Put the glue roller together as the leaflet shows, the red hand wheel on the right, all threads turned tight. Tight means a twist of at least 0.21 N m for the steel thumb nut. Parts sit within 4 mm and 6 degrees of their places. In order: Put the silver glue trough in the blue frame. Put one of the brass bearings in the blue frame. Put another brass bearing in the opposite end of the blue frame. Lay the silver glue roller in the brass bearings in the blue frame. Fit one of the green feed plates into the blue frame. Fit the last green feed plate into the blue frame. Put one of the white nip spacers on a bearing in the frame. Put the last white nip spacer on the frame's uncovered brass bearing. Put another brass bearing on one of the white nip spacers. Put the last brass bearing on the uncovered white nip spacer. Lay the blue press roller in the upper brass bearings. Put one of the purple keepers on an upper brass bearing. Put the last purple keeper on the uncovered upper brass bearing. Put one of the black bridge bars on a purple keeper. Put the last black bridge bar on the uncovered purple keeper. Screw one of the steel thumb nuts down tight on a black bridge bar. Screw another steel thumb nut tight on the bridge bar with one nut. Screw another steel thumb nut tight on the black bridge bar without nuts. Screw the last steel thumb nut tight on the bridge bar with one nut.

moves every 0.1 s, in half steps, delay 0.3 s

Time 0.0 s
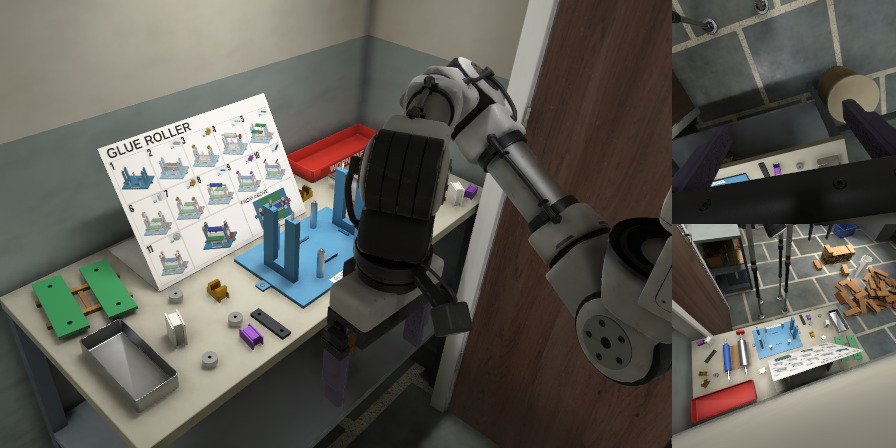C536 R521620355500600501429500430110e550578439

hold
B502498501
B508492502
B516485504
B523477506
B530470508
B535465510
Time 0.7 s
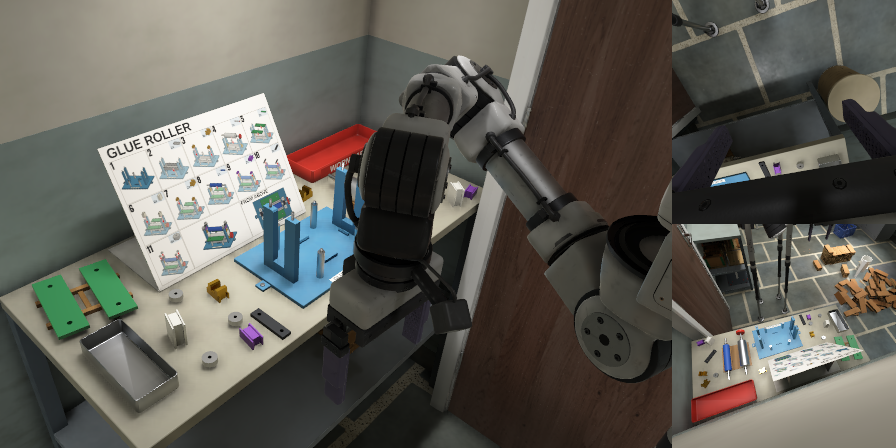C536 R521620357500600501429501429110e550578440

B538462511
B540461511
B540461511
B539462510
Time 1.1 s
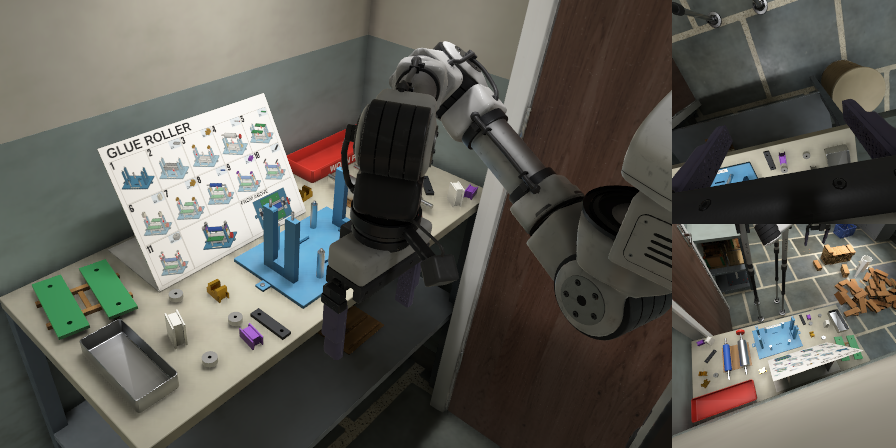C536 R520620376500600501431500427110e546578460

B536465509
B531469508
B524475507
B517483505
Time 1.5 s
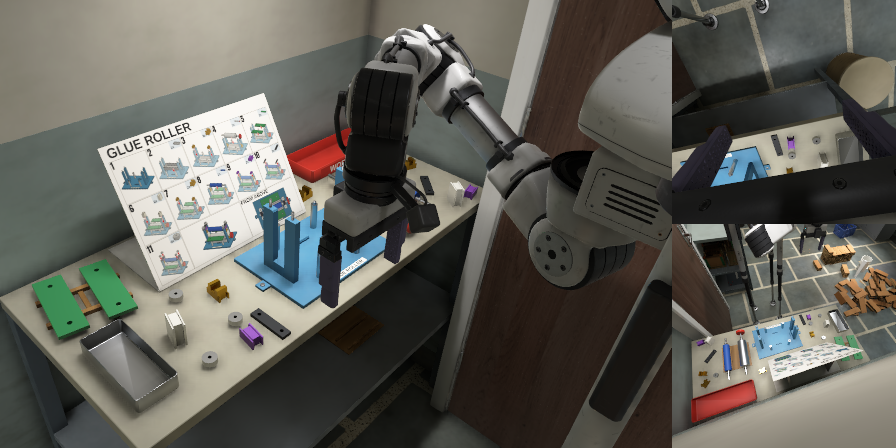C536 R518620395500600500433500425110e542578480

B510491503
hold
hold
hold
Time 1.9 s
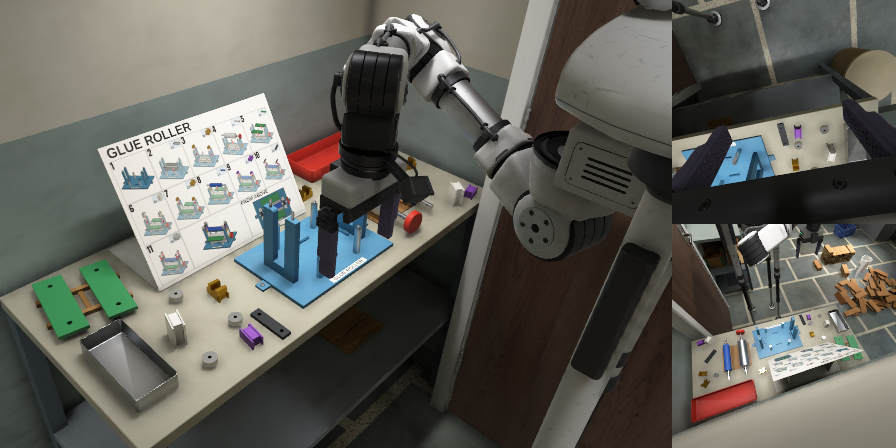C536 R517620405500600500435500424110e540578489

hold
hold
R479516503500500500488
R457532507
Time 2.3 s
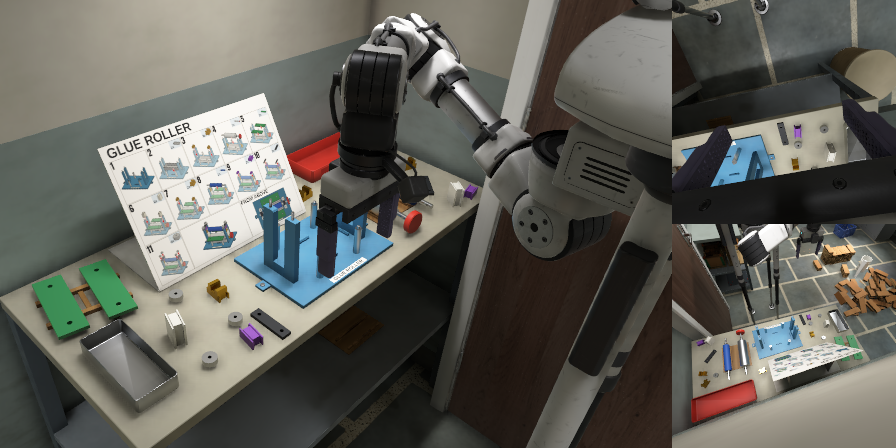C536 R517620404500600501435500424110e539578490

R434550511
R419560516
R408562517
R405562519
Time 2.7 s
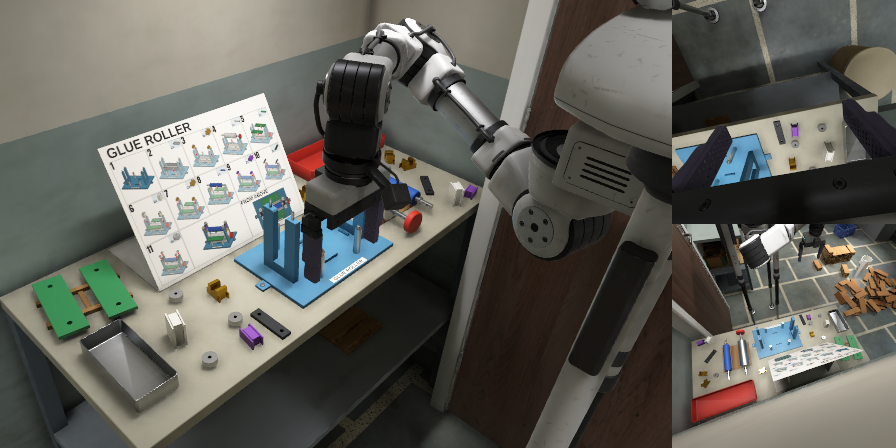C536 R511624405500600501435500424109e538580490

R404560518
R404560518e473532486
R404560518e471532482
R404558518e470534481
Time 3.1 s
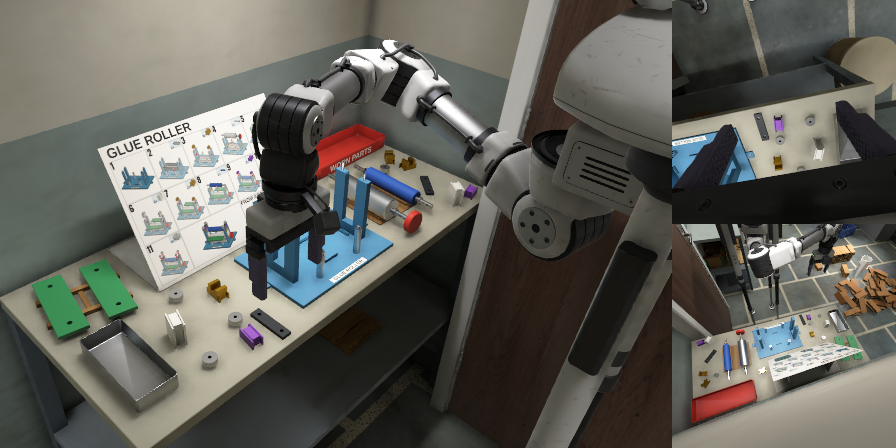C536 R492637409501600501435501424098e532589489

R402558519499502503500e467536475
R402558519e468534473
R404558518e467532468
R402558516498502501500e463534461
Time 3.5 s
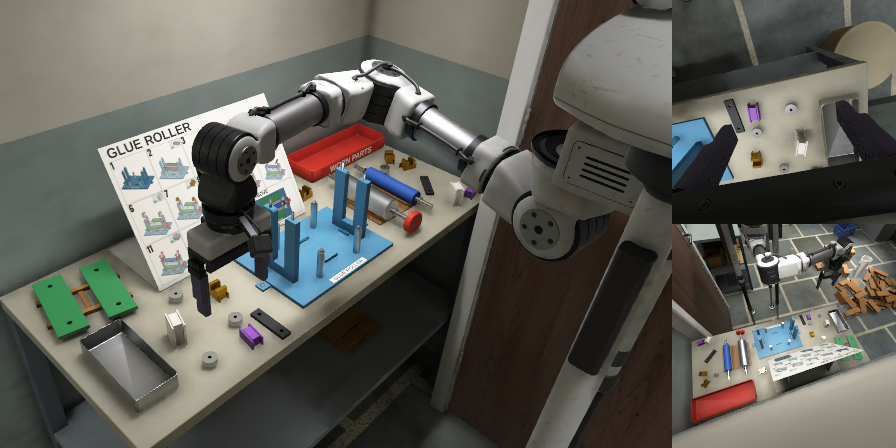C536 R469651413501600500434501424098e524598484

R402560516e463534457
R402560516
R404562515
R408560513
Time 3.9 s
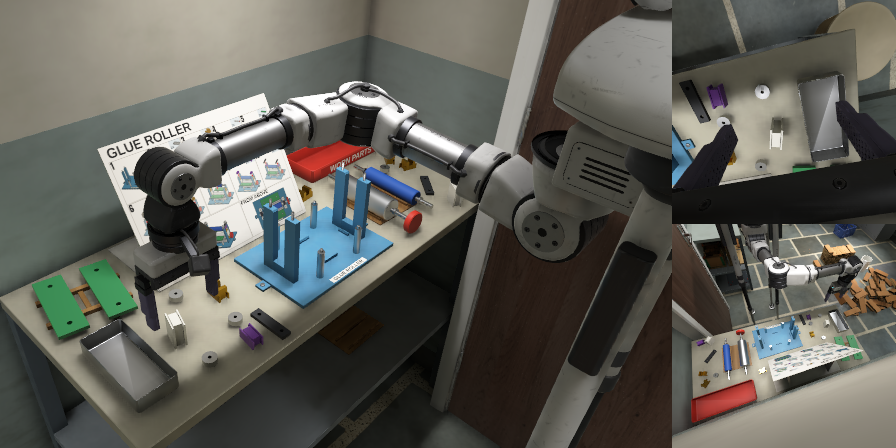C536 R449664417501600500434500425098e517605476

R426550512
R447536508
R472518503
R488506500501500502500
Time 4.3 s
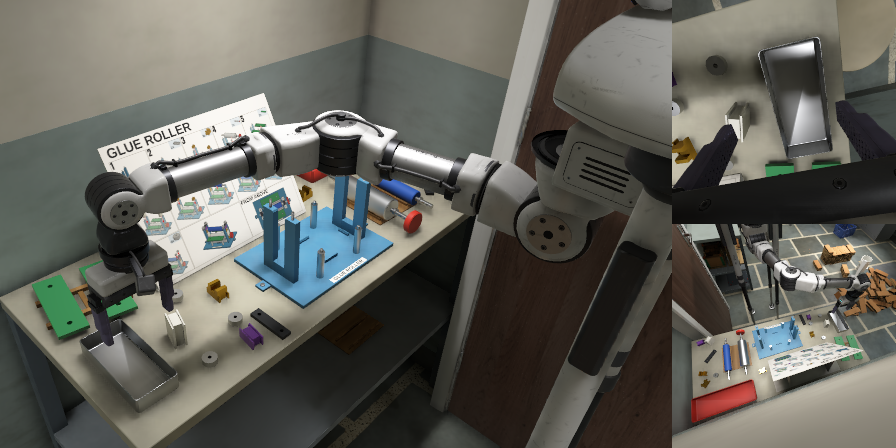C536 R431676420501600500434500425098e509614464

hold
R500498500
hold
hold
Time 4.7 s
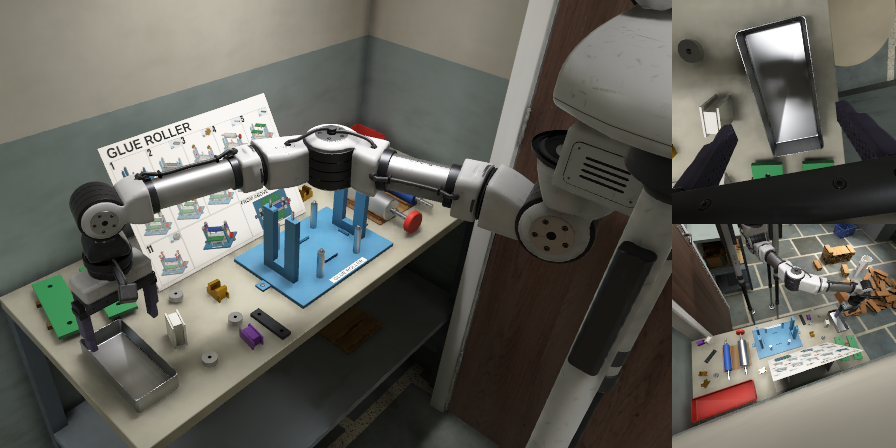C536 R427679421500600500434500425098e508615461

hold
R499498498
hold
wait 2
R499516498
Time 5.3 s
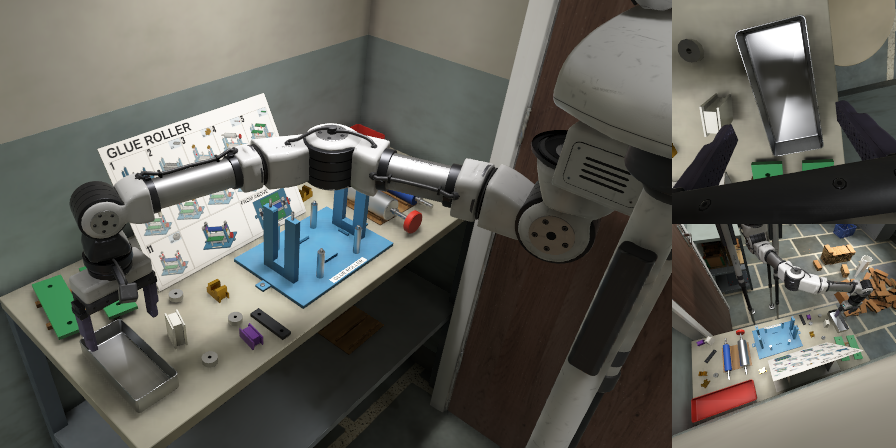C536 R427678421500600500434500425098e508615461

R498534497e500512496
R495550496e500520493
R495554496e499524491
R497552495e499526491
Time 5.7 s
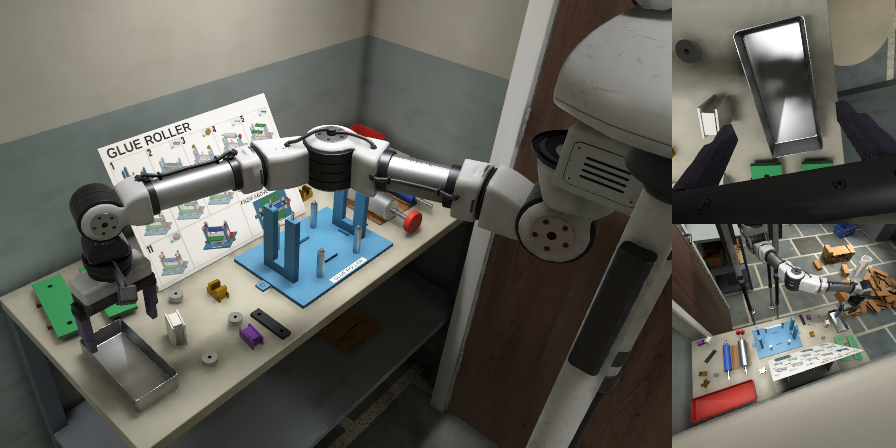C536 R427680420500600500434500425098e508616460

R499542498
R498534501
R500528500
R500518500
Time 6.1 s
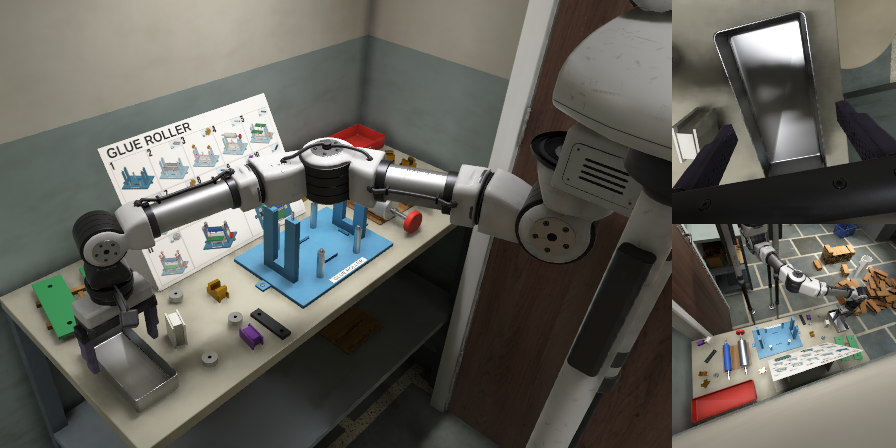C536 R426692419500600500434500425098e507621458

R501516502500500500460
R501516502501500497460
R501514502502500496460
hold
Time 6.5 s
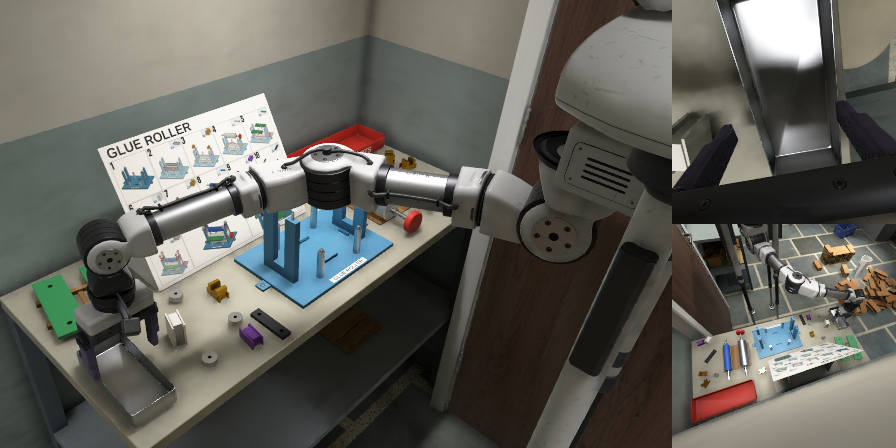C536 R426694419499600499434498425098e507623458

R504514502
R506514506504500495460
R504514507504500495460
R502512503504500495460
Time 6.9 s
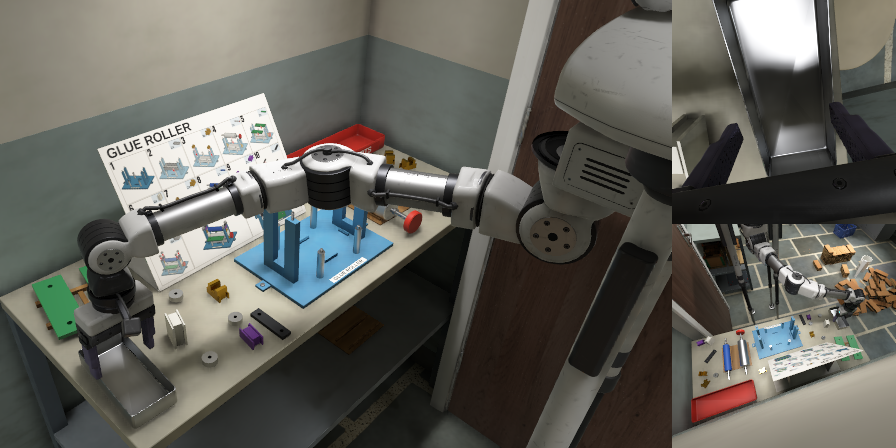C536 R426694418498600498434497425074e507623459

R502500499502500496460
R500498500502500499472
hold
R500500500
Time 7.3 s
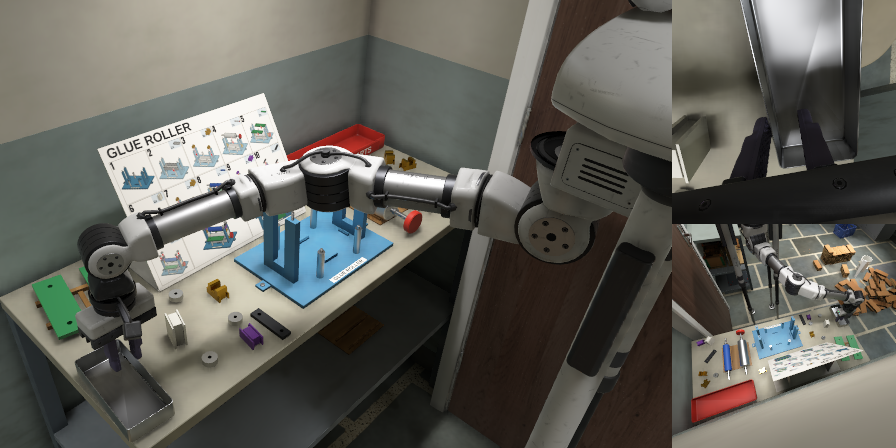C536 R426696420500600499434499425021e507624458

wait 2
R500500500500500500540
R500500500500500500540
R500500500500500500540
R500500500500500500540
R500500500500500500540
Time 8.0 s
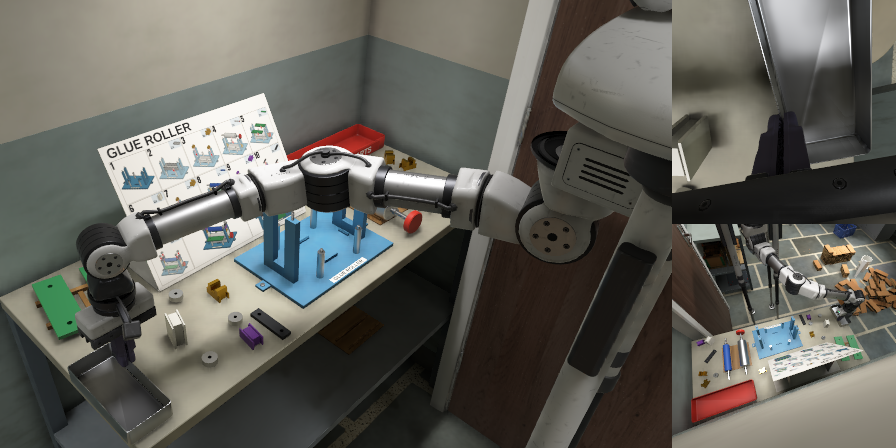C536 R426696420500600500434500425003e507624458

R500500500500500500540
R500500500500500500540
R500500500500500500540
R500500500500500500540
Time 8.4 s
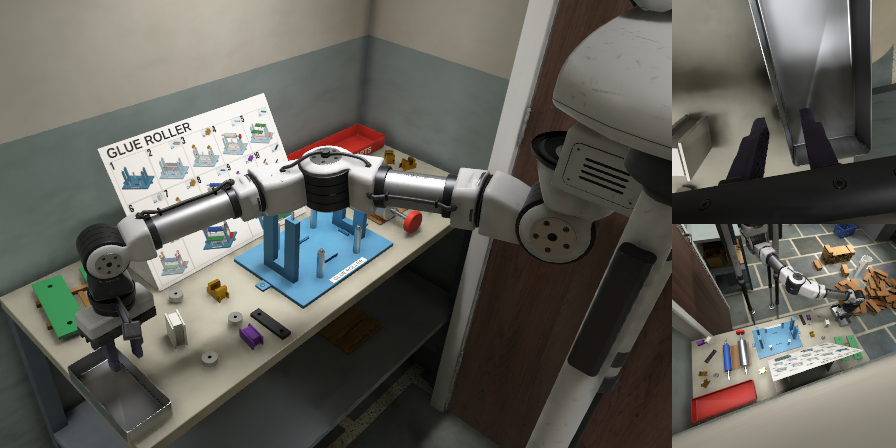C536 R426696420500600500434500425043e507624458

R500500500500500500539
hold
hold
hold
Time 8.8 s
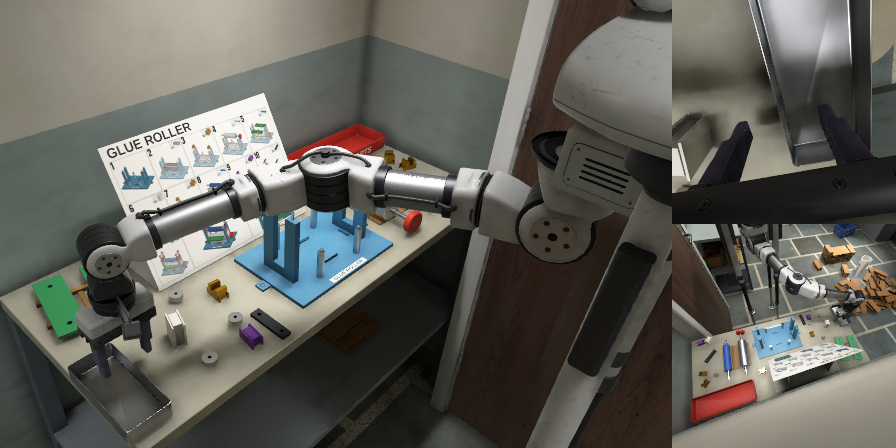C536 R426696420500600500434500425081e507624458

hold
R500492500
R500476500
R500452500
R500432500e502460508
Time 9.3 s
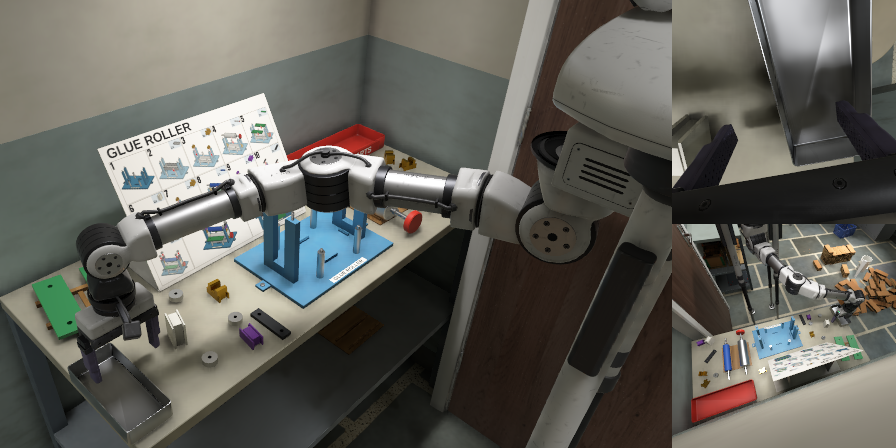C536 R426696420500600500434500425098e507624458

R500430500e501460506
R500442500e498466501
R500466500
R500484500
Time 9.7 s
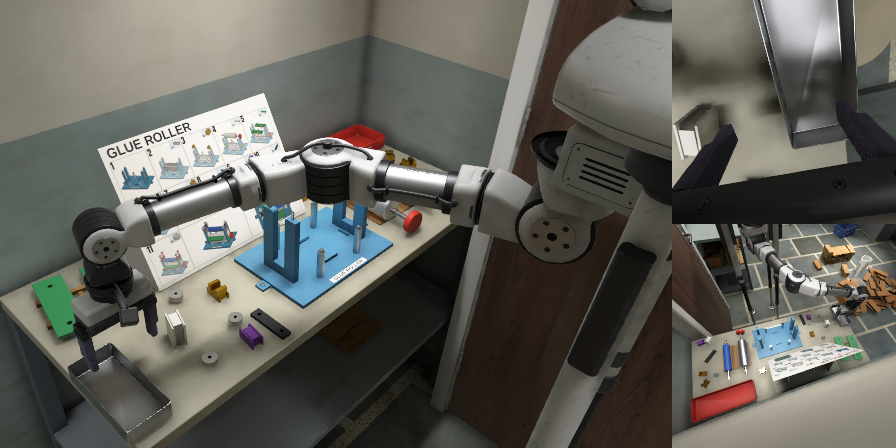C536 R426687420500600500434500425098e507619459

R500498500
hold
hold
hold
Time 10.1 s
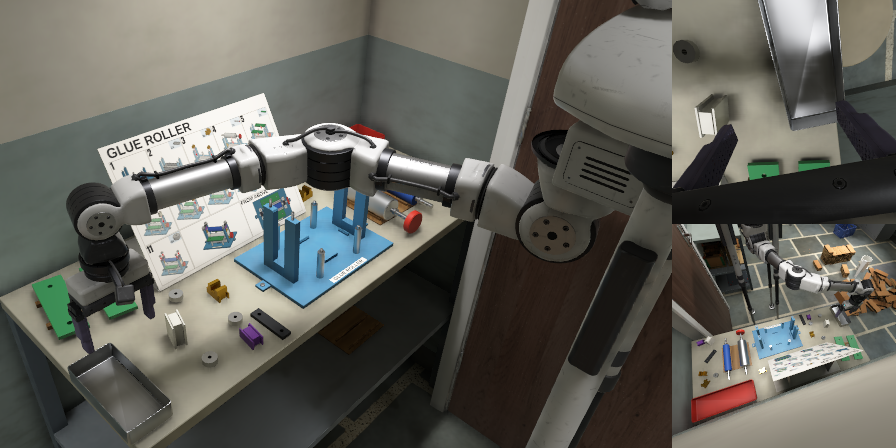C536 R426678420500600500434500425098e507614459

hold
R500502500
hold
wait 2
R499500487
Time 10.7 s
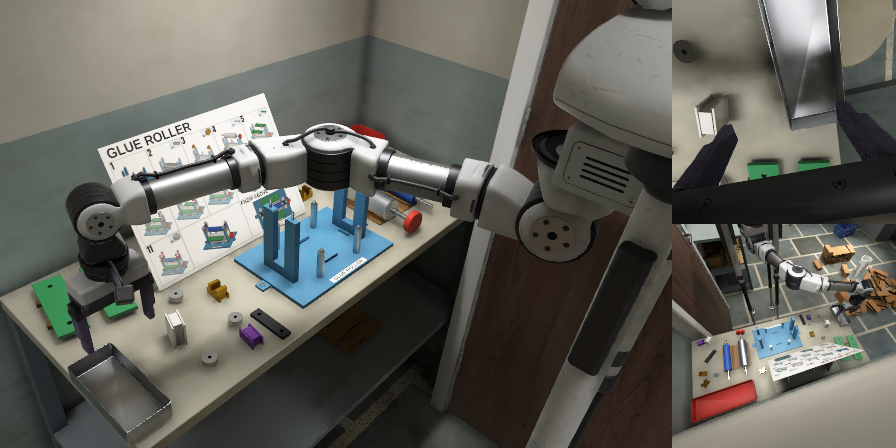C536 R426678420500600500434500425098e507614459

R497500472
R496500454
R499500447
R502500452
R503500466
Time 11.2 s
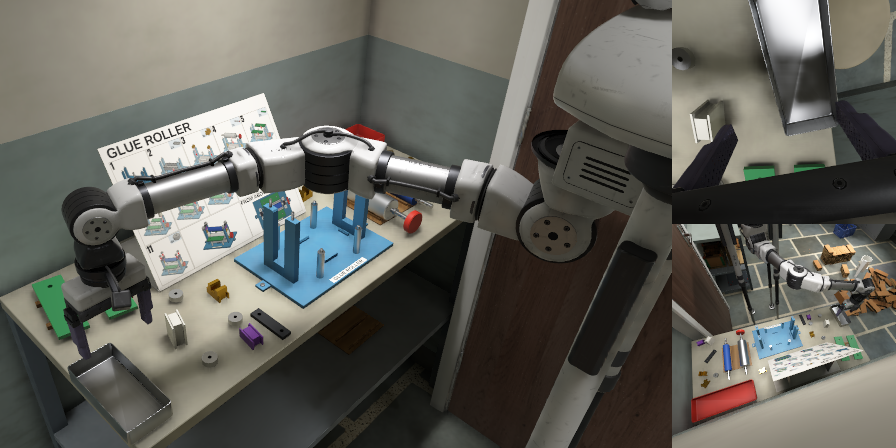C536 R426678416500600500434500425098e506615457

R503500482
hold
hold
hold
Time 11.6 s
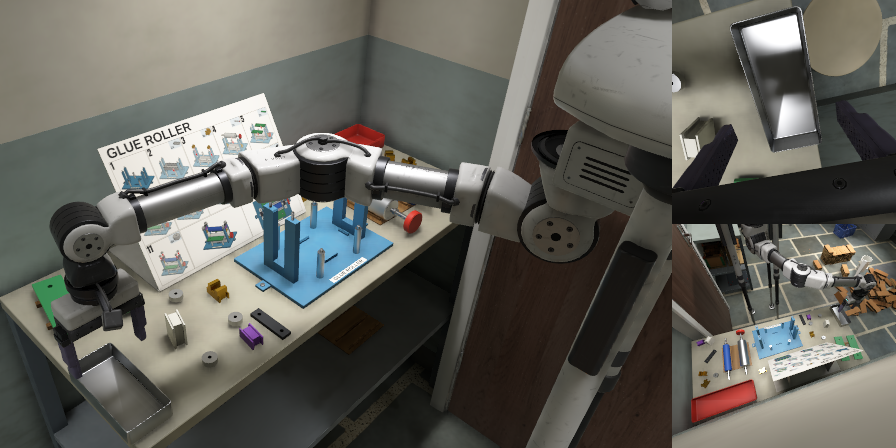C536 R426678407500600500434500425098e504615451

R502514499
R503532498
R504548500
R504554500e504520502
R504550500
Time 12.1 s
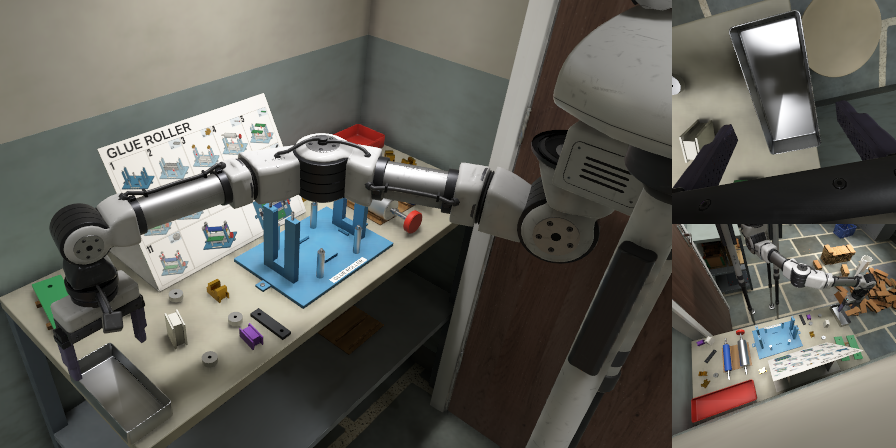C536 R426679406500600500434500425098e504616451

R502540499
R500534500
R500528500
R500516500
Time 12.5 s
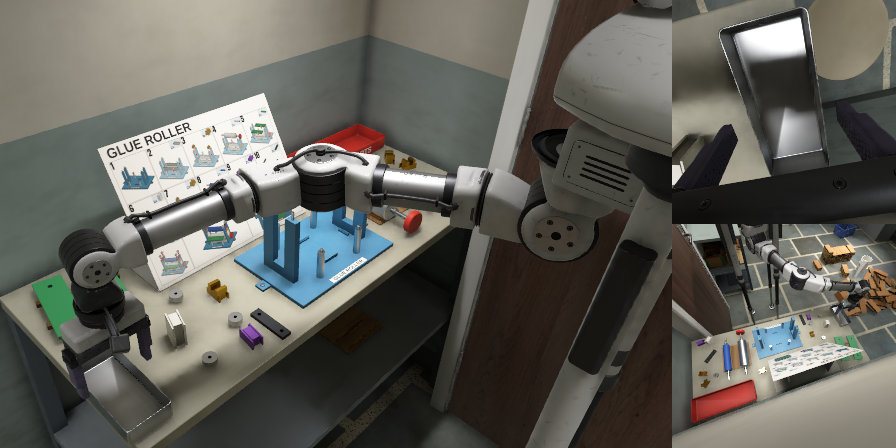C536 R427690406500600500434500425098e504620451

hold
hold
R500500500500500500460
R500500500500500500460
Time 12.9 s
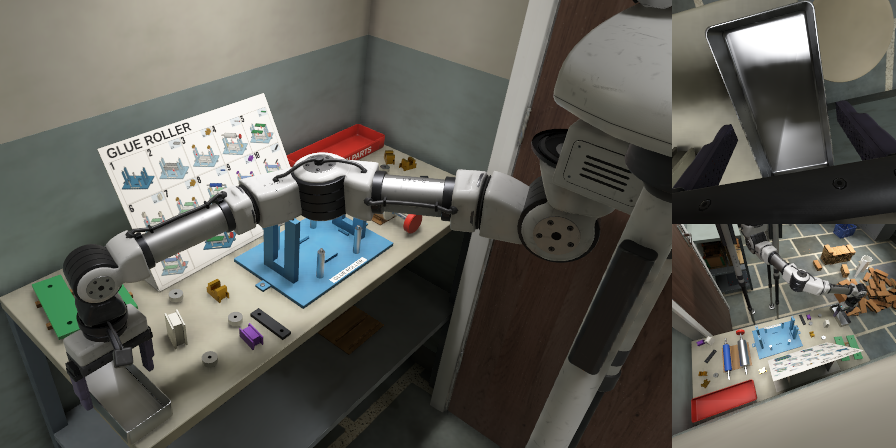C536 R427695406500600500434500425098e505624451

R500500500500500500460
hold
R500500500500500500460
R500500500500500500460
R500500500500500500490
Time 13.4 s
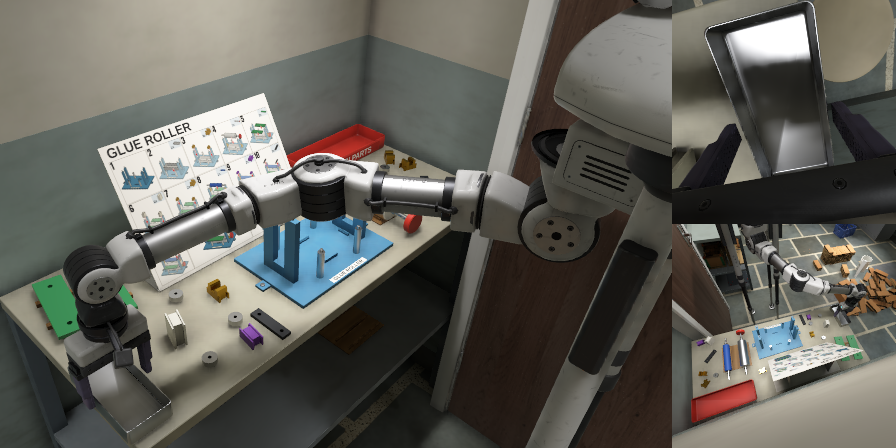C536 R427695406500600500434500425080e505624451

R500500500500500500490
R500500500500500500490
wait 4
R500484500
R504468502500498500500
R516450516500490500500
R531442533500480500500e516464555
R547436551500472500500e531456579
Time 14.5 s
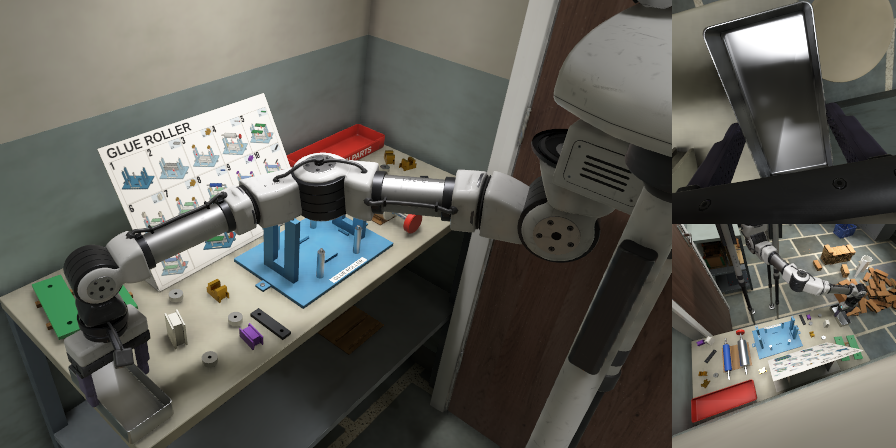C536 R427695406500600500434500425080e505623451

R560436562500468500500e542460594
R567438570500466500500e551464593
R568442571500464500500e557466589
R569444573499464498500e561470583
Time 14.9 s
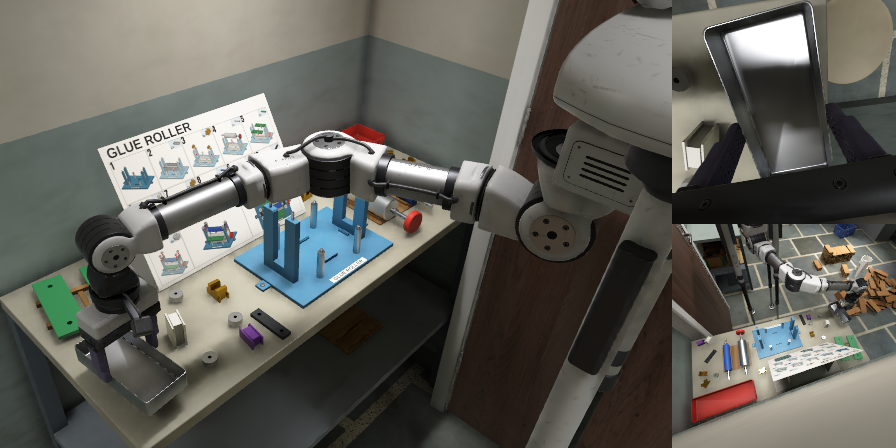C536 R433684412500600500444500417080e508617462

R568446576499464498500e565474578
R566448577500466500500e569476573
R567448579502466499500e572474567
R567448579502464499500e572474559
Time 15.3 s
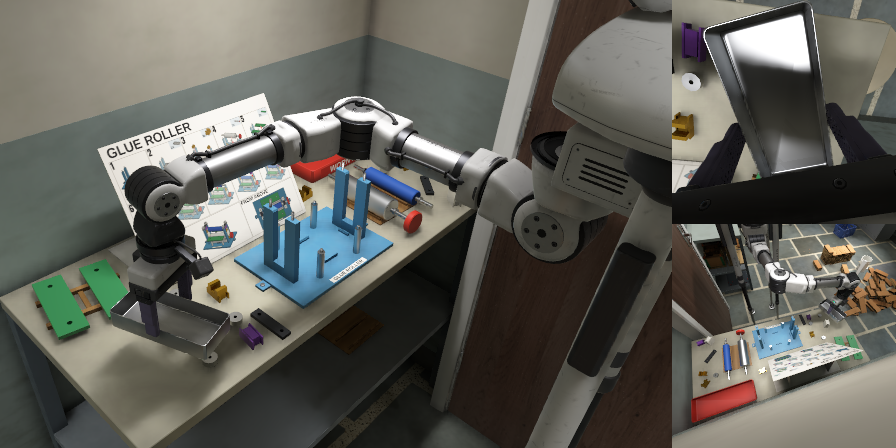C536 R449670429499600500470499405080e523608485

R566450580499464498500e578476556
R564450581500466500500e583480553
R564450581500466500500e584482548
R562452582500464500500e583486542
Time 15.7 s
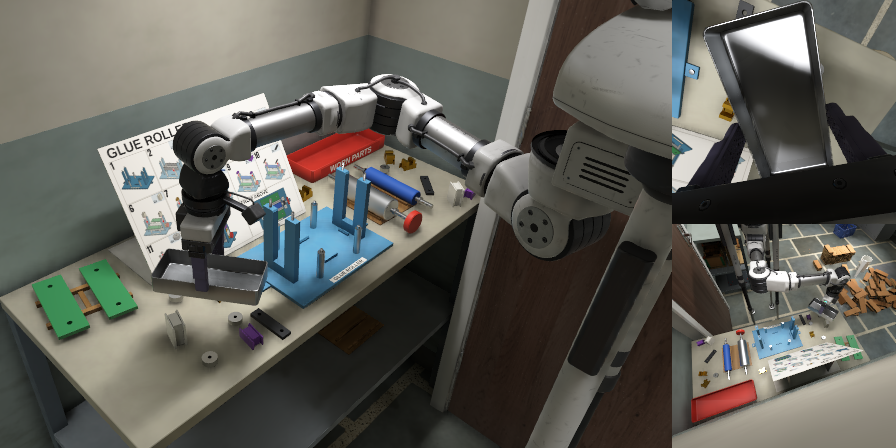C536 R462661443500600500492500400080e535604495

R563454583500464500500e584488536
R562454584500466500500e587490532
R560454585502466499500e583488525
R558456586502466499500e580496522
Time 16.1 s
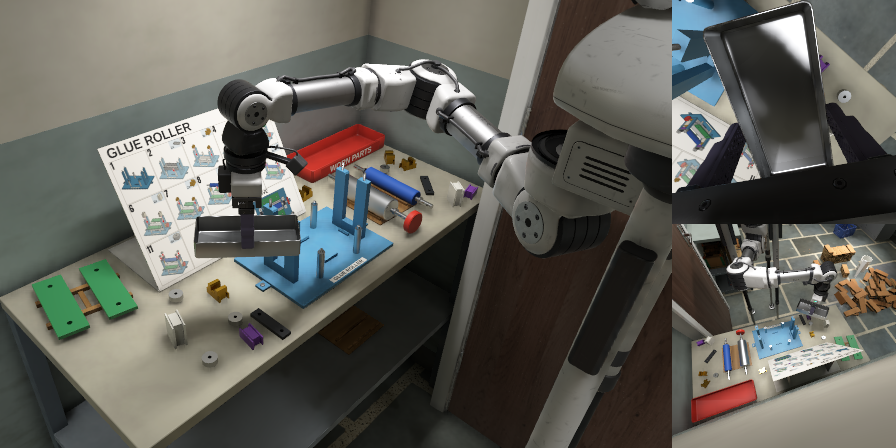C536 R475651460499600500518500402080e553601506

R559460588500466500500e579492516
R558468591500466500500e585474510
R557478592500466500500e580478506
R547500584500468500500e566500505
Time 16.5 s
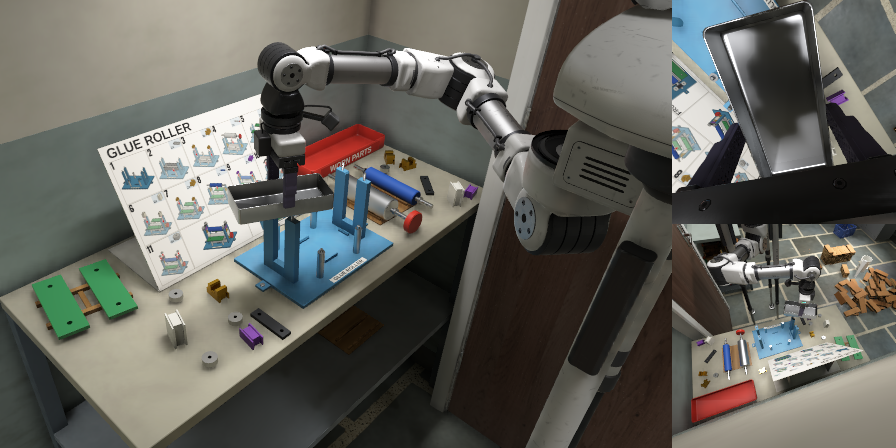C536 R488642478500600500542500409080e570599511

R537524571500472500500e552522506
R525556555502472499500e535540507
R518582538502474499500e523550507
R509600523500484500500e517552506
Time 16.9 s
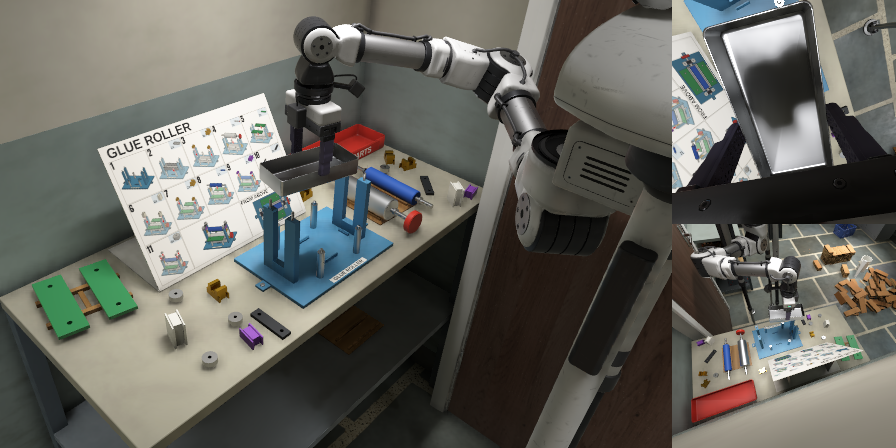C536 R501639498500600499565500424080e589598514

R504606511e509552504
R501604502
R501600497
R500598500e502550499
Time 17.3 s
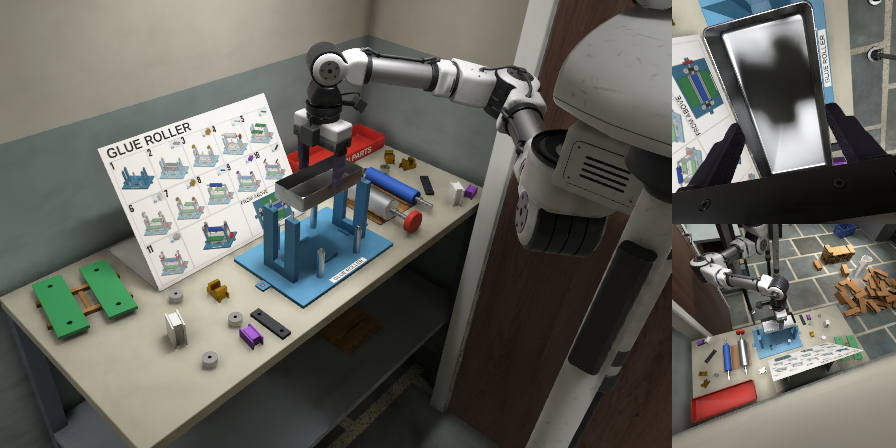C536 R504657505500600499576500435080e593609515

R500594500e501556497
R500576500e502552496
R502554499
R500528500
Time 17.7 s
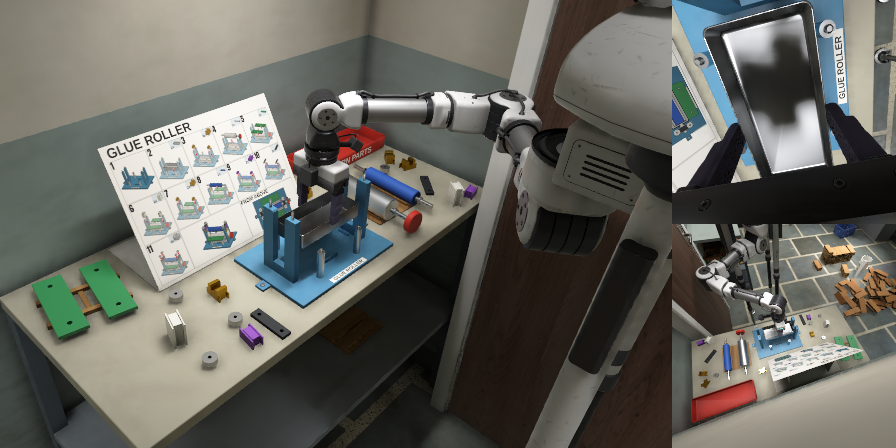C536 R504679506500600499576500435080e594621515

hold
hold
hold
hold
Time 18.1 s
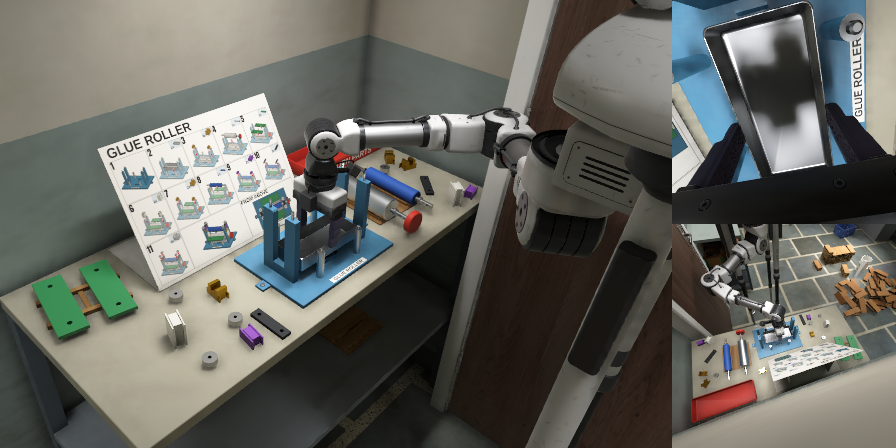C536 R504689505500600499576500434080e594627514

hold
R502496499
hold
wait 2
R499504505502500499500
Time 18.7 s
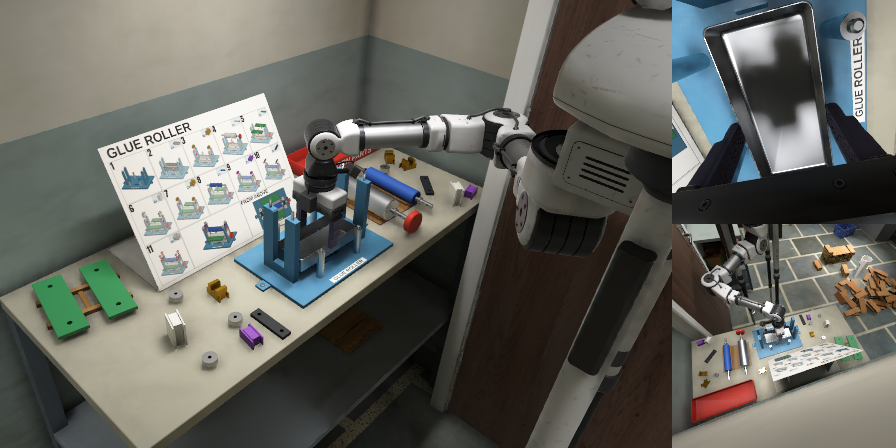C536 R504689505500600499576500434080e594626514

R498512513
R499514514
R500514512
R501514506
R501512502
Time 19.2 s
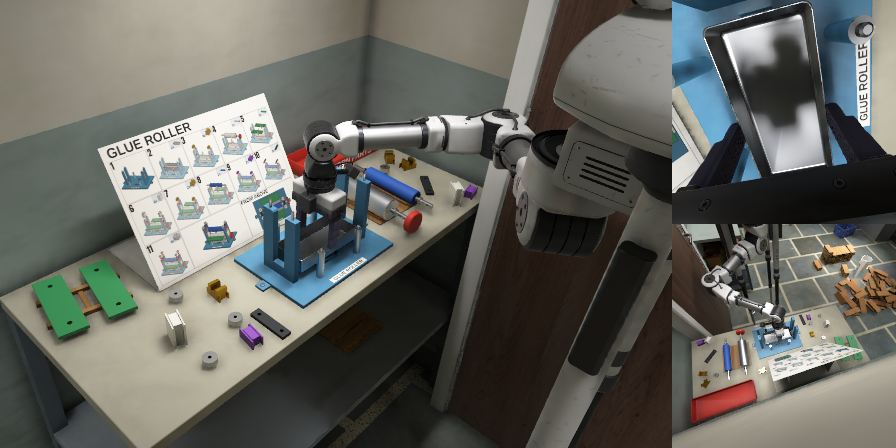C536 R504691507500600500576500435080e593627514

R500506500
hold
hold
R500504500500500500512
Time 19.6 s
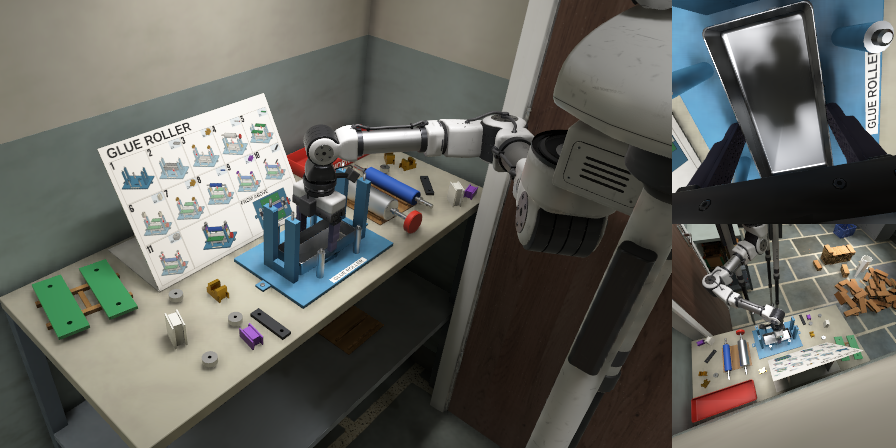C536 R504693508501600500576500434080e593628514

hold
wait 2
R500502500
hold
hold
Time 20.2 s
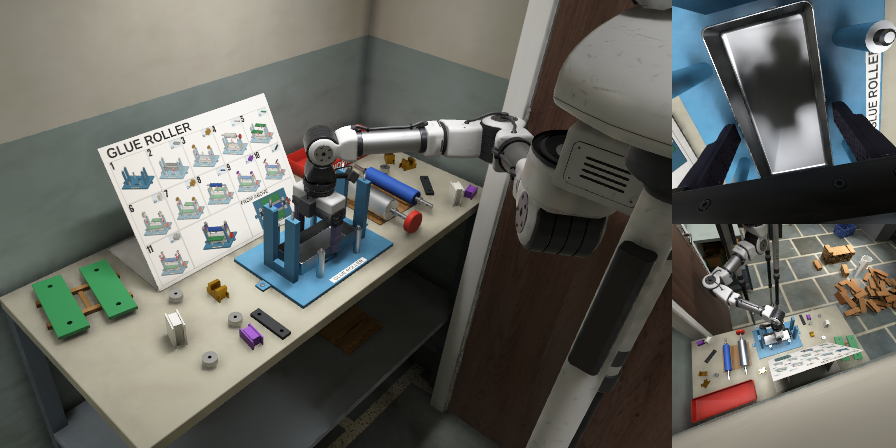C536 R504694508501600500576499434092e593629514

hold
R500476500
R500450500
R500422500502498499500e499456505
R499406498503494498460e494444506
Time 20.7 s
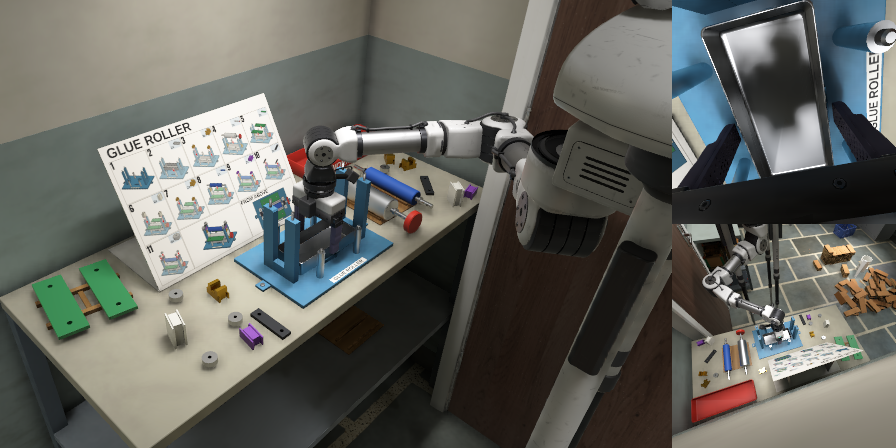C536 R504694508501600500576499434092e593629514

R491398496512478493460e473430505
R481400491520462486460e454422501
R462408479524454486500e427420494
R446420467527452486500
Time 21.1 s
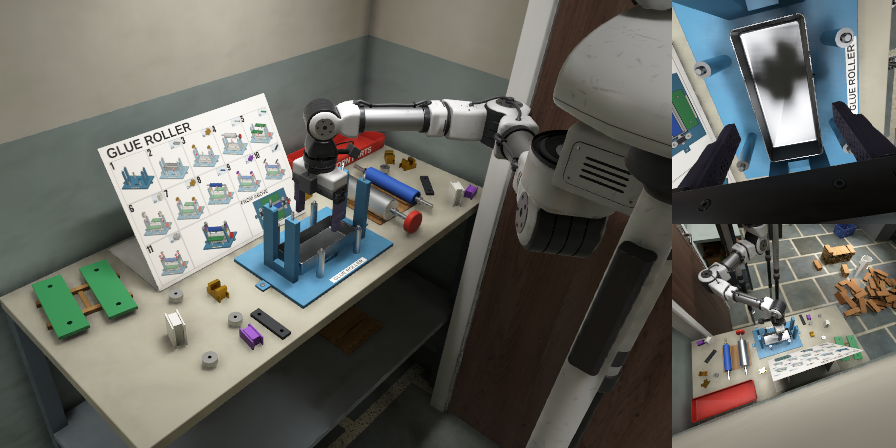C536 R504676508502600502578500437092e593621515

R431440455528452488460
R423456448530454492500e404434471
R419476441529454494500e405426461
R418490437530452496500e411448460
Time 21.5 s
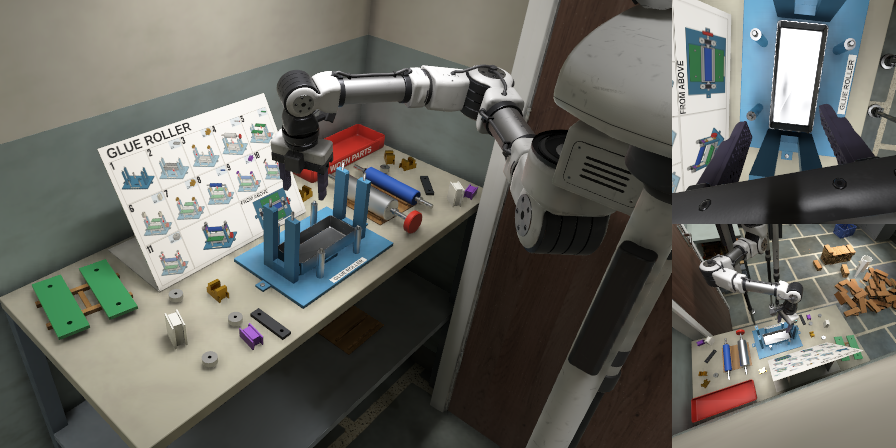C536 R493657501508597525596500471054e575602513

R421510433531452501500e415480462
R425530433530452503500e424498466
R432546436529452506500e429508466
R437560440528452509500e439522471
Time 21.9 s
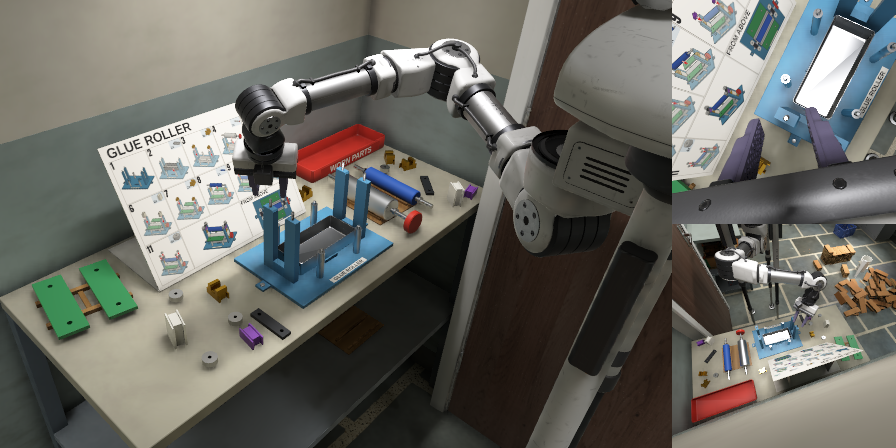C536 R476654488498588547600500505042e555592504

R444574449527452510500e451542480
R454584458526452512500
R464592470525452515500
R473594479524454516500
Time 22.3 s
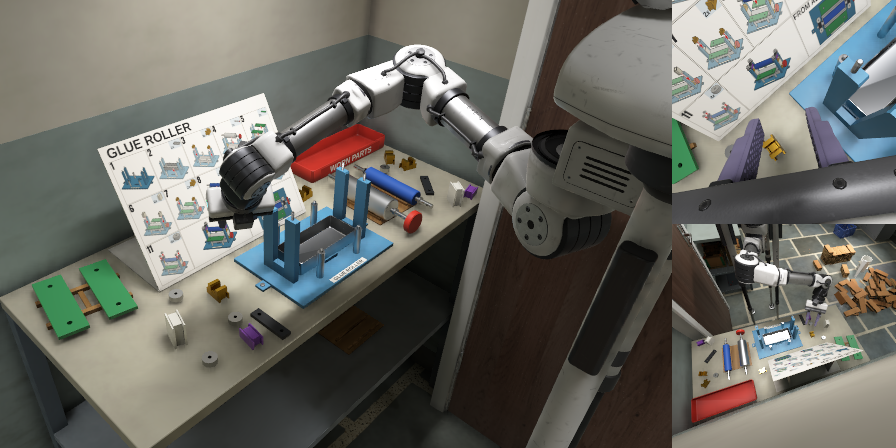C536 R462666476475576560592500539042e541596498

R483580487518462515500
R491560493513472513500
R496532498
R500512500501494502500
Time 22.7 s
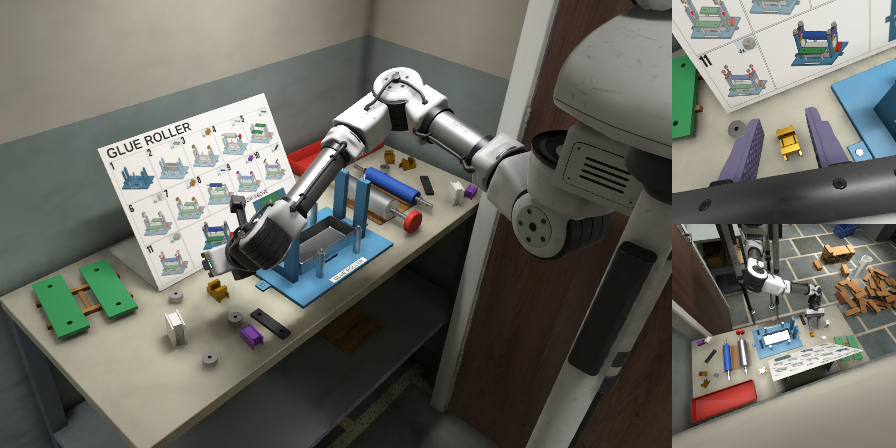C536 R456685471449562559575499566042e537606497

hold
R501498502500500500500
R500502500
R499518503e492504495
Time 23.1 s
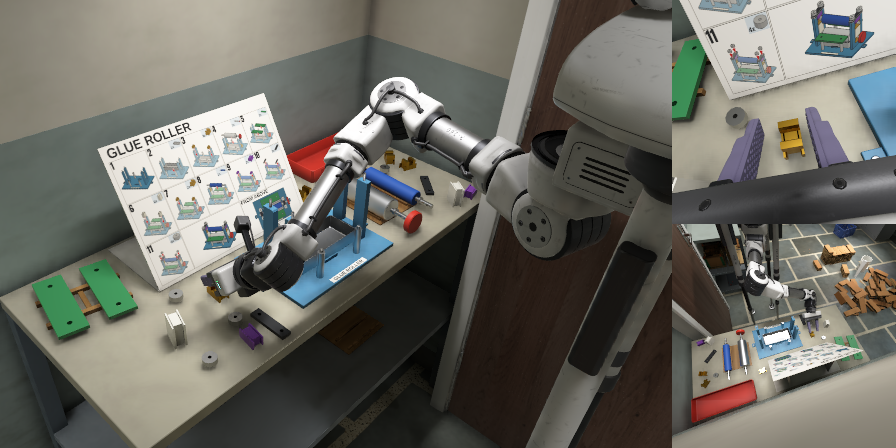C536 R455689470443559557570500571042e537608497

R496534505498502501500e494520497
R498542504e494526497
R499540503
R501520502
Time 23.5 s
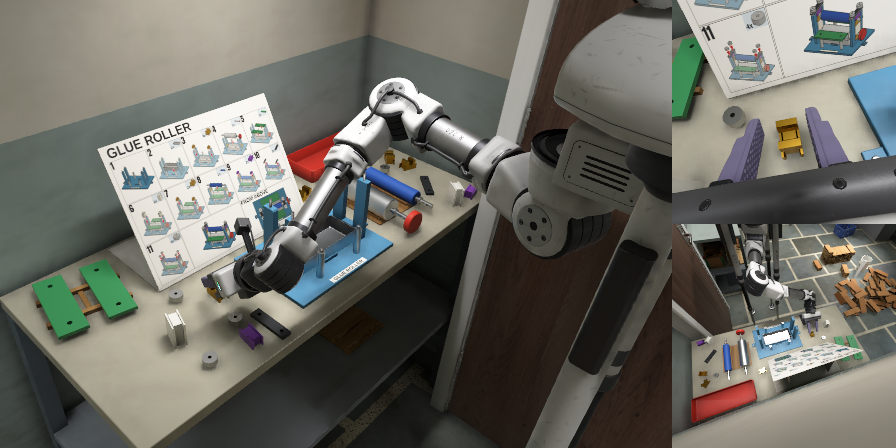C536 R455691471443559557571500571042e537609497

R502508499
hold
R500500500500500500460
R498498501500500500460
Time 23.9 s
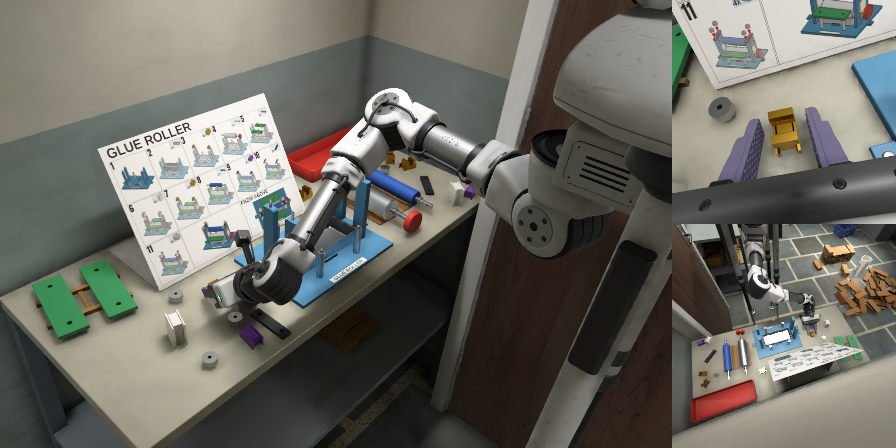C536 R455697471443559557571501570042e536613496

R500498500500500500460
R500500500
R500500500500500500467
hold
hold
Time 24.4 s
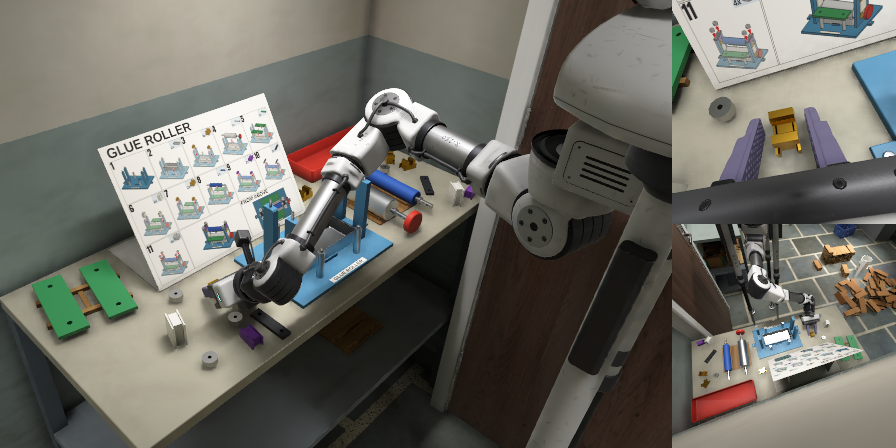C536 R455697471443559557571501570026e536613496

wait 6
R498502501
hold
hold
R500482500
R503460501
R514430504500498500500
R530410508502496499500
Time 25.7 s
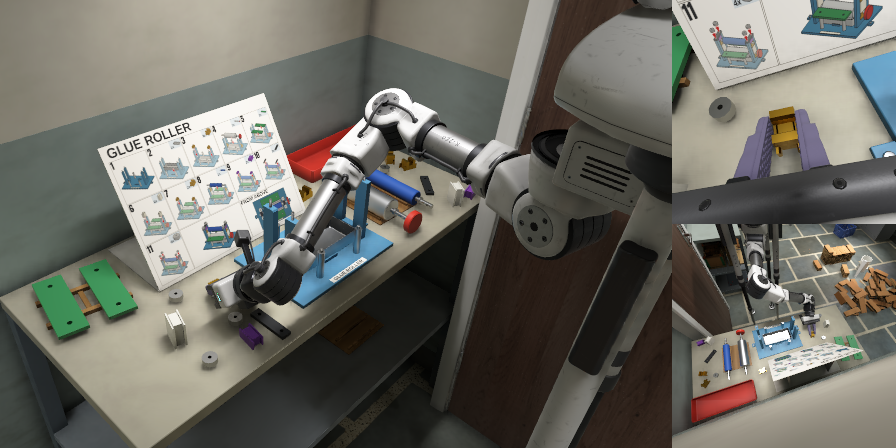C536 R455697471443559557571500570023e536613497

R548402514500496500500e555418523
R560404518500496500500
R565408524500496500500
R567410530500496500500e606452535
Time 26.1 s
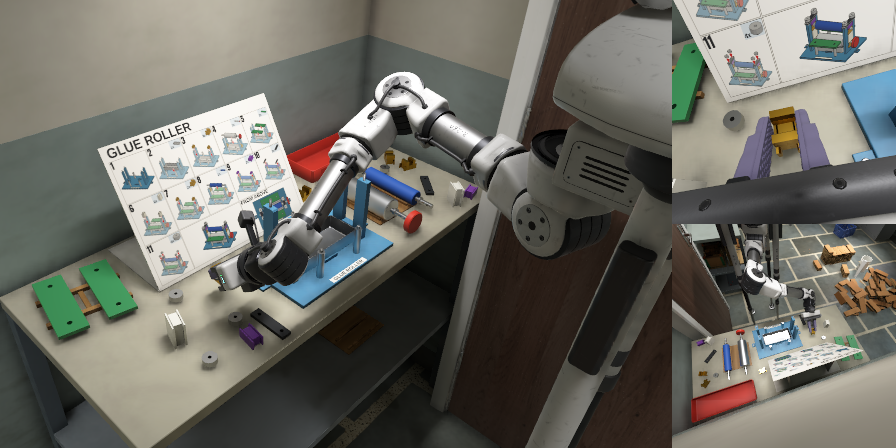C536 R459682472442559556570500572023e544600501

R564410537500496500500e620480538
R561416545500496500500e626492532
R555436546503496501500e620510529
R547464544e601518521
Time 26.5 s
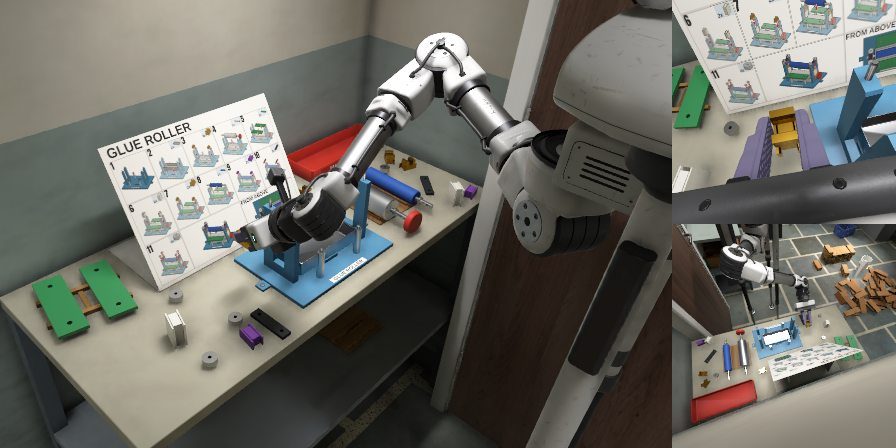C536 R473663478441560554567500574023e565588507

R529494534500498500500e564516511
R514514520
R506516506
R501508502
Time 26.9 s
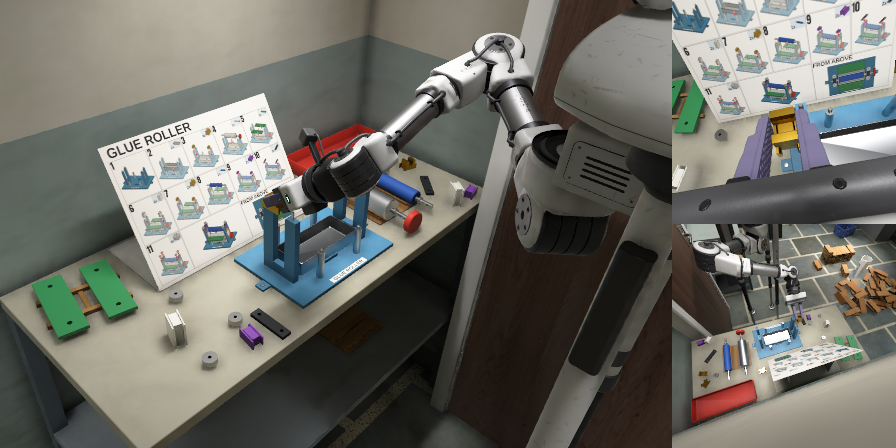C536 R483652486439559553566500575023e583590511

hold
R500500500
hold
R502508499
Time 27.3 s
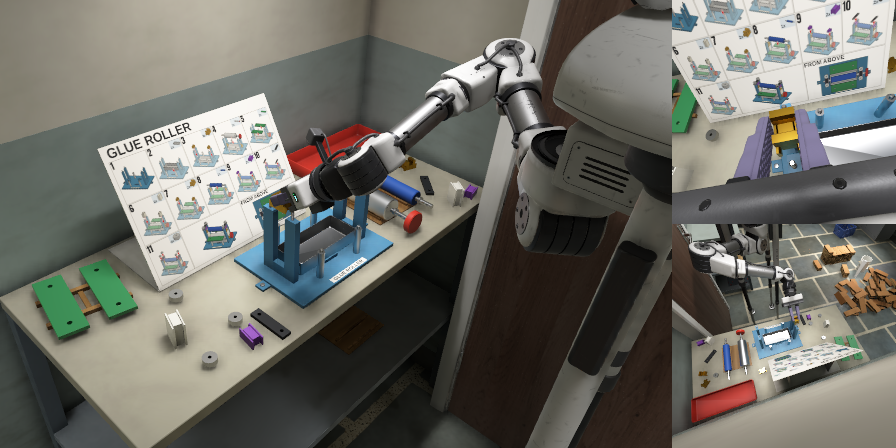C536 R485654488439559553565500576023e587592512

R502518499
R500522500501502502500
R500522500
R500534500
R500550500
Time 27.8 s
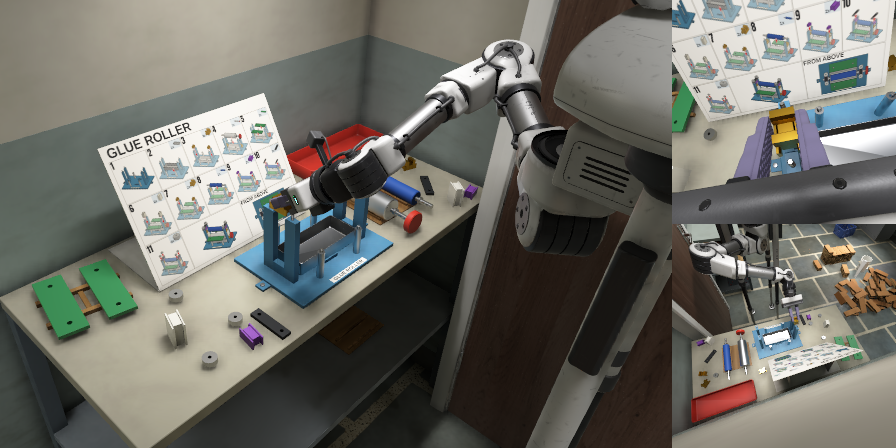C536 R485656488439559553565500576023e587593512

R500562500
R500568500
R500568500
R502568499
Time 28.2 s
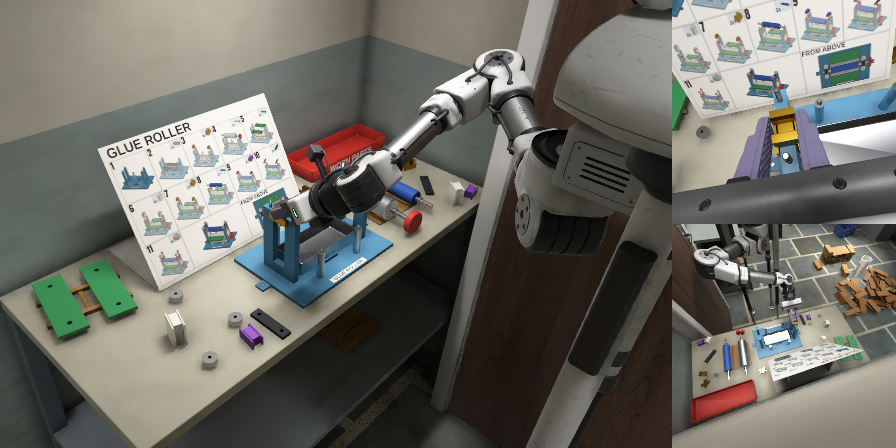C536 R485663488439559553566500575023e584598513

R502568499
R501564497
R500548500
R500530500
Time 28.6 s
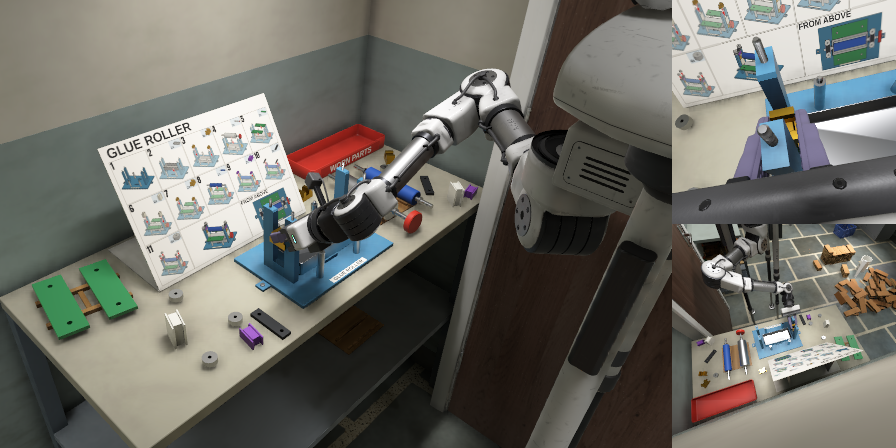C536 R485678488439559553566500575023e581608514

hold
hold
hold
R500502500499500498510
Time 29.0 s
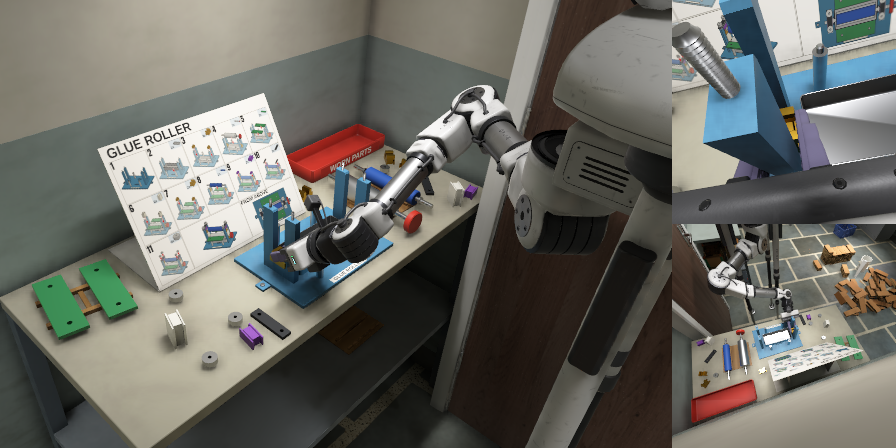C536 R485689488439559553566500575023e579616514

R500502500499500498509
hold
hold
hold
hold
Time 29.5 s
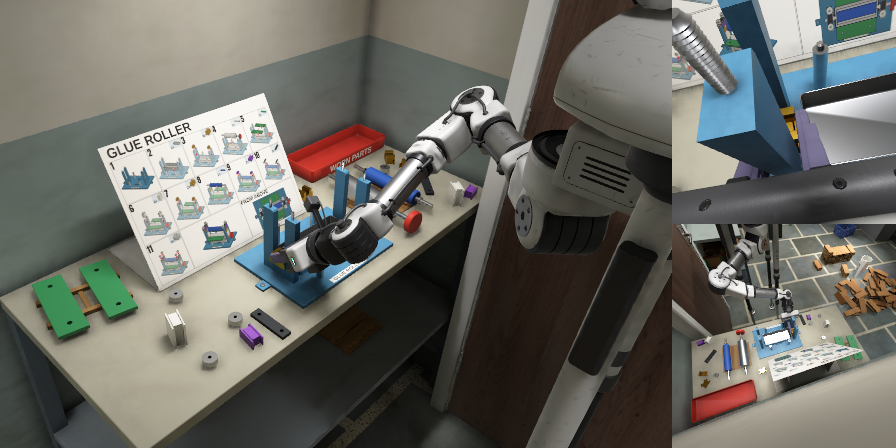C536 R485689488439559553566500575023e579616514

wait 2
R500476500501500502500
R500452500
R500426500
R500410500
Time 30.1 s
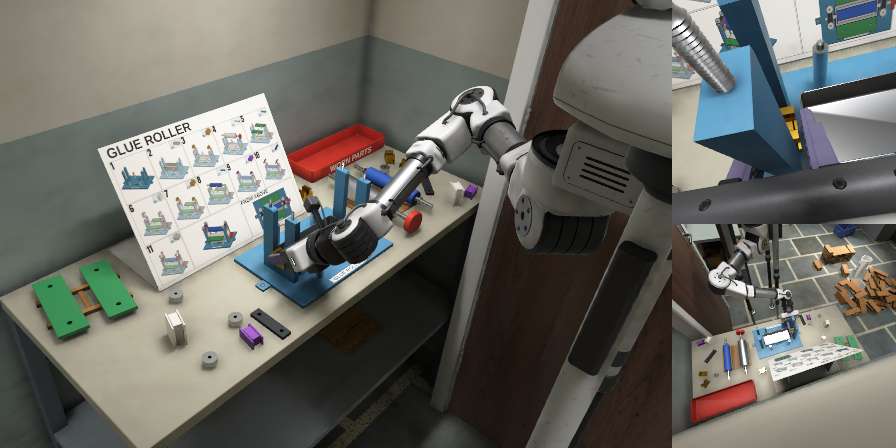C536 R485689488440559553566500575032e579615514

R500402500
R500402500
R500412500
R500426504501500502504
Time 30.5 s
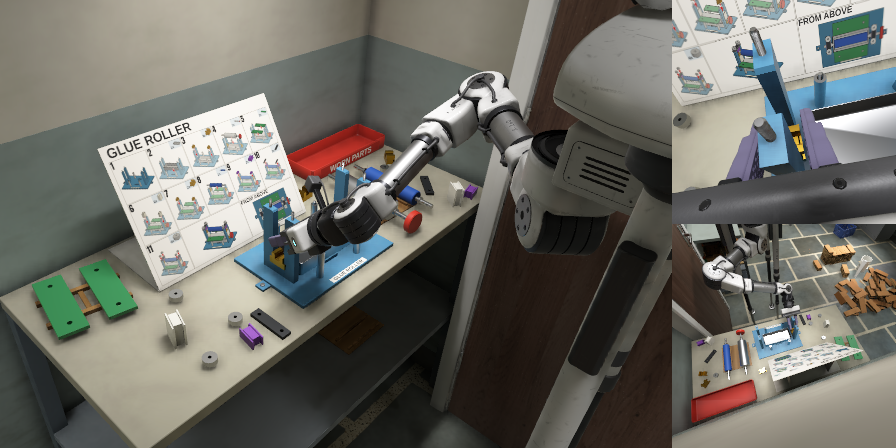C536 R485675488439559553566500575032e582607514

R505452525
R514474552
R525488581500504500500
R533494599500510500500e578484491
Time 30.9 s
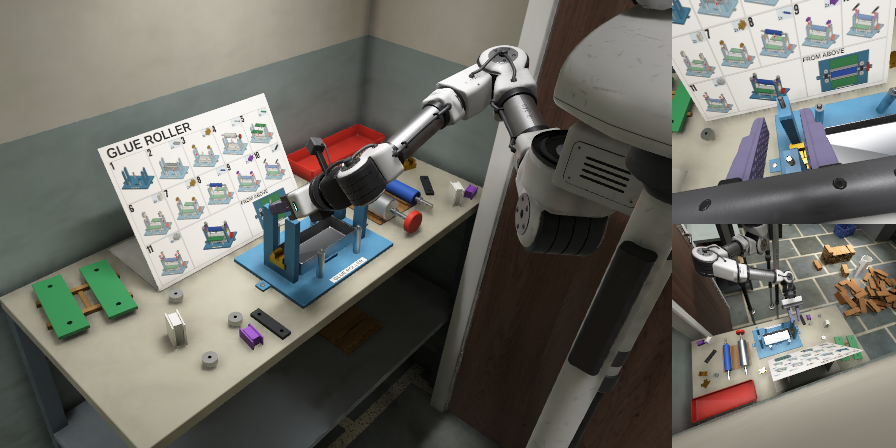C536 R485656488439558554566500575032e586594513

R538500608500514500500
R541504608500516500500
R542508606500516500500
R543510605500516500500
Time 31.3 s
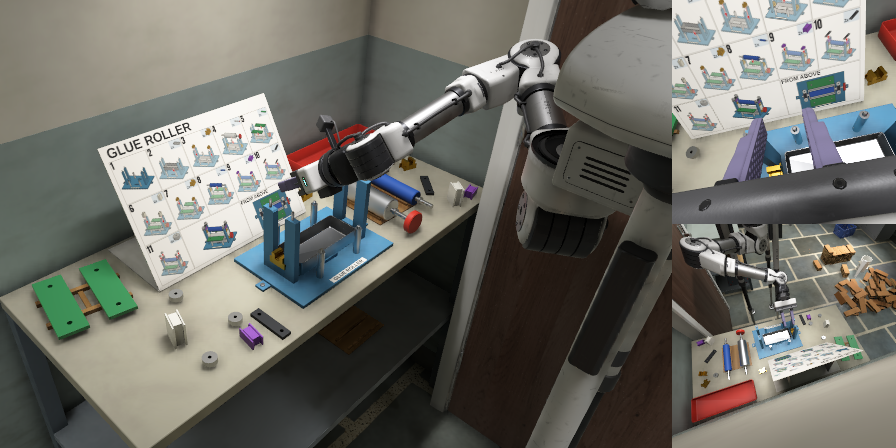C536 R491653506441558556569500572036e604590511

R546514605500516500500
R548516604500516500500
R547518602500516500500
R548520601500516500500
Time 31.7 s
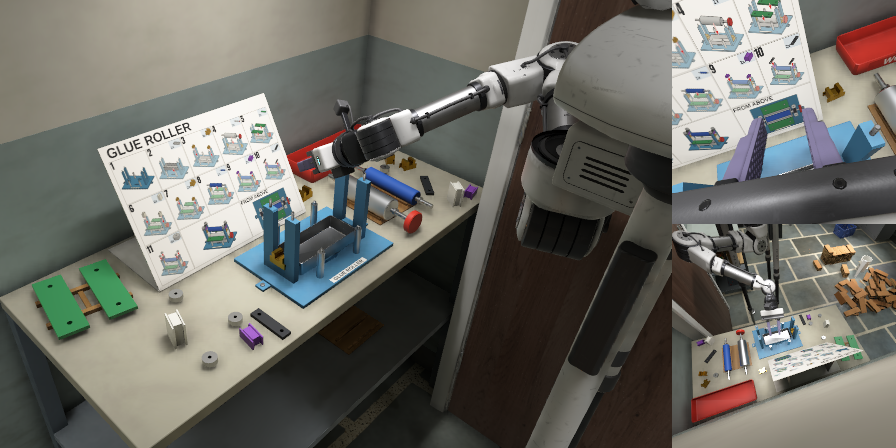C536 R500654529448559563577500564036e615591509

R550522600500516500500
R549524599500518500500
R551526598500518500500
R551528598502516499500
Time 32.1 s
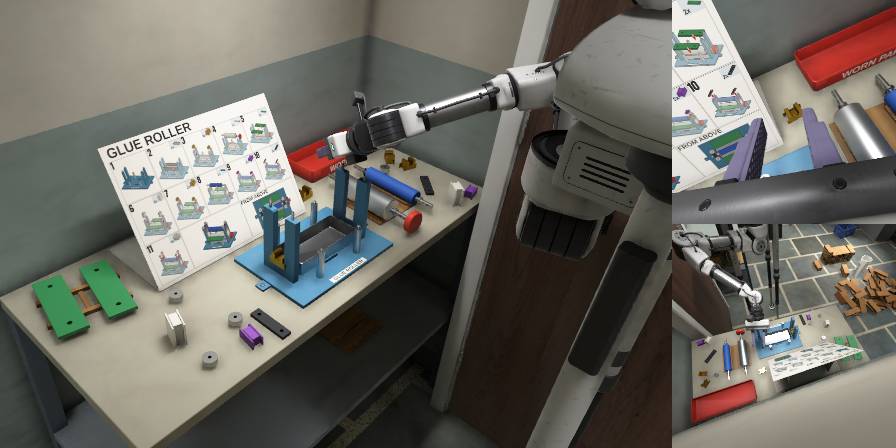C536 R510658550456559568584500554036e622594507

R553530597502516499500
R553534594500516500500e502522503
R553534594500516500500e496520505
R553536594501516502500
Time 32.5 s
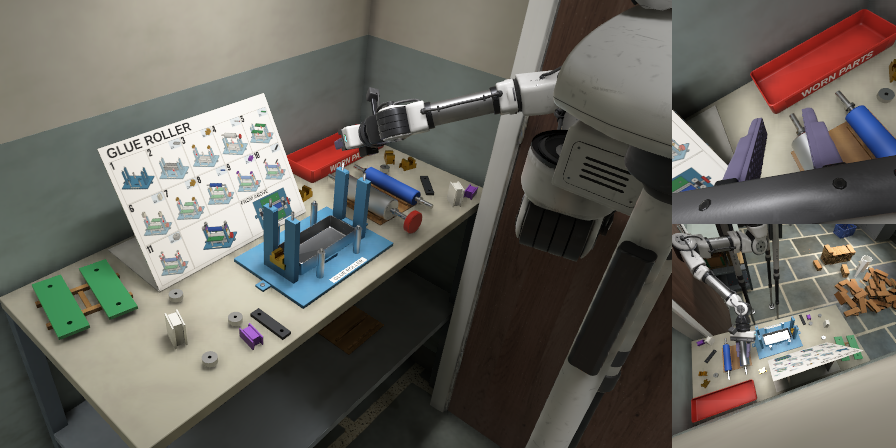C536 R520663569464559572589500545036e623598507

R552538592500516500500
R554540591500516500500
R553542589500516500500
R553544589500518500500
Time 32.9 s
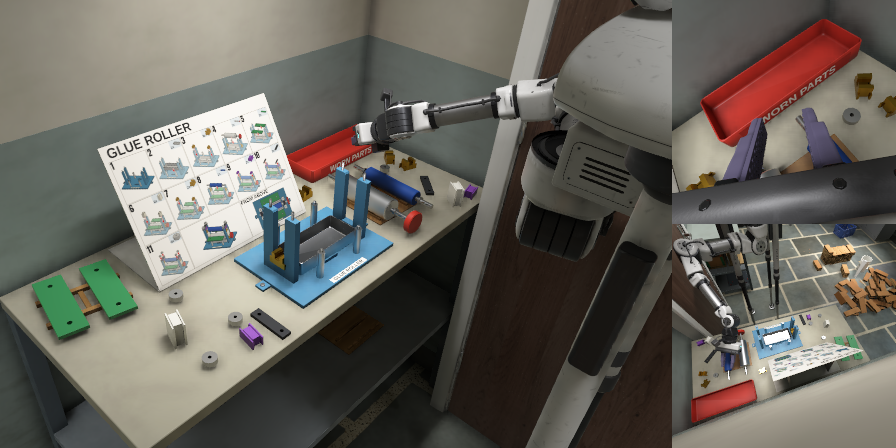C536 R533672591473559576595500533036e622605509

R550544589500518500500
R550544584500516500500
R540538567500512500500
R529526548502508499500
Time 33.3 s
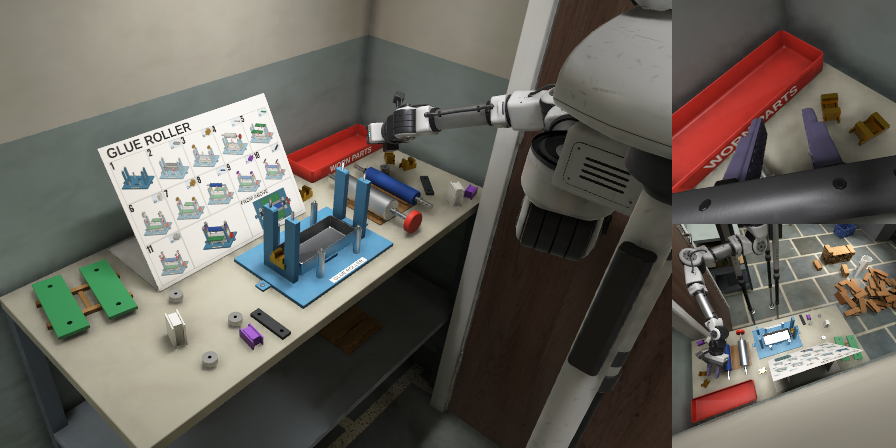C536 R543679608482559579597500523036e619611510

R514514524502506499500
hold
R500500500
hold
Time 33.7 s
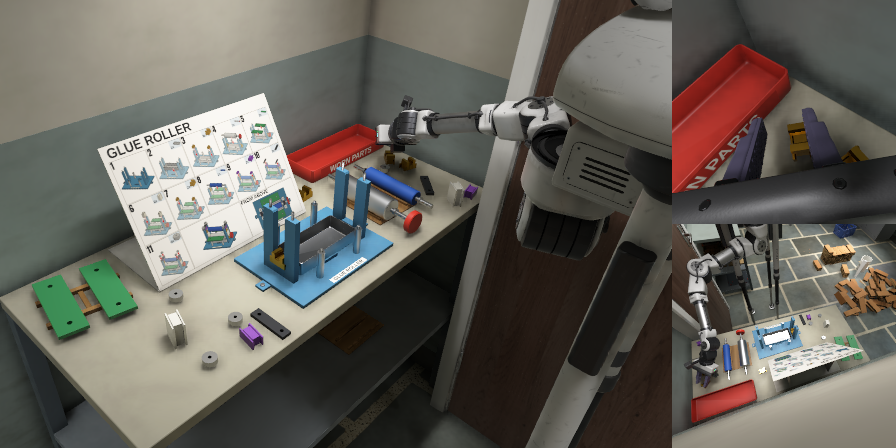C536 R551687623489559580599500514036e612618512

R500502500
R504512495
R507524491499502503500
R508532493
R504534495
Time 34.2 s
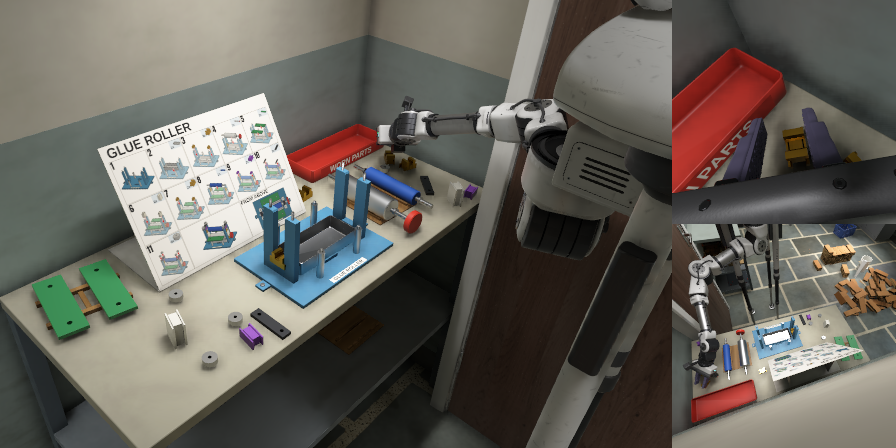C536 R552688624490559580599500512036e611620512

R502532496
R502526499
R500516500
hold
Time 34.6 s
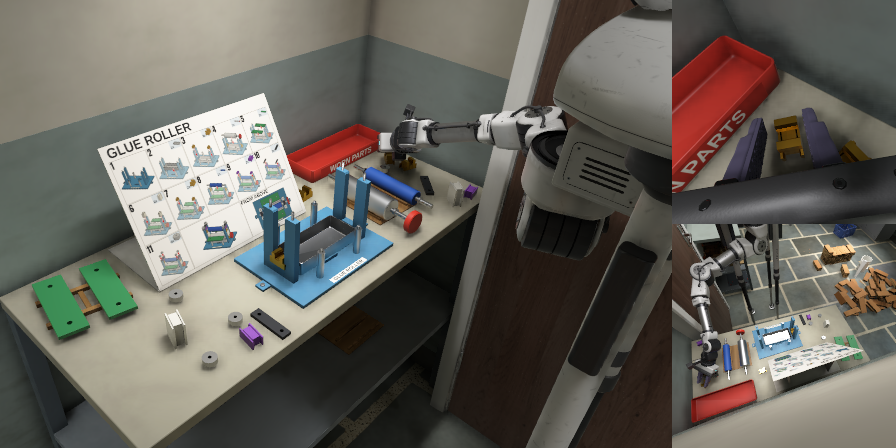C536 R553694622490559580599501511036e612623512

hold
R500498500500500500464
hold
hold
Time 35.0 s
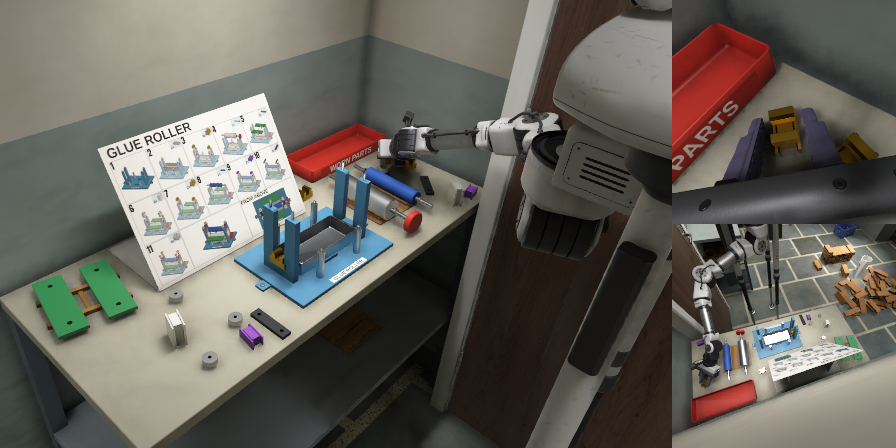C536 R553698622490559580599501511036e611626512

hold
hold
hold
hold
hold
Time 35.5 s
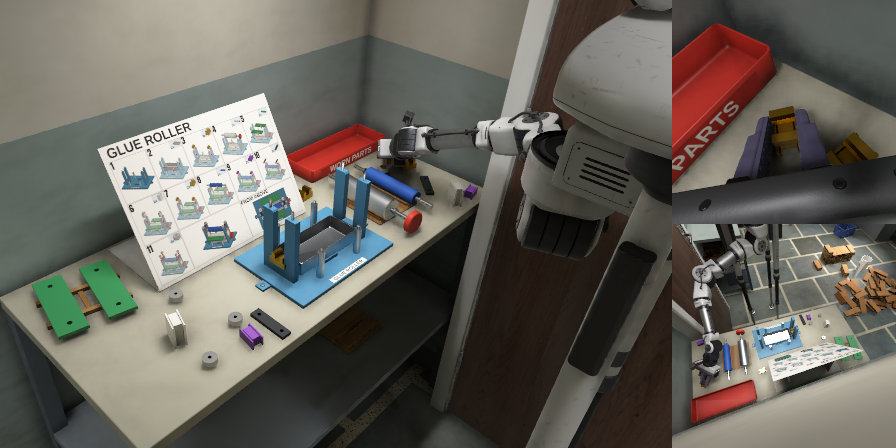C536 R553697622490559580599501511023e611626512

R500484500
R498468497500498500500
R486454480500494500500e518458499
R472450456500488500500
R463442434500482500500
R461440418500478500500
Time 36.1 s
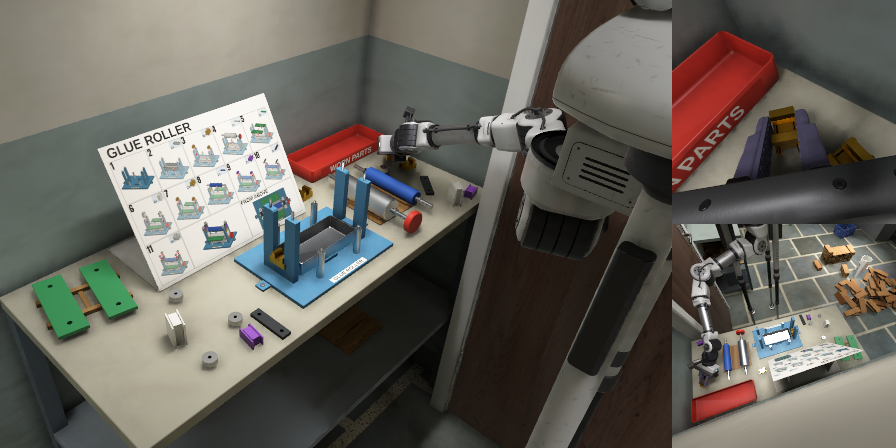C536 R552692621489559580599501513023e614621512

R463440410500478500500
R465442405500476500500
R470442402500476500500
R475444399500476500500
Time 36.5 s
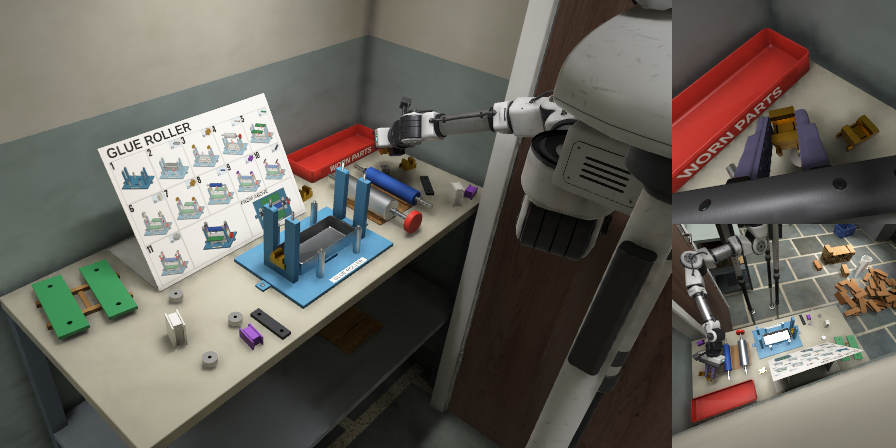C536 R545682607479559578597500525023e621613510

R477446398500478500500
R477448398500478500500
R477450398500476500500
R477450395500476500500
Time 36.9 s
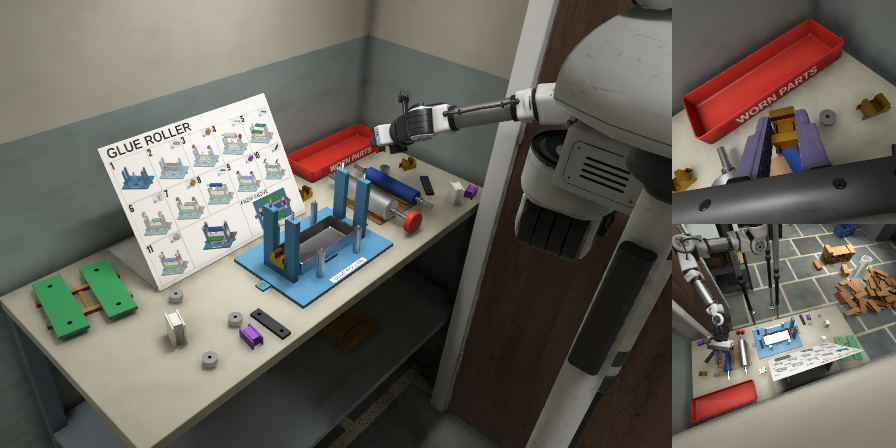C536 R539670586467559574591500541023e631602504

R476452393500476500500
R474456392500476500500e527470470
R467462394500476500500e526490478
R463466394500478500500e516490484
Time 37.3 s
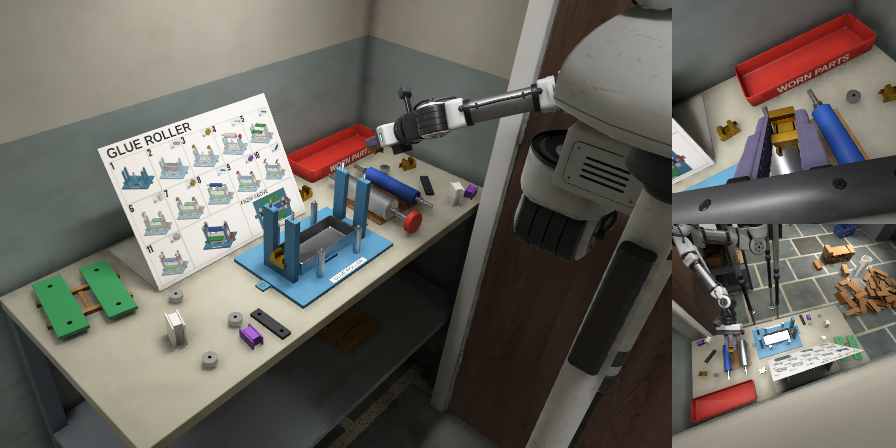C536 R534658561454559566582500557023e640588496

R458476397500478500500e505488492
R455488408500480500500
R462506436500484500500
R477518465498488501500
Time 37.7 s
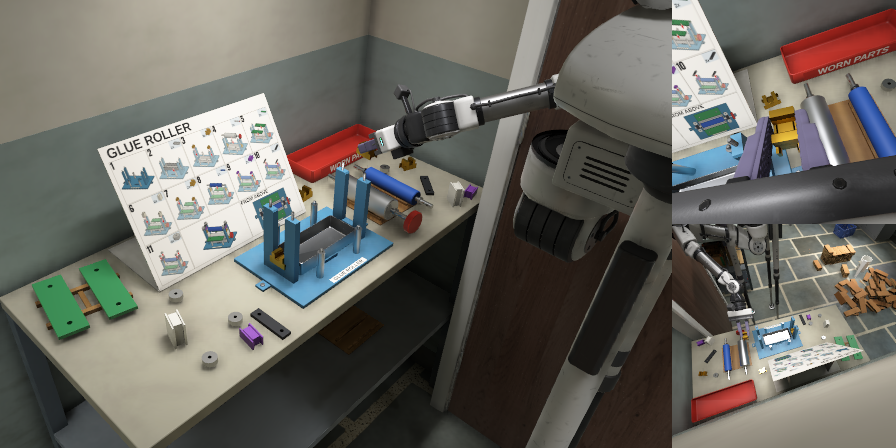C536 R527652539444559558572499570023e643586492

R489514486
hold
R500500500
hold
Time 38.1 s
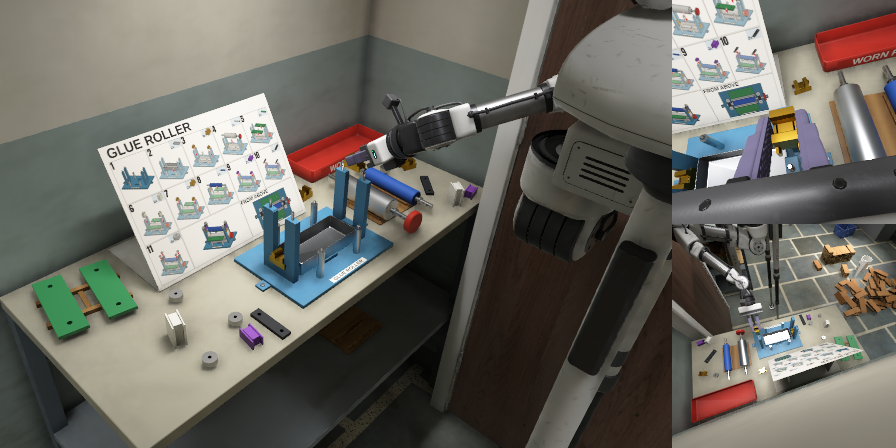C536 R521654530439559553566500576023e641587494

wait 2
R502510499502500499500
R503520498
R502522496
R502520499
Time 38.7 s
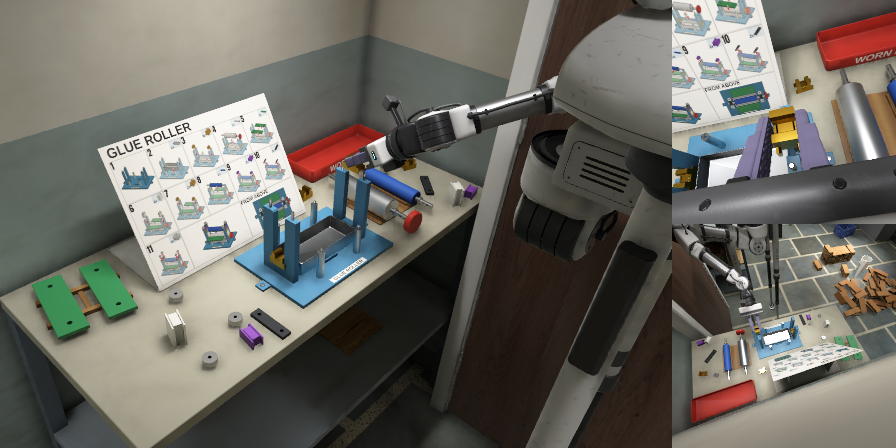C536 R521654530439559553565500576023e641588495

R500532500
R500548500
R501562502
R501568502
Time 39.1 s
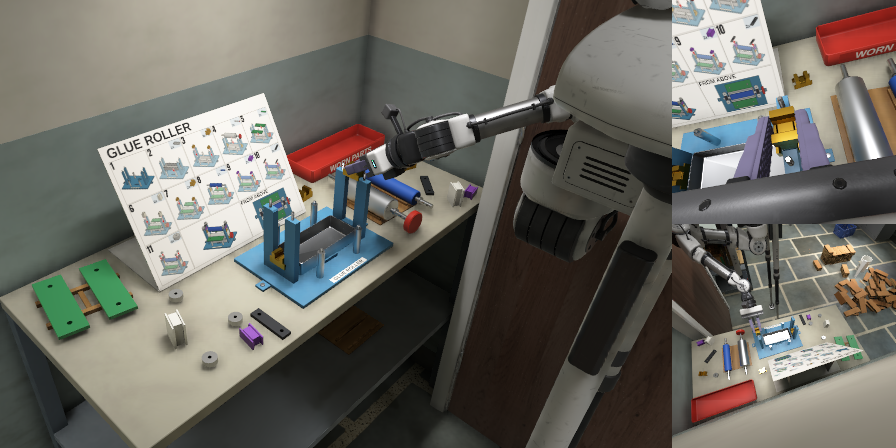C536 R521659530439559553565499576023e642592496

R503570501
R503570501
R504570502
R504566502
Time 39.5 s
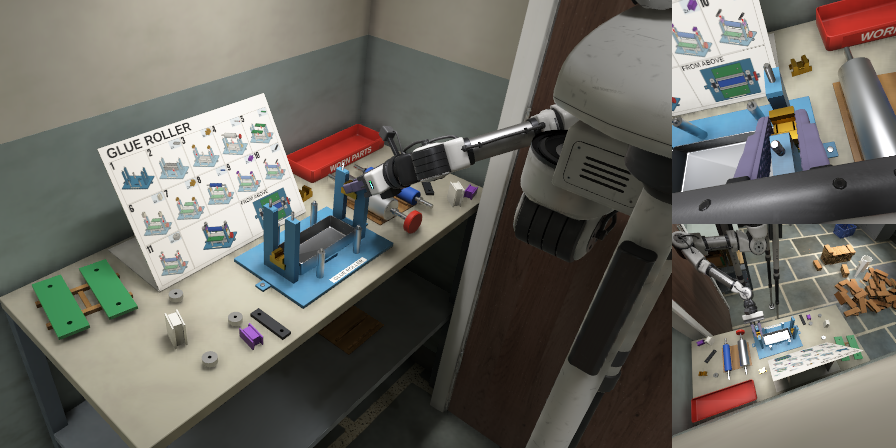C536 R521674530439559553565500576023e641607499

R504550502502502499500
R504532502
R504514502
hold
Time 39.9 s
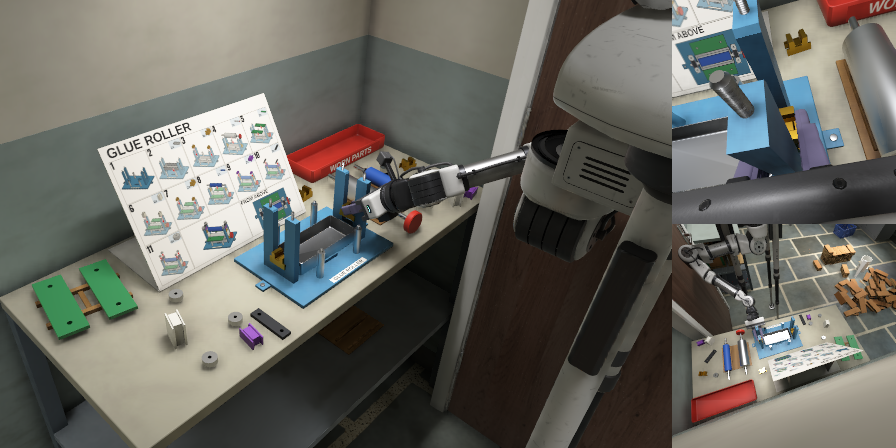C536 R521687530439559553566500575023e641620499

hold
R502502503500500500510
R502502503500500500509
hold
hold
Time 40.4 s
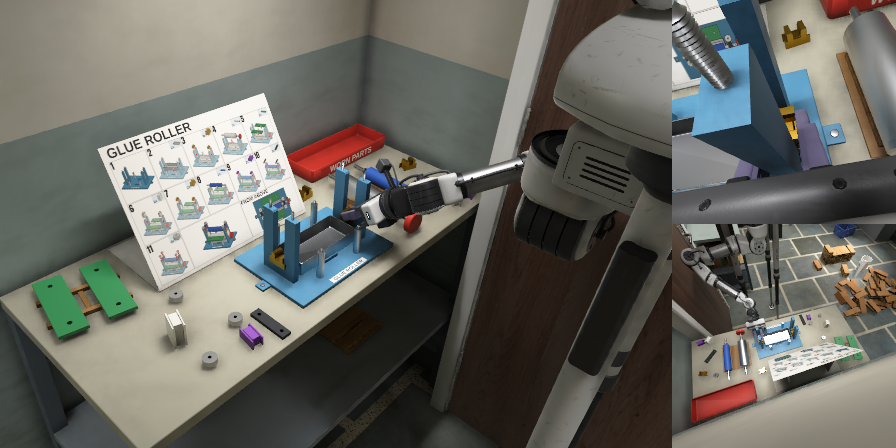C536 R522689530439559553566500576023e641622499

hold
hold
hold
hold
hold
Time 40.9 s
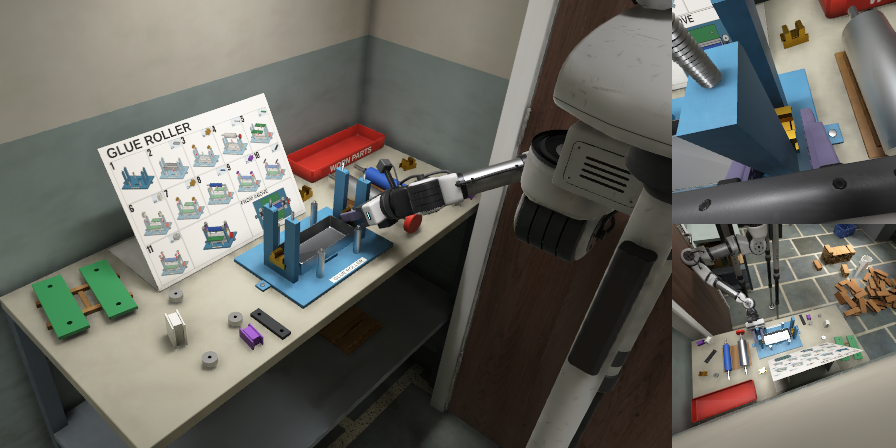C536 R522689530439559553566500576033e641622499

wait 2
R499476498
R498450497e501460502
R498424497
R499408498
R500400500e499402491
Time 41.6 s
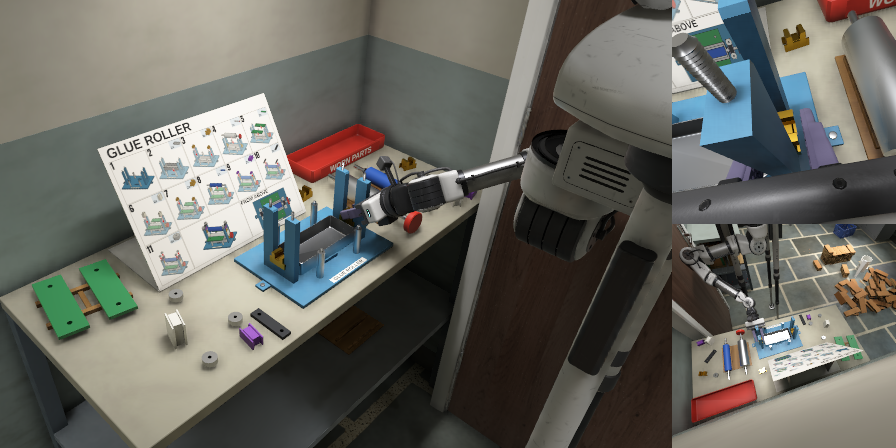C536 R522684530439559553566500576032e642618499

R500402500e498404485
R501412502499508498500e492414486
R504426502495518496540e481426491
R507450508491536493540e463448508
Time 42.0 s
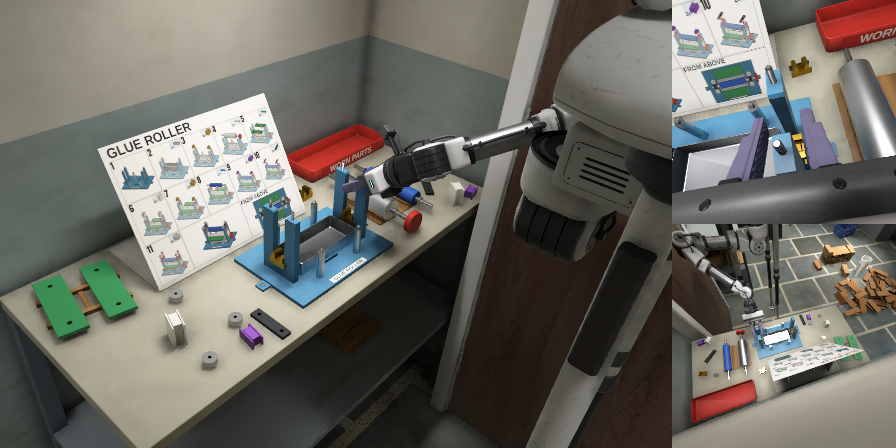C536 R522667529439559553566500575032e642603498

R512468516489552490540e447488529
R515484521487558489538e438502537
R519492524483560491500
R521498527483562494500
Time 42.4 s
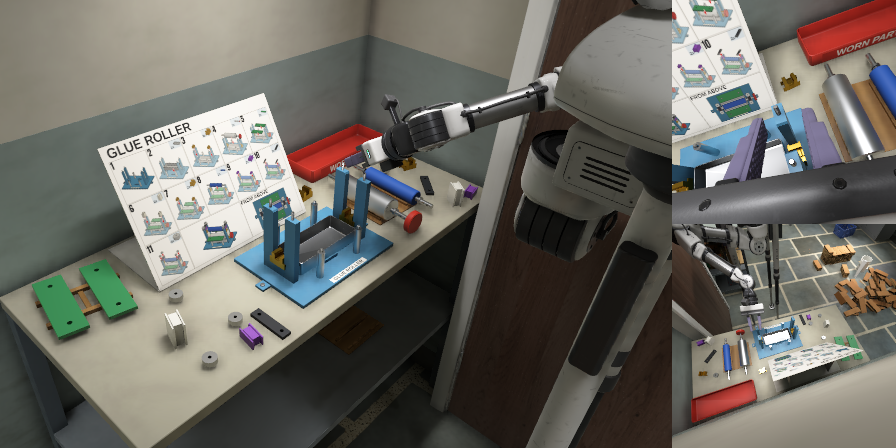C536 R523652531456564563582500558050e635588499

R521502527483562494500
R520508525482562497500
R519512524483562499500
R518516522481562500500
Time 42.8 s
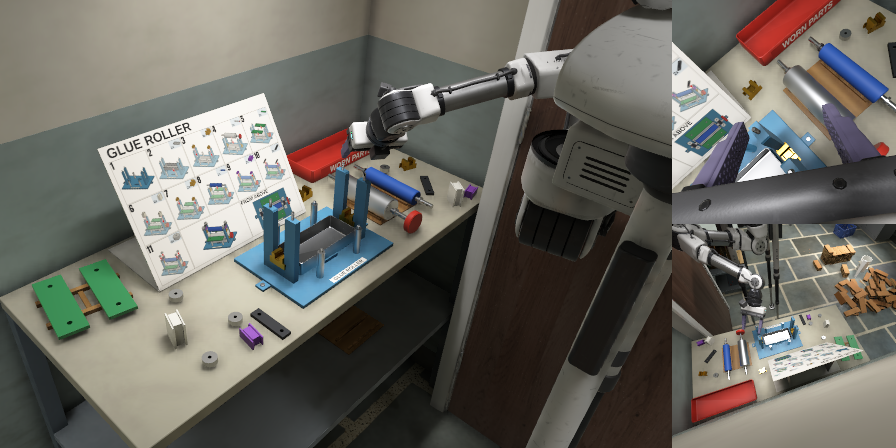C536 R527651536484573567597500522074e625587504

R515518521482562501500e450516518
R513518518482562506500e457514514
R512518516483562507500e459508510
R510520517485562509500e468514509
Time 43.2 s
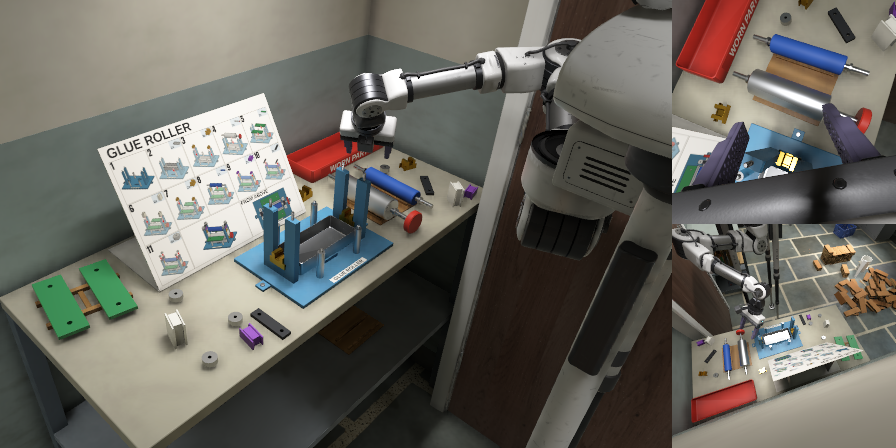C536 R531654541517582554596499472074e610590509

R507520517486562511500e476524510
R506522515487562513500e483532510
R506522515489562513500e489534509
R505520516490562515500e492530507
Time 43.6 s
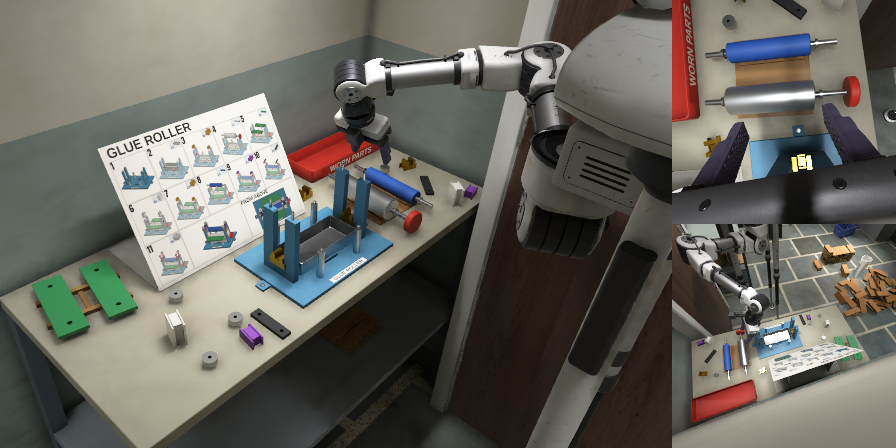C536 R533658544530588536577500437074e604592511

R503520517493560516500
R503520517494560517500
R502522515497562518500
R500522516497562518500e514526501
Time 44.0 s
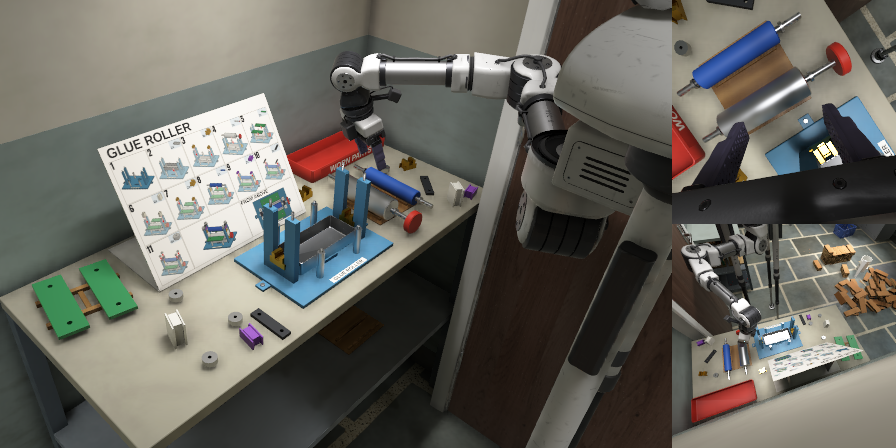C536 R534662548532594514541500409074e601598513

R500522519500562519500
R500522519503562517500
R500522519506560518500
R499520522506560518500e526520496
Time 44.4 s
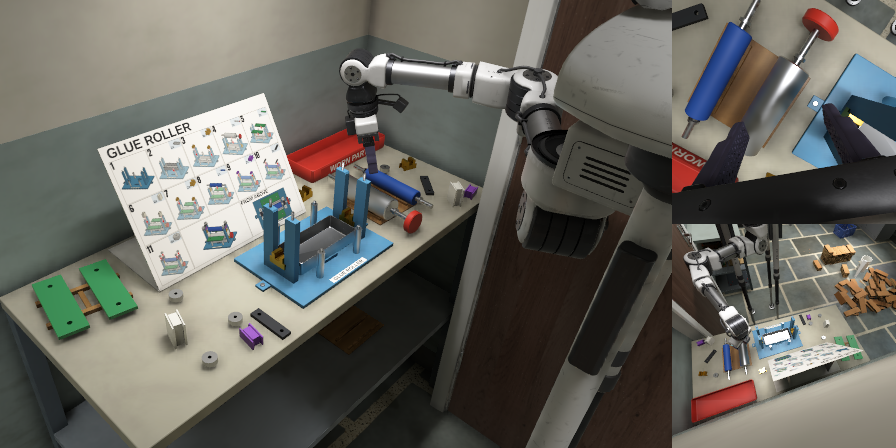C536 R534667551522598499497500400074e603605514

R500520523507560517500e529518494
R501518521508556514500e526524496
R501516518509548511500e523526496
R499510510507530508500
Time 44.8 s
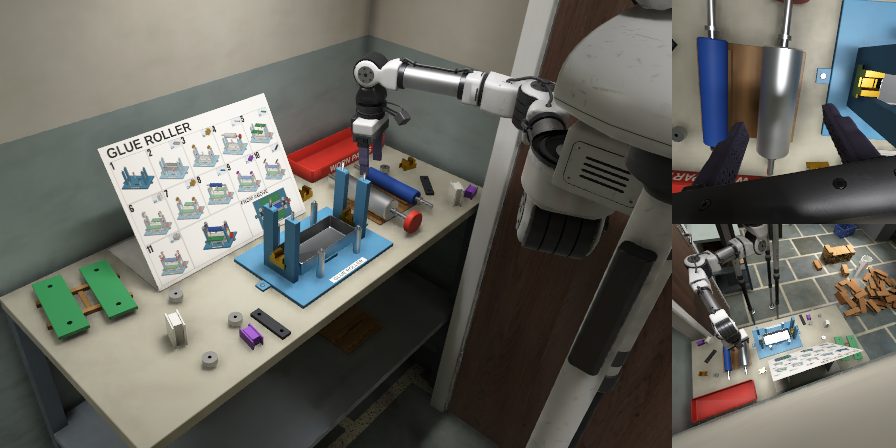C536 R534672556507600496449500414074e609611513

hold
hold
hold
R502518499
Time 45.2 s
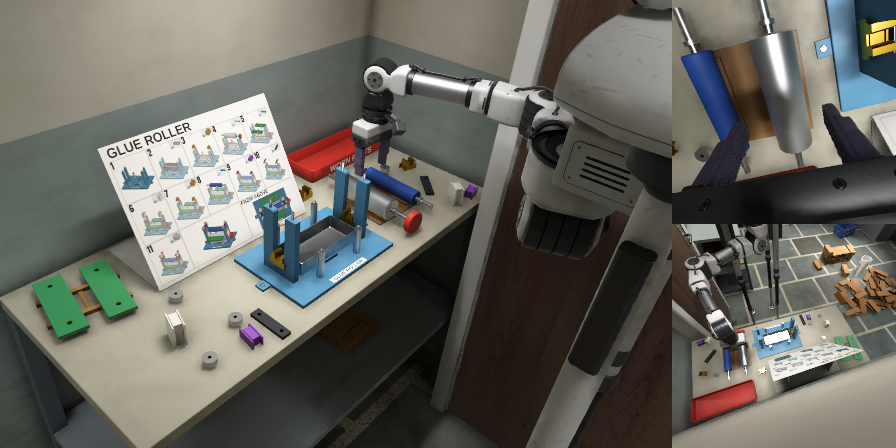C536 R534674558500600500430500428074e612614512

R502534499
R502550499498498501500
R500554500
R502552499
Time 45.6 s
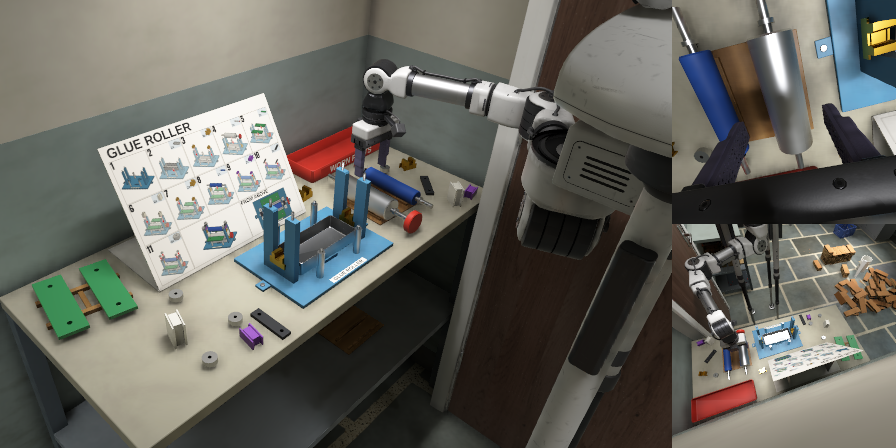C536 R535678558500600500431500428074e612616512

R502544499e496518500
R500540500e494514501
R500536500e496516500
R500534500e496518500
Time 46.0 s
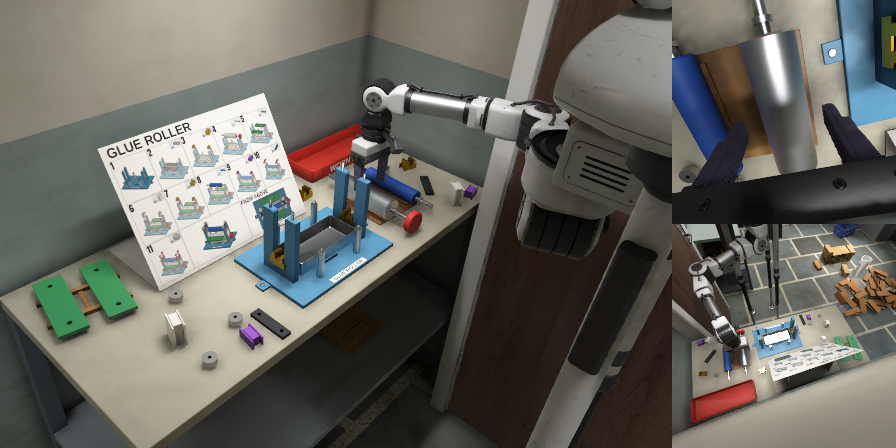C536 R535688558500600500431500427074e612622512

R500528500e496514500
R500518500e496508500
hold
hold
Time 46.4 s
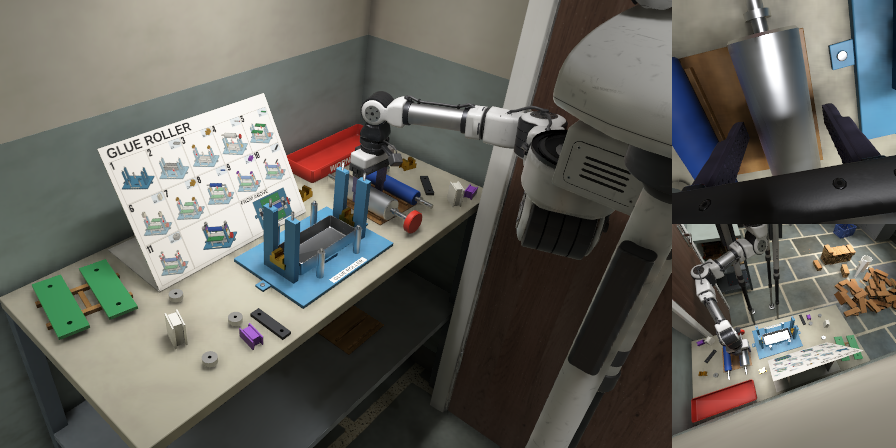C536 R535695558500600500431500427074e611625512

R502500499500500500460
R500500500500500500460
R500498500500500500460
hold
R500500500
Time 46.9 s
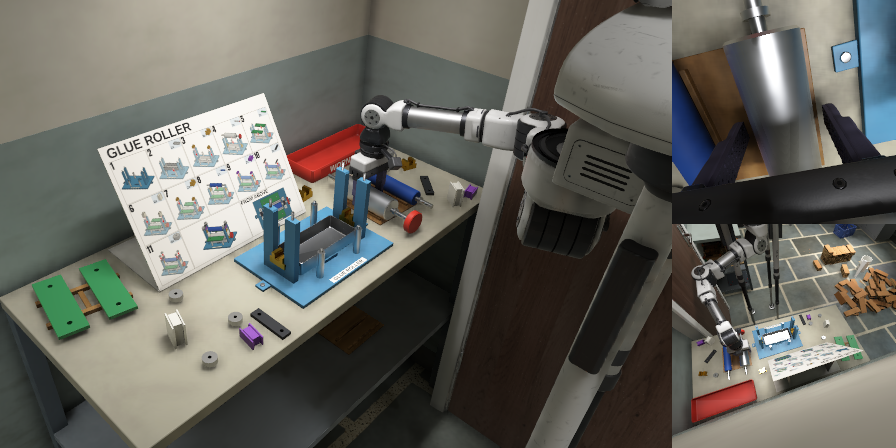C536 R535696558500600500431500427074e611626512

R500500500500500500460
R500500500500500500490
R500500500500500500490
R500500500500500500490
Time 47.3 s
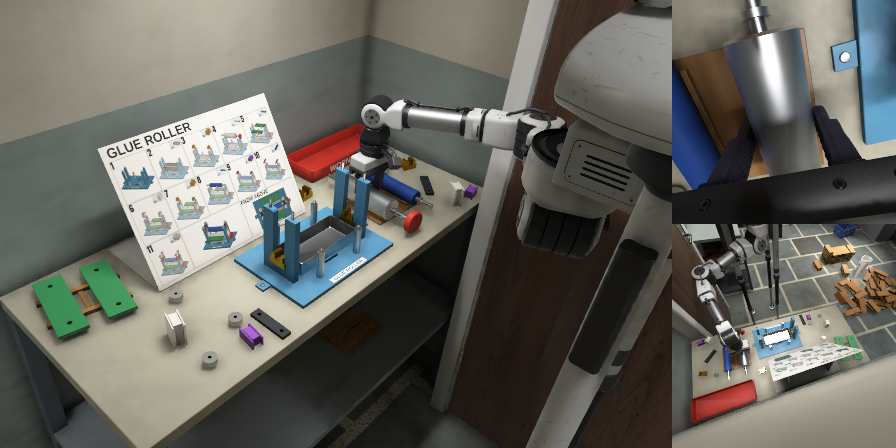C536 R535696558500600500431500427055e611626512

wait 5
R500482500500498500500
R500462500500494500500
R497436499500482500500
R496416498500470500500e502454503
R492410495500464500500e498454504
R490412492500462500500e498454504
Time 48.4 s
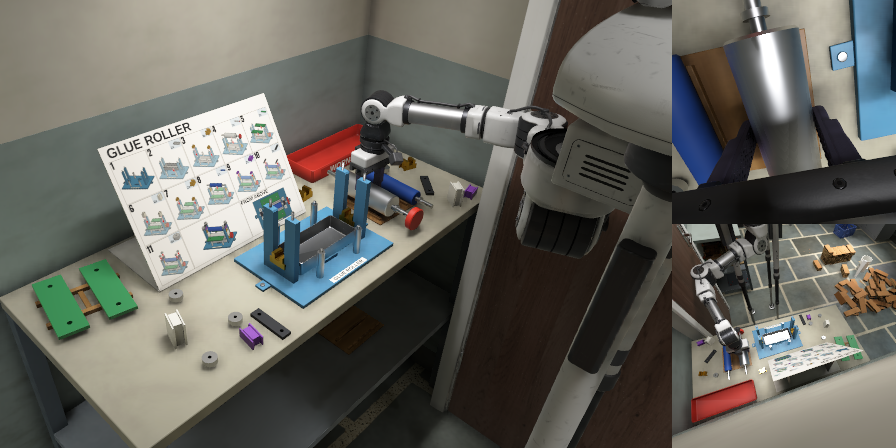C536 R535690558500600499436500423055e612623512

R487418487500462500500e495460503
R484420484500462500500e491462501
R478422478500462500500e487460501
R476428472500464500500e485466502
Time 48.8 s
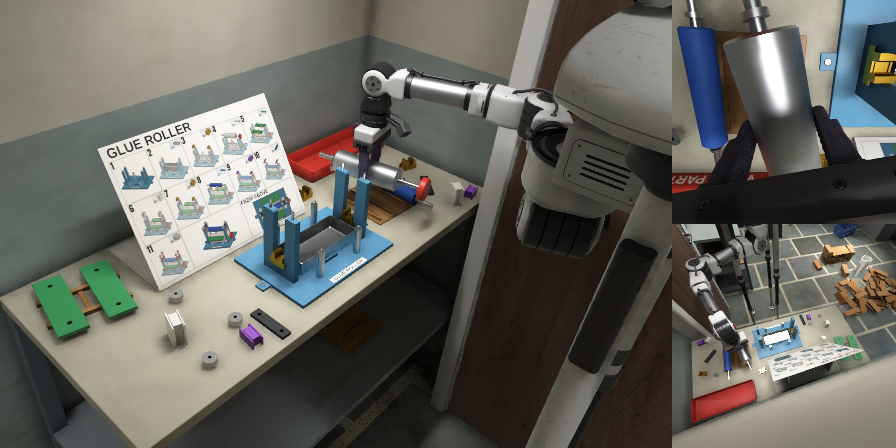C536 R533673556500600499459500409055e611614513

R471428466500464500500e487468501
R468438458500462500500e482470501
R463448452500462500500e479474501
R461454446500462500500e479478501
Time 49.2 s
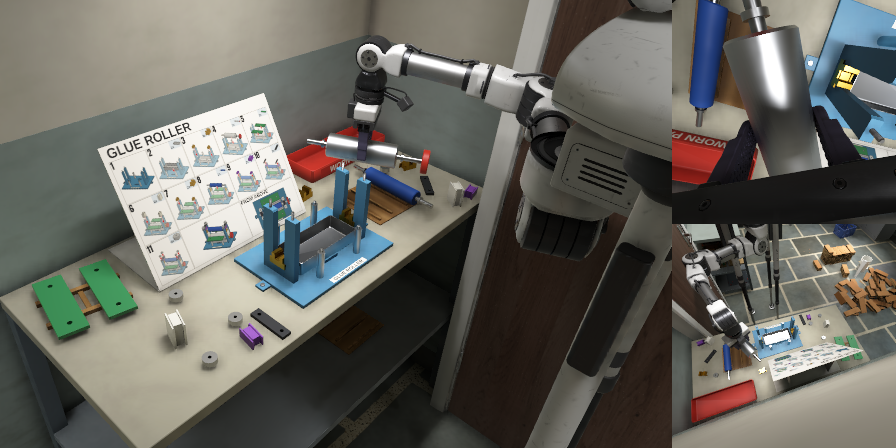C536 R528659552500600499482499402055e609608513

R460462440500462500500e478484502
R462470436500462500500e478486502
R463480434500464500500e478490502
R464486431500464500500e478494502
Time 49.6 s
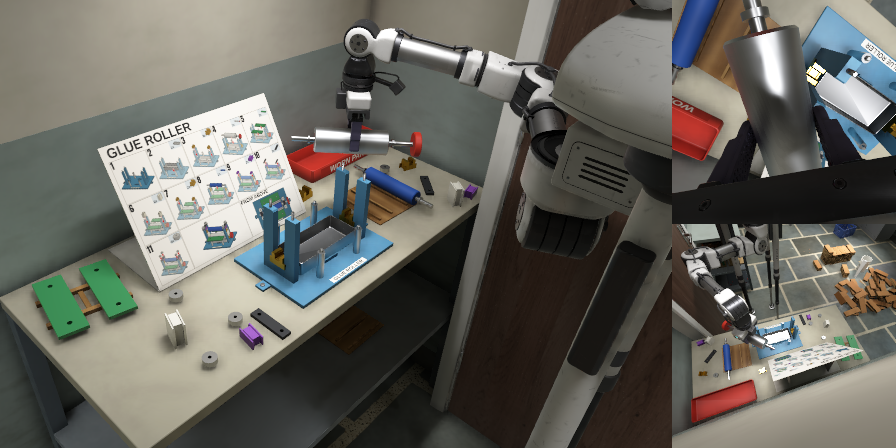C536 R520649541500600500511500401055e605603513

R467494429500462500500e476498503
R469502428500462500500e476502503
R471516431500462500500e474510504
R474530436500464500500e479514503
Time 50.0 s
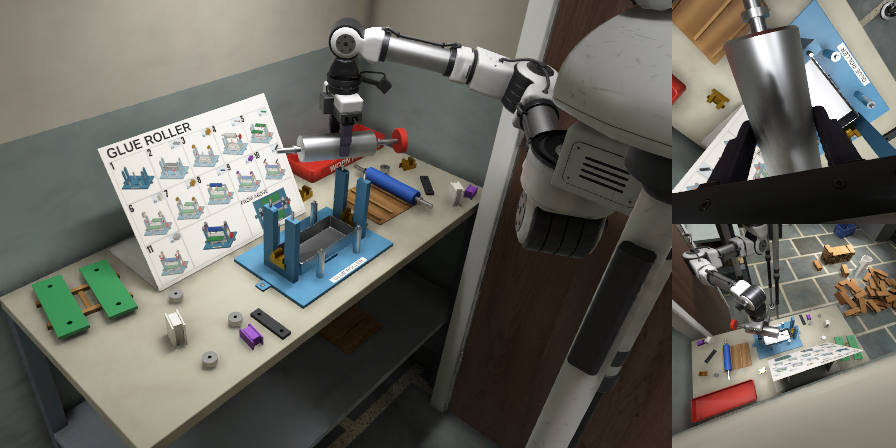C536 R512647525500600500541500409055e600601514

R479546449500464500500e481524504
R488558463500464500500e486532504
R492570479500470500500e490540503
R498580492500480500500e497540502
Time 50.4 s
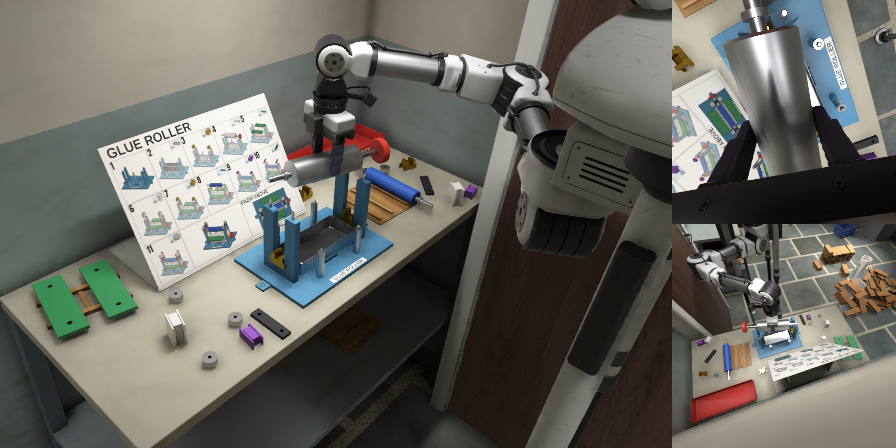C536 R506654512500600500564500423055e595605514

R501588497e501542502
R502586499
R502570499
R502550499
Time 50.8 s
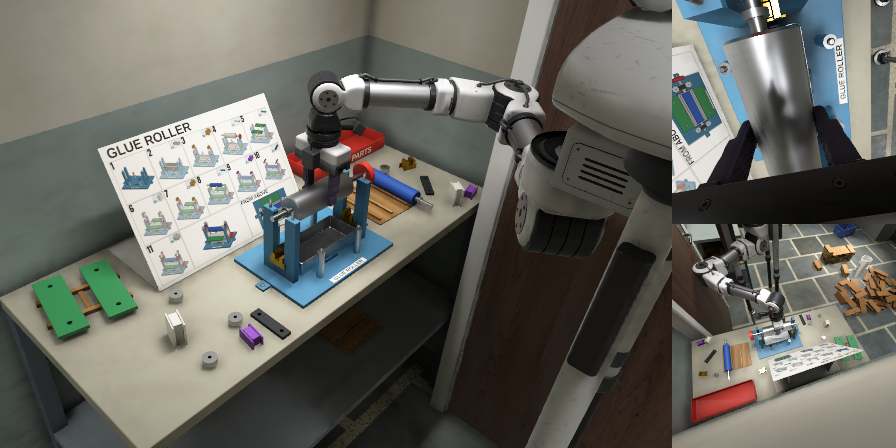C536 R505669510500600500575499434055e594612515

R502522499
hold
R500494500
hold
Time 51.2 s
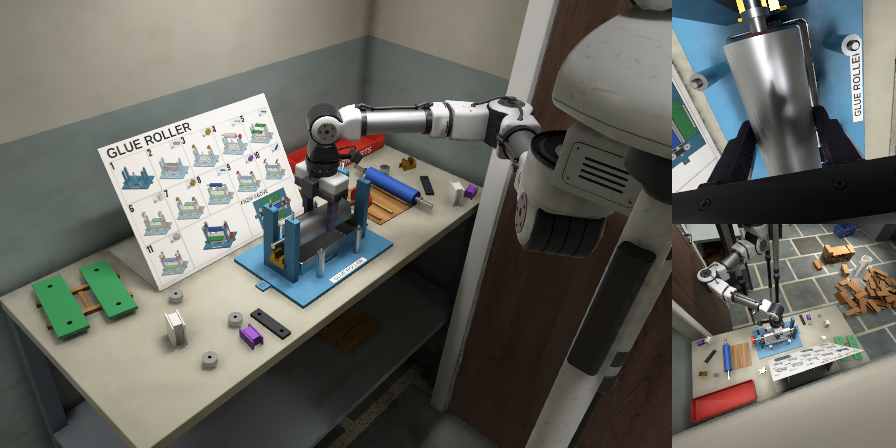C536 R505683509500600500575499434055e595620515

R500496500
R501502497502498496500
R501512497504498495500
R501516497e496500500
R502518499e497506499
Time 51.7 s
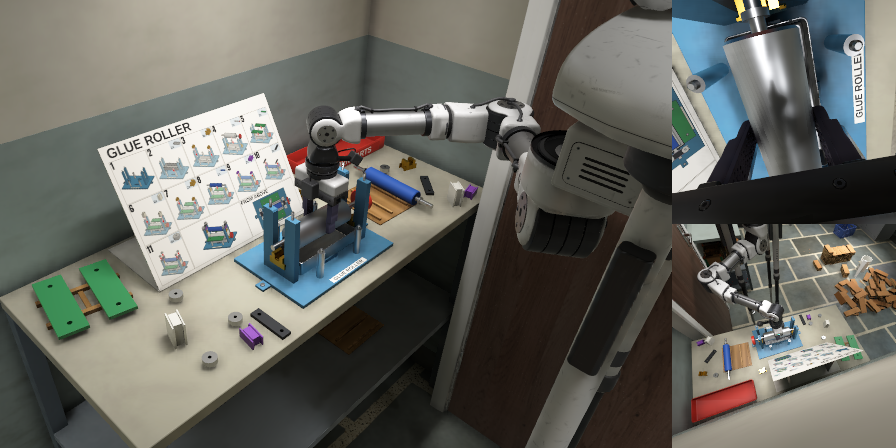C536 R505684510500600500575499434055e595621515

R502516499e497506499
R500516500e497506499
Re500502500
R500498500
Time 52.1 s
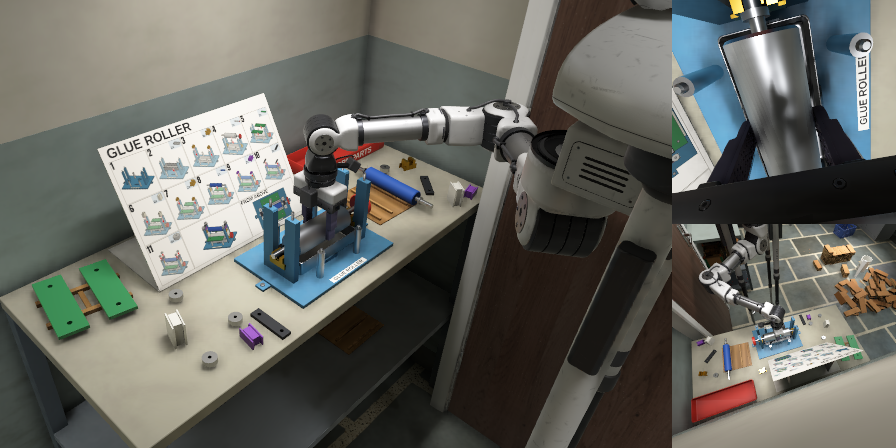C536 R505688509502600501576499435055e593622515

hold
hold
R500504500500498500511
hold
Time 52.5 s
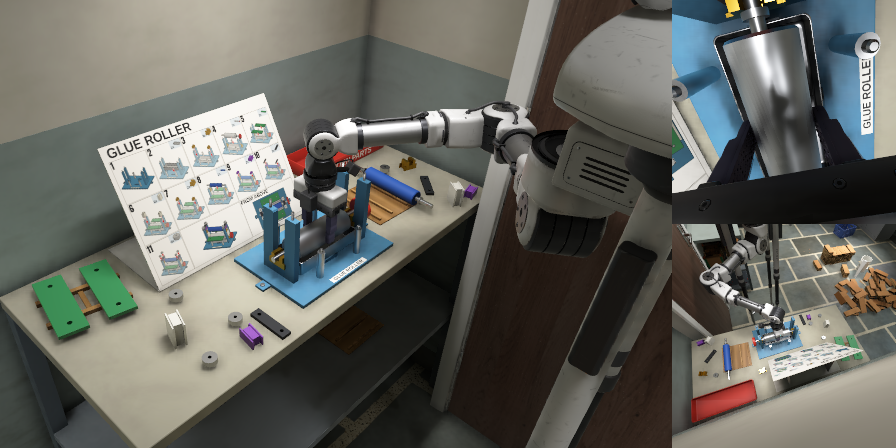C536 R505690509502600501576499435055e593623515

hold
R500504500500500500500
hold
hold
R502496499
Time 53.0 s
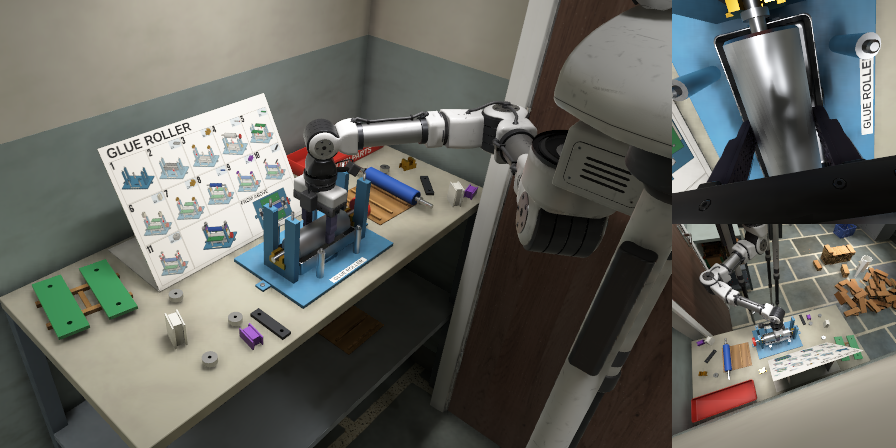C536 R505690509502600501576499435066e593623515

R500484500
R500466500
R500444500
R500430500e504460502
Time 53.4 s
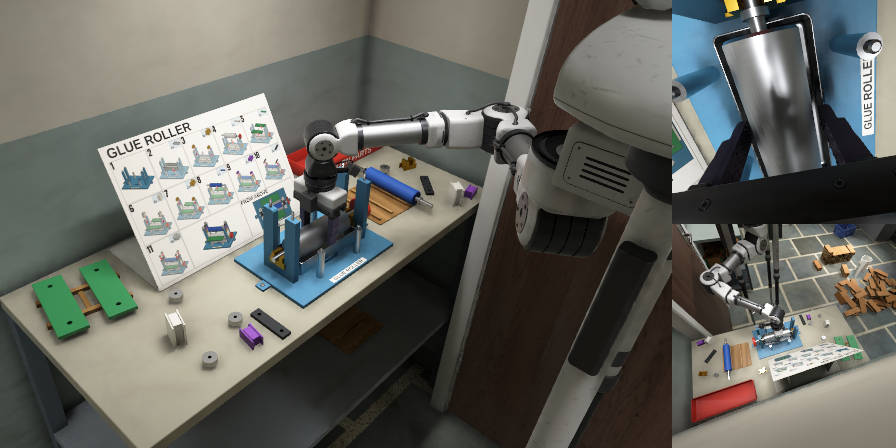C536 R505690509502600502576499435066e593623515

R500438500
R500456500
R500478500
hold
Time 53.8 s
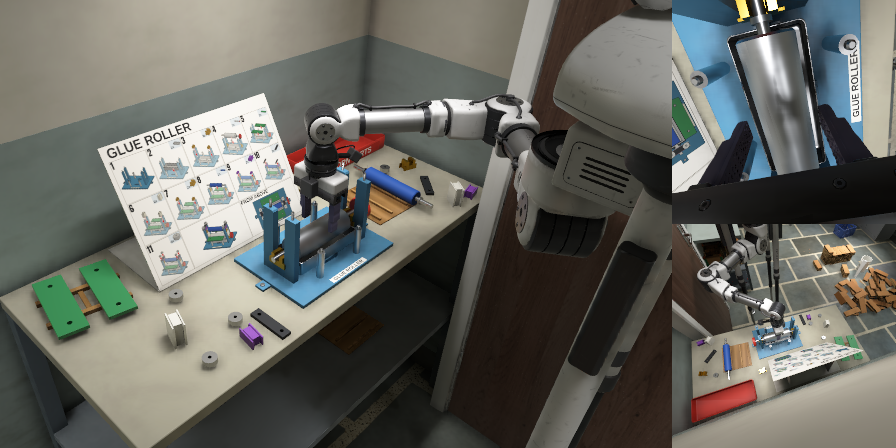C536 R505678509502600502576500435066e594616515

hold
hold
B500502498
B502507494
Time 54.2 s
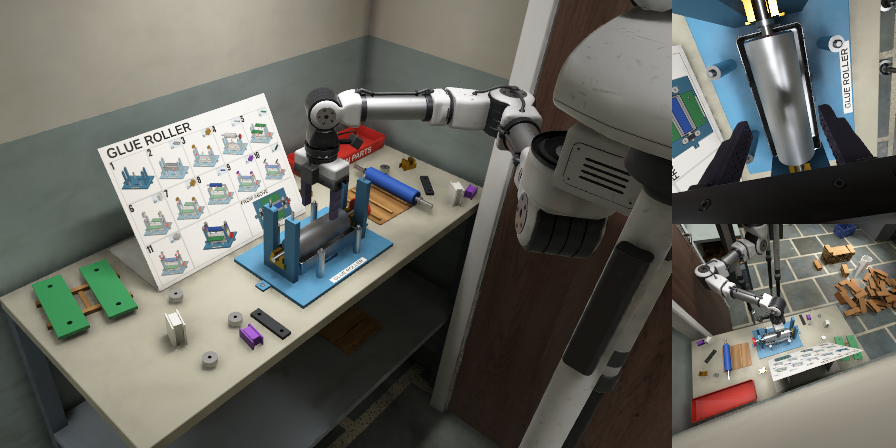C536 R505674509502600502576499435066e593615515

B506513487
B510520479
B513526473
B515532468
B517536463
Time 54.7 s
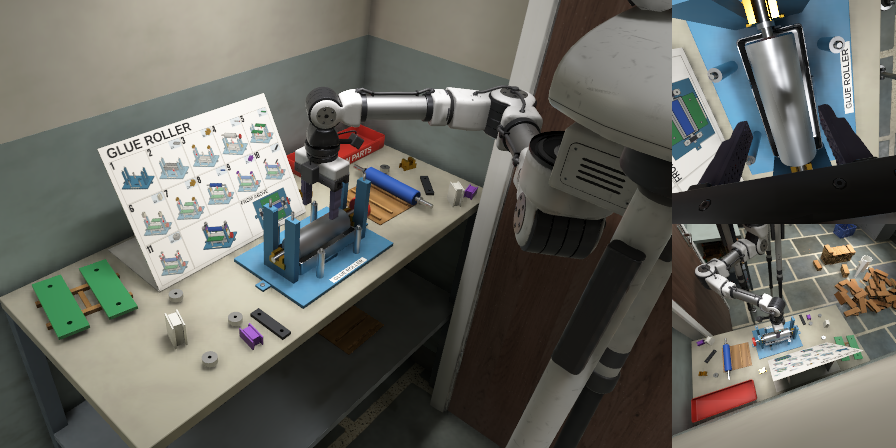C536 R505674511502600502574499433066e593615514

B519539460
B520540458
B520540458
B520540458
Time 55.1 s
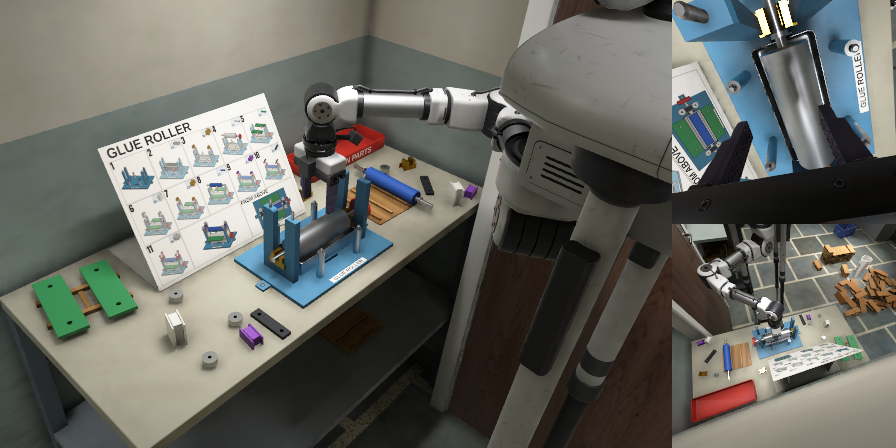C536 R504674516502600501568499427066e592615512

B519538460
R500500500 B517535463
B515531468
B512526474
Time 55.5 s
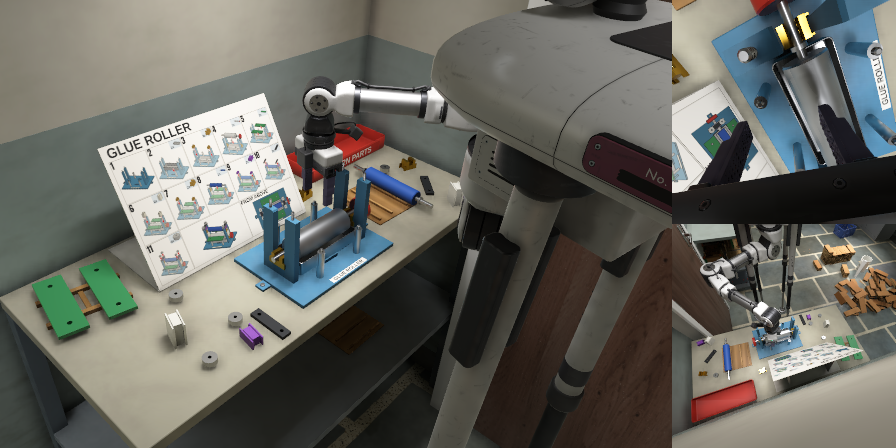C536 R503674525502600501558499418066e590615509

B509520480
B506513487
B503506493
hold
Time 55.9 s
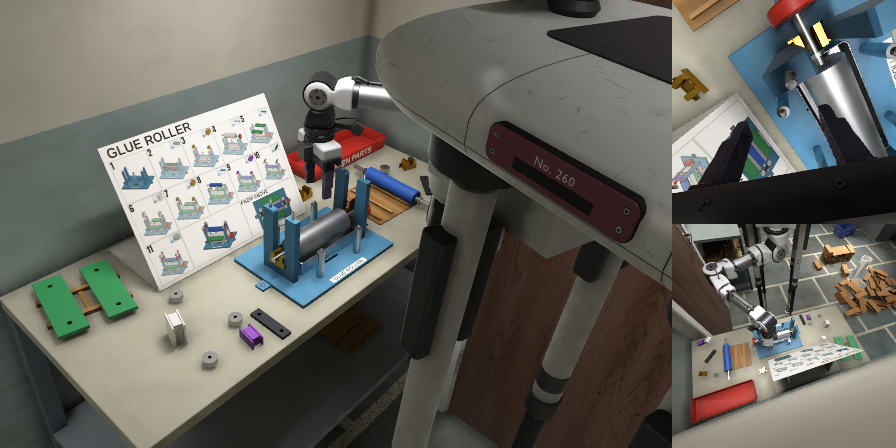C536 R503674531503600501550499413066e589615507

hold
hold
hold
R477498487499514502507
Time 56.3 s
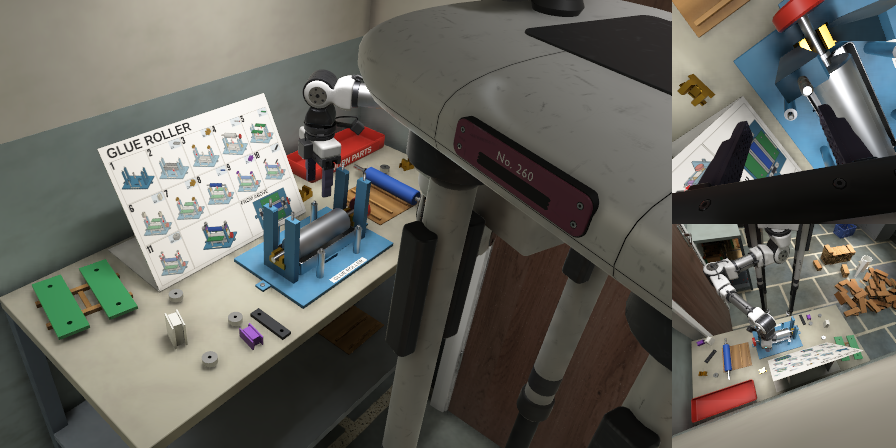C536 R504674533503600501548499413066e589615507

R450496473499532504500
R424496454497548507500
R410494443497558510500e444502519
R404490435498564512500
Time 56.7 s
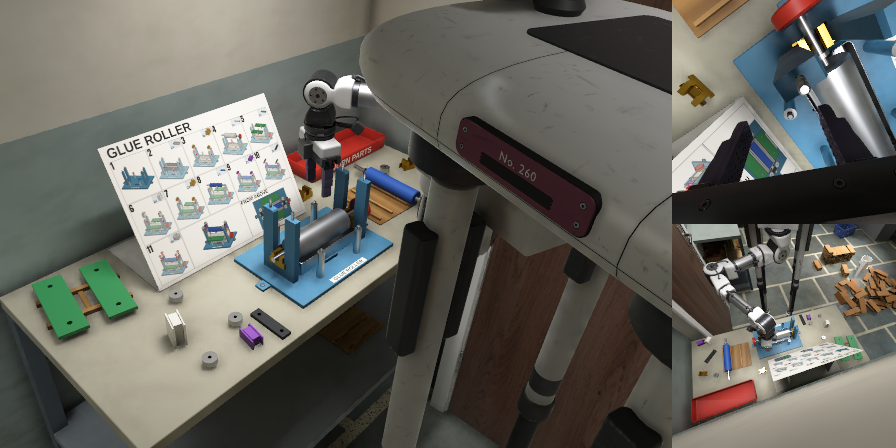C536 R502674532502600500545499411066e588615508

R403488432500566510500
R405488430500566510500
R409490429501566511500
R410490430502566510500e421492508
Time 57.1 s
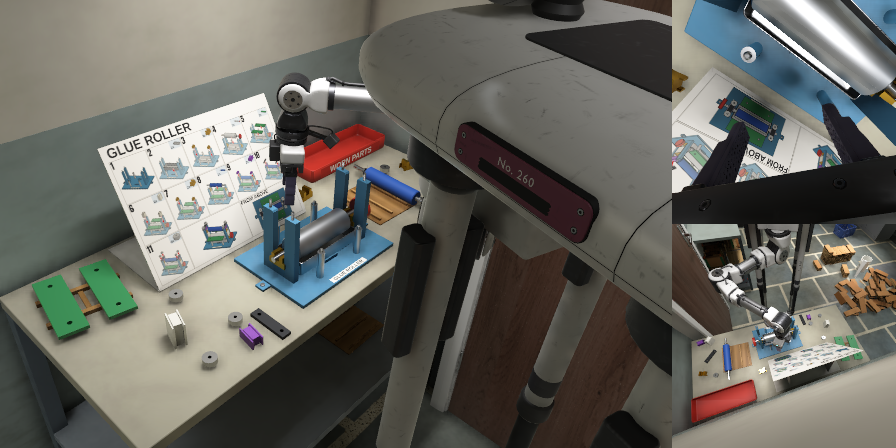C536 R485673521496600500507500400073e577616511

R410488430504566508500e408484505
R410488430505566509500e402486500
R411488428505564509500e397492494
R412488431505548507500e390486486
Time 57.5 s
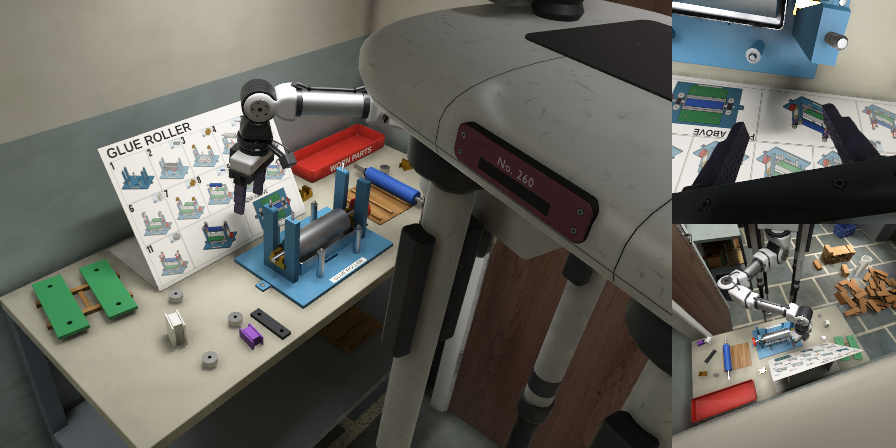C536 R462670504489599506455500411073e555615514

R410490430505530504500e385486477
R410492430502516501500e390492470
R409492431e395496464
R406496434e400494458
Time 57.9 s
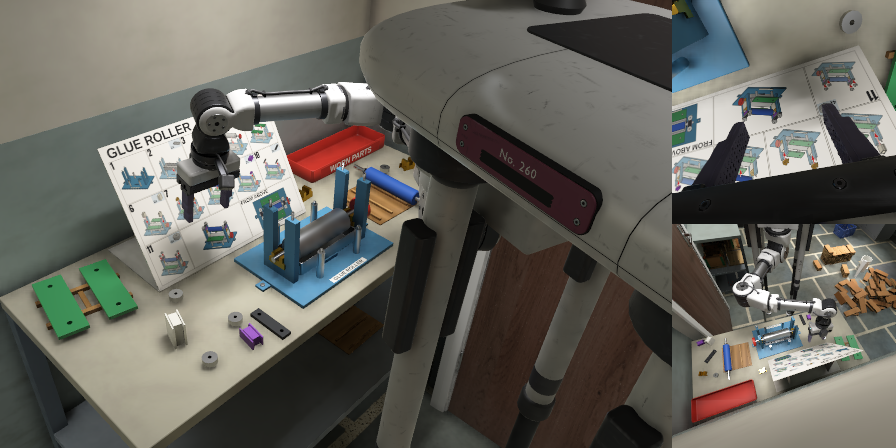C536 R446668491488598514426500433073e538613512

R404506438
R403518445
R407532456
R424556470
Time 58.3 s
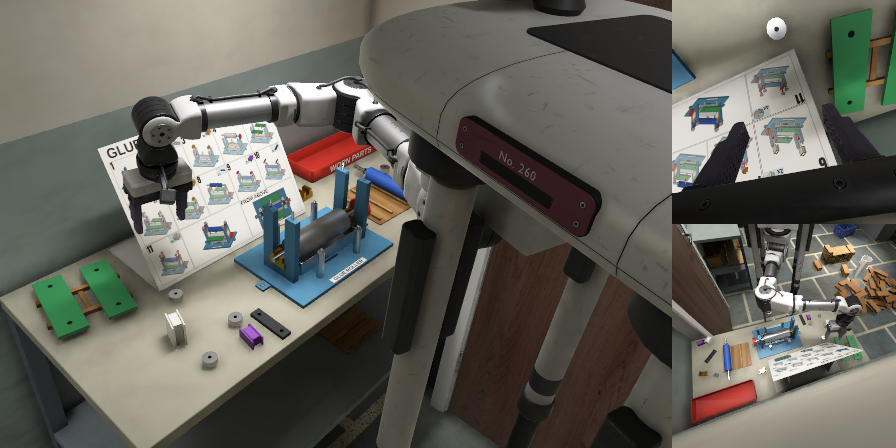C536 R424667475488598516421500439073e510612502

R444572483e453528462
R469572493
R487556500
R497532500
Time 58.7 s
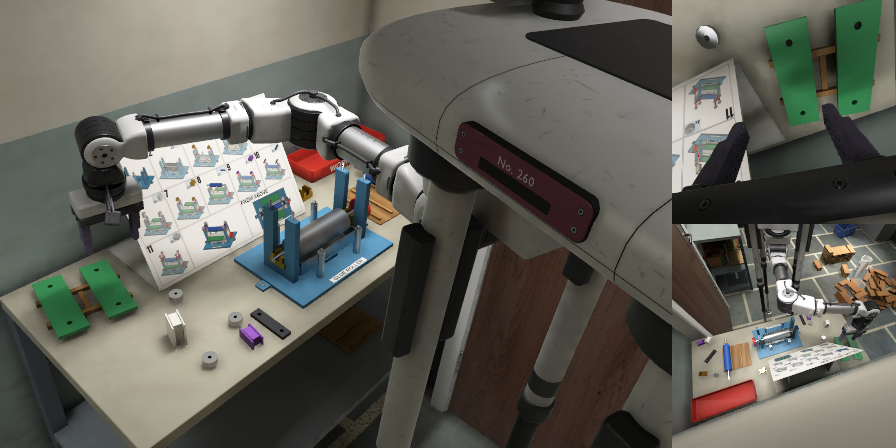C536 R406675467489598515421501439073e495618491

hold
R502502501
R502500501
hold
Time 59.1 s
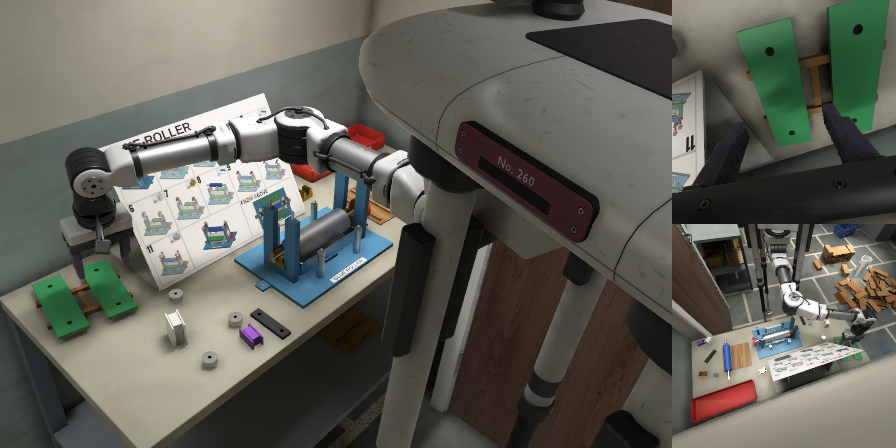C536 R403685466488598516421500438073e493621490

hold
hold
R502500501
hold
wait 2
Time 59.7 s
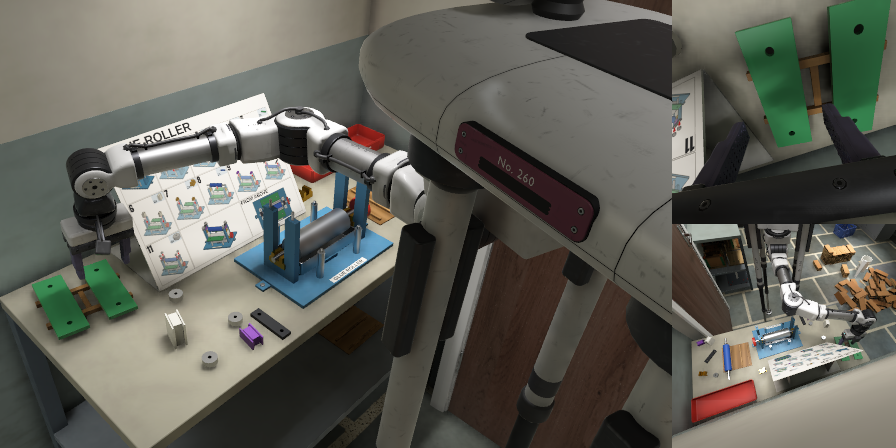C536 R403685466488598516421500438073e494621490

R500516500
R499534502
R499550502
R499554502e501522496
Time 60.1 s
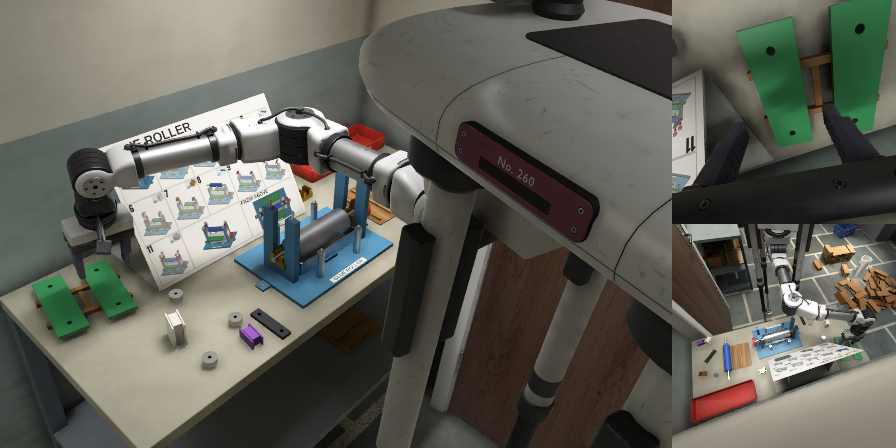C536 R403685466488598516421500438073e494621490

R499548502
R498534499
R500520500
R500506500
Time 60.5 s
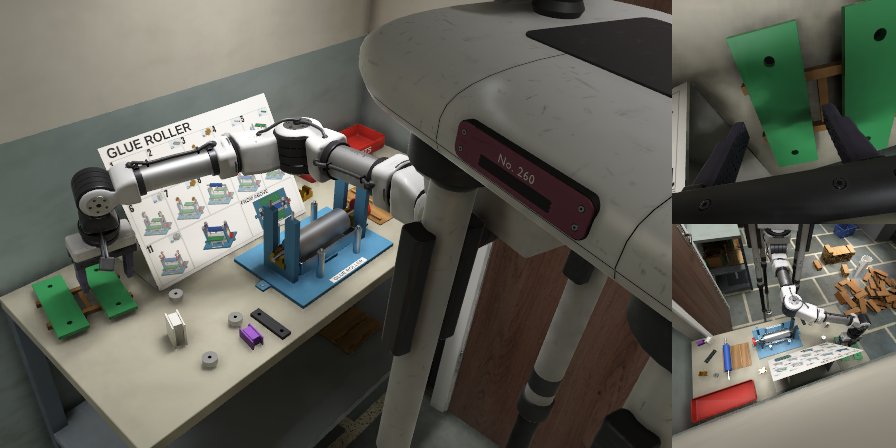C536 R403696467488598516421500438073e494627489

hold
R500498500500500500460
R500500500500500500460
R500500500500500500460
hold
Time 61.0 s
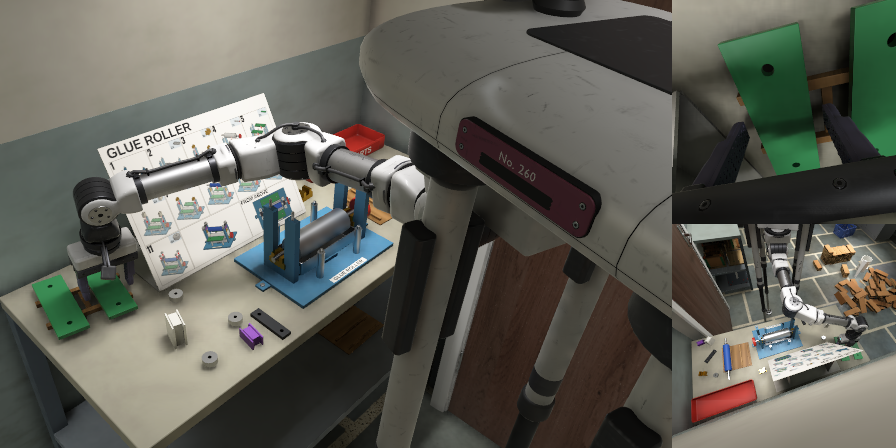C536 R403698467488598516421500438073e493628489

hold
R500500500500500500460
R500500500500500500490
R500500500500500500490
R500500500500500500490
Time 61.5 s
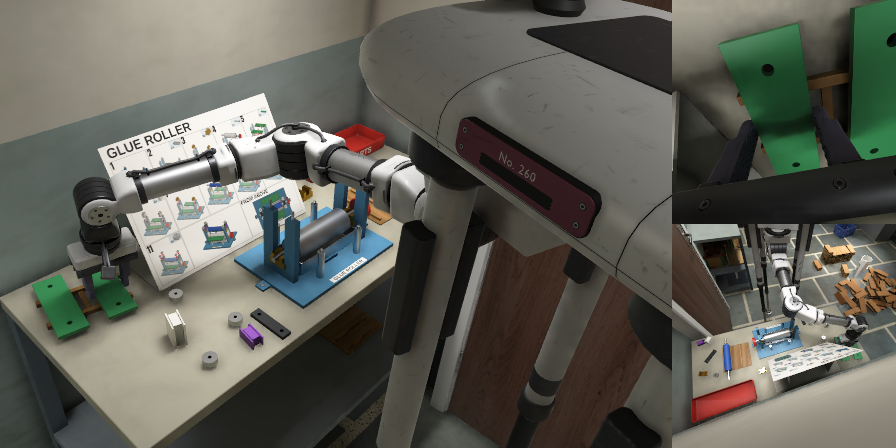C536 R403699467488598516421500438055e493628489

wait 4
R500482500
R501460498
R506432489e505464509
R515414479e502452510
R529406464e511452514
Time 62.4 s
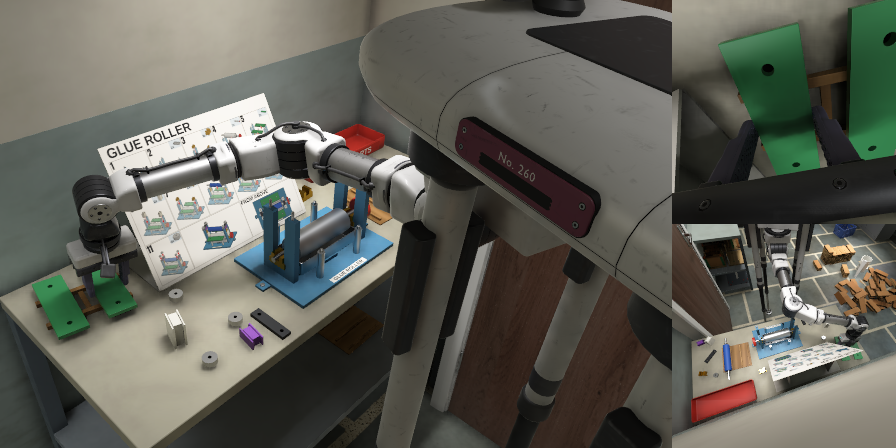C536 R403695466488598516421500438054e494627489

R542410457e515454517
R559416463
R573422474500502500500
R583430495500516500500
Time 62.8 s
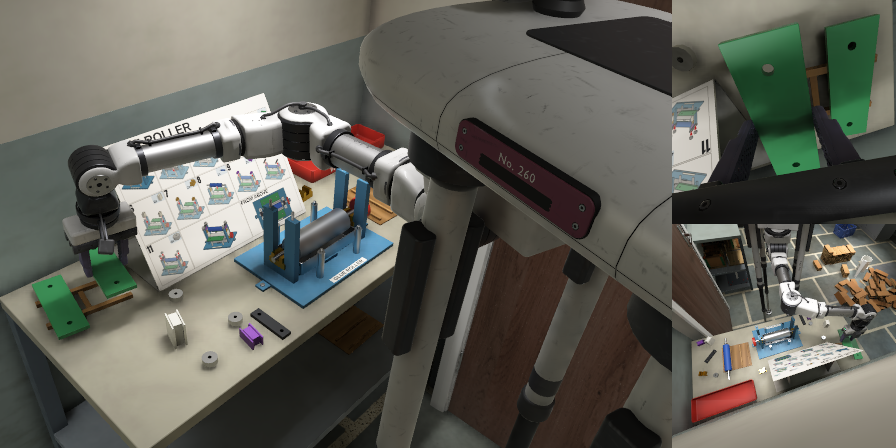C536 R407679461487598516421500438054e495619491

R590440519498530499500e557470538
R590450542500536497500e565472540
R587456558500538497500e577474542
R584466568498538499500e584482540
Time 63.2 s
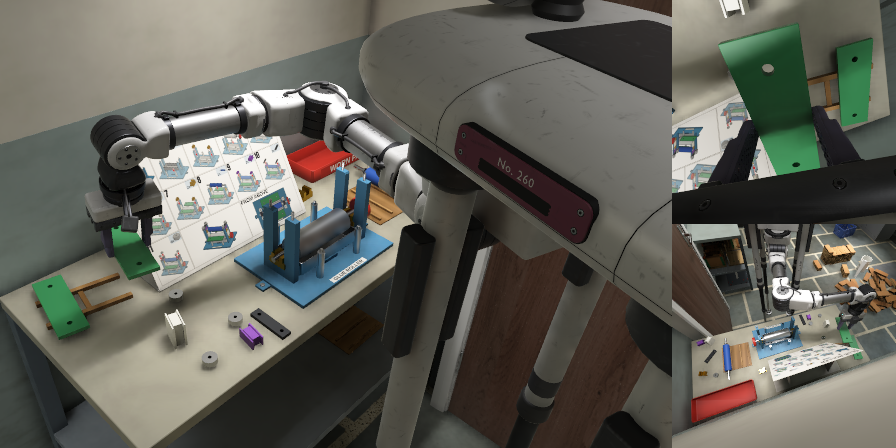C536 R423663457488598517417499444054e502612497

R580468575500538500500e589478536
R578472581500538500500e593460529
R575474582501538498500e590456522
R574476583500538497500e589472518
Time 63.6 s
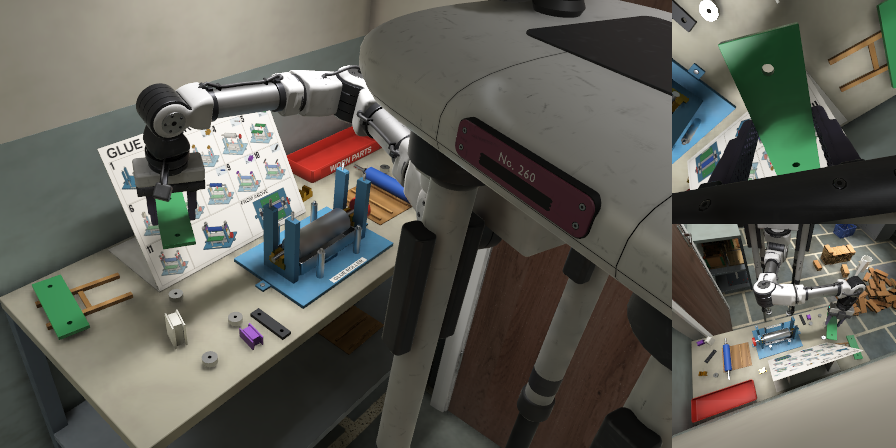C536 R441654469493598519405499468054e518606506

R573480585498538499500e587486514
R574484586500538500500e591484509
R576488584500538500500e591464499
R574492583500538500500e586468495
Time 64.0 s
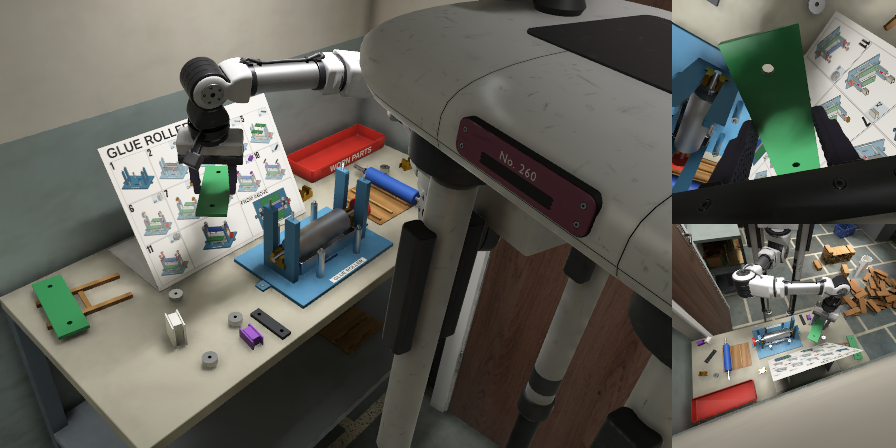C536 R459648489500598520400500499054e542599512

R575500582500538500500e582486494
R576518574501536498500e578504496
R574536565501536498500e568516496
R563560549500534500500e554528497
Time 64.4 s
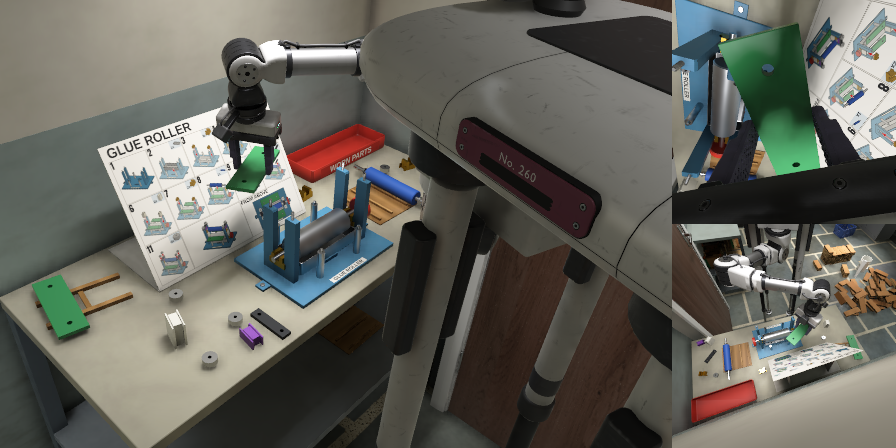C536 R475647506505598519404499526054e561594511

R549580532500534500500e538538500
R532596518500536500500e517546504
R518600507501534498500e505548507
R507582501500524500500e493540505
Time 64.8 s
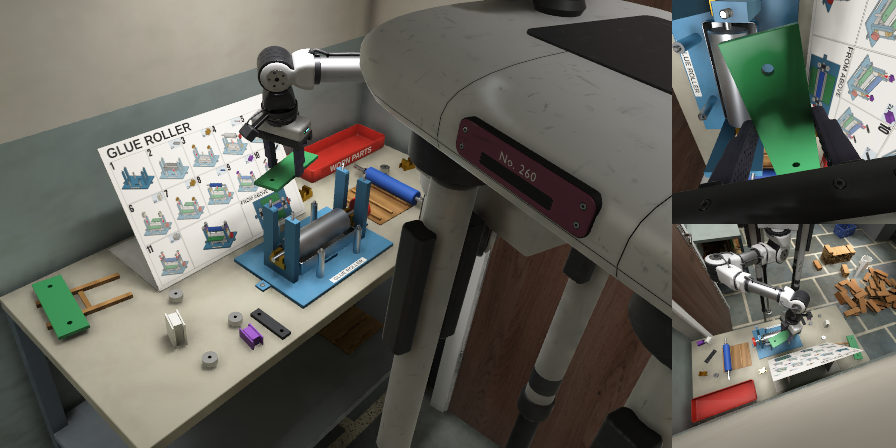C536 R488656517509598517412500547054e571597511

R503556500500512500500e497526503
R500528500
R500508500
hold
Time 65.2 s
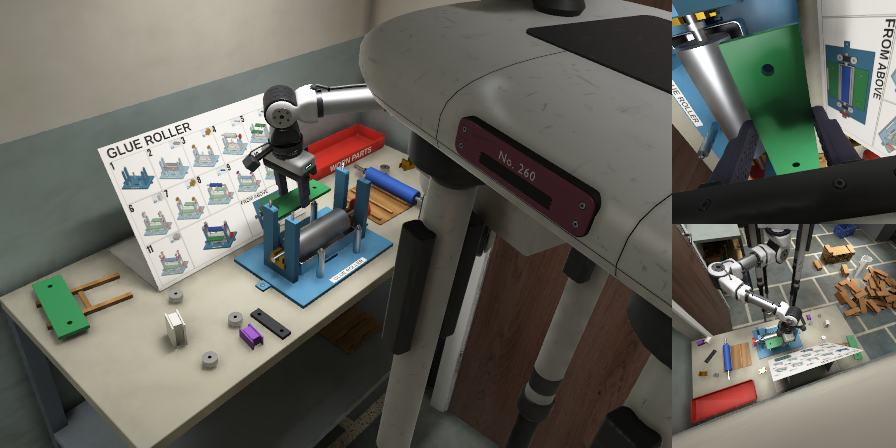C536 R491675518513598515424500565054e573607512

hold
R500506497
R500514497502500501500
R500518497
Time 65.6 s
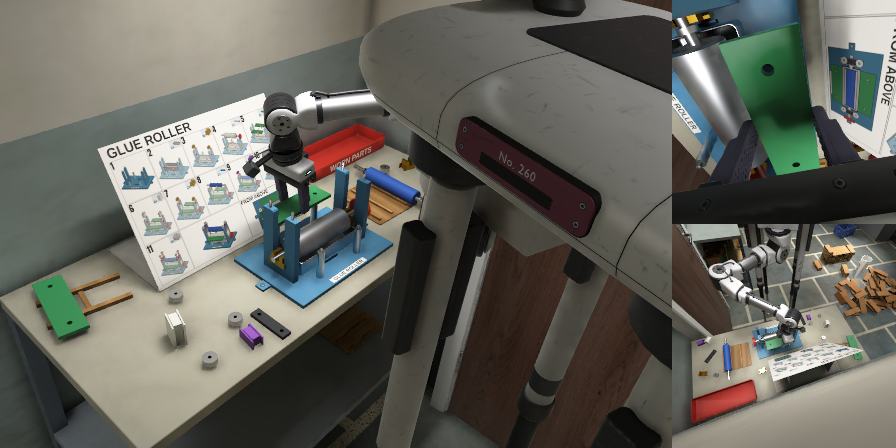C536 R491677518513598515424500565054e573608512

R500514500
R500514500
R500514500
hold
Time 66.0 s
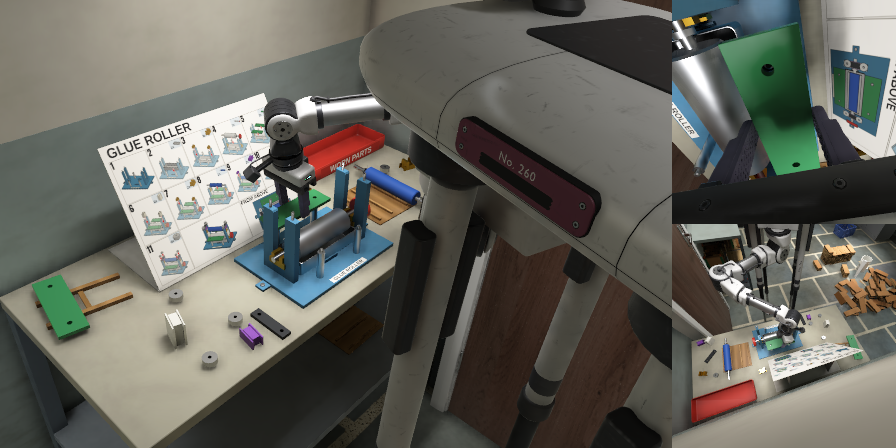C536 R491680518512598516424499565054e573610512

R500502500
hold
hold
R500500500500500500511
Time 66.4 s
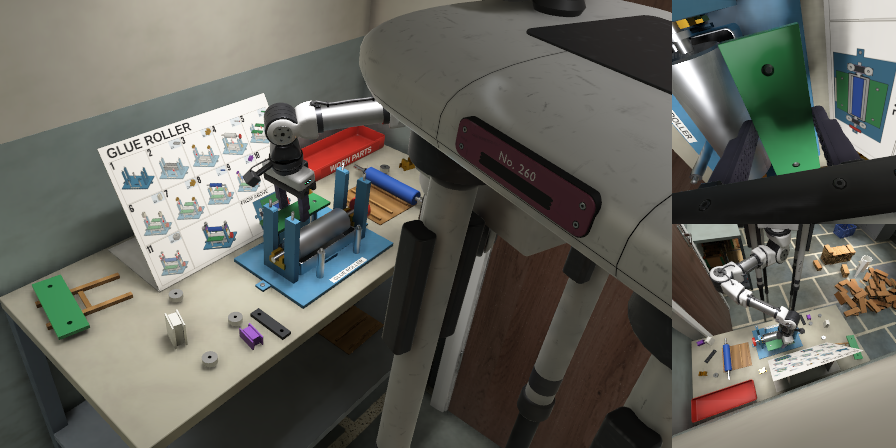C536 R491682518512598516424499565054e573611512

hold
hold
hold
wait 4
R500482500
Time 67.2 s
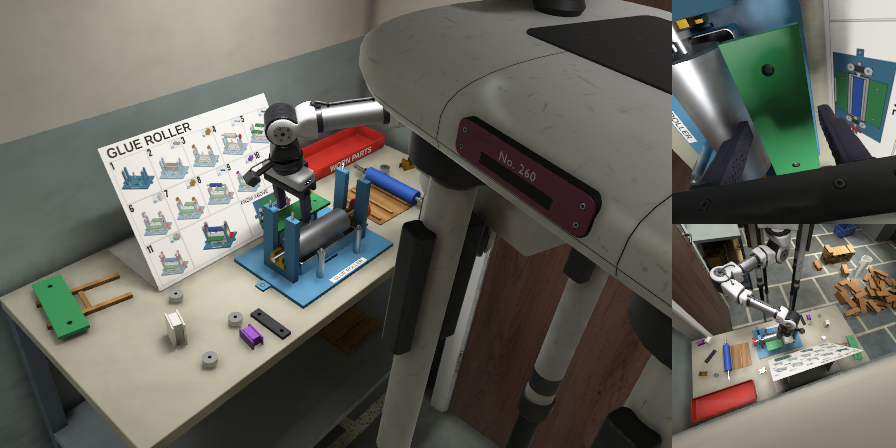C536 R491682518512598516424499565065e573611512

R498464499500498500508
R487462494499490502500
R469472488496478502500e477484502
R439478477495460503500e454490506
R414482464492446504500e438498509
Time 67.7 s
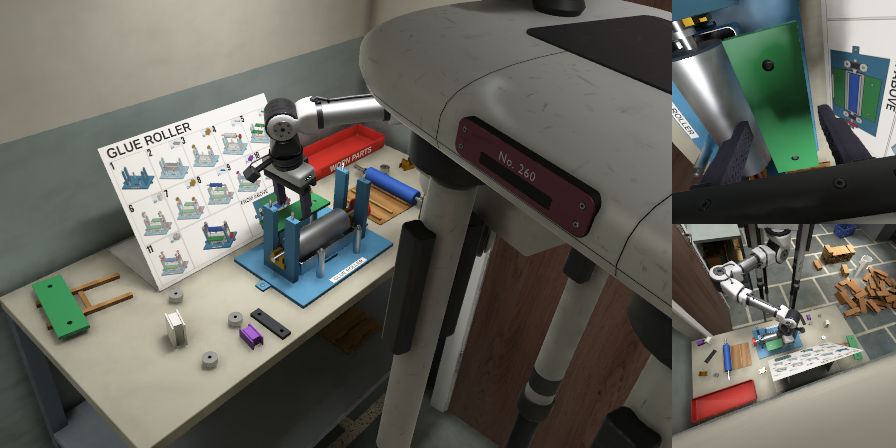C536 R491679518512598516424499565065e573610512

R402486452492438504500e421504508
R402490446492436504500e417506505
R403494442490436502500e419508501
R405496439492436501500e414512498
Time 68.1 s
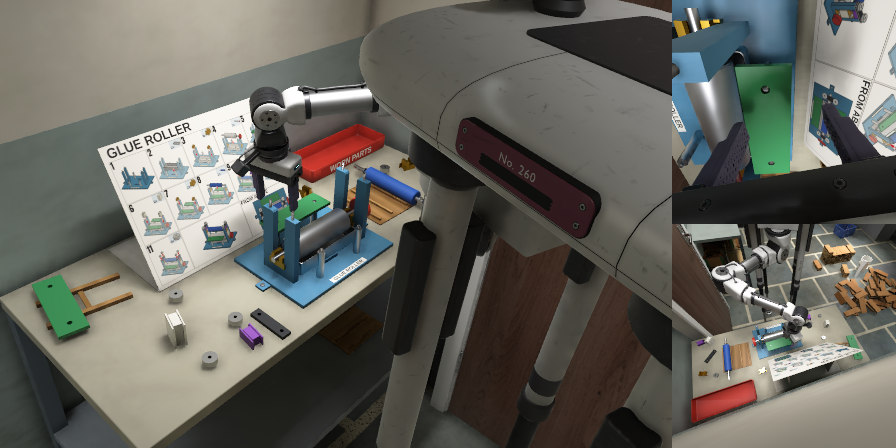C536 R479673513506599514410500543073e565608513

R408498436490434500500e411510492
R410500433490434500500e412510488
R412502431491434498500e407512481
R412504431493438497500e406512476
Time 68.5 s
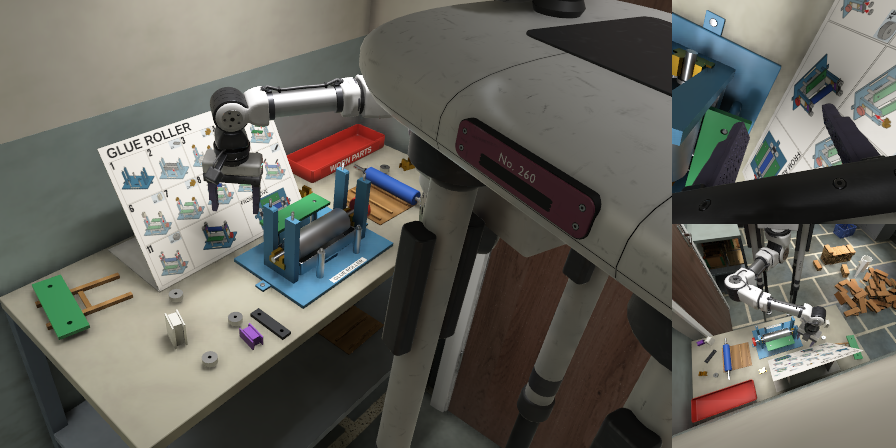C536 R459672501500600509400500497073e547610514

R413508432494452498500e404514469
R413508432496466499500e407510463
R413510432498482499500e407506456
R415512434e411508451
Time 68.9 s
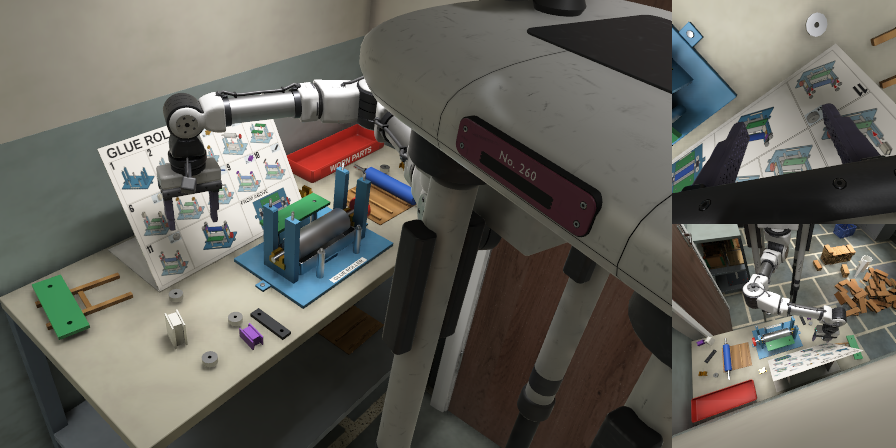C536 R440672487499600502413500451073e527612510

R414516435e412512444
R412518437e414510438
R410522440e416510429
R409524444e419516422
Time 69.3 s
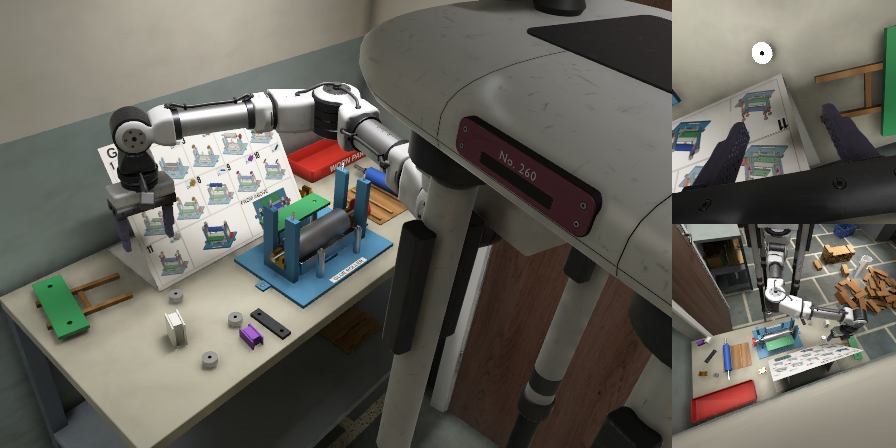C536 R419675471501600500421500438073e502614497

R408528449e426516414
R410530455e426516404
R426526468
R447520480
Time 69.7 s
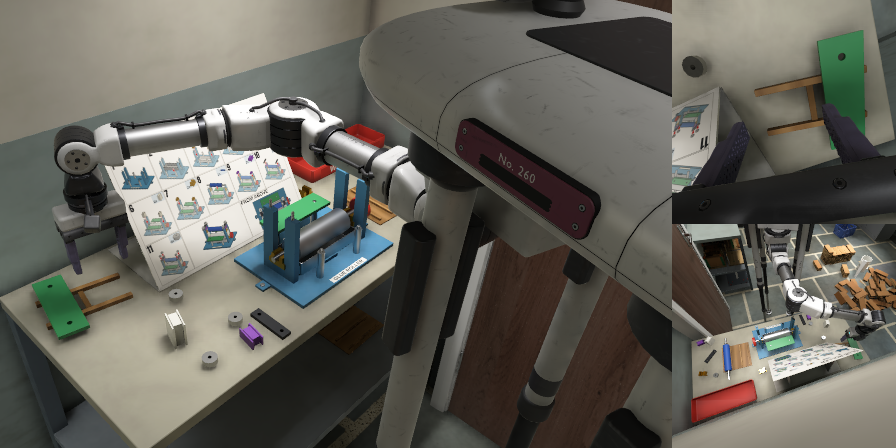C536 R400679459501600500421500438073e484617480

R471510495
R490504500
hold
hold
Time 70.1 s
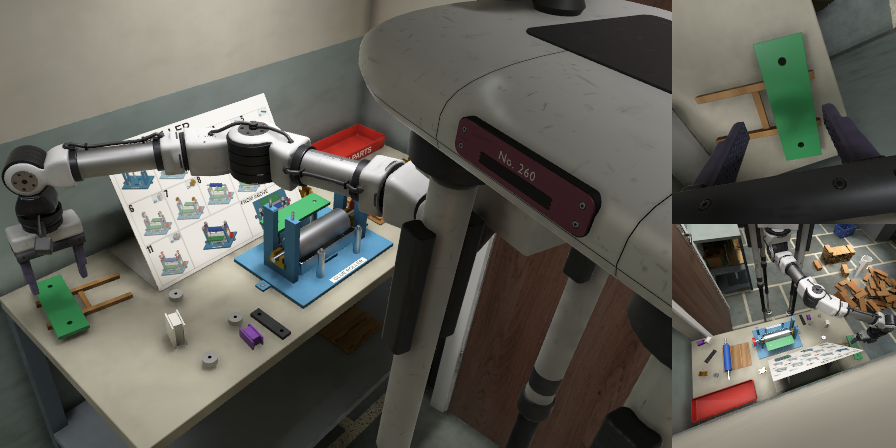C536 R387684452501600500421501438073e475620467

hold
R499518502
R497538503
R497554503
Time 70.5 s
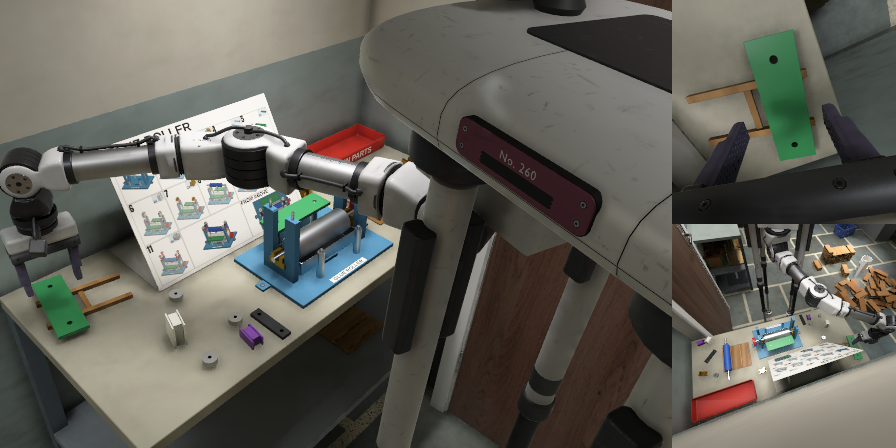C536 R386685452500600500421500438073e475620465

R497558503
R499550502
R499536502
R500520500
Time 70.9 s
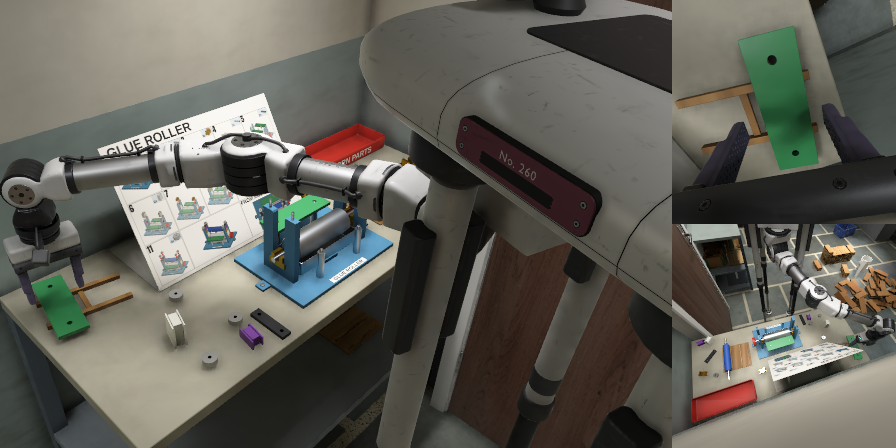C536 R385693453500600500421500438073e474625463

hold
hold
R500498500499500502460
R500500500499500502460
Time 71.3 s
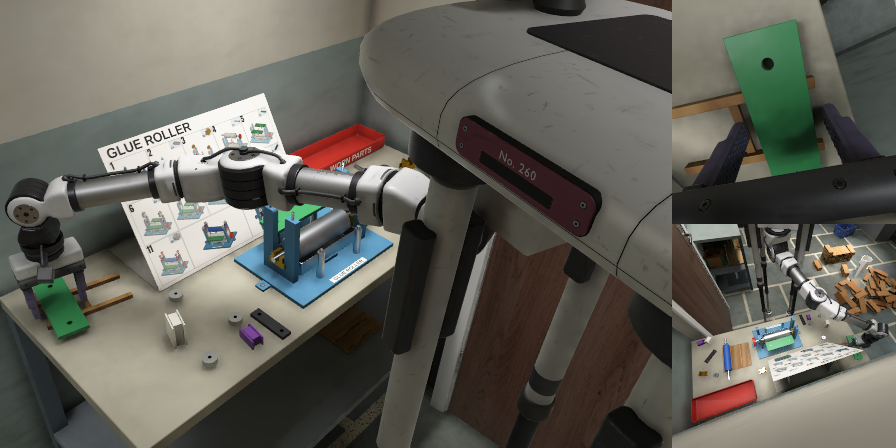C536 R385699453500600500421500438073e474628462

R500500500500500500460
R500500500
R500500500500500500460
R500500500500500500490
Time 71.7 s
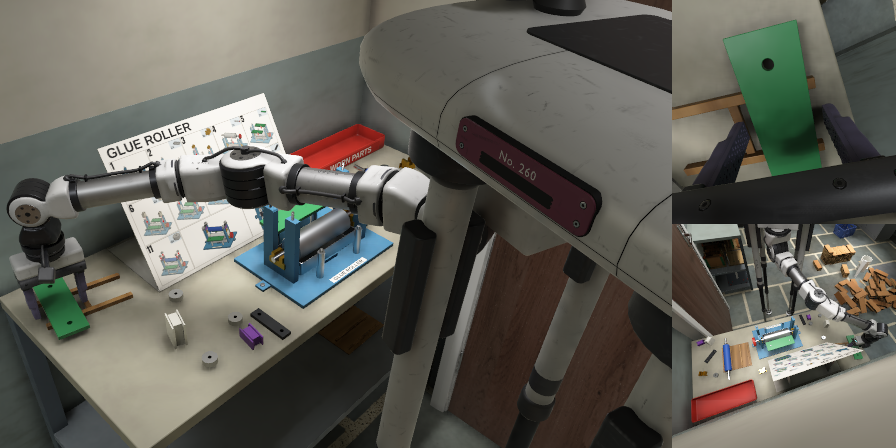C536 R385699453499600499421499438073e474628463

R500500500500500500490
R500500500500500500490
hold
hold
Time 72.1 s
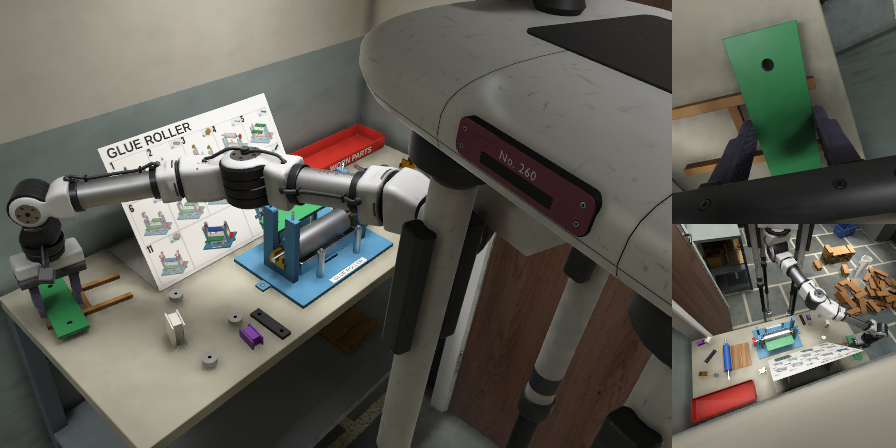C536 R385699453500600500421500438054e474628463

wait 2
R500482500e501484506
R503462500e506472515
R520436498
R541424494
R561422498
R577426500
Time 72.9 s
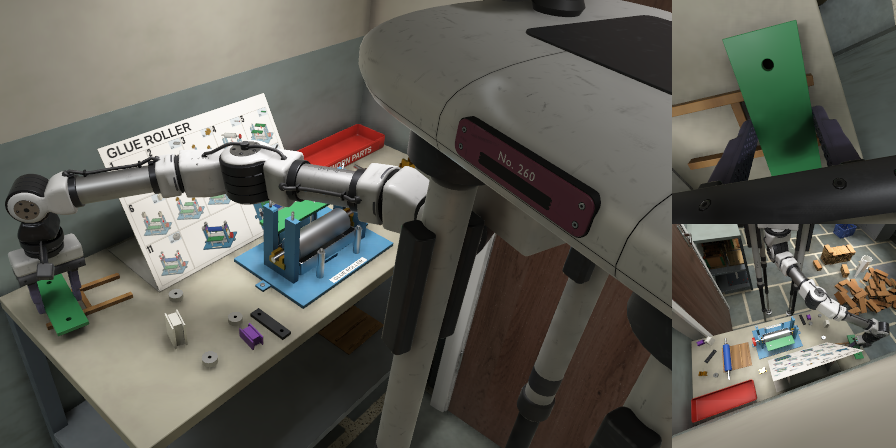C536 R385696453499600500421499438054e474625464

R589434505e563460582
R592438510498502499500e568462575
R597444517500514497500e574466570
R598450522500526497500e578470566
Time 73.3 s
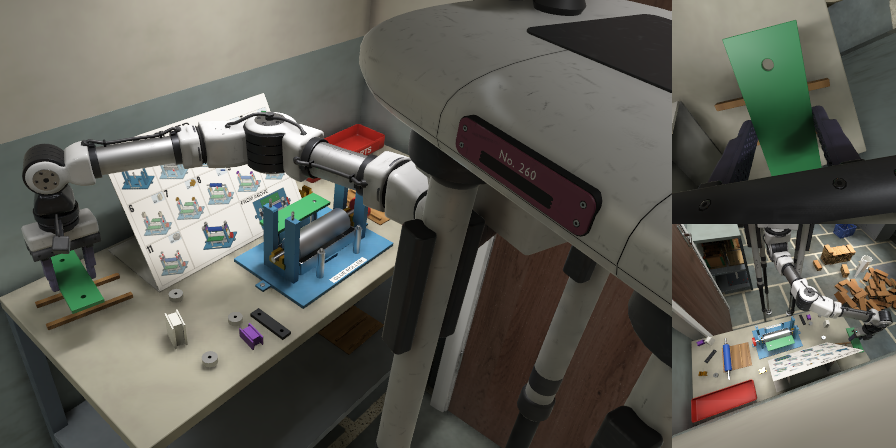C536 R397680452499600500421499438054e483618479

R599454526500534497500
R599456531498538499500
R600462532498538499500e589478552
R599464536500538500500
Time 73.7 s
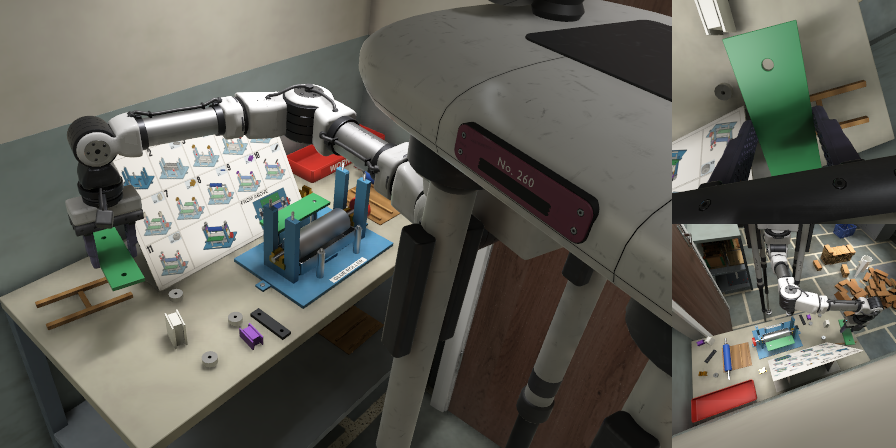C536 R417669455499600500416499446054e498611494

R598466541501538498500
R597470542500538497500e598484535
R597472545498538499500e603482529
R599474546498538499500e609484524
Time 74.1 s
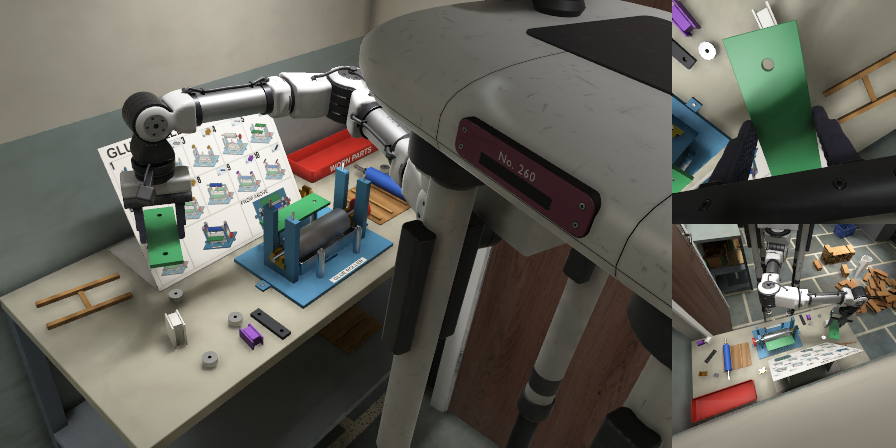C536 R437660462499600500404499470054e517606505

R597474548500538500500e608486516
R596476550500538500500e613488509
R597480552498538499500e614494502
R597482552498538499500e613494494
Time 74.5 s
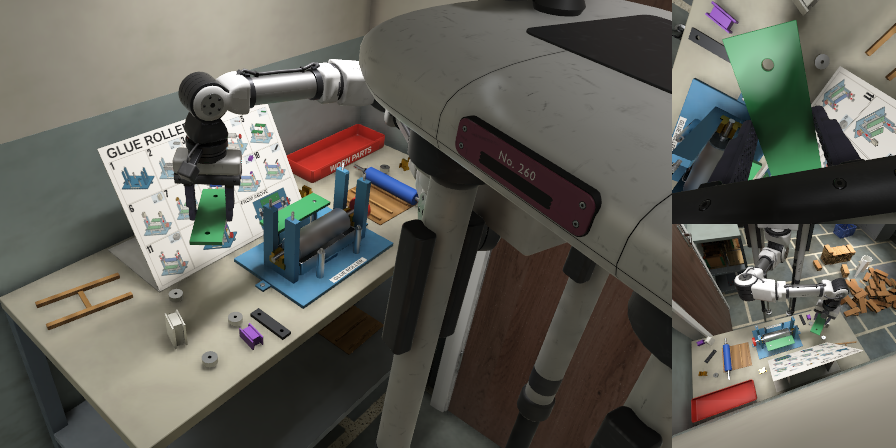C536 R458655471499600500400499497054e539602512

R597486552501538498500e614496487
R597488552501538498500e614500479
R597494552500536500500e616502471
R596502550498536499500
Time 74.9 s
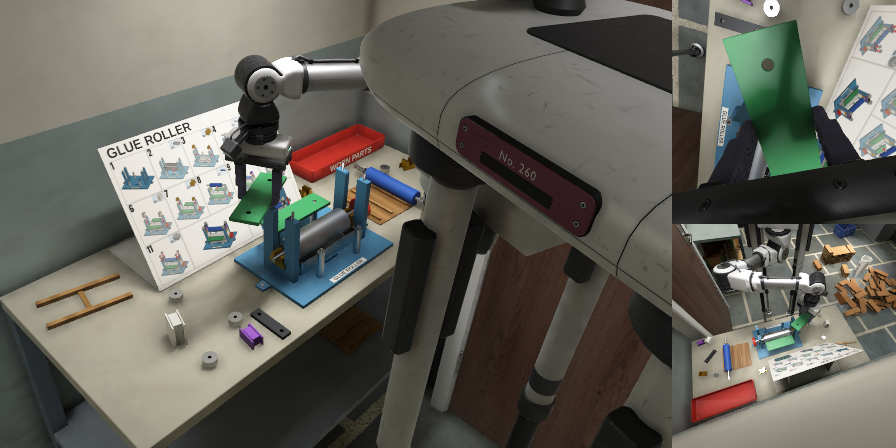C536 R481650483499600500404499528054e569601512

R595516541498536499500
R587532532501534498500
R567552518501524498500
R549572506500514500500
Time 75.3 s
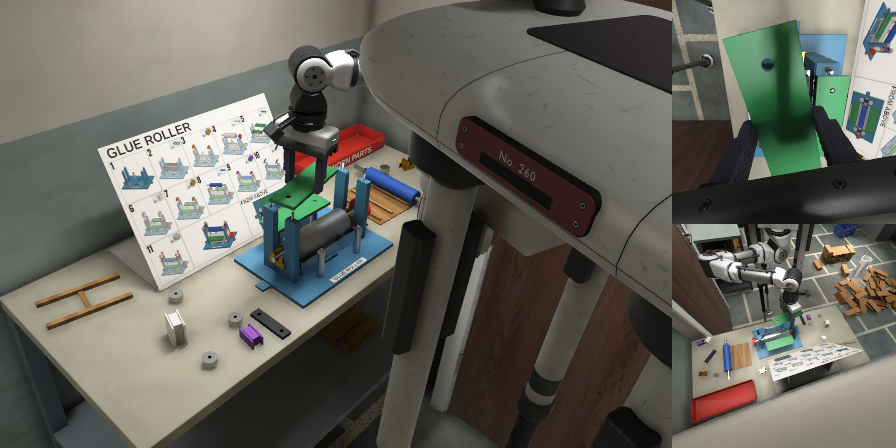C536 R502650494500600500415500553054e593603504

R530590498e531544481
R514596496e515542491
R505580497
R501556498
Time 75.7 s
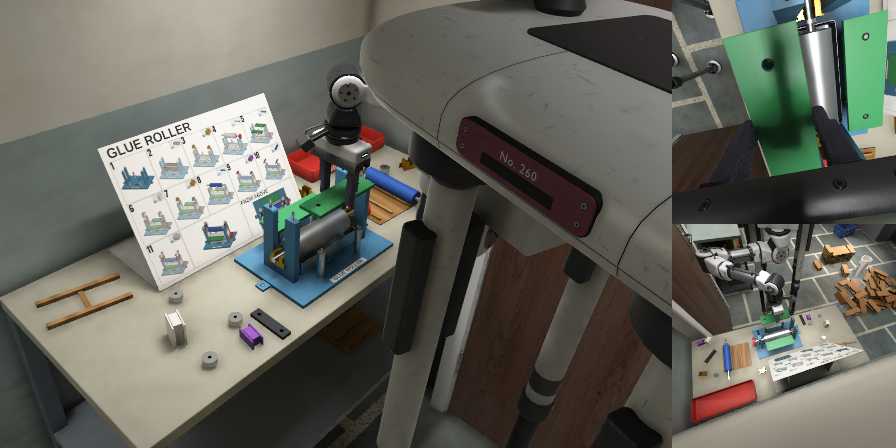C536 R514660497500600500424500565054e604609499

R500528500
R500508500
hold
hold
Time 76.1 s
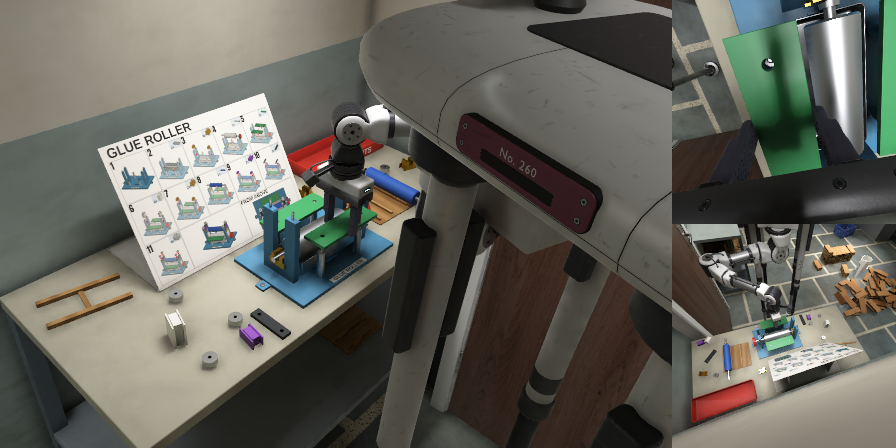C536 R516677496500600500424500565054e606617498

R500508497
R500516497
R500518497
R500516500
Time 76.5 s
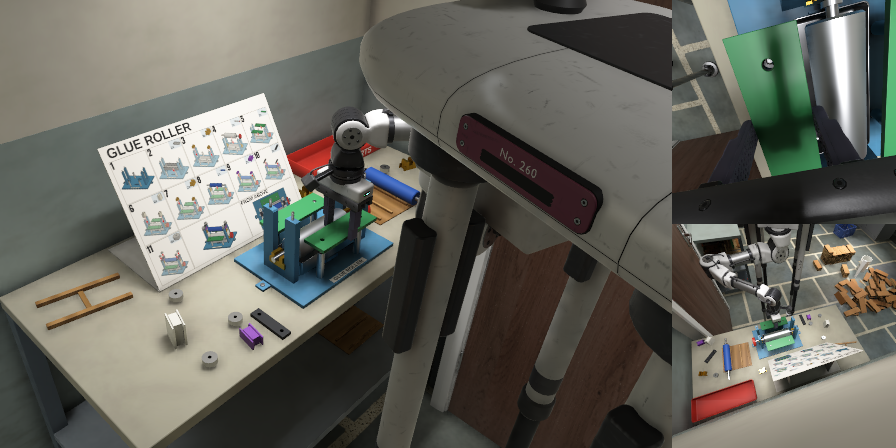C536 R516678496500600500424500565054e606618498

R500516500
R500514500
R500510500
hold
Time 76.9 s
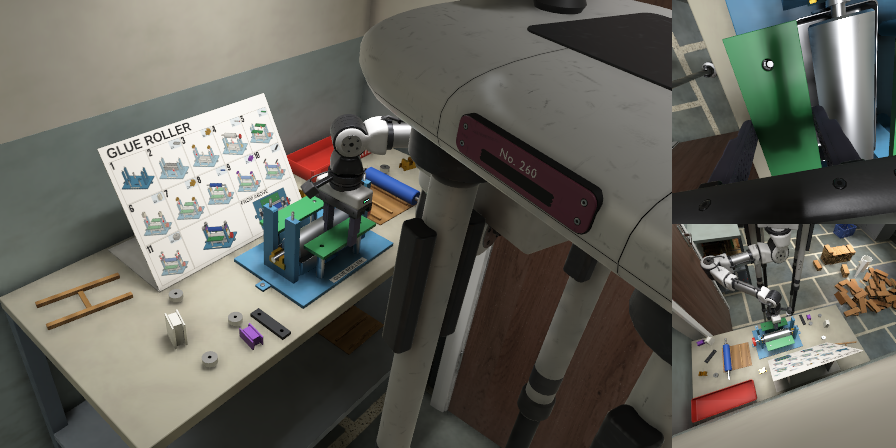C536 R516682496499600500424499565054e606620497

hold
R500500500500500500511
hold
hold
hold
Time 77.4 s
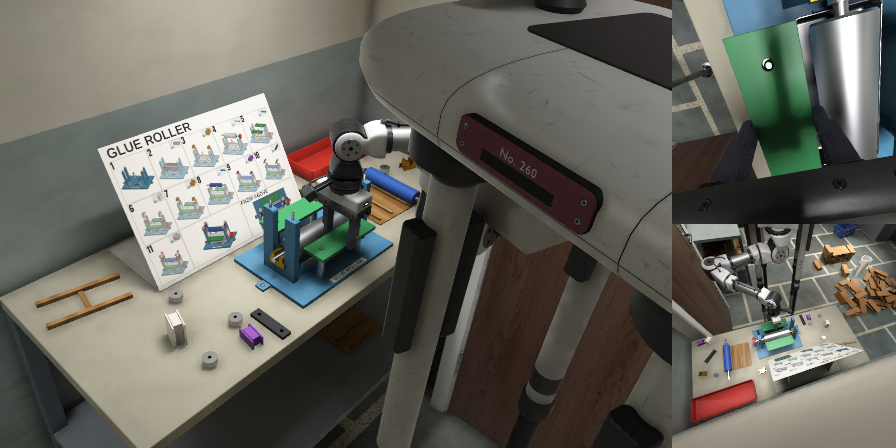C536 R516683496500600500424499565054e606621498

hold
hold
R500478500
R498452499500498500477e497470503
R494422495500486500500e494456508
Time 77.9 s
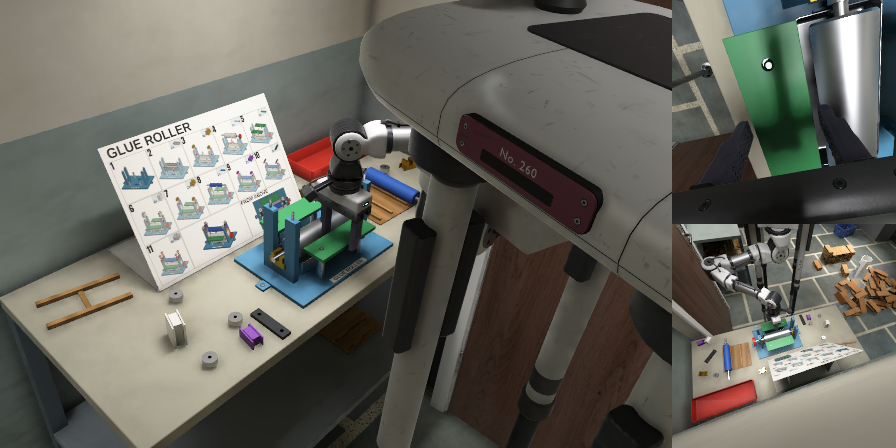C536 R516683496500600500424499565065e606621498

R486402489500472500500
R469400475500466500500
R453412459498464499500e441450532
R433434446498464499500e418456541
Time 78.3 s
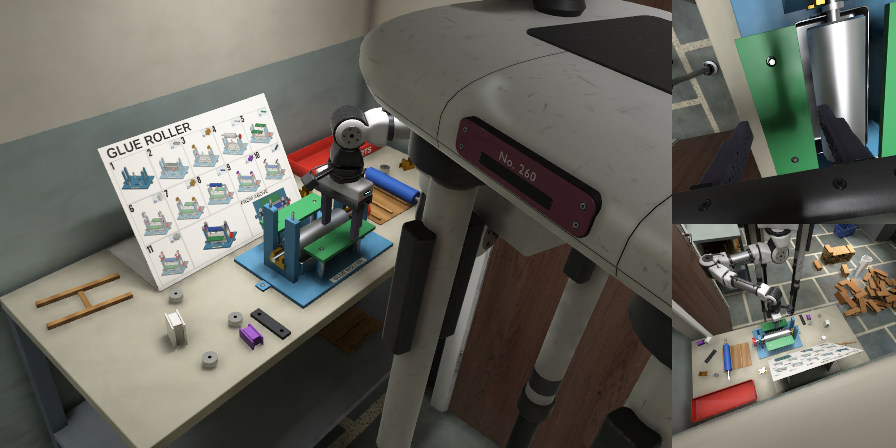C536 R515674495500600500422499562059e606615498

R419458437500464500500e397468545
R412482431500462500500e384482545
R410502430498462499500e375488537
R409518431499464502500
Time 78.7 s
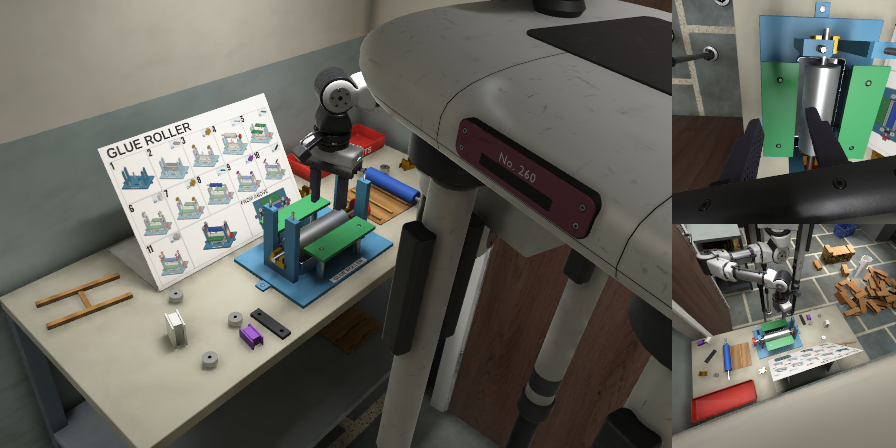C536 R504655486500600500407500538042e589604507

R409528434499464502500
R414536435499464502500
R415542436500464500500
R417548438500464500500e384516494
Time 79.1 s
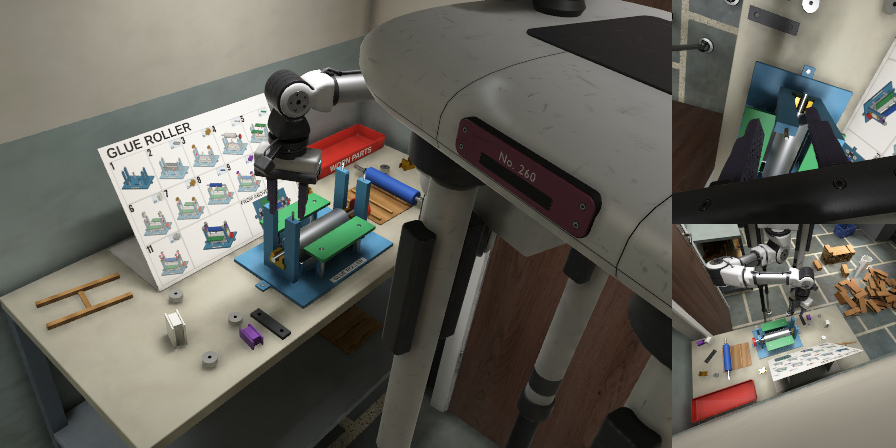C536 R485656472500600500401500511042e562603513

R418552439499464502500
R421554439500464503500
R422556437500464503500
R422556437500464500500
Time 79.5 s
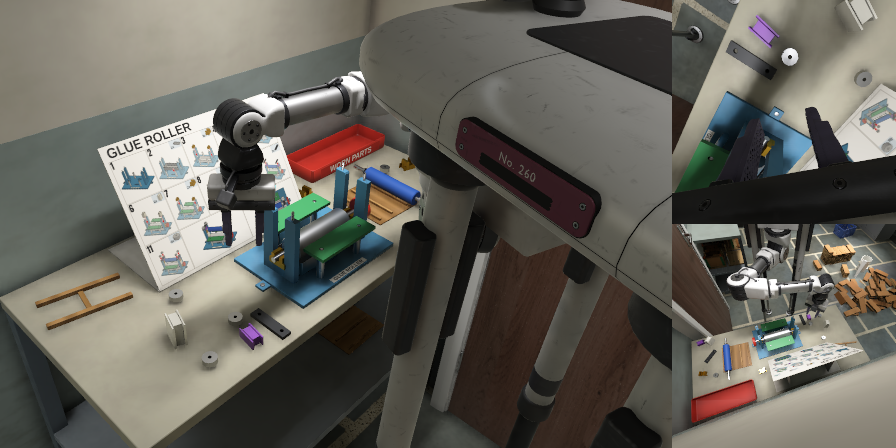C536 R467665459501600500401501485042e536607512

R427554438500466500500e407528463
R442544448499472502500e427516466
R461532463500478503500
R478518482
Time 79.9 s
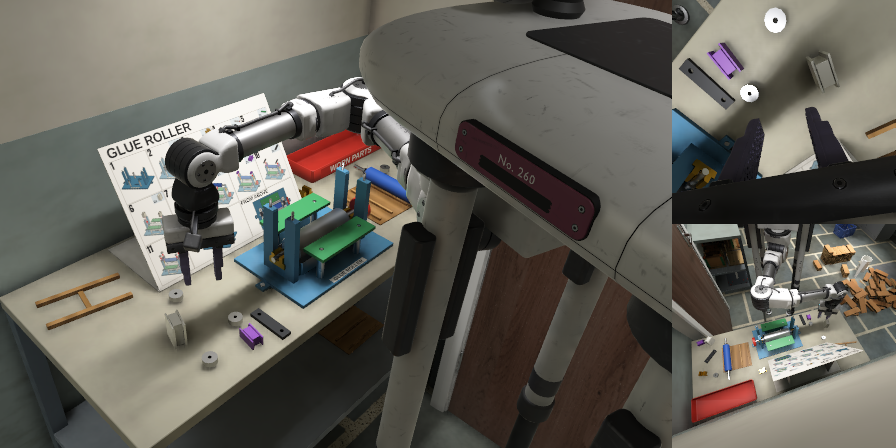C536 R450677445501600500409501459042e514614505

hold
hold
hold
R499512502
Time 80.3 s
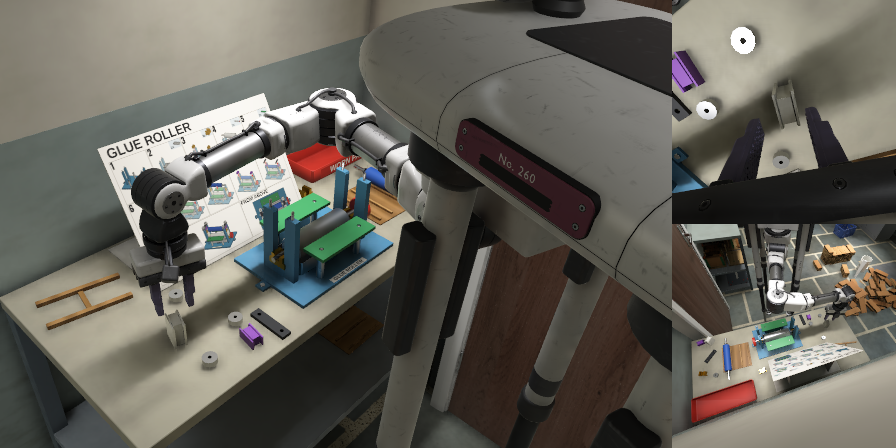C536 R443683439500600500415500448042e508616501

R499528502
R500536503500498500500
R500536503
R499532502
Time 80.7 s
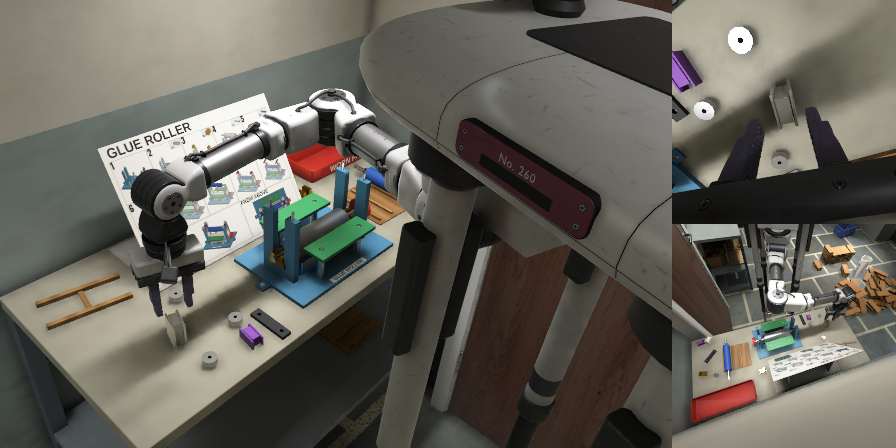C536 R443683439500600500414500448042e508617501

R500528500
R500516500
hold
hold
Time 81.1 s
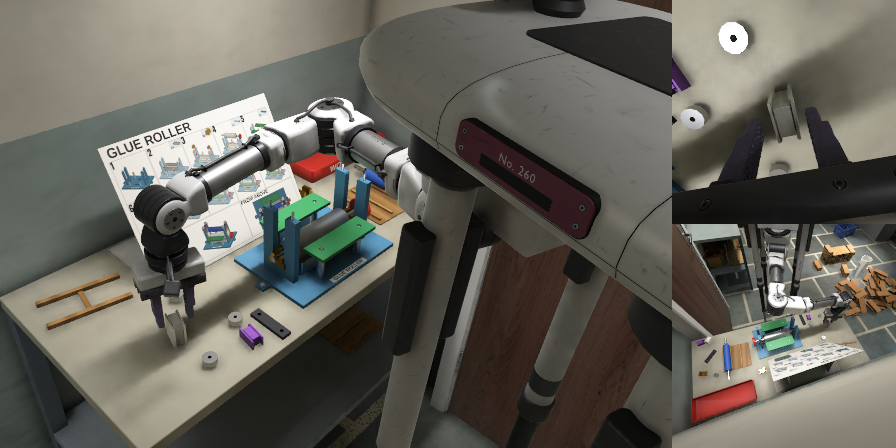C536 R443691439500600500415500447042e508622501

R500500500500500500460
R500500500500500500460
R500500500500500500460
R500500500500500500463
hold
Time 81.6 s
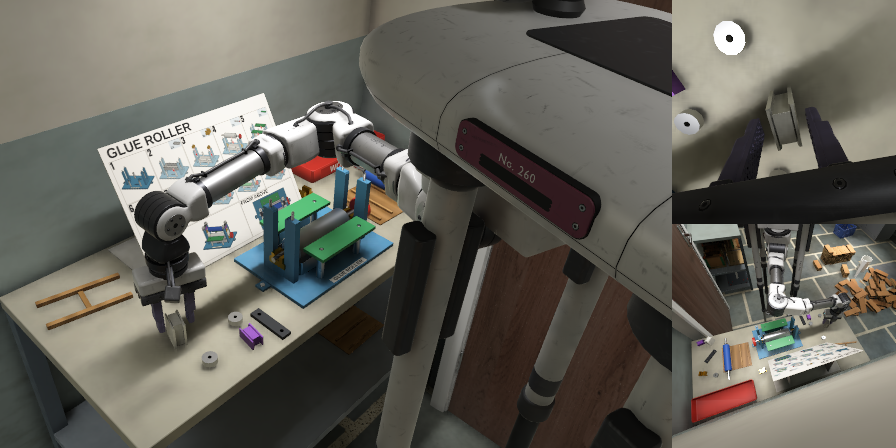C536 R443693439500600500415500447042e508622501

hold
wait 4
R500482500500496500500
R502464501500488500500
R507452511500466500500e514466511
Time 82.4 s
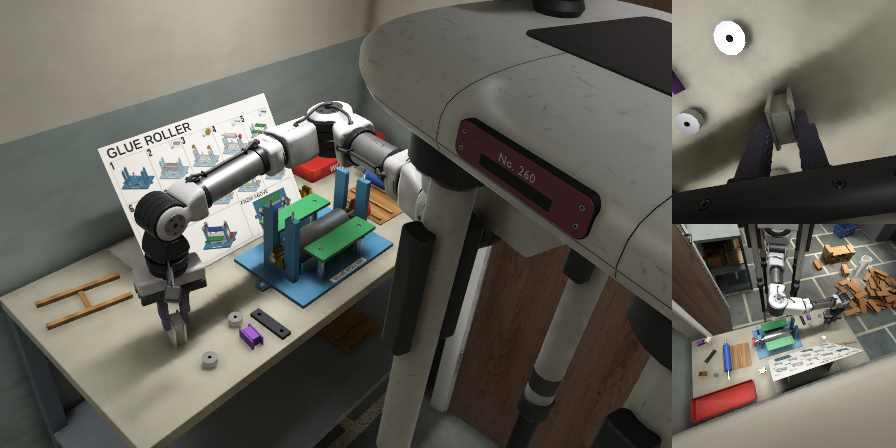C536 R443693439500600500415500447023e508622501

R515450520500444500500e521462515
R521452525500434500500e530470520
R525454530500432500500
R526458531500432500500
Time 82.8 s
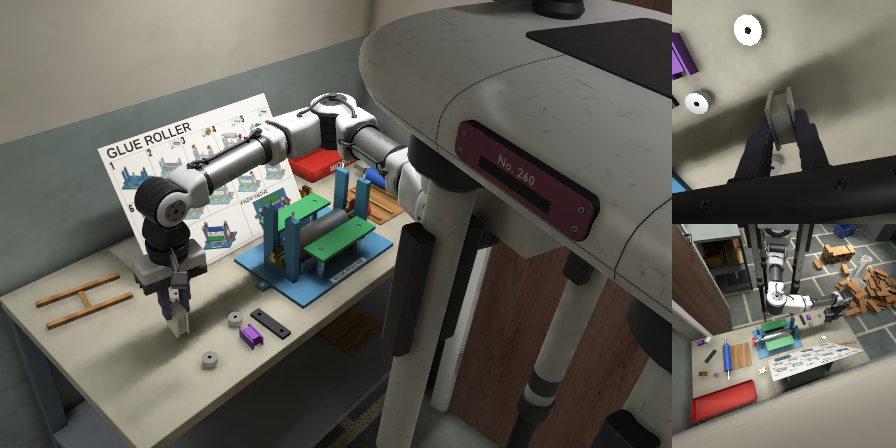C536 R444686441500600500425500434023e509618501

R528460533500432500500e542474518
R528460533500432500500e540474517
R529460534500432500500e540482514
R529460531500432500500e544482515
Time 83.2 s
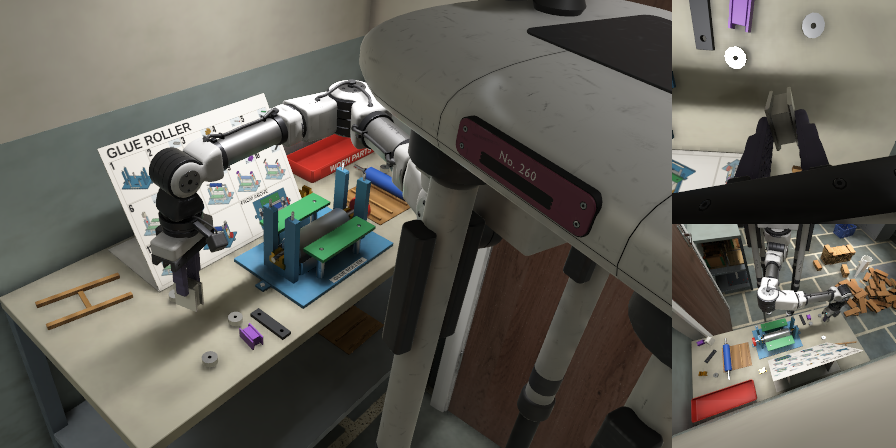C536 R449676447500600500466500406023e516613505

R530464532500432500500e546488514
R529460534500432500500e546488514
R529460534500432500500e542488511
R529462534500432500500
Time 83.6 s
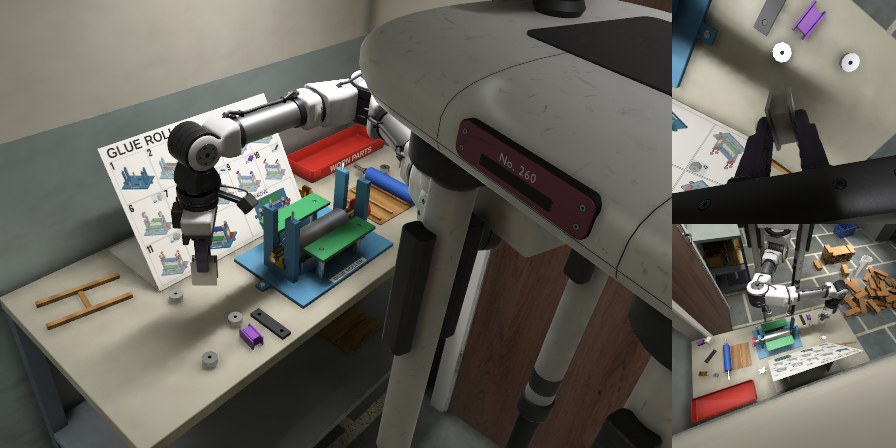C536 R456667455500600499521499402023e528608510

R530464532500432500500
R532464534502432501500
R532464534502432501500e542494506
R532464534500432500500e546494507
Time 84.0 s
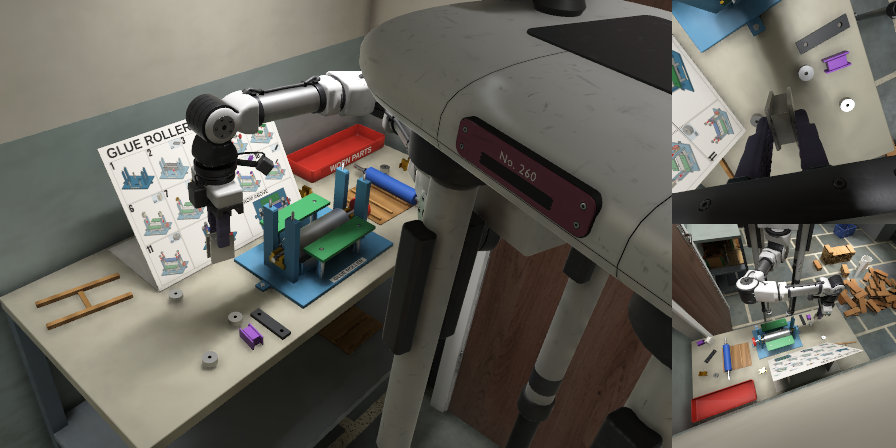C536 R462659461500600499560499420023e535606511

R532466536500432500500e543498504
R532468536500432500500e542498503
R534470538502430501500e550474499
R537472537502430501500e554472497
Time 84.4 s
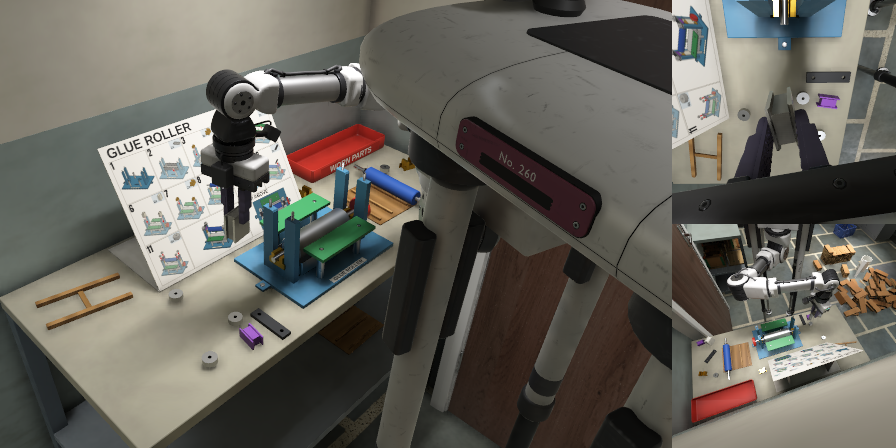C536 R469651469500600499593500464023e547606513

R538474539500432500500e555476496
R537480540500432500500e556480494
R536488542500432500500e552496496
R537500540500432500500e553500494
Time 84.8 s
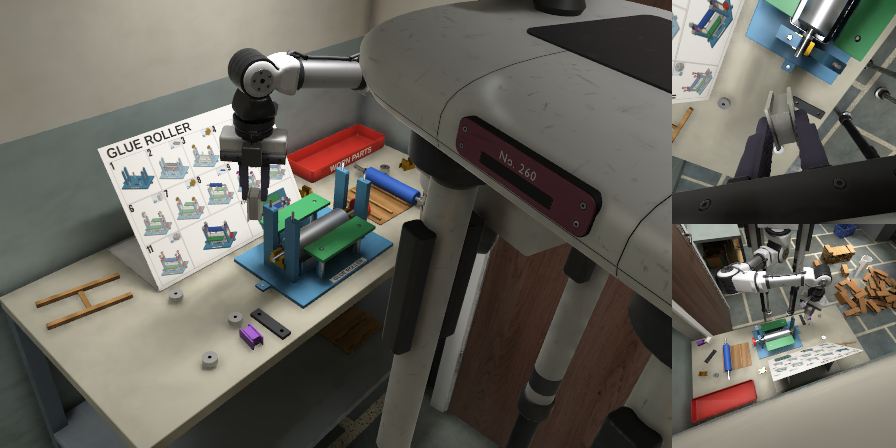C536 R476646476500600500600500507023e555603513

R534514538500434500500e552498493
R524526527502442501500e535510495
R513532516502452501500e518524499
R503522505500470500500
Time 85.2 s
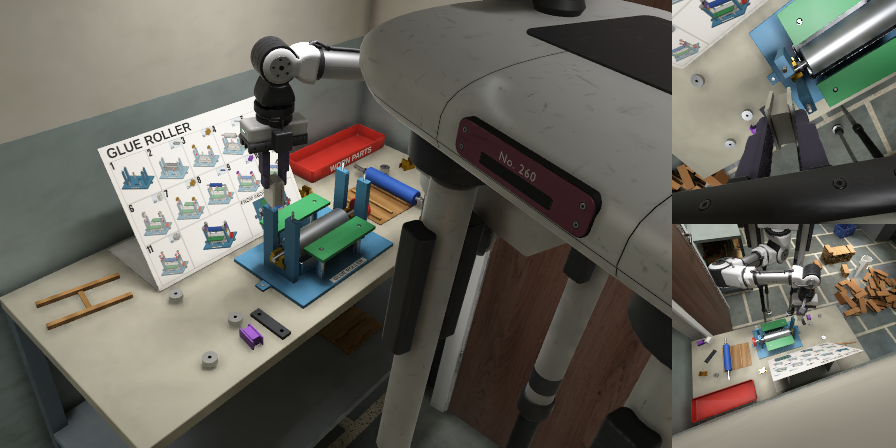C536 R485645485500600499581500558023e569601512

R502508501
R500500500
hold
R500502500
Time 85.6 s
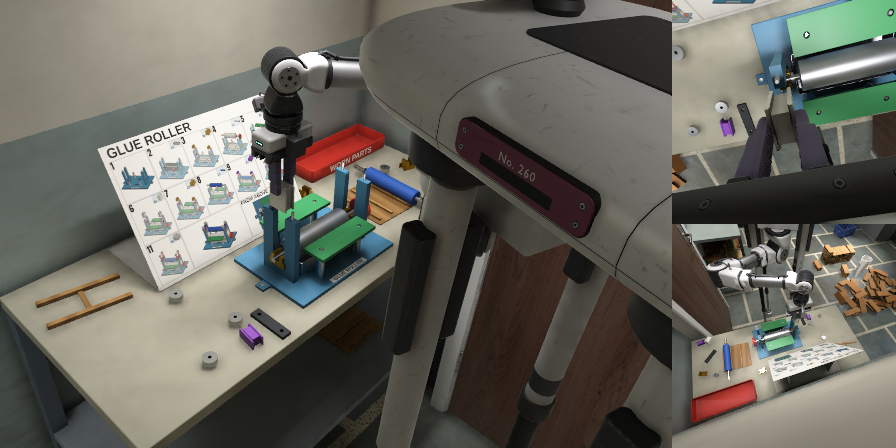C536 R486649487500600499566500576023e572604512

R498510499
R498520499502500501500
R498522499
R500522500
R502534501
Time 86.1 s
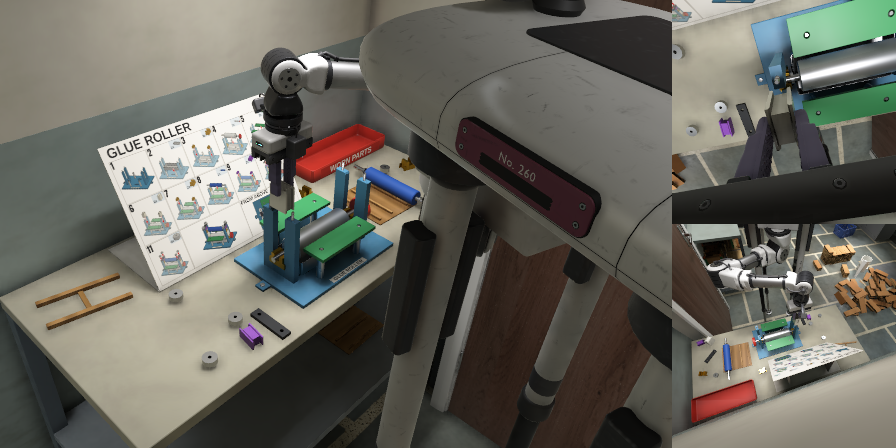C536 R486650487500600500566500575023e572605512

R502550501e500522500
R500564500e500526500
R500570500
R500570500
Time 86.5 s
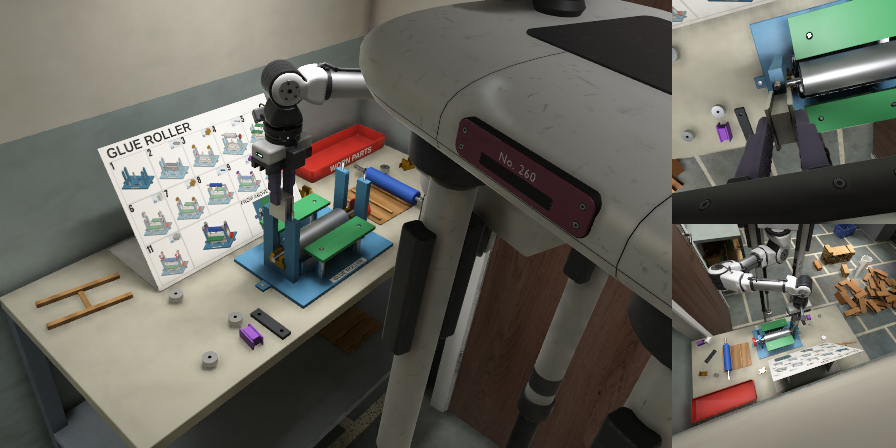C536 R486657487500600500566500575023e572609512

R500566503
R500552500
R500532500
R500514500e496502499
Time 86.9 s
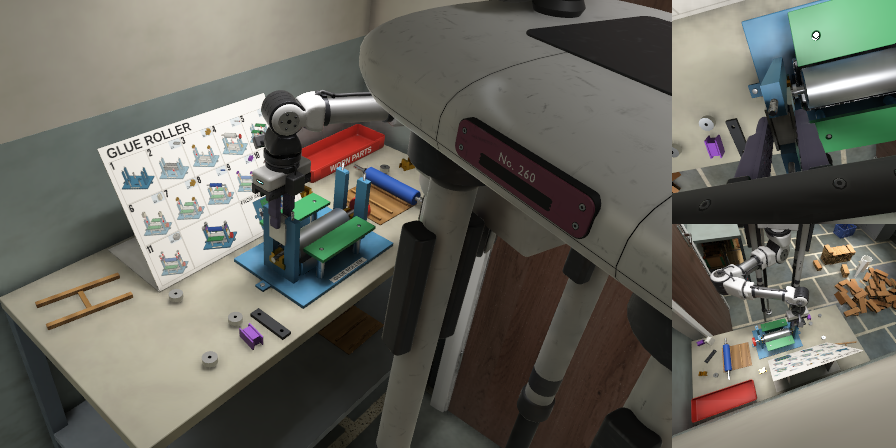C536 R486670487500600500566500576023e573615512

Re500496500
hold
hold
R500504500500500500511
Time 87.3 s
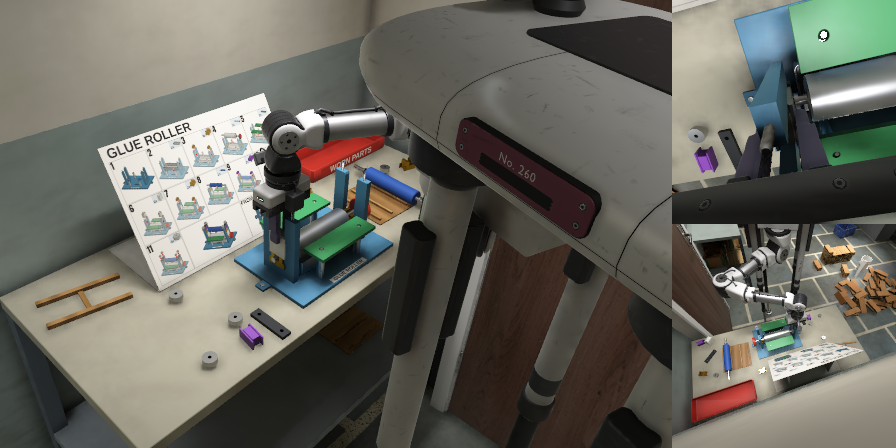C536 R486677487500600500566500576023e573619512

hold
hold
hold
hold
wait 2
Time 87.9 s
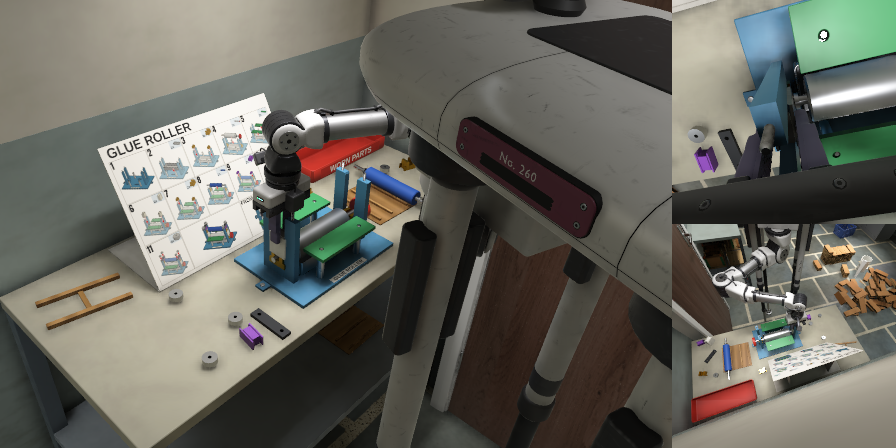C536 R486677487500600500566500576024e573619512

hold
R500476500
R500448500
R499422502
R500410500e493452499
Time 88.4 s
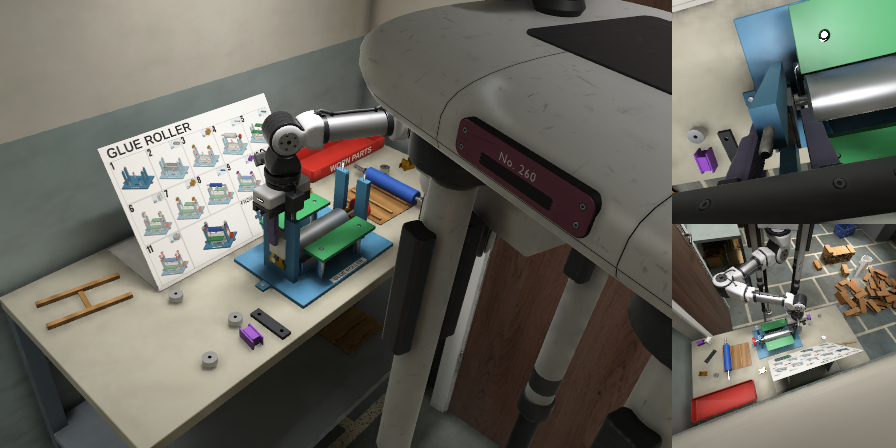C536 R486678487500600500566500576034e573619512

R502416501e494452498
R507434503500500500508e505464497
R533458514e536484491
R561478526e569496481
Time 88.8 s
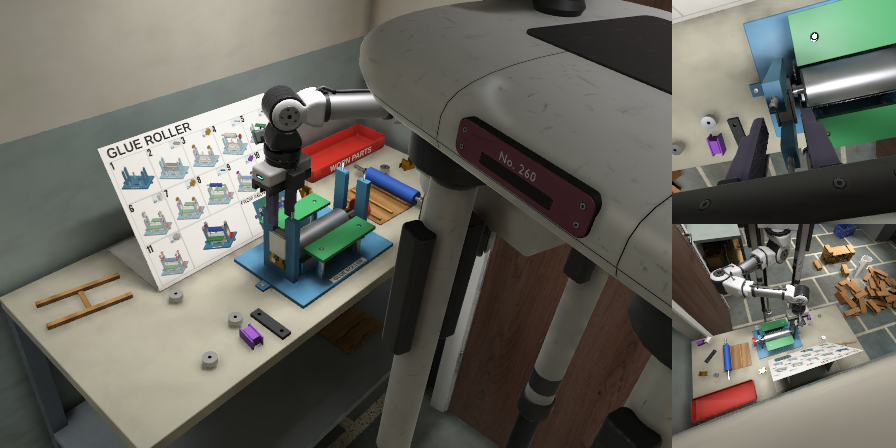C536 R486661487500600500566500575034e572609512

R585492538e594508470
R597498548e607518460
R600504555505504504500e614524448
R597508561509510508500e618526436
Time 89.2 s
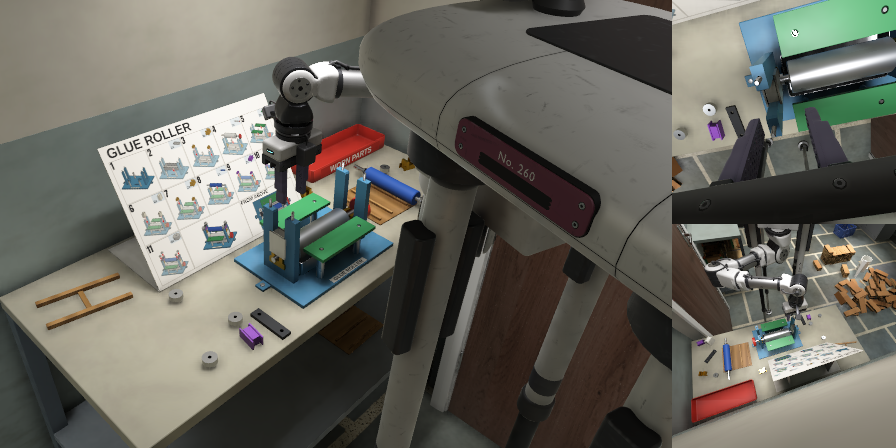C536 R495653491499600500566500575042e585608508

R595512564513518513500e616530424
R593514570517522517500
R591518571522524518500
R589520572522524518500
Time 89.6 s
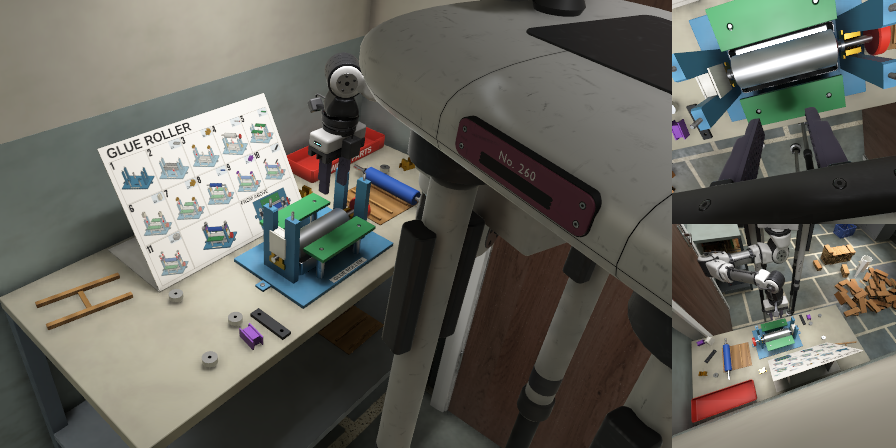C536 R516654503495600505569500572042e610614495

R586522575521522515500e570544407
R585524579523524513500
R585526579523524513500
R585528579524524515500
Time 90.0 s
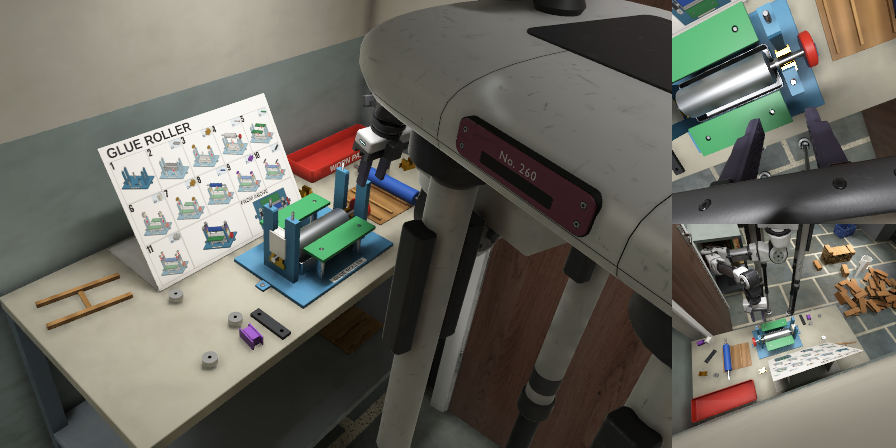C536 R535658518484597520581500559042e628624475

R584530581526524513500
R582532579525524510500
R582534579527524509500e508544445
R581536581527524509500e502548453
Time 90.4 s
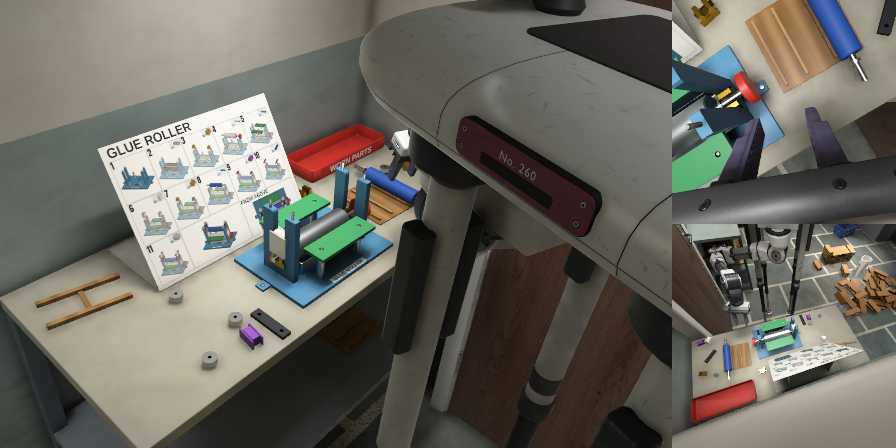C536 R553664534480590539589500545042e635636458

R581536581527522509500
R581540578528522507500
R581542578526524506500
R577542573526524506500
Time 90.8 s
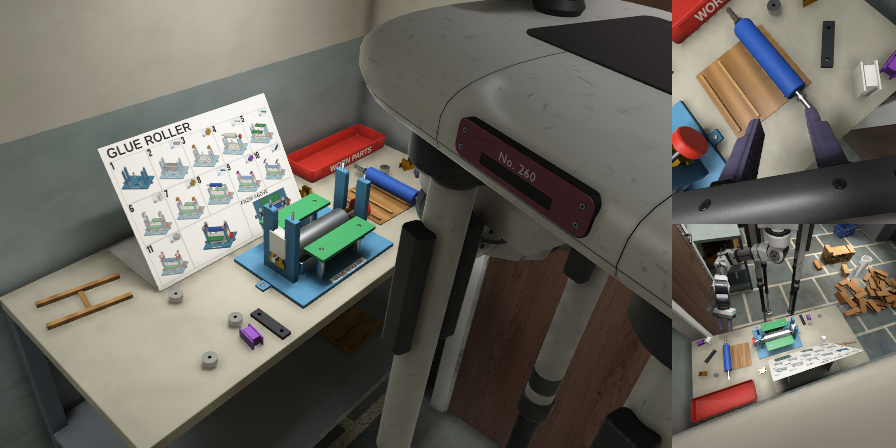C536 R570671551483579558596500529042e636646448

R563534559523520503500
R546526542517514501500
R522514523
R507506508
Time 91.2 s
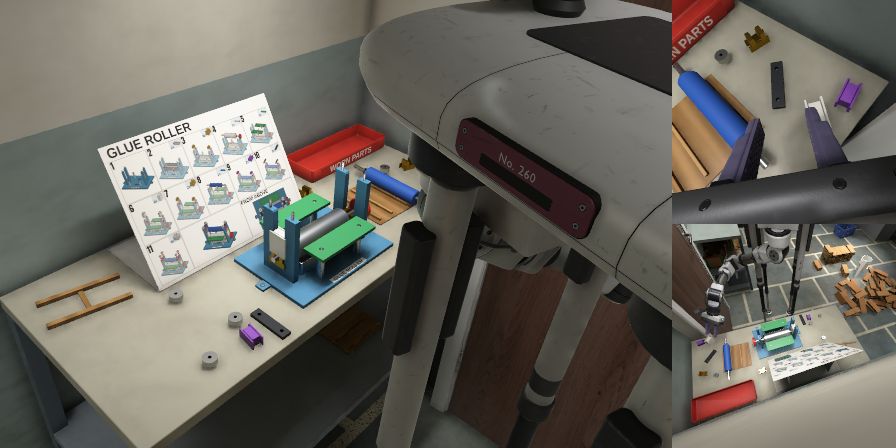C536 R586678565489568573599500515042e633655444

hold
hold
R501512498502502501500
R501528496
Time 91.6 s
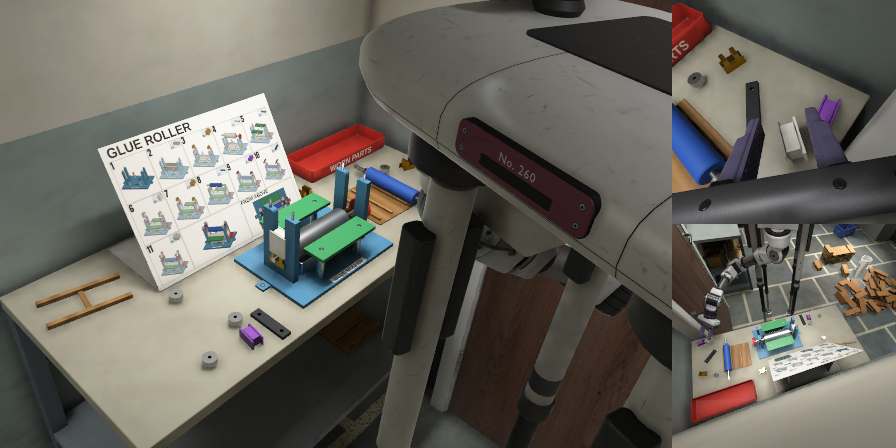C536 R592682571494562578600499509042e631659443

R501536496
R500536497
R500532500
R500528500
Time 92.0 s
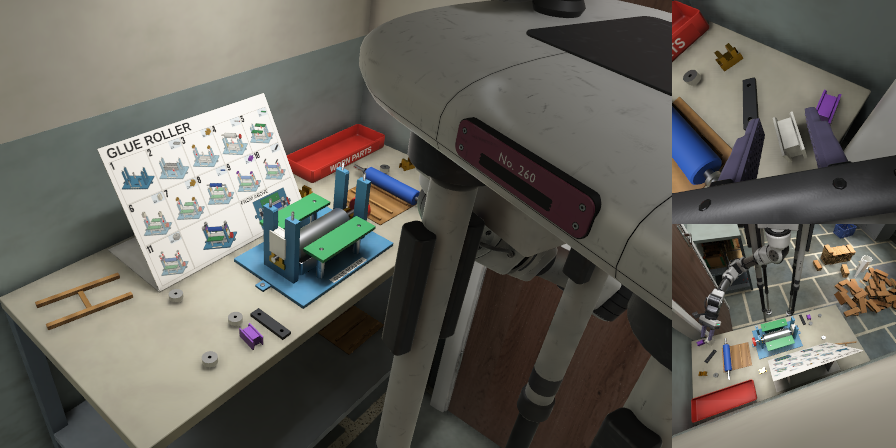C536 R592687570494562579600500508042e630662441

R500516500
hold
hold
R500500500499502502460
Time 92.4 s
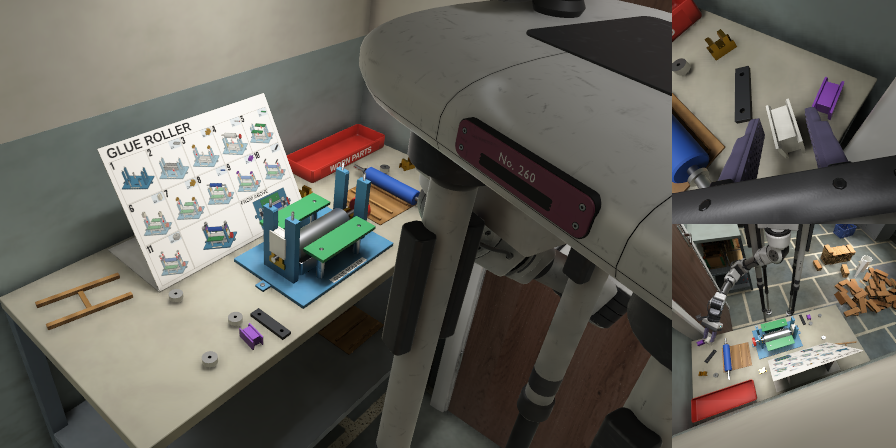C536 R592692570494562578600500508042e628664440

R500500500499502502460
R500500500500500500460
hold
hold
R500500500500500500468
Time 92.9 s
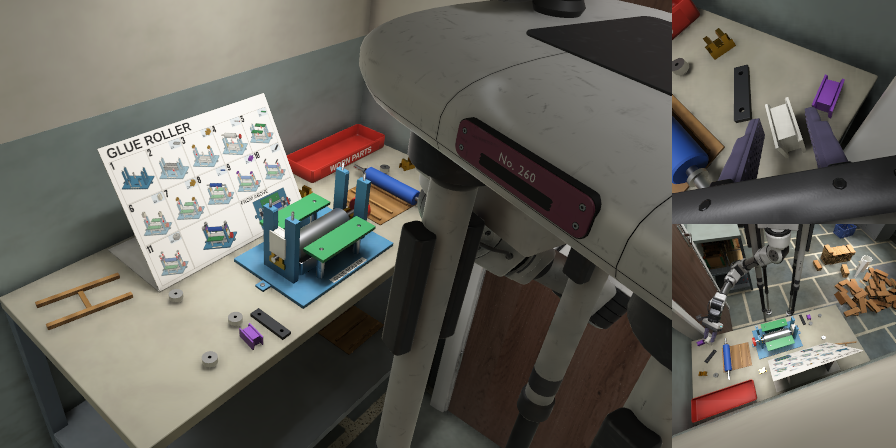C536 R592692570494562578600501507042e628665441

hold
hold
hold
hold
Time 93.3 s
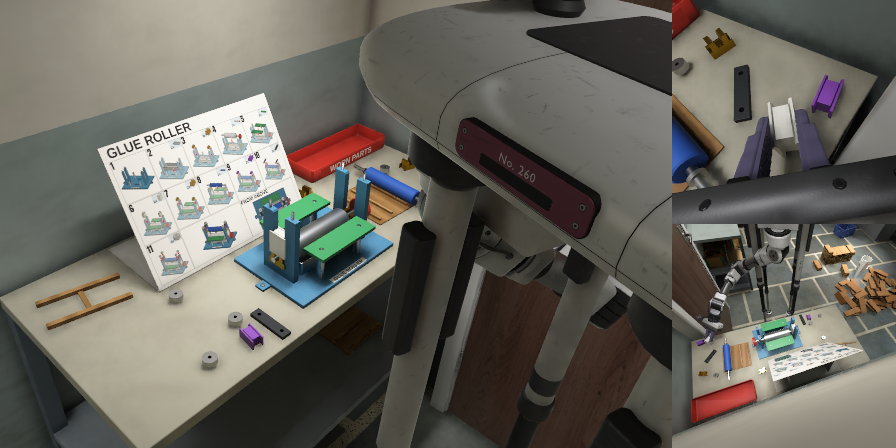C536 R592692570494562578600500507023e628664441

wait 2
R500486500
R497468497e503492505
R480456489
R460450480500498500500
R439444471500494500500
R422440463500486500500
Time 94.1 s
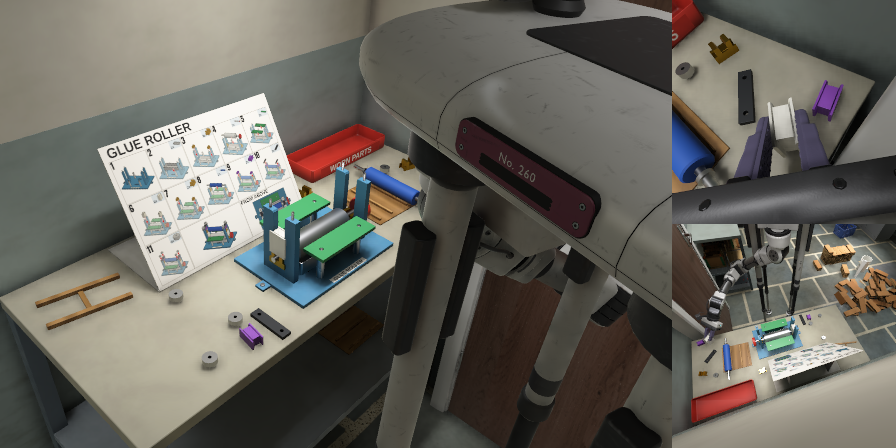C536 R592688570494562578600500507023e629664441

R412440460500478500500e510478513
R409440460500472500500e510472516
R409440460500468500500e512466520
R410440458500466500500e512464523
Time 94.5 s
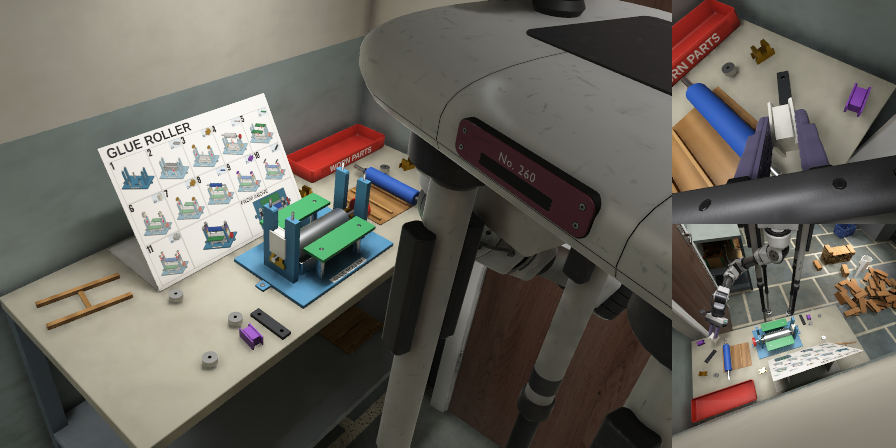C536 R575674562487562577599500516023e631660443

R409442457500466500500
R410442455500468500500
R410446453499468502500
R411448448499466502500
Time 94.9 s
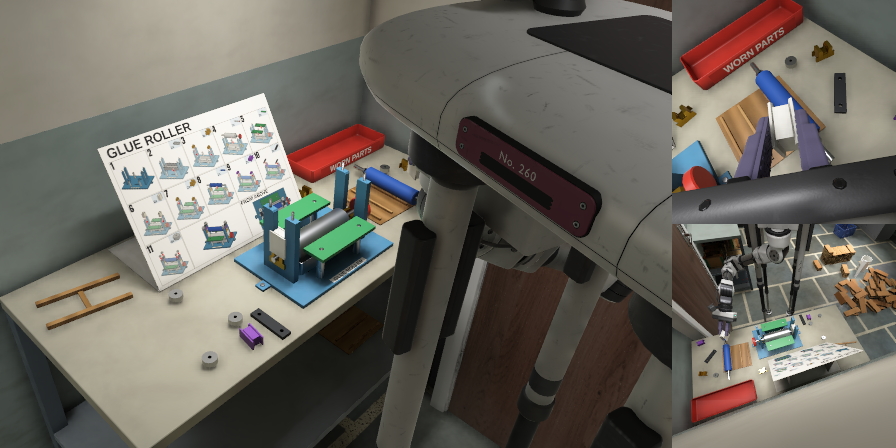C536 R559663554472562573593500536023e633654447

R412448444500466500500
R413454440500468500500
R419466437500470500500
R431480442502472501500
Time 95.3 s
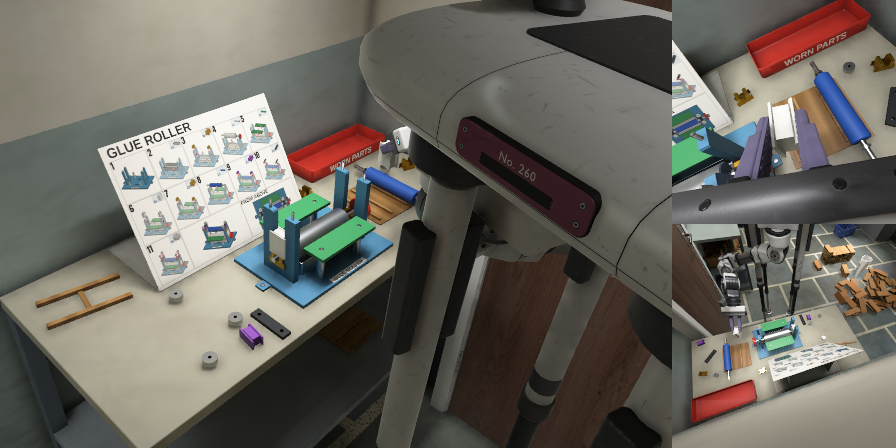C536 R537651542453562563580500560023e634644456

R454500458502480501500
R475514474499488502500
R490514490499494502500
hold
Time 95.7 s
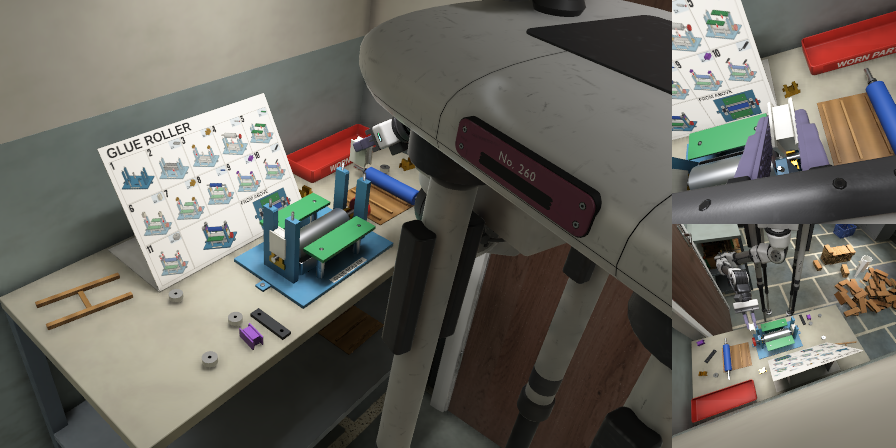C536 R523646531442562553568500574023e632642462

hold
hold
R501510498501500498500
R500520497
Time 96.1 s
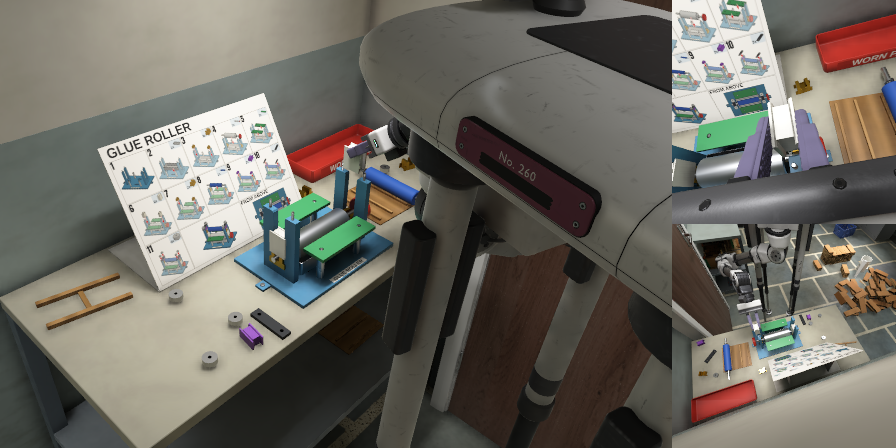C536 R522648529441562551565500576023e632643461

R500524497
R498524499500498500500
R500534500
R502550501500500500500
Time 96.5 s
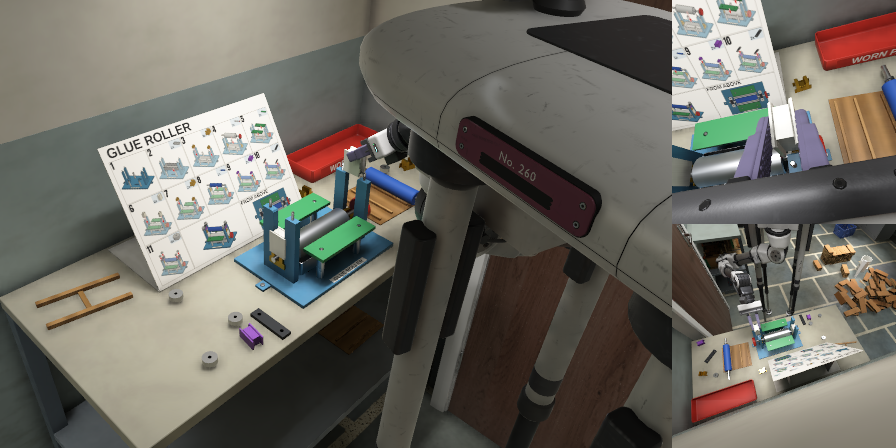C536 R522651529441562551565500576023e632644460

R500564500e497530475
R500570500e508504478
R500572500e517476485
R502568501e518466494
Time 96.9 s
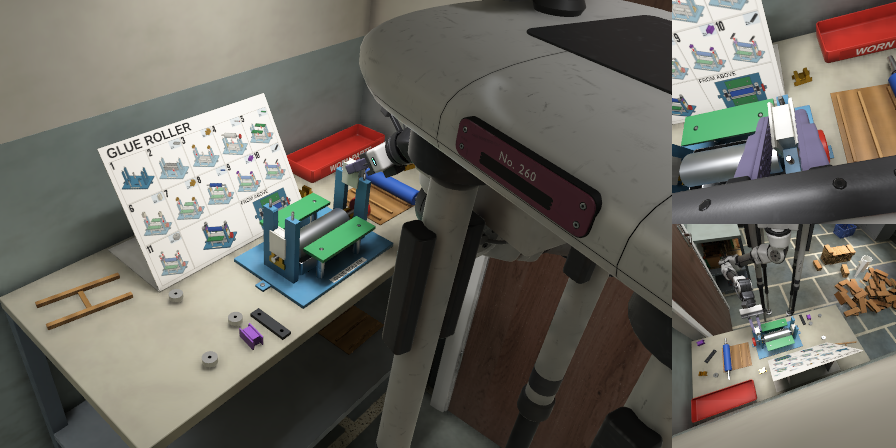C536 R522659529441562551565500576023e631649457

R503554500e511476496
R503536500e506484499
R500516500e503490503
hold
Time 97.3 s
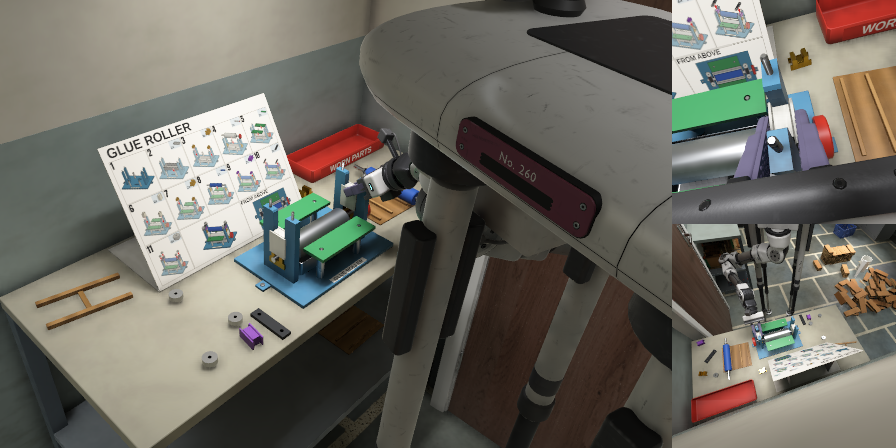C536 R522675529440562551565500576023e634646453

hold
R500504500500500500511
hold
hold
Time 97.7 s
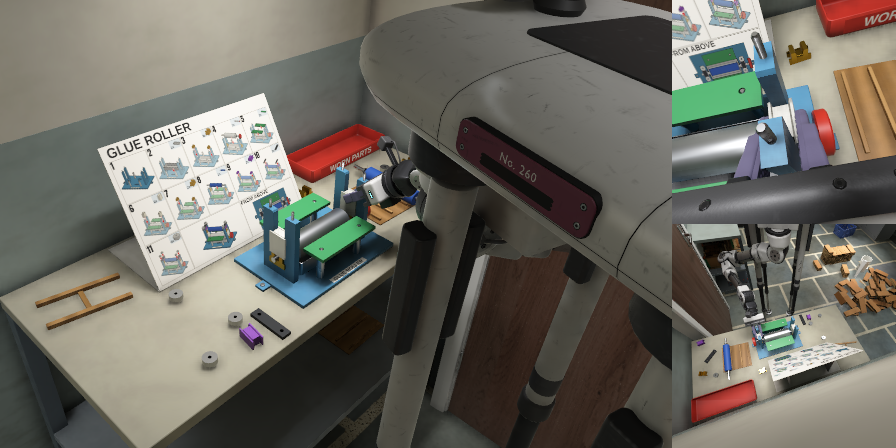C536 R522677529440562551565500576023e635645453

hold
hold
hold
hold
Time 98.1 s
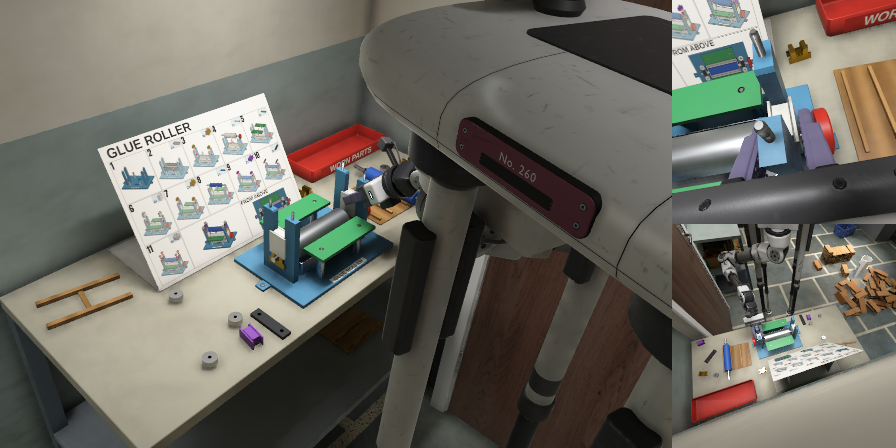C536 R522677529440562551565500576034e635645453

hold
R500476500e504466514
R500450500e511430524
R500424500
R500412500
R500420503500502500500
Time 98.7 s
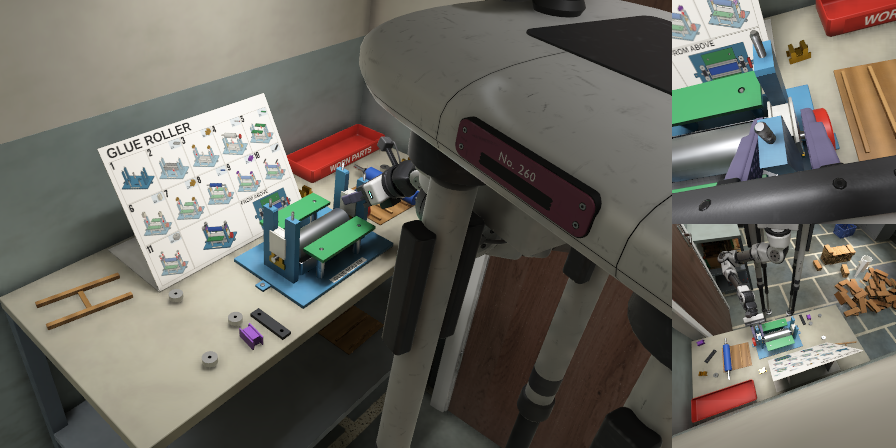C536 R522676529440562551565500576034e635643454

R505440509498506499508
R520472532498520499500
R536500557498534499500
R548522580497548497500
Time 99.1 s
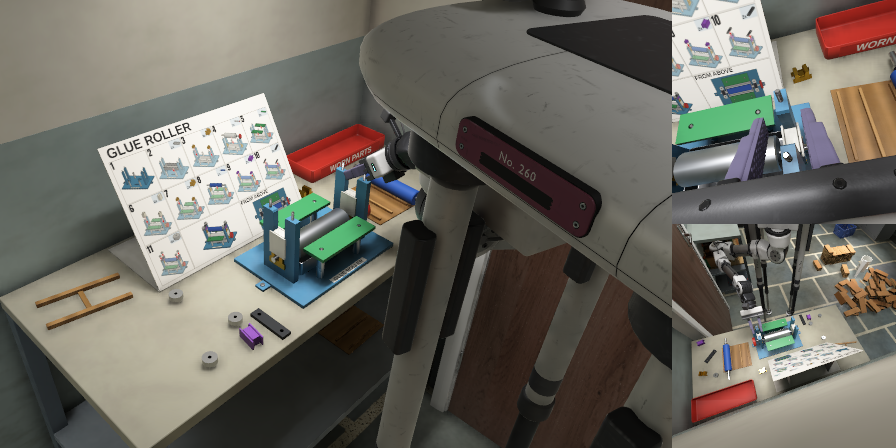C536 R522659529441562552566500576034e637627458

R556534597495556496500e470542543
R556540602495562496500
R556542602497564497500
R553542602497562497500
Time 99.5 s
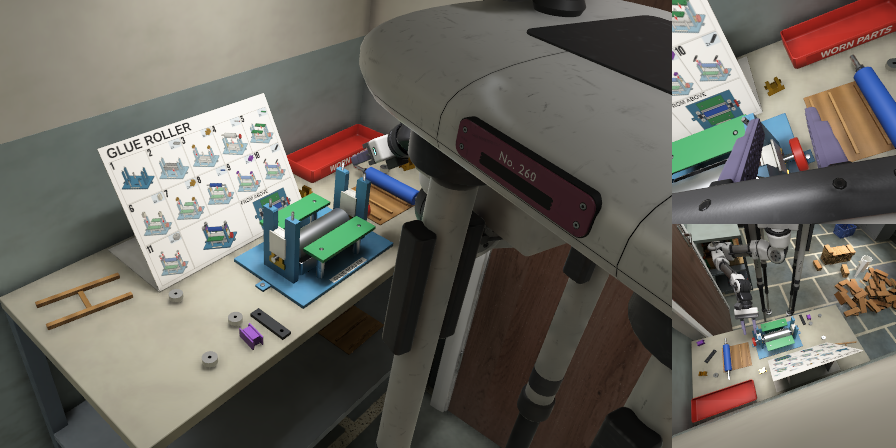C536 R530658542458564564584500555042e634630465

R552542601496562499500
R550542600496564499500
R549542599496564499500
R544542598496562499500
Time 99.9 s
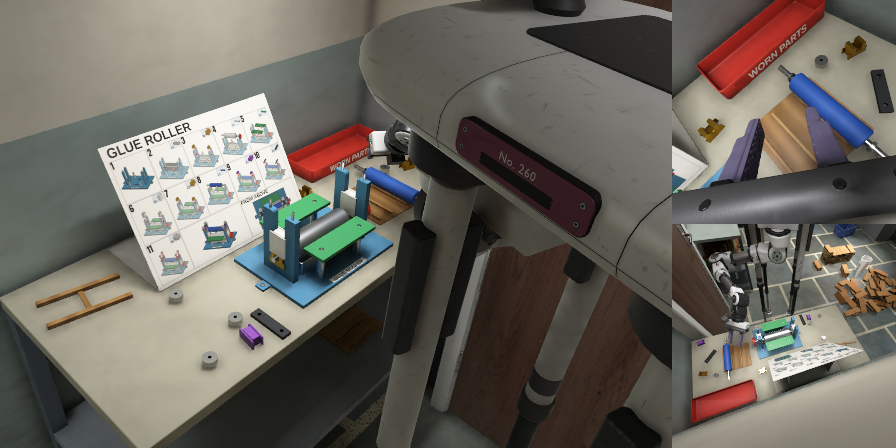C536 R542667564490567574599500513042e624637478

R544542598494562501500
R543544596494562501500
R543544594496562502500
R540540587496558502500
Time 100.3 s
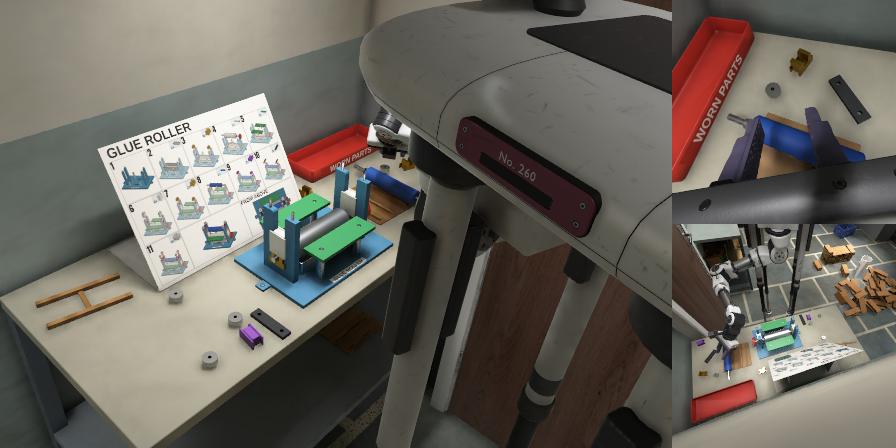C536 R552675585523569568595500468042e608640492

R538536580497554503500
R533532568499546502500
R527526553499536502500
R516516534500524500500
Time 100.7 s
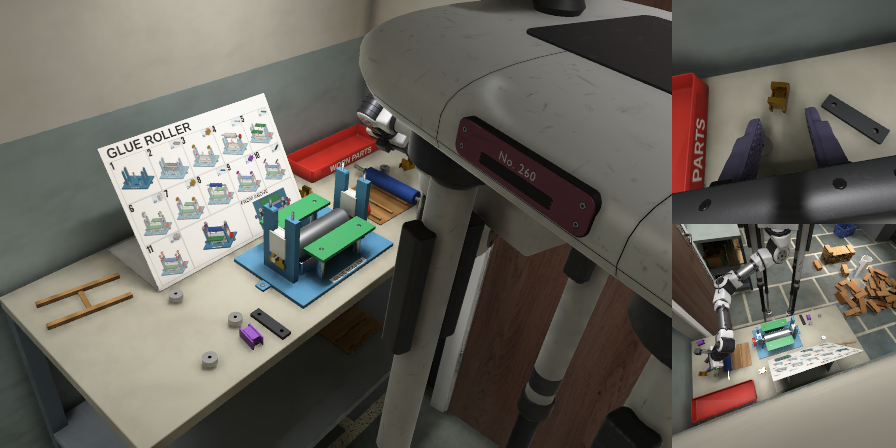C536 R560683602546572552576499435042e591640502

hold
R502502504
hold
hold
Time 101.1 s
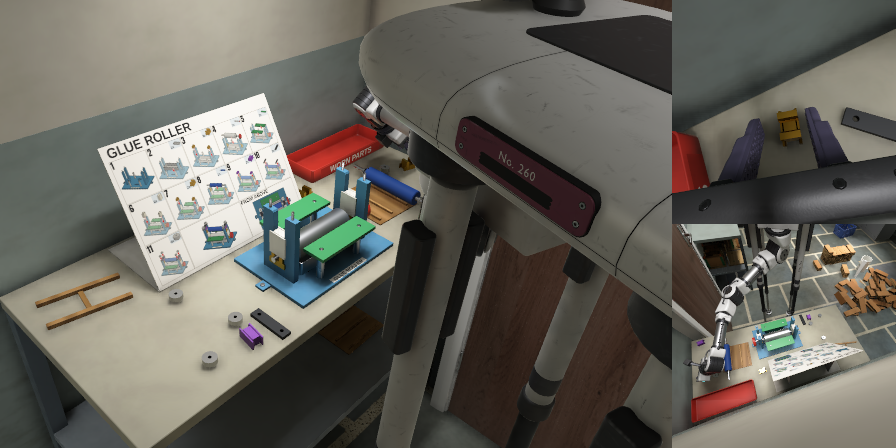C536 R565688613557573537555499417042e570637510

hold
R503514497
R504530495500500503500
R504540495
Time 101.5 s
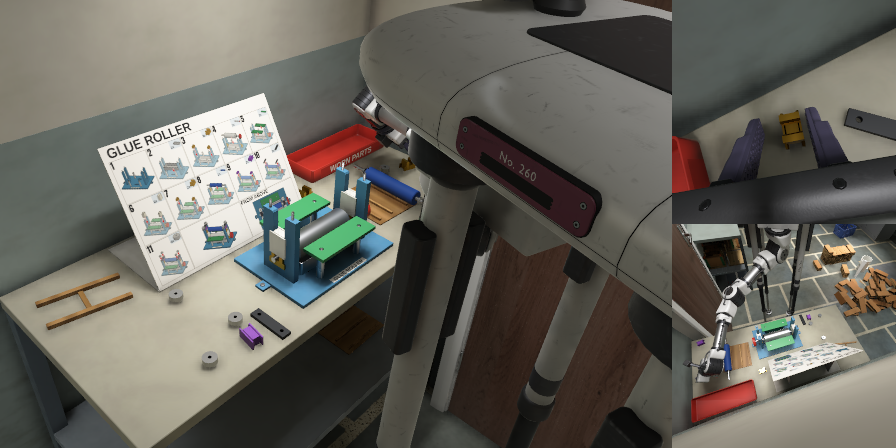C536 R566688613558573537555499416042e569637510

R501538498
R498534499
R498528499
R500518500
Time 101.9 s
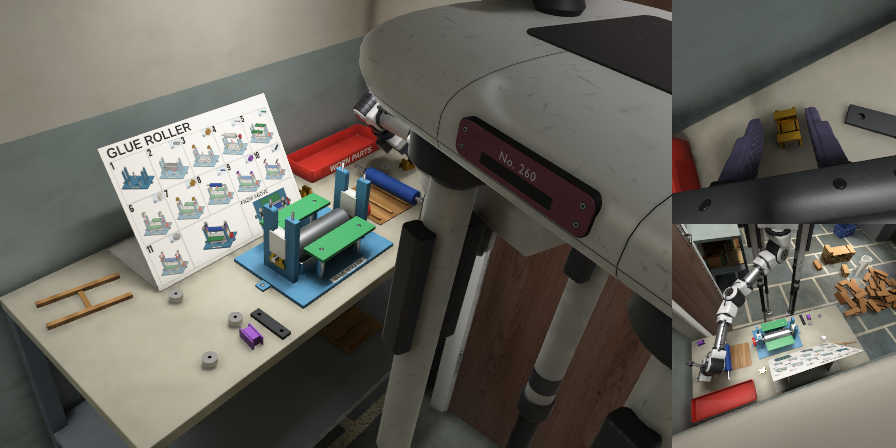C536 R566694613557573537555500416042e570640509

hold
hold
R500498500500498500460
R500500500500498500460
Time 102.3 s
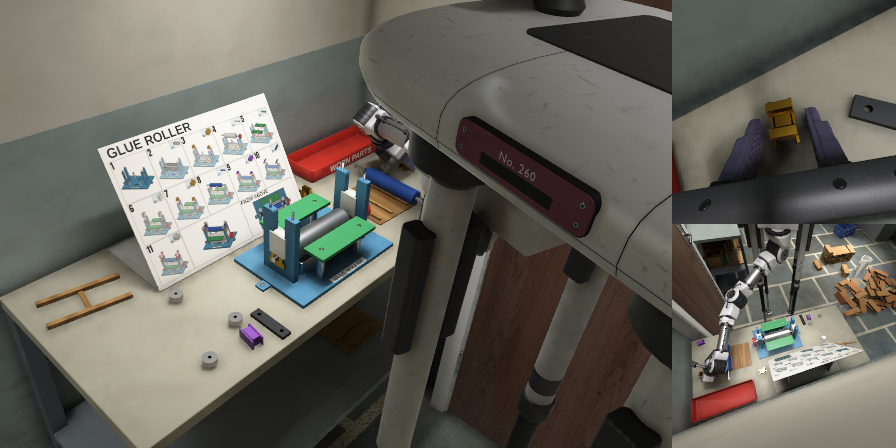C536 R566700613557573537554500416042e568642509

R500500500500500500460
R500500500500500500461
hold
hold
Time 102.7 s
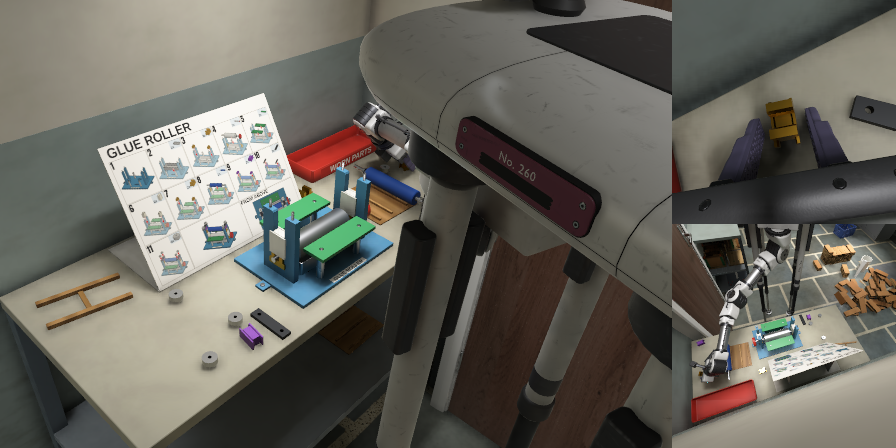C536 R566699613557573538555500417039e568642509

hold
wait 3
R500484500
R497466495
R488452477
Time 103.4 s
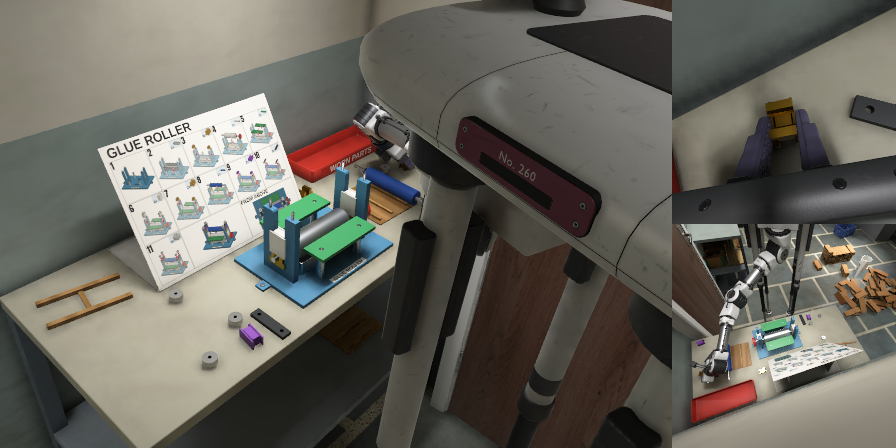C536 R566699613557573538555500417023e568642509

R478448454500498500500e556492491
R471448438500484500500e580500480
R465448428500468500500e599502467
R462448420498452499500
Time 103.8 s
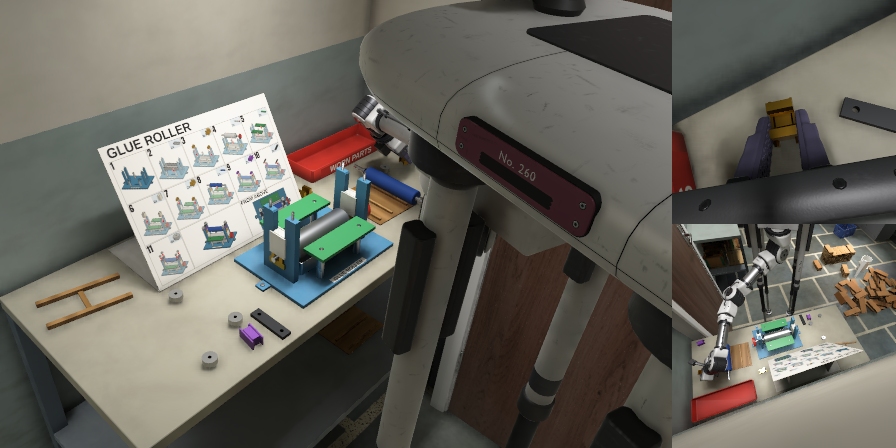C536 R564691608556573538556500417023e576641508

R458446412498440499500
R457448406500432500500
R457450404500428500500
R456452402498428499500
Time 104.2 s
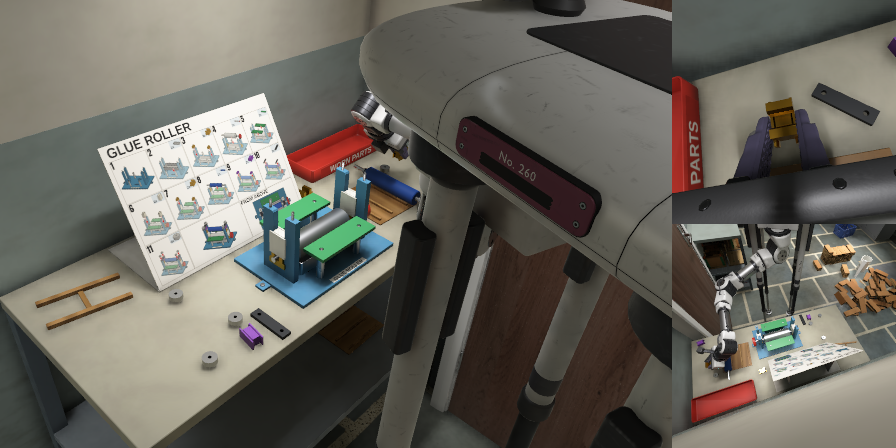C536 R557681594545573552575500434023e592641502

R452454400498428499500
R452456397499428502500
R451456396499428502500
R448458393500428500500
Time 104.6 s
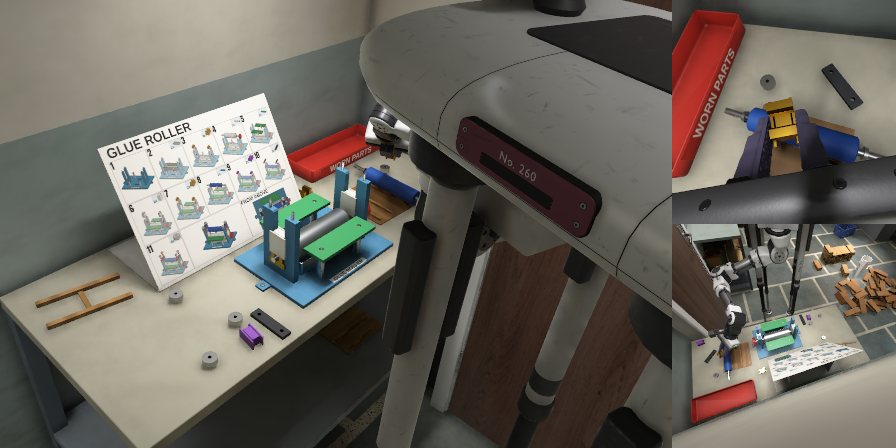C536 R548671574514573567598499479023e612640488

R443464392500428500500
R439470394500428500500
R435472396499430502500
R439480410499440502500
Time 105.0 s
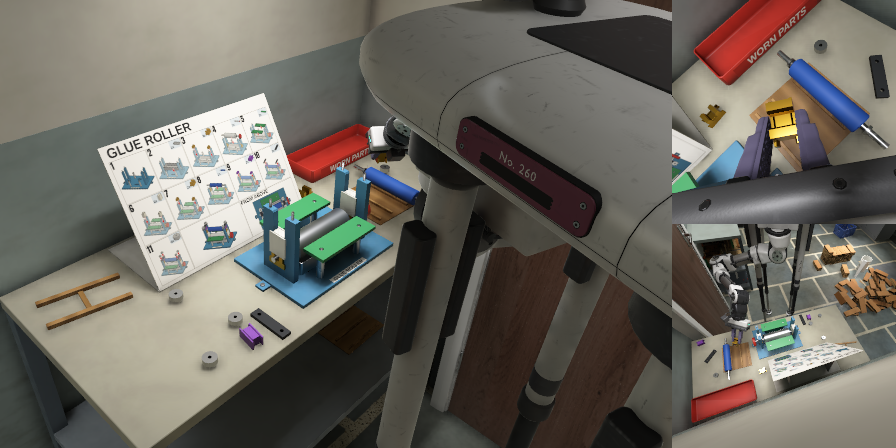C536 R537662552480573565595499530023e626637474

R449488433499452502500
R466494462502470501500
R484498485
hold
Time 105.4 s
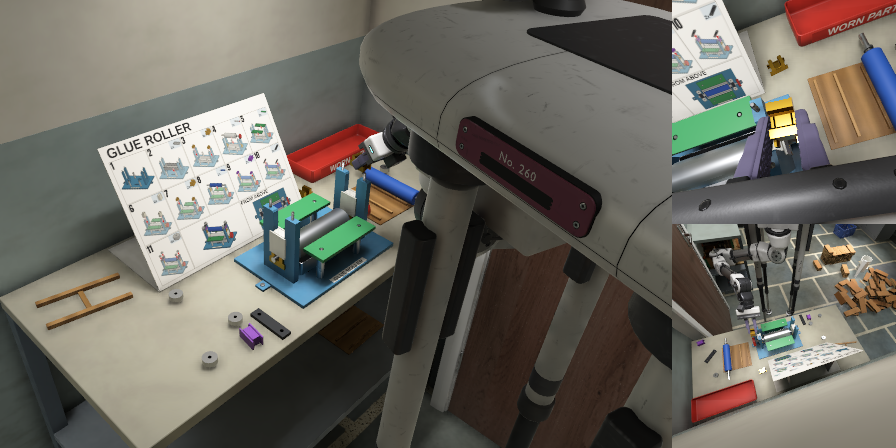C536 R525657532453574549572500569023e632633467

hold
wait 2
R504508498498498499500
R505518497
R504524498498500499500
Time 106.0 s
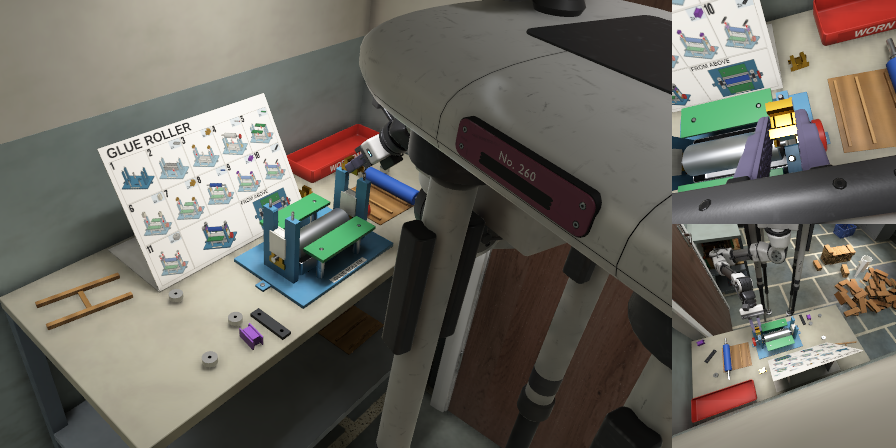C536 R522657529449573545566500575023e632633466

R503526500
R502542501
R502554501
R500548500
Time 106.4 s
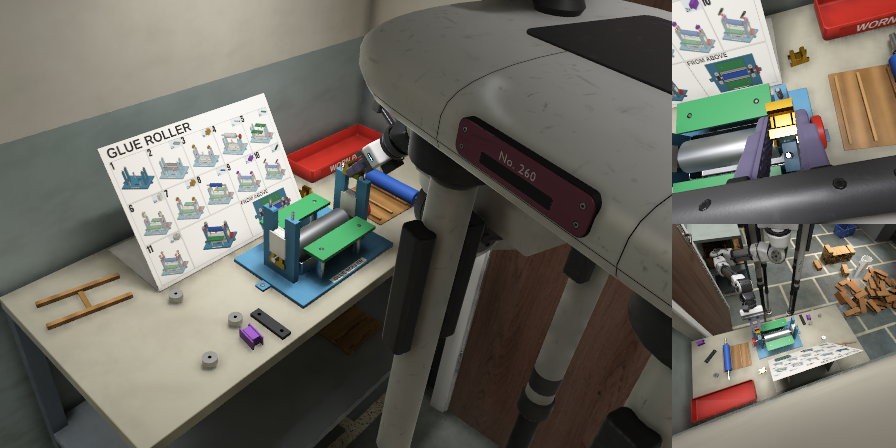C536 R522660528449574544565500576023e632634465

R500532500
R500516500
hold
hold
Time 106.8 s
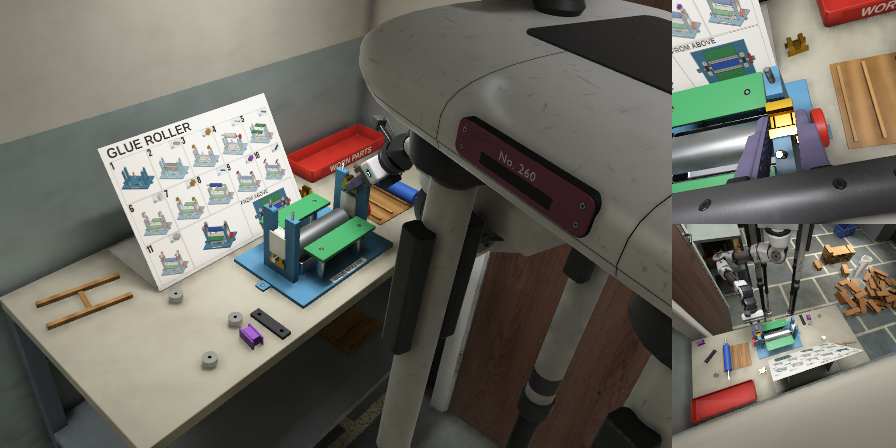C536 R522670528449574544565500576023e632640463

R501502498498500499510
R501502498498500499509
hold
R500502500
hold
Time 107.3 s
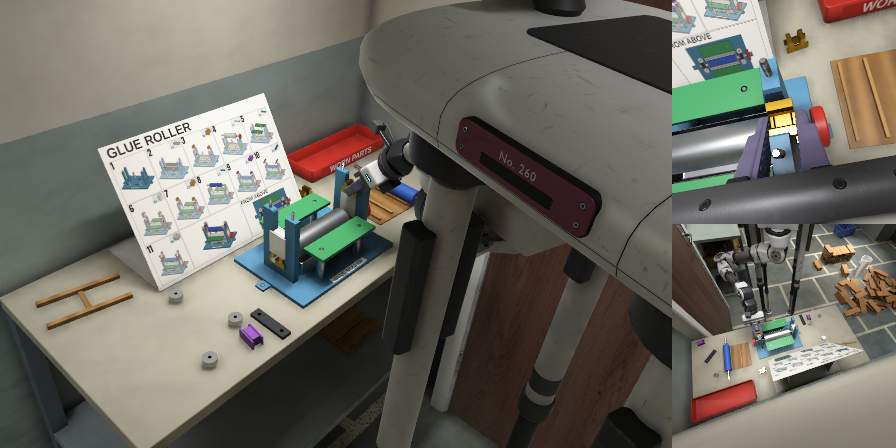C536 R522672528449574544565500576023e632641462

hold
hold
hold
R500480500
R499458502502500501500
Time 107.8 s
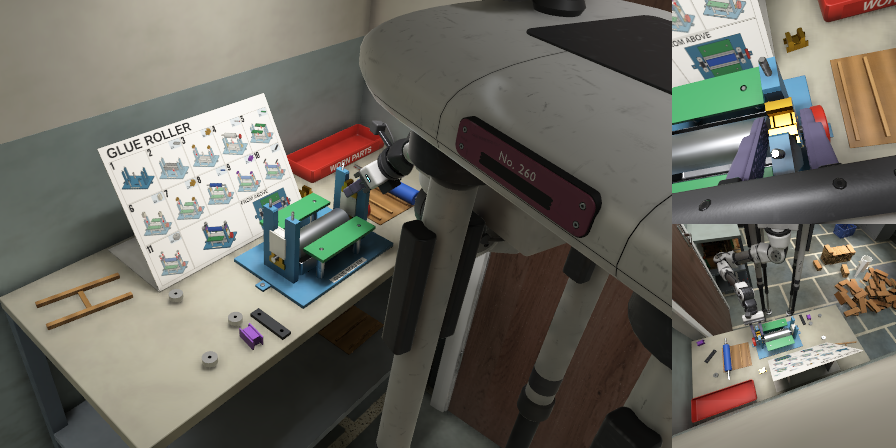C536 R522672528449574544565500576032e632641463

R499432502
R500418500498502499510
R498422506492512494500
R496438515487524487500
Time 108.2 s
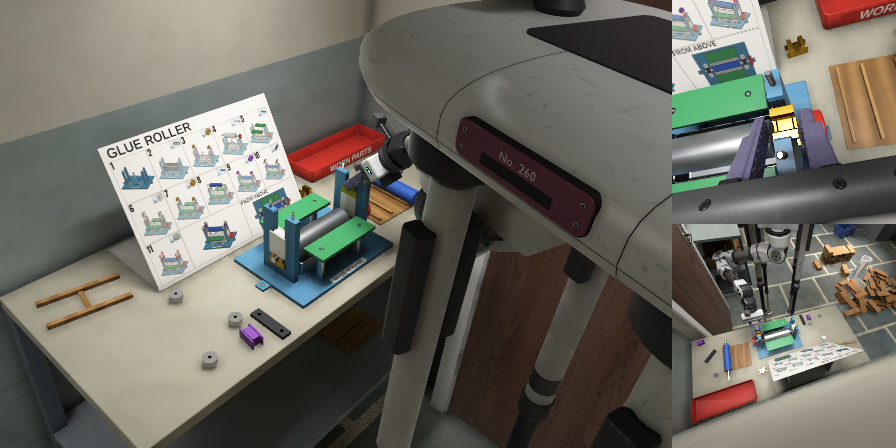C536 R522664529449574544565500576032e632636464

R483460530484534485500
R475478544480540484500
R467500550477542484500
R467518550476542485500e418452583
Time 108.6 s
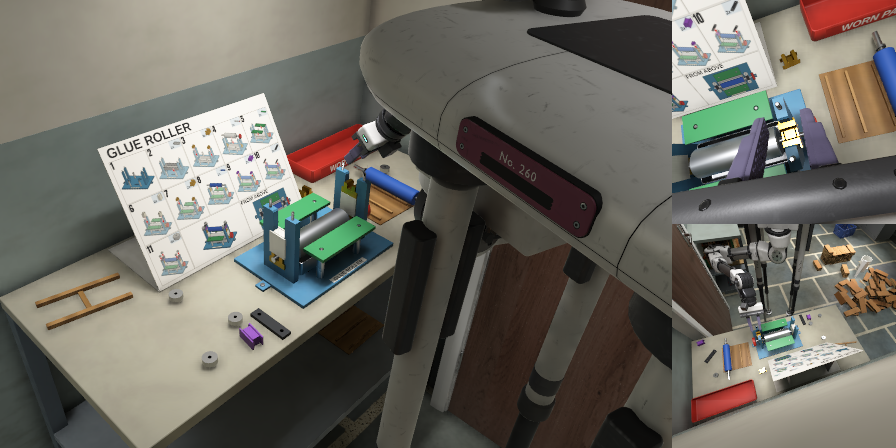C536 R521650532462581545576500565043e627621477

R468534546474542487500e417468571
R470542543473542489500e420484561
R470548540473542491500
R471548539472542493500
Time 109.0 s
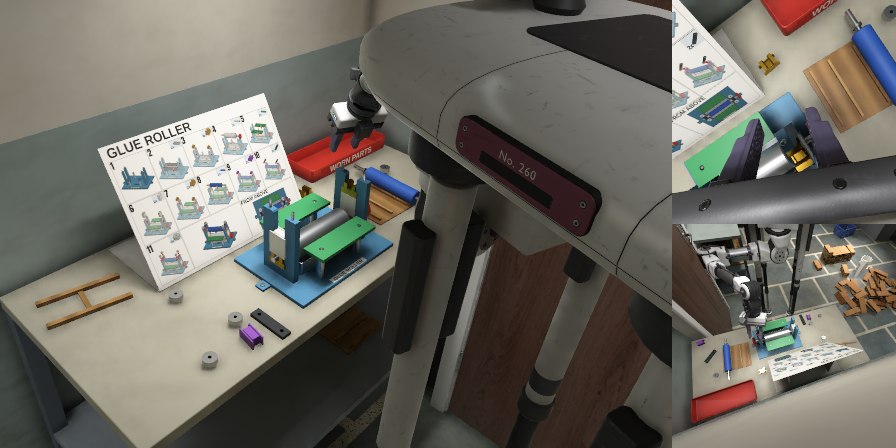C536 R515652541481590539591500542042e614613492

R472552534473542496500
R472554531473542499500
R473556530472542500500
R470554530472542503500
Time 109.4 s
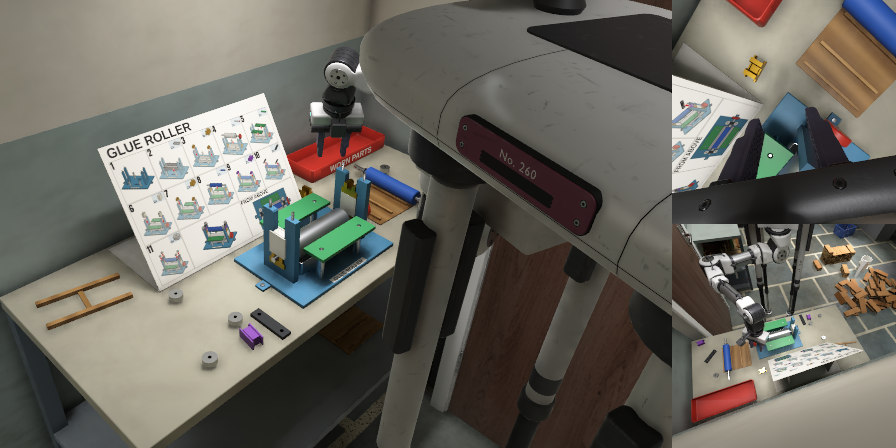C536 R509662550497597523599500512042e597612503

R470554530472542506500
R470556530472540506500e443534513
R469554532472540509500e442532512
R469552532476542511500e447534508
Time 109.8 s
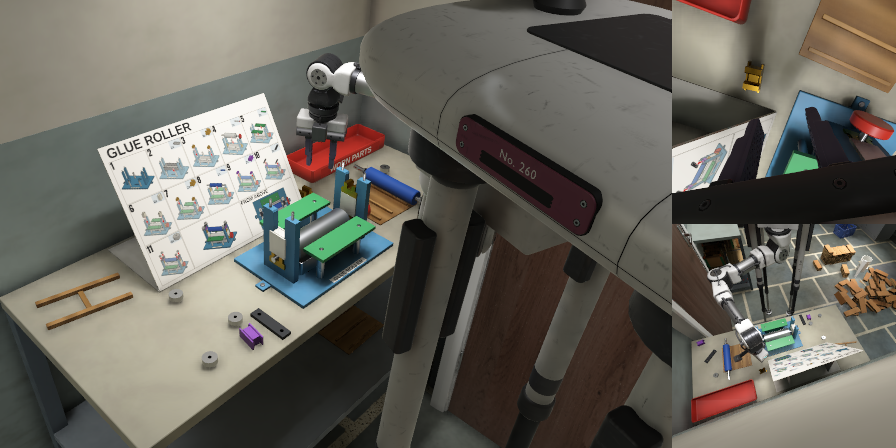C536 R502675557499600500597501477042e580621510

R472544529478538511500
R476536524484530510500
R485520516492516507500
hold
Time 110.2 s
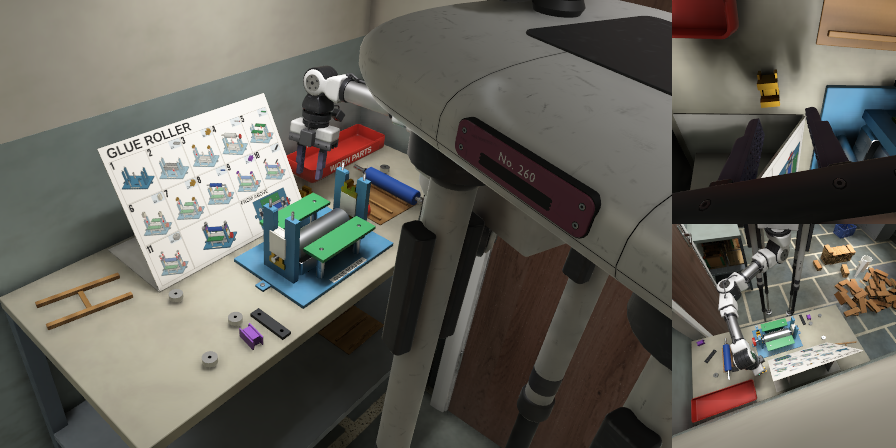C536 R496686563490598482586500450042e568628512

hold
R502498501500500500500
hold
hold
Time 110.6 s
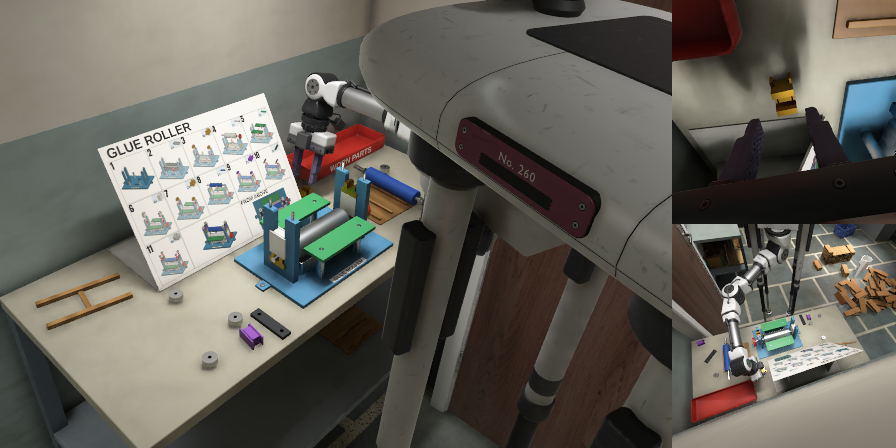C536 R494689565486597480583500444042e565630512

R500516497
R501532496501502498500
R503542497
R501542498
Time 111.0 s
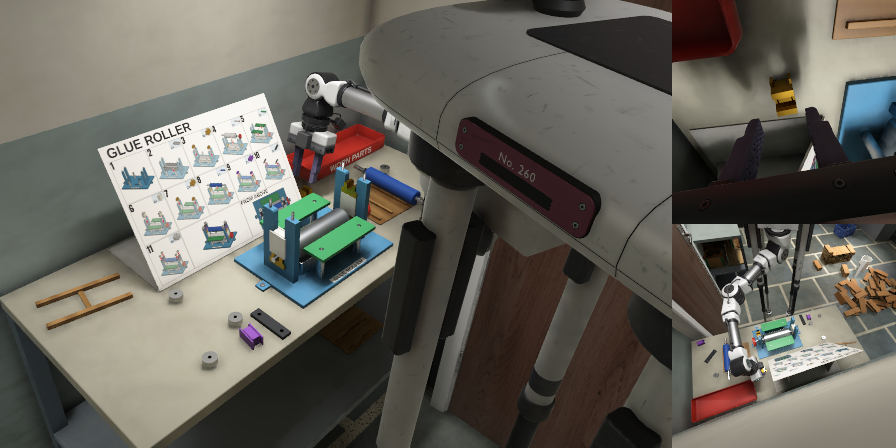C536 R494689565486597479583500444042e565630512

R500536500
R500530500
R500518500
hold
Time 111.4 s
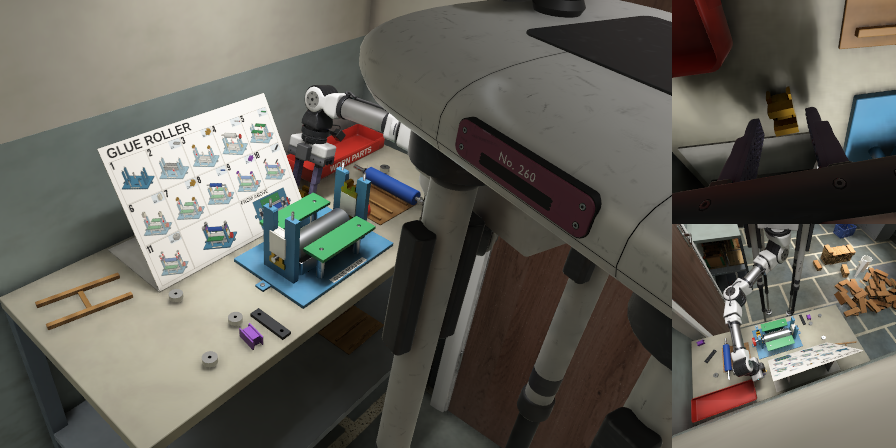C536 R494697565486597480582500443042e565634511

hold
R500500500500500500460
R500500500500500500460
R500500500500500500460
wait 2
R500500500500500500473
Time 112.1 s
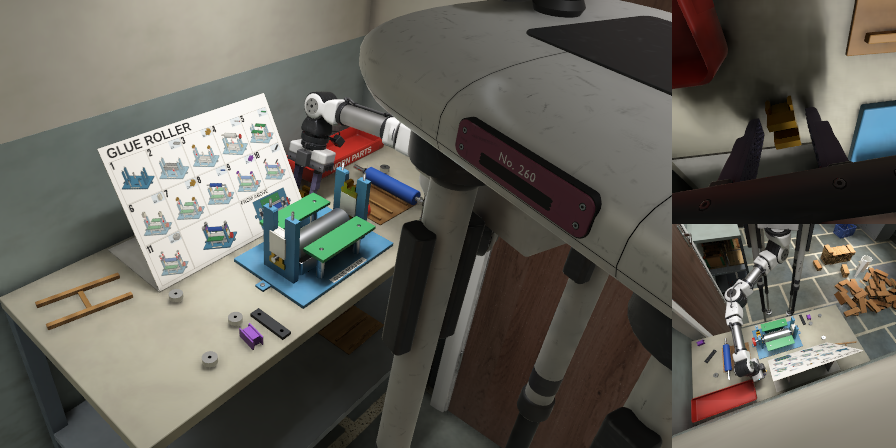C536 R494700565486597480582500443042e564636511

hold
hold
hold
hold
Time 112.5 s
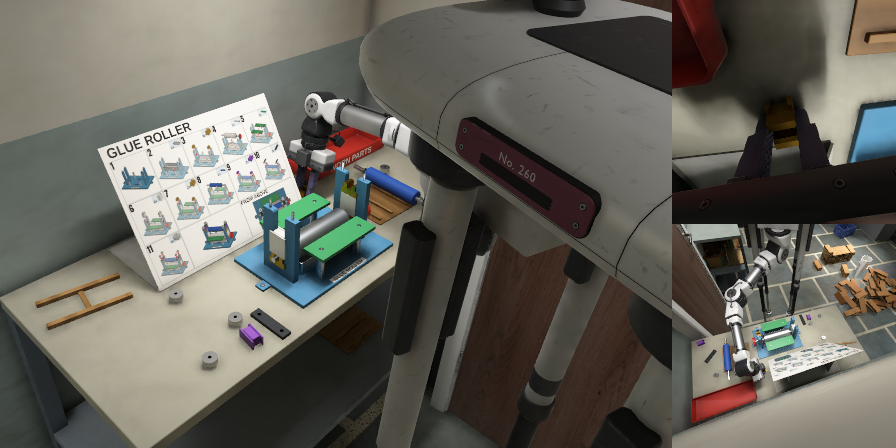C536 R494700565486597480582500443023e564636511

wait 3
R500482500500498500500e503484503
R504460498500494500500
R512432492500482500500
R520418478500468500500
R524412458500458500500e538460500
R524420435500454500500e549462496
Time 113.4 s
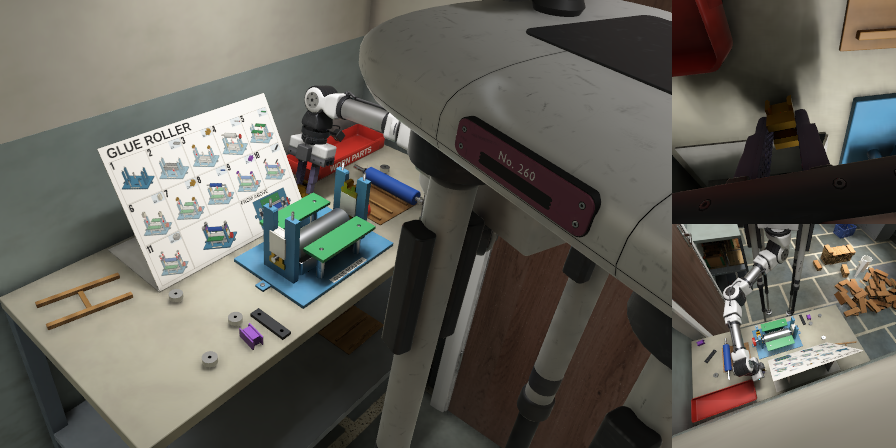C536 R495695564487597480584500446023e565633512

R515430415499454502500e549472493
R508440404497454500500e539480493
R499450399498454499500e528484494
R492454398498454499500e517464498
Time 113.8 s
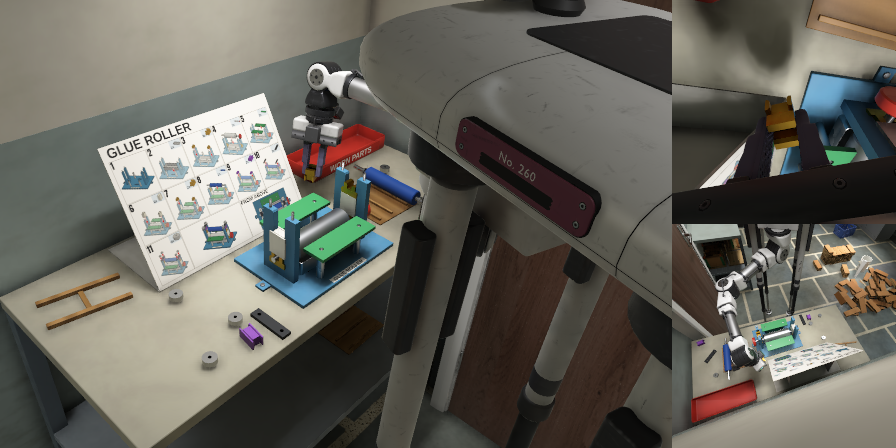C536 R500678554493597478596500473023e573626512

R486456396498456499500e514450499
R482456395500456500500
R479458396499454502500
R477460399497454500500e482442503
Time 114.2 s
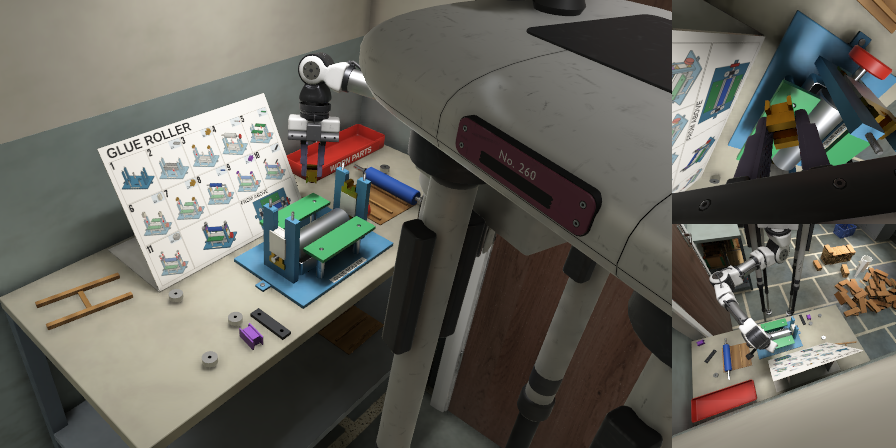C536 R499667533502597476600500506023e580620510

R472458401498454499500e473430504
R472456401498454499500e465426502
R470460401497456500500e456446503
R469468408500458500500e452466505
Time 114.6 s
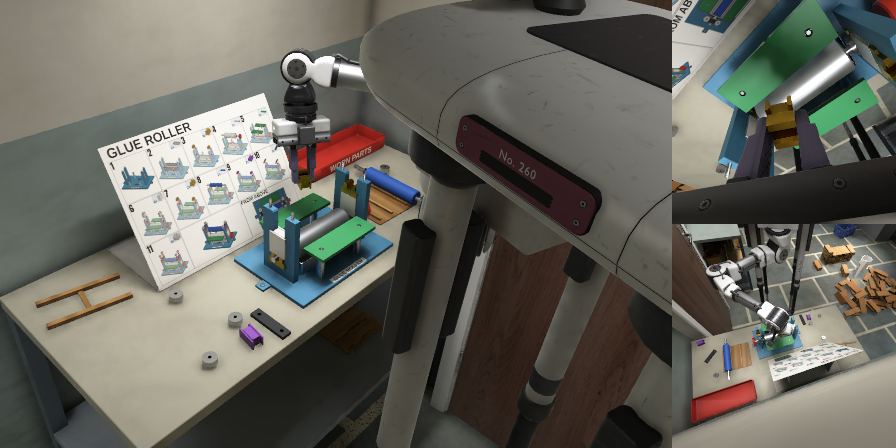C536 R495659512509597478593500538023e579611511

R474490427500466500500e454490506
R481510451498474499500e467504506
R489528473497480500500e478514505
R494536488499482502500e486520504
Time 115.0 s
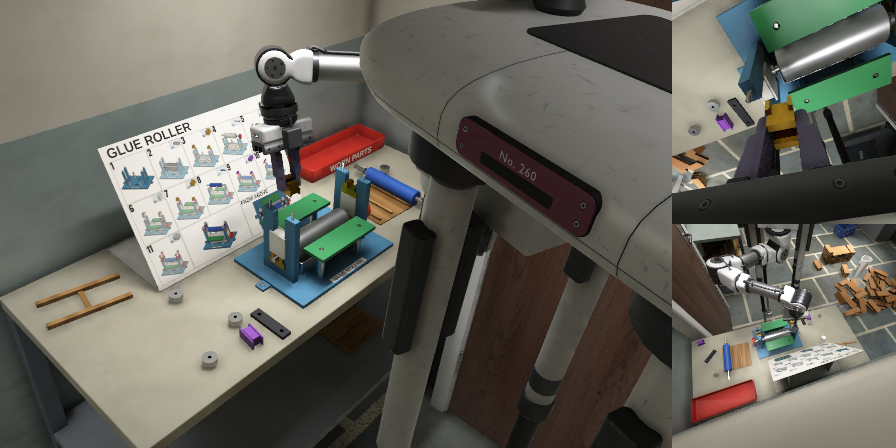C536 R489651492516597483576499565023e570600511

R498526496
R500510500500496500500
hold
hold
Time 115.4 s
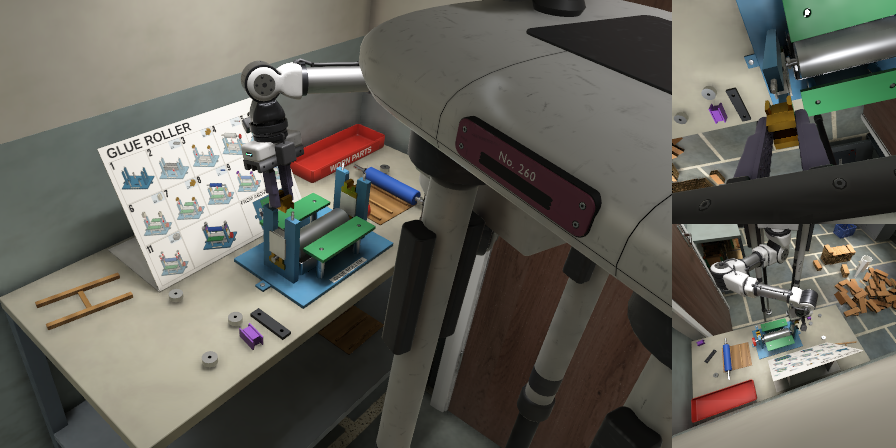C536 R487657487519597484566500575023e564602513

R500508500
R500518500503502500500
R500524500
R498526499
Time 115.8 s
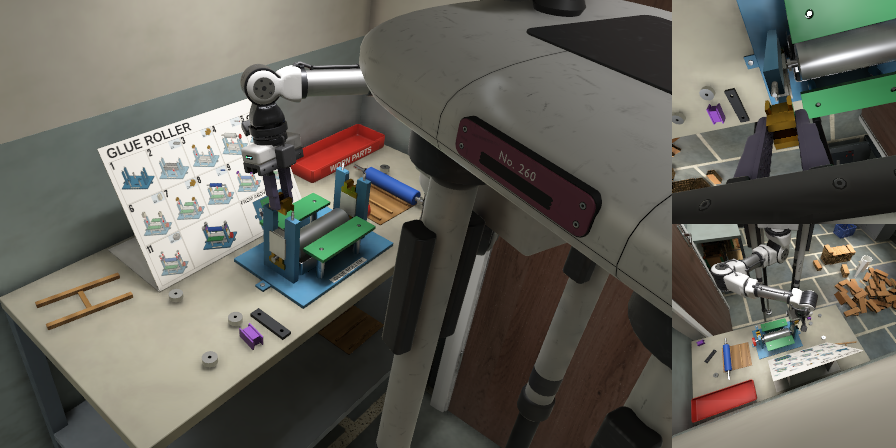C536 R487658487519597484565500576023e564603513

R497542500e496516502
R499554502e496522502
R499548502e496524502
R500532500e502518501
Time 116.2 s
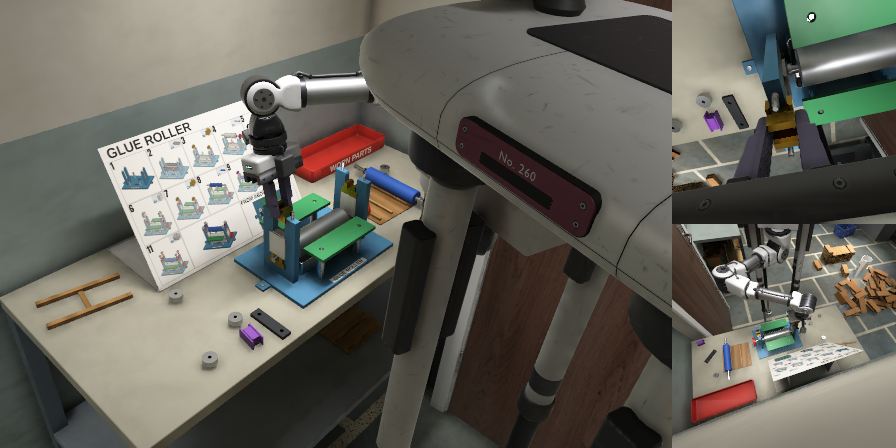C536 R486665487519597485566499575023e564606513

R500514500e500506500
hold
hold
R500504500500500500510
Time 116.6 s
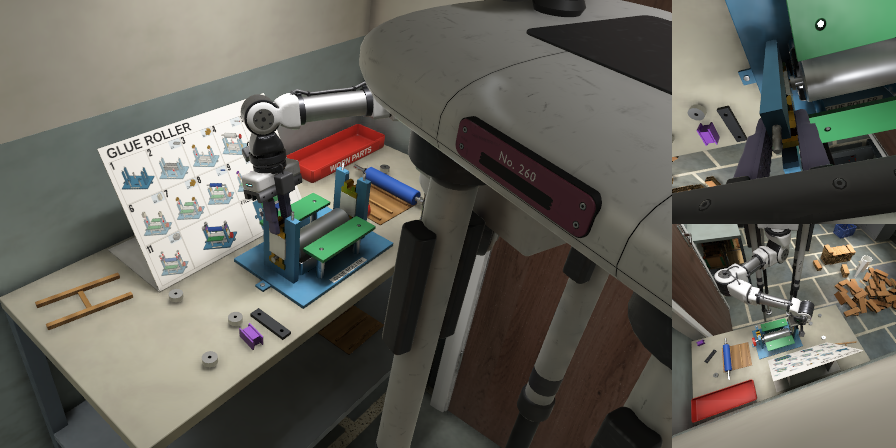C536 R486672487519597485566499575024e563609513

R500504500500500500509
hold
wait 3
R500502500
hold
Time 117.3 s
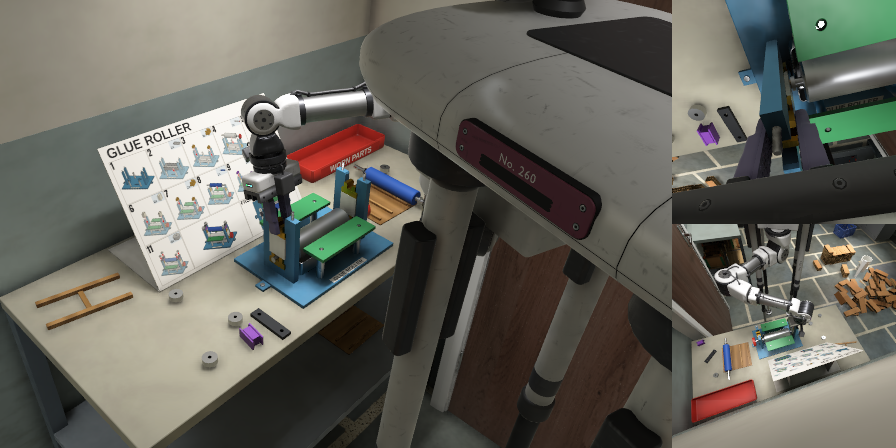C536 R486672487519597485566499575024e563610513

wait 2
R500476500
R500452500
R500426500e503462497
R500410503500504500526e502450494
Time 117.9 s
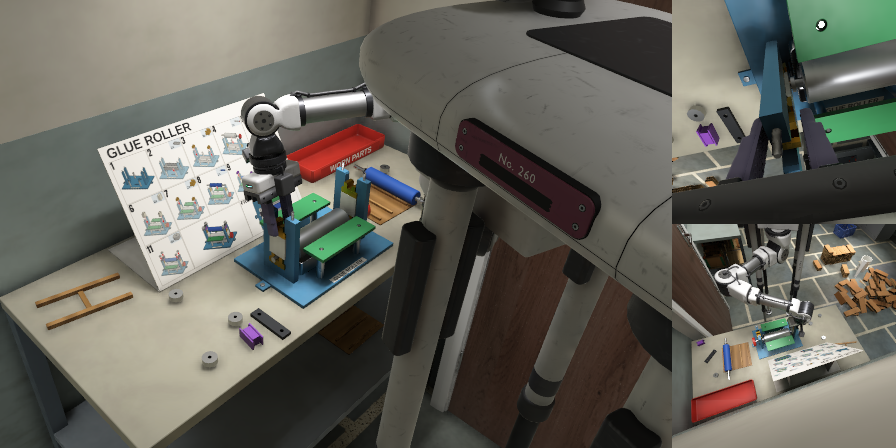C536 R486673487519597485566499575032e563610513

R505402509502526501500e516446490
R513408519502550501500e540450486
R528426538503564503500e562456481
R540444558503568503500e576466476
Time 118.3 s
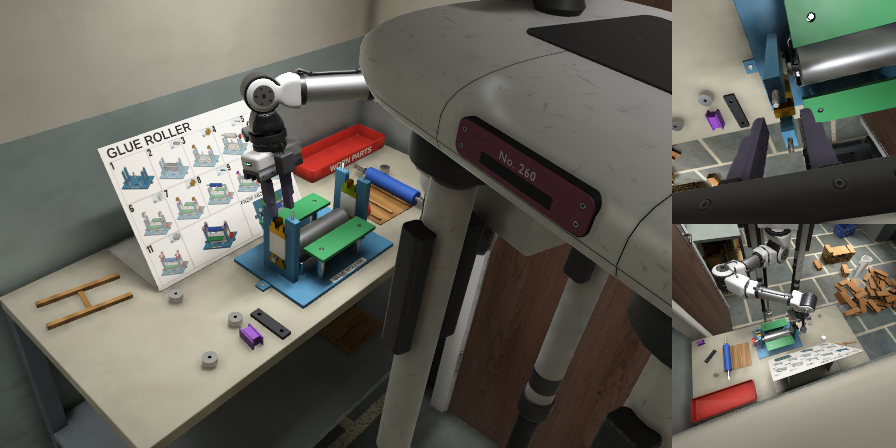C536 R486658487518597485567499575032e564602513

R549464573504570501500e581476473
R554480580504570501500e578482470
R554494582504570501500e575492471
R557504582506570499500e568494470
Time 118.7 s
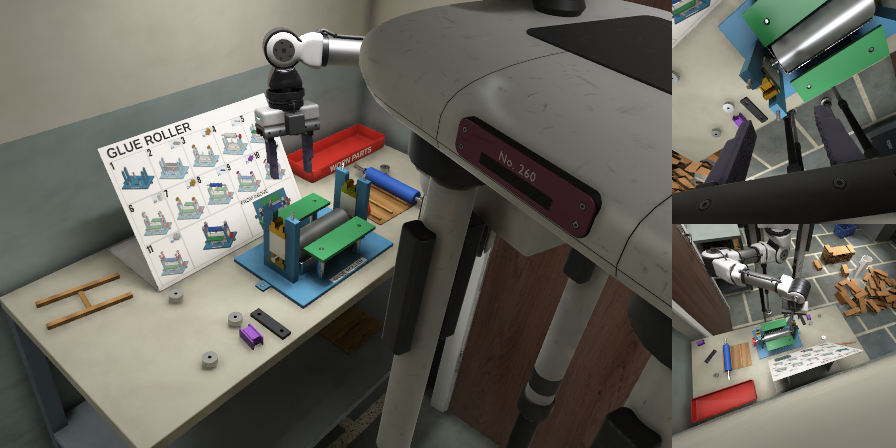C536 R492642495509598481591499541058e576593509

R557512582506570499500e557494471
R557516582507570498500e551494472
R556518584505570497500e543498476
R556522584505568497500e533496478
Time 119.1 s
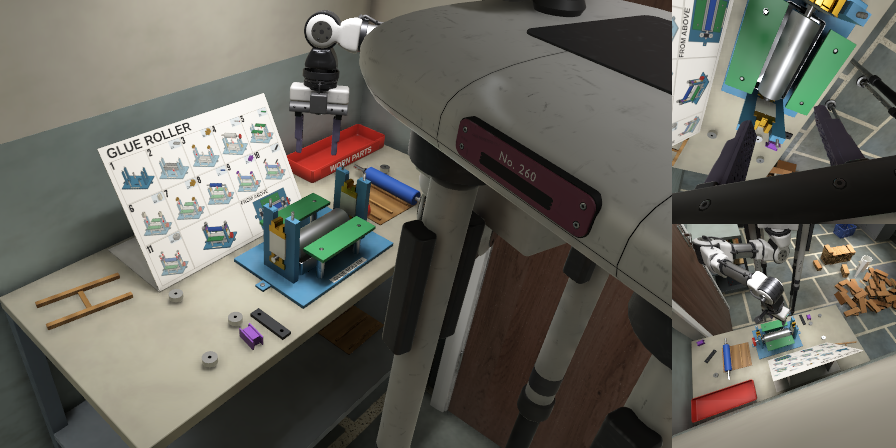C536 R503640512499598483600499490058e591591503

R557526582505568497500e528496481
R558528581505570497500e523496485
R557530579504570495500e516500490
R555530581504570495500e507500495
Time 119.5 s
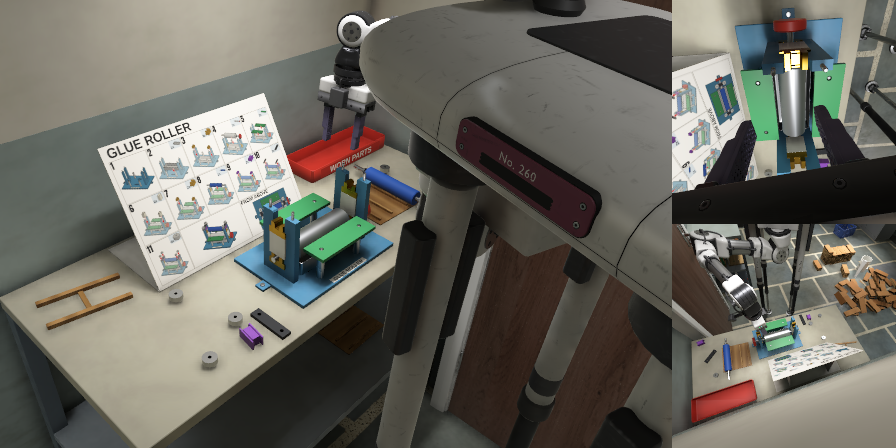C536 R517645531493599489578499437058e602590496

R557534579502570494500e504504498
R557536579502570494500e502508501
R555538575502568494500e495510506
R555542575502568494500e490510510
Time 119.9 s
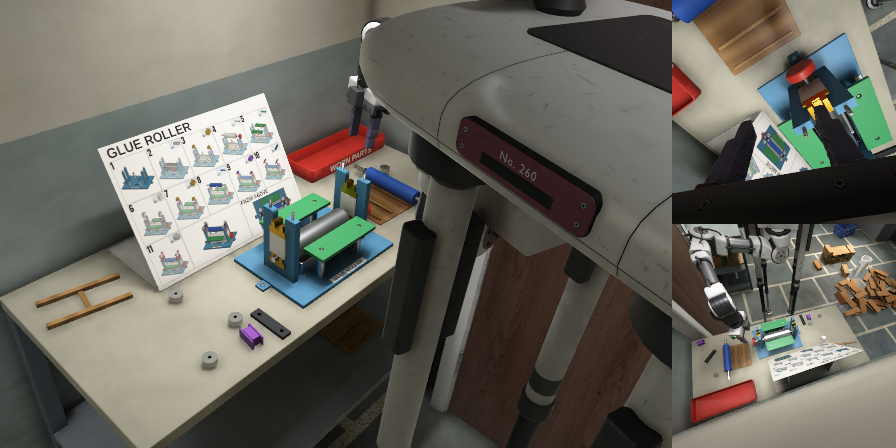C536 R527650546492600495543499410058e604590495

R555548572499570494500e486516514
R550554569499570494500e483524517
R545564559499570494500e481532521
R538572549499566494500e478532521
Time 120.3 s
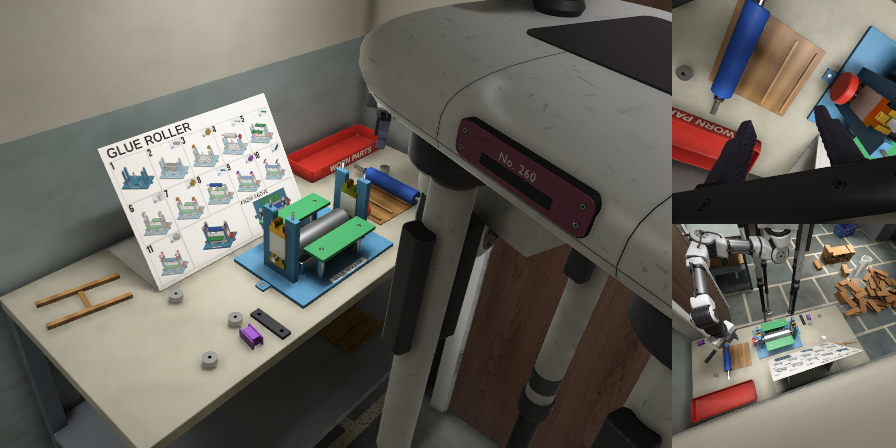C536 R540658562495600500493499400058e603592496

R523566532498554496500
R510552516500540497500
R505530504501522498500
hold
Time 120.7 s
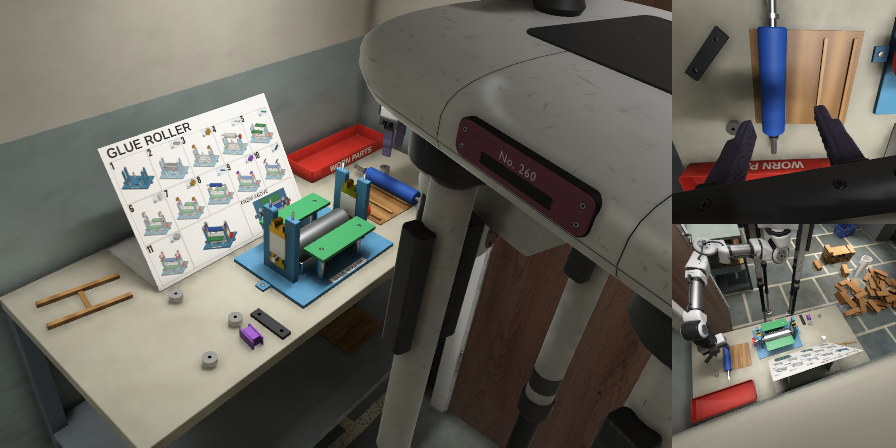C536 R549671575499600500445499416058e599598501

R500500500500500500500
hold
hold
R501518498
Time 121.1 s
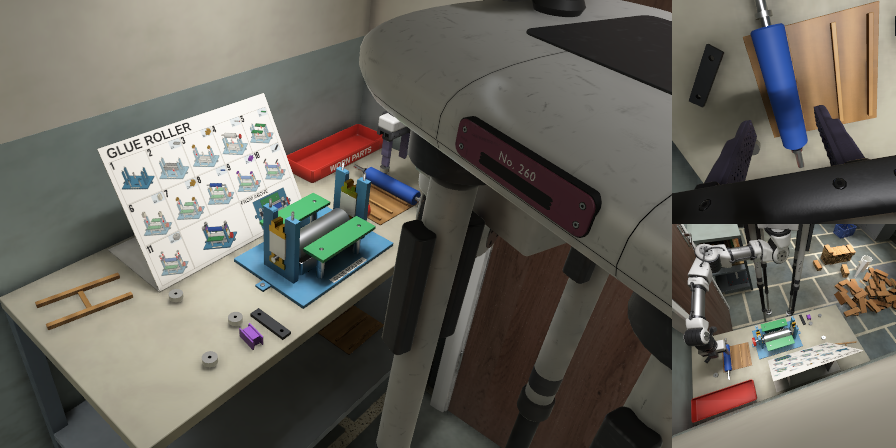C536 R551678577500600500430500428058e598602502

R501540498
R503556497
R501560498e495524506
R501554498
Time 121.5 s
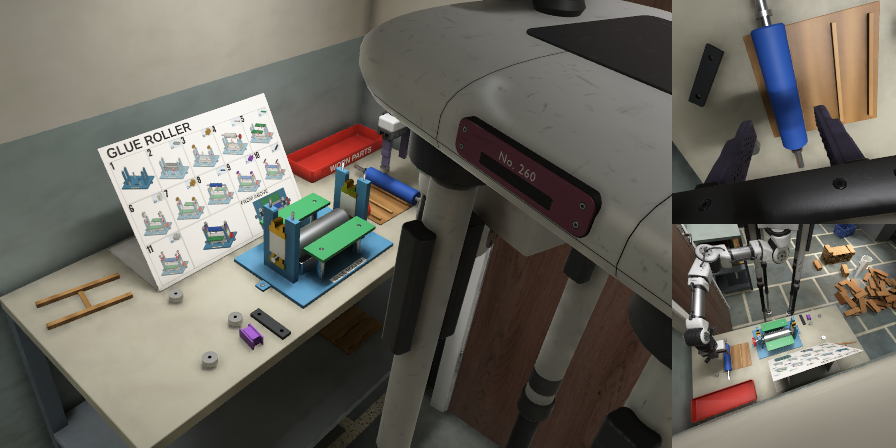C536 R551679577500600500431500428058e598603502

R500546500
R500540500
R500534500
R501520498
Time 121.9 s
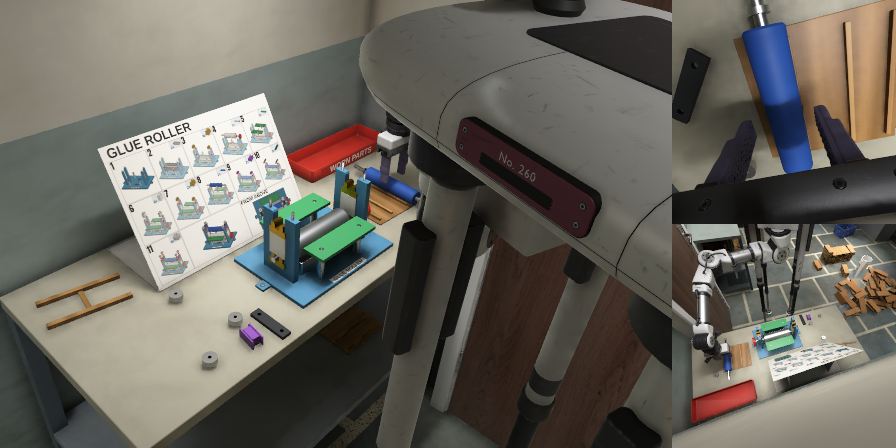C536 R551691577500600500431500428058e597608503

hold
R500500500
R500500500500500500460
R500500500500500500460
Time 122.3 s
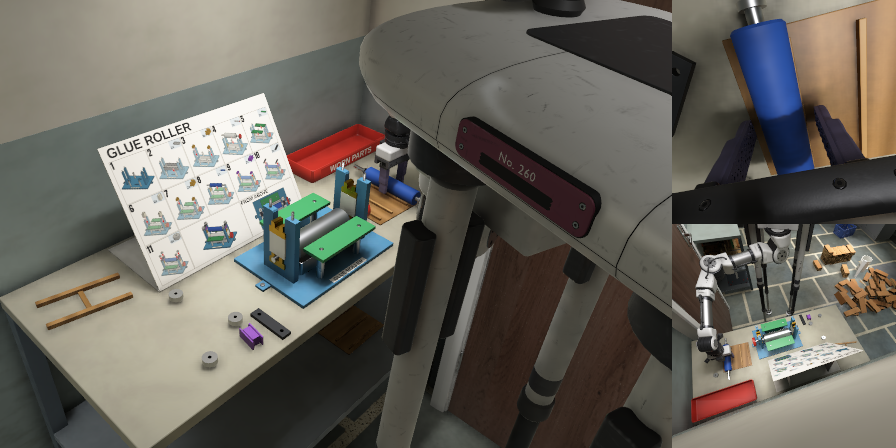C536 R551698577500600500431500428058e597612504

R500500500500500500460
hold
R500500500500500500460
R500500500500500500490
R500500500498500499490
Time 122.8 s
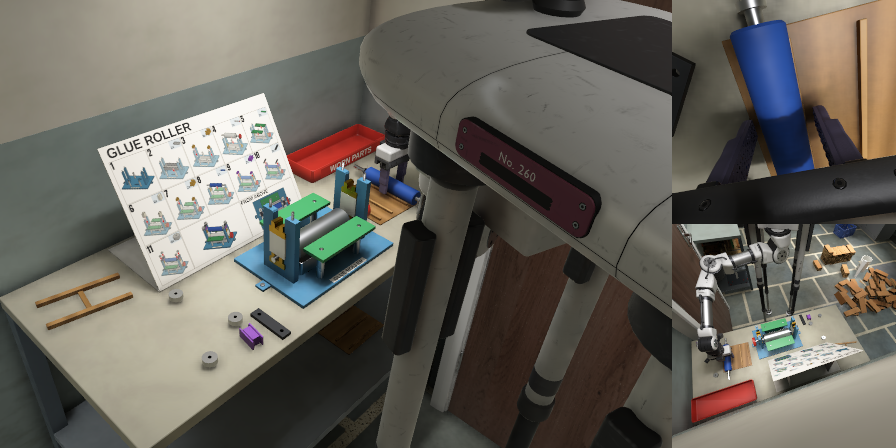C536 R551698577500600500431500428042e597612504

R500500500500500500490
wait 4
R500484500
R498462499500504500500
R495434493500516500500e505454494
R489414486500528500500
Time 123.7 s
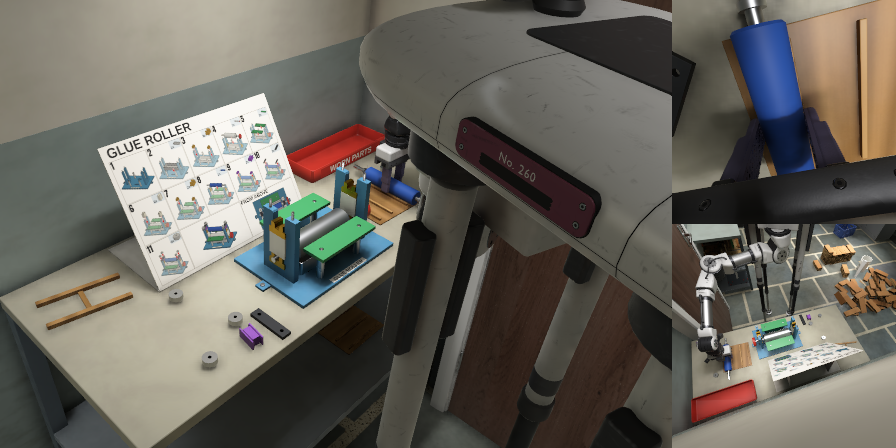C536 R551698577500600500431500428039e597612504

R480406474500534500500
R472410462500536500500
R468418454498536499500e508436481
R463422447497536500500e505438481
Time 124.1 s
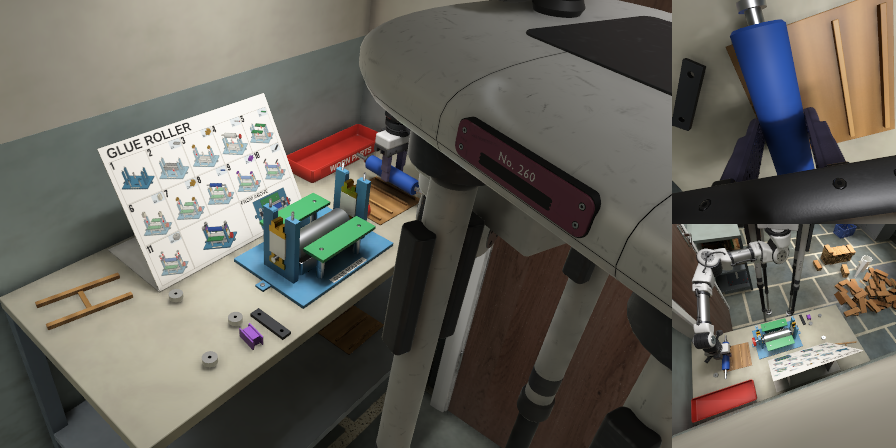C536 R550687575500600500423500436039e598605502

R460426442499536502500e504440480
R459430439500538500500e509456479
R456436436500538500500e513478484
R455438435500536500500e514496489
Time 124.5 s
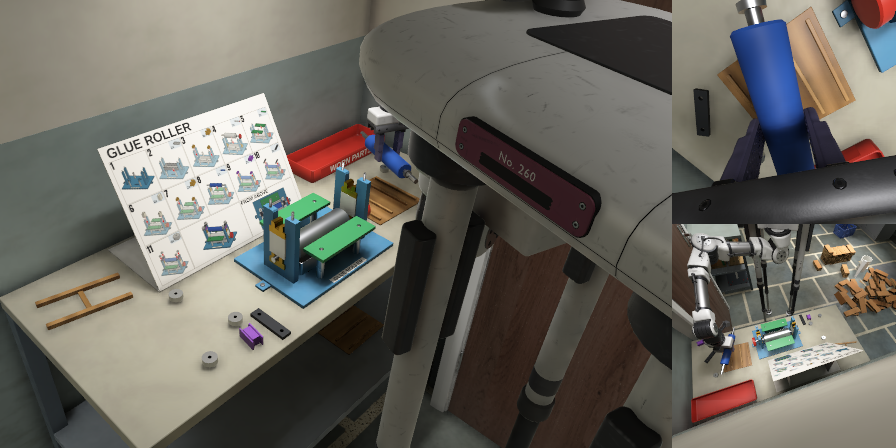C536 R544670566500600500409500458039e600592498

R454444432499536502500e512506494
R453448428499536502500e507500495
R451452427498536499500e503502500
R449458423498538499500e493502505
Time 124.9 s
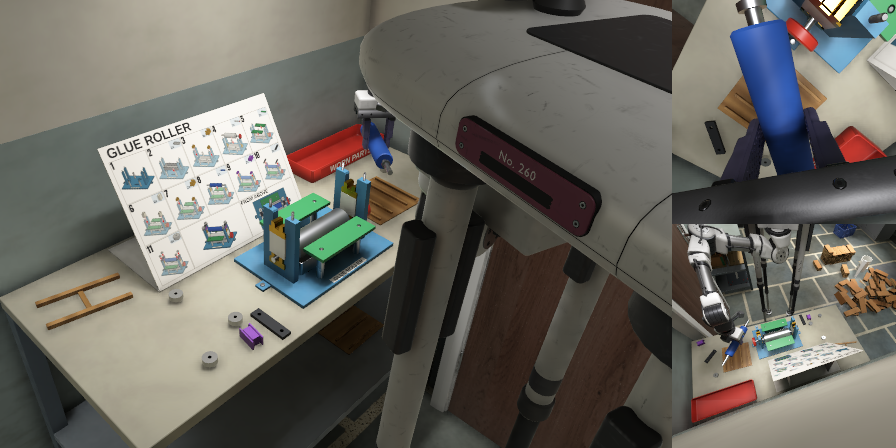C536 R533655551501600500401501488039e603587494

R448466422499538502500e492496504
R446476420499536502500e487504510
R445486419500536500500e481502513
R445502419500536500500e474492513
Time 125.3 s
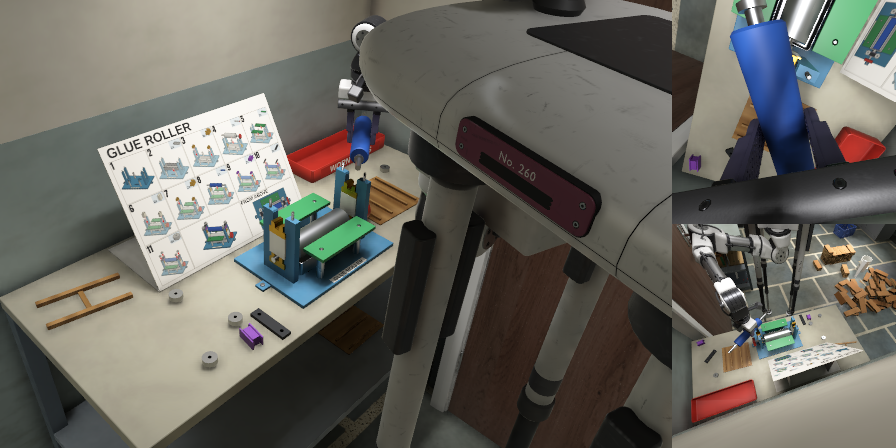C536 R524646537501600500401501512039e603586494

R449520423500538500500e473486511
R454538429499538502500e470494515
R464560445499536502500e472502516
R473574463499534502500e476512517
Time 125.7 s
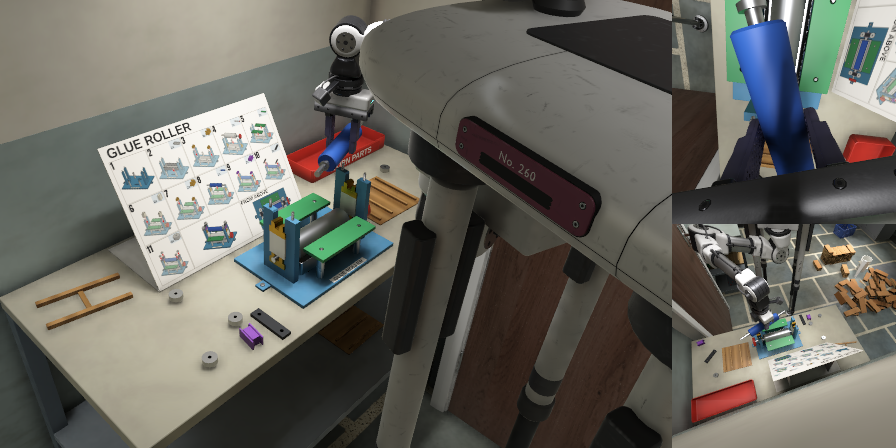C536 R511645519501600501409500541039e598585497

R487566481500524500500
R495546493500512500500
R500522497
R501506498
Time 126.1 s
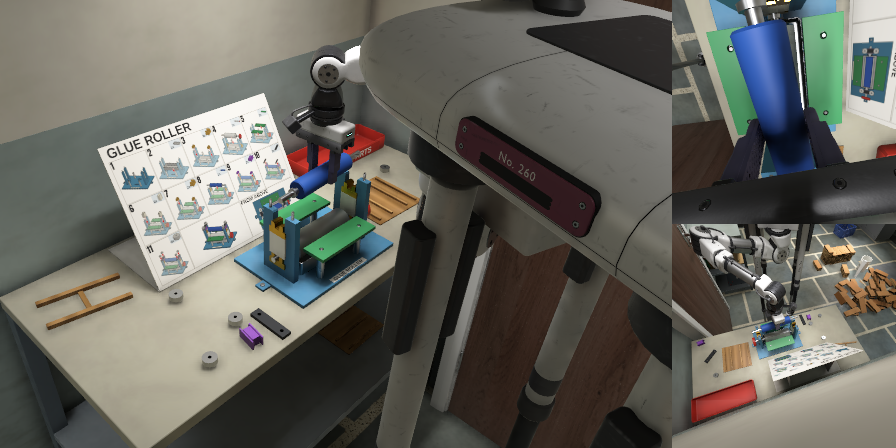C536 R504658508500600500422500563039e593587501

hold
hold
R502506501
R502514501500502500500
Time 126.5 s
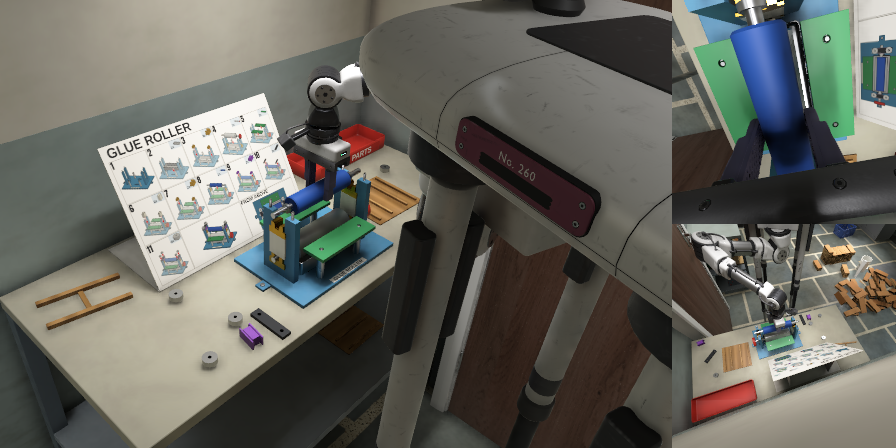C536 R504663508500600500424500565039e593589501

R502516501
R500514500
R500516500
R500518500
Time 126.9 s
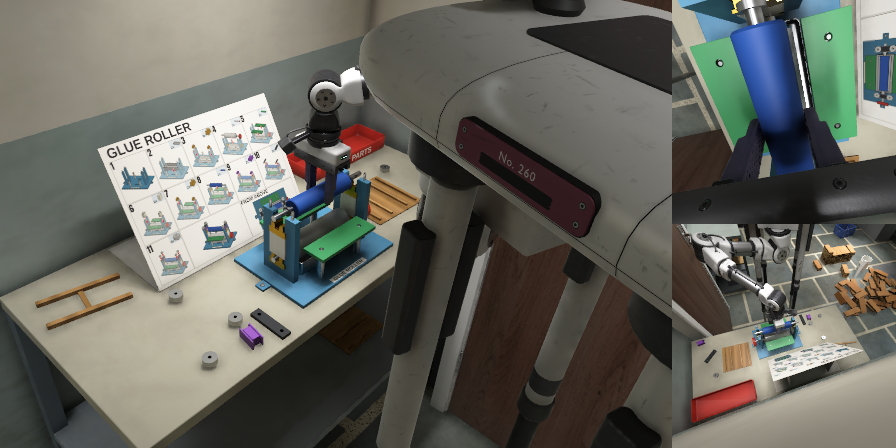C536 R505666508500600500424500566039e593590502

R500516500
R500512500
R501506498
hold
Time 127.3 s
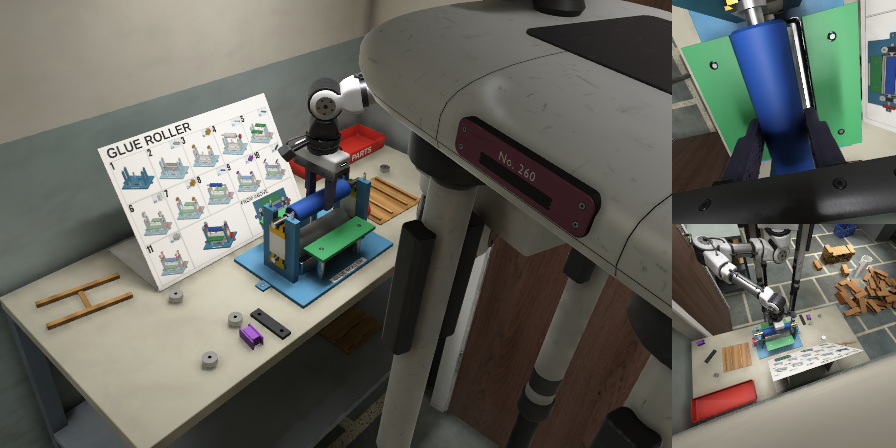C536 R505670508500600500425500566039e592592502

hold
hold
R500502500500500500511
hold
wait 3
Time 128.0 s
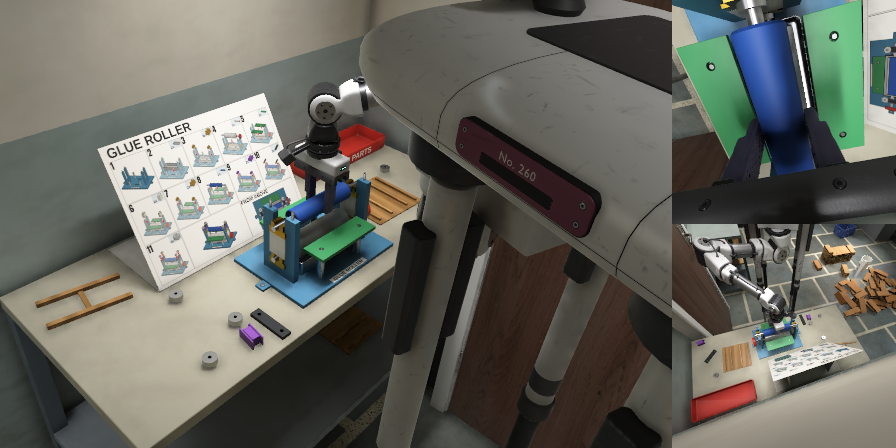C536 R505671508500600501424500566039e592593503

R500500500
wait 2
R500480500e499480494
R500458500
R500446500500498500500
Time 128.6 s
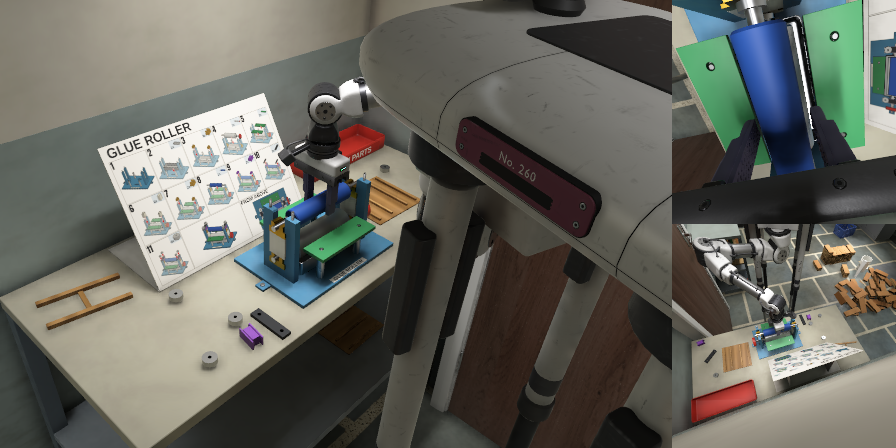C536 R505671508500600500424500566050e592593503

R499448494500496500492
R490452477500484500500
R482458452500472500500
R472466426500460500500
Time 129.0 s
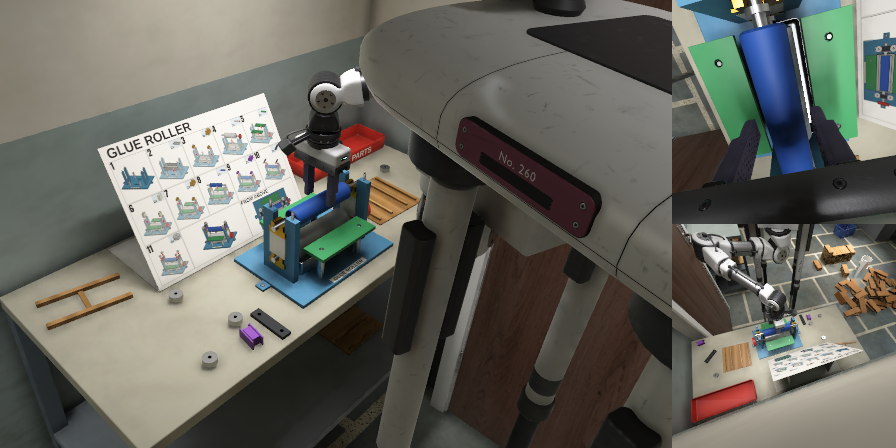C536 R505663508500600501424500565050e593587501

R468474410498454499500e464518522
R463486403498452499500e452528531
R461500402499452502500e439520528
R461514402499450502500e429508525
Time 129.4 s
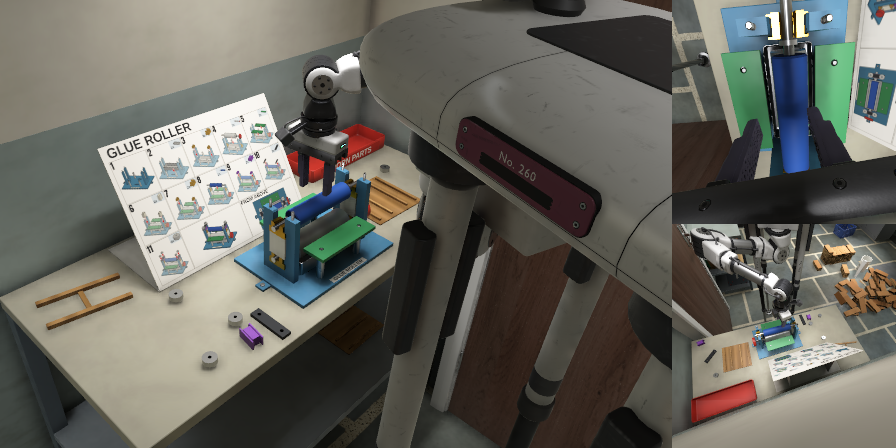C536 R500654496500600501411500546042e588587503

R463526403498450499500
R465538407498450499500
R465546410499452502500
R464552414499452502500
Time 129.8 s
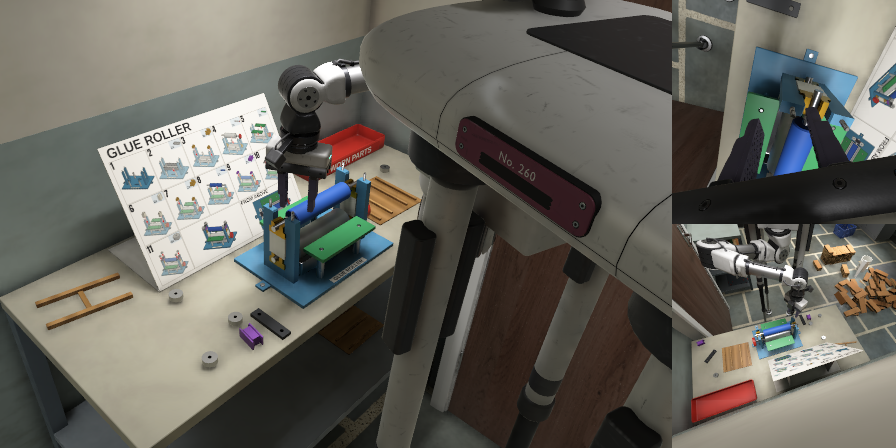C536 R493654478500600501401500516042e578589507

R464558417500450500500
R465566423500450500500e392530503
R468572428499452502500e400534496
R474578440499452502500
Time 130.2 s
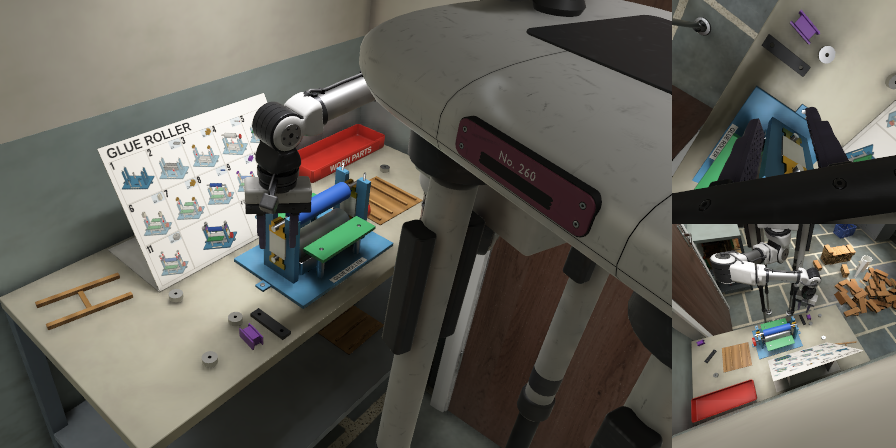C536 R485664459500600500402500481042e558593511

R479580452500456500500
R487570472500468500500
R494550488499482502500
R500526497499494502500
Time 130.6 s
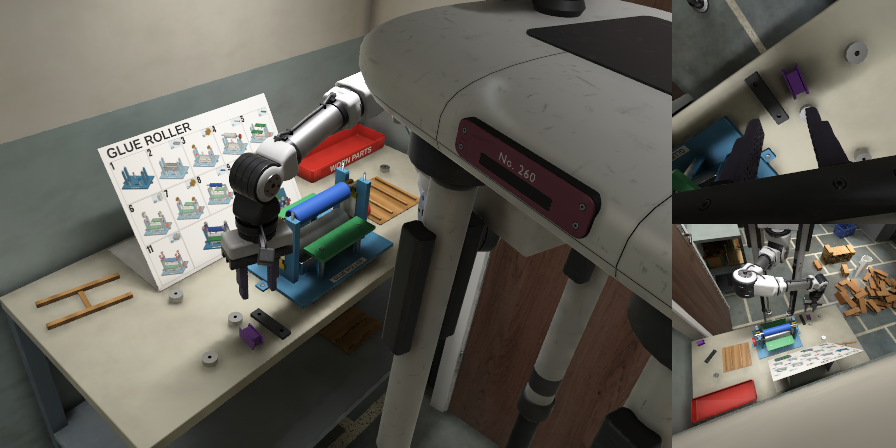C536 R479679444500600500415500447042e536601511

hold
hold
hold
R499514502e496498499
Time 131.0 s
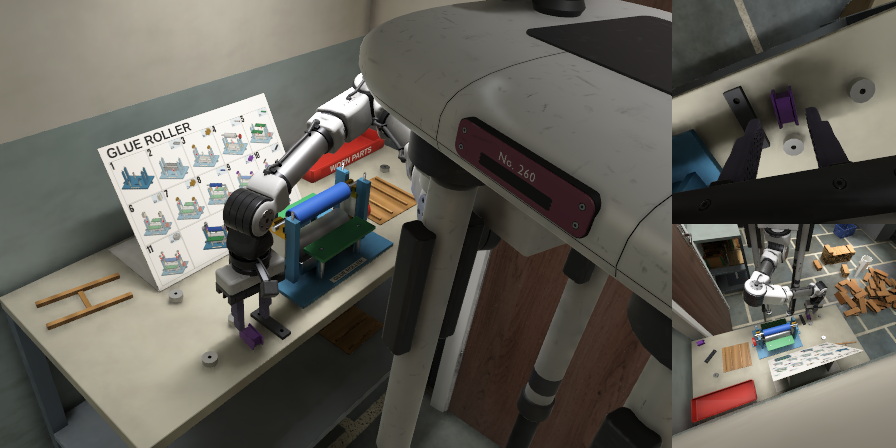C536 R477690440500600500425500434042e529608510

R496528502e491508498
R496536502
R497536500
R499532502
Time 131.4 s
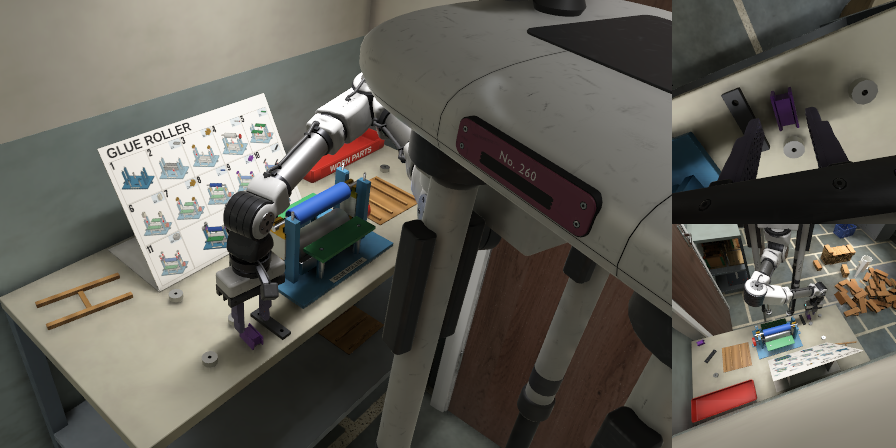C536 R477693441500600500425500434042e528609510

R500526500
R500516500
hold
hold
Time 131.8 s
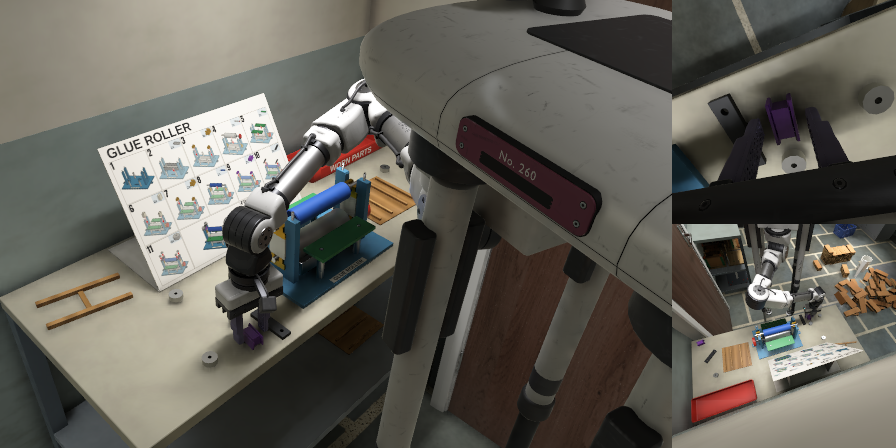C536 R476699441500600500425500434042e527613510

R500500500500500500460
R500500500500500500460
R500500500500500500460
R500500500500500500461
hold
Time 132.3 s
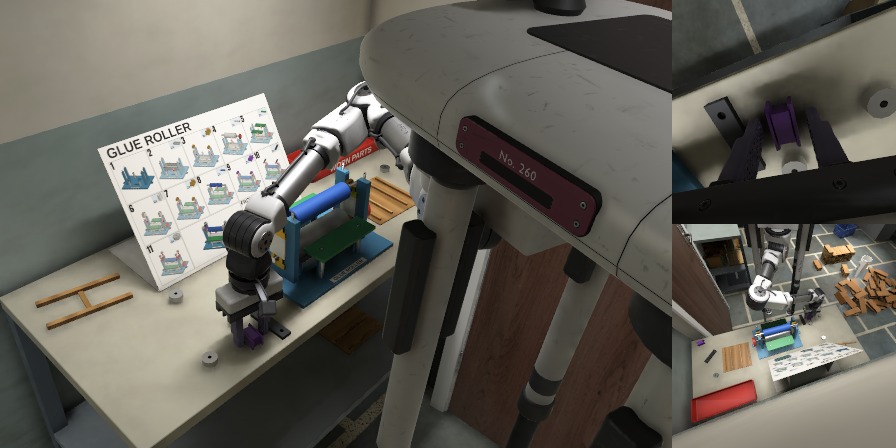C536 R476701441500600500425500434042e527614510

hold
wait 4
R500482500500496500500
R500464503500486500500
R501452511500464500500e514458501
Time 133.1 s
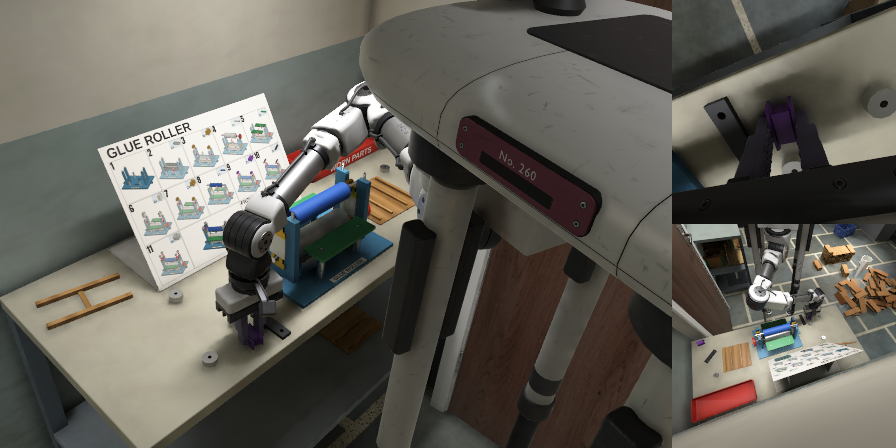C536 R476701441500600500425500434023e527614510

R505450519500444500500e523448503
R505452525500434500500
R506452528500430500500
R506454531501430498500
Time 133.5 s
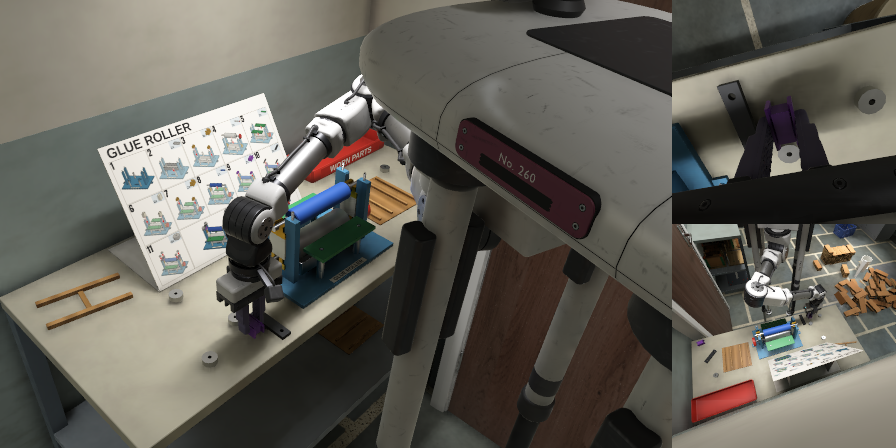C536 R476693442500600500438500422023e529609510

R505454532501430498500
R505456532500430500500e538472500
R506456533500430500500e541474500
R506454533500430500500e541478500
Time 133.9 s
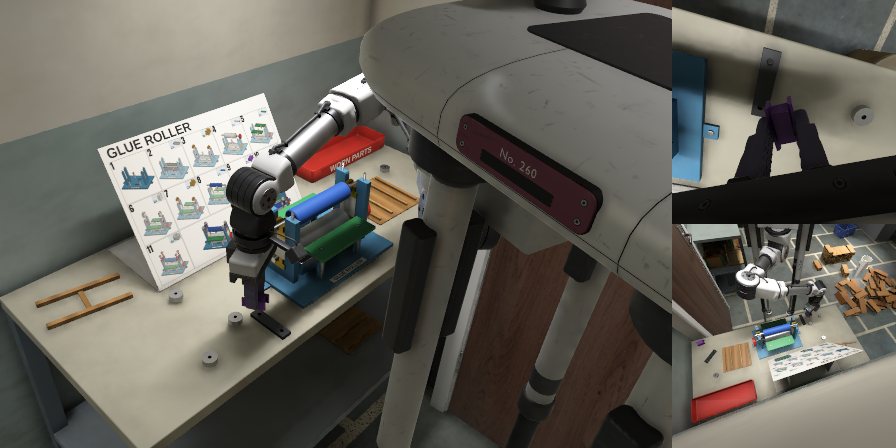C536 R478683448501600500483500401023e536601511

R505454532500430500500e543480501
R506456533500430500500e541486500
R505458535500430500500e538492500
R505458535500430500500e536498501
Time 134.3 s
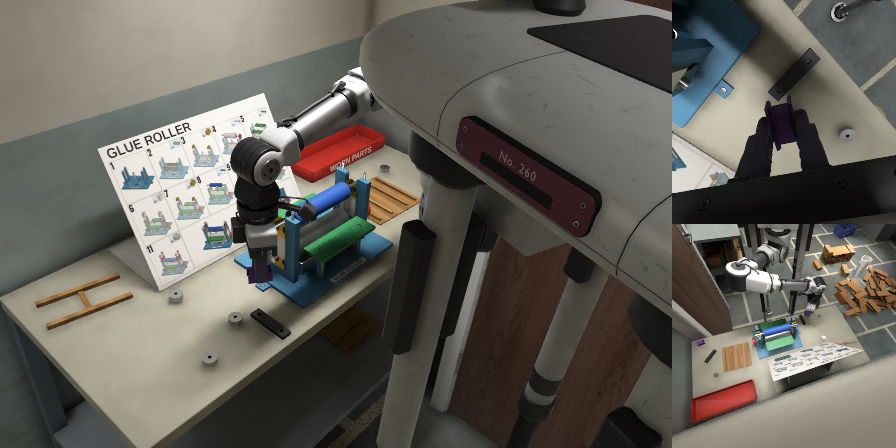C536 R479673455500600500533500406023e545595511

R507458536500430500500e534500499
R508458538500430500500e537500499
R508460538500430500500e534502499
R508462538500430500500e531506500
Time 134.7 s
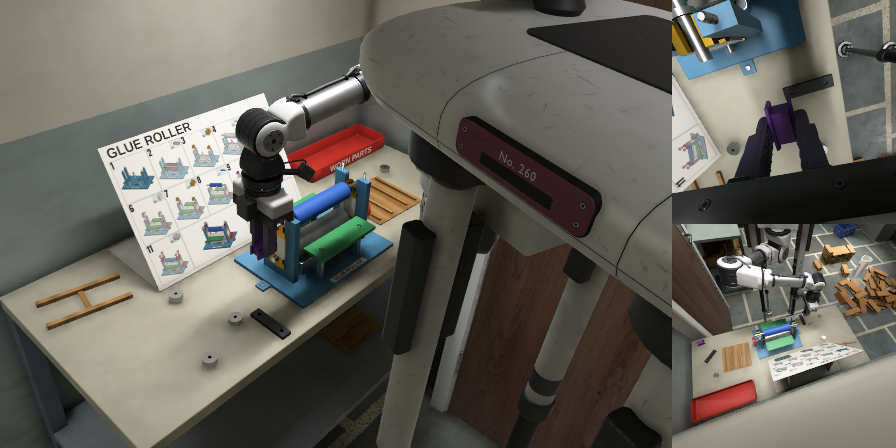C536 R480663463501600500579500439023e555593511

R509464540500430500500e533510501
R509466543500432500500e528514500
R511470547500432500500e527514499
R512478548503430500500e528518500
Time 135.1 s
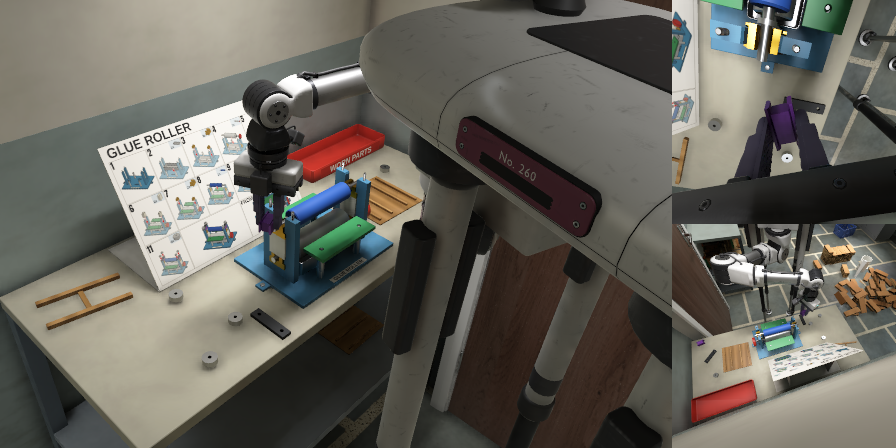C536 R482655471501600500599499485023e563595511

R511490550502430501500e528522500
R512510546500430500500e524534502
R510528539500432500500e519540502
R507538523500438500500e512534502
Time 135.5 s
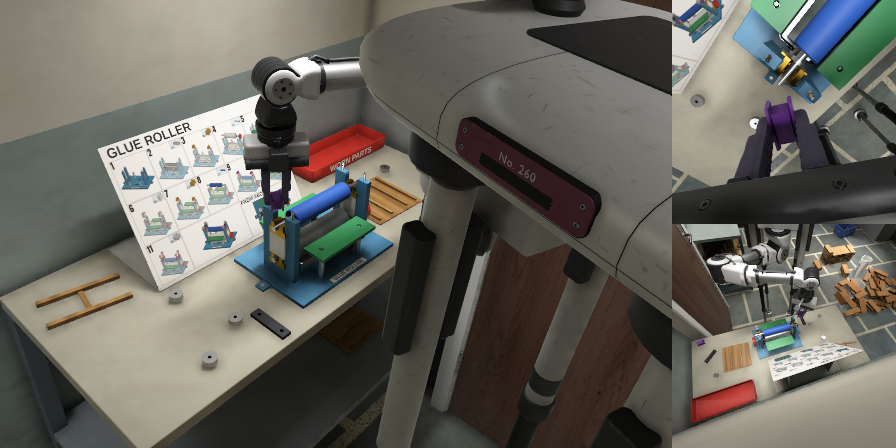C536 R484650480501600501596499529023e567597511

R502538510500446500500
R500524503502468501500
R500510500502488501500
hold
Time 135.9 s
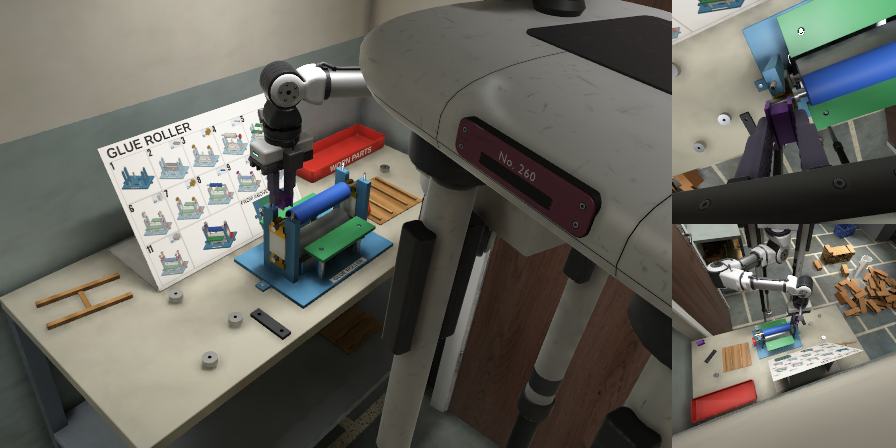C536 R486656487501600500573499569023e572605512

R500500500
hold
R499508502
R499518502498502499500
R499524502
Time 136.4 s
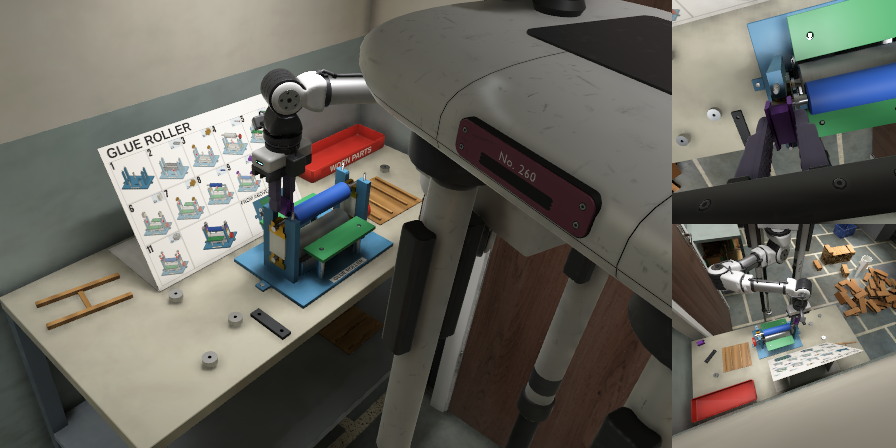C536 R486658487500600501565499576023e572607512

R500524500
R500524500
R499524502
R499514502
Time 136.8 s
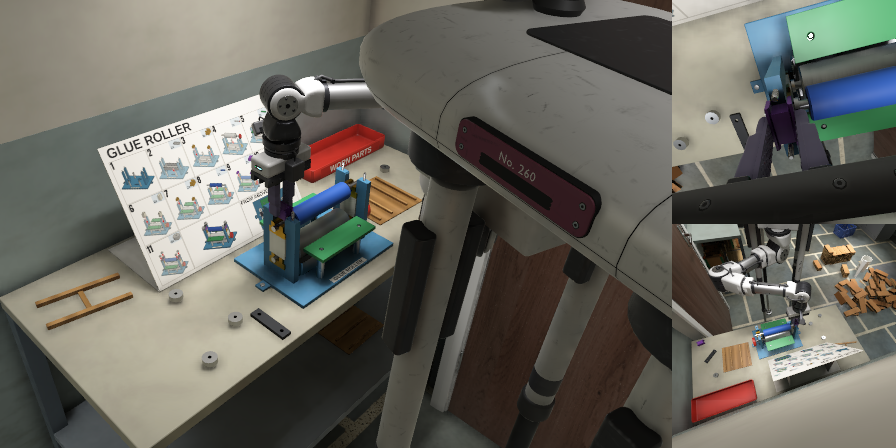C536 R486662487501600500566499575023e572609512

hold
hold
hold
R499500502500500500510
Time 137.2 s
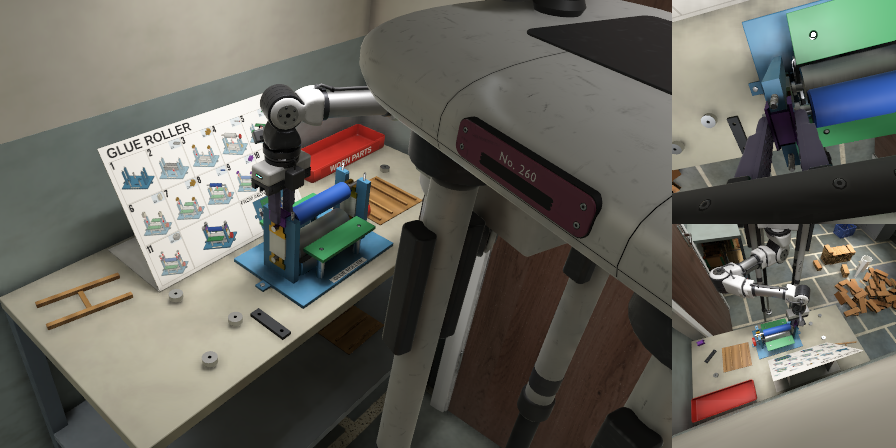C536 R486665487501600500566499575023e572611512

R499500502500500500508
hold
hold
hold
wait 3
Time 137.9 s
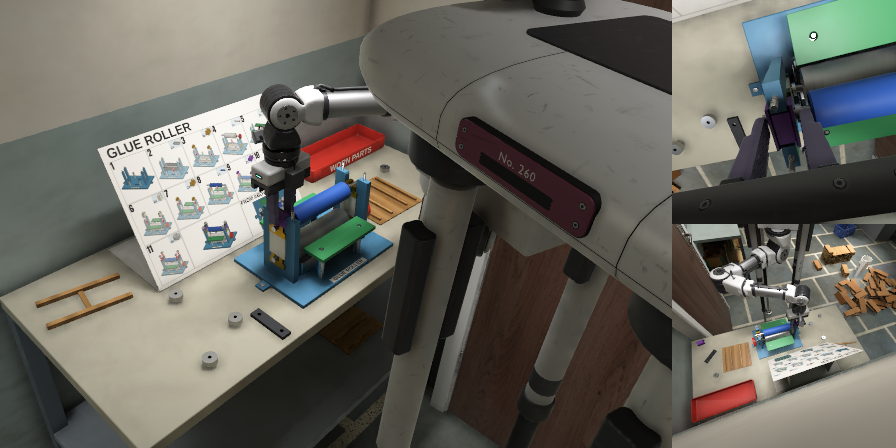C536 R486665487501600500566499575031e572611512

R501480498
R501460498e501472498
R503448500
R507448503502504501507
R527458517506510505500
R552470532511518509500
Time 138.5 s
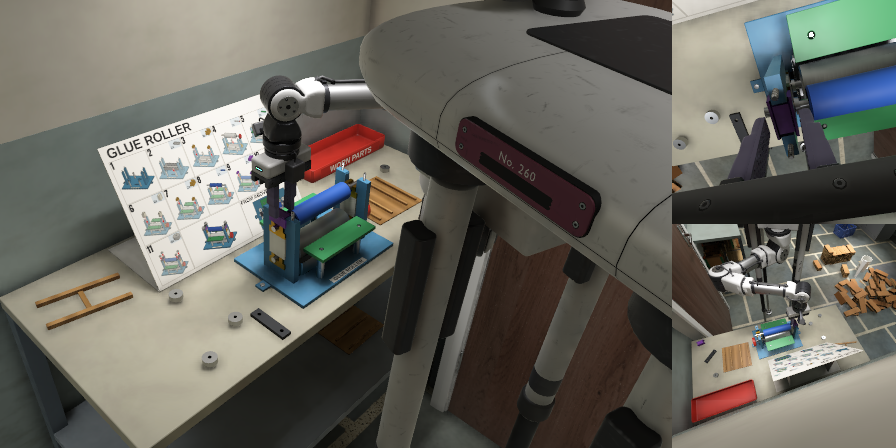C536 R486660487501600500566499575031e572609512

R574480545513526513500e606496465
R587486555514530514500e621504452
R592492561516530513500e622510442
R593498563517530511500e615516434
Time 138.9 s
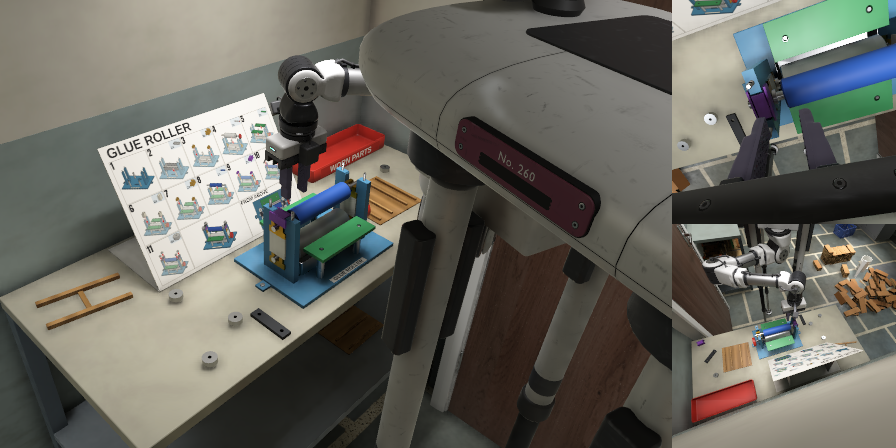C536 R494652492496600506573499569035e580605510

R591504566520532511500e606522429
R590508567520532511500e594524425
R590512570519532508500
R590516570519532508500
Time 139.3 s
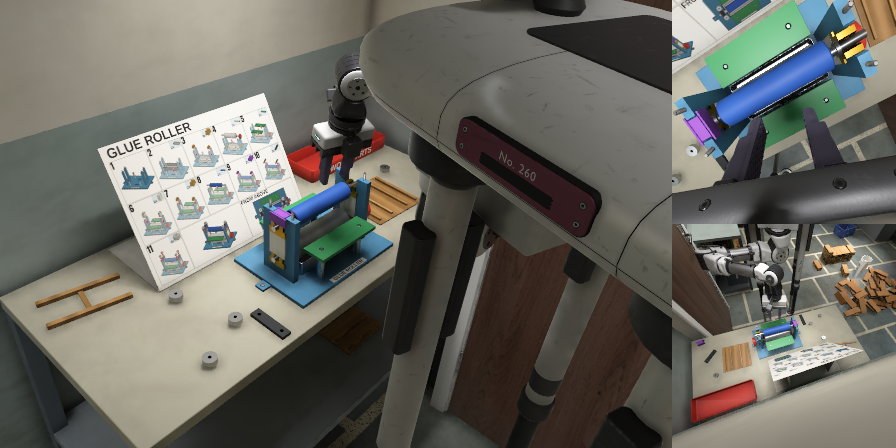C536 R513651504490598519586499551038e605607498

R589520572521532506500
R587522570522532505500
R586526572523532503500
R585528574523530503500e534526442
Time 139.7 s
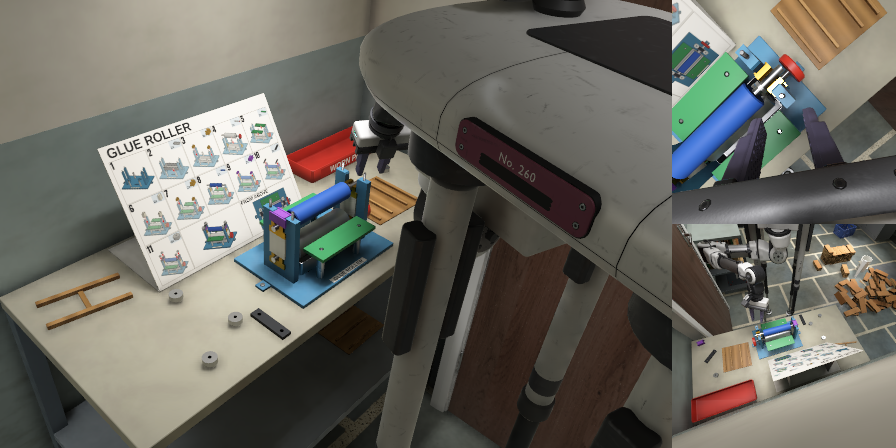C536 R535654521490592537597500526038e627615478

R585532574522530502500
R585536574521532499500
R582538574523532498500
R579540574523532498500
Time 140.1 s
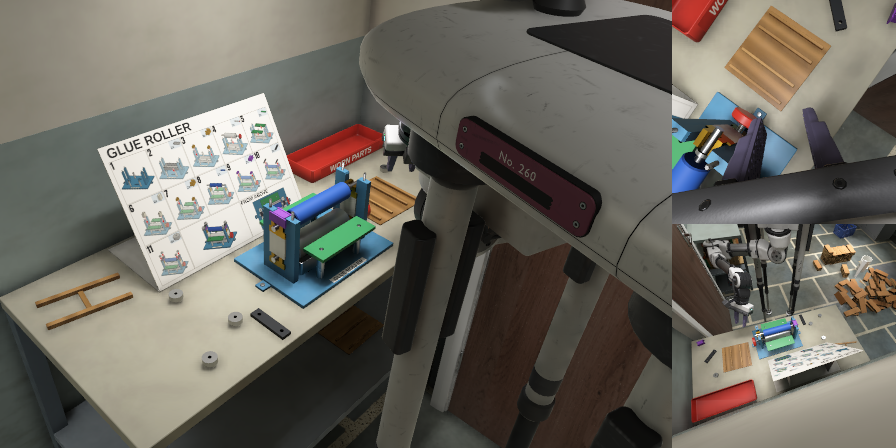C536 R551659534497586551600500507038e633620468

R580542573523532498500
R579544571522532495500
R577546570521532494500
R576548572521532494500
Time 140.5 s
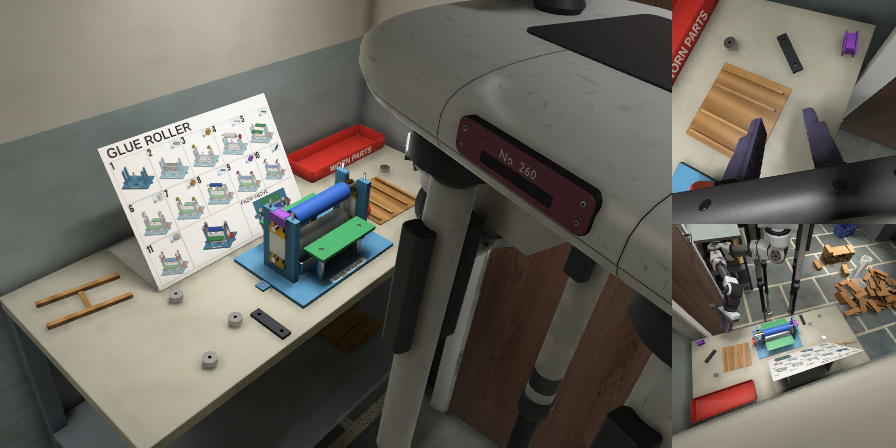C536 R568667550511577563599500483038e636627462

R574550570522532492500
R574550570520532491500
R574550568519530489500
R569550564519530489500
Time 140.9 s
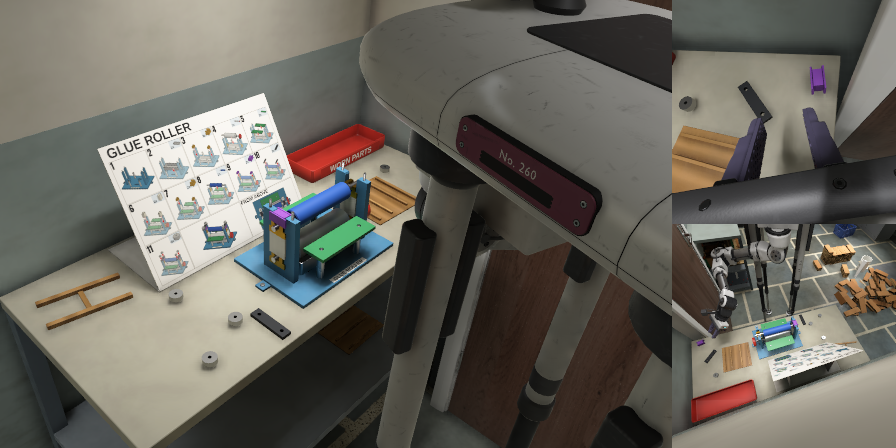C536 R585677564530566569592500461038e634635462

R557542551516524490500
R539530537511518493500
R521514519505510497500
R505504507
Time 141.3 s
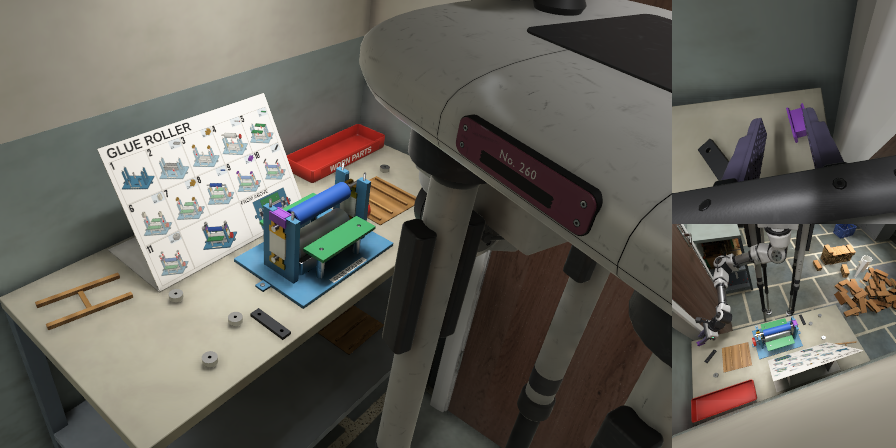C536 R602688579551552569580500440038e627644469

hold
hold
R506518499
R510536498501502498500
R508544496
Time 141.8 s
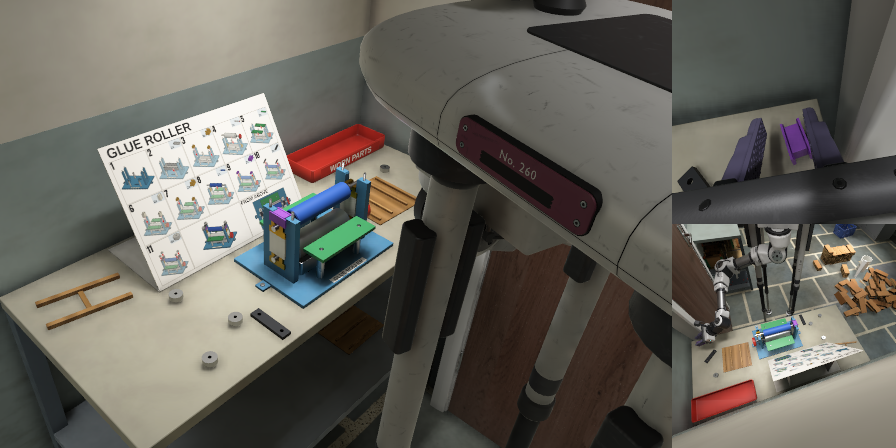C536 R604690581555550567578500437038e625646470

R501540498
R500524500
hold
hold
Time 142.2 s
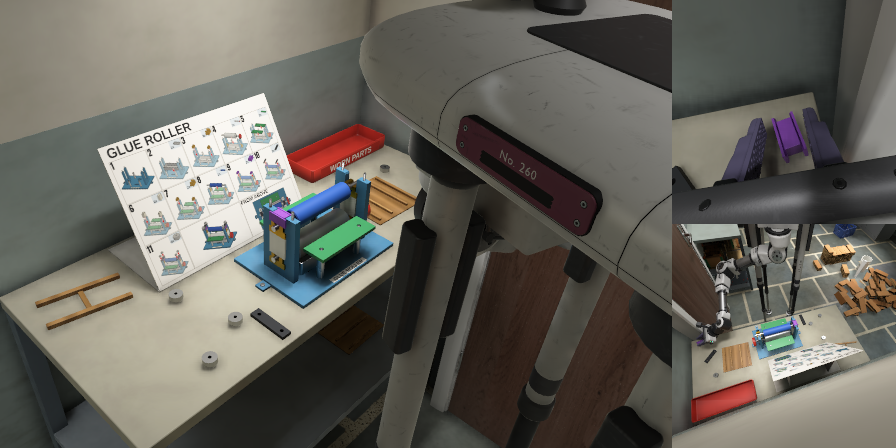C536 R606697581555549567577500436038e624649470

R500500500499500502462
hold
hold
hold
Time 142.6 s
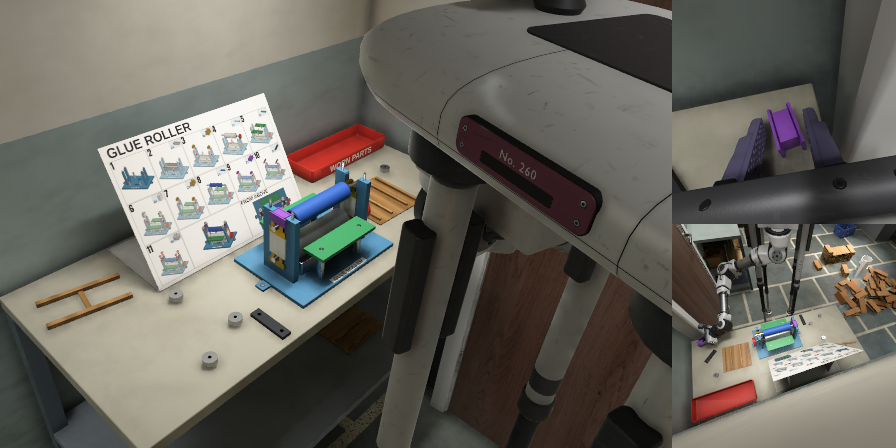C536 R606699581555549567577500436038e624650470

hold
hold
hold
hold
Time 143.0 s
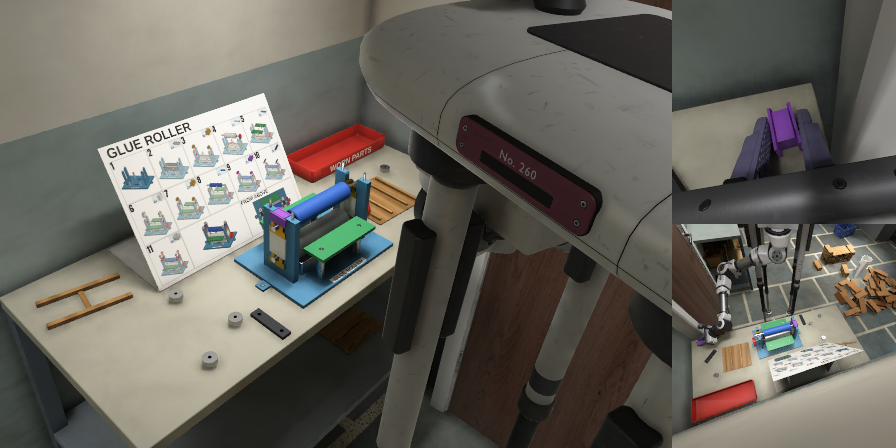C536 R606699581555550567577500436023e624650470

R498484499
R495466496
R479456485
R456452472498498499500
R432448463500486497500
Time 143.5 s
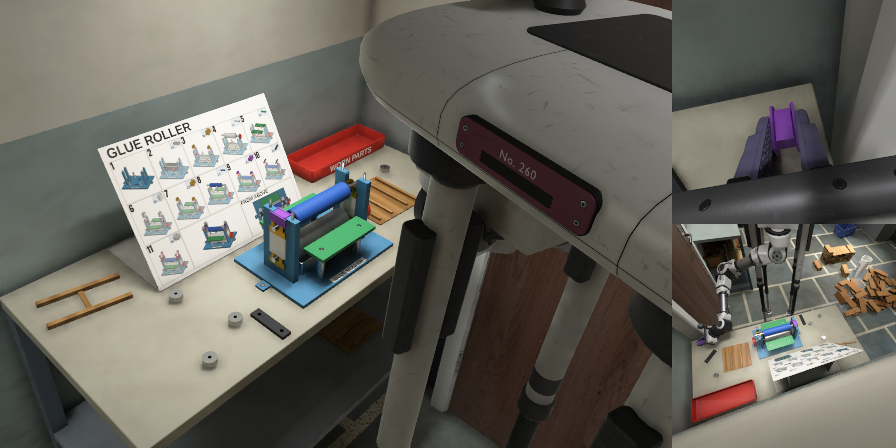C536 R605697581555550567577500436023e624649470

R415444459501474498500
R404444456500458500500
R400446455499446502500
R398446454500440500500
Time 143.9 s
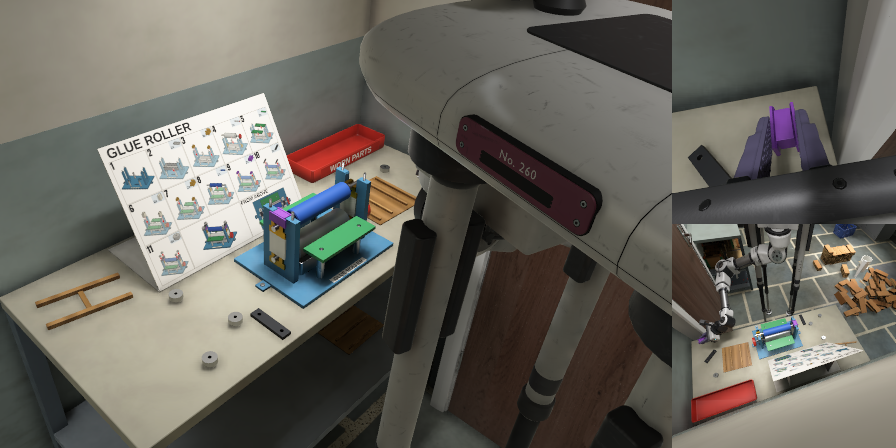C536 R597688576553549569580500440023e626646469

R395448451500438500500
R395450448500438500500
R395452446499438502500
R396454441499438502500
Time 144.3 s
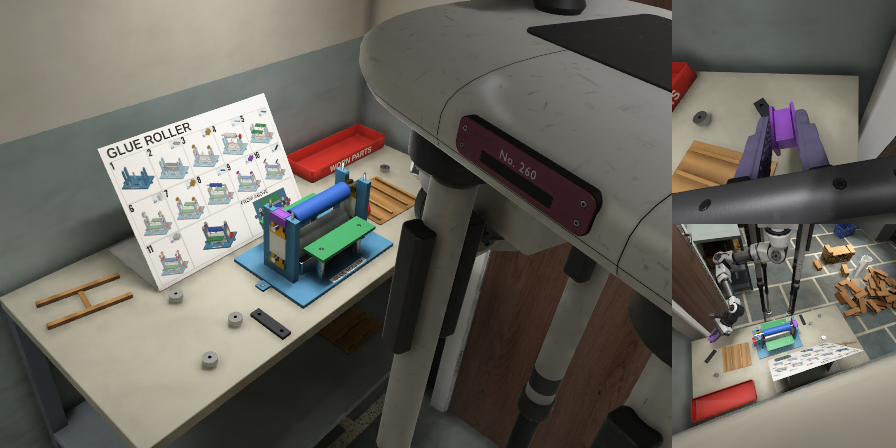C536 R574675565521549584597499476023e634636461

R395456439500438500500
R398460433500438500500e513432484
R397464427500438500500
R400470424500438500500
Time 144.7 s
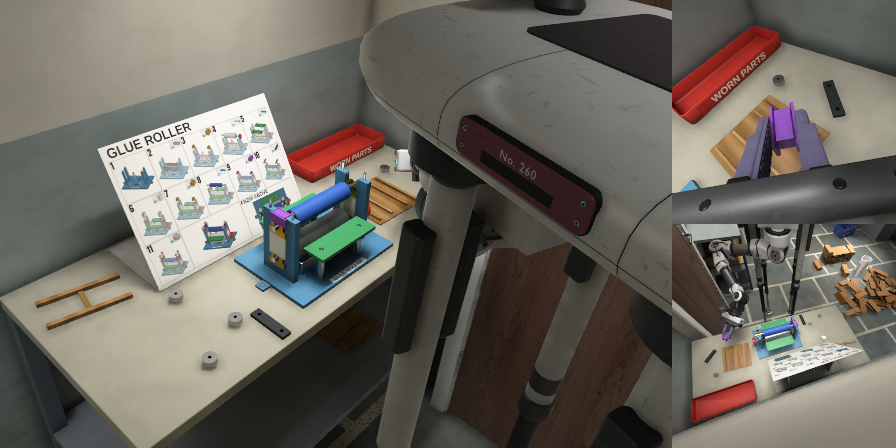C536 R555666555488550586599499514023e638626457

R406476422499440502500
R424484431499450502500
R445492448500462500500
R470496473500480500500
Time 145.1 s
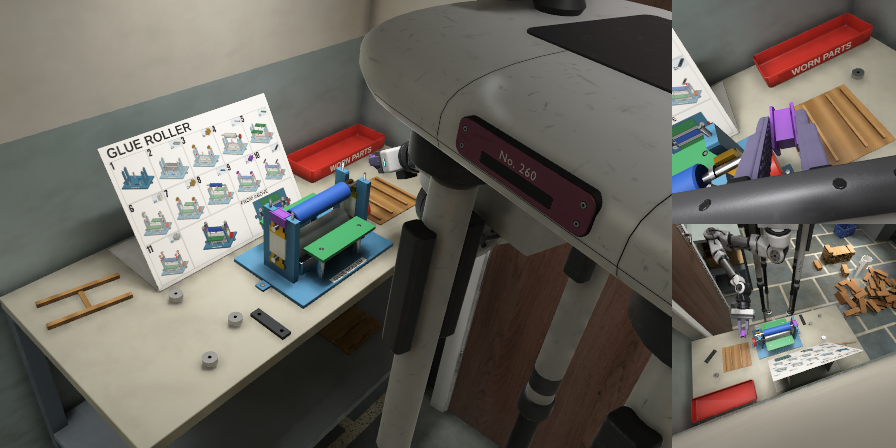C536 R531658538449550570581499559023e638606457

hold
R498500499
hold
R500502500500498500500
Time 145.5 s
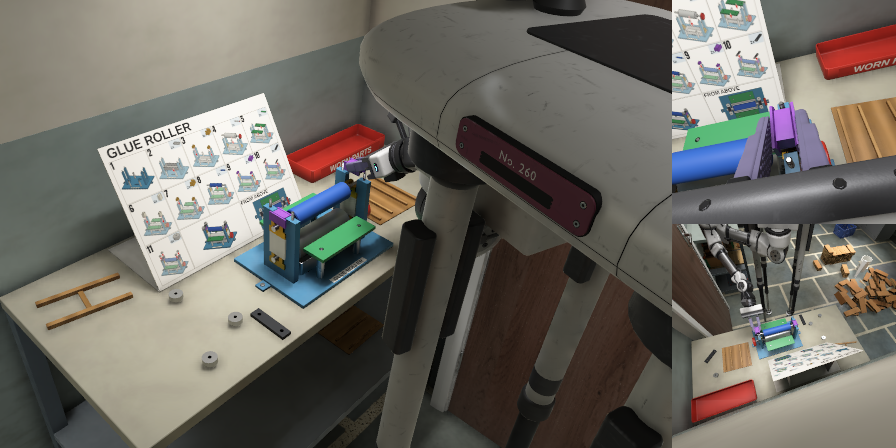C536 R521656529435550557566499575023e637599458

R500508503
R500516503500498503500
R500518503e507532498
R502516501e504528498
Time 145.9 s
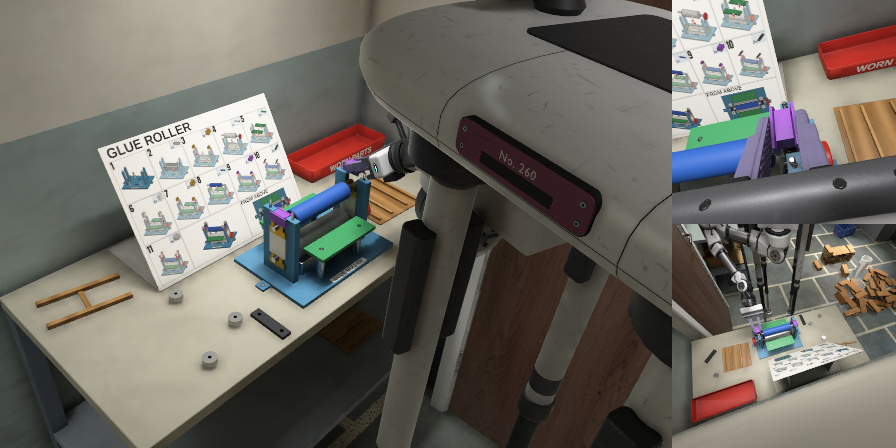C536 R521657529435550557565499576023e636599458

R500520500
R498524499
R500522500
R502516501
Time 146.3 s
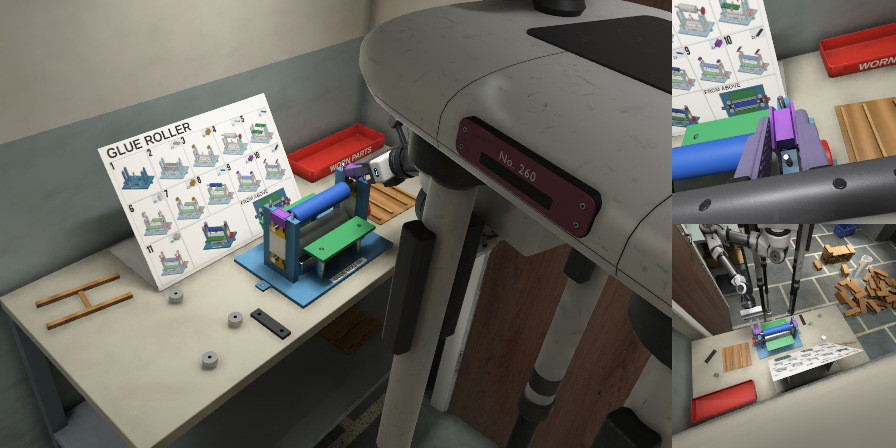C536 R521660529434549556564500576023e637605459

R500510500
hold
R500504500
hold
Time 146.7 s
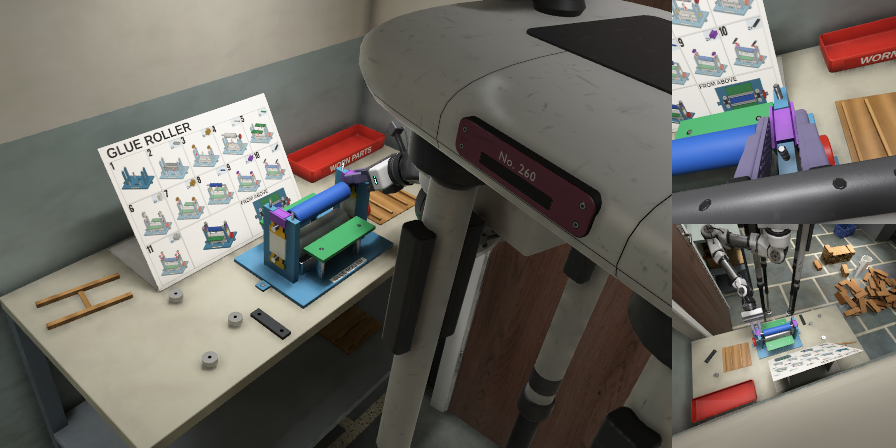C536 R521664529433549556564500577023e638609459

R500504500498500499510
R500504500498500499508
hold
hold
hold
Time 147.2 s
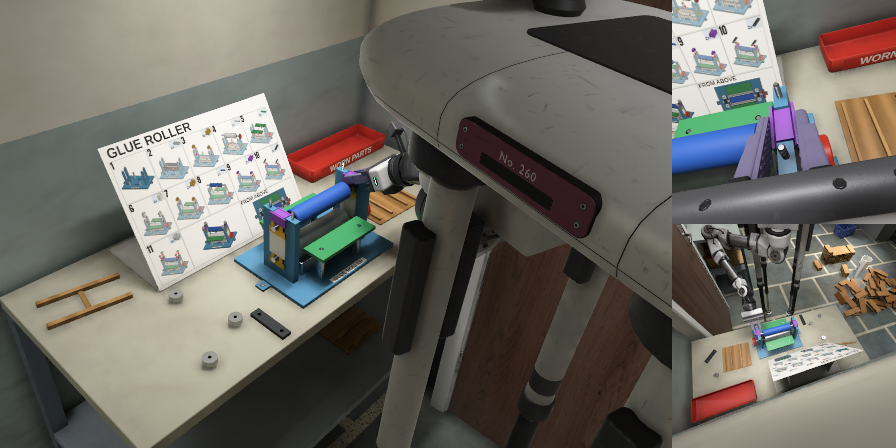C536 R521664529434550556564499577023e638608459

hold
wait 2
R500480500
R500460500
R500466500e502488491
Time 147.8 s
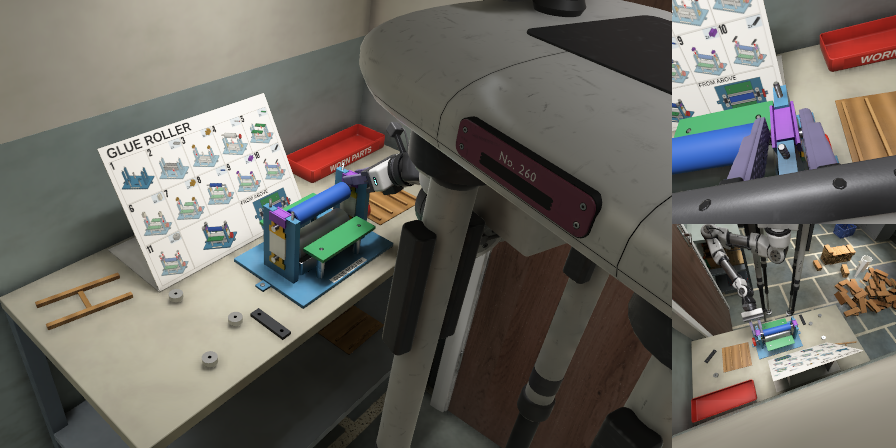C536 R521664529434550556564500577031e638608459

R500486500502500501500e507534488
Re511554486
R500498500500500500509e505548491
R495468496495500493500e496474505
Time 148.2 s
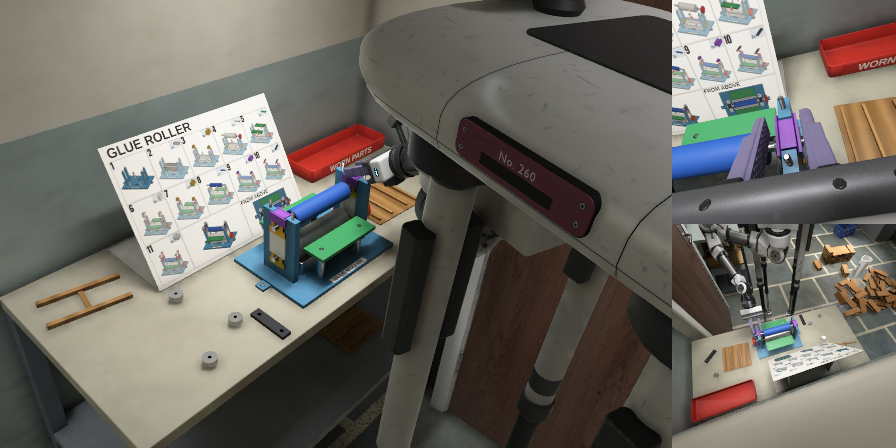C536 R521659529434550556564500577031e638606457

R489432491489500486500e476384520
R472420475482500478500e455340530
R451430455477500474500e445374543
R438454434474500471500e443436564
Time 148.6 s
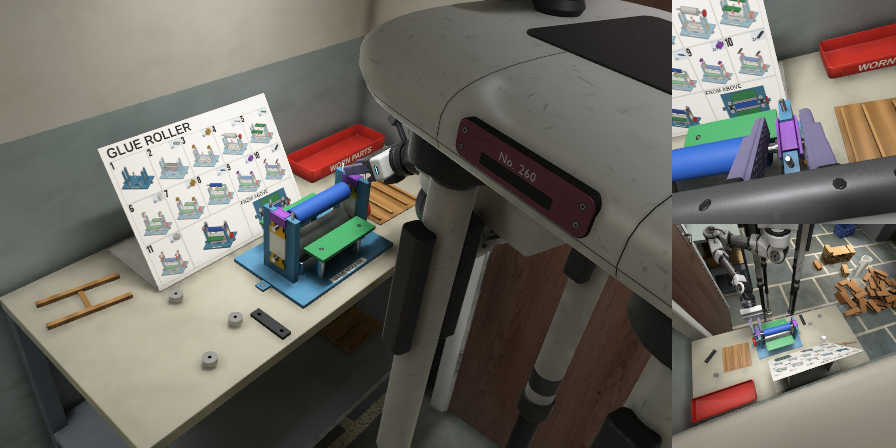C536 R521654529435553555564500576033e637601458

R432474419473500470500e438482589
R433494407474500469500e429508607
R440508400474502469500e413516614
R448520396474502469500e399498603
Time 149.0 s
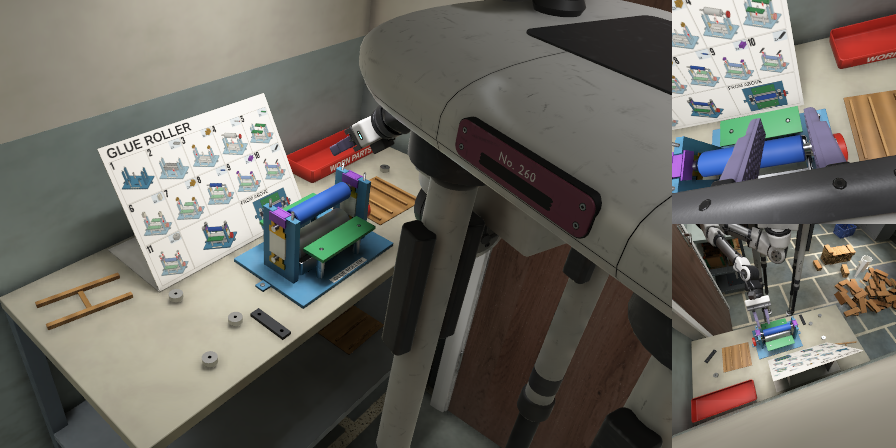C536 R511642518448573545565500576040e625583471

R455528394473500470500e387496592
R460538393473500470500e381496581
R467546394473500470500e373518577
R472552395474500469500e369524569
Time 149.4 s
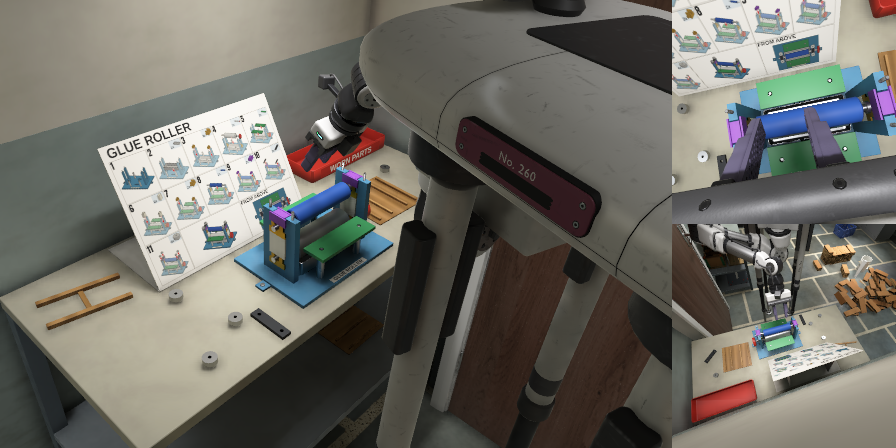C536 R499643500464588532565500576040e610584488

R475560397475500470500e369516554
R476568406477500474500
R478576413481500479500
R479586424487500487500
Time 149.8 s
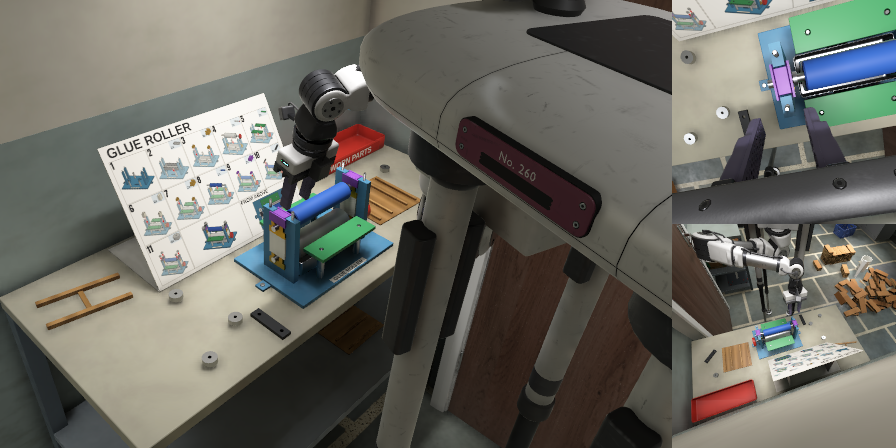C536 R492652478484598513565500576040e584587504

R482594436e407538513
R486600450498500499500e423542510
R488604464
R492590478
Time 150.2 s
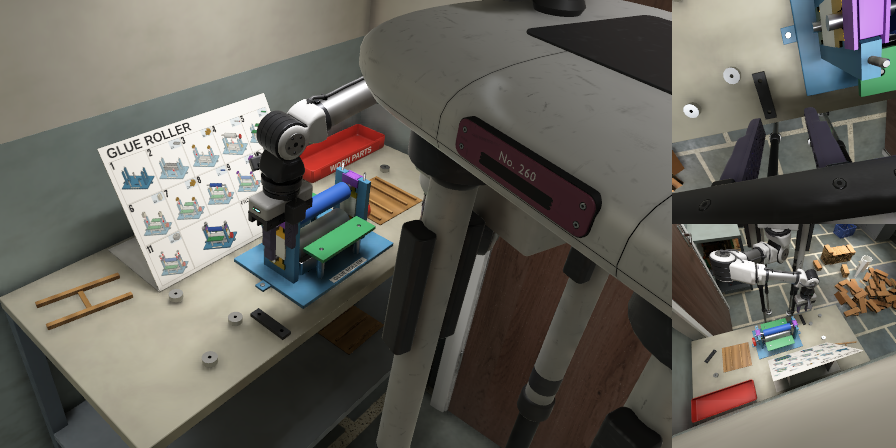C536 R487668459500600500565500576040e559592511

R498568490
R500536497
R500512500
hold
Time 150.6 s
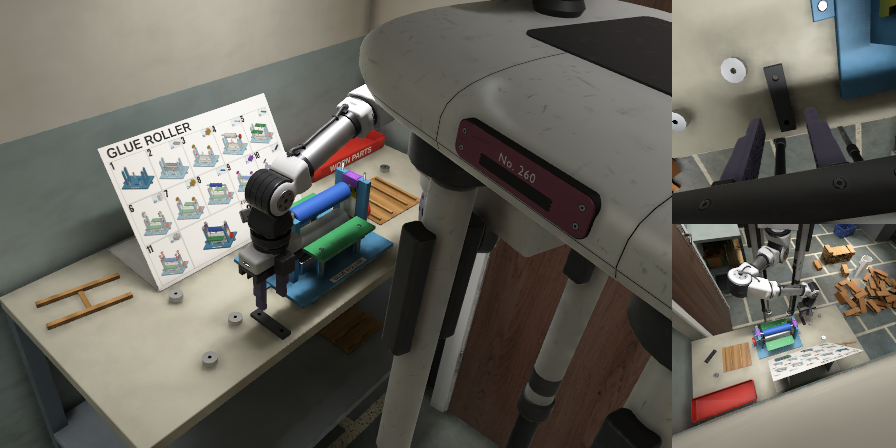C536 R485689451501600500565500576040e544603513

hold
R497518500
R497536500
R497540500
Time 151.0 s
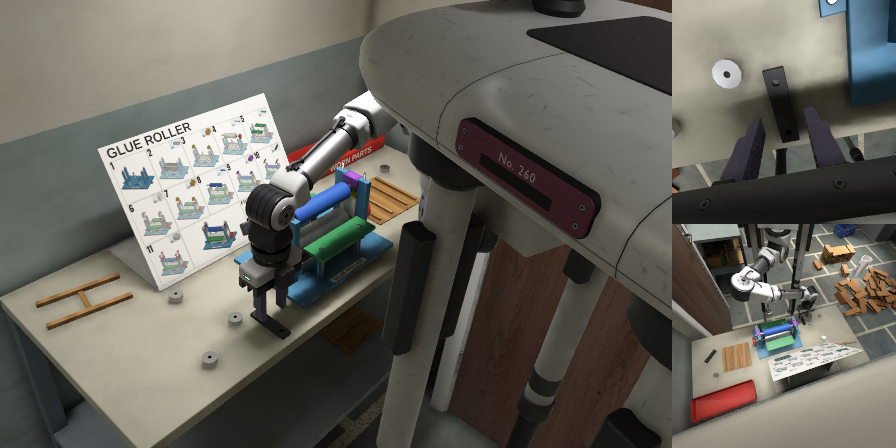C536 R485694451500600500565500576040e543606513

R500534500502500501500e492514501
R501520498
hold
hold
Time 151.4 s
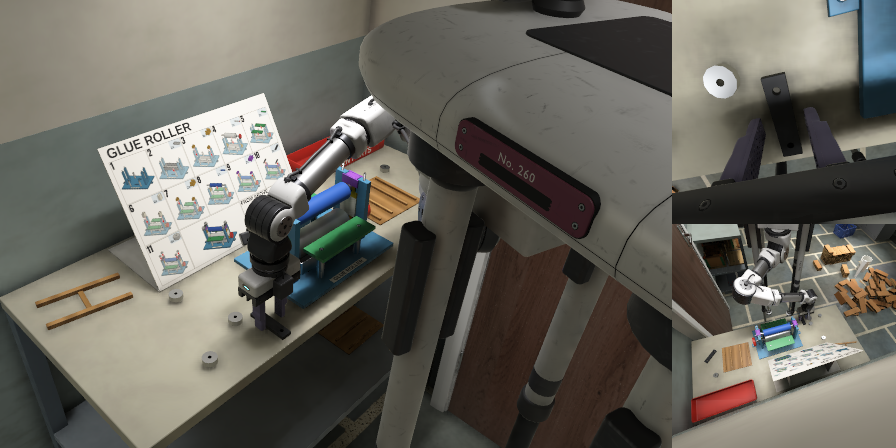C536 R484701451500600500565500576040e541611513

R499500502500500500460
hold
R500500500
hold
hold
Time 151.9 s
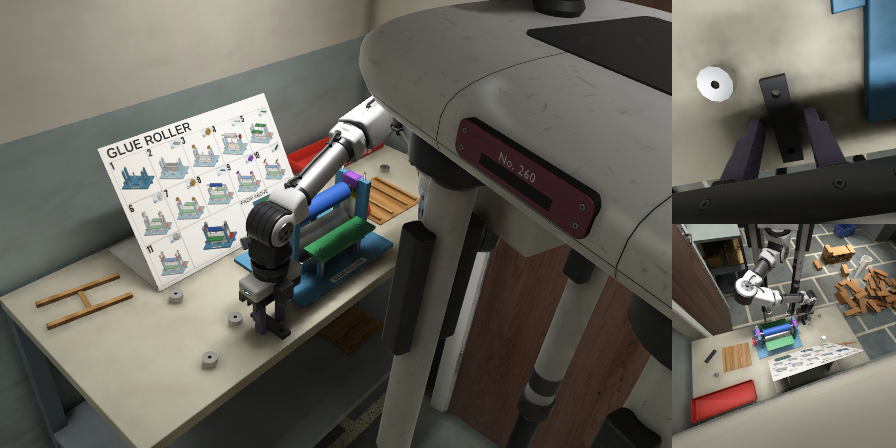C536 R484702451500600500565500576040e541611513

hold
hold
hold
R500480500
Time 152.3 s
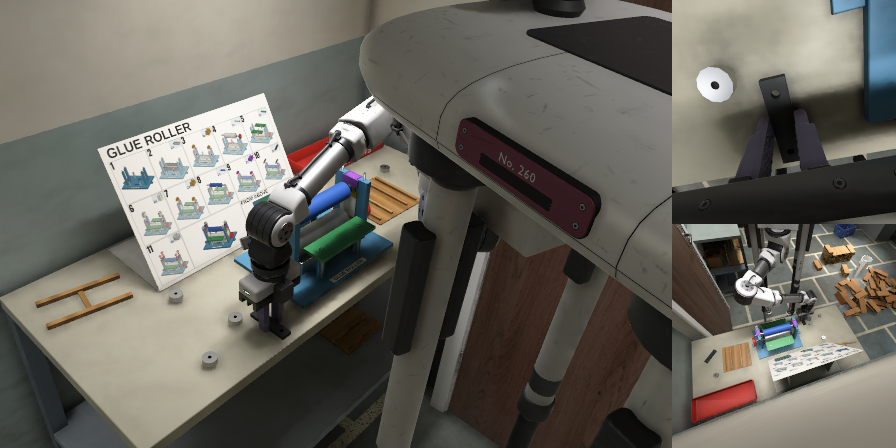C536 R484702451500600500565500576021e541611513

R500456500
R502426504
R505406509
R511394519e552430496
R516390528e566432492
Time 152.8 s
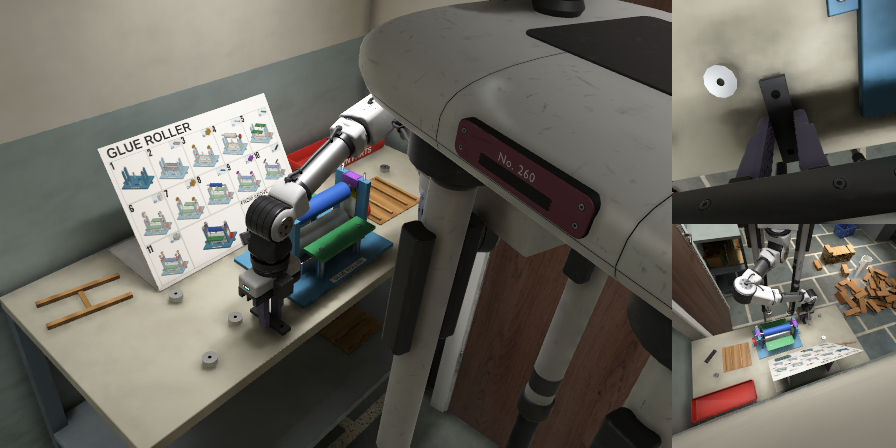C536 R484696451500600500565500576021e543606513

R519392541e580442490
R525400551e591454486
R531410566e602466482
R538422577e606480477
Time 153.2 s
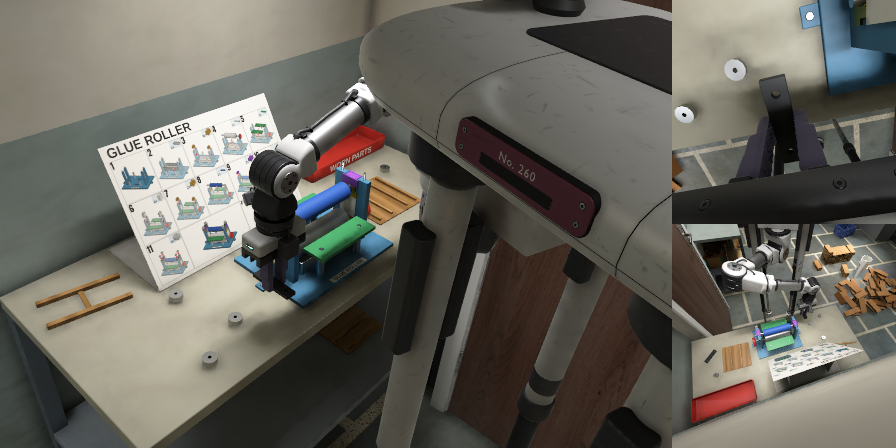C536 R486676454500600501565500576021e552595512

R543438586e607492476
R547452595500500500500e604504473
R549468601e595512471
R552484604e582518471
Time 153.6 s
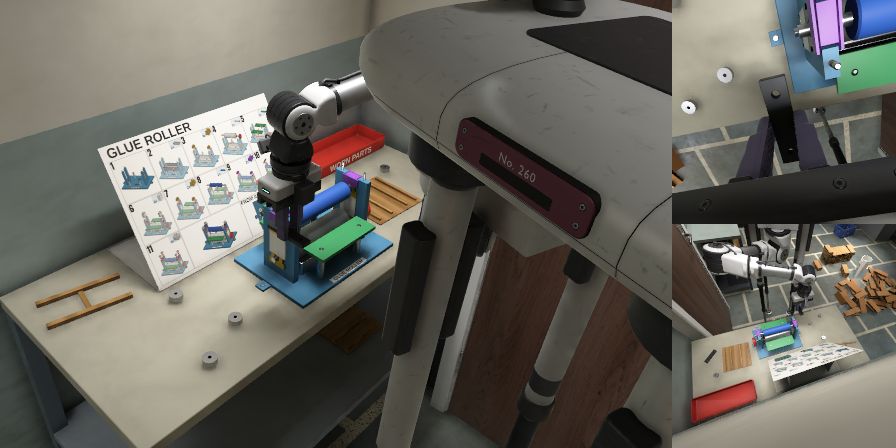C536 R492657467500600500565500576021e572588508

R552496604e571522473
R551504606e559524475
R551510606e548526479
R551512606e541522481
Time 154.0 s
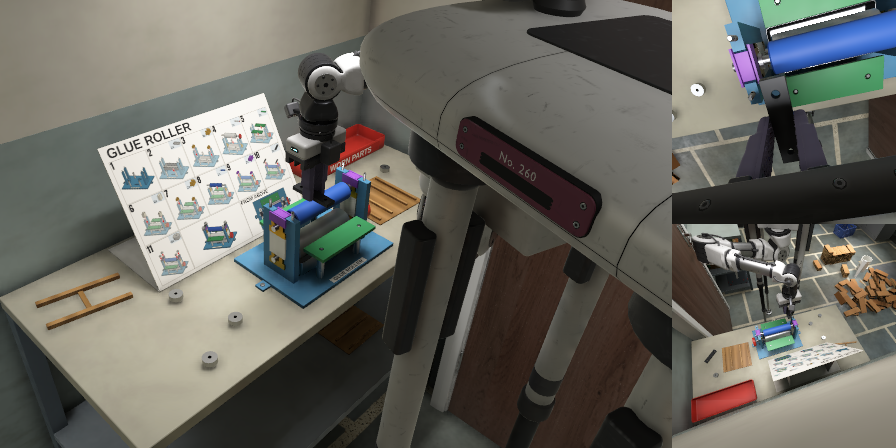C536 R504650491499600500565501576021e596591501

R549516604e533522485
R546516602e520520491
R536514583e511516496
R526510560e507510498
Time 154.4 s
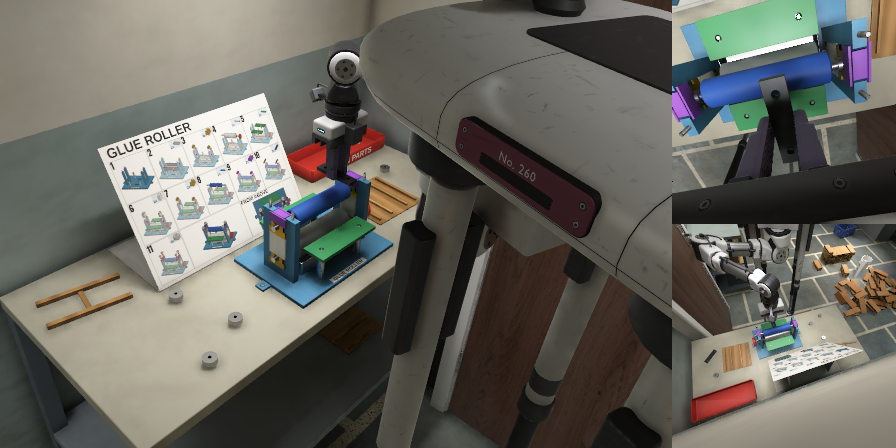C536 R515652513500600500565501576021e605596497

R513506531e504502498
hold
hold
R500498500
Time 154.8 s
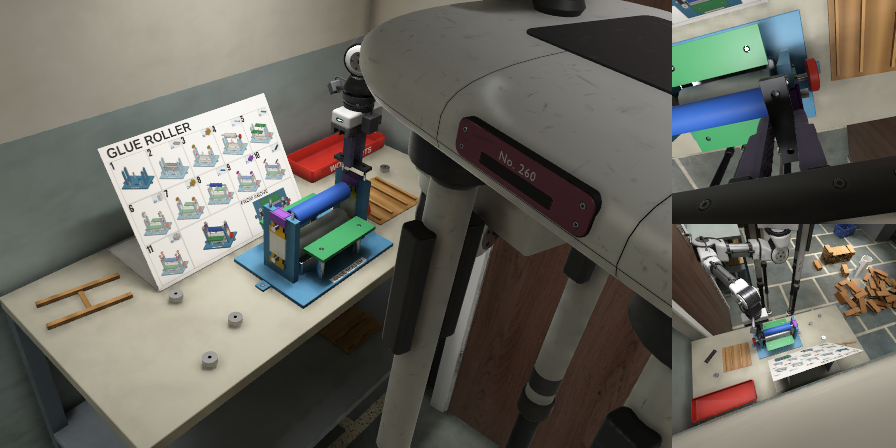C536 R522654527500600500565500576021e606599496

R500500500
R498510499
R497520497500500503500
R498524499
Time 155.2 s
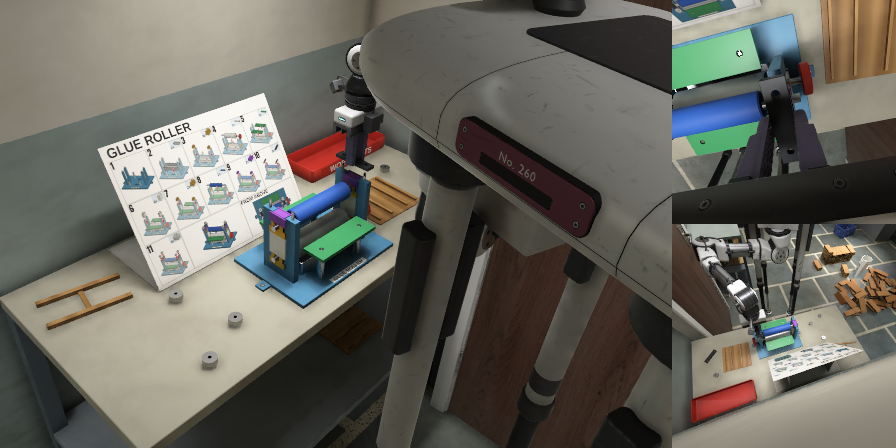C536 R523654529500600500565500576021e606599496

R501524498502500501500
R500526500
R498524499
R500514500
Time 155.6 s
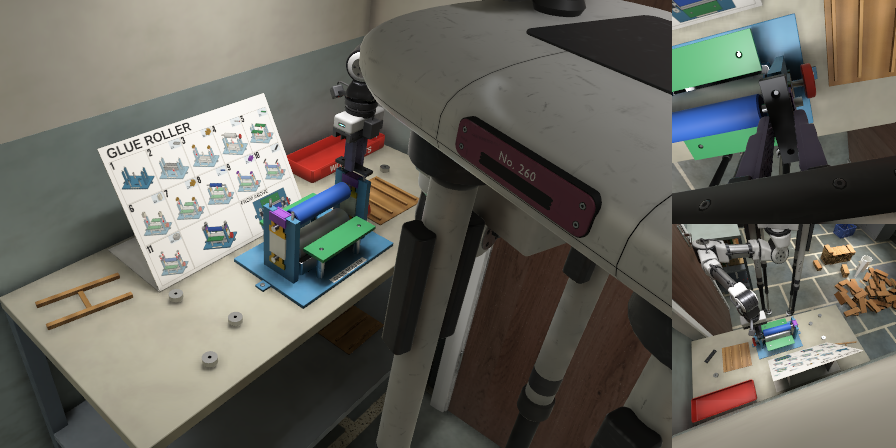C536 R522658529499600500565501576021e607601496

hold
R500502500
hold
R500502500500500500511
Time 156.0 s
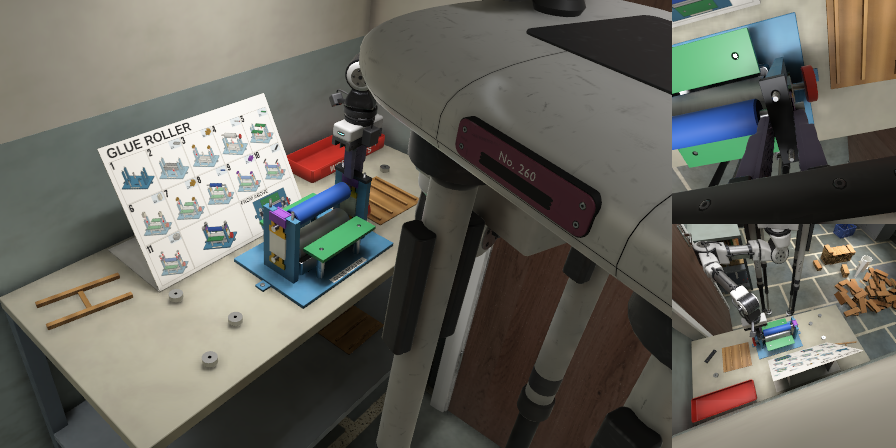C536 R522662528499600501565500576021e607603496

hold
hold
hold
hold
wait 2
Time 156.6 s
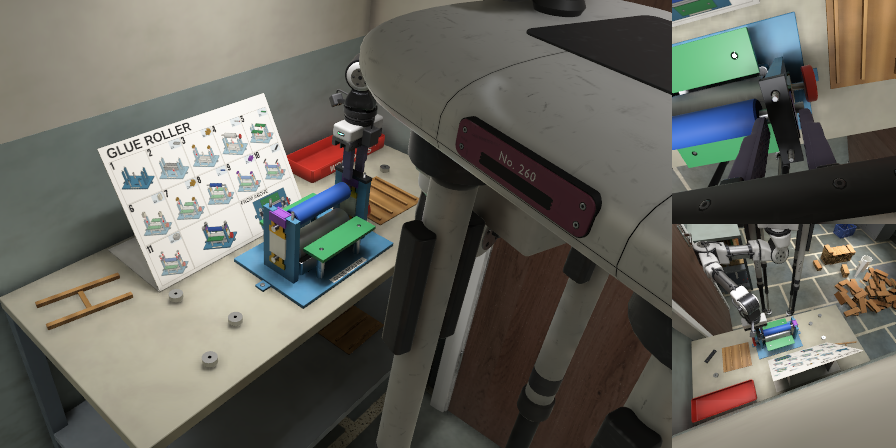C536 R522662528499600501565500576032e607603496

hold
R500478500
R502456501500504500508e498472496
R505446507500524500500e501464493
R511450512500546500500e502466491
R521464525500560500500e506474489
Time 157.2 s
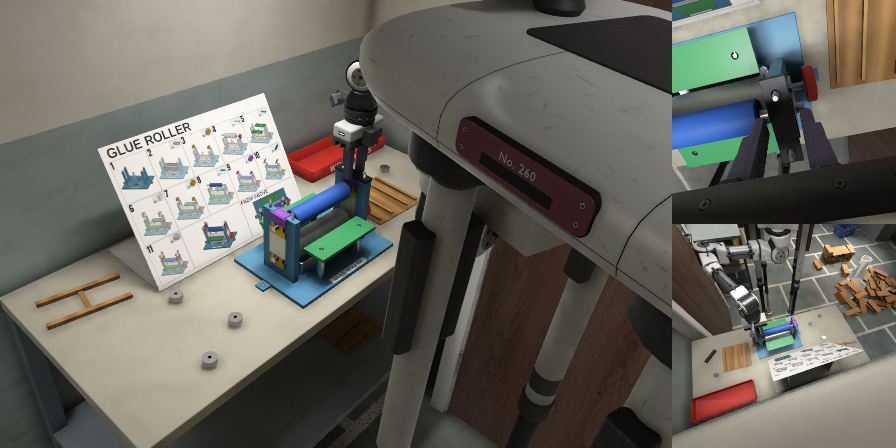C536 R522661528499600501565500576032e607603496

R531480538500566500500e510480488
R537498543497568500500e508488491
R537510543498568499500e509494492
R537518543500568500500e508498493
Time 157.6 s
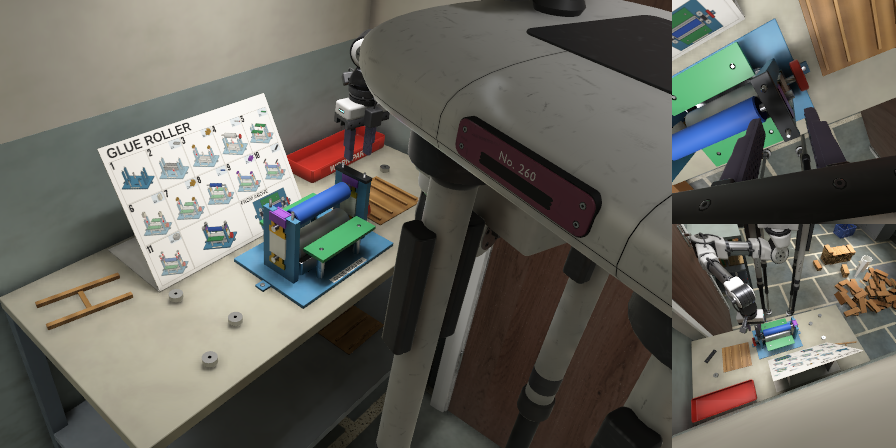C536 R525651531499600502584500554040e608596494

R537522543500568500500e508500493
R537522540500568500500e507502495
R535524539500568500500e504506498
R534528538500568500500e503506500
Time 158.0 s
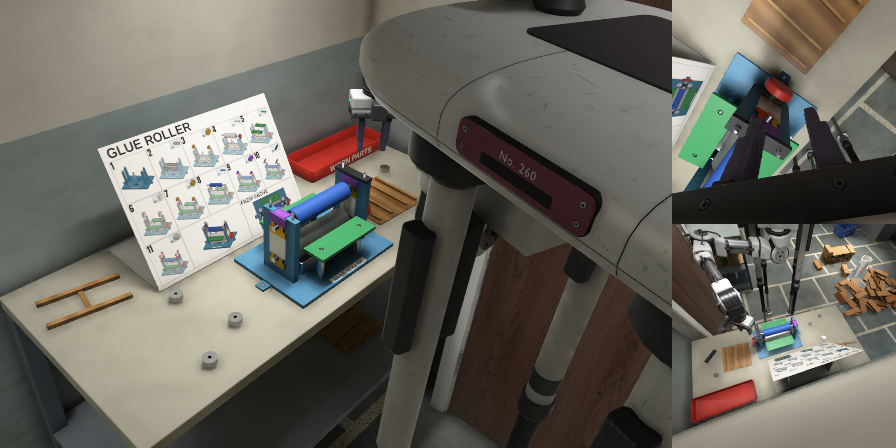C536 R534652541500600501600500501040e610595492

R534530538498568499500e502508501
R534530538500568500500e497504503
R531530538500568500500
R532530536500568500500
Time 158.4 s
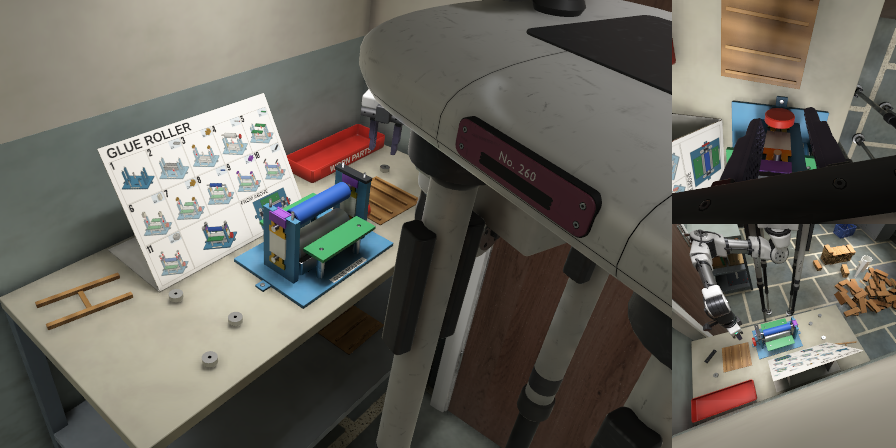C536 R540657549500600501591500458040e611595492

R532532536500568500500
R532534536500570500500e495508506
R532532536500570500500
R534532535500568500500
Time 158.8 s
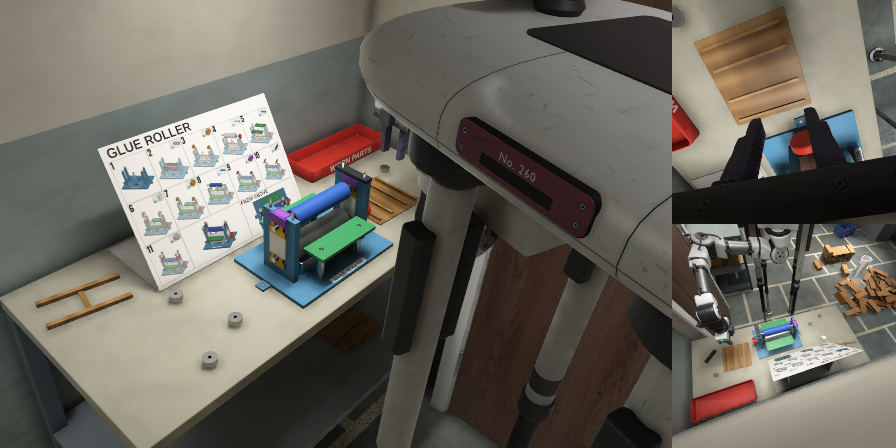C536 R548664557500600500555500416040e610599493

R534534535500568500500
R532534536500568500500e492516509
R531534535500568500500e490510510
R532534534500568500500
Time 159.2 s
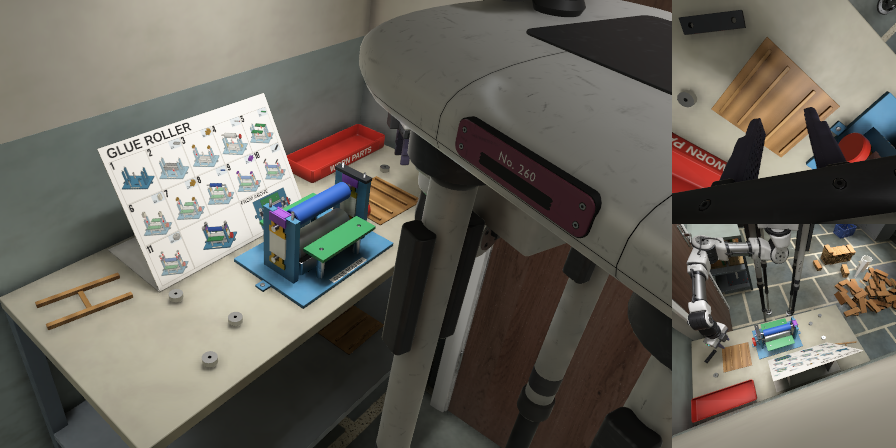C536 R554670564500600500513500401040e610601494

R532534534500568500500
R532534536500568500500
R531534535500568500500e484516513
R534534535500568500500
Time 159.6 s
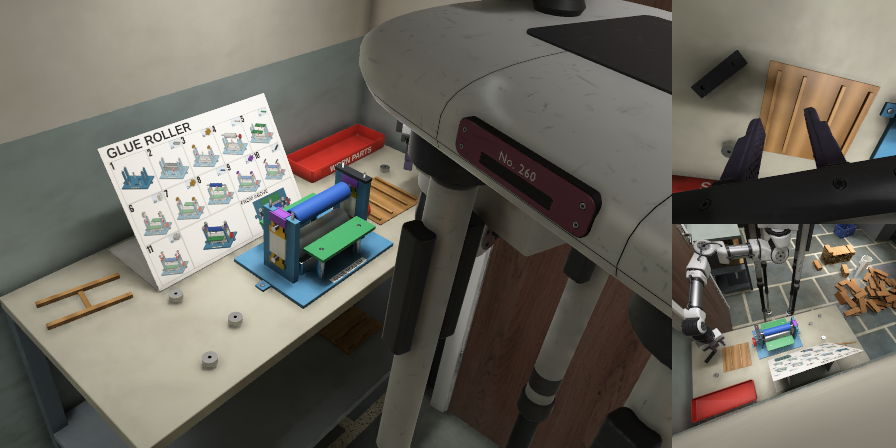C536 R562679572500600500458500409040e607605496

R534532535501568498500
R531534535500570500500
R532532536500568500500e475524518
R530530532500562500500e476520517
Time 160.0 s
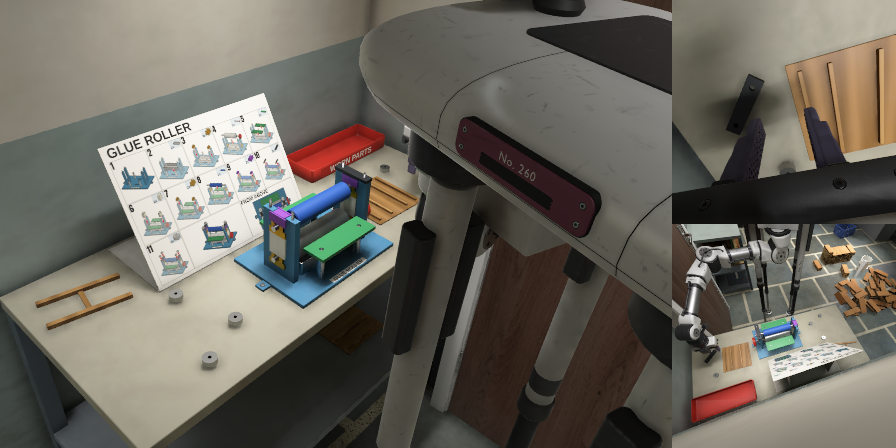C536 R569686580500600500420499441040e604610499

R527524527501552498500e480516512
R516514515501532498500
R505506507500512500500
R499498502
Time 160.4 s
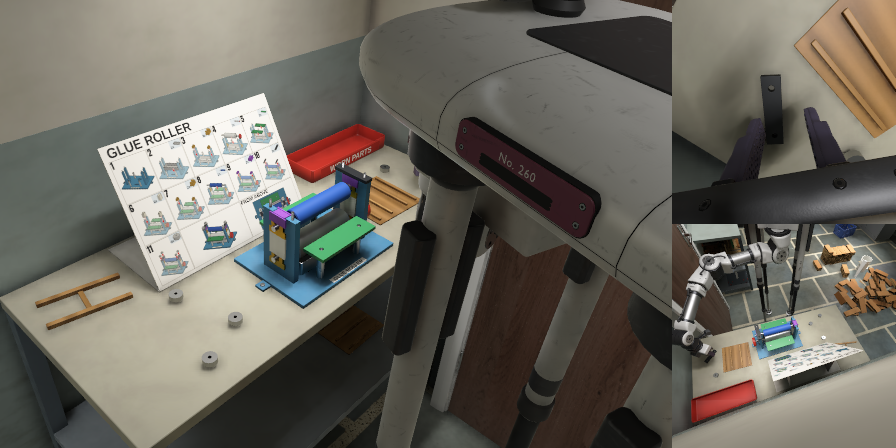C536 R575692586499600500402499479040e600614502

hold
R500502500
R501518498
R503534497501498498500
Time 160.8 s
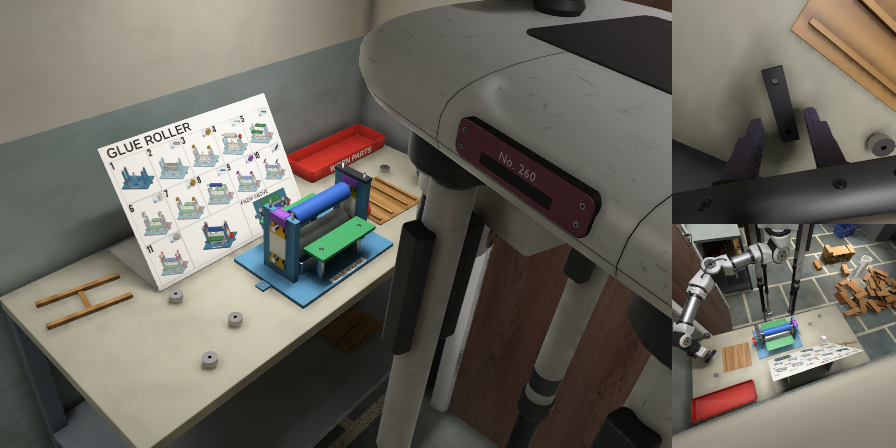C536 R577693588500600500400500494040e598616503

R503540497
R501536498
R500522500
hold
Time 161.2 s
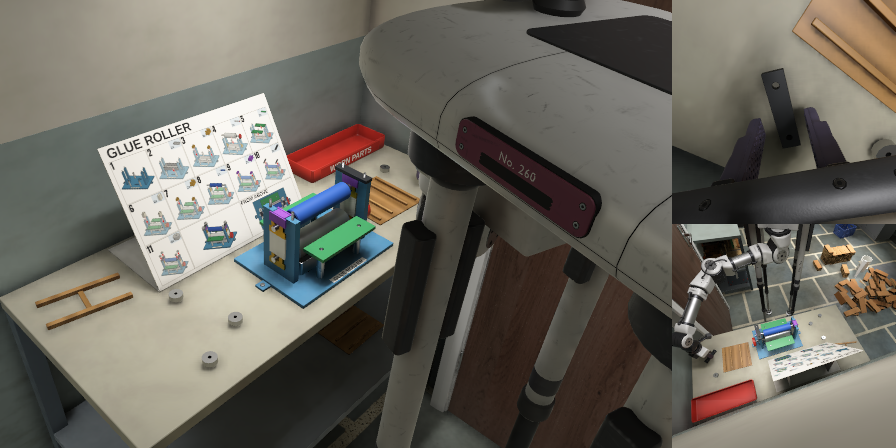C536 R577697588500600500400500493040e598617503

hold
R500500500500500500460
hold
hold
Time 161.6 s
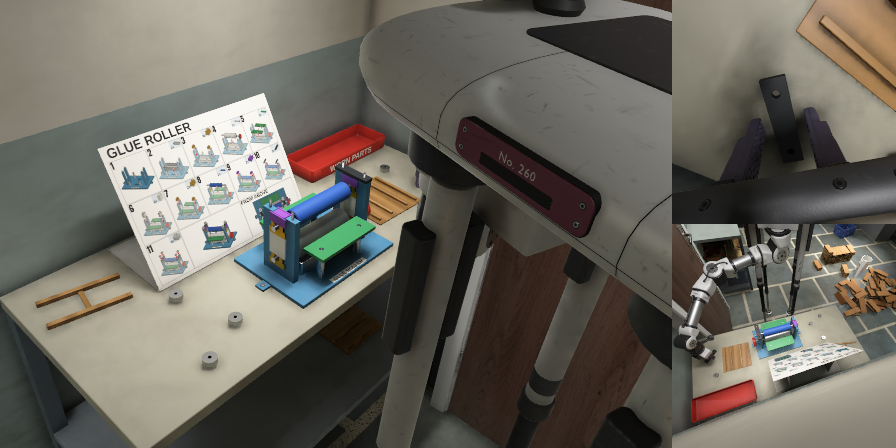C536 R577702588500600500400500493040e598620503

hold
hold
hold
hold
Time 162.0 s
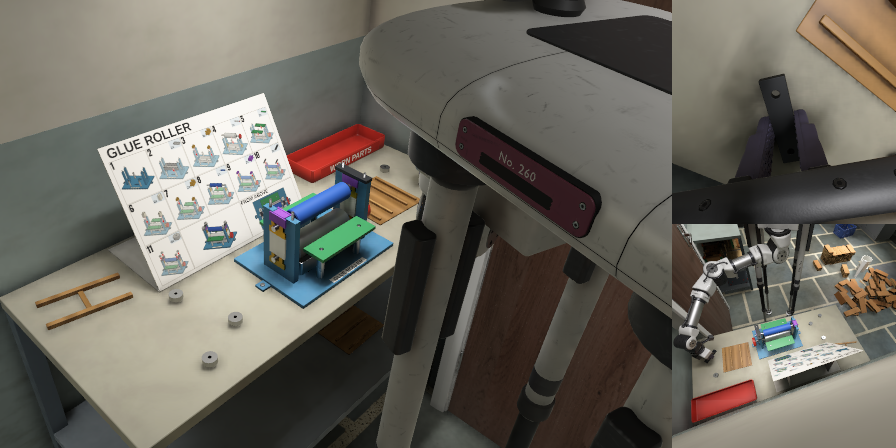C536 R577702588500600500400500493021e598620503

hold
R498482499500496500500
R497460497500490500500e508472496
R490436490500468500500e519458492
R482424478500446500500e525450485
R469422462500436500500e531448481
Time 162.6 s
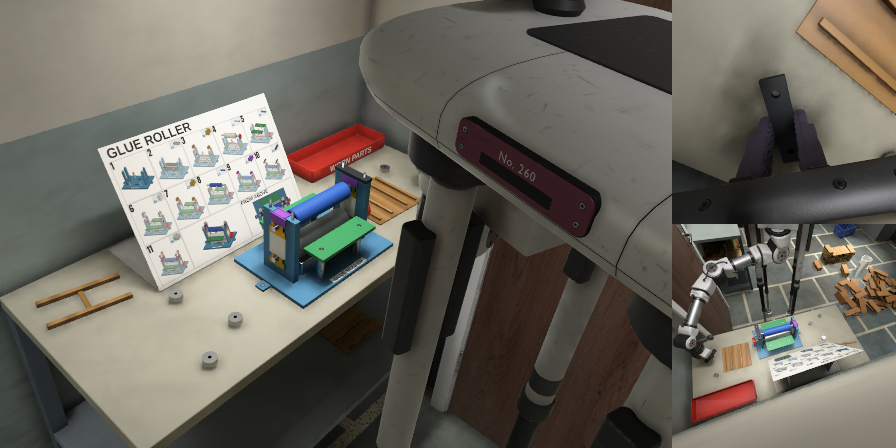C536 R577698587500600500401500489021e599618502

R457430452499432502500e530450475
R450436444499430502500
R445442440499430502500
R444448436500432500500
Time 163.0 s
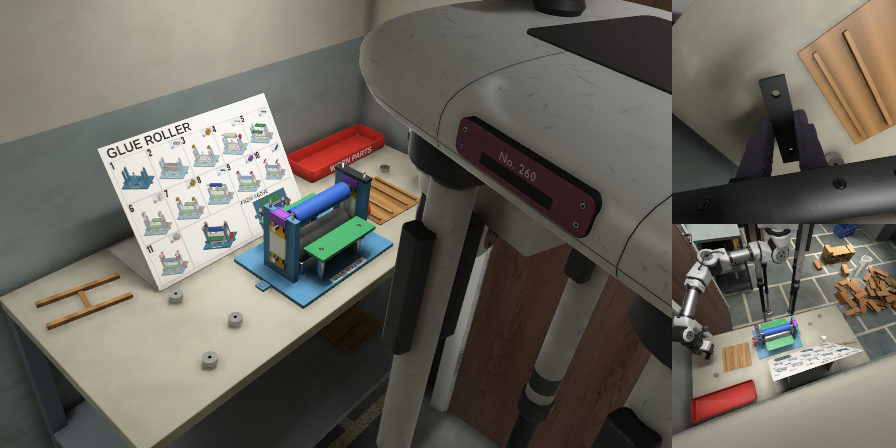C536 R572684582500600501411501454021e603610500

R442452435500432500500e517468483
R442454435500430500500e513468484
R440456434497430500500e507472488
R440460434498432499500e503474490
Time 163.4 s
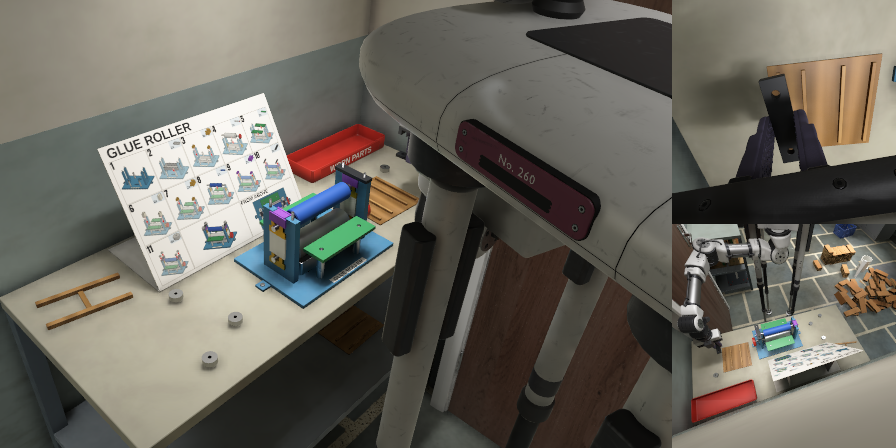C536 R560673569500600501445501417021e609602495

R438458434500432500500e501478493
R439460433500432500500e499482494
R442460432499432502500e497484497
R439462432499430502500e494486501
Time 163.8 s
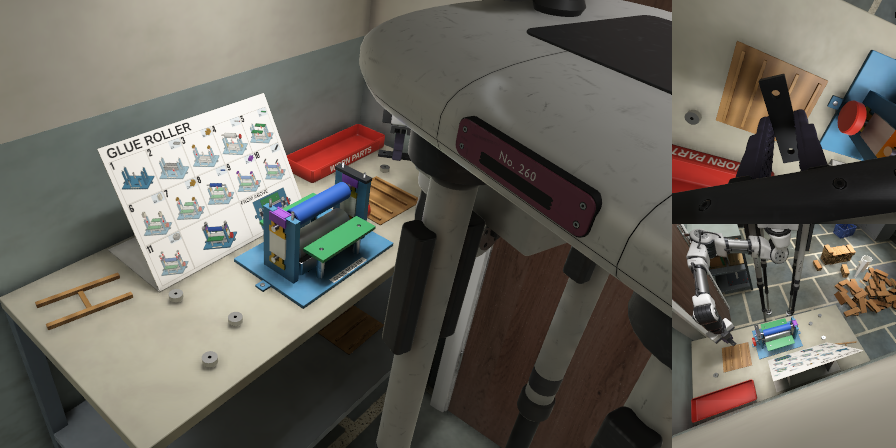C536 R546662553500600501499501400021e611594491

R439464432500430500500e488488506
R437466431498432499500e481488511
R439466430498432499500e480490512
R439466430500432500500e479492514
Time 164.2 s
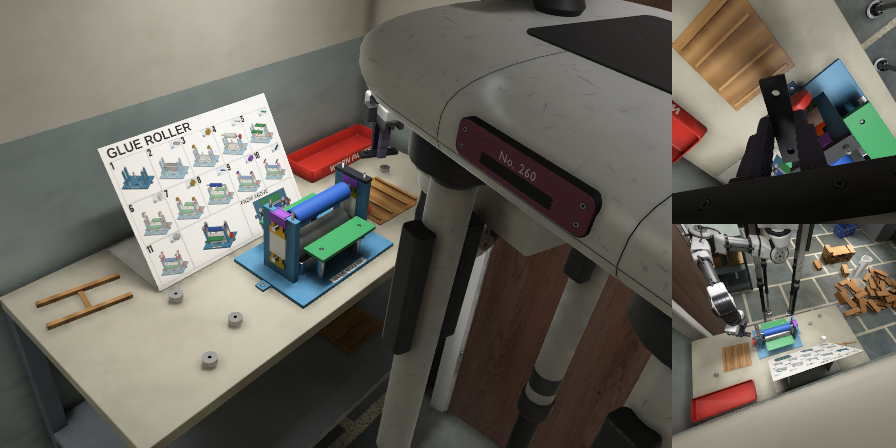C536 R535655541499600500542501409021e610591491

R439468430500432500500e476496517
R439472430500432500500e468494520
R436474430500430500500e463496524
R437476428500430500500e457494524
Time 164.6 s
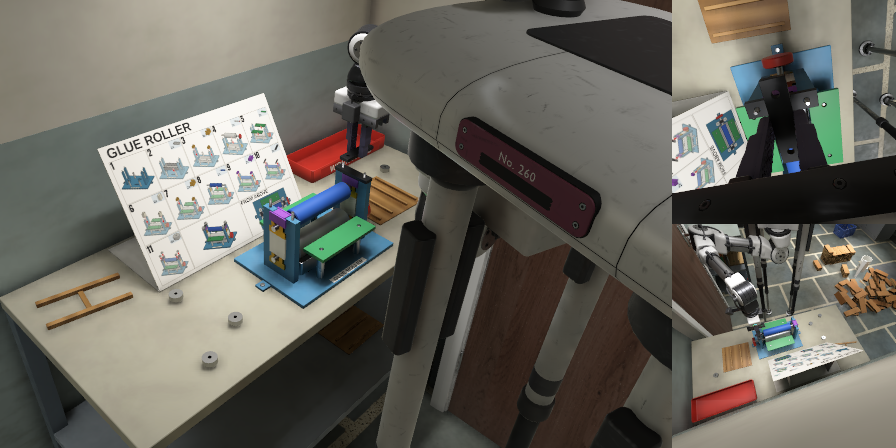C536 R522648526500600500581500441021e606589493

R437480428499432502500e450498527
R435486427499432502500e445504530
R435494427500432500500e438506532
R435504427500432500500e432510533
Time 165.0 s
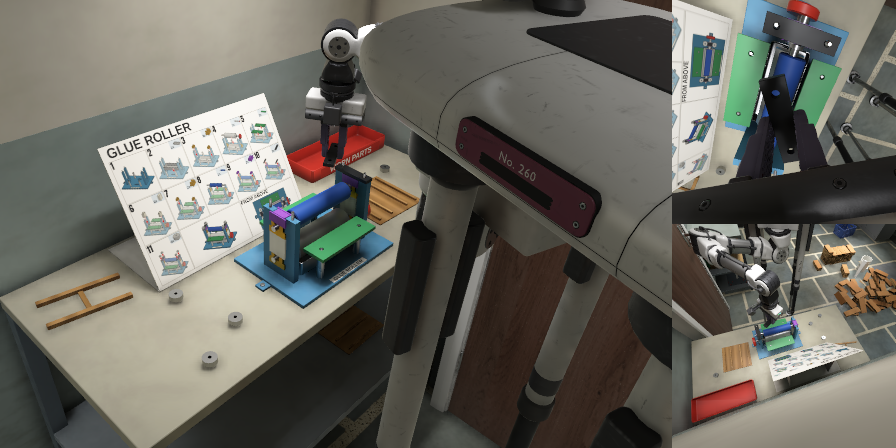C536 R507642510500600501600500494021e596588499

R437516428500432500500e429514530
R445536438500434500500e433524528
R457552452500438500500e446534526
R474554471499450502500e468536518
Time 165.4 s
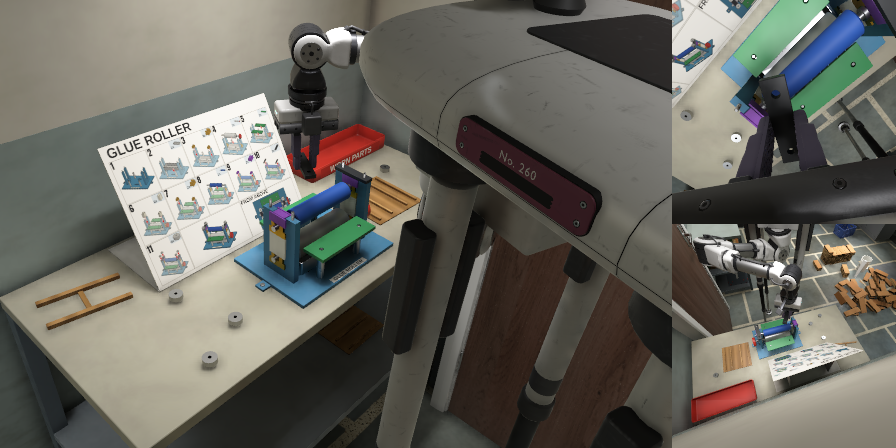C536 R495642496500600501593500538021e586589504

R489548486499462502500
R497528495502480501500
hold
R500500500500500500500
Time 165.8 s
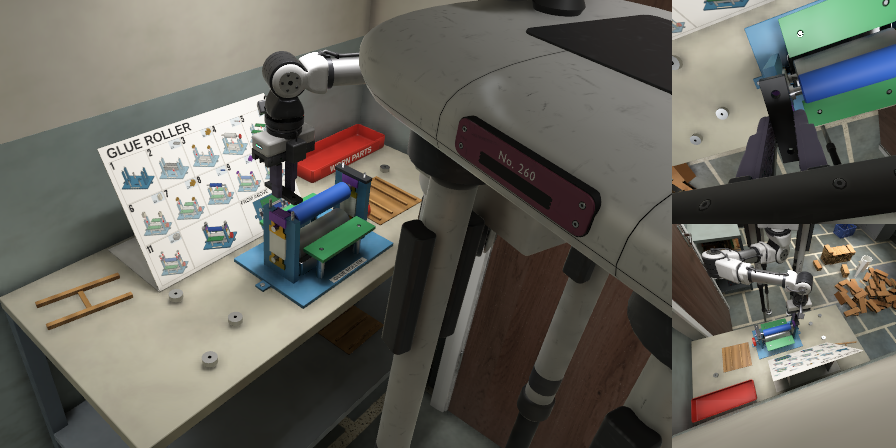C536 R487652487500600500570500572021e574595510

hold
R500502503
R499510502
R499518502
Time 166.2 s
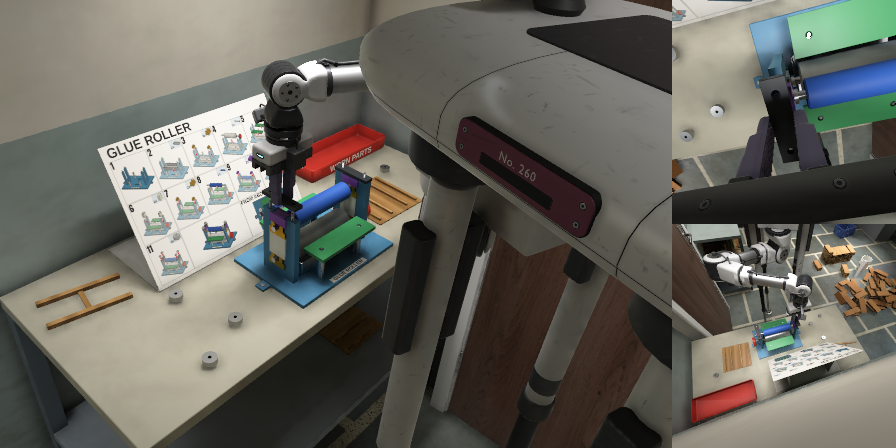C536 R486654487500600501565500576021e573597510

R499524502
R500524503
R500524500
R500522500
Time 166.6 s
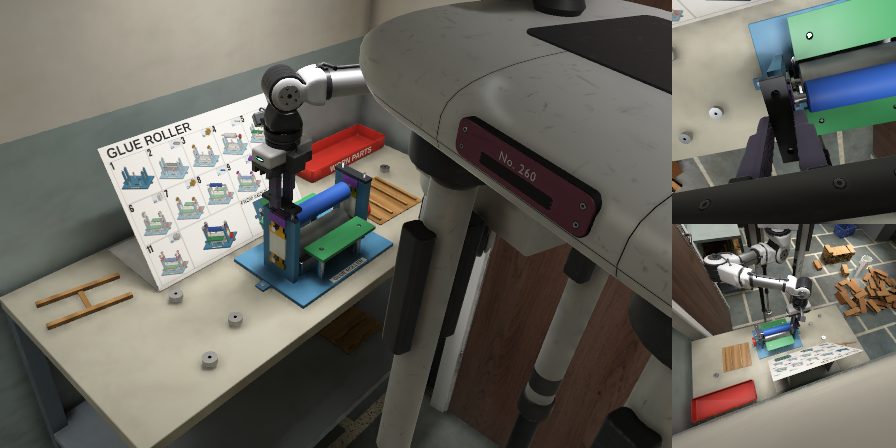C536 R486658487500600501565500576021e573599511

R500516500
hold
hold
R500502500502500501511
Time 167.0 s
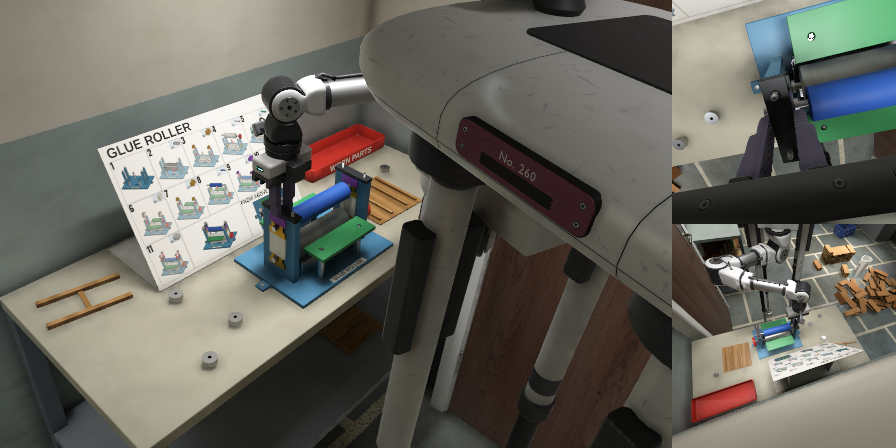C536 R486662487500600501565500576021e573601511

hold
hold
hold
hold
hold
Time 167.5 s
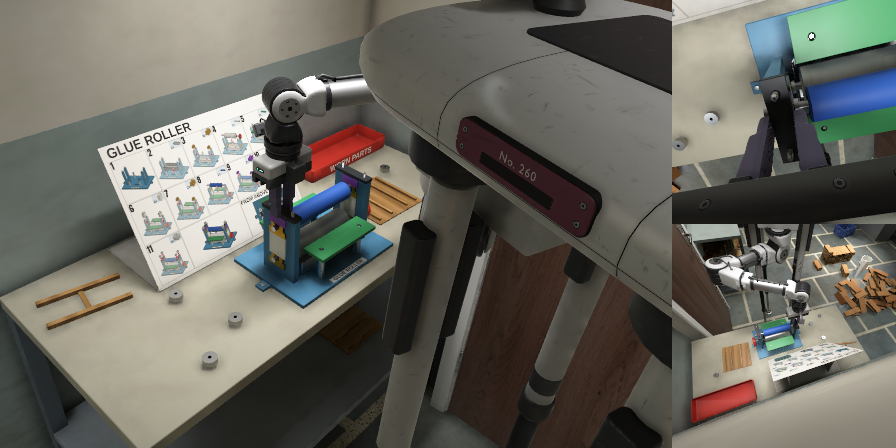C536 R486662487500600501565500576031e573602511

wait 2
R500478500498500499500e500482497
R498458499498500499513
R493458492498502499500
R486474479
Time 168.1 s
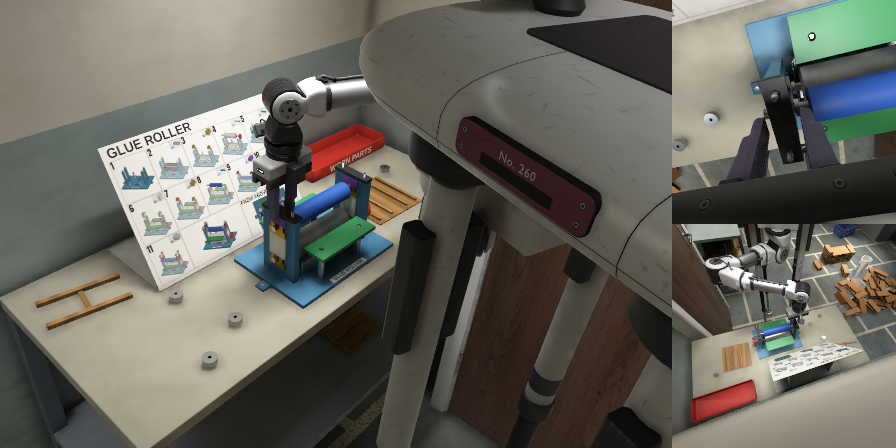C536 R486662487499600501565500576032e573602511

R472494455500502500500
R459512430500504500500e431494509
R454530414500506500500e413494506
R457540406500506500500e411500505
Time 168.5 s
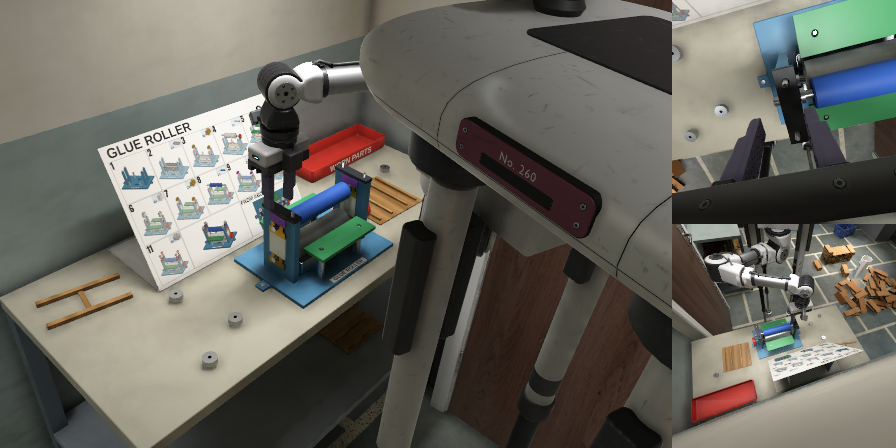C536 R483655483500600500566500575045e569597511

R463548406500506500500e406510501
R466552405e404516497
R470556406497504500500e405518490
R473560409497506500500e406524486
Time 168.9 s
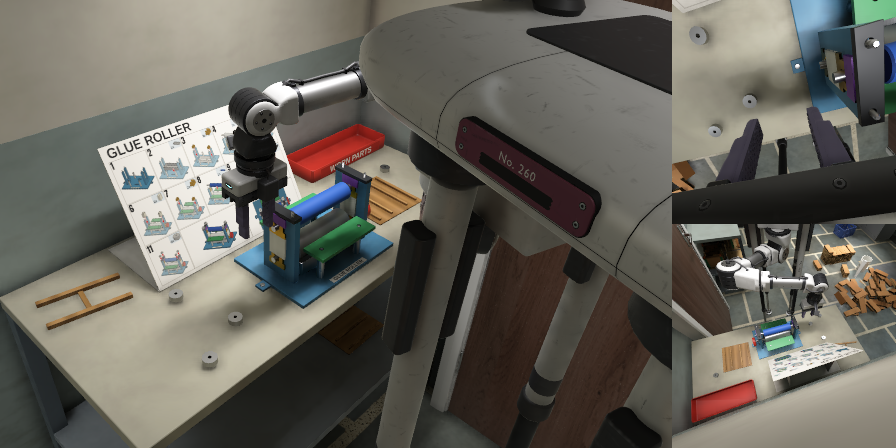C536 R474663464500600501570499572045e549597512

R475564410500506500500e403534483
R475566413500506500500e401536474
R473568416500506500500
R470566422499506502500
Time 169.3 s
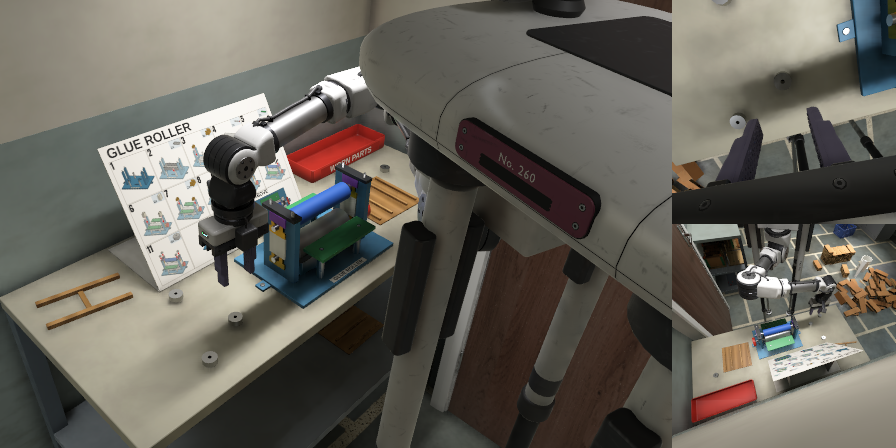C536 R468675445500600500572500569045e529602509

R472554436499504502500
R478538457
R486520479
hold
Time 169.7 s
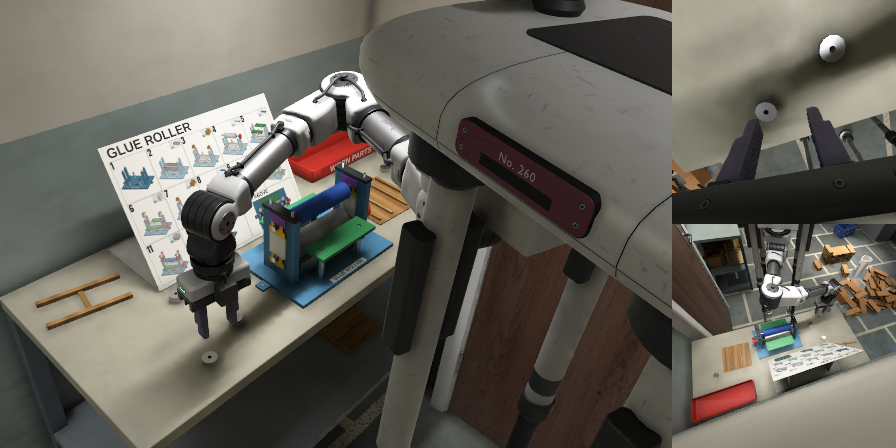C536 R462689428500600500575500566045e510611502

R500500500
hold
R500502500
R499512502
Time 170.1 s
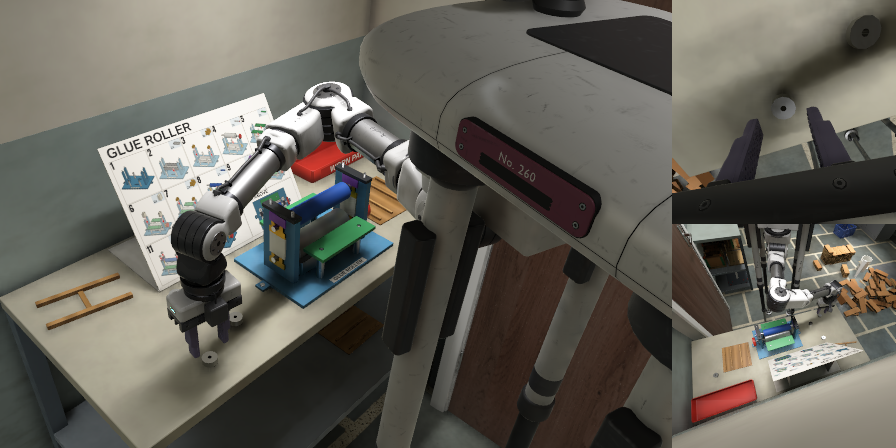C536 R460691426500600500575500566045e507613500

R497524503
R497532503
R499534502
R500530500e494510495
R500522500
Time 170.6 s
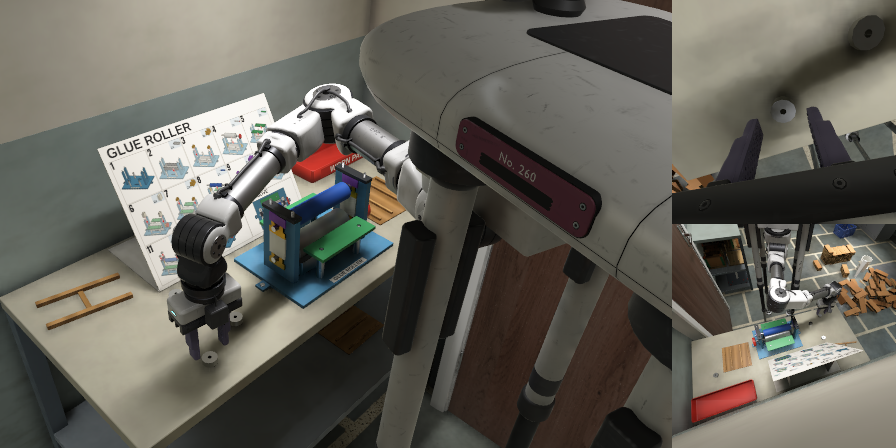C536 R460694426500600500575500566045e507614500

R500514500
hold
hold
R500498500500500500460
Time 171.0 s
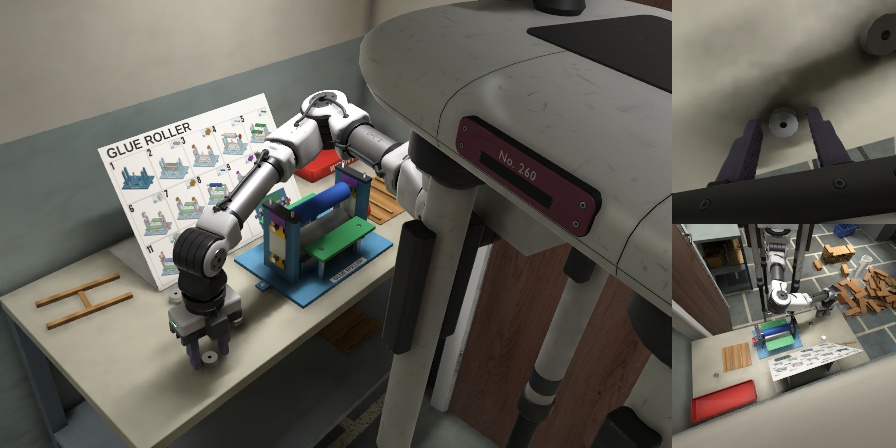C536 R460700426500600500575500566045e506618500

R500498500500500500460
R500500500500500500460
hold
hold
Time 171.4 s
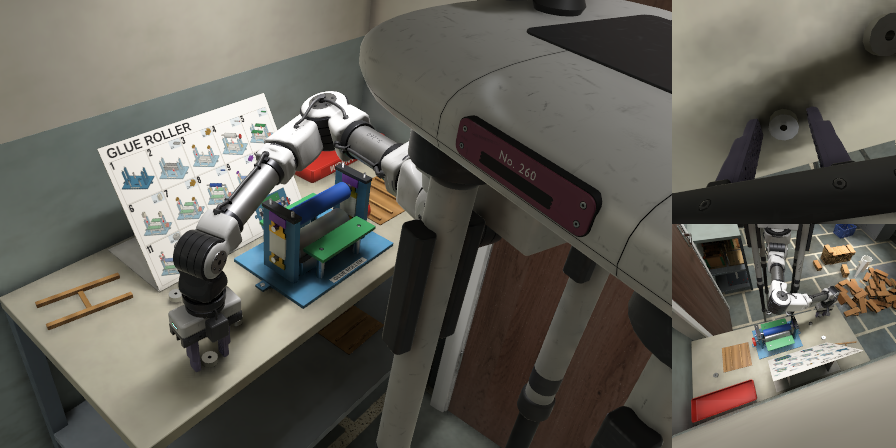C536 R460701426500600500575500566045e506618500

R500500500500500500464
hold
hold
hold
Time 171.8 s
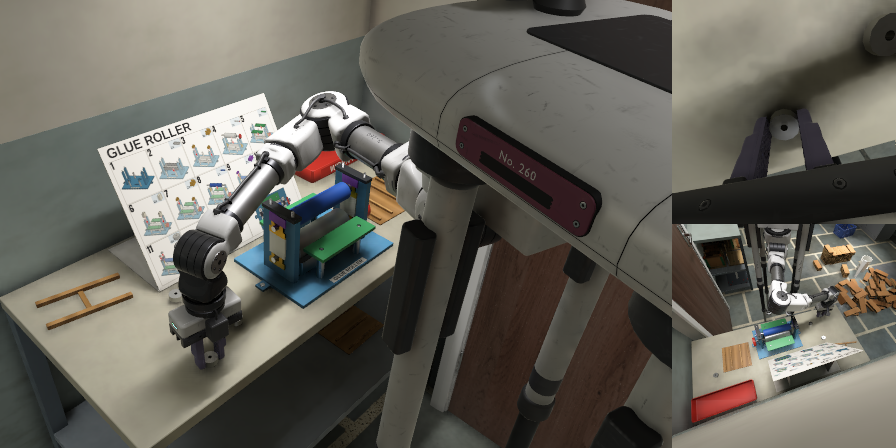C536 R460701426500600500575500566027e506618500

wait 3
R500484500
R502464501500496500500
R505438509500490500500
R514422521500482500500
R524418540500478500500e551444523
R533422555501476498500e569444530
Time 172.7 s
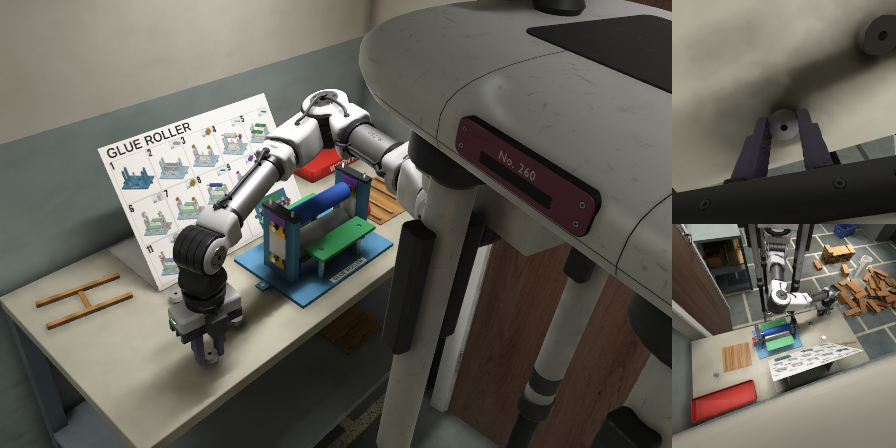C536 R460697426500600500574500567027e506616500

R538428567501474498500e586452534
R540432571500474500500e596462531
R543438574500474500500e602468526
R544440576501474498500e603476522
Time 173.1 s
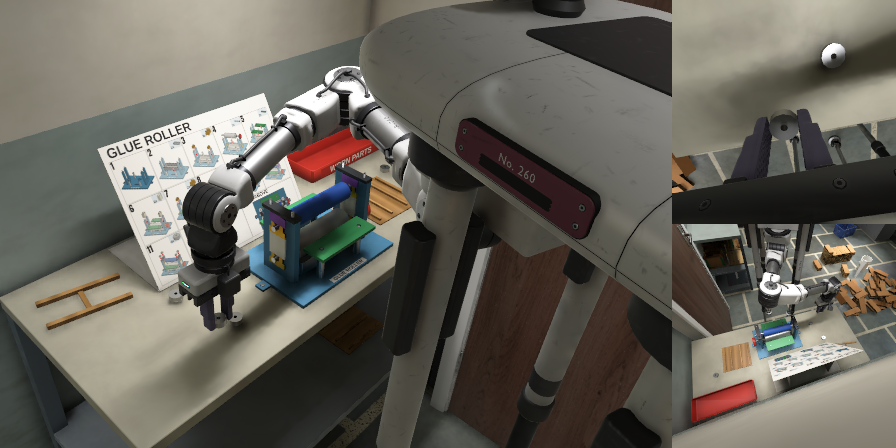C536 R466679435500600500562500579027e522603507

R544442579501476498500e608476516
R544444579500476500500
R545450581500474500500
R546456583501474498500
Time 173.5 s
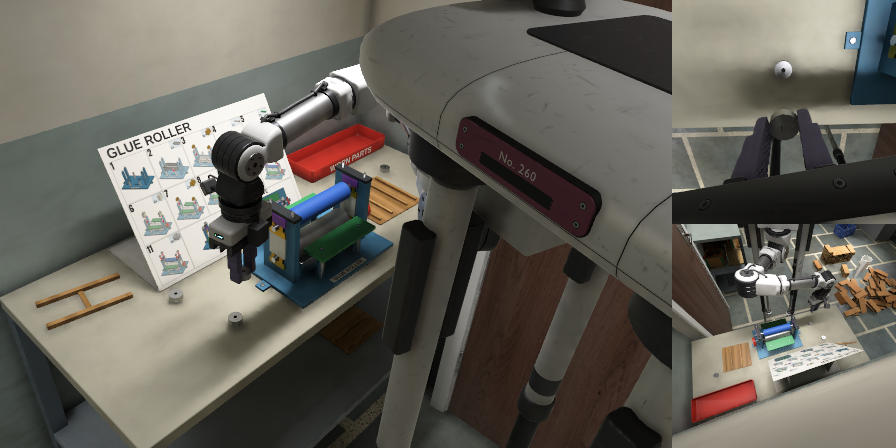C536 R475665451500600500545500589027e544597512

R548468587501474498500e599502492
R546480586500476500500e593506487
R539492570500482500500
R527502550501490498500
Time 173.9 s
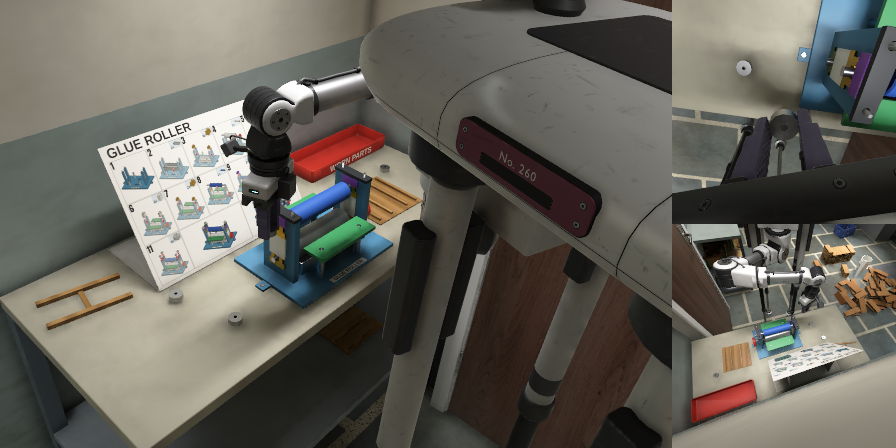C536 R483656466500600500531500595027e561597512

R513504526503496500500
hold
hold
hold
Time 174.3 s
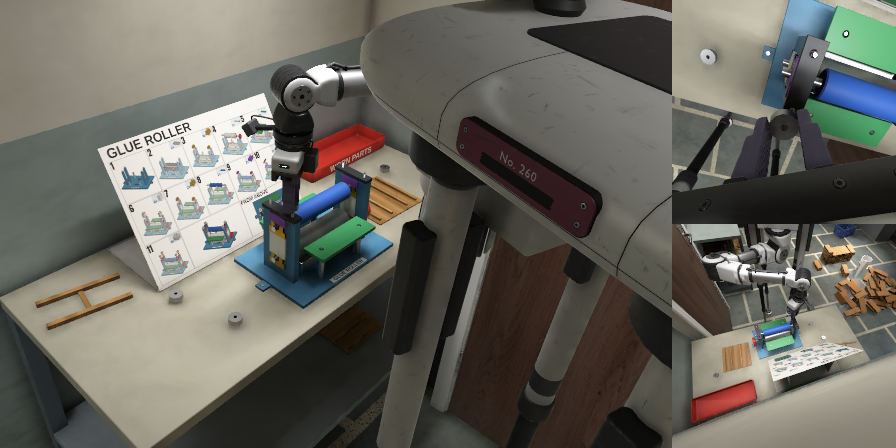C536 R492654481500600500518500598027e577599510

hold
hold
R500502500
hold
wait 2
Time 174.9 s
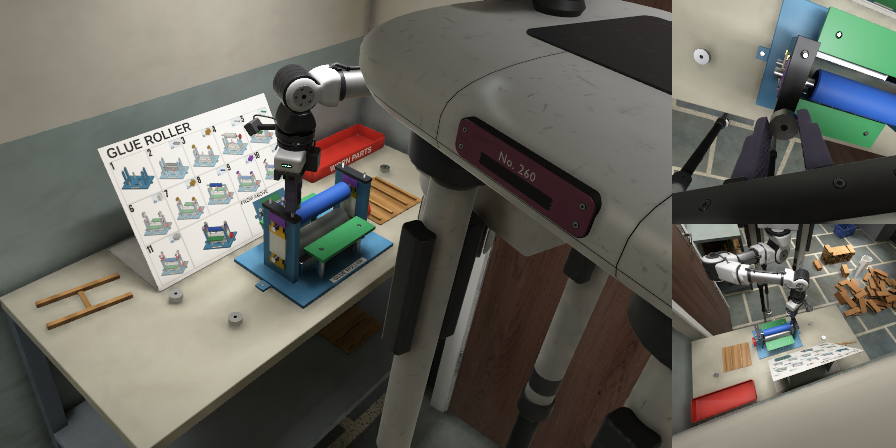C536 R492654482500600501518499598027e577599510

R498506499498500499500
R498512499
R500514500
R500512500
R500510500
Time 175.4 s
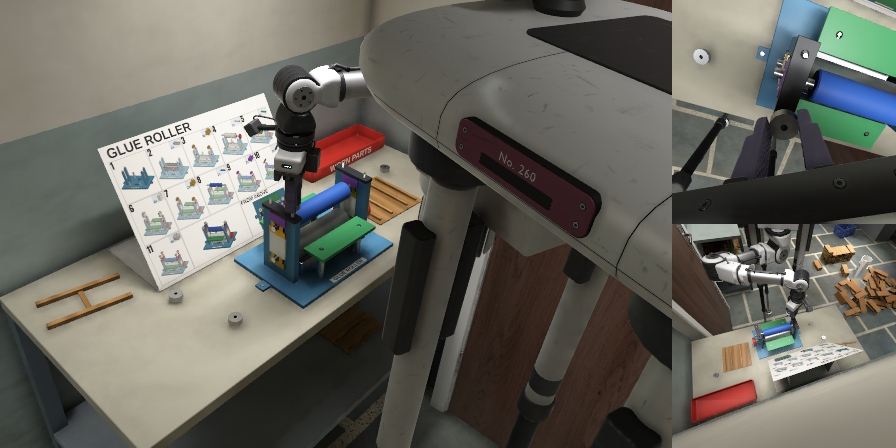C536 R492655482500600501518499598027e577600510

R500510500500506500500
R500508500500544500500e501490498
R500506500500586500500e501478496
R500506500500610500500
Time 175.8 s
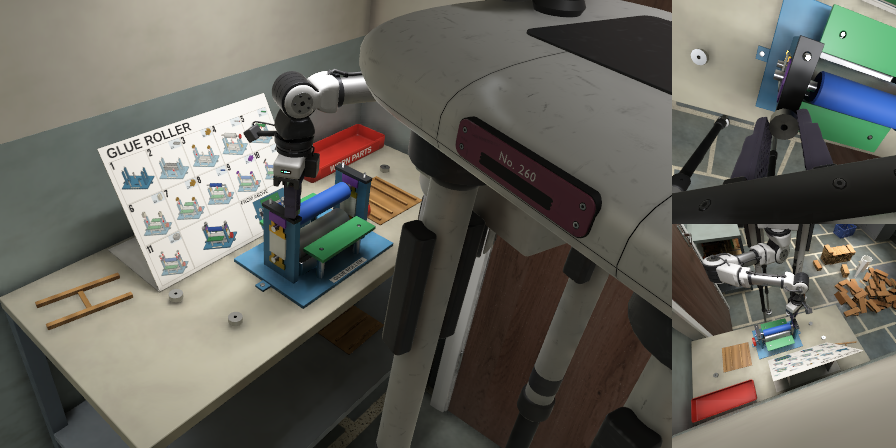C536 R492657482501600501518499598027e577602510

R500506500500614500500e502474494
R498506499500614500500
R498506499500616500500e501468493
R498506499500616500500
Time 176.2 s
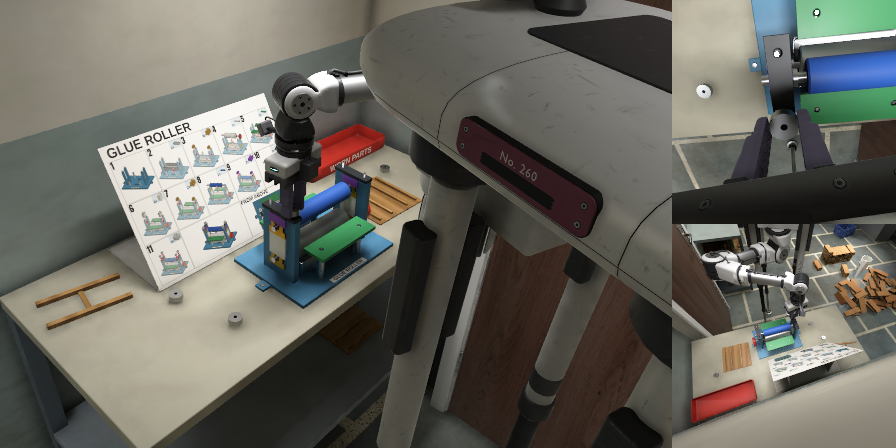C536 R492658482501600501563499577027e577598510

R498506499500614500500e502464491
R498506499500614500500
R498506499500614500500
R498506499499614502500e503502500
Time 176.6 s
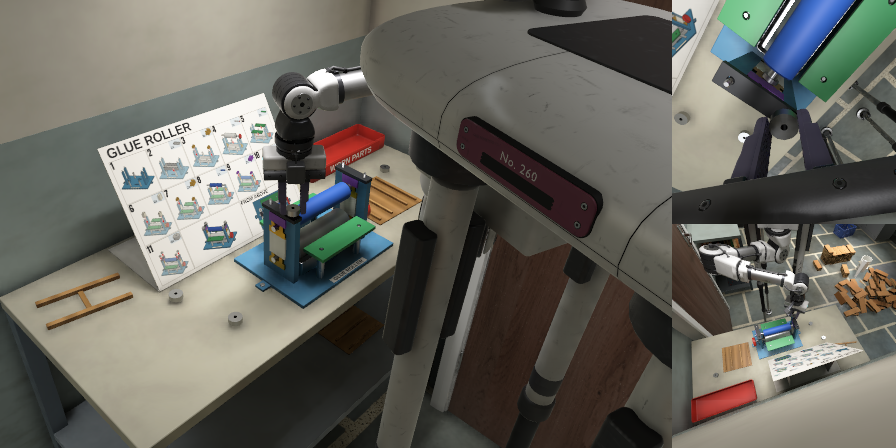C536 R492658482501600501600499496027e577590507

R498506499499616502500
R498506499500616500500
R498506499500614500500e497508503
R498506499500614500500
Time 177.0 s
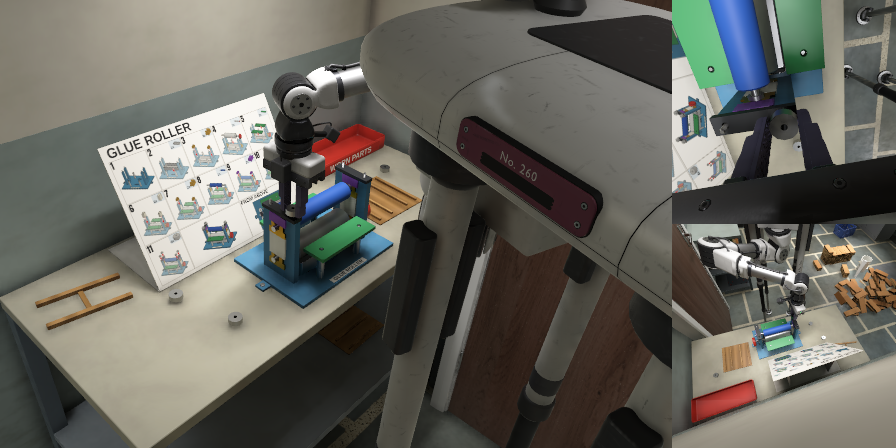C536 R492658482501600501573500431027e577587507

R498504499500614500500e502510504
R498504499500614500500e500510503
R498504499500616500500
R498504499500616500500e500498500
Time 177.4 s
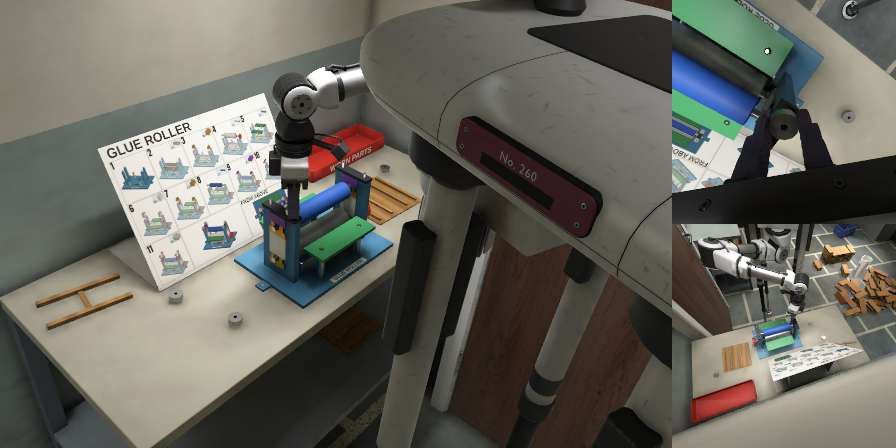C536 R492658482501600500499501400027e577587507

R498504499500614500500e500504503
R497504500500614500500
R498504499500614500500e500498500
R498504499500616500500e499506502
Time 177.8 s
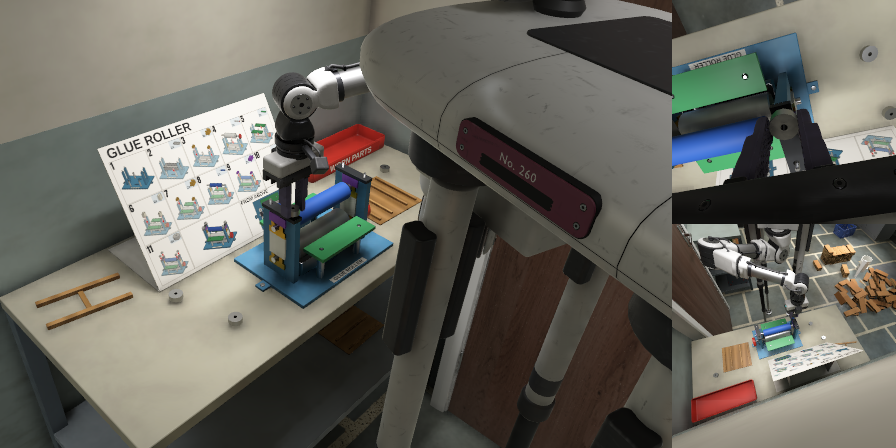C536 R492658482501600500425501433027e577587507

R498504499500616500500
R498504499500614500500
R498504499500606500500
R500504500500570500500
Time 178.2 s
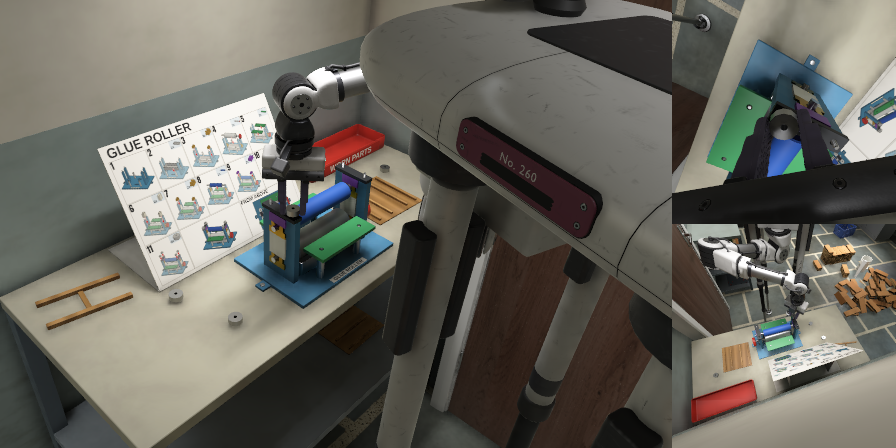C536 R492658482501600500402501520027e577586506

Re499486494
hold
hold
R498504499500500500510
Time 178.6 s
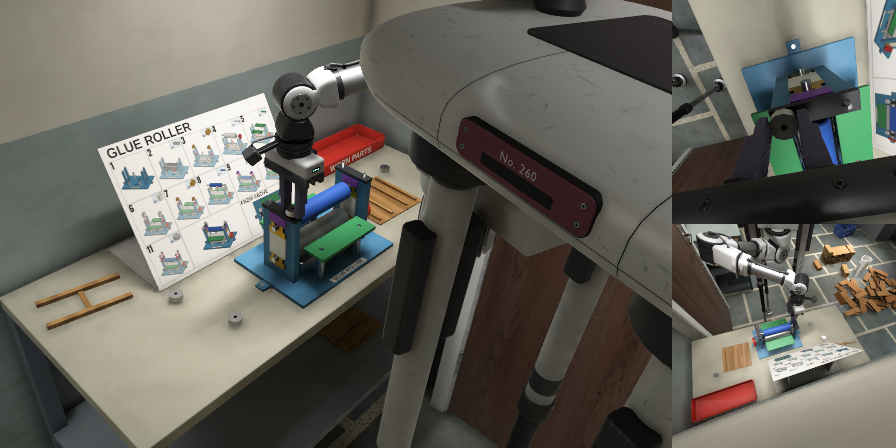C536 R492658482501600500430500571027e577583505

R498504499500500500508
hold
hold
R500500500500492500500
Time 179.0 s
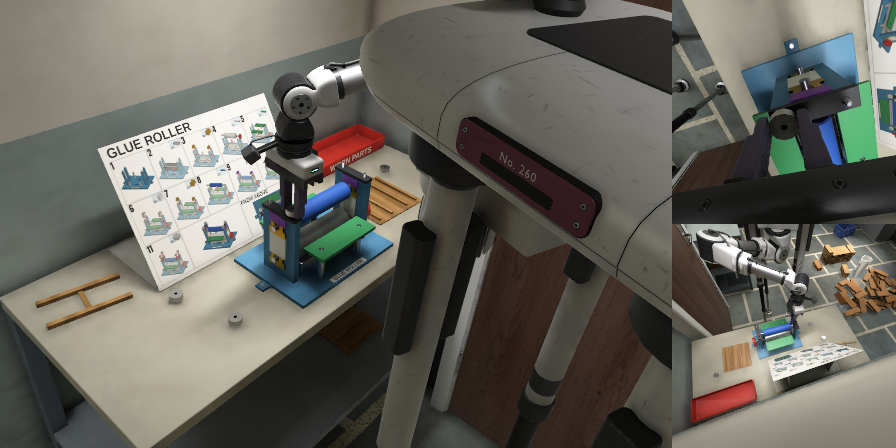C536 R492658482501600500431500572027e577582505

R500500500500454500500
R499500502500412500500
R499500502500390500500e503534513
R500500500500386500500
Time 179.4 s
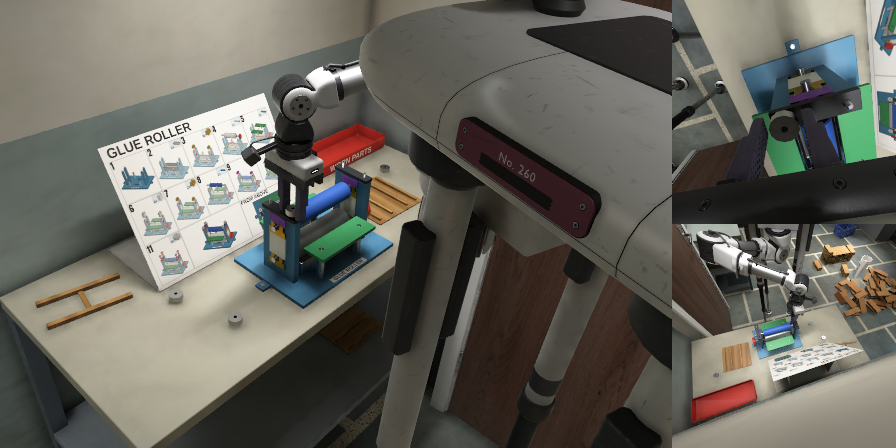C536 R492658482501600500422500563035e577584505

R501500498500386500500e502532510
R500500500500384500500
R500500500500384500500e501530508
R500502500500386500500
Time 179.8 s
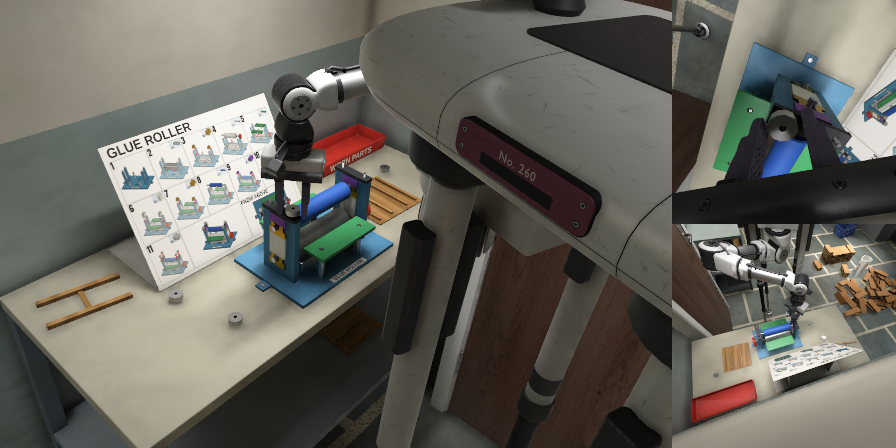C536 R492658482501600500400501497035e577589507

R500502500500386500500e502528507
R500500500500384500500
R502500501500384500500e499526504
R500500500500384500500
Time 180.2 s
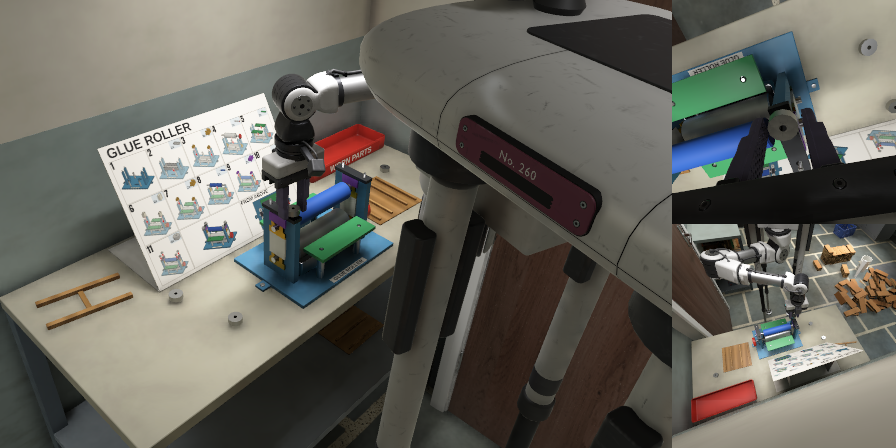C536 R492658482500600500444500417035e577598509

R500500500500386500500e495524503
R500500500500386500500
R500500500500384500500e497522503
R500500500500384500500
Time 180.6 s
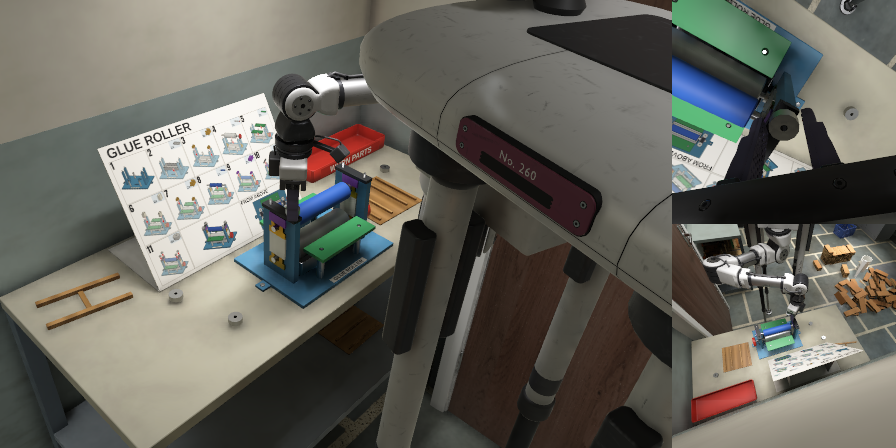C536 R492658482500600500524500403035e577604510

R500500500500386500500e493520502
R500500500500386500500
R500500500500384500500e496518502
R500502500500384500500
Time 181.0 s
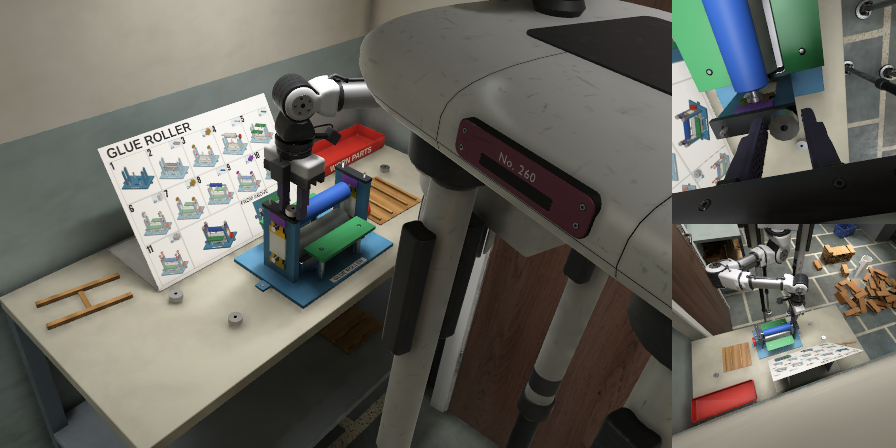C536 R492658482500600500583500444035e577608511

R500500500500386500500e496520502
R500500500500386500500e499514502
R500500500500384500500e506480499
R500500500500392500500e504474498
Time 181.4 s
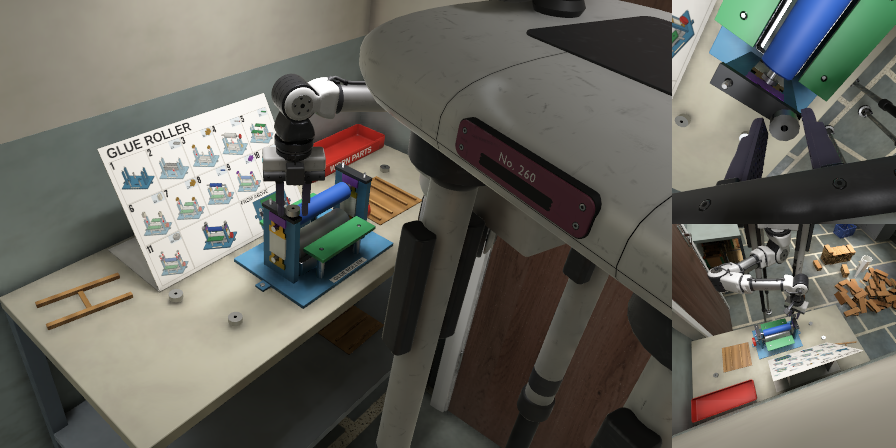C536 R492658482501600500594499533035e575613512

R500500500500432500500
R500500500499474502500
R500500500
R500500500500500500465
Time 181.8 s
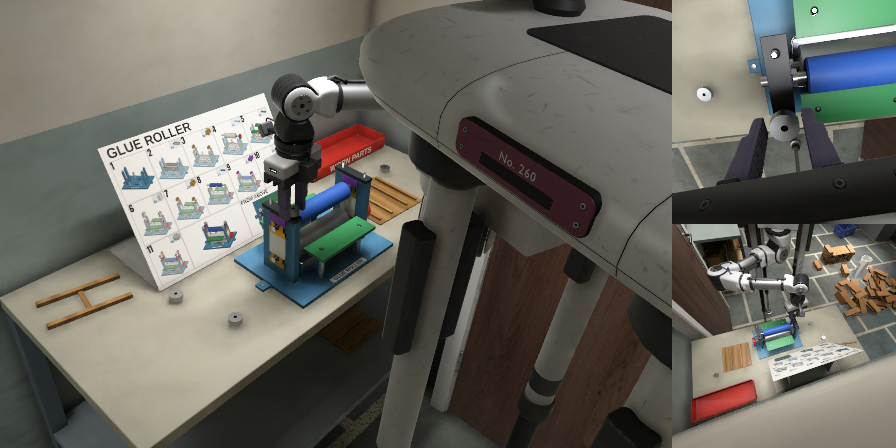C536 R492658482501600501552499585035e576611511

hold
hold
hold
hold
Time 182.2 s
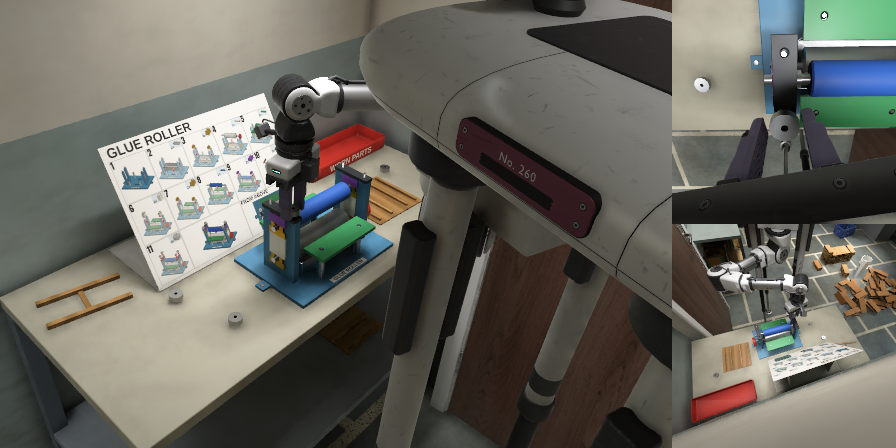C536 R492658482500600500548500588035e576611511

hold
R500500500500508500500
R500500500500546500500
R501500498500588500500e504482498
R501500498500610500500
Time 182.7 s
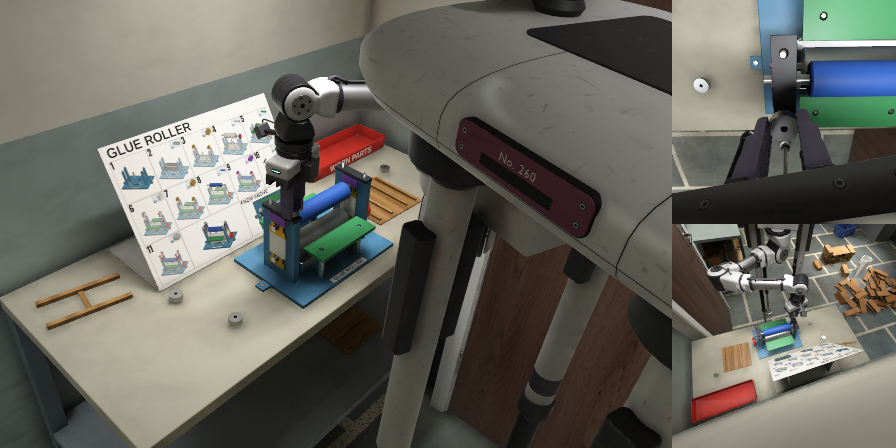C536 R492658482501600500548499588026e576611511

R500500497500614500500e503472497
R500500497500616500500
R500500497500616500500
R498500499500614500500e498474496
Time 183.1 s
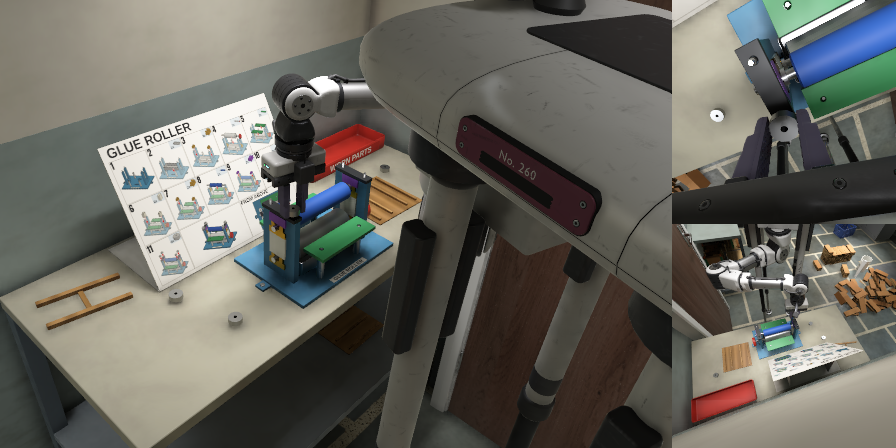C536 R492658482500600500591500542025e577607511

R498500499500614500500
R498500499500616500500e499468494
R498500499500616500500
R498500499500616500500e502468494
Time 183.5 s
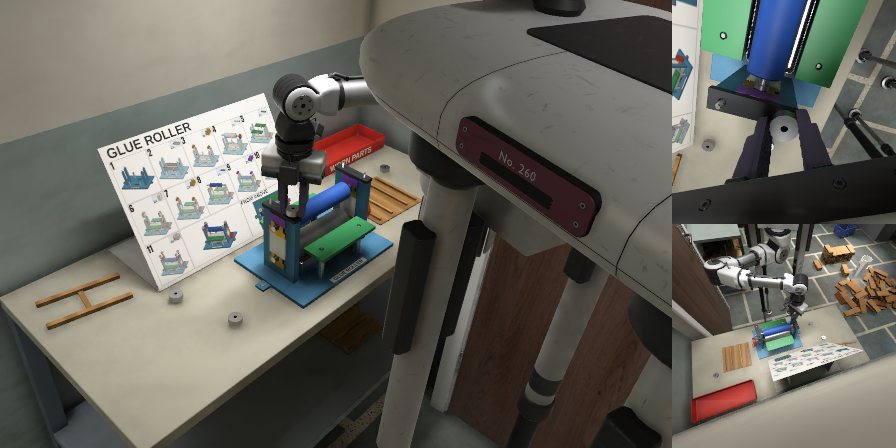C536 R492658482500600500592500461025e577602510

R498500499500616500500
R498500499500614500500e496466492
R497500500500614500500
R497500500500616500500e496466492
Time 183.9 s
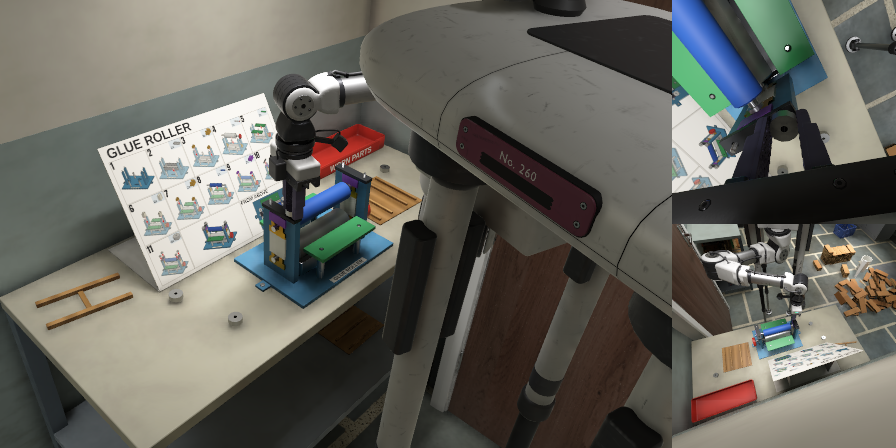C536 R492658482500600500542500409025e578597509

R497500500500616500500
R497500500500616500500e496464489
R497500500500616500500e497492497
R497500500500614500500
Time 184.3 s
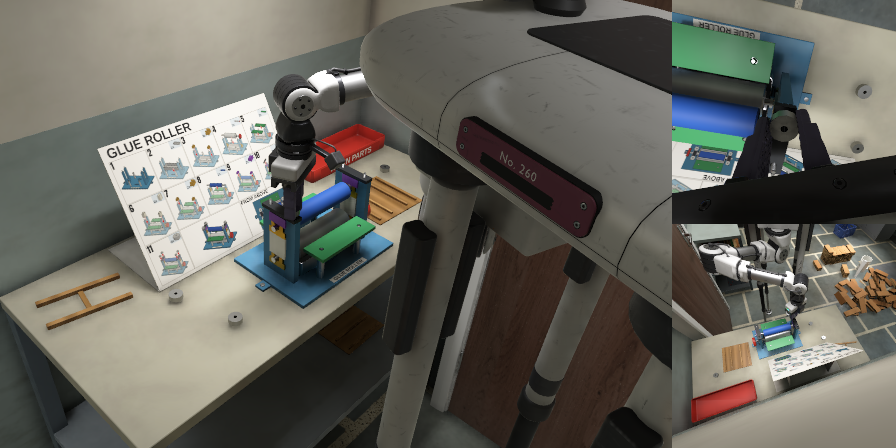C536 R492658482500600501461501408025e578591508

R497500500500614500500
R497500500500616500500e499502502
R499500502500616500500
R499500502500616500500
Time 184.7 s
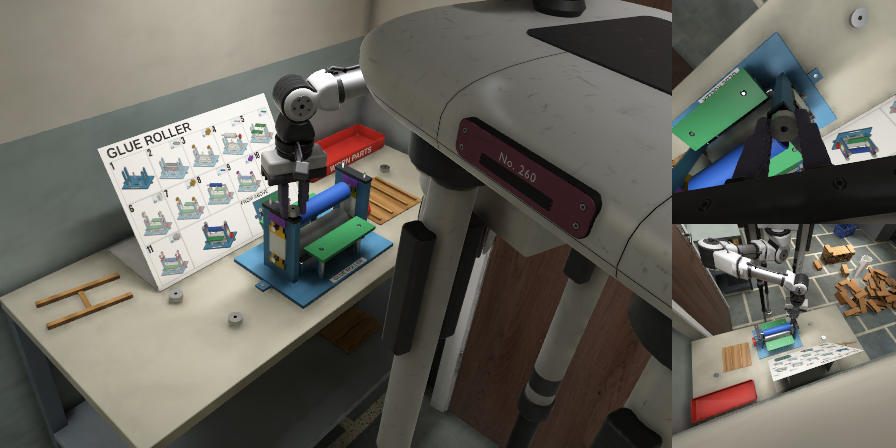C536 R492658482501600500403501477025e577586506

R499498502500608500500
R499498502500568500500
R500498500500526500500
hold
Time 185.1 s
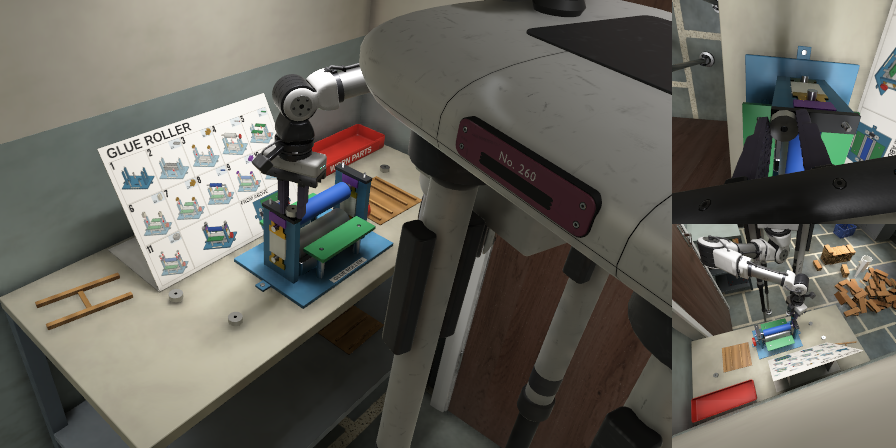C536 R492658482501600500418500557025e577584506

hold
hold
hold
hold
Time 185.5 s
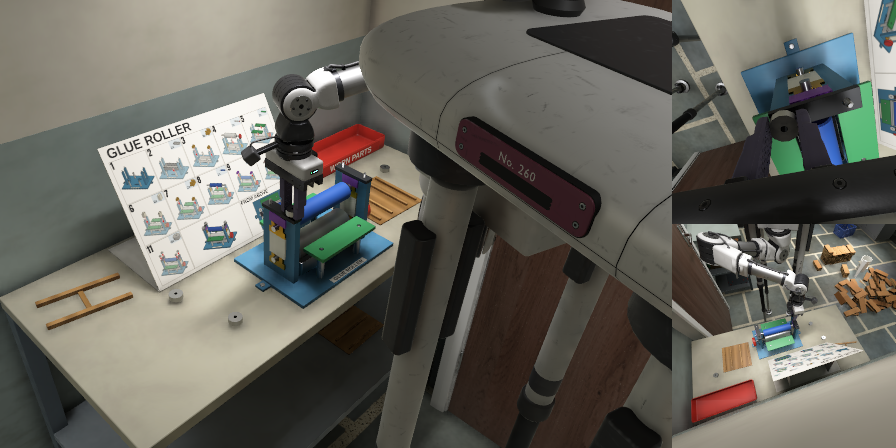C536 R492658482501600500431500573025e577583505

R500496500
hold
hold
R500496500500500500510
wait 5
R502502501500476500500
R502502501500430500500
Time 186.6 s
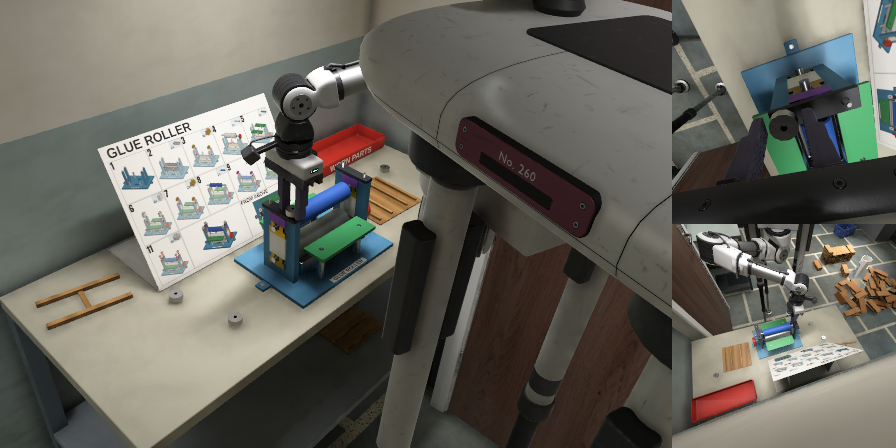C536 R492658482500600500431500573035e577583505

R500500500500398500500e501534511
R498500499500386500500
R500500500500384500500e500532510
R501500498500384500500
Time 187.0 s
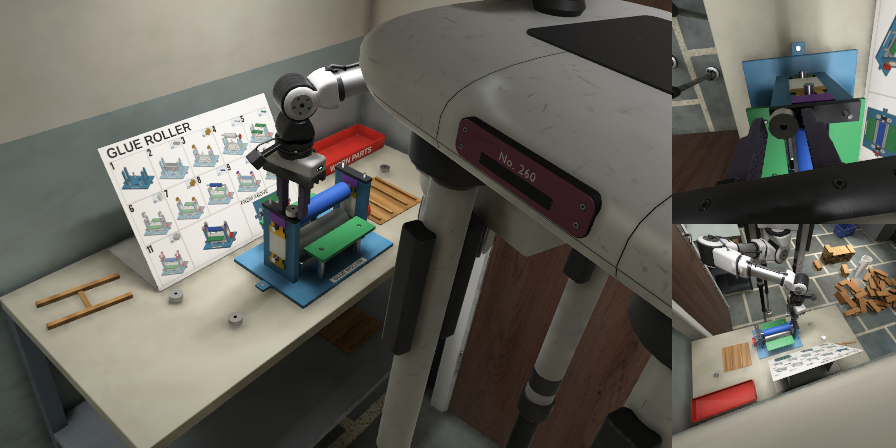C536 R492658482500600500412500547035e578586506

R501500498500386500500
R500502500500386500500e499530507
R499500502500384500500
R500500500500384500500
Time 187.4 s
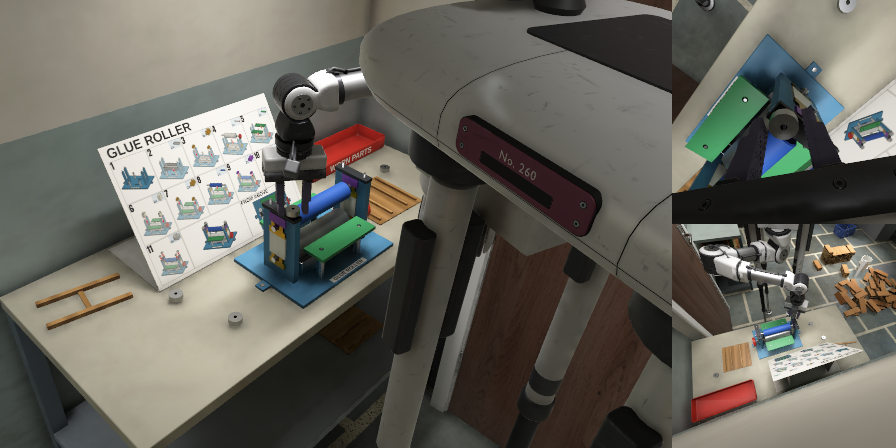C536 R492658482500600500410500456035e578595509

R500500500500386500500e496526505
R500500500500386500500
R500500500500384500500e495522503
R500500500500384500500
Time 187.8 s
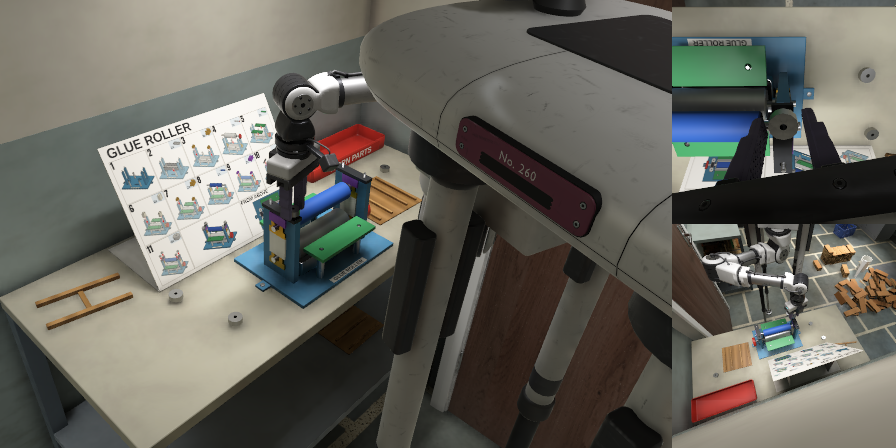C536 R492658482500600500462500407035e577600510

R500500500500386500500e497520503
R500500500500386500500
R500500500500384500500
R500500500500384500500e493520502
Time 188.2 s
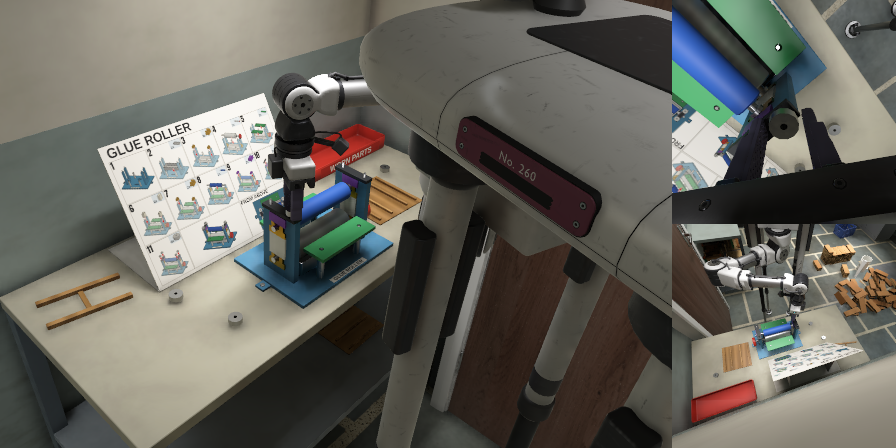C536 R492658482500600500543500410035e577605511

R500500500500384500500
R500500500500386500500e500518503
R500502500500386500500
R500500500502384501500e501488498
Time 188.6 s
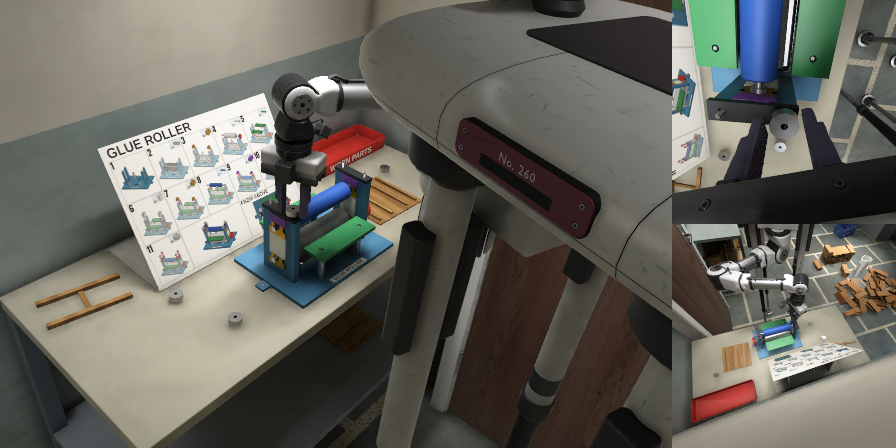C536 R492658482501600500596499472035e576610511

R500500500500384500500e508476499
R502498501500386500500
R500500500500386500500e499516502
R500502500499384502500
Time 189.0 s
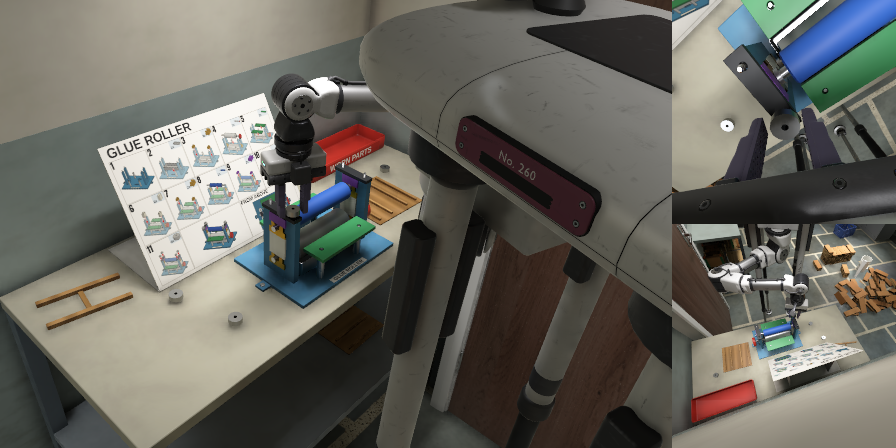C536 R492658482501600501579499561035e576611511

R500500500500410500500e497512500
R500500500500454500500
hold
R500500500
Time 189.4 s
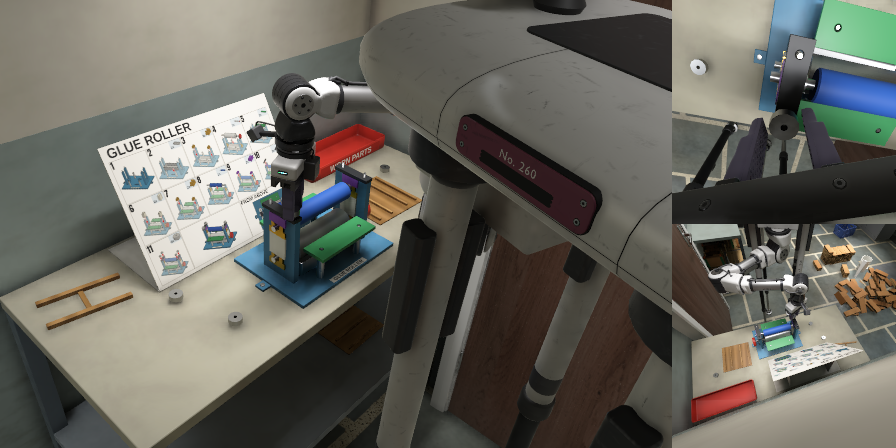C536 R492658482500600500519500598035e576614512

R500500500500500500465
hold
hold
hold
hold
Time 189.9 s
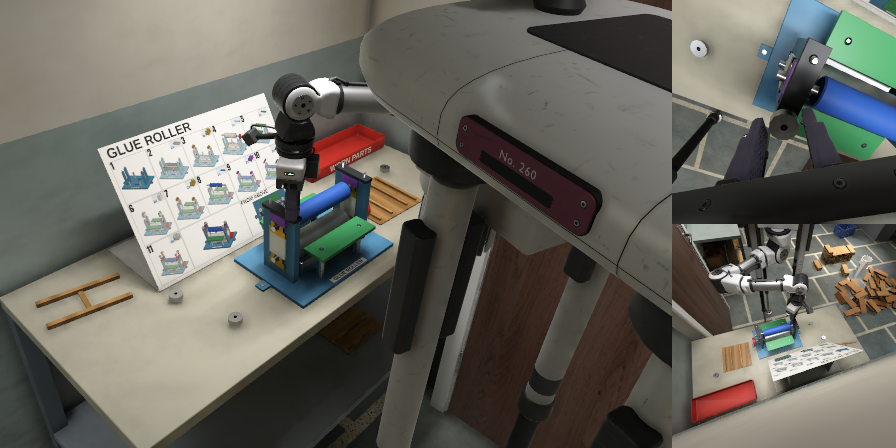C536 R492658482500600500508500600035e575614512

hold
R500500500500526500500
R500500500500570500500e501484498
R500500500500602500500
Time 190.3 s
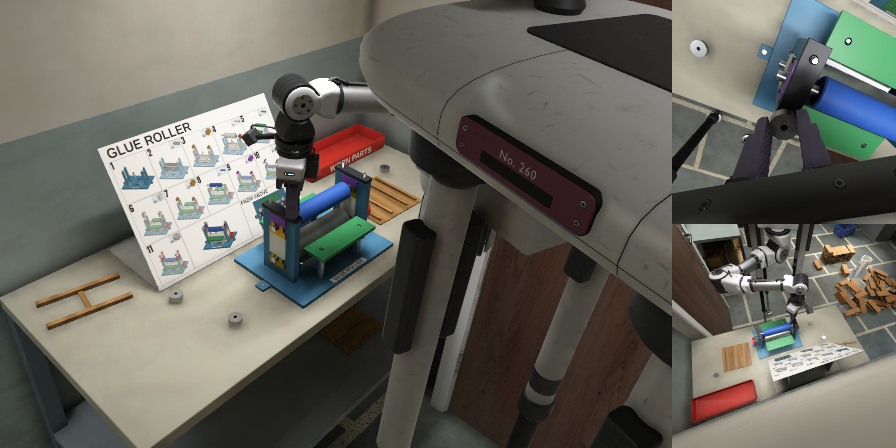C536 R492658482500600500508500600025e575614512

R500500500500614500500
R500500500500616500500e504476498
R501500498500616500500
R501500498500614500500e503476497
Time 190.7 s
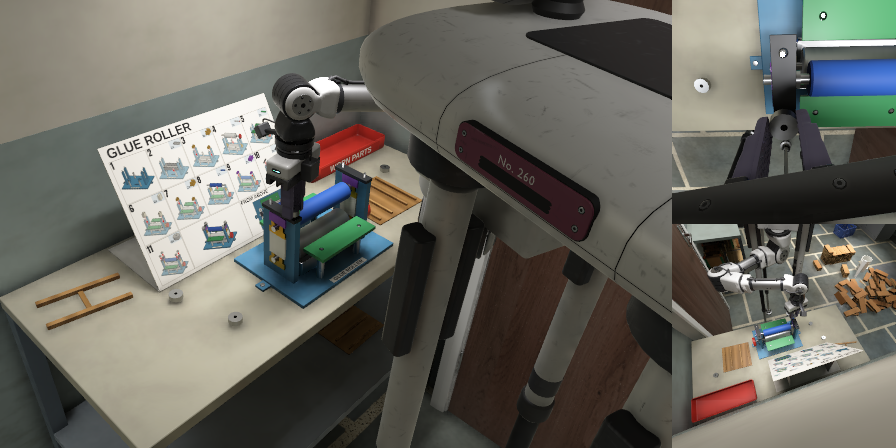C536 R492658482500600500566499575025e576611511

R500500500500614500500
R500500500500616500500e503476497
R500500500500616500500
R500500500500616500500e499470494
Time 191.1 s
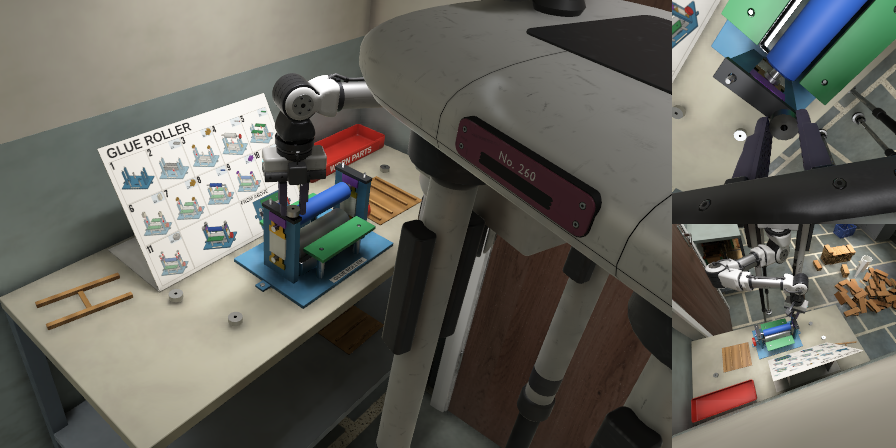C536 R492658482500600500599500512025e577608511

R498500499500616500500
R498500499500614500500e504470495
R498498499500614500500
R500498500500616500500e501468493
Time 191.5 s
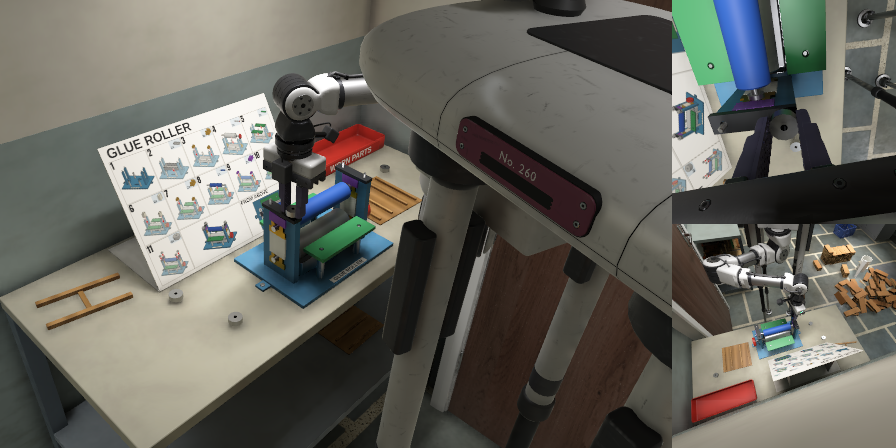C536 R492658482500600500568500427025e577601510

R500498500500616500500
R498498499500616500500e499466492
R498498499500616500500
R498498499500614500500e498462490
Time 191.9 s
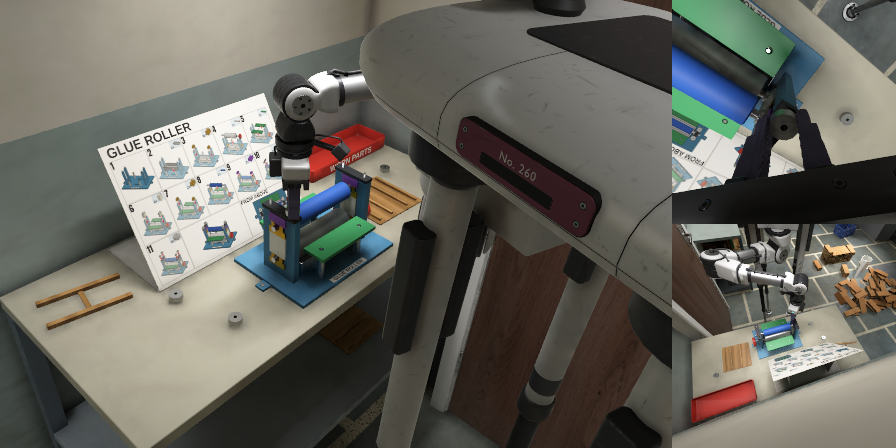C536 R492658482500600500502500400025e578596509

R500498500500614500500
R500498500500616500500e498478493
R500498500500616500500e498500499
R500498500500616500500
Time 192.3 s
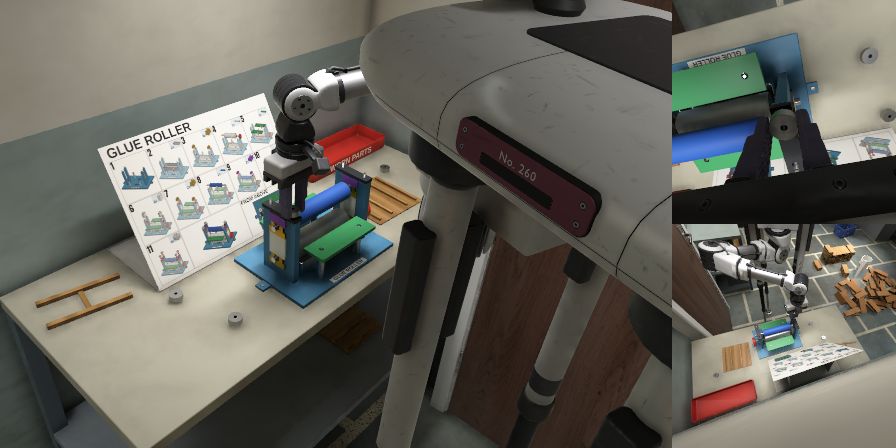C536 R492658482500600500427500432025e578589507

R500498500500614500500e499504502
R500498500500614500500e499504502
R500498500500616500500
R500498500500592500500
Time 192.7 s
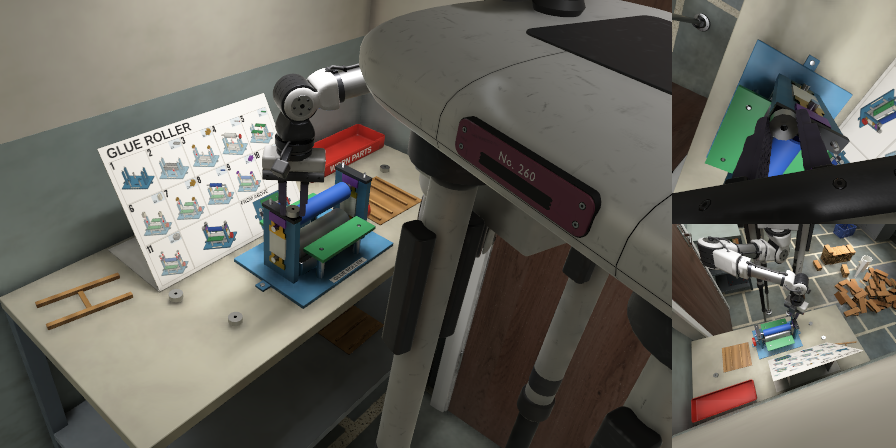C536 R492658482500600500400500509025e578587506

R500498500500546500500
hold
hold
R500498500500500500510
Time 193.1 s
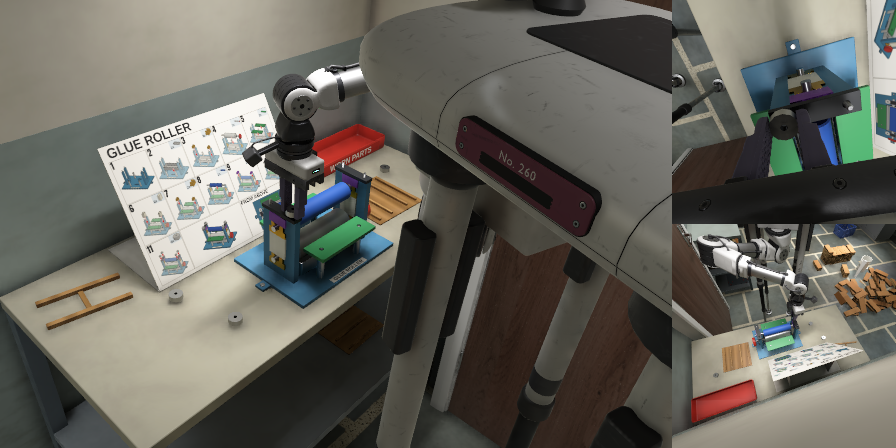C536 R492658482500600500431500572025e577585506

hold
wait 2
R500500500500492500500
R500500500500454500500
R500500500500412500500e501526508
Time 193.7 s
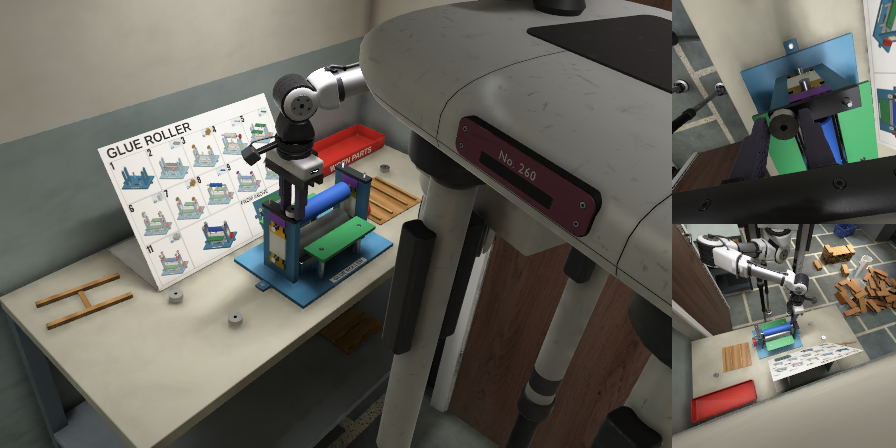C536 R492658482500600500431500573036e577585506

R500500500500390500500
R500500500500384500500e498534509
R501500498500384500500
R500500500500384500500e499530507
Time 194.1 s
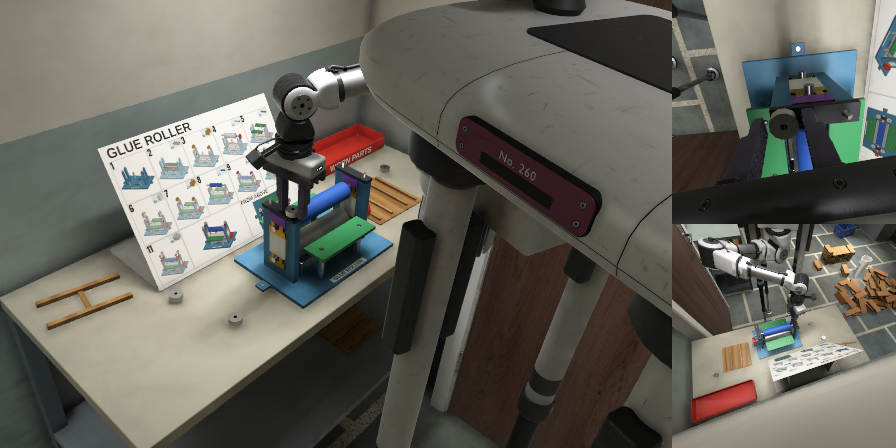C536 R492658482500600500412500547035e578588507

R500500500500386500500
R500500500500386500500
R500502500500384500500e498528506
R500500500500384500500
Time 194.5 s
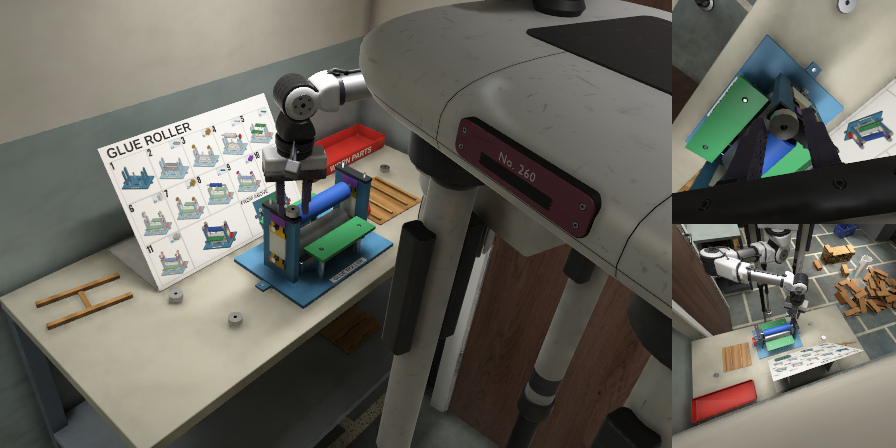C536 R492658482500600500410500456035e578597509

R500500500501386498500e498522506
R500500500500386500500
R500500500500384500500e499526504
R500500500500384500500
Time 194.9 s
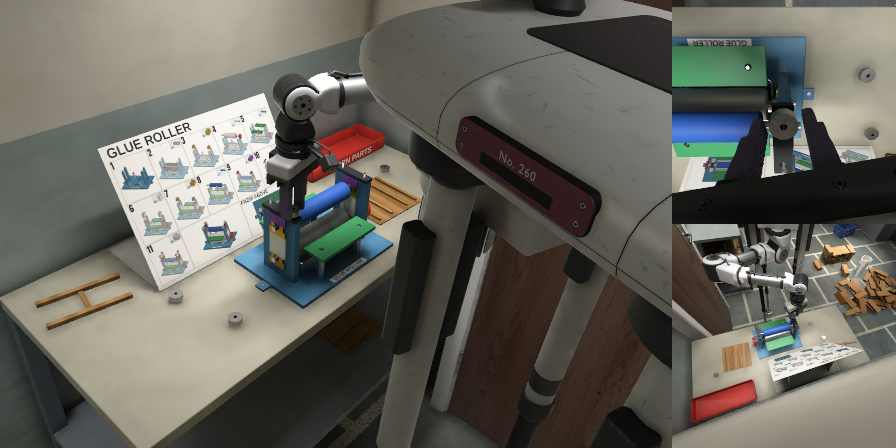C536 R492658482500600500462500407035e577602510

R500500500500384500500e497520503
R500500500500386500500
R500500500500386500500e496516502
R500500500500384500500
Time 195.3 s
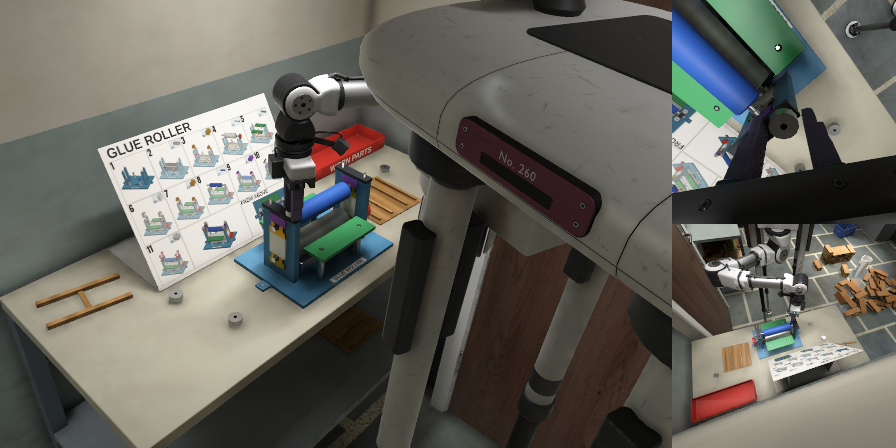C536 R492658482500600500553500415035e577608511

R500500500500384500500
R500500500500386500500e496520502
R500500500500386500500e506480499
R500500500500384500500e508472499
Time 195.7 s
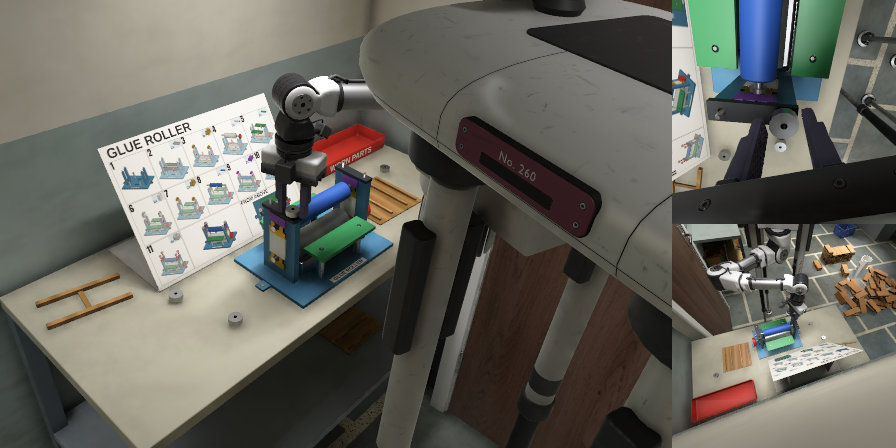C536 R492658482501600500598499482035e576613512

R500500500500384500500
R500502500499384502500e500516500
R500502500499386502500
R500498500500394500500
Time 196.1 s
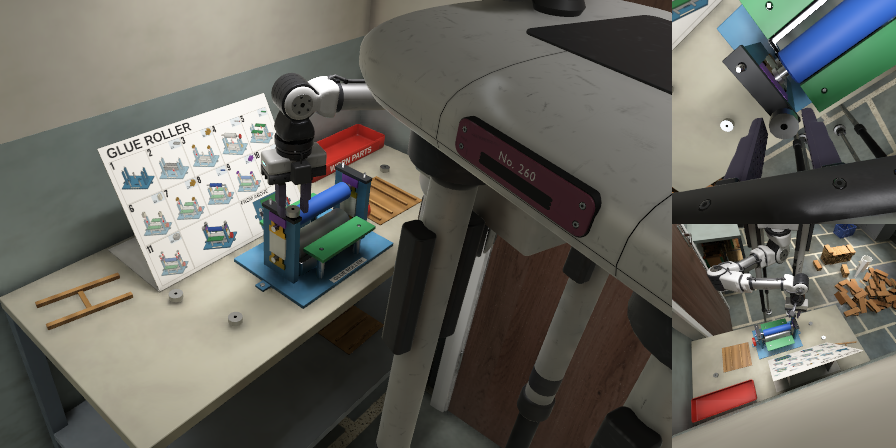C536 R492658482501600500585499552035e576610511

R500498500500432500500
R500500500500472500500
hold
R500500500500500500465
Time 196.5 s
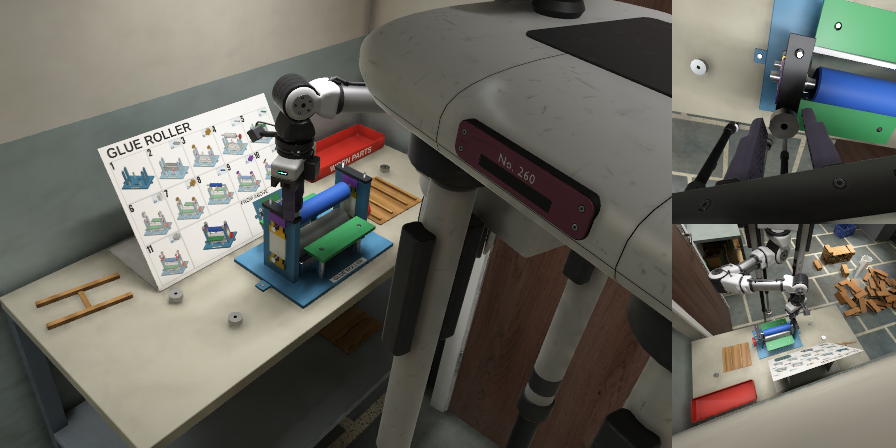C536 R492658482501600500513500599035e575615512

hold
hold
hold
hold
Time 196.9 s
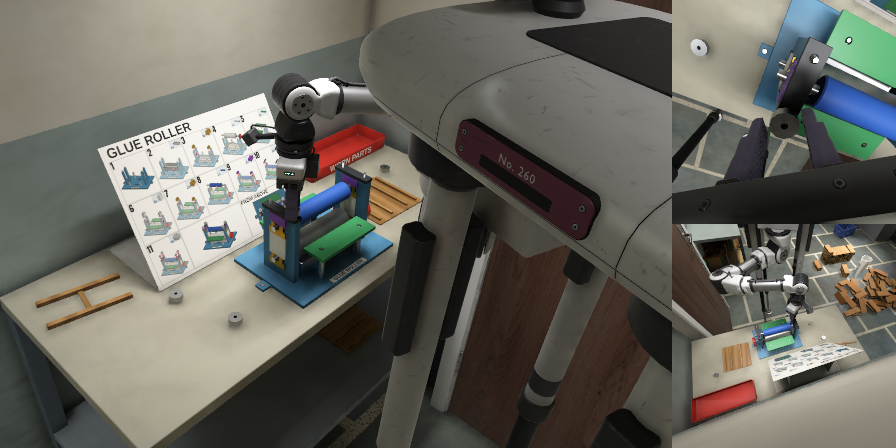C536 R492658482501600500508500600035e575615512

hold
R500500500500508500500
R500500500500546500500e506486499
R500500500500590500500
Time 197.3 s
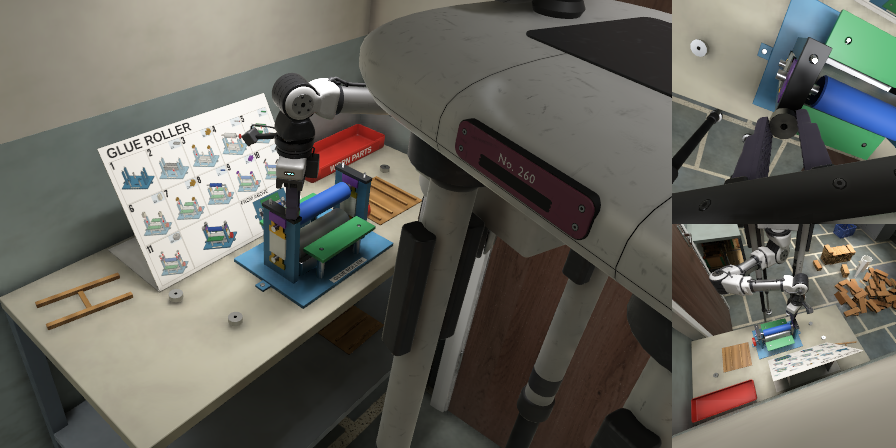C536 R492658482501600500508500600025e575615512

R500500500500612500500
R500500500500614500500e504480498
R500500500500614500500
R500500500500616500500e503474497
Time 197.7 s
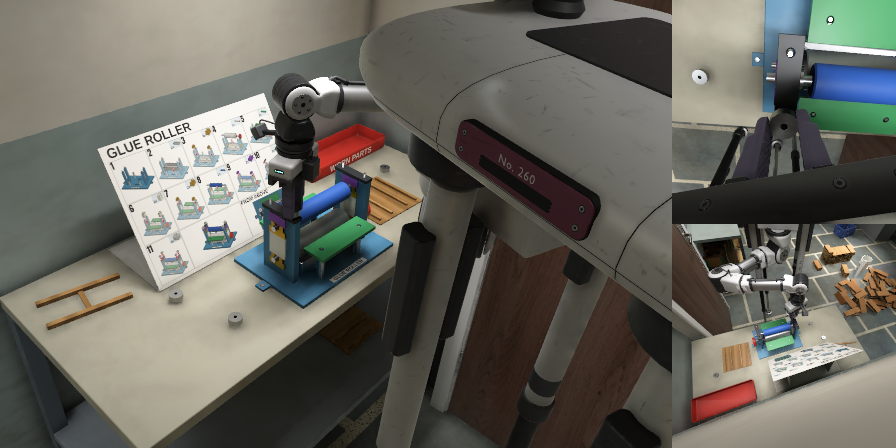C536 R492658482500600500549500587025e576613512

R500500500501616498500
R500500500501614498500e501474498
R500500500500614500500
R500500500500616500500e501472496
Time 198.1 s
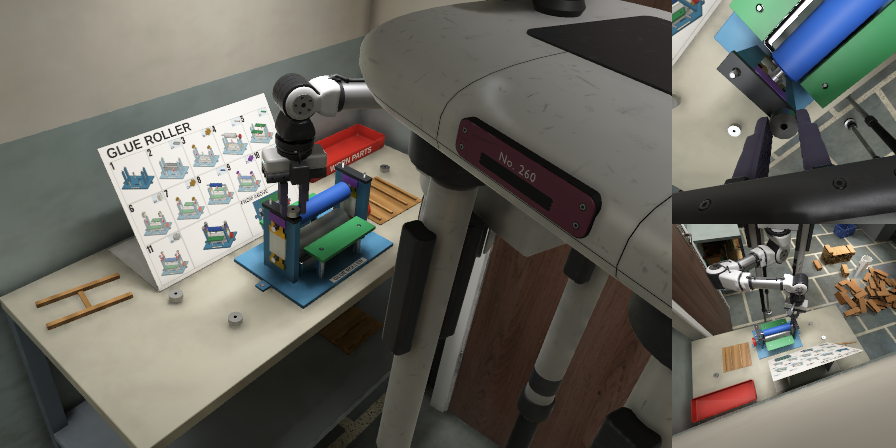C536 R492658482500600500598500522025e577609511

R500500500500616500500
R500500500500616500500e502468494
R500500500500616500500
R500500500500616500500
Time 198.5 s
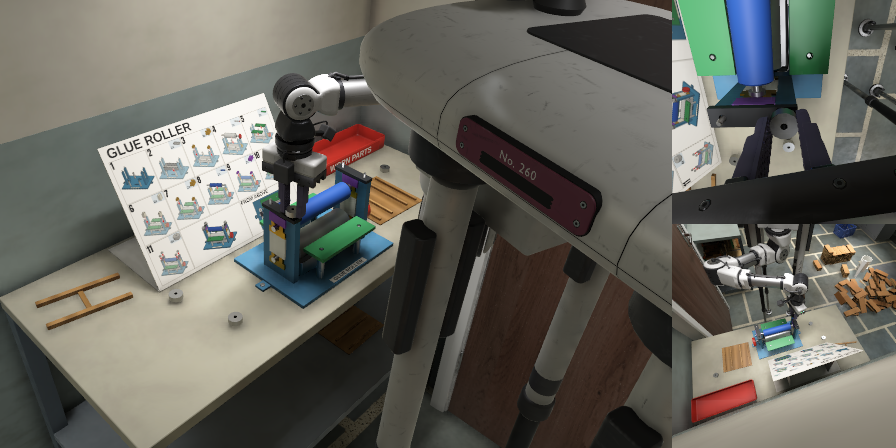C536 R492658482500600500582500443025e577604511

R500500500500614500500e498470493
R500500500498614499500
R500500500498616499500e499466492
R500500500500616500500
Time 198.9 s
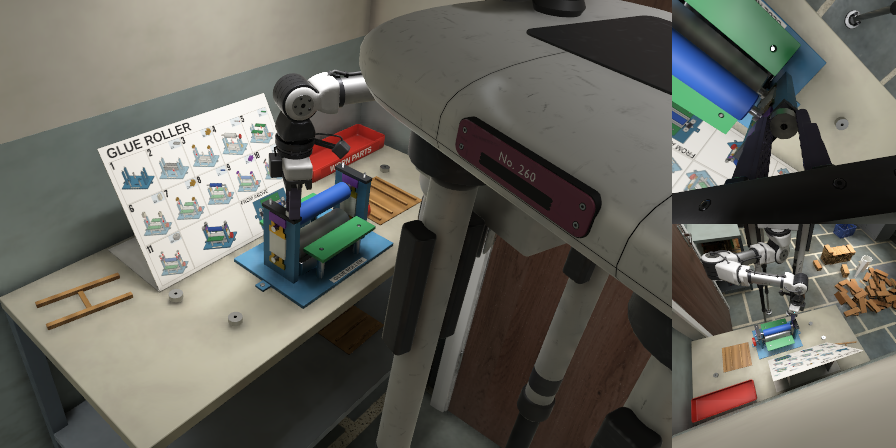C536 R492658482500600501502501400025e578597509

R500500500500616500500e498464490
R500500500500616500500
R500500500500614500500
R500500500500614500500e498498499
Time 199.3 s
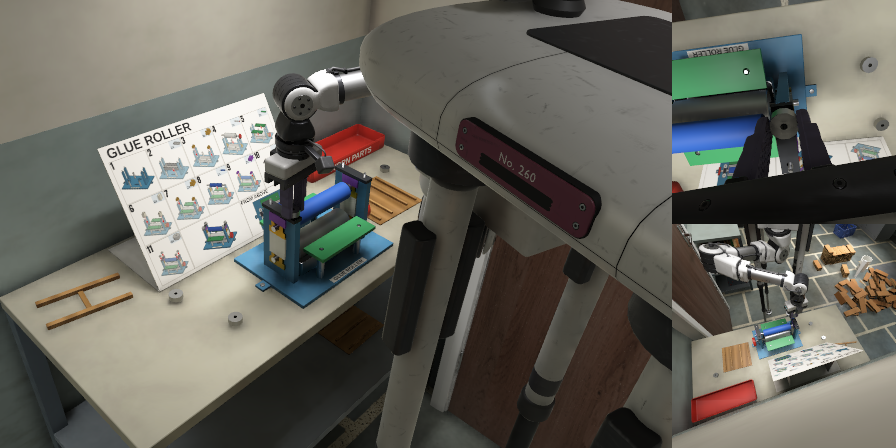C536 R492658482500600500427501432025e578590507

R500498500500616500500
R500498500500616500500e497504500
R500498500500616500500e499506502
R500498500500608500500
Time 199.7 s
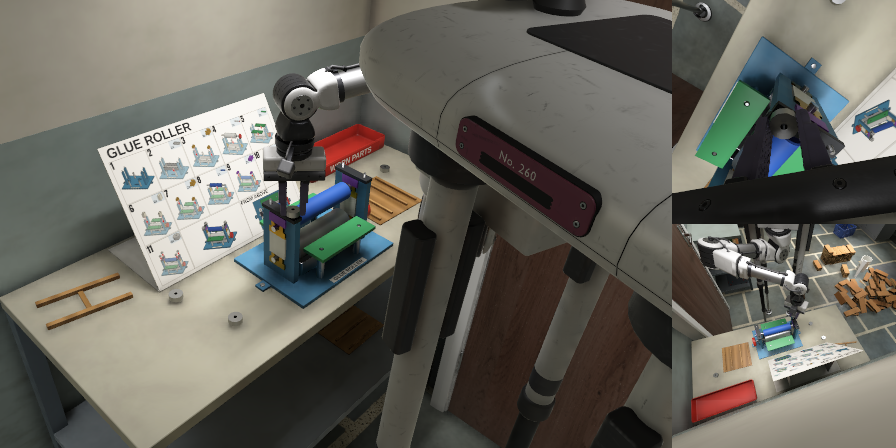C536 R492658482500600500400500509025e578587506

R500498500500568500500
R500498500500526500500
hold
hold
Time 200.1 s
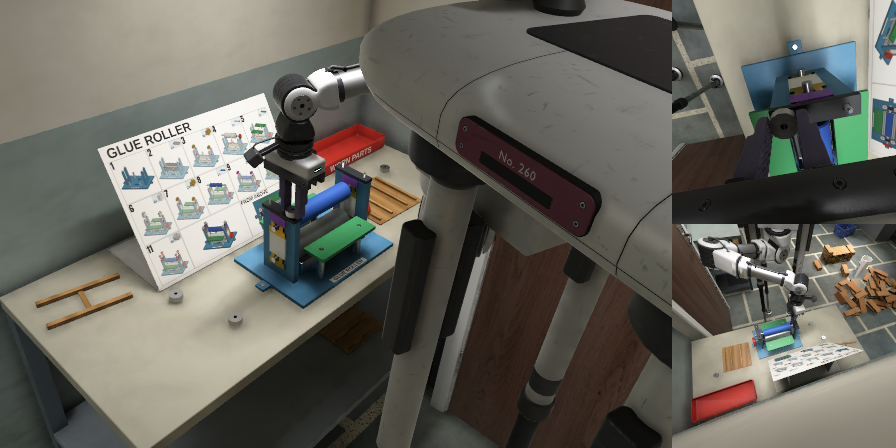C536 R492658482500600500430500571025e578586506

R500498500500500500510
hold
hold
hold
R500500500500492500500
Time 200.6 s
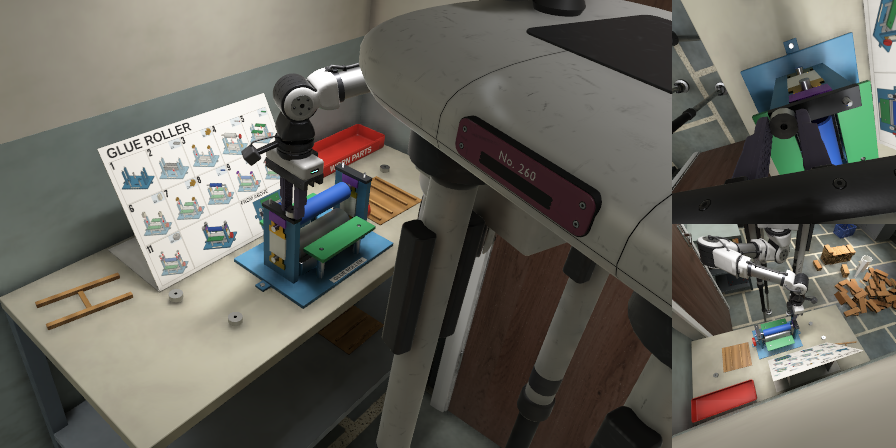C536 R492658482500600500431500573025e578586506

R500502500500456500500
R500500500500416500500
R500500500500396500500e501530508
R500500500500394500500
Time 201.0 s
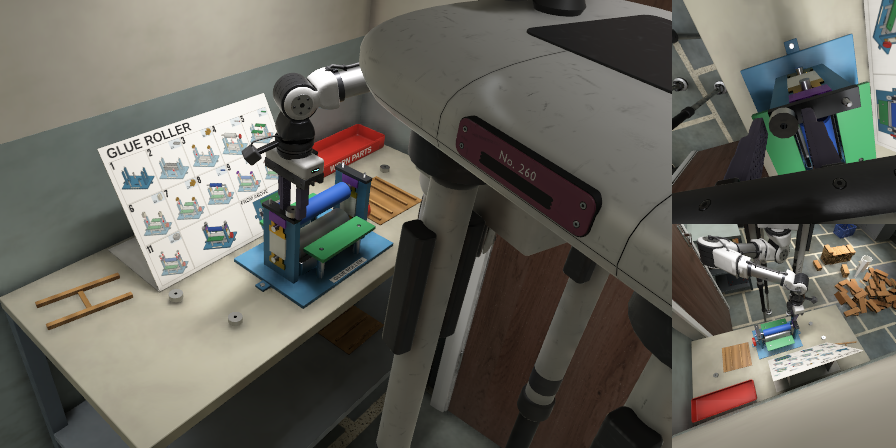C536 R492658482500600500423500563035e578587507

R500500500500392500500
R500500500500392500500e495528506
R500500500500392500500
R500500500500392500500
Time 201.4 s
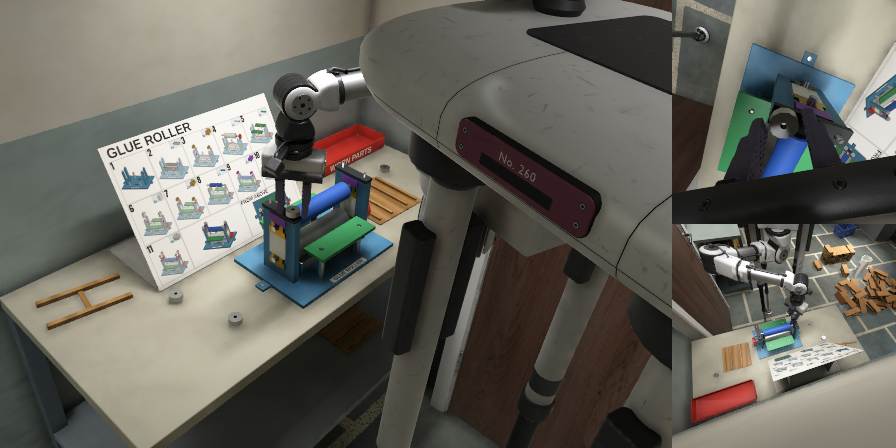C536 R492658482500600500400500502035e578592508

R501502498500392500500e496524505
R500500500500392500500
R500500500500392500500
R500500500500392500500e495524503
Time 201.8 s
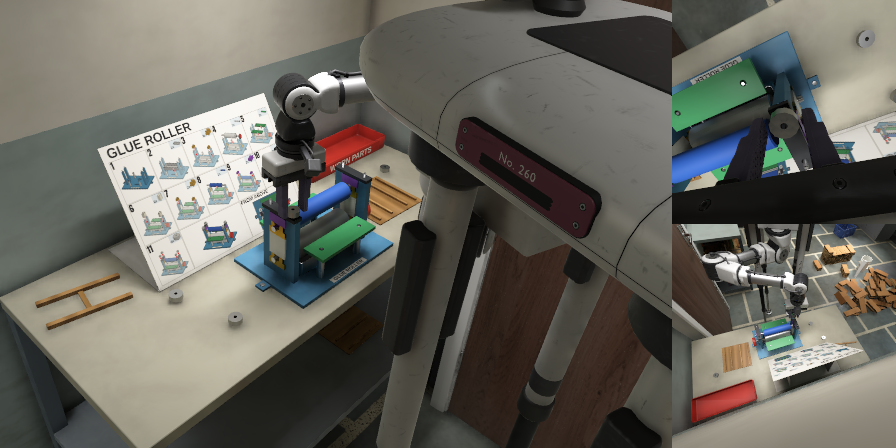C536 R492658482500600500435500424035e578600510

R500500500500392500500
R500500500500392500500e497520503
R500500500500392500500
R500500500500392500500e497520503
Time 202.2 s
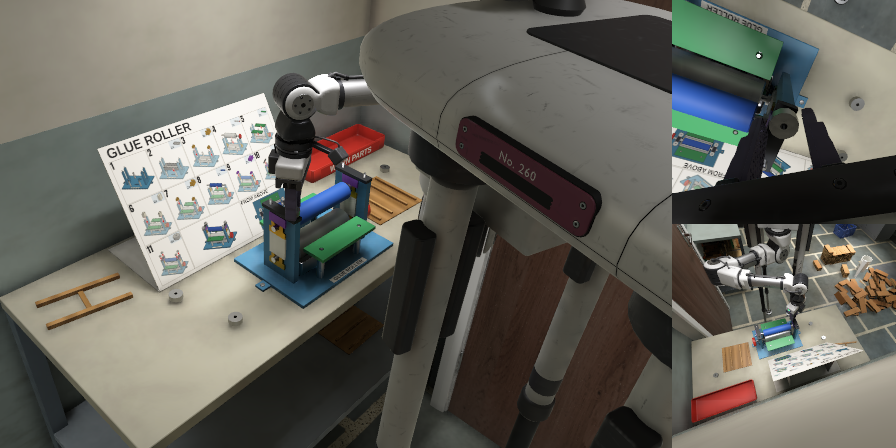C536 R492658482500600500498500400035e577604511

R500500500500392500500
R500500500502392501500e494516501
R500500500500392500500
R500500500500392500500e494514501
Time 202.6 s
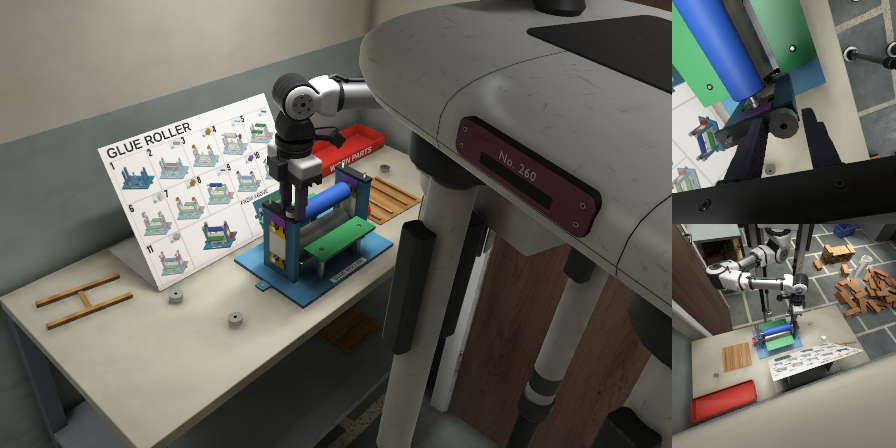C536 R492658482501600500569499428035e576609511

R500500500500392500500e502506501
R500500500500392500500e506480499
R500500500500392500500e506480499
R500502500500400500500
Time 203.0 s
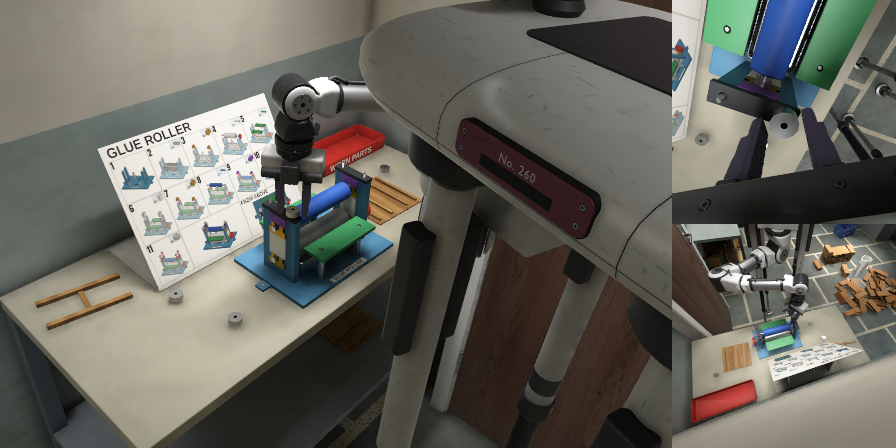C536 R492658482501600500600499508035e576613512

R500500500500436500500
hold
R500500500500496500500
R500500500500500500465
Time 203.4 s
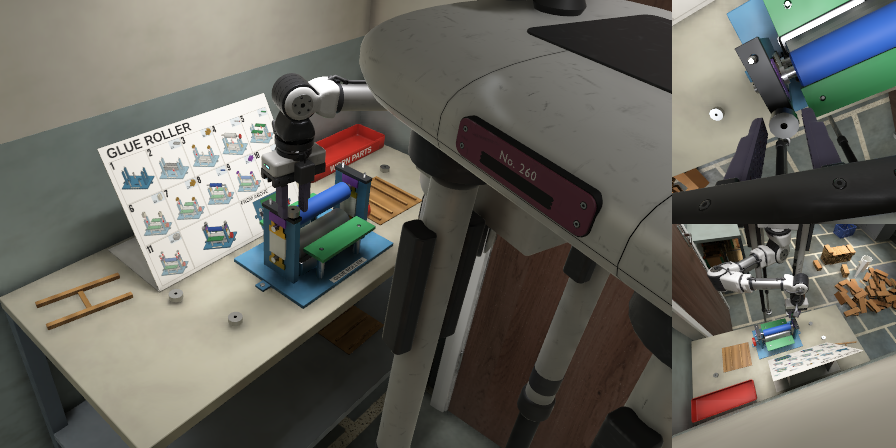C536 R492658482501600500574499568035e576612511

hold
hold
hold
hold
hold
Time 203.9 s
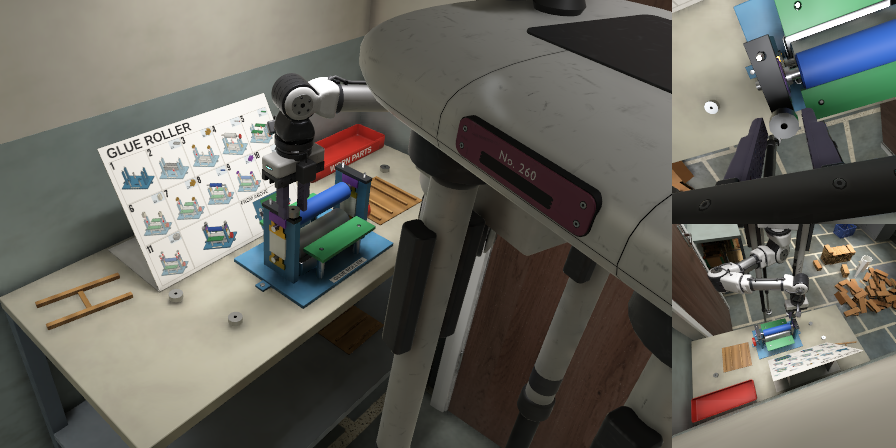C536 R492658482501600500572499569035e576612512

R500500500500508500500
R500500500500544500500e506488499
R500500500500584500500
R500500500500604500500
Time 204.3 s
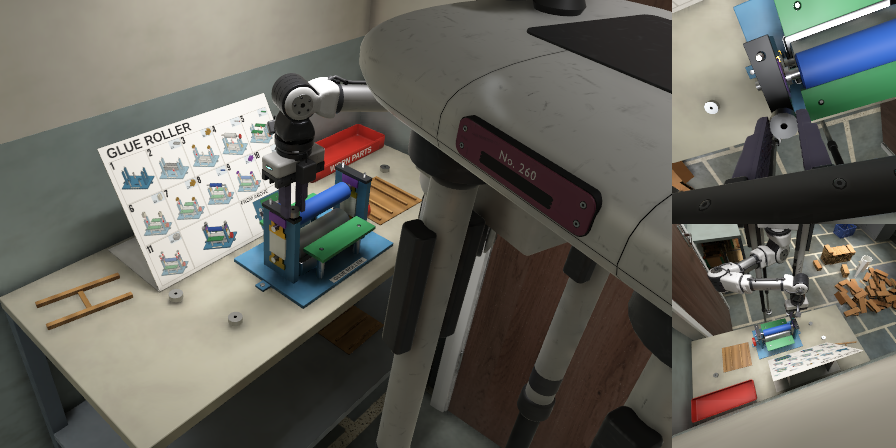C536 R492658482501600500573499568025e576612511

R500500500500608500500e503476497
R500500500500610500500
R500500500500610500500
R500500500500610500500e505476497
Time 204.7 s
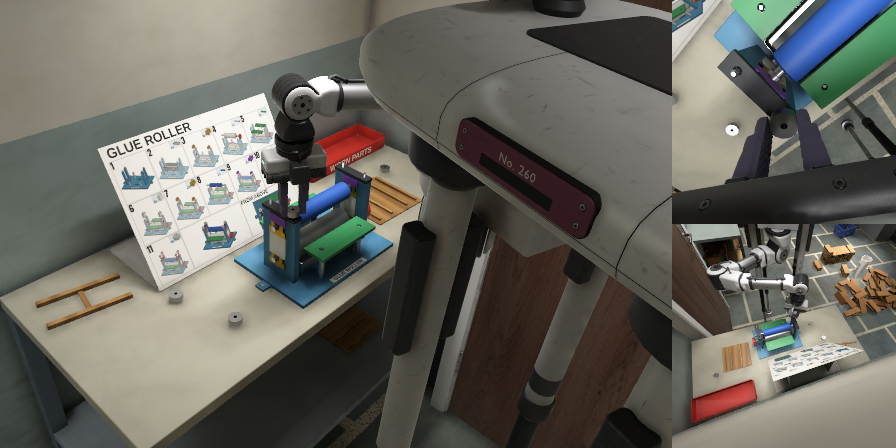C536 R492658482501600500597499525025e576610511

R500500500500610500500
R500500500500610500500
R500500500501610498500e503474497
R500500500501610498500
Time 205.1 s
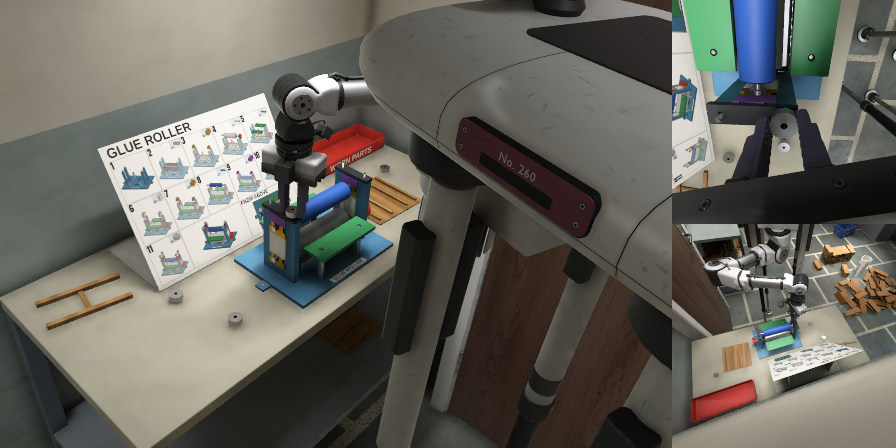C536 R492658482500600500586500449025e577605511

R500500500500608500500e501468493
R500500500500608500500
R500500500500610500500
R500500500500610500500e499466492
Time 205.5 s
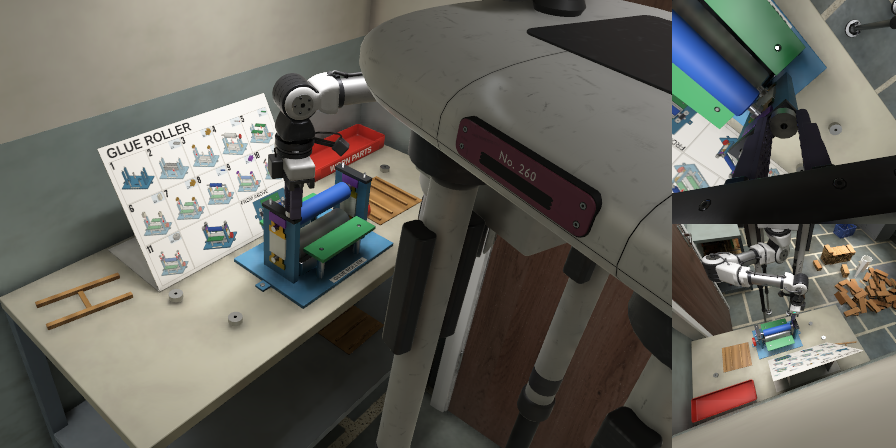C536 R492658482500600500513500401025e578598509

R500500500500610500500
R500500500500610500500
R500500500500602500510e496468489
R500498500500564500500
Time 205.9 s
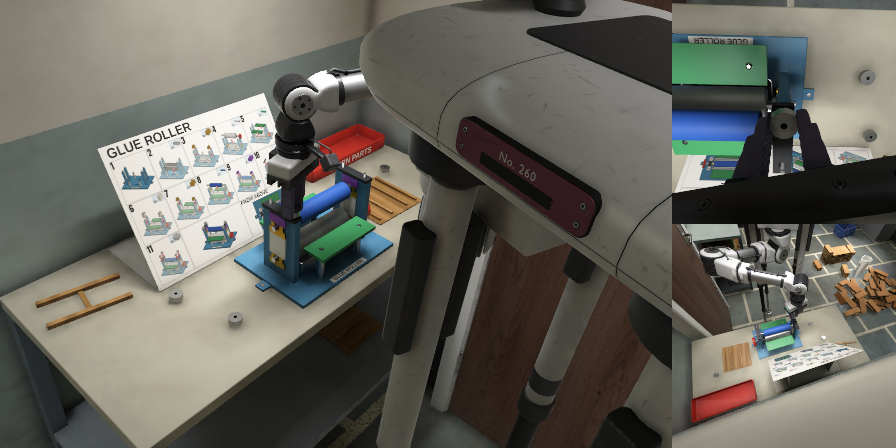C536 R492658482500600500447500415025e578593508

R500498500500526500500
hold
R500500500
hold
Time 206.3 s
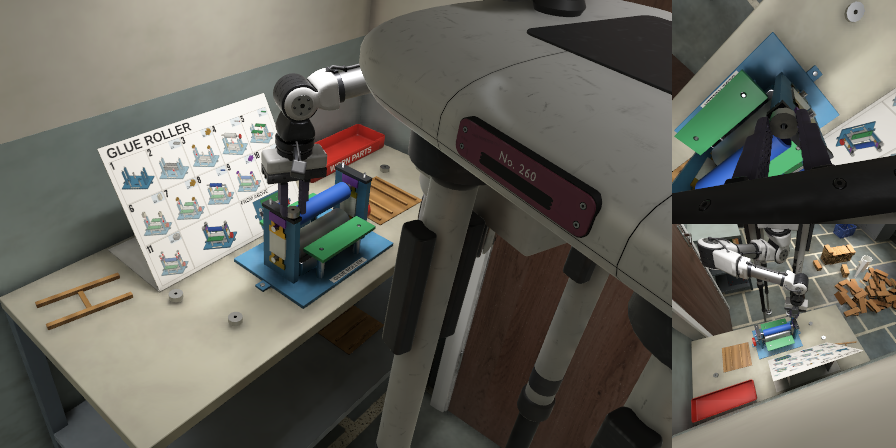C536 R492658482500600500406500466027e578587506

hold
hold
hold
R500502500
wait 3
R500500500500500500465
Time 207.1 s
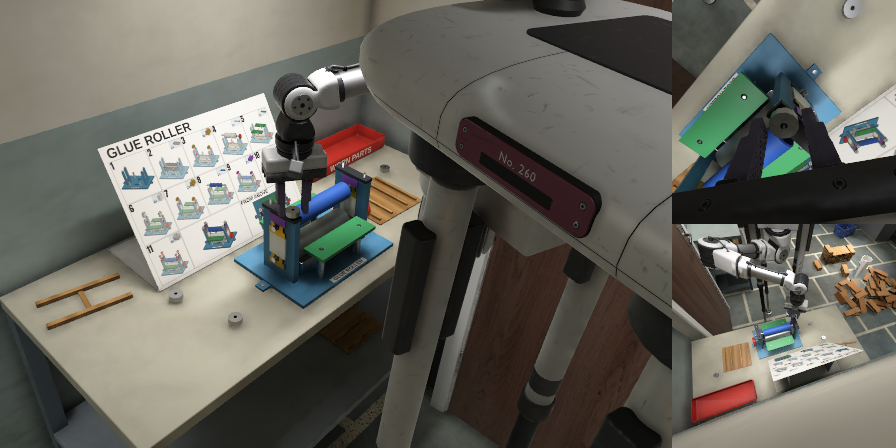C536 R492658482500600500405500469035e578587506

hold
hold
hold
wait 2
R500500500500522500500
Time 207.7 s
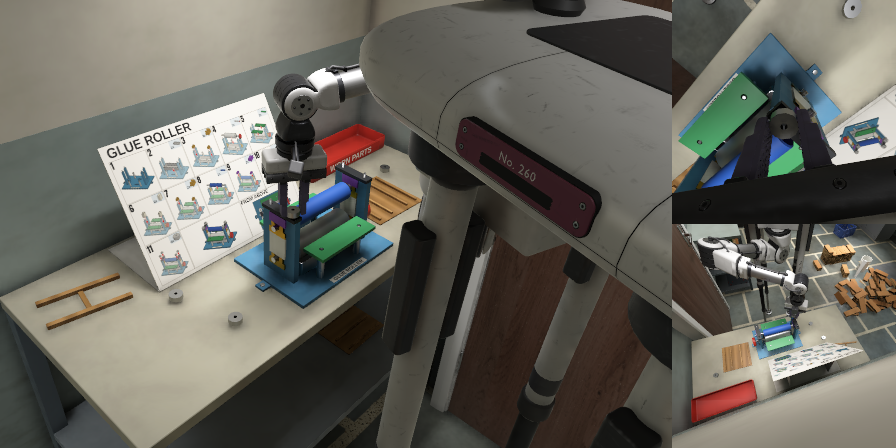C536 R492658482500600500405500469026e578587506

R500500500500562500500e496508502
R500500500500570500500e499514504
R500500500500542500500
hold
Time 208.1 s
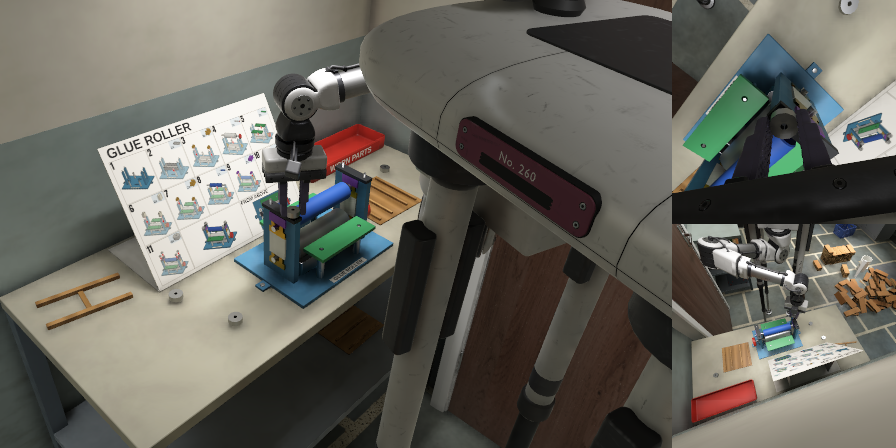C536 R492658482500600500401500487025e578587507

hold
R500500500500504500511
hold
hold
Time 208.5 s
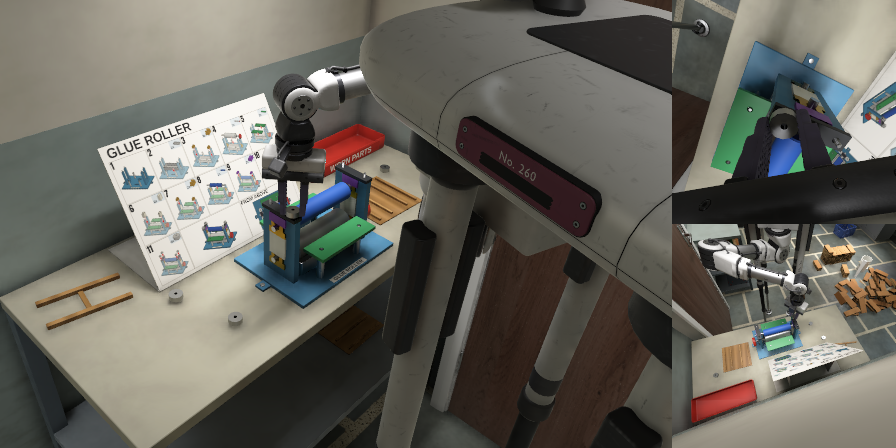C536 R492658482500600501400500505026e578588507

hold
hold
hold
hold
hold
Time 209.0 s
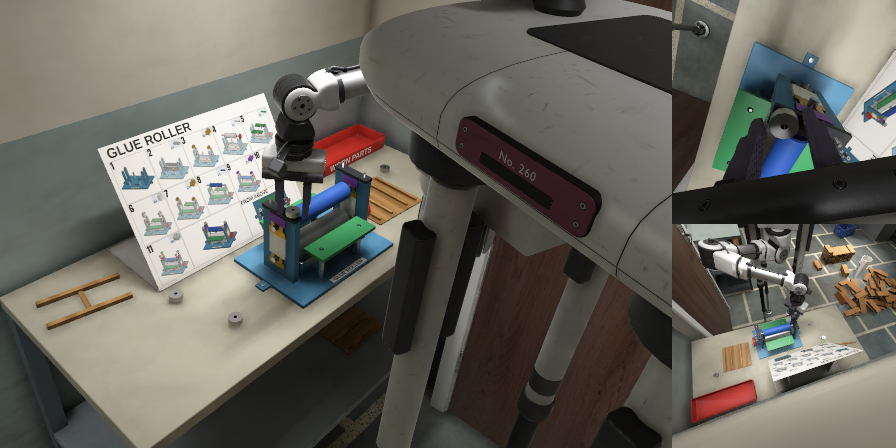C536 R492658482500600500400500506037e578588507

R498484499500496500500
R496470499500492500508
R481470495500478500500
R460478489500464500500
R437492482500448500500
R424506480500438500500
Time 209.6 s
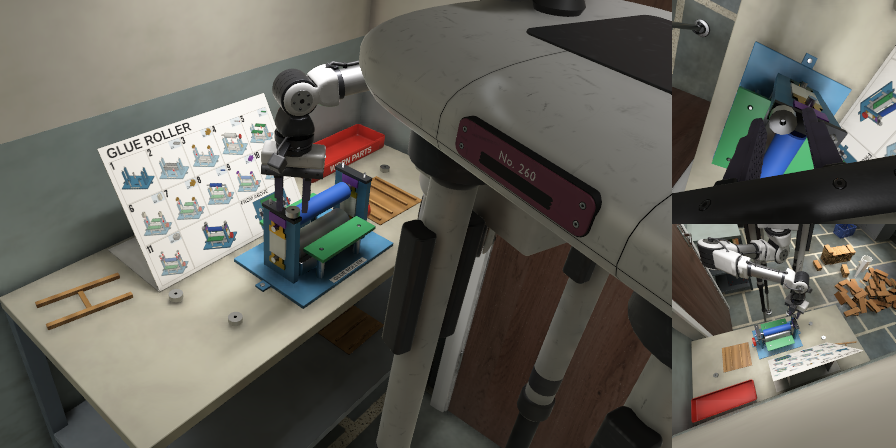C536 R491654482500600501400500502037e576587507

R418520477500434500500
R420528479500434500500e404526510
R422534478500434500500e413528506
R426540476499434502500e416534502
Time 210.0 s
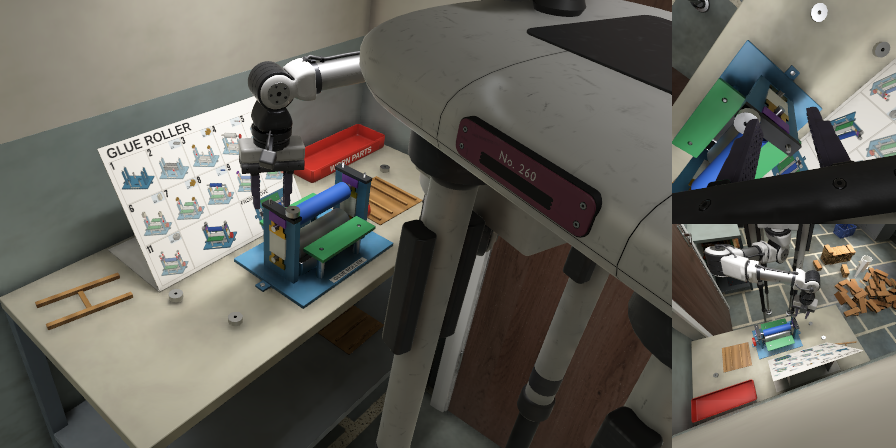C536 R480653479500600500405500469045e564590510

R431548477499434502500e422538498
R432550479502434501500e427536495
R434554477502434501500e429538492
R436556477499432502500e430540487
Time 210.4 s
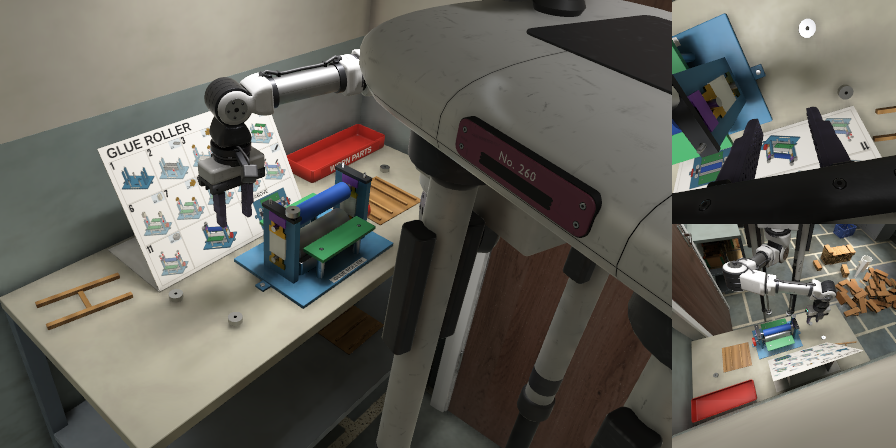C536 R463660474501600500430500428045e545596512

R438558478499432502500e439540487
R442562479500434503500e441538483
R450566480502434501500
R458568482500436500500
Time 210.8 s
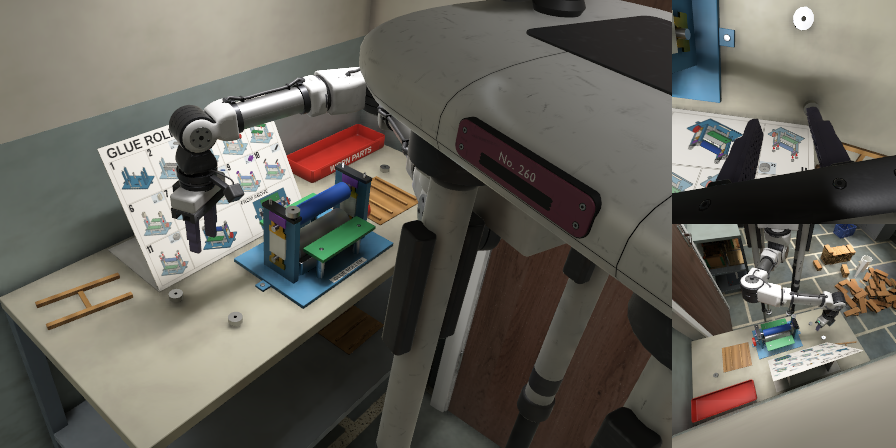C536 R448673469501600499479500402045e526607509

R473560489500448500500
R487546494500462503500
R494524498500478503500
hold
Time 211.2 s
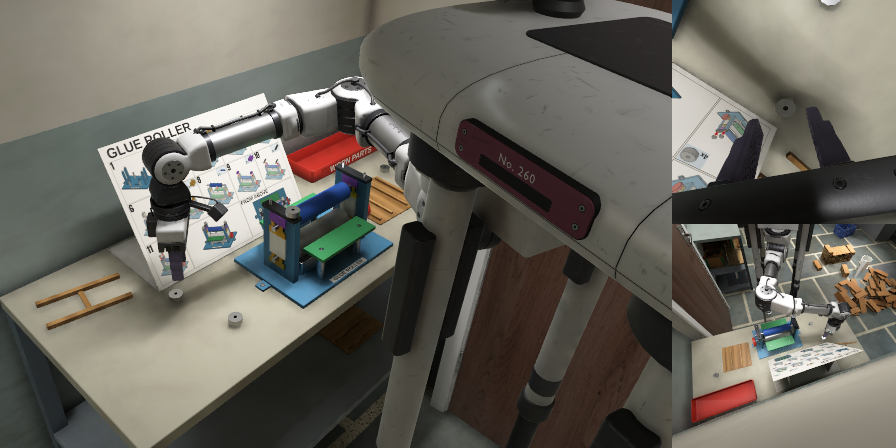C536 R438685465501600500520500402045e517613506

R500500500
hold
R500502500
R500512503500504500500e500498500
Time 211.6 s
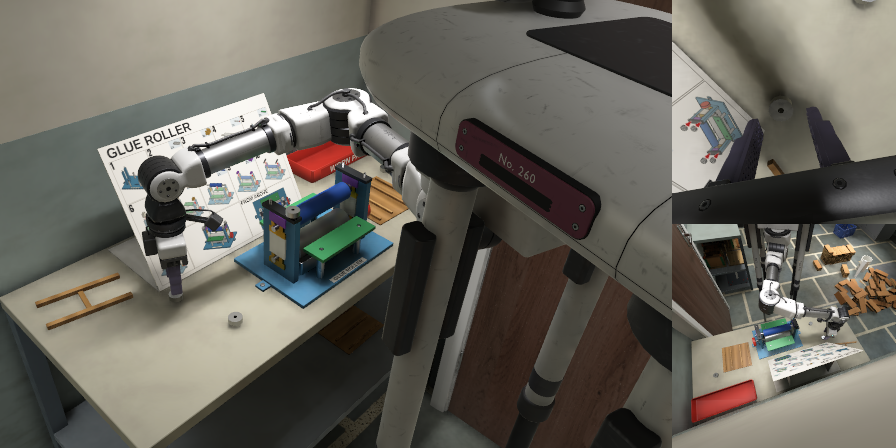C536 R437691465500600500538500407045e515617505

R499526504500506500500
R499532504500506500500
R500534503
R500530503
R500524500
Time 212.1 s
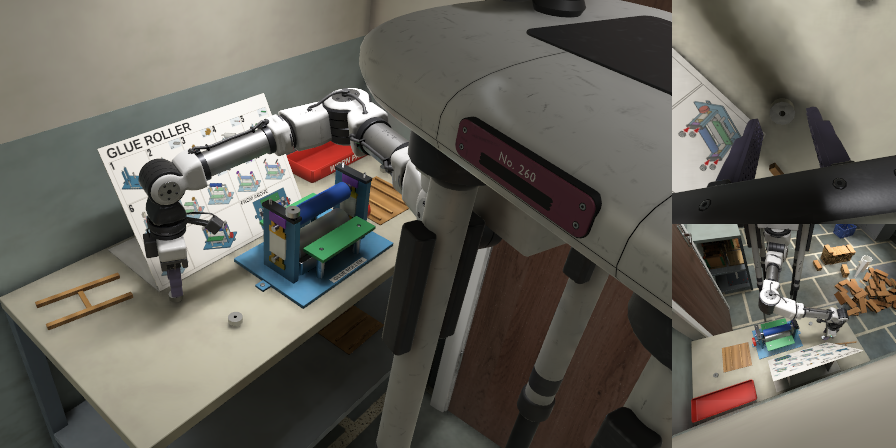C536 R436695465500600500535500406045e515619505

R500514500
hold
hold
R500500500500500500460
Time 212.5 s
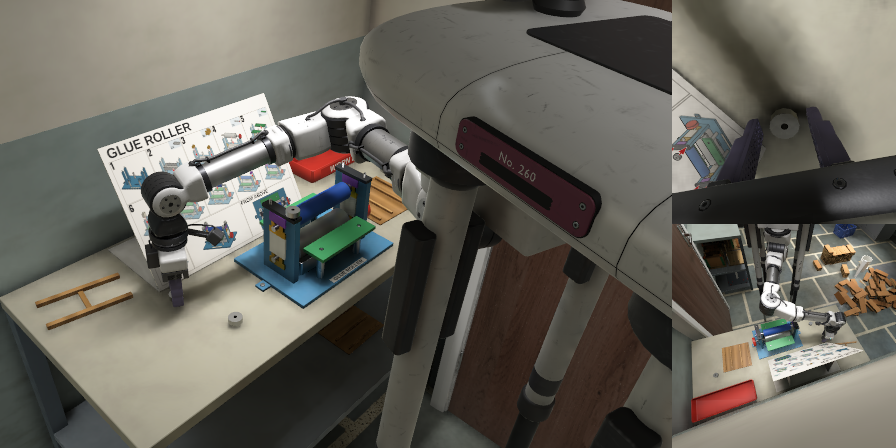C536 R437700465500600500534500406045e515622505

R500500500500500500460
R500500500500500500460
R500500500500500500463
hold
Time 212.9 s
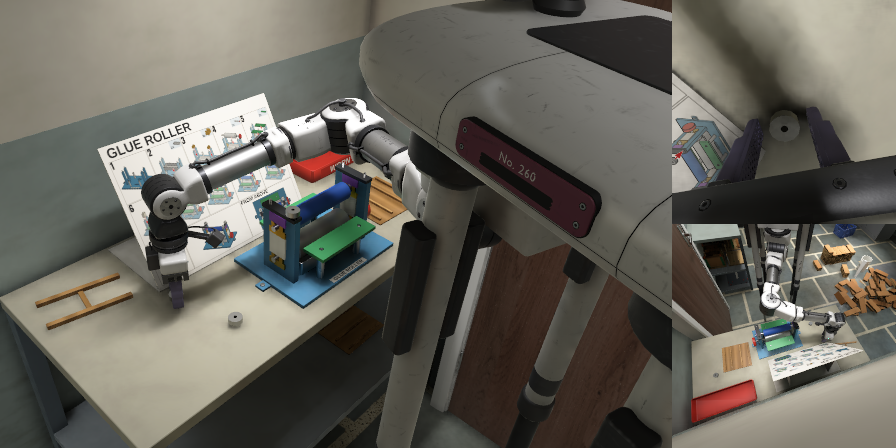C536 R436701465500600500534500406037e515622505

hold
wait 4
R500482500500496500500
R500462500500488500500e505476504
R505444504500466500500e506460505
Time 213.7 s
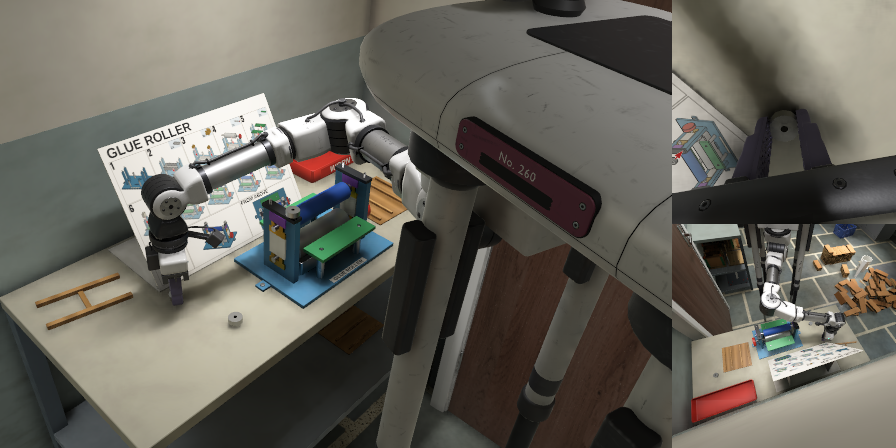C536 R436701465500600500534500406025e515622505

R512436507500444500500
R521436512500432500500
R527440517500430500500
R534444522500430500500e540466514
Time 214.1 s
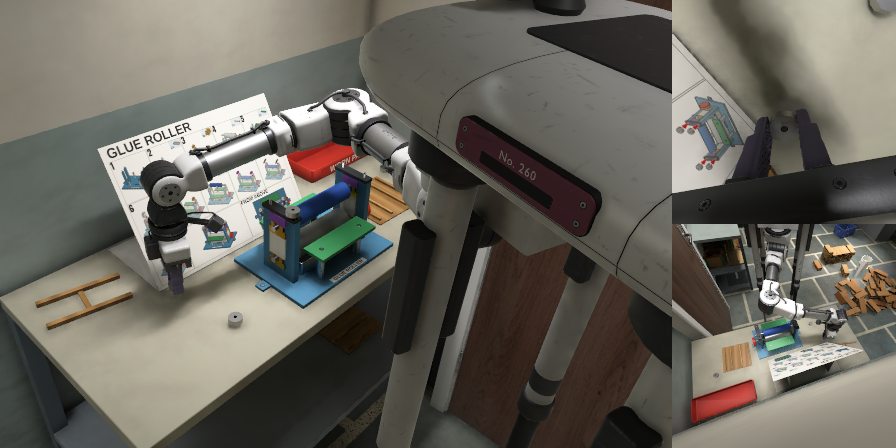C536 R437693466500600500550500413025e516617505

R538446523500430500500e543466514
R541450523501430498500e546470514
R541450526500430500500e547476512
R543454527500430500500e548478511
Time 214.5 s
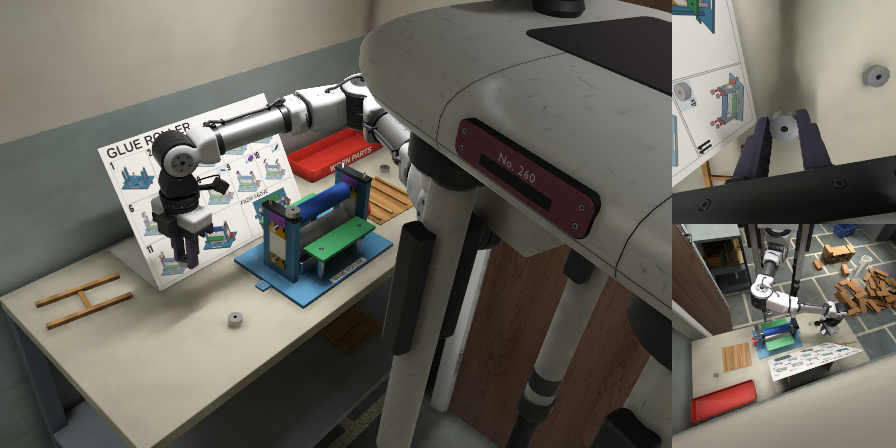C536 R444679470500600500589500454025e525609509

R545454526500430500500
R545456524500430500500
R545456526500430500500
R546458529501430498500e555482506
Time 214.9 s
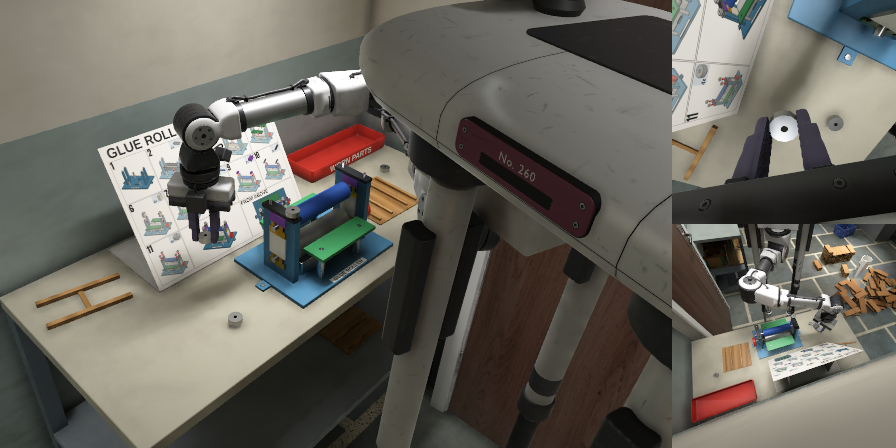C536 R454668476500600500600500504025e536604511

R549460529501432498500e556484504
R549464529500432500500e557492503
R552468532498430499500e560500502
R555474534500430500500e560504499
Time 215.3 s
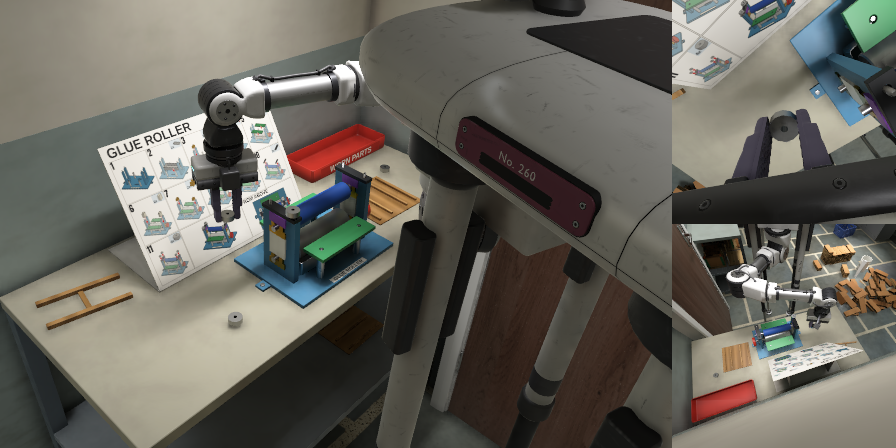C536 R462661481500600501589499546025e545602513

R554480536500432500500e562508499
R549492532500438500500e554512497
R540502527501448498500e545516498
R523506516501468498500e527510499
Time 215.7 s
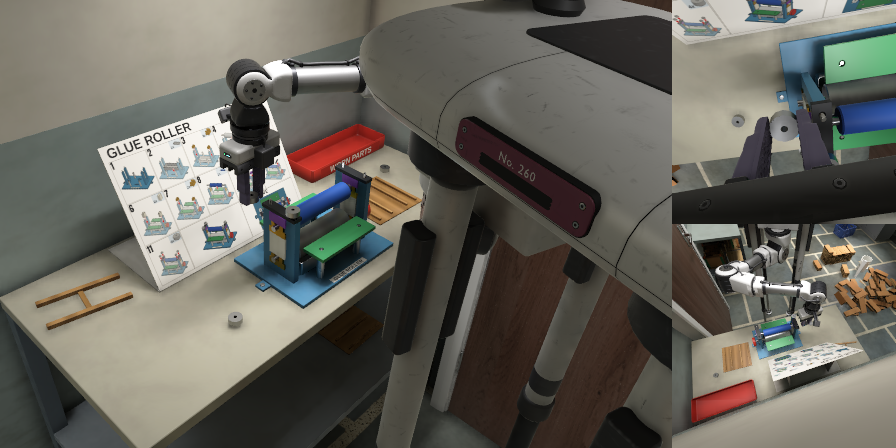C536 R473654487500600500555500583025e557602513

R508502506
hold
hold
R500506503
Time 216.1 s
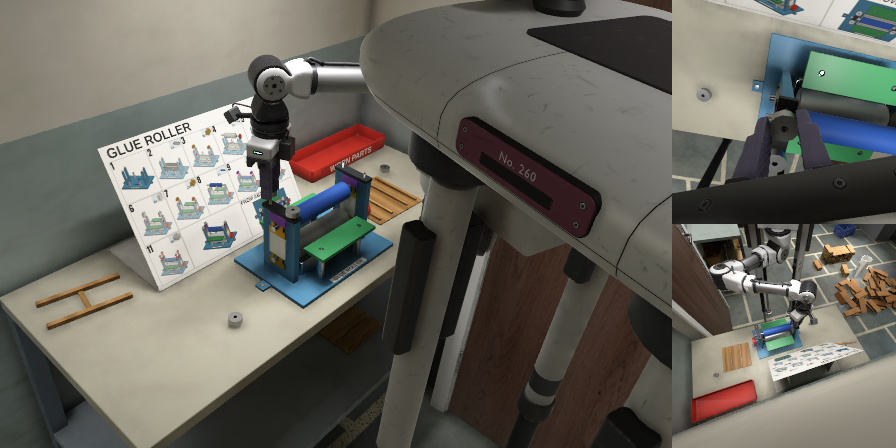C536 R480654492501600501527499596025e567604513

R499514504499500502500
R499516502
R500514500
R500512500
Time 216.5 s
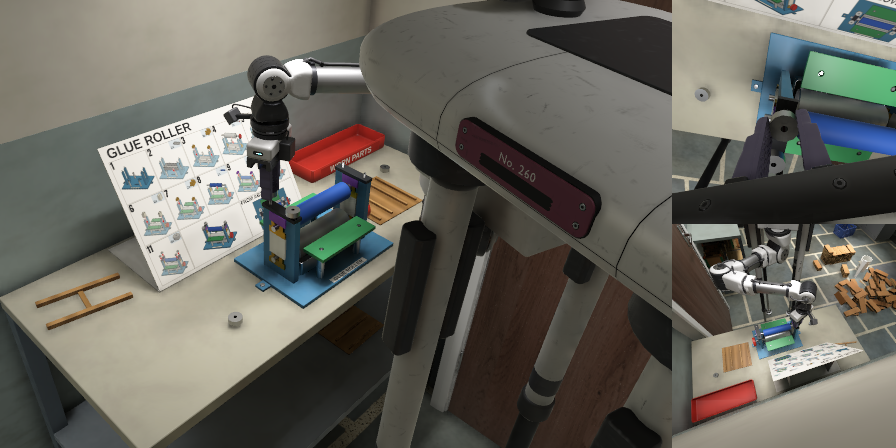C536 R480655492500600501527499596025e567605513

R500512500502506501500
R500508500502544501500
R500506500500588500500e501486498
R500504500500610500500
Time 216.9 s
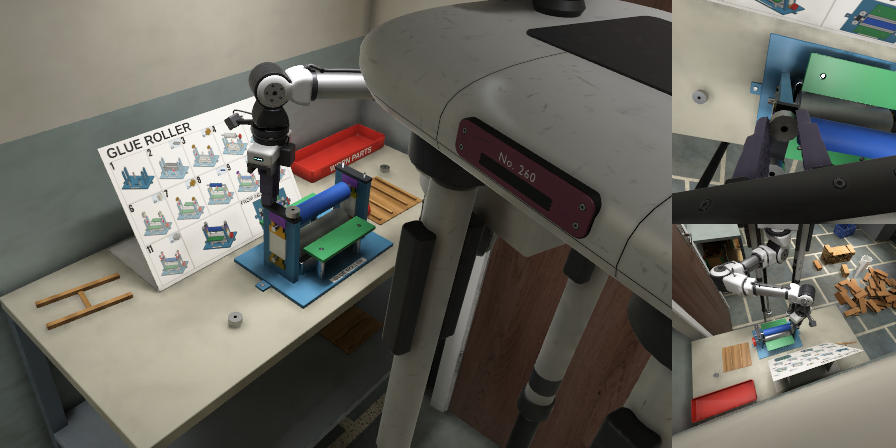C536 R480658492500600501528499596025e567607513

R500504500500614500500e500480497
R500504500500614500500
R500504500500614500500e500480497
R498504499499614502500
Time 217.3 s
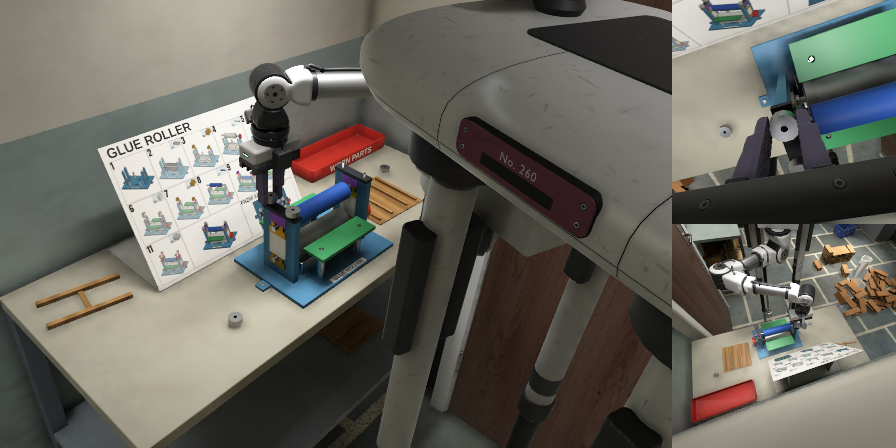C536 R480658492500600501584499555025e568603512

R498504499499614502500e501478496
R498504499499614502500
R498504499499614502500e499476494
R497504500499614502500
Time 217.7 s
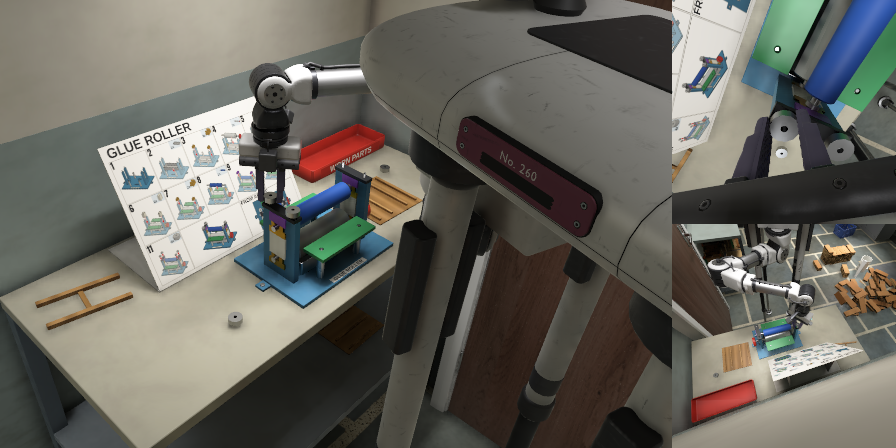C536 R480658493500600501599500486025e568601512

R497504500499616502500e499476494
R497504500499616502500
R497504500500614503500e501474493
R497504500502614501500
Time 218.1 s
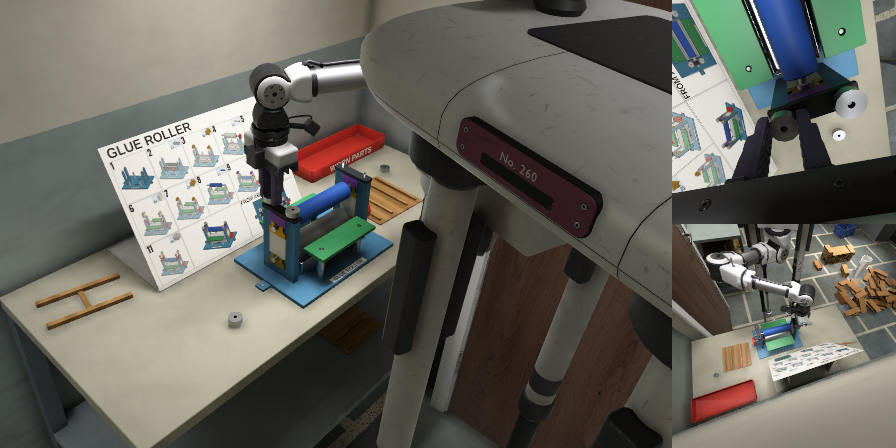C536 R481658492501600501549500413025e568594511

R497504500500614500500e496470492
R496504502500614503500
R496504502502616501500e500498500
R496504502500616500500
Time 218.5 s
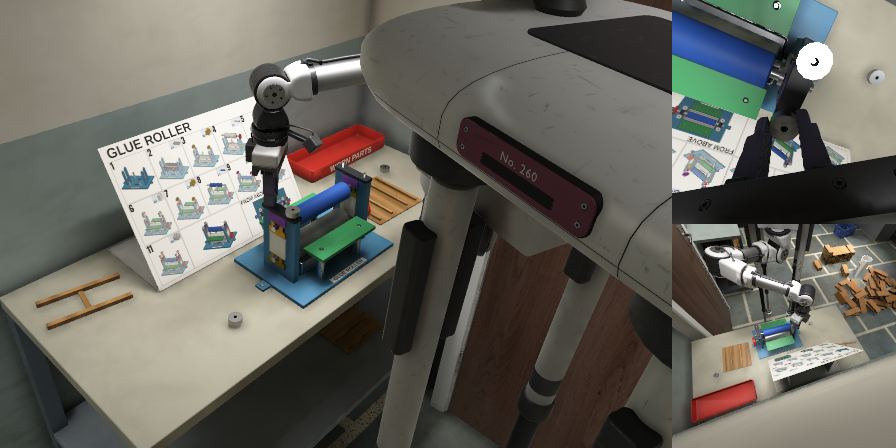C536 R481658492501600501480501402025e568590510

R496504502500614503500
R496504502502614501500e500498500
R497504503500614500500e500510503
R497504503500614503500
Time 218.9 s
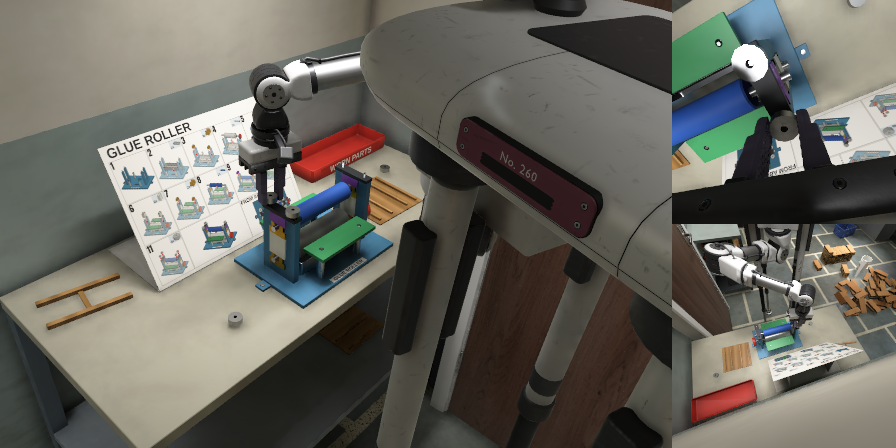C536 R480658492501600500414501449025e568588509

R497504503502616501500e500500500
R497504503500616500500e502508504
R497504503502608501500
R499504502502568501500
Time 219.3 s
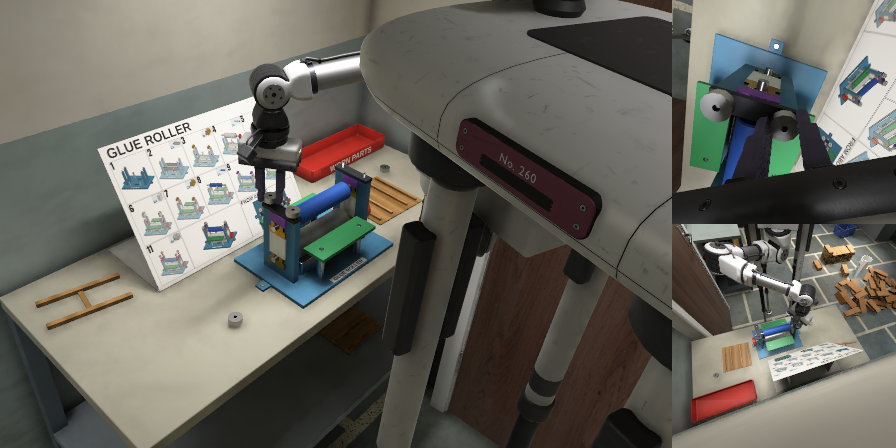C536 R480658492500600501407500537025e568587509

R499504502500528500500
hold
hold
R499504502500500500510
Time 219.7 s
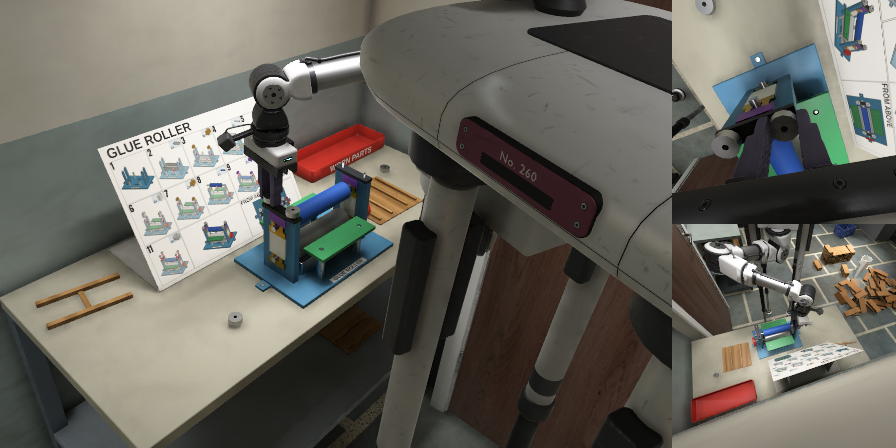C536 R480658492500600500437500578025e567587509

hold
hold
hold
R500500500502492501500
R500498500502454501500
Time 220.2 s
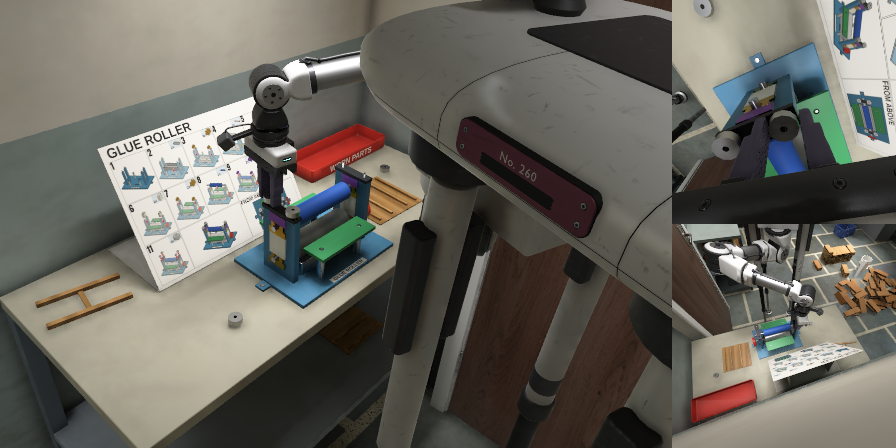C536 R480659492500600500438500578035e567587509

R500500500500412500500e502522507
R500500500498390499500
R500500500500384500500e501524506
R500500500500384500500
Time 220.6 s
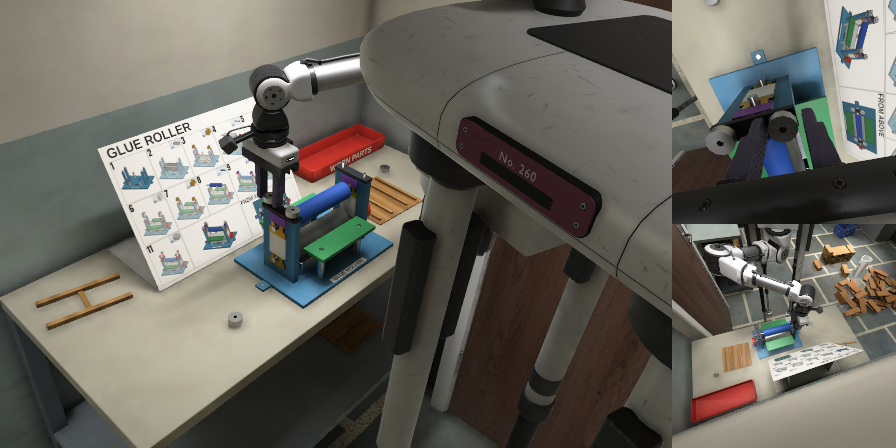C536 R480659492500600501422499562035e568588509

R500500500501384498500
R500500500500386500500e501524506
R500502500500386500500
R500500500500384500500e499522504
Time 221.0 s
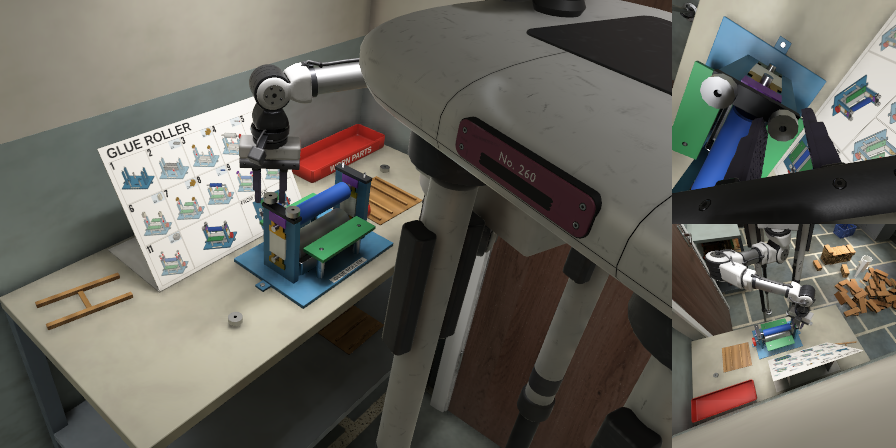C536 R480659492500600500401500484035e568594511

R500500500501384498500
R500500500501384498500e495518503
R500500500500386500500
R500500500500386500500e500520503
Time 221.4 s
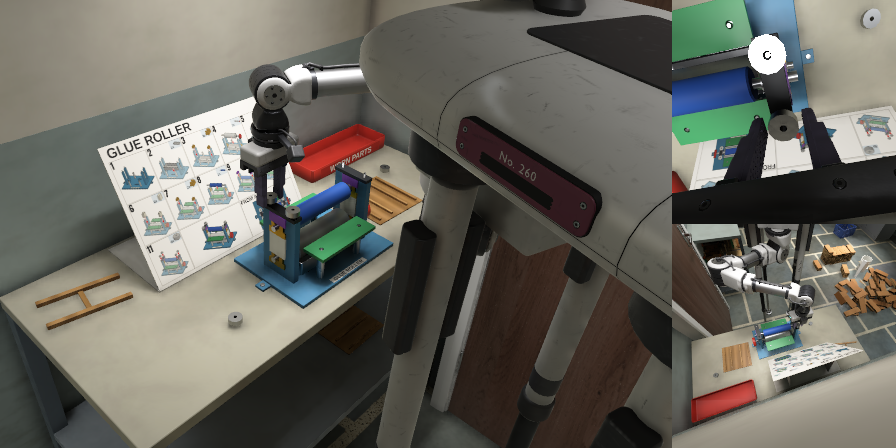C536 R480659493500600501455501411035e568600512

R500500500500384500500e503516503
R500500500500384500500
R500500500500386500500e499514502
R500502500500386500500
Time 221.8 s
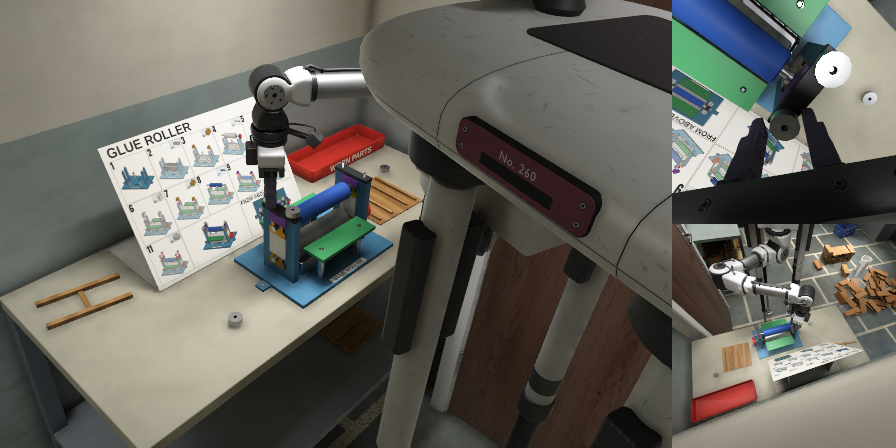C536 R480659492500600501526501403035e568604512

R500500500503384500500e499512502
R500500500500384500500
R500500500500384500500e502512501
R500500500500386500500
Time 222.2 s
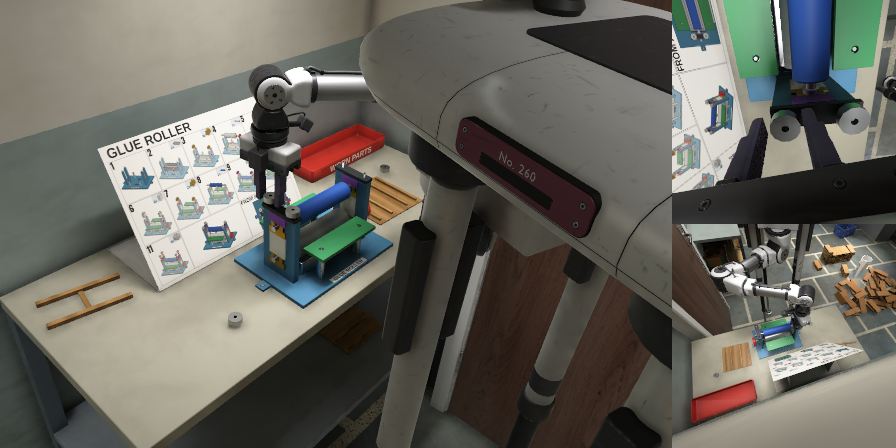C536 R480659492500600500589500454035e567607513

R500500500502386501500
R500500500500384500500e497510500
R502500501501384498500
R500500500501386498500e499510502
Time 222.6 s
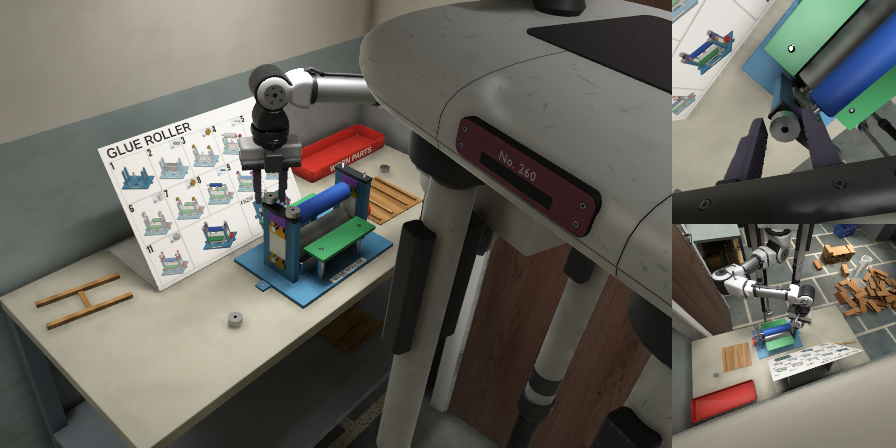C536 R480659492500600500594500535035e567610513

R500500500500392500500
R500500500500430500500
hold
hold
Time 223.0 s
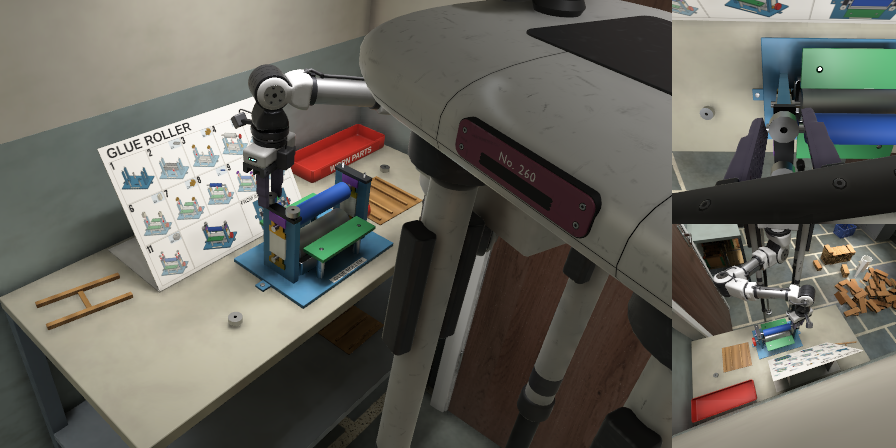C536 R480659492500600501528499596035e566614513

R500500500500500500465
hold
hold
hold
hold
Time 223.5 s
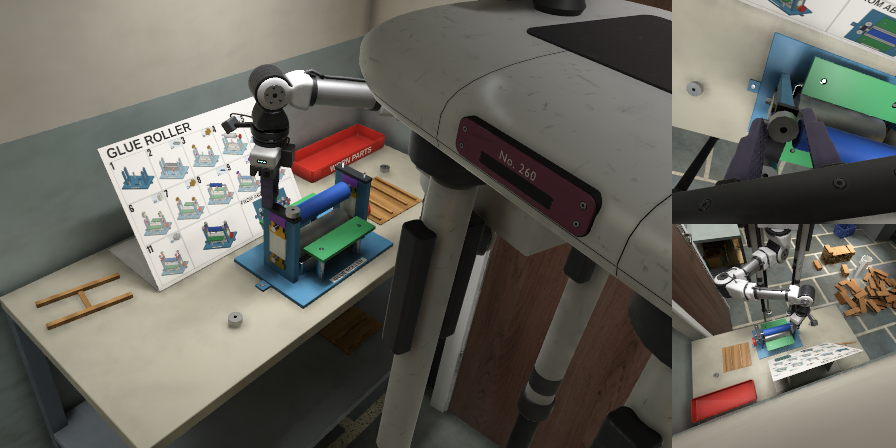C536 R480659492500600501516499599035e566614513

hold
R500500500500508500500e503490500
R500500500500546500500
R500500500500588500500
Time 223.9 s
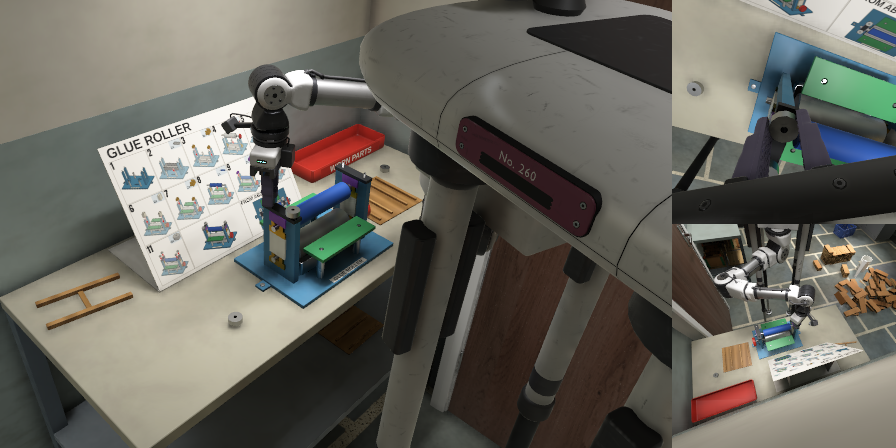C536 R480659492500600501516499599025e566614513

R500500500500610500500e503488500
R500500500500616500500
R500500500500616500500
R500500500500616500500e503488500
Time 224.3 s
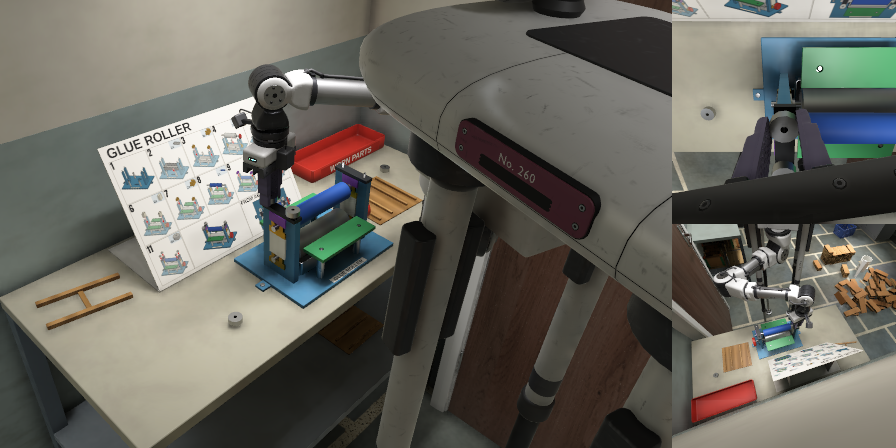C536 R480659492500600501556499583025e566613513

R500500500500616500500
R498500499500614500500e506480499
R498500499500614500500
R498500499502616501500
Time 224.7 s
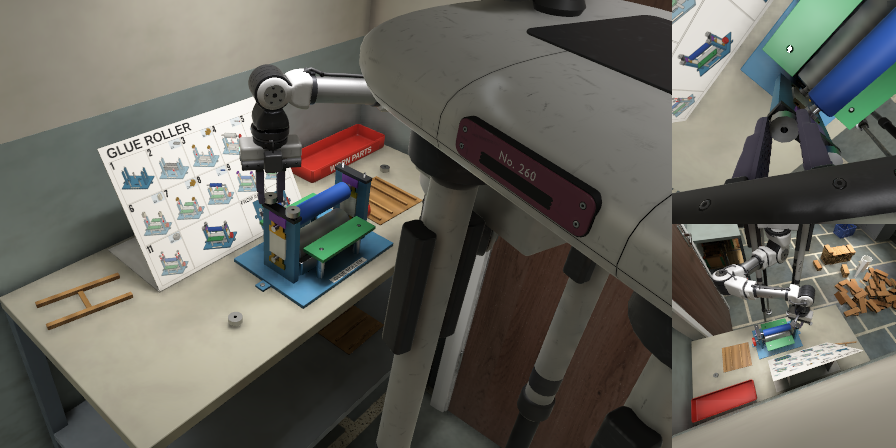C536 R480659492500600501599499514025e567611513

R497500500502616501500e501484498
R497500500500616500500
R497500500500616503500e503480497
R497500500500614503500
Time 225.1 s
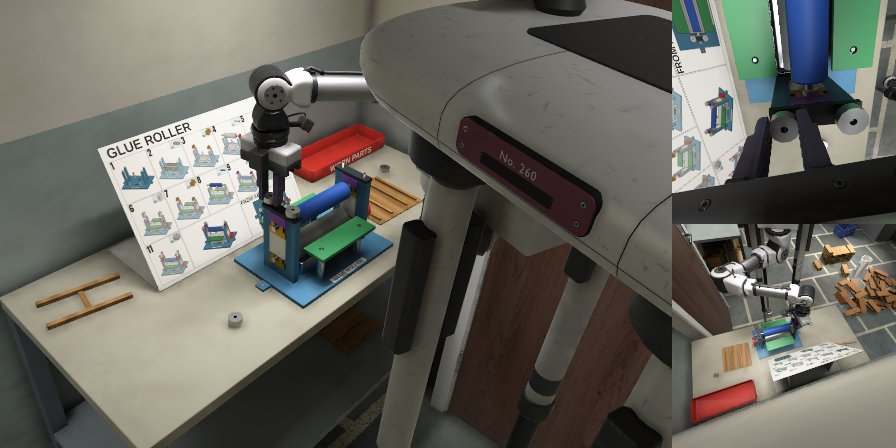C536 R480659492501600501577500436025e567608513

R497500500500614500500e500478497
R497500500500616500500
R496500502502616501500e500480497
R496500502502616501500
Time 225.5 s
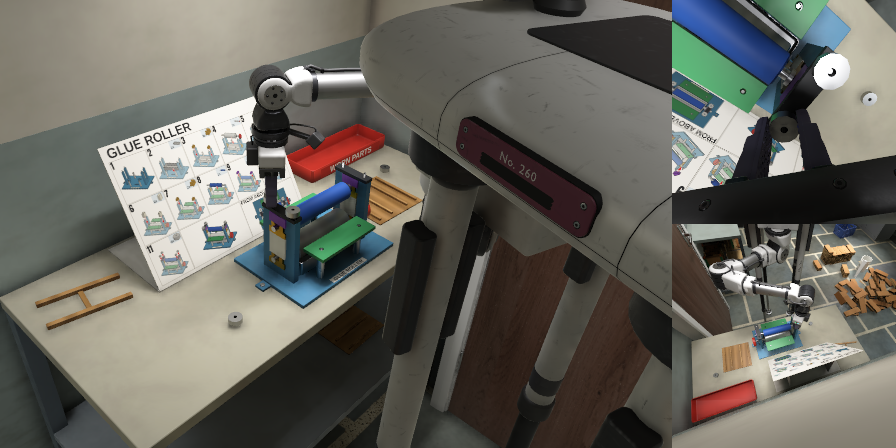C536 R481659492500600500504500400025e568604512

R496500502502616501500e501474496
R496500502502614501500
R497500503502614501500e499472494
R497498503502616501500
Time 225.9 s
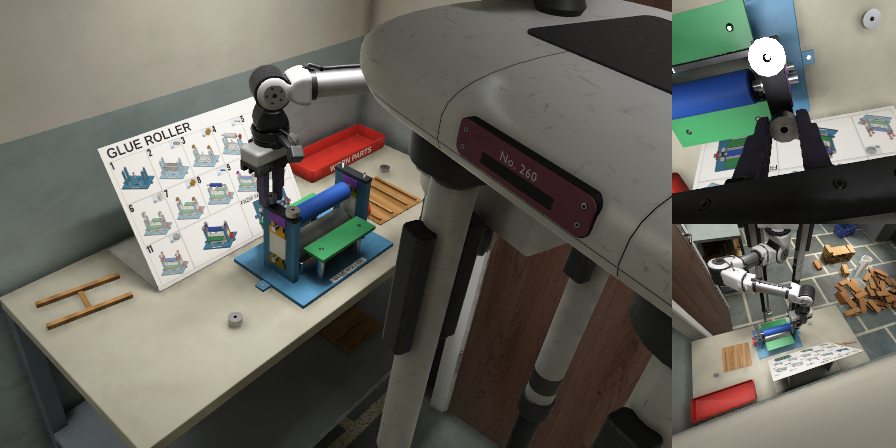C536 R480659492501600500428501430025e568600512

R497498503502616501500e501470493
R497498503502616501500
R497498503502616501500e498466490
R499498502502608501500
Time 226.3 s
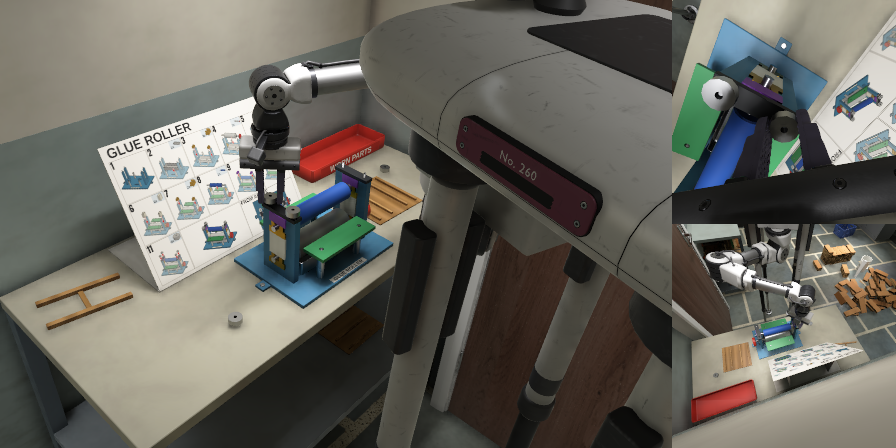C536 R480659492500600500400500506025e568595511

R499498502502568501500
R499498502500526500500
hold
hold
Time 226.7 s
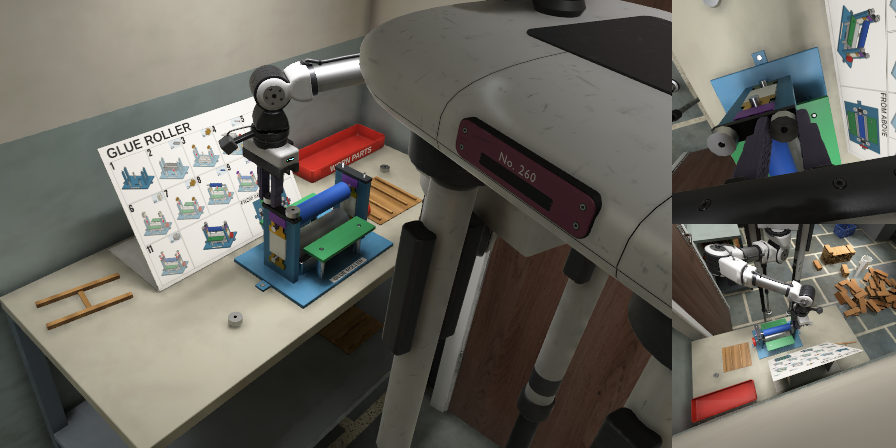C536 R480659492500600500436500577025e568588509

R499498502500500500510
hold
hold
hold
R500500500500492500500
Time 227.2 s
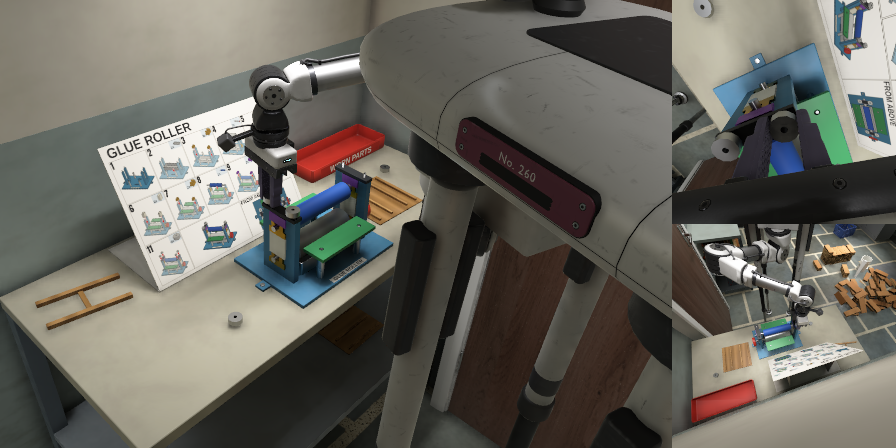C536 R480659492500600500438500578025e568588509

R500500500500452500500e500508503
R500500500500410500500
R500500500502390501500e502526507
R500502500501386498500
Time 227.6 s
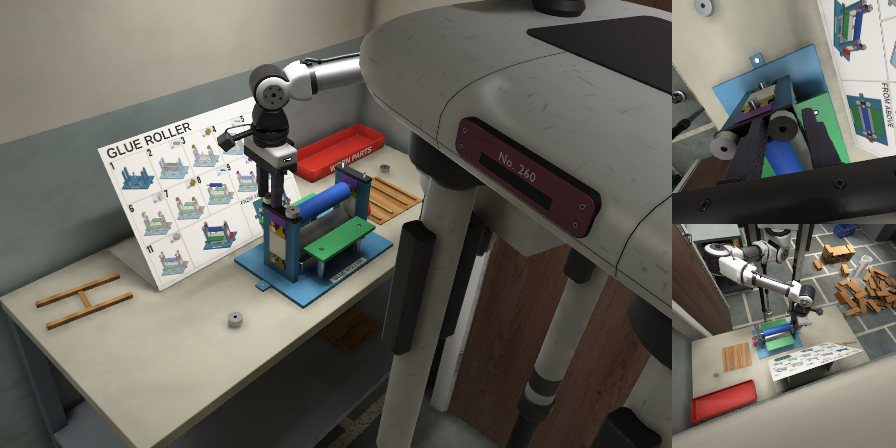C536 R480659492500600500433500575035e568588509

R500500500501384498500e502524507
R500500500500384500500
R500500500500386500500e503524505
R500502500500386500500
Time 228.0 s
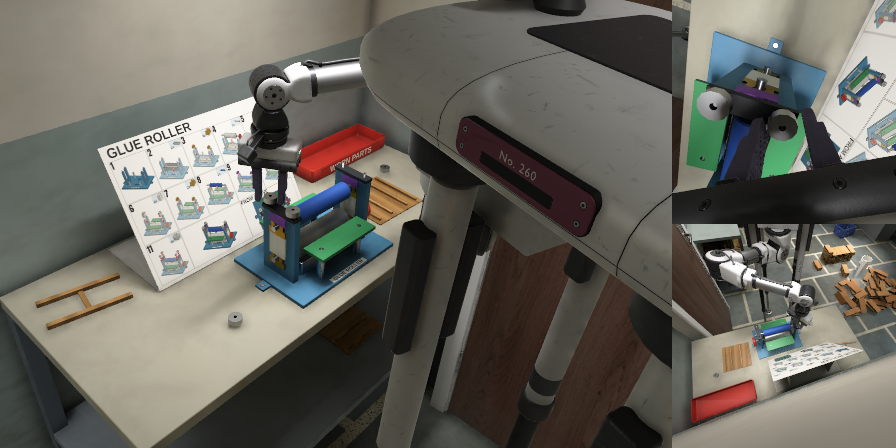C536 R480659492500600501400500505035e568593510

R500500500501384498500e499520504
R500500500501384498500
R500500500500384500500e497520503
R500500500500386500500
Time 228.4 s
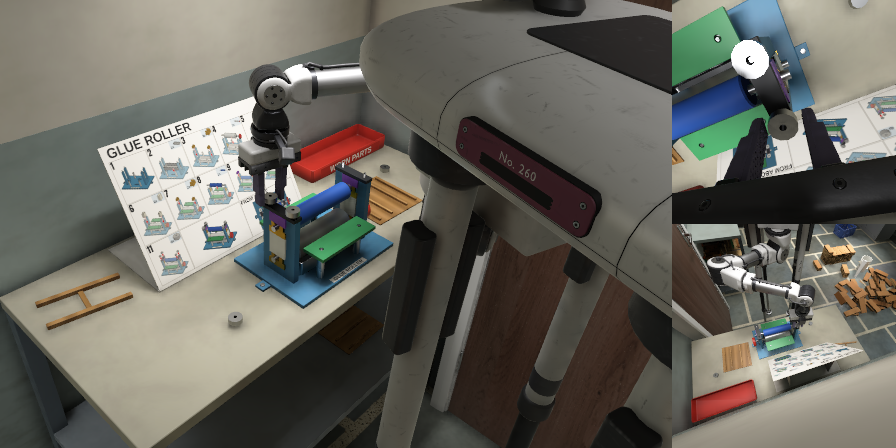C536 R480659493500600501437500422035e568600512

R500500500500386500500e499512502
R501500498501384498500
R500500500501384498500
R500500500500386500500e496518502
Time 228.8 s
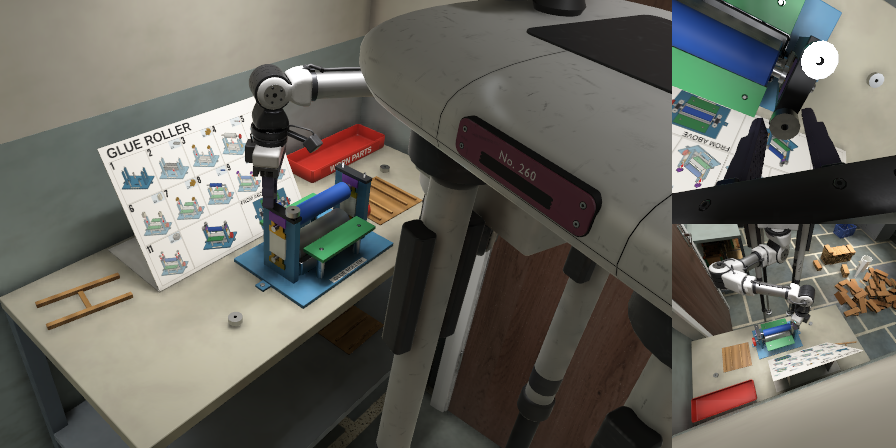C536 R480659492500600500505500400035e568603512

R500502500500386500500
R500500500500384500500e502510501
R500500500500384500500
R502500501500386500500
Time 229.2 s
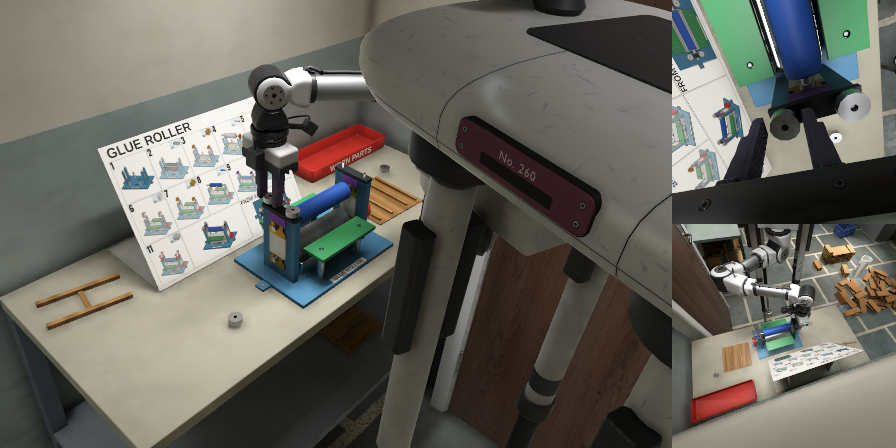C536 R480659492500600501577500437035e567607513

R500500500500386500500e502514501
R500500500500384500500
R500500500500384500500e497506500
R500500500500384500500
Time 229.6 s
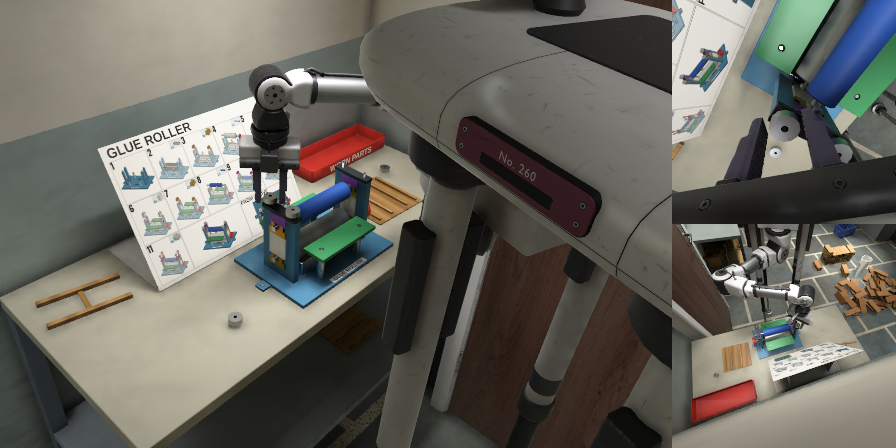C536 R480659492500600500599500515035e567610513

R500500500502386501500
R500500500502392501500e500512500
R500500500500432500500
R500500500500474500500
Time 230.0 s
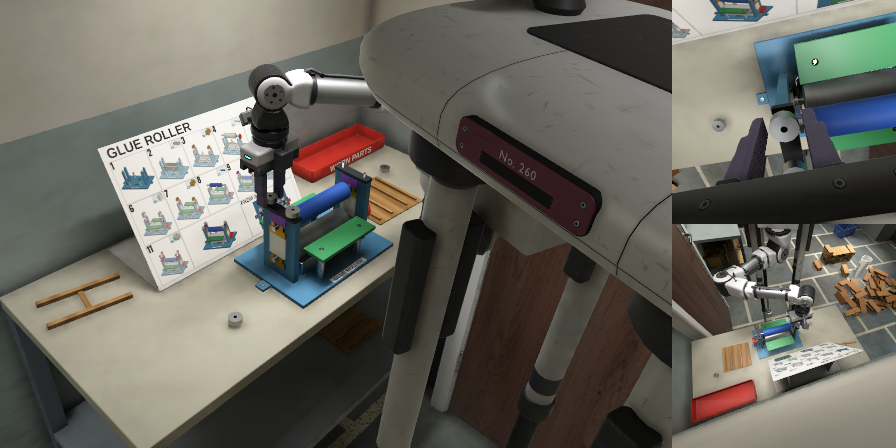C536 R480659492500600500554500584035e567612513

hold
R500500500500500500465
hold
hold
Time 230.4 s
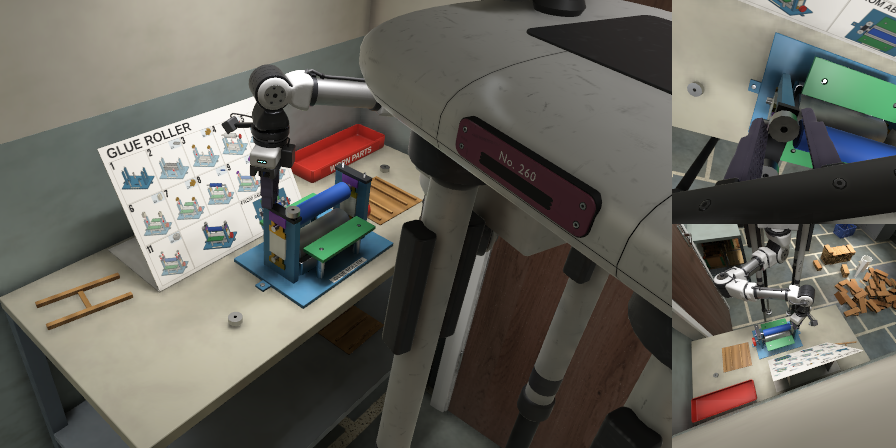C536 R480659492500600501516500599035e567614513

hold
hold
hold
R500500500500508500500
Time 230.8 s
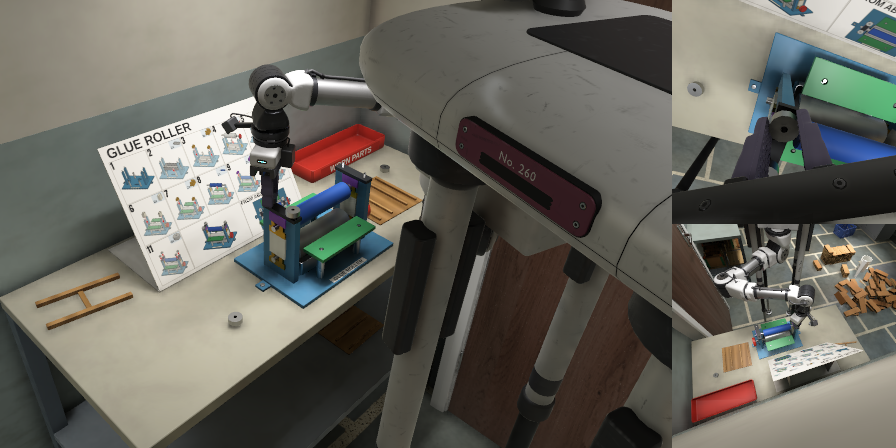C536 R480659492500600500517500599026e567614513

R500500500500546500500
R500500500500588500500e503488500
R500500500500610500500
R500500500500614500500e503488500
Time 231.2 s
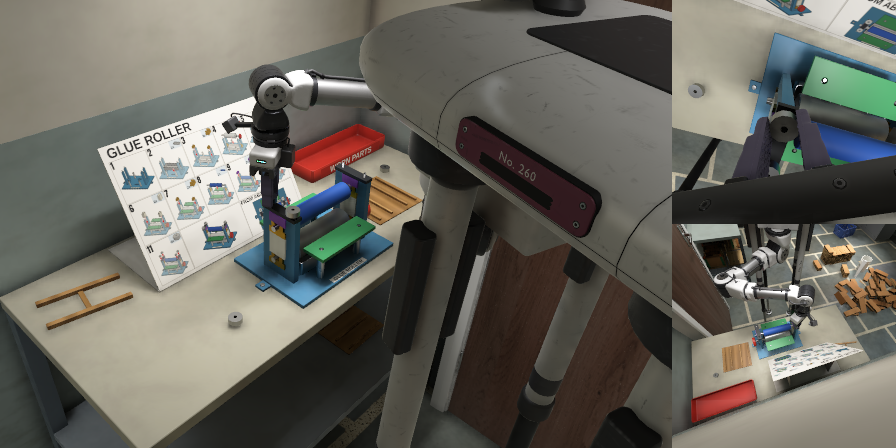C536 R480659492500600500522500598025e567614513

R500500500500616500500
R500500500500616500500e498484499
R500500500500616500500
R498500499500616500500e503484500
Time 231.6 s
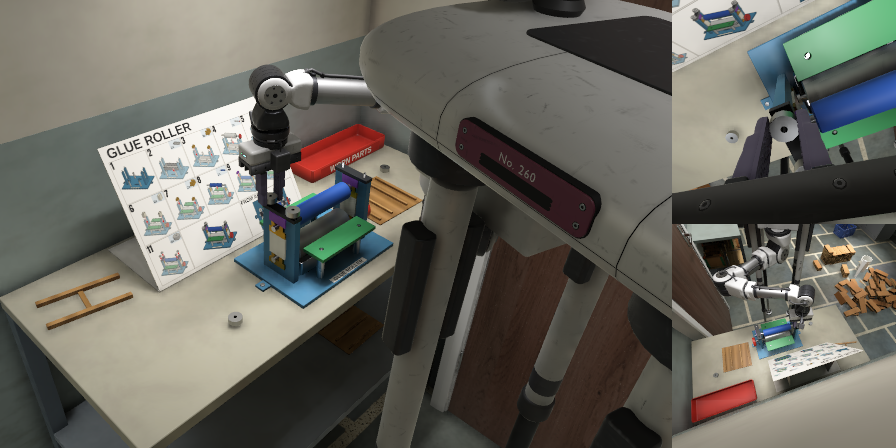C536 R480659492500600501590500544025e567612513

R498500499500616500500
R498500499499614502500e504482498
R497500500499614502500
R497500500500616500500
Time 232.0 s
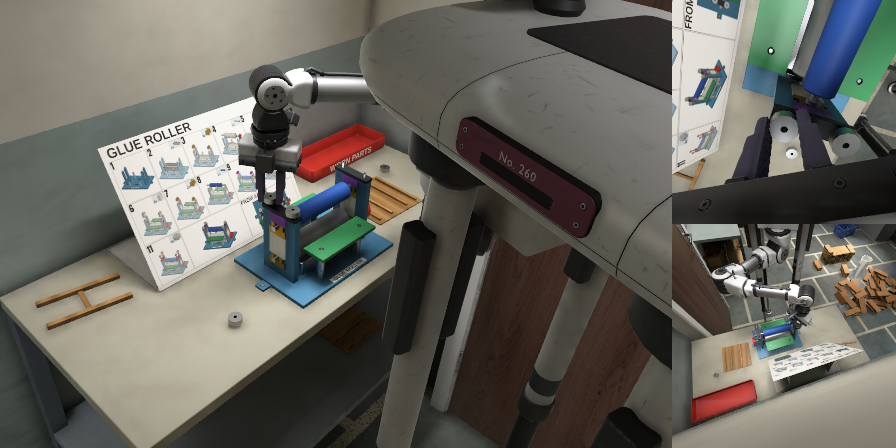C536 R480659493500600501593500462025e567609513

R497500500500616500500e501482498
R497500500500616503500
R497498500502616501500e500478497
R497498500500614500500
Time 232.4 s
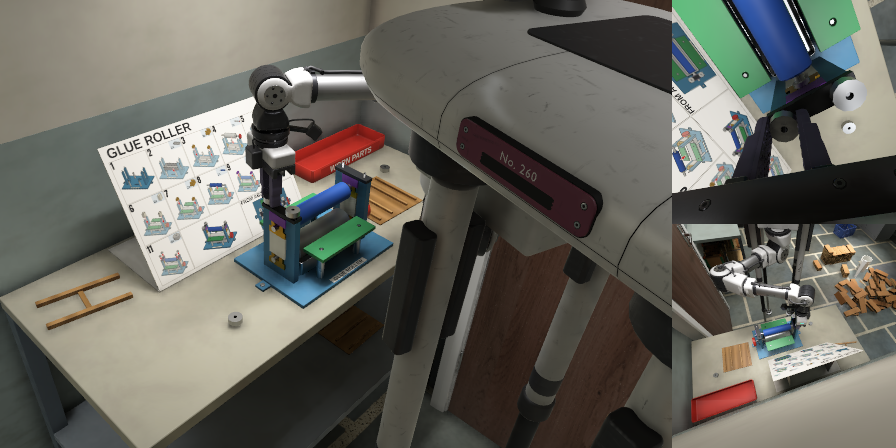C536 R481659492501600501544500410025e567606513

R496498502500614503500e501476496
R496498502502616501500
R496498502502616501500e498476496
R496498502502616501500
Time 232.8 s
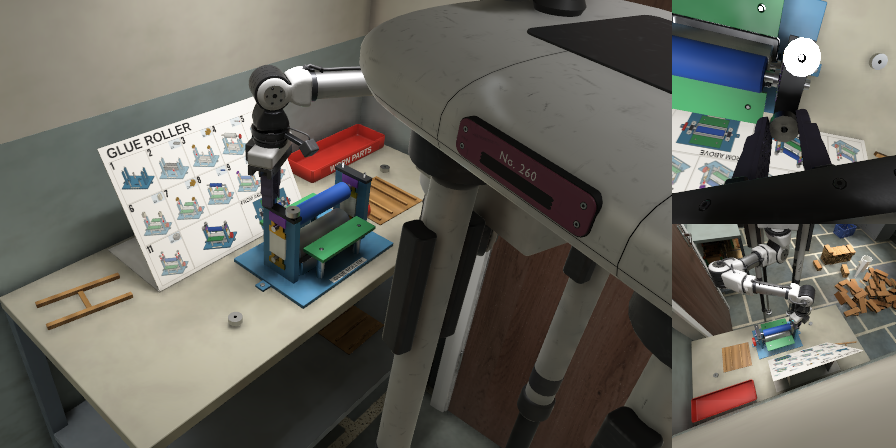C536 R481659492501600500454501411025e568601512

R496498502502616501500e499470494
R497498503502616501500
R497498503502614501500
R497498503502614501500e501472493
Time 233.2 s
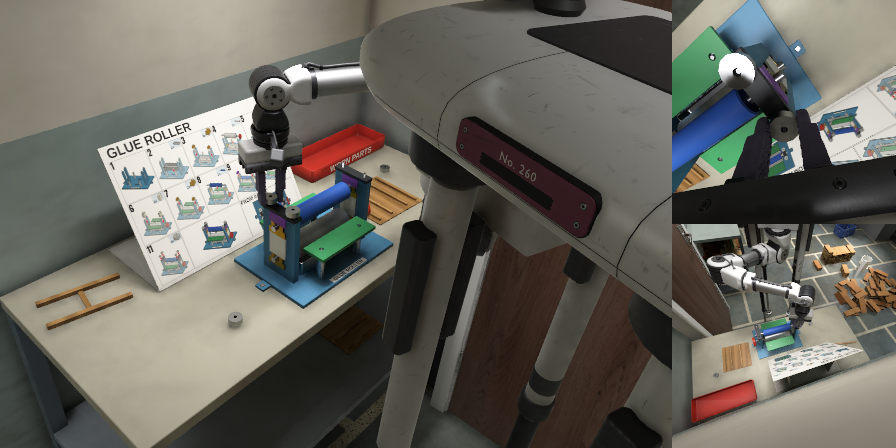C536 R480659492501600500403501476025e568596511

R497498503502616501500
R499498502502608501500e499468492
R499498502502570501500
hold
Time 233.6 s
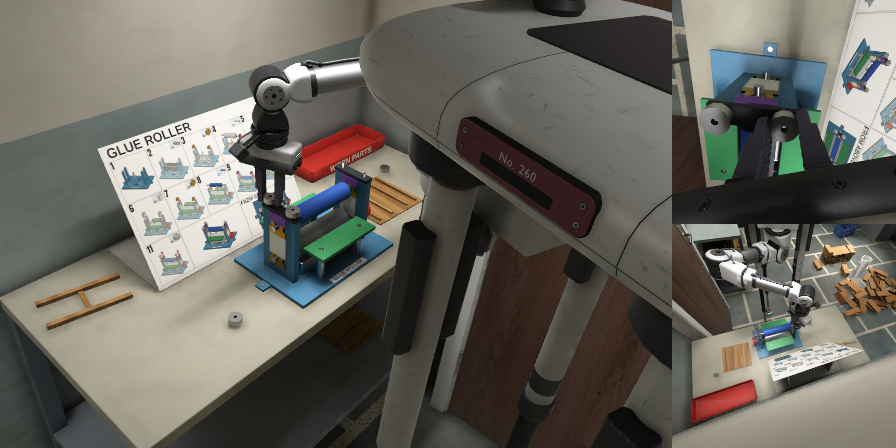C536 R480659492500600500417500555025e568591510

hold
hold
R499498502502500501510
hold
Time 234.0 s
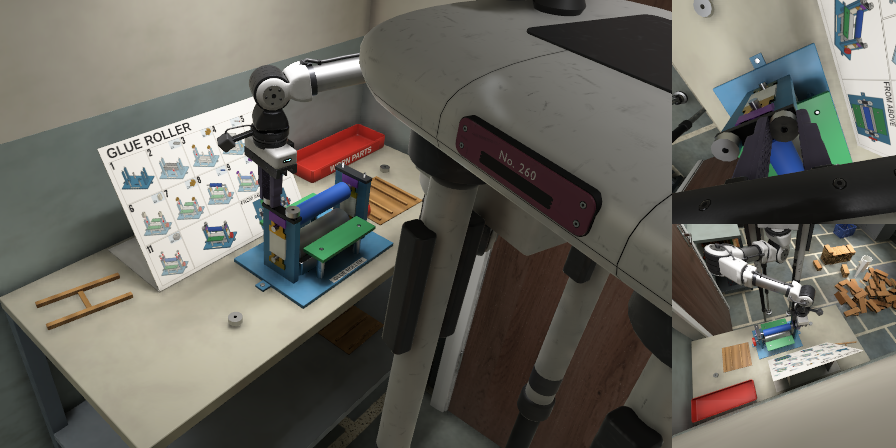C536 R480659492500600500437500578025e568588509

hold
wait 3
R500500500500474500500
R500500500500430500500e502516504
R500500500501398498500
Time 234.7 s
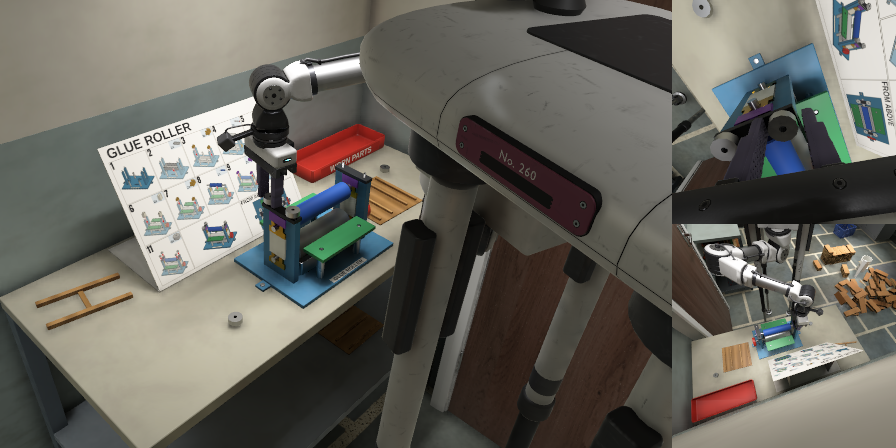C536 R480659492500600501437499578035e568588509

R500500500501388498500
R500500500500386500500e501526506
R500502500500384500500
R500500500500384500500e503522505
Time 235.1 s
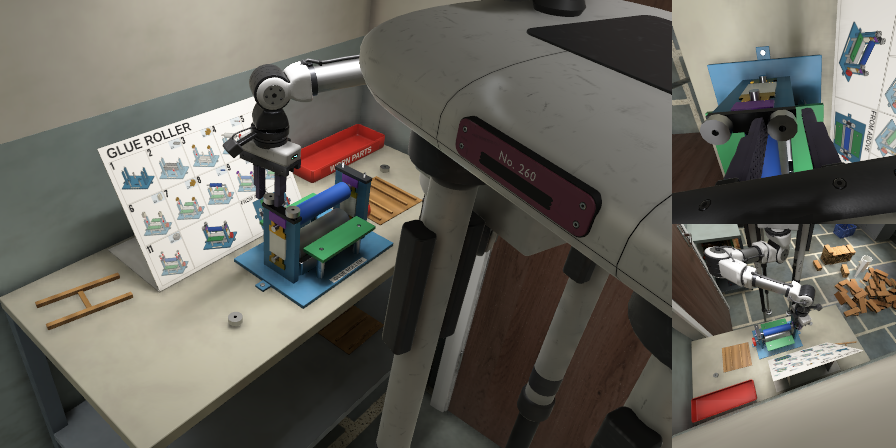C536 R480658492500600501407500536035e568593510

R500500500501384498500
R500500500501386498500
R501502498500386500500e497522503
R500500500500384500500
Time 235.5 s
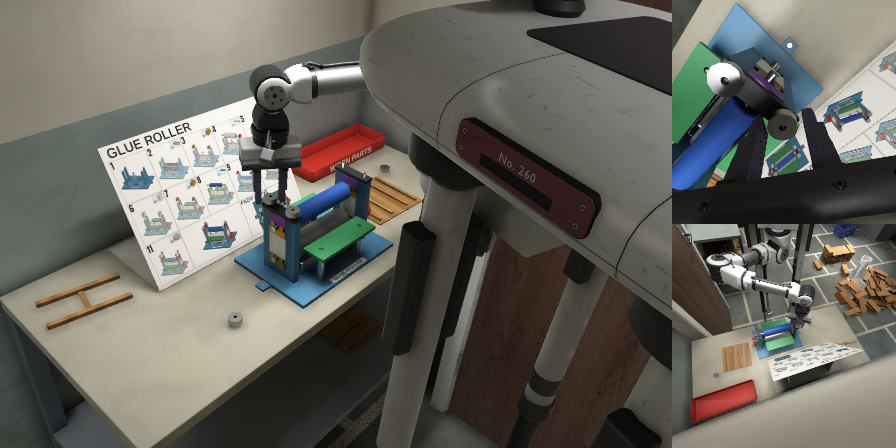C536 R480659492500600501407500464035e568597511

R502500501501384498500e497518503
R500500500501384498500
R500500500500386500500e499516502
R500500500500386500500
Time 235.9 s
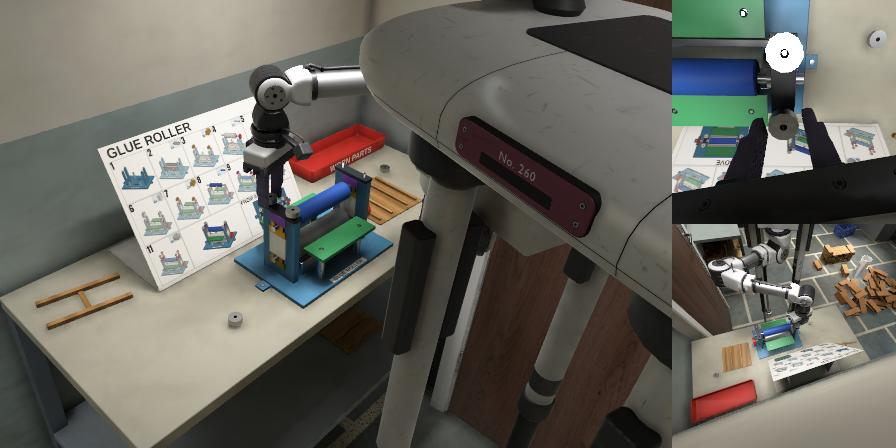C536 R480659492500600501474501403035e568603512

R500500500500384500500e499514502
R500500500500384500500
R500500500501386498500e496514502
R500500500501386498500e496514502
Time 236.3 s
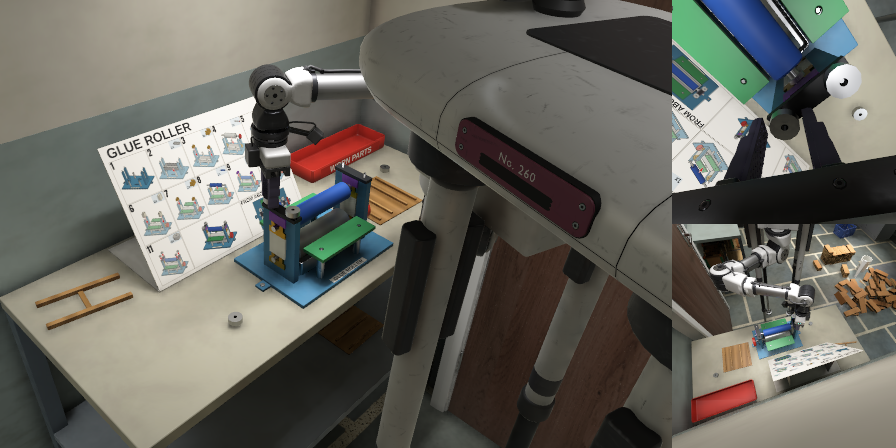C536 R480659492500600501545501411035e568606513

R500500500500384500500e497508500
R500500500500384500500
R500500500500384500500
R500500500500386500500e497510500
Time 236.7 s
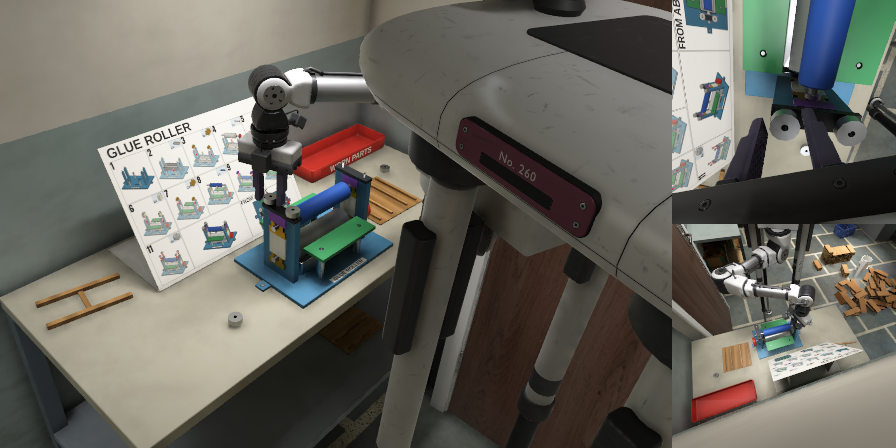C536 R480659492500600501599500484035e567610513

R500500500500386500500
R500500500500384500500
R500500500500384500500e497512500
R500500500500410500500
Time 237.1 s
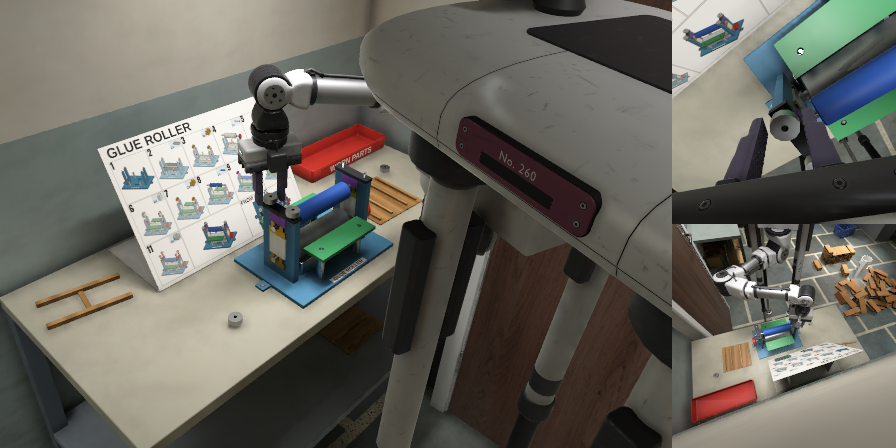C536 R480659492500600501584499554035e567612513

R500500500500454500500
hold
hold
R500500500500502500465
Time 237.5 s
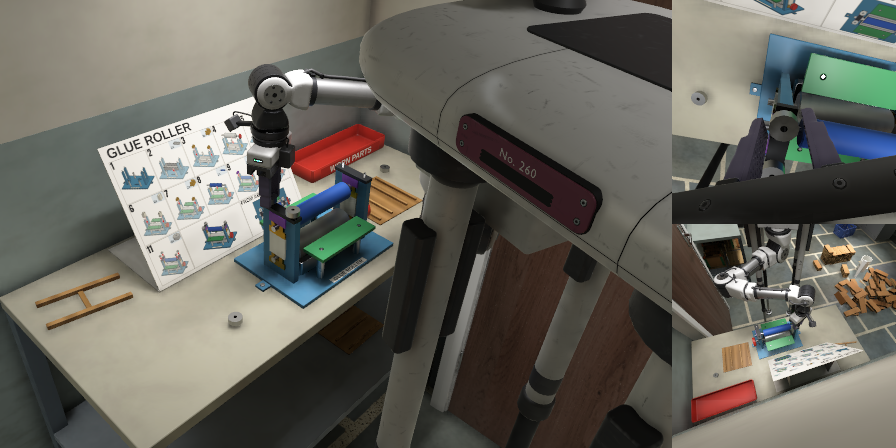C536 R480659492500600500518499598035e566615513

hold
hold
hold
hold
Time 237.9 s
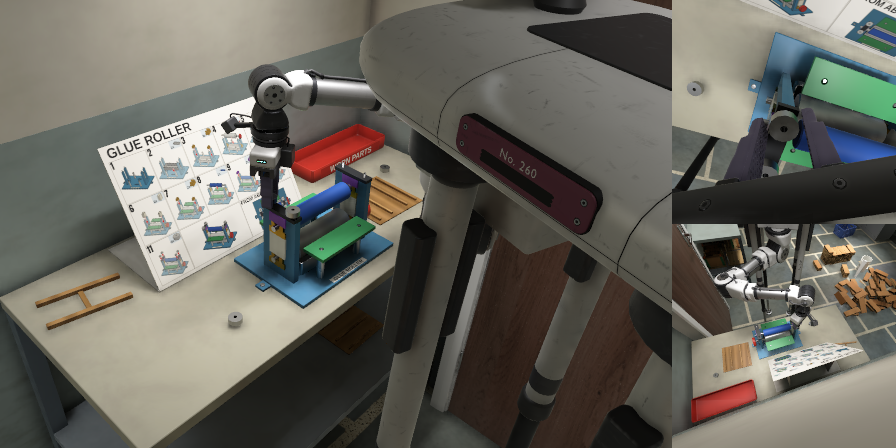C536 R480659492500600500517500599035e566615513

hold
R500500500500524500500
R500500500500568500500
R500500500500602500500
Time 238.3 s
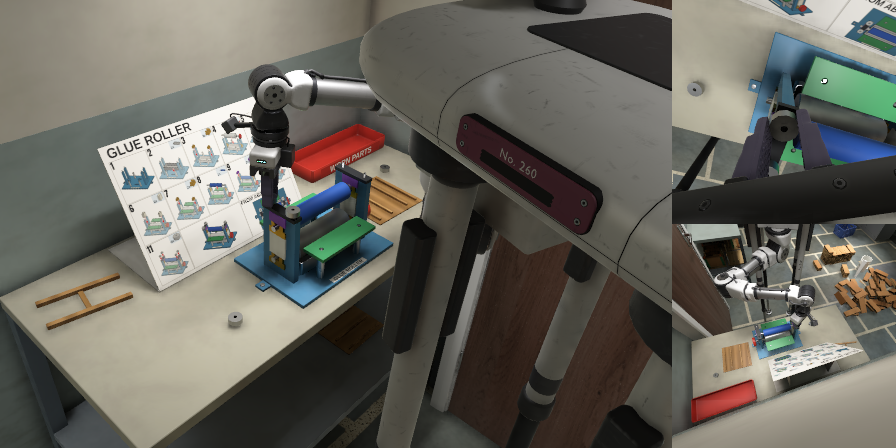C536 R480659492500600500517500599025e566615513

R500500500500614500500e506480499
R500500500500616500500
R500500500500616500500e506482499
R500500500500614500500
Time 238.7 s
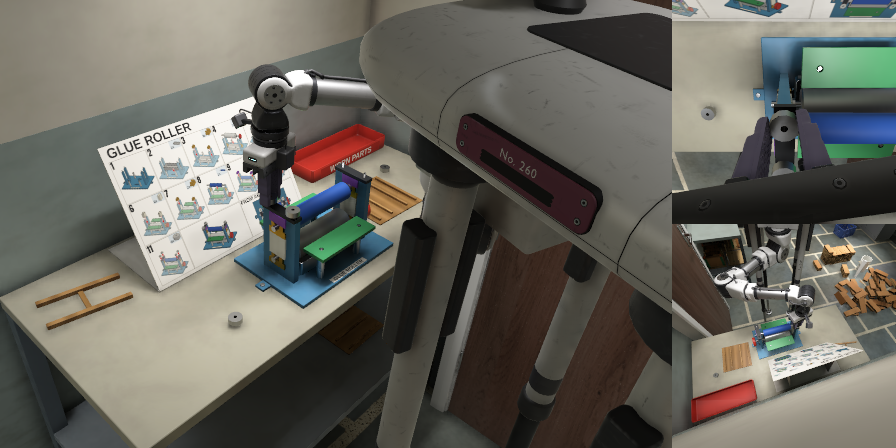C536 R480659492500600500564500577025e567613513

R500500500500614500500e501482498
R498500499500616500500
R498500499500616500500
R498500499500616500500e501482498
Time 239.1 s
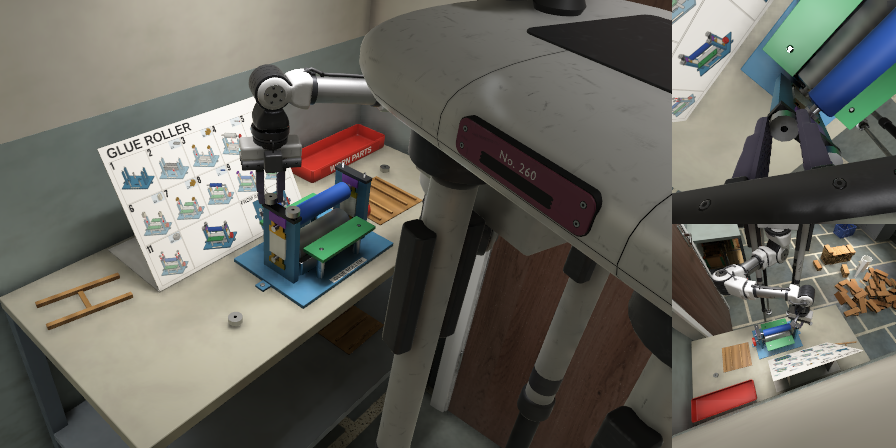C536 R480659493500600500600500504025e567610513

R497500500500616500500
R497500500500616500500
R497500500500614500500e501482498
R497500500500614500500
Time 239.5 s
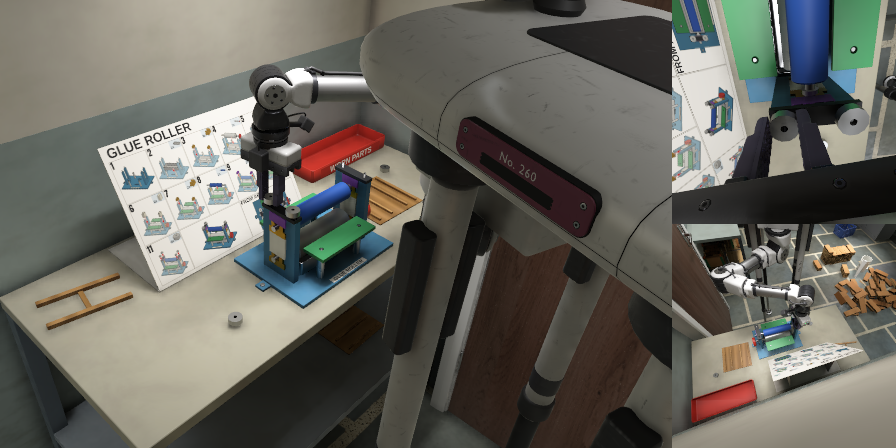C536 R480659492500600500570500428025e568606513

R497500500500616500500e500476497
R496500502500616500500
R496500502500616500500
R496500502502616501500e498476496
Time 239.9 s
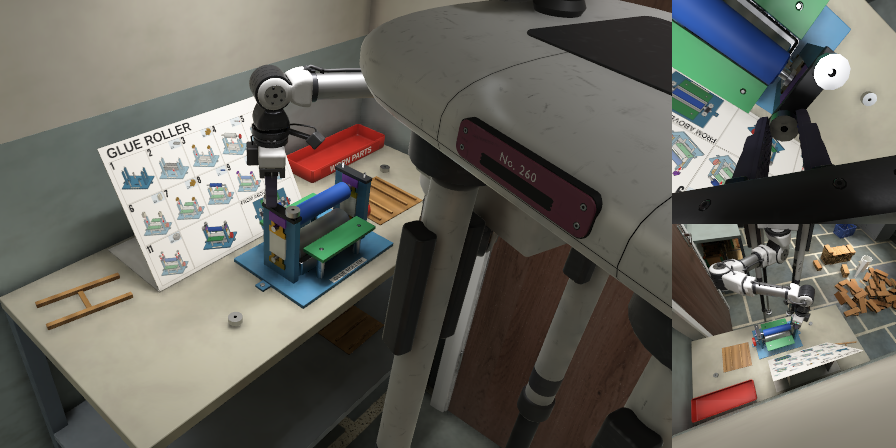C536 R481659492500600500494500400025e568603512

R496498502502614501500
R496498502502614501500
R497498503502616501500e499474494
R497498503502616501500
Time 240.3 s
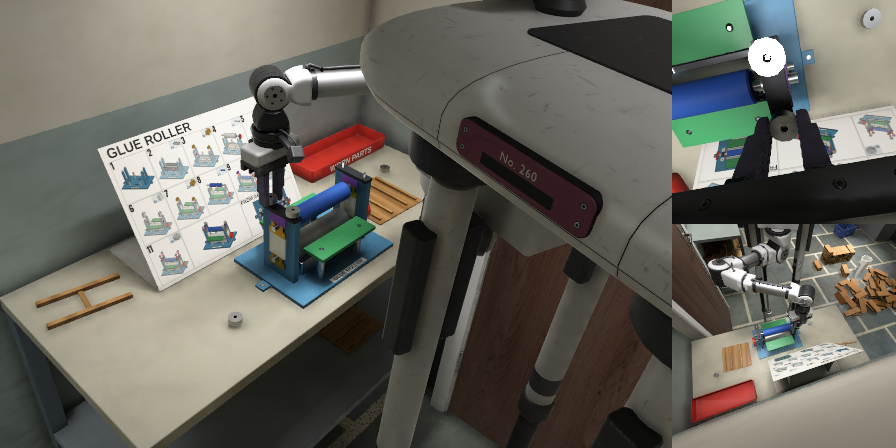C536 R480659492500600500421501438025e568598511

R497498503502616501500e501468493
R497498503502616501500
R497498503502616501500e499468492
R499498502502590501500
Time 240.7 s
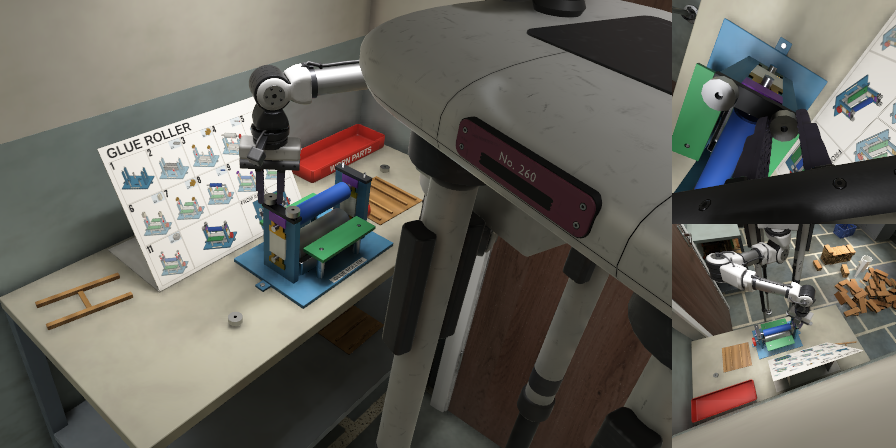C536 R480659492500600500400500506025e568595511

R499498502502546501500
hold
hold
R499498502500500500510
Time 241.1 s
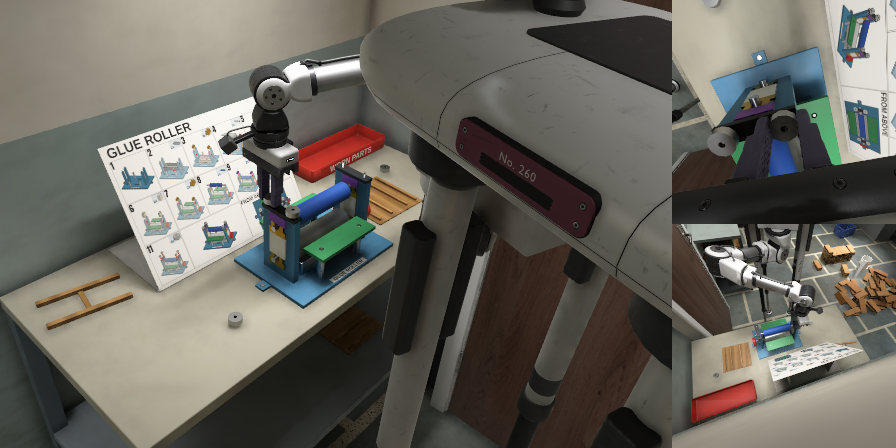C536 R480659492500600500433500574025e568589509

hold
hold
hold
hold
hold
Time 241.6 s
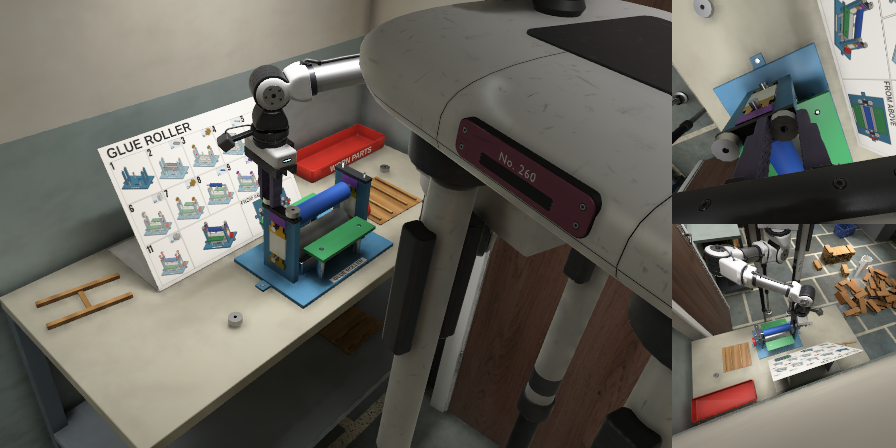C536 R480659492500600500438500578027e568589509

R500500500500492500500
R500500500500456500500
R500500500500416500500e501520506
R500502500500396500500
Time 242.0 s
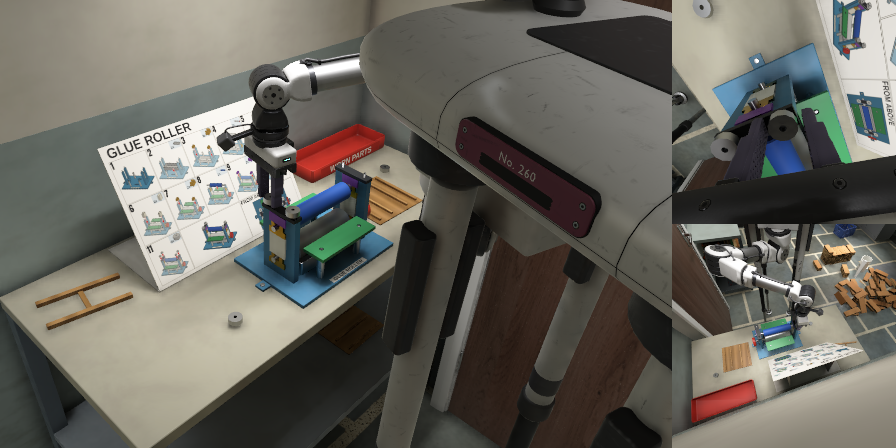C536 R480659492500600500436500577035e568589509

R500502500502392501500e503522505
R500500500500392500500
R500498500501392498500
R500500500501392498500e496520505
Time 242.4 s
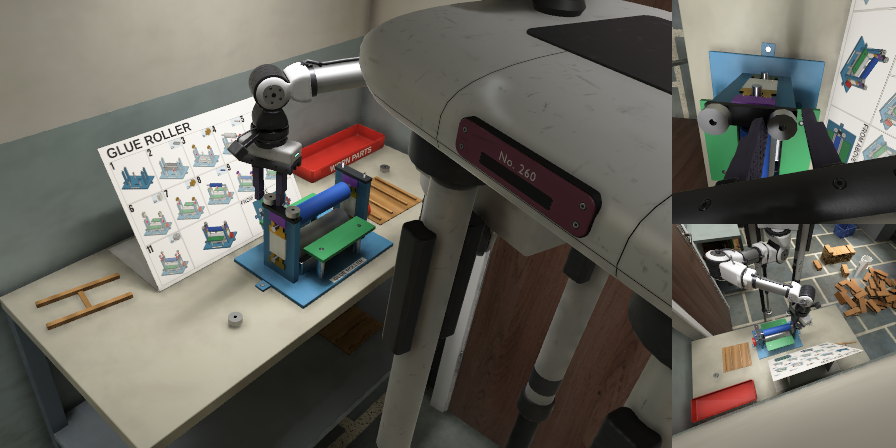C536 R480659492500600500404500529035e568593510

R500502500500392500500
R500500500500392500500e500516503
R500500500500392500500
R500500500500392500500
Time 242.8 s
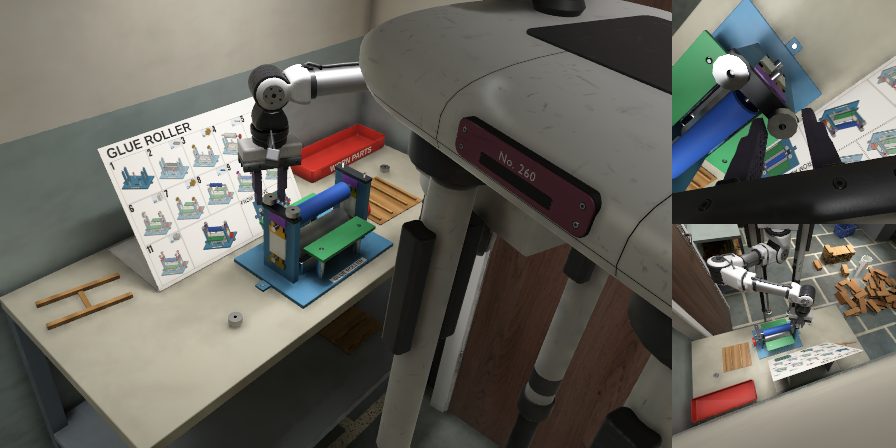C536 R480659492500600501412501453035e568598511

R500500500500392500500e500518503
R500500500500392500500
R502500501501392498500
R500500500501392498500e500514503
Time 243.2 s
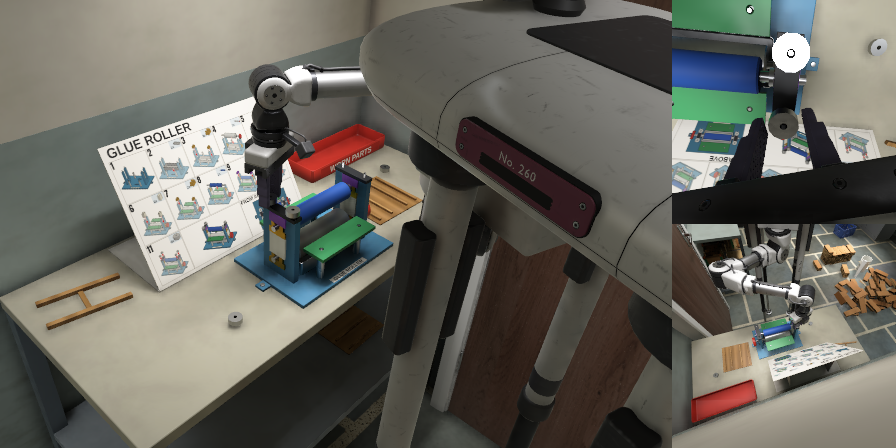C536 R480659492500600500480500402035e568603512

R500500500500392500500
R500500500500392500500e499514502
R500500500500392500500
R500500500500392500500e502510501
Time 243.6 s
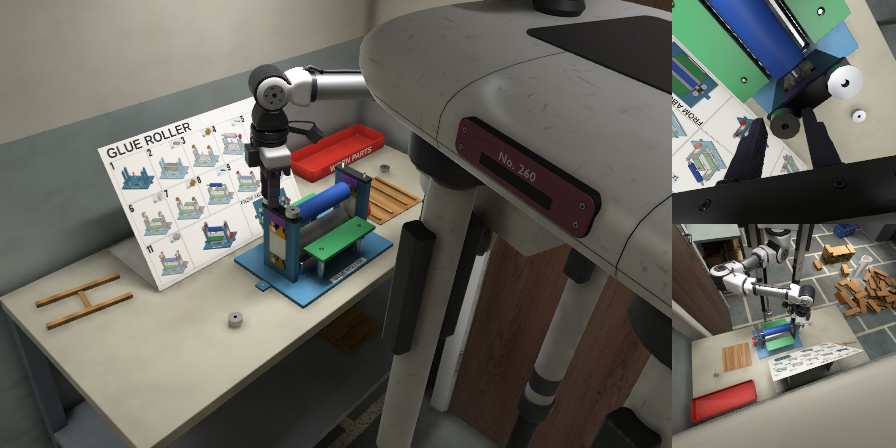C536 R480659492500600501547500412035e567606513

R500502500500400500500
R500500500502436501500
hold
R500500500500496500500
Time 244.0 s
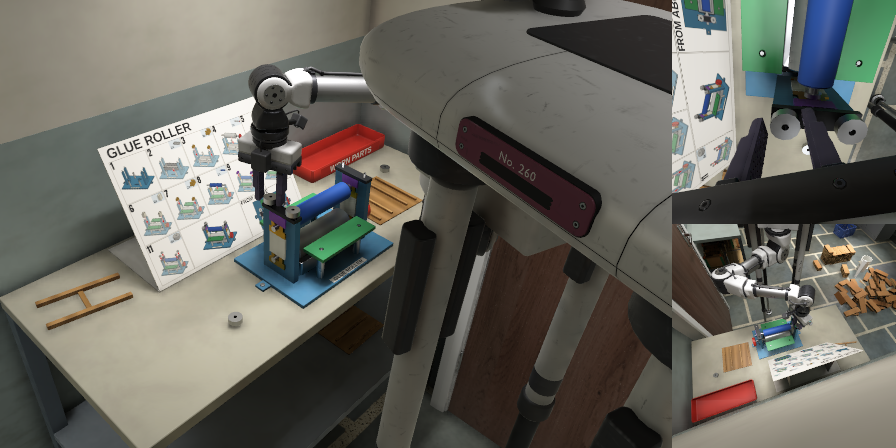C536 R480659492500600500595500470035e567609513

R500500500500500500465
hold
hold
hold
hold
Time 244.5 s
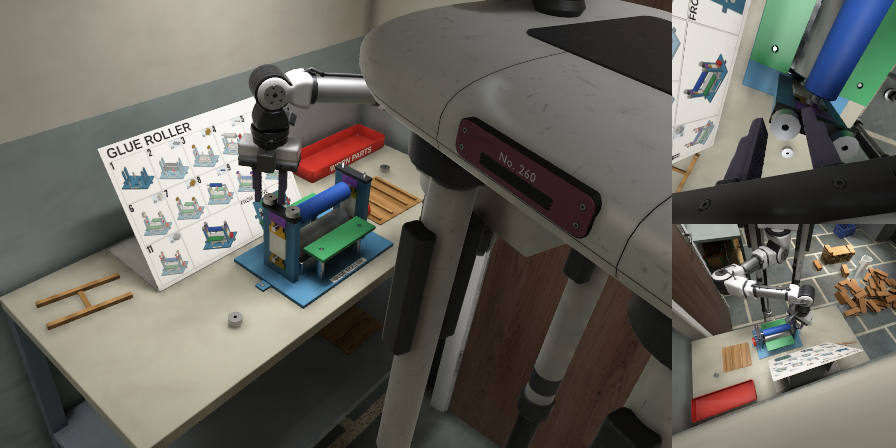C536 R480659492500600501599500489035e567610513

hold
R499500502500508500500
R499500502500544500500e503490500
R499500502500584500500
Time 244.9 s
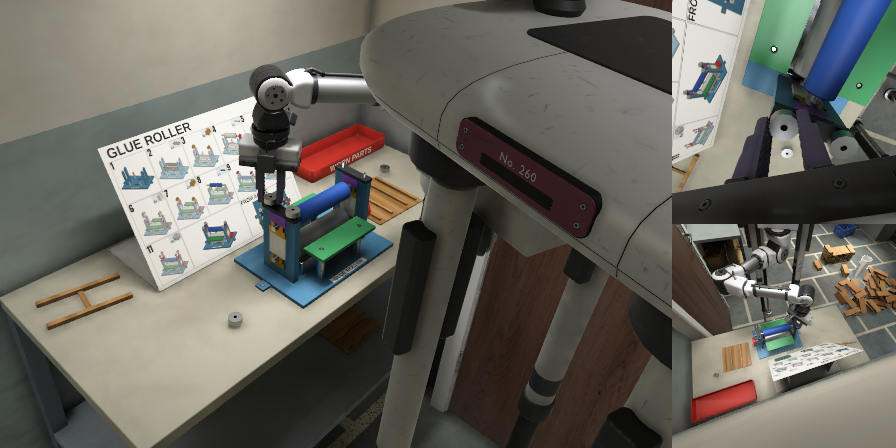C536 R480659492500600501599500489025e567610513

R497500500500606500500e503484500
R497500500500612500500
R497500500500612500500e498482499
R497500500500612500500
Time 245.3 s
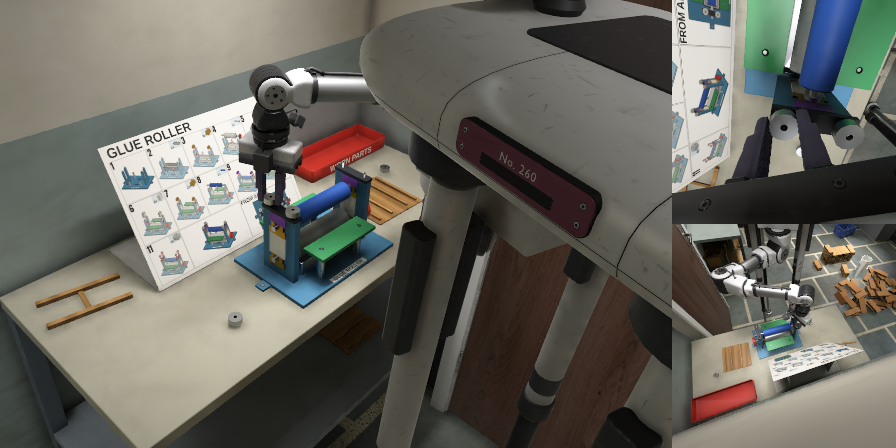C536 R480659492500600501587500452025e567608513

R497500500500612500500e501480498
R497500500499612502500
R497500500499612502500e503480497
R497500500499612502500
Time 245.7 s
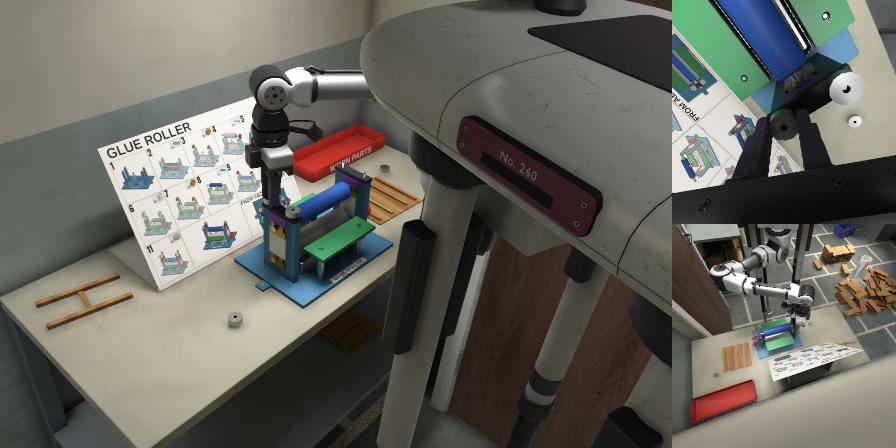C536 R480659492500600501535501406025e567606513

R497500500499612502500
R497500500500612500500e503478497
R497500500502612501500
R497500500500612503500e499476494
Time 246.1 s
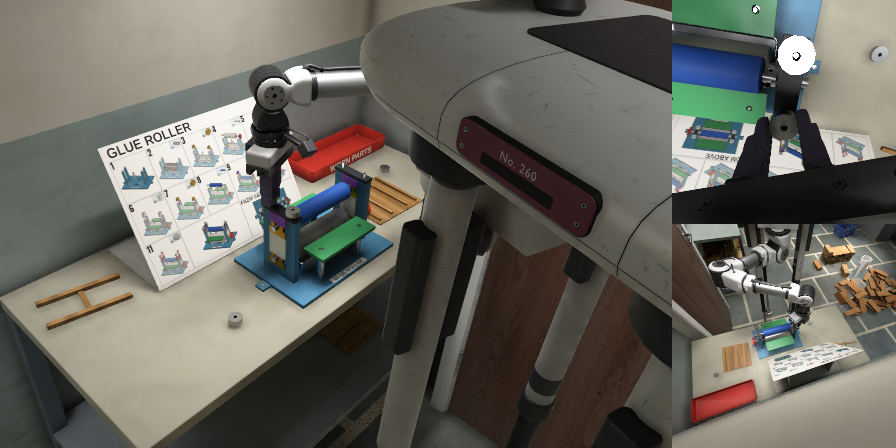C536 R480659492501600501449501414025e568601512

R499500502500612503500
R499500502502604501510
R499500502502566501500e498484496
hold
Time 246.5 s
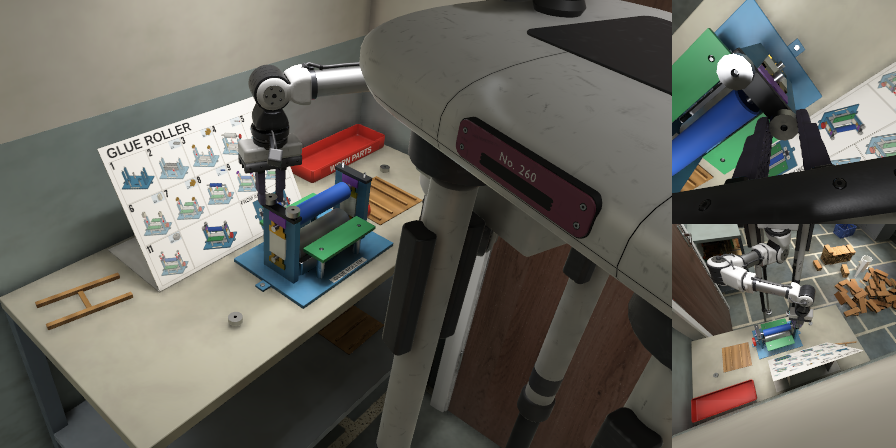C536 R480659492501600501405501468025e568597511

R499500502499504502500
hold
hold
hold
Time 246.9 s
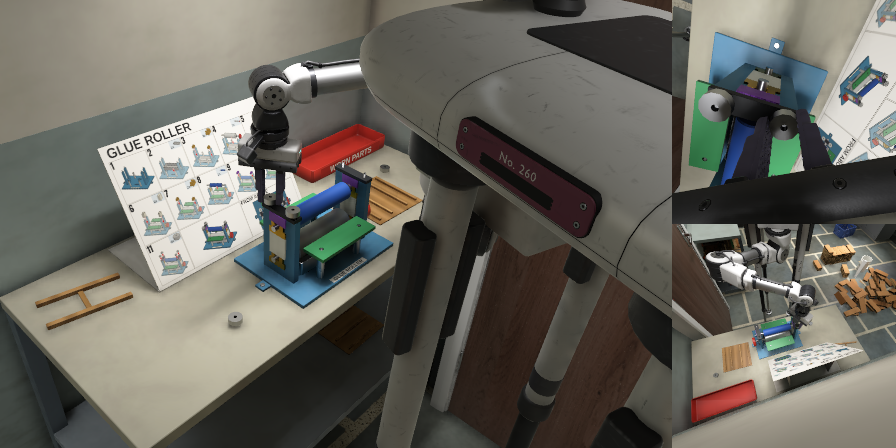C536 R480659492501600501401500517035e568594511

hold
R498500499
R500500497500500500465
hold
hold
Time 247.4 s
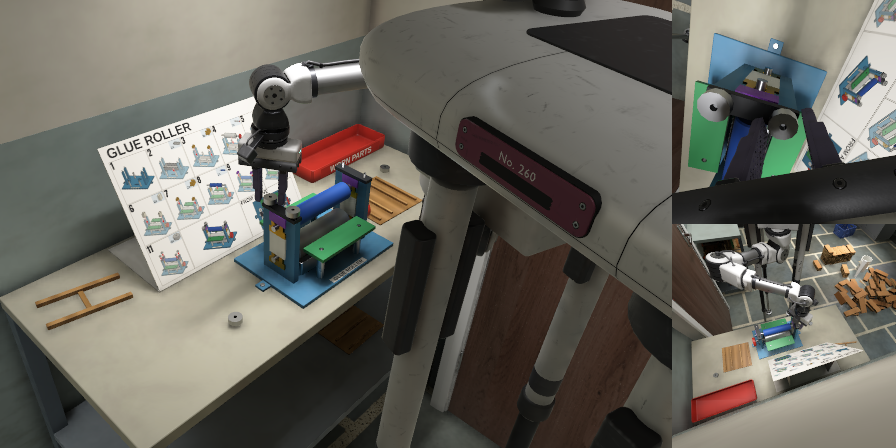C536 R480659492500600500401500517035e568595511

hold
hold
hold
R500500500500506500500
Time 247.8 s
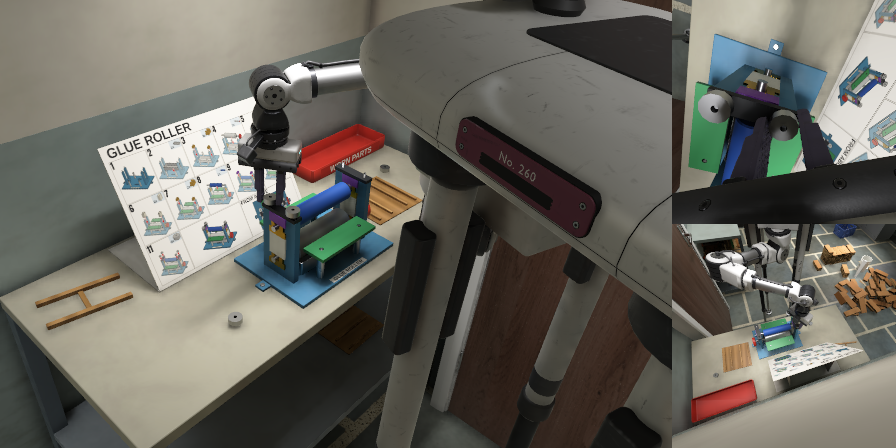C536 R480659492500600500401500517025e568595511

R500500500500542500500
R500500500500574500500e499478494
R500500500500560500500
hold
hold
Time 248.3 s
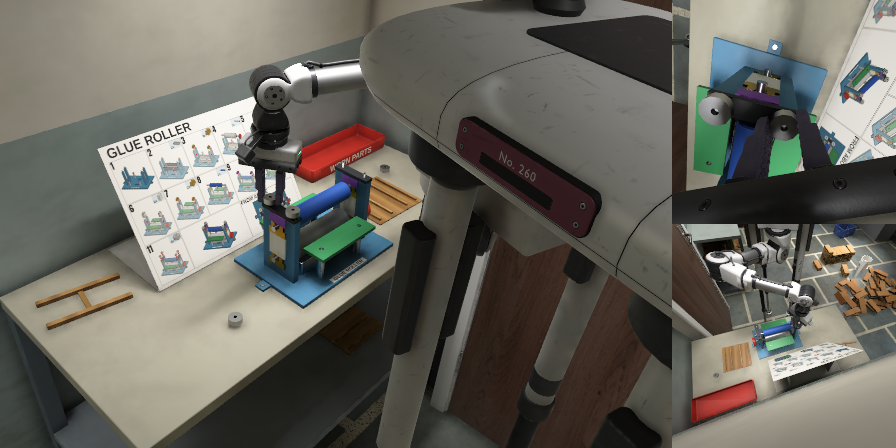C536 R480659492500600500404500528025e568594511

hold
R500500500500504500511
hold
hold
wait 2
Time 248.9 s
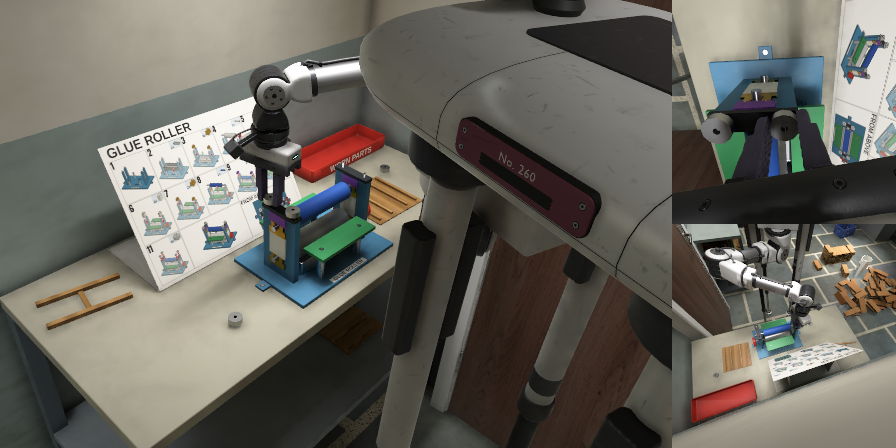C536 R480659492500600500414500552025e568592510

hold
hold
hold
R500484500500496500500
R498470496500492500508
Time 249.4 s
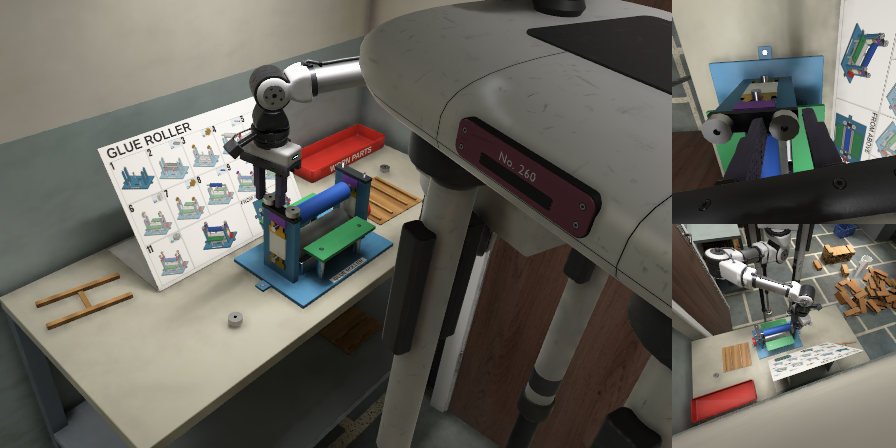C536 R480659492500600500415500553036e568591510

R491476480500480500500
R481494459500466500500
R472514439500450500500
R468528425500438500500e437516508
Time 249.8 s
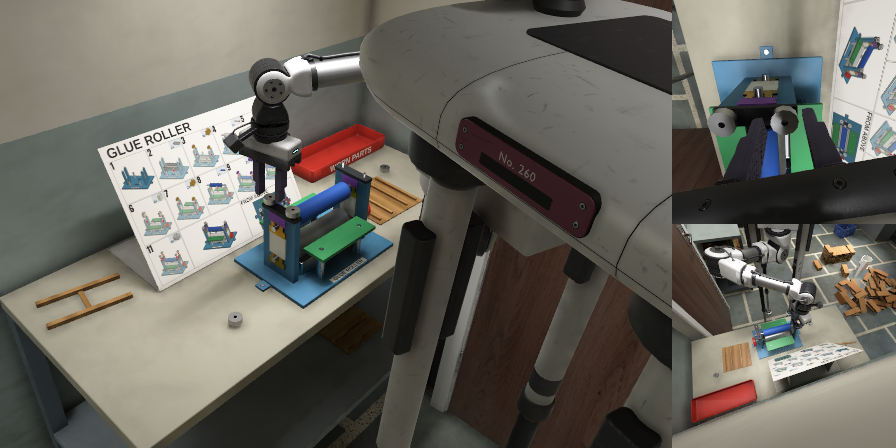C536 R480655491500600500413500549036e568590510

R470540419500432500500e434522508
R473548422500432500500e431528506
R479554424500432500500e437532505
R484560428500432500500e441534503
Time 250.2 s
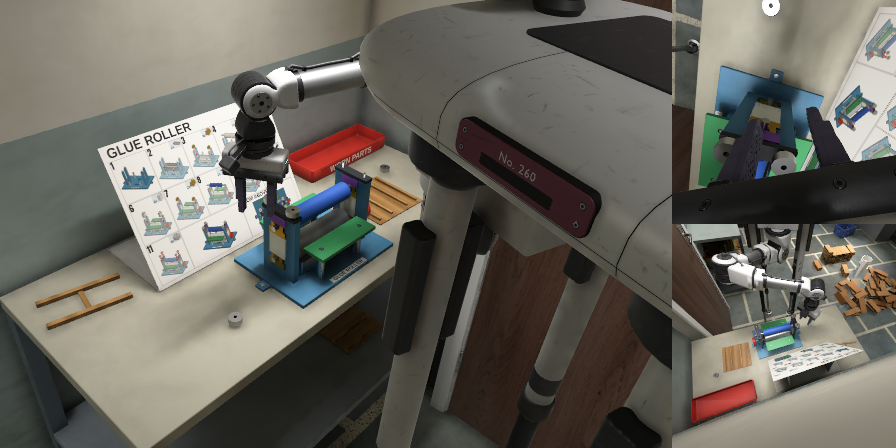C536 R474658478500600501401500512044e559593511

R487566433500432500500e439538499
R491572438500434500500e444540499
R492576447499434502500e451544497
R494578457499436502500e454542493
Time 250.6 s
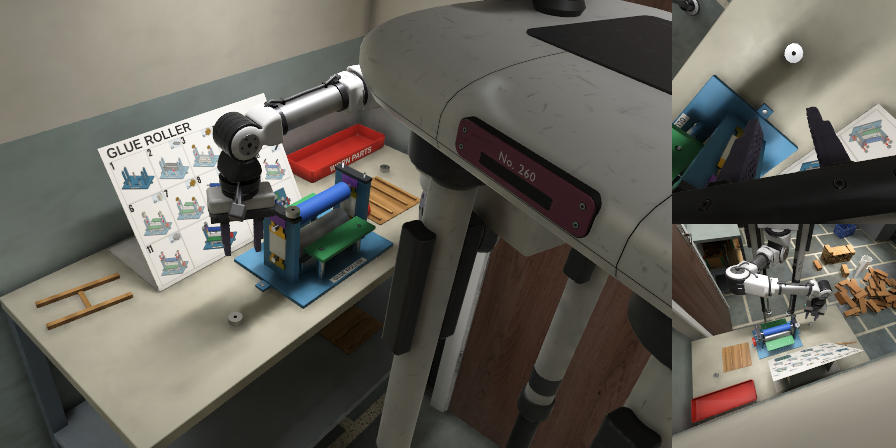C536 R469672461500600501410501457044e542601512

R496566473500448500500e468534495
R497550487500462500500
R498526496500480500500
R500506500
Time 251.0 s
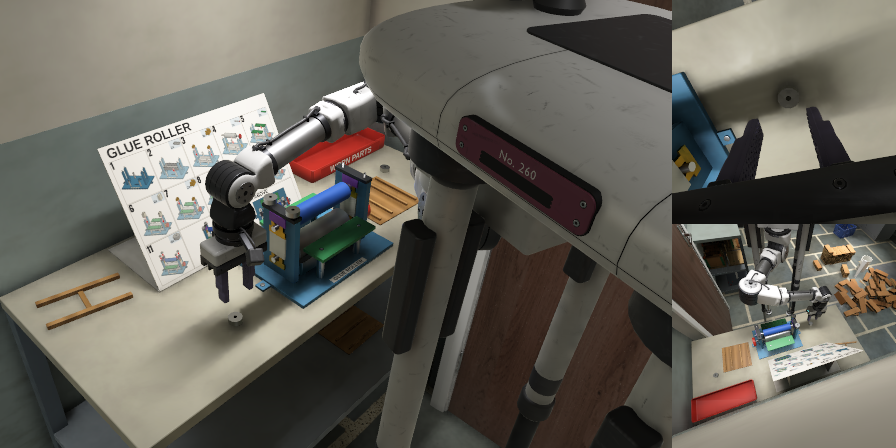C536 R468686452500600501434500425044e534608511

hold
hold
R500512500498506499500
R498526499498510499500
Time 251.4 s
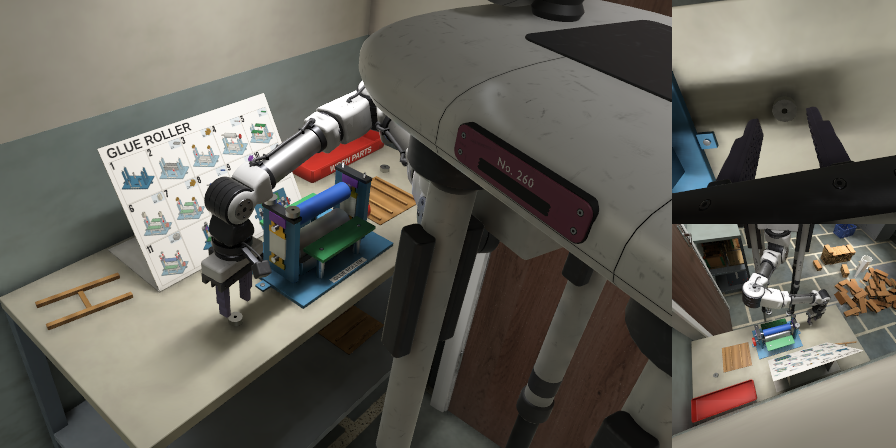C536 R468691451500600501444501417044e531611511

R497534500500510500500e493516499
R499534502500508500500e493514499
R500530500
R501526498
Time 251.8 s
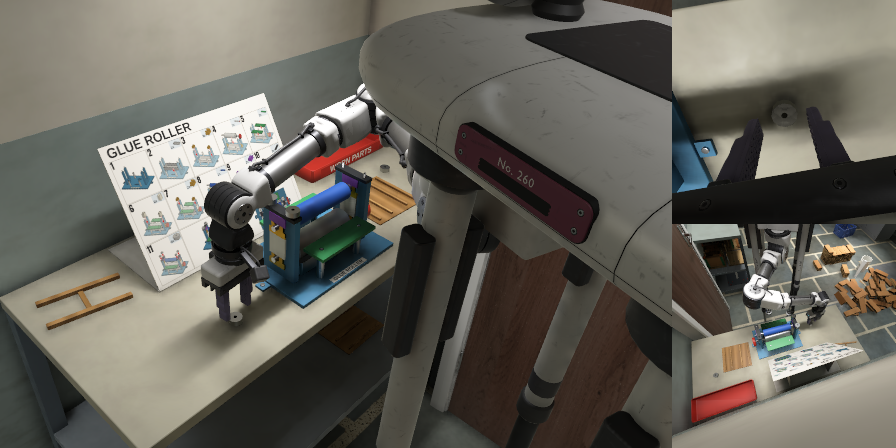C536 R468696451501600500440500420044e531614511

R499514502
hold
hold
R500498500500500500460
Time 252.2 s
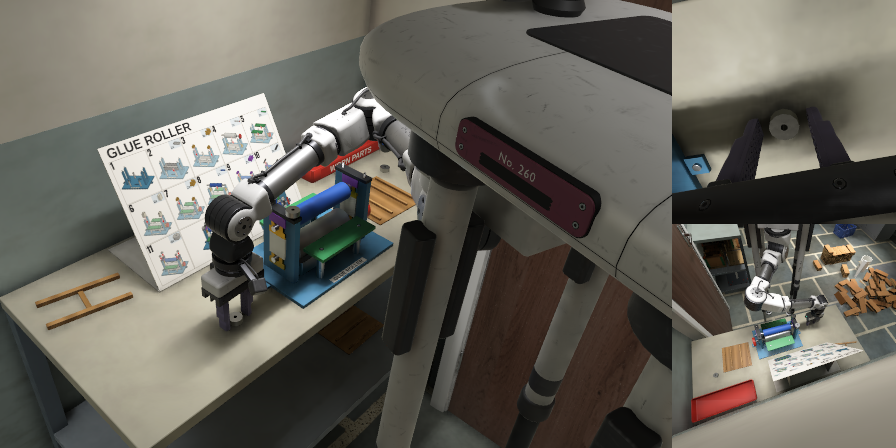C536 R468701451501600500439500421044e530616511

R500498500500500500460
R500500500500500500460
hold
R500500500500500500462
hold
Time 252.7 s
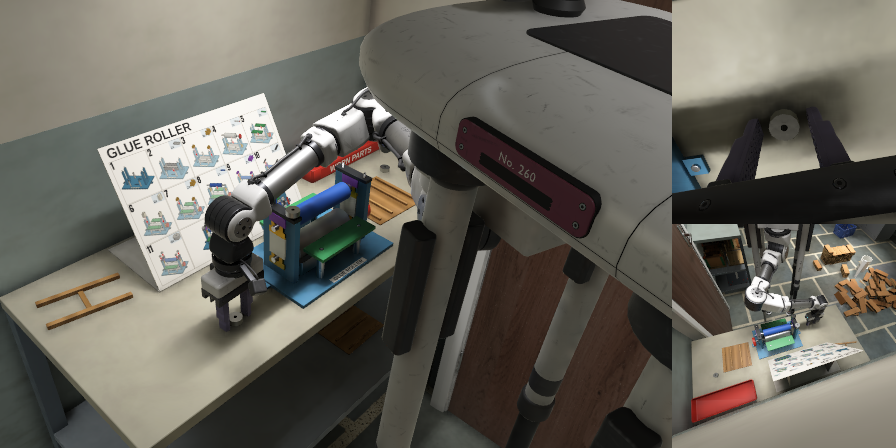C536 R468701451501600500439500421044e530617511

hold
hold
R500482500500498500500
R500460500500490500500
R503432503500468500500e513456503
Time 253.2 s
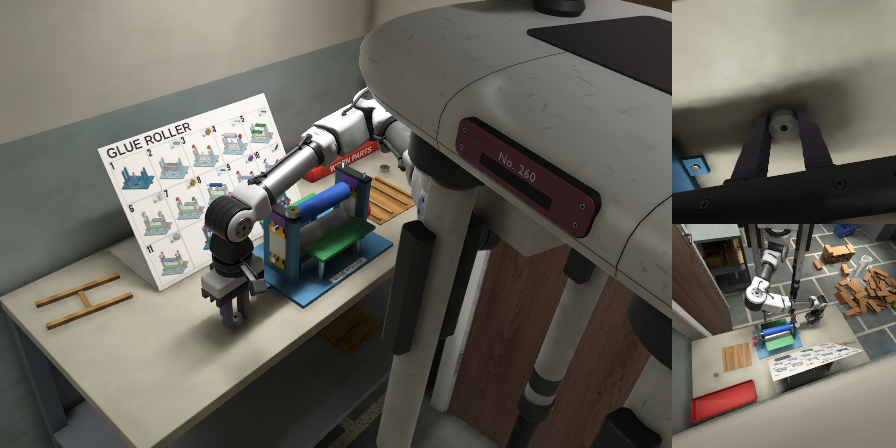C536 R468701451501600500439500421027e530617511

R506412502499446502500e519440502
R511402509499434502500e527438501
R517402514500432500500e539438503
R524406522500432500500
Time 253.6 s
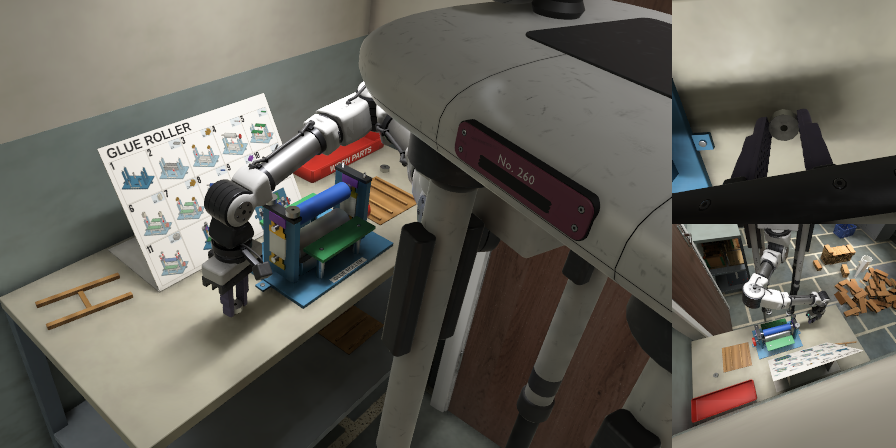C536 R468688452500600500457500410027e533609511

R530408530500430500500
R538416539500430500500
R546426548500430500500
R552438557502430501500e592492500
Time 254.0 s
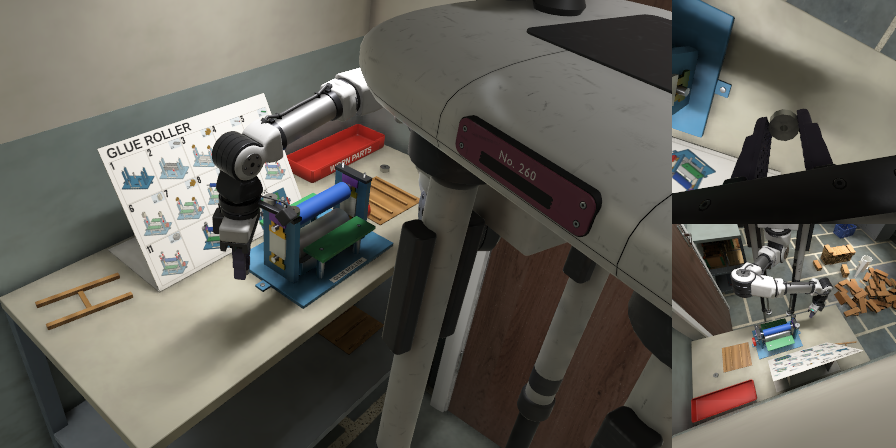C536 R473668456500600500506500400027e543598512

R558448565502430501500e599500495
R560462572501430498500e600512494
R562472576501430498500
R562482579500430500500
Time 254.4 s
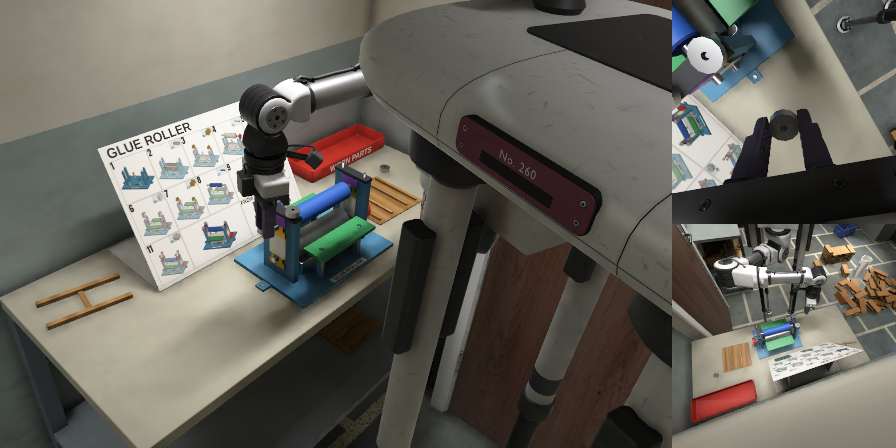C536 R482655466499600500549500413027e557596512

R562490579500430500500
R561498580502430501500e581538476
R560502582502430501500e582514469
R561506583503430500500e577500465
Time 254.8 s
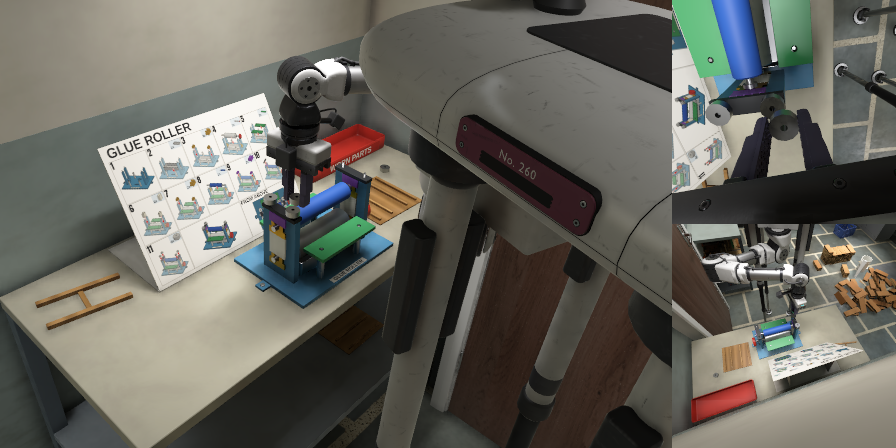C536 R495650481499600499585500447027e578601510

R561508583503430500500e566508466
R561512580500430500500e562504465
R561514580500430500500e557496464
R564514580503430500500e550502466
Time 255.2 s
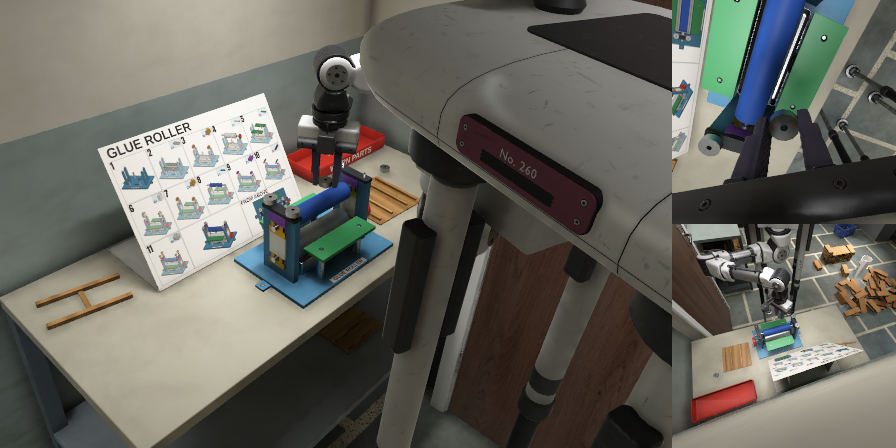C536 R508650499499600500600500495027e596606504

R562514576503432500500e540520473
R552514563502442501500e530524478
R539510544500458500500
R522506523501476498500
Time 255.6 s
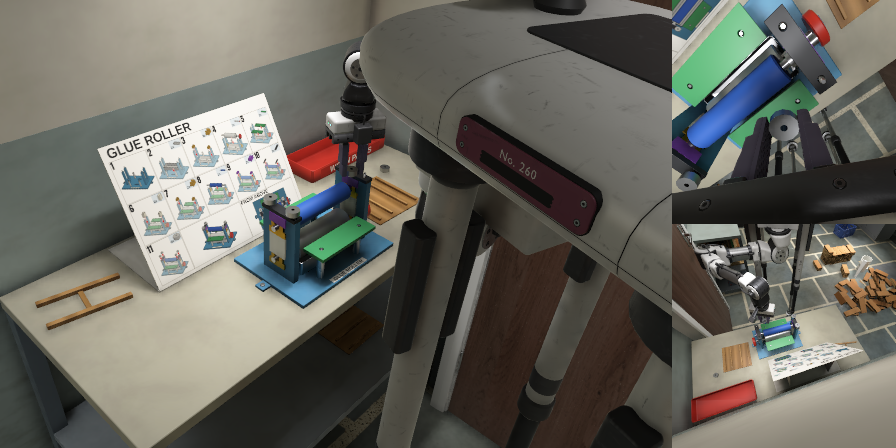C536 R523653517500600500587500549027e610609495

hold
hold
hold
R496504499
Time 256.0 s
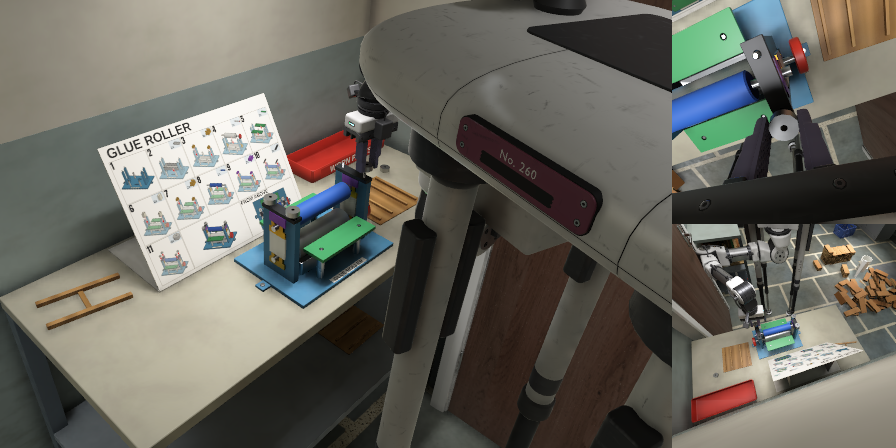C536 R529655523500600500576500566027e612611493

R493508499
R494512501
R499512502
R500512500
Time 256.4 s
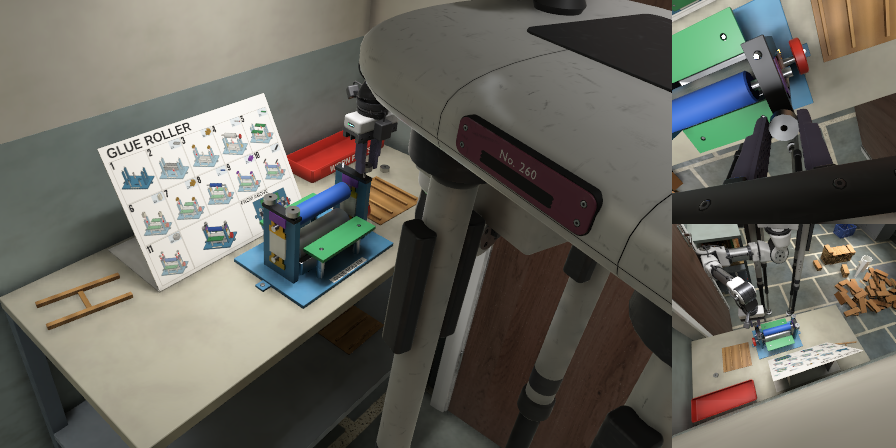C536 R528656523500600500575500566027e612611494

R500512500502506501500
R498506499500544500500
R498506499500588500500e501490498
R498506499500610500500
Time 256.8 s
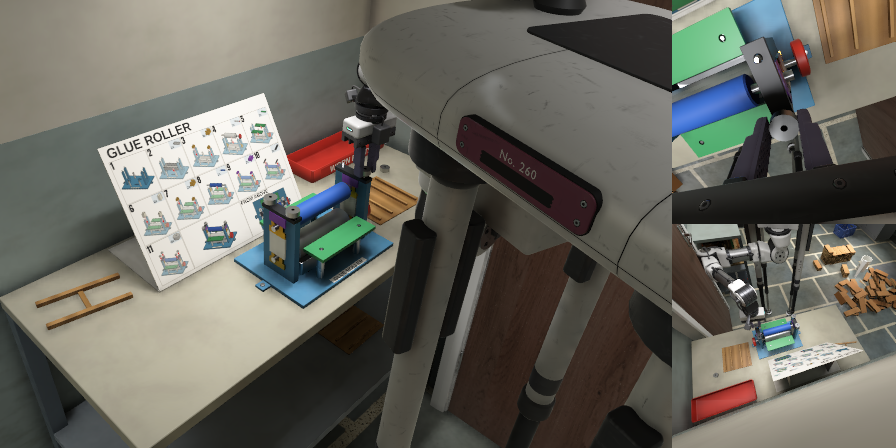C536 R528658523500600500576500564027e612613493

R498506499499614502500e503488497
R498506499499614502500
R498506499499614502500
R498504499499614502500e498486499
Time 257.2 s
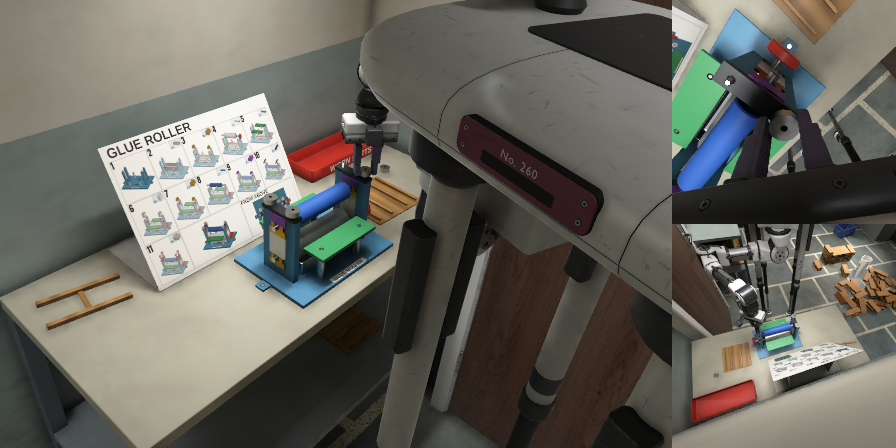C536 R528658523500600501600500510027e612611493

R498504499499614502500
R498504499499614502500e498488499
R498504499497614500500
R496504499499614502500e498482499
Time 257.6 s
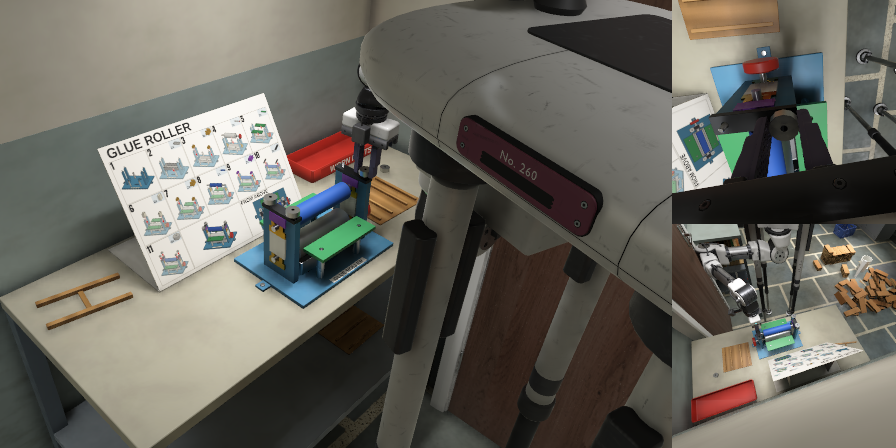C536 R528658523500600501568501427027e613608493

R496504499499616502500
R497504500499616502500e500482497
R497504500499614502500
R497504500500614500500e498484499
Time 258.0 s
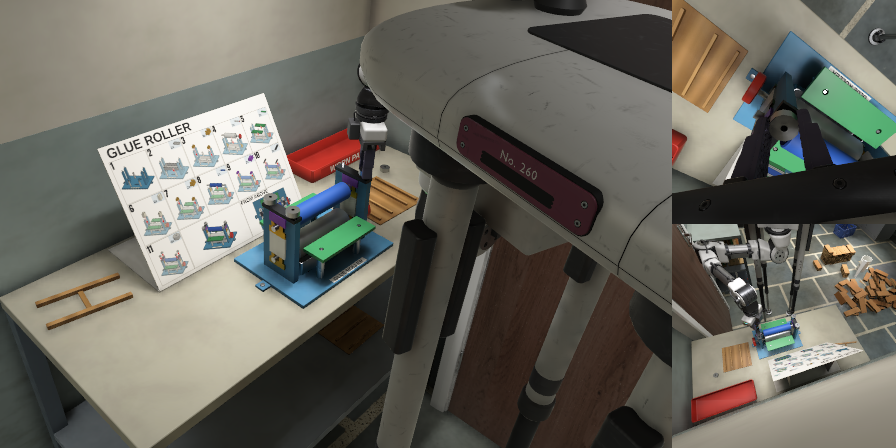C536 R528658523500600501503501400027e613606492

R497504500499614502500e497478497
R497504500499614502500
R497504500500614500500
R497504500500614500500e497478497
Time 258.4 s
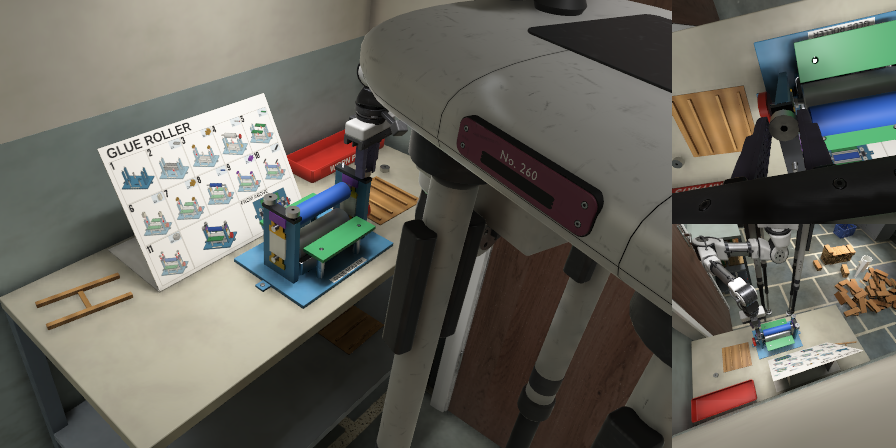C536 R528658523501600500429501430027e612602492

R497504500499616502500
R497504500499616502500
R497504500500614500500e495474496
R497504500500614500500
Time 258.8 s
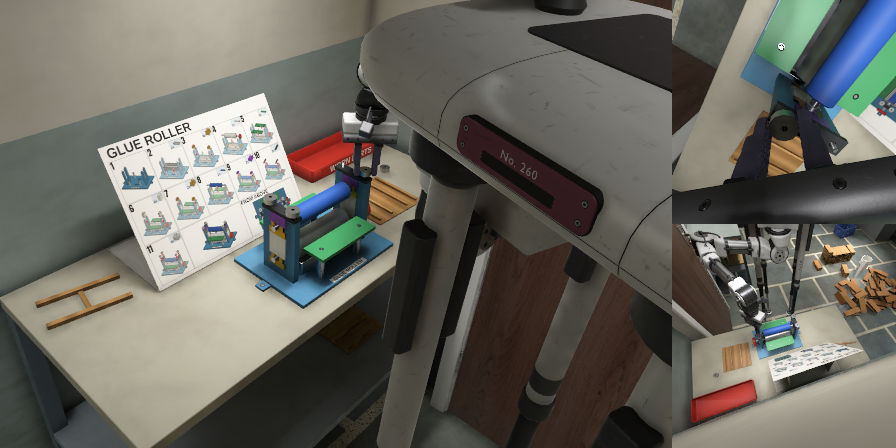C536 R528658523501600500400500504027e612597491

R497504500499614502500e498472493
R497504500499614502500
R497504500500608500500
R497504500500570500500
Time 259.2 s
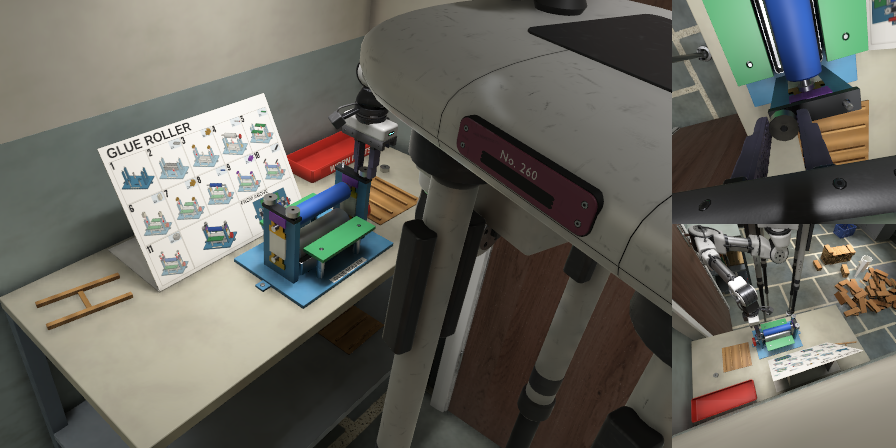C536 R528658523500600500443500582027e611591490

hold
hold
hold
R498504499500502500510
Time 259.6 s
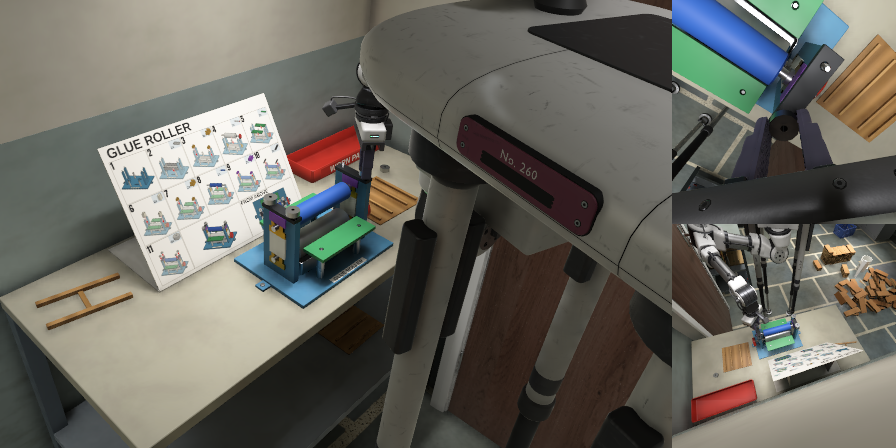C536 R528658523500600500490500600027e610588489

R498504499500502500508
hold
hold
hold
hold
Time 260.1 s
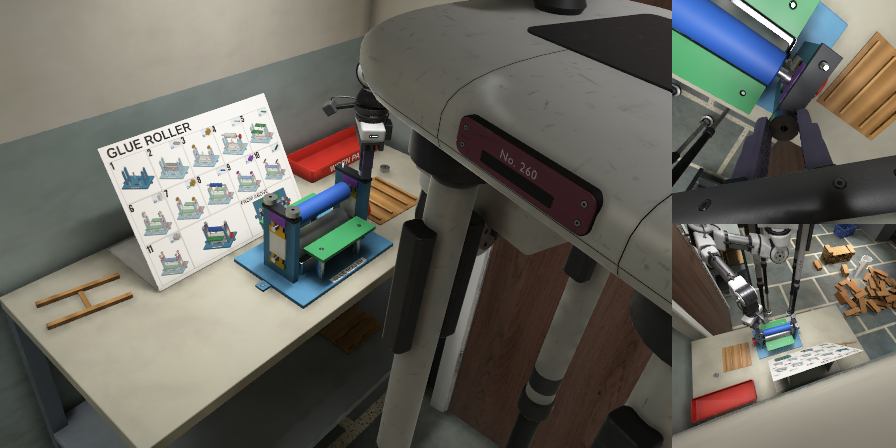C536 R528658523501600500491500600027e610588489

R500498500500474500500e500500500
R500500500500430500500
R500500500500398500500e507524503
R500500500500386500500
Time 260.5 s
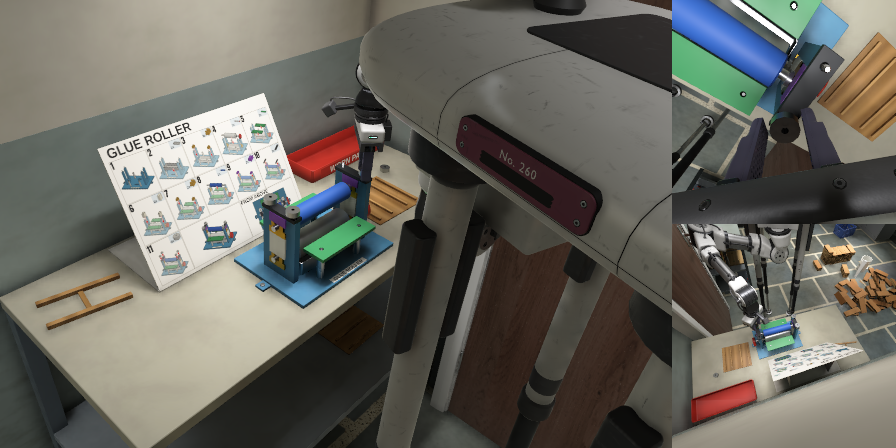C536 R528659523500600500485500599035e610588490

R502500501500384500500e503526505
R500500500500386500500
R500500500500386500500e505524504
R500500500500384500500
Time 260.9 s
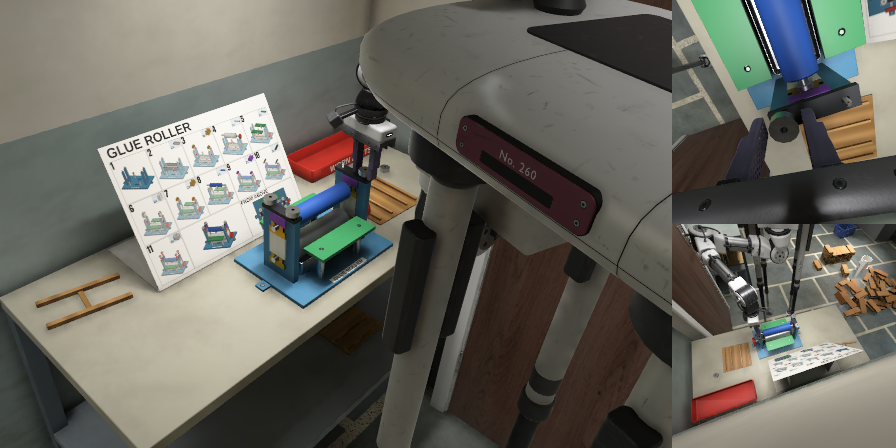C536 R528659523500600500419500559035e612593491

R500500500500384500500e502522504
R500502500500386500500
R500500500502386501500e500520503
R500500500502384501500
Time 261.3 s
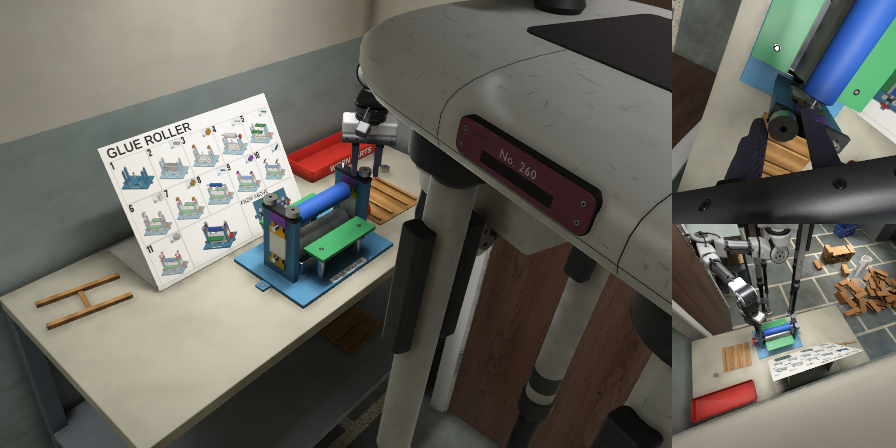C536 R528659523500600500400500490035e612598491

R500500500500384500500e500514503
R500502500500384500500
R500500500501386498500e496516505
R500500500501386498500e500516503
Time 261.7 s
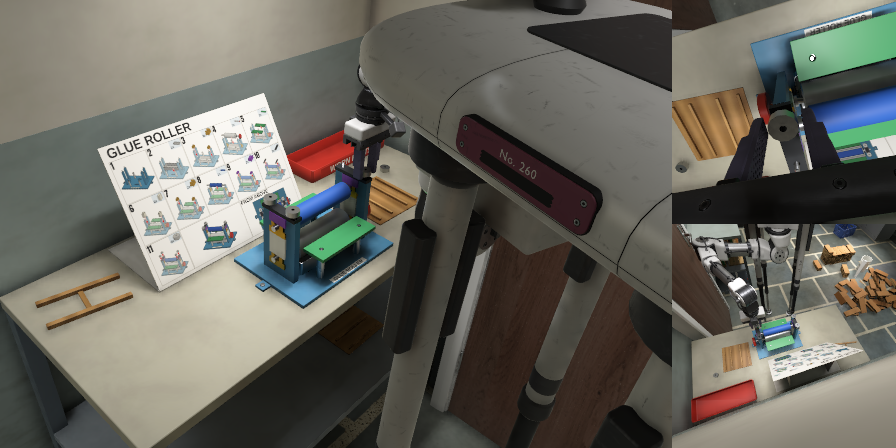C536 R528659523499600500441500420035e613602492

R500500500500384500500
R500500500500384500500e502514501
R500500500502384501500
R500500500502386501500e500508500
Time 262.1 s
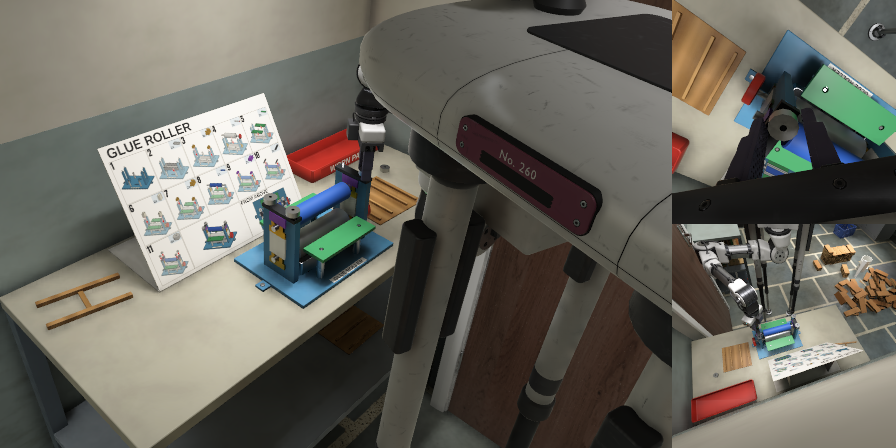C536 R528659523500600500520500402035e612606493

R500500500500386500500
R500500500501384498500
R500500500503384500500e499514502
R500500500500386500500
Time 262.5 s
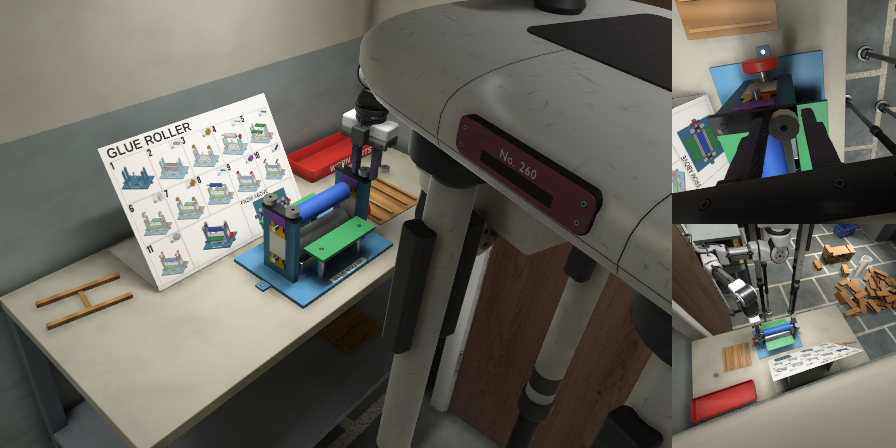C536 R528659523500600500591500458035e612610493

R500500500500410500500e500502500
R499502502500454500500
R500500500
hold
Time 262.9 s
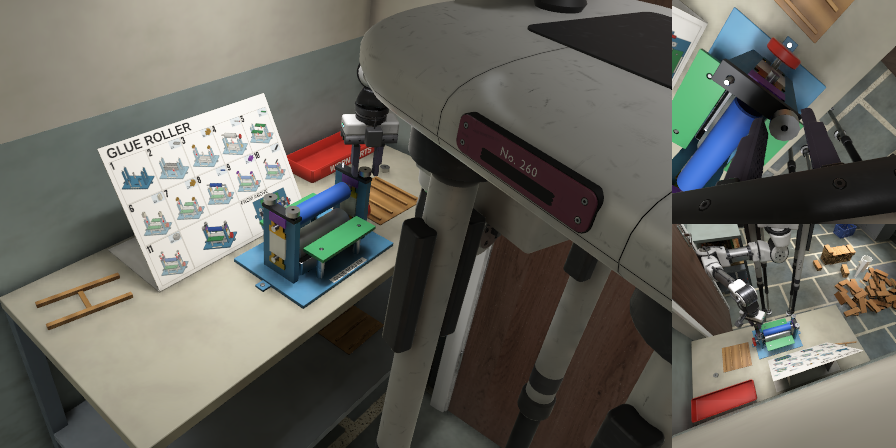C536 R528658523500600500596500528035e612612493

R500500500500500500465
hold
hold
hold
hold
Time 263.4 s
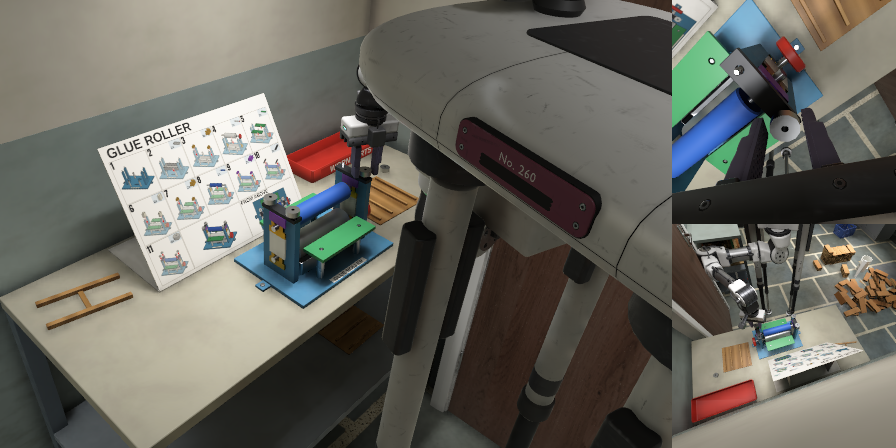C536 R528659523500600500592500539035e612612493

hold
R498500499500526500500
R498500499500570500500
R498500499499602502500e501492498
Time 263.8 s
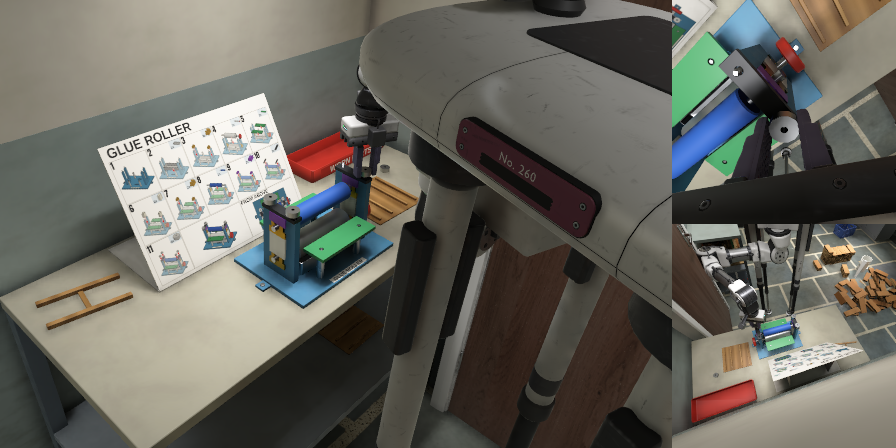C536 R528659524500600500592500539026e612612493

R498500499499614502500
R498500499500616500500e501486498
R497500497499616502500
R497500497499616502500e503484497
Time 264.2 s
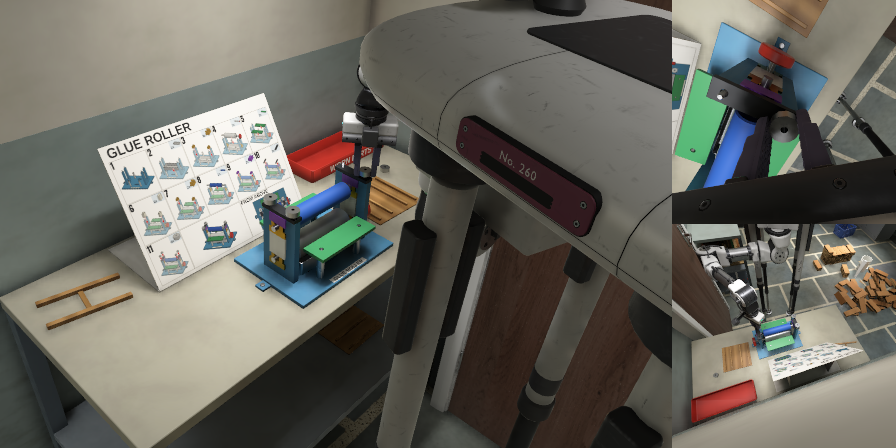C536 R528659524500600500597500477025e612610493

R497500497500616500500
R497500497499616502500e503486497
R496500499499616502500
R496500499499616502500e498482499
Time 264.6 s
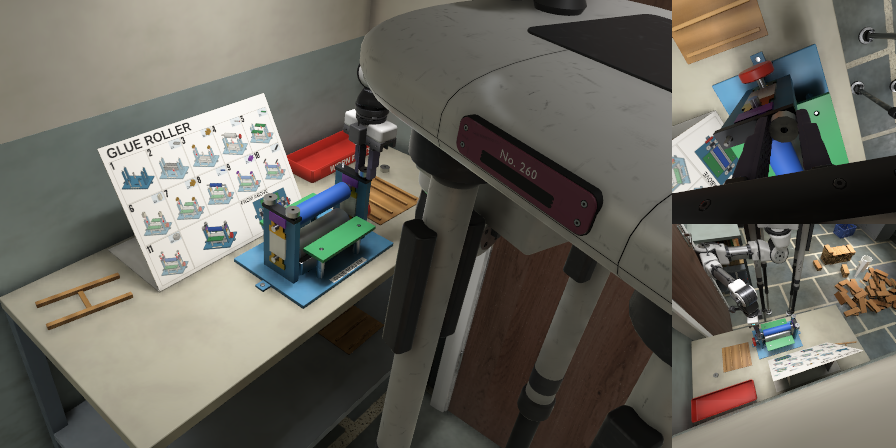C536 R528659523501600500548500412025e612607493

R496500499499616502500
R497500500499616502500e501478496
R497500500499616502500
R497500500499616502500
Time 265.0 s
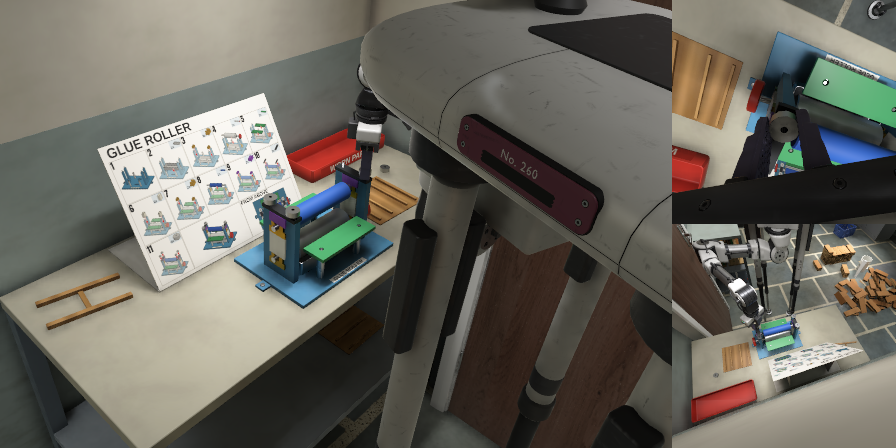C536 R528659523501600500478500403025e612605492

R497498500499616502500e501480496
R497498500500618500500
R497498500500618500500
R497498500500616503500e499478494
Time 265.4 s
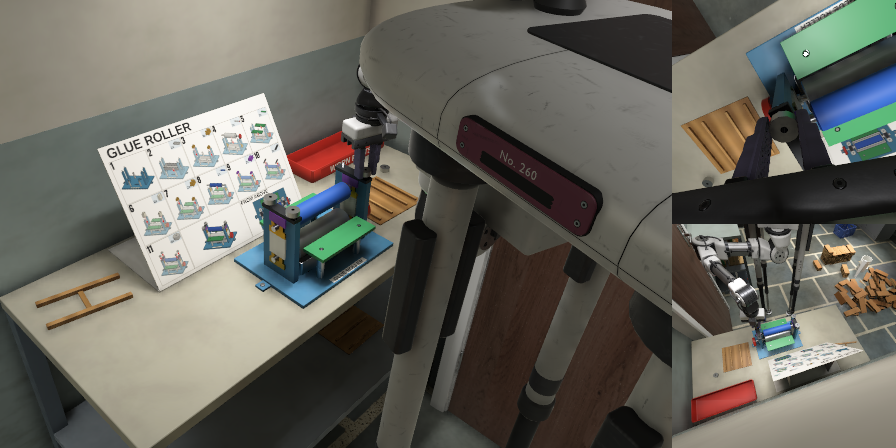C536 R528659523501600500413501451025e612601492

R497498500502614501500
R499498502500616500500e497472495
R499498502499616502500
R499498502500616500500e497472495
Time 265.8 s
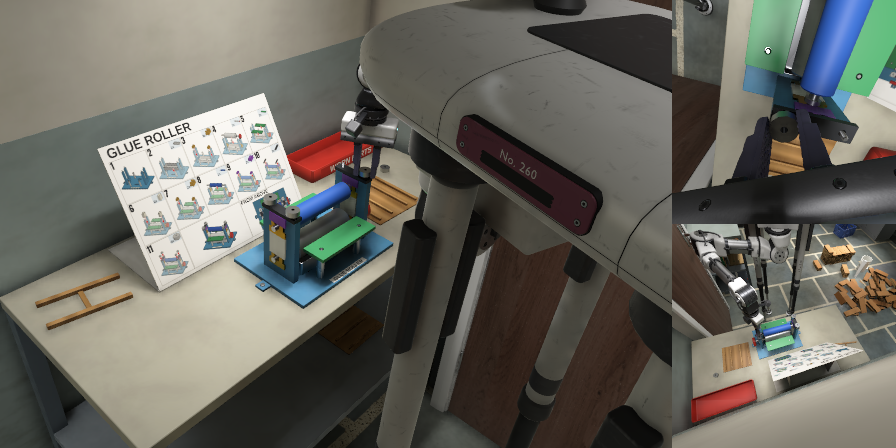C536 R528659523501600500409500542025e612595491

R499498502500614500500
R499498502500590500500e497474495
R500498500500546500500
hold
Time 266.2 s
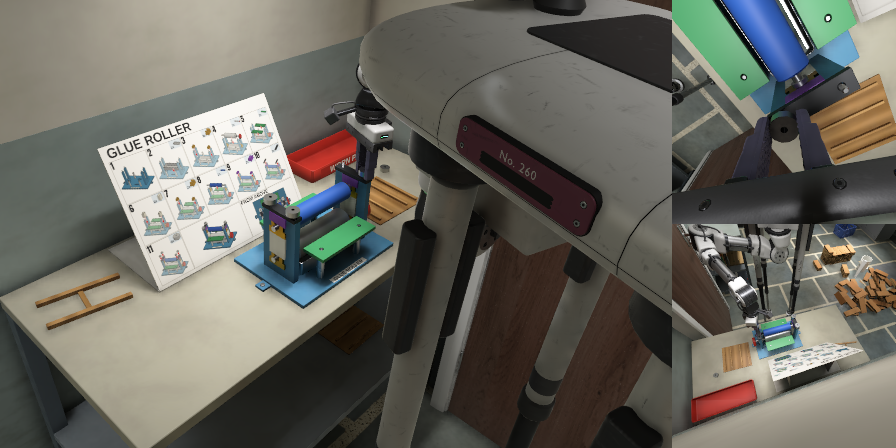C536 R528659523500600500461500592025e611591490

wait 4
R500496500
hold
hold
R500496500500500500510
hold
hold
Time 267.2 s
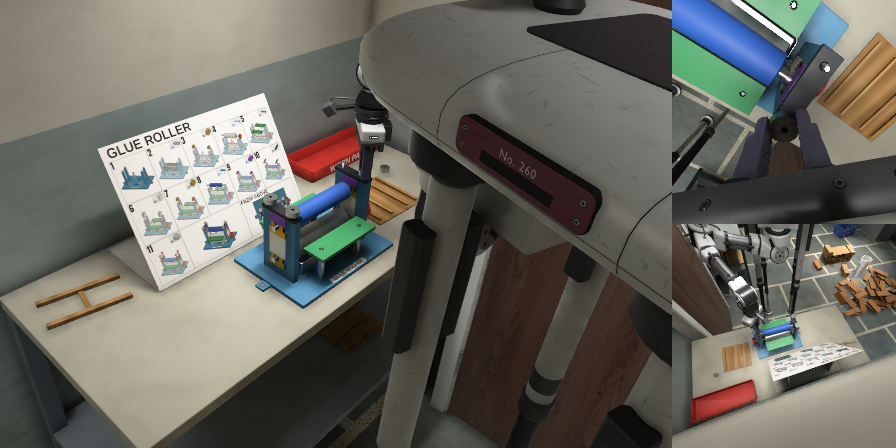C536 R528659523500600500491500600025e611588490

hold
hold
hold
R500500500500476500500
R500500500500432500500e506518502
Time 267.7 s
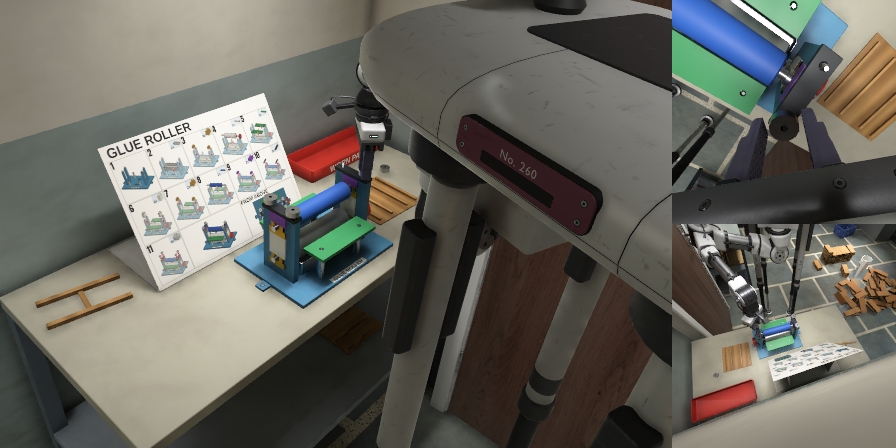C536 R528658523500600500491500600035e610588489

R500500500502398501500
R500500500500386500500e506526505
R500500500500384500500
R498502499500384500500e503524505
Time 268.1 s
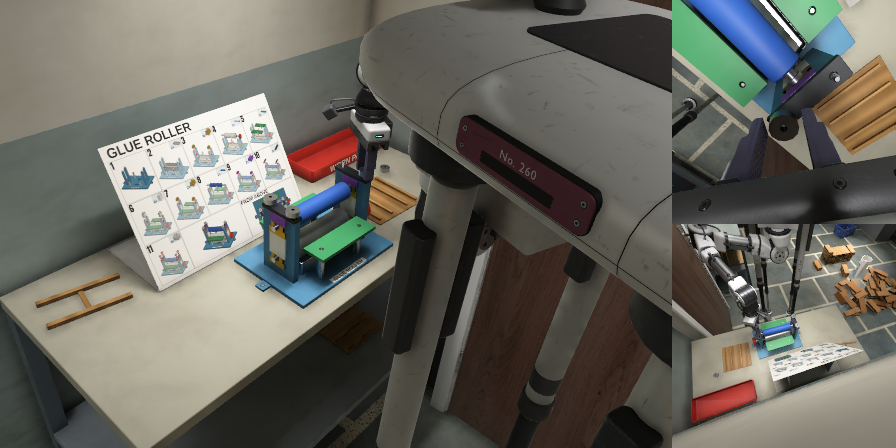C536 R528658523500600500460500592035e611589490

R498502499500384500500
R500500500501386498500e502522504
R500500500500386500500
R500500500500384500500e503520503
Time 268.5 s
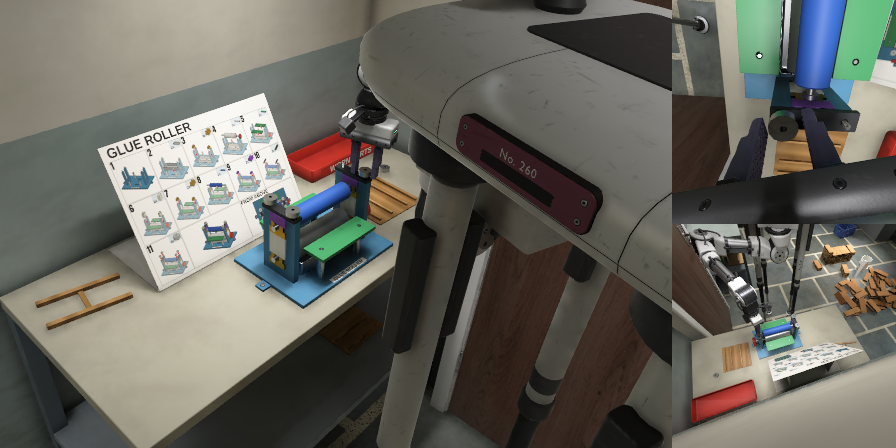C536 R528658523500600500402500521035e612597491

R500500500500384500500
R500500500501386498500e499516504
R500500500500386500500
R500500500500384500500e500518503
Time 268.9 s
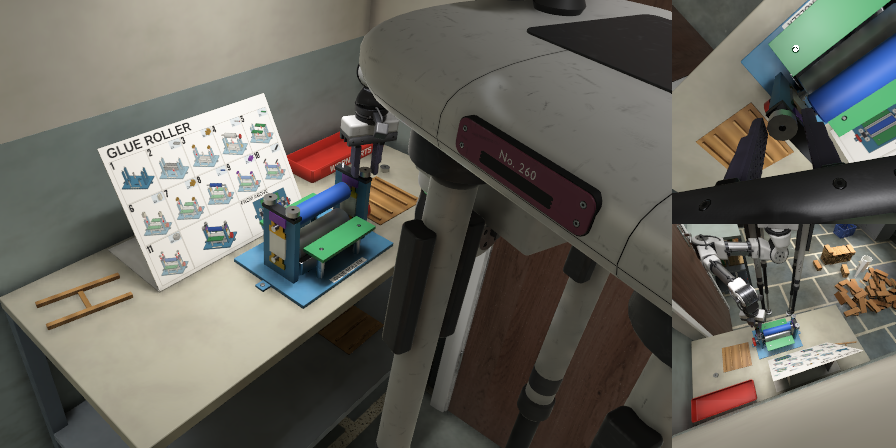C536 R528658523500600500419500442035e612601492

R500500500502384501500
R500500500502384501500e503514500
R500500500500386500500
R500500500501386498500e497510503
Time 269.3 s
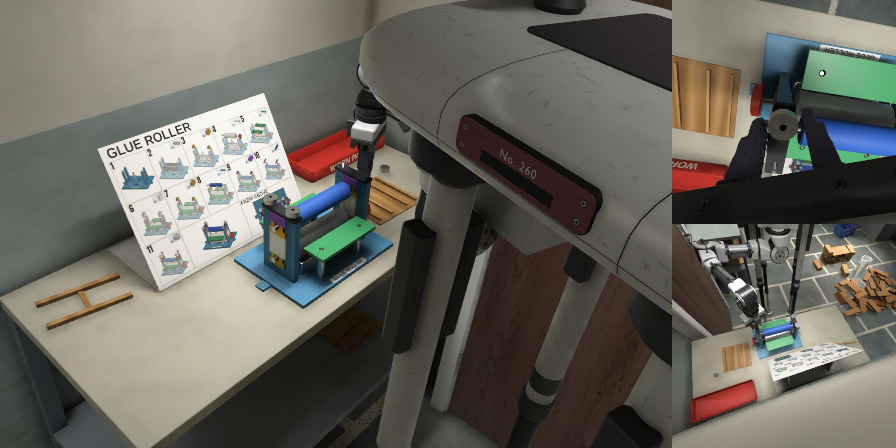C536 R528658523500600500489500401035e612606493

R500500500500384500500
R500500500500384500500e499510502
R500500500502386501500
R500500500502386501500e500510500
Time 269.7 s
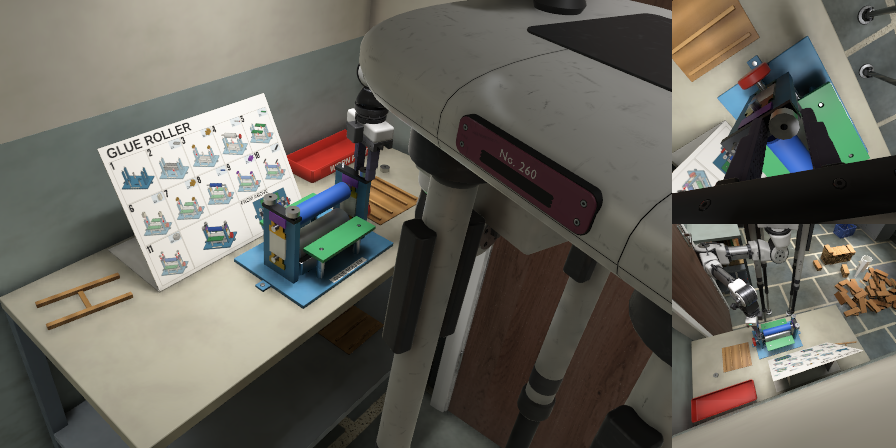C536 R528658523500600500566500425035e612609493

R500500500501384498500
R500500500501384498500e497510503
R500500500500384500500
R500500500500386500500e499512502
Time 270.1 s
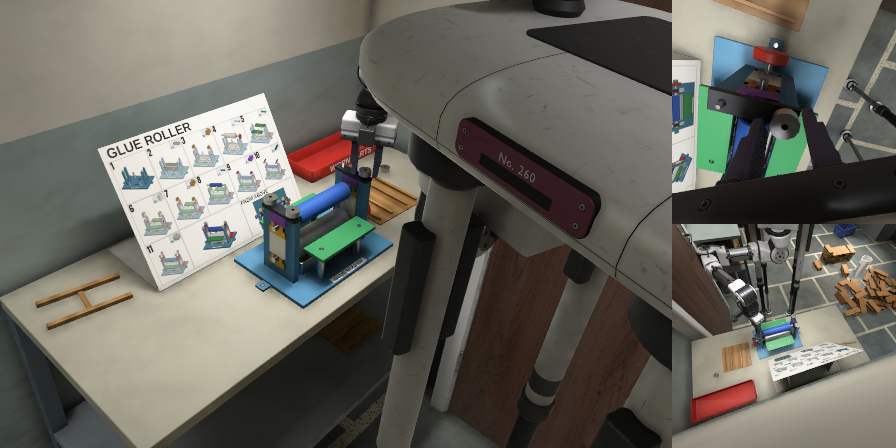C536 R528658523500600500600500499035e612611493

R500502500500410500500
R500500500500454500500
hold
hold
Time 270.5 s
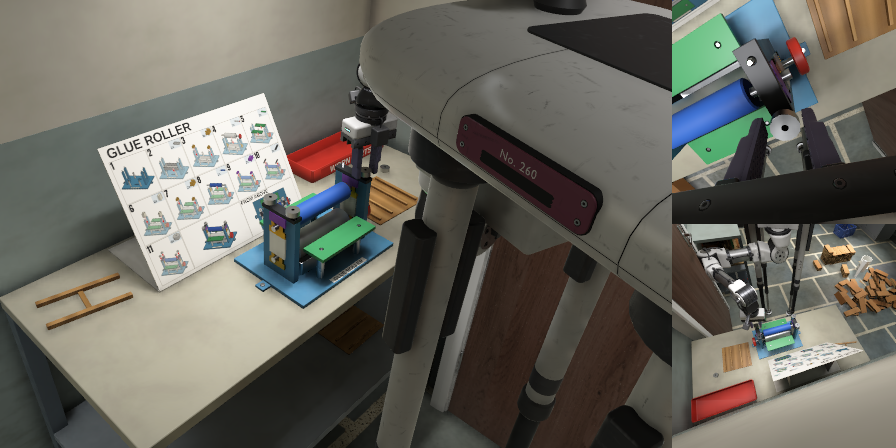C536 R528658523500600500572500569035e612614494

R500500500500500500465
hold
hold
hold
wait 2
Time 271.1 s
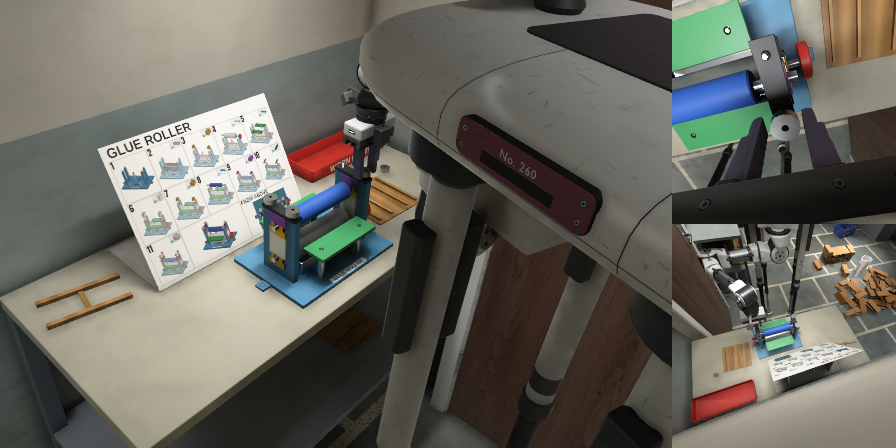C536 R528658523500600500568500573035e612614494

R498500499500526500500e500494500
R498500499500570500500
R498500499500602500500e505486497
R498500499500614500500
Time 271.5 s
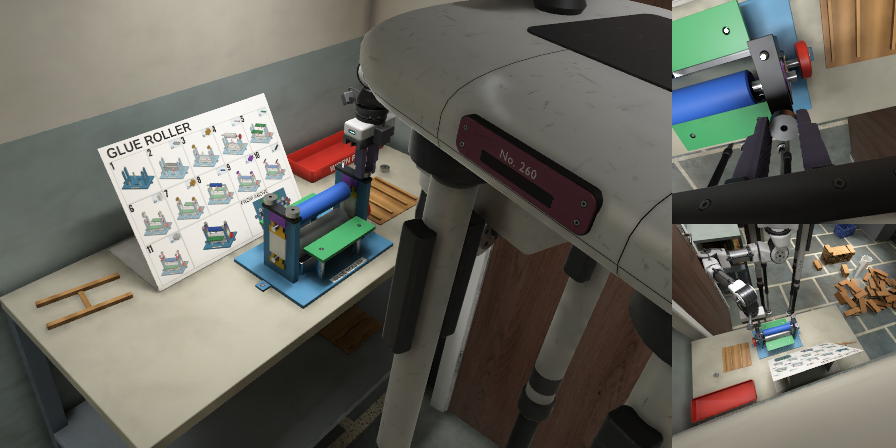C536 R528658523500600500568500573025e612614494

R498500499500616500500e505486497
R498500499500616500500
R498500499500616500500e501486498
R498500499500616500500
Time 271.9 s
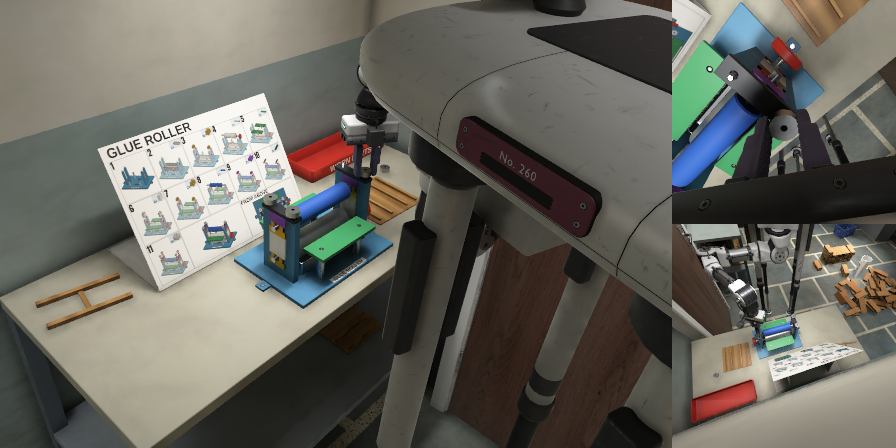C536 R528658523500600500598500519025e612612493

R498500499500616500500e501486498
R498500499499616502500
R498500499499614502500e500480497
R498500499499614502500
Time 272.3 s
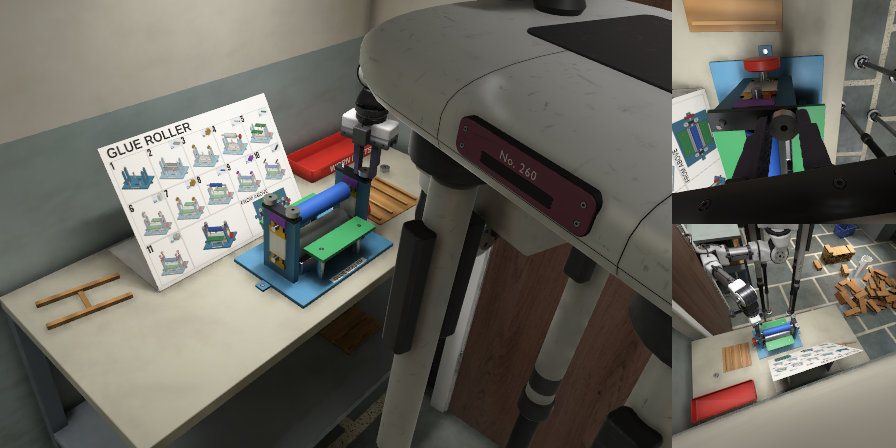C536 R528658523500600500573500431025e612609493

R498498499499616502500
R498498499499616502500e500482497
R498498499499616502500
R498498499499616502500
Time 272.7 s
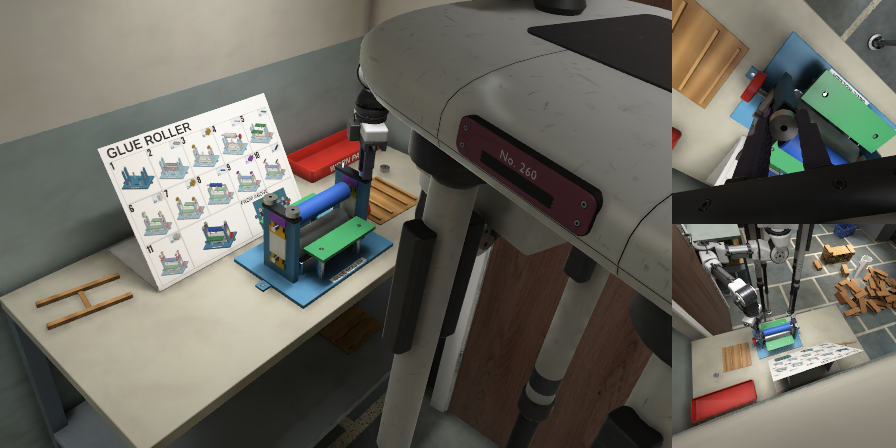C536 R528659523500600500509500400025e613606492

R498498499499616502500e501480496
R498498499499614502500
R498498499499614502500
R498498499499616502500e498478496
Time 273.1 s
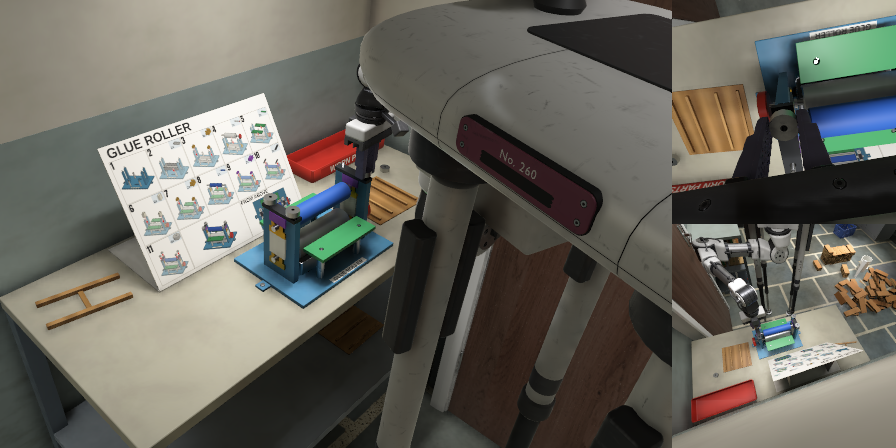C536 R528659523500600500424501435025e612601492

R498498499499616502500
R498498499499616502500e499474494
R498498499499616502500
R498498499499614502500e498472493
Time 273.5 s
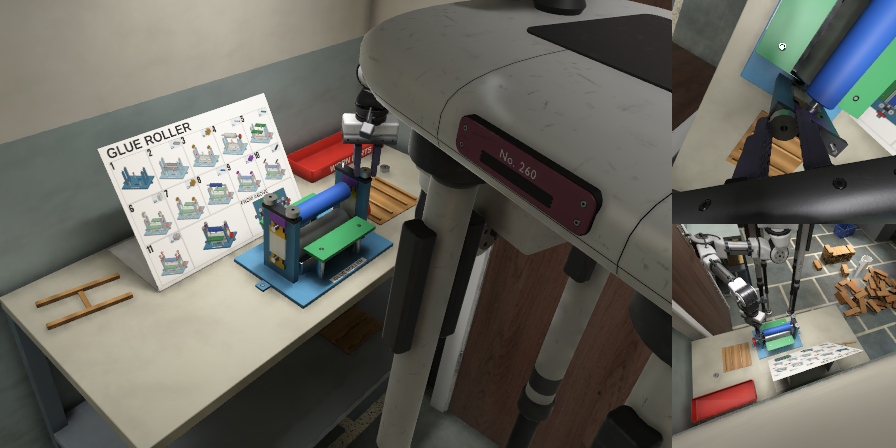C536 R528659523501600500401501513025e612597491

R498498499499614502500
R498498499500616500500
R498498499500590500500
R498498499500546500500
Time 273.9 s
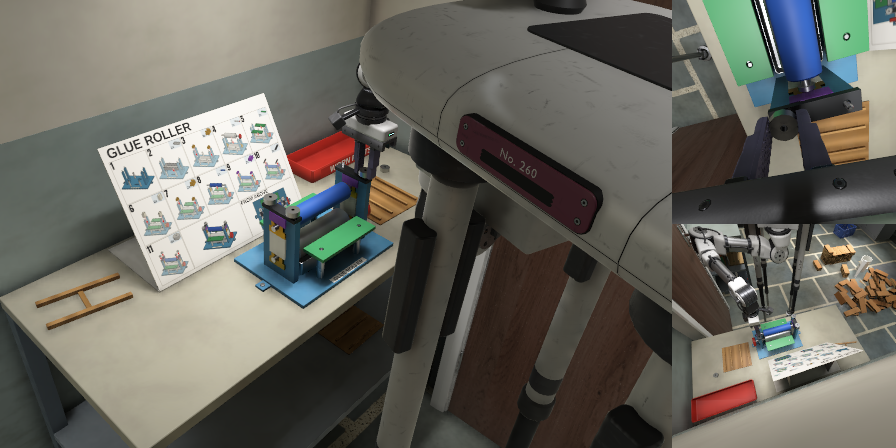C536 R528659523501600500435500576025e611592490

hold
hold
hold
R498498499500498500510
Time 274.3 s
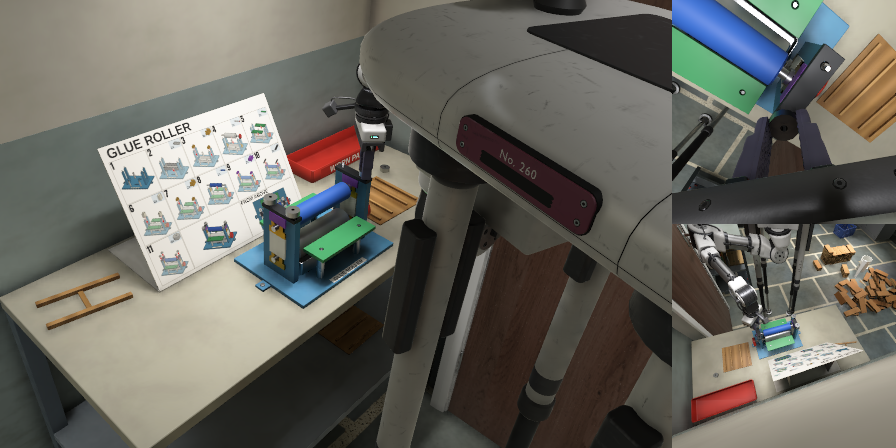C536 R528659523500600500491500600025e611589490

hold
hold
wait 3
R502500501500474500500e503504500
R500500500500430500500
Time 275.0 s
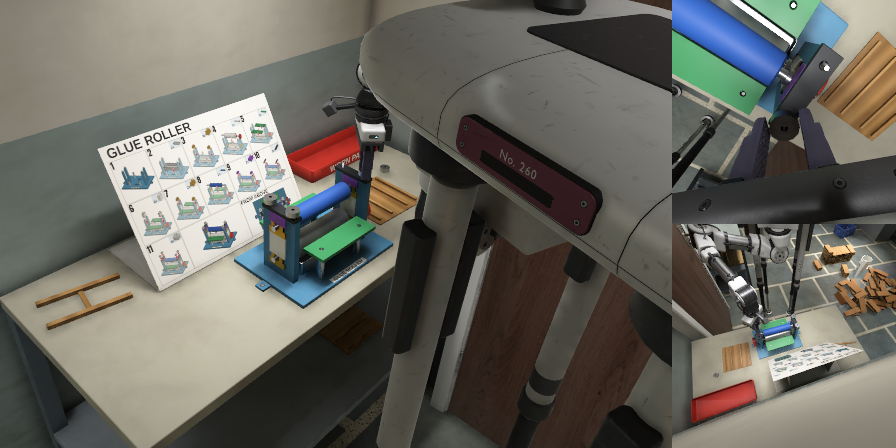C536 R528658523500600500491500600035e611589490

R500500500500398500500e505522504
R500500500502388501500
R502500501502386501500e506524502
R500500500500384500500
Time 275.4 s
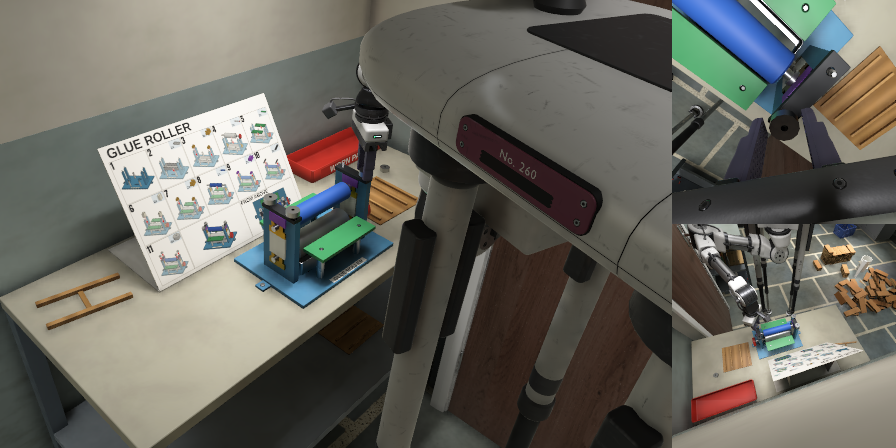C536 R528658523500600500459500591035e611592490

R500500500500384500500e501522506
R500502500501384498500
R500500500501386498500
R500500500500386500500e499520504
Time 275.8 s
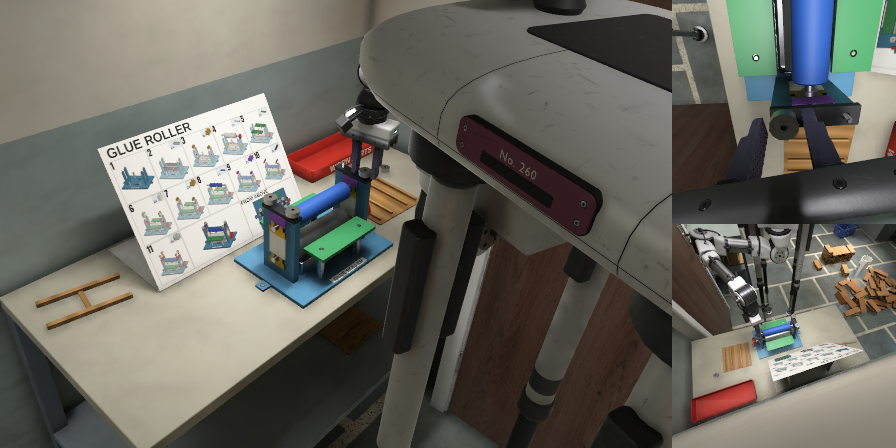C536 R528658523500600500409500541035e612596491

R500500500500384500500
R500500500500384500500e500516503
R500500500500384500500
R500500500500386500500e500516503
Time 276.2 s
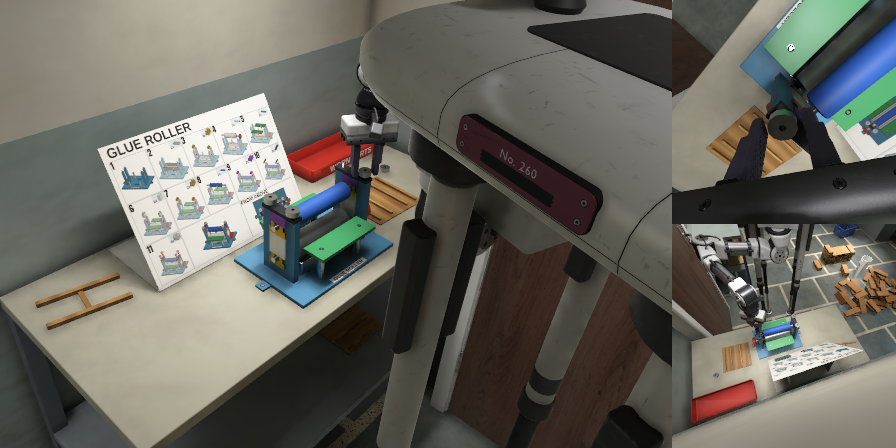C536 R528658523500600500413500451035e613602492

R500500500503386500500
R500500500503384500500e497516503
R500500500500384500500
R500500500500386500500e499510502
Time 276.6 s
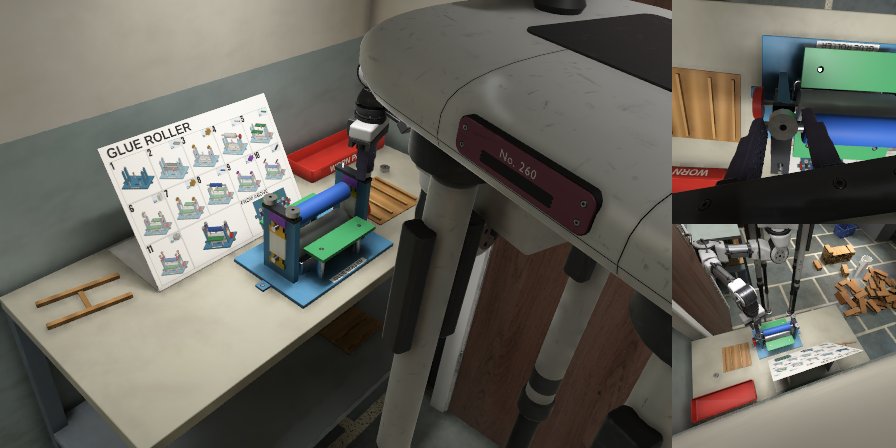C536 R528658523500600500468500405035e613605492

R500500500500386500500
R500500500501384498500e497512503
R500500500500384500500
R500500500500384500500e499510502
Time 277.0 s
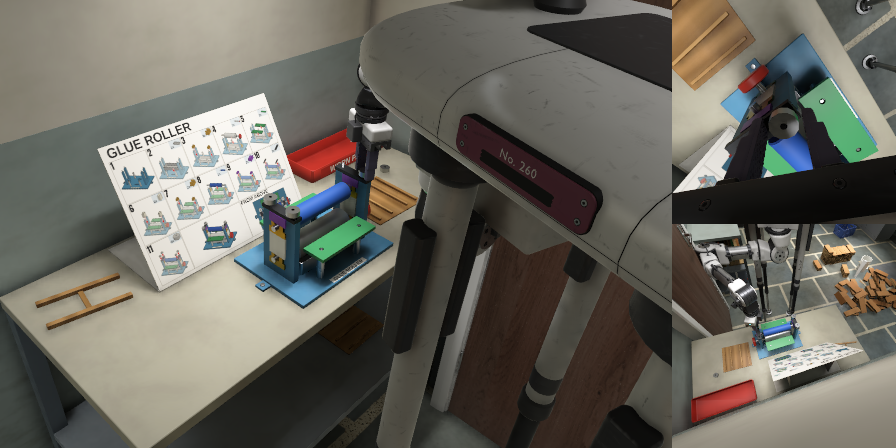C536 R528658523500600500549500413035e612608493

R500500500502386501500
R500500500502386501500e500510500
R500502500500384500500
R500500500500384500500e499510502
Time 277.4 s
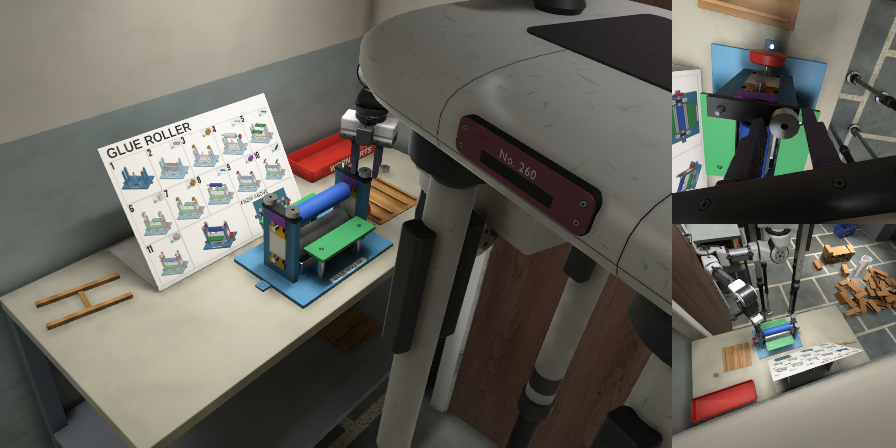C536 R528658523500600500599500489035e612612493

R500500500500410500500
R500500500500454500500
hold
hold
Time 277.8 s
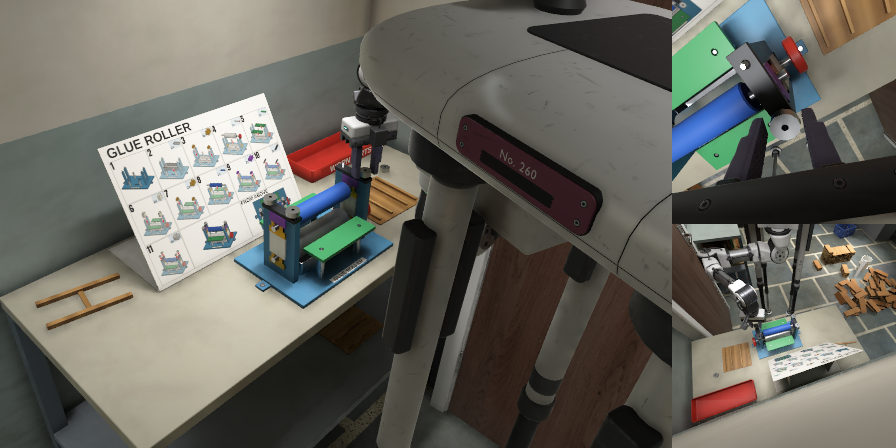C536 R528658523500600500581500558035e612614494

R500500500502502501465
hold
R500500500500500500500
hold
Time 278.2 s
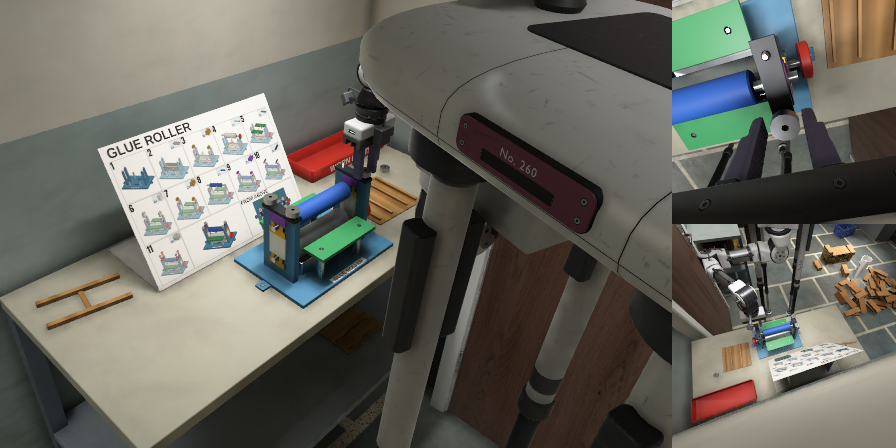C536 R528658523500600500568500573035e612614494

hold
hold
R498500499500524500500
R498500499500570500500e501486498
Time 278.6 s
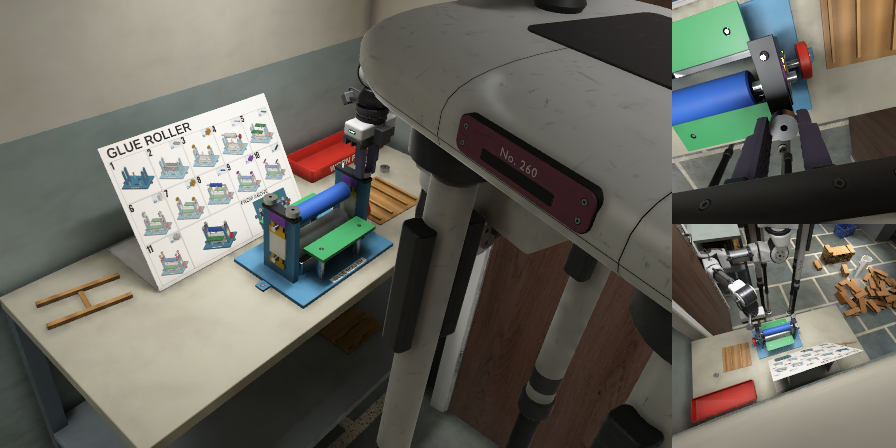C536 R528658523500600500568500573026e612615494

R498500499500604500500
R498500499500614500500
R498500499498616499500e500486500
R498500499498616499500
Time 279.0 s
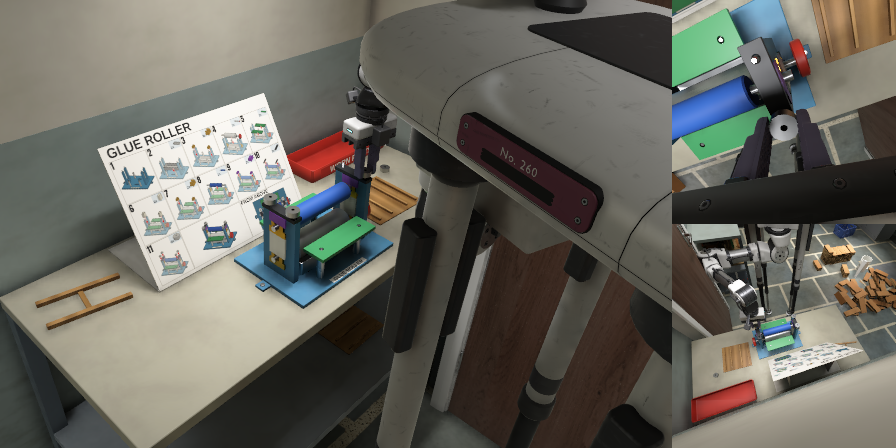C536 R528658523500600500582500557025e612614493

R498500499500616500500e501484498
R498498499499616502500
R498498499499616502500e503484497
R498498499499616502500
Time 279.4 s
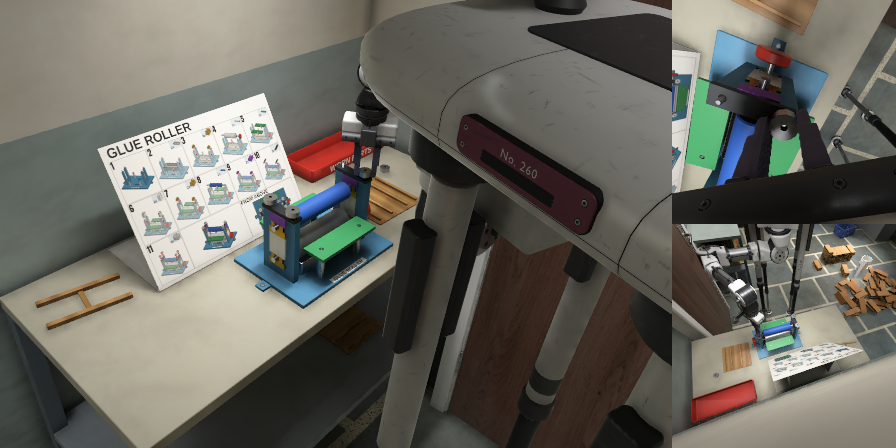C536 R528658523500600501597500477025e612611493

R498498499499616502500e498484499
R498498499499616502500
R498498499499616502500e498484499
R498498499499616502500
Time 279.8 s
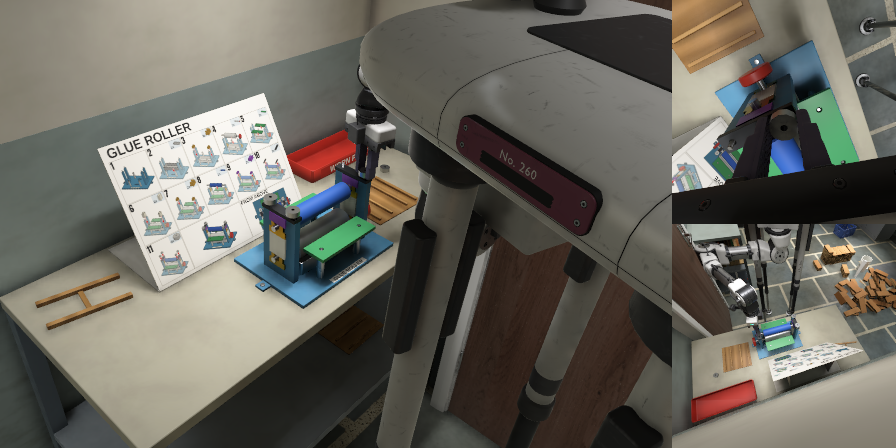C536 R528659523500600501539501408025e613607493

R498498499499616502500e500480497
R498498499499616502500
R498498499499616502500e501478496
R497498500499616502500
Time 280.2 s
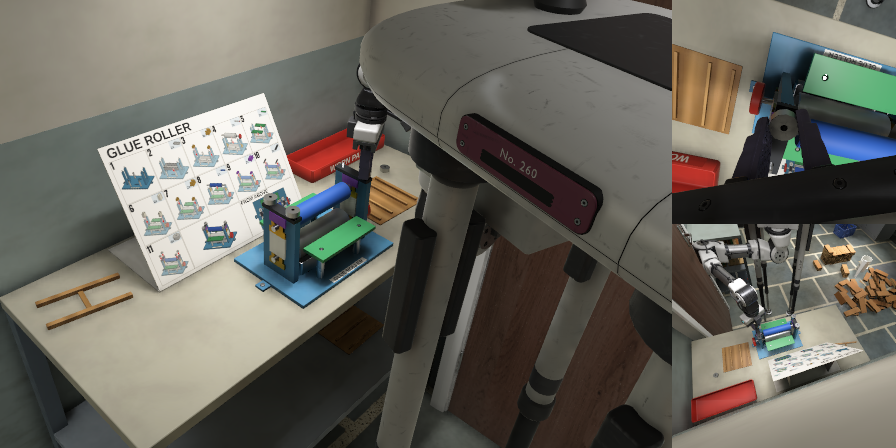C536 R528659523501600501467501406025e612605492

R497498500499616502500e501478496
R497498500500614503500
R498498499500614503500e501476493
R498498499500616503500
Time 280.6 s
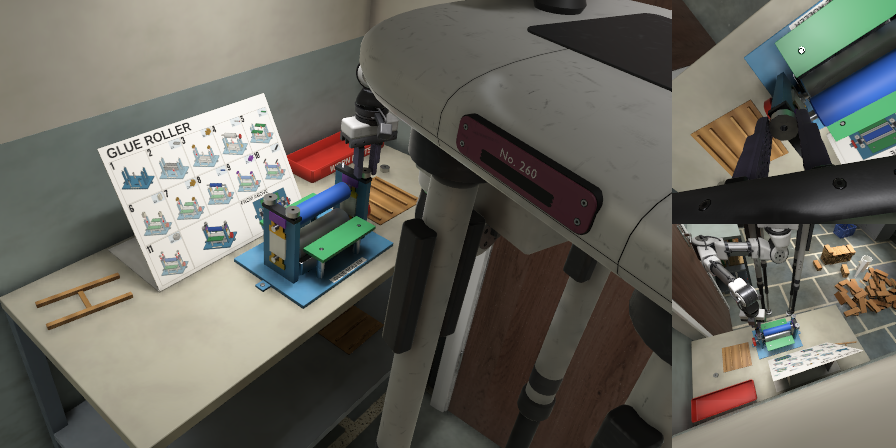C536 R528659523501600500404501471025e612599492

R498498499500616503500
R498498499499616502500e497474495
R498498499499614502500
R498498499500614500500
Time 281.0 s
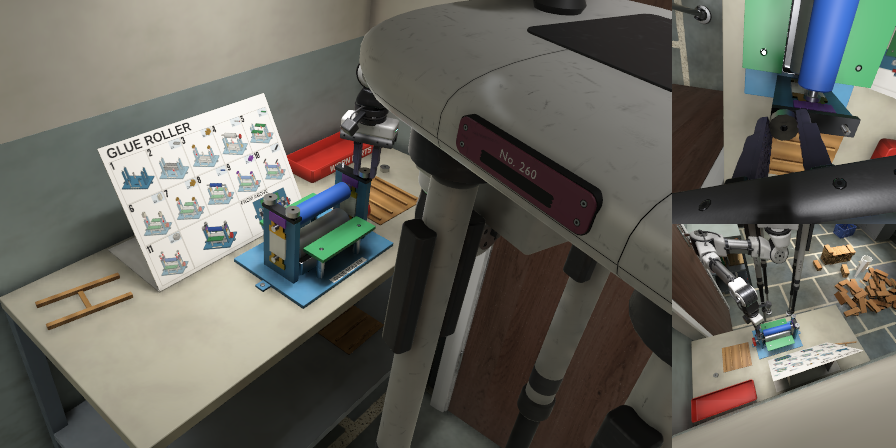C536 R528659523501600500415500552025e612595491

R498498499500590500500e497476495
R498498499500546500500
R498498499500514500500
hold
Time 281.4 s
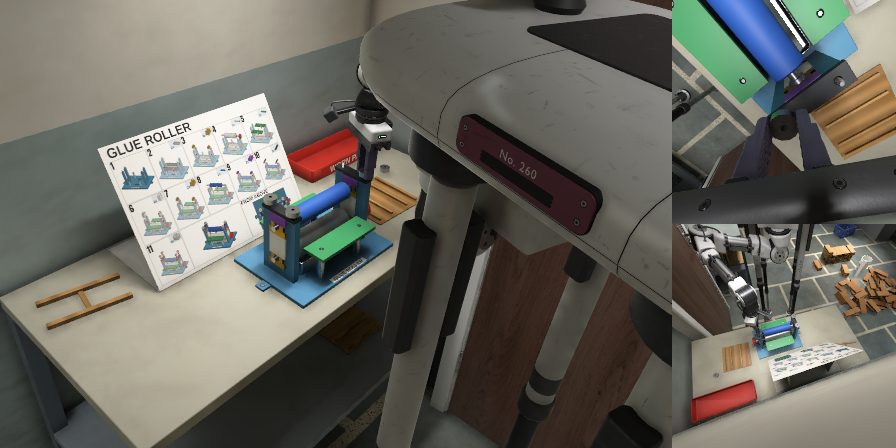C536 R528659523500600500471500596025e611591490

hold
R498498499500498500510
hold
hold
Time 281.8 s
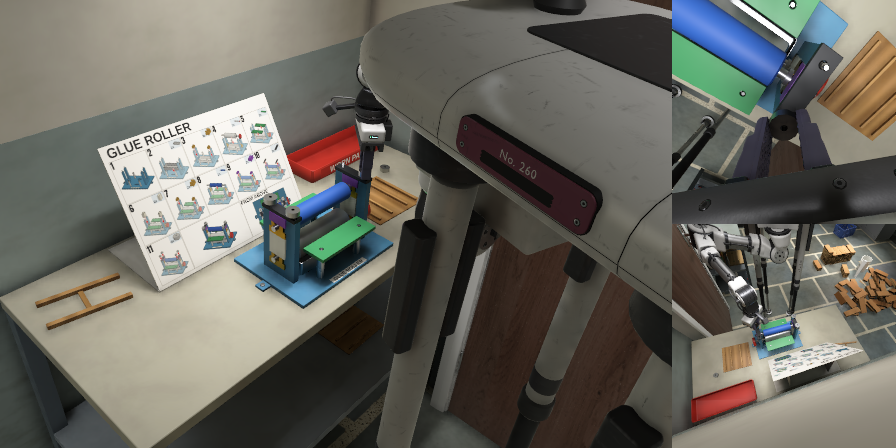C536 R528659523500600500492500600025e611589490

hold
hold
hold
R502500501500476500500
R500500500500434500500
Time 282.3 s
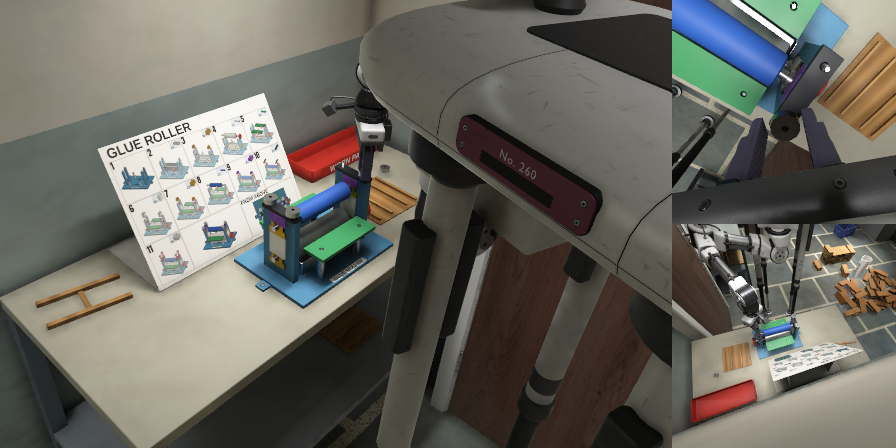C536 R528658523500600500491500600035e611589490

R500500500500404500500e507524503
R500500500502394501500
R500500500500392500500e505522504
R500500500500392500500
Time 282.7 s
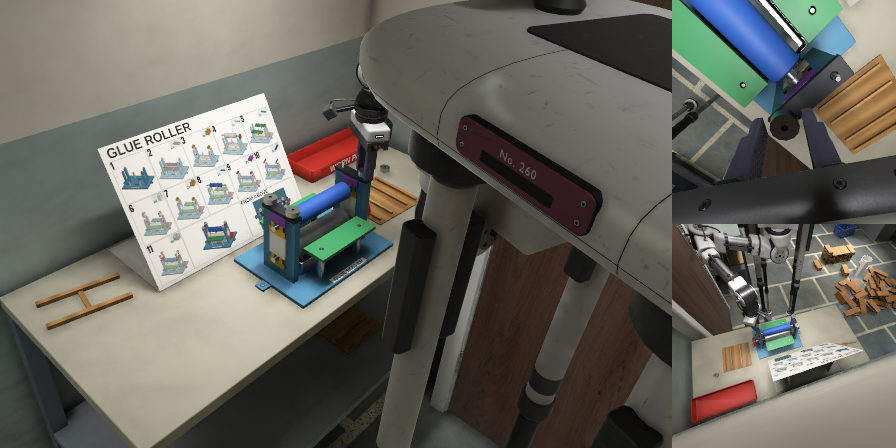C536 R528658523500600500453500588035e611592490

R500500500500392500500e502520504
R502500501500392500500
R500500500500392500500e499518504
R500500500500392500500
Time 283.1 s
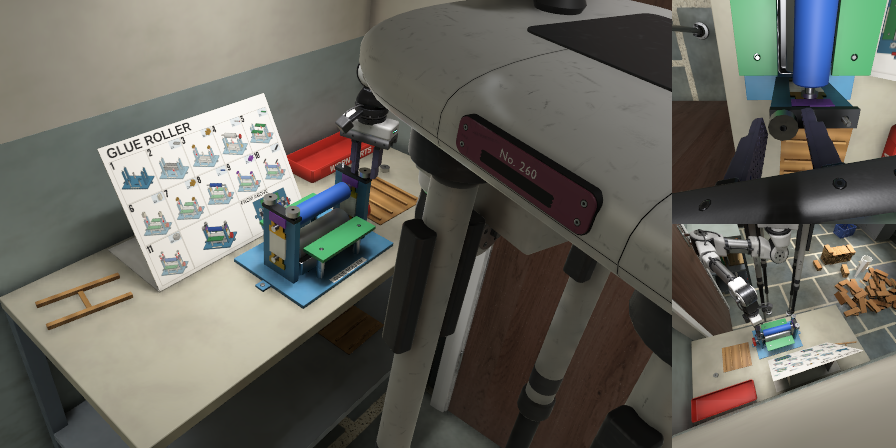C536 R528658523500600500404500529035e612597491

R500500500503392500500
R500500500503392500500e500518503
R500500500500392500500
R500500500500392500500e502514501
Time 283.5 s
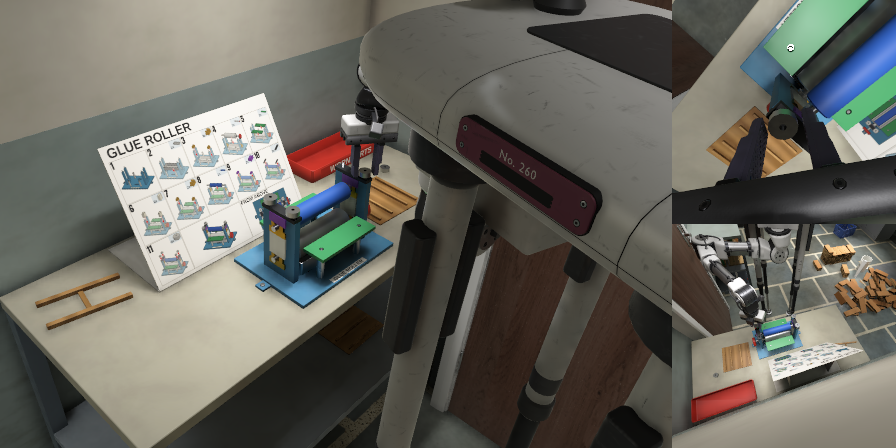C536 R528658523500600500408500462035e612600492

R500500500500392500500
R500500500501392498500e497510503
R500500500501392498500
R500500500500392500500e502514501
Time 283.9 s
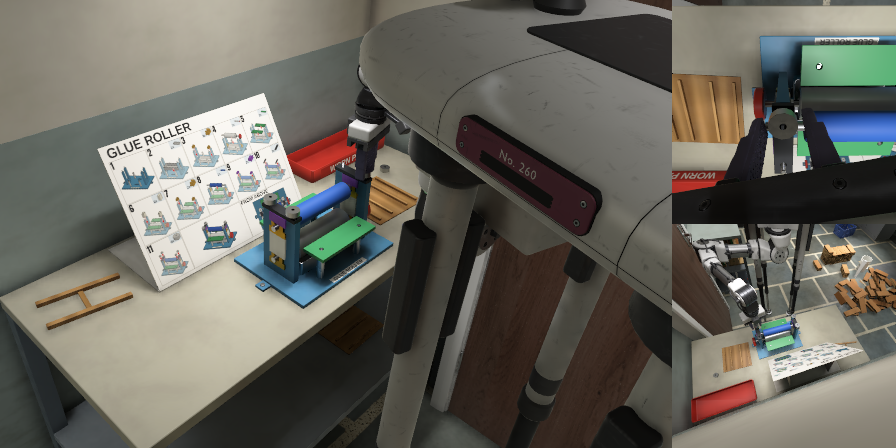C536 R528658523500600500471500404035e613605492

R500500500500392500500
R500500500500392500500e497514503
R500502500500392500500
R500500500502392501500e500510500
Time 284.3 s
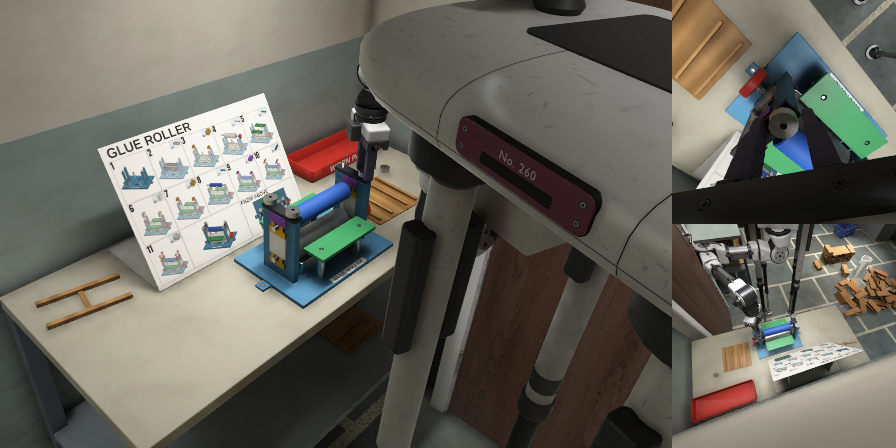C536 R528658523500600500538500408035e612608493

R500500500502392501500
R500500500500392500500e499508502
R500500500500416500500
R500500500500458500500
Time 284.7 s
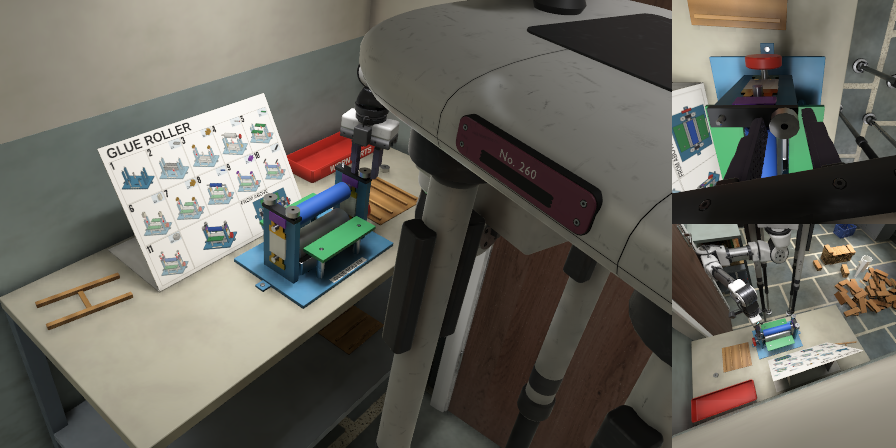C536 R528658523500600500596500471035e612611493

hold
hold
R500500500500500500465
hold
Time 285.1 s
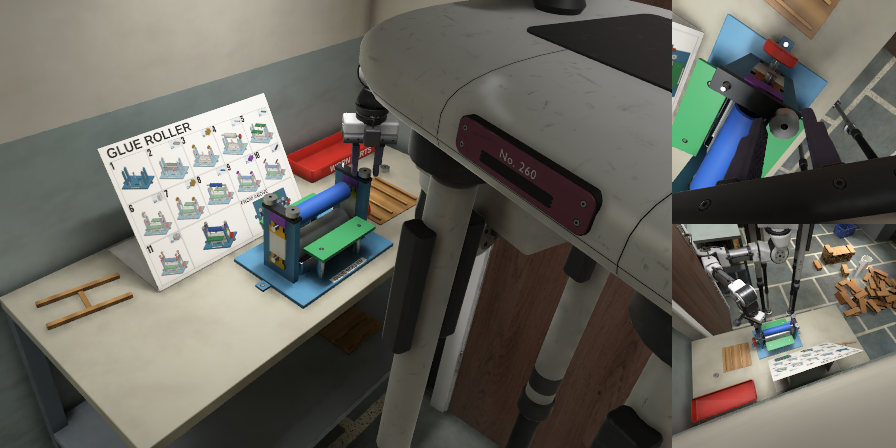C536 R528658523500600500600500509035e612612493

hold
hold
hold
hold
R498500499500524500500
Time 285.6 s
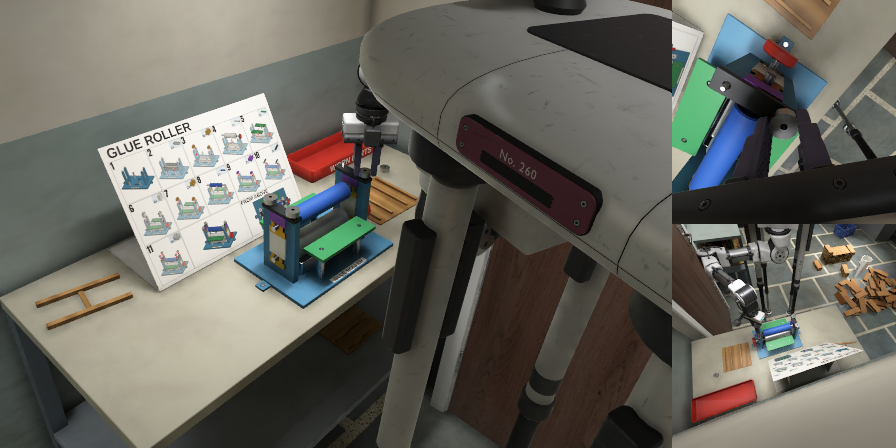C536 R528658523500600500600500509025e612612493

R498500499500566500500e501488498
R498500499500598500500
R498500499500608500500
R498500499500610500500e501488498
R498500499500610500500
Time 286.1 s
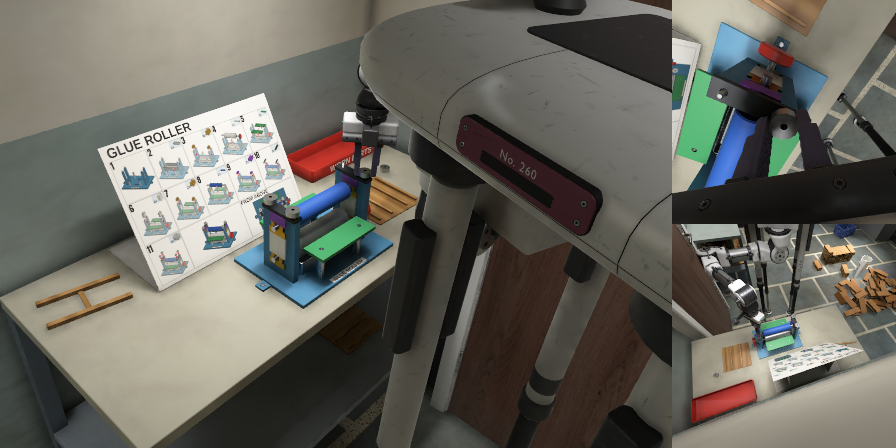C536 R528658523500600500598500479025e612611493

R498500499500610500500e501486498
R498500499500610500500e503480497
R498500499499610502500
R498500499499610502500
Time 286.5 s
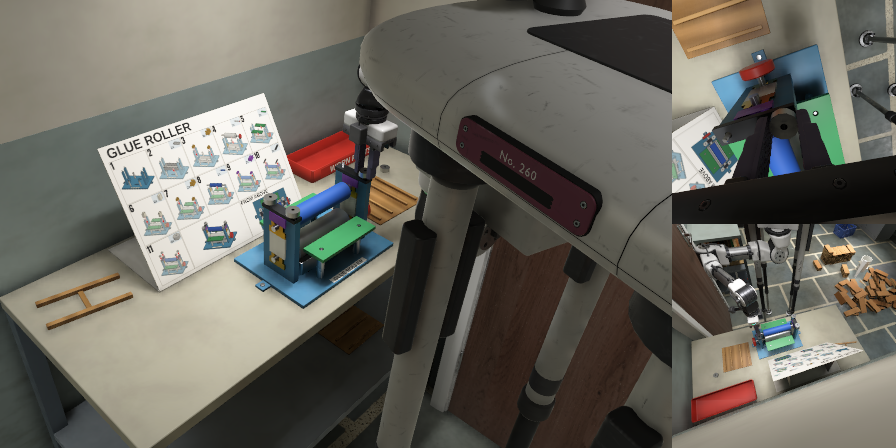C536 R528658523500600500561500421025e612609493

R498500499499610502500e498486499
R498500499499610502500
R498500499499610502500e500480497
R498500499499610502500
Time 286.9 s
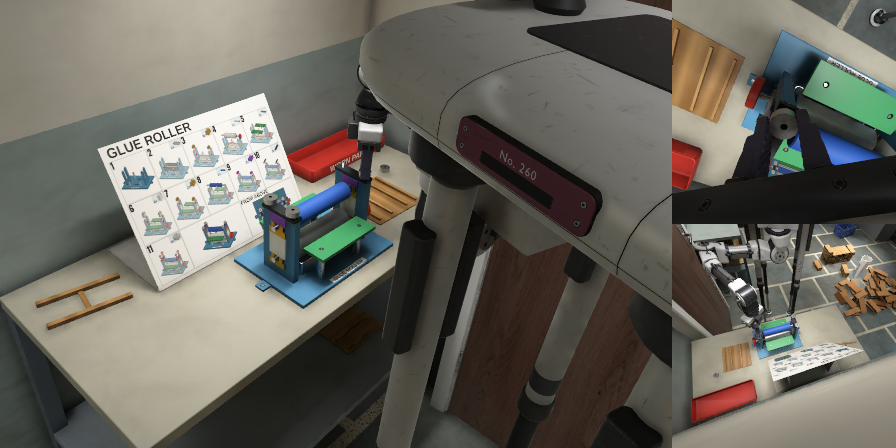C536 R528658523500600501476501403025e613605492

R498500499499610502500e501480496
R498500499499610502500
R498500499499610502500e501480496
R498500499499610502500
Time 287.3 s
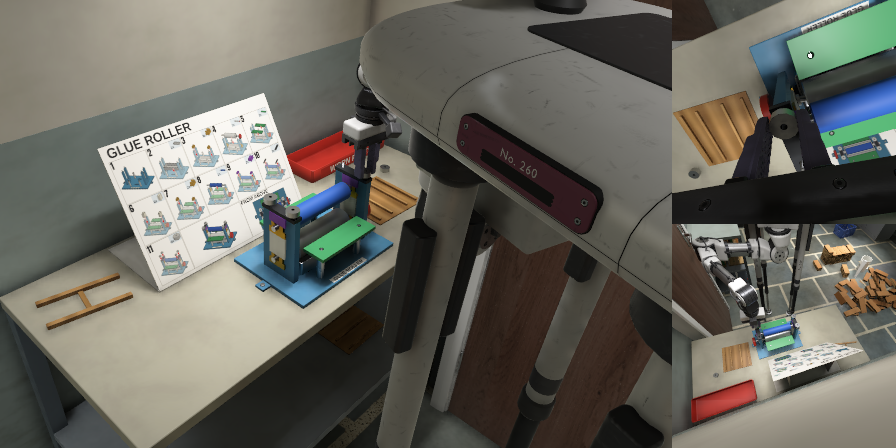C536 R528658523501600501419501441025e612602492

R498500499499586502510
R498498499499544502500
hold
hold
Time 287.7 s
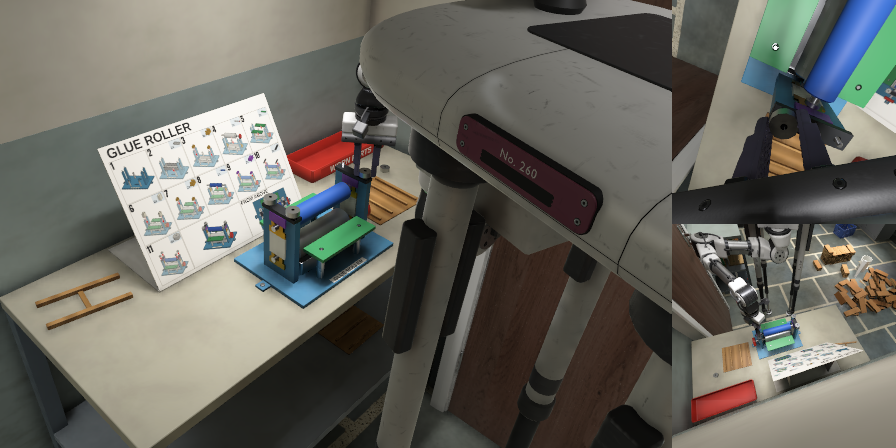C536 R528658523501600501403501525025e612597491

hold
hold
hold
hold
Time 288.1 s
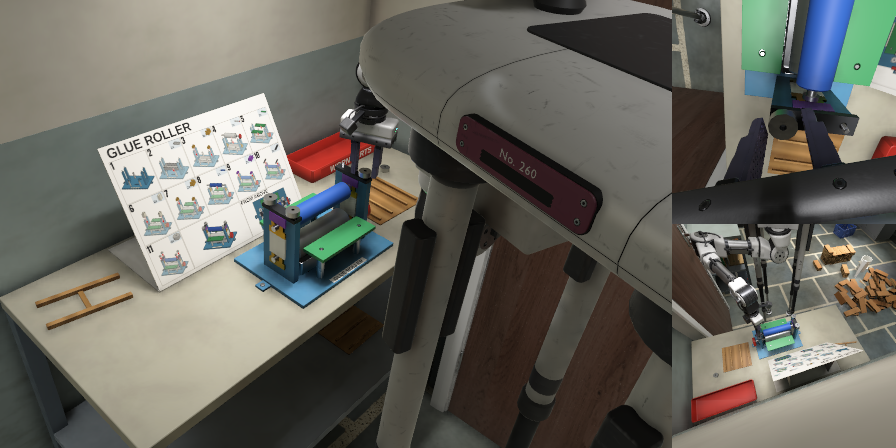C536 R528658523501600500406500535035e612597491

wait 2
R500502500
hold
R500502500
hold
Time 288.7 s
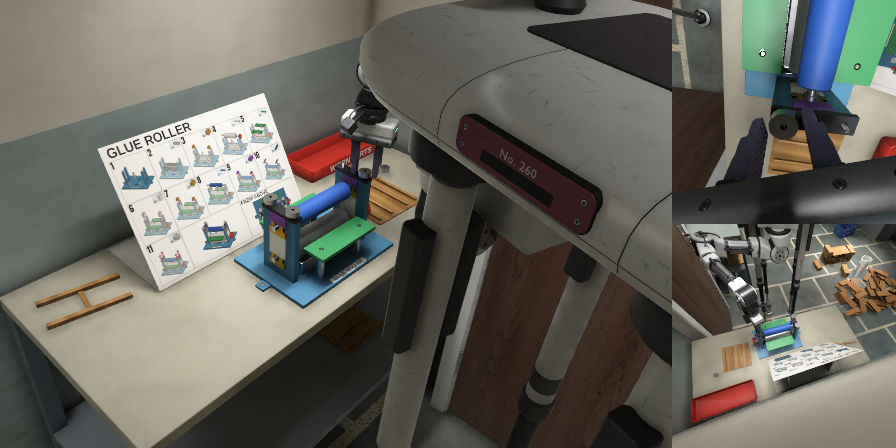C536 R528658523500600500406500535035e612597491

hold
hold
hold
R500500500500500500465
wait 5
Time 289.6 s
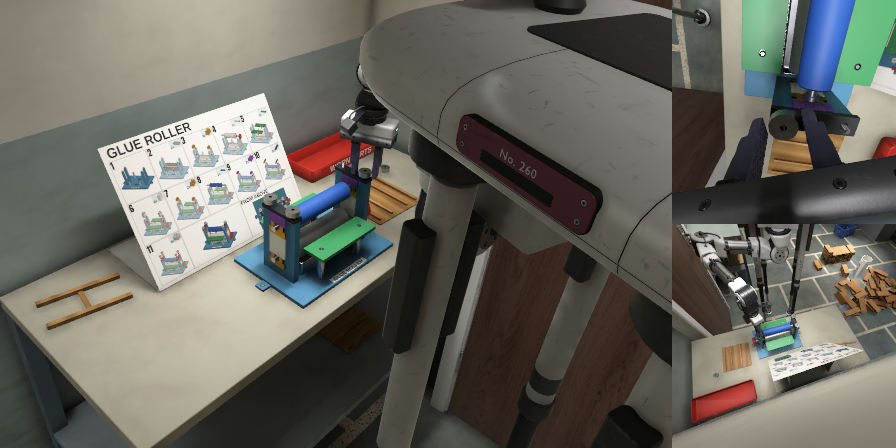C536 R528659523500600500406500535035e612598491

R500500500502508501500e500492497
R500500500502542501500e502484494
R500500500500574500500
R500500500500560500500
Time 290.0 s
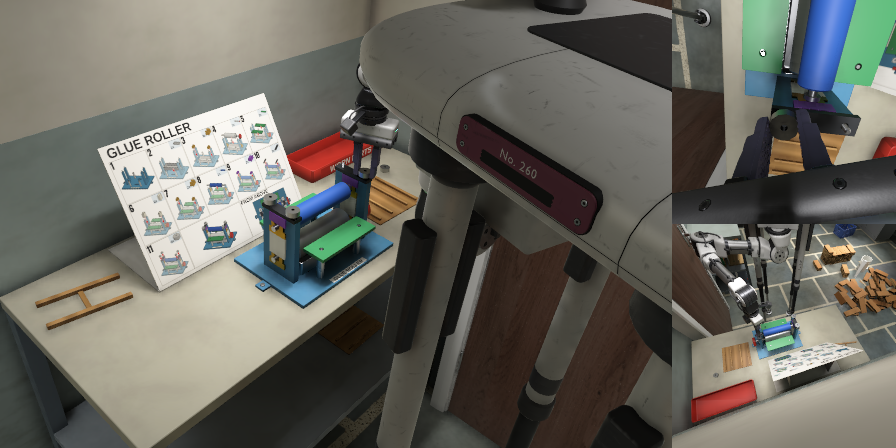C536 R528659523500600500407500536025e612597491

hold
R500500500500508500500
hold
hold
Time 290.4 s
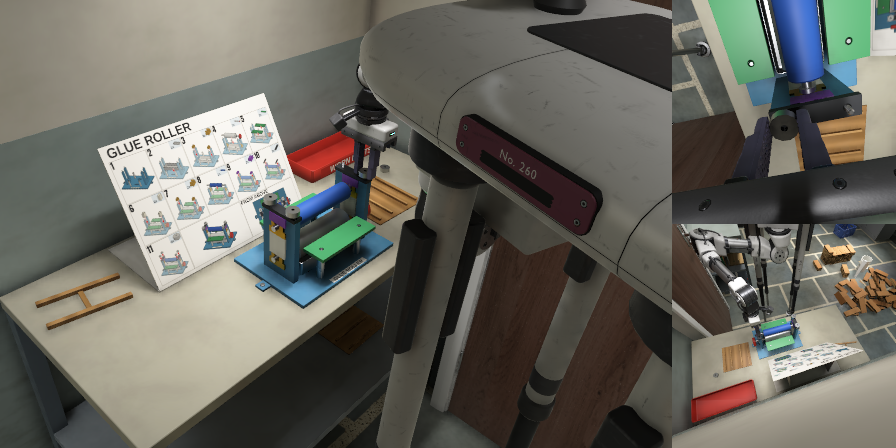C536 R528659523500600500425500566026e612595491

R502500501500502500511
hold
hold
hold
R500498500
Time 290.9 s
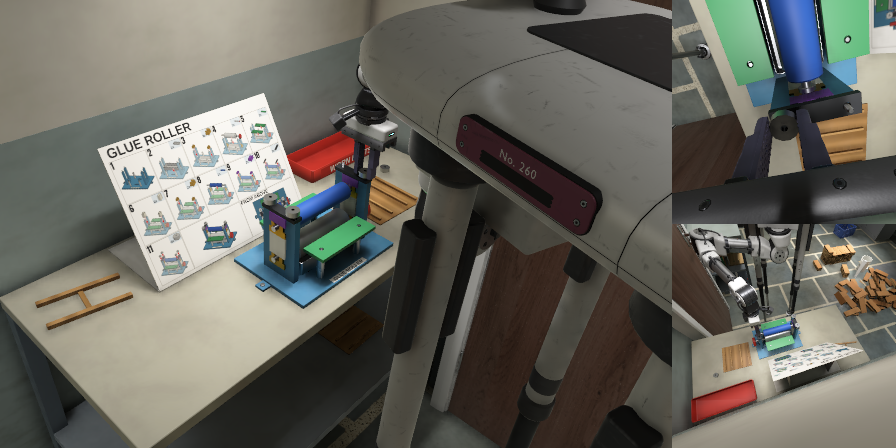C536 R528659523500600500426500567032e612595491

R498488499
R498476499
R500462500
R500454500e498474493
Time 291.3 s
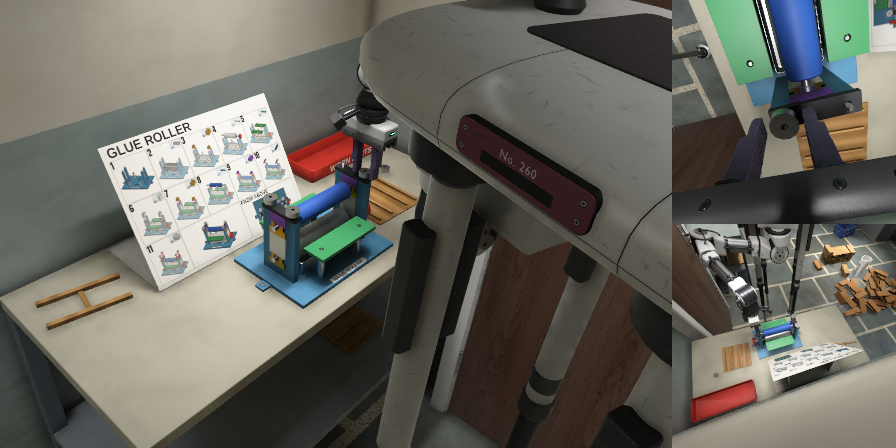C536 R528658523500600500426500567037e612595491

R500458500e498476493
R500470500e499482494
R500486500
hold
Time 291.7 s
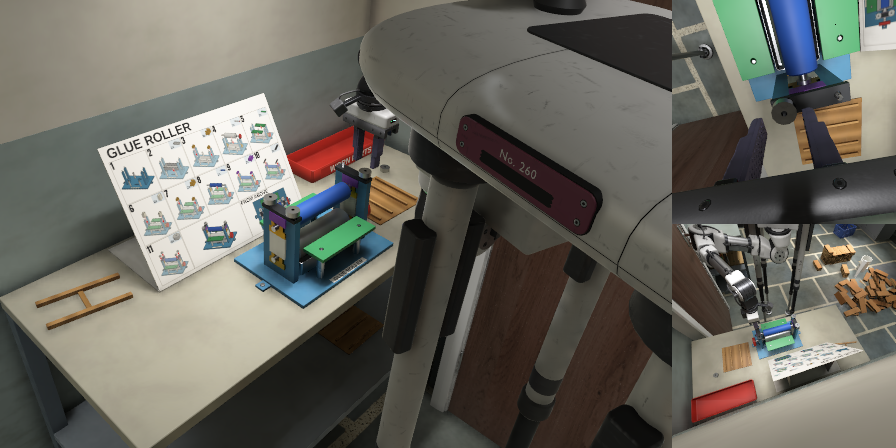C536 R528650523500600500426500567037e612591490

hold
B500499500
B502494500
B505485500
B509476501
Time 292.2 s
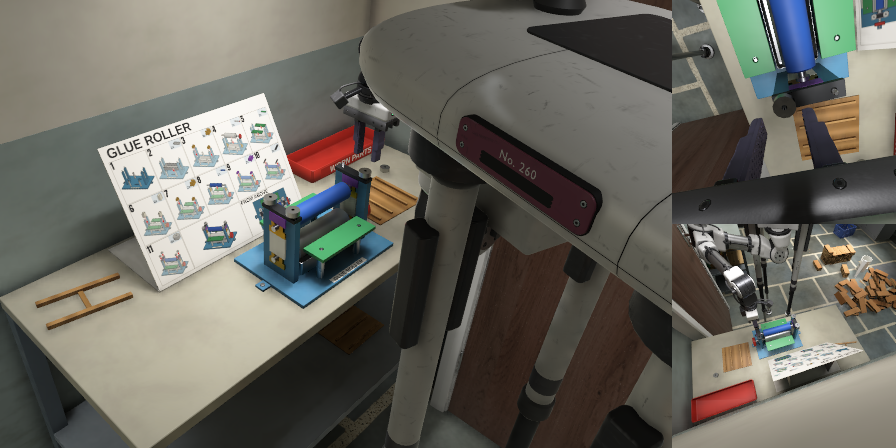C536 R528647523500600500426500567037e612589489

B511470501
B512469500
B510473500
B507481500
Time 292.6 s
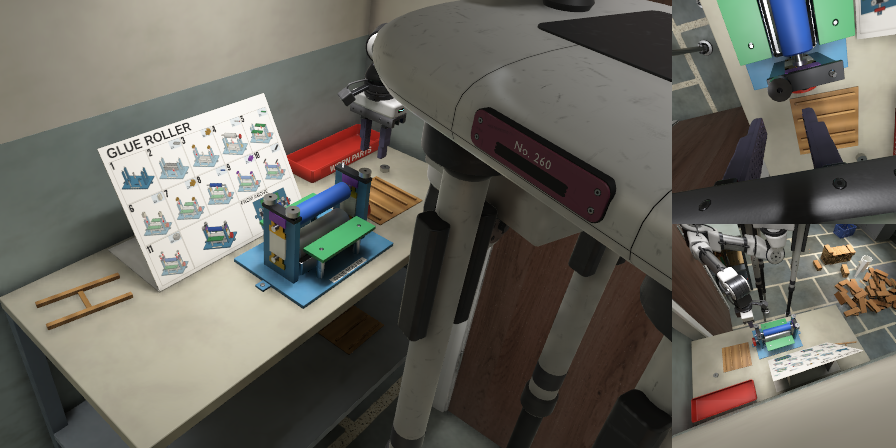C536 R533647529500600500426500567037e615589493

hold
R498498499
hold
hold
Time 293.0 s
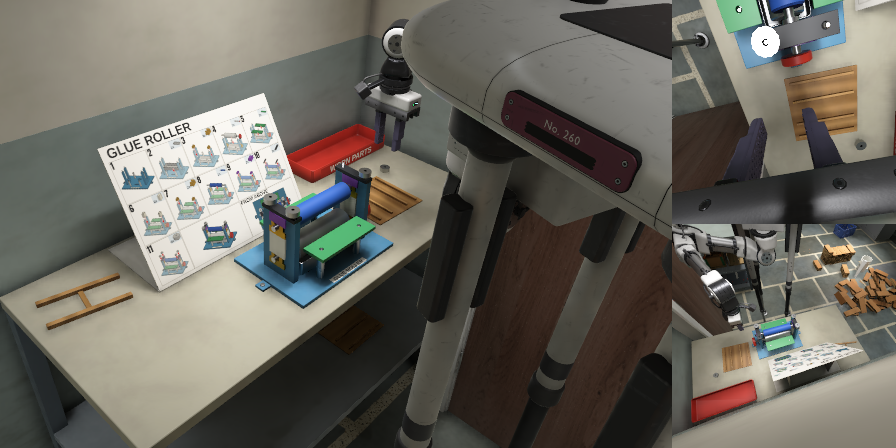C536 R540648537500600500426500567037e623589503

hold
hold
hold
R501510521500480500508
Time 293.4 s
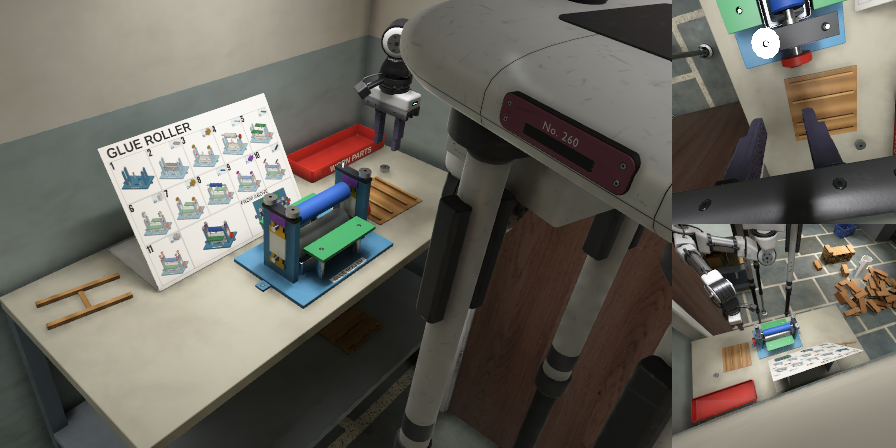C536 R540647537500600500426500567037e623589503

R502522545500456500500
R502532564500440500500
R505536571500434500500e484536523
R506540572500430500500e482532522
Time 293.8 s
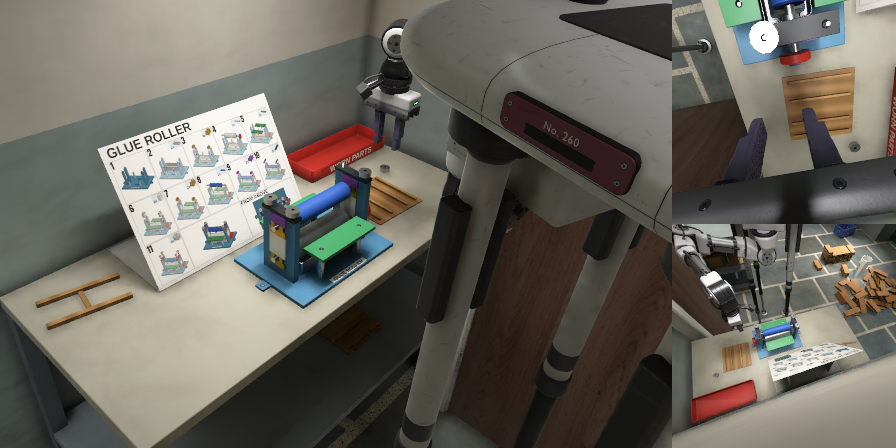C536 R540649540500600500420500560037e623590503

R509542572502428501500
R510542570502428501500
R510542570503428500500
R510544570503428500500e476528520
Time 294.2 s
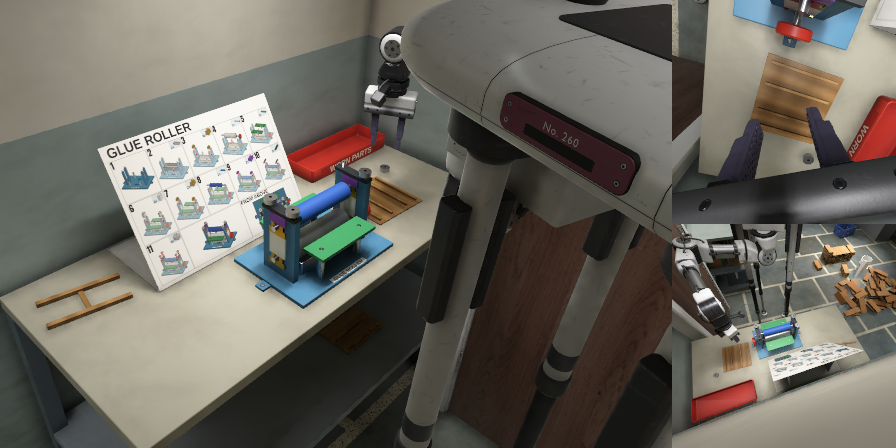C536 R541656554500600500401500515045e619598509

R511546568501428498500e474528520
R513546567500430500500e471526520
R513548567500430500500e469528519
R513548567502428501500e471530517
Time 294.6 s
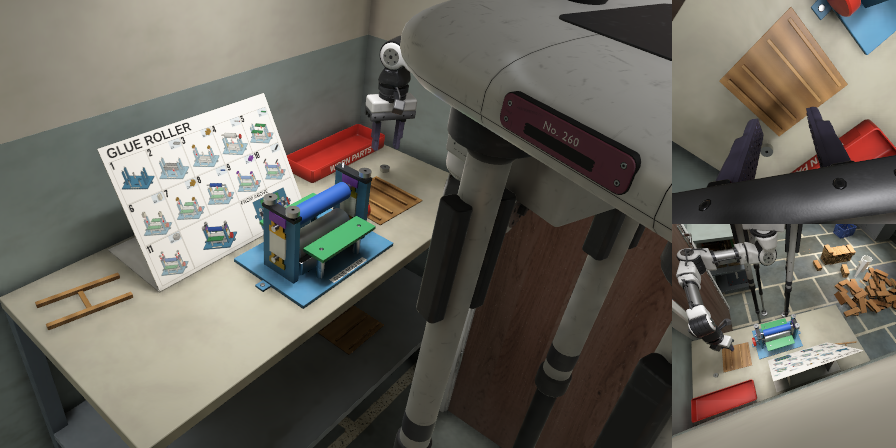C536 R543666569500600500407500464045e615606513

R511546568503428500500e466530519
R510546567503428500500e460524521
R508550566503428500500e454528519
R507548568502428501500e447530521
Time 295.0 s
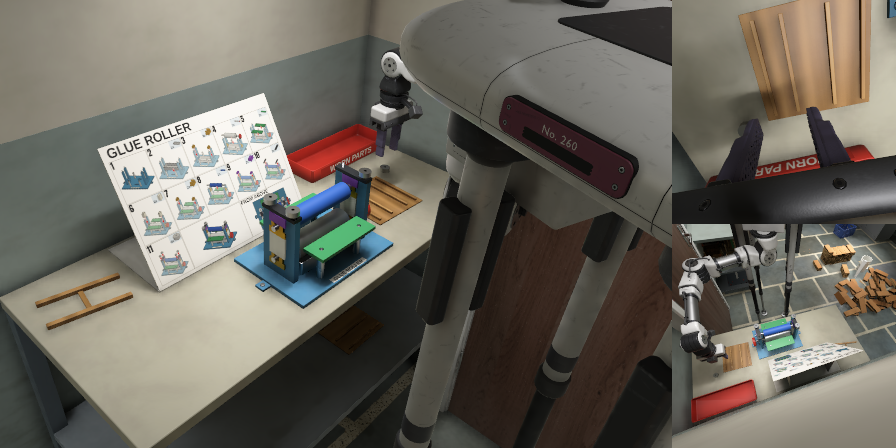C536 R546676583500600499437499422045e608612517

R508544566502430501500e441524522
R505542558503438500500
R501530550503450500500
R499516527501472498500
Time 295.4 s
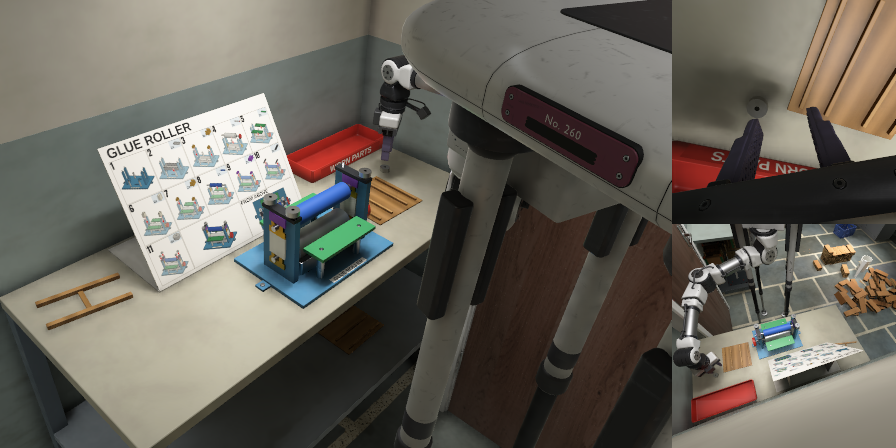C536 R548686597500600499484499401045e598618522

R500504510501490498500
hold
hold
hold
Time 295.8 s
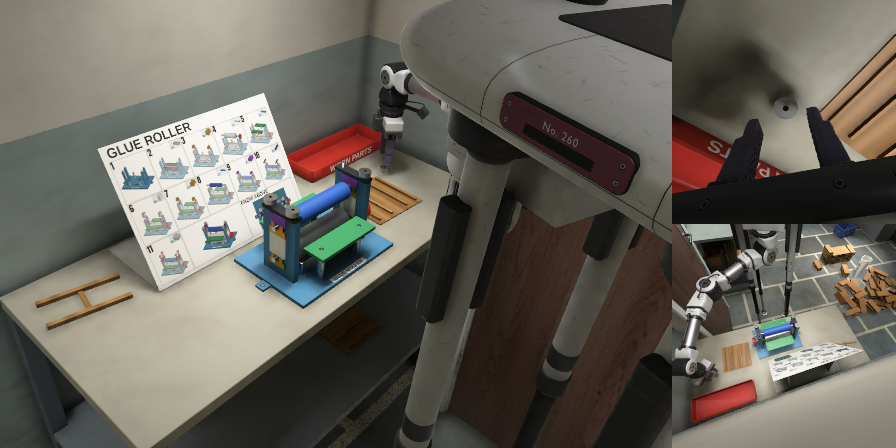C536 R549691605500600500514500401045e587622525

hold
R498500499
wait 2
R499500502
hold
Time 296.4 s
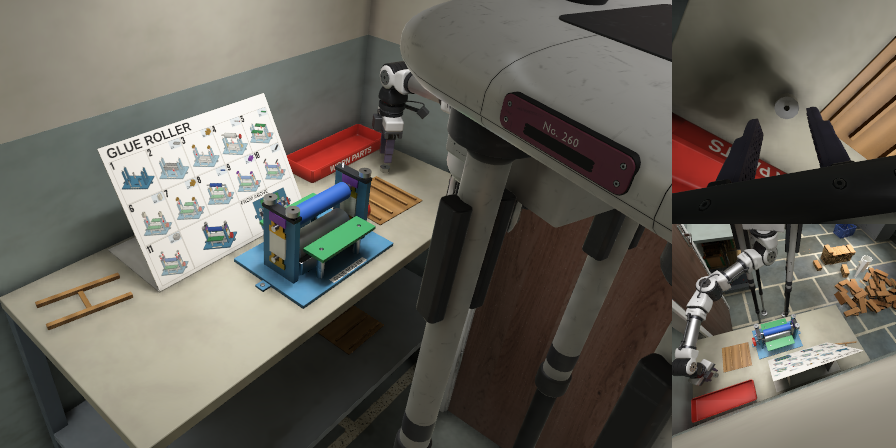C536 R549691605501600500514500401045e587622525

hold
R503512497499508502500
R504524495499514502500
R505534497500514500500
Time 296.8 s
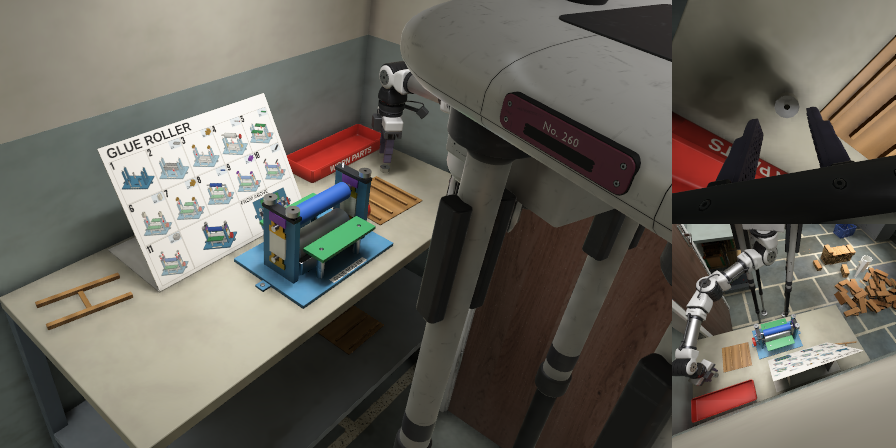C536 R548691606501600500513500401045e587622525

R503534497502510501500
R501530498
R500524500
R498516499
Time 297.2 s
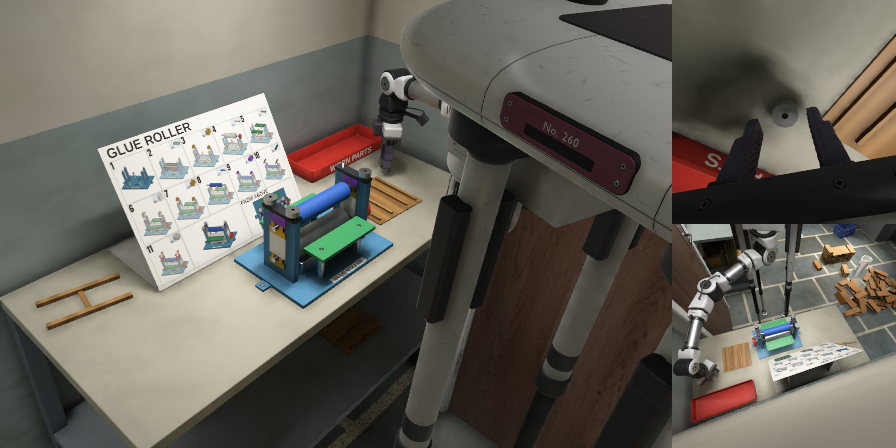C536 R549697605500600500505500400045e588626524

hold
hold
R500498500500500500460
R500498500500500500460
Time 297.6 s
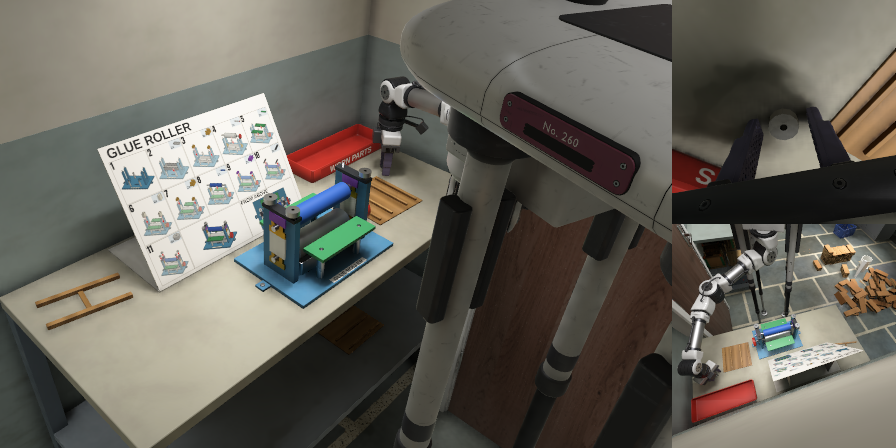C536 R549701605499600500504500400045e588628524

R500500500500500500460
hold
R500500500500500500470
hold
hold
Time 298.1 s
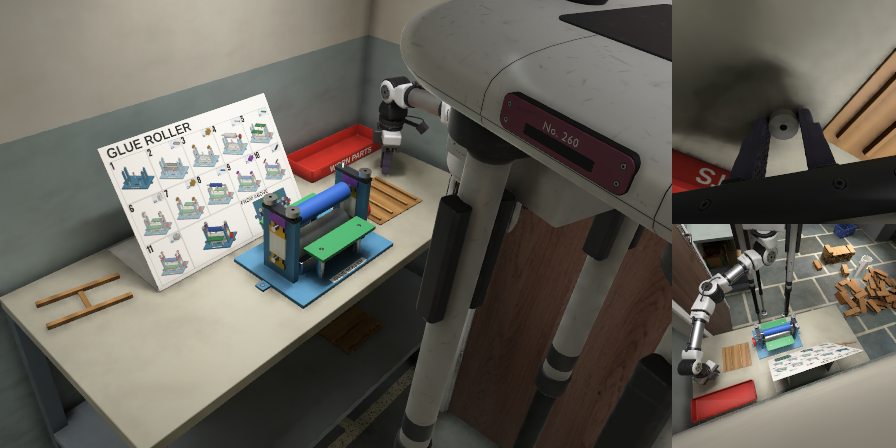C536 R549701605499600500504500400026e588628524

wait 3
R500482500500496500500
R498462499500490500500e505476504
R495438491500468500500e518460500
R490426477500448500500
R484424459498436499500
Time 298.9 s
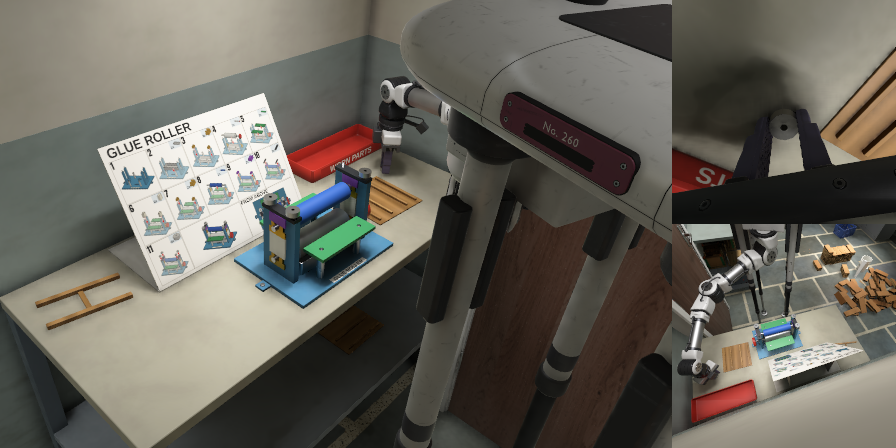C536 R549698605499600500506500400025e588626524

R474430446498432499500
R469438436500430500500e541464487
R470444432500432500500e541468484
R470448429499432502500
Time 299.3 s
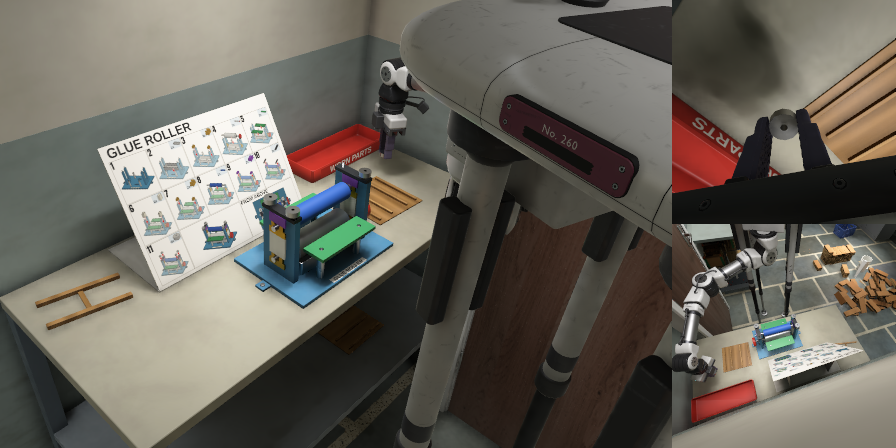C536 R546683599500600500543500410025e596617523

R468452425497432500500e530476486
R468454425498430499500e522474489
R468452425500430500500e519470490
R466454424499432502500
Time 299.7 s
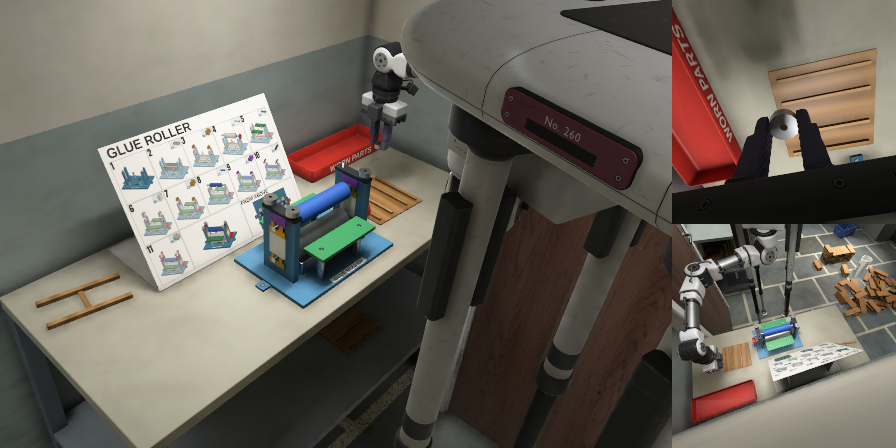C536 R541673586500600500577500436025e602613520

R465458423499432502500
R465460423500432500500e507482495
R465462423500432500500e504478495
R463468421497432500500
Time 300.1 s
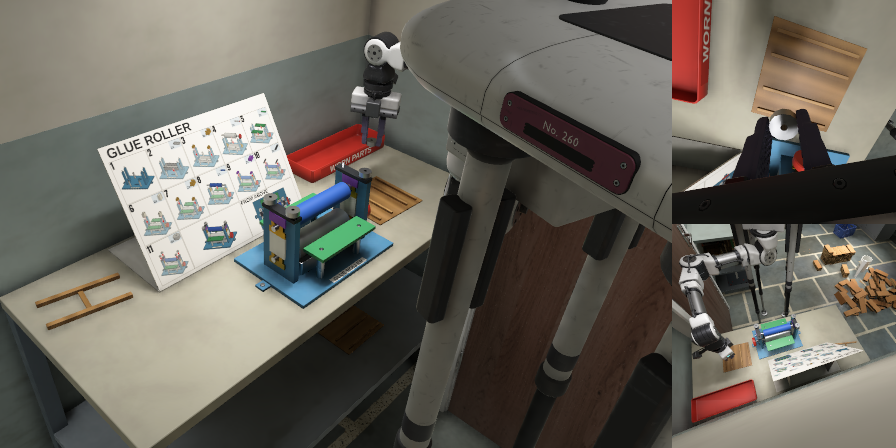C536 R534663570500600500598500482025e607607518

R462472420497432500500
R460480419500432500500e492494504
R460488419500434500500e491496505
R466496431499444502500e484500507
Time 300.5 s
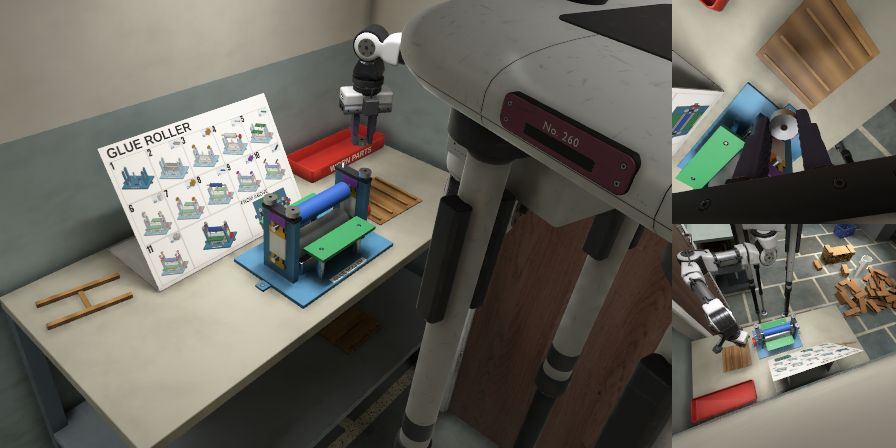C536 R526655554500600500595500532025e608604517

R473504447499456502500
R486504473500476500500
R495502491
hold
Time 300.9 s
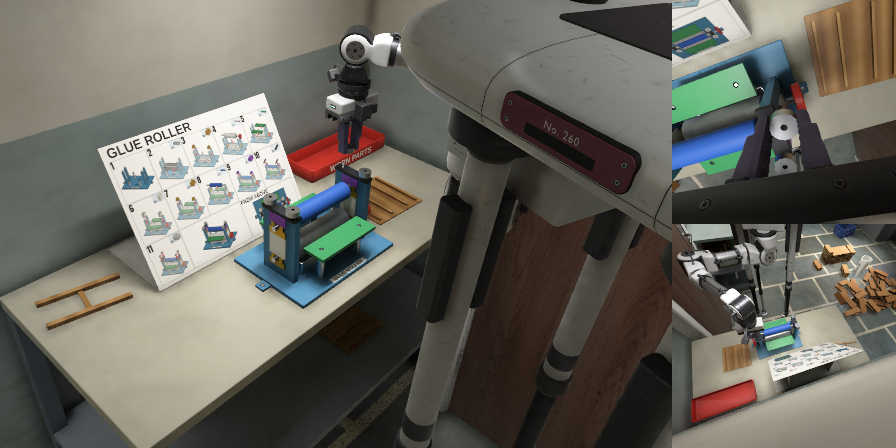C536 R518653536500600500567500574025e605603518

hold
R502508501
R502518501
R502520501
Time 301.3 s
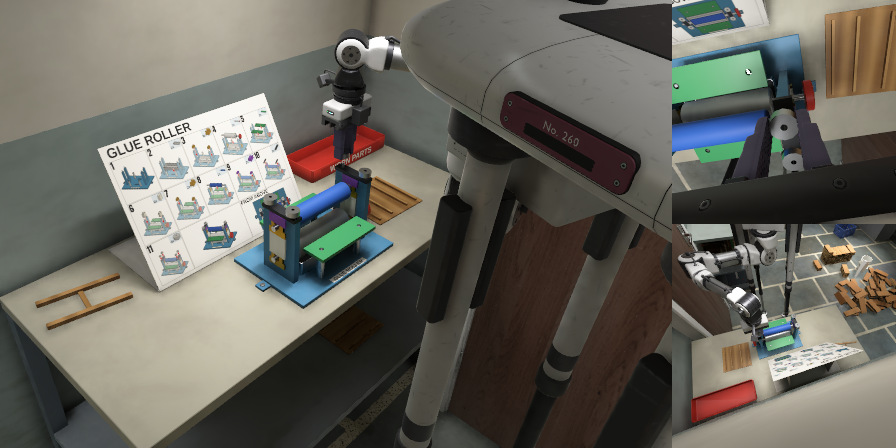C536 R516653534500600500562500578025e604604518

R500516500
R500514500
R500514500500508500500
R500508500500546500500e501492498
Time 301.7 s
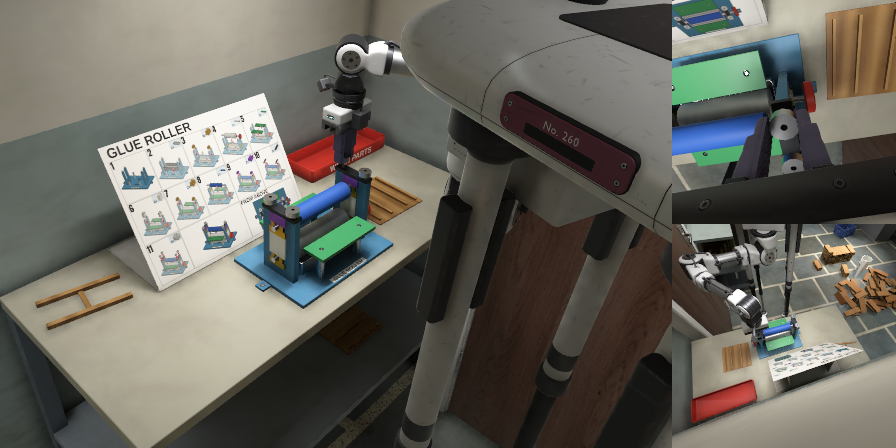C536 R517656534500600500562500578025e605606519

R499506502500588500500e501488498
R499506502500608500500
R499506502500614500500e503484497
R499506502500614500500
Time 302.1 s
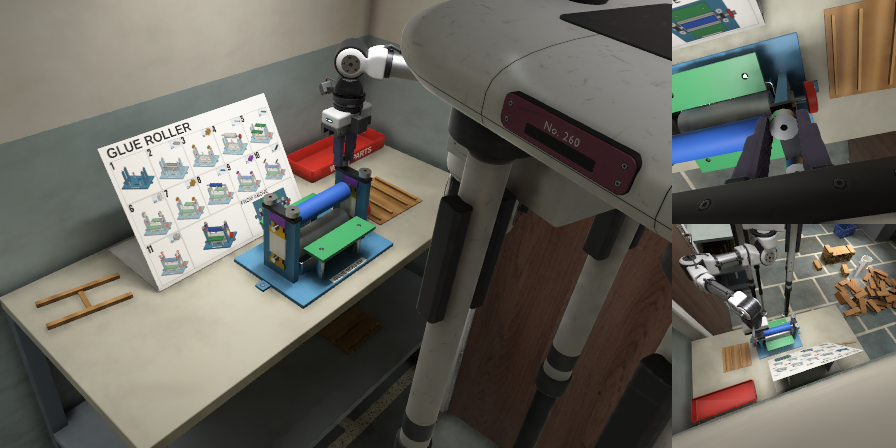C536 R517658534500600500572500570025e605606519

R499506502498614499500e503482497
R499506502498616499500
R499506502498616499500e500482497
R499506502498616499500
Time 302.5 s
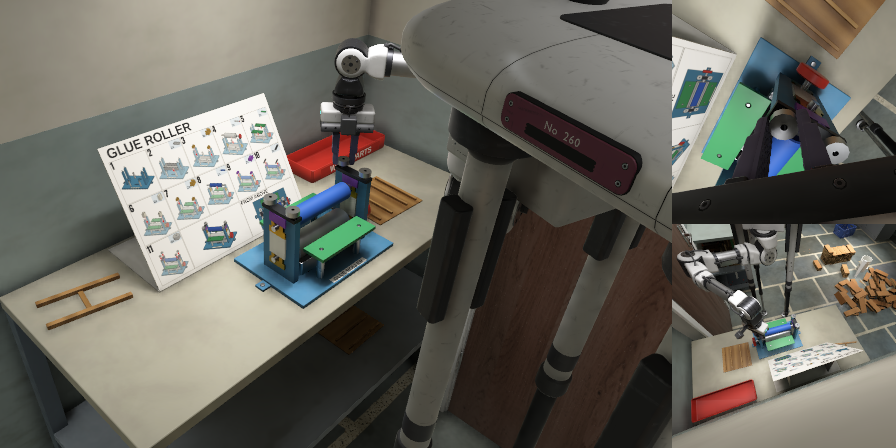C536 R517658534500600500599500488025e605601518

R499506502498614499500e497480497
R499506502498614499500
R499506502498614499500e498476496
R499506502498616499500
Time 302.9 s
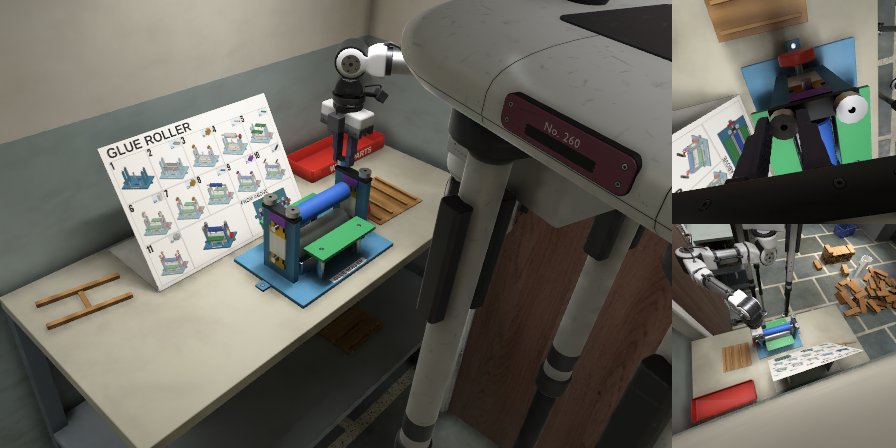C536 R517658534500600500558500418025e605598517

R499506502498616499500e497472495
R499506502498616499500
R499506502498614499500e494474495
R499506502498614499500
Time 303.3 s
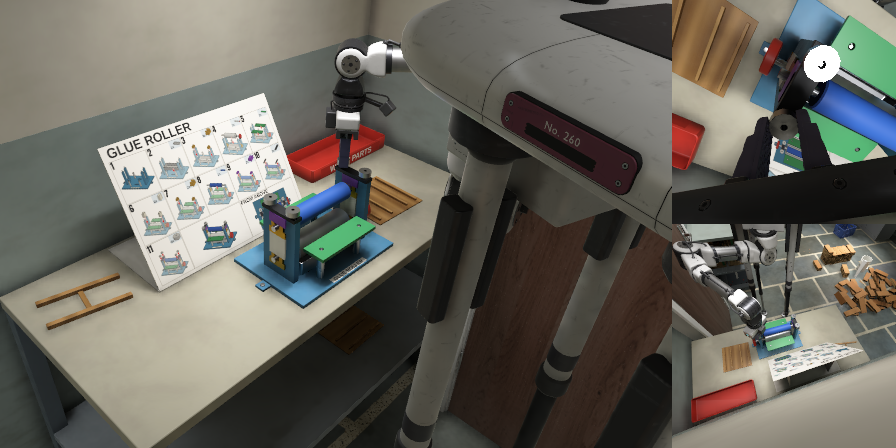C536 R517658534500600500480500402025e604592516

R499506502498616499500e492472494
R499506502500616500500e497498500
R499506502500614500500
R499506502498614499500
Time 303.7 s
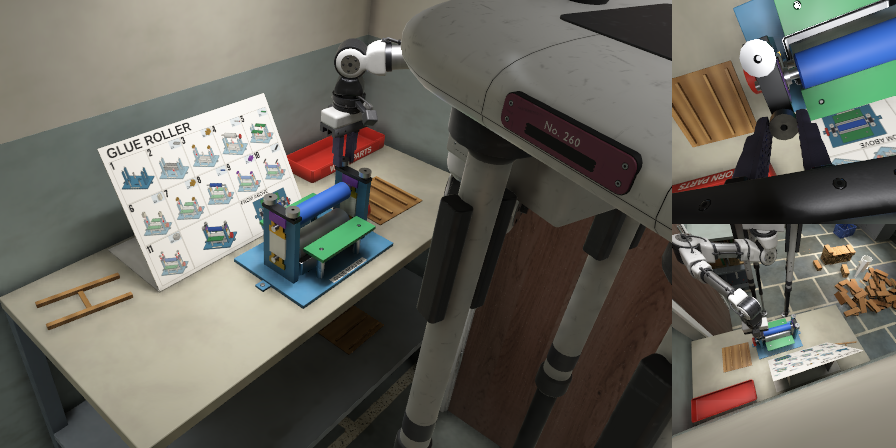C536 R517658534500600500420500439025e604588515

R499506502498616499500e500508503
R499506502500616500500
R499506502500614500500
R499506502498614499500
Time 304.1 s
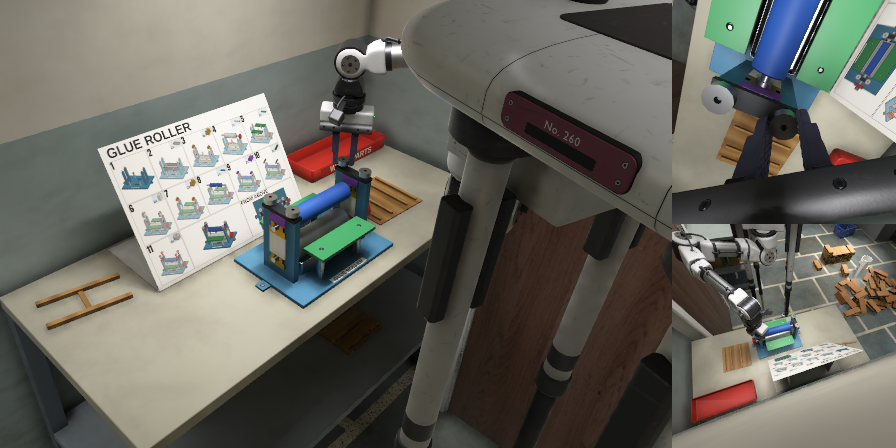C536 R517658534500600500404500527025e603587515

R499504502498608499500e492474494
R499504502500570500500
R499504502500528500500
hold
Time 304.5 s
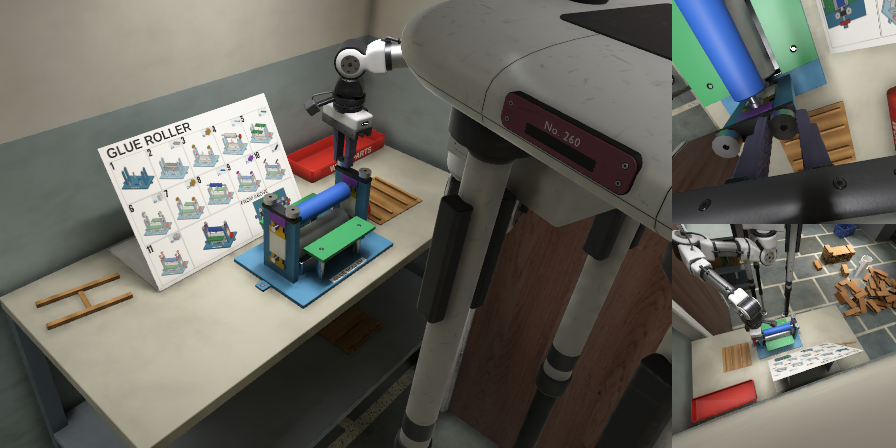C536 R517658534500600500454500589025e603584514

hold
R499506502500500500510
hold
hold
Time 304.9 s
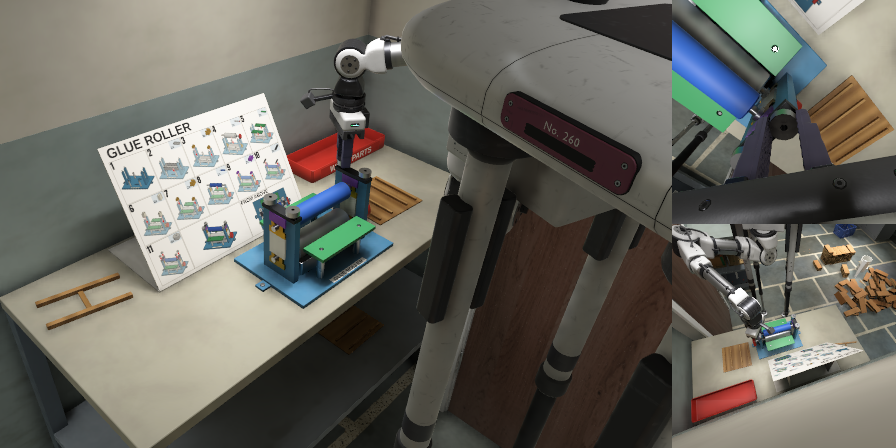C536 R517658534500600500474500596025e603583514

hold
R500498500500492500500
R501498498500454500500
R502500501500412500500e505524507
R502500501500390500500
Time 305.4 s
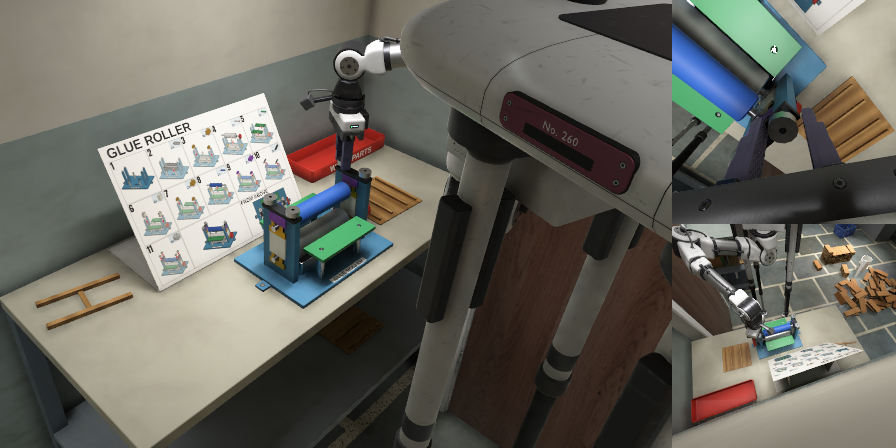C536 R516659534500600500473500596035e602583514

R500500500500386500500e507530508
R500500500500386500500
R500500500500384500500e502524507
R500502500500384500500
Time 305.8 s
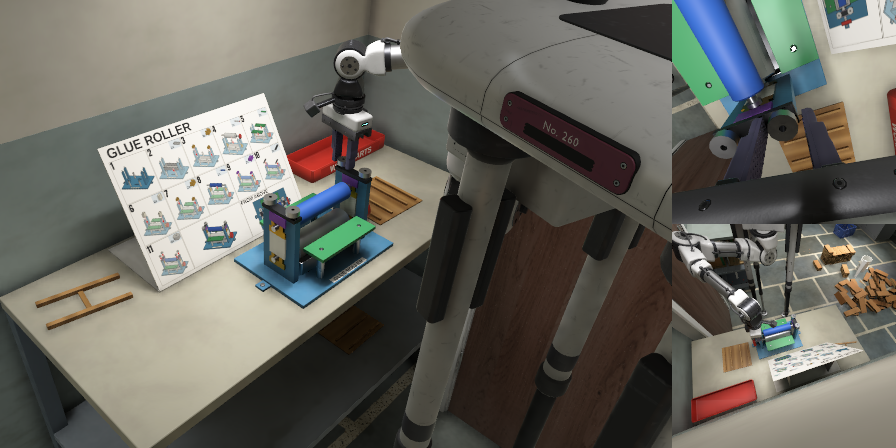C536 R517658534500600500422501562035e604589515

R500500500500384500500e501524506
R498500499499386502500
R500500500500386500500e502520504
R500500500500384500500
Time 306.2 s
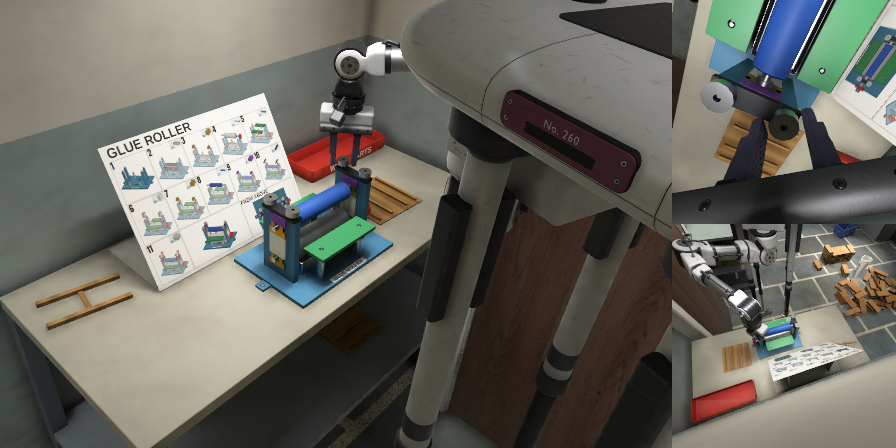C536 R517659534501600500401501483035e604595517

R500500500500384500500e499520504
R500502500499386502500e500520503
R500500500500386500500
R500500500502384501500e502514501
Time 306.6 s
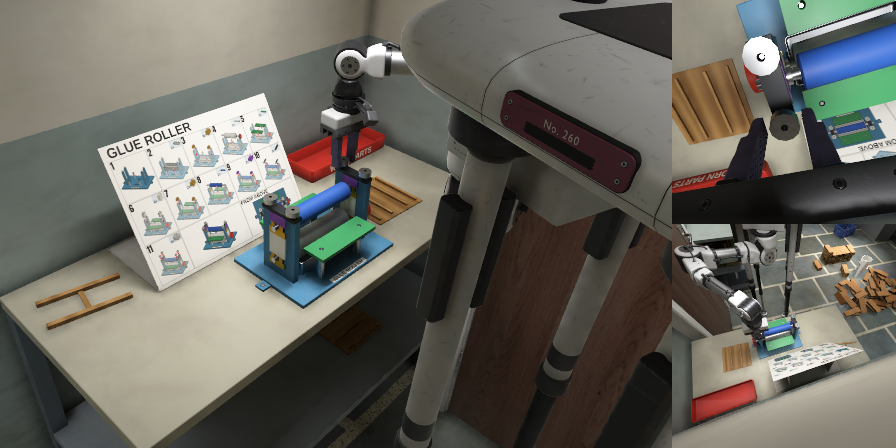C536 R516658534501600500447500416035e605600518

R500500500502384501500
R500500500500386500500
R500500500500386500500e497516503
R500500500500384500500
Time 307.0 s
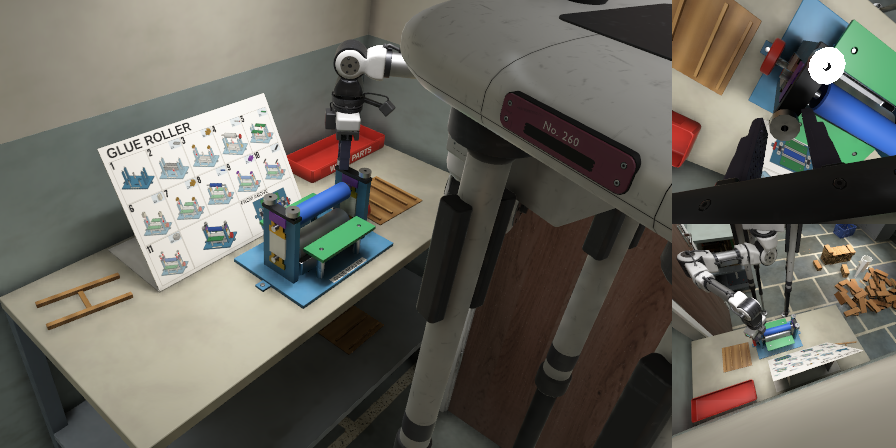C536 R516659534500600500527500404035e605603518

R500500500500384500500e499510502
R500500500499384502500
R500500500499386502500e499514502
R500502500500386500500
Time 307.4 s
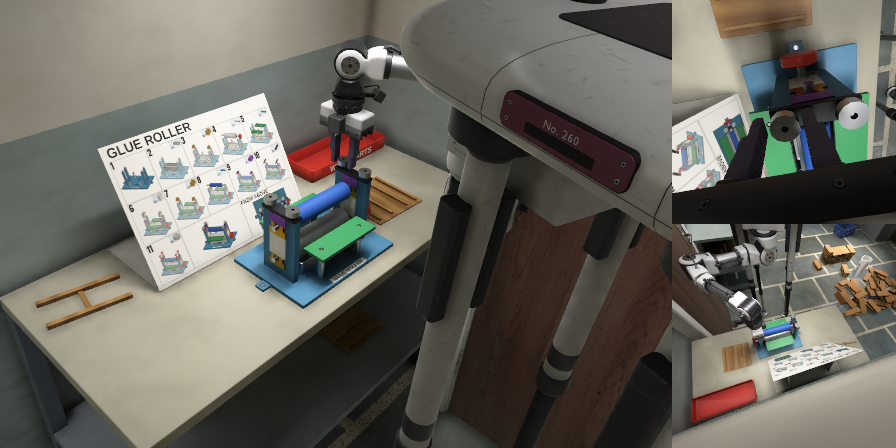C536 R517658534501600500584499446035e605606519

R500500500502384501500e500508500
R500500500502384501500
R500500500500392500500e499510502
R500500500500432500500
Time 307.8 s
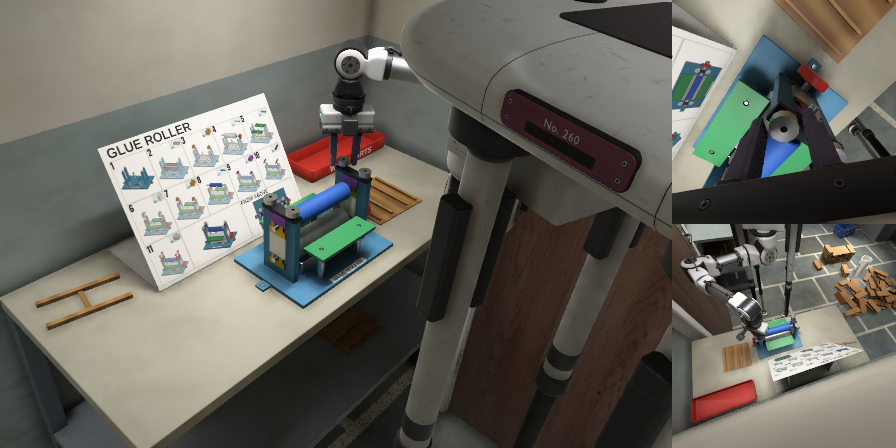C536 R517659534501600499597500526035e604609519

R500502500500474500500
hold
R500500500500500500465
R500498500
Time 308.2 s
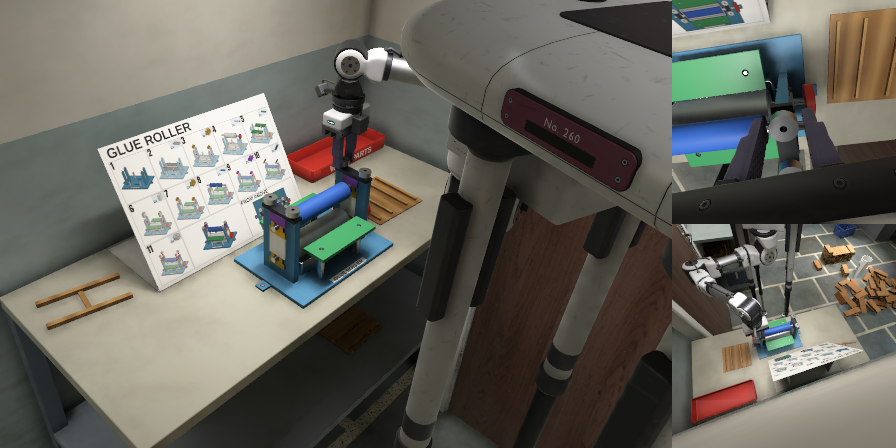C536 R517659534501600500555500584035e604611519

hold
hold
hold
hold
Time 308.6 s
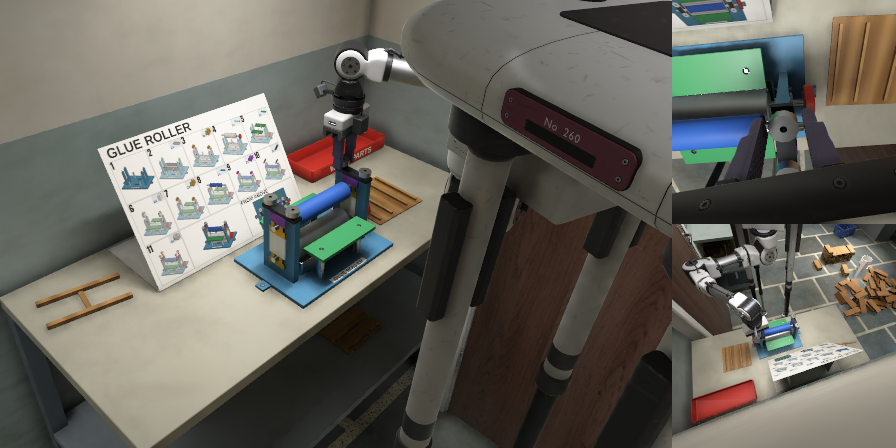C536 R517659534501600500554500584033e604611519

R500500500500508500500
R500500500500546500500e504494498
R500500500500588500500
R502500501500610500500e501490498
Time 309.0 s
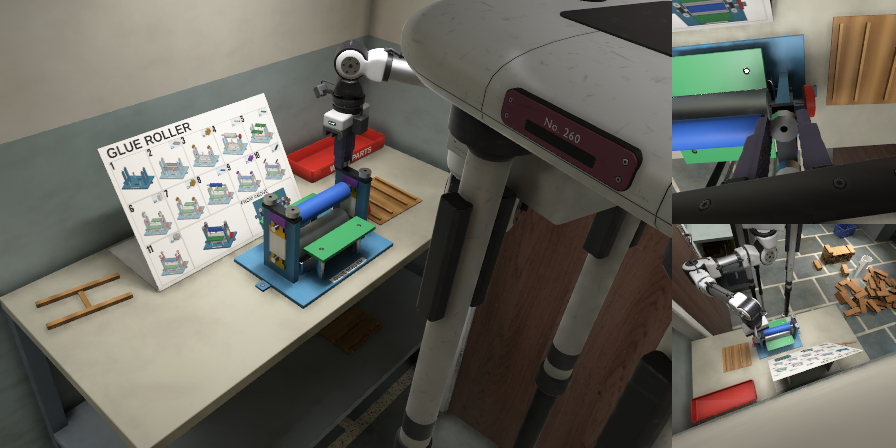C536 R516659534500600500556500583025e604611519

R500500500500616500500
R500500500498616499500e501482498
R500500500498616499500
R500500500500616497500e501480498
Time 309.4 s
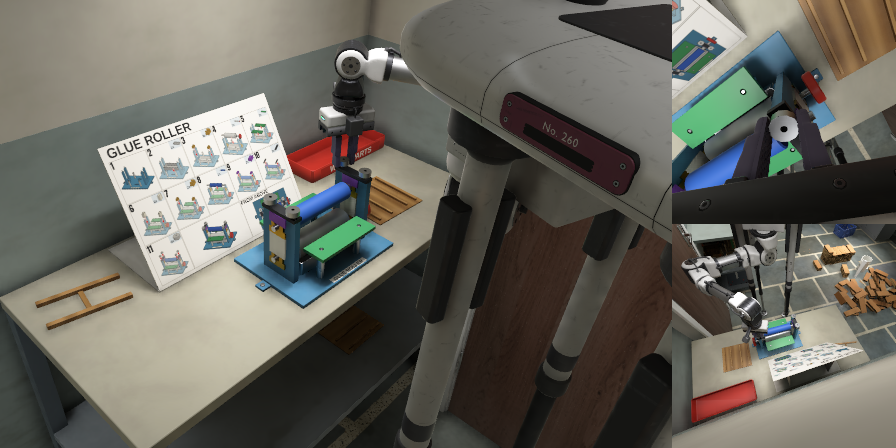C536 R517659534500600500597500525025e605609519

R500500500500614497500
R500500500498614499500e498484499
R499500502498616499500
R499500502498616499500e498482499
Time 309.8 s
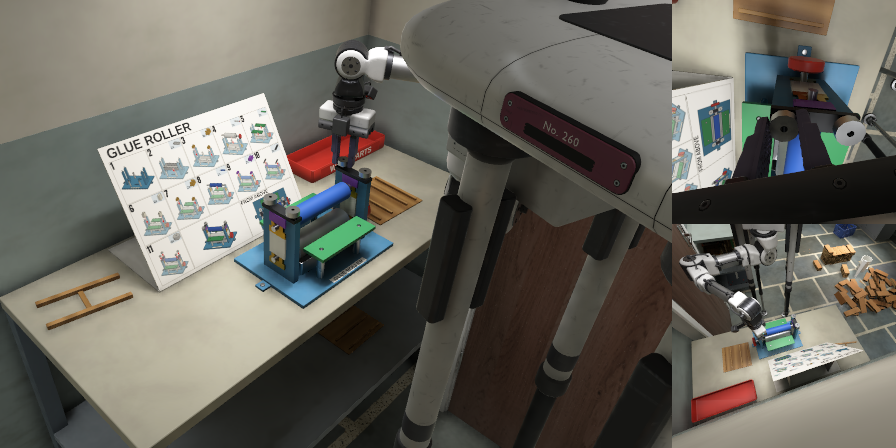C536 R517659534500600500589500454025e605607519

R499500502498616499500
R499500502498616499500e500478497
R499500502498616499500
R499500502498614499500
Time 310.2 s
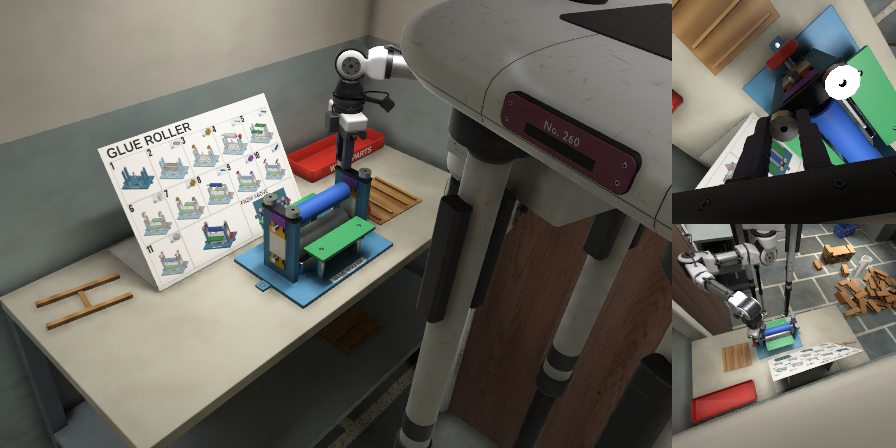C536 R517659534500600500515500401025e605603518

R499500502498614499500e497478497
R499500502498616499500
R499500502500616500500e499472494
R499500502500616500500
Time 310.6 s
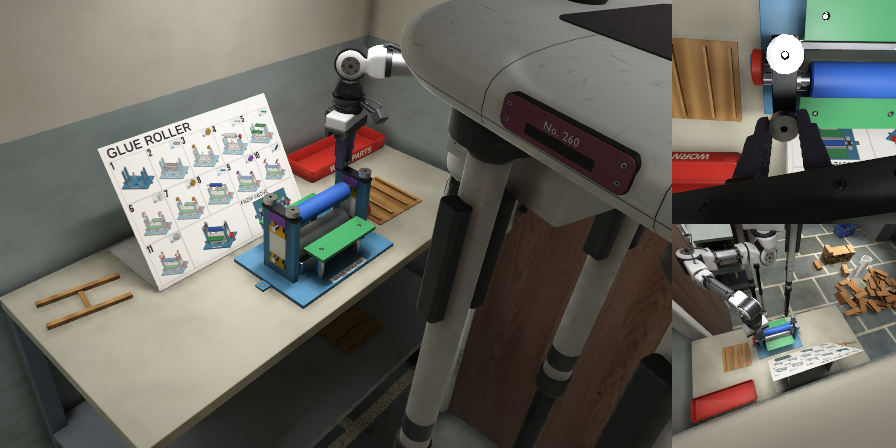C536 R517659534500600500437500422025e605599517

R499500502500616500500
R499500502500616500500e497474495
R499500502498616499500
R499498502498614499500e492468494
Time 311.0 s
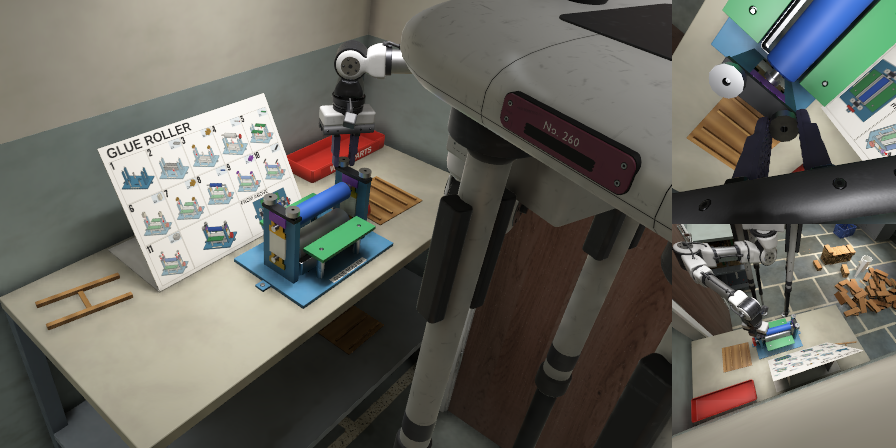C536 R517659534500600500400500495025e605594516

R499498502498614499500
R500498503501616498500e493468492
R500498503500608497500
R499498502498570499500
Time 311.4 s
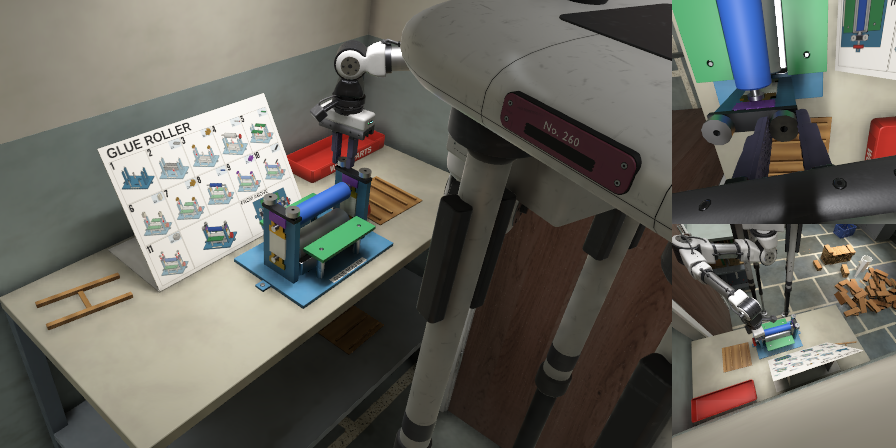C536 R517659534500600500422500563025e604589515

hold
R499498502500504500500
hold
R499498502500500500510
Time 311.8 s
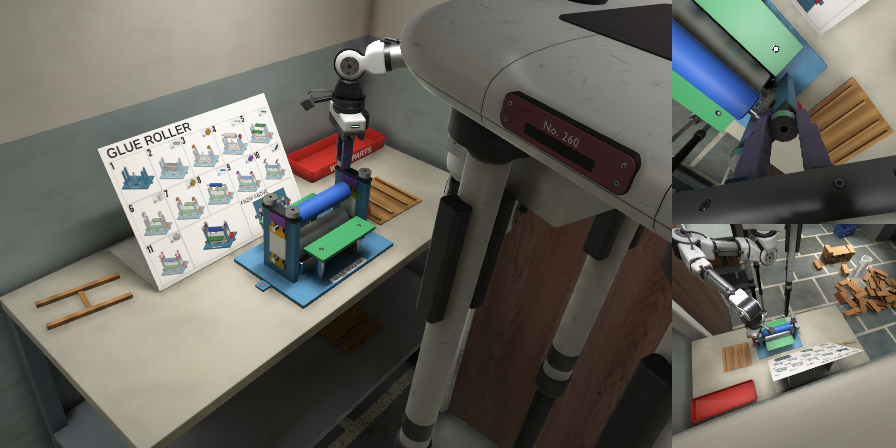C536 R517659534500600500474500597025e603584514

hold
hold
hold
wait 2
R500500500500492500500e498496499
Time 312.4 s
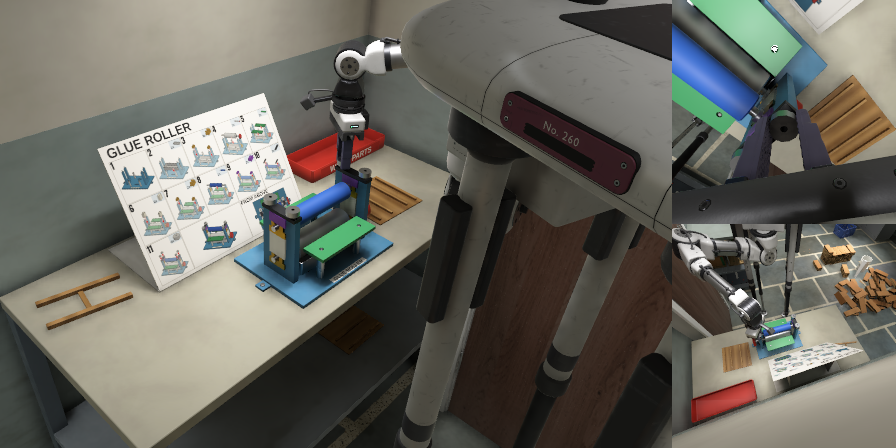C536 R516659534500600500474500597035e603584514

R500500500500452500500e502506501
R502500501500410500500
R502502501500390500500e507530508
R500502500500386500500
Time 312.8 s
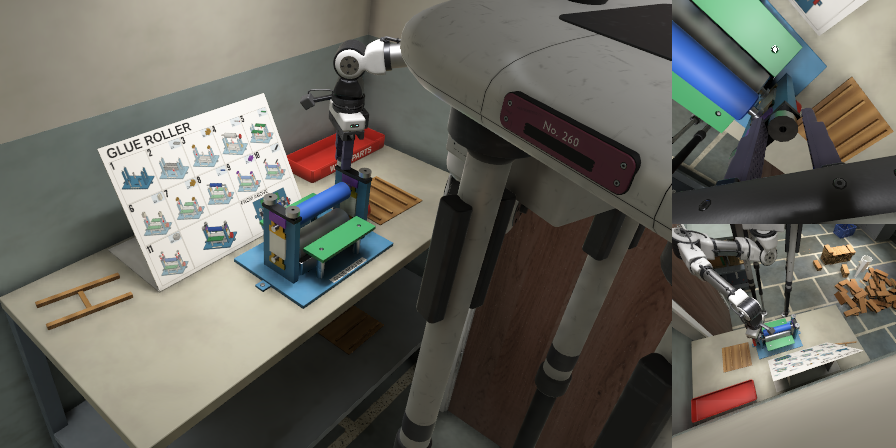C536 R516658534500600500461500592035e603584514

R500500497500384500500e505526507
R501500498500384500500
R502500501500384500500e503524505
R500500500500386500500
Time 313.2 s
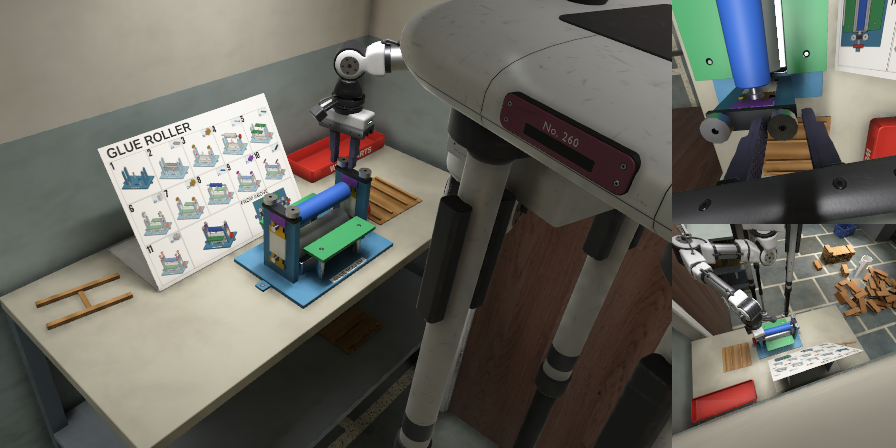C536 R516659534500600500411501545035e604590516

R498500499499386502500e502520504
R500500500499384502500
R500500503502384501500e502524504
R500500500502386501500
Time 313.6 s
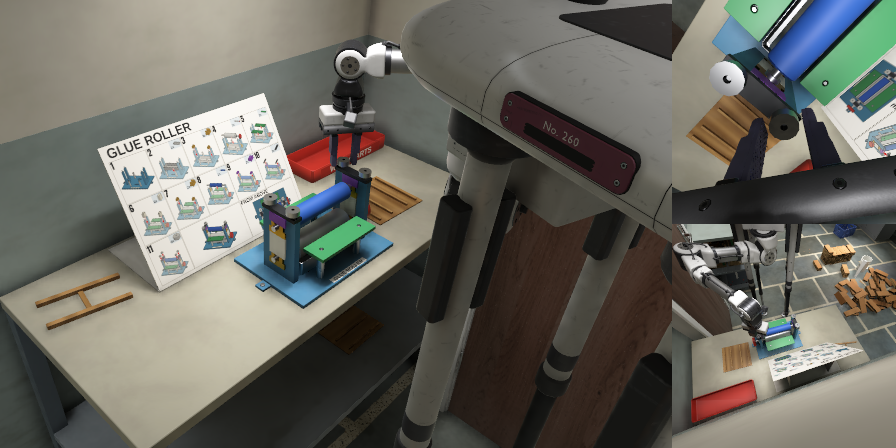C536 R516659534500600499411500454035e605596517

R500500500500386500500e500514503
R500500500500384500500
R500500500500384500500e497516503
R498500499500384500500
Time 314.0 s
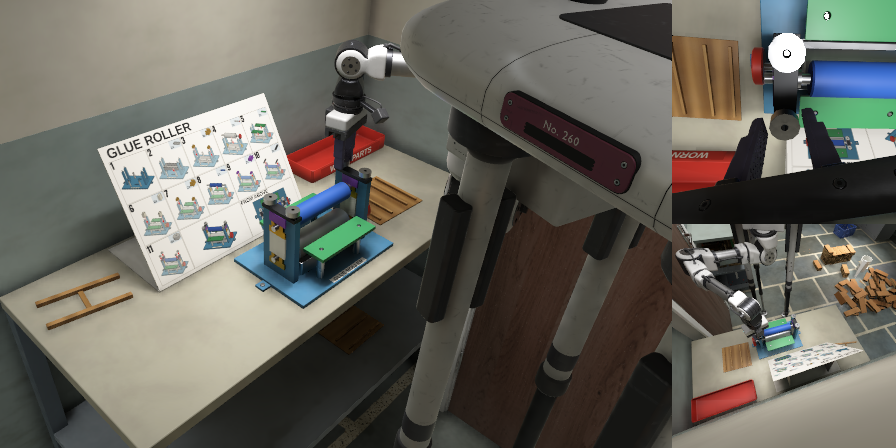C536 R517659534500600500475500403035e605601518

R500500500500386500500e497514503
R500500500502386501500
R500500500502384501500e502516501
R500502500500384500500e499512502
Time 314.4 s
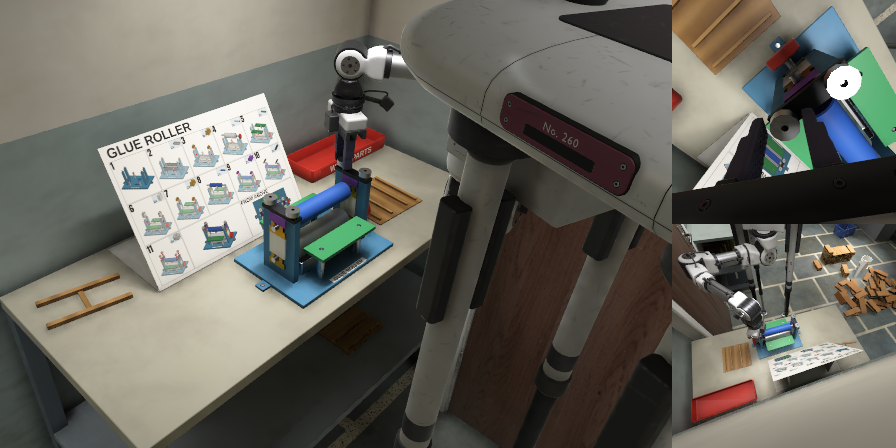C536 R516659534501600499555499417035e605605518

R500500500500386500500
R500500500500386500500e499512502
R500500500500384500500
R500500500500384500500e499510502
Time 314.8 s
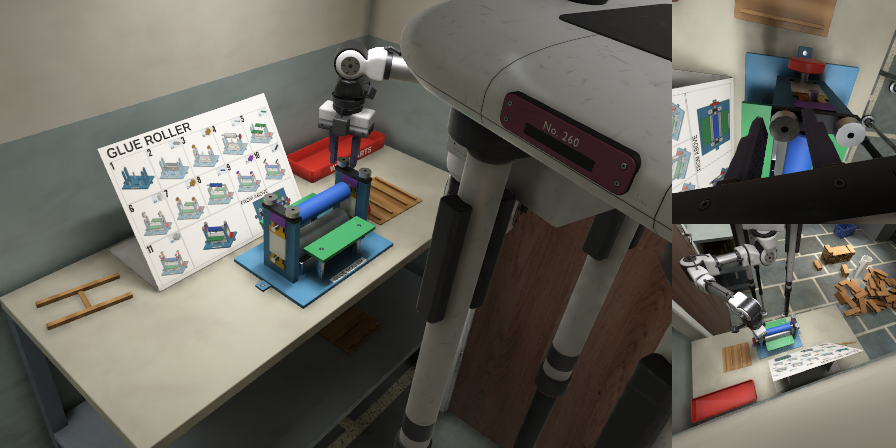C536 R516659534500600500599499485035e605608519

R500500500499384502500
R500500500499392502500e503508500
R500500500500432500500
R500500500500474500500
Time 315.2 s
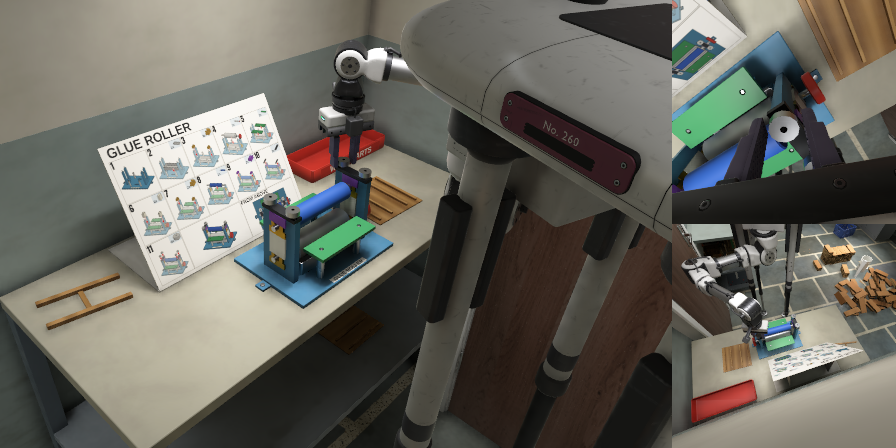C536 R517659534501600500577500564035e604611519

hold
R500500500500500500465
hold
hold
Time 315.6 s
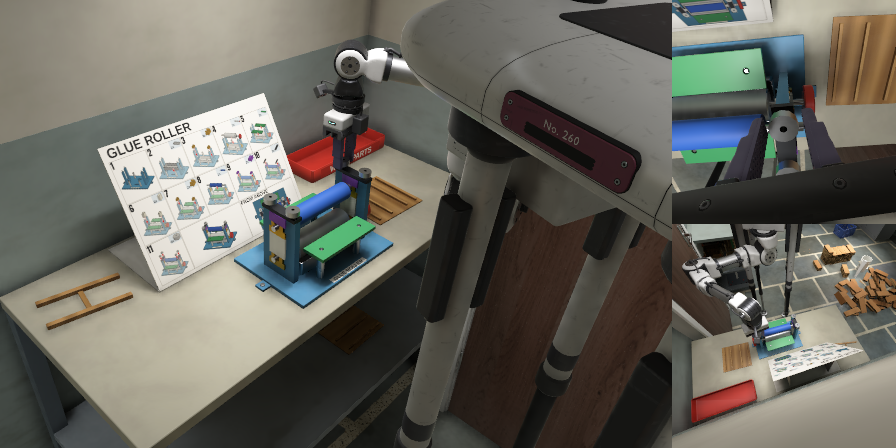C536 R516659534501600499554500584035e604611519

hold
hold
hold
R502500501500508500500
R502500501500546500500
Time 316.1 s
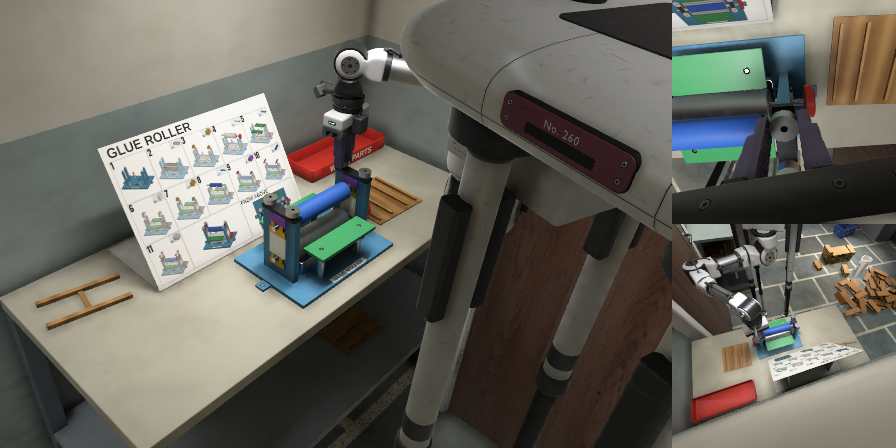C536 R516659534501600499554500584026e604611519

R502500501500590500500e501492498
R500500500500612500500
R500500500501616498500e504486498
R500500500501616498500
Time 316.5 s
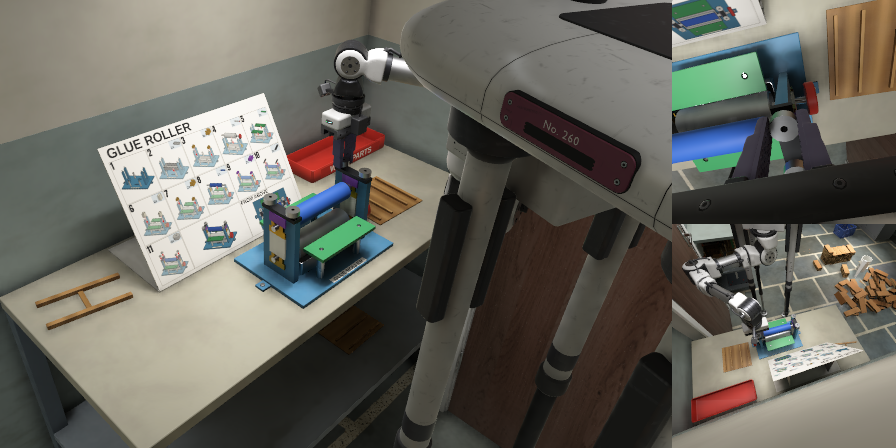C536 R516659534500600499571500570025e604611519

R500500500500614497500e504482498
R500500500500614497500
R500500500500616497500e497484500
R500500500498616499500e498482499
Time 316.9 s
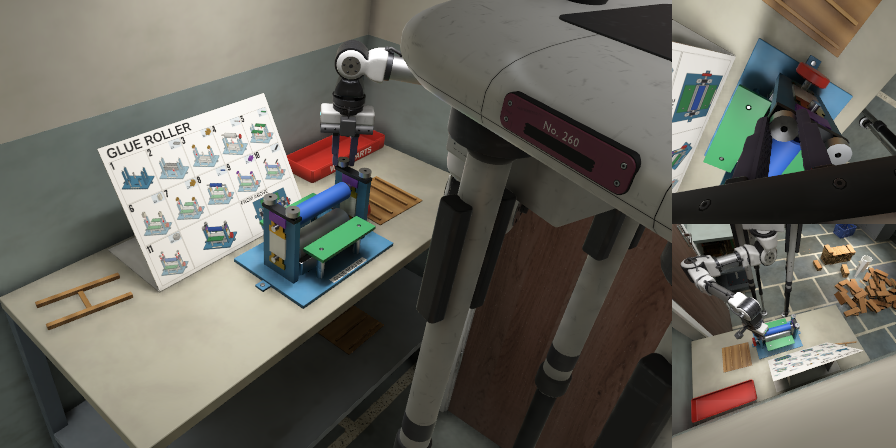C536 R517659534500600500600500494025e605609519

R500500500498616499500
R500500500498616499500e496482499
R499500502498616499500
R499500502498614499500e496482499
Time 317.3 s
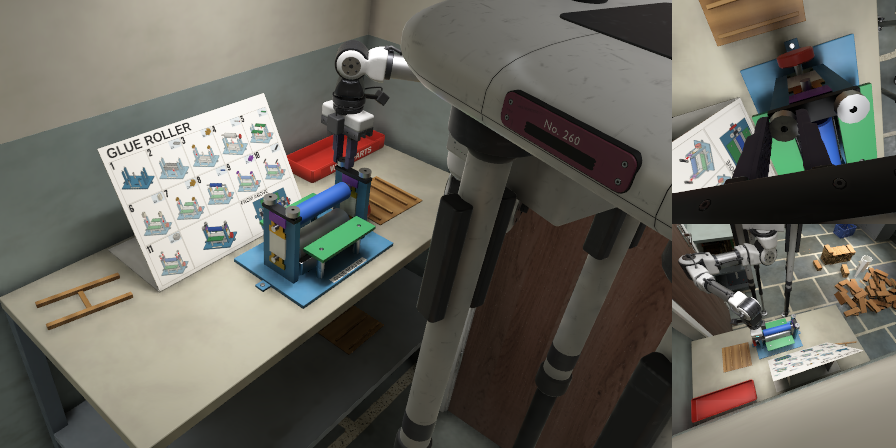C536 R517659534500600500562500422025e605606518

R499500502498614499500
R499500502498616499500e497478497
R499500502500616500500
R499498502500616500500e498476496
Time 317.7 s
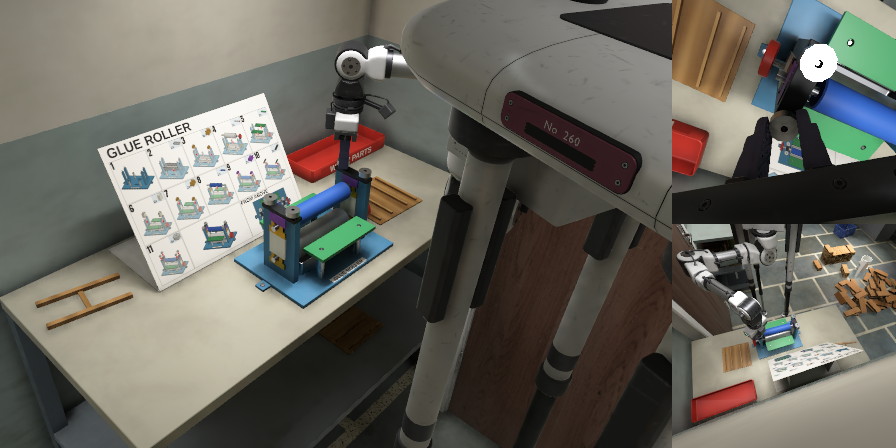C536 R517659534500600500484500401025e605602518

R499498502500616500500
R499498502500616500500e495474496
R499498502498616499500
R500498503498616499500e494470495
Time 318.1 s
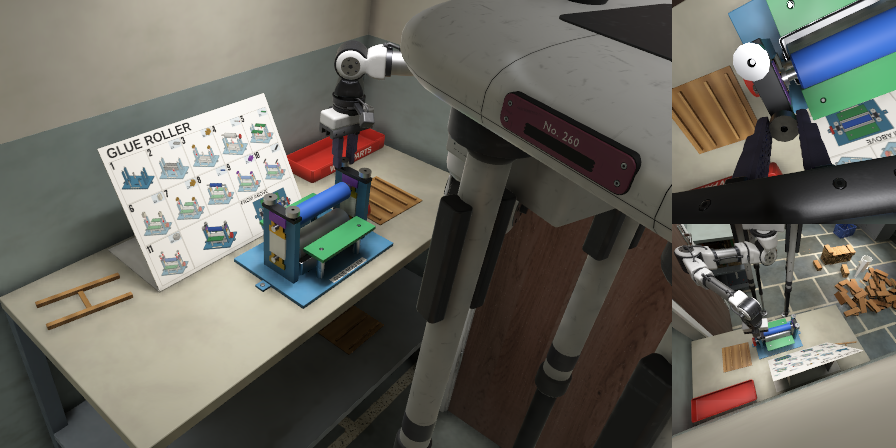C536 R517659534500600500416500446025e605598517

R500498503500614500500
R500498503501614498500e495470493
R500498503500616497500
R500498503500616497500e491466492
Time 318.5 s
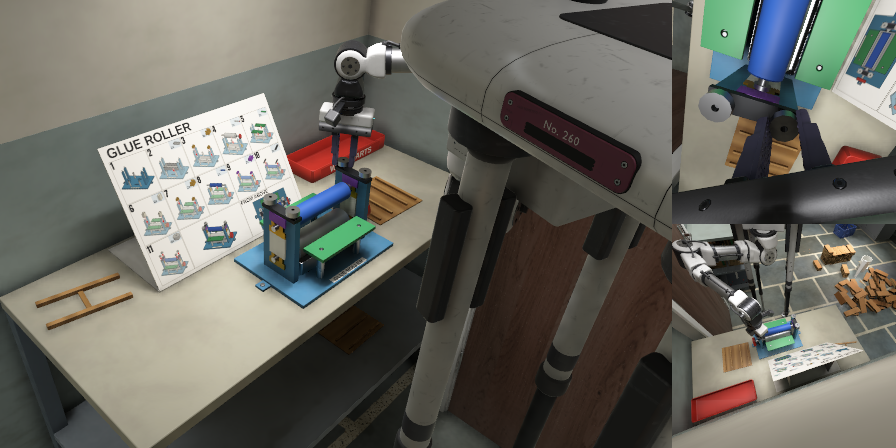C536 R517659534500600499404500526025e604593516

R500498503501608498500
R500498503501570498500
hold
hold
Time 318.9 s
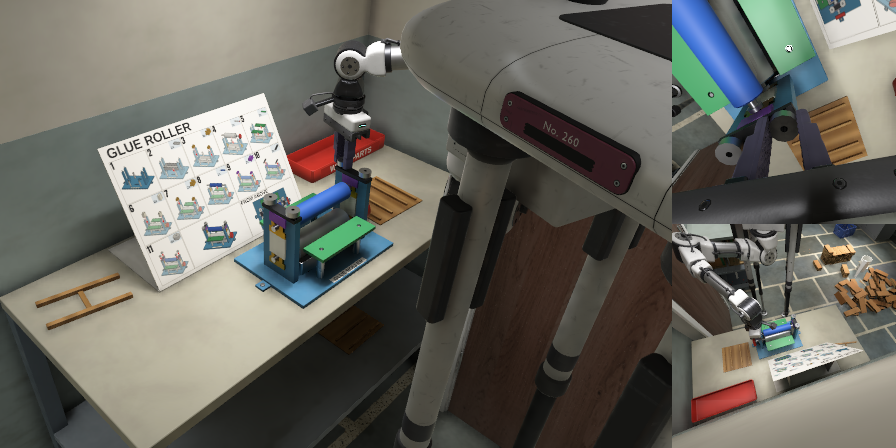C536 R516659534500600500454500589025e604587515

hold
R500498503500500500510
hold
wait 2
R501500498500474500500e497498500
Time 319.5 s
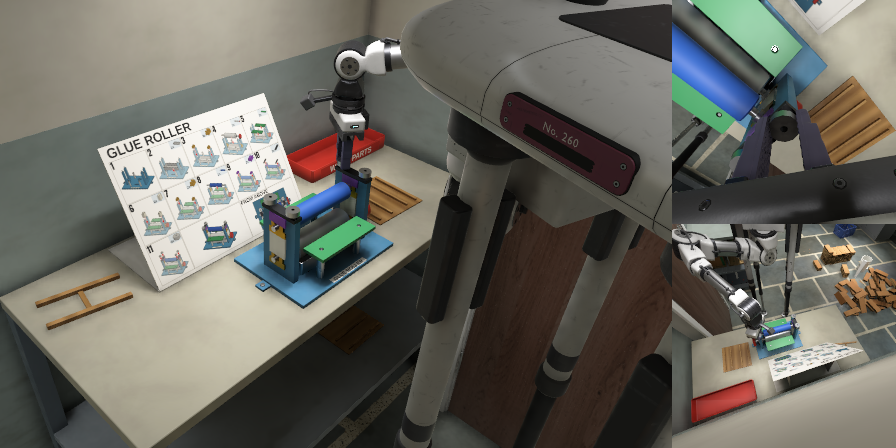C536 R516659534500600500474500597025e603585514

R501500498500430500500
R500500500500398500500
R500502500500386500500e502534510
R500502500500384500500
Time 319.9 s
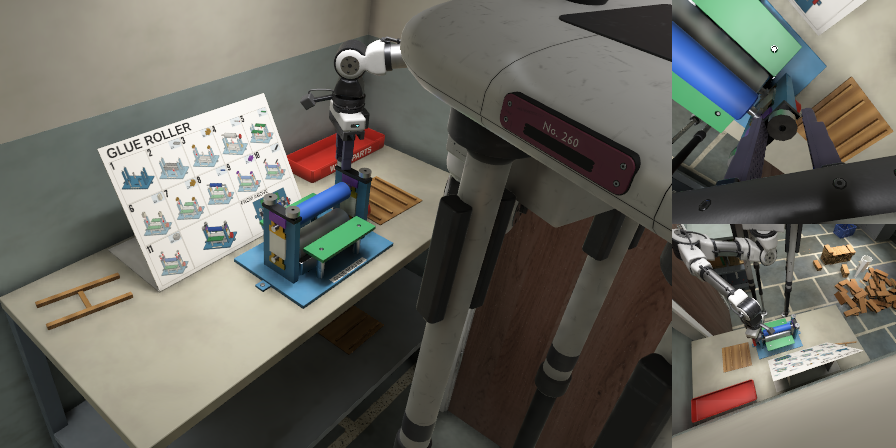C536 R517659534500600500468500595035e603585514

R500500500500384500500e503524505
R500500500500386500500
R500500500500386500500e501522506
R500500500499384502500
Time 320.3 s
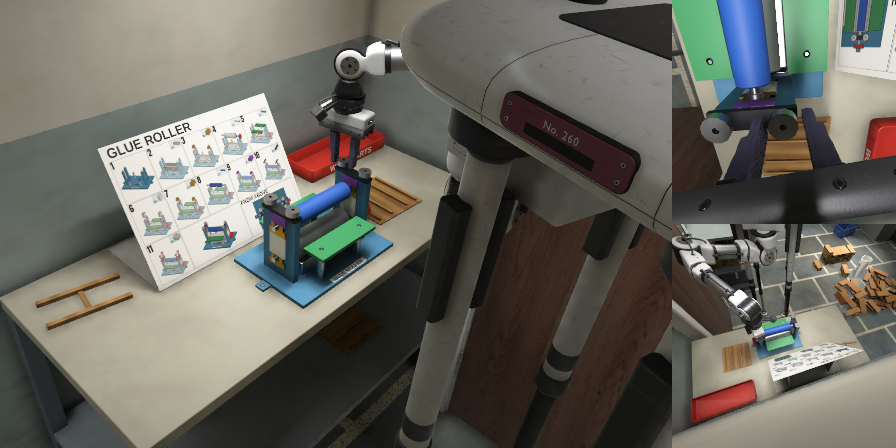C536 R517659534500600499406501535035e604593516

R500500500500384500500e502520504
R500500500502386501500
R500500500500384500500e499520504
R500500500500384500500
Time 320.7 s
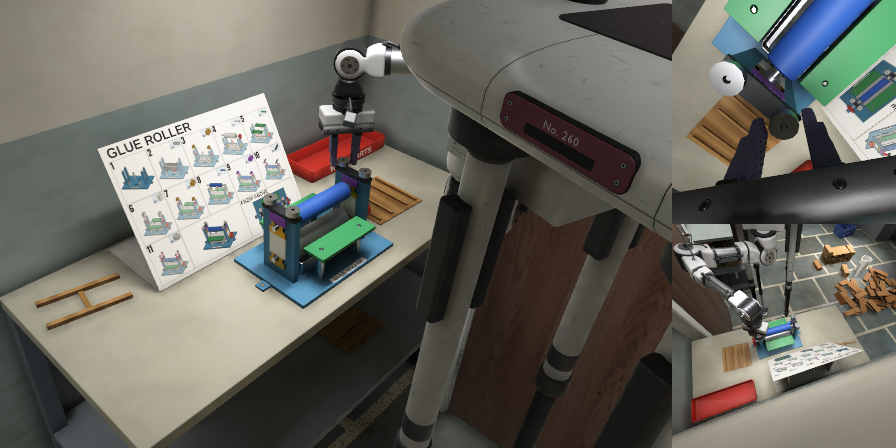C536 R517659534501600499407500463035e605597517

R500500500500386500500e500516503
R500500500499386502500
R500500500500384500500e497514503
R500500500500384500500
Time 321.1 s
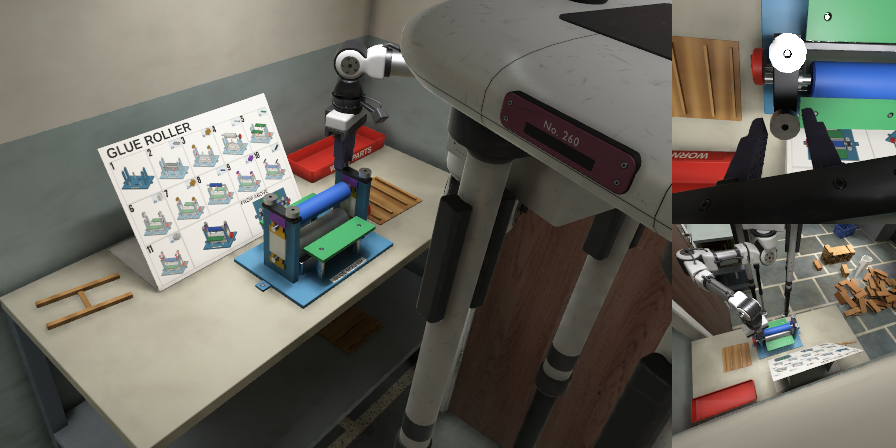C536 R517659534501600500465500406035e605601518

R500500500502384501500e499514502
R500500500499386502500
R500500500500386500500e499510502
R500500500500384500500
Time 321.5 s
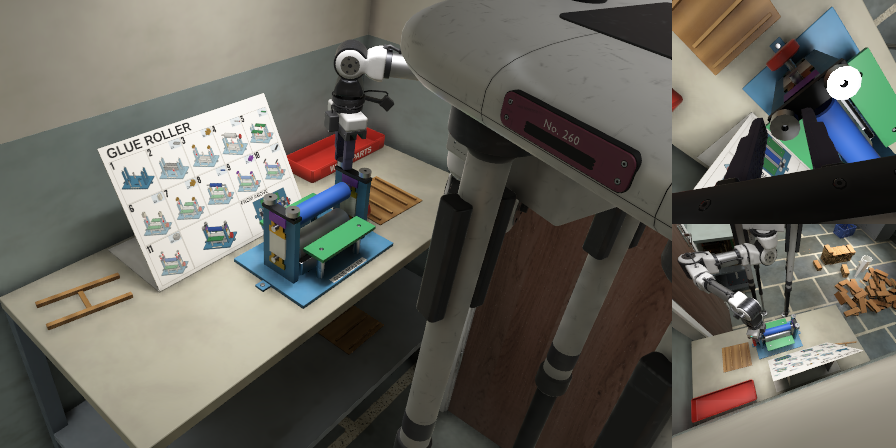C536 R517659534501600500555499417035e605606519

R500500500502384501500e503510500
R500500500499386502500
R500500500500386500500e499510502
R498500499500384500500
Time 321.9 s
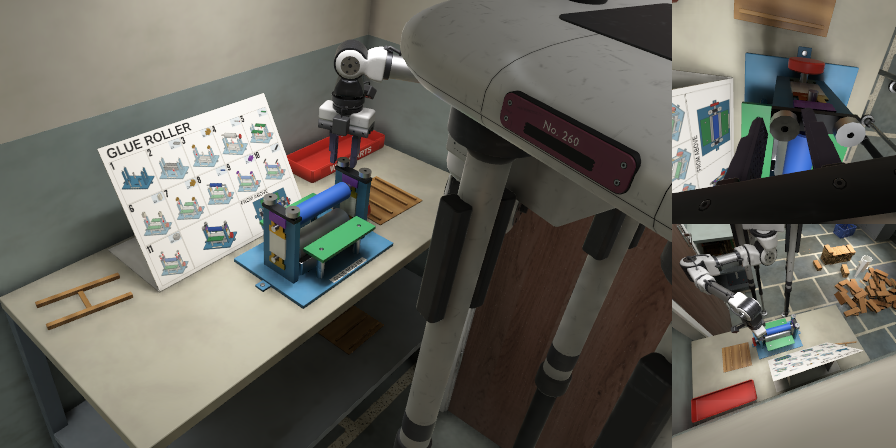C536 R517659534501600500597499475035e604608519

R500500500502384501500e503510500
R500502500499410502500
R500500500500454500500
hold
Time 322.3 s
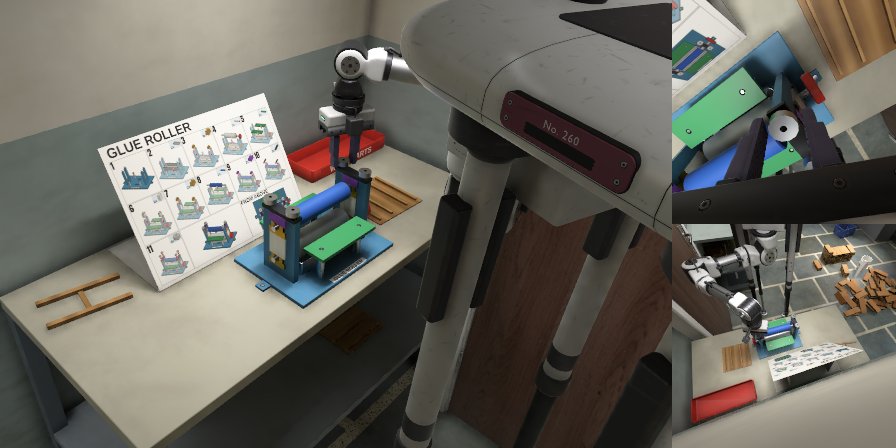C536 R517658534501600500584499555035e604610519

hold
R500500500500500500465
hold
hold
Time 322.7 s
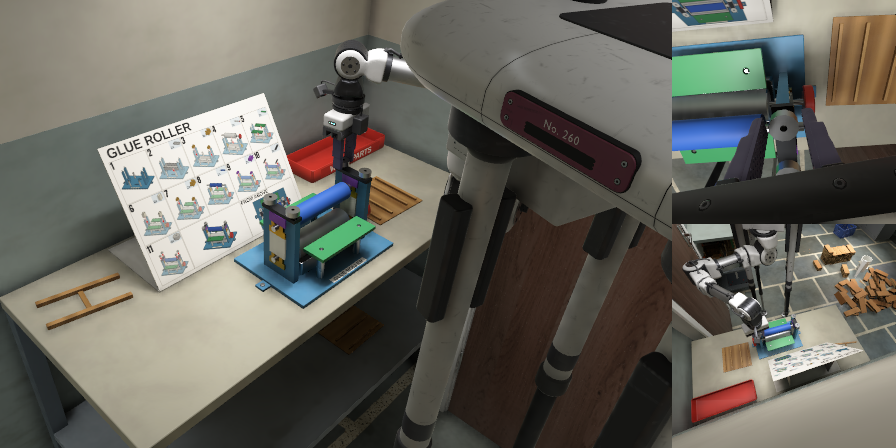C536 R516659534501600500554500584035e604612519

hold
hold
hold
R502500501500526500500
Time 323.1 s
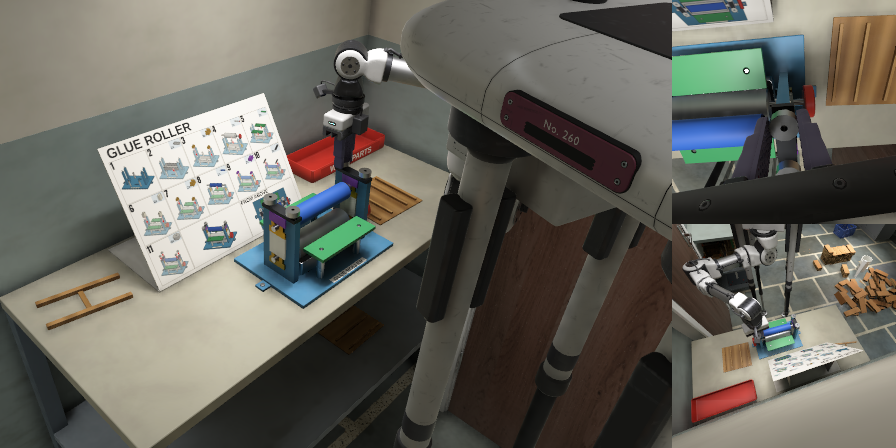C536 R516659534501600500554500584025e604612519

R502500501500570500500e501488498
R500500500500604500500
R500500500500614500500e501488498
R500500500500614500500
R500500500500616500500e501488498
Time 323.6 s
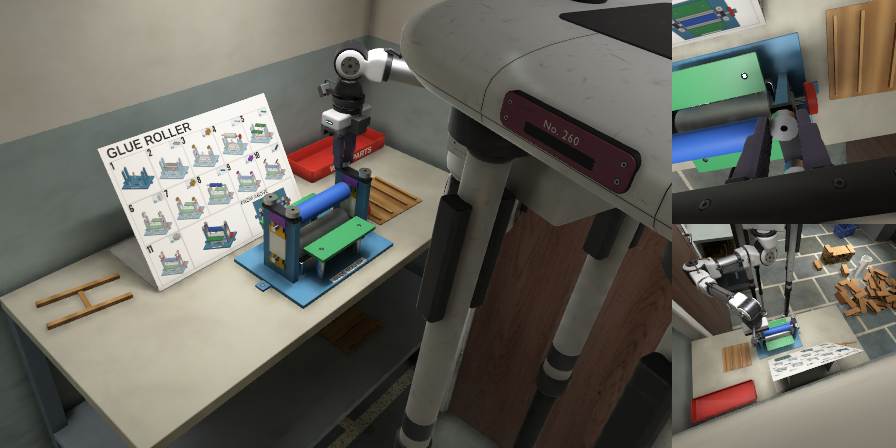C536 R516659534501600500572500570025e604611519

R500500500500616500500
R500500500498616499500e501482498
R500500500498614499500
R500500500498614499500e498482499
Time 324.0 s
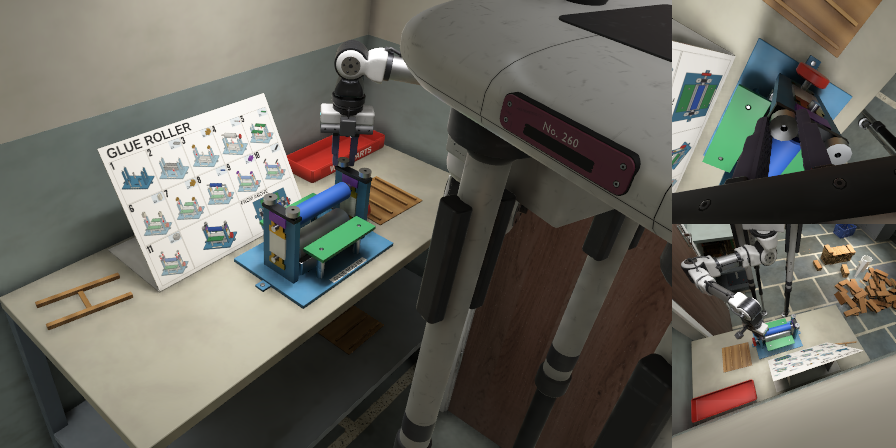C536 R517659534500600500600500494025e605609519

R500500500498616499500
R499500502498616499500e496480499
R499500502498616499500
R499500502498616499500e496482499
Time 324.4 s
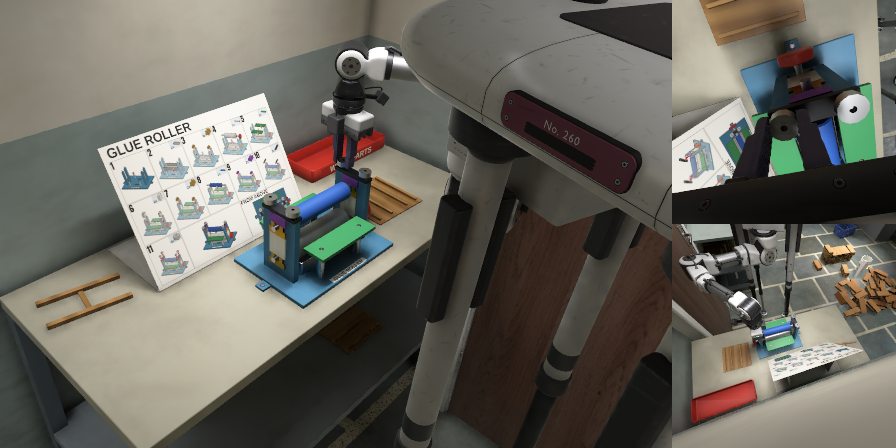C536 R517659534500600500554500416025e605605518

R499500502498616499500
R499500502498616499500e497478497
R499500502498616499500
R499498502500614500500e498476496
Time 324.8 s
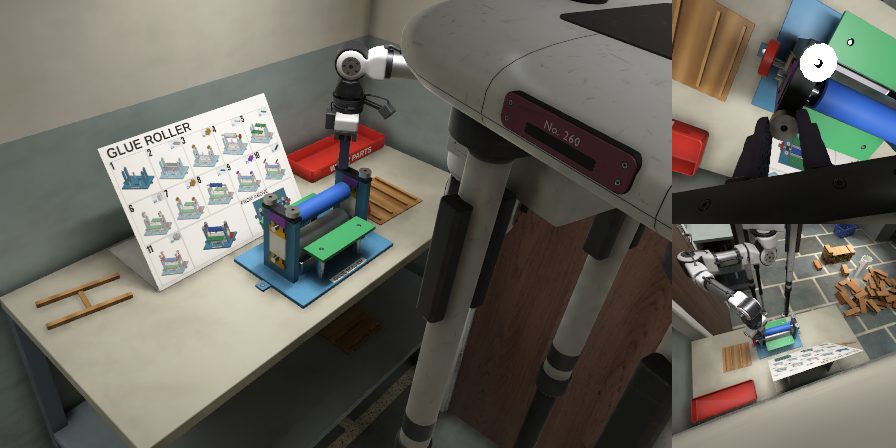C536 R517659534500600500484500401025e605602518

R499498502500614500500
R499498502500616500500e497472495
R499498502500616500500
R500498503498616499500e494472495
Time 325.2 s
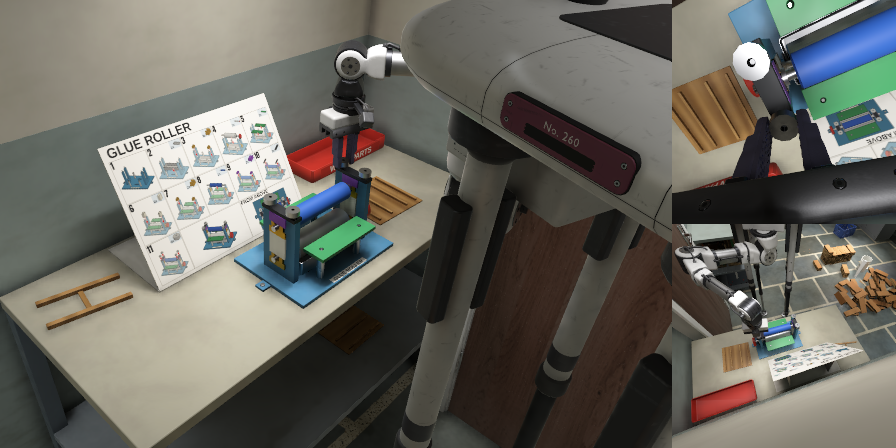C536 R517659534500600500411500455025e605597517

R500498503498616499500
R500498503500616497500e494470495
R500498503501616498500
R500498503500616497500e491464492
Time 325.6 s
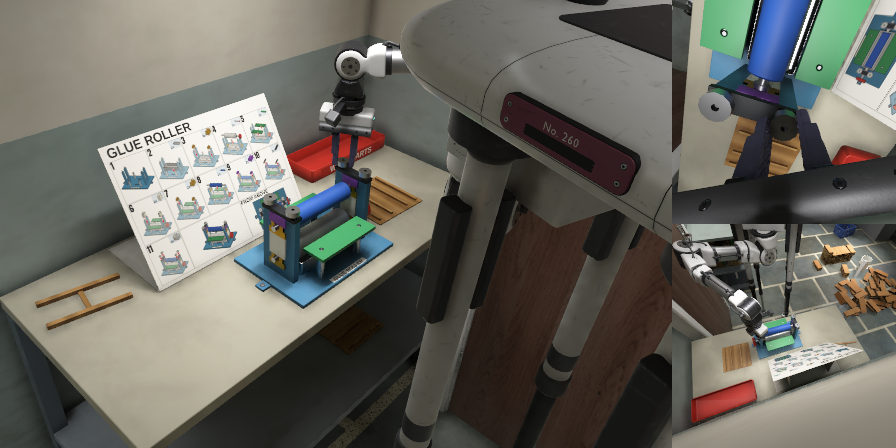C536 R517659534500600500403500526025e605593516

R500498503500590497500
R500498503501546498500
hold
hold
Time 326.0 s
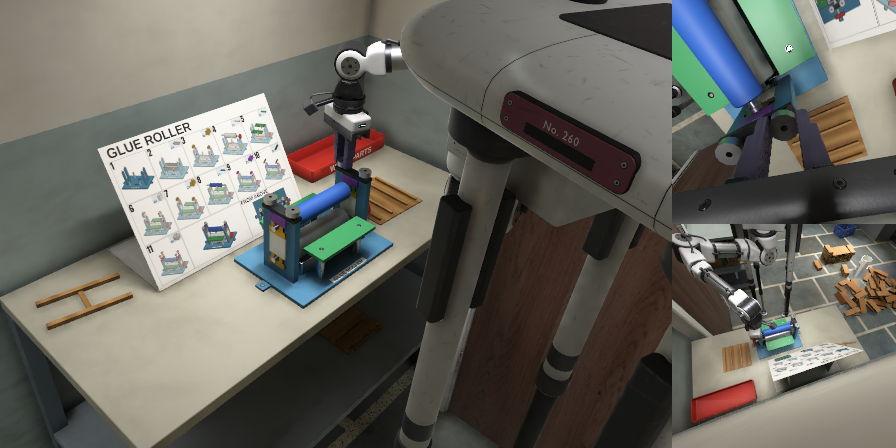C536 R517659534500600499463500593025e603585514

hold
R500498503500500500510
hold
hold
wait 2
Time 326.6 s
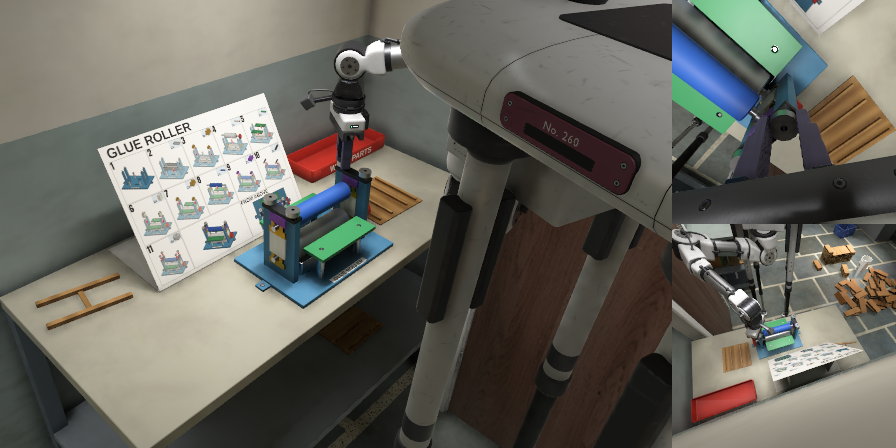C536 R517659534500600499475501597025e603585514

hold
R500500500500474500500
R500500500500434500500
R500500500500404500500e505524507
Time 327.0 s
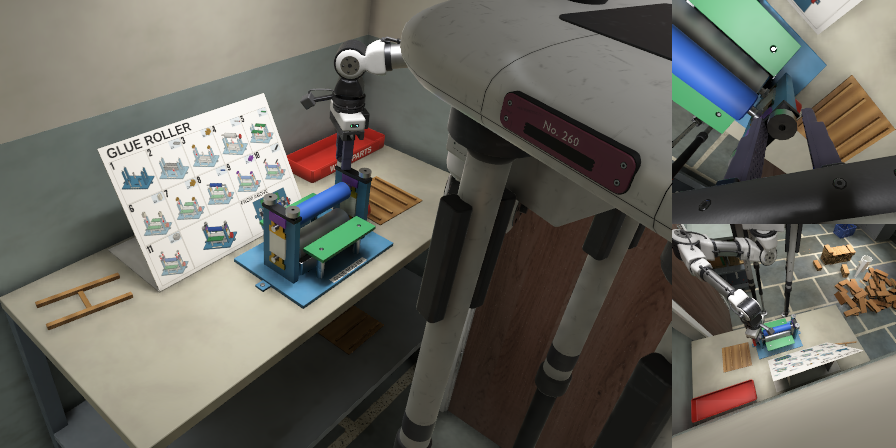C536 R517659534500600500474500597035e603585514

R501500498500394500500
R500500500500392500500e503522505
R500502500500392500500
R500500500500392500500e501522506
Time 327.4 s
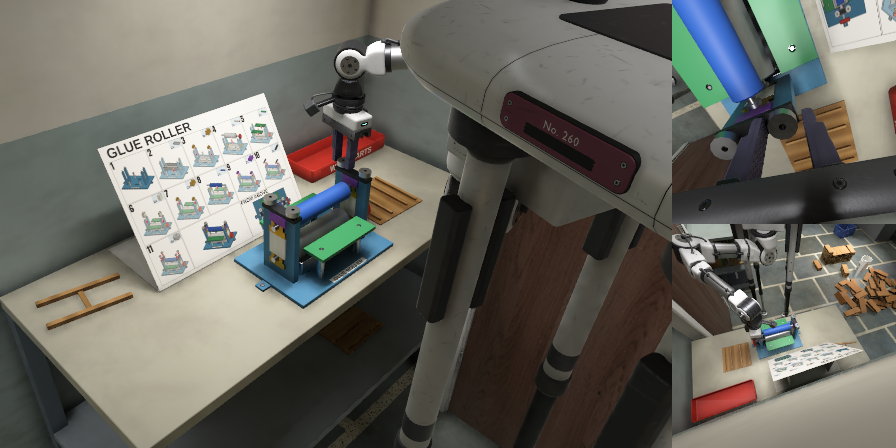C536 R517659534500600500431501572035e604589515

R500500500500392500500
R500500500500392500500e502520504
R500502500499392502500
R500500500499392502500e503518503
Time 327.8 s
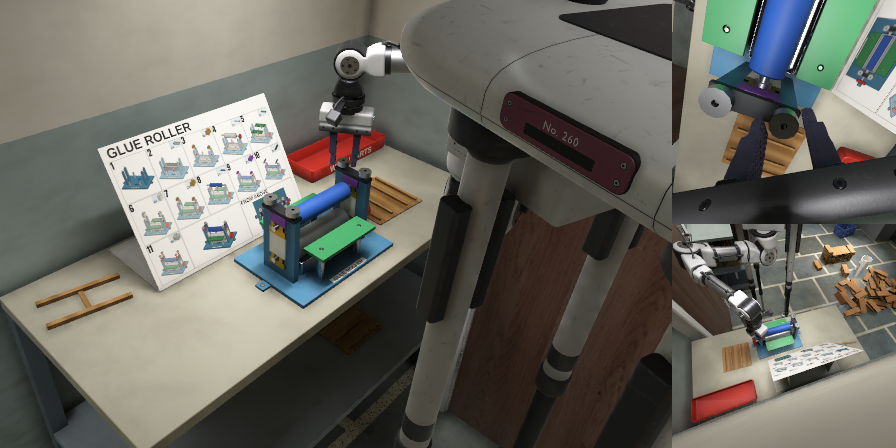C536 R517658534501600500400501502035e604594517

R500500500500392500500
R500500500502392501500e500516503
R498500499502392501500
R500500500500392500500e500516503
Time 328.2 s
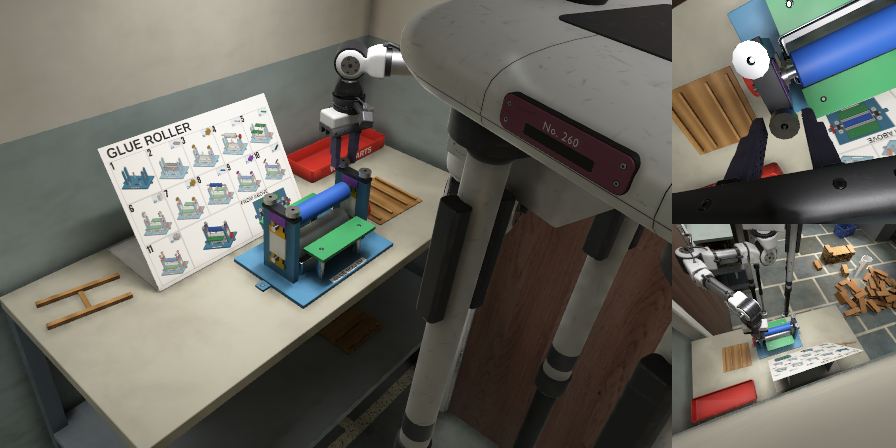C536 R517659534500600499428500431035e605599517

R500500500500392500500
R500500500500392500500e502512501
R500500500500392500500
R500500500500392500500e497516503
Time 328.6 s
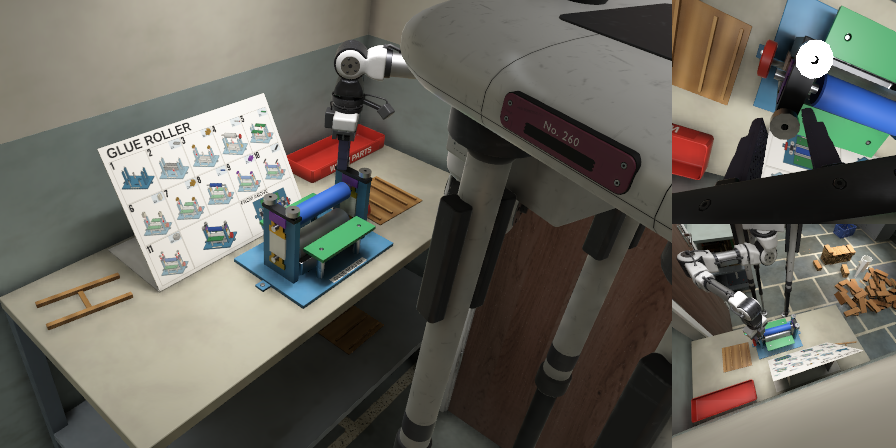C536 R516659534500600500498500400035e605602518

R500500500500392500500e502512501
R500500500500416500500
R500500500500458500500
R500500500500488500500
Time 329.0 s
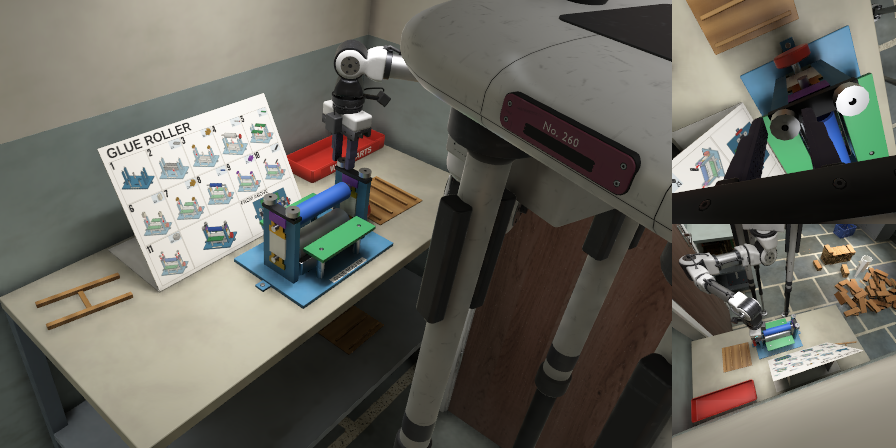C536 R517659534501600500569499428035e605606519

hold
R500500500500500500465
hold
hold
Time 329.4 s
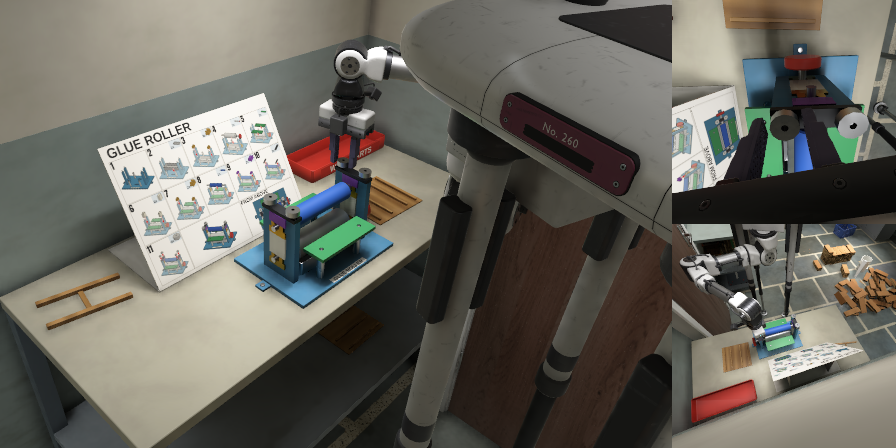C536 R517659534501600500587499450035e604607519

hold
hold
hold
R500500500500524500500
R500500500500566500500e501490498
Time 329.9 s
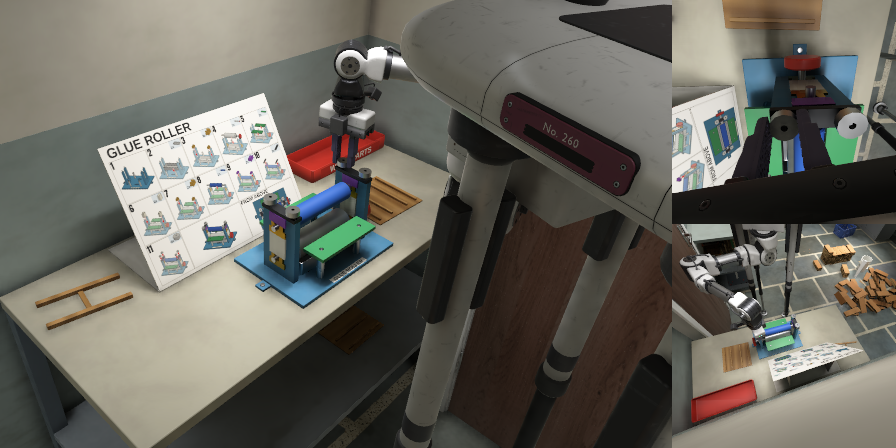C536 R517659534501600500587499450025e605607519

R500500500500598500500
R498500499500608500500e498484499
R497500500500610500500
R499500502500610500500e500480497
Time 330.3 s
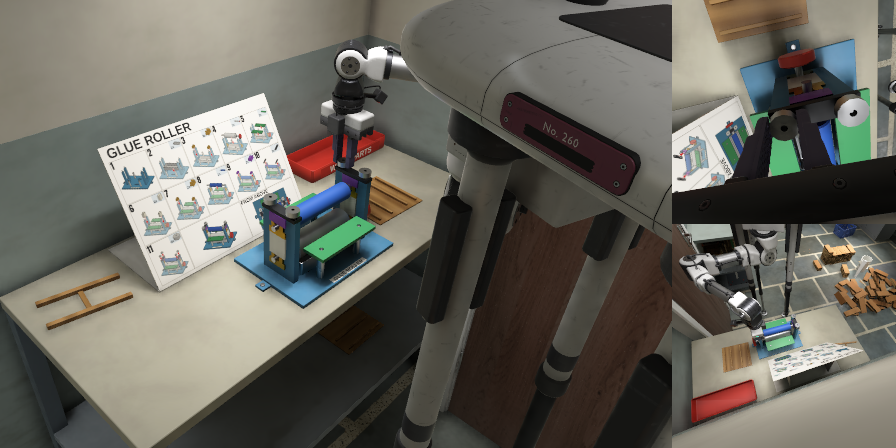C536 R517659534501600500568499426025e605606519

R499500502501610498500
R499500502501610498500
R499500502500610500500e497480497
R499500502500610500500
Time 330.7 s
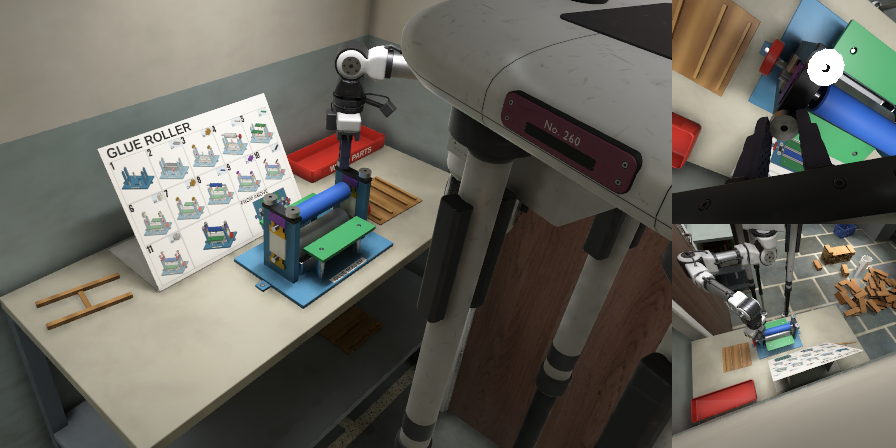C536 R517659534500600500495500400025e605603518

R497500503500610500500e498476496
R497500503500610500500
R497500503500610500500
R499500504500610500500e495476496
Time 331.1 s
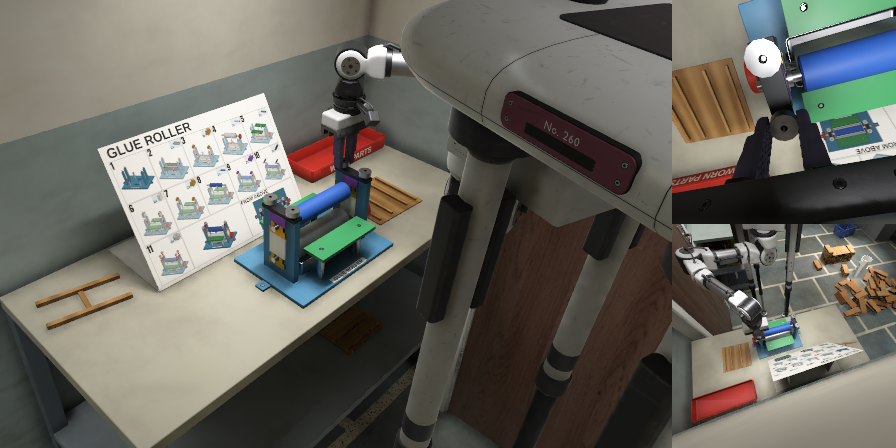C536 R517659533500600500419500442025e605598517

R499500504500610500500
R500500503501612498500e494472495
R500498503500588497510
R500498503498544499500
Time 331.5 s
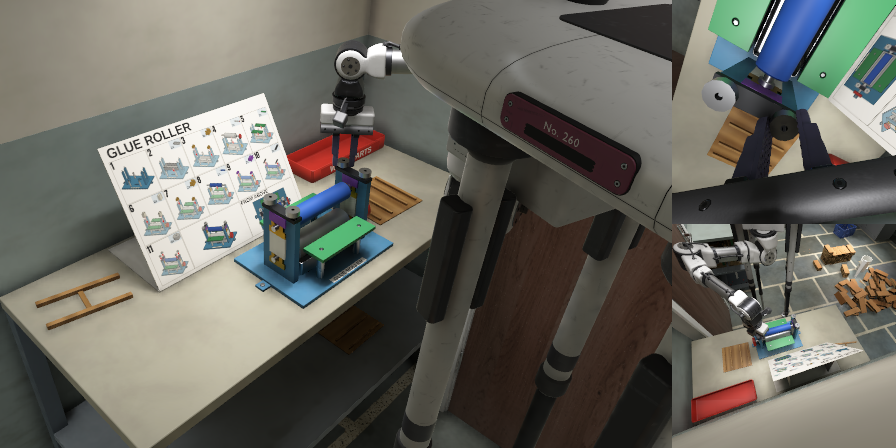C536 R517659533500600500401500517025e605594516

R500498503500512500500
hold
hold
hold
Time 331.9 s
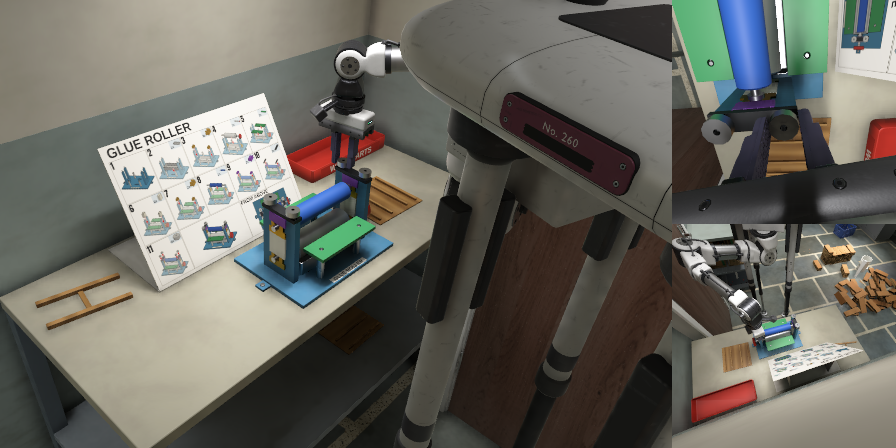C536 R516659534500600499416500554035e604591516

hold
hold
hold
R500500500500500500465
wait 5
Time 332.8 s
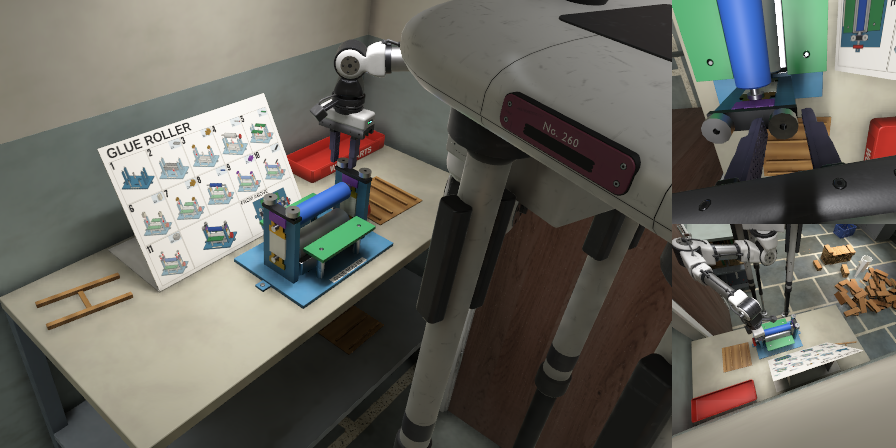C536 R517658534500600500416500554030e604591516

R500500500500506500500
R500500500500542500500e498482496
R500500500500574500500
R500500500500560500500
hold
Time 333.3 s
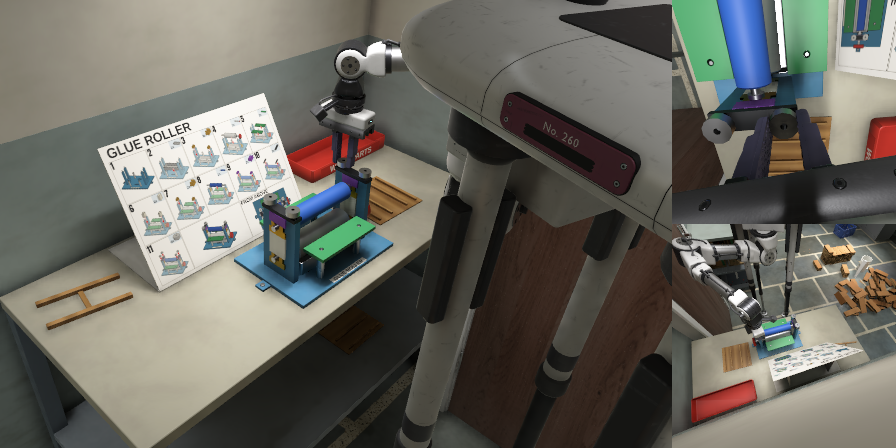C536 R517658534500600500417500555025e604591516

hold
hold
R500500500500504500511
hold
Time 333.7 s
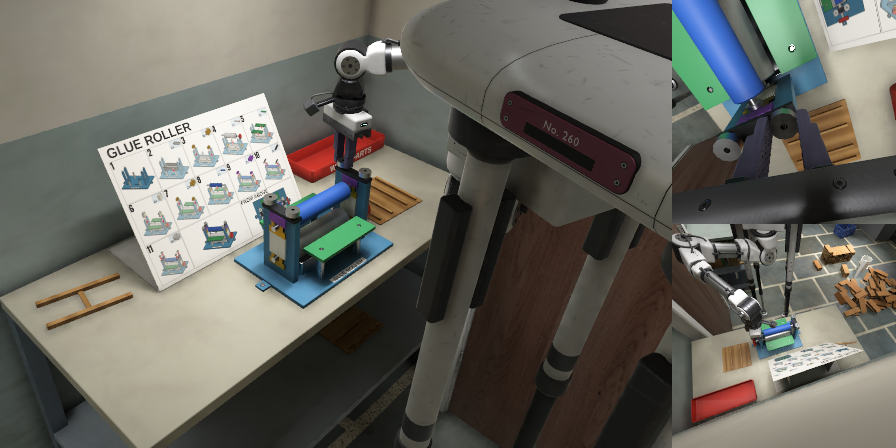C536 R517658534500600500441500581025e604588515

hold
hold
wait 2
R500492500
R500474500
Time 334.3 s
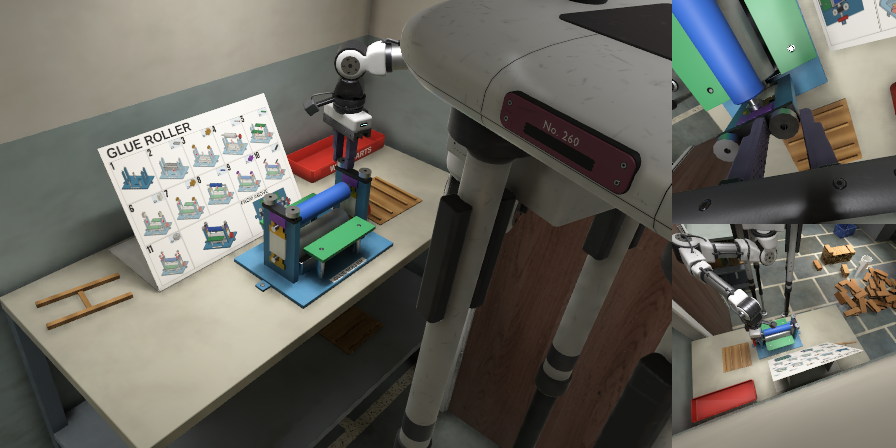C536 R517658534500600500442500581037e604588515

R500450500500500500540
R498428499500500500540e499484494
R498414499500500500540e500492497
R500412500498500499540
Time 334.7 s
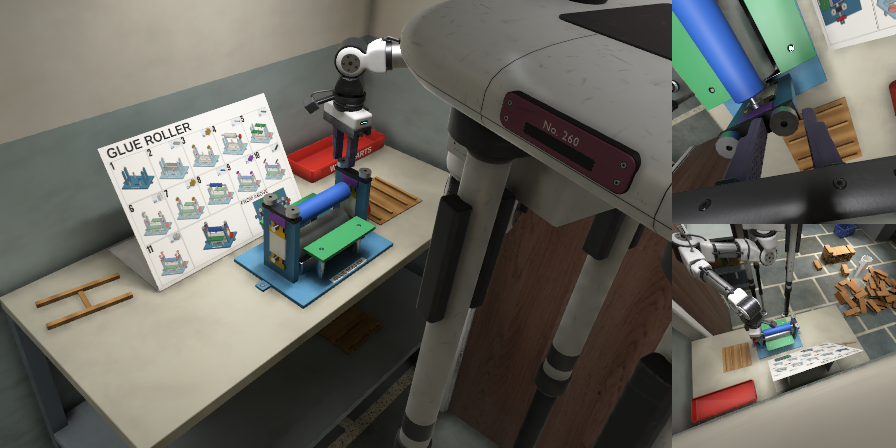C536 R517655534500600500442500582043e604586514

R500424500498500499531
R500442500
R500466500
R500486500
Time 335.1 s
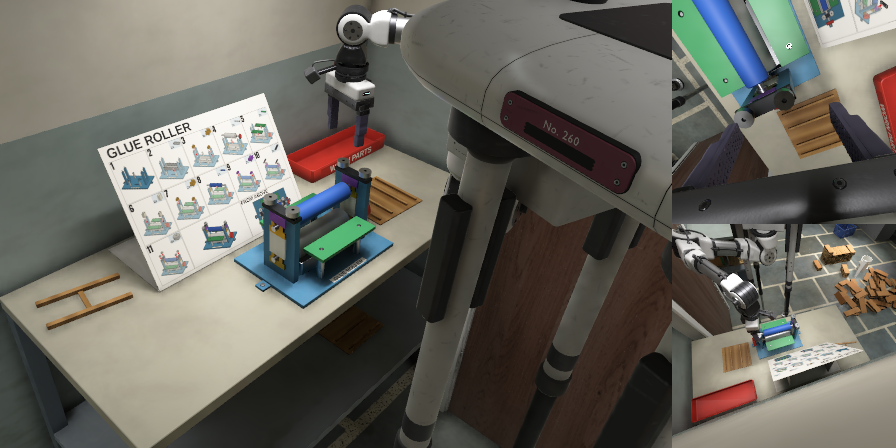C536 R517637534500600499442501582100e604583513

hold
hold
hold
hold
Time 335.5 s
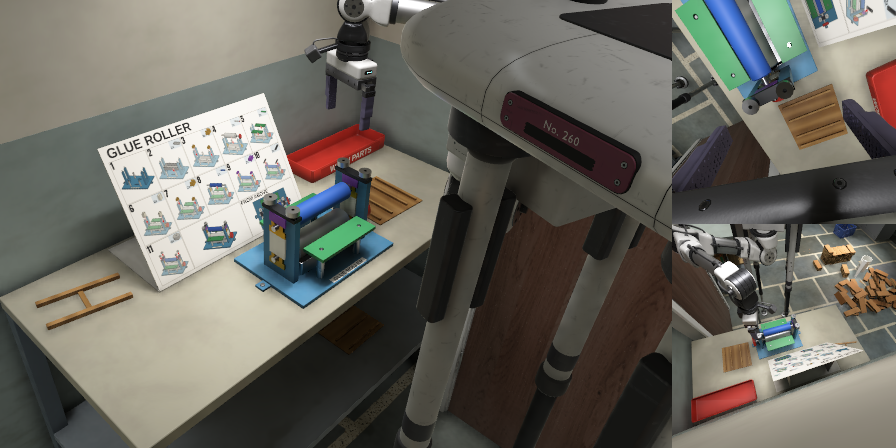C536 R516631534500600499442501582110e603581513

hold
hold
hold
hold
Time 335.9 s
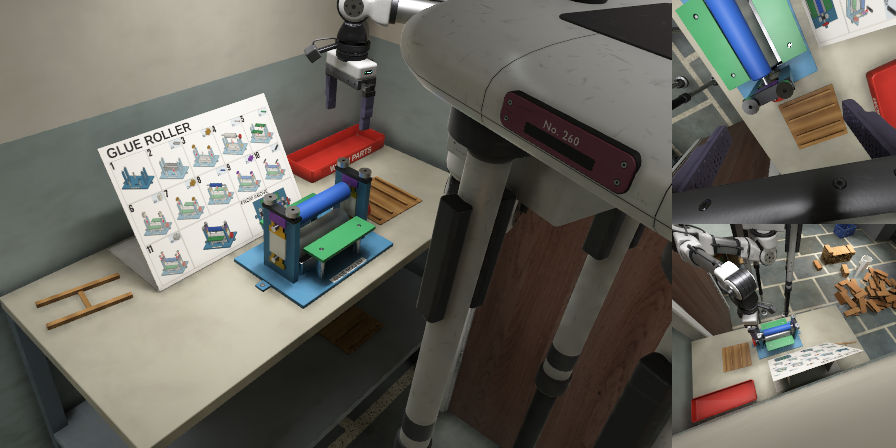C536 R516631534500600499442501582110e603581513

hold
hold
hold
hold
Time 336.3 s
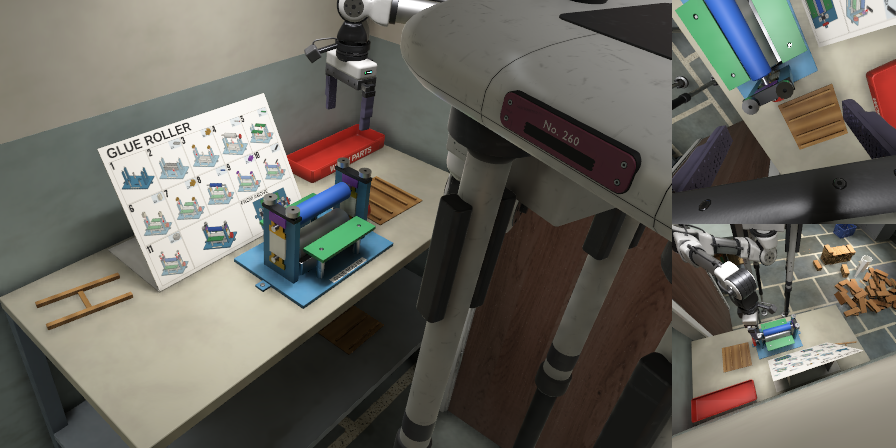C536 R516631534500600499442501582110e603581513

done
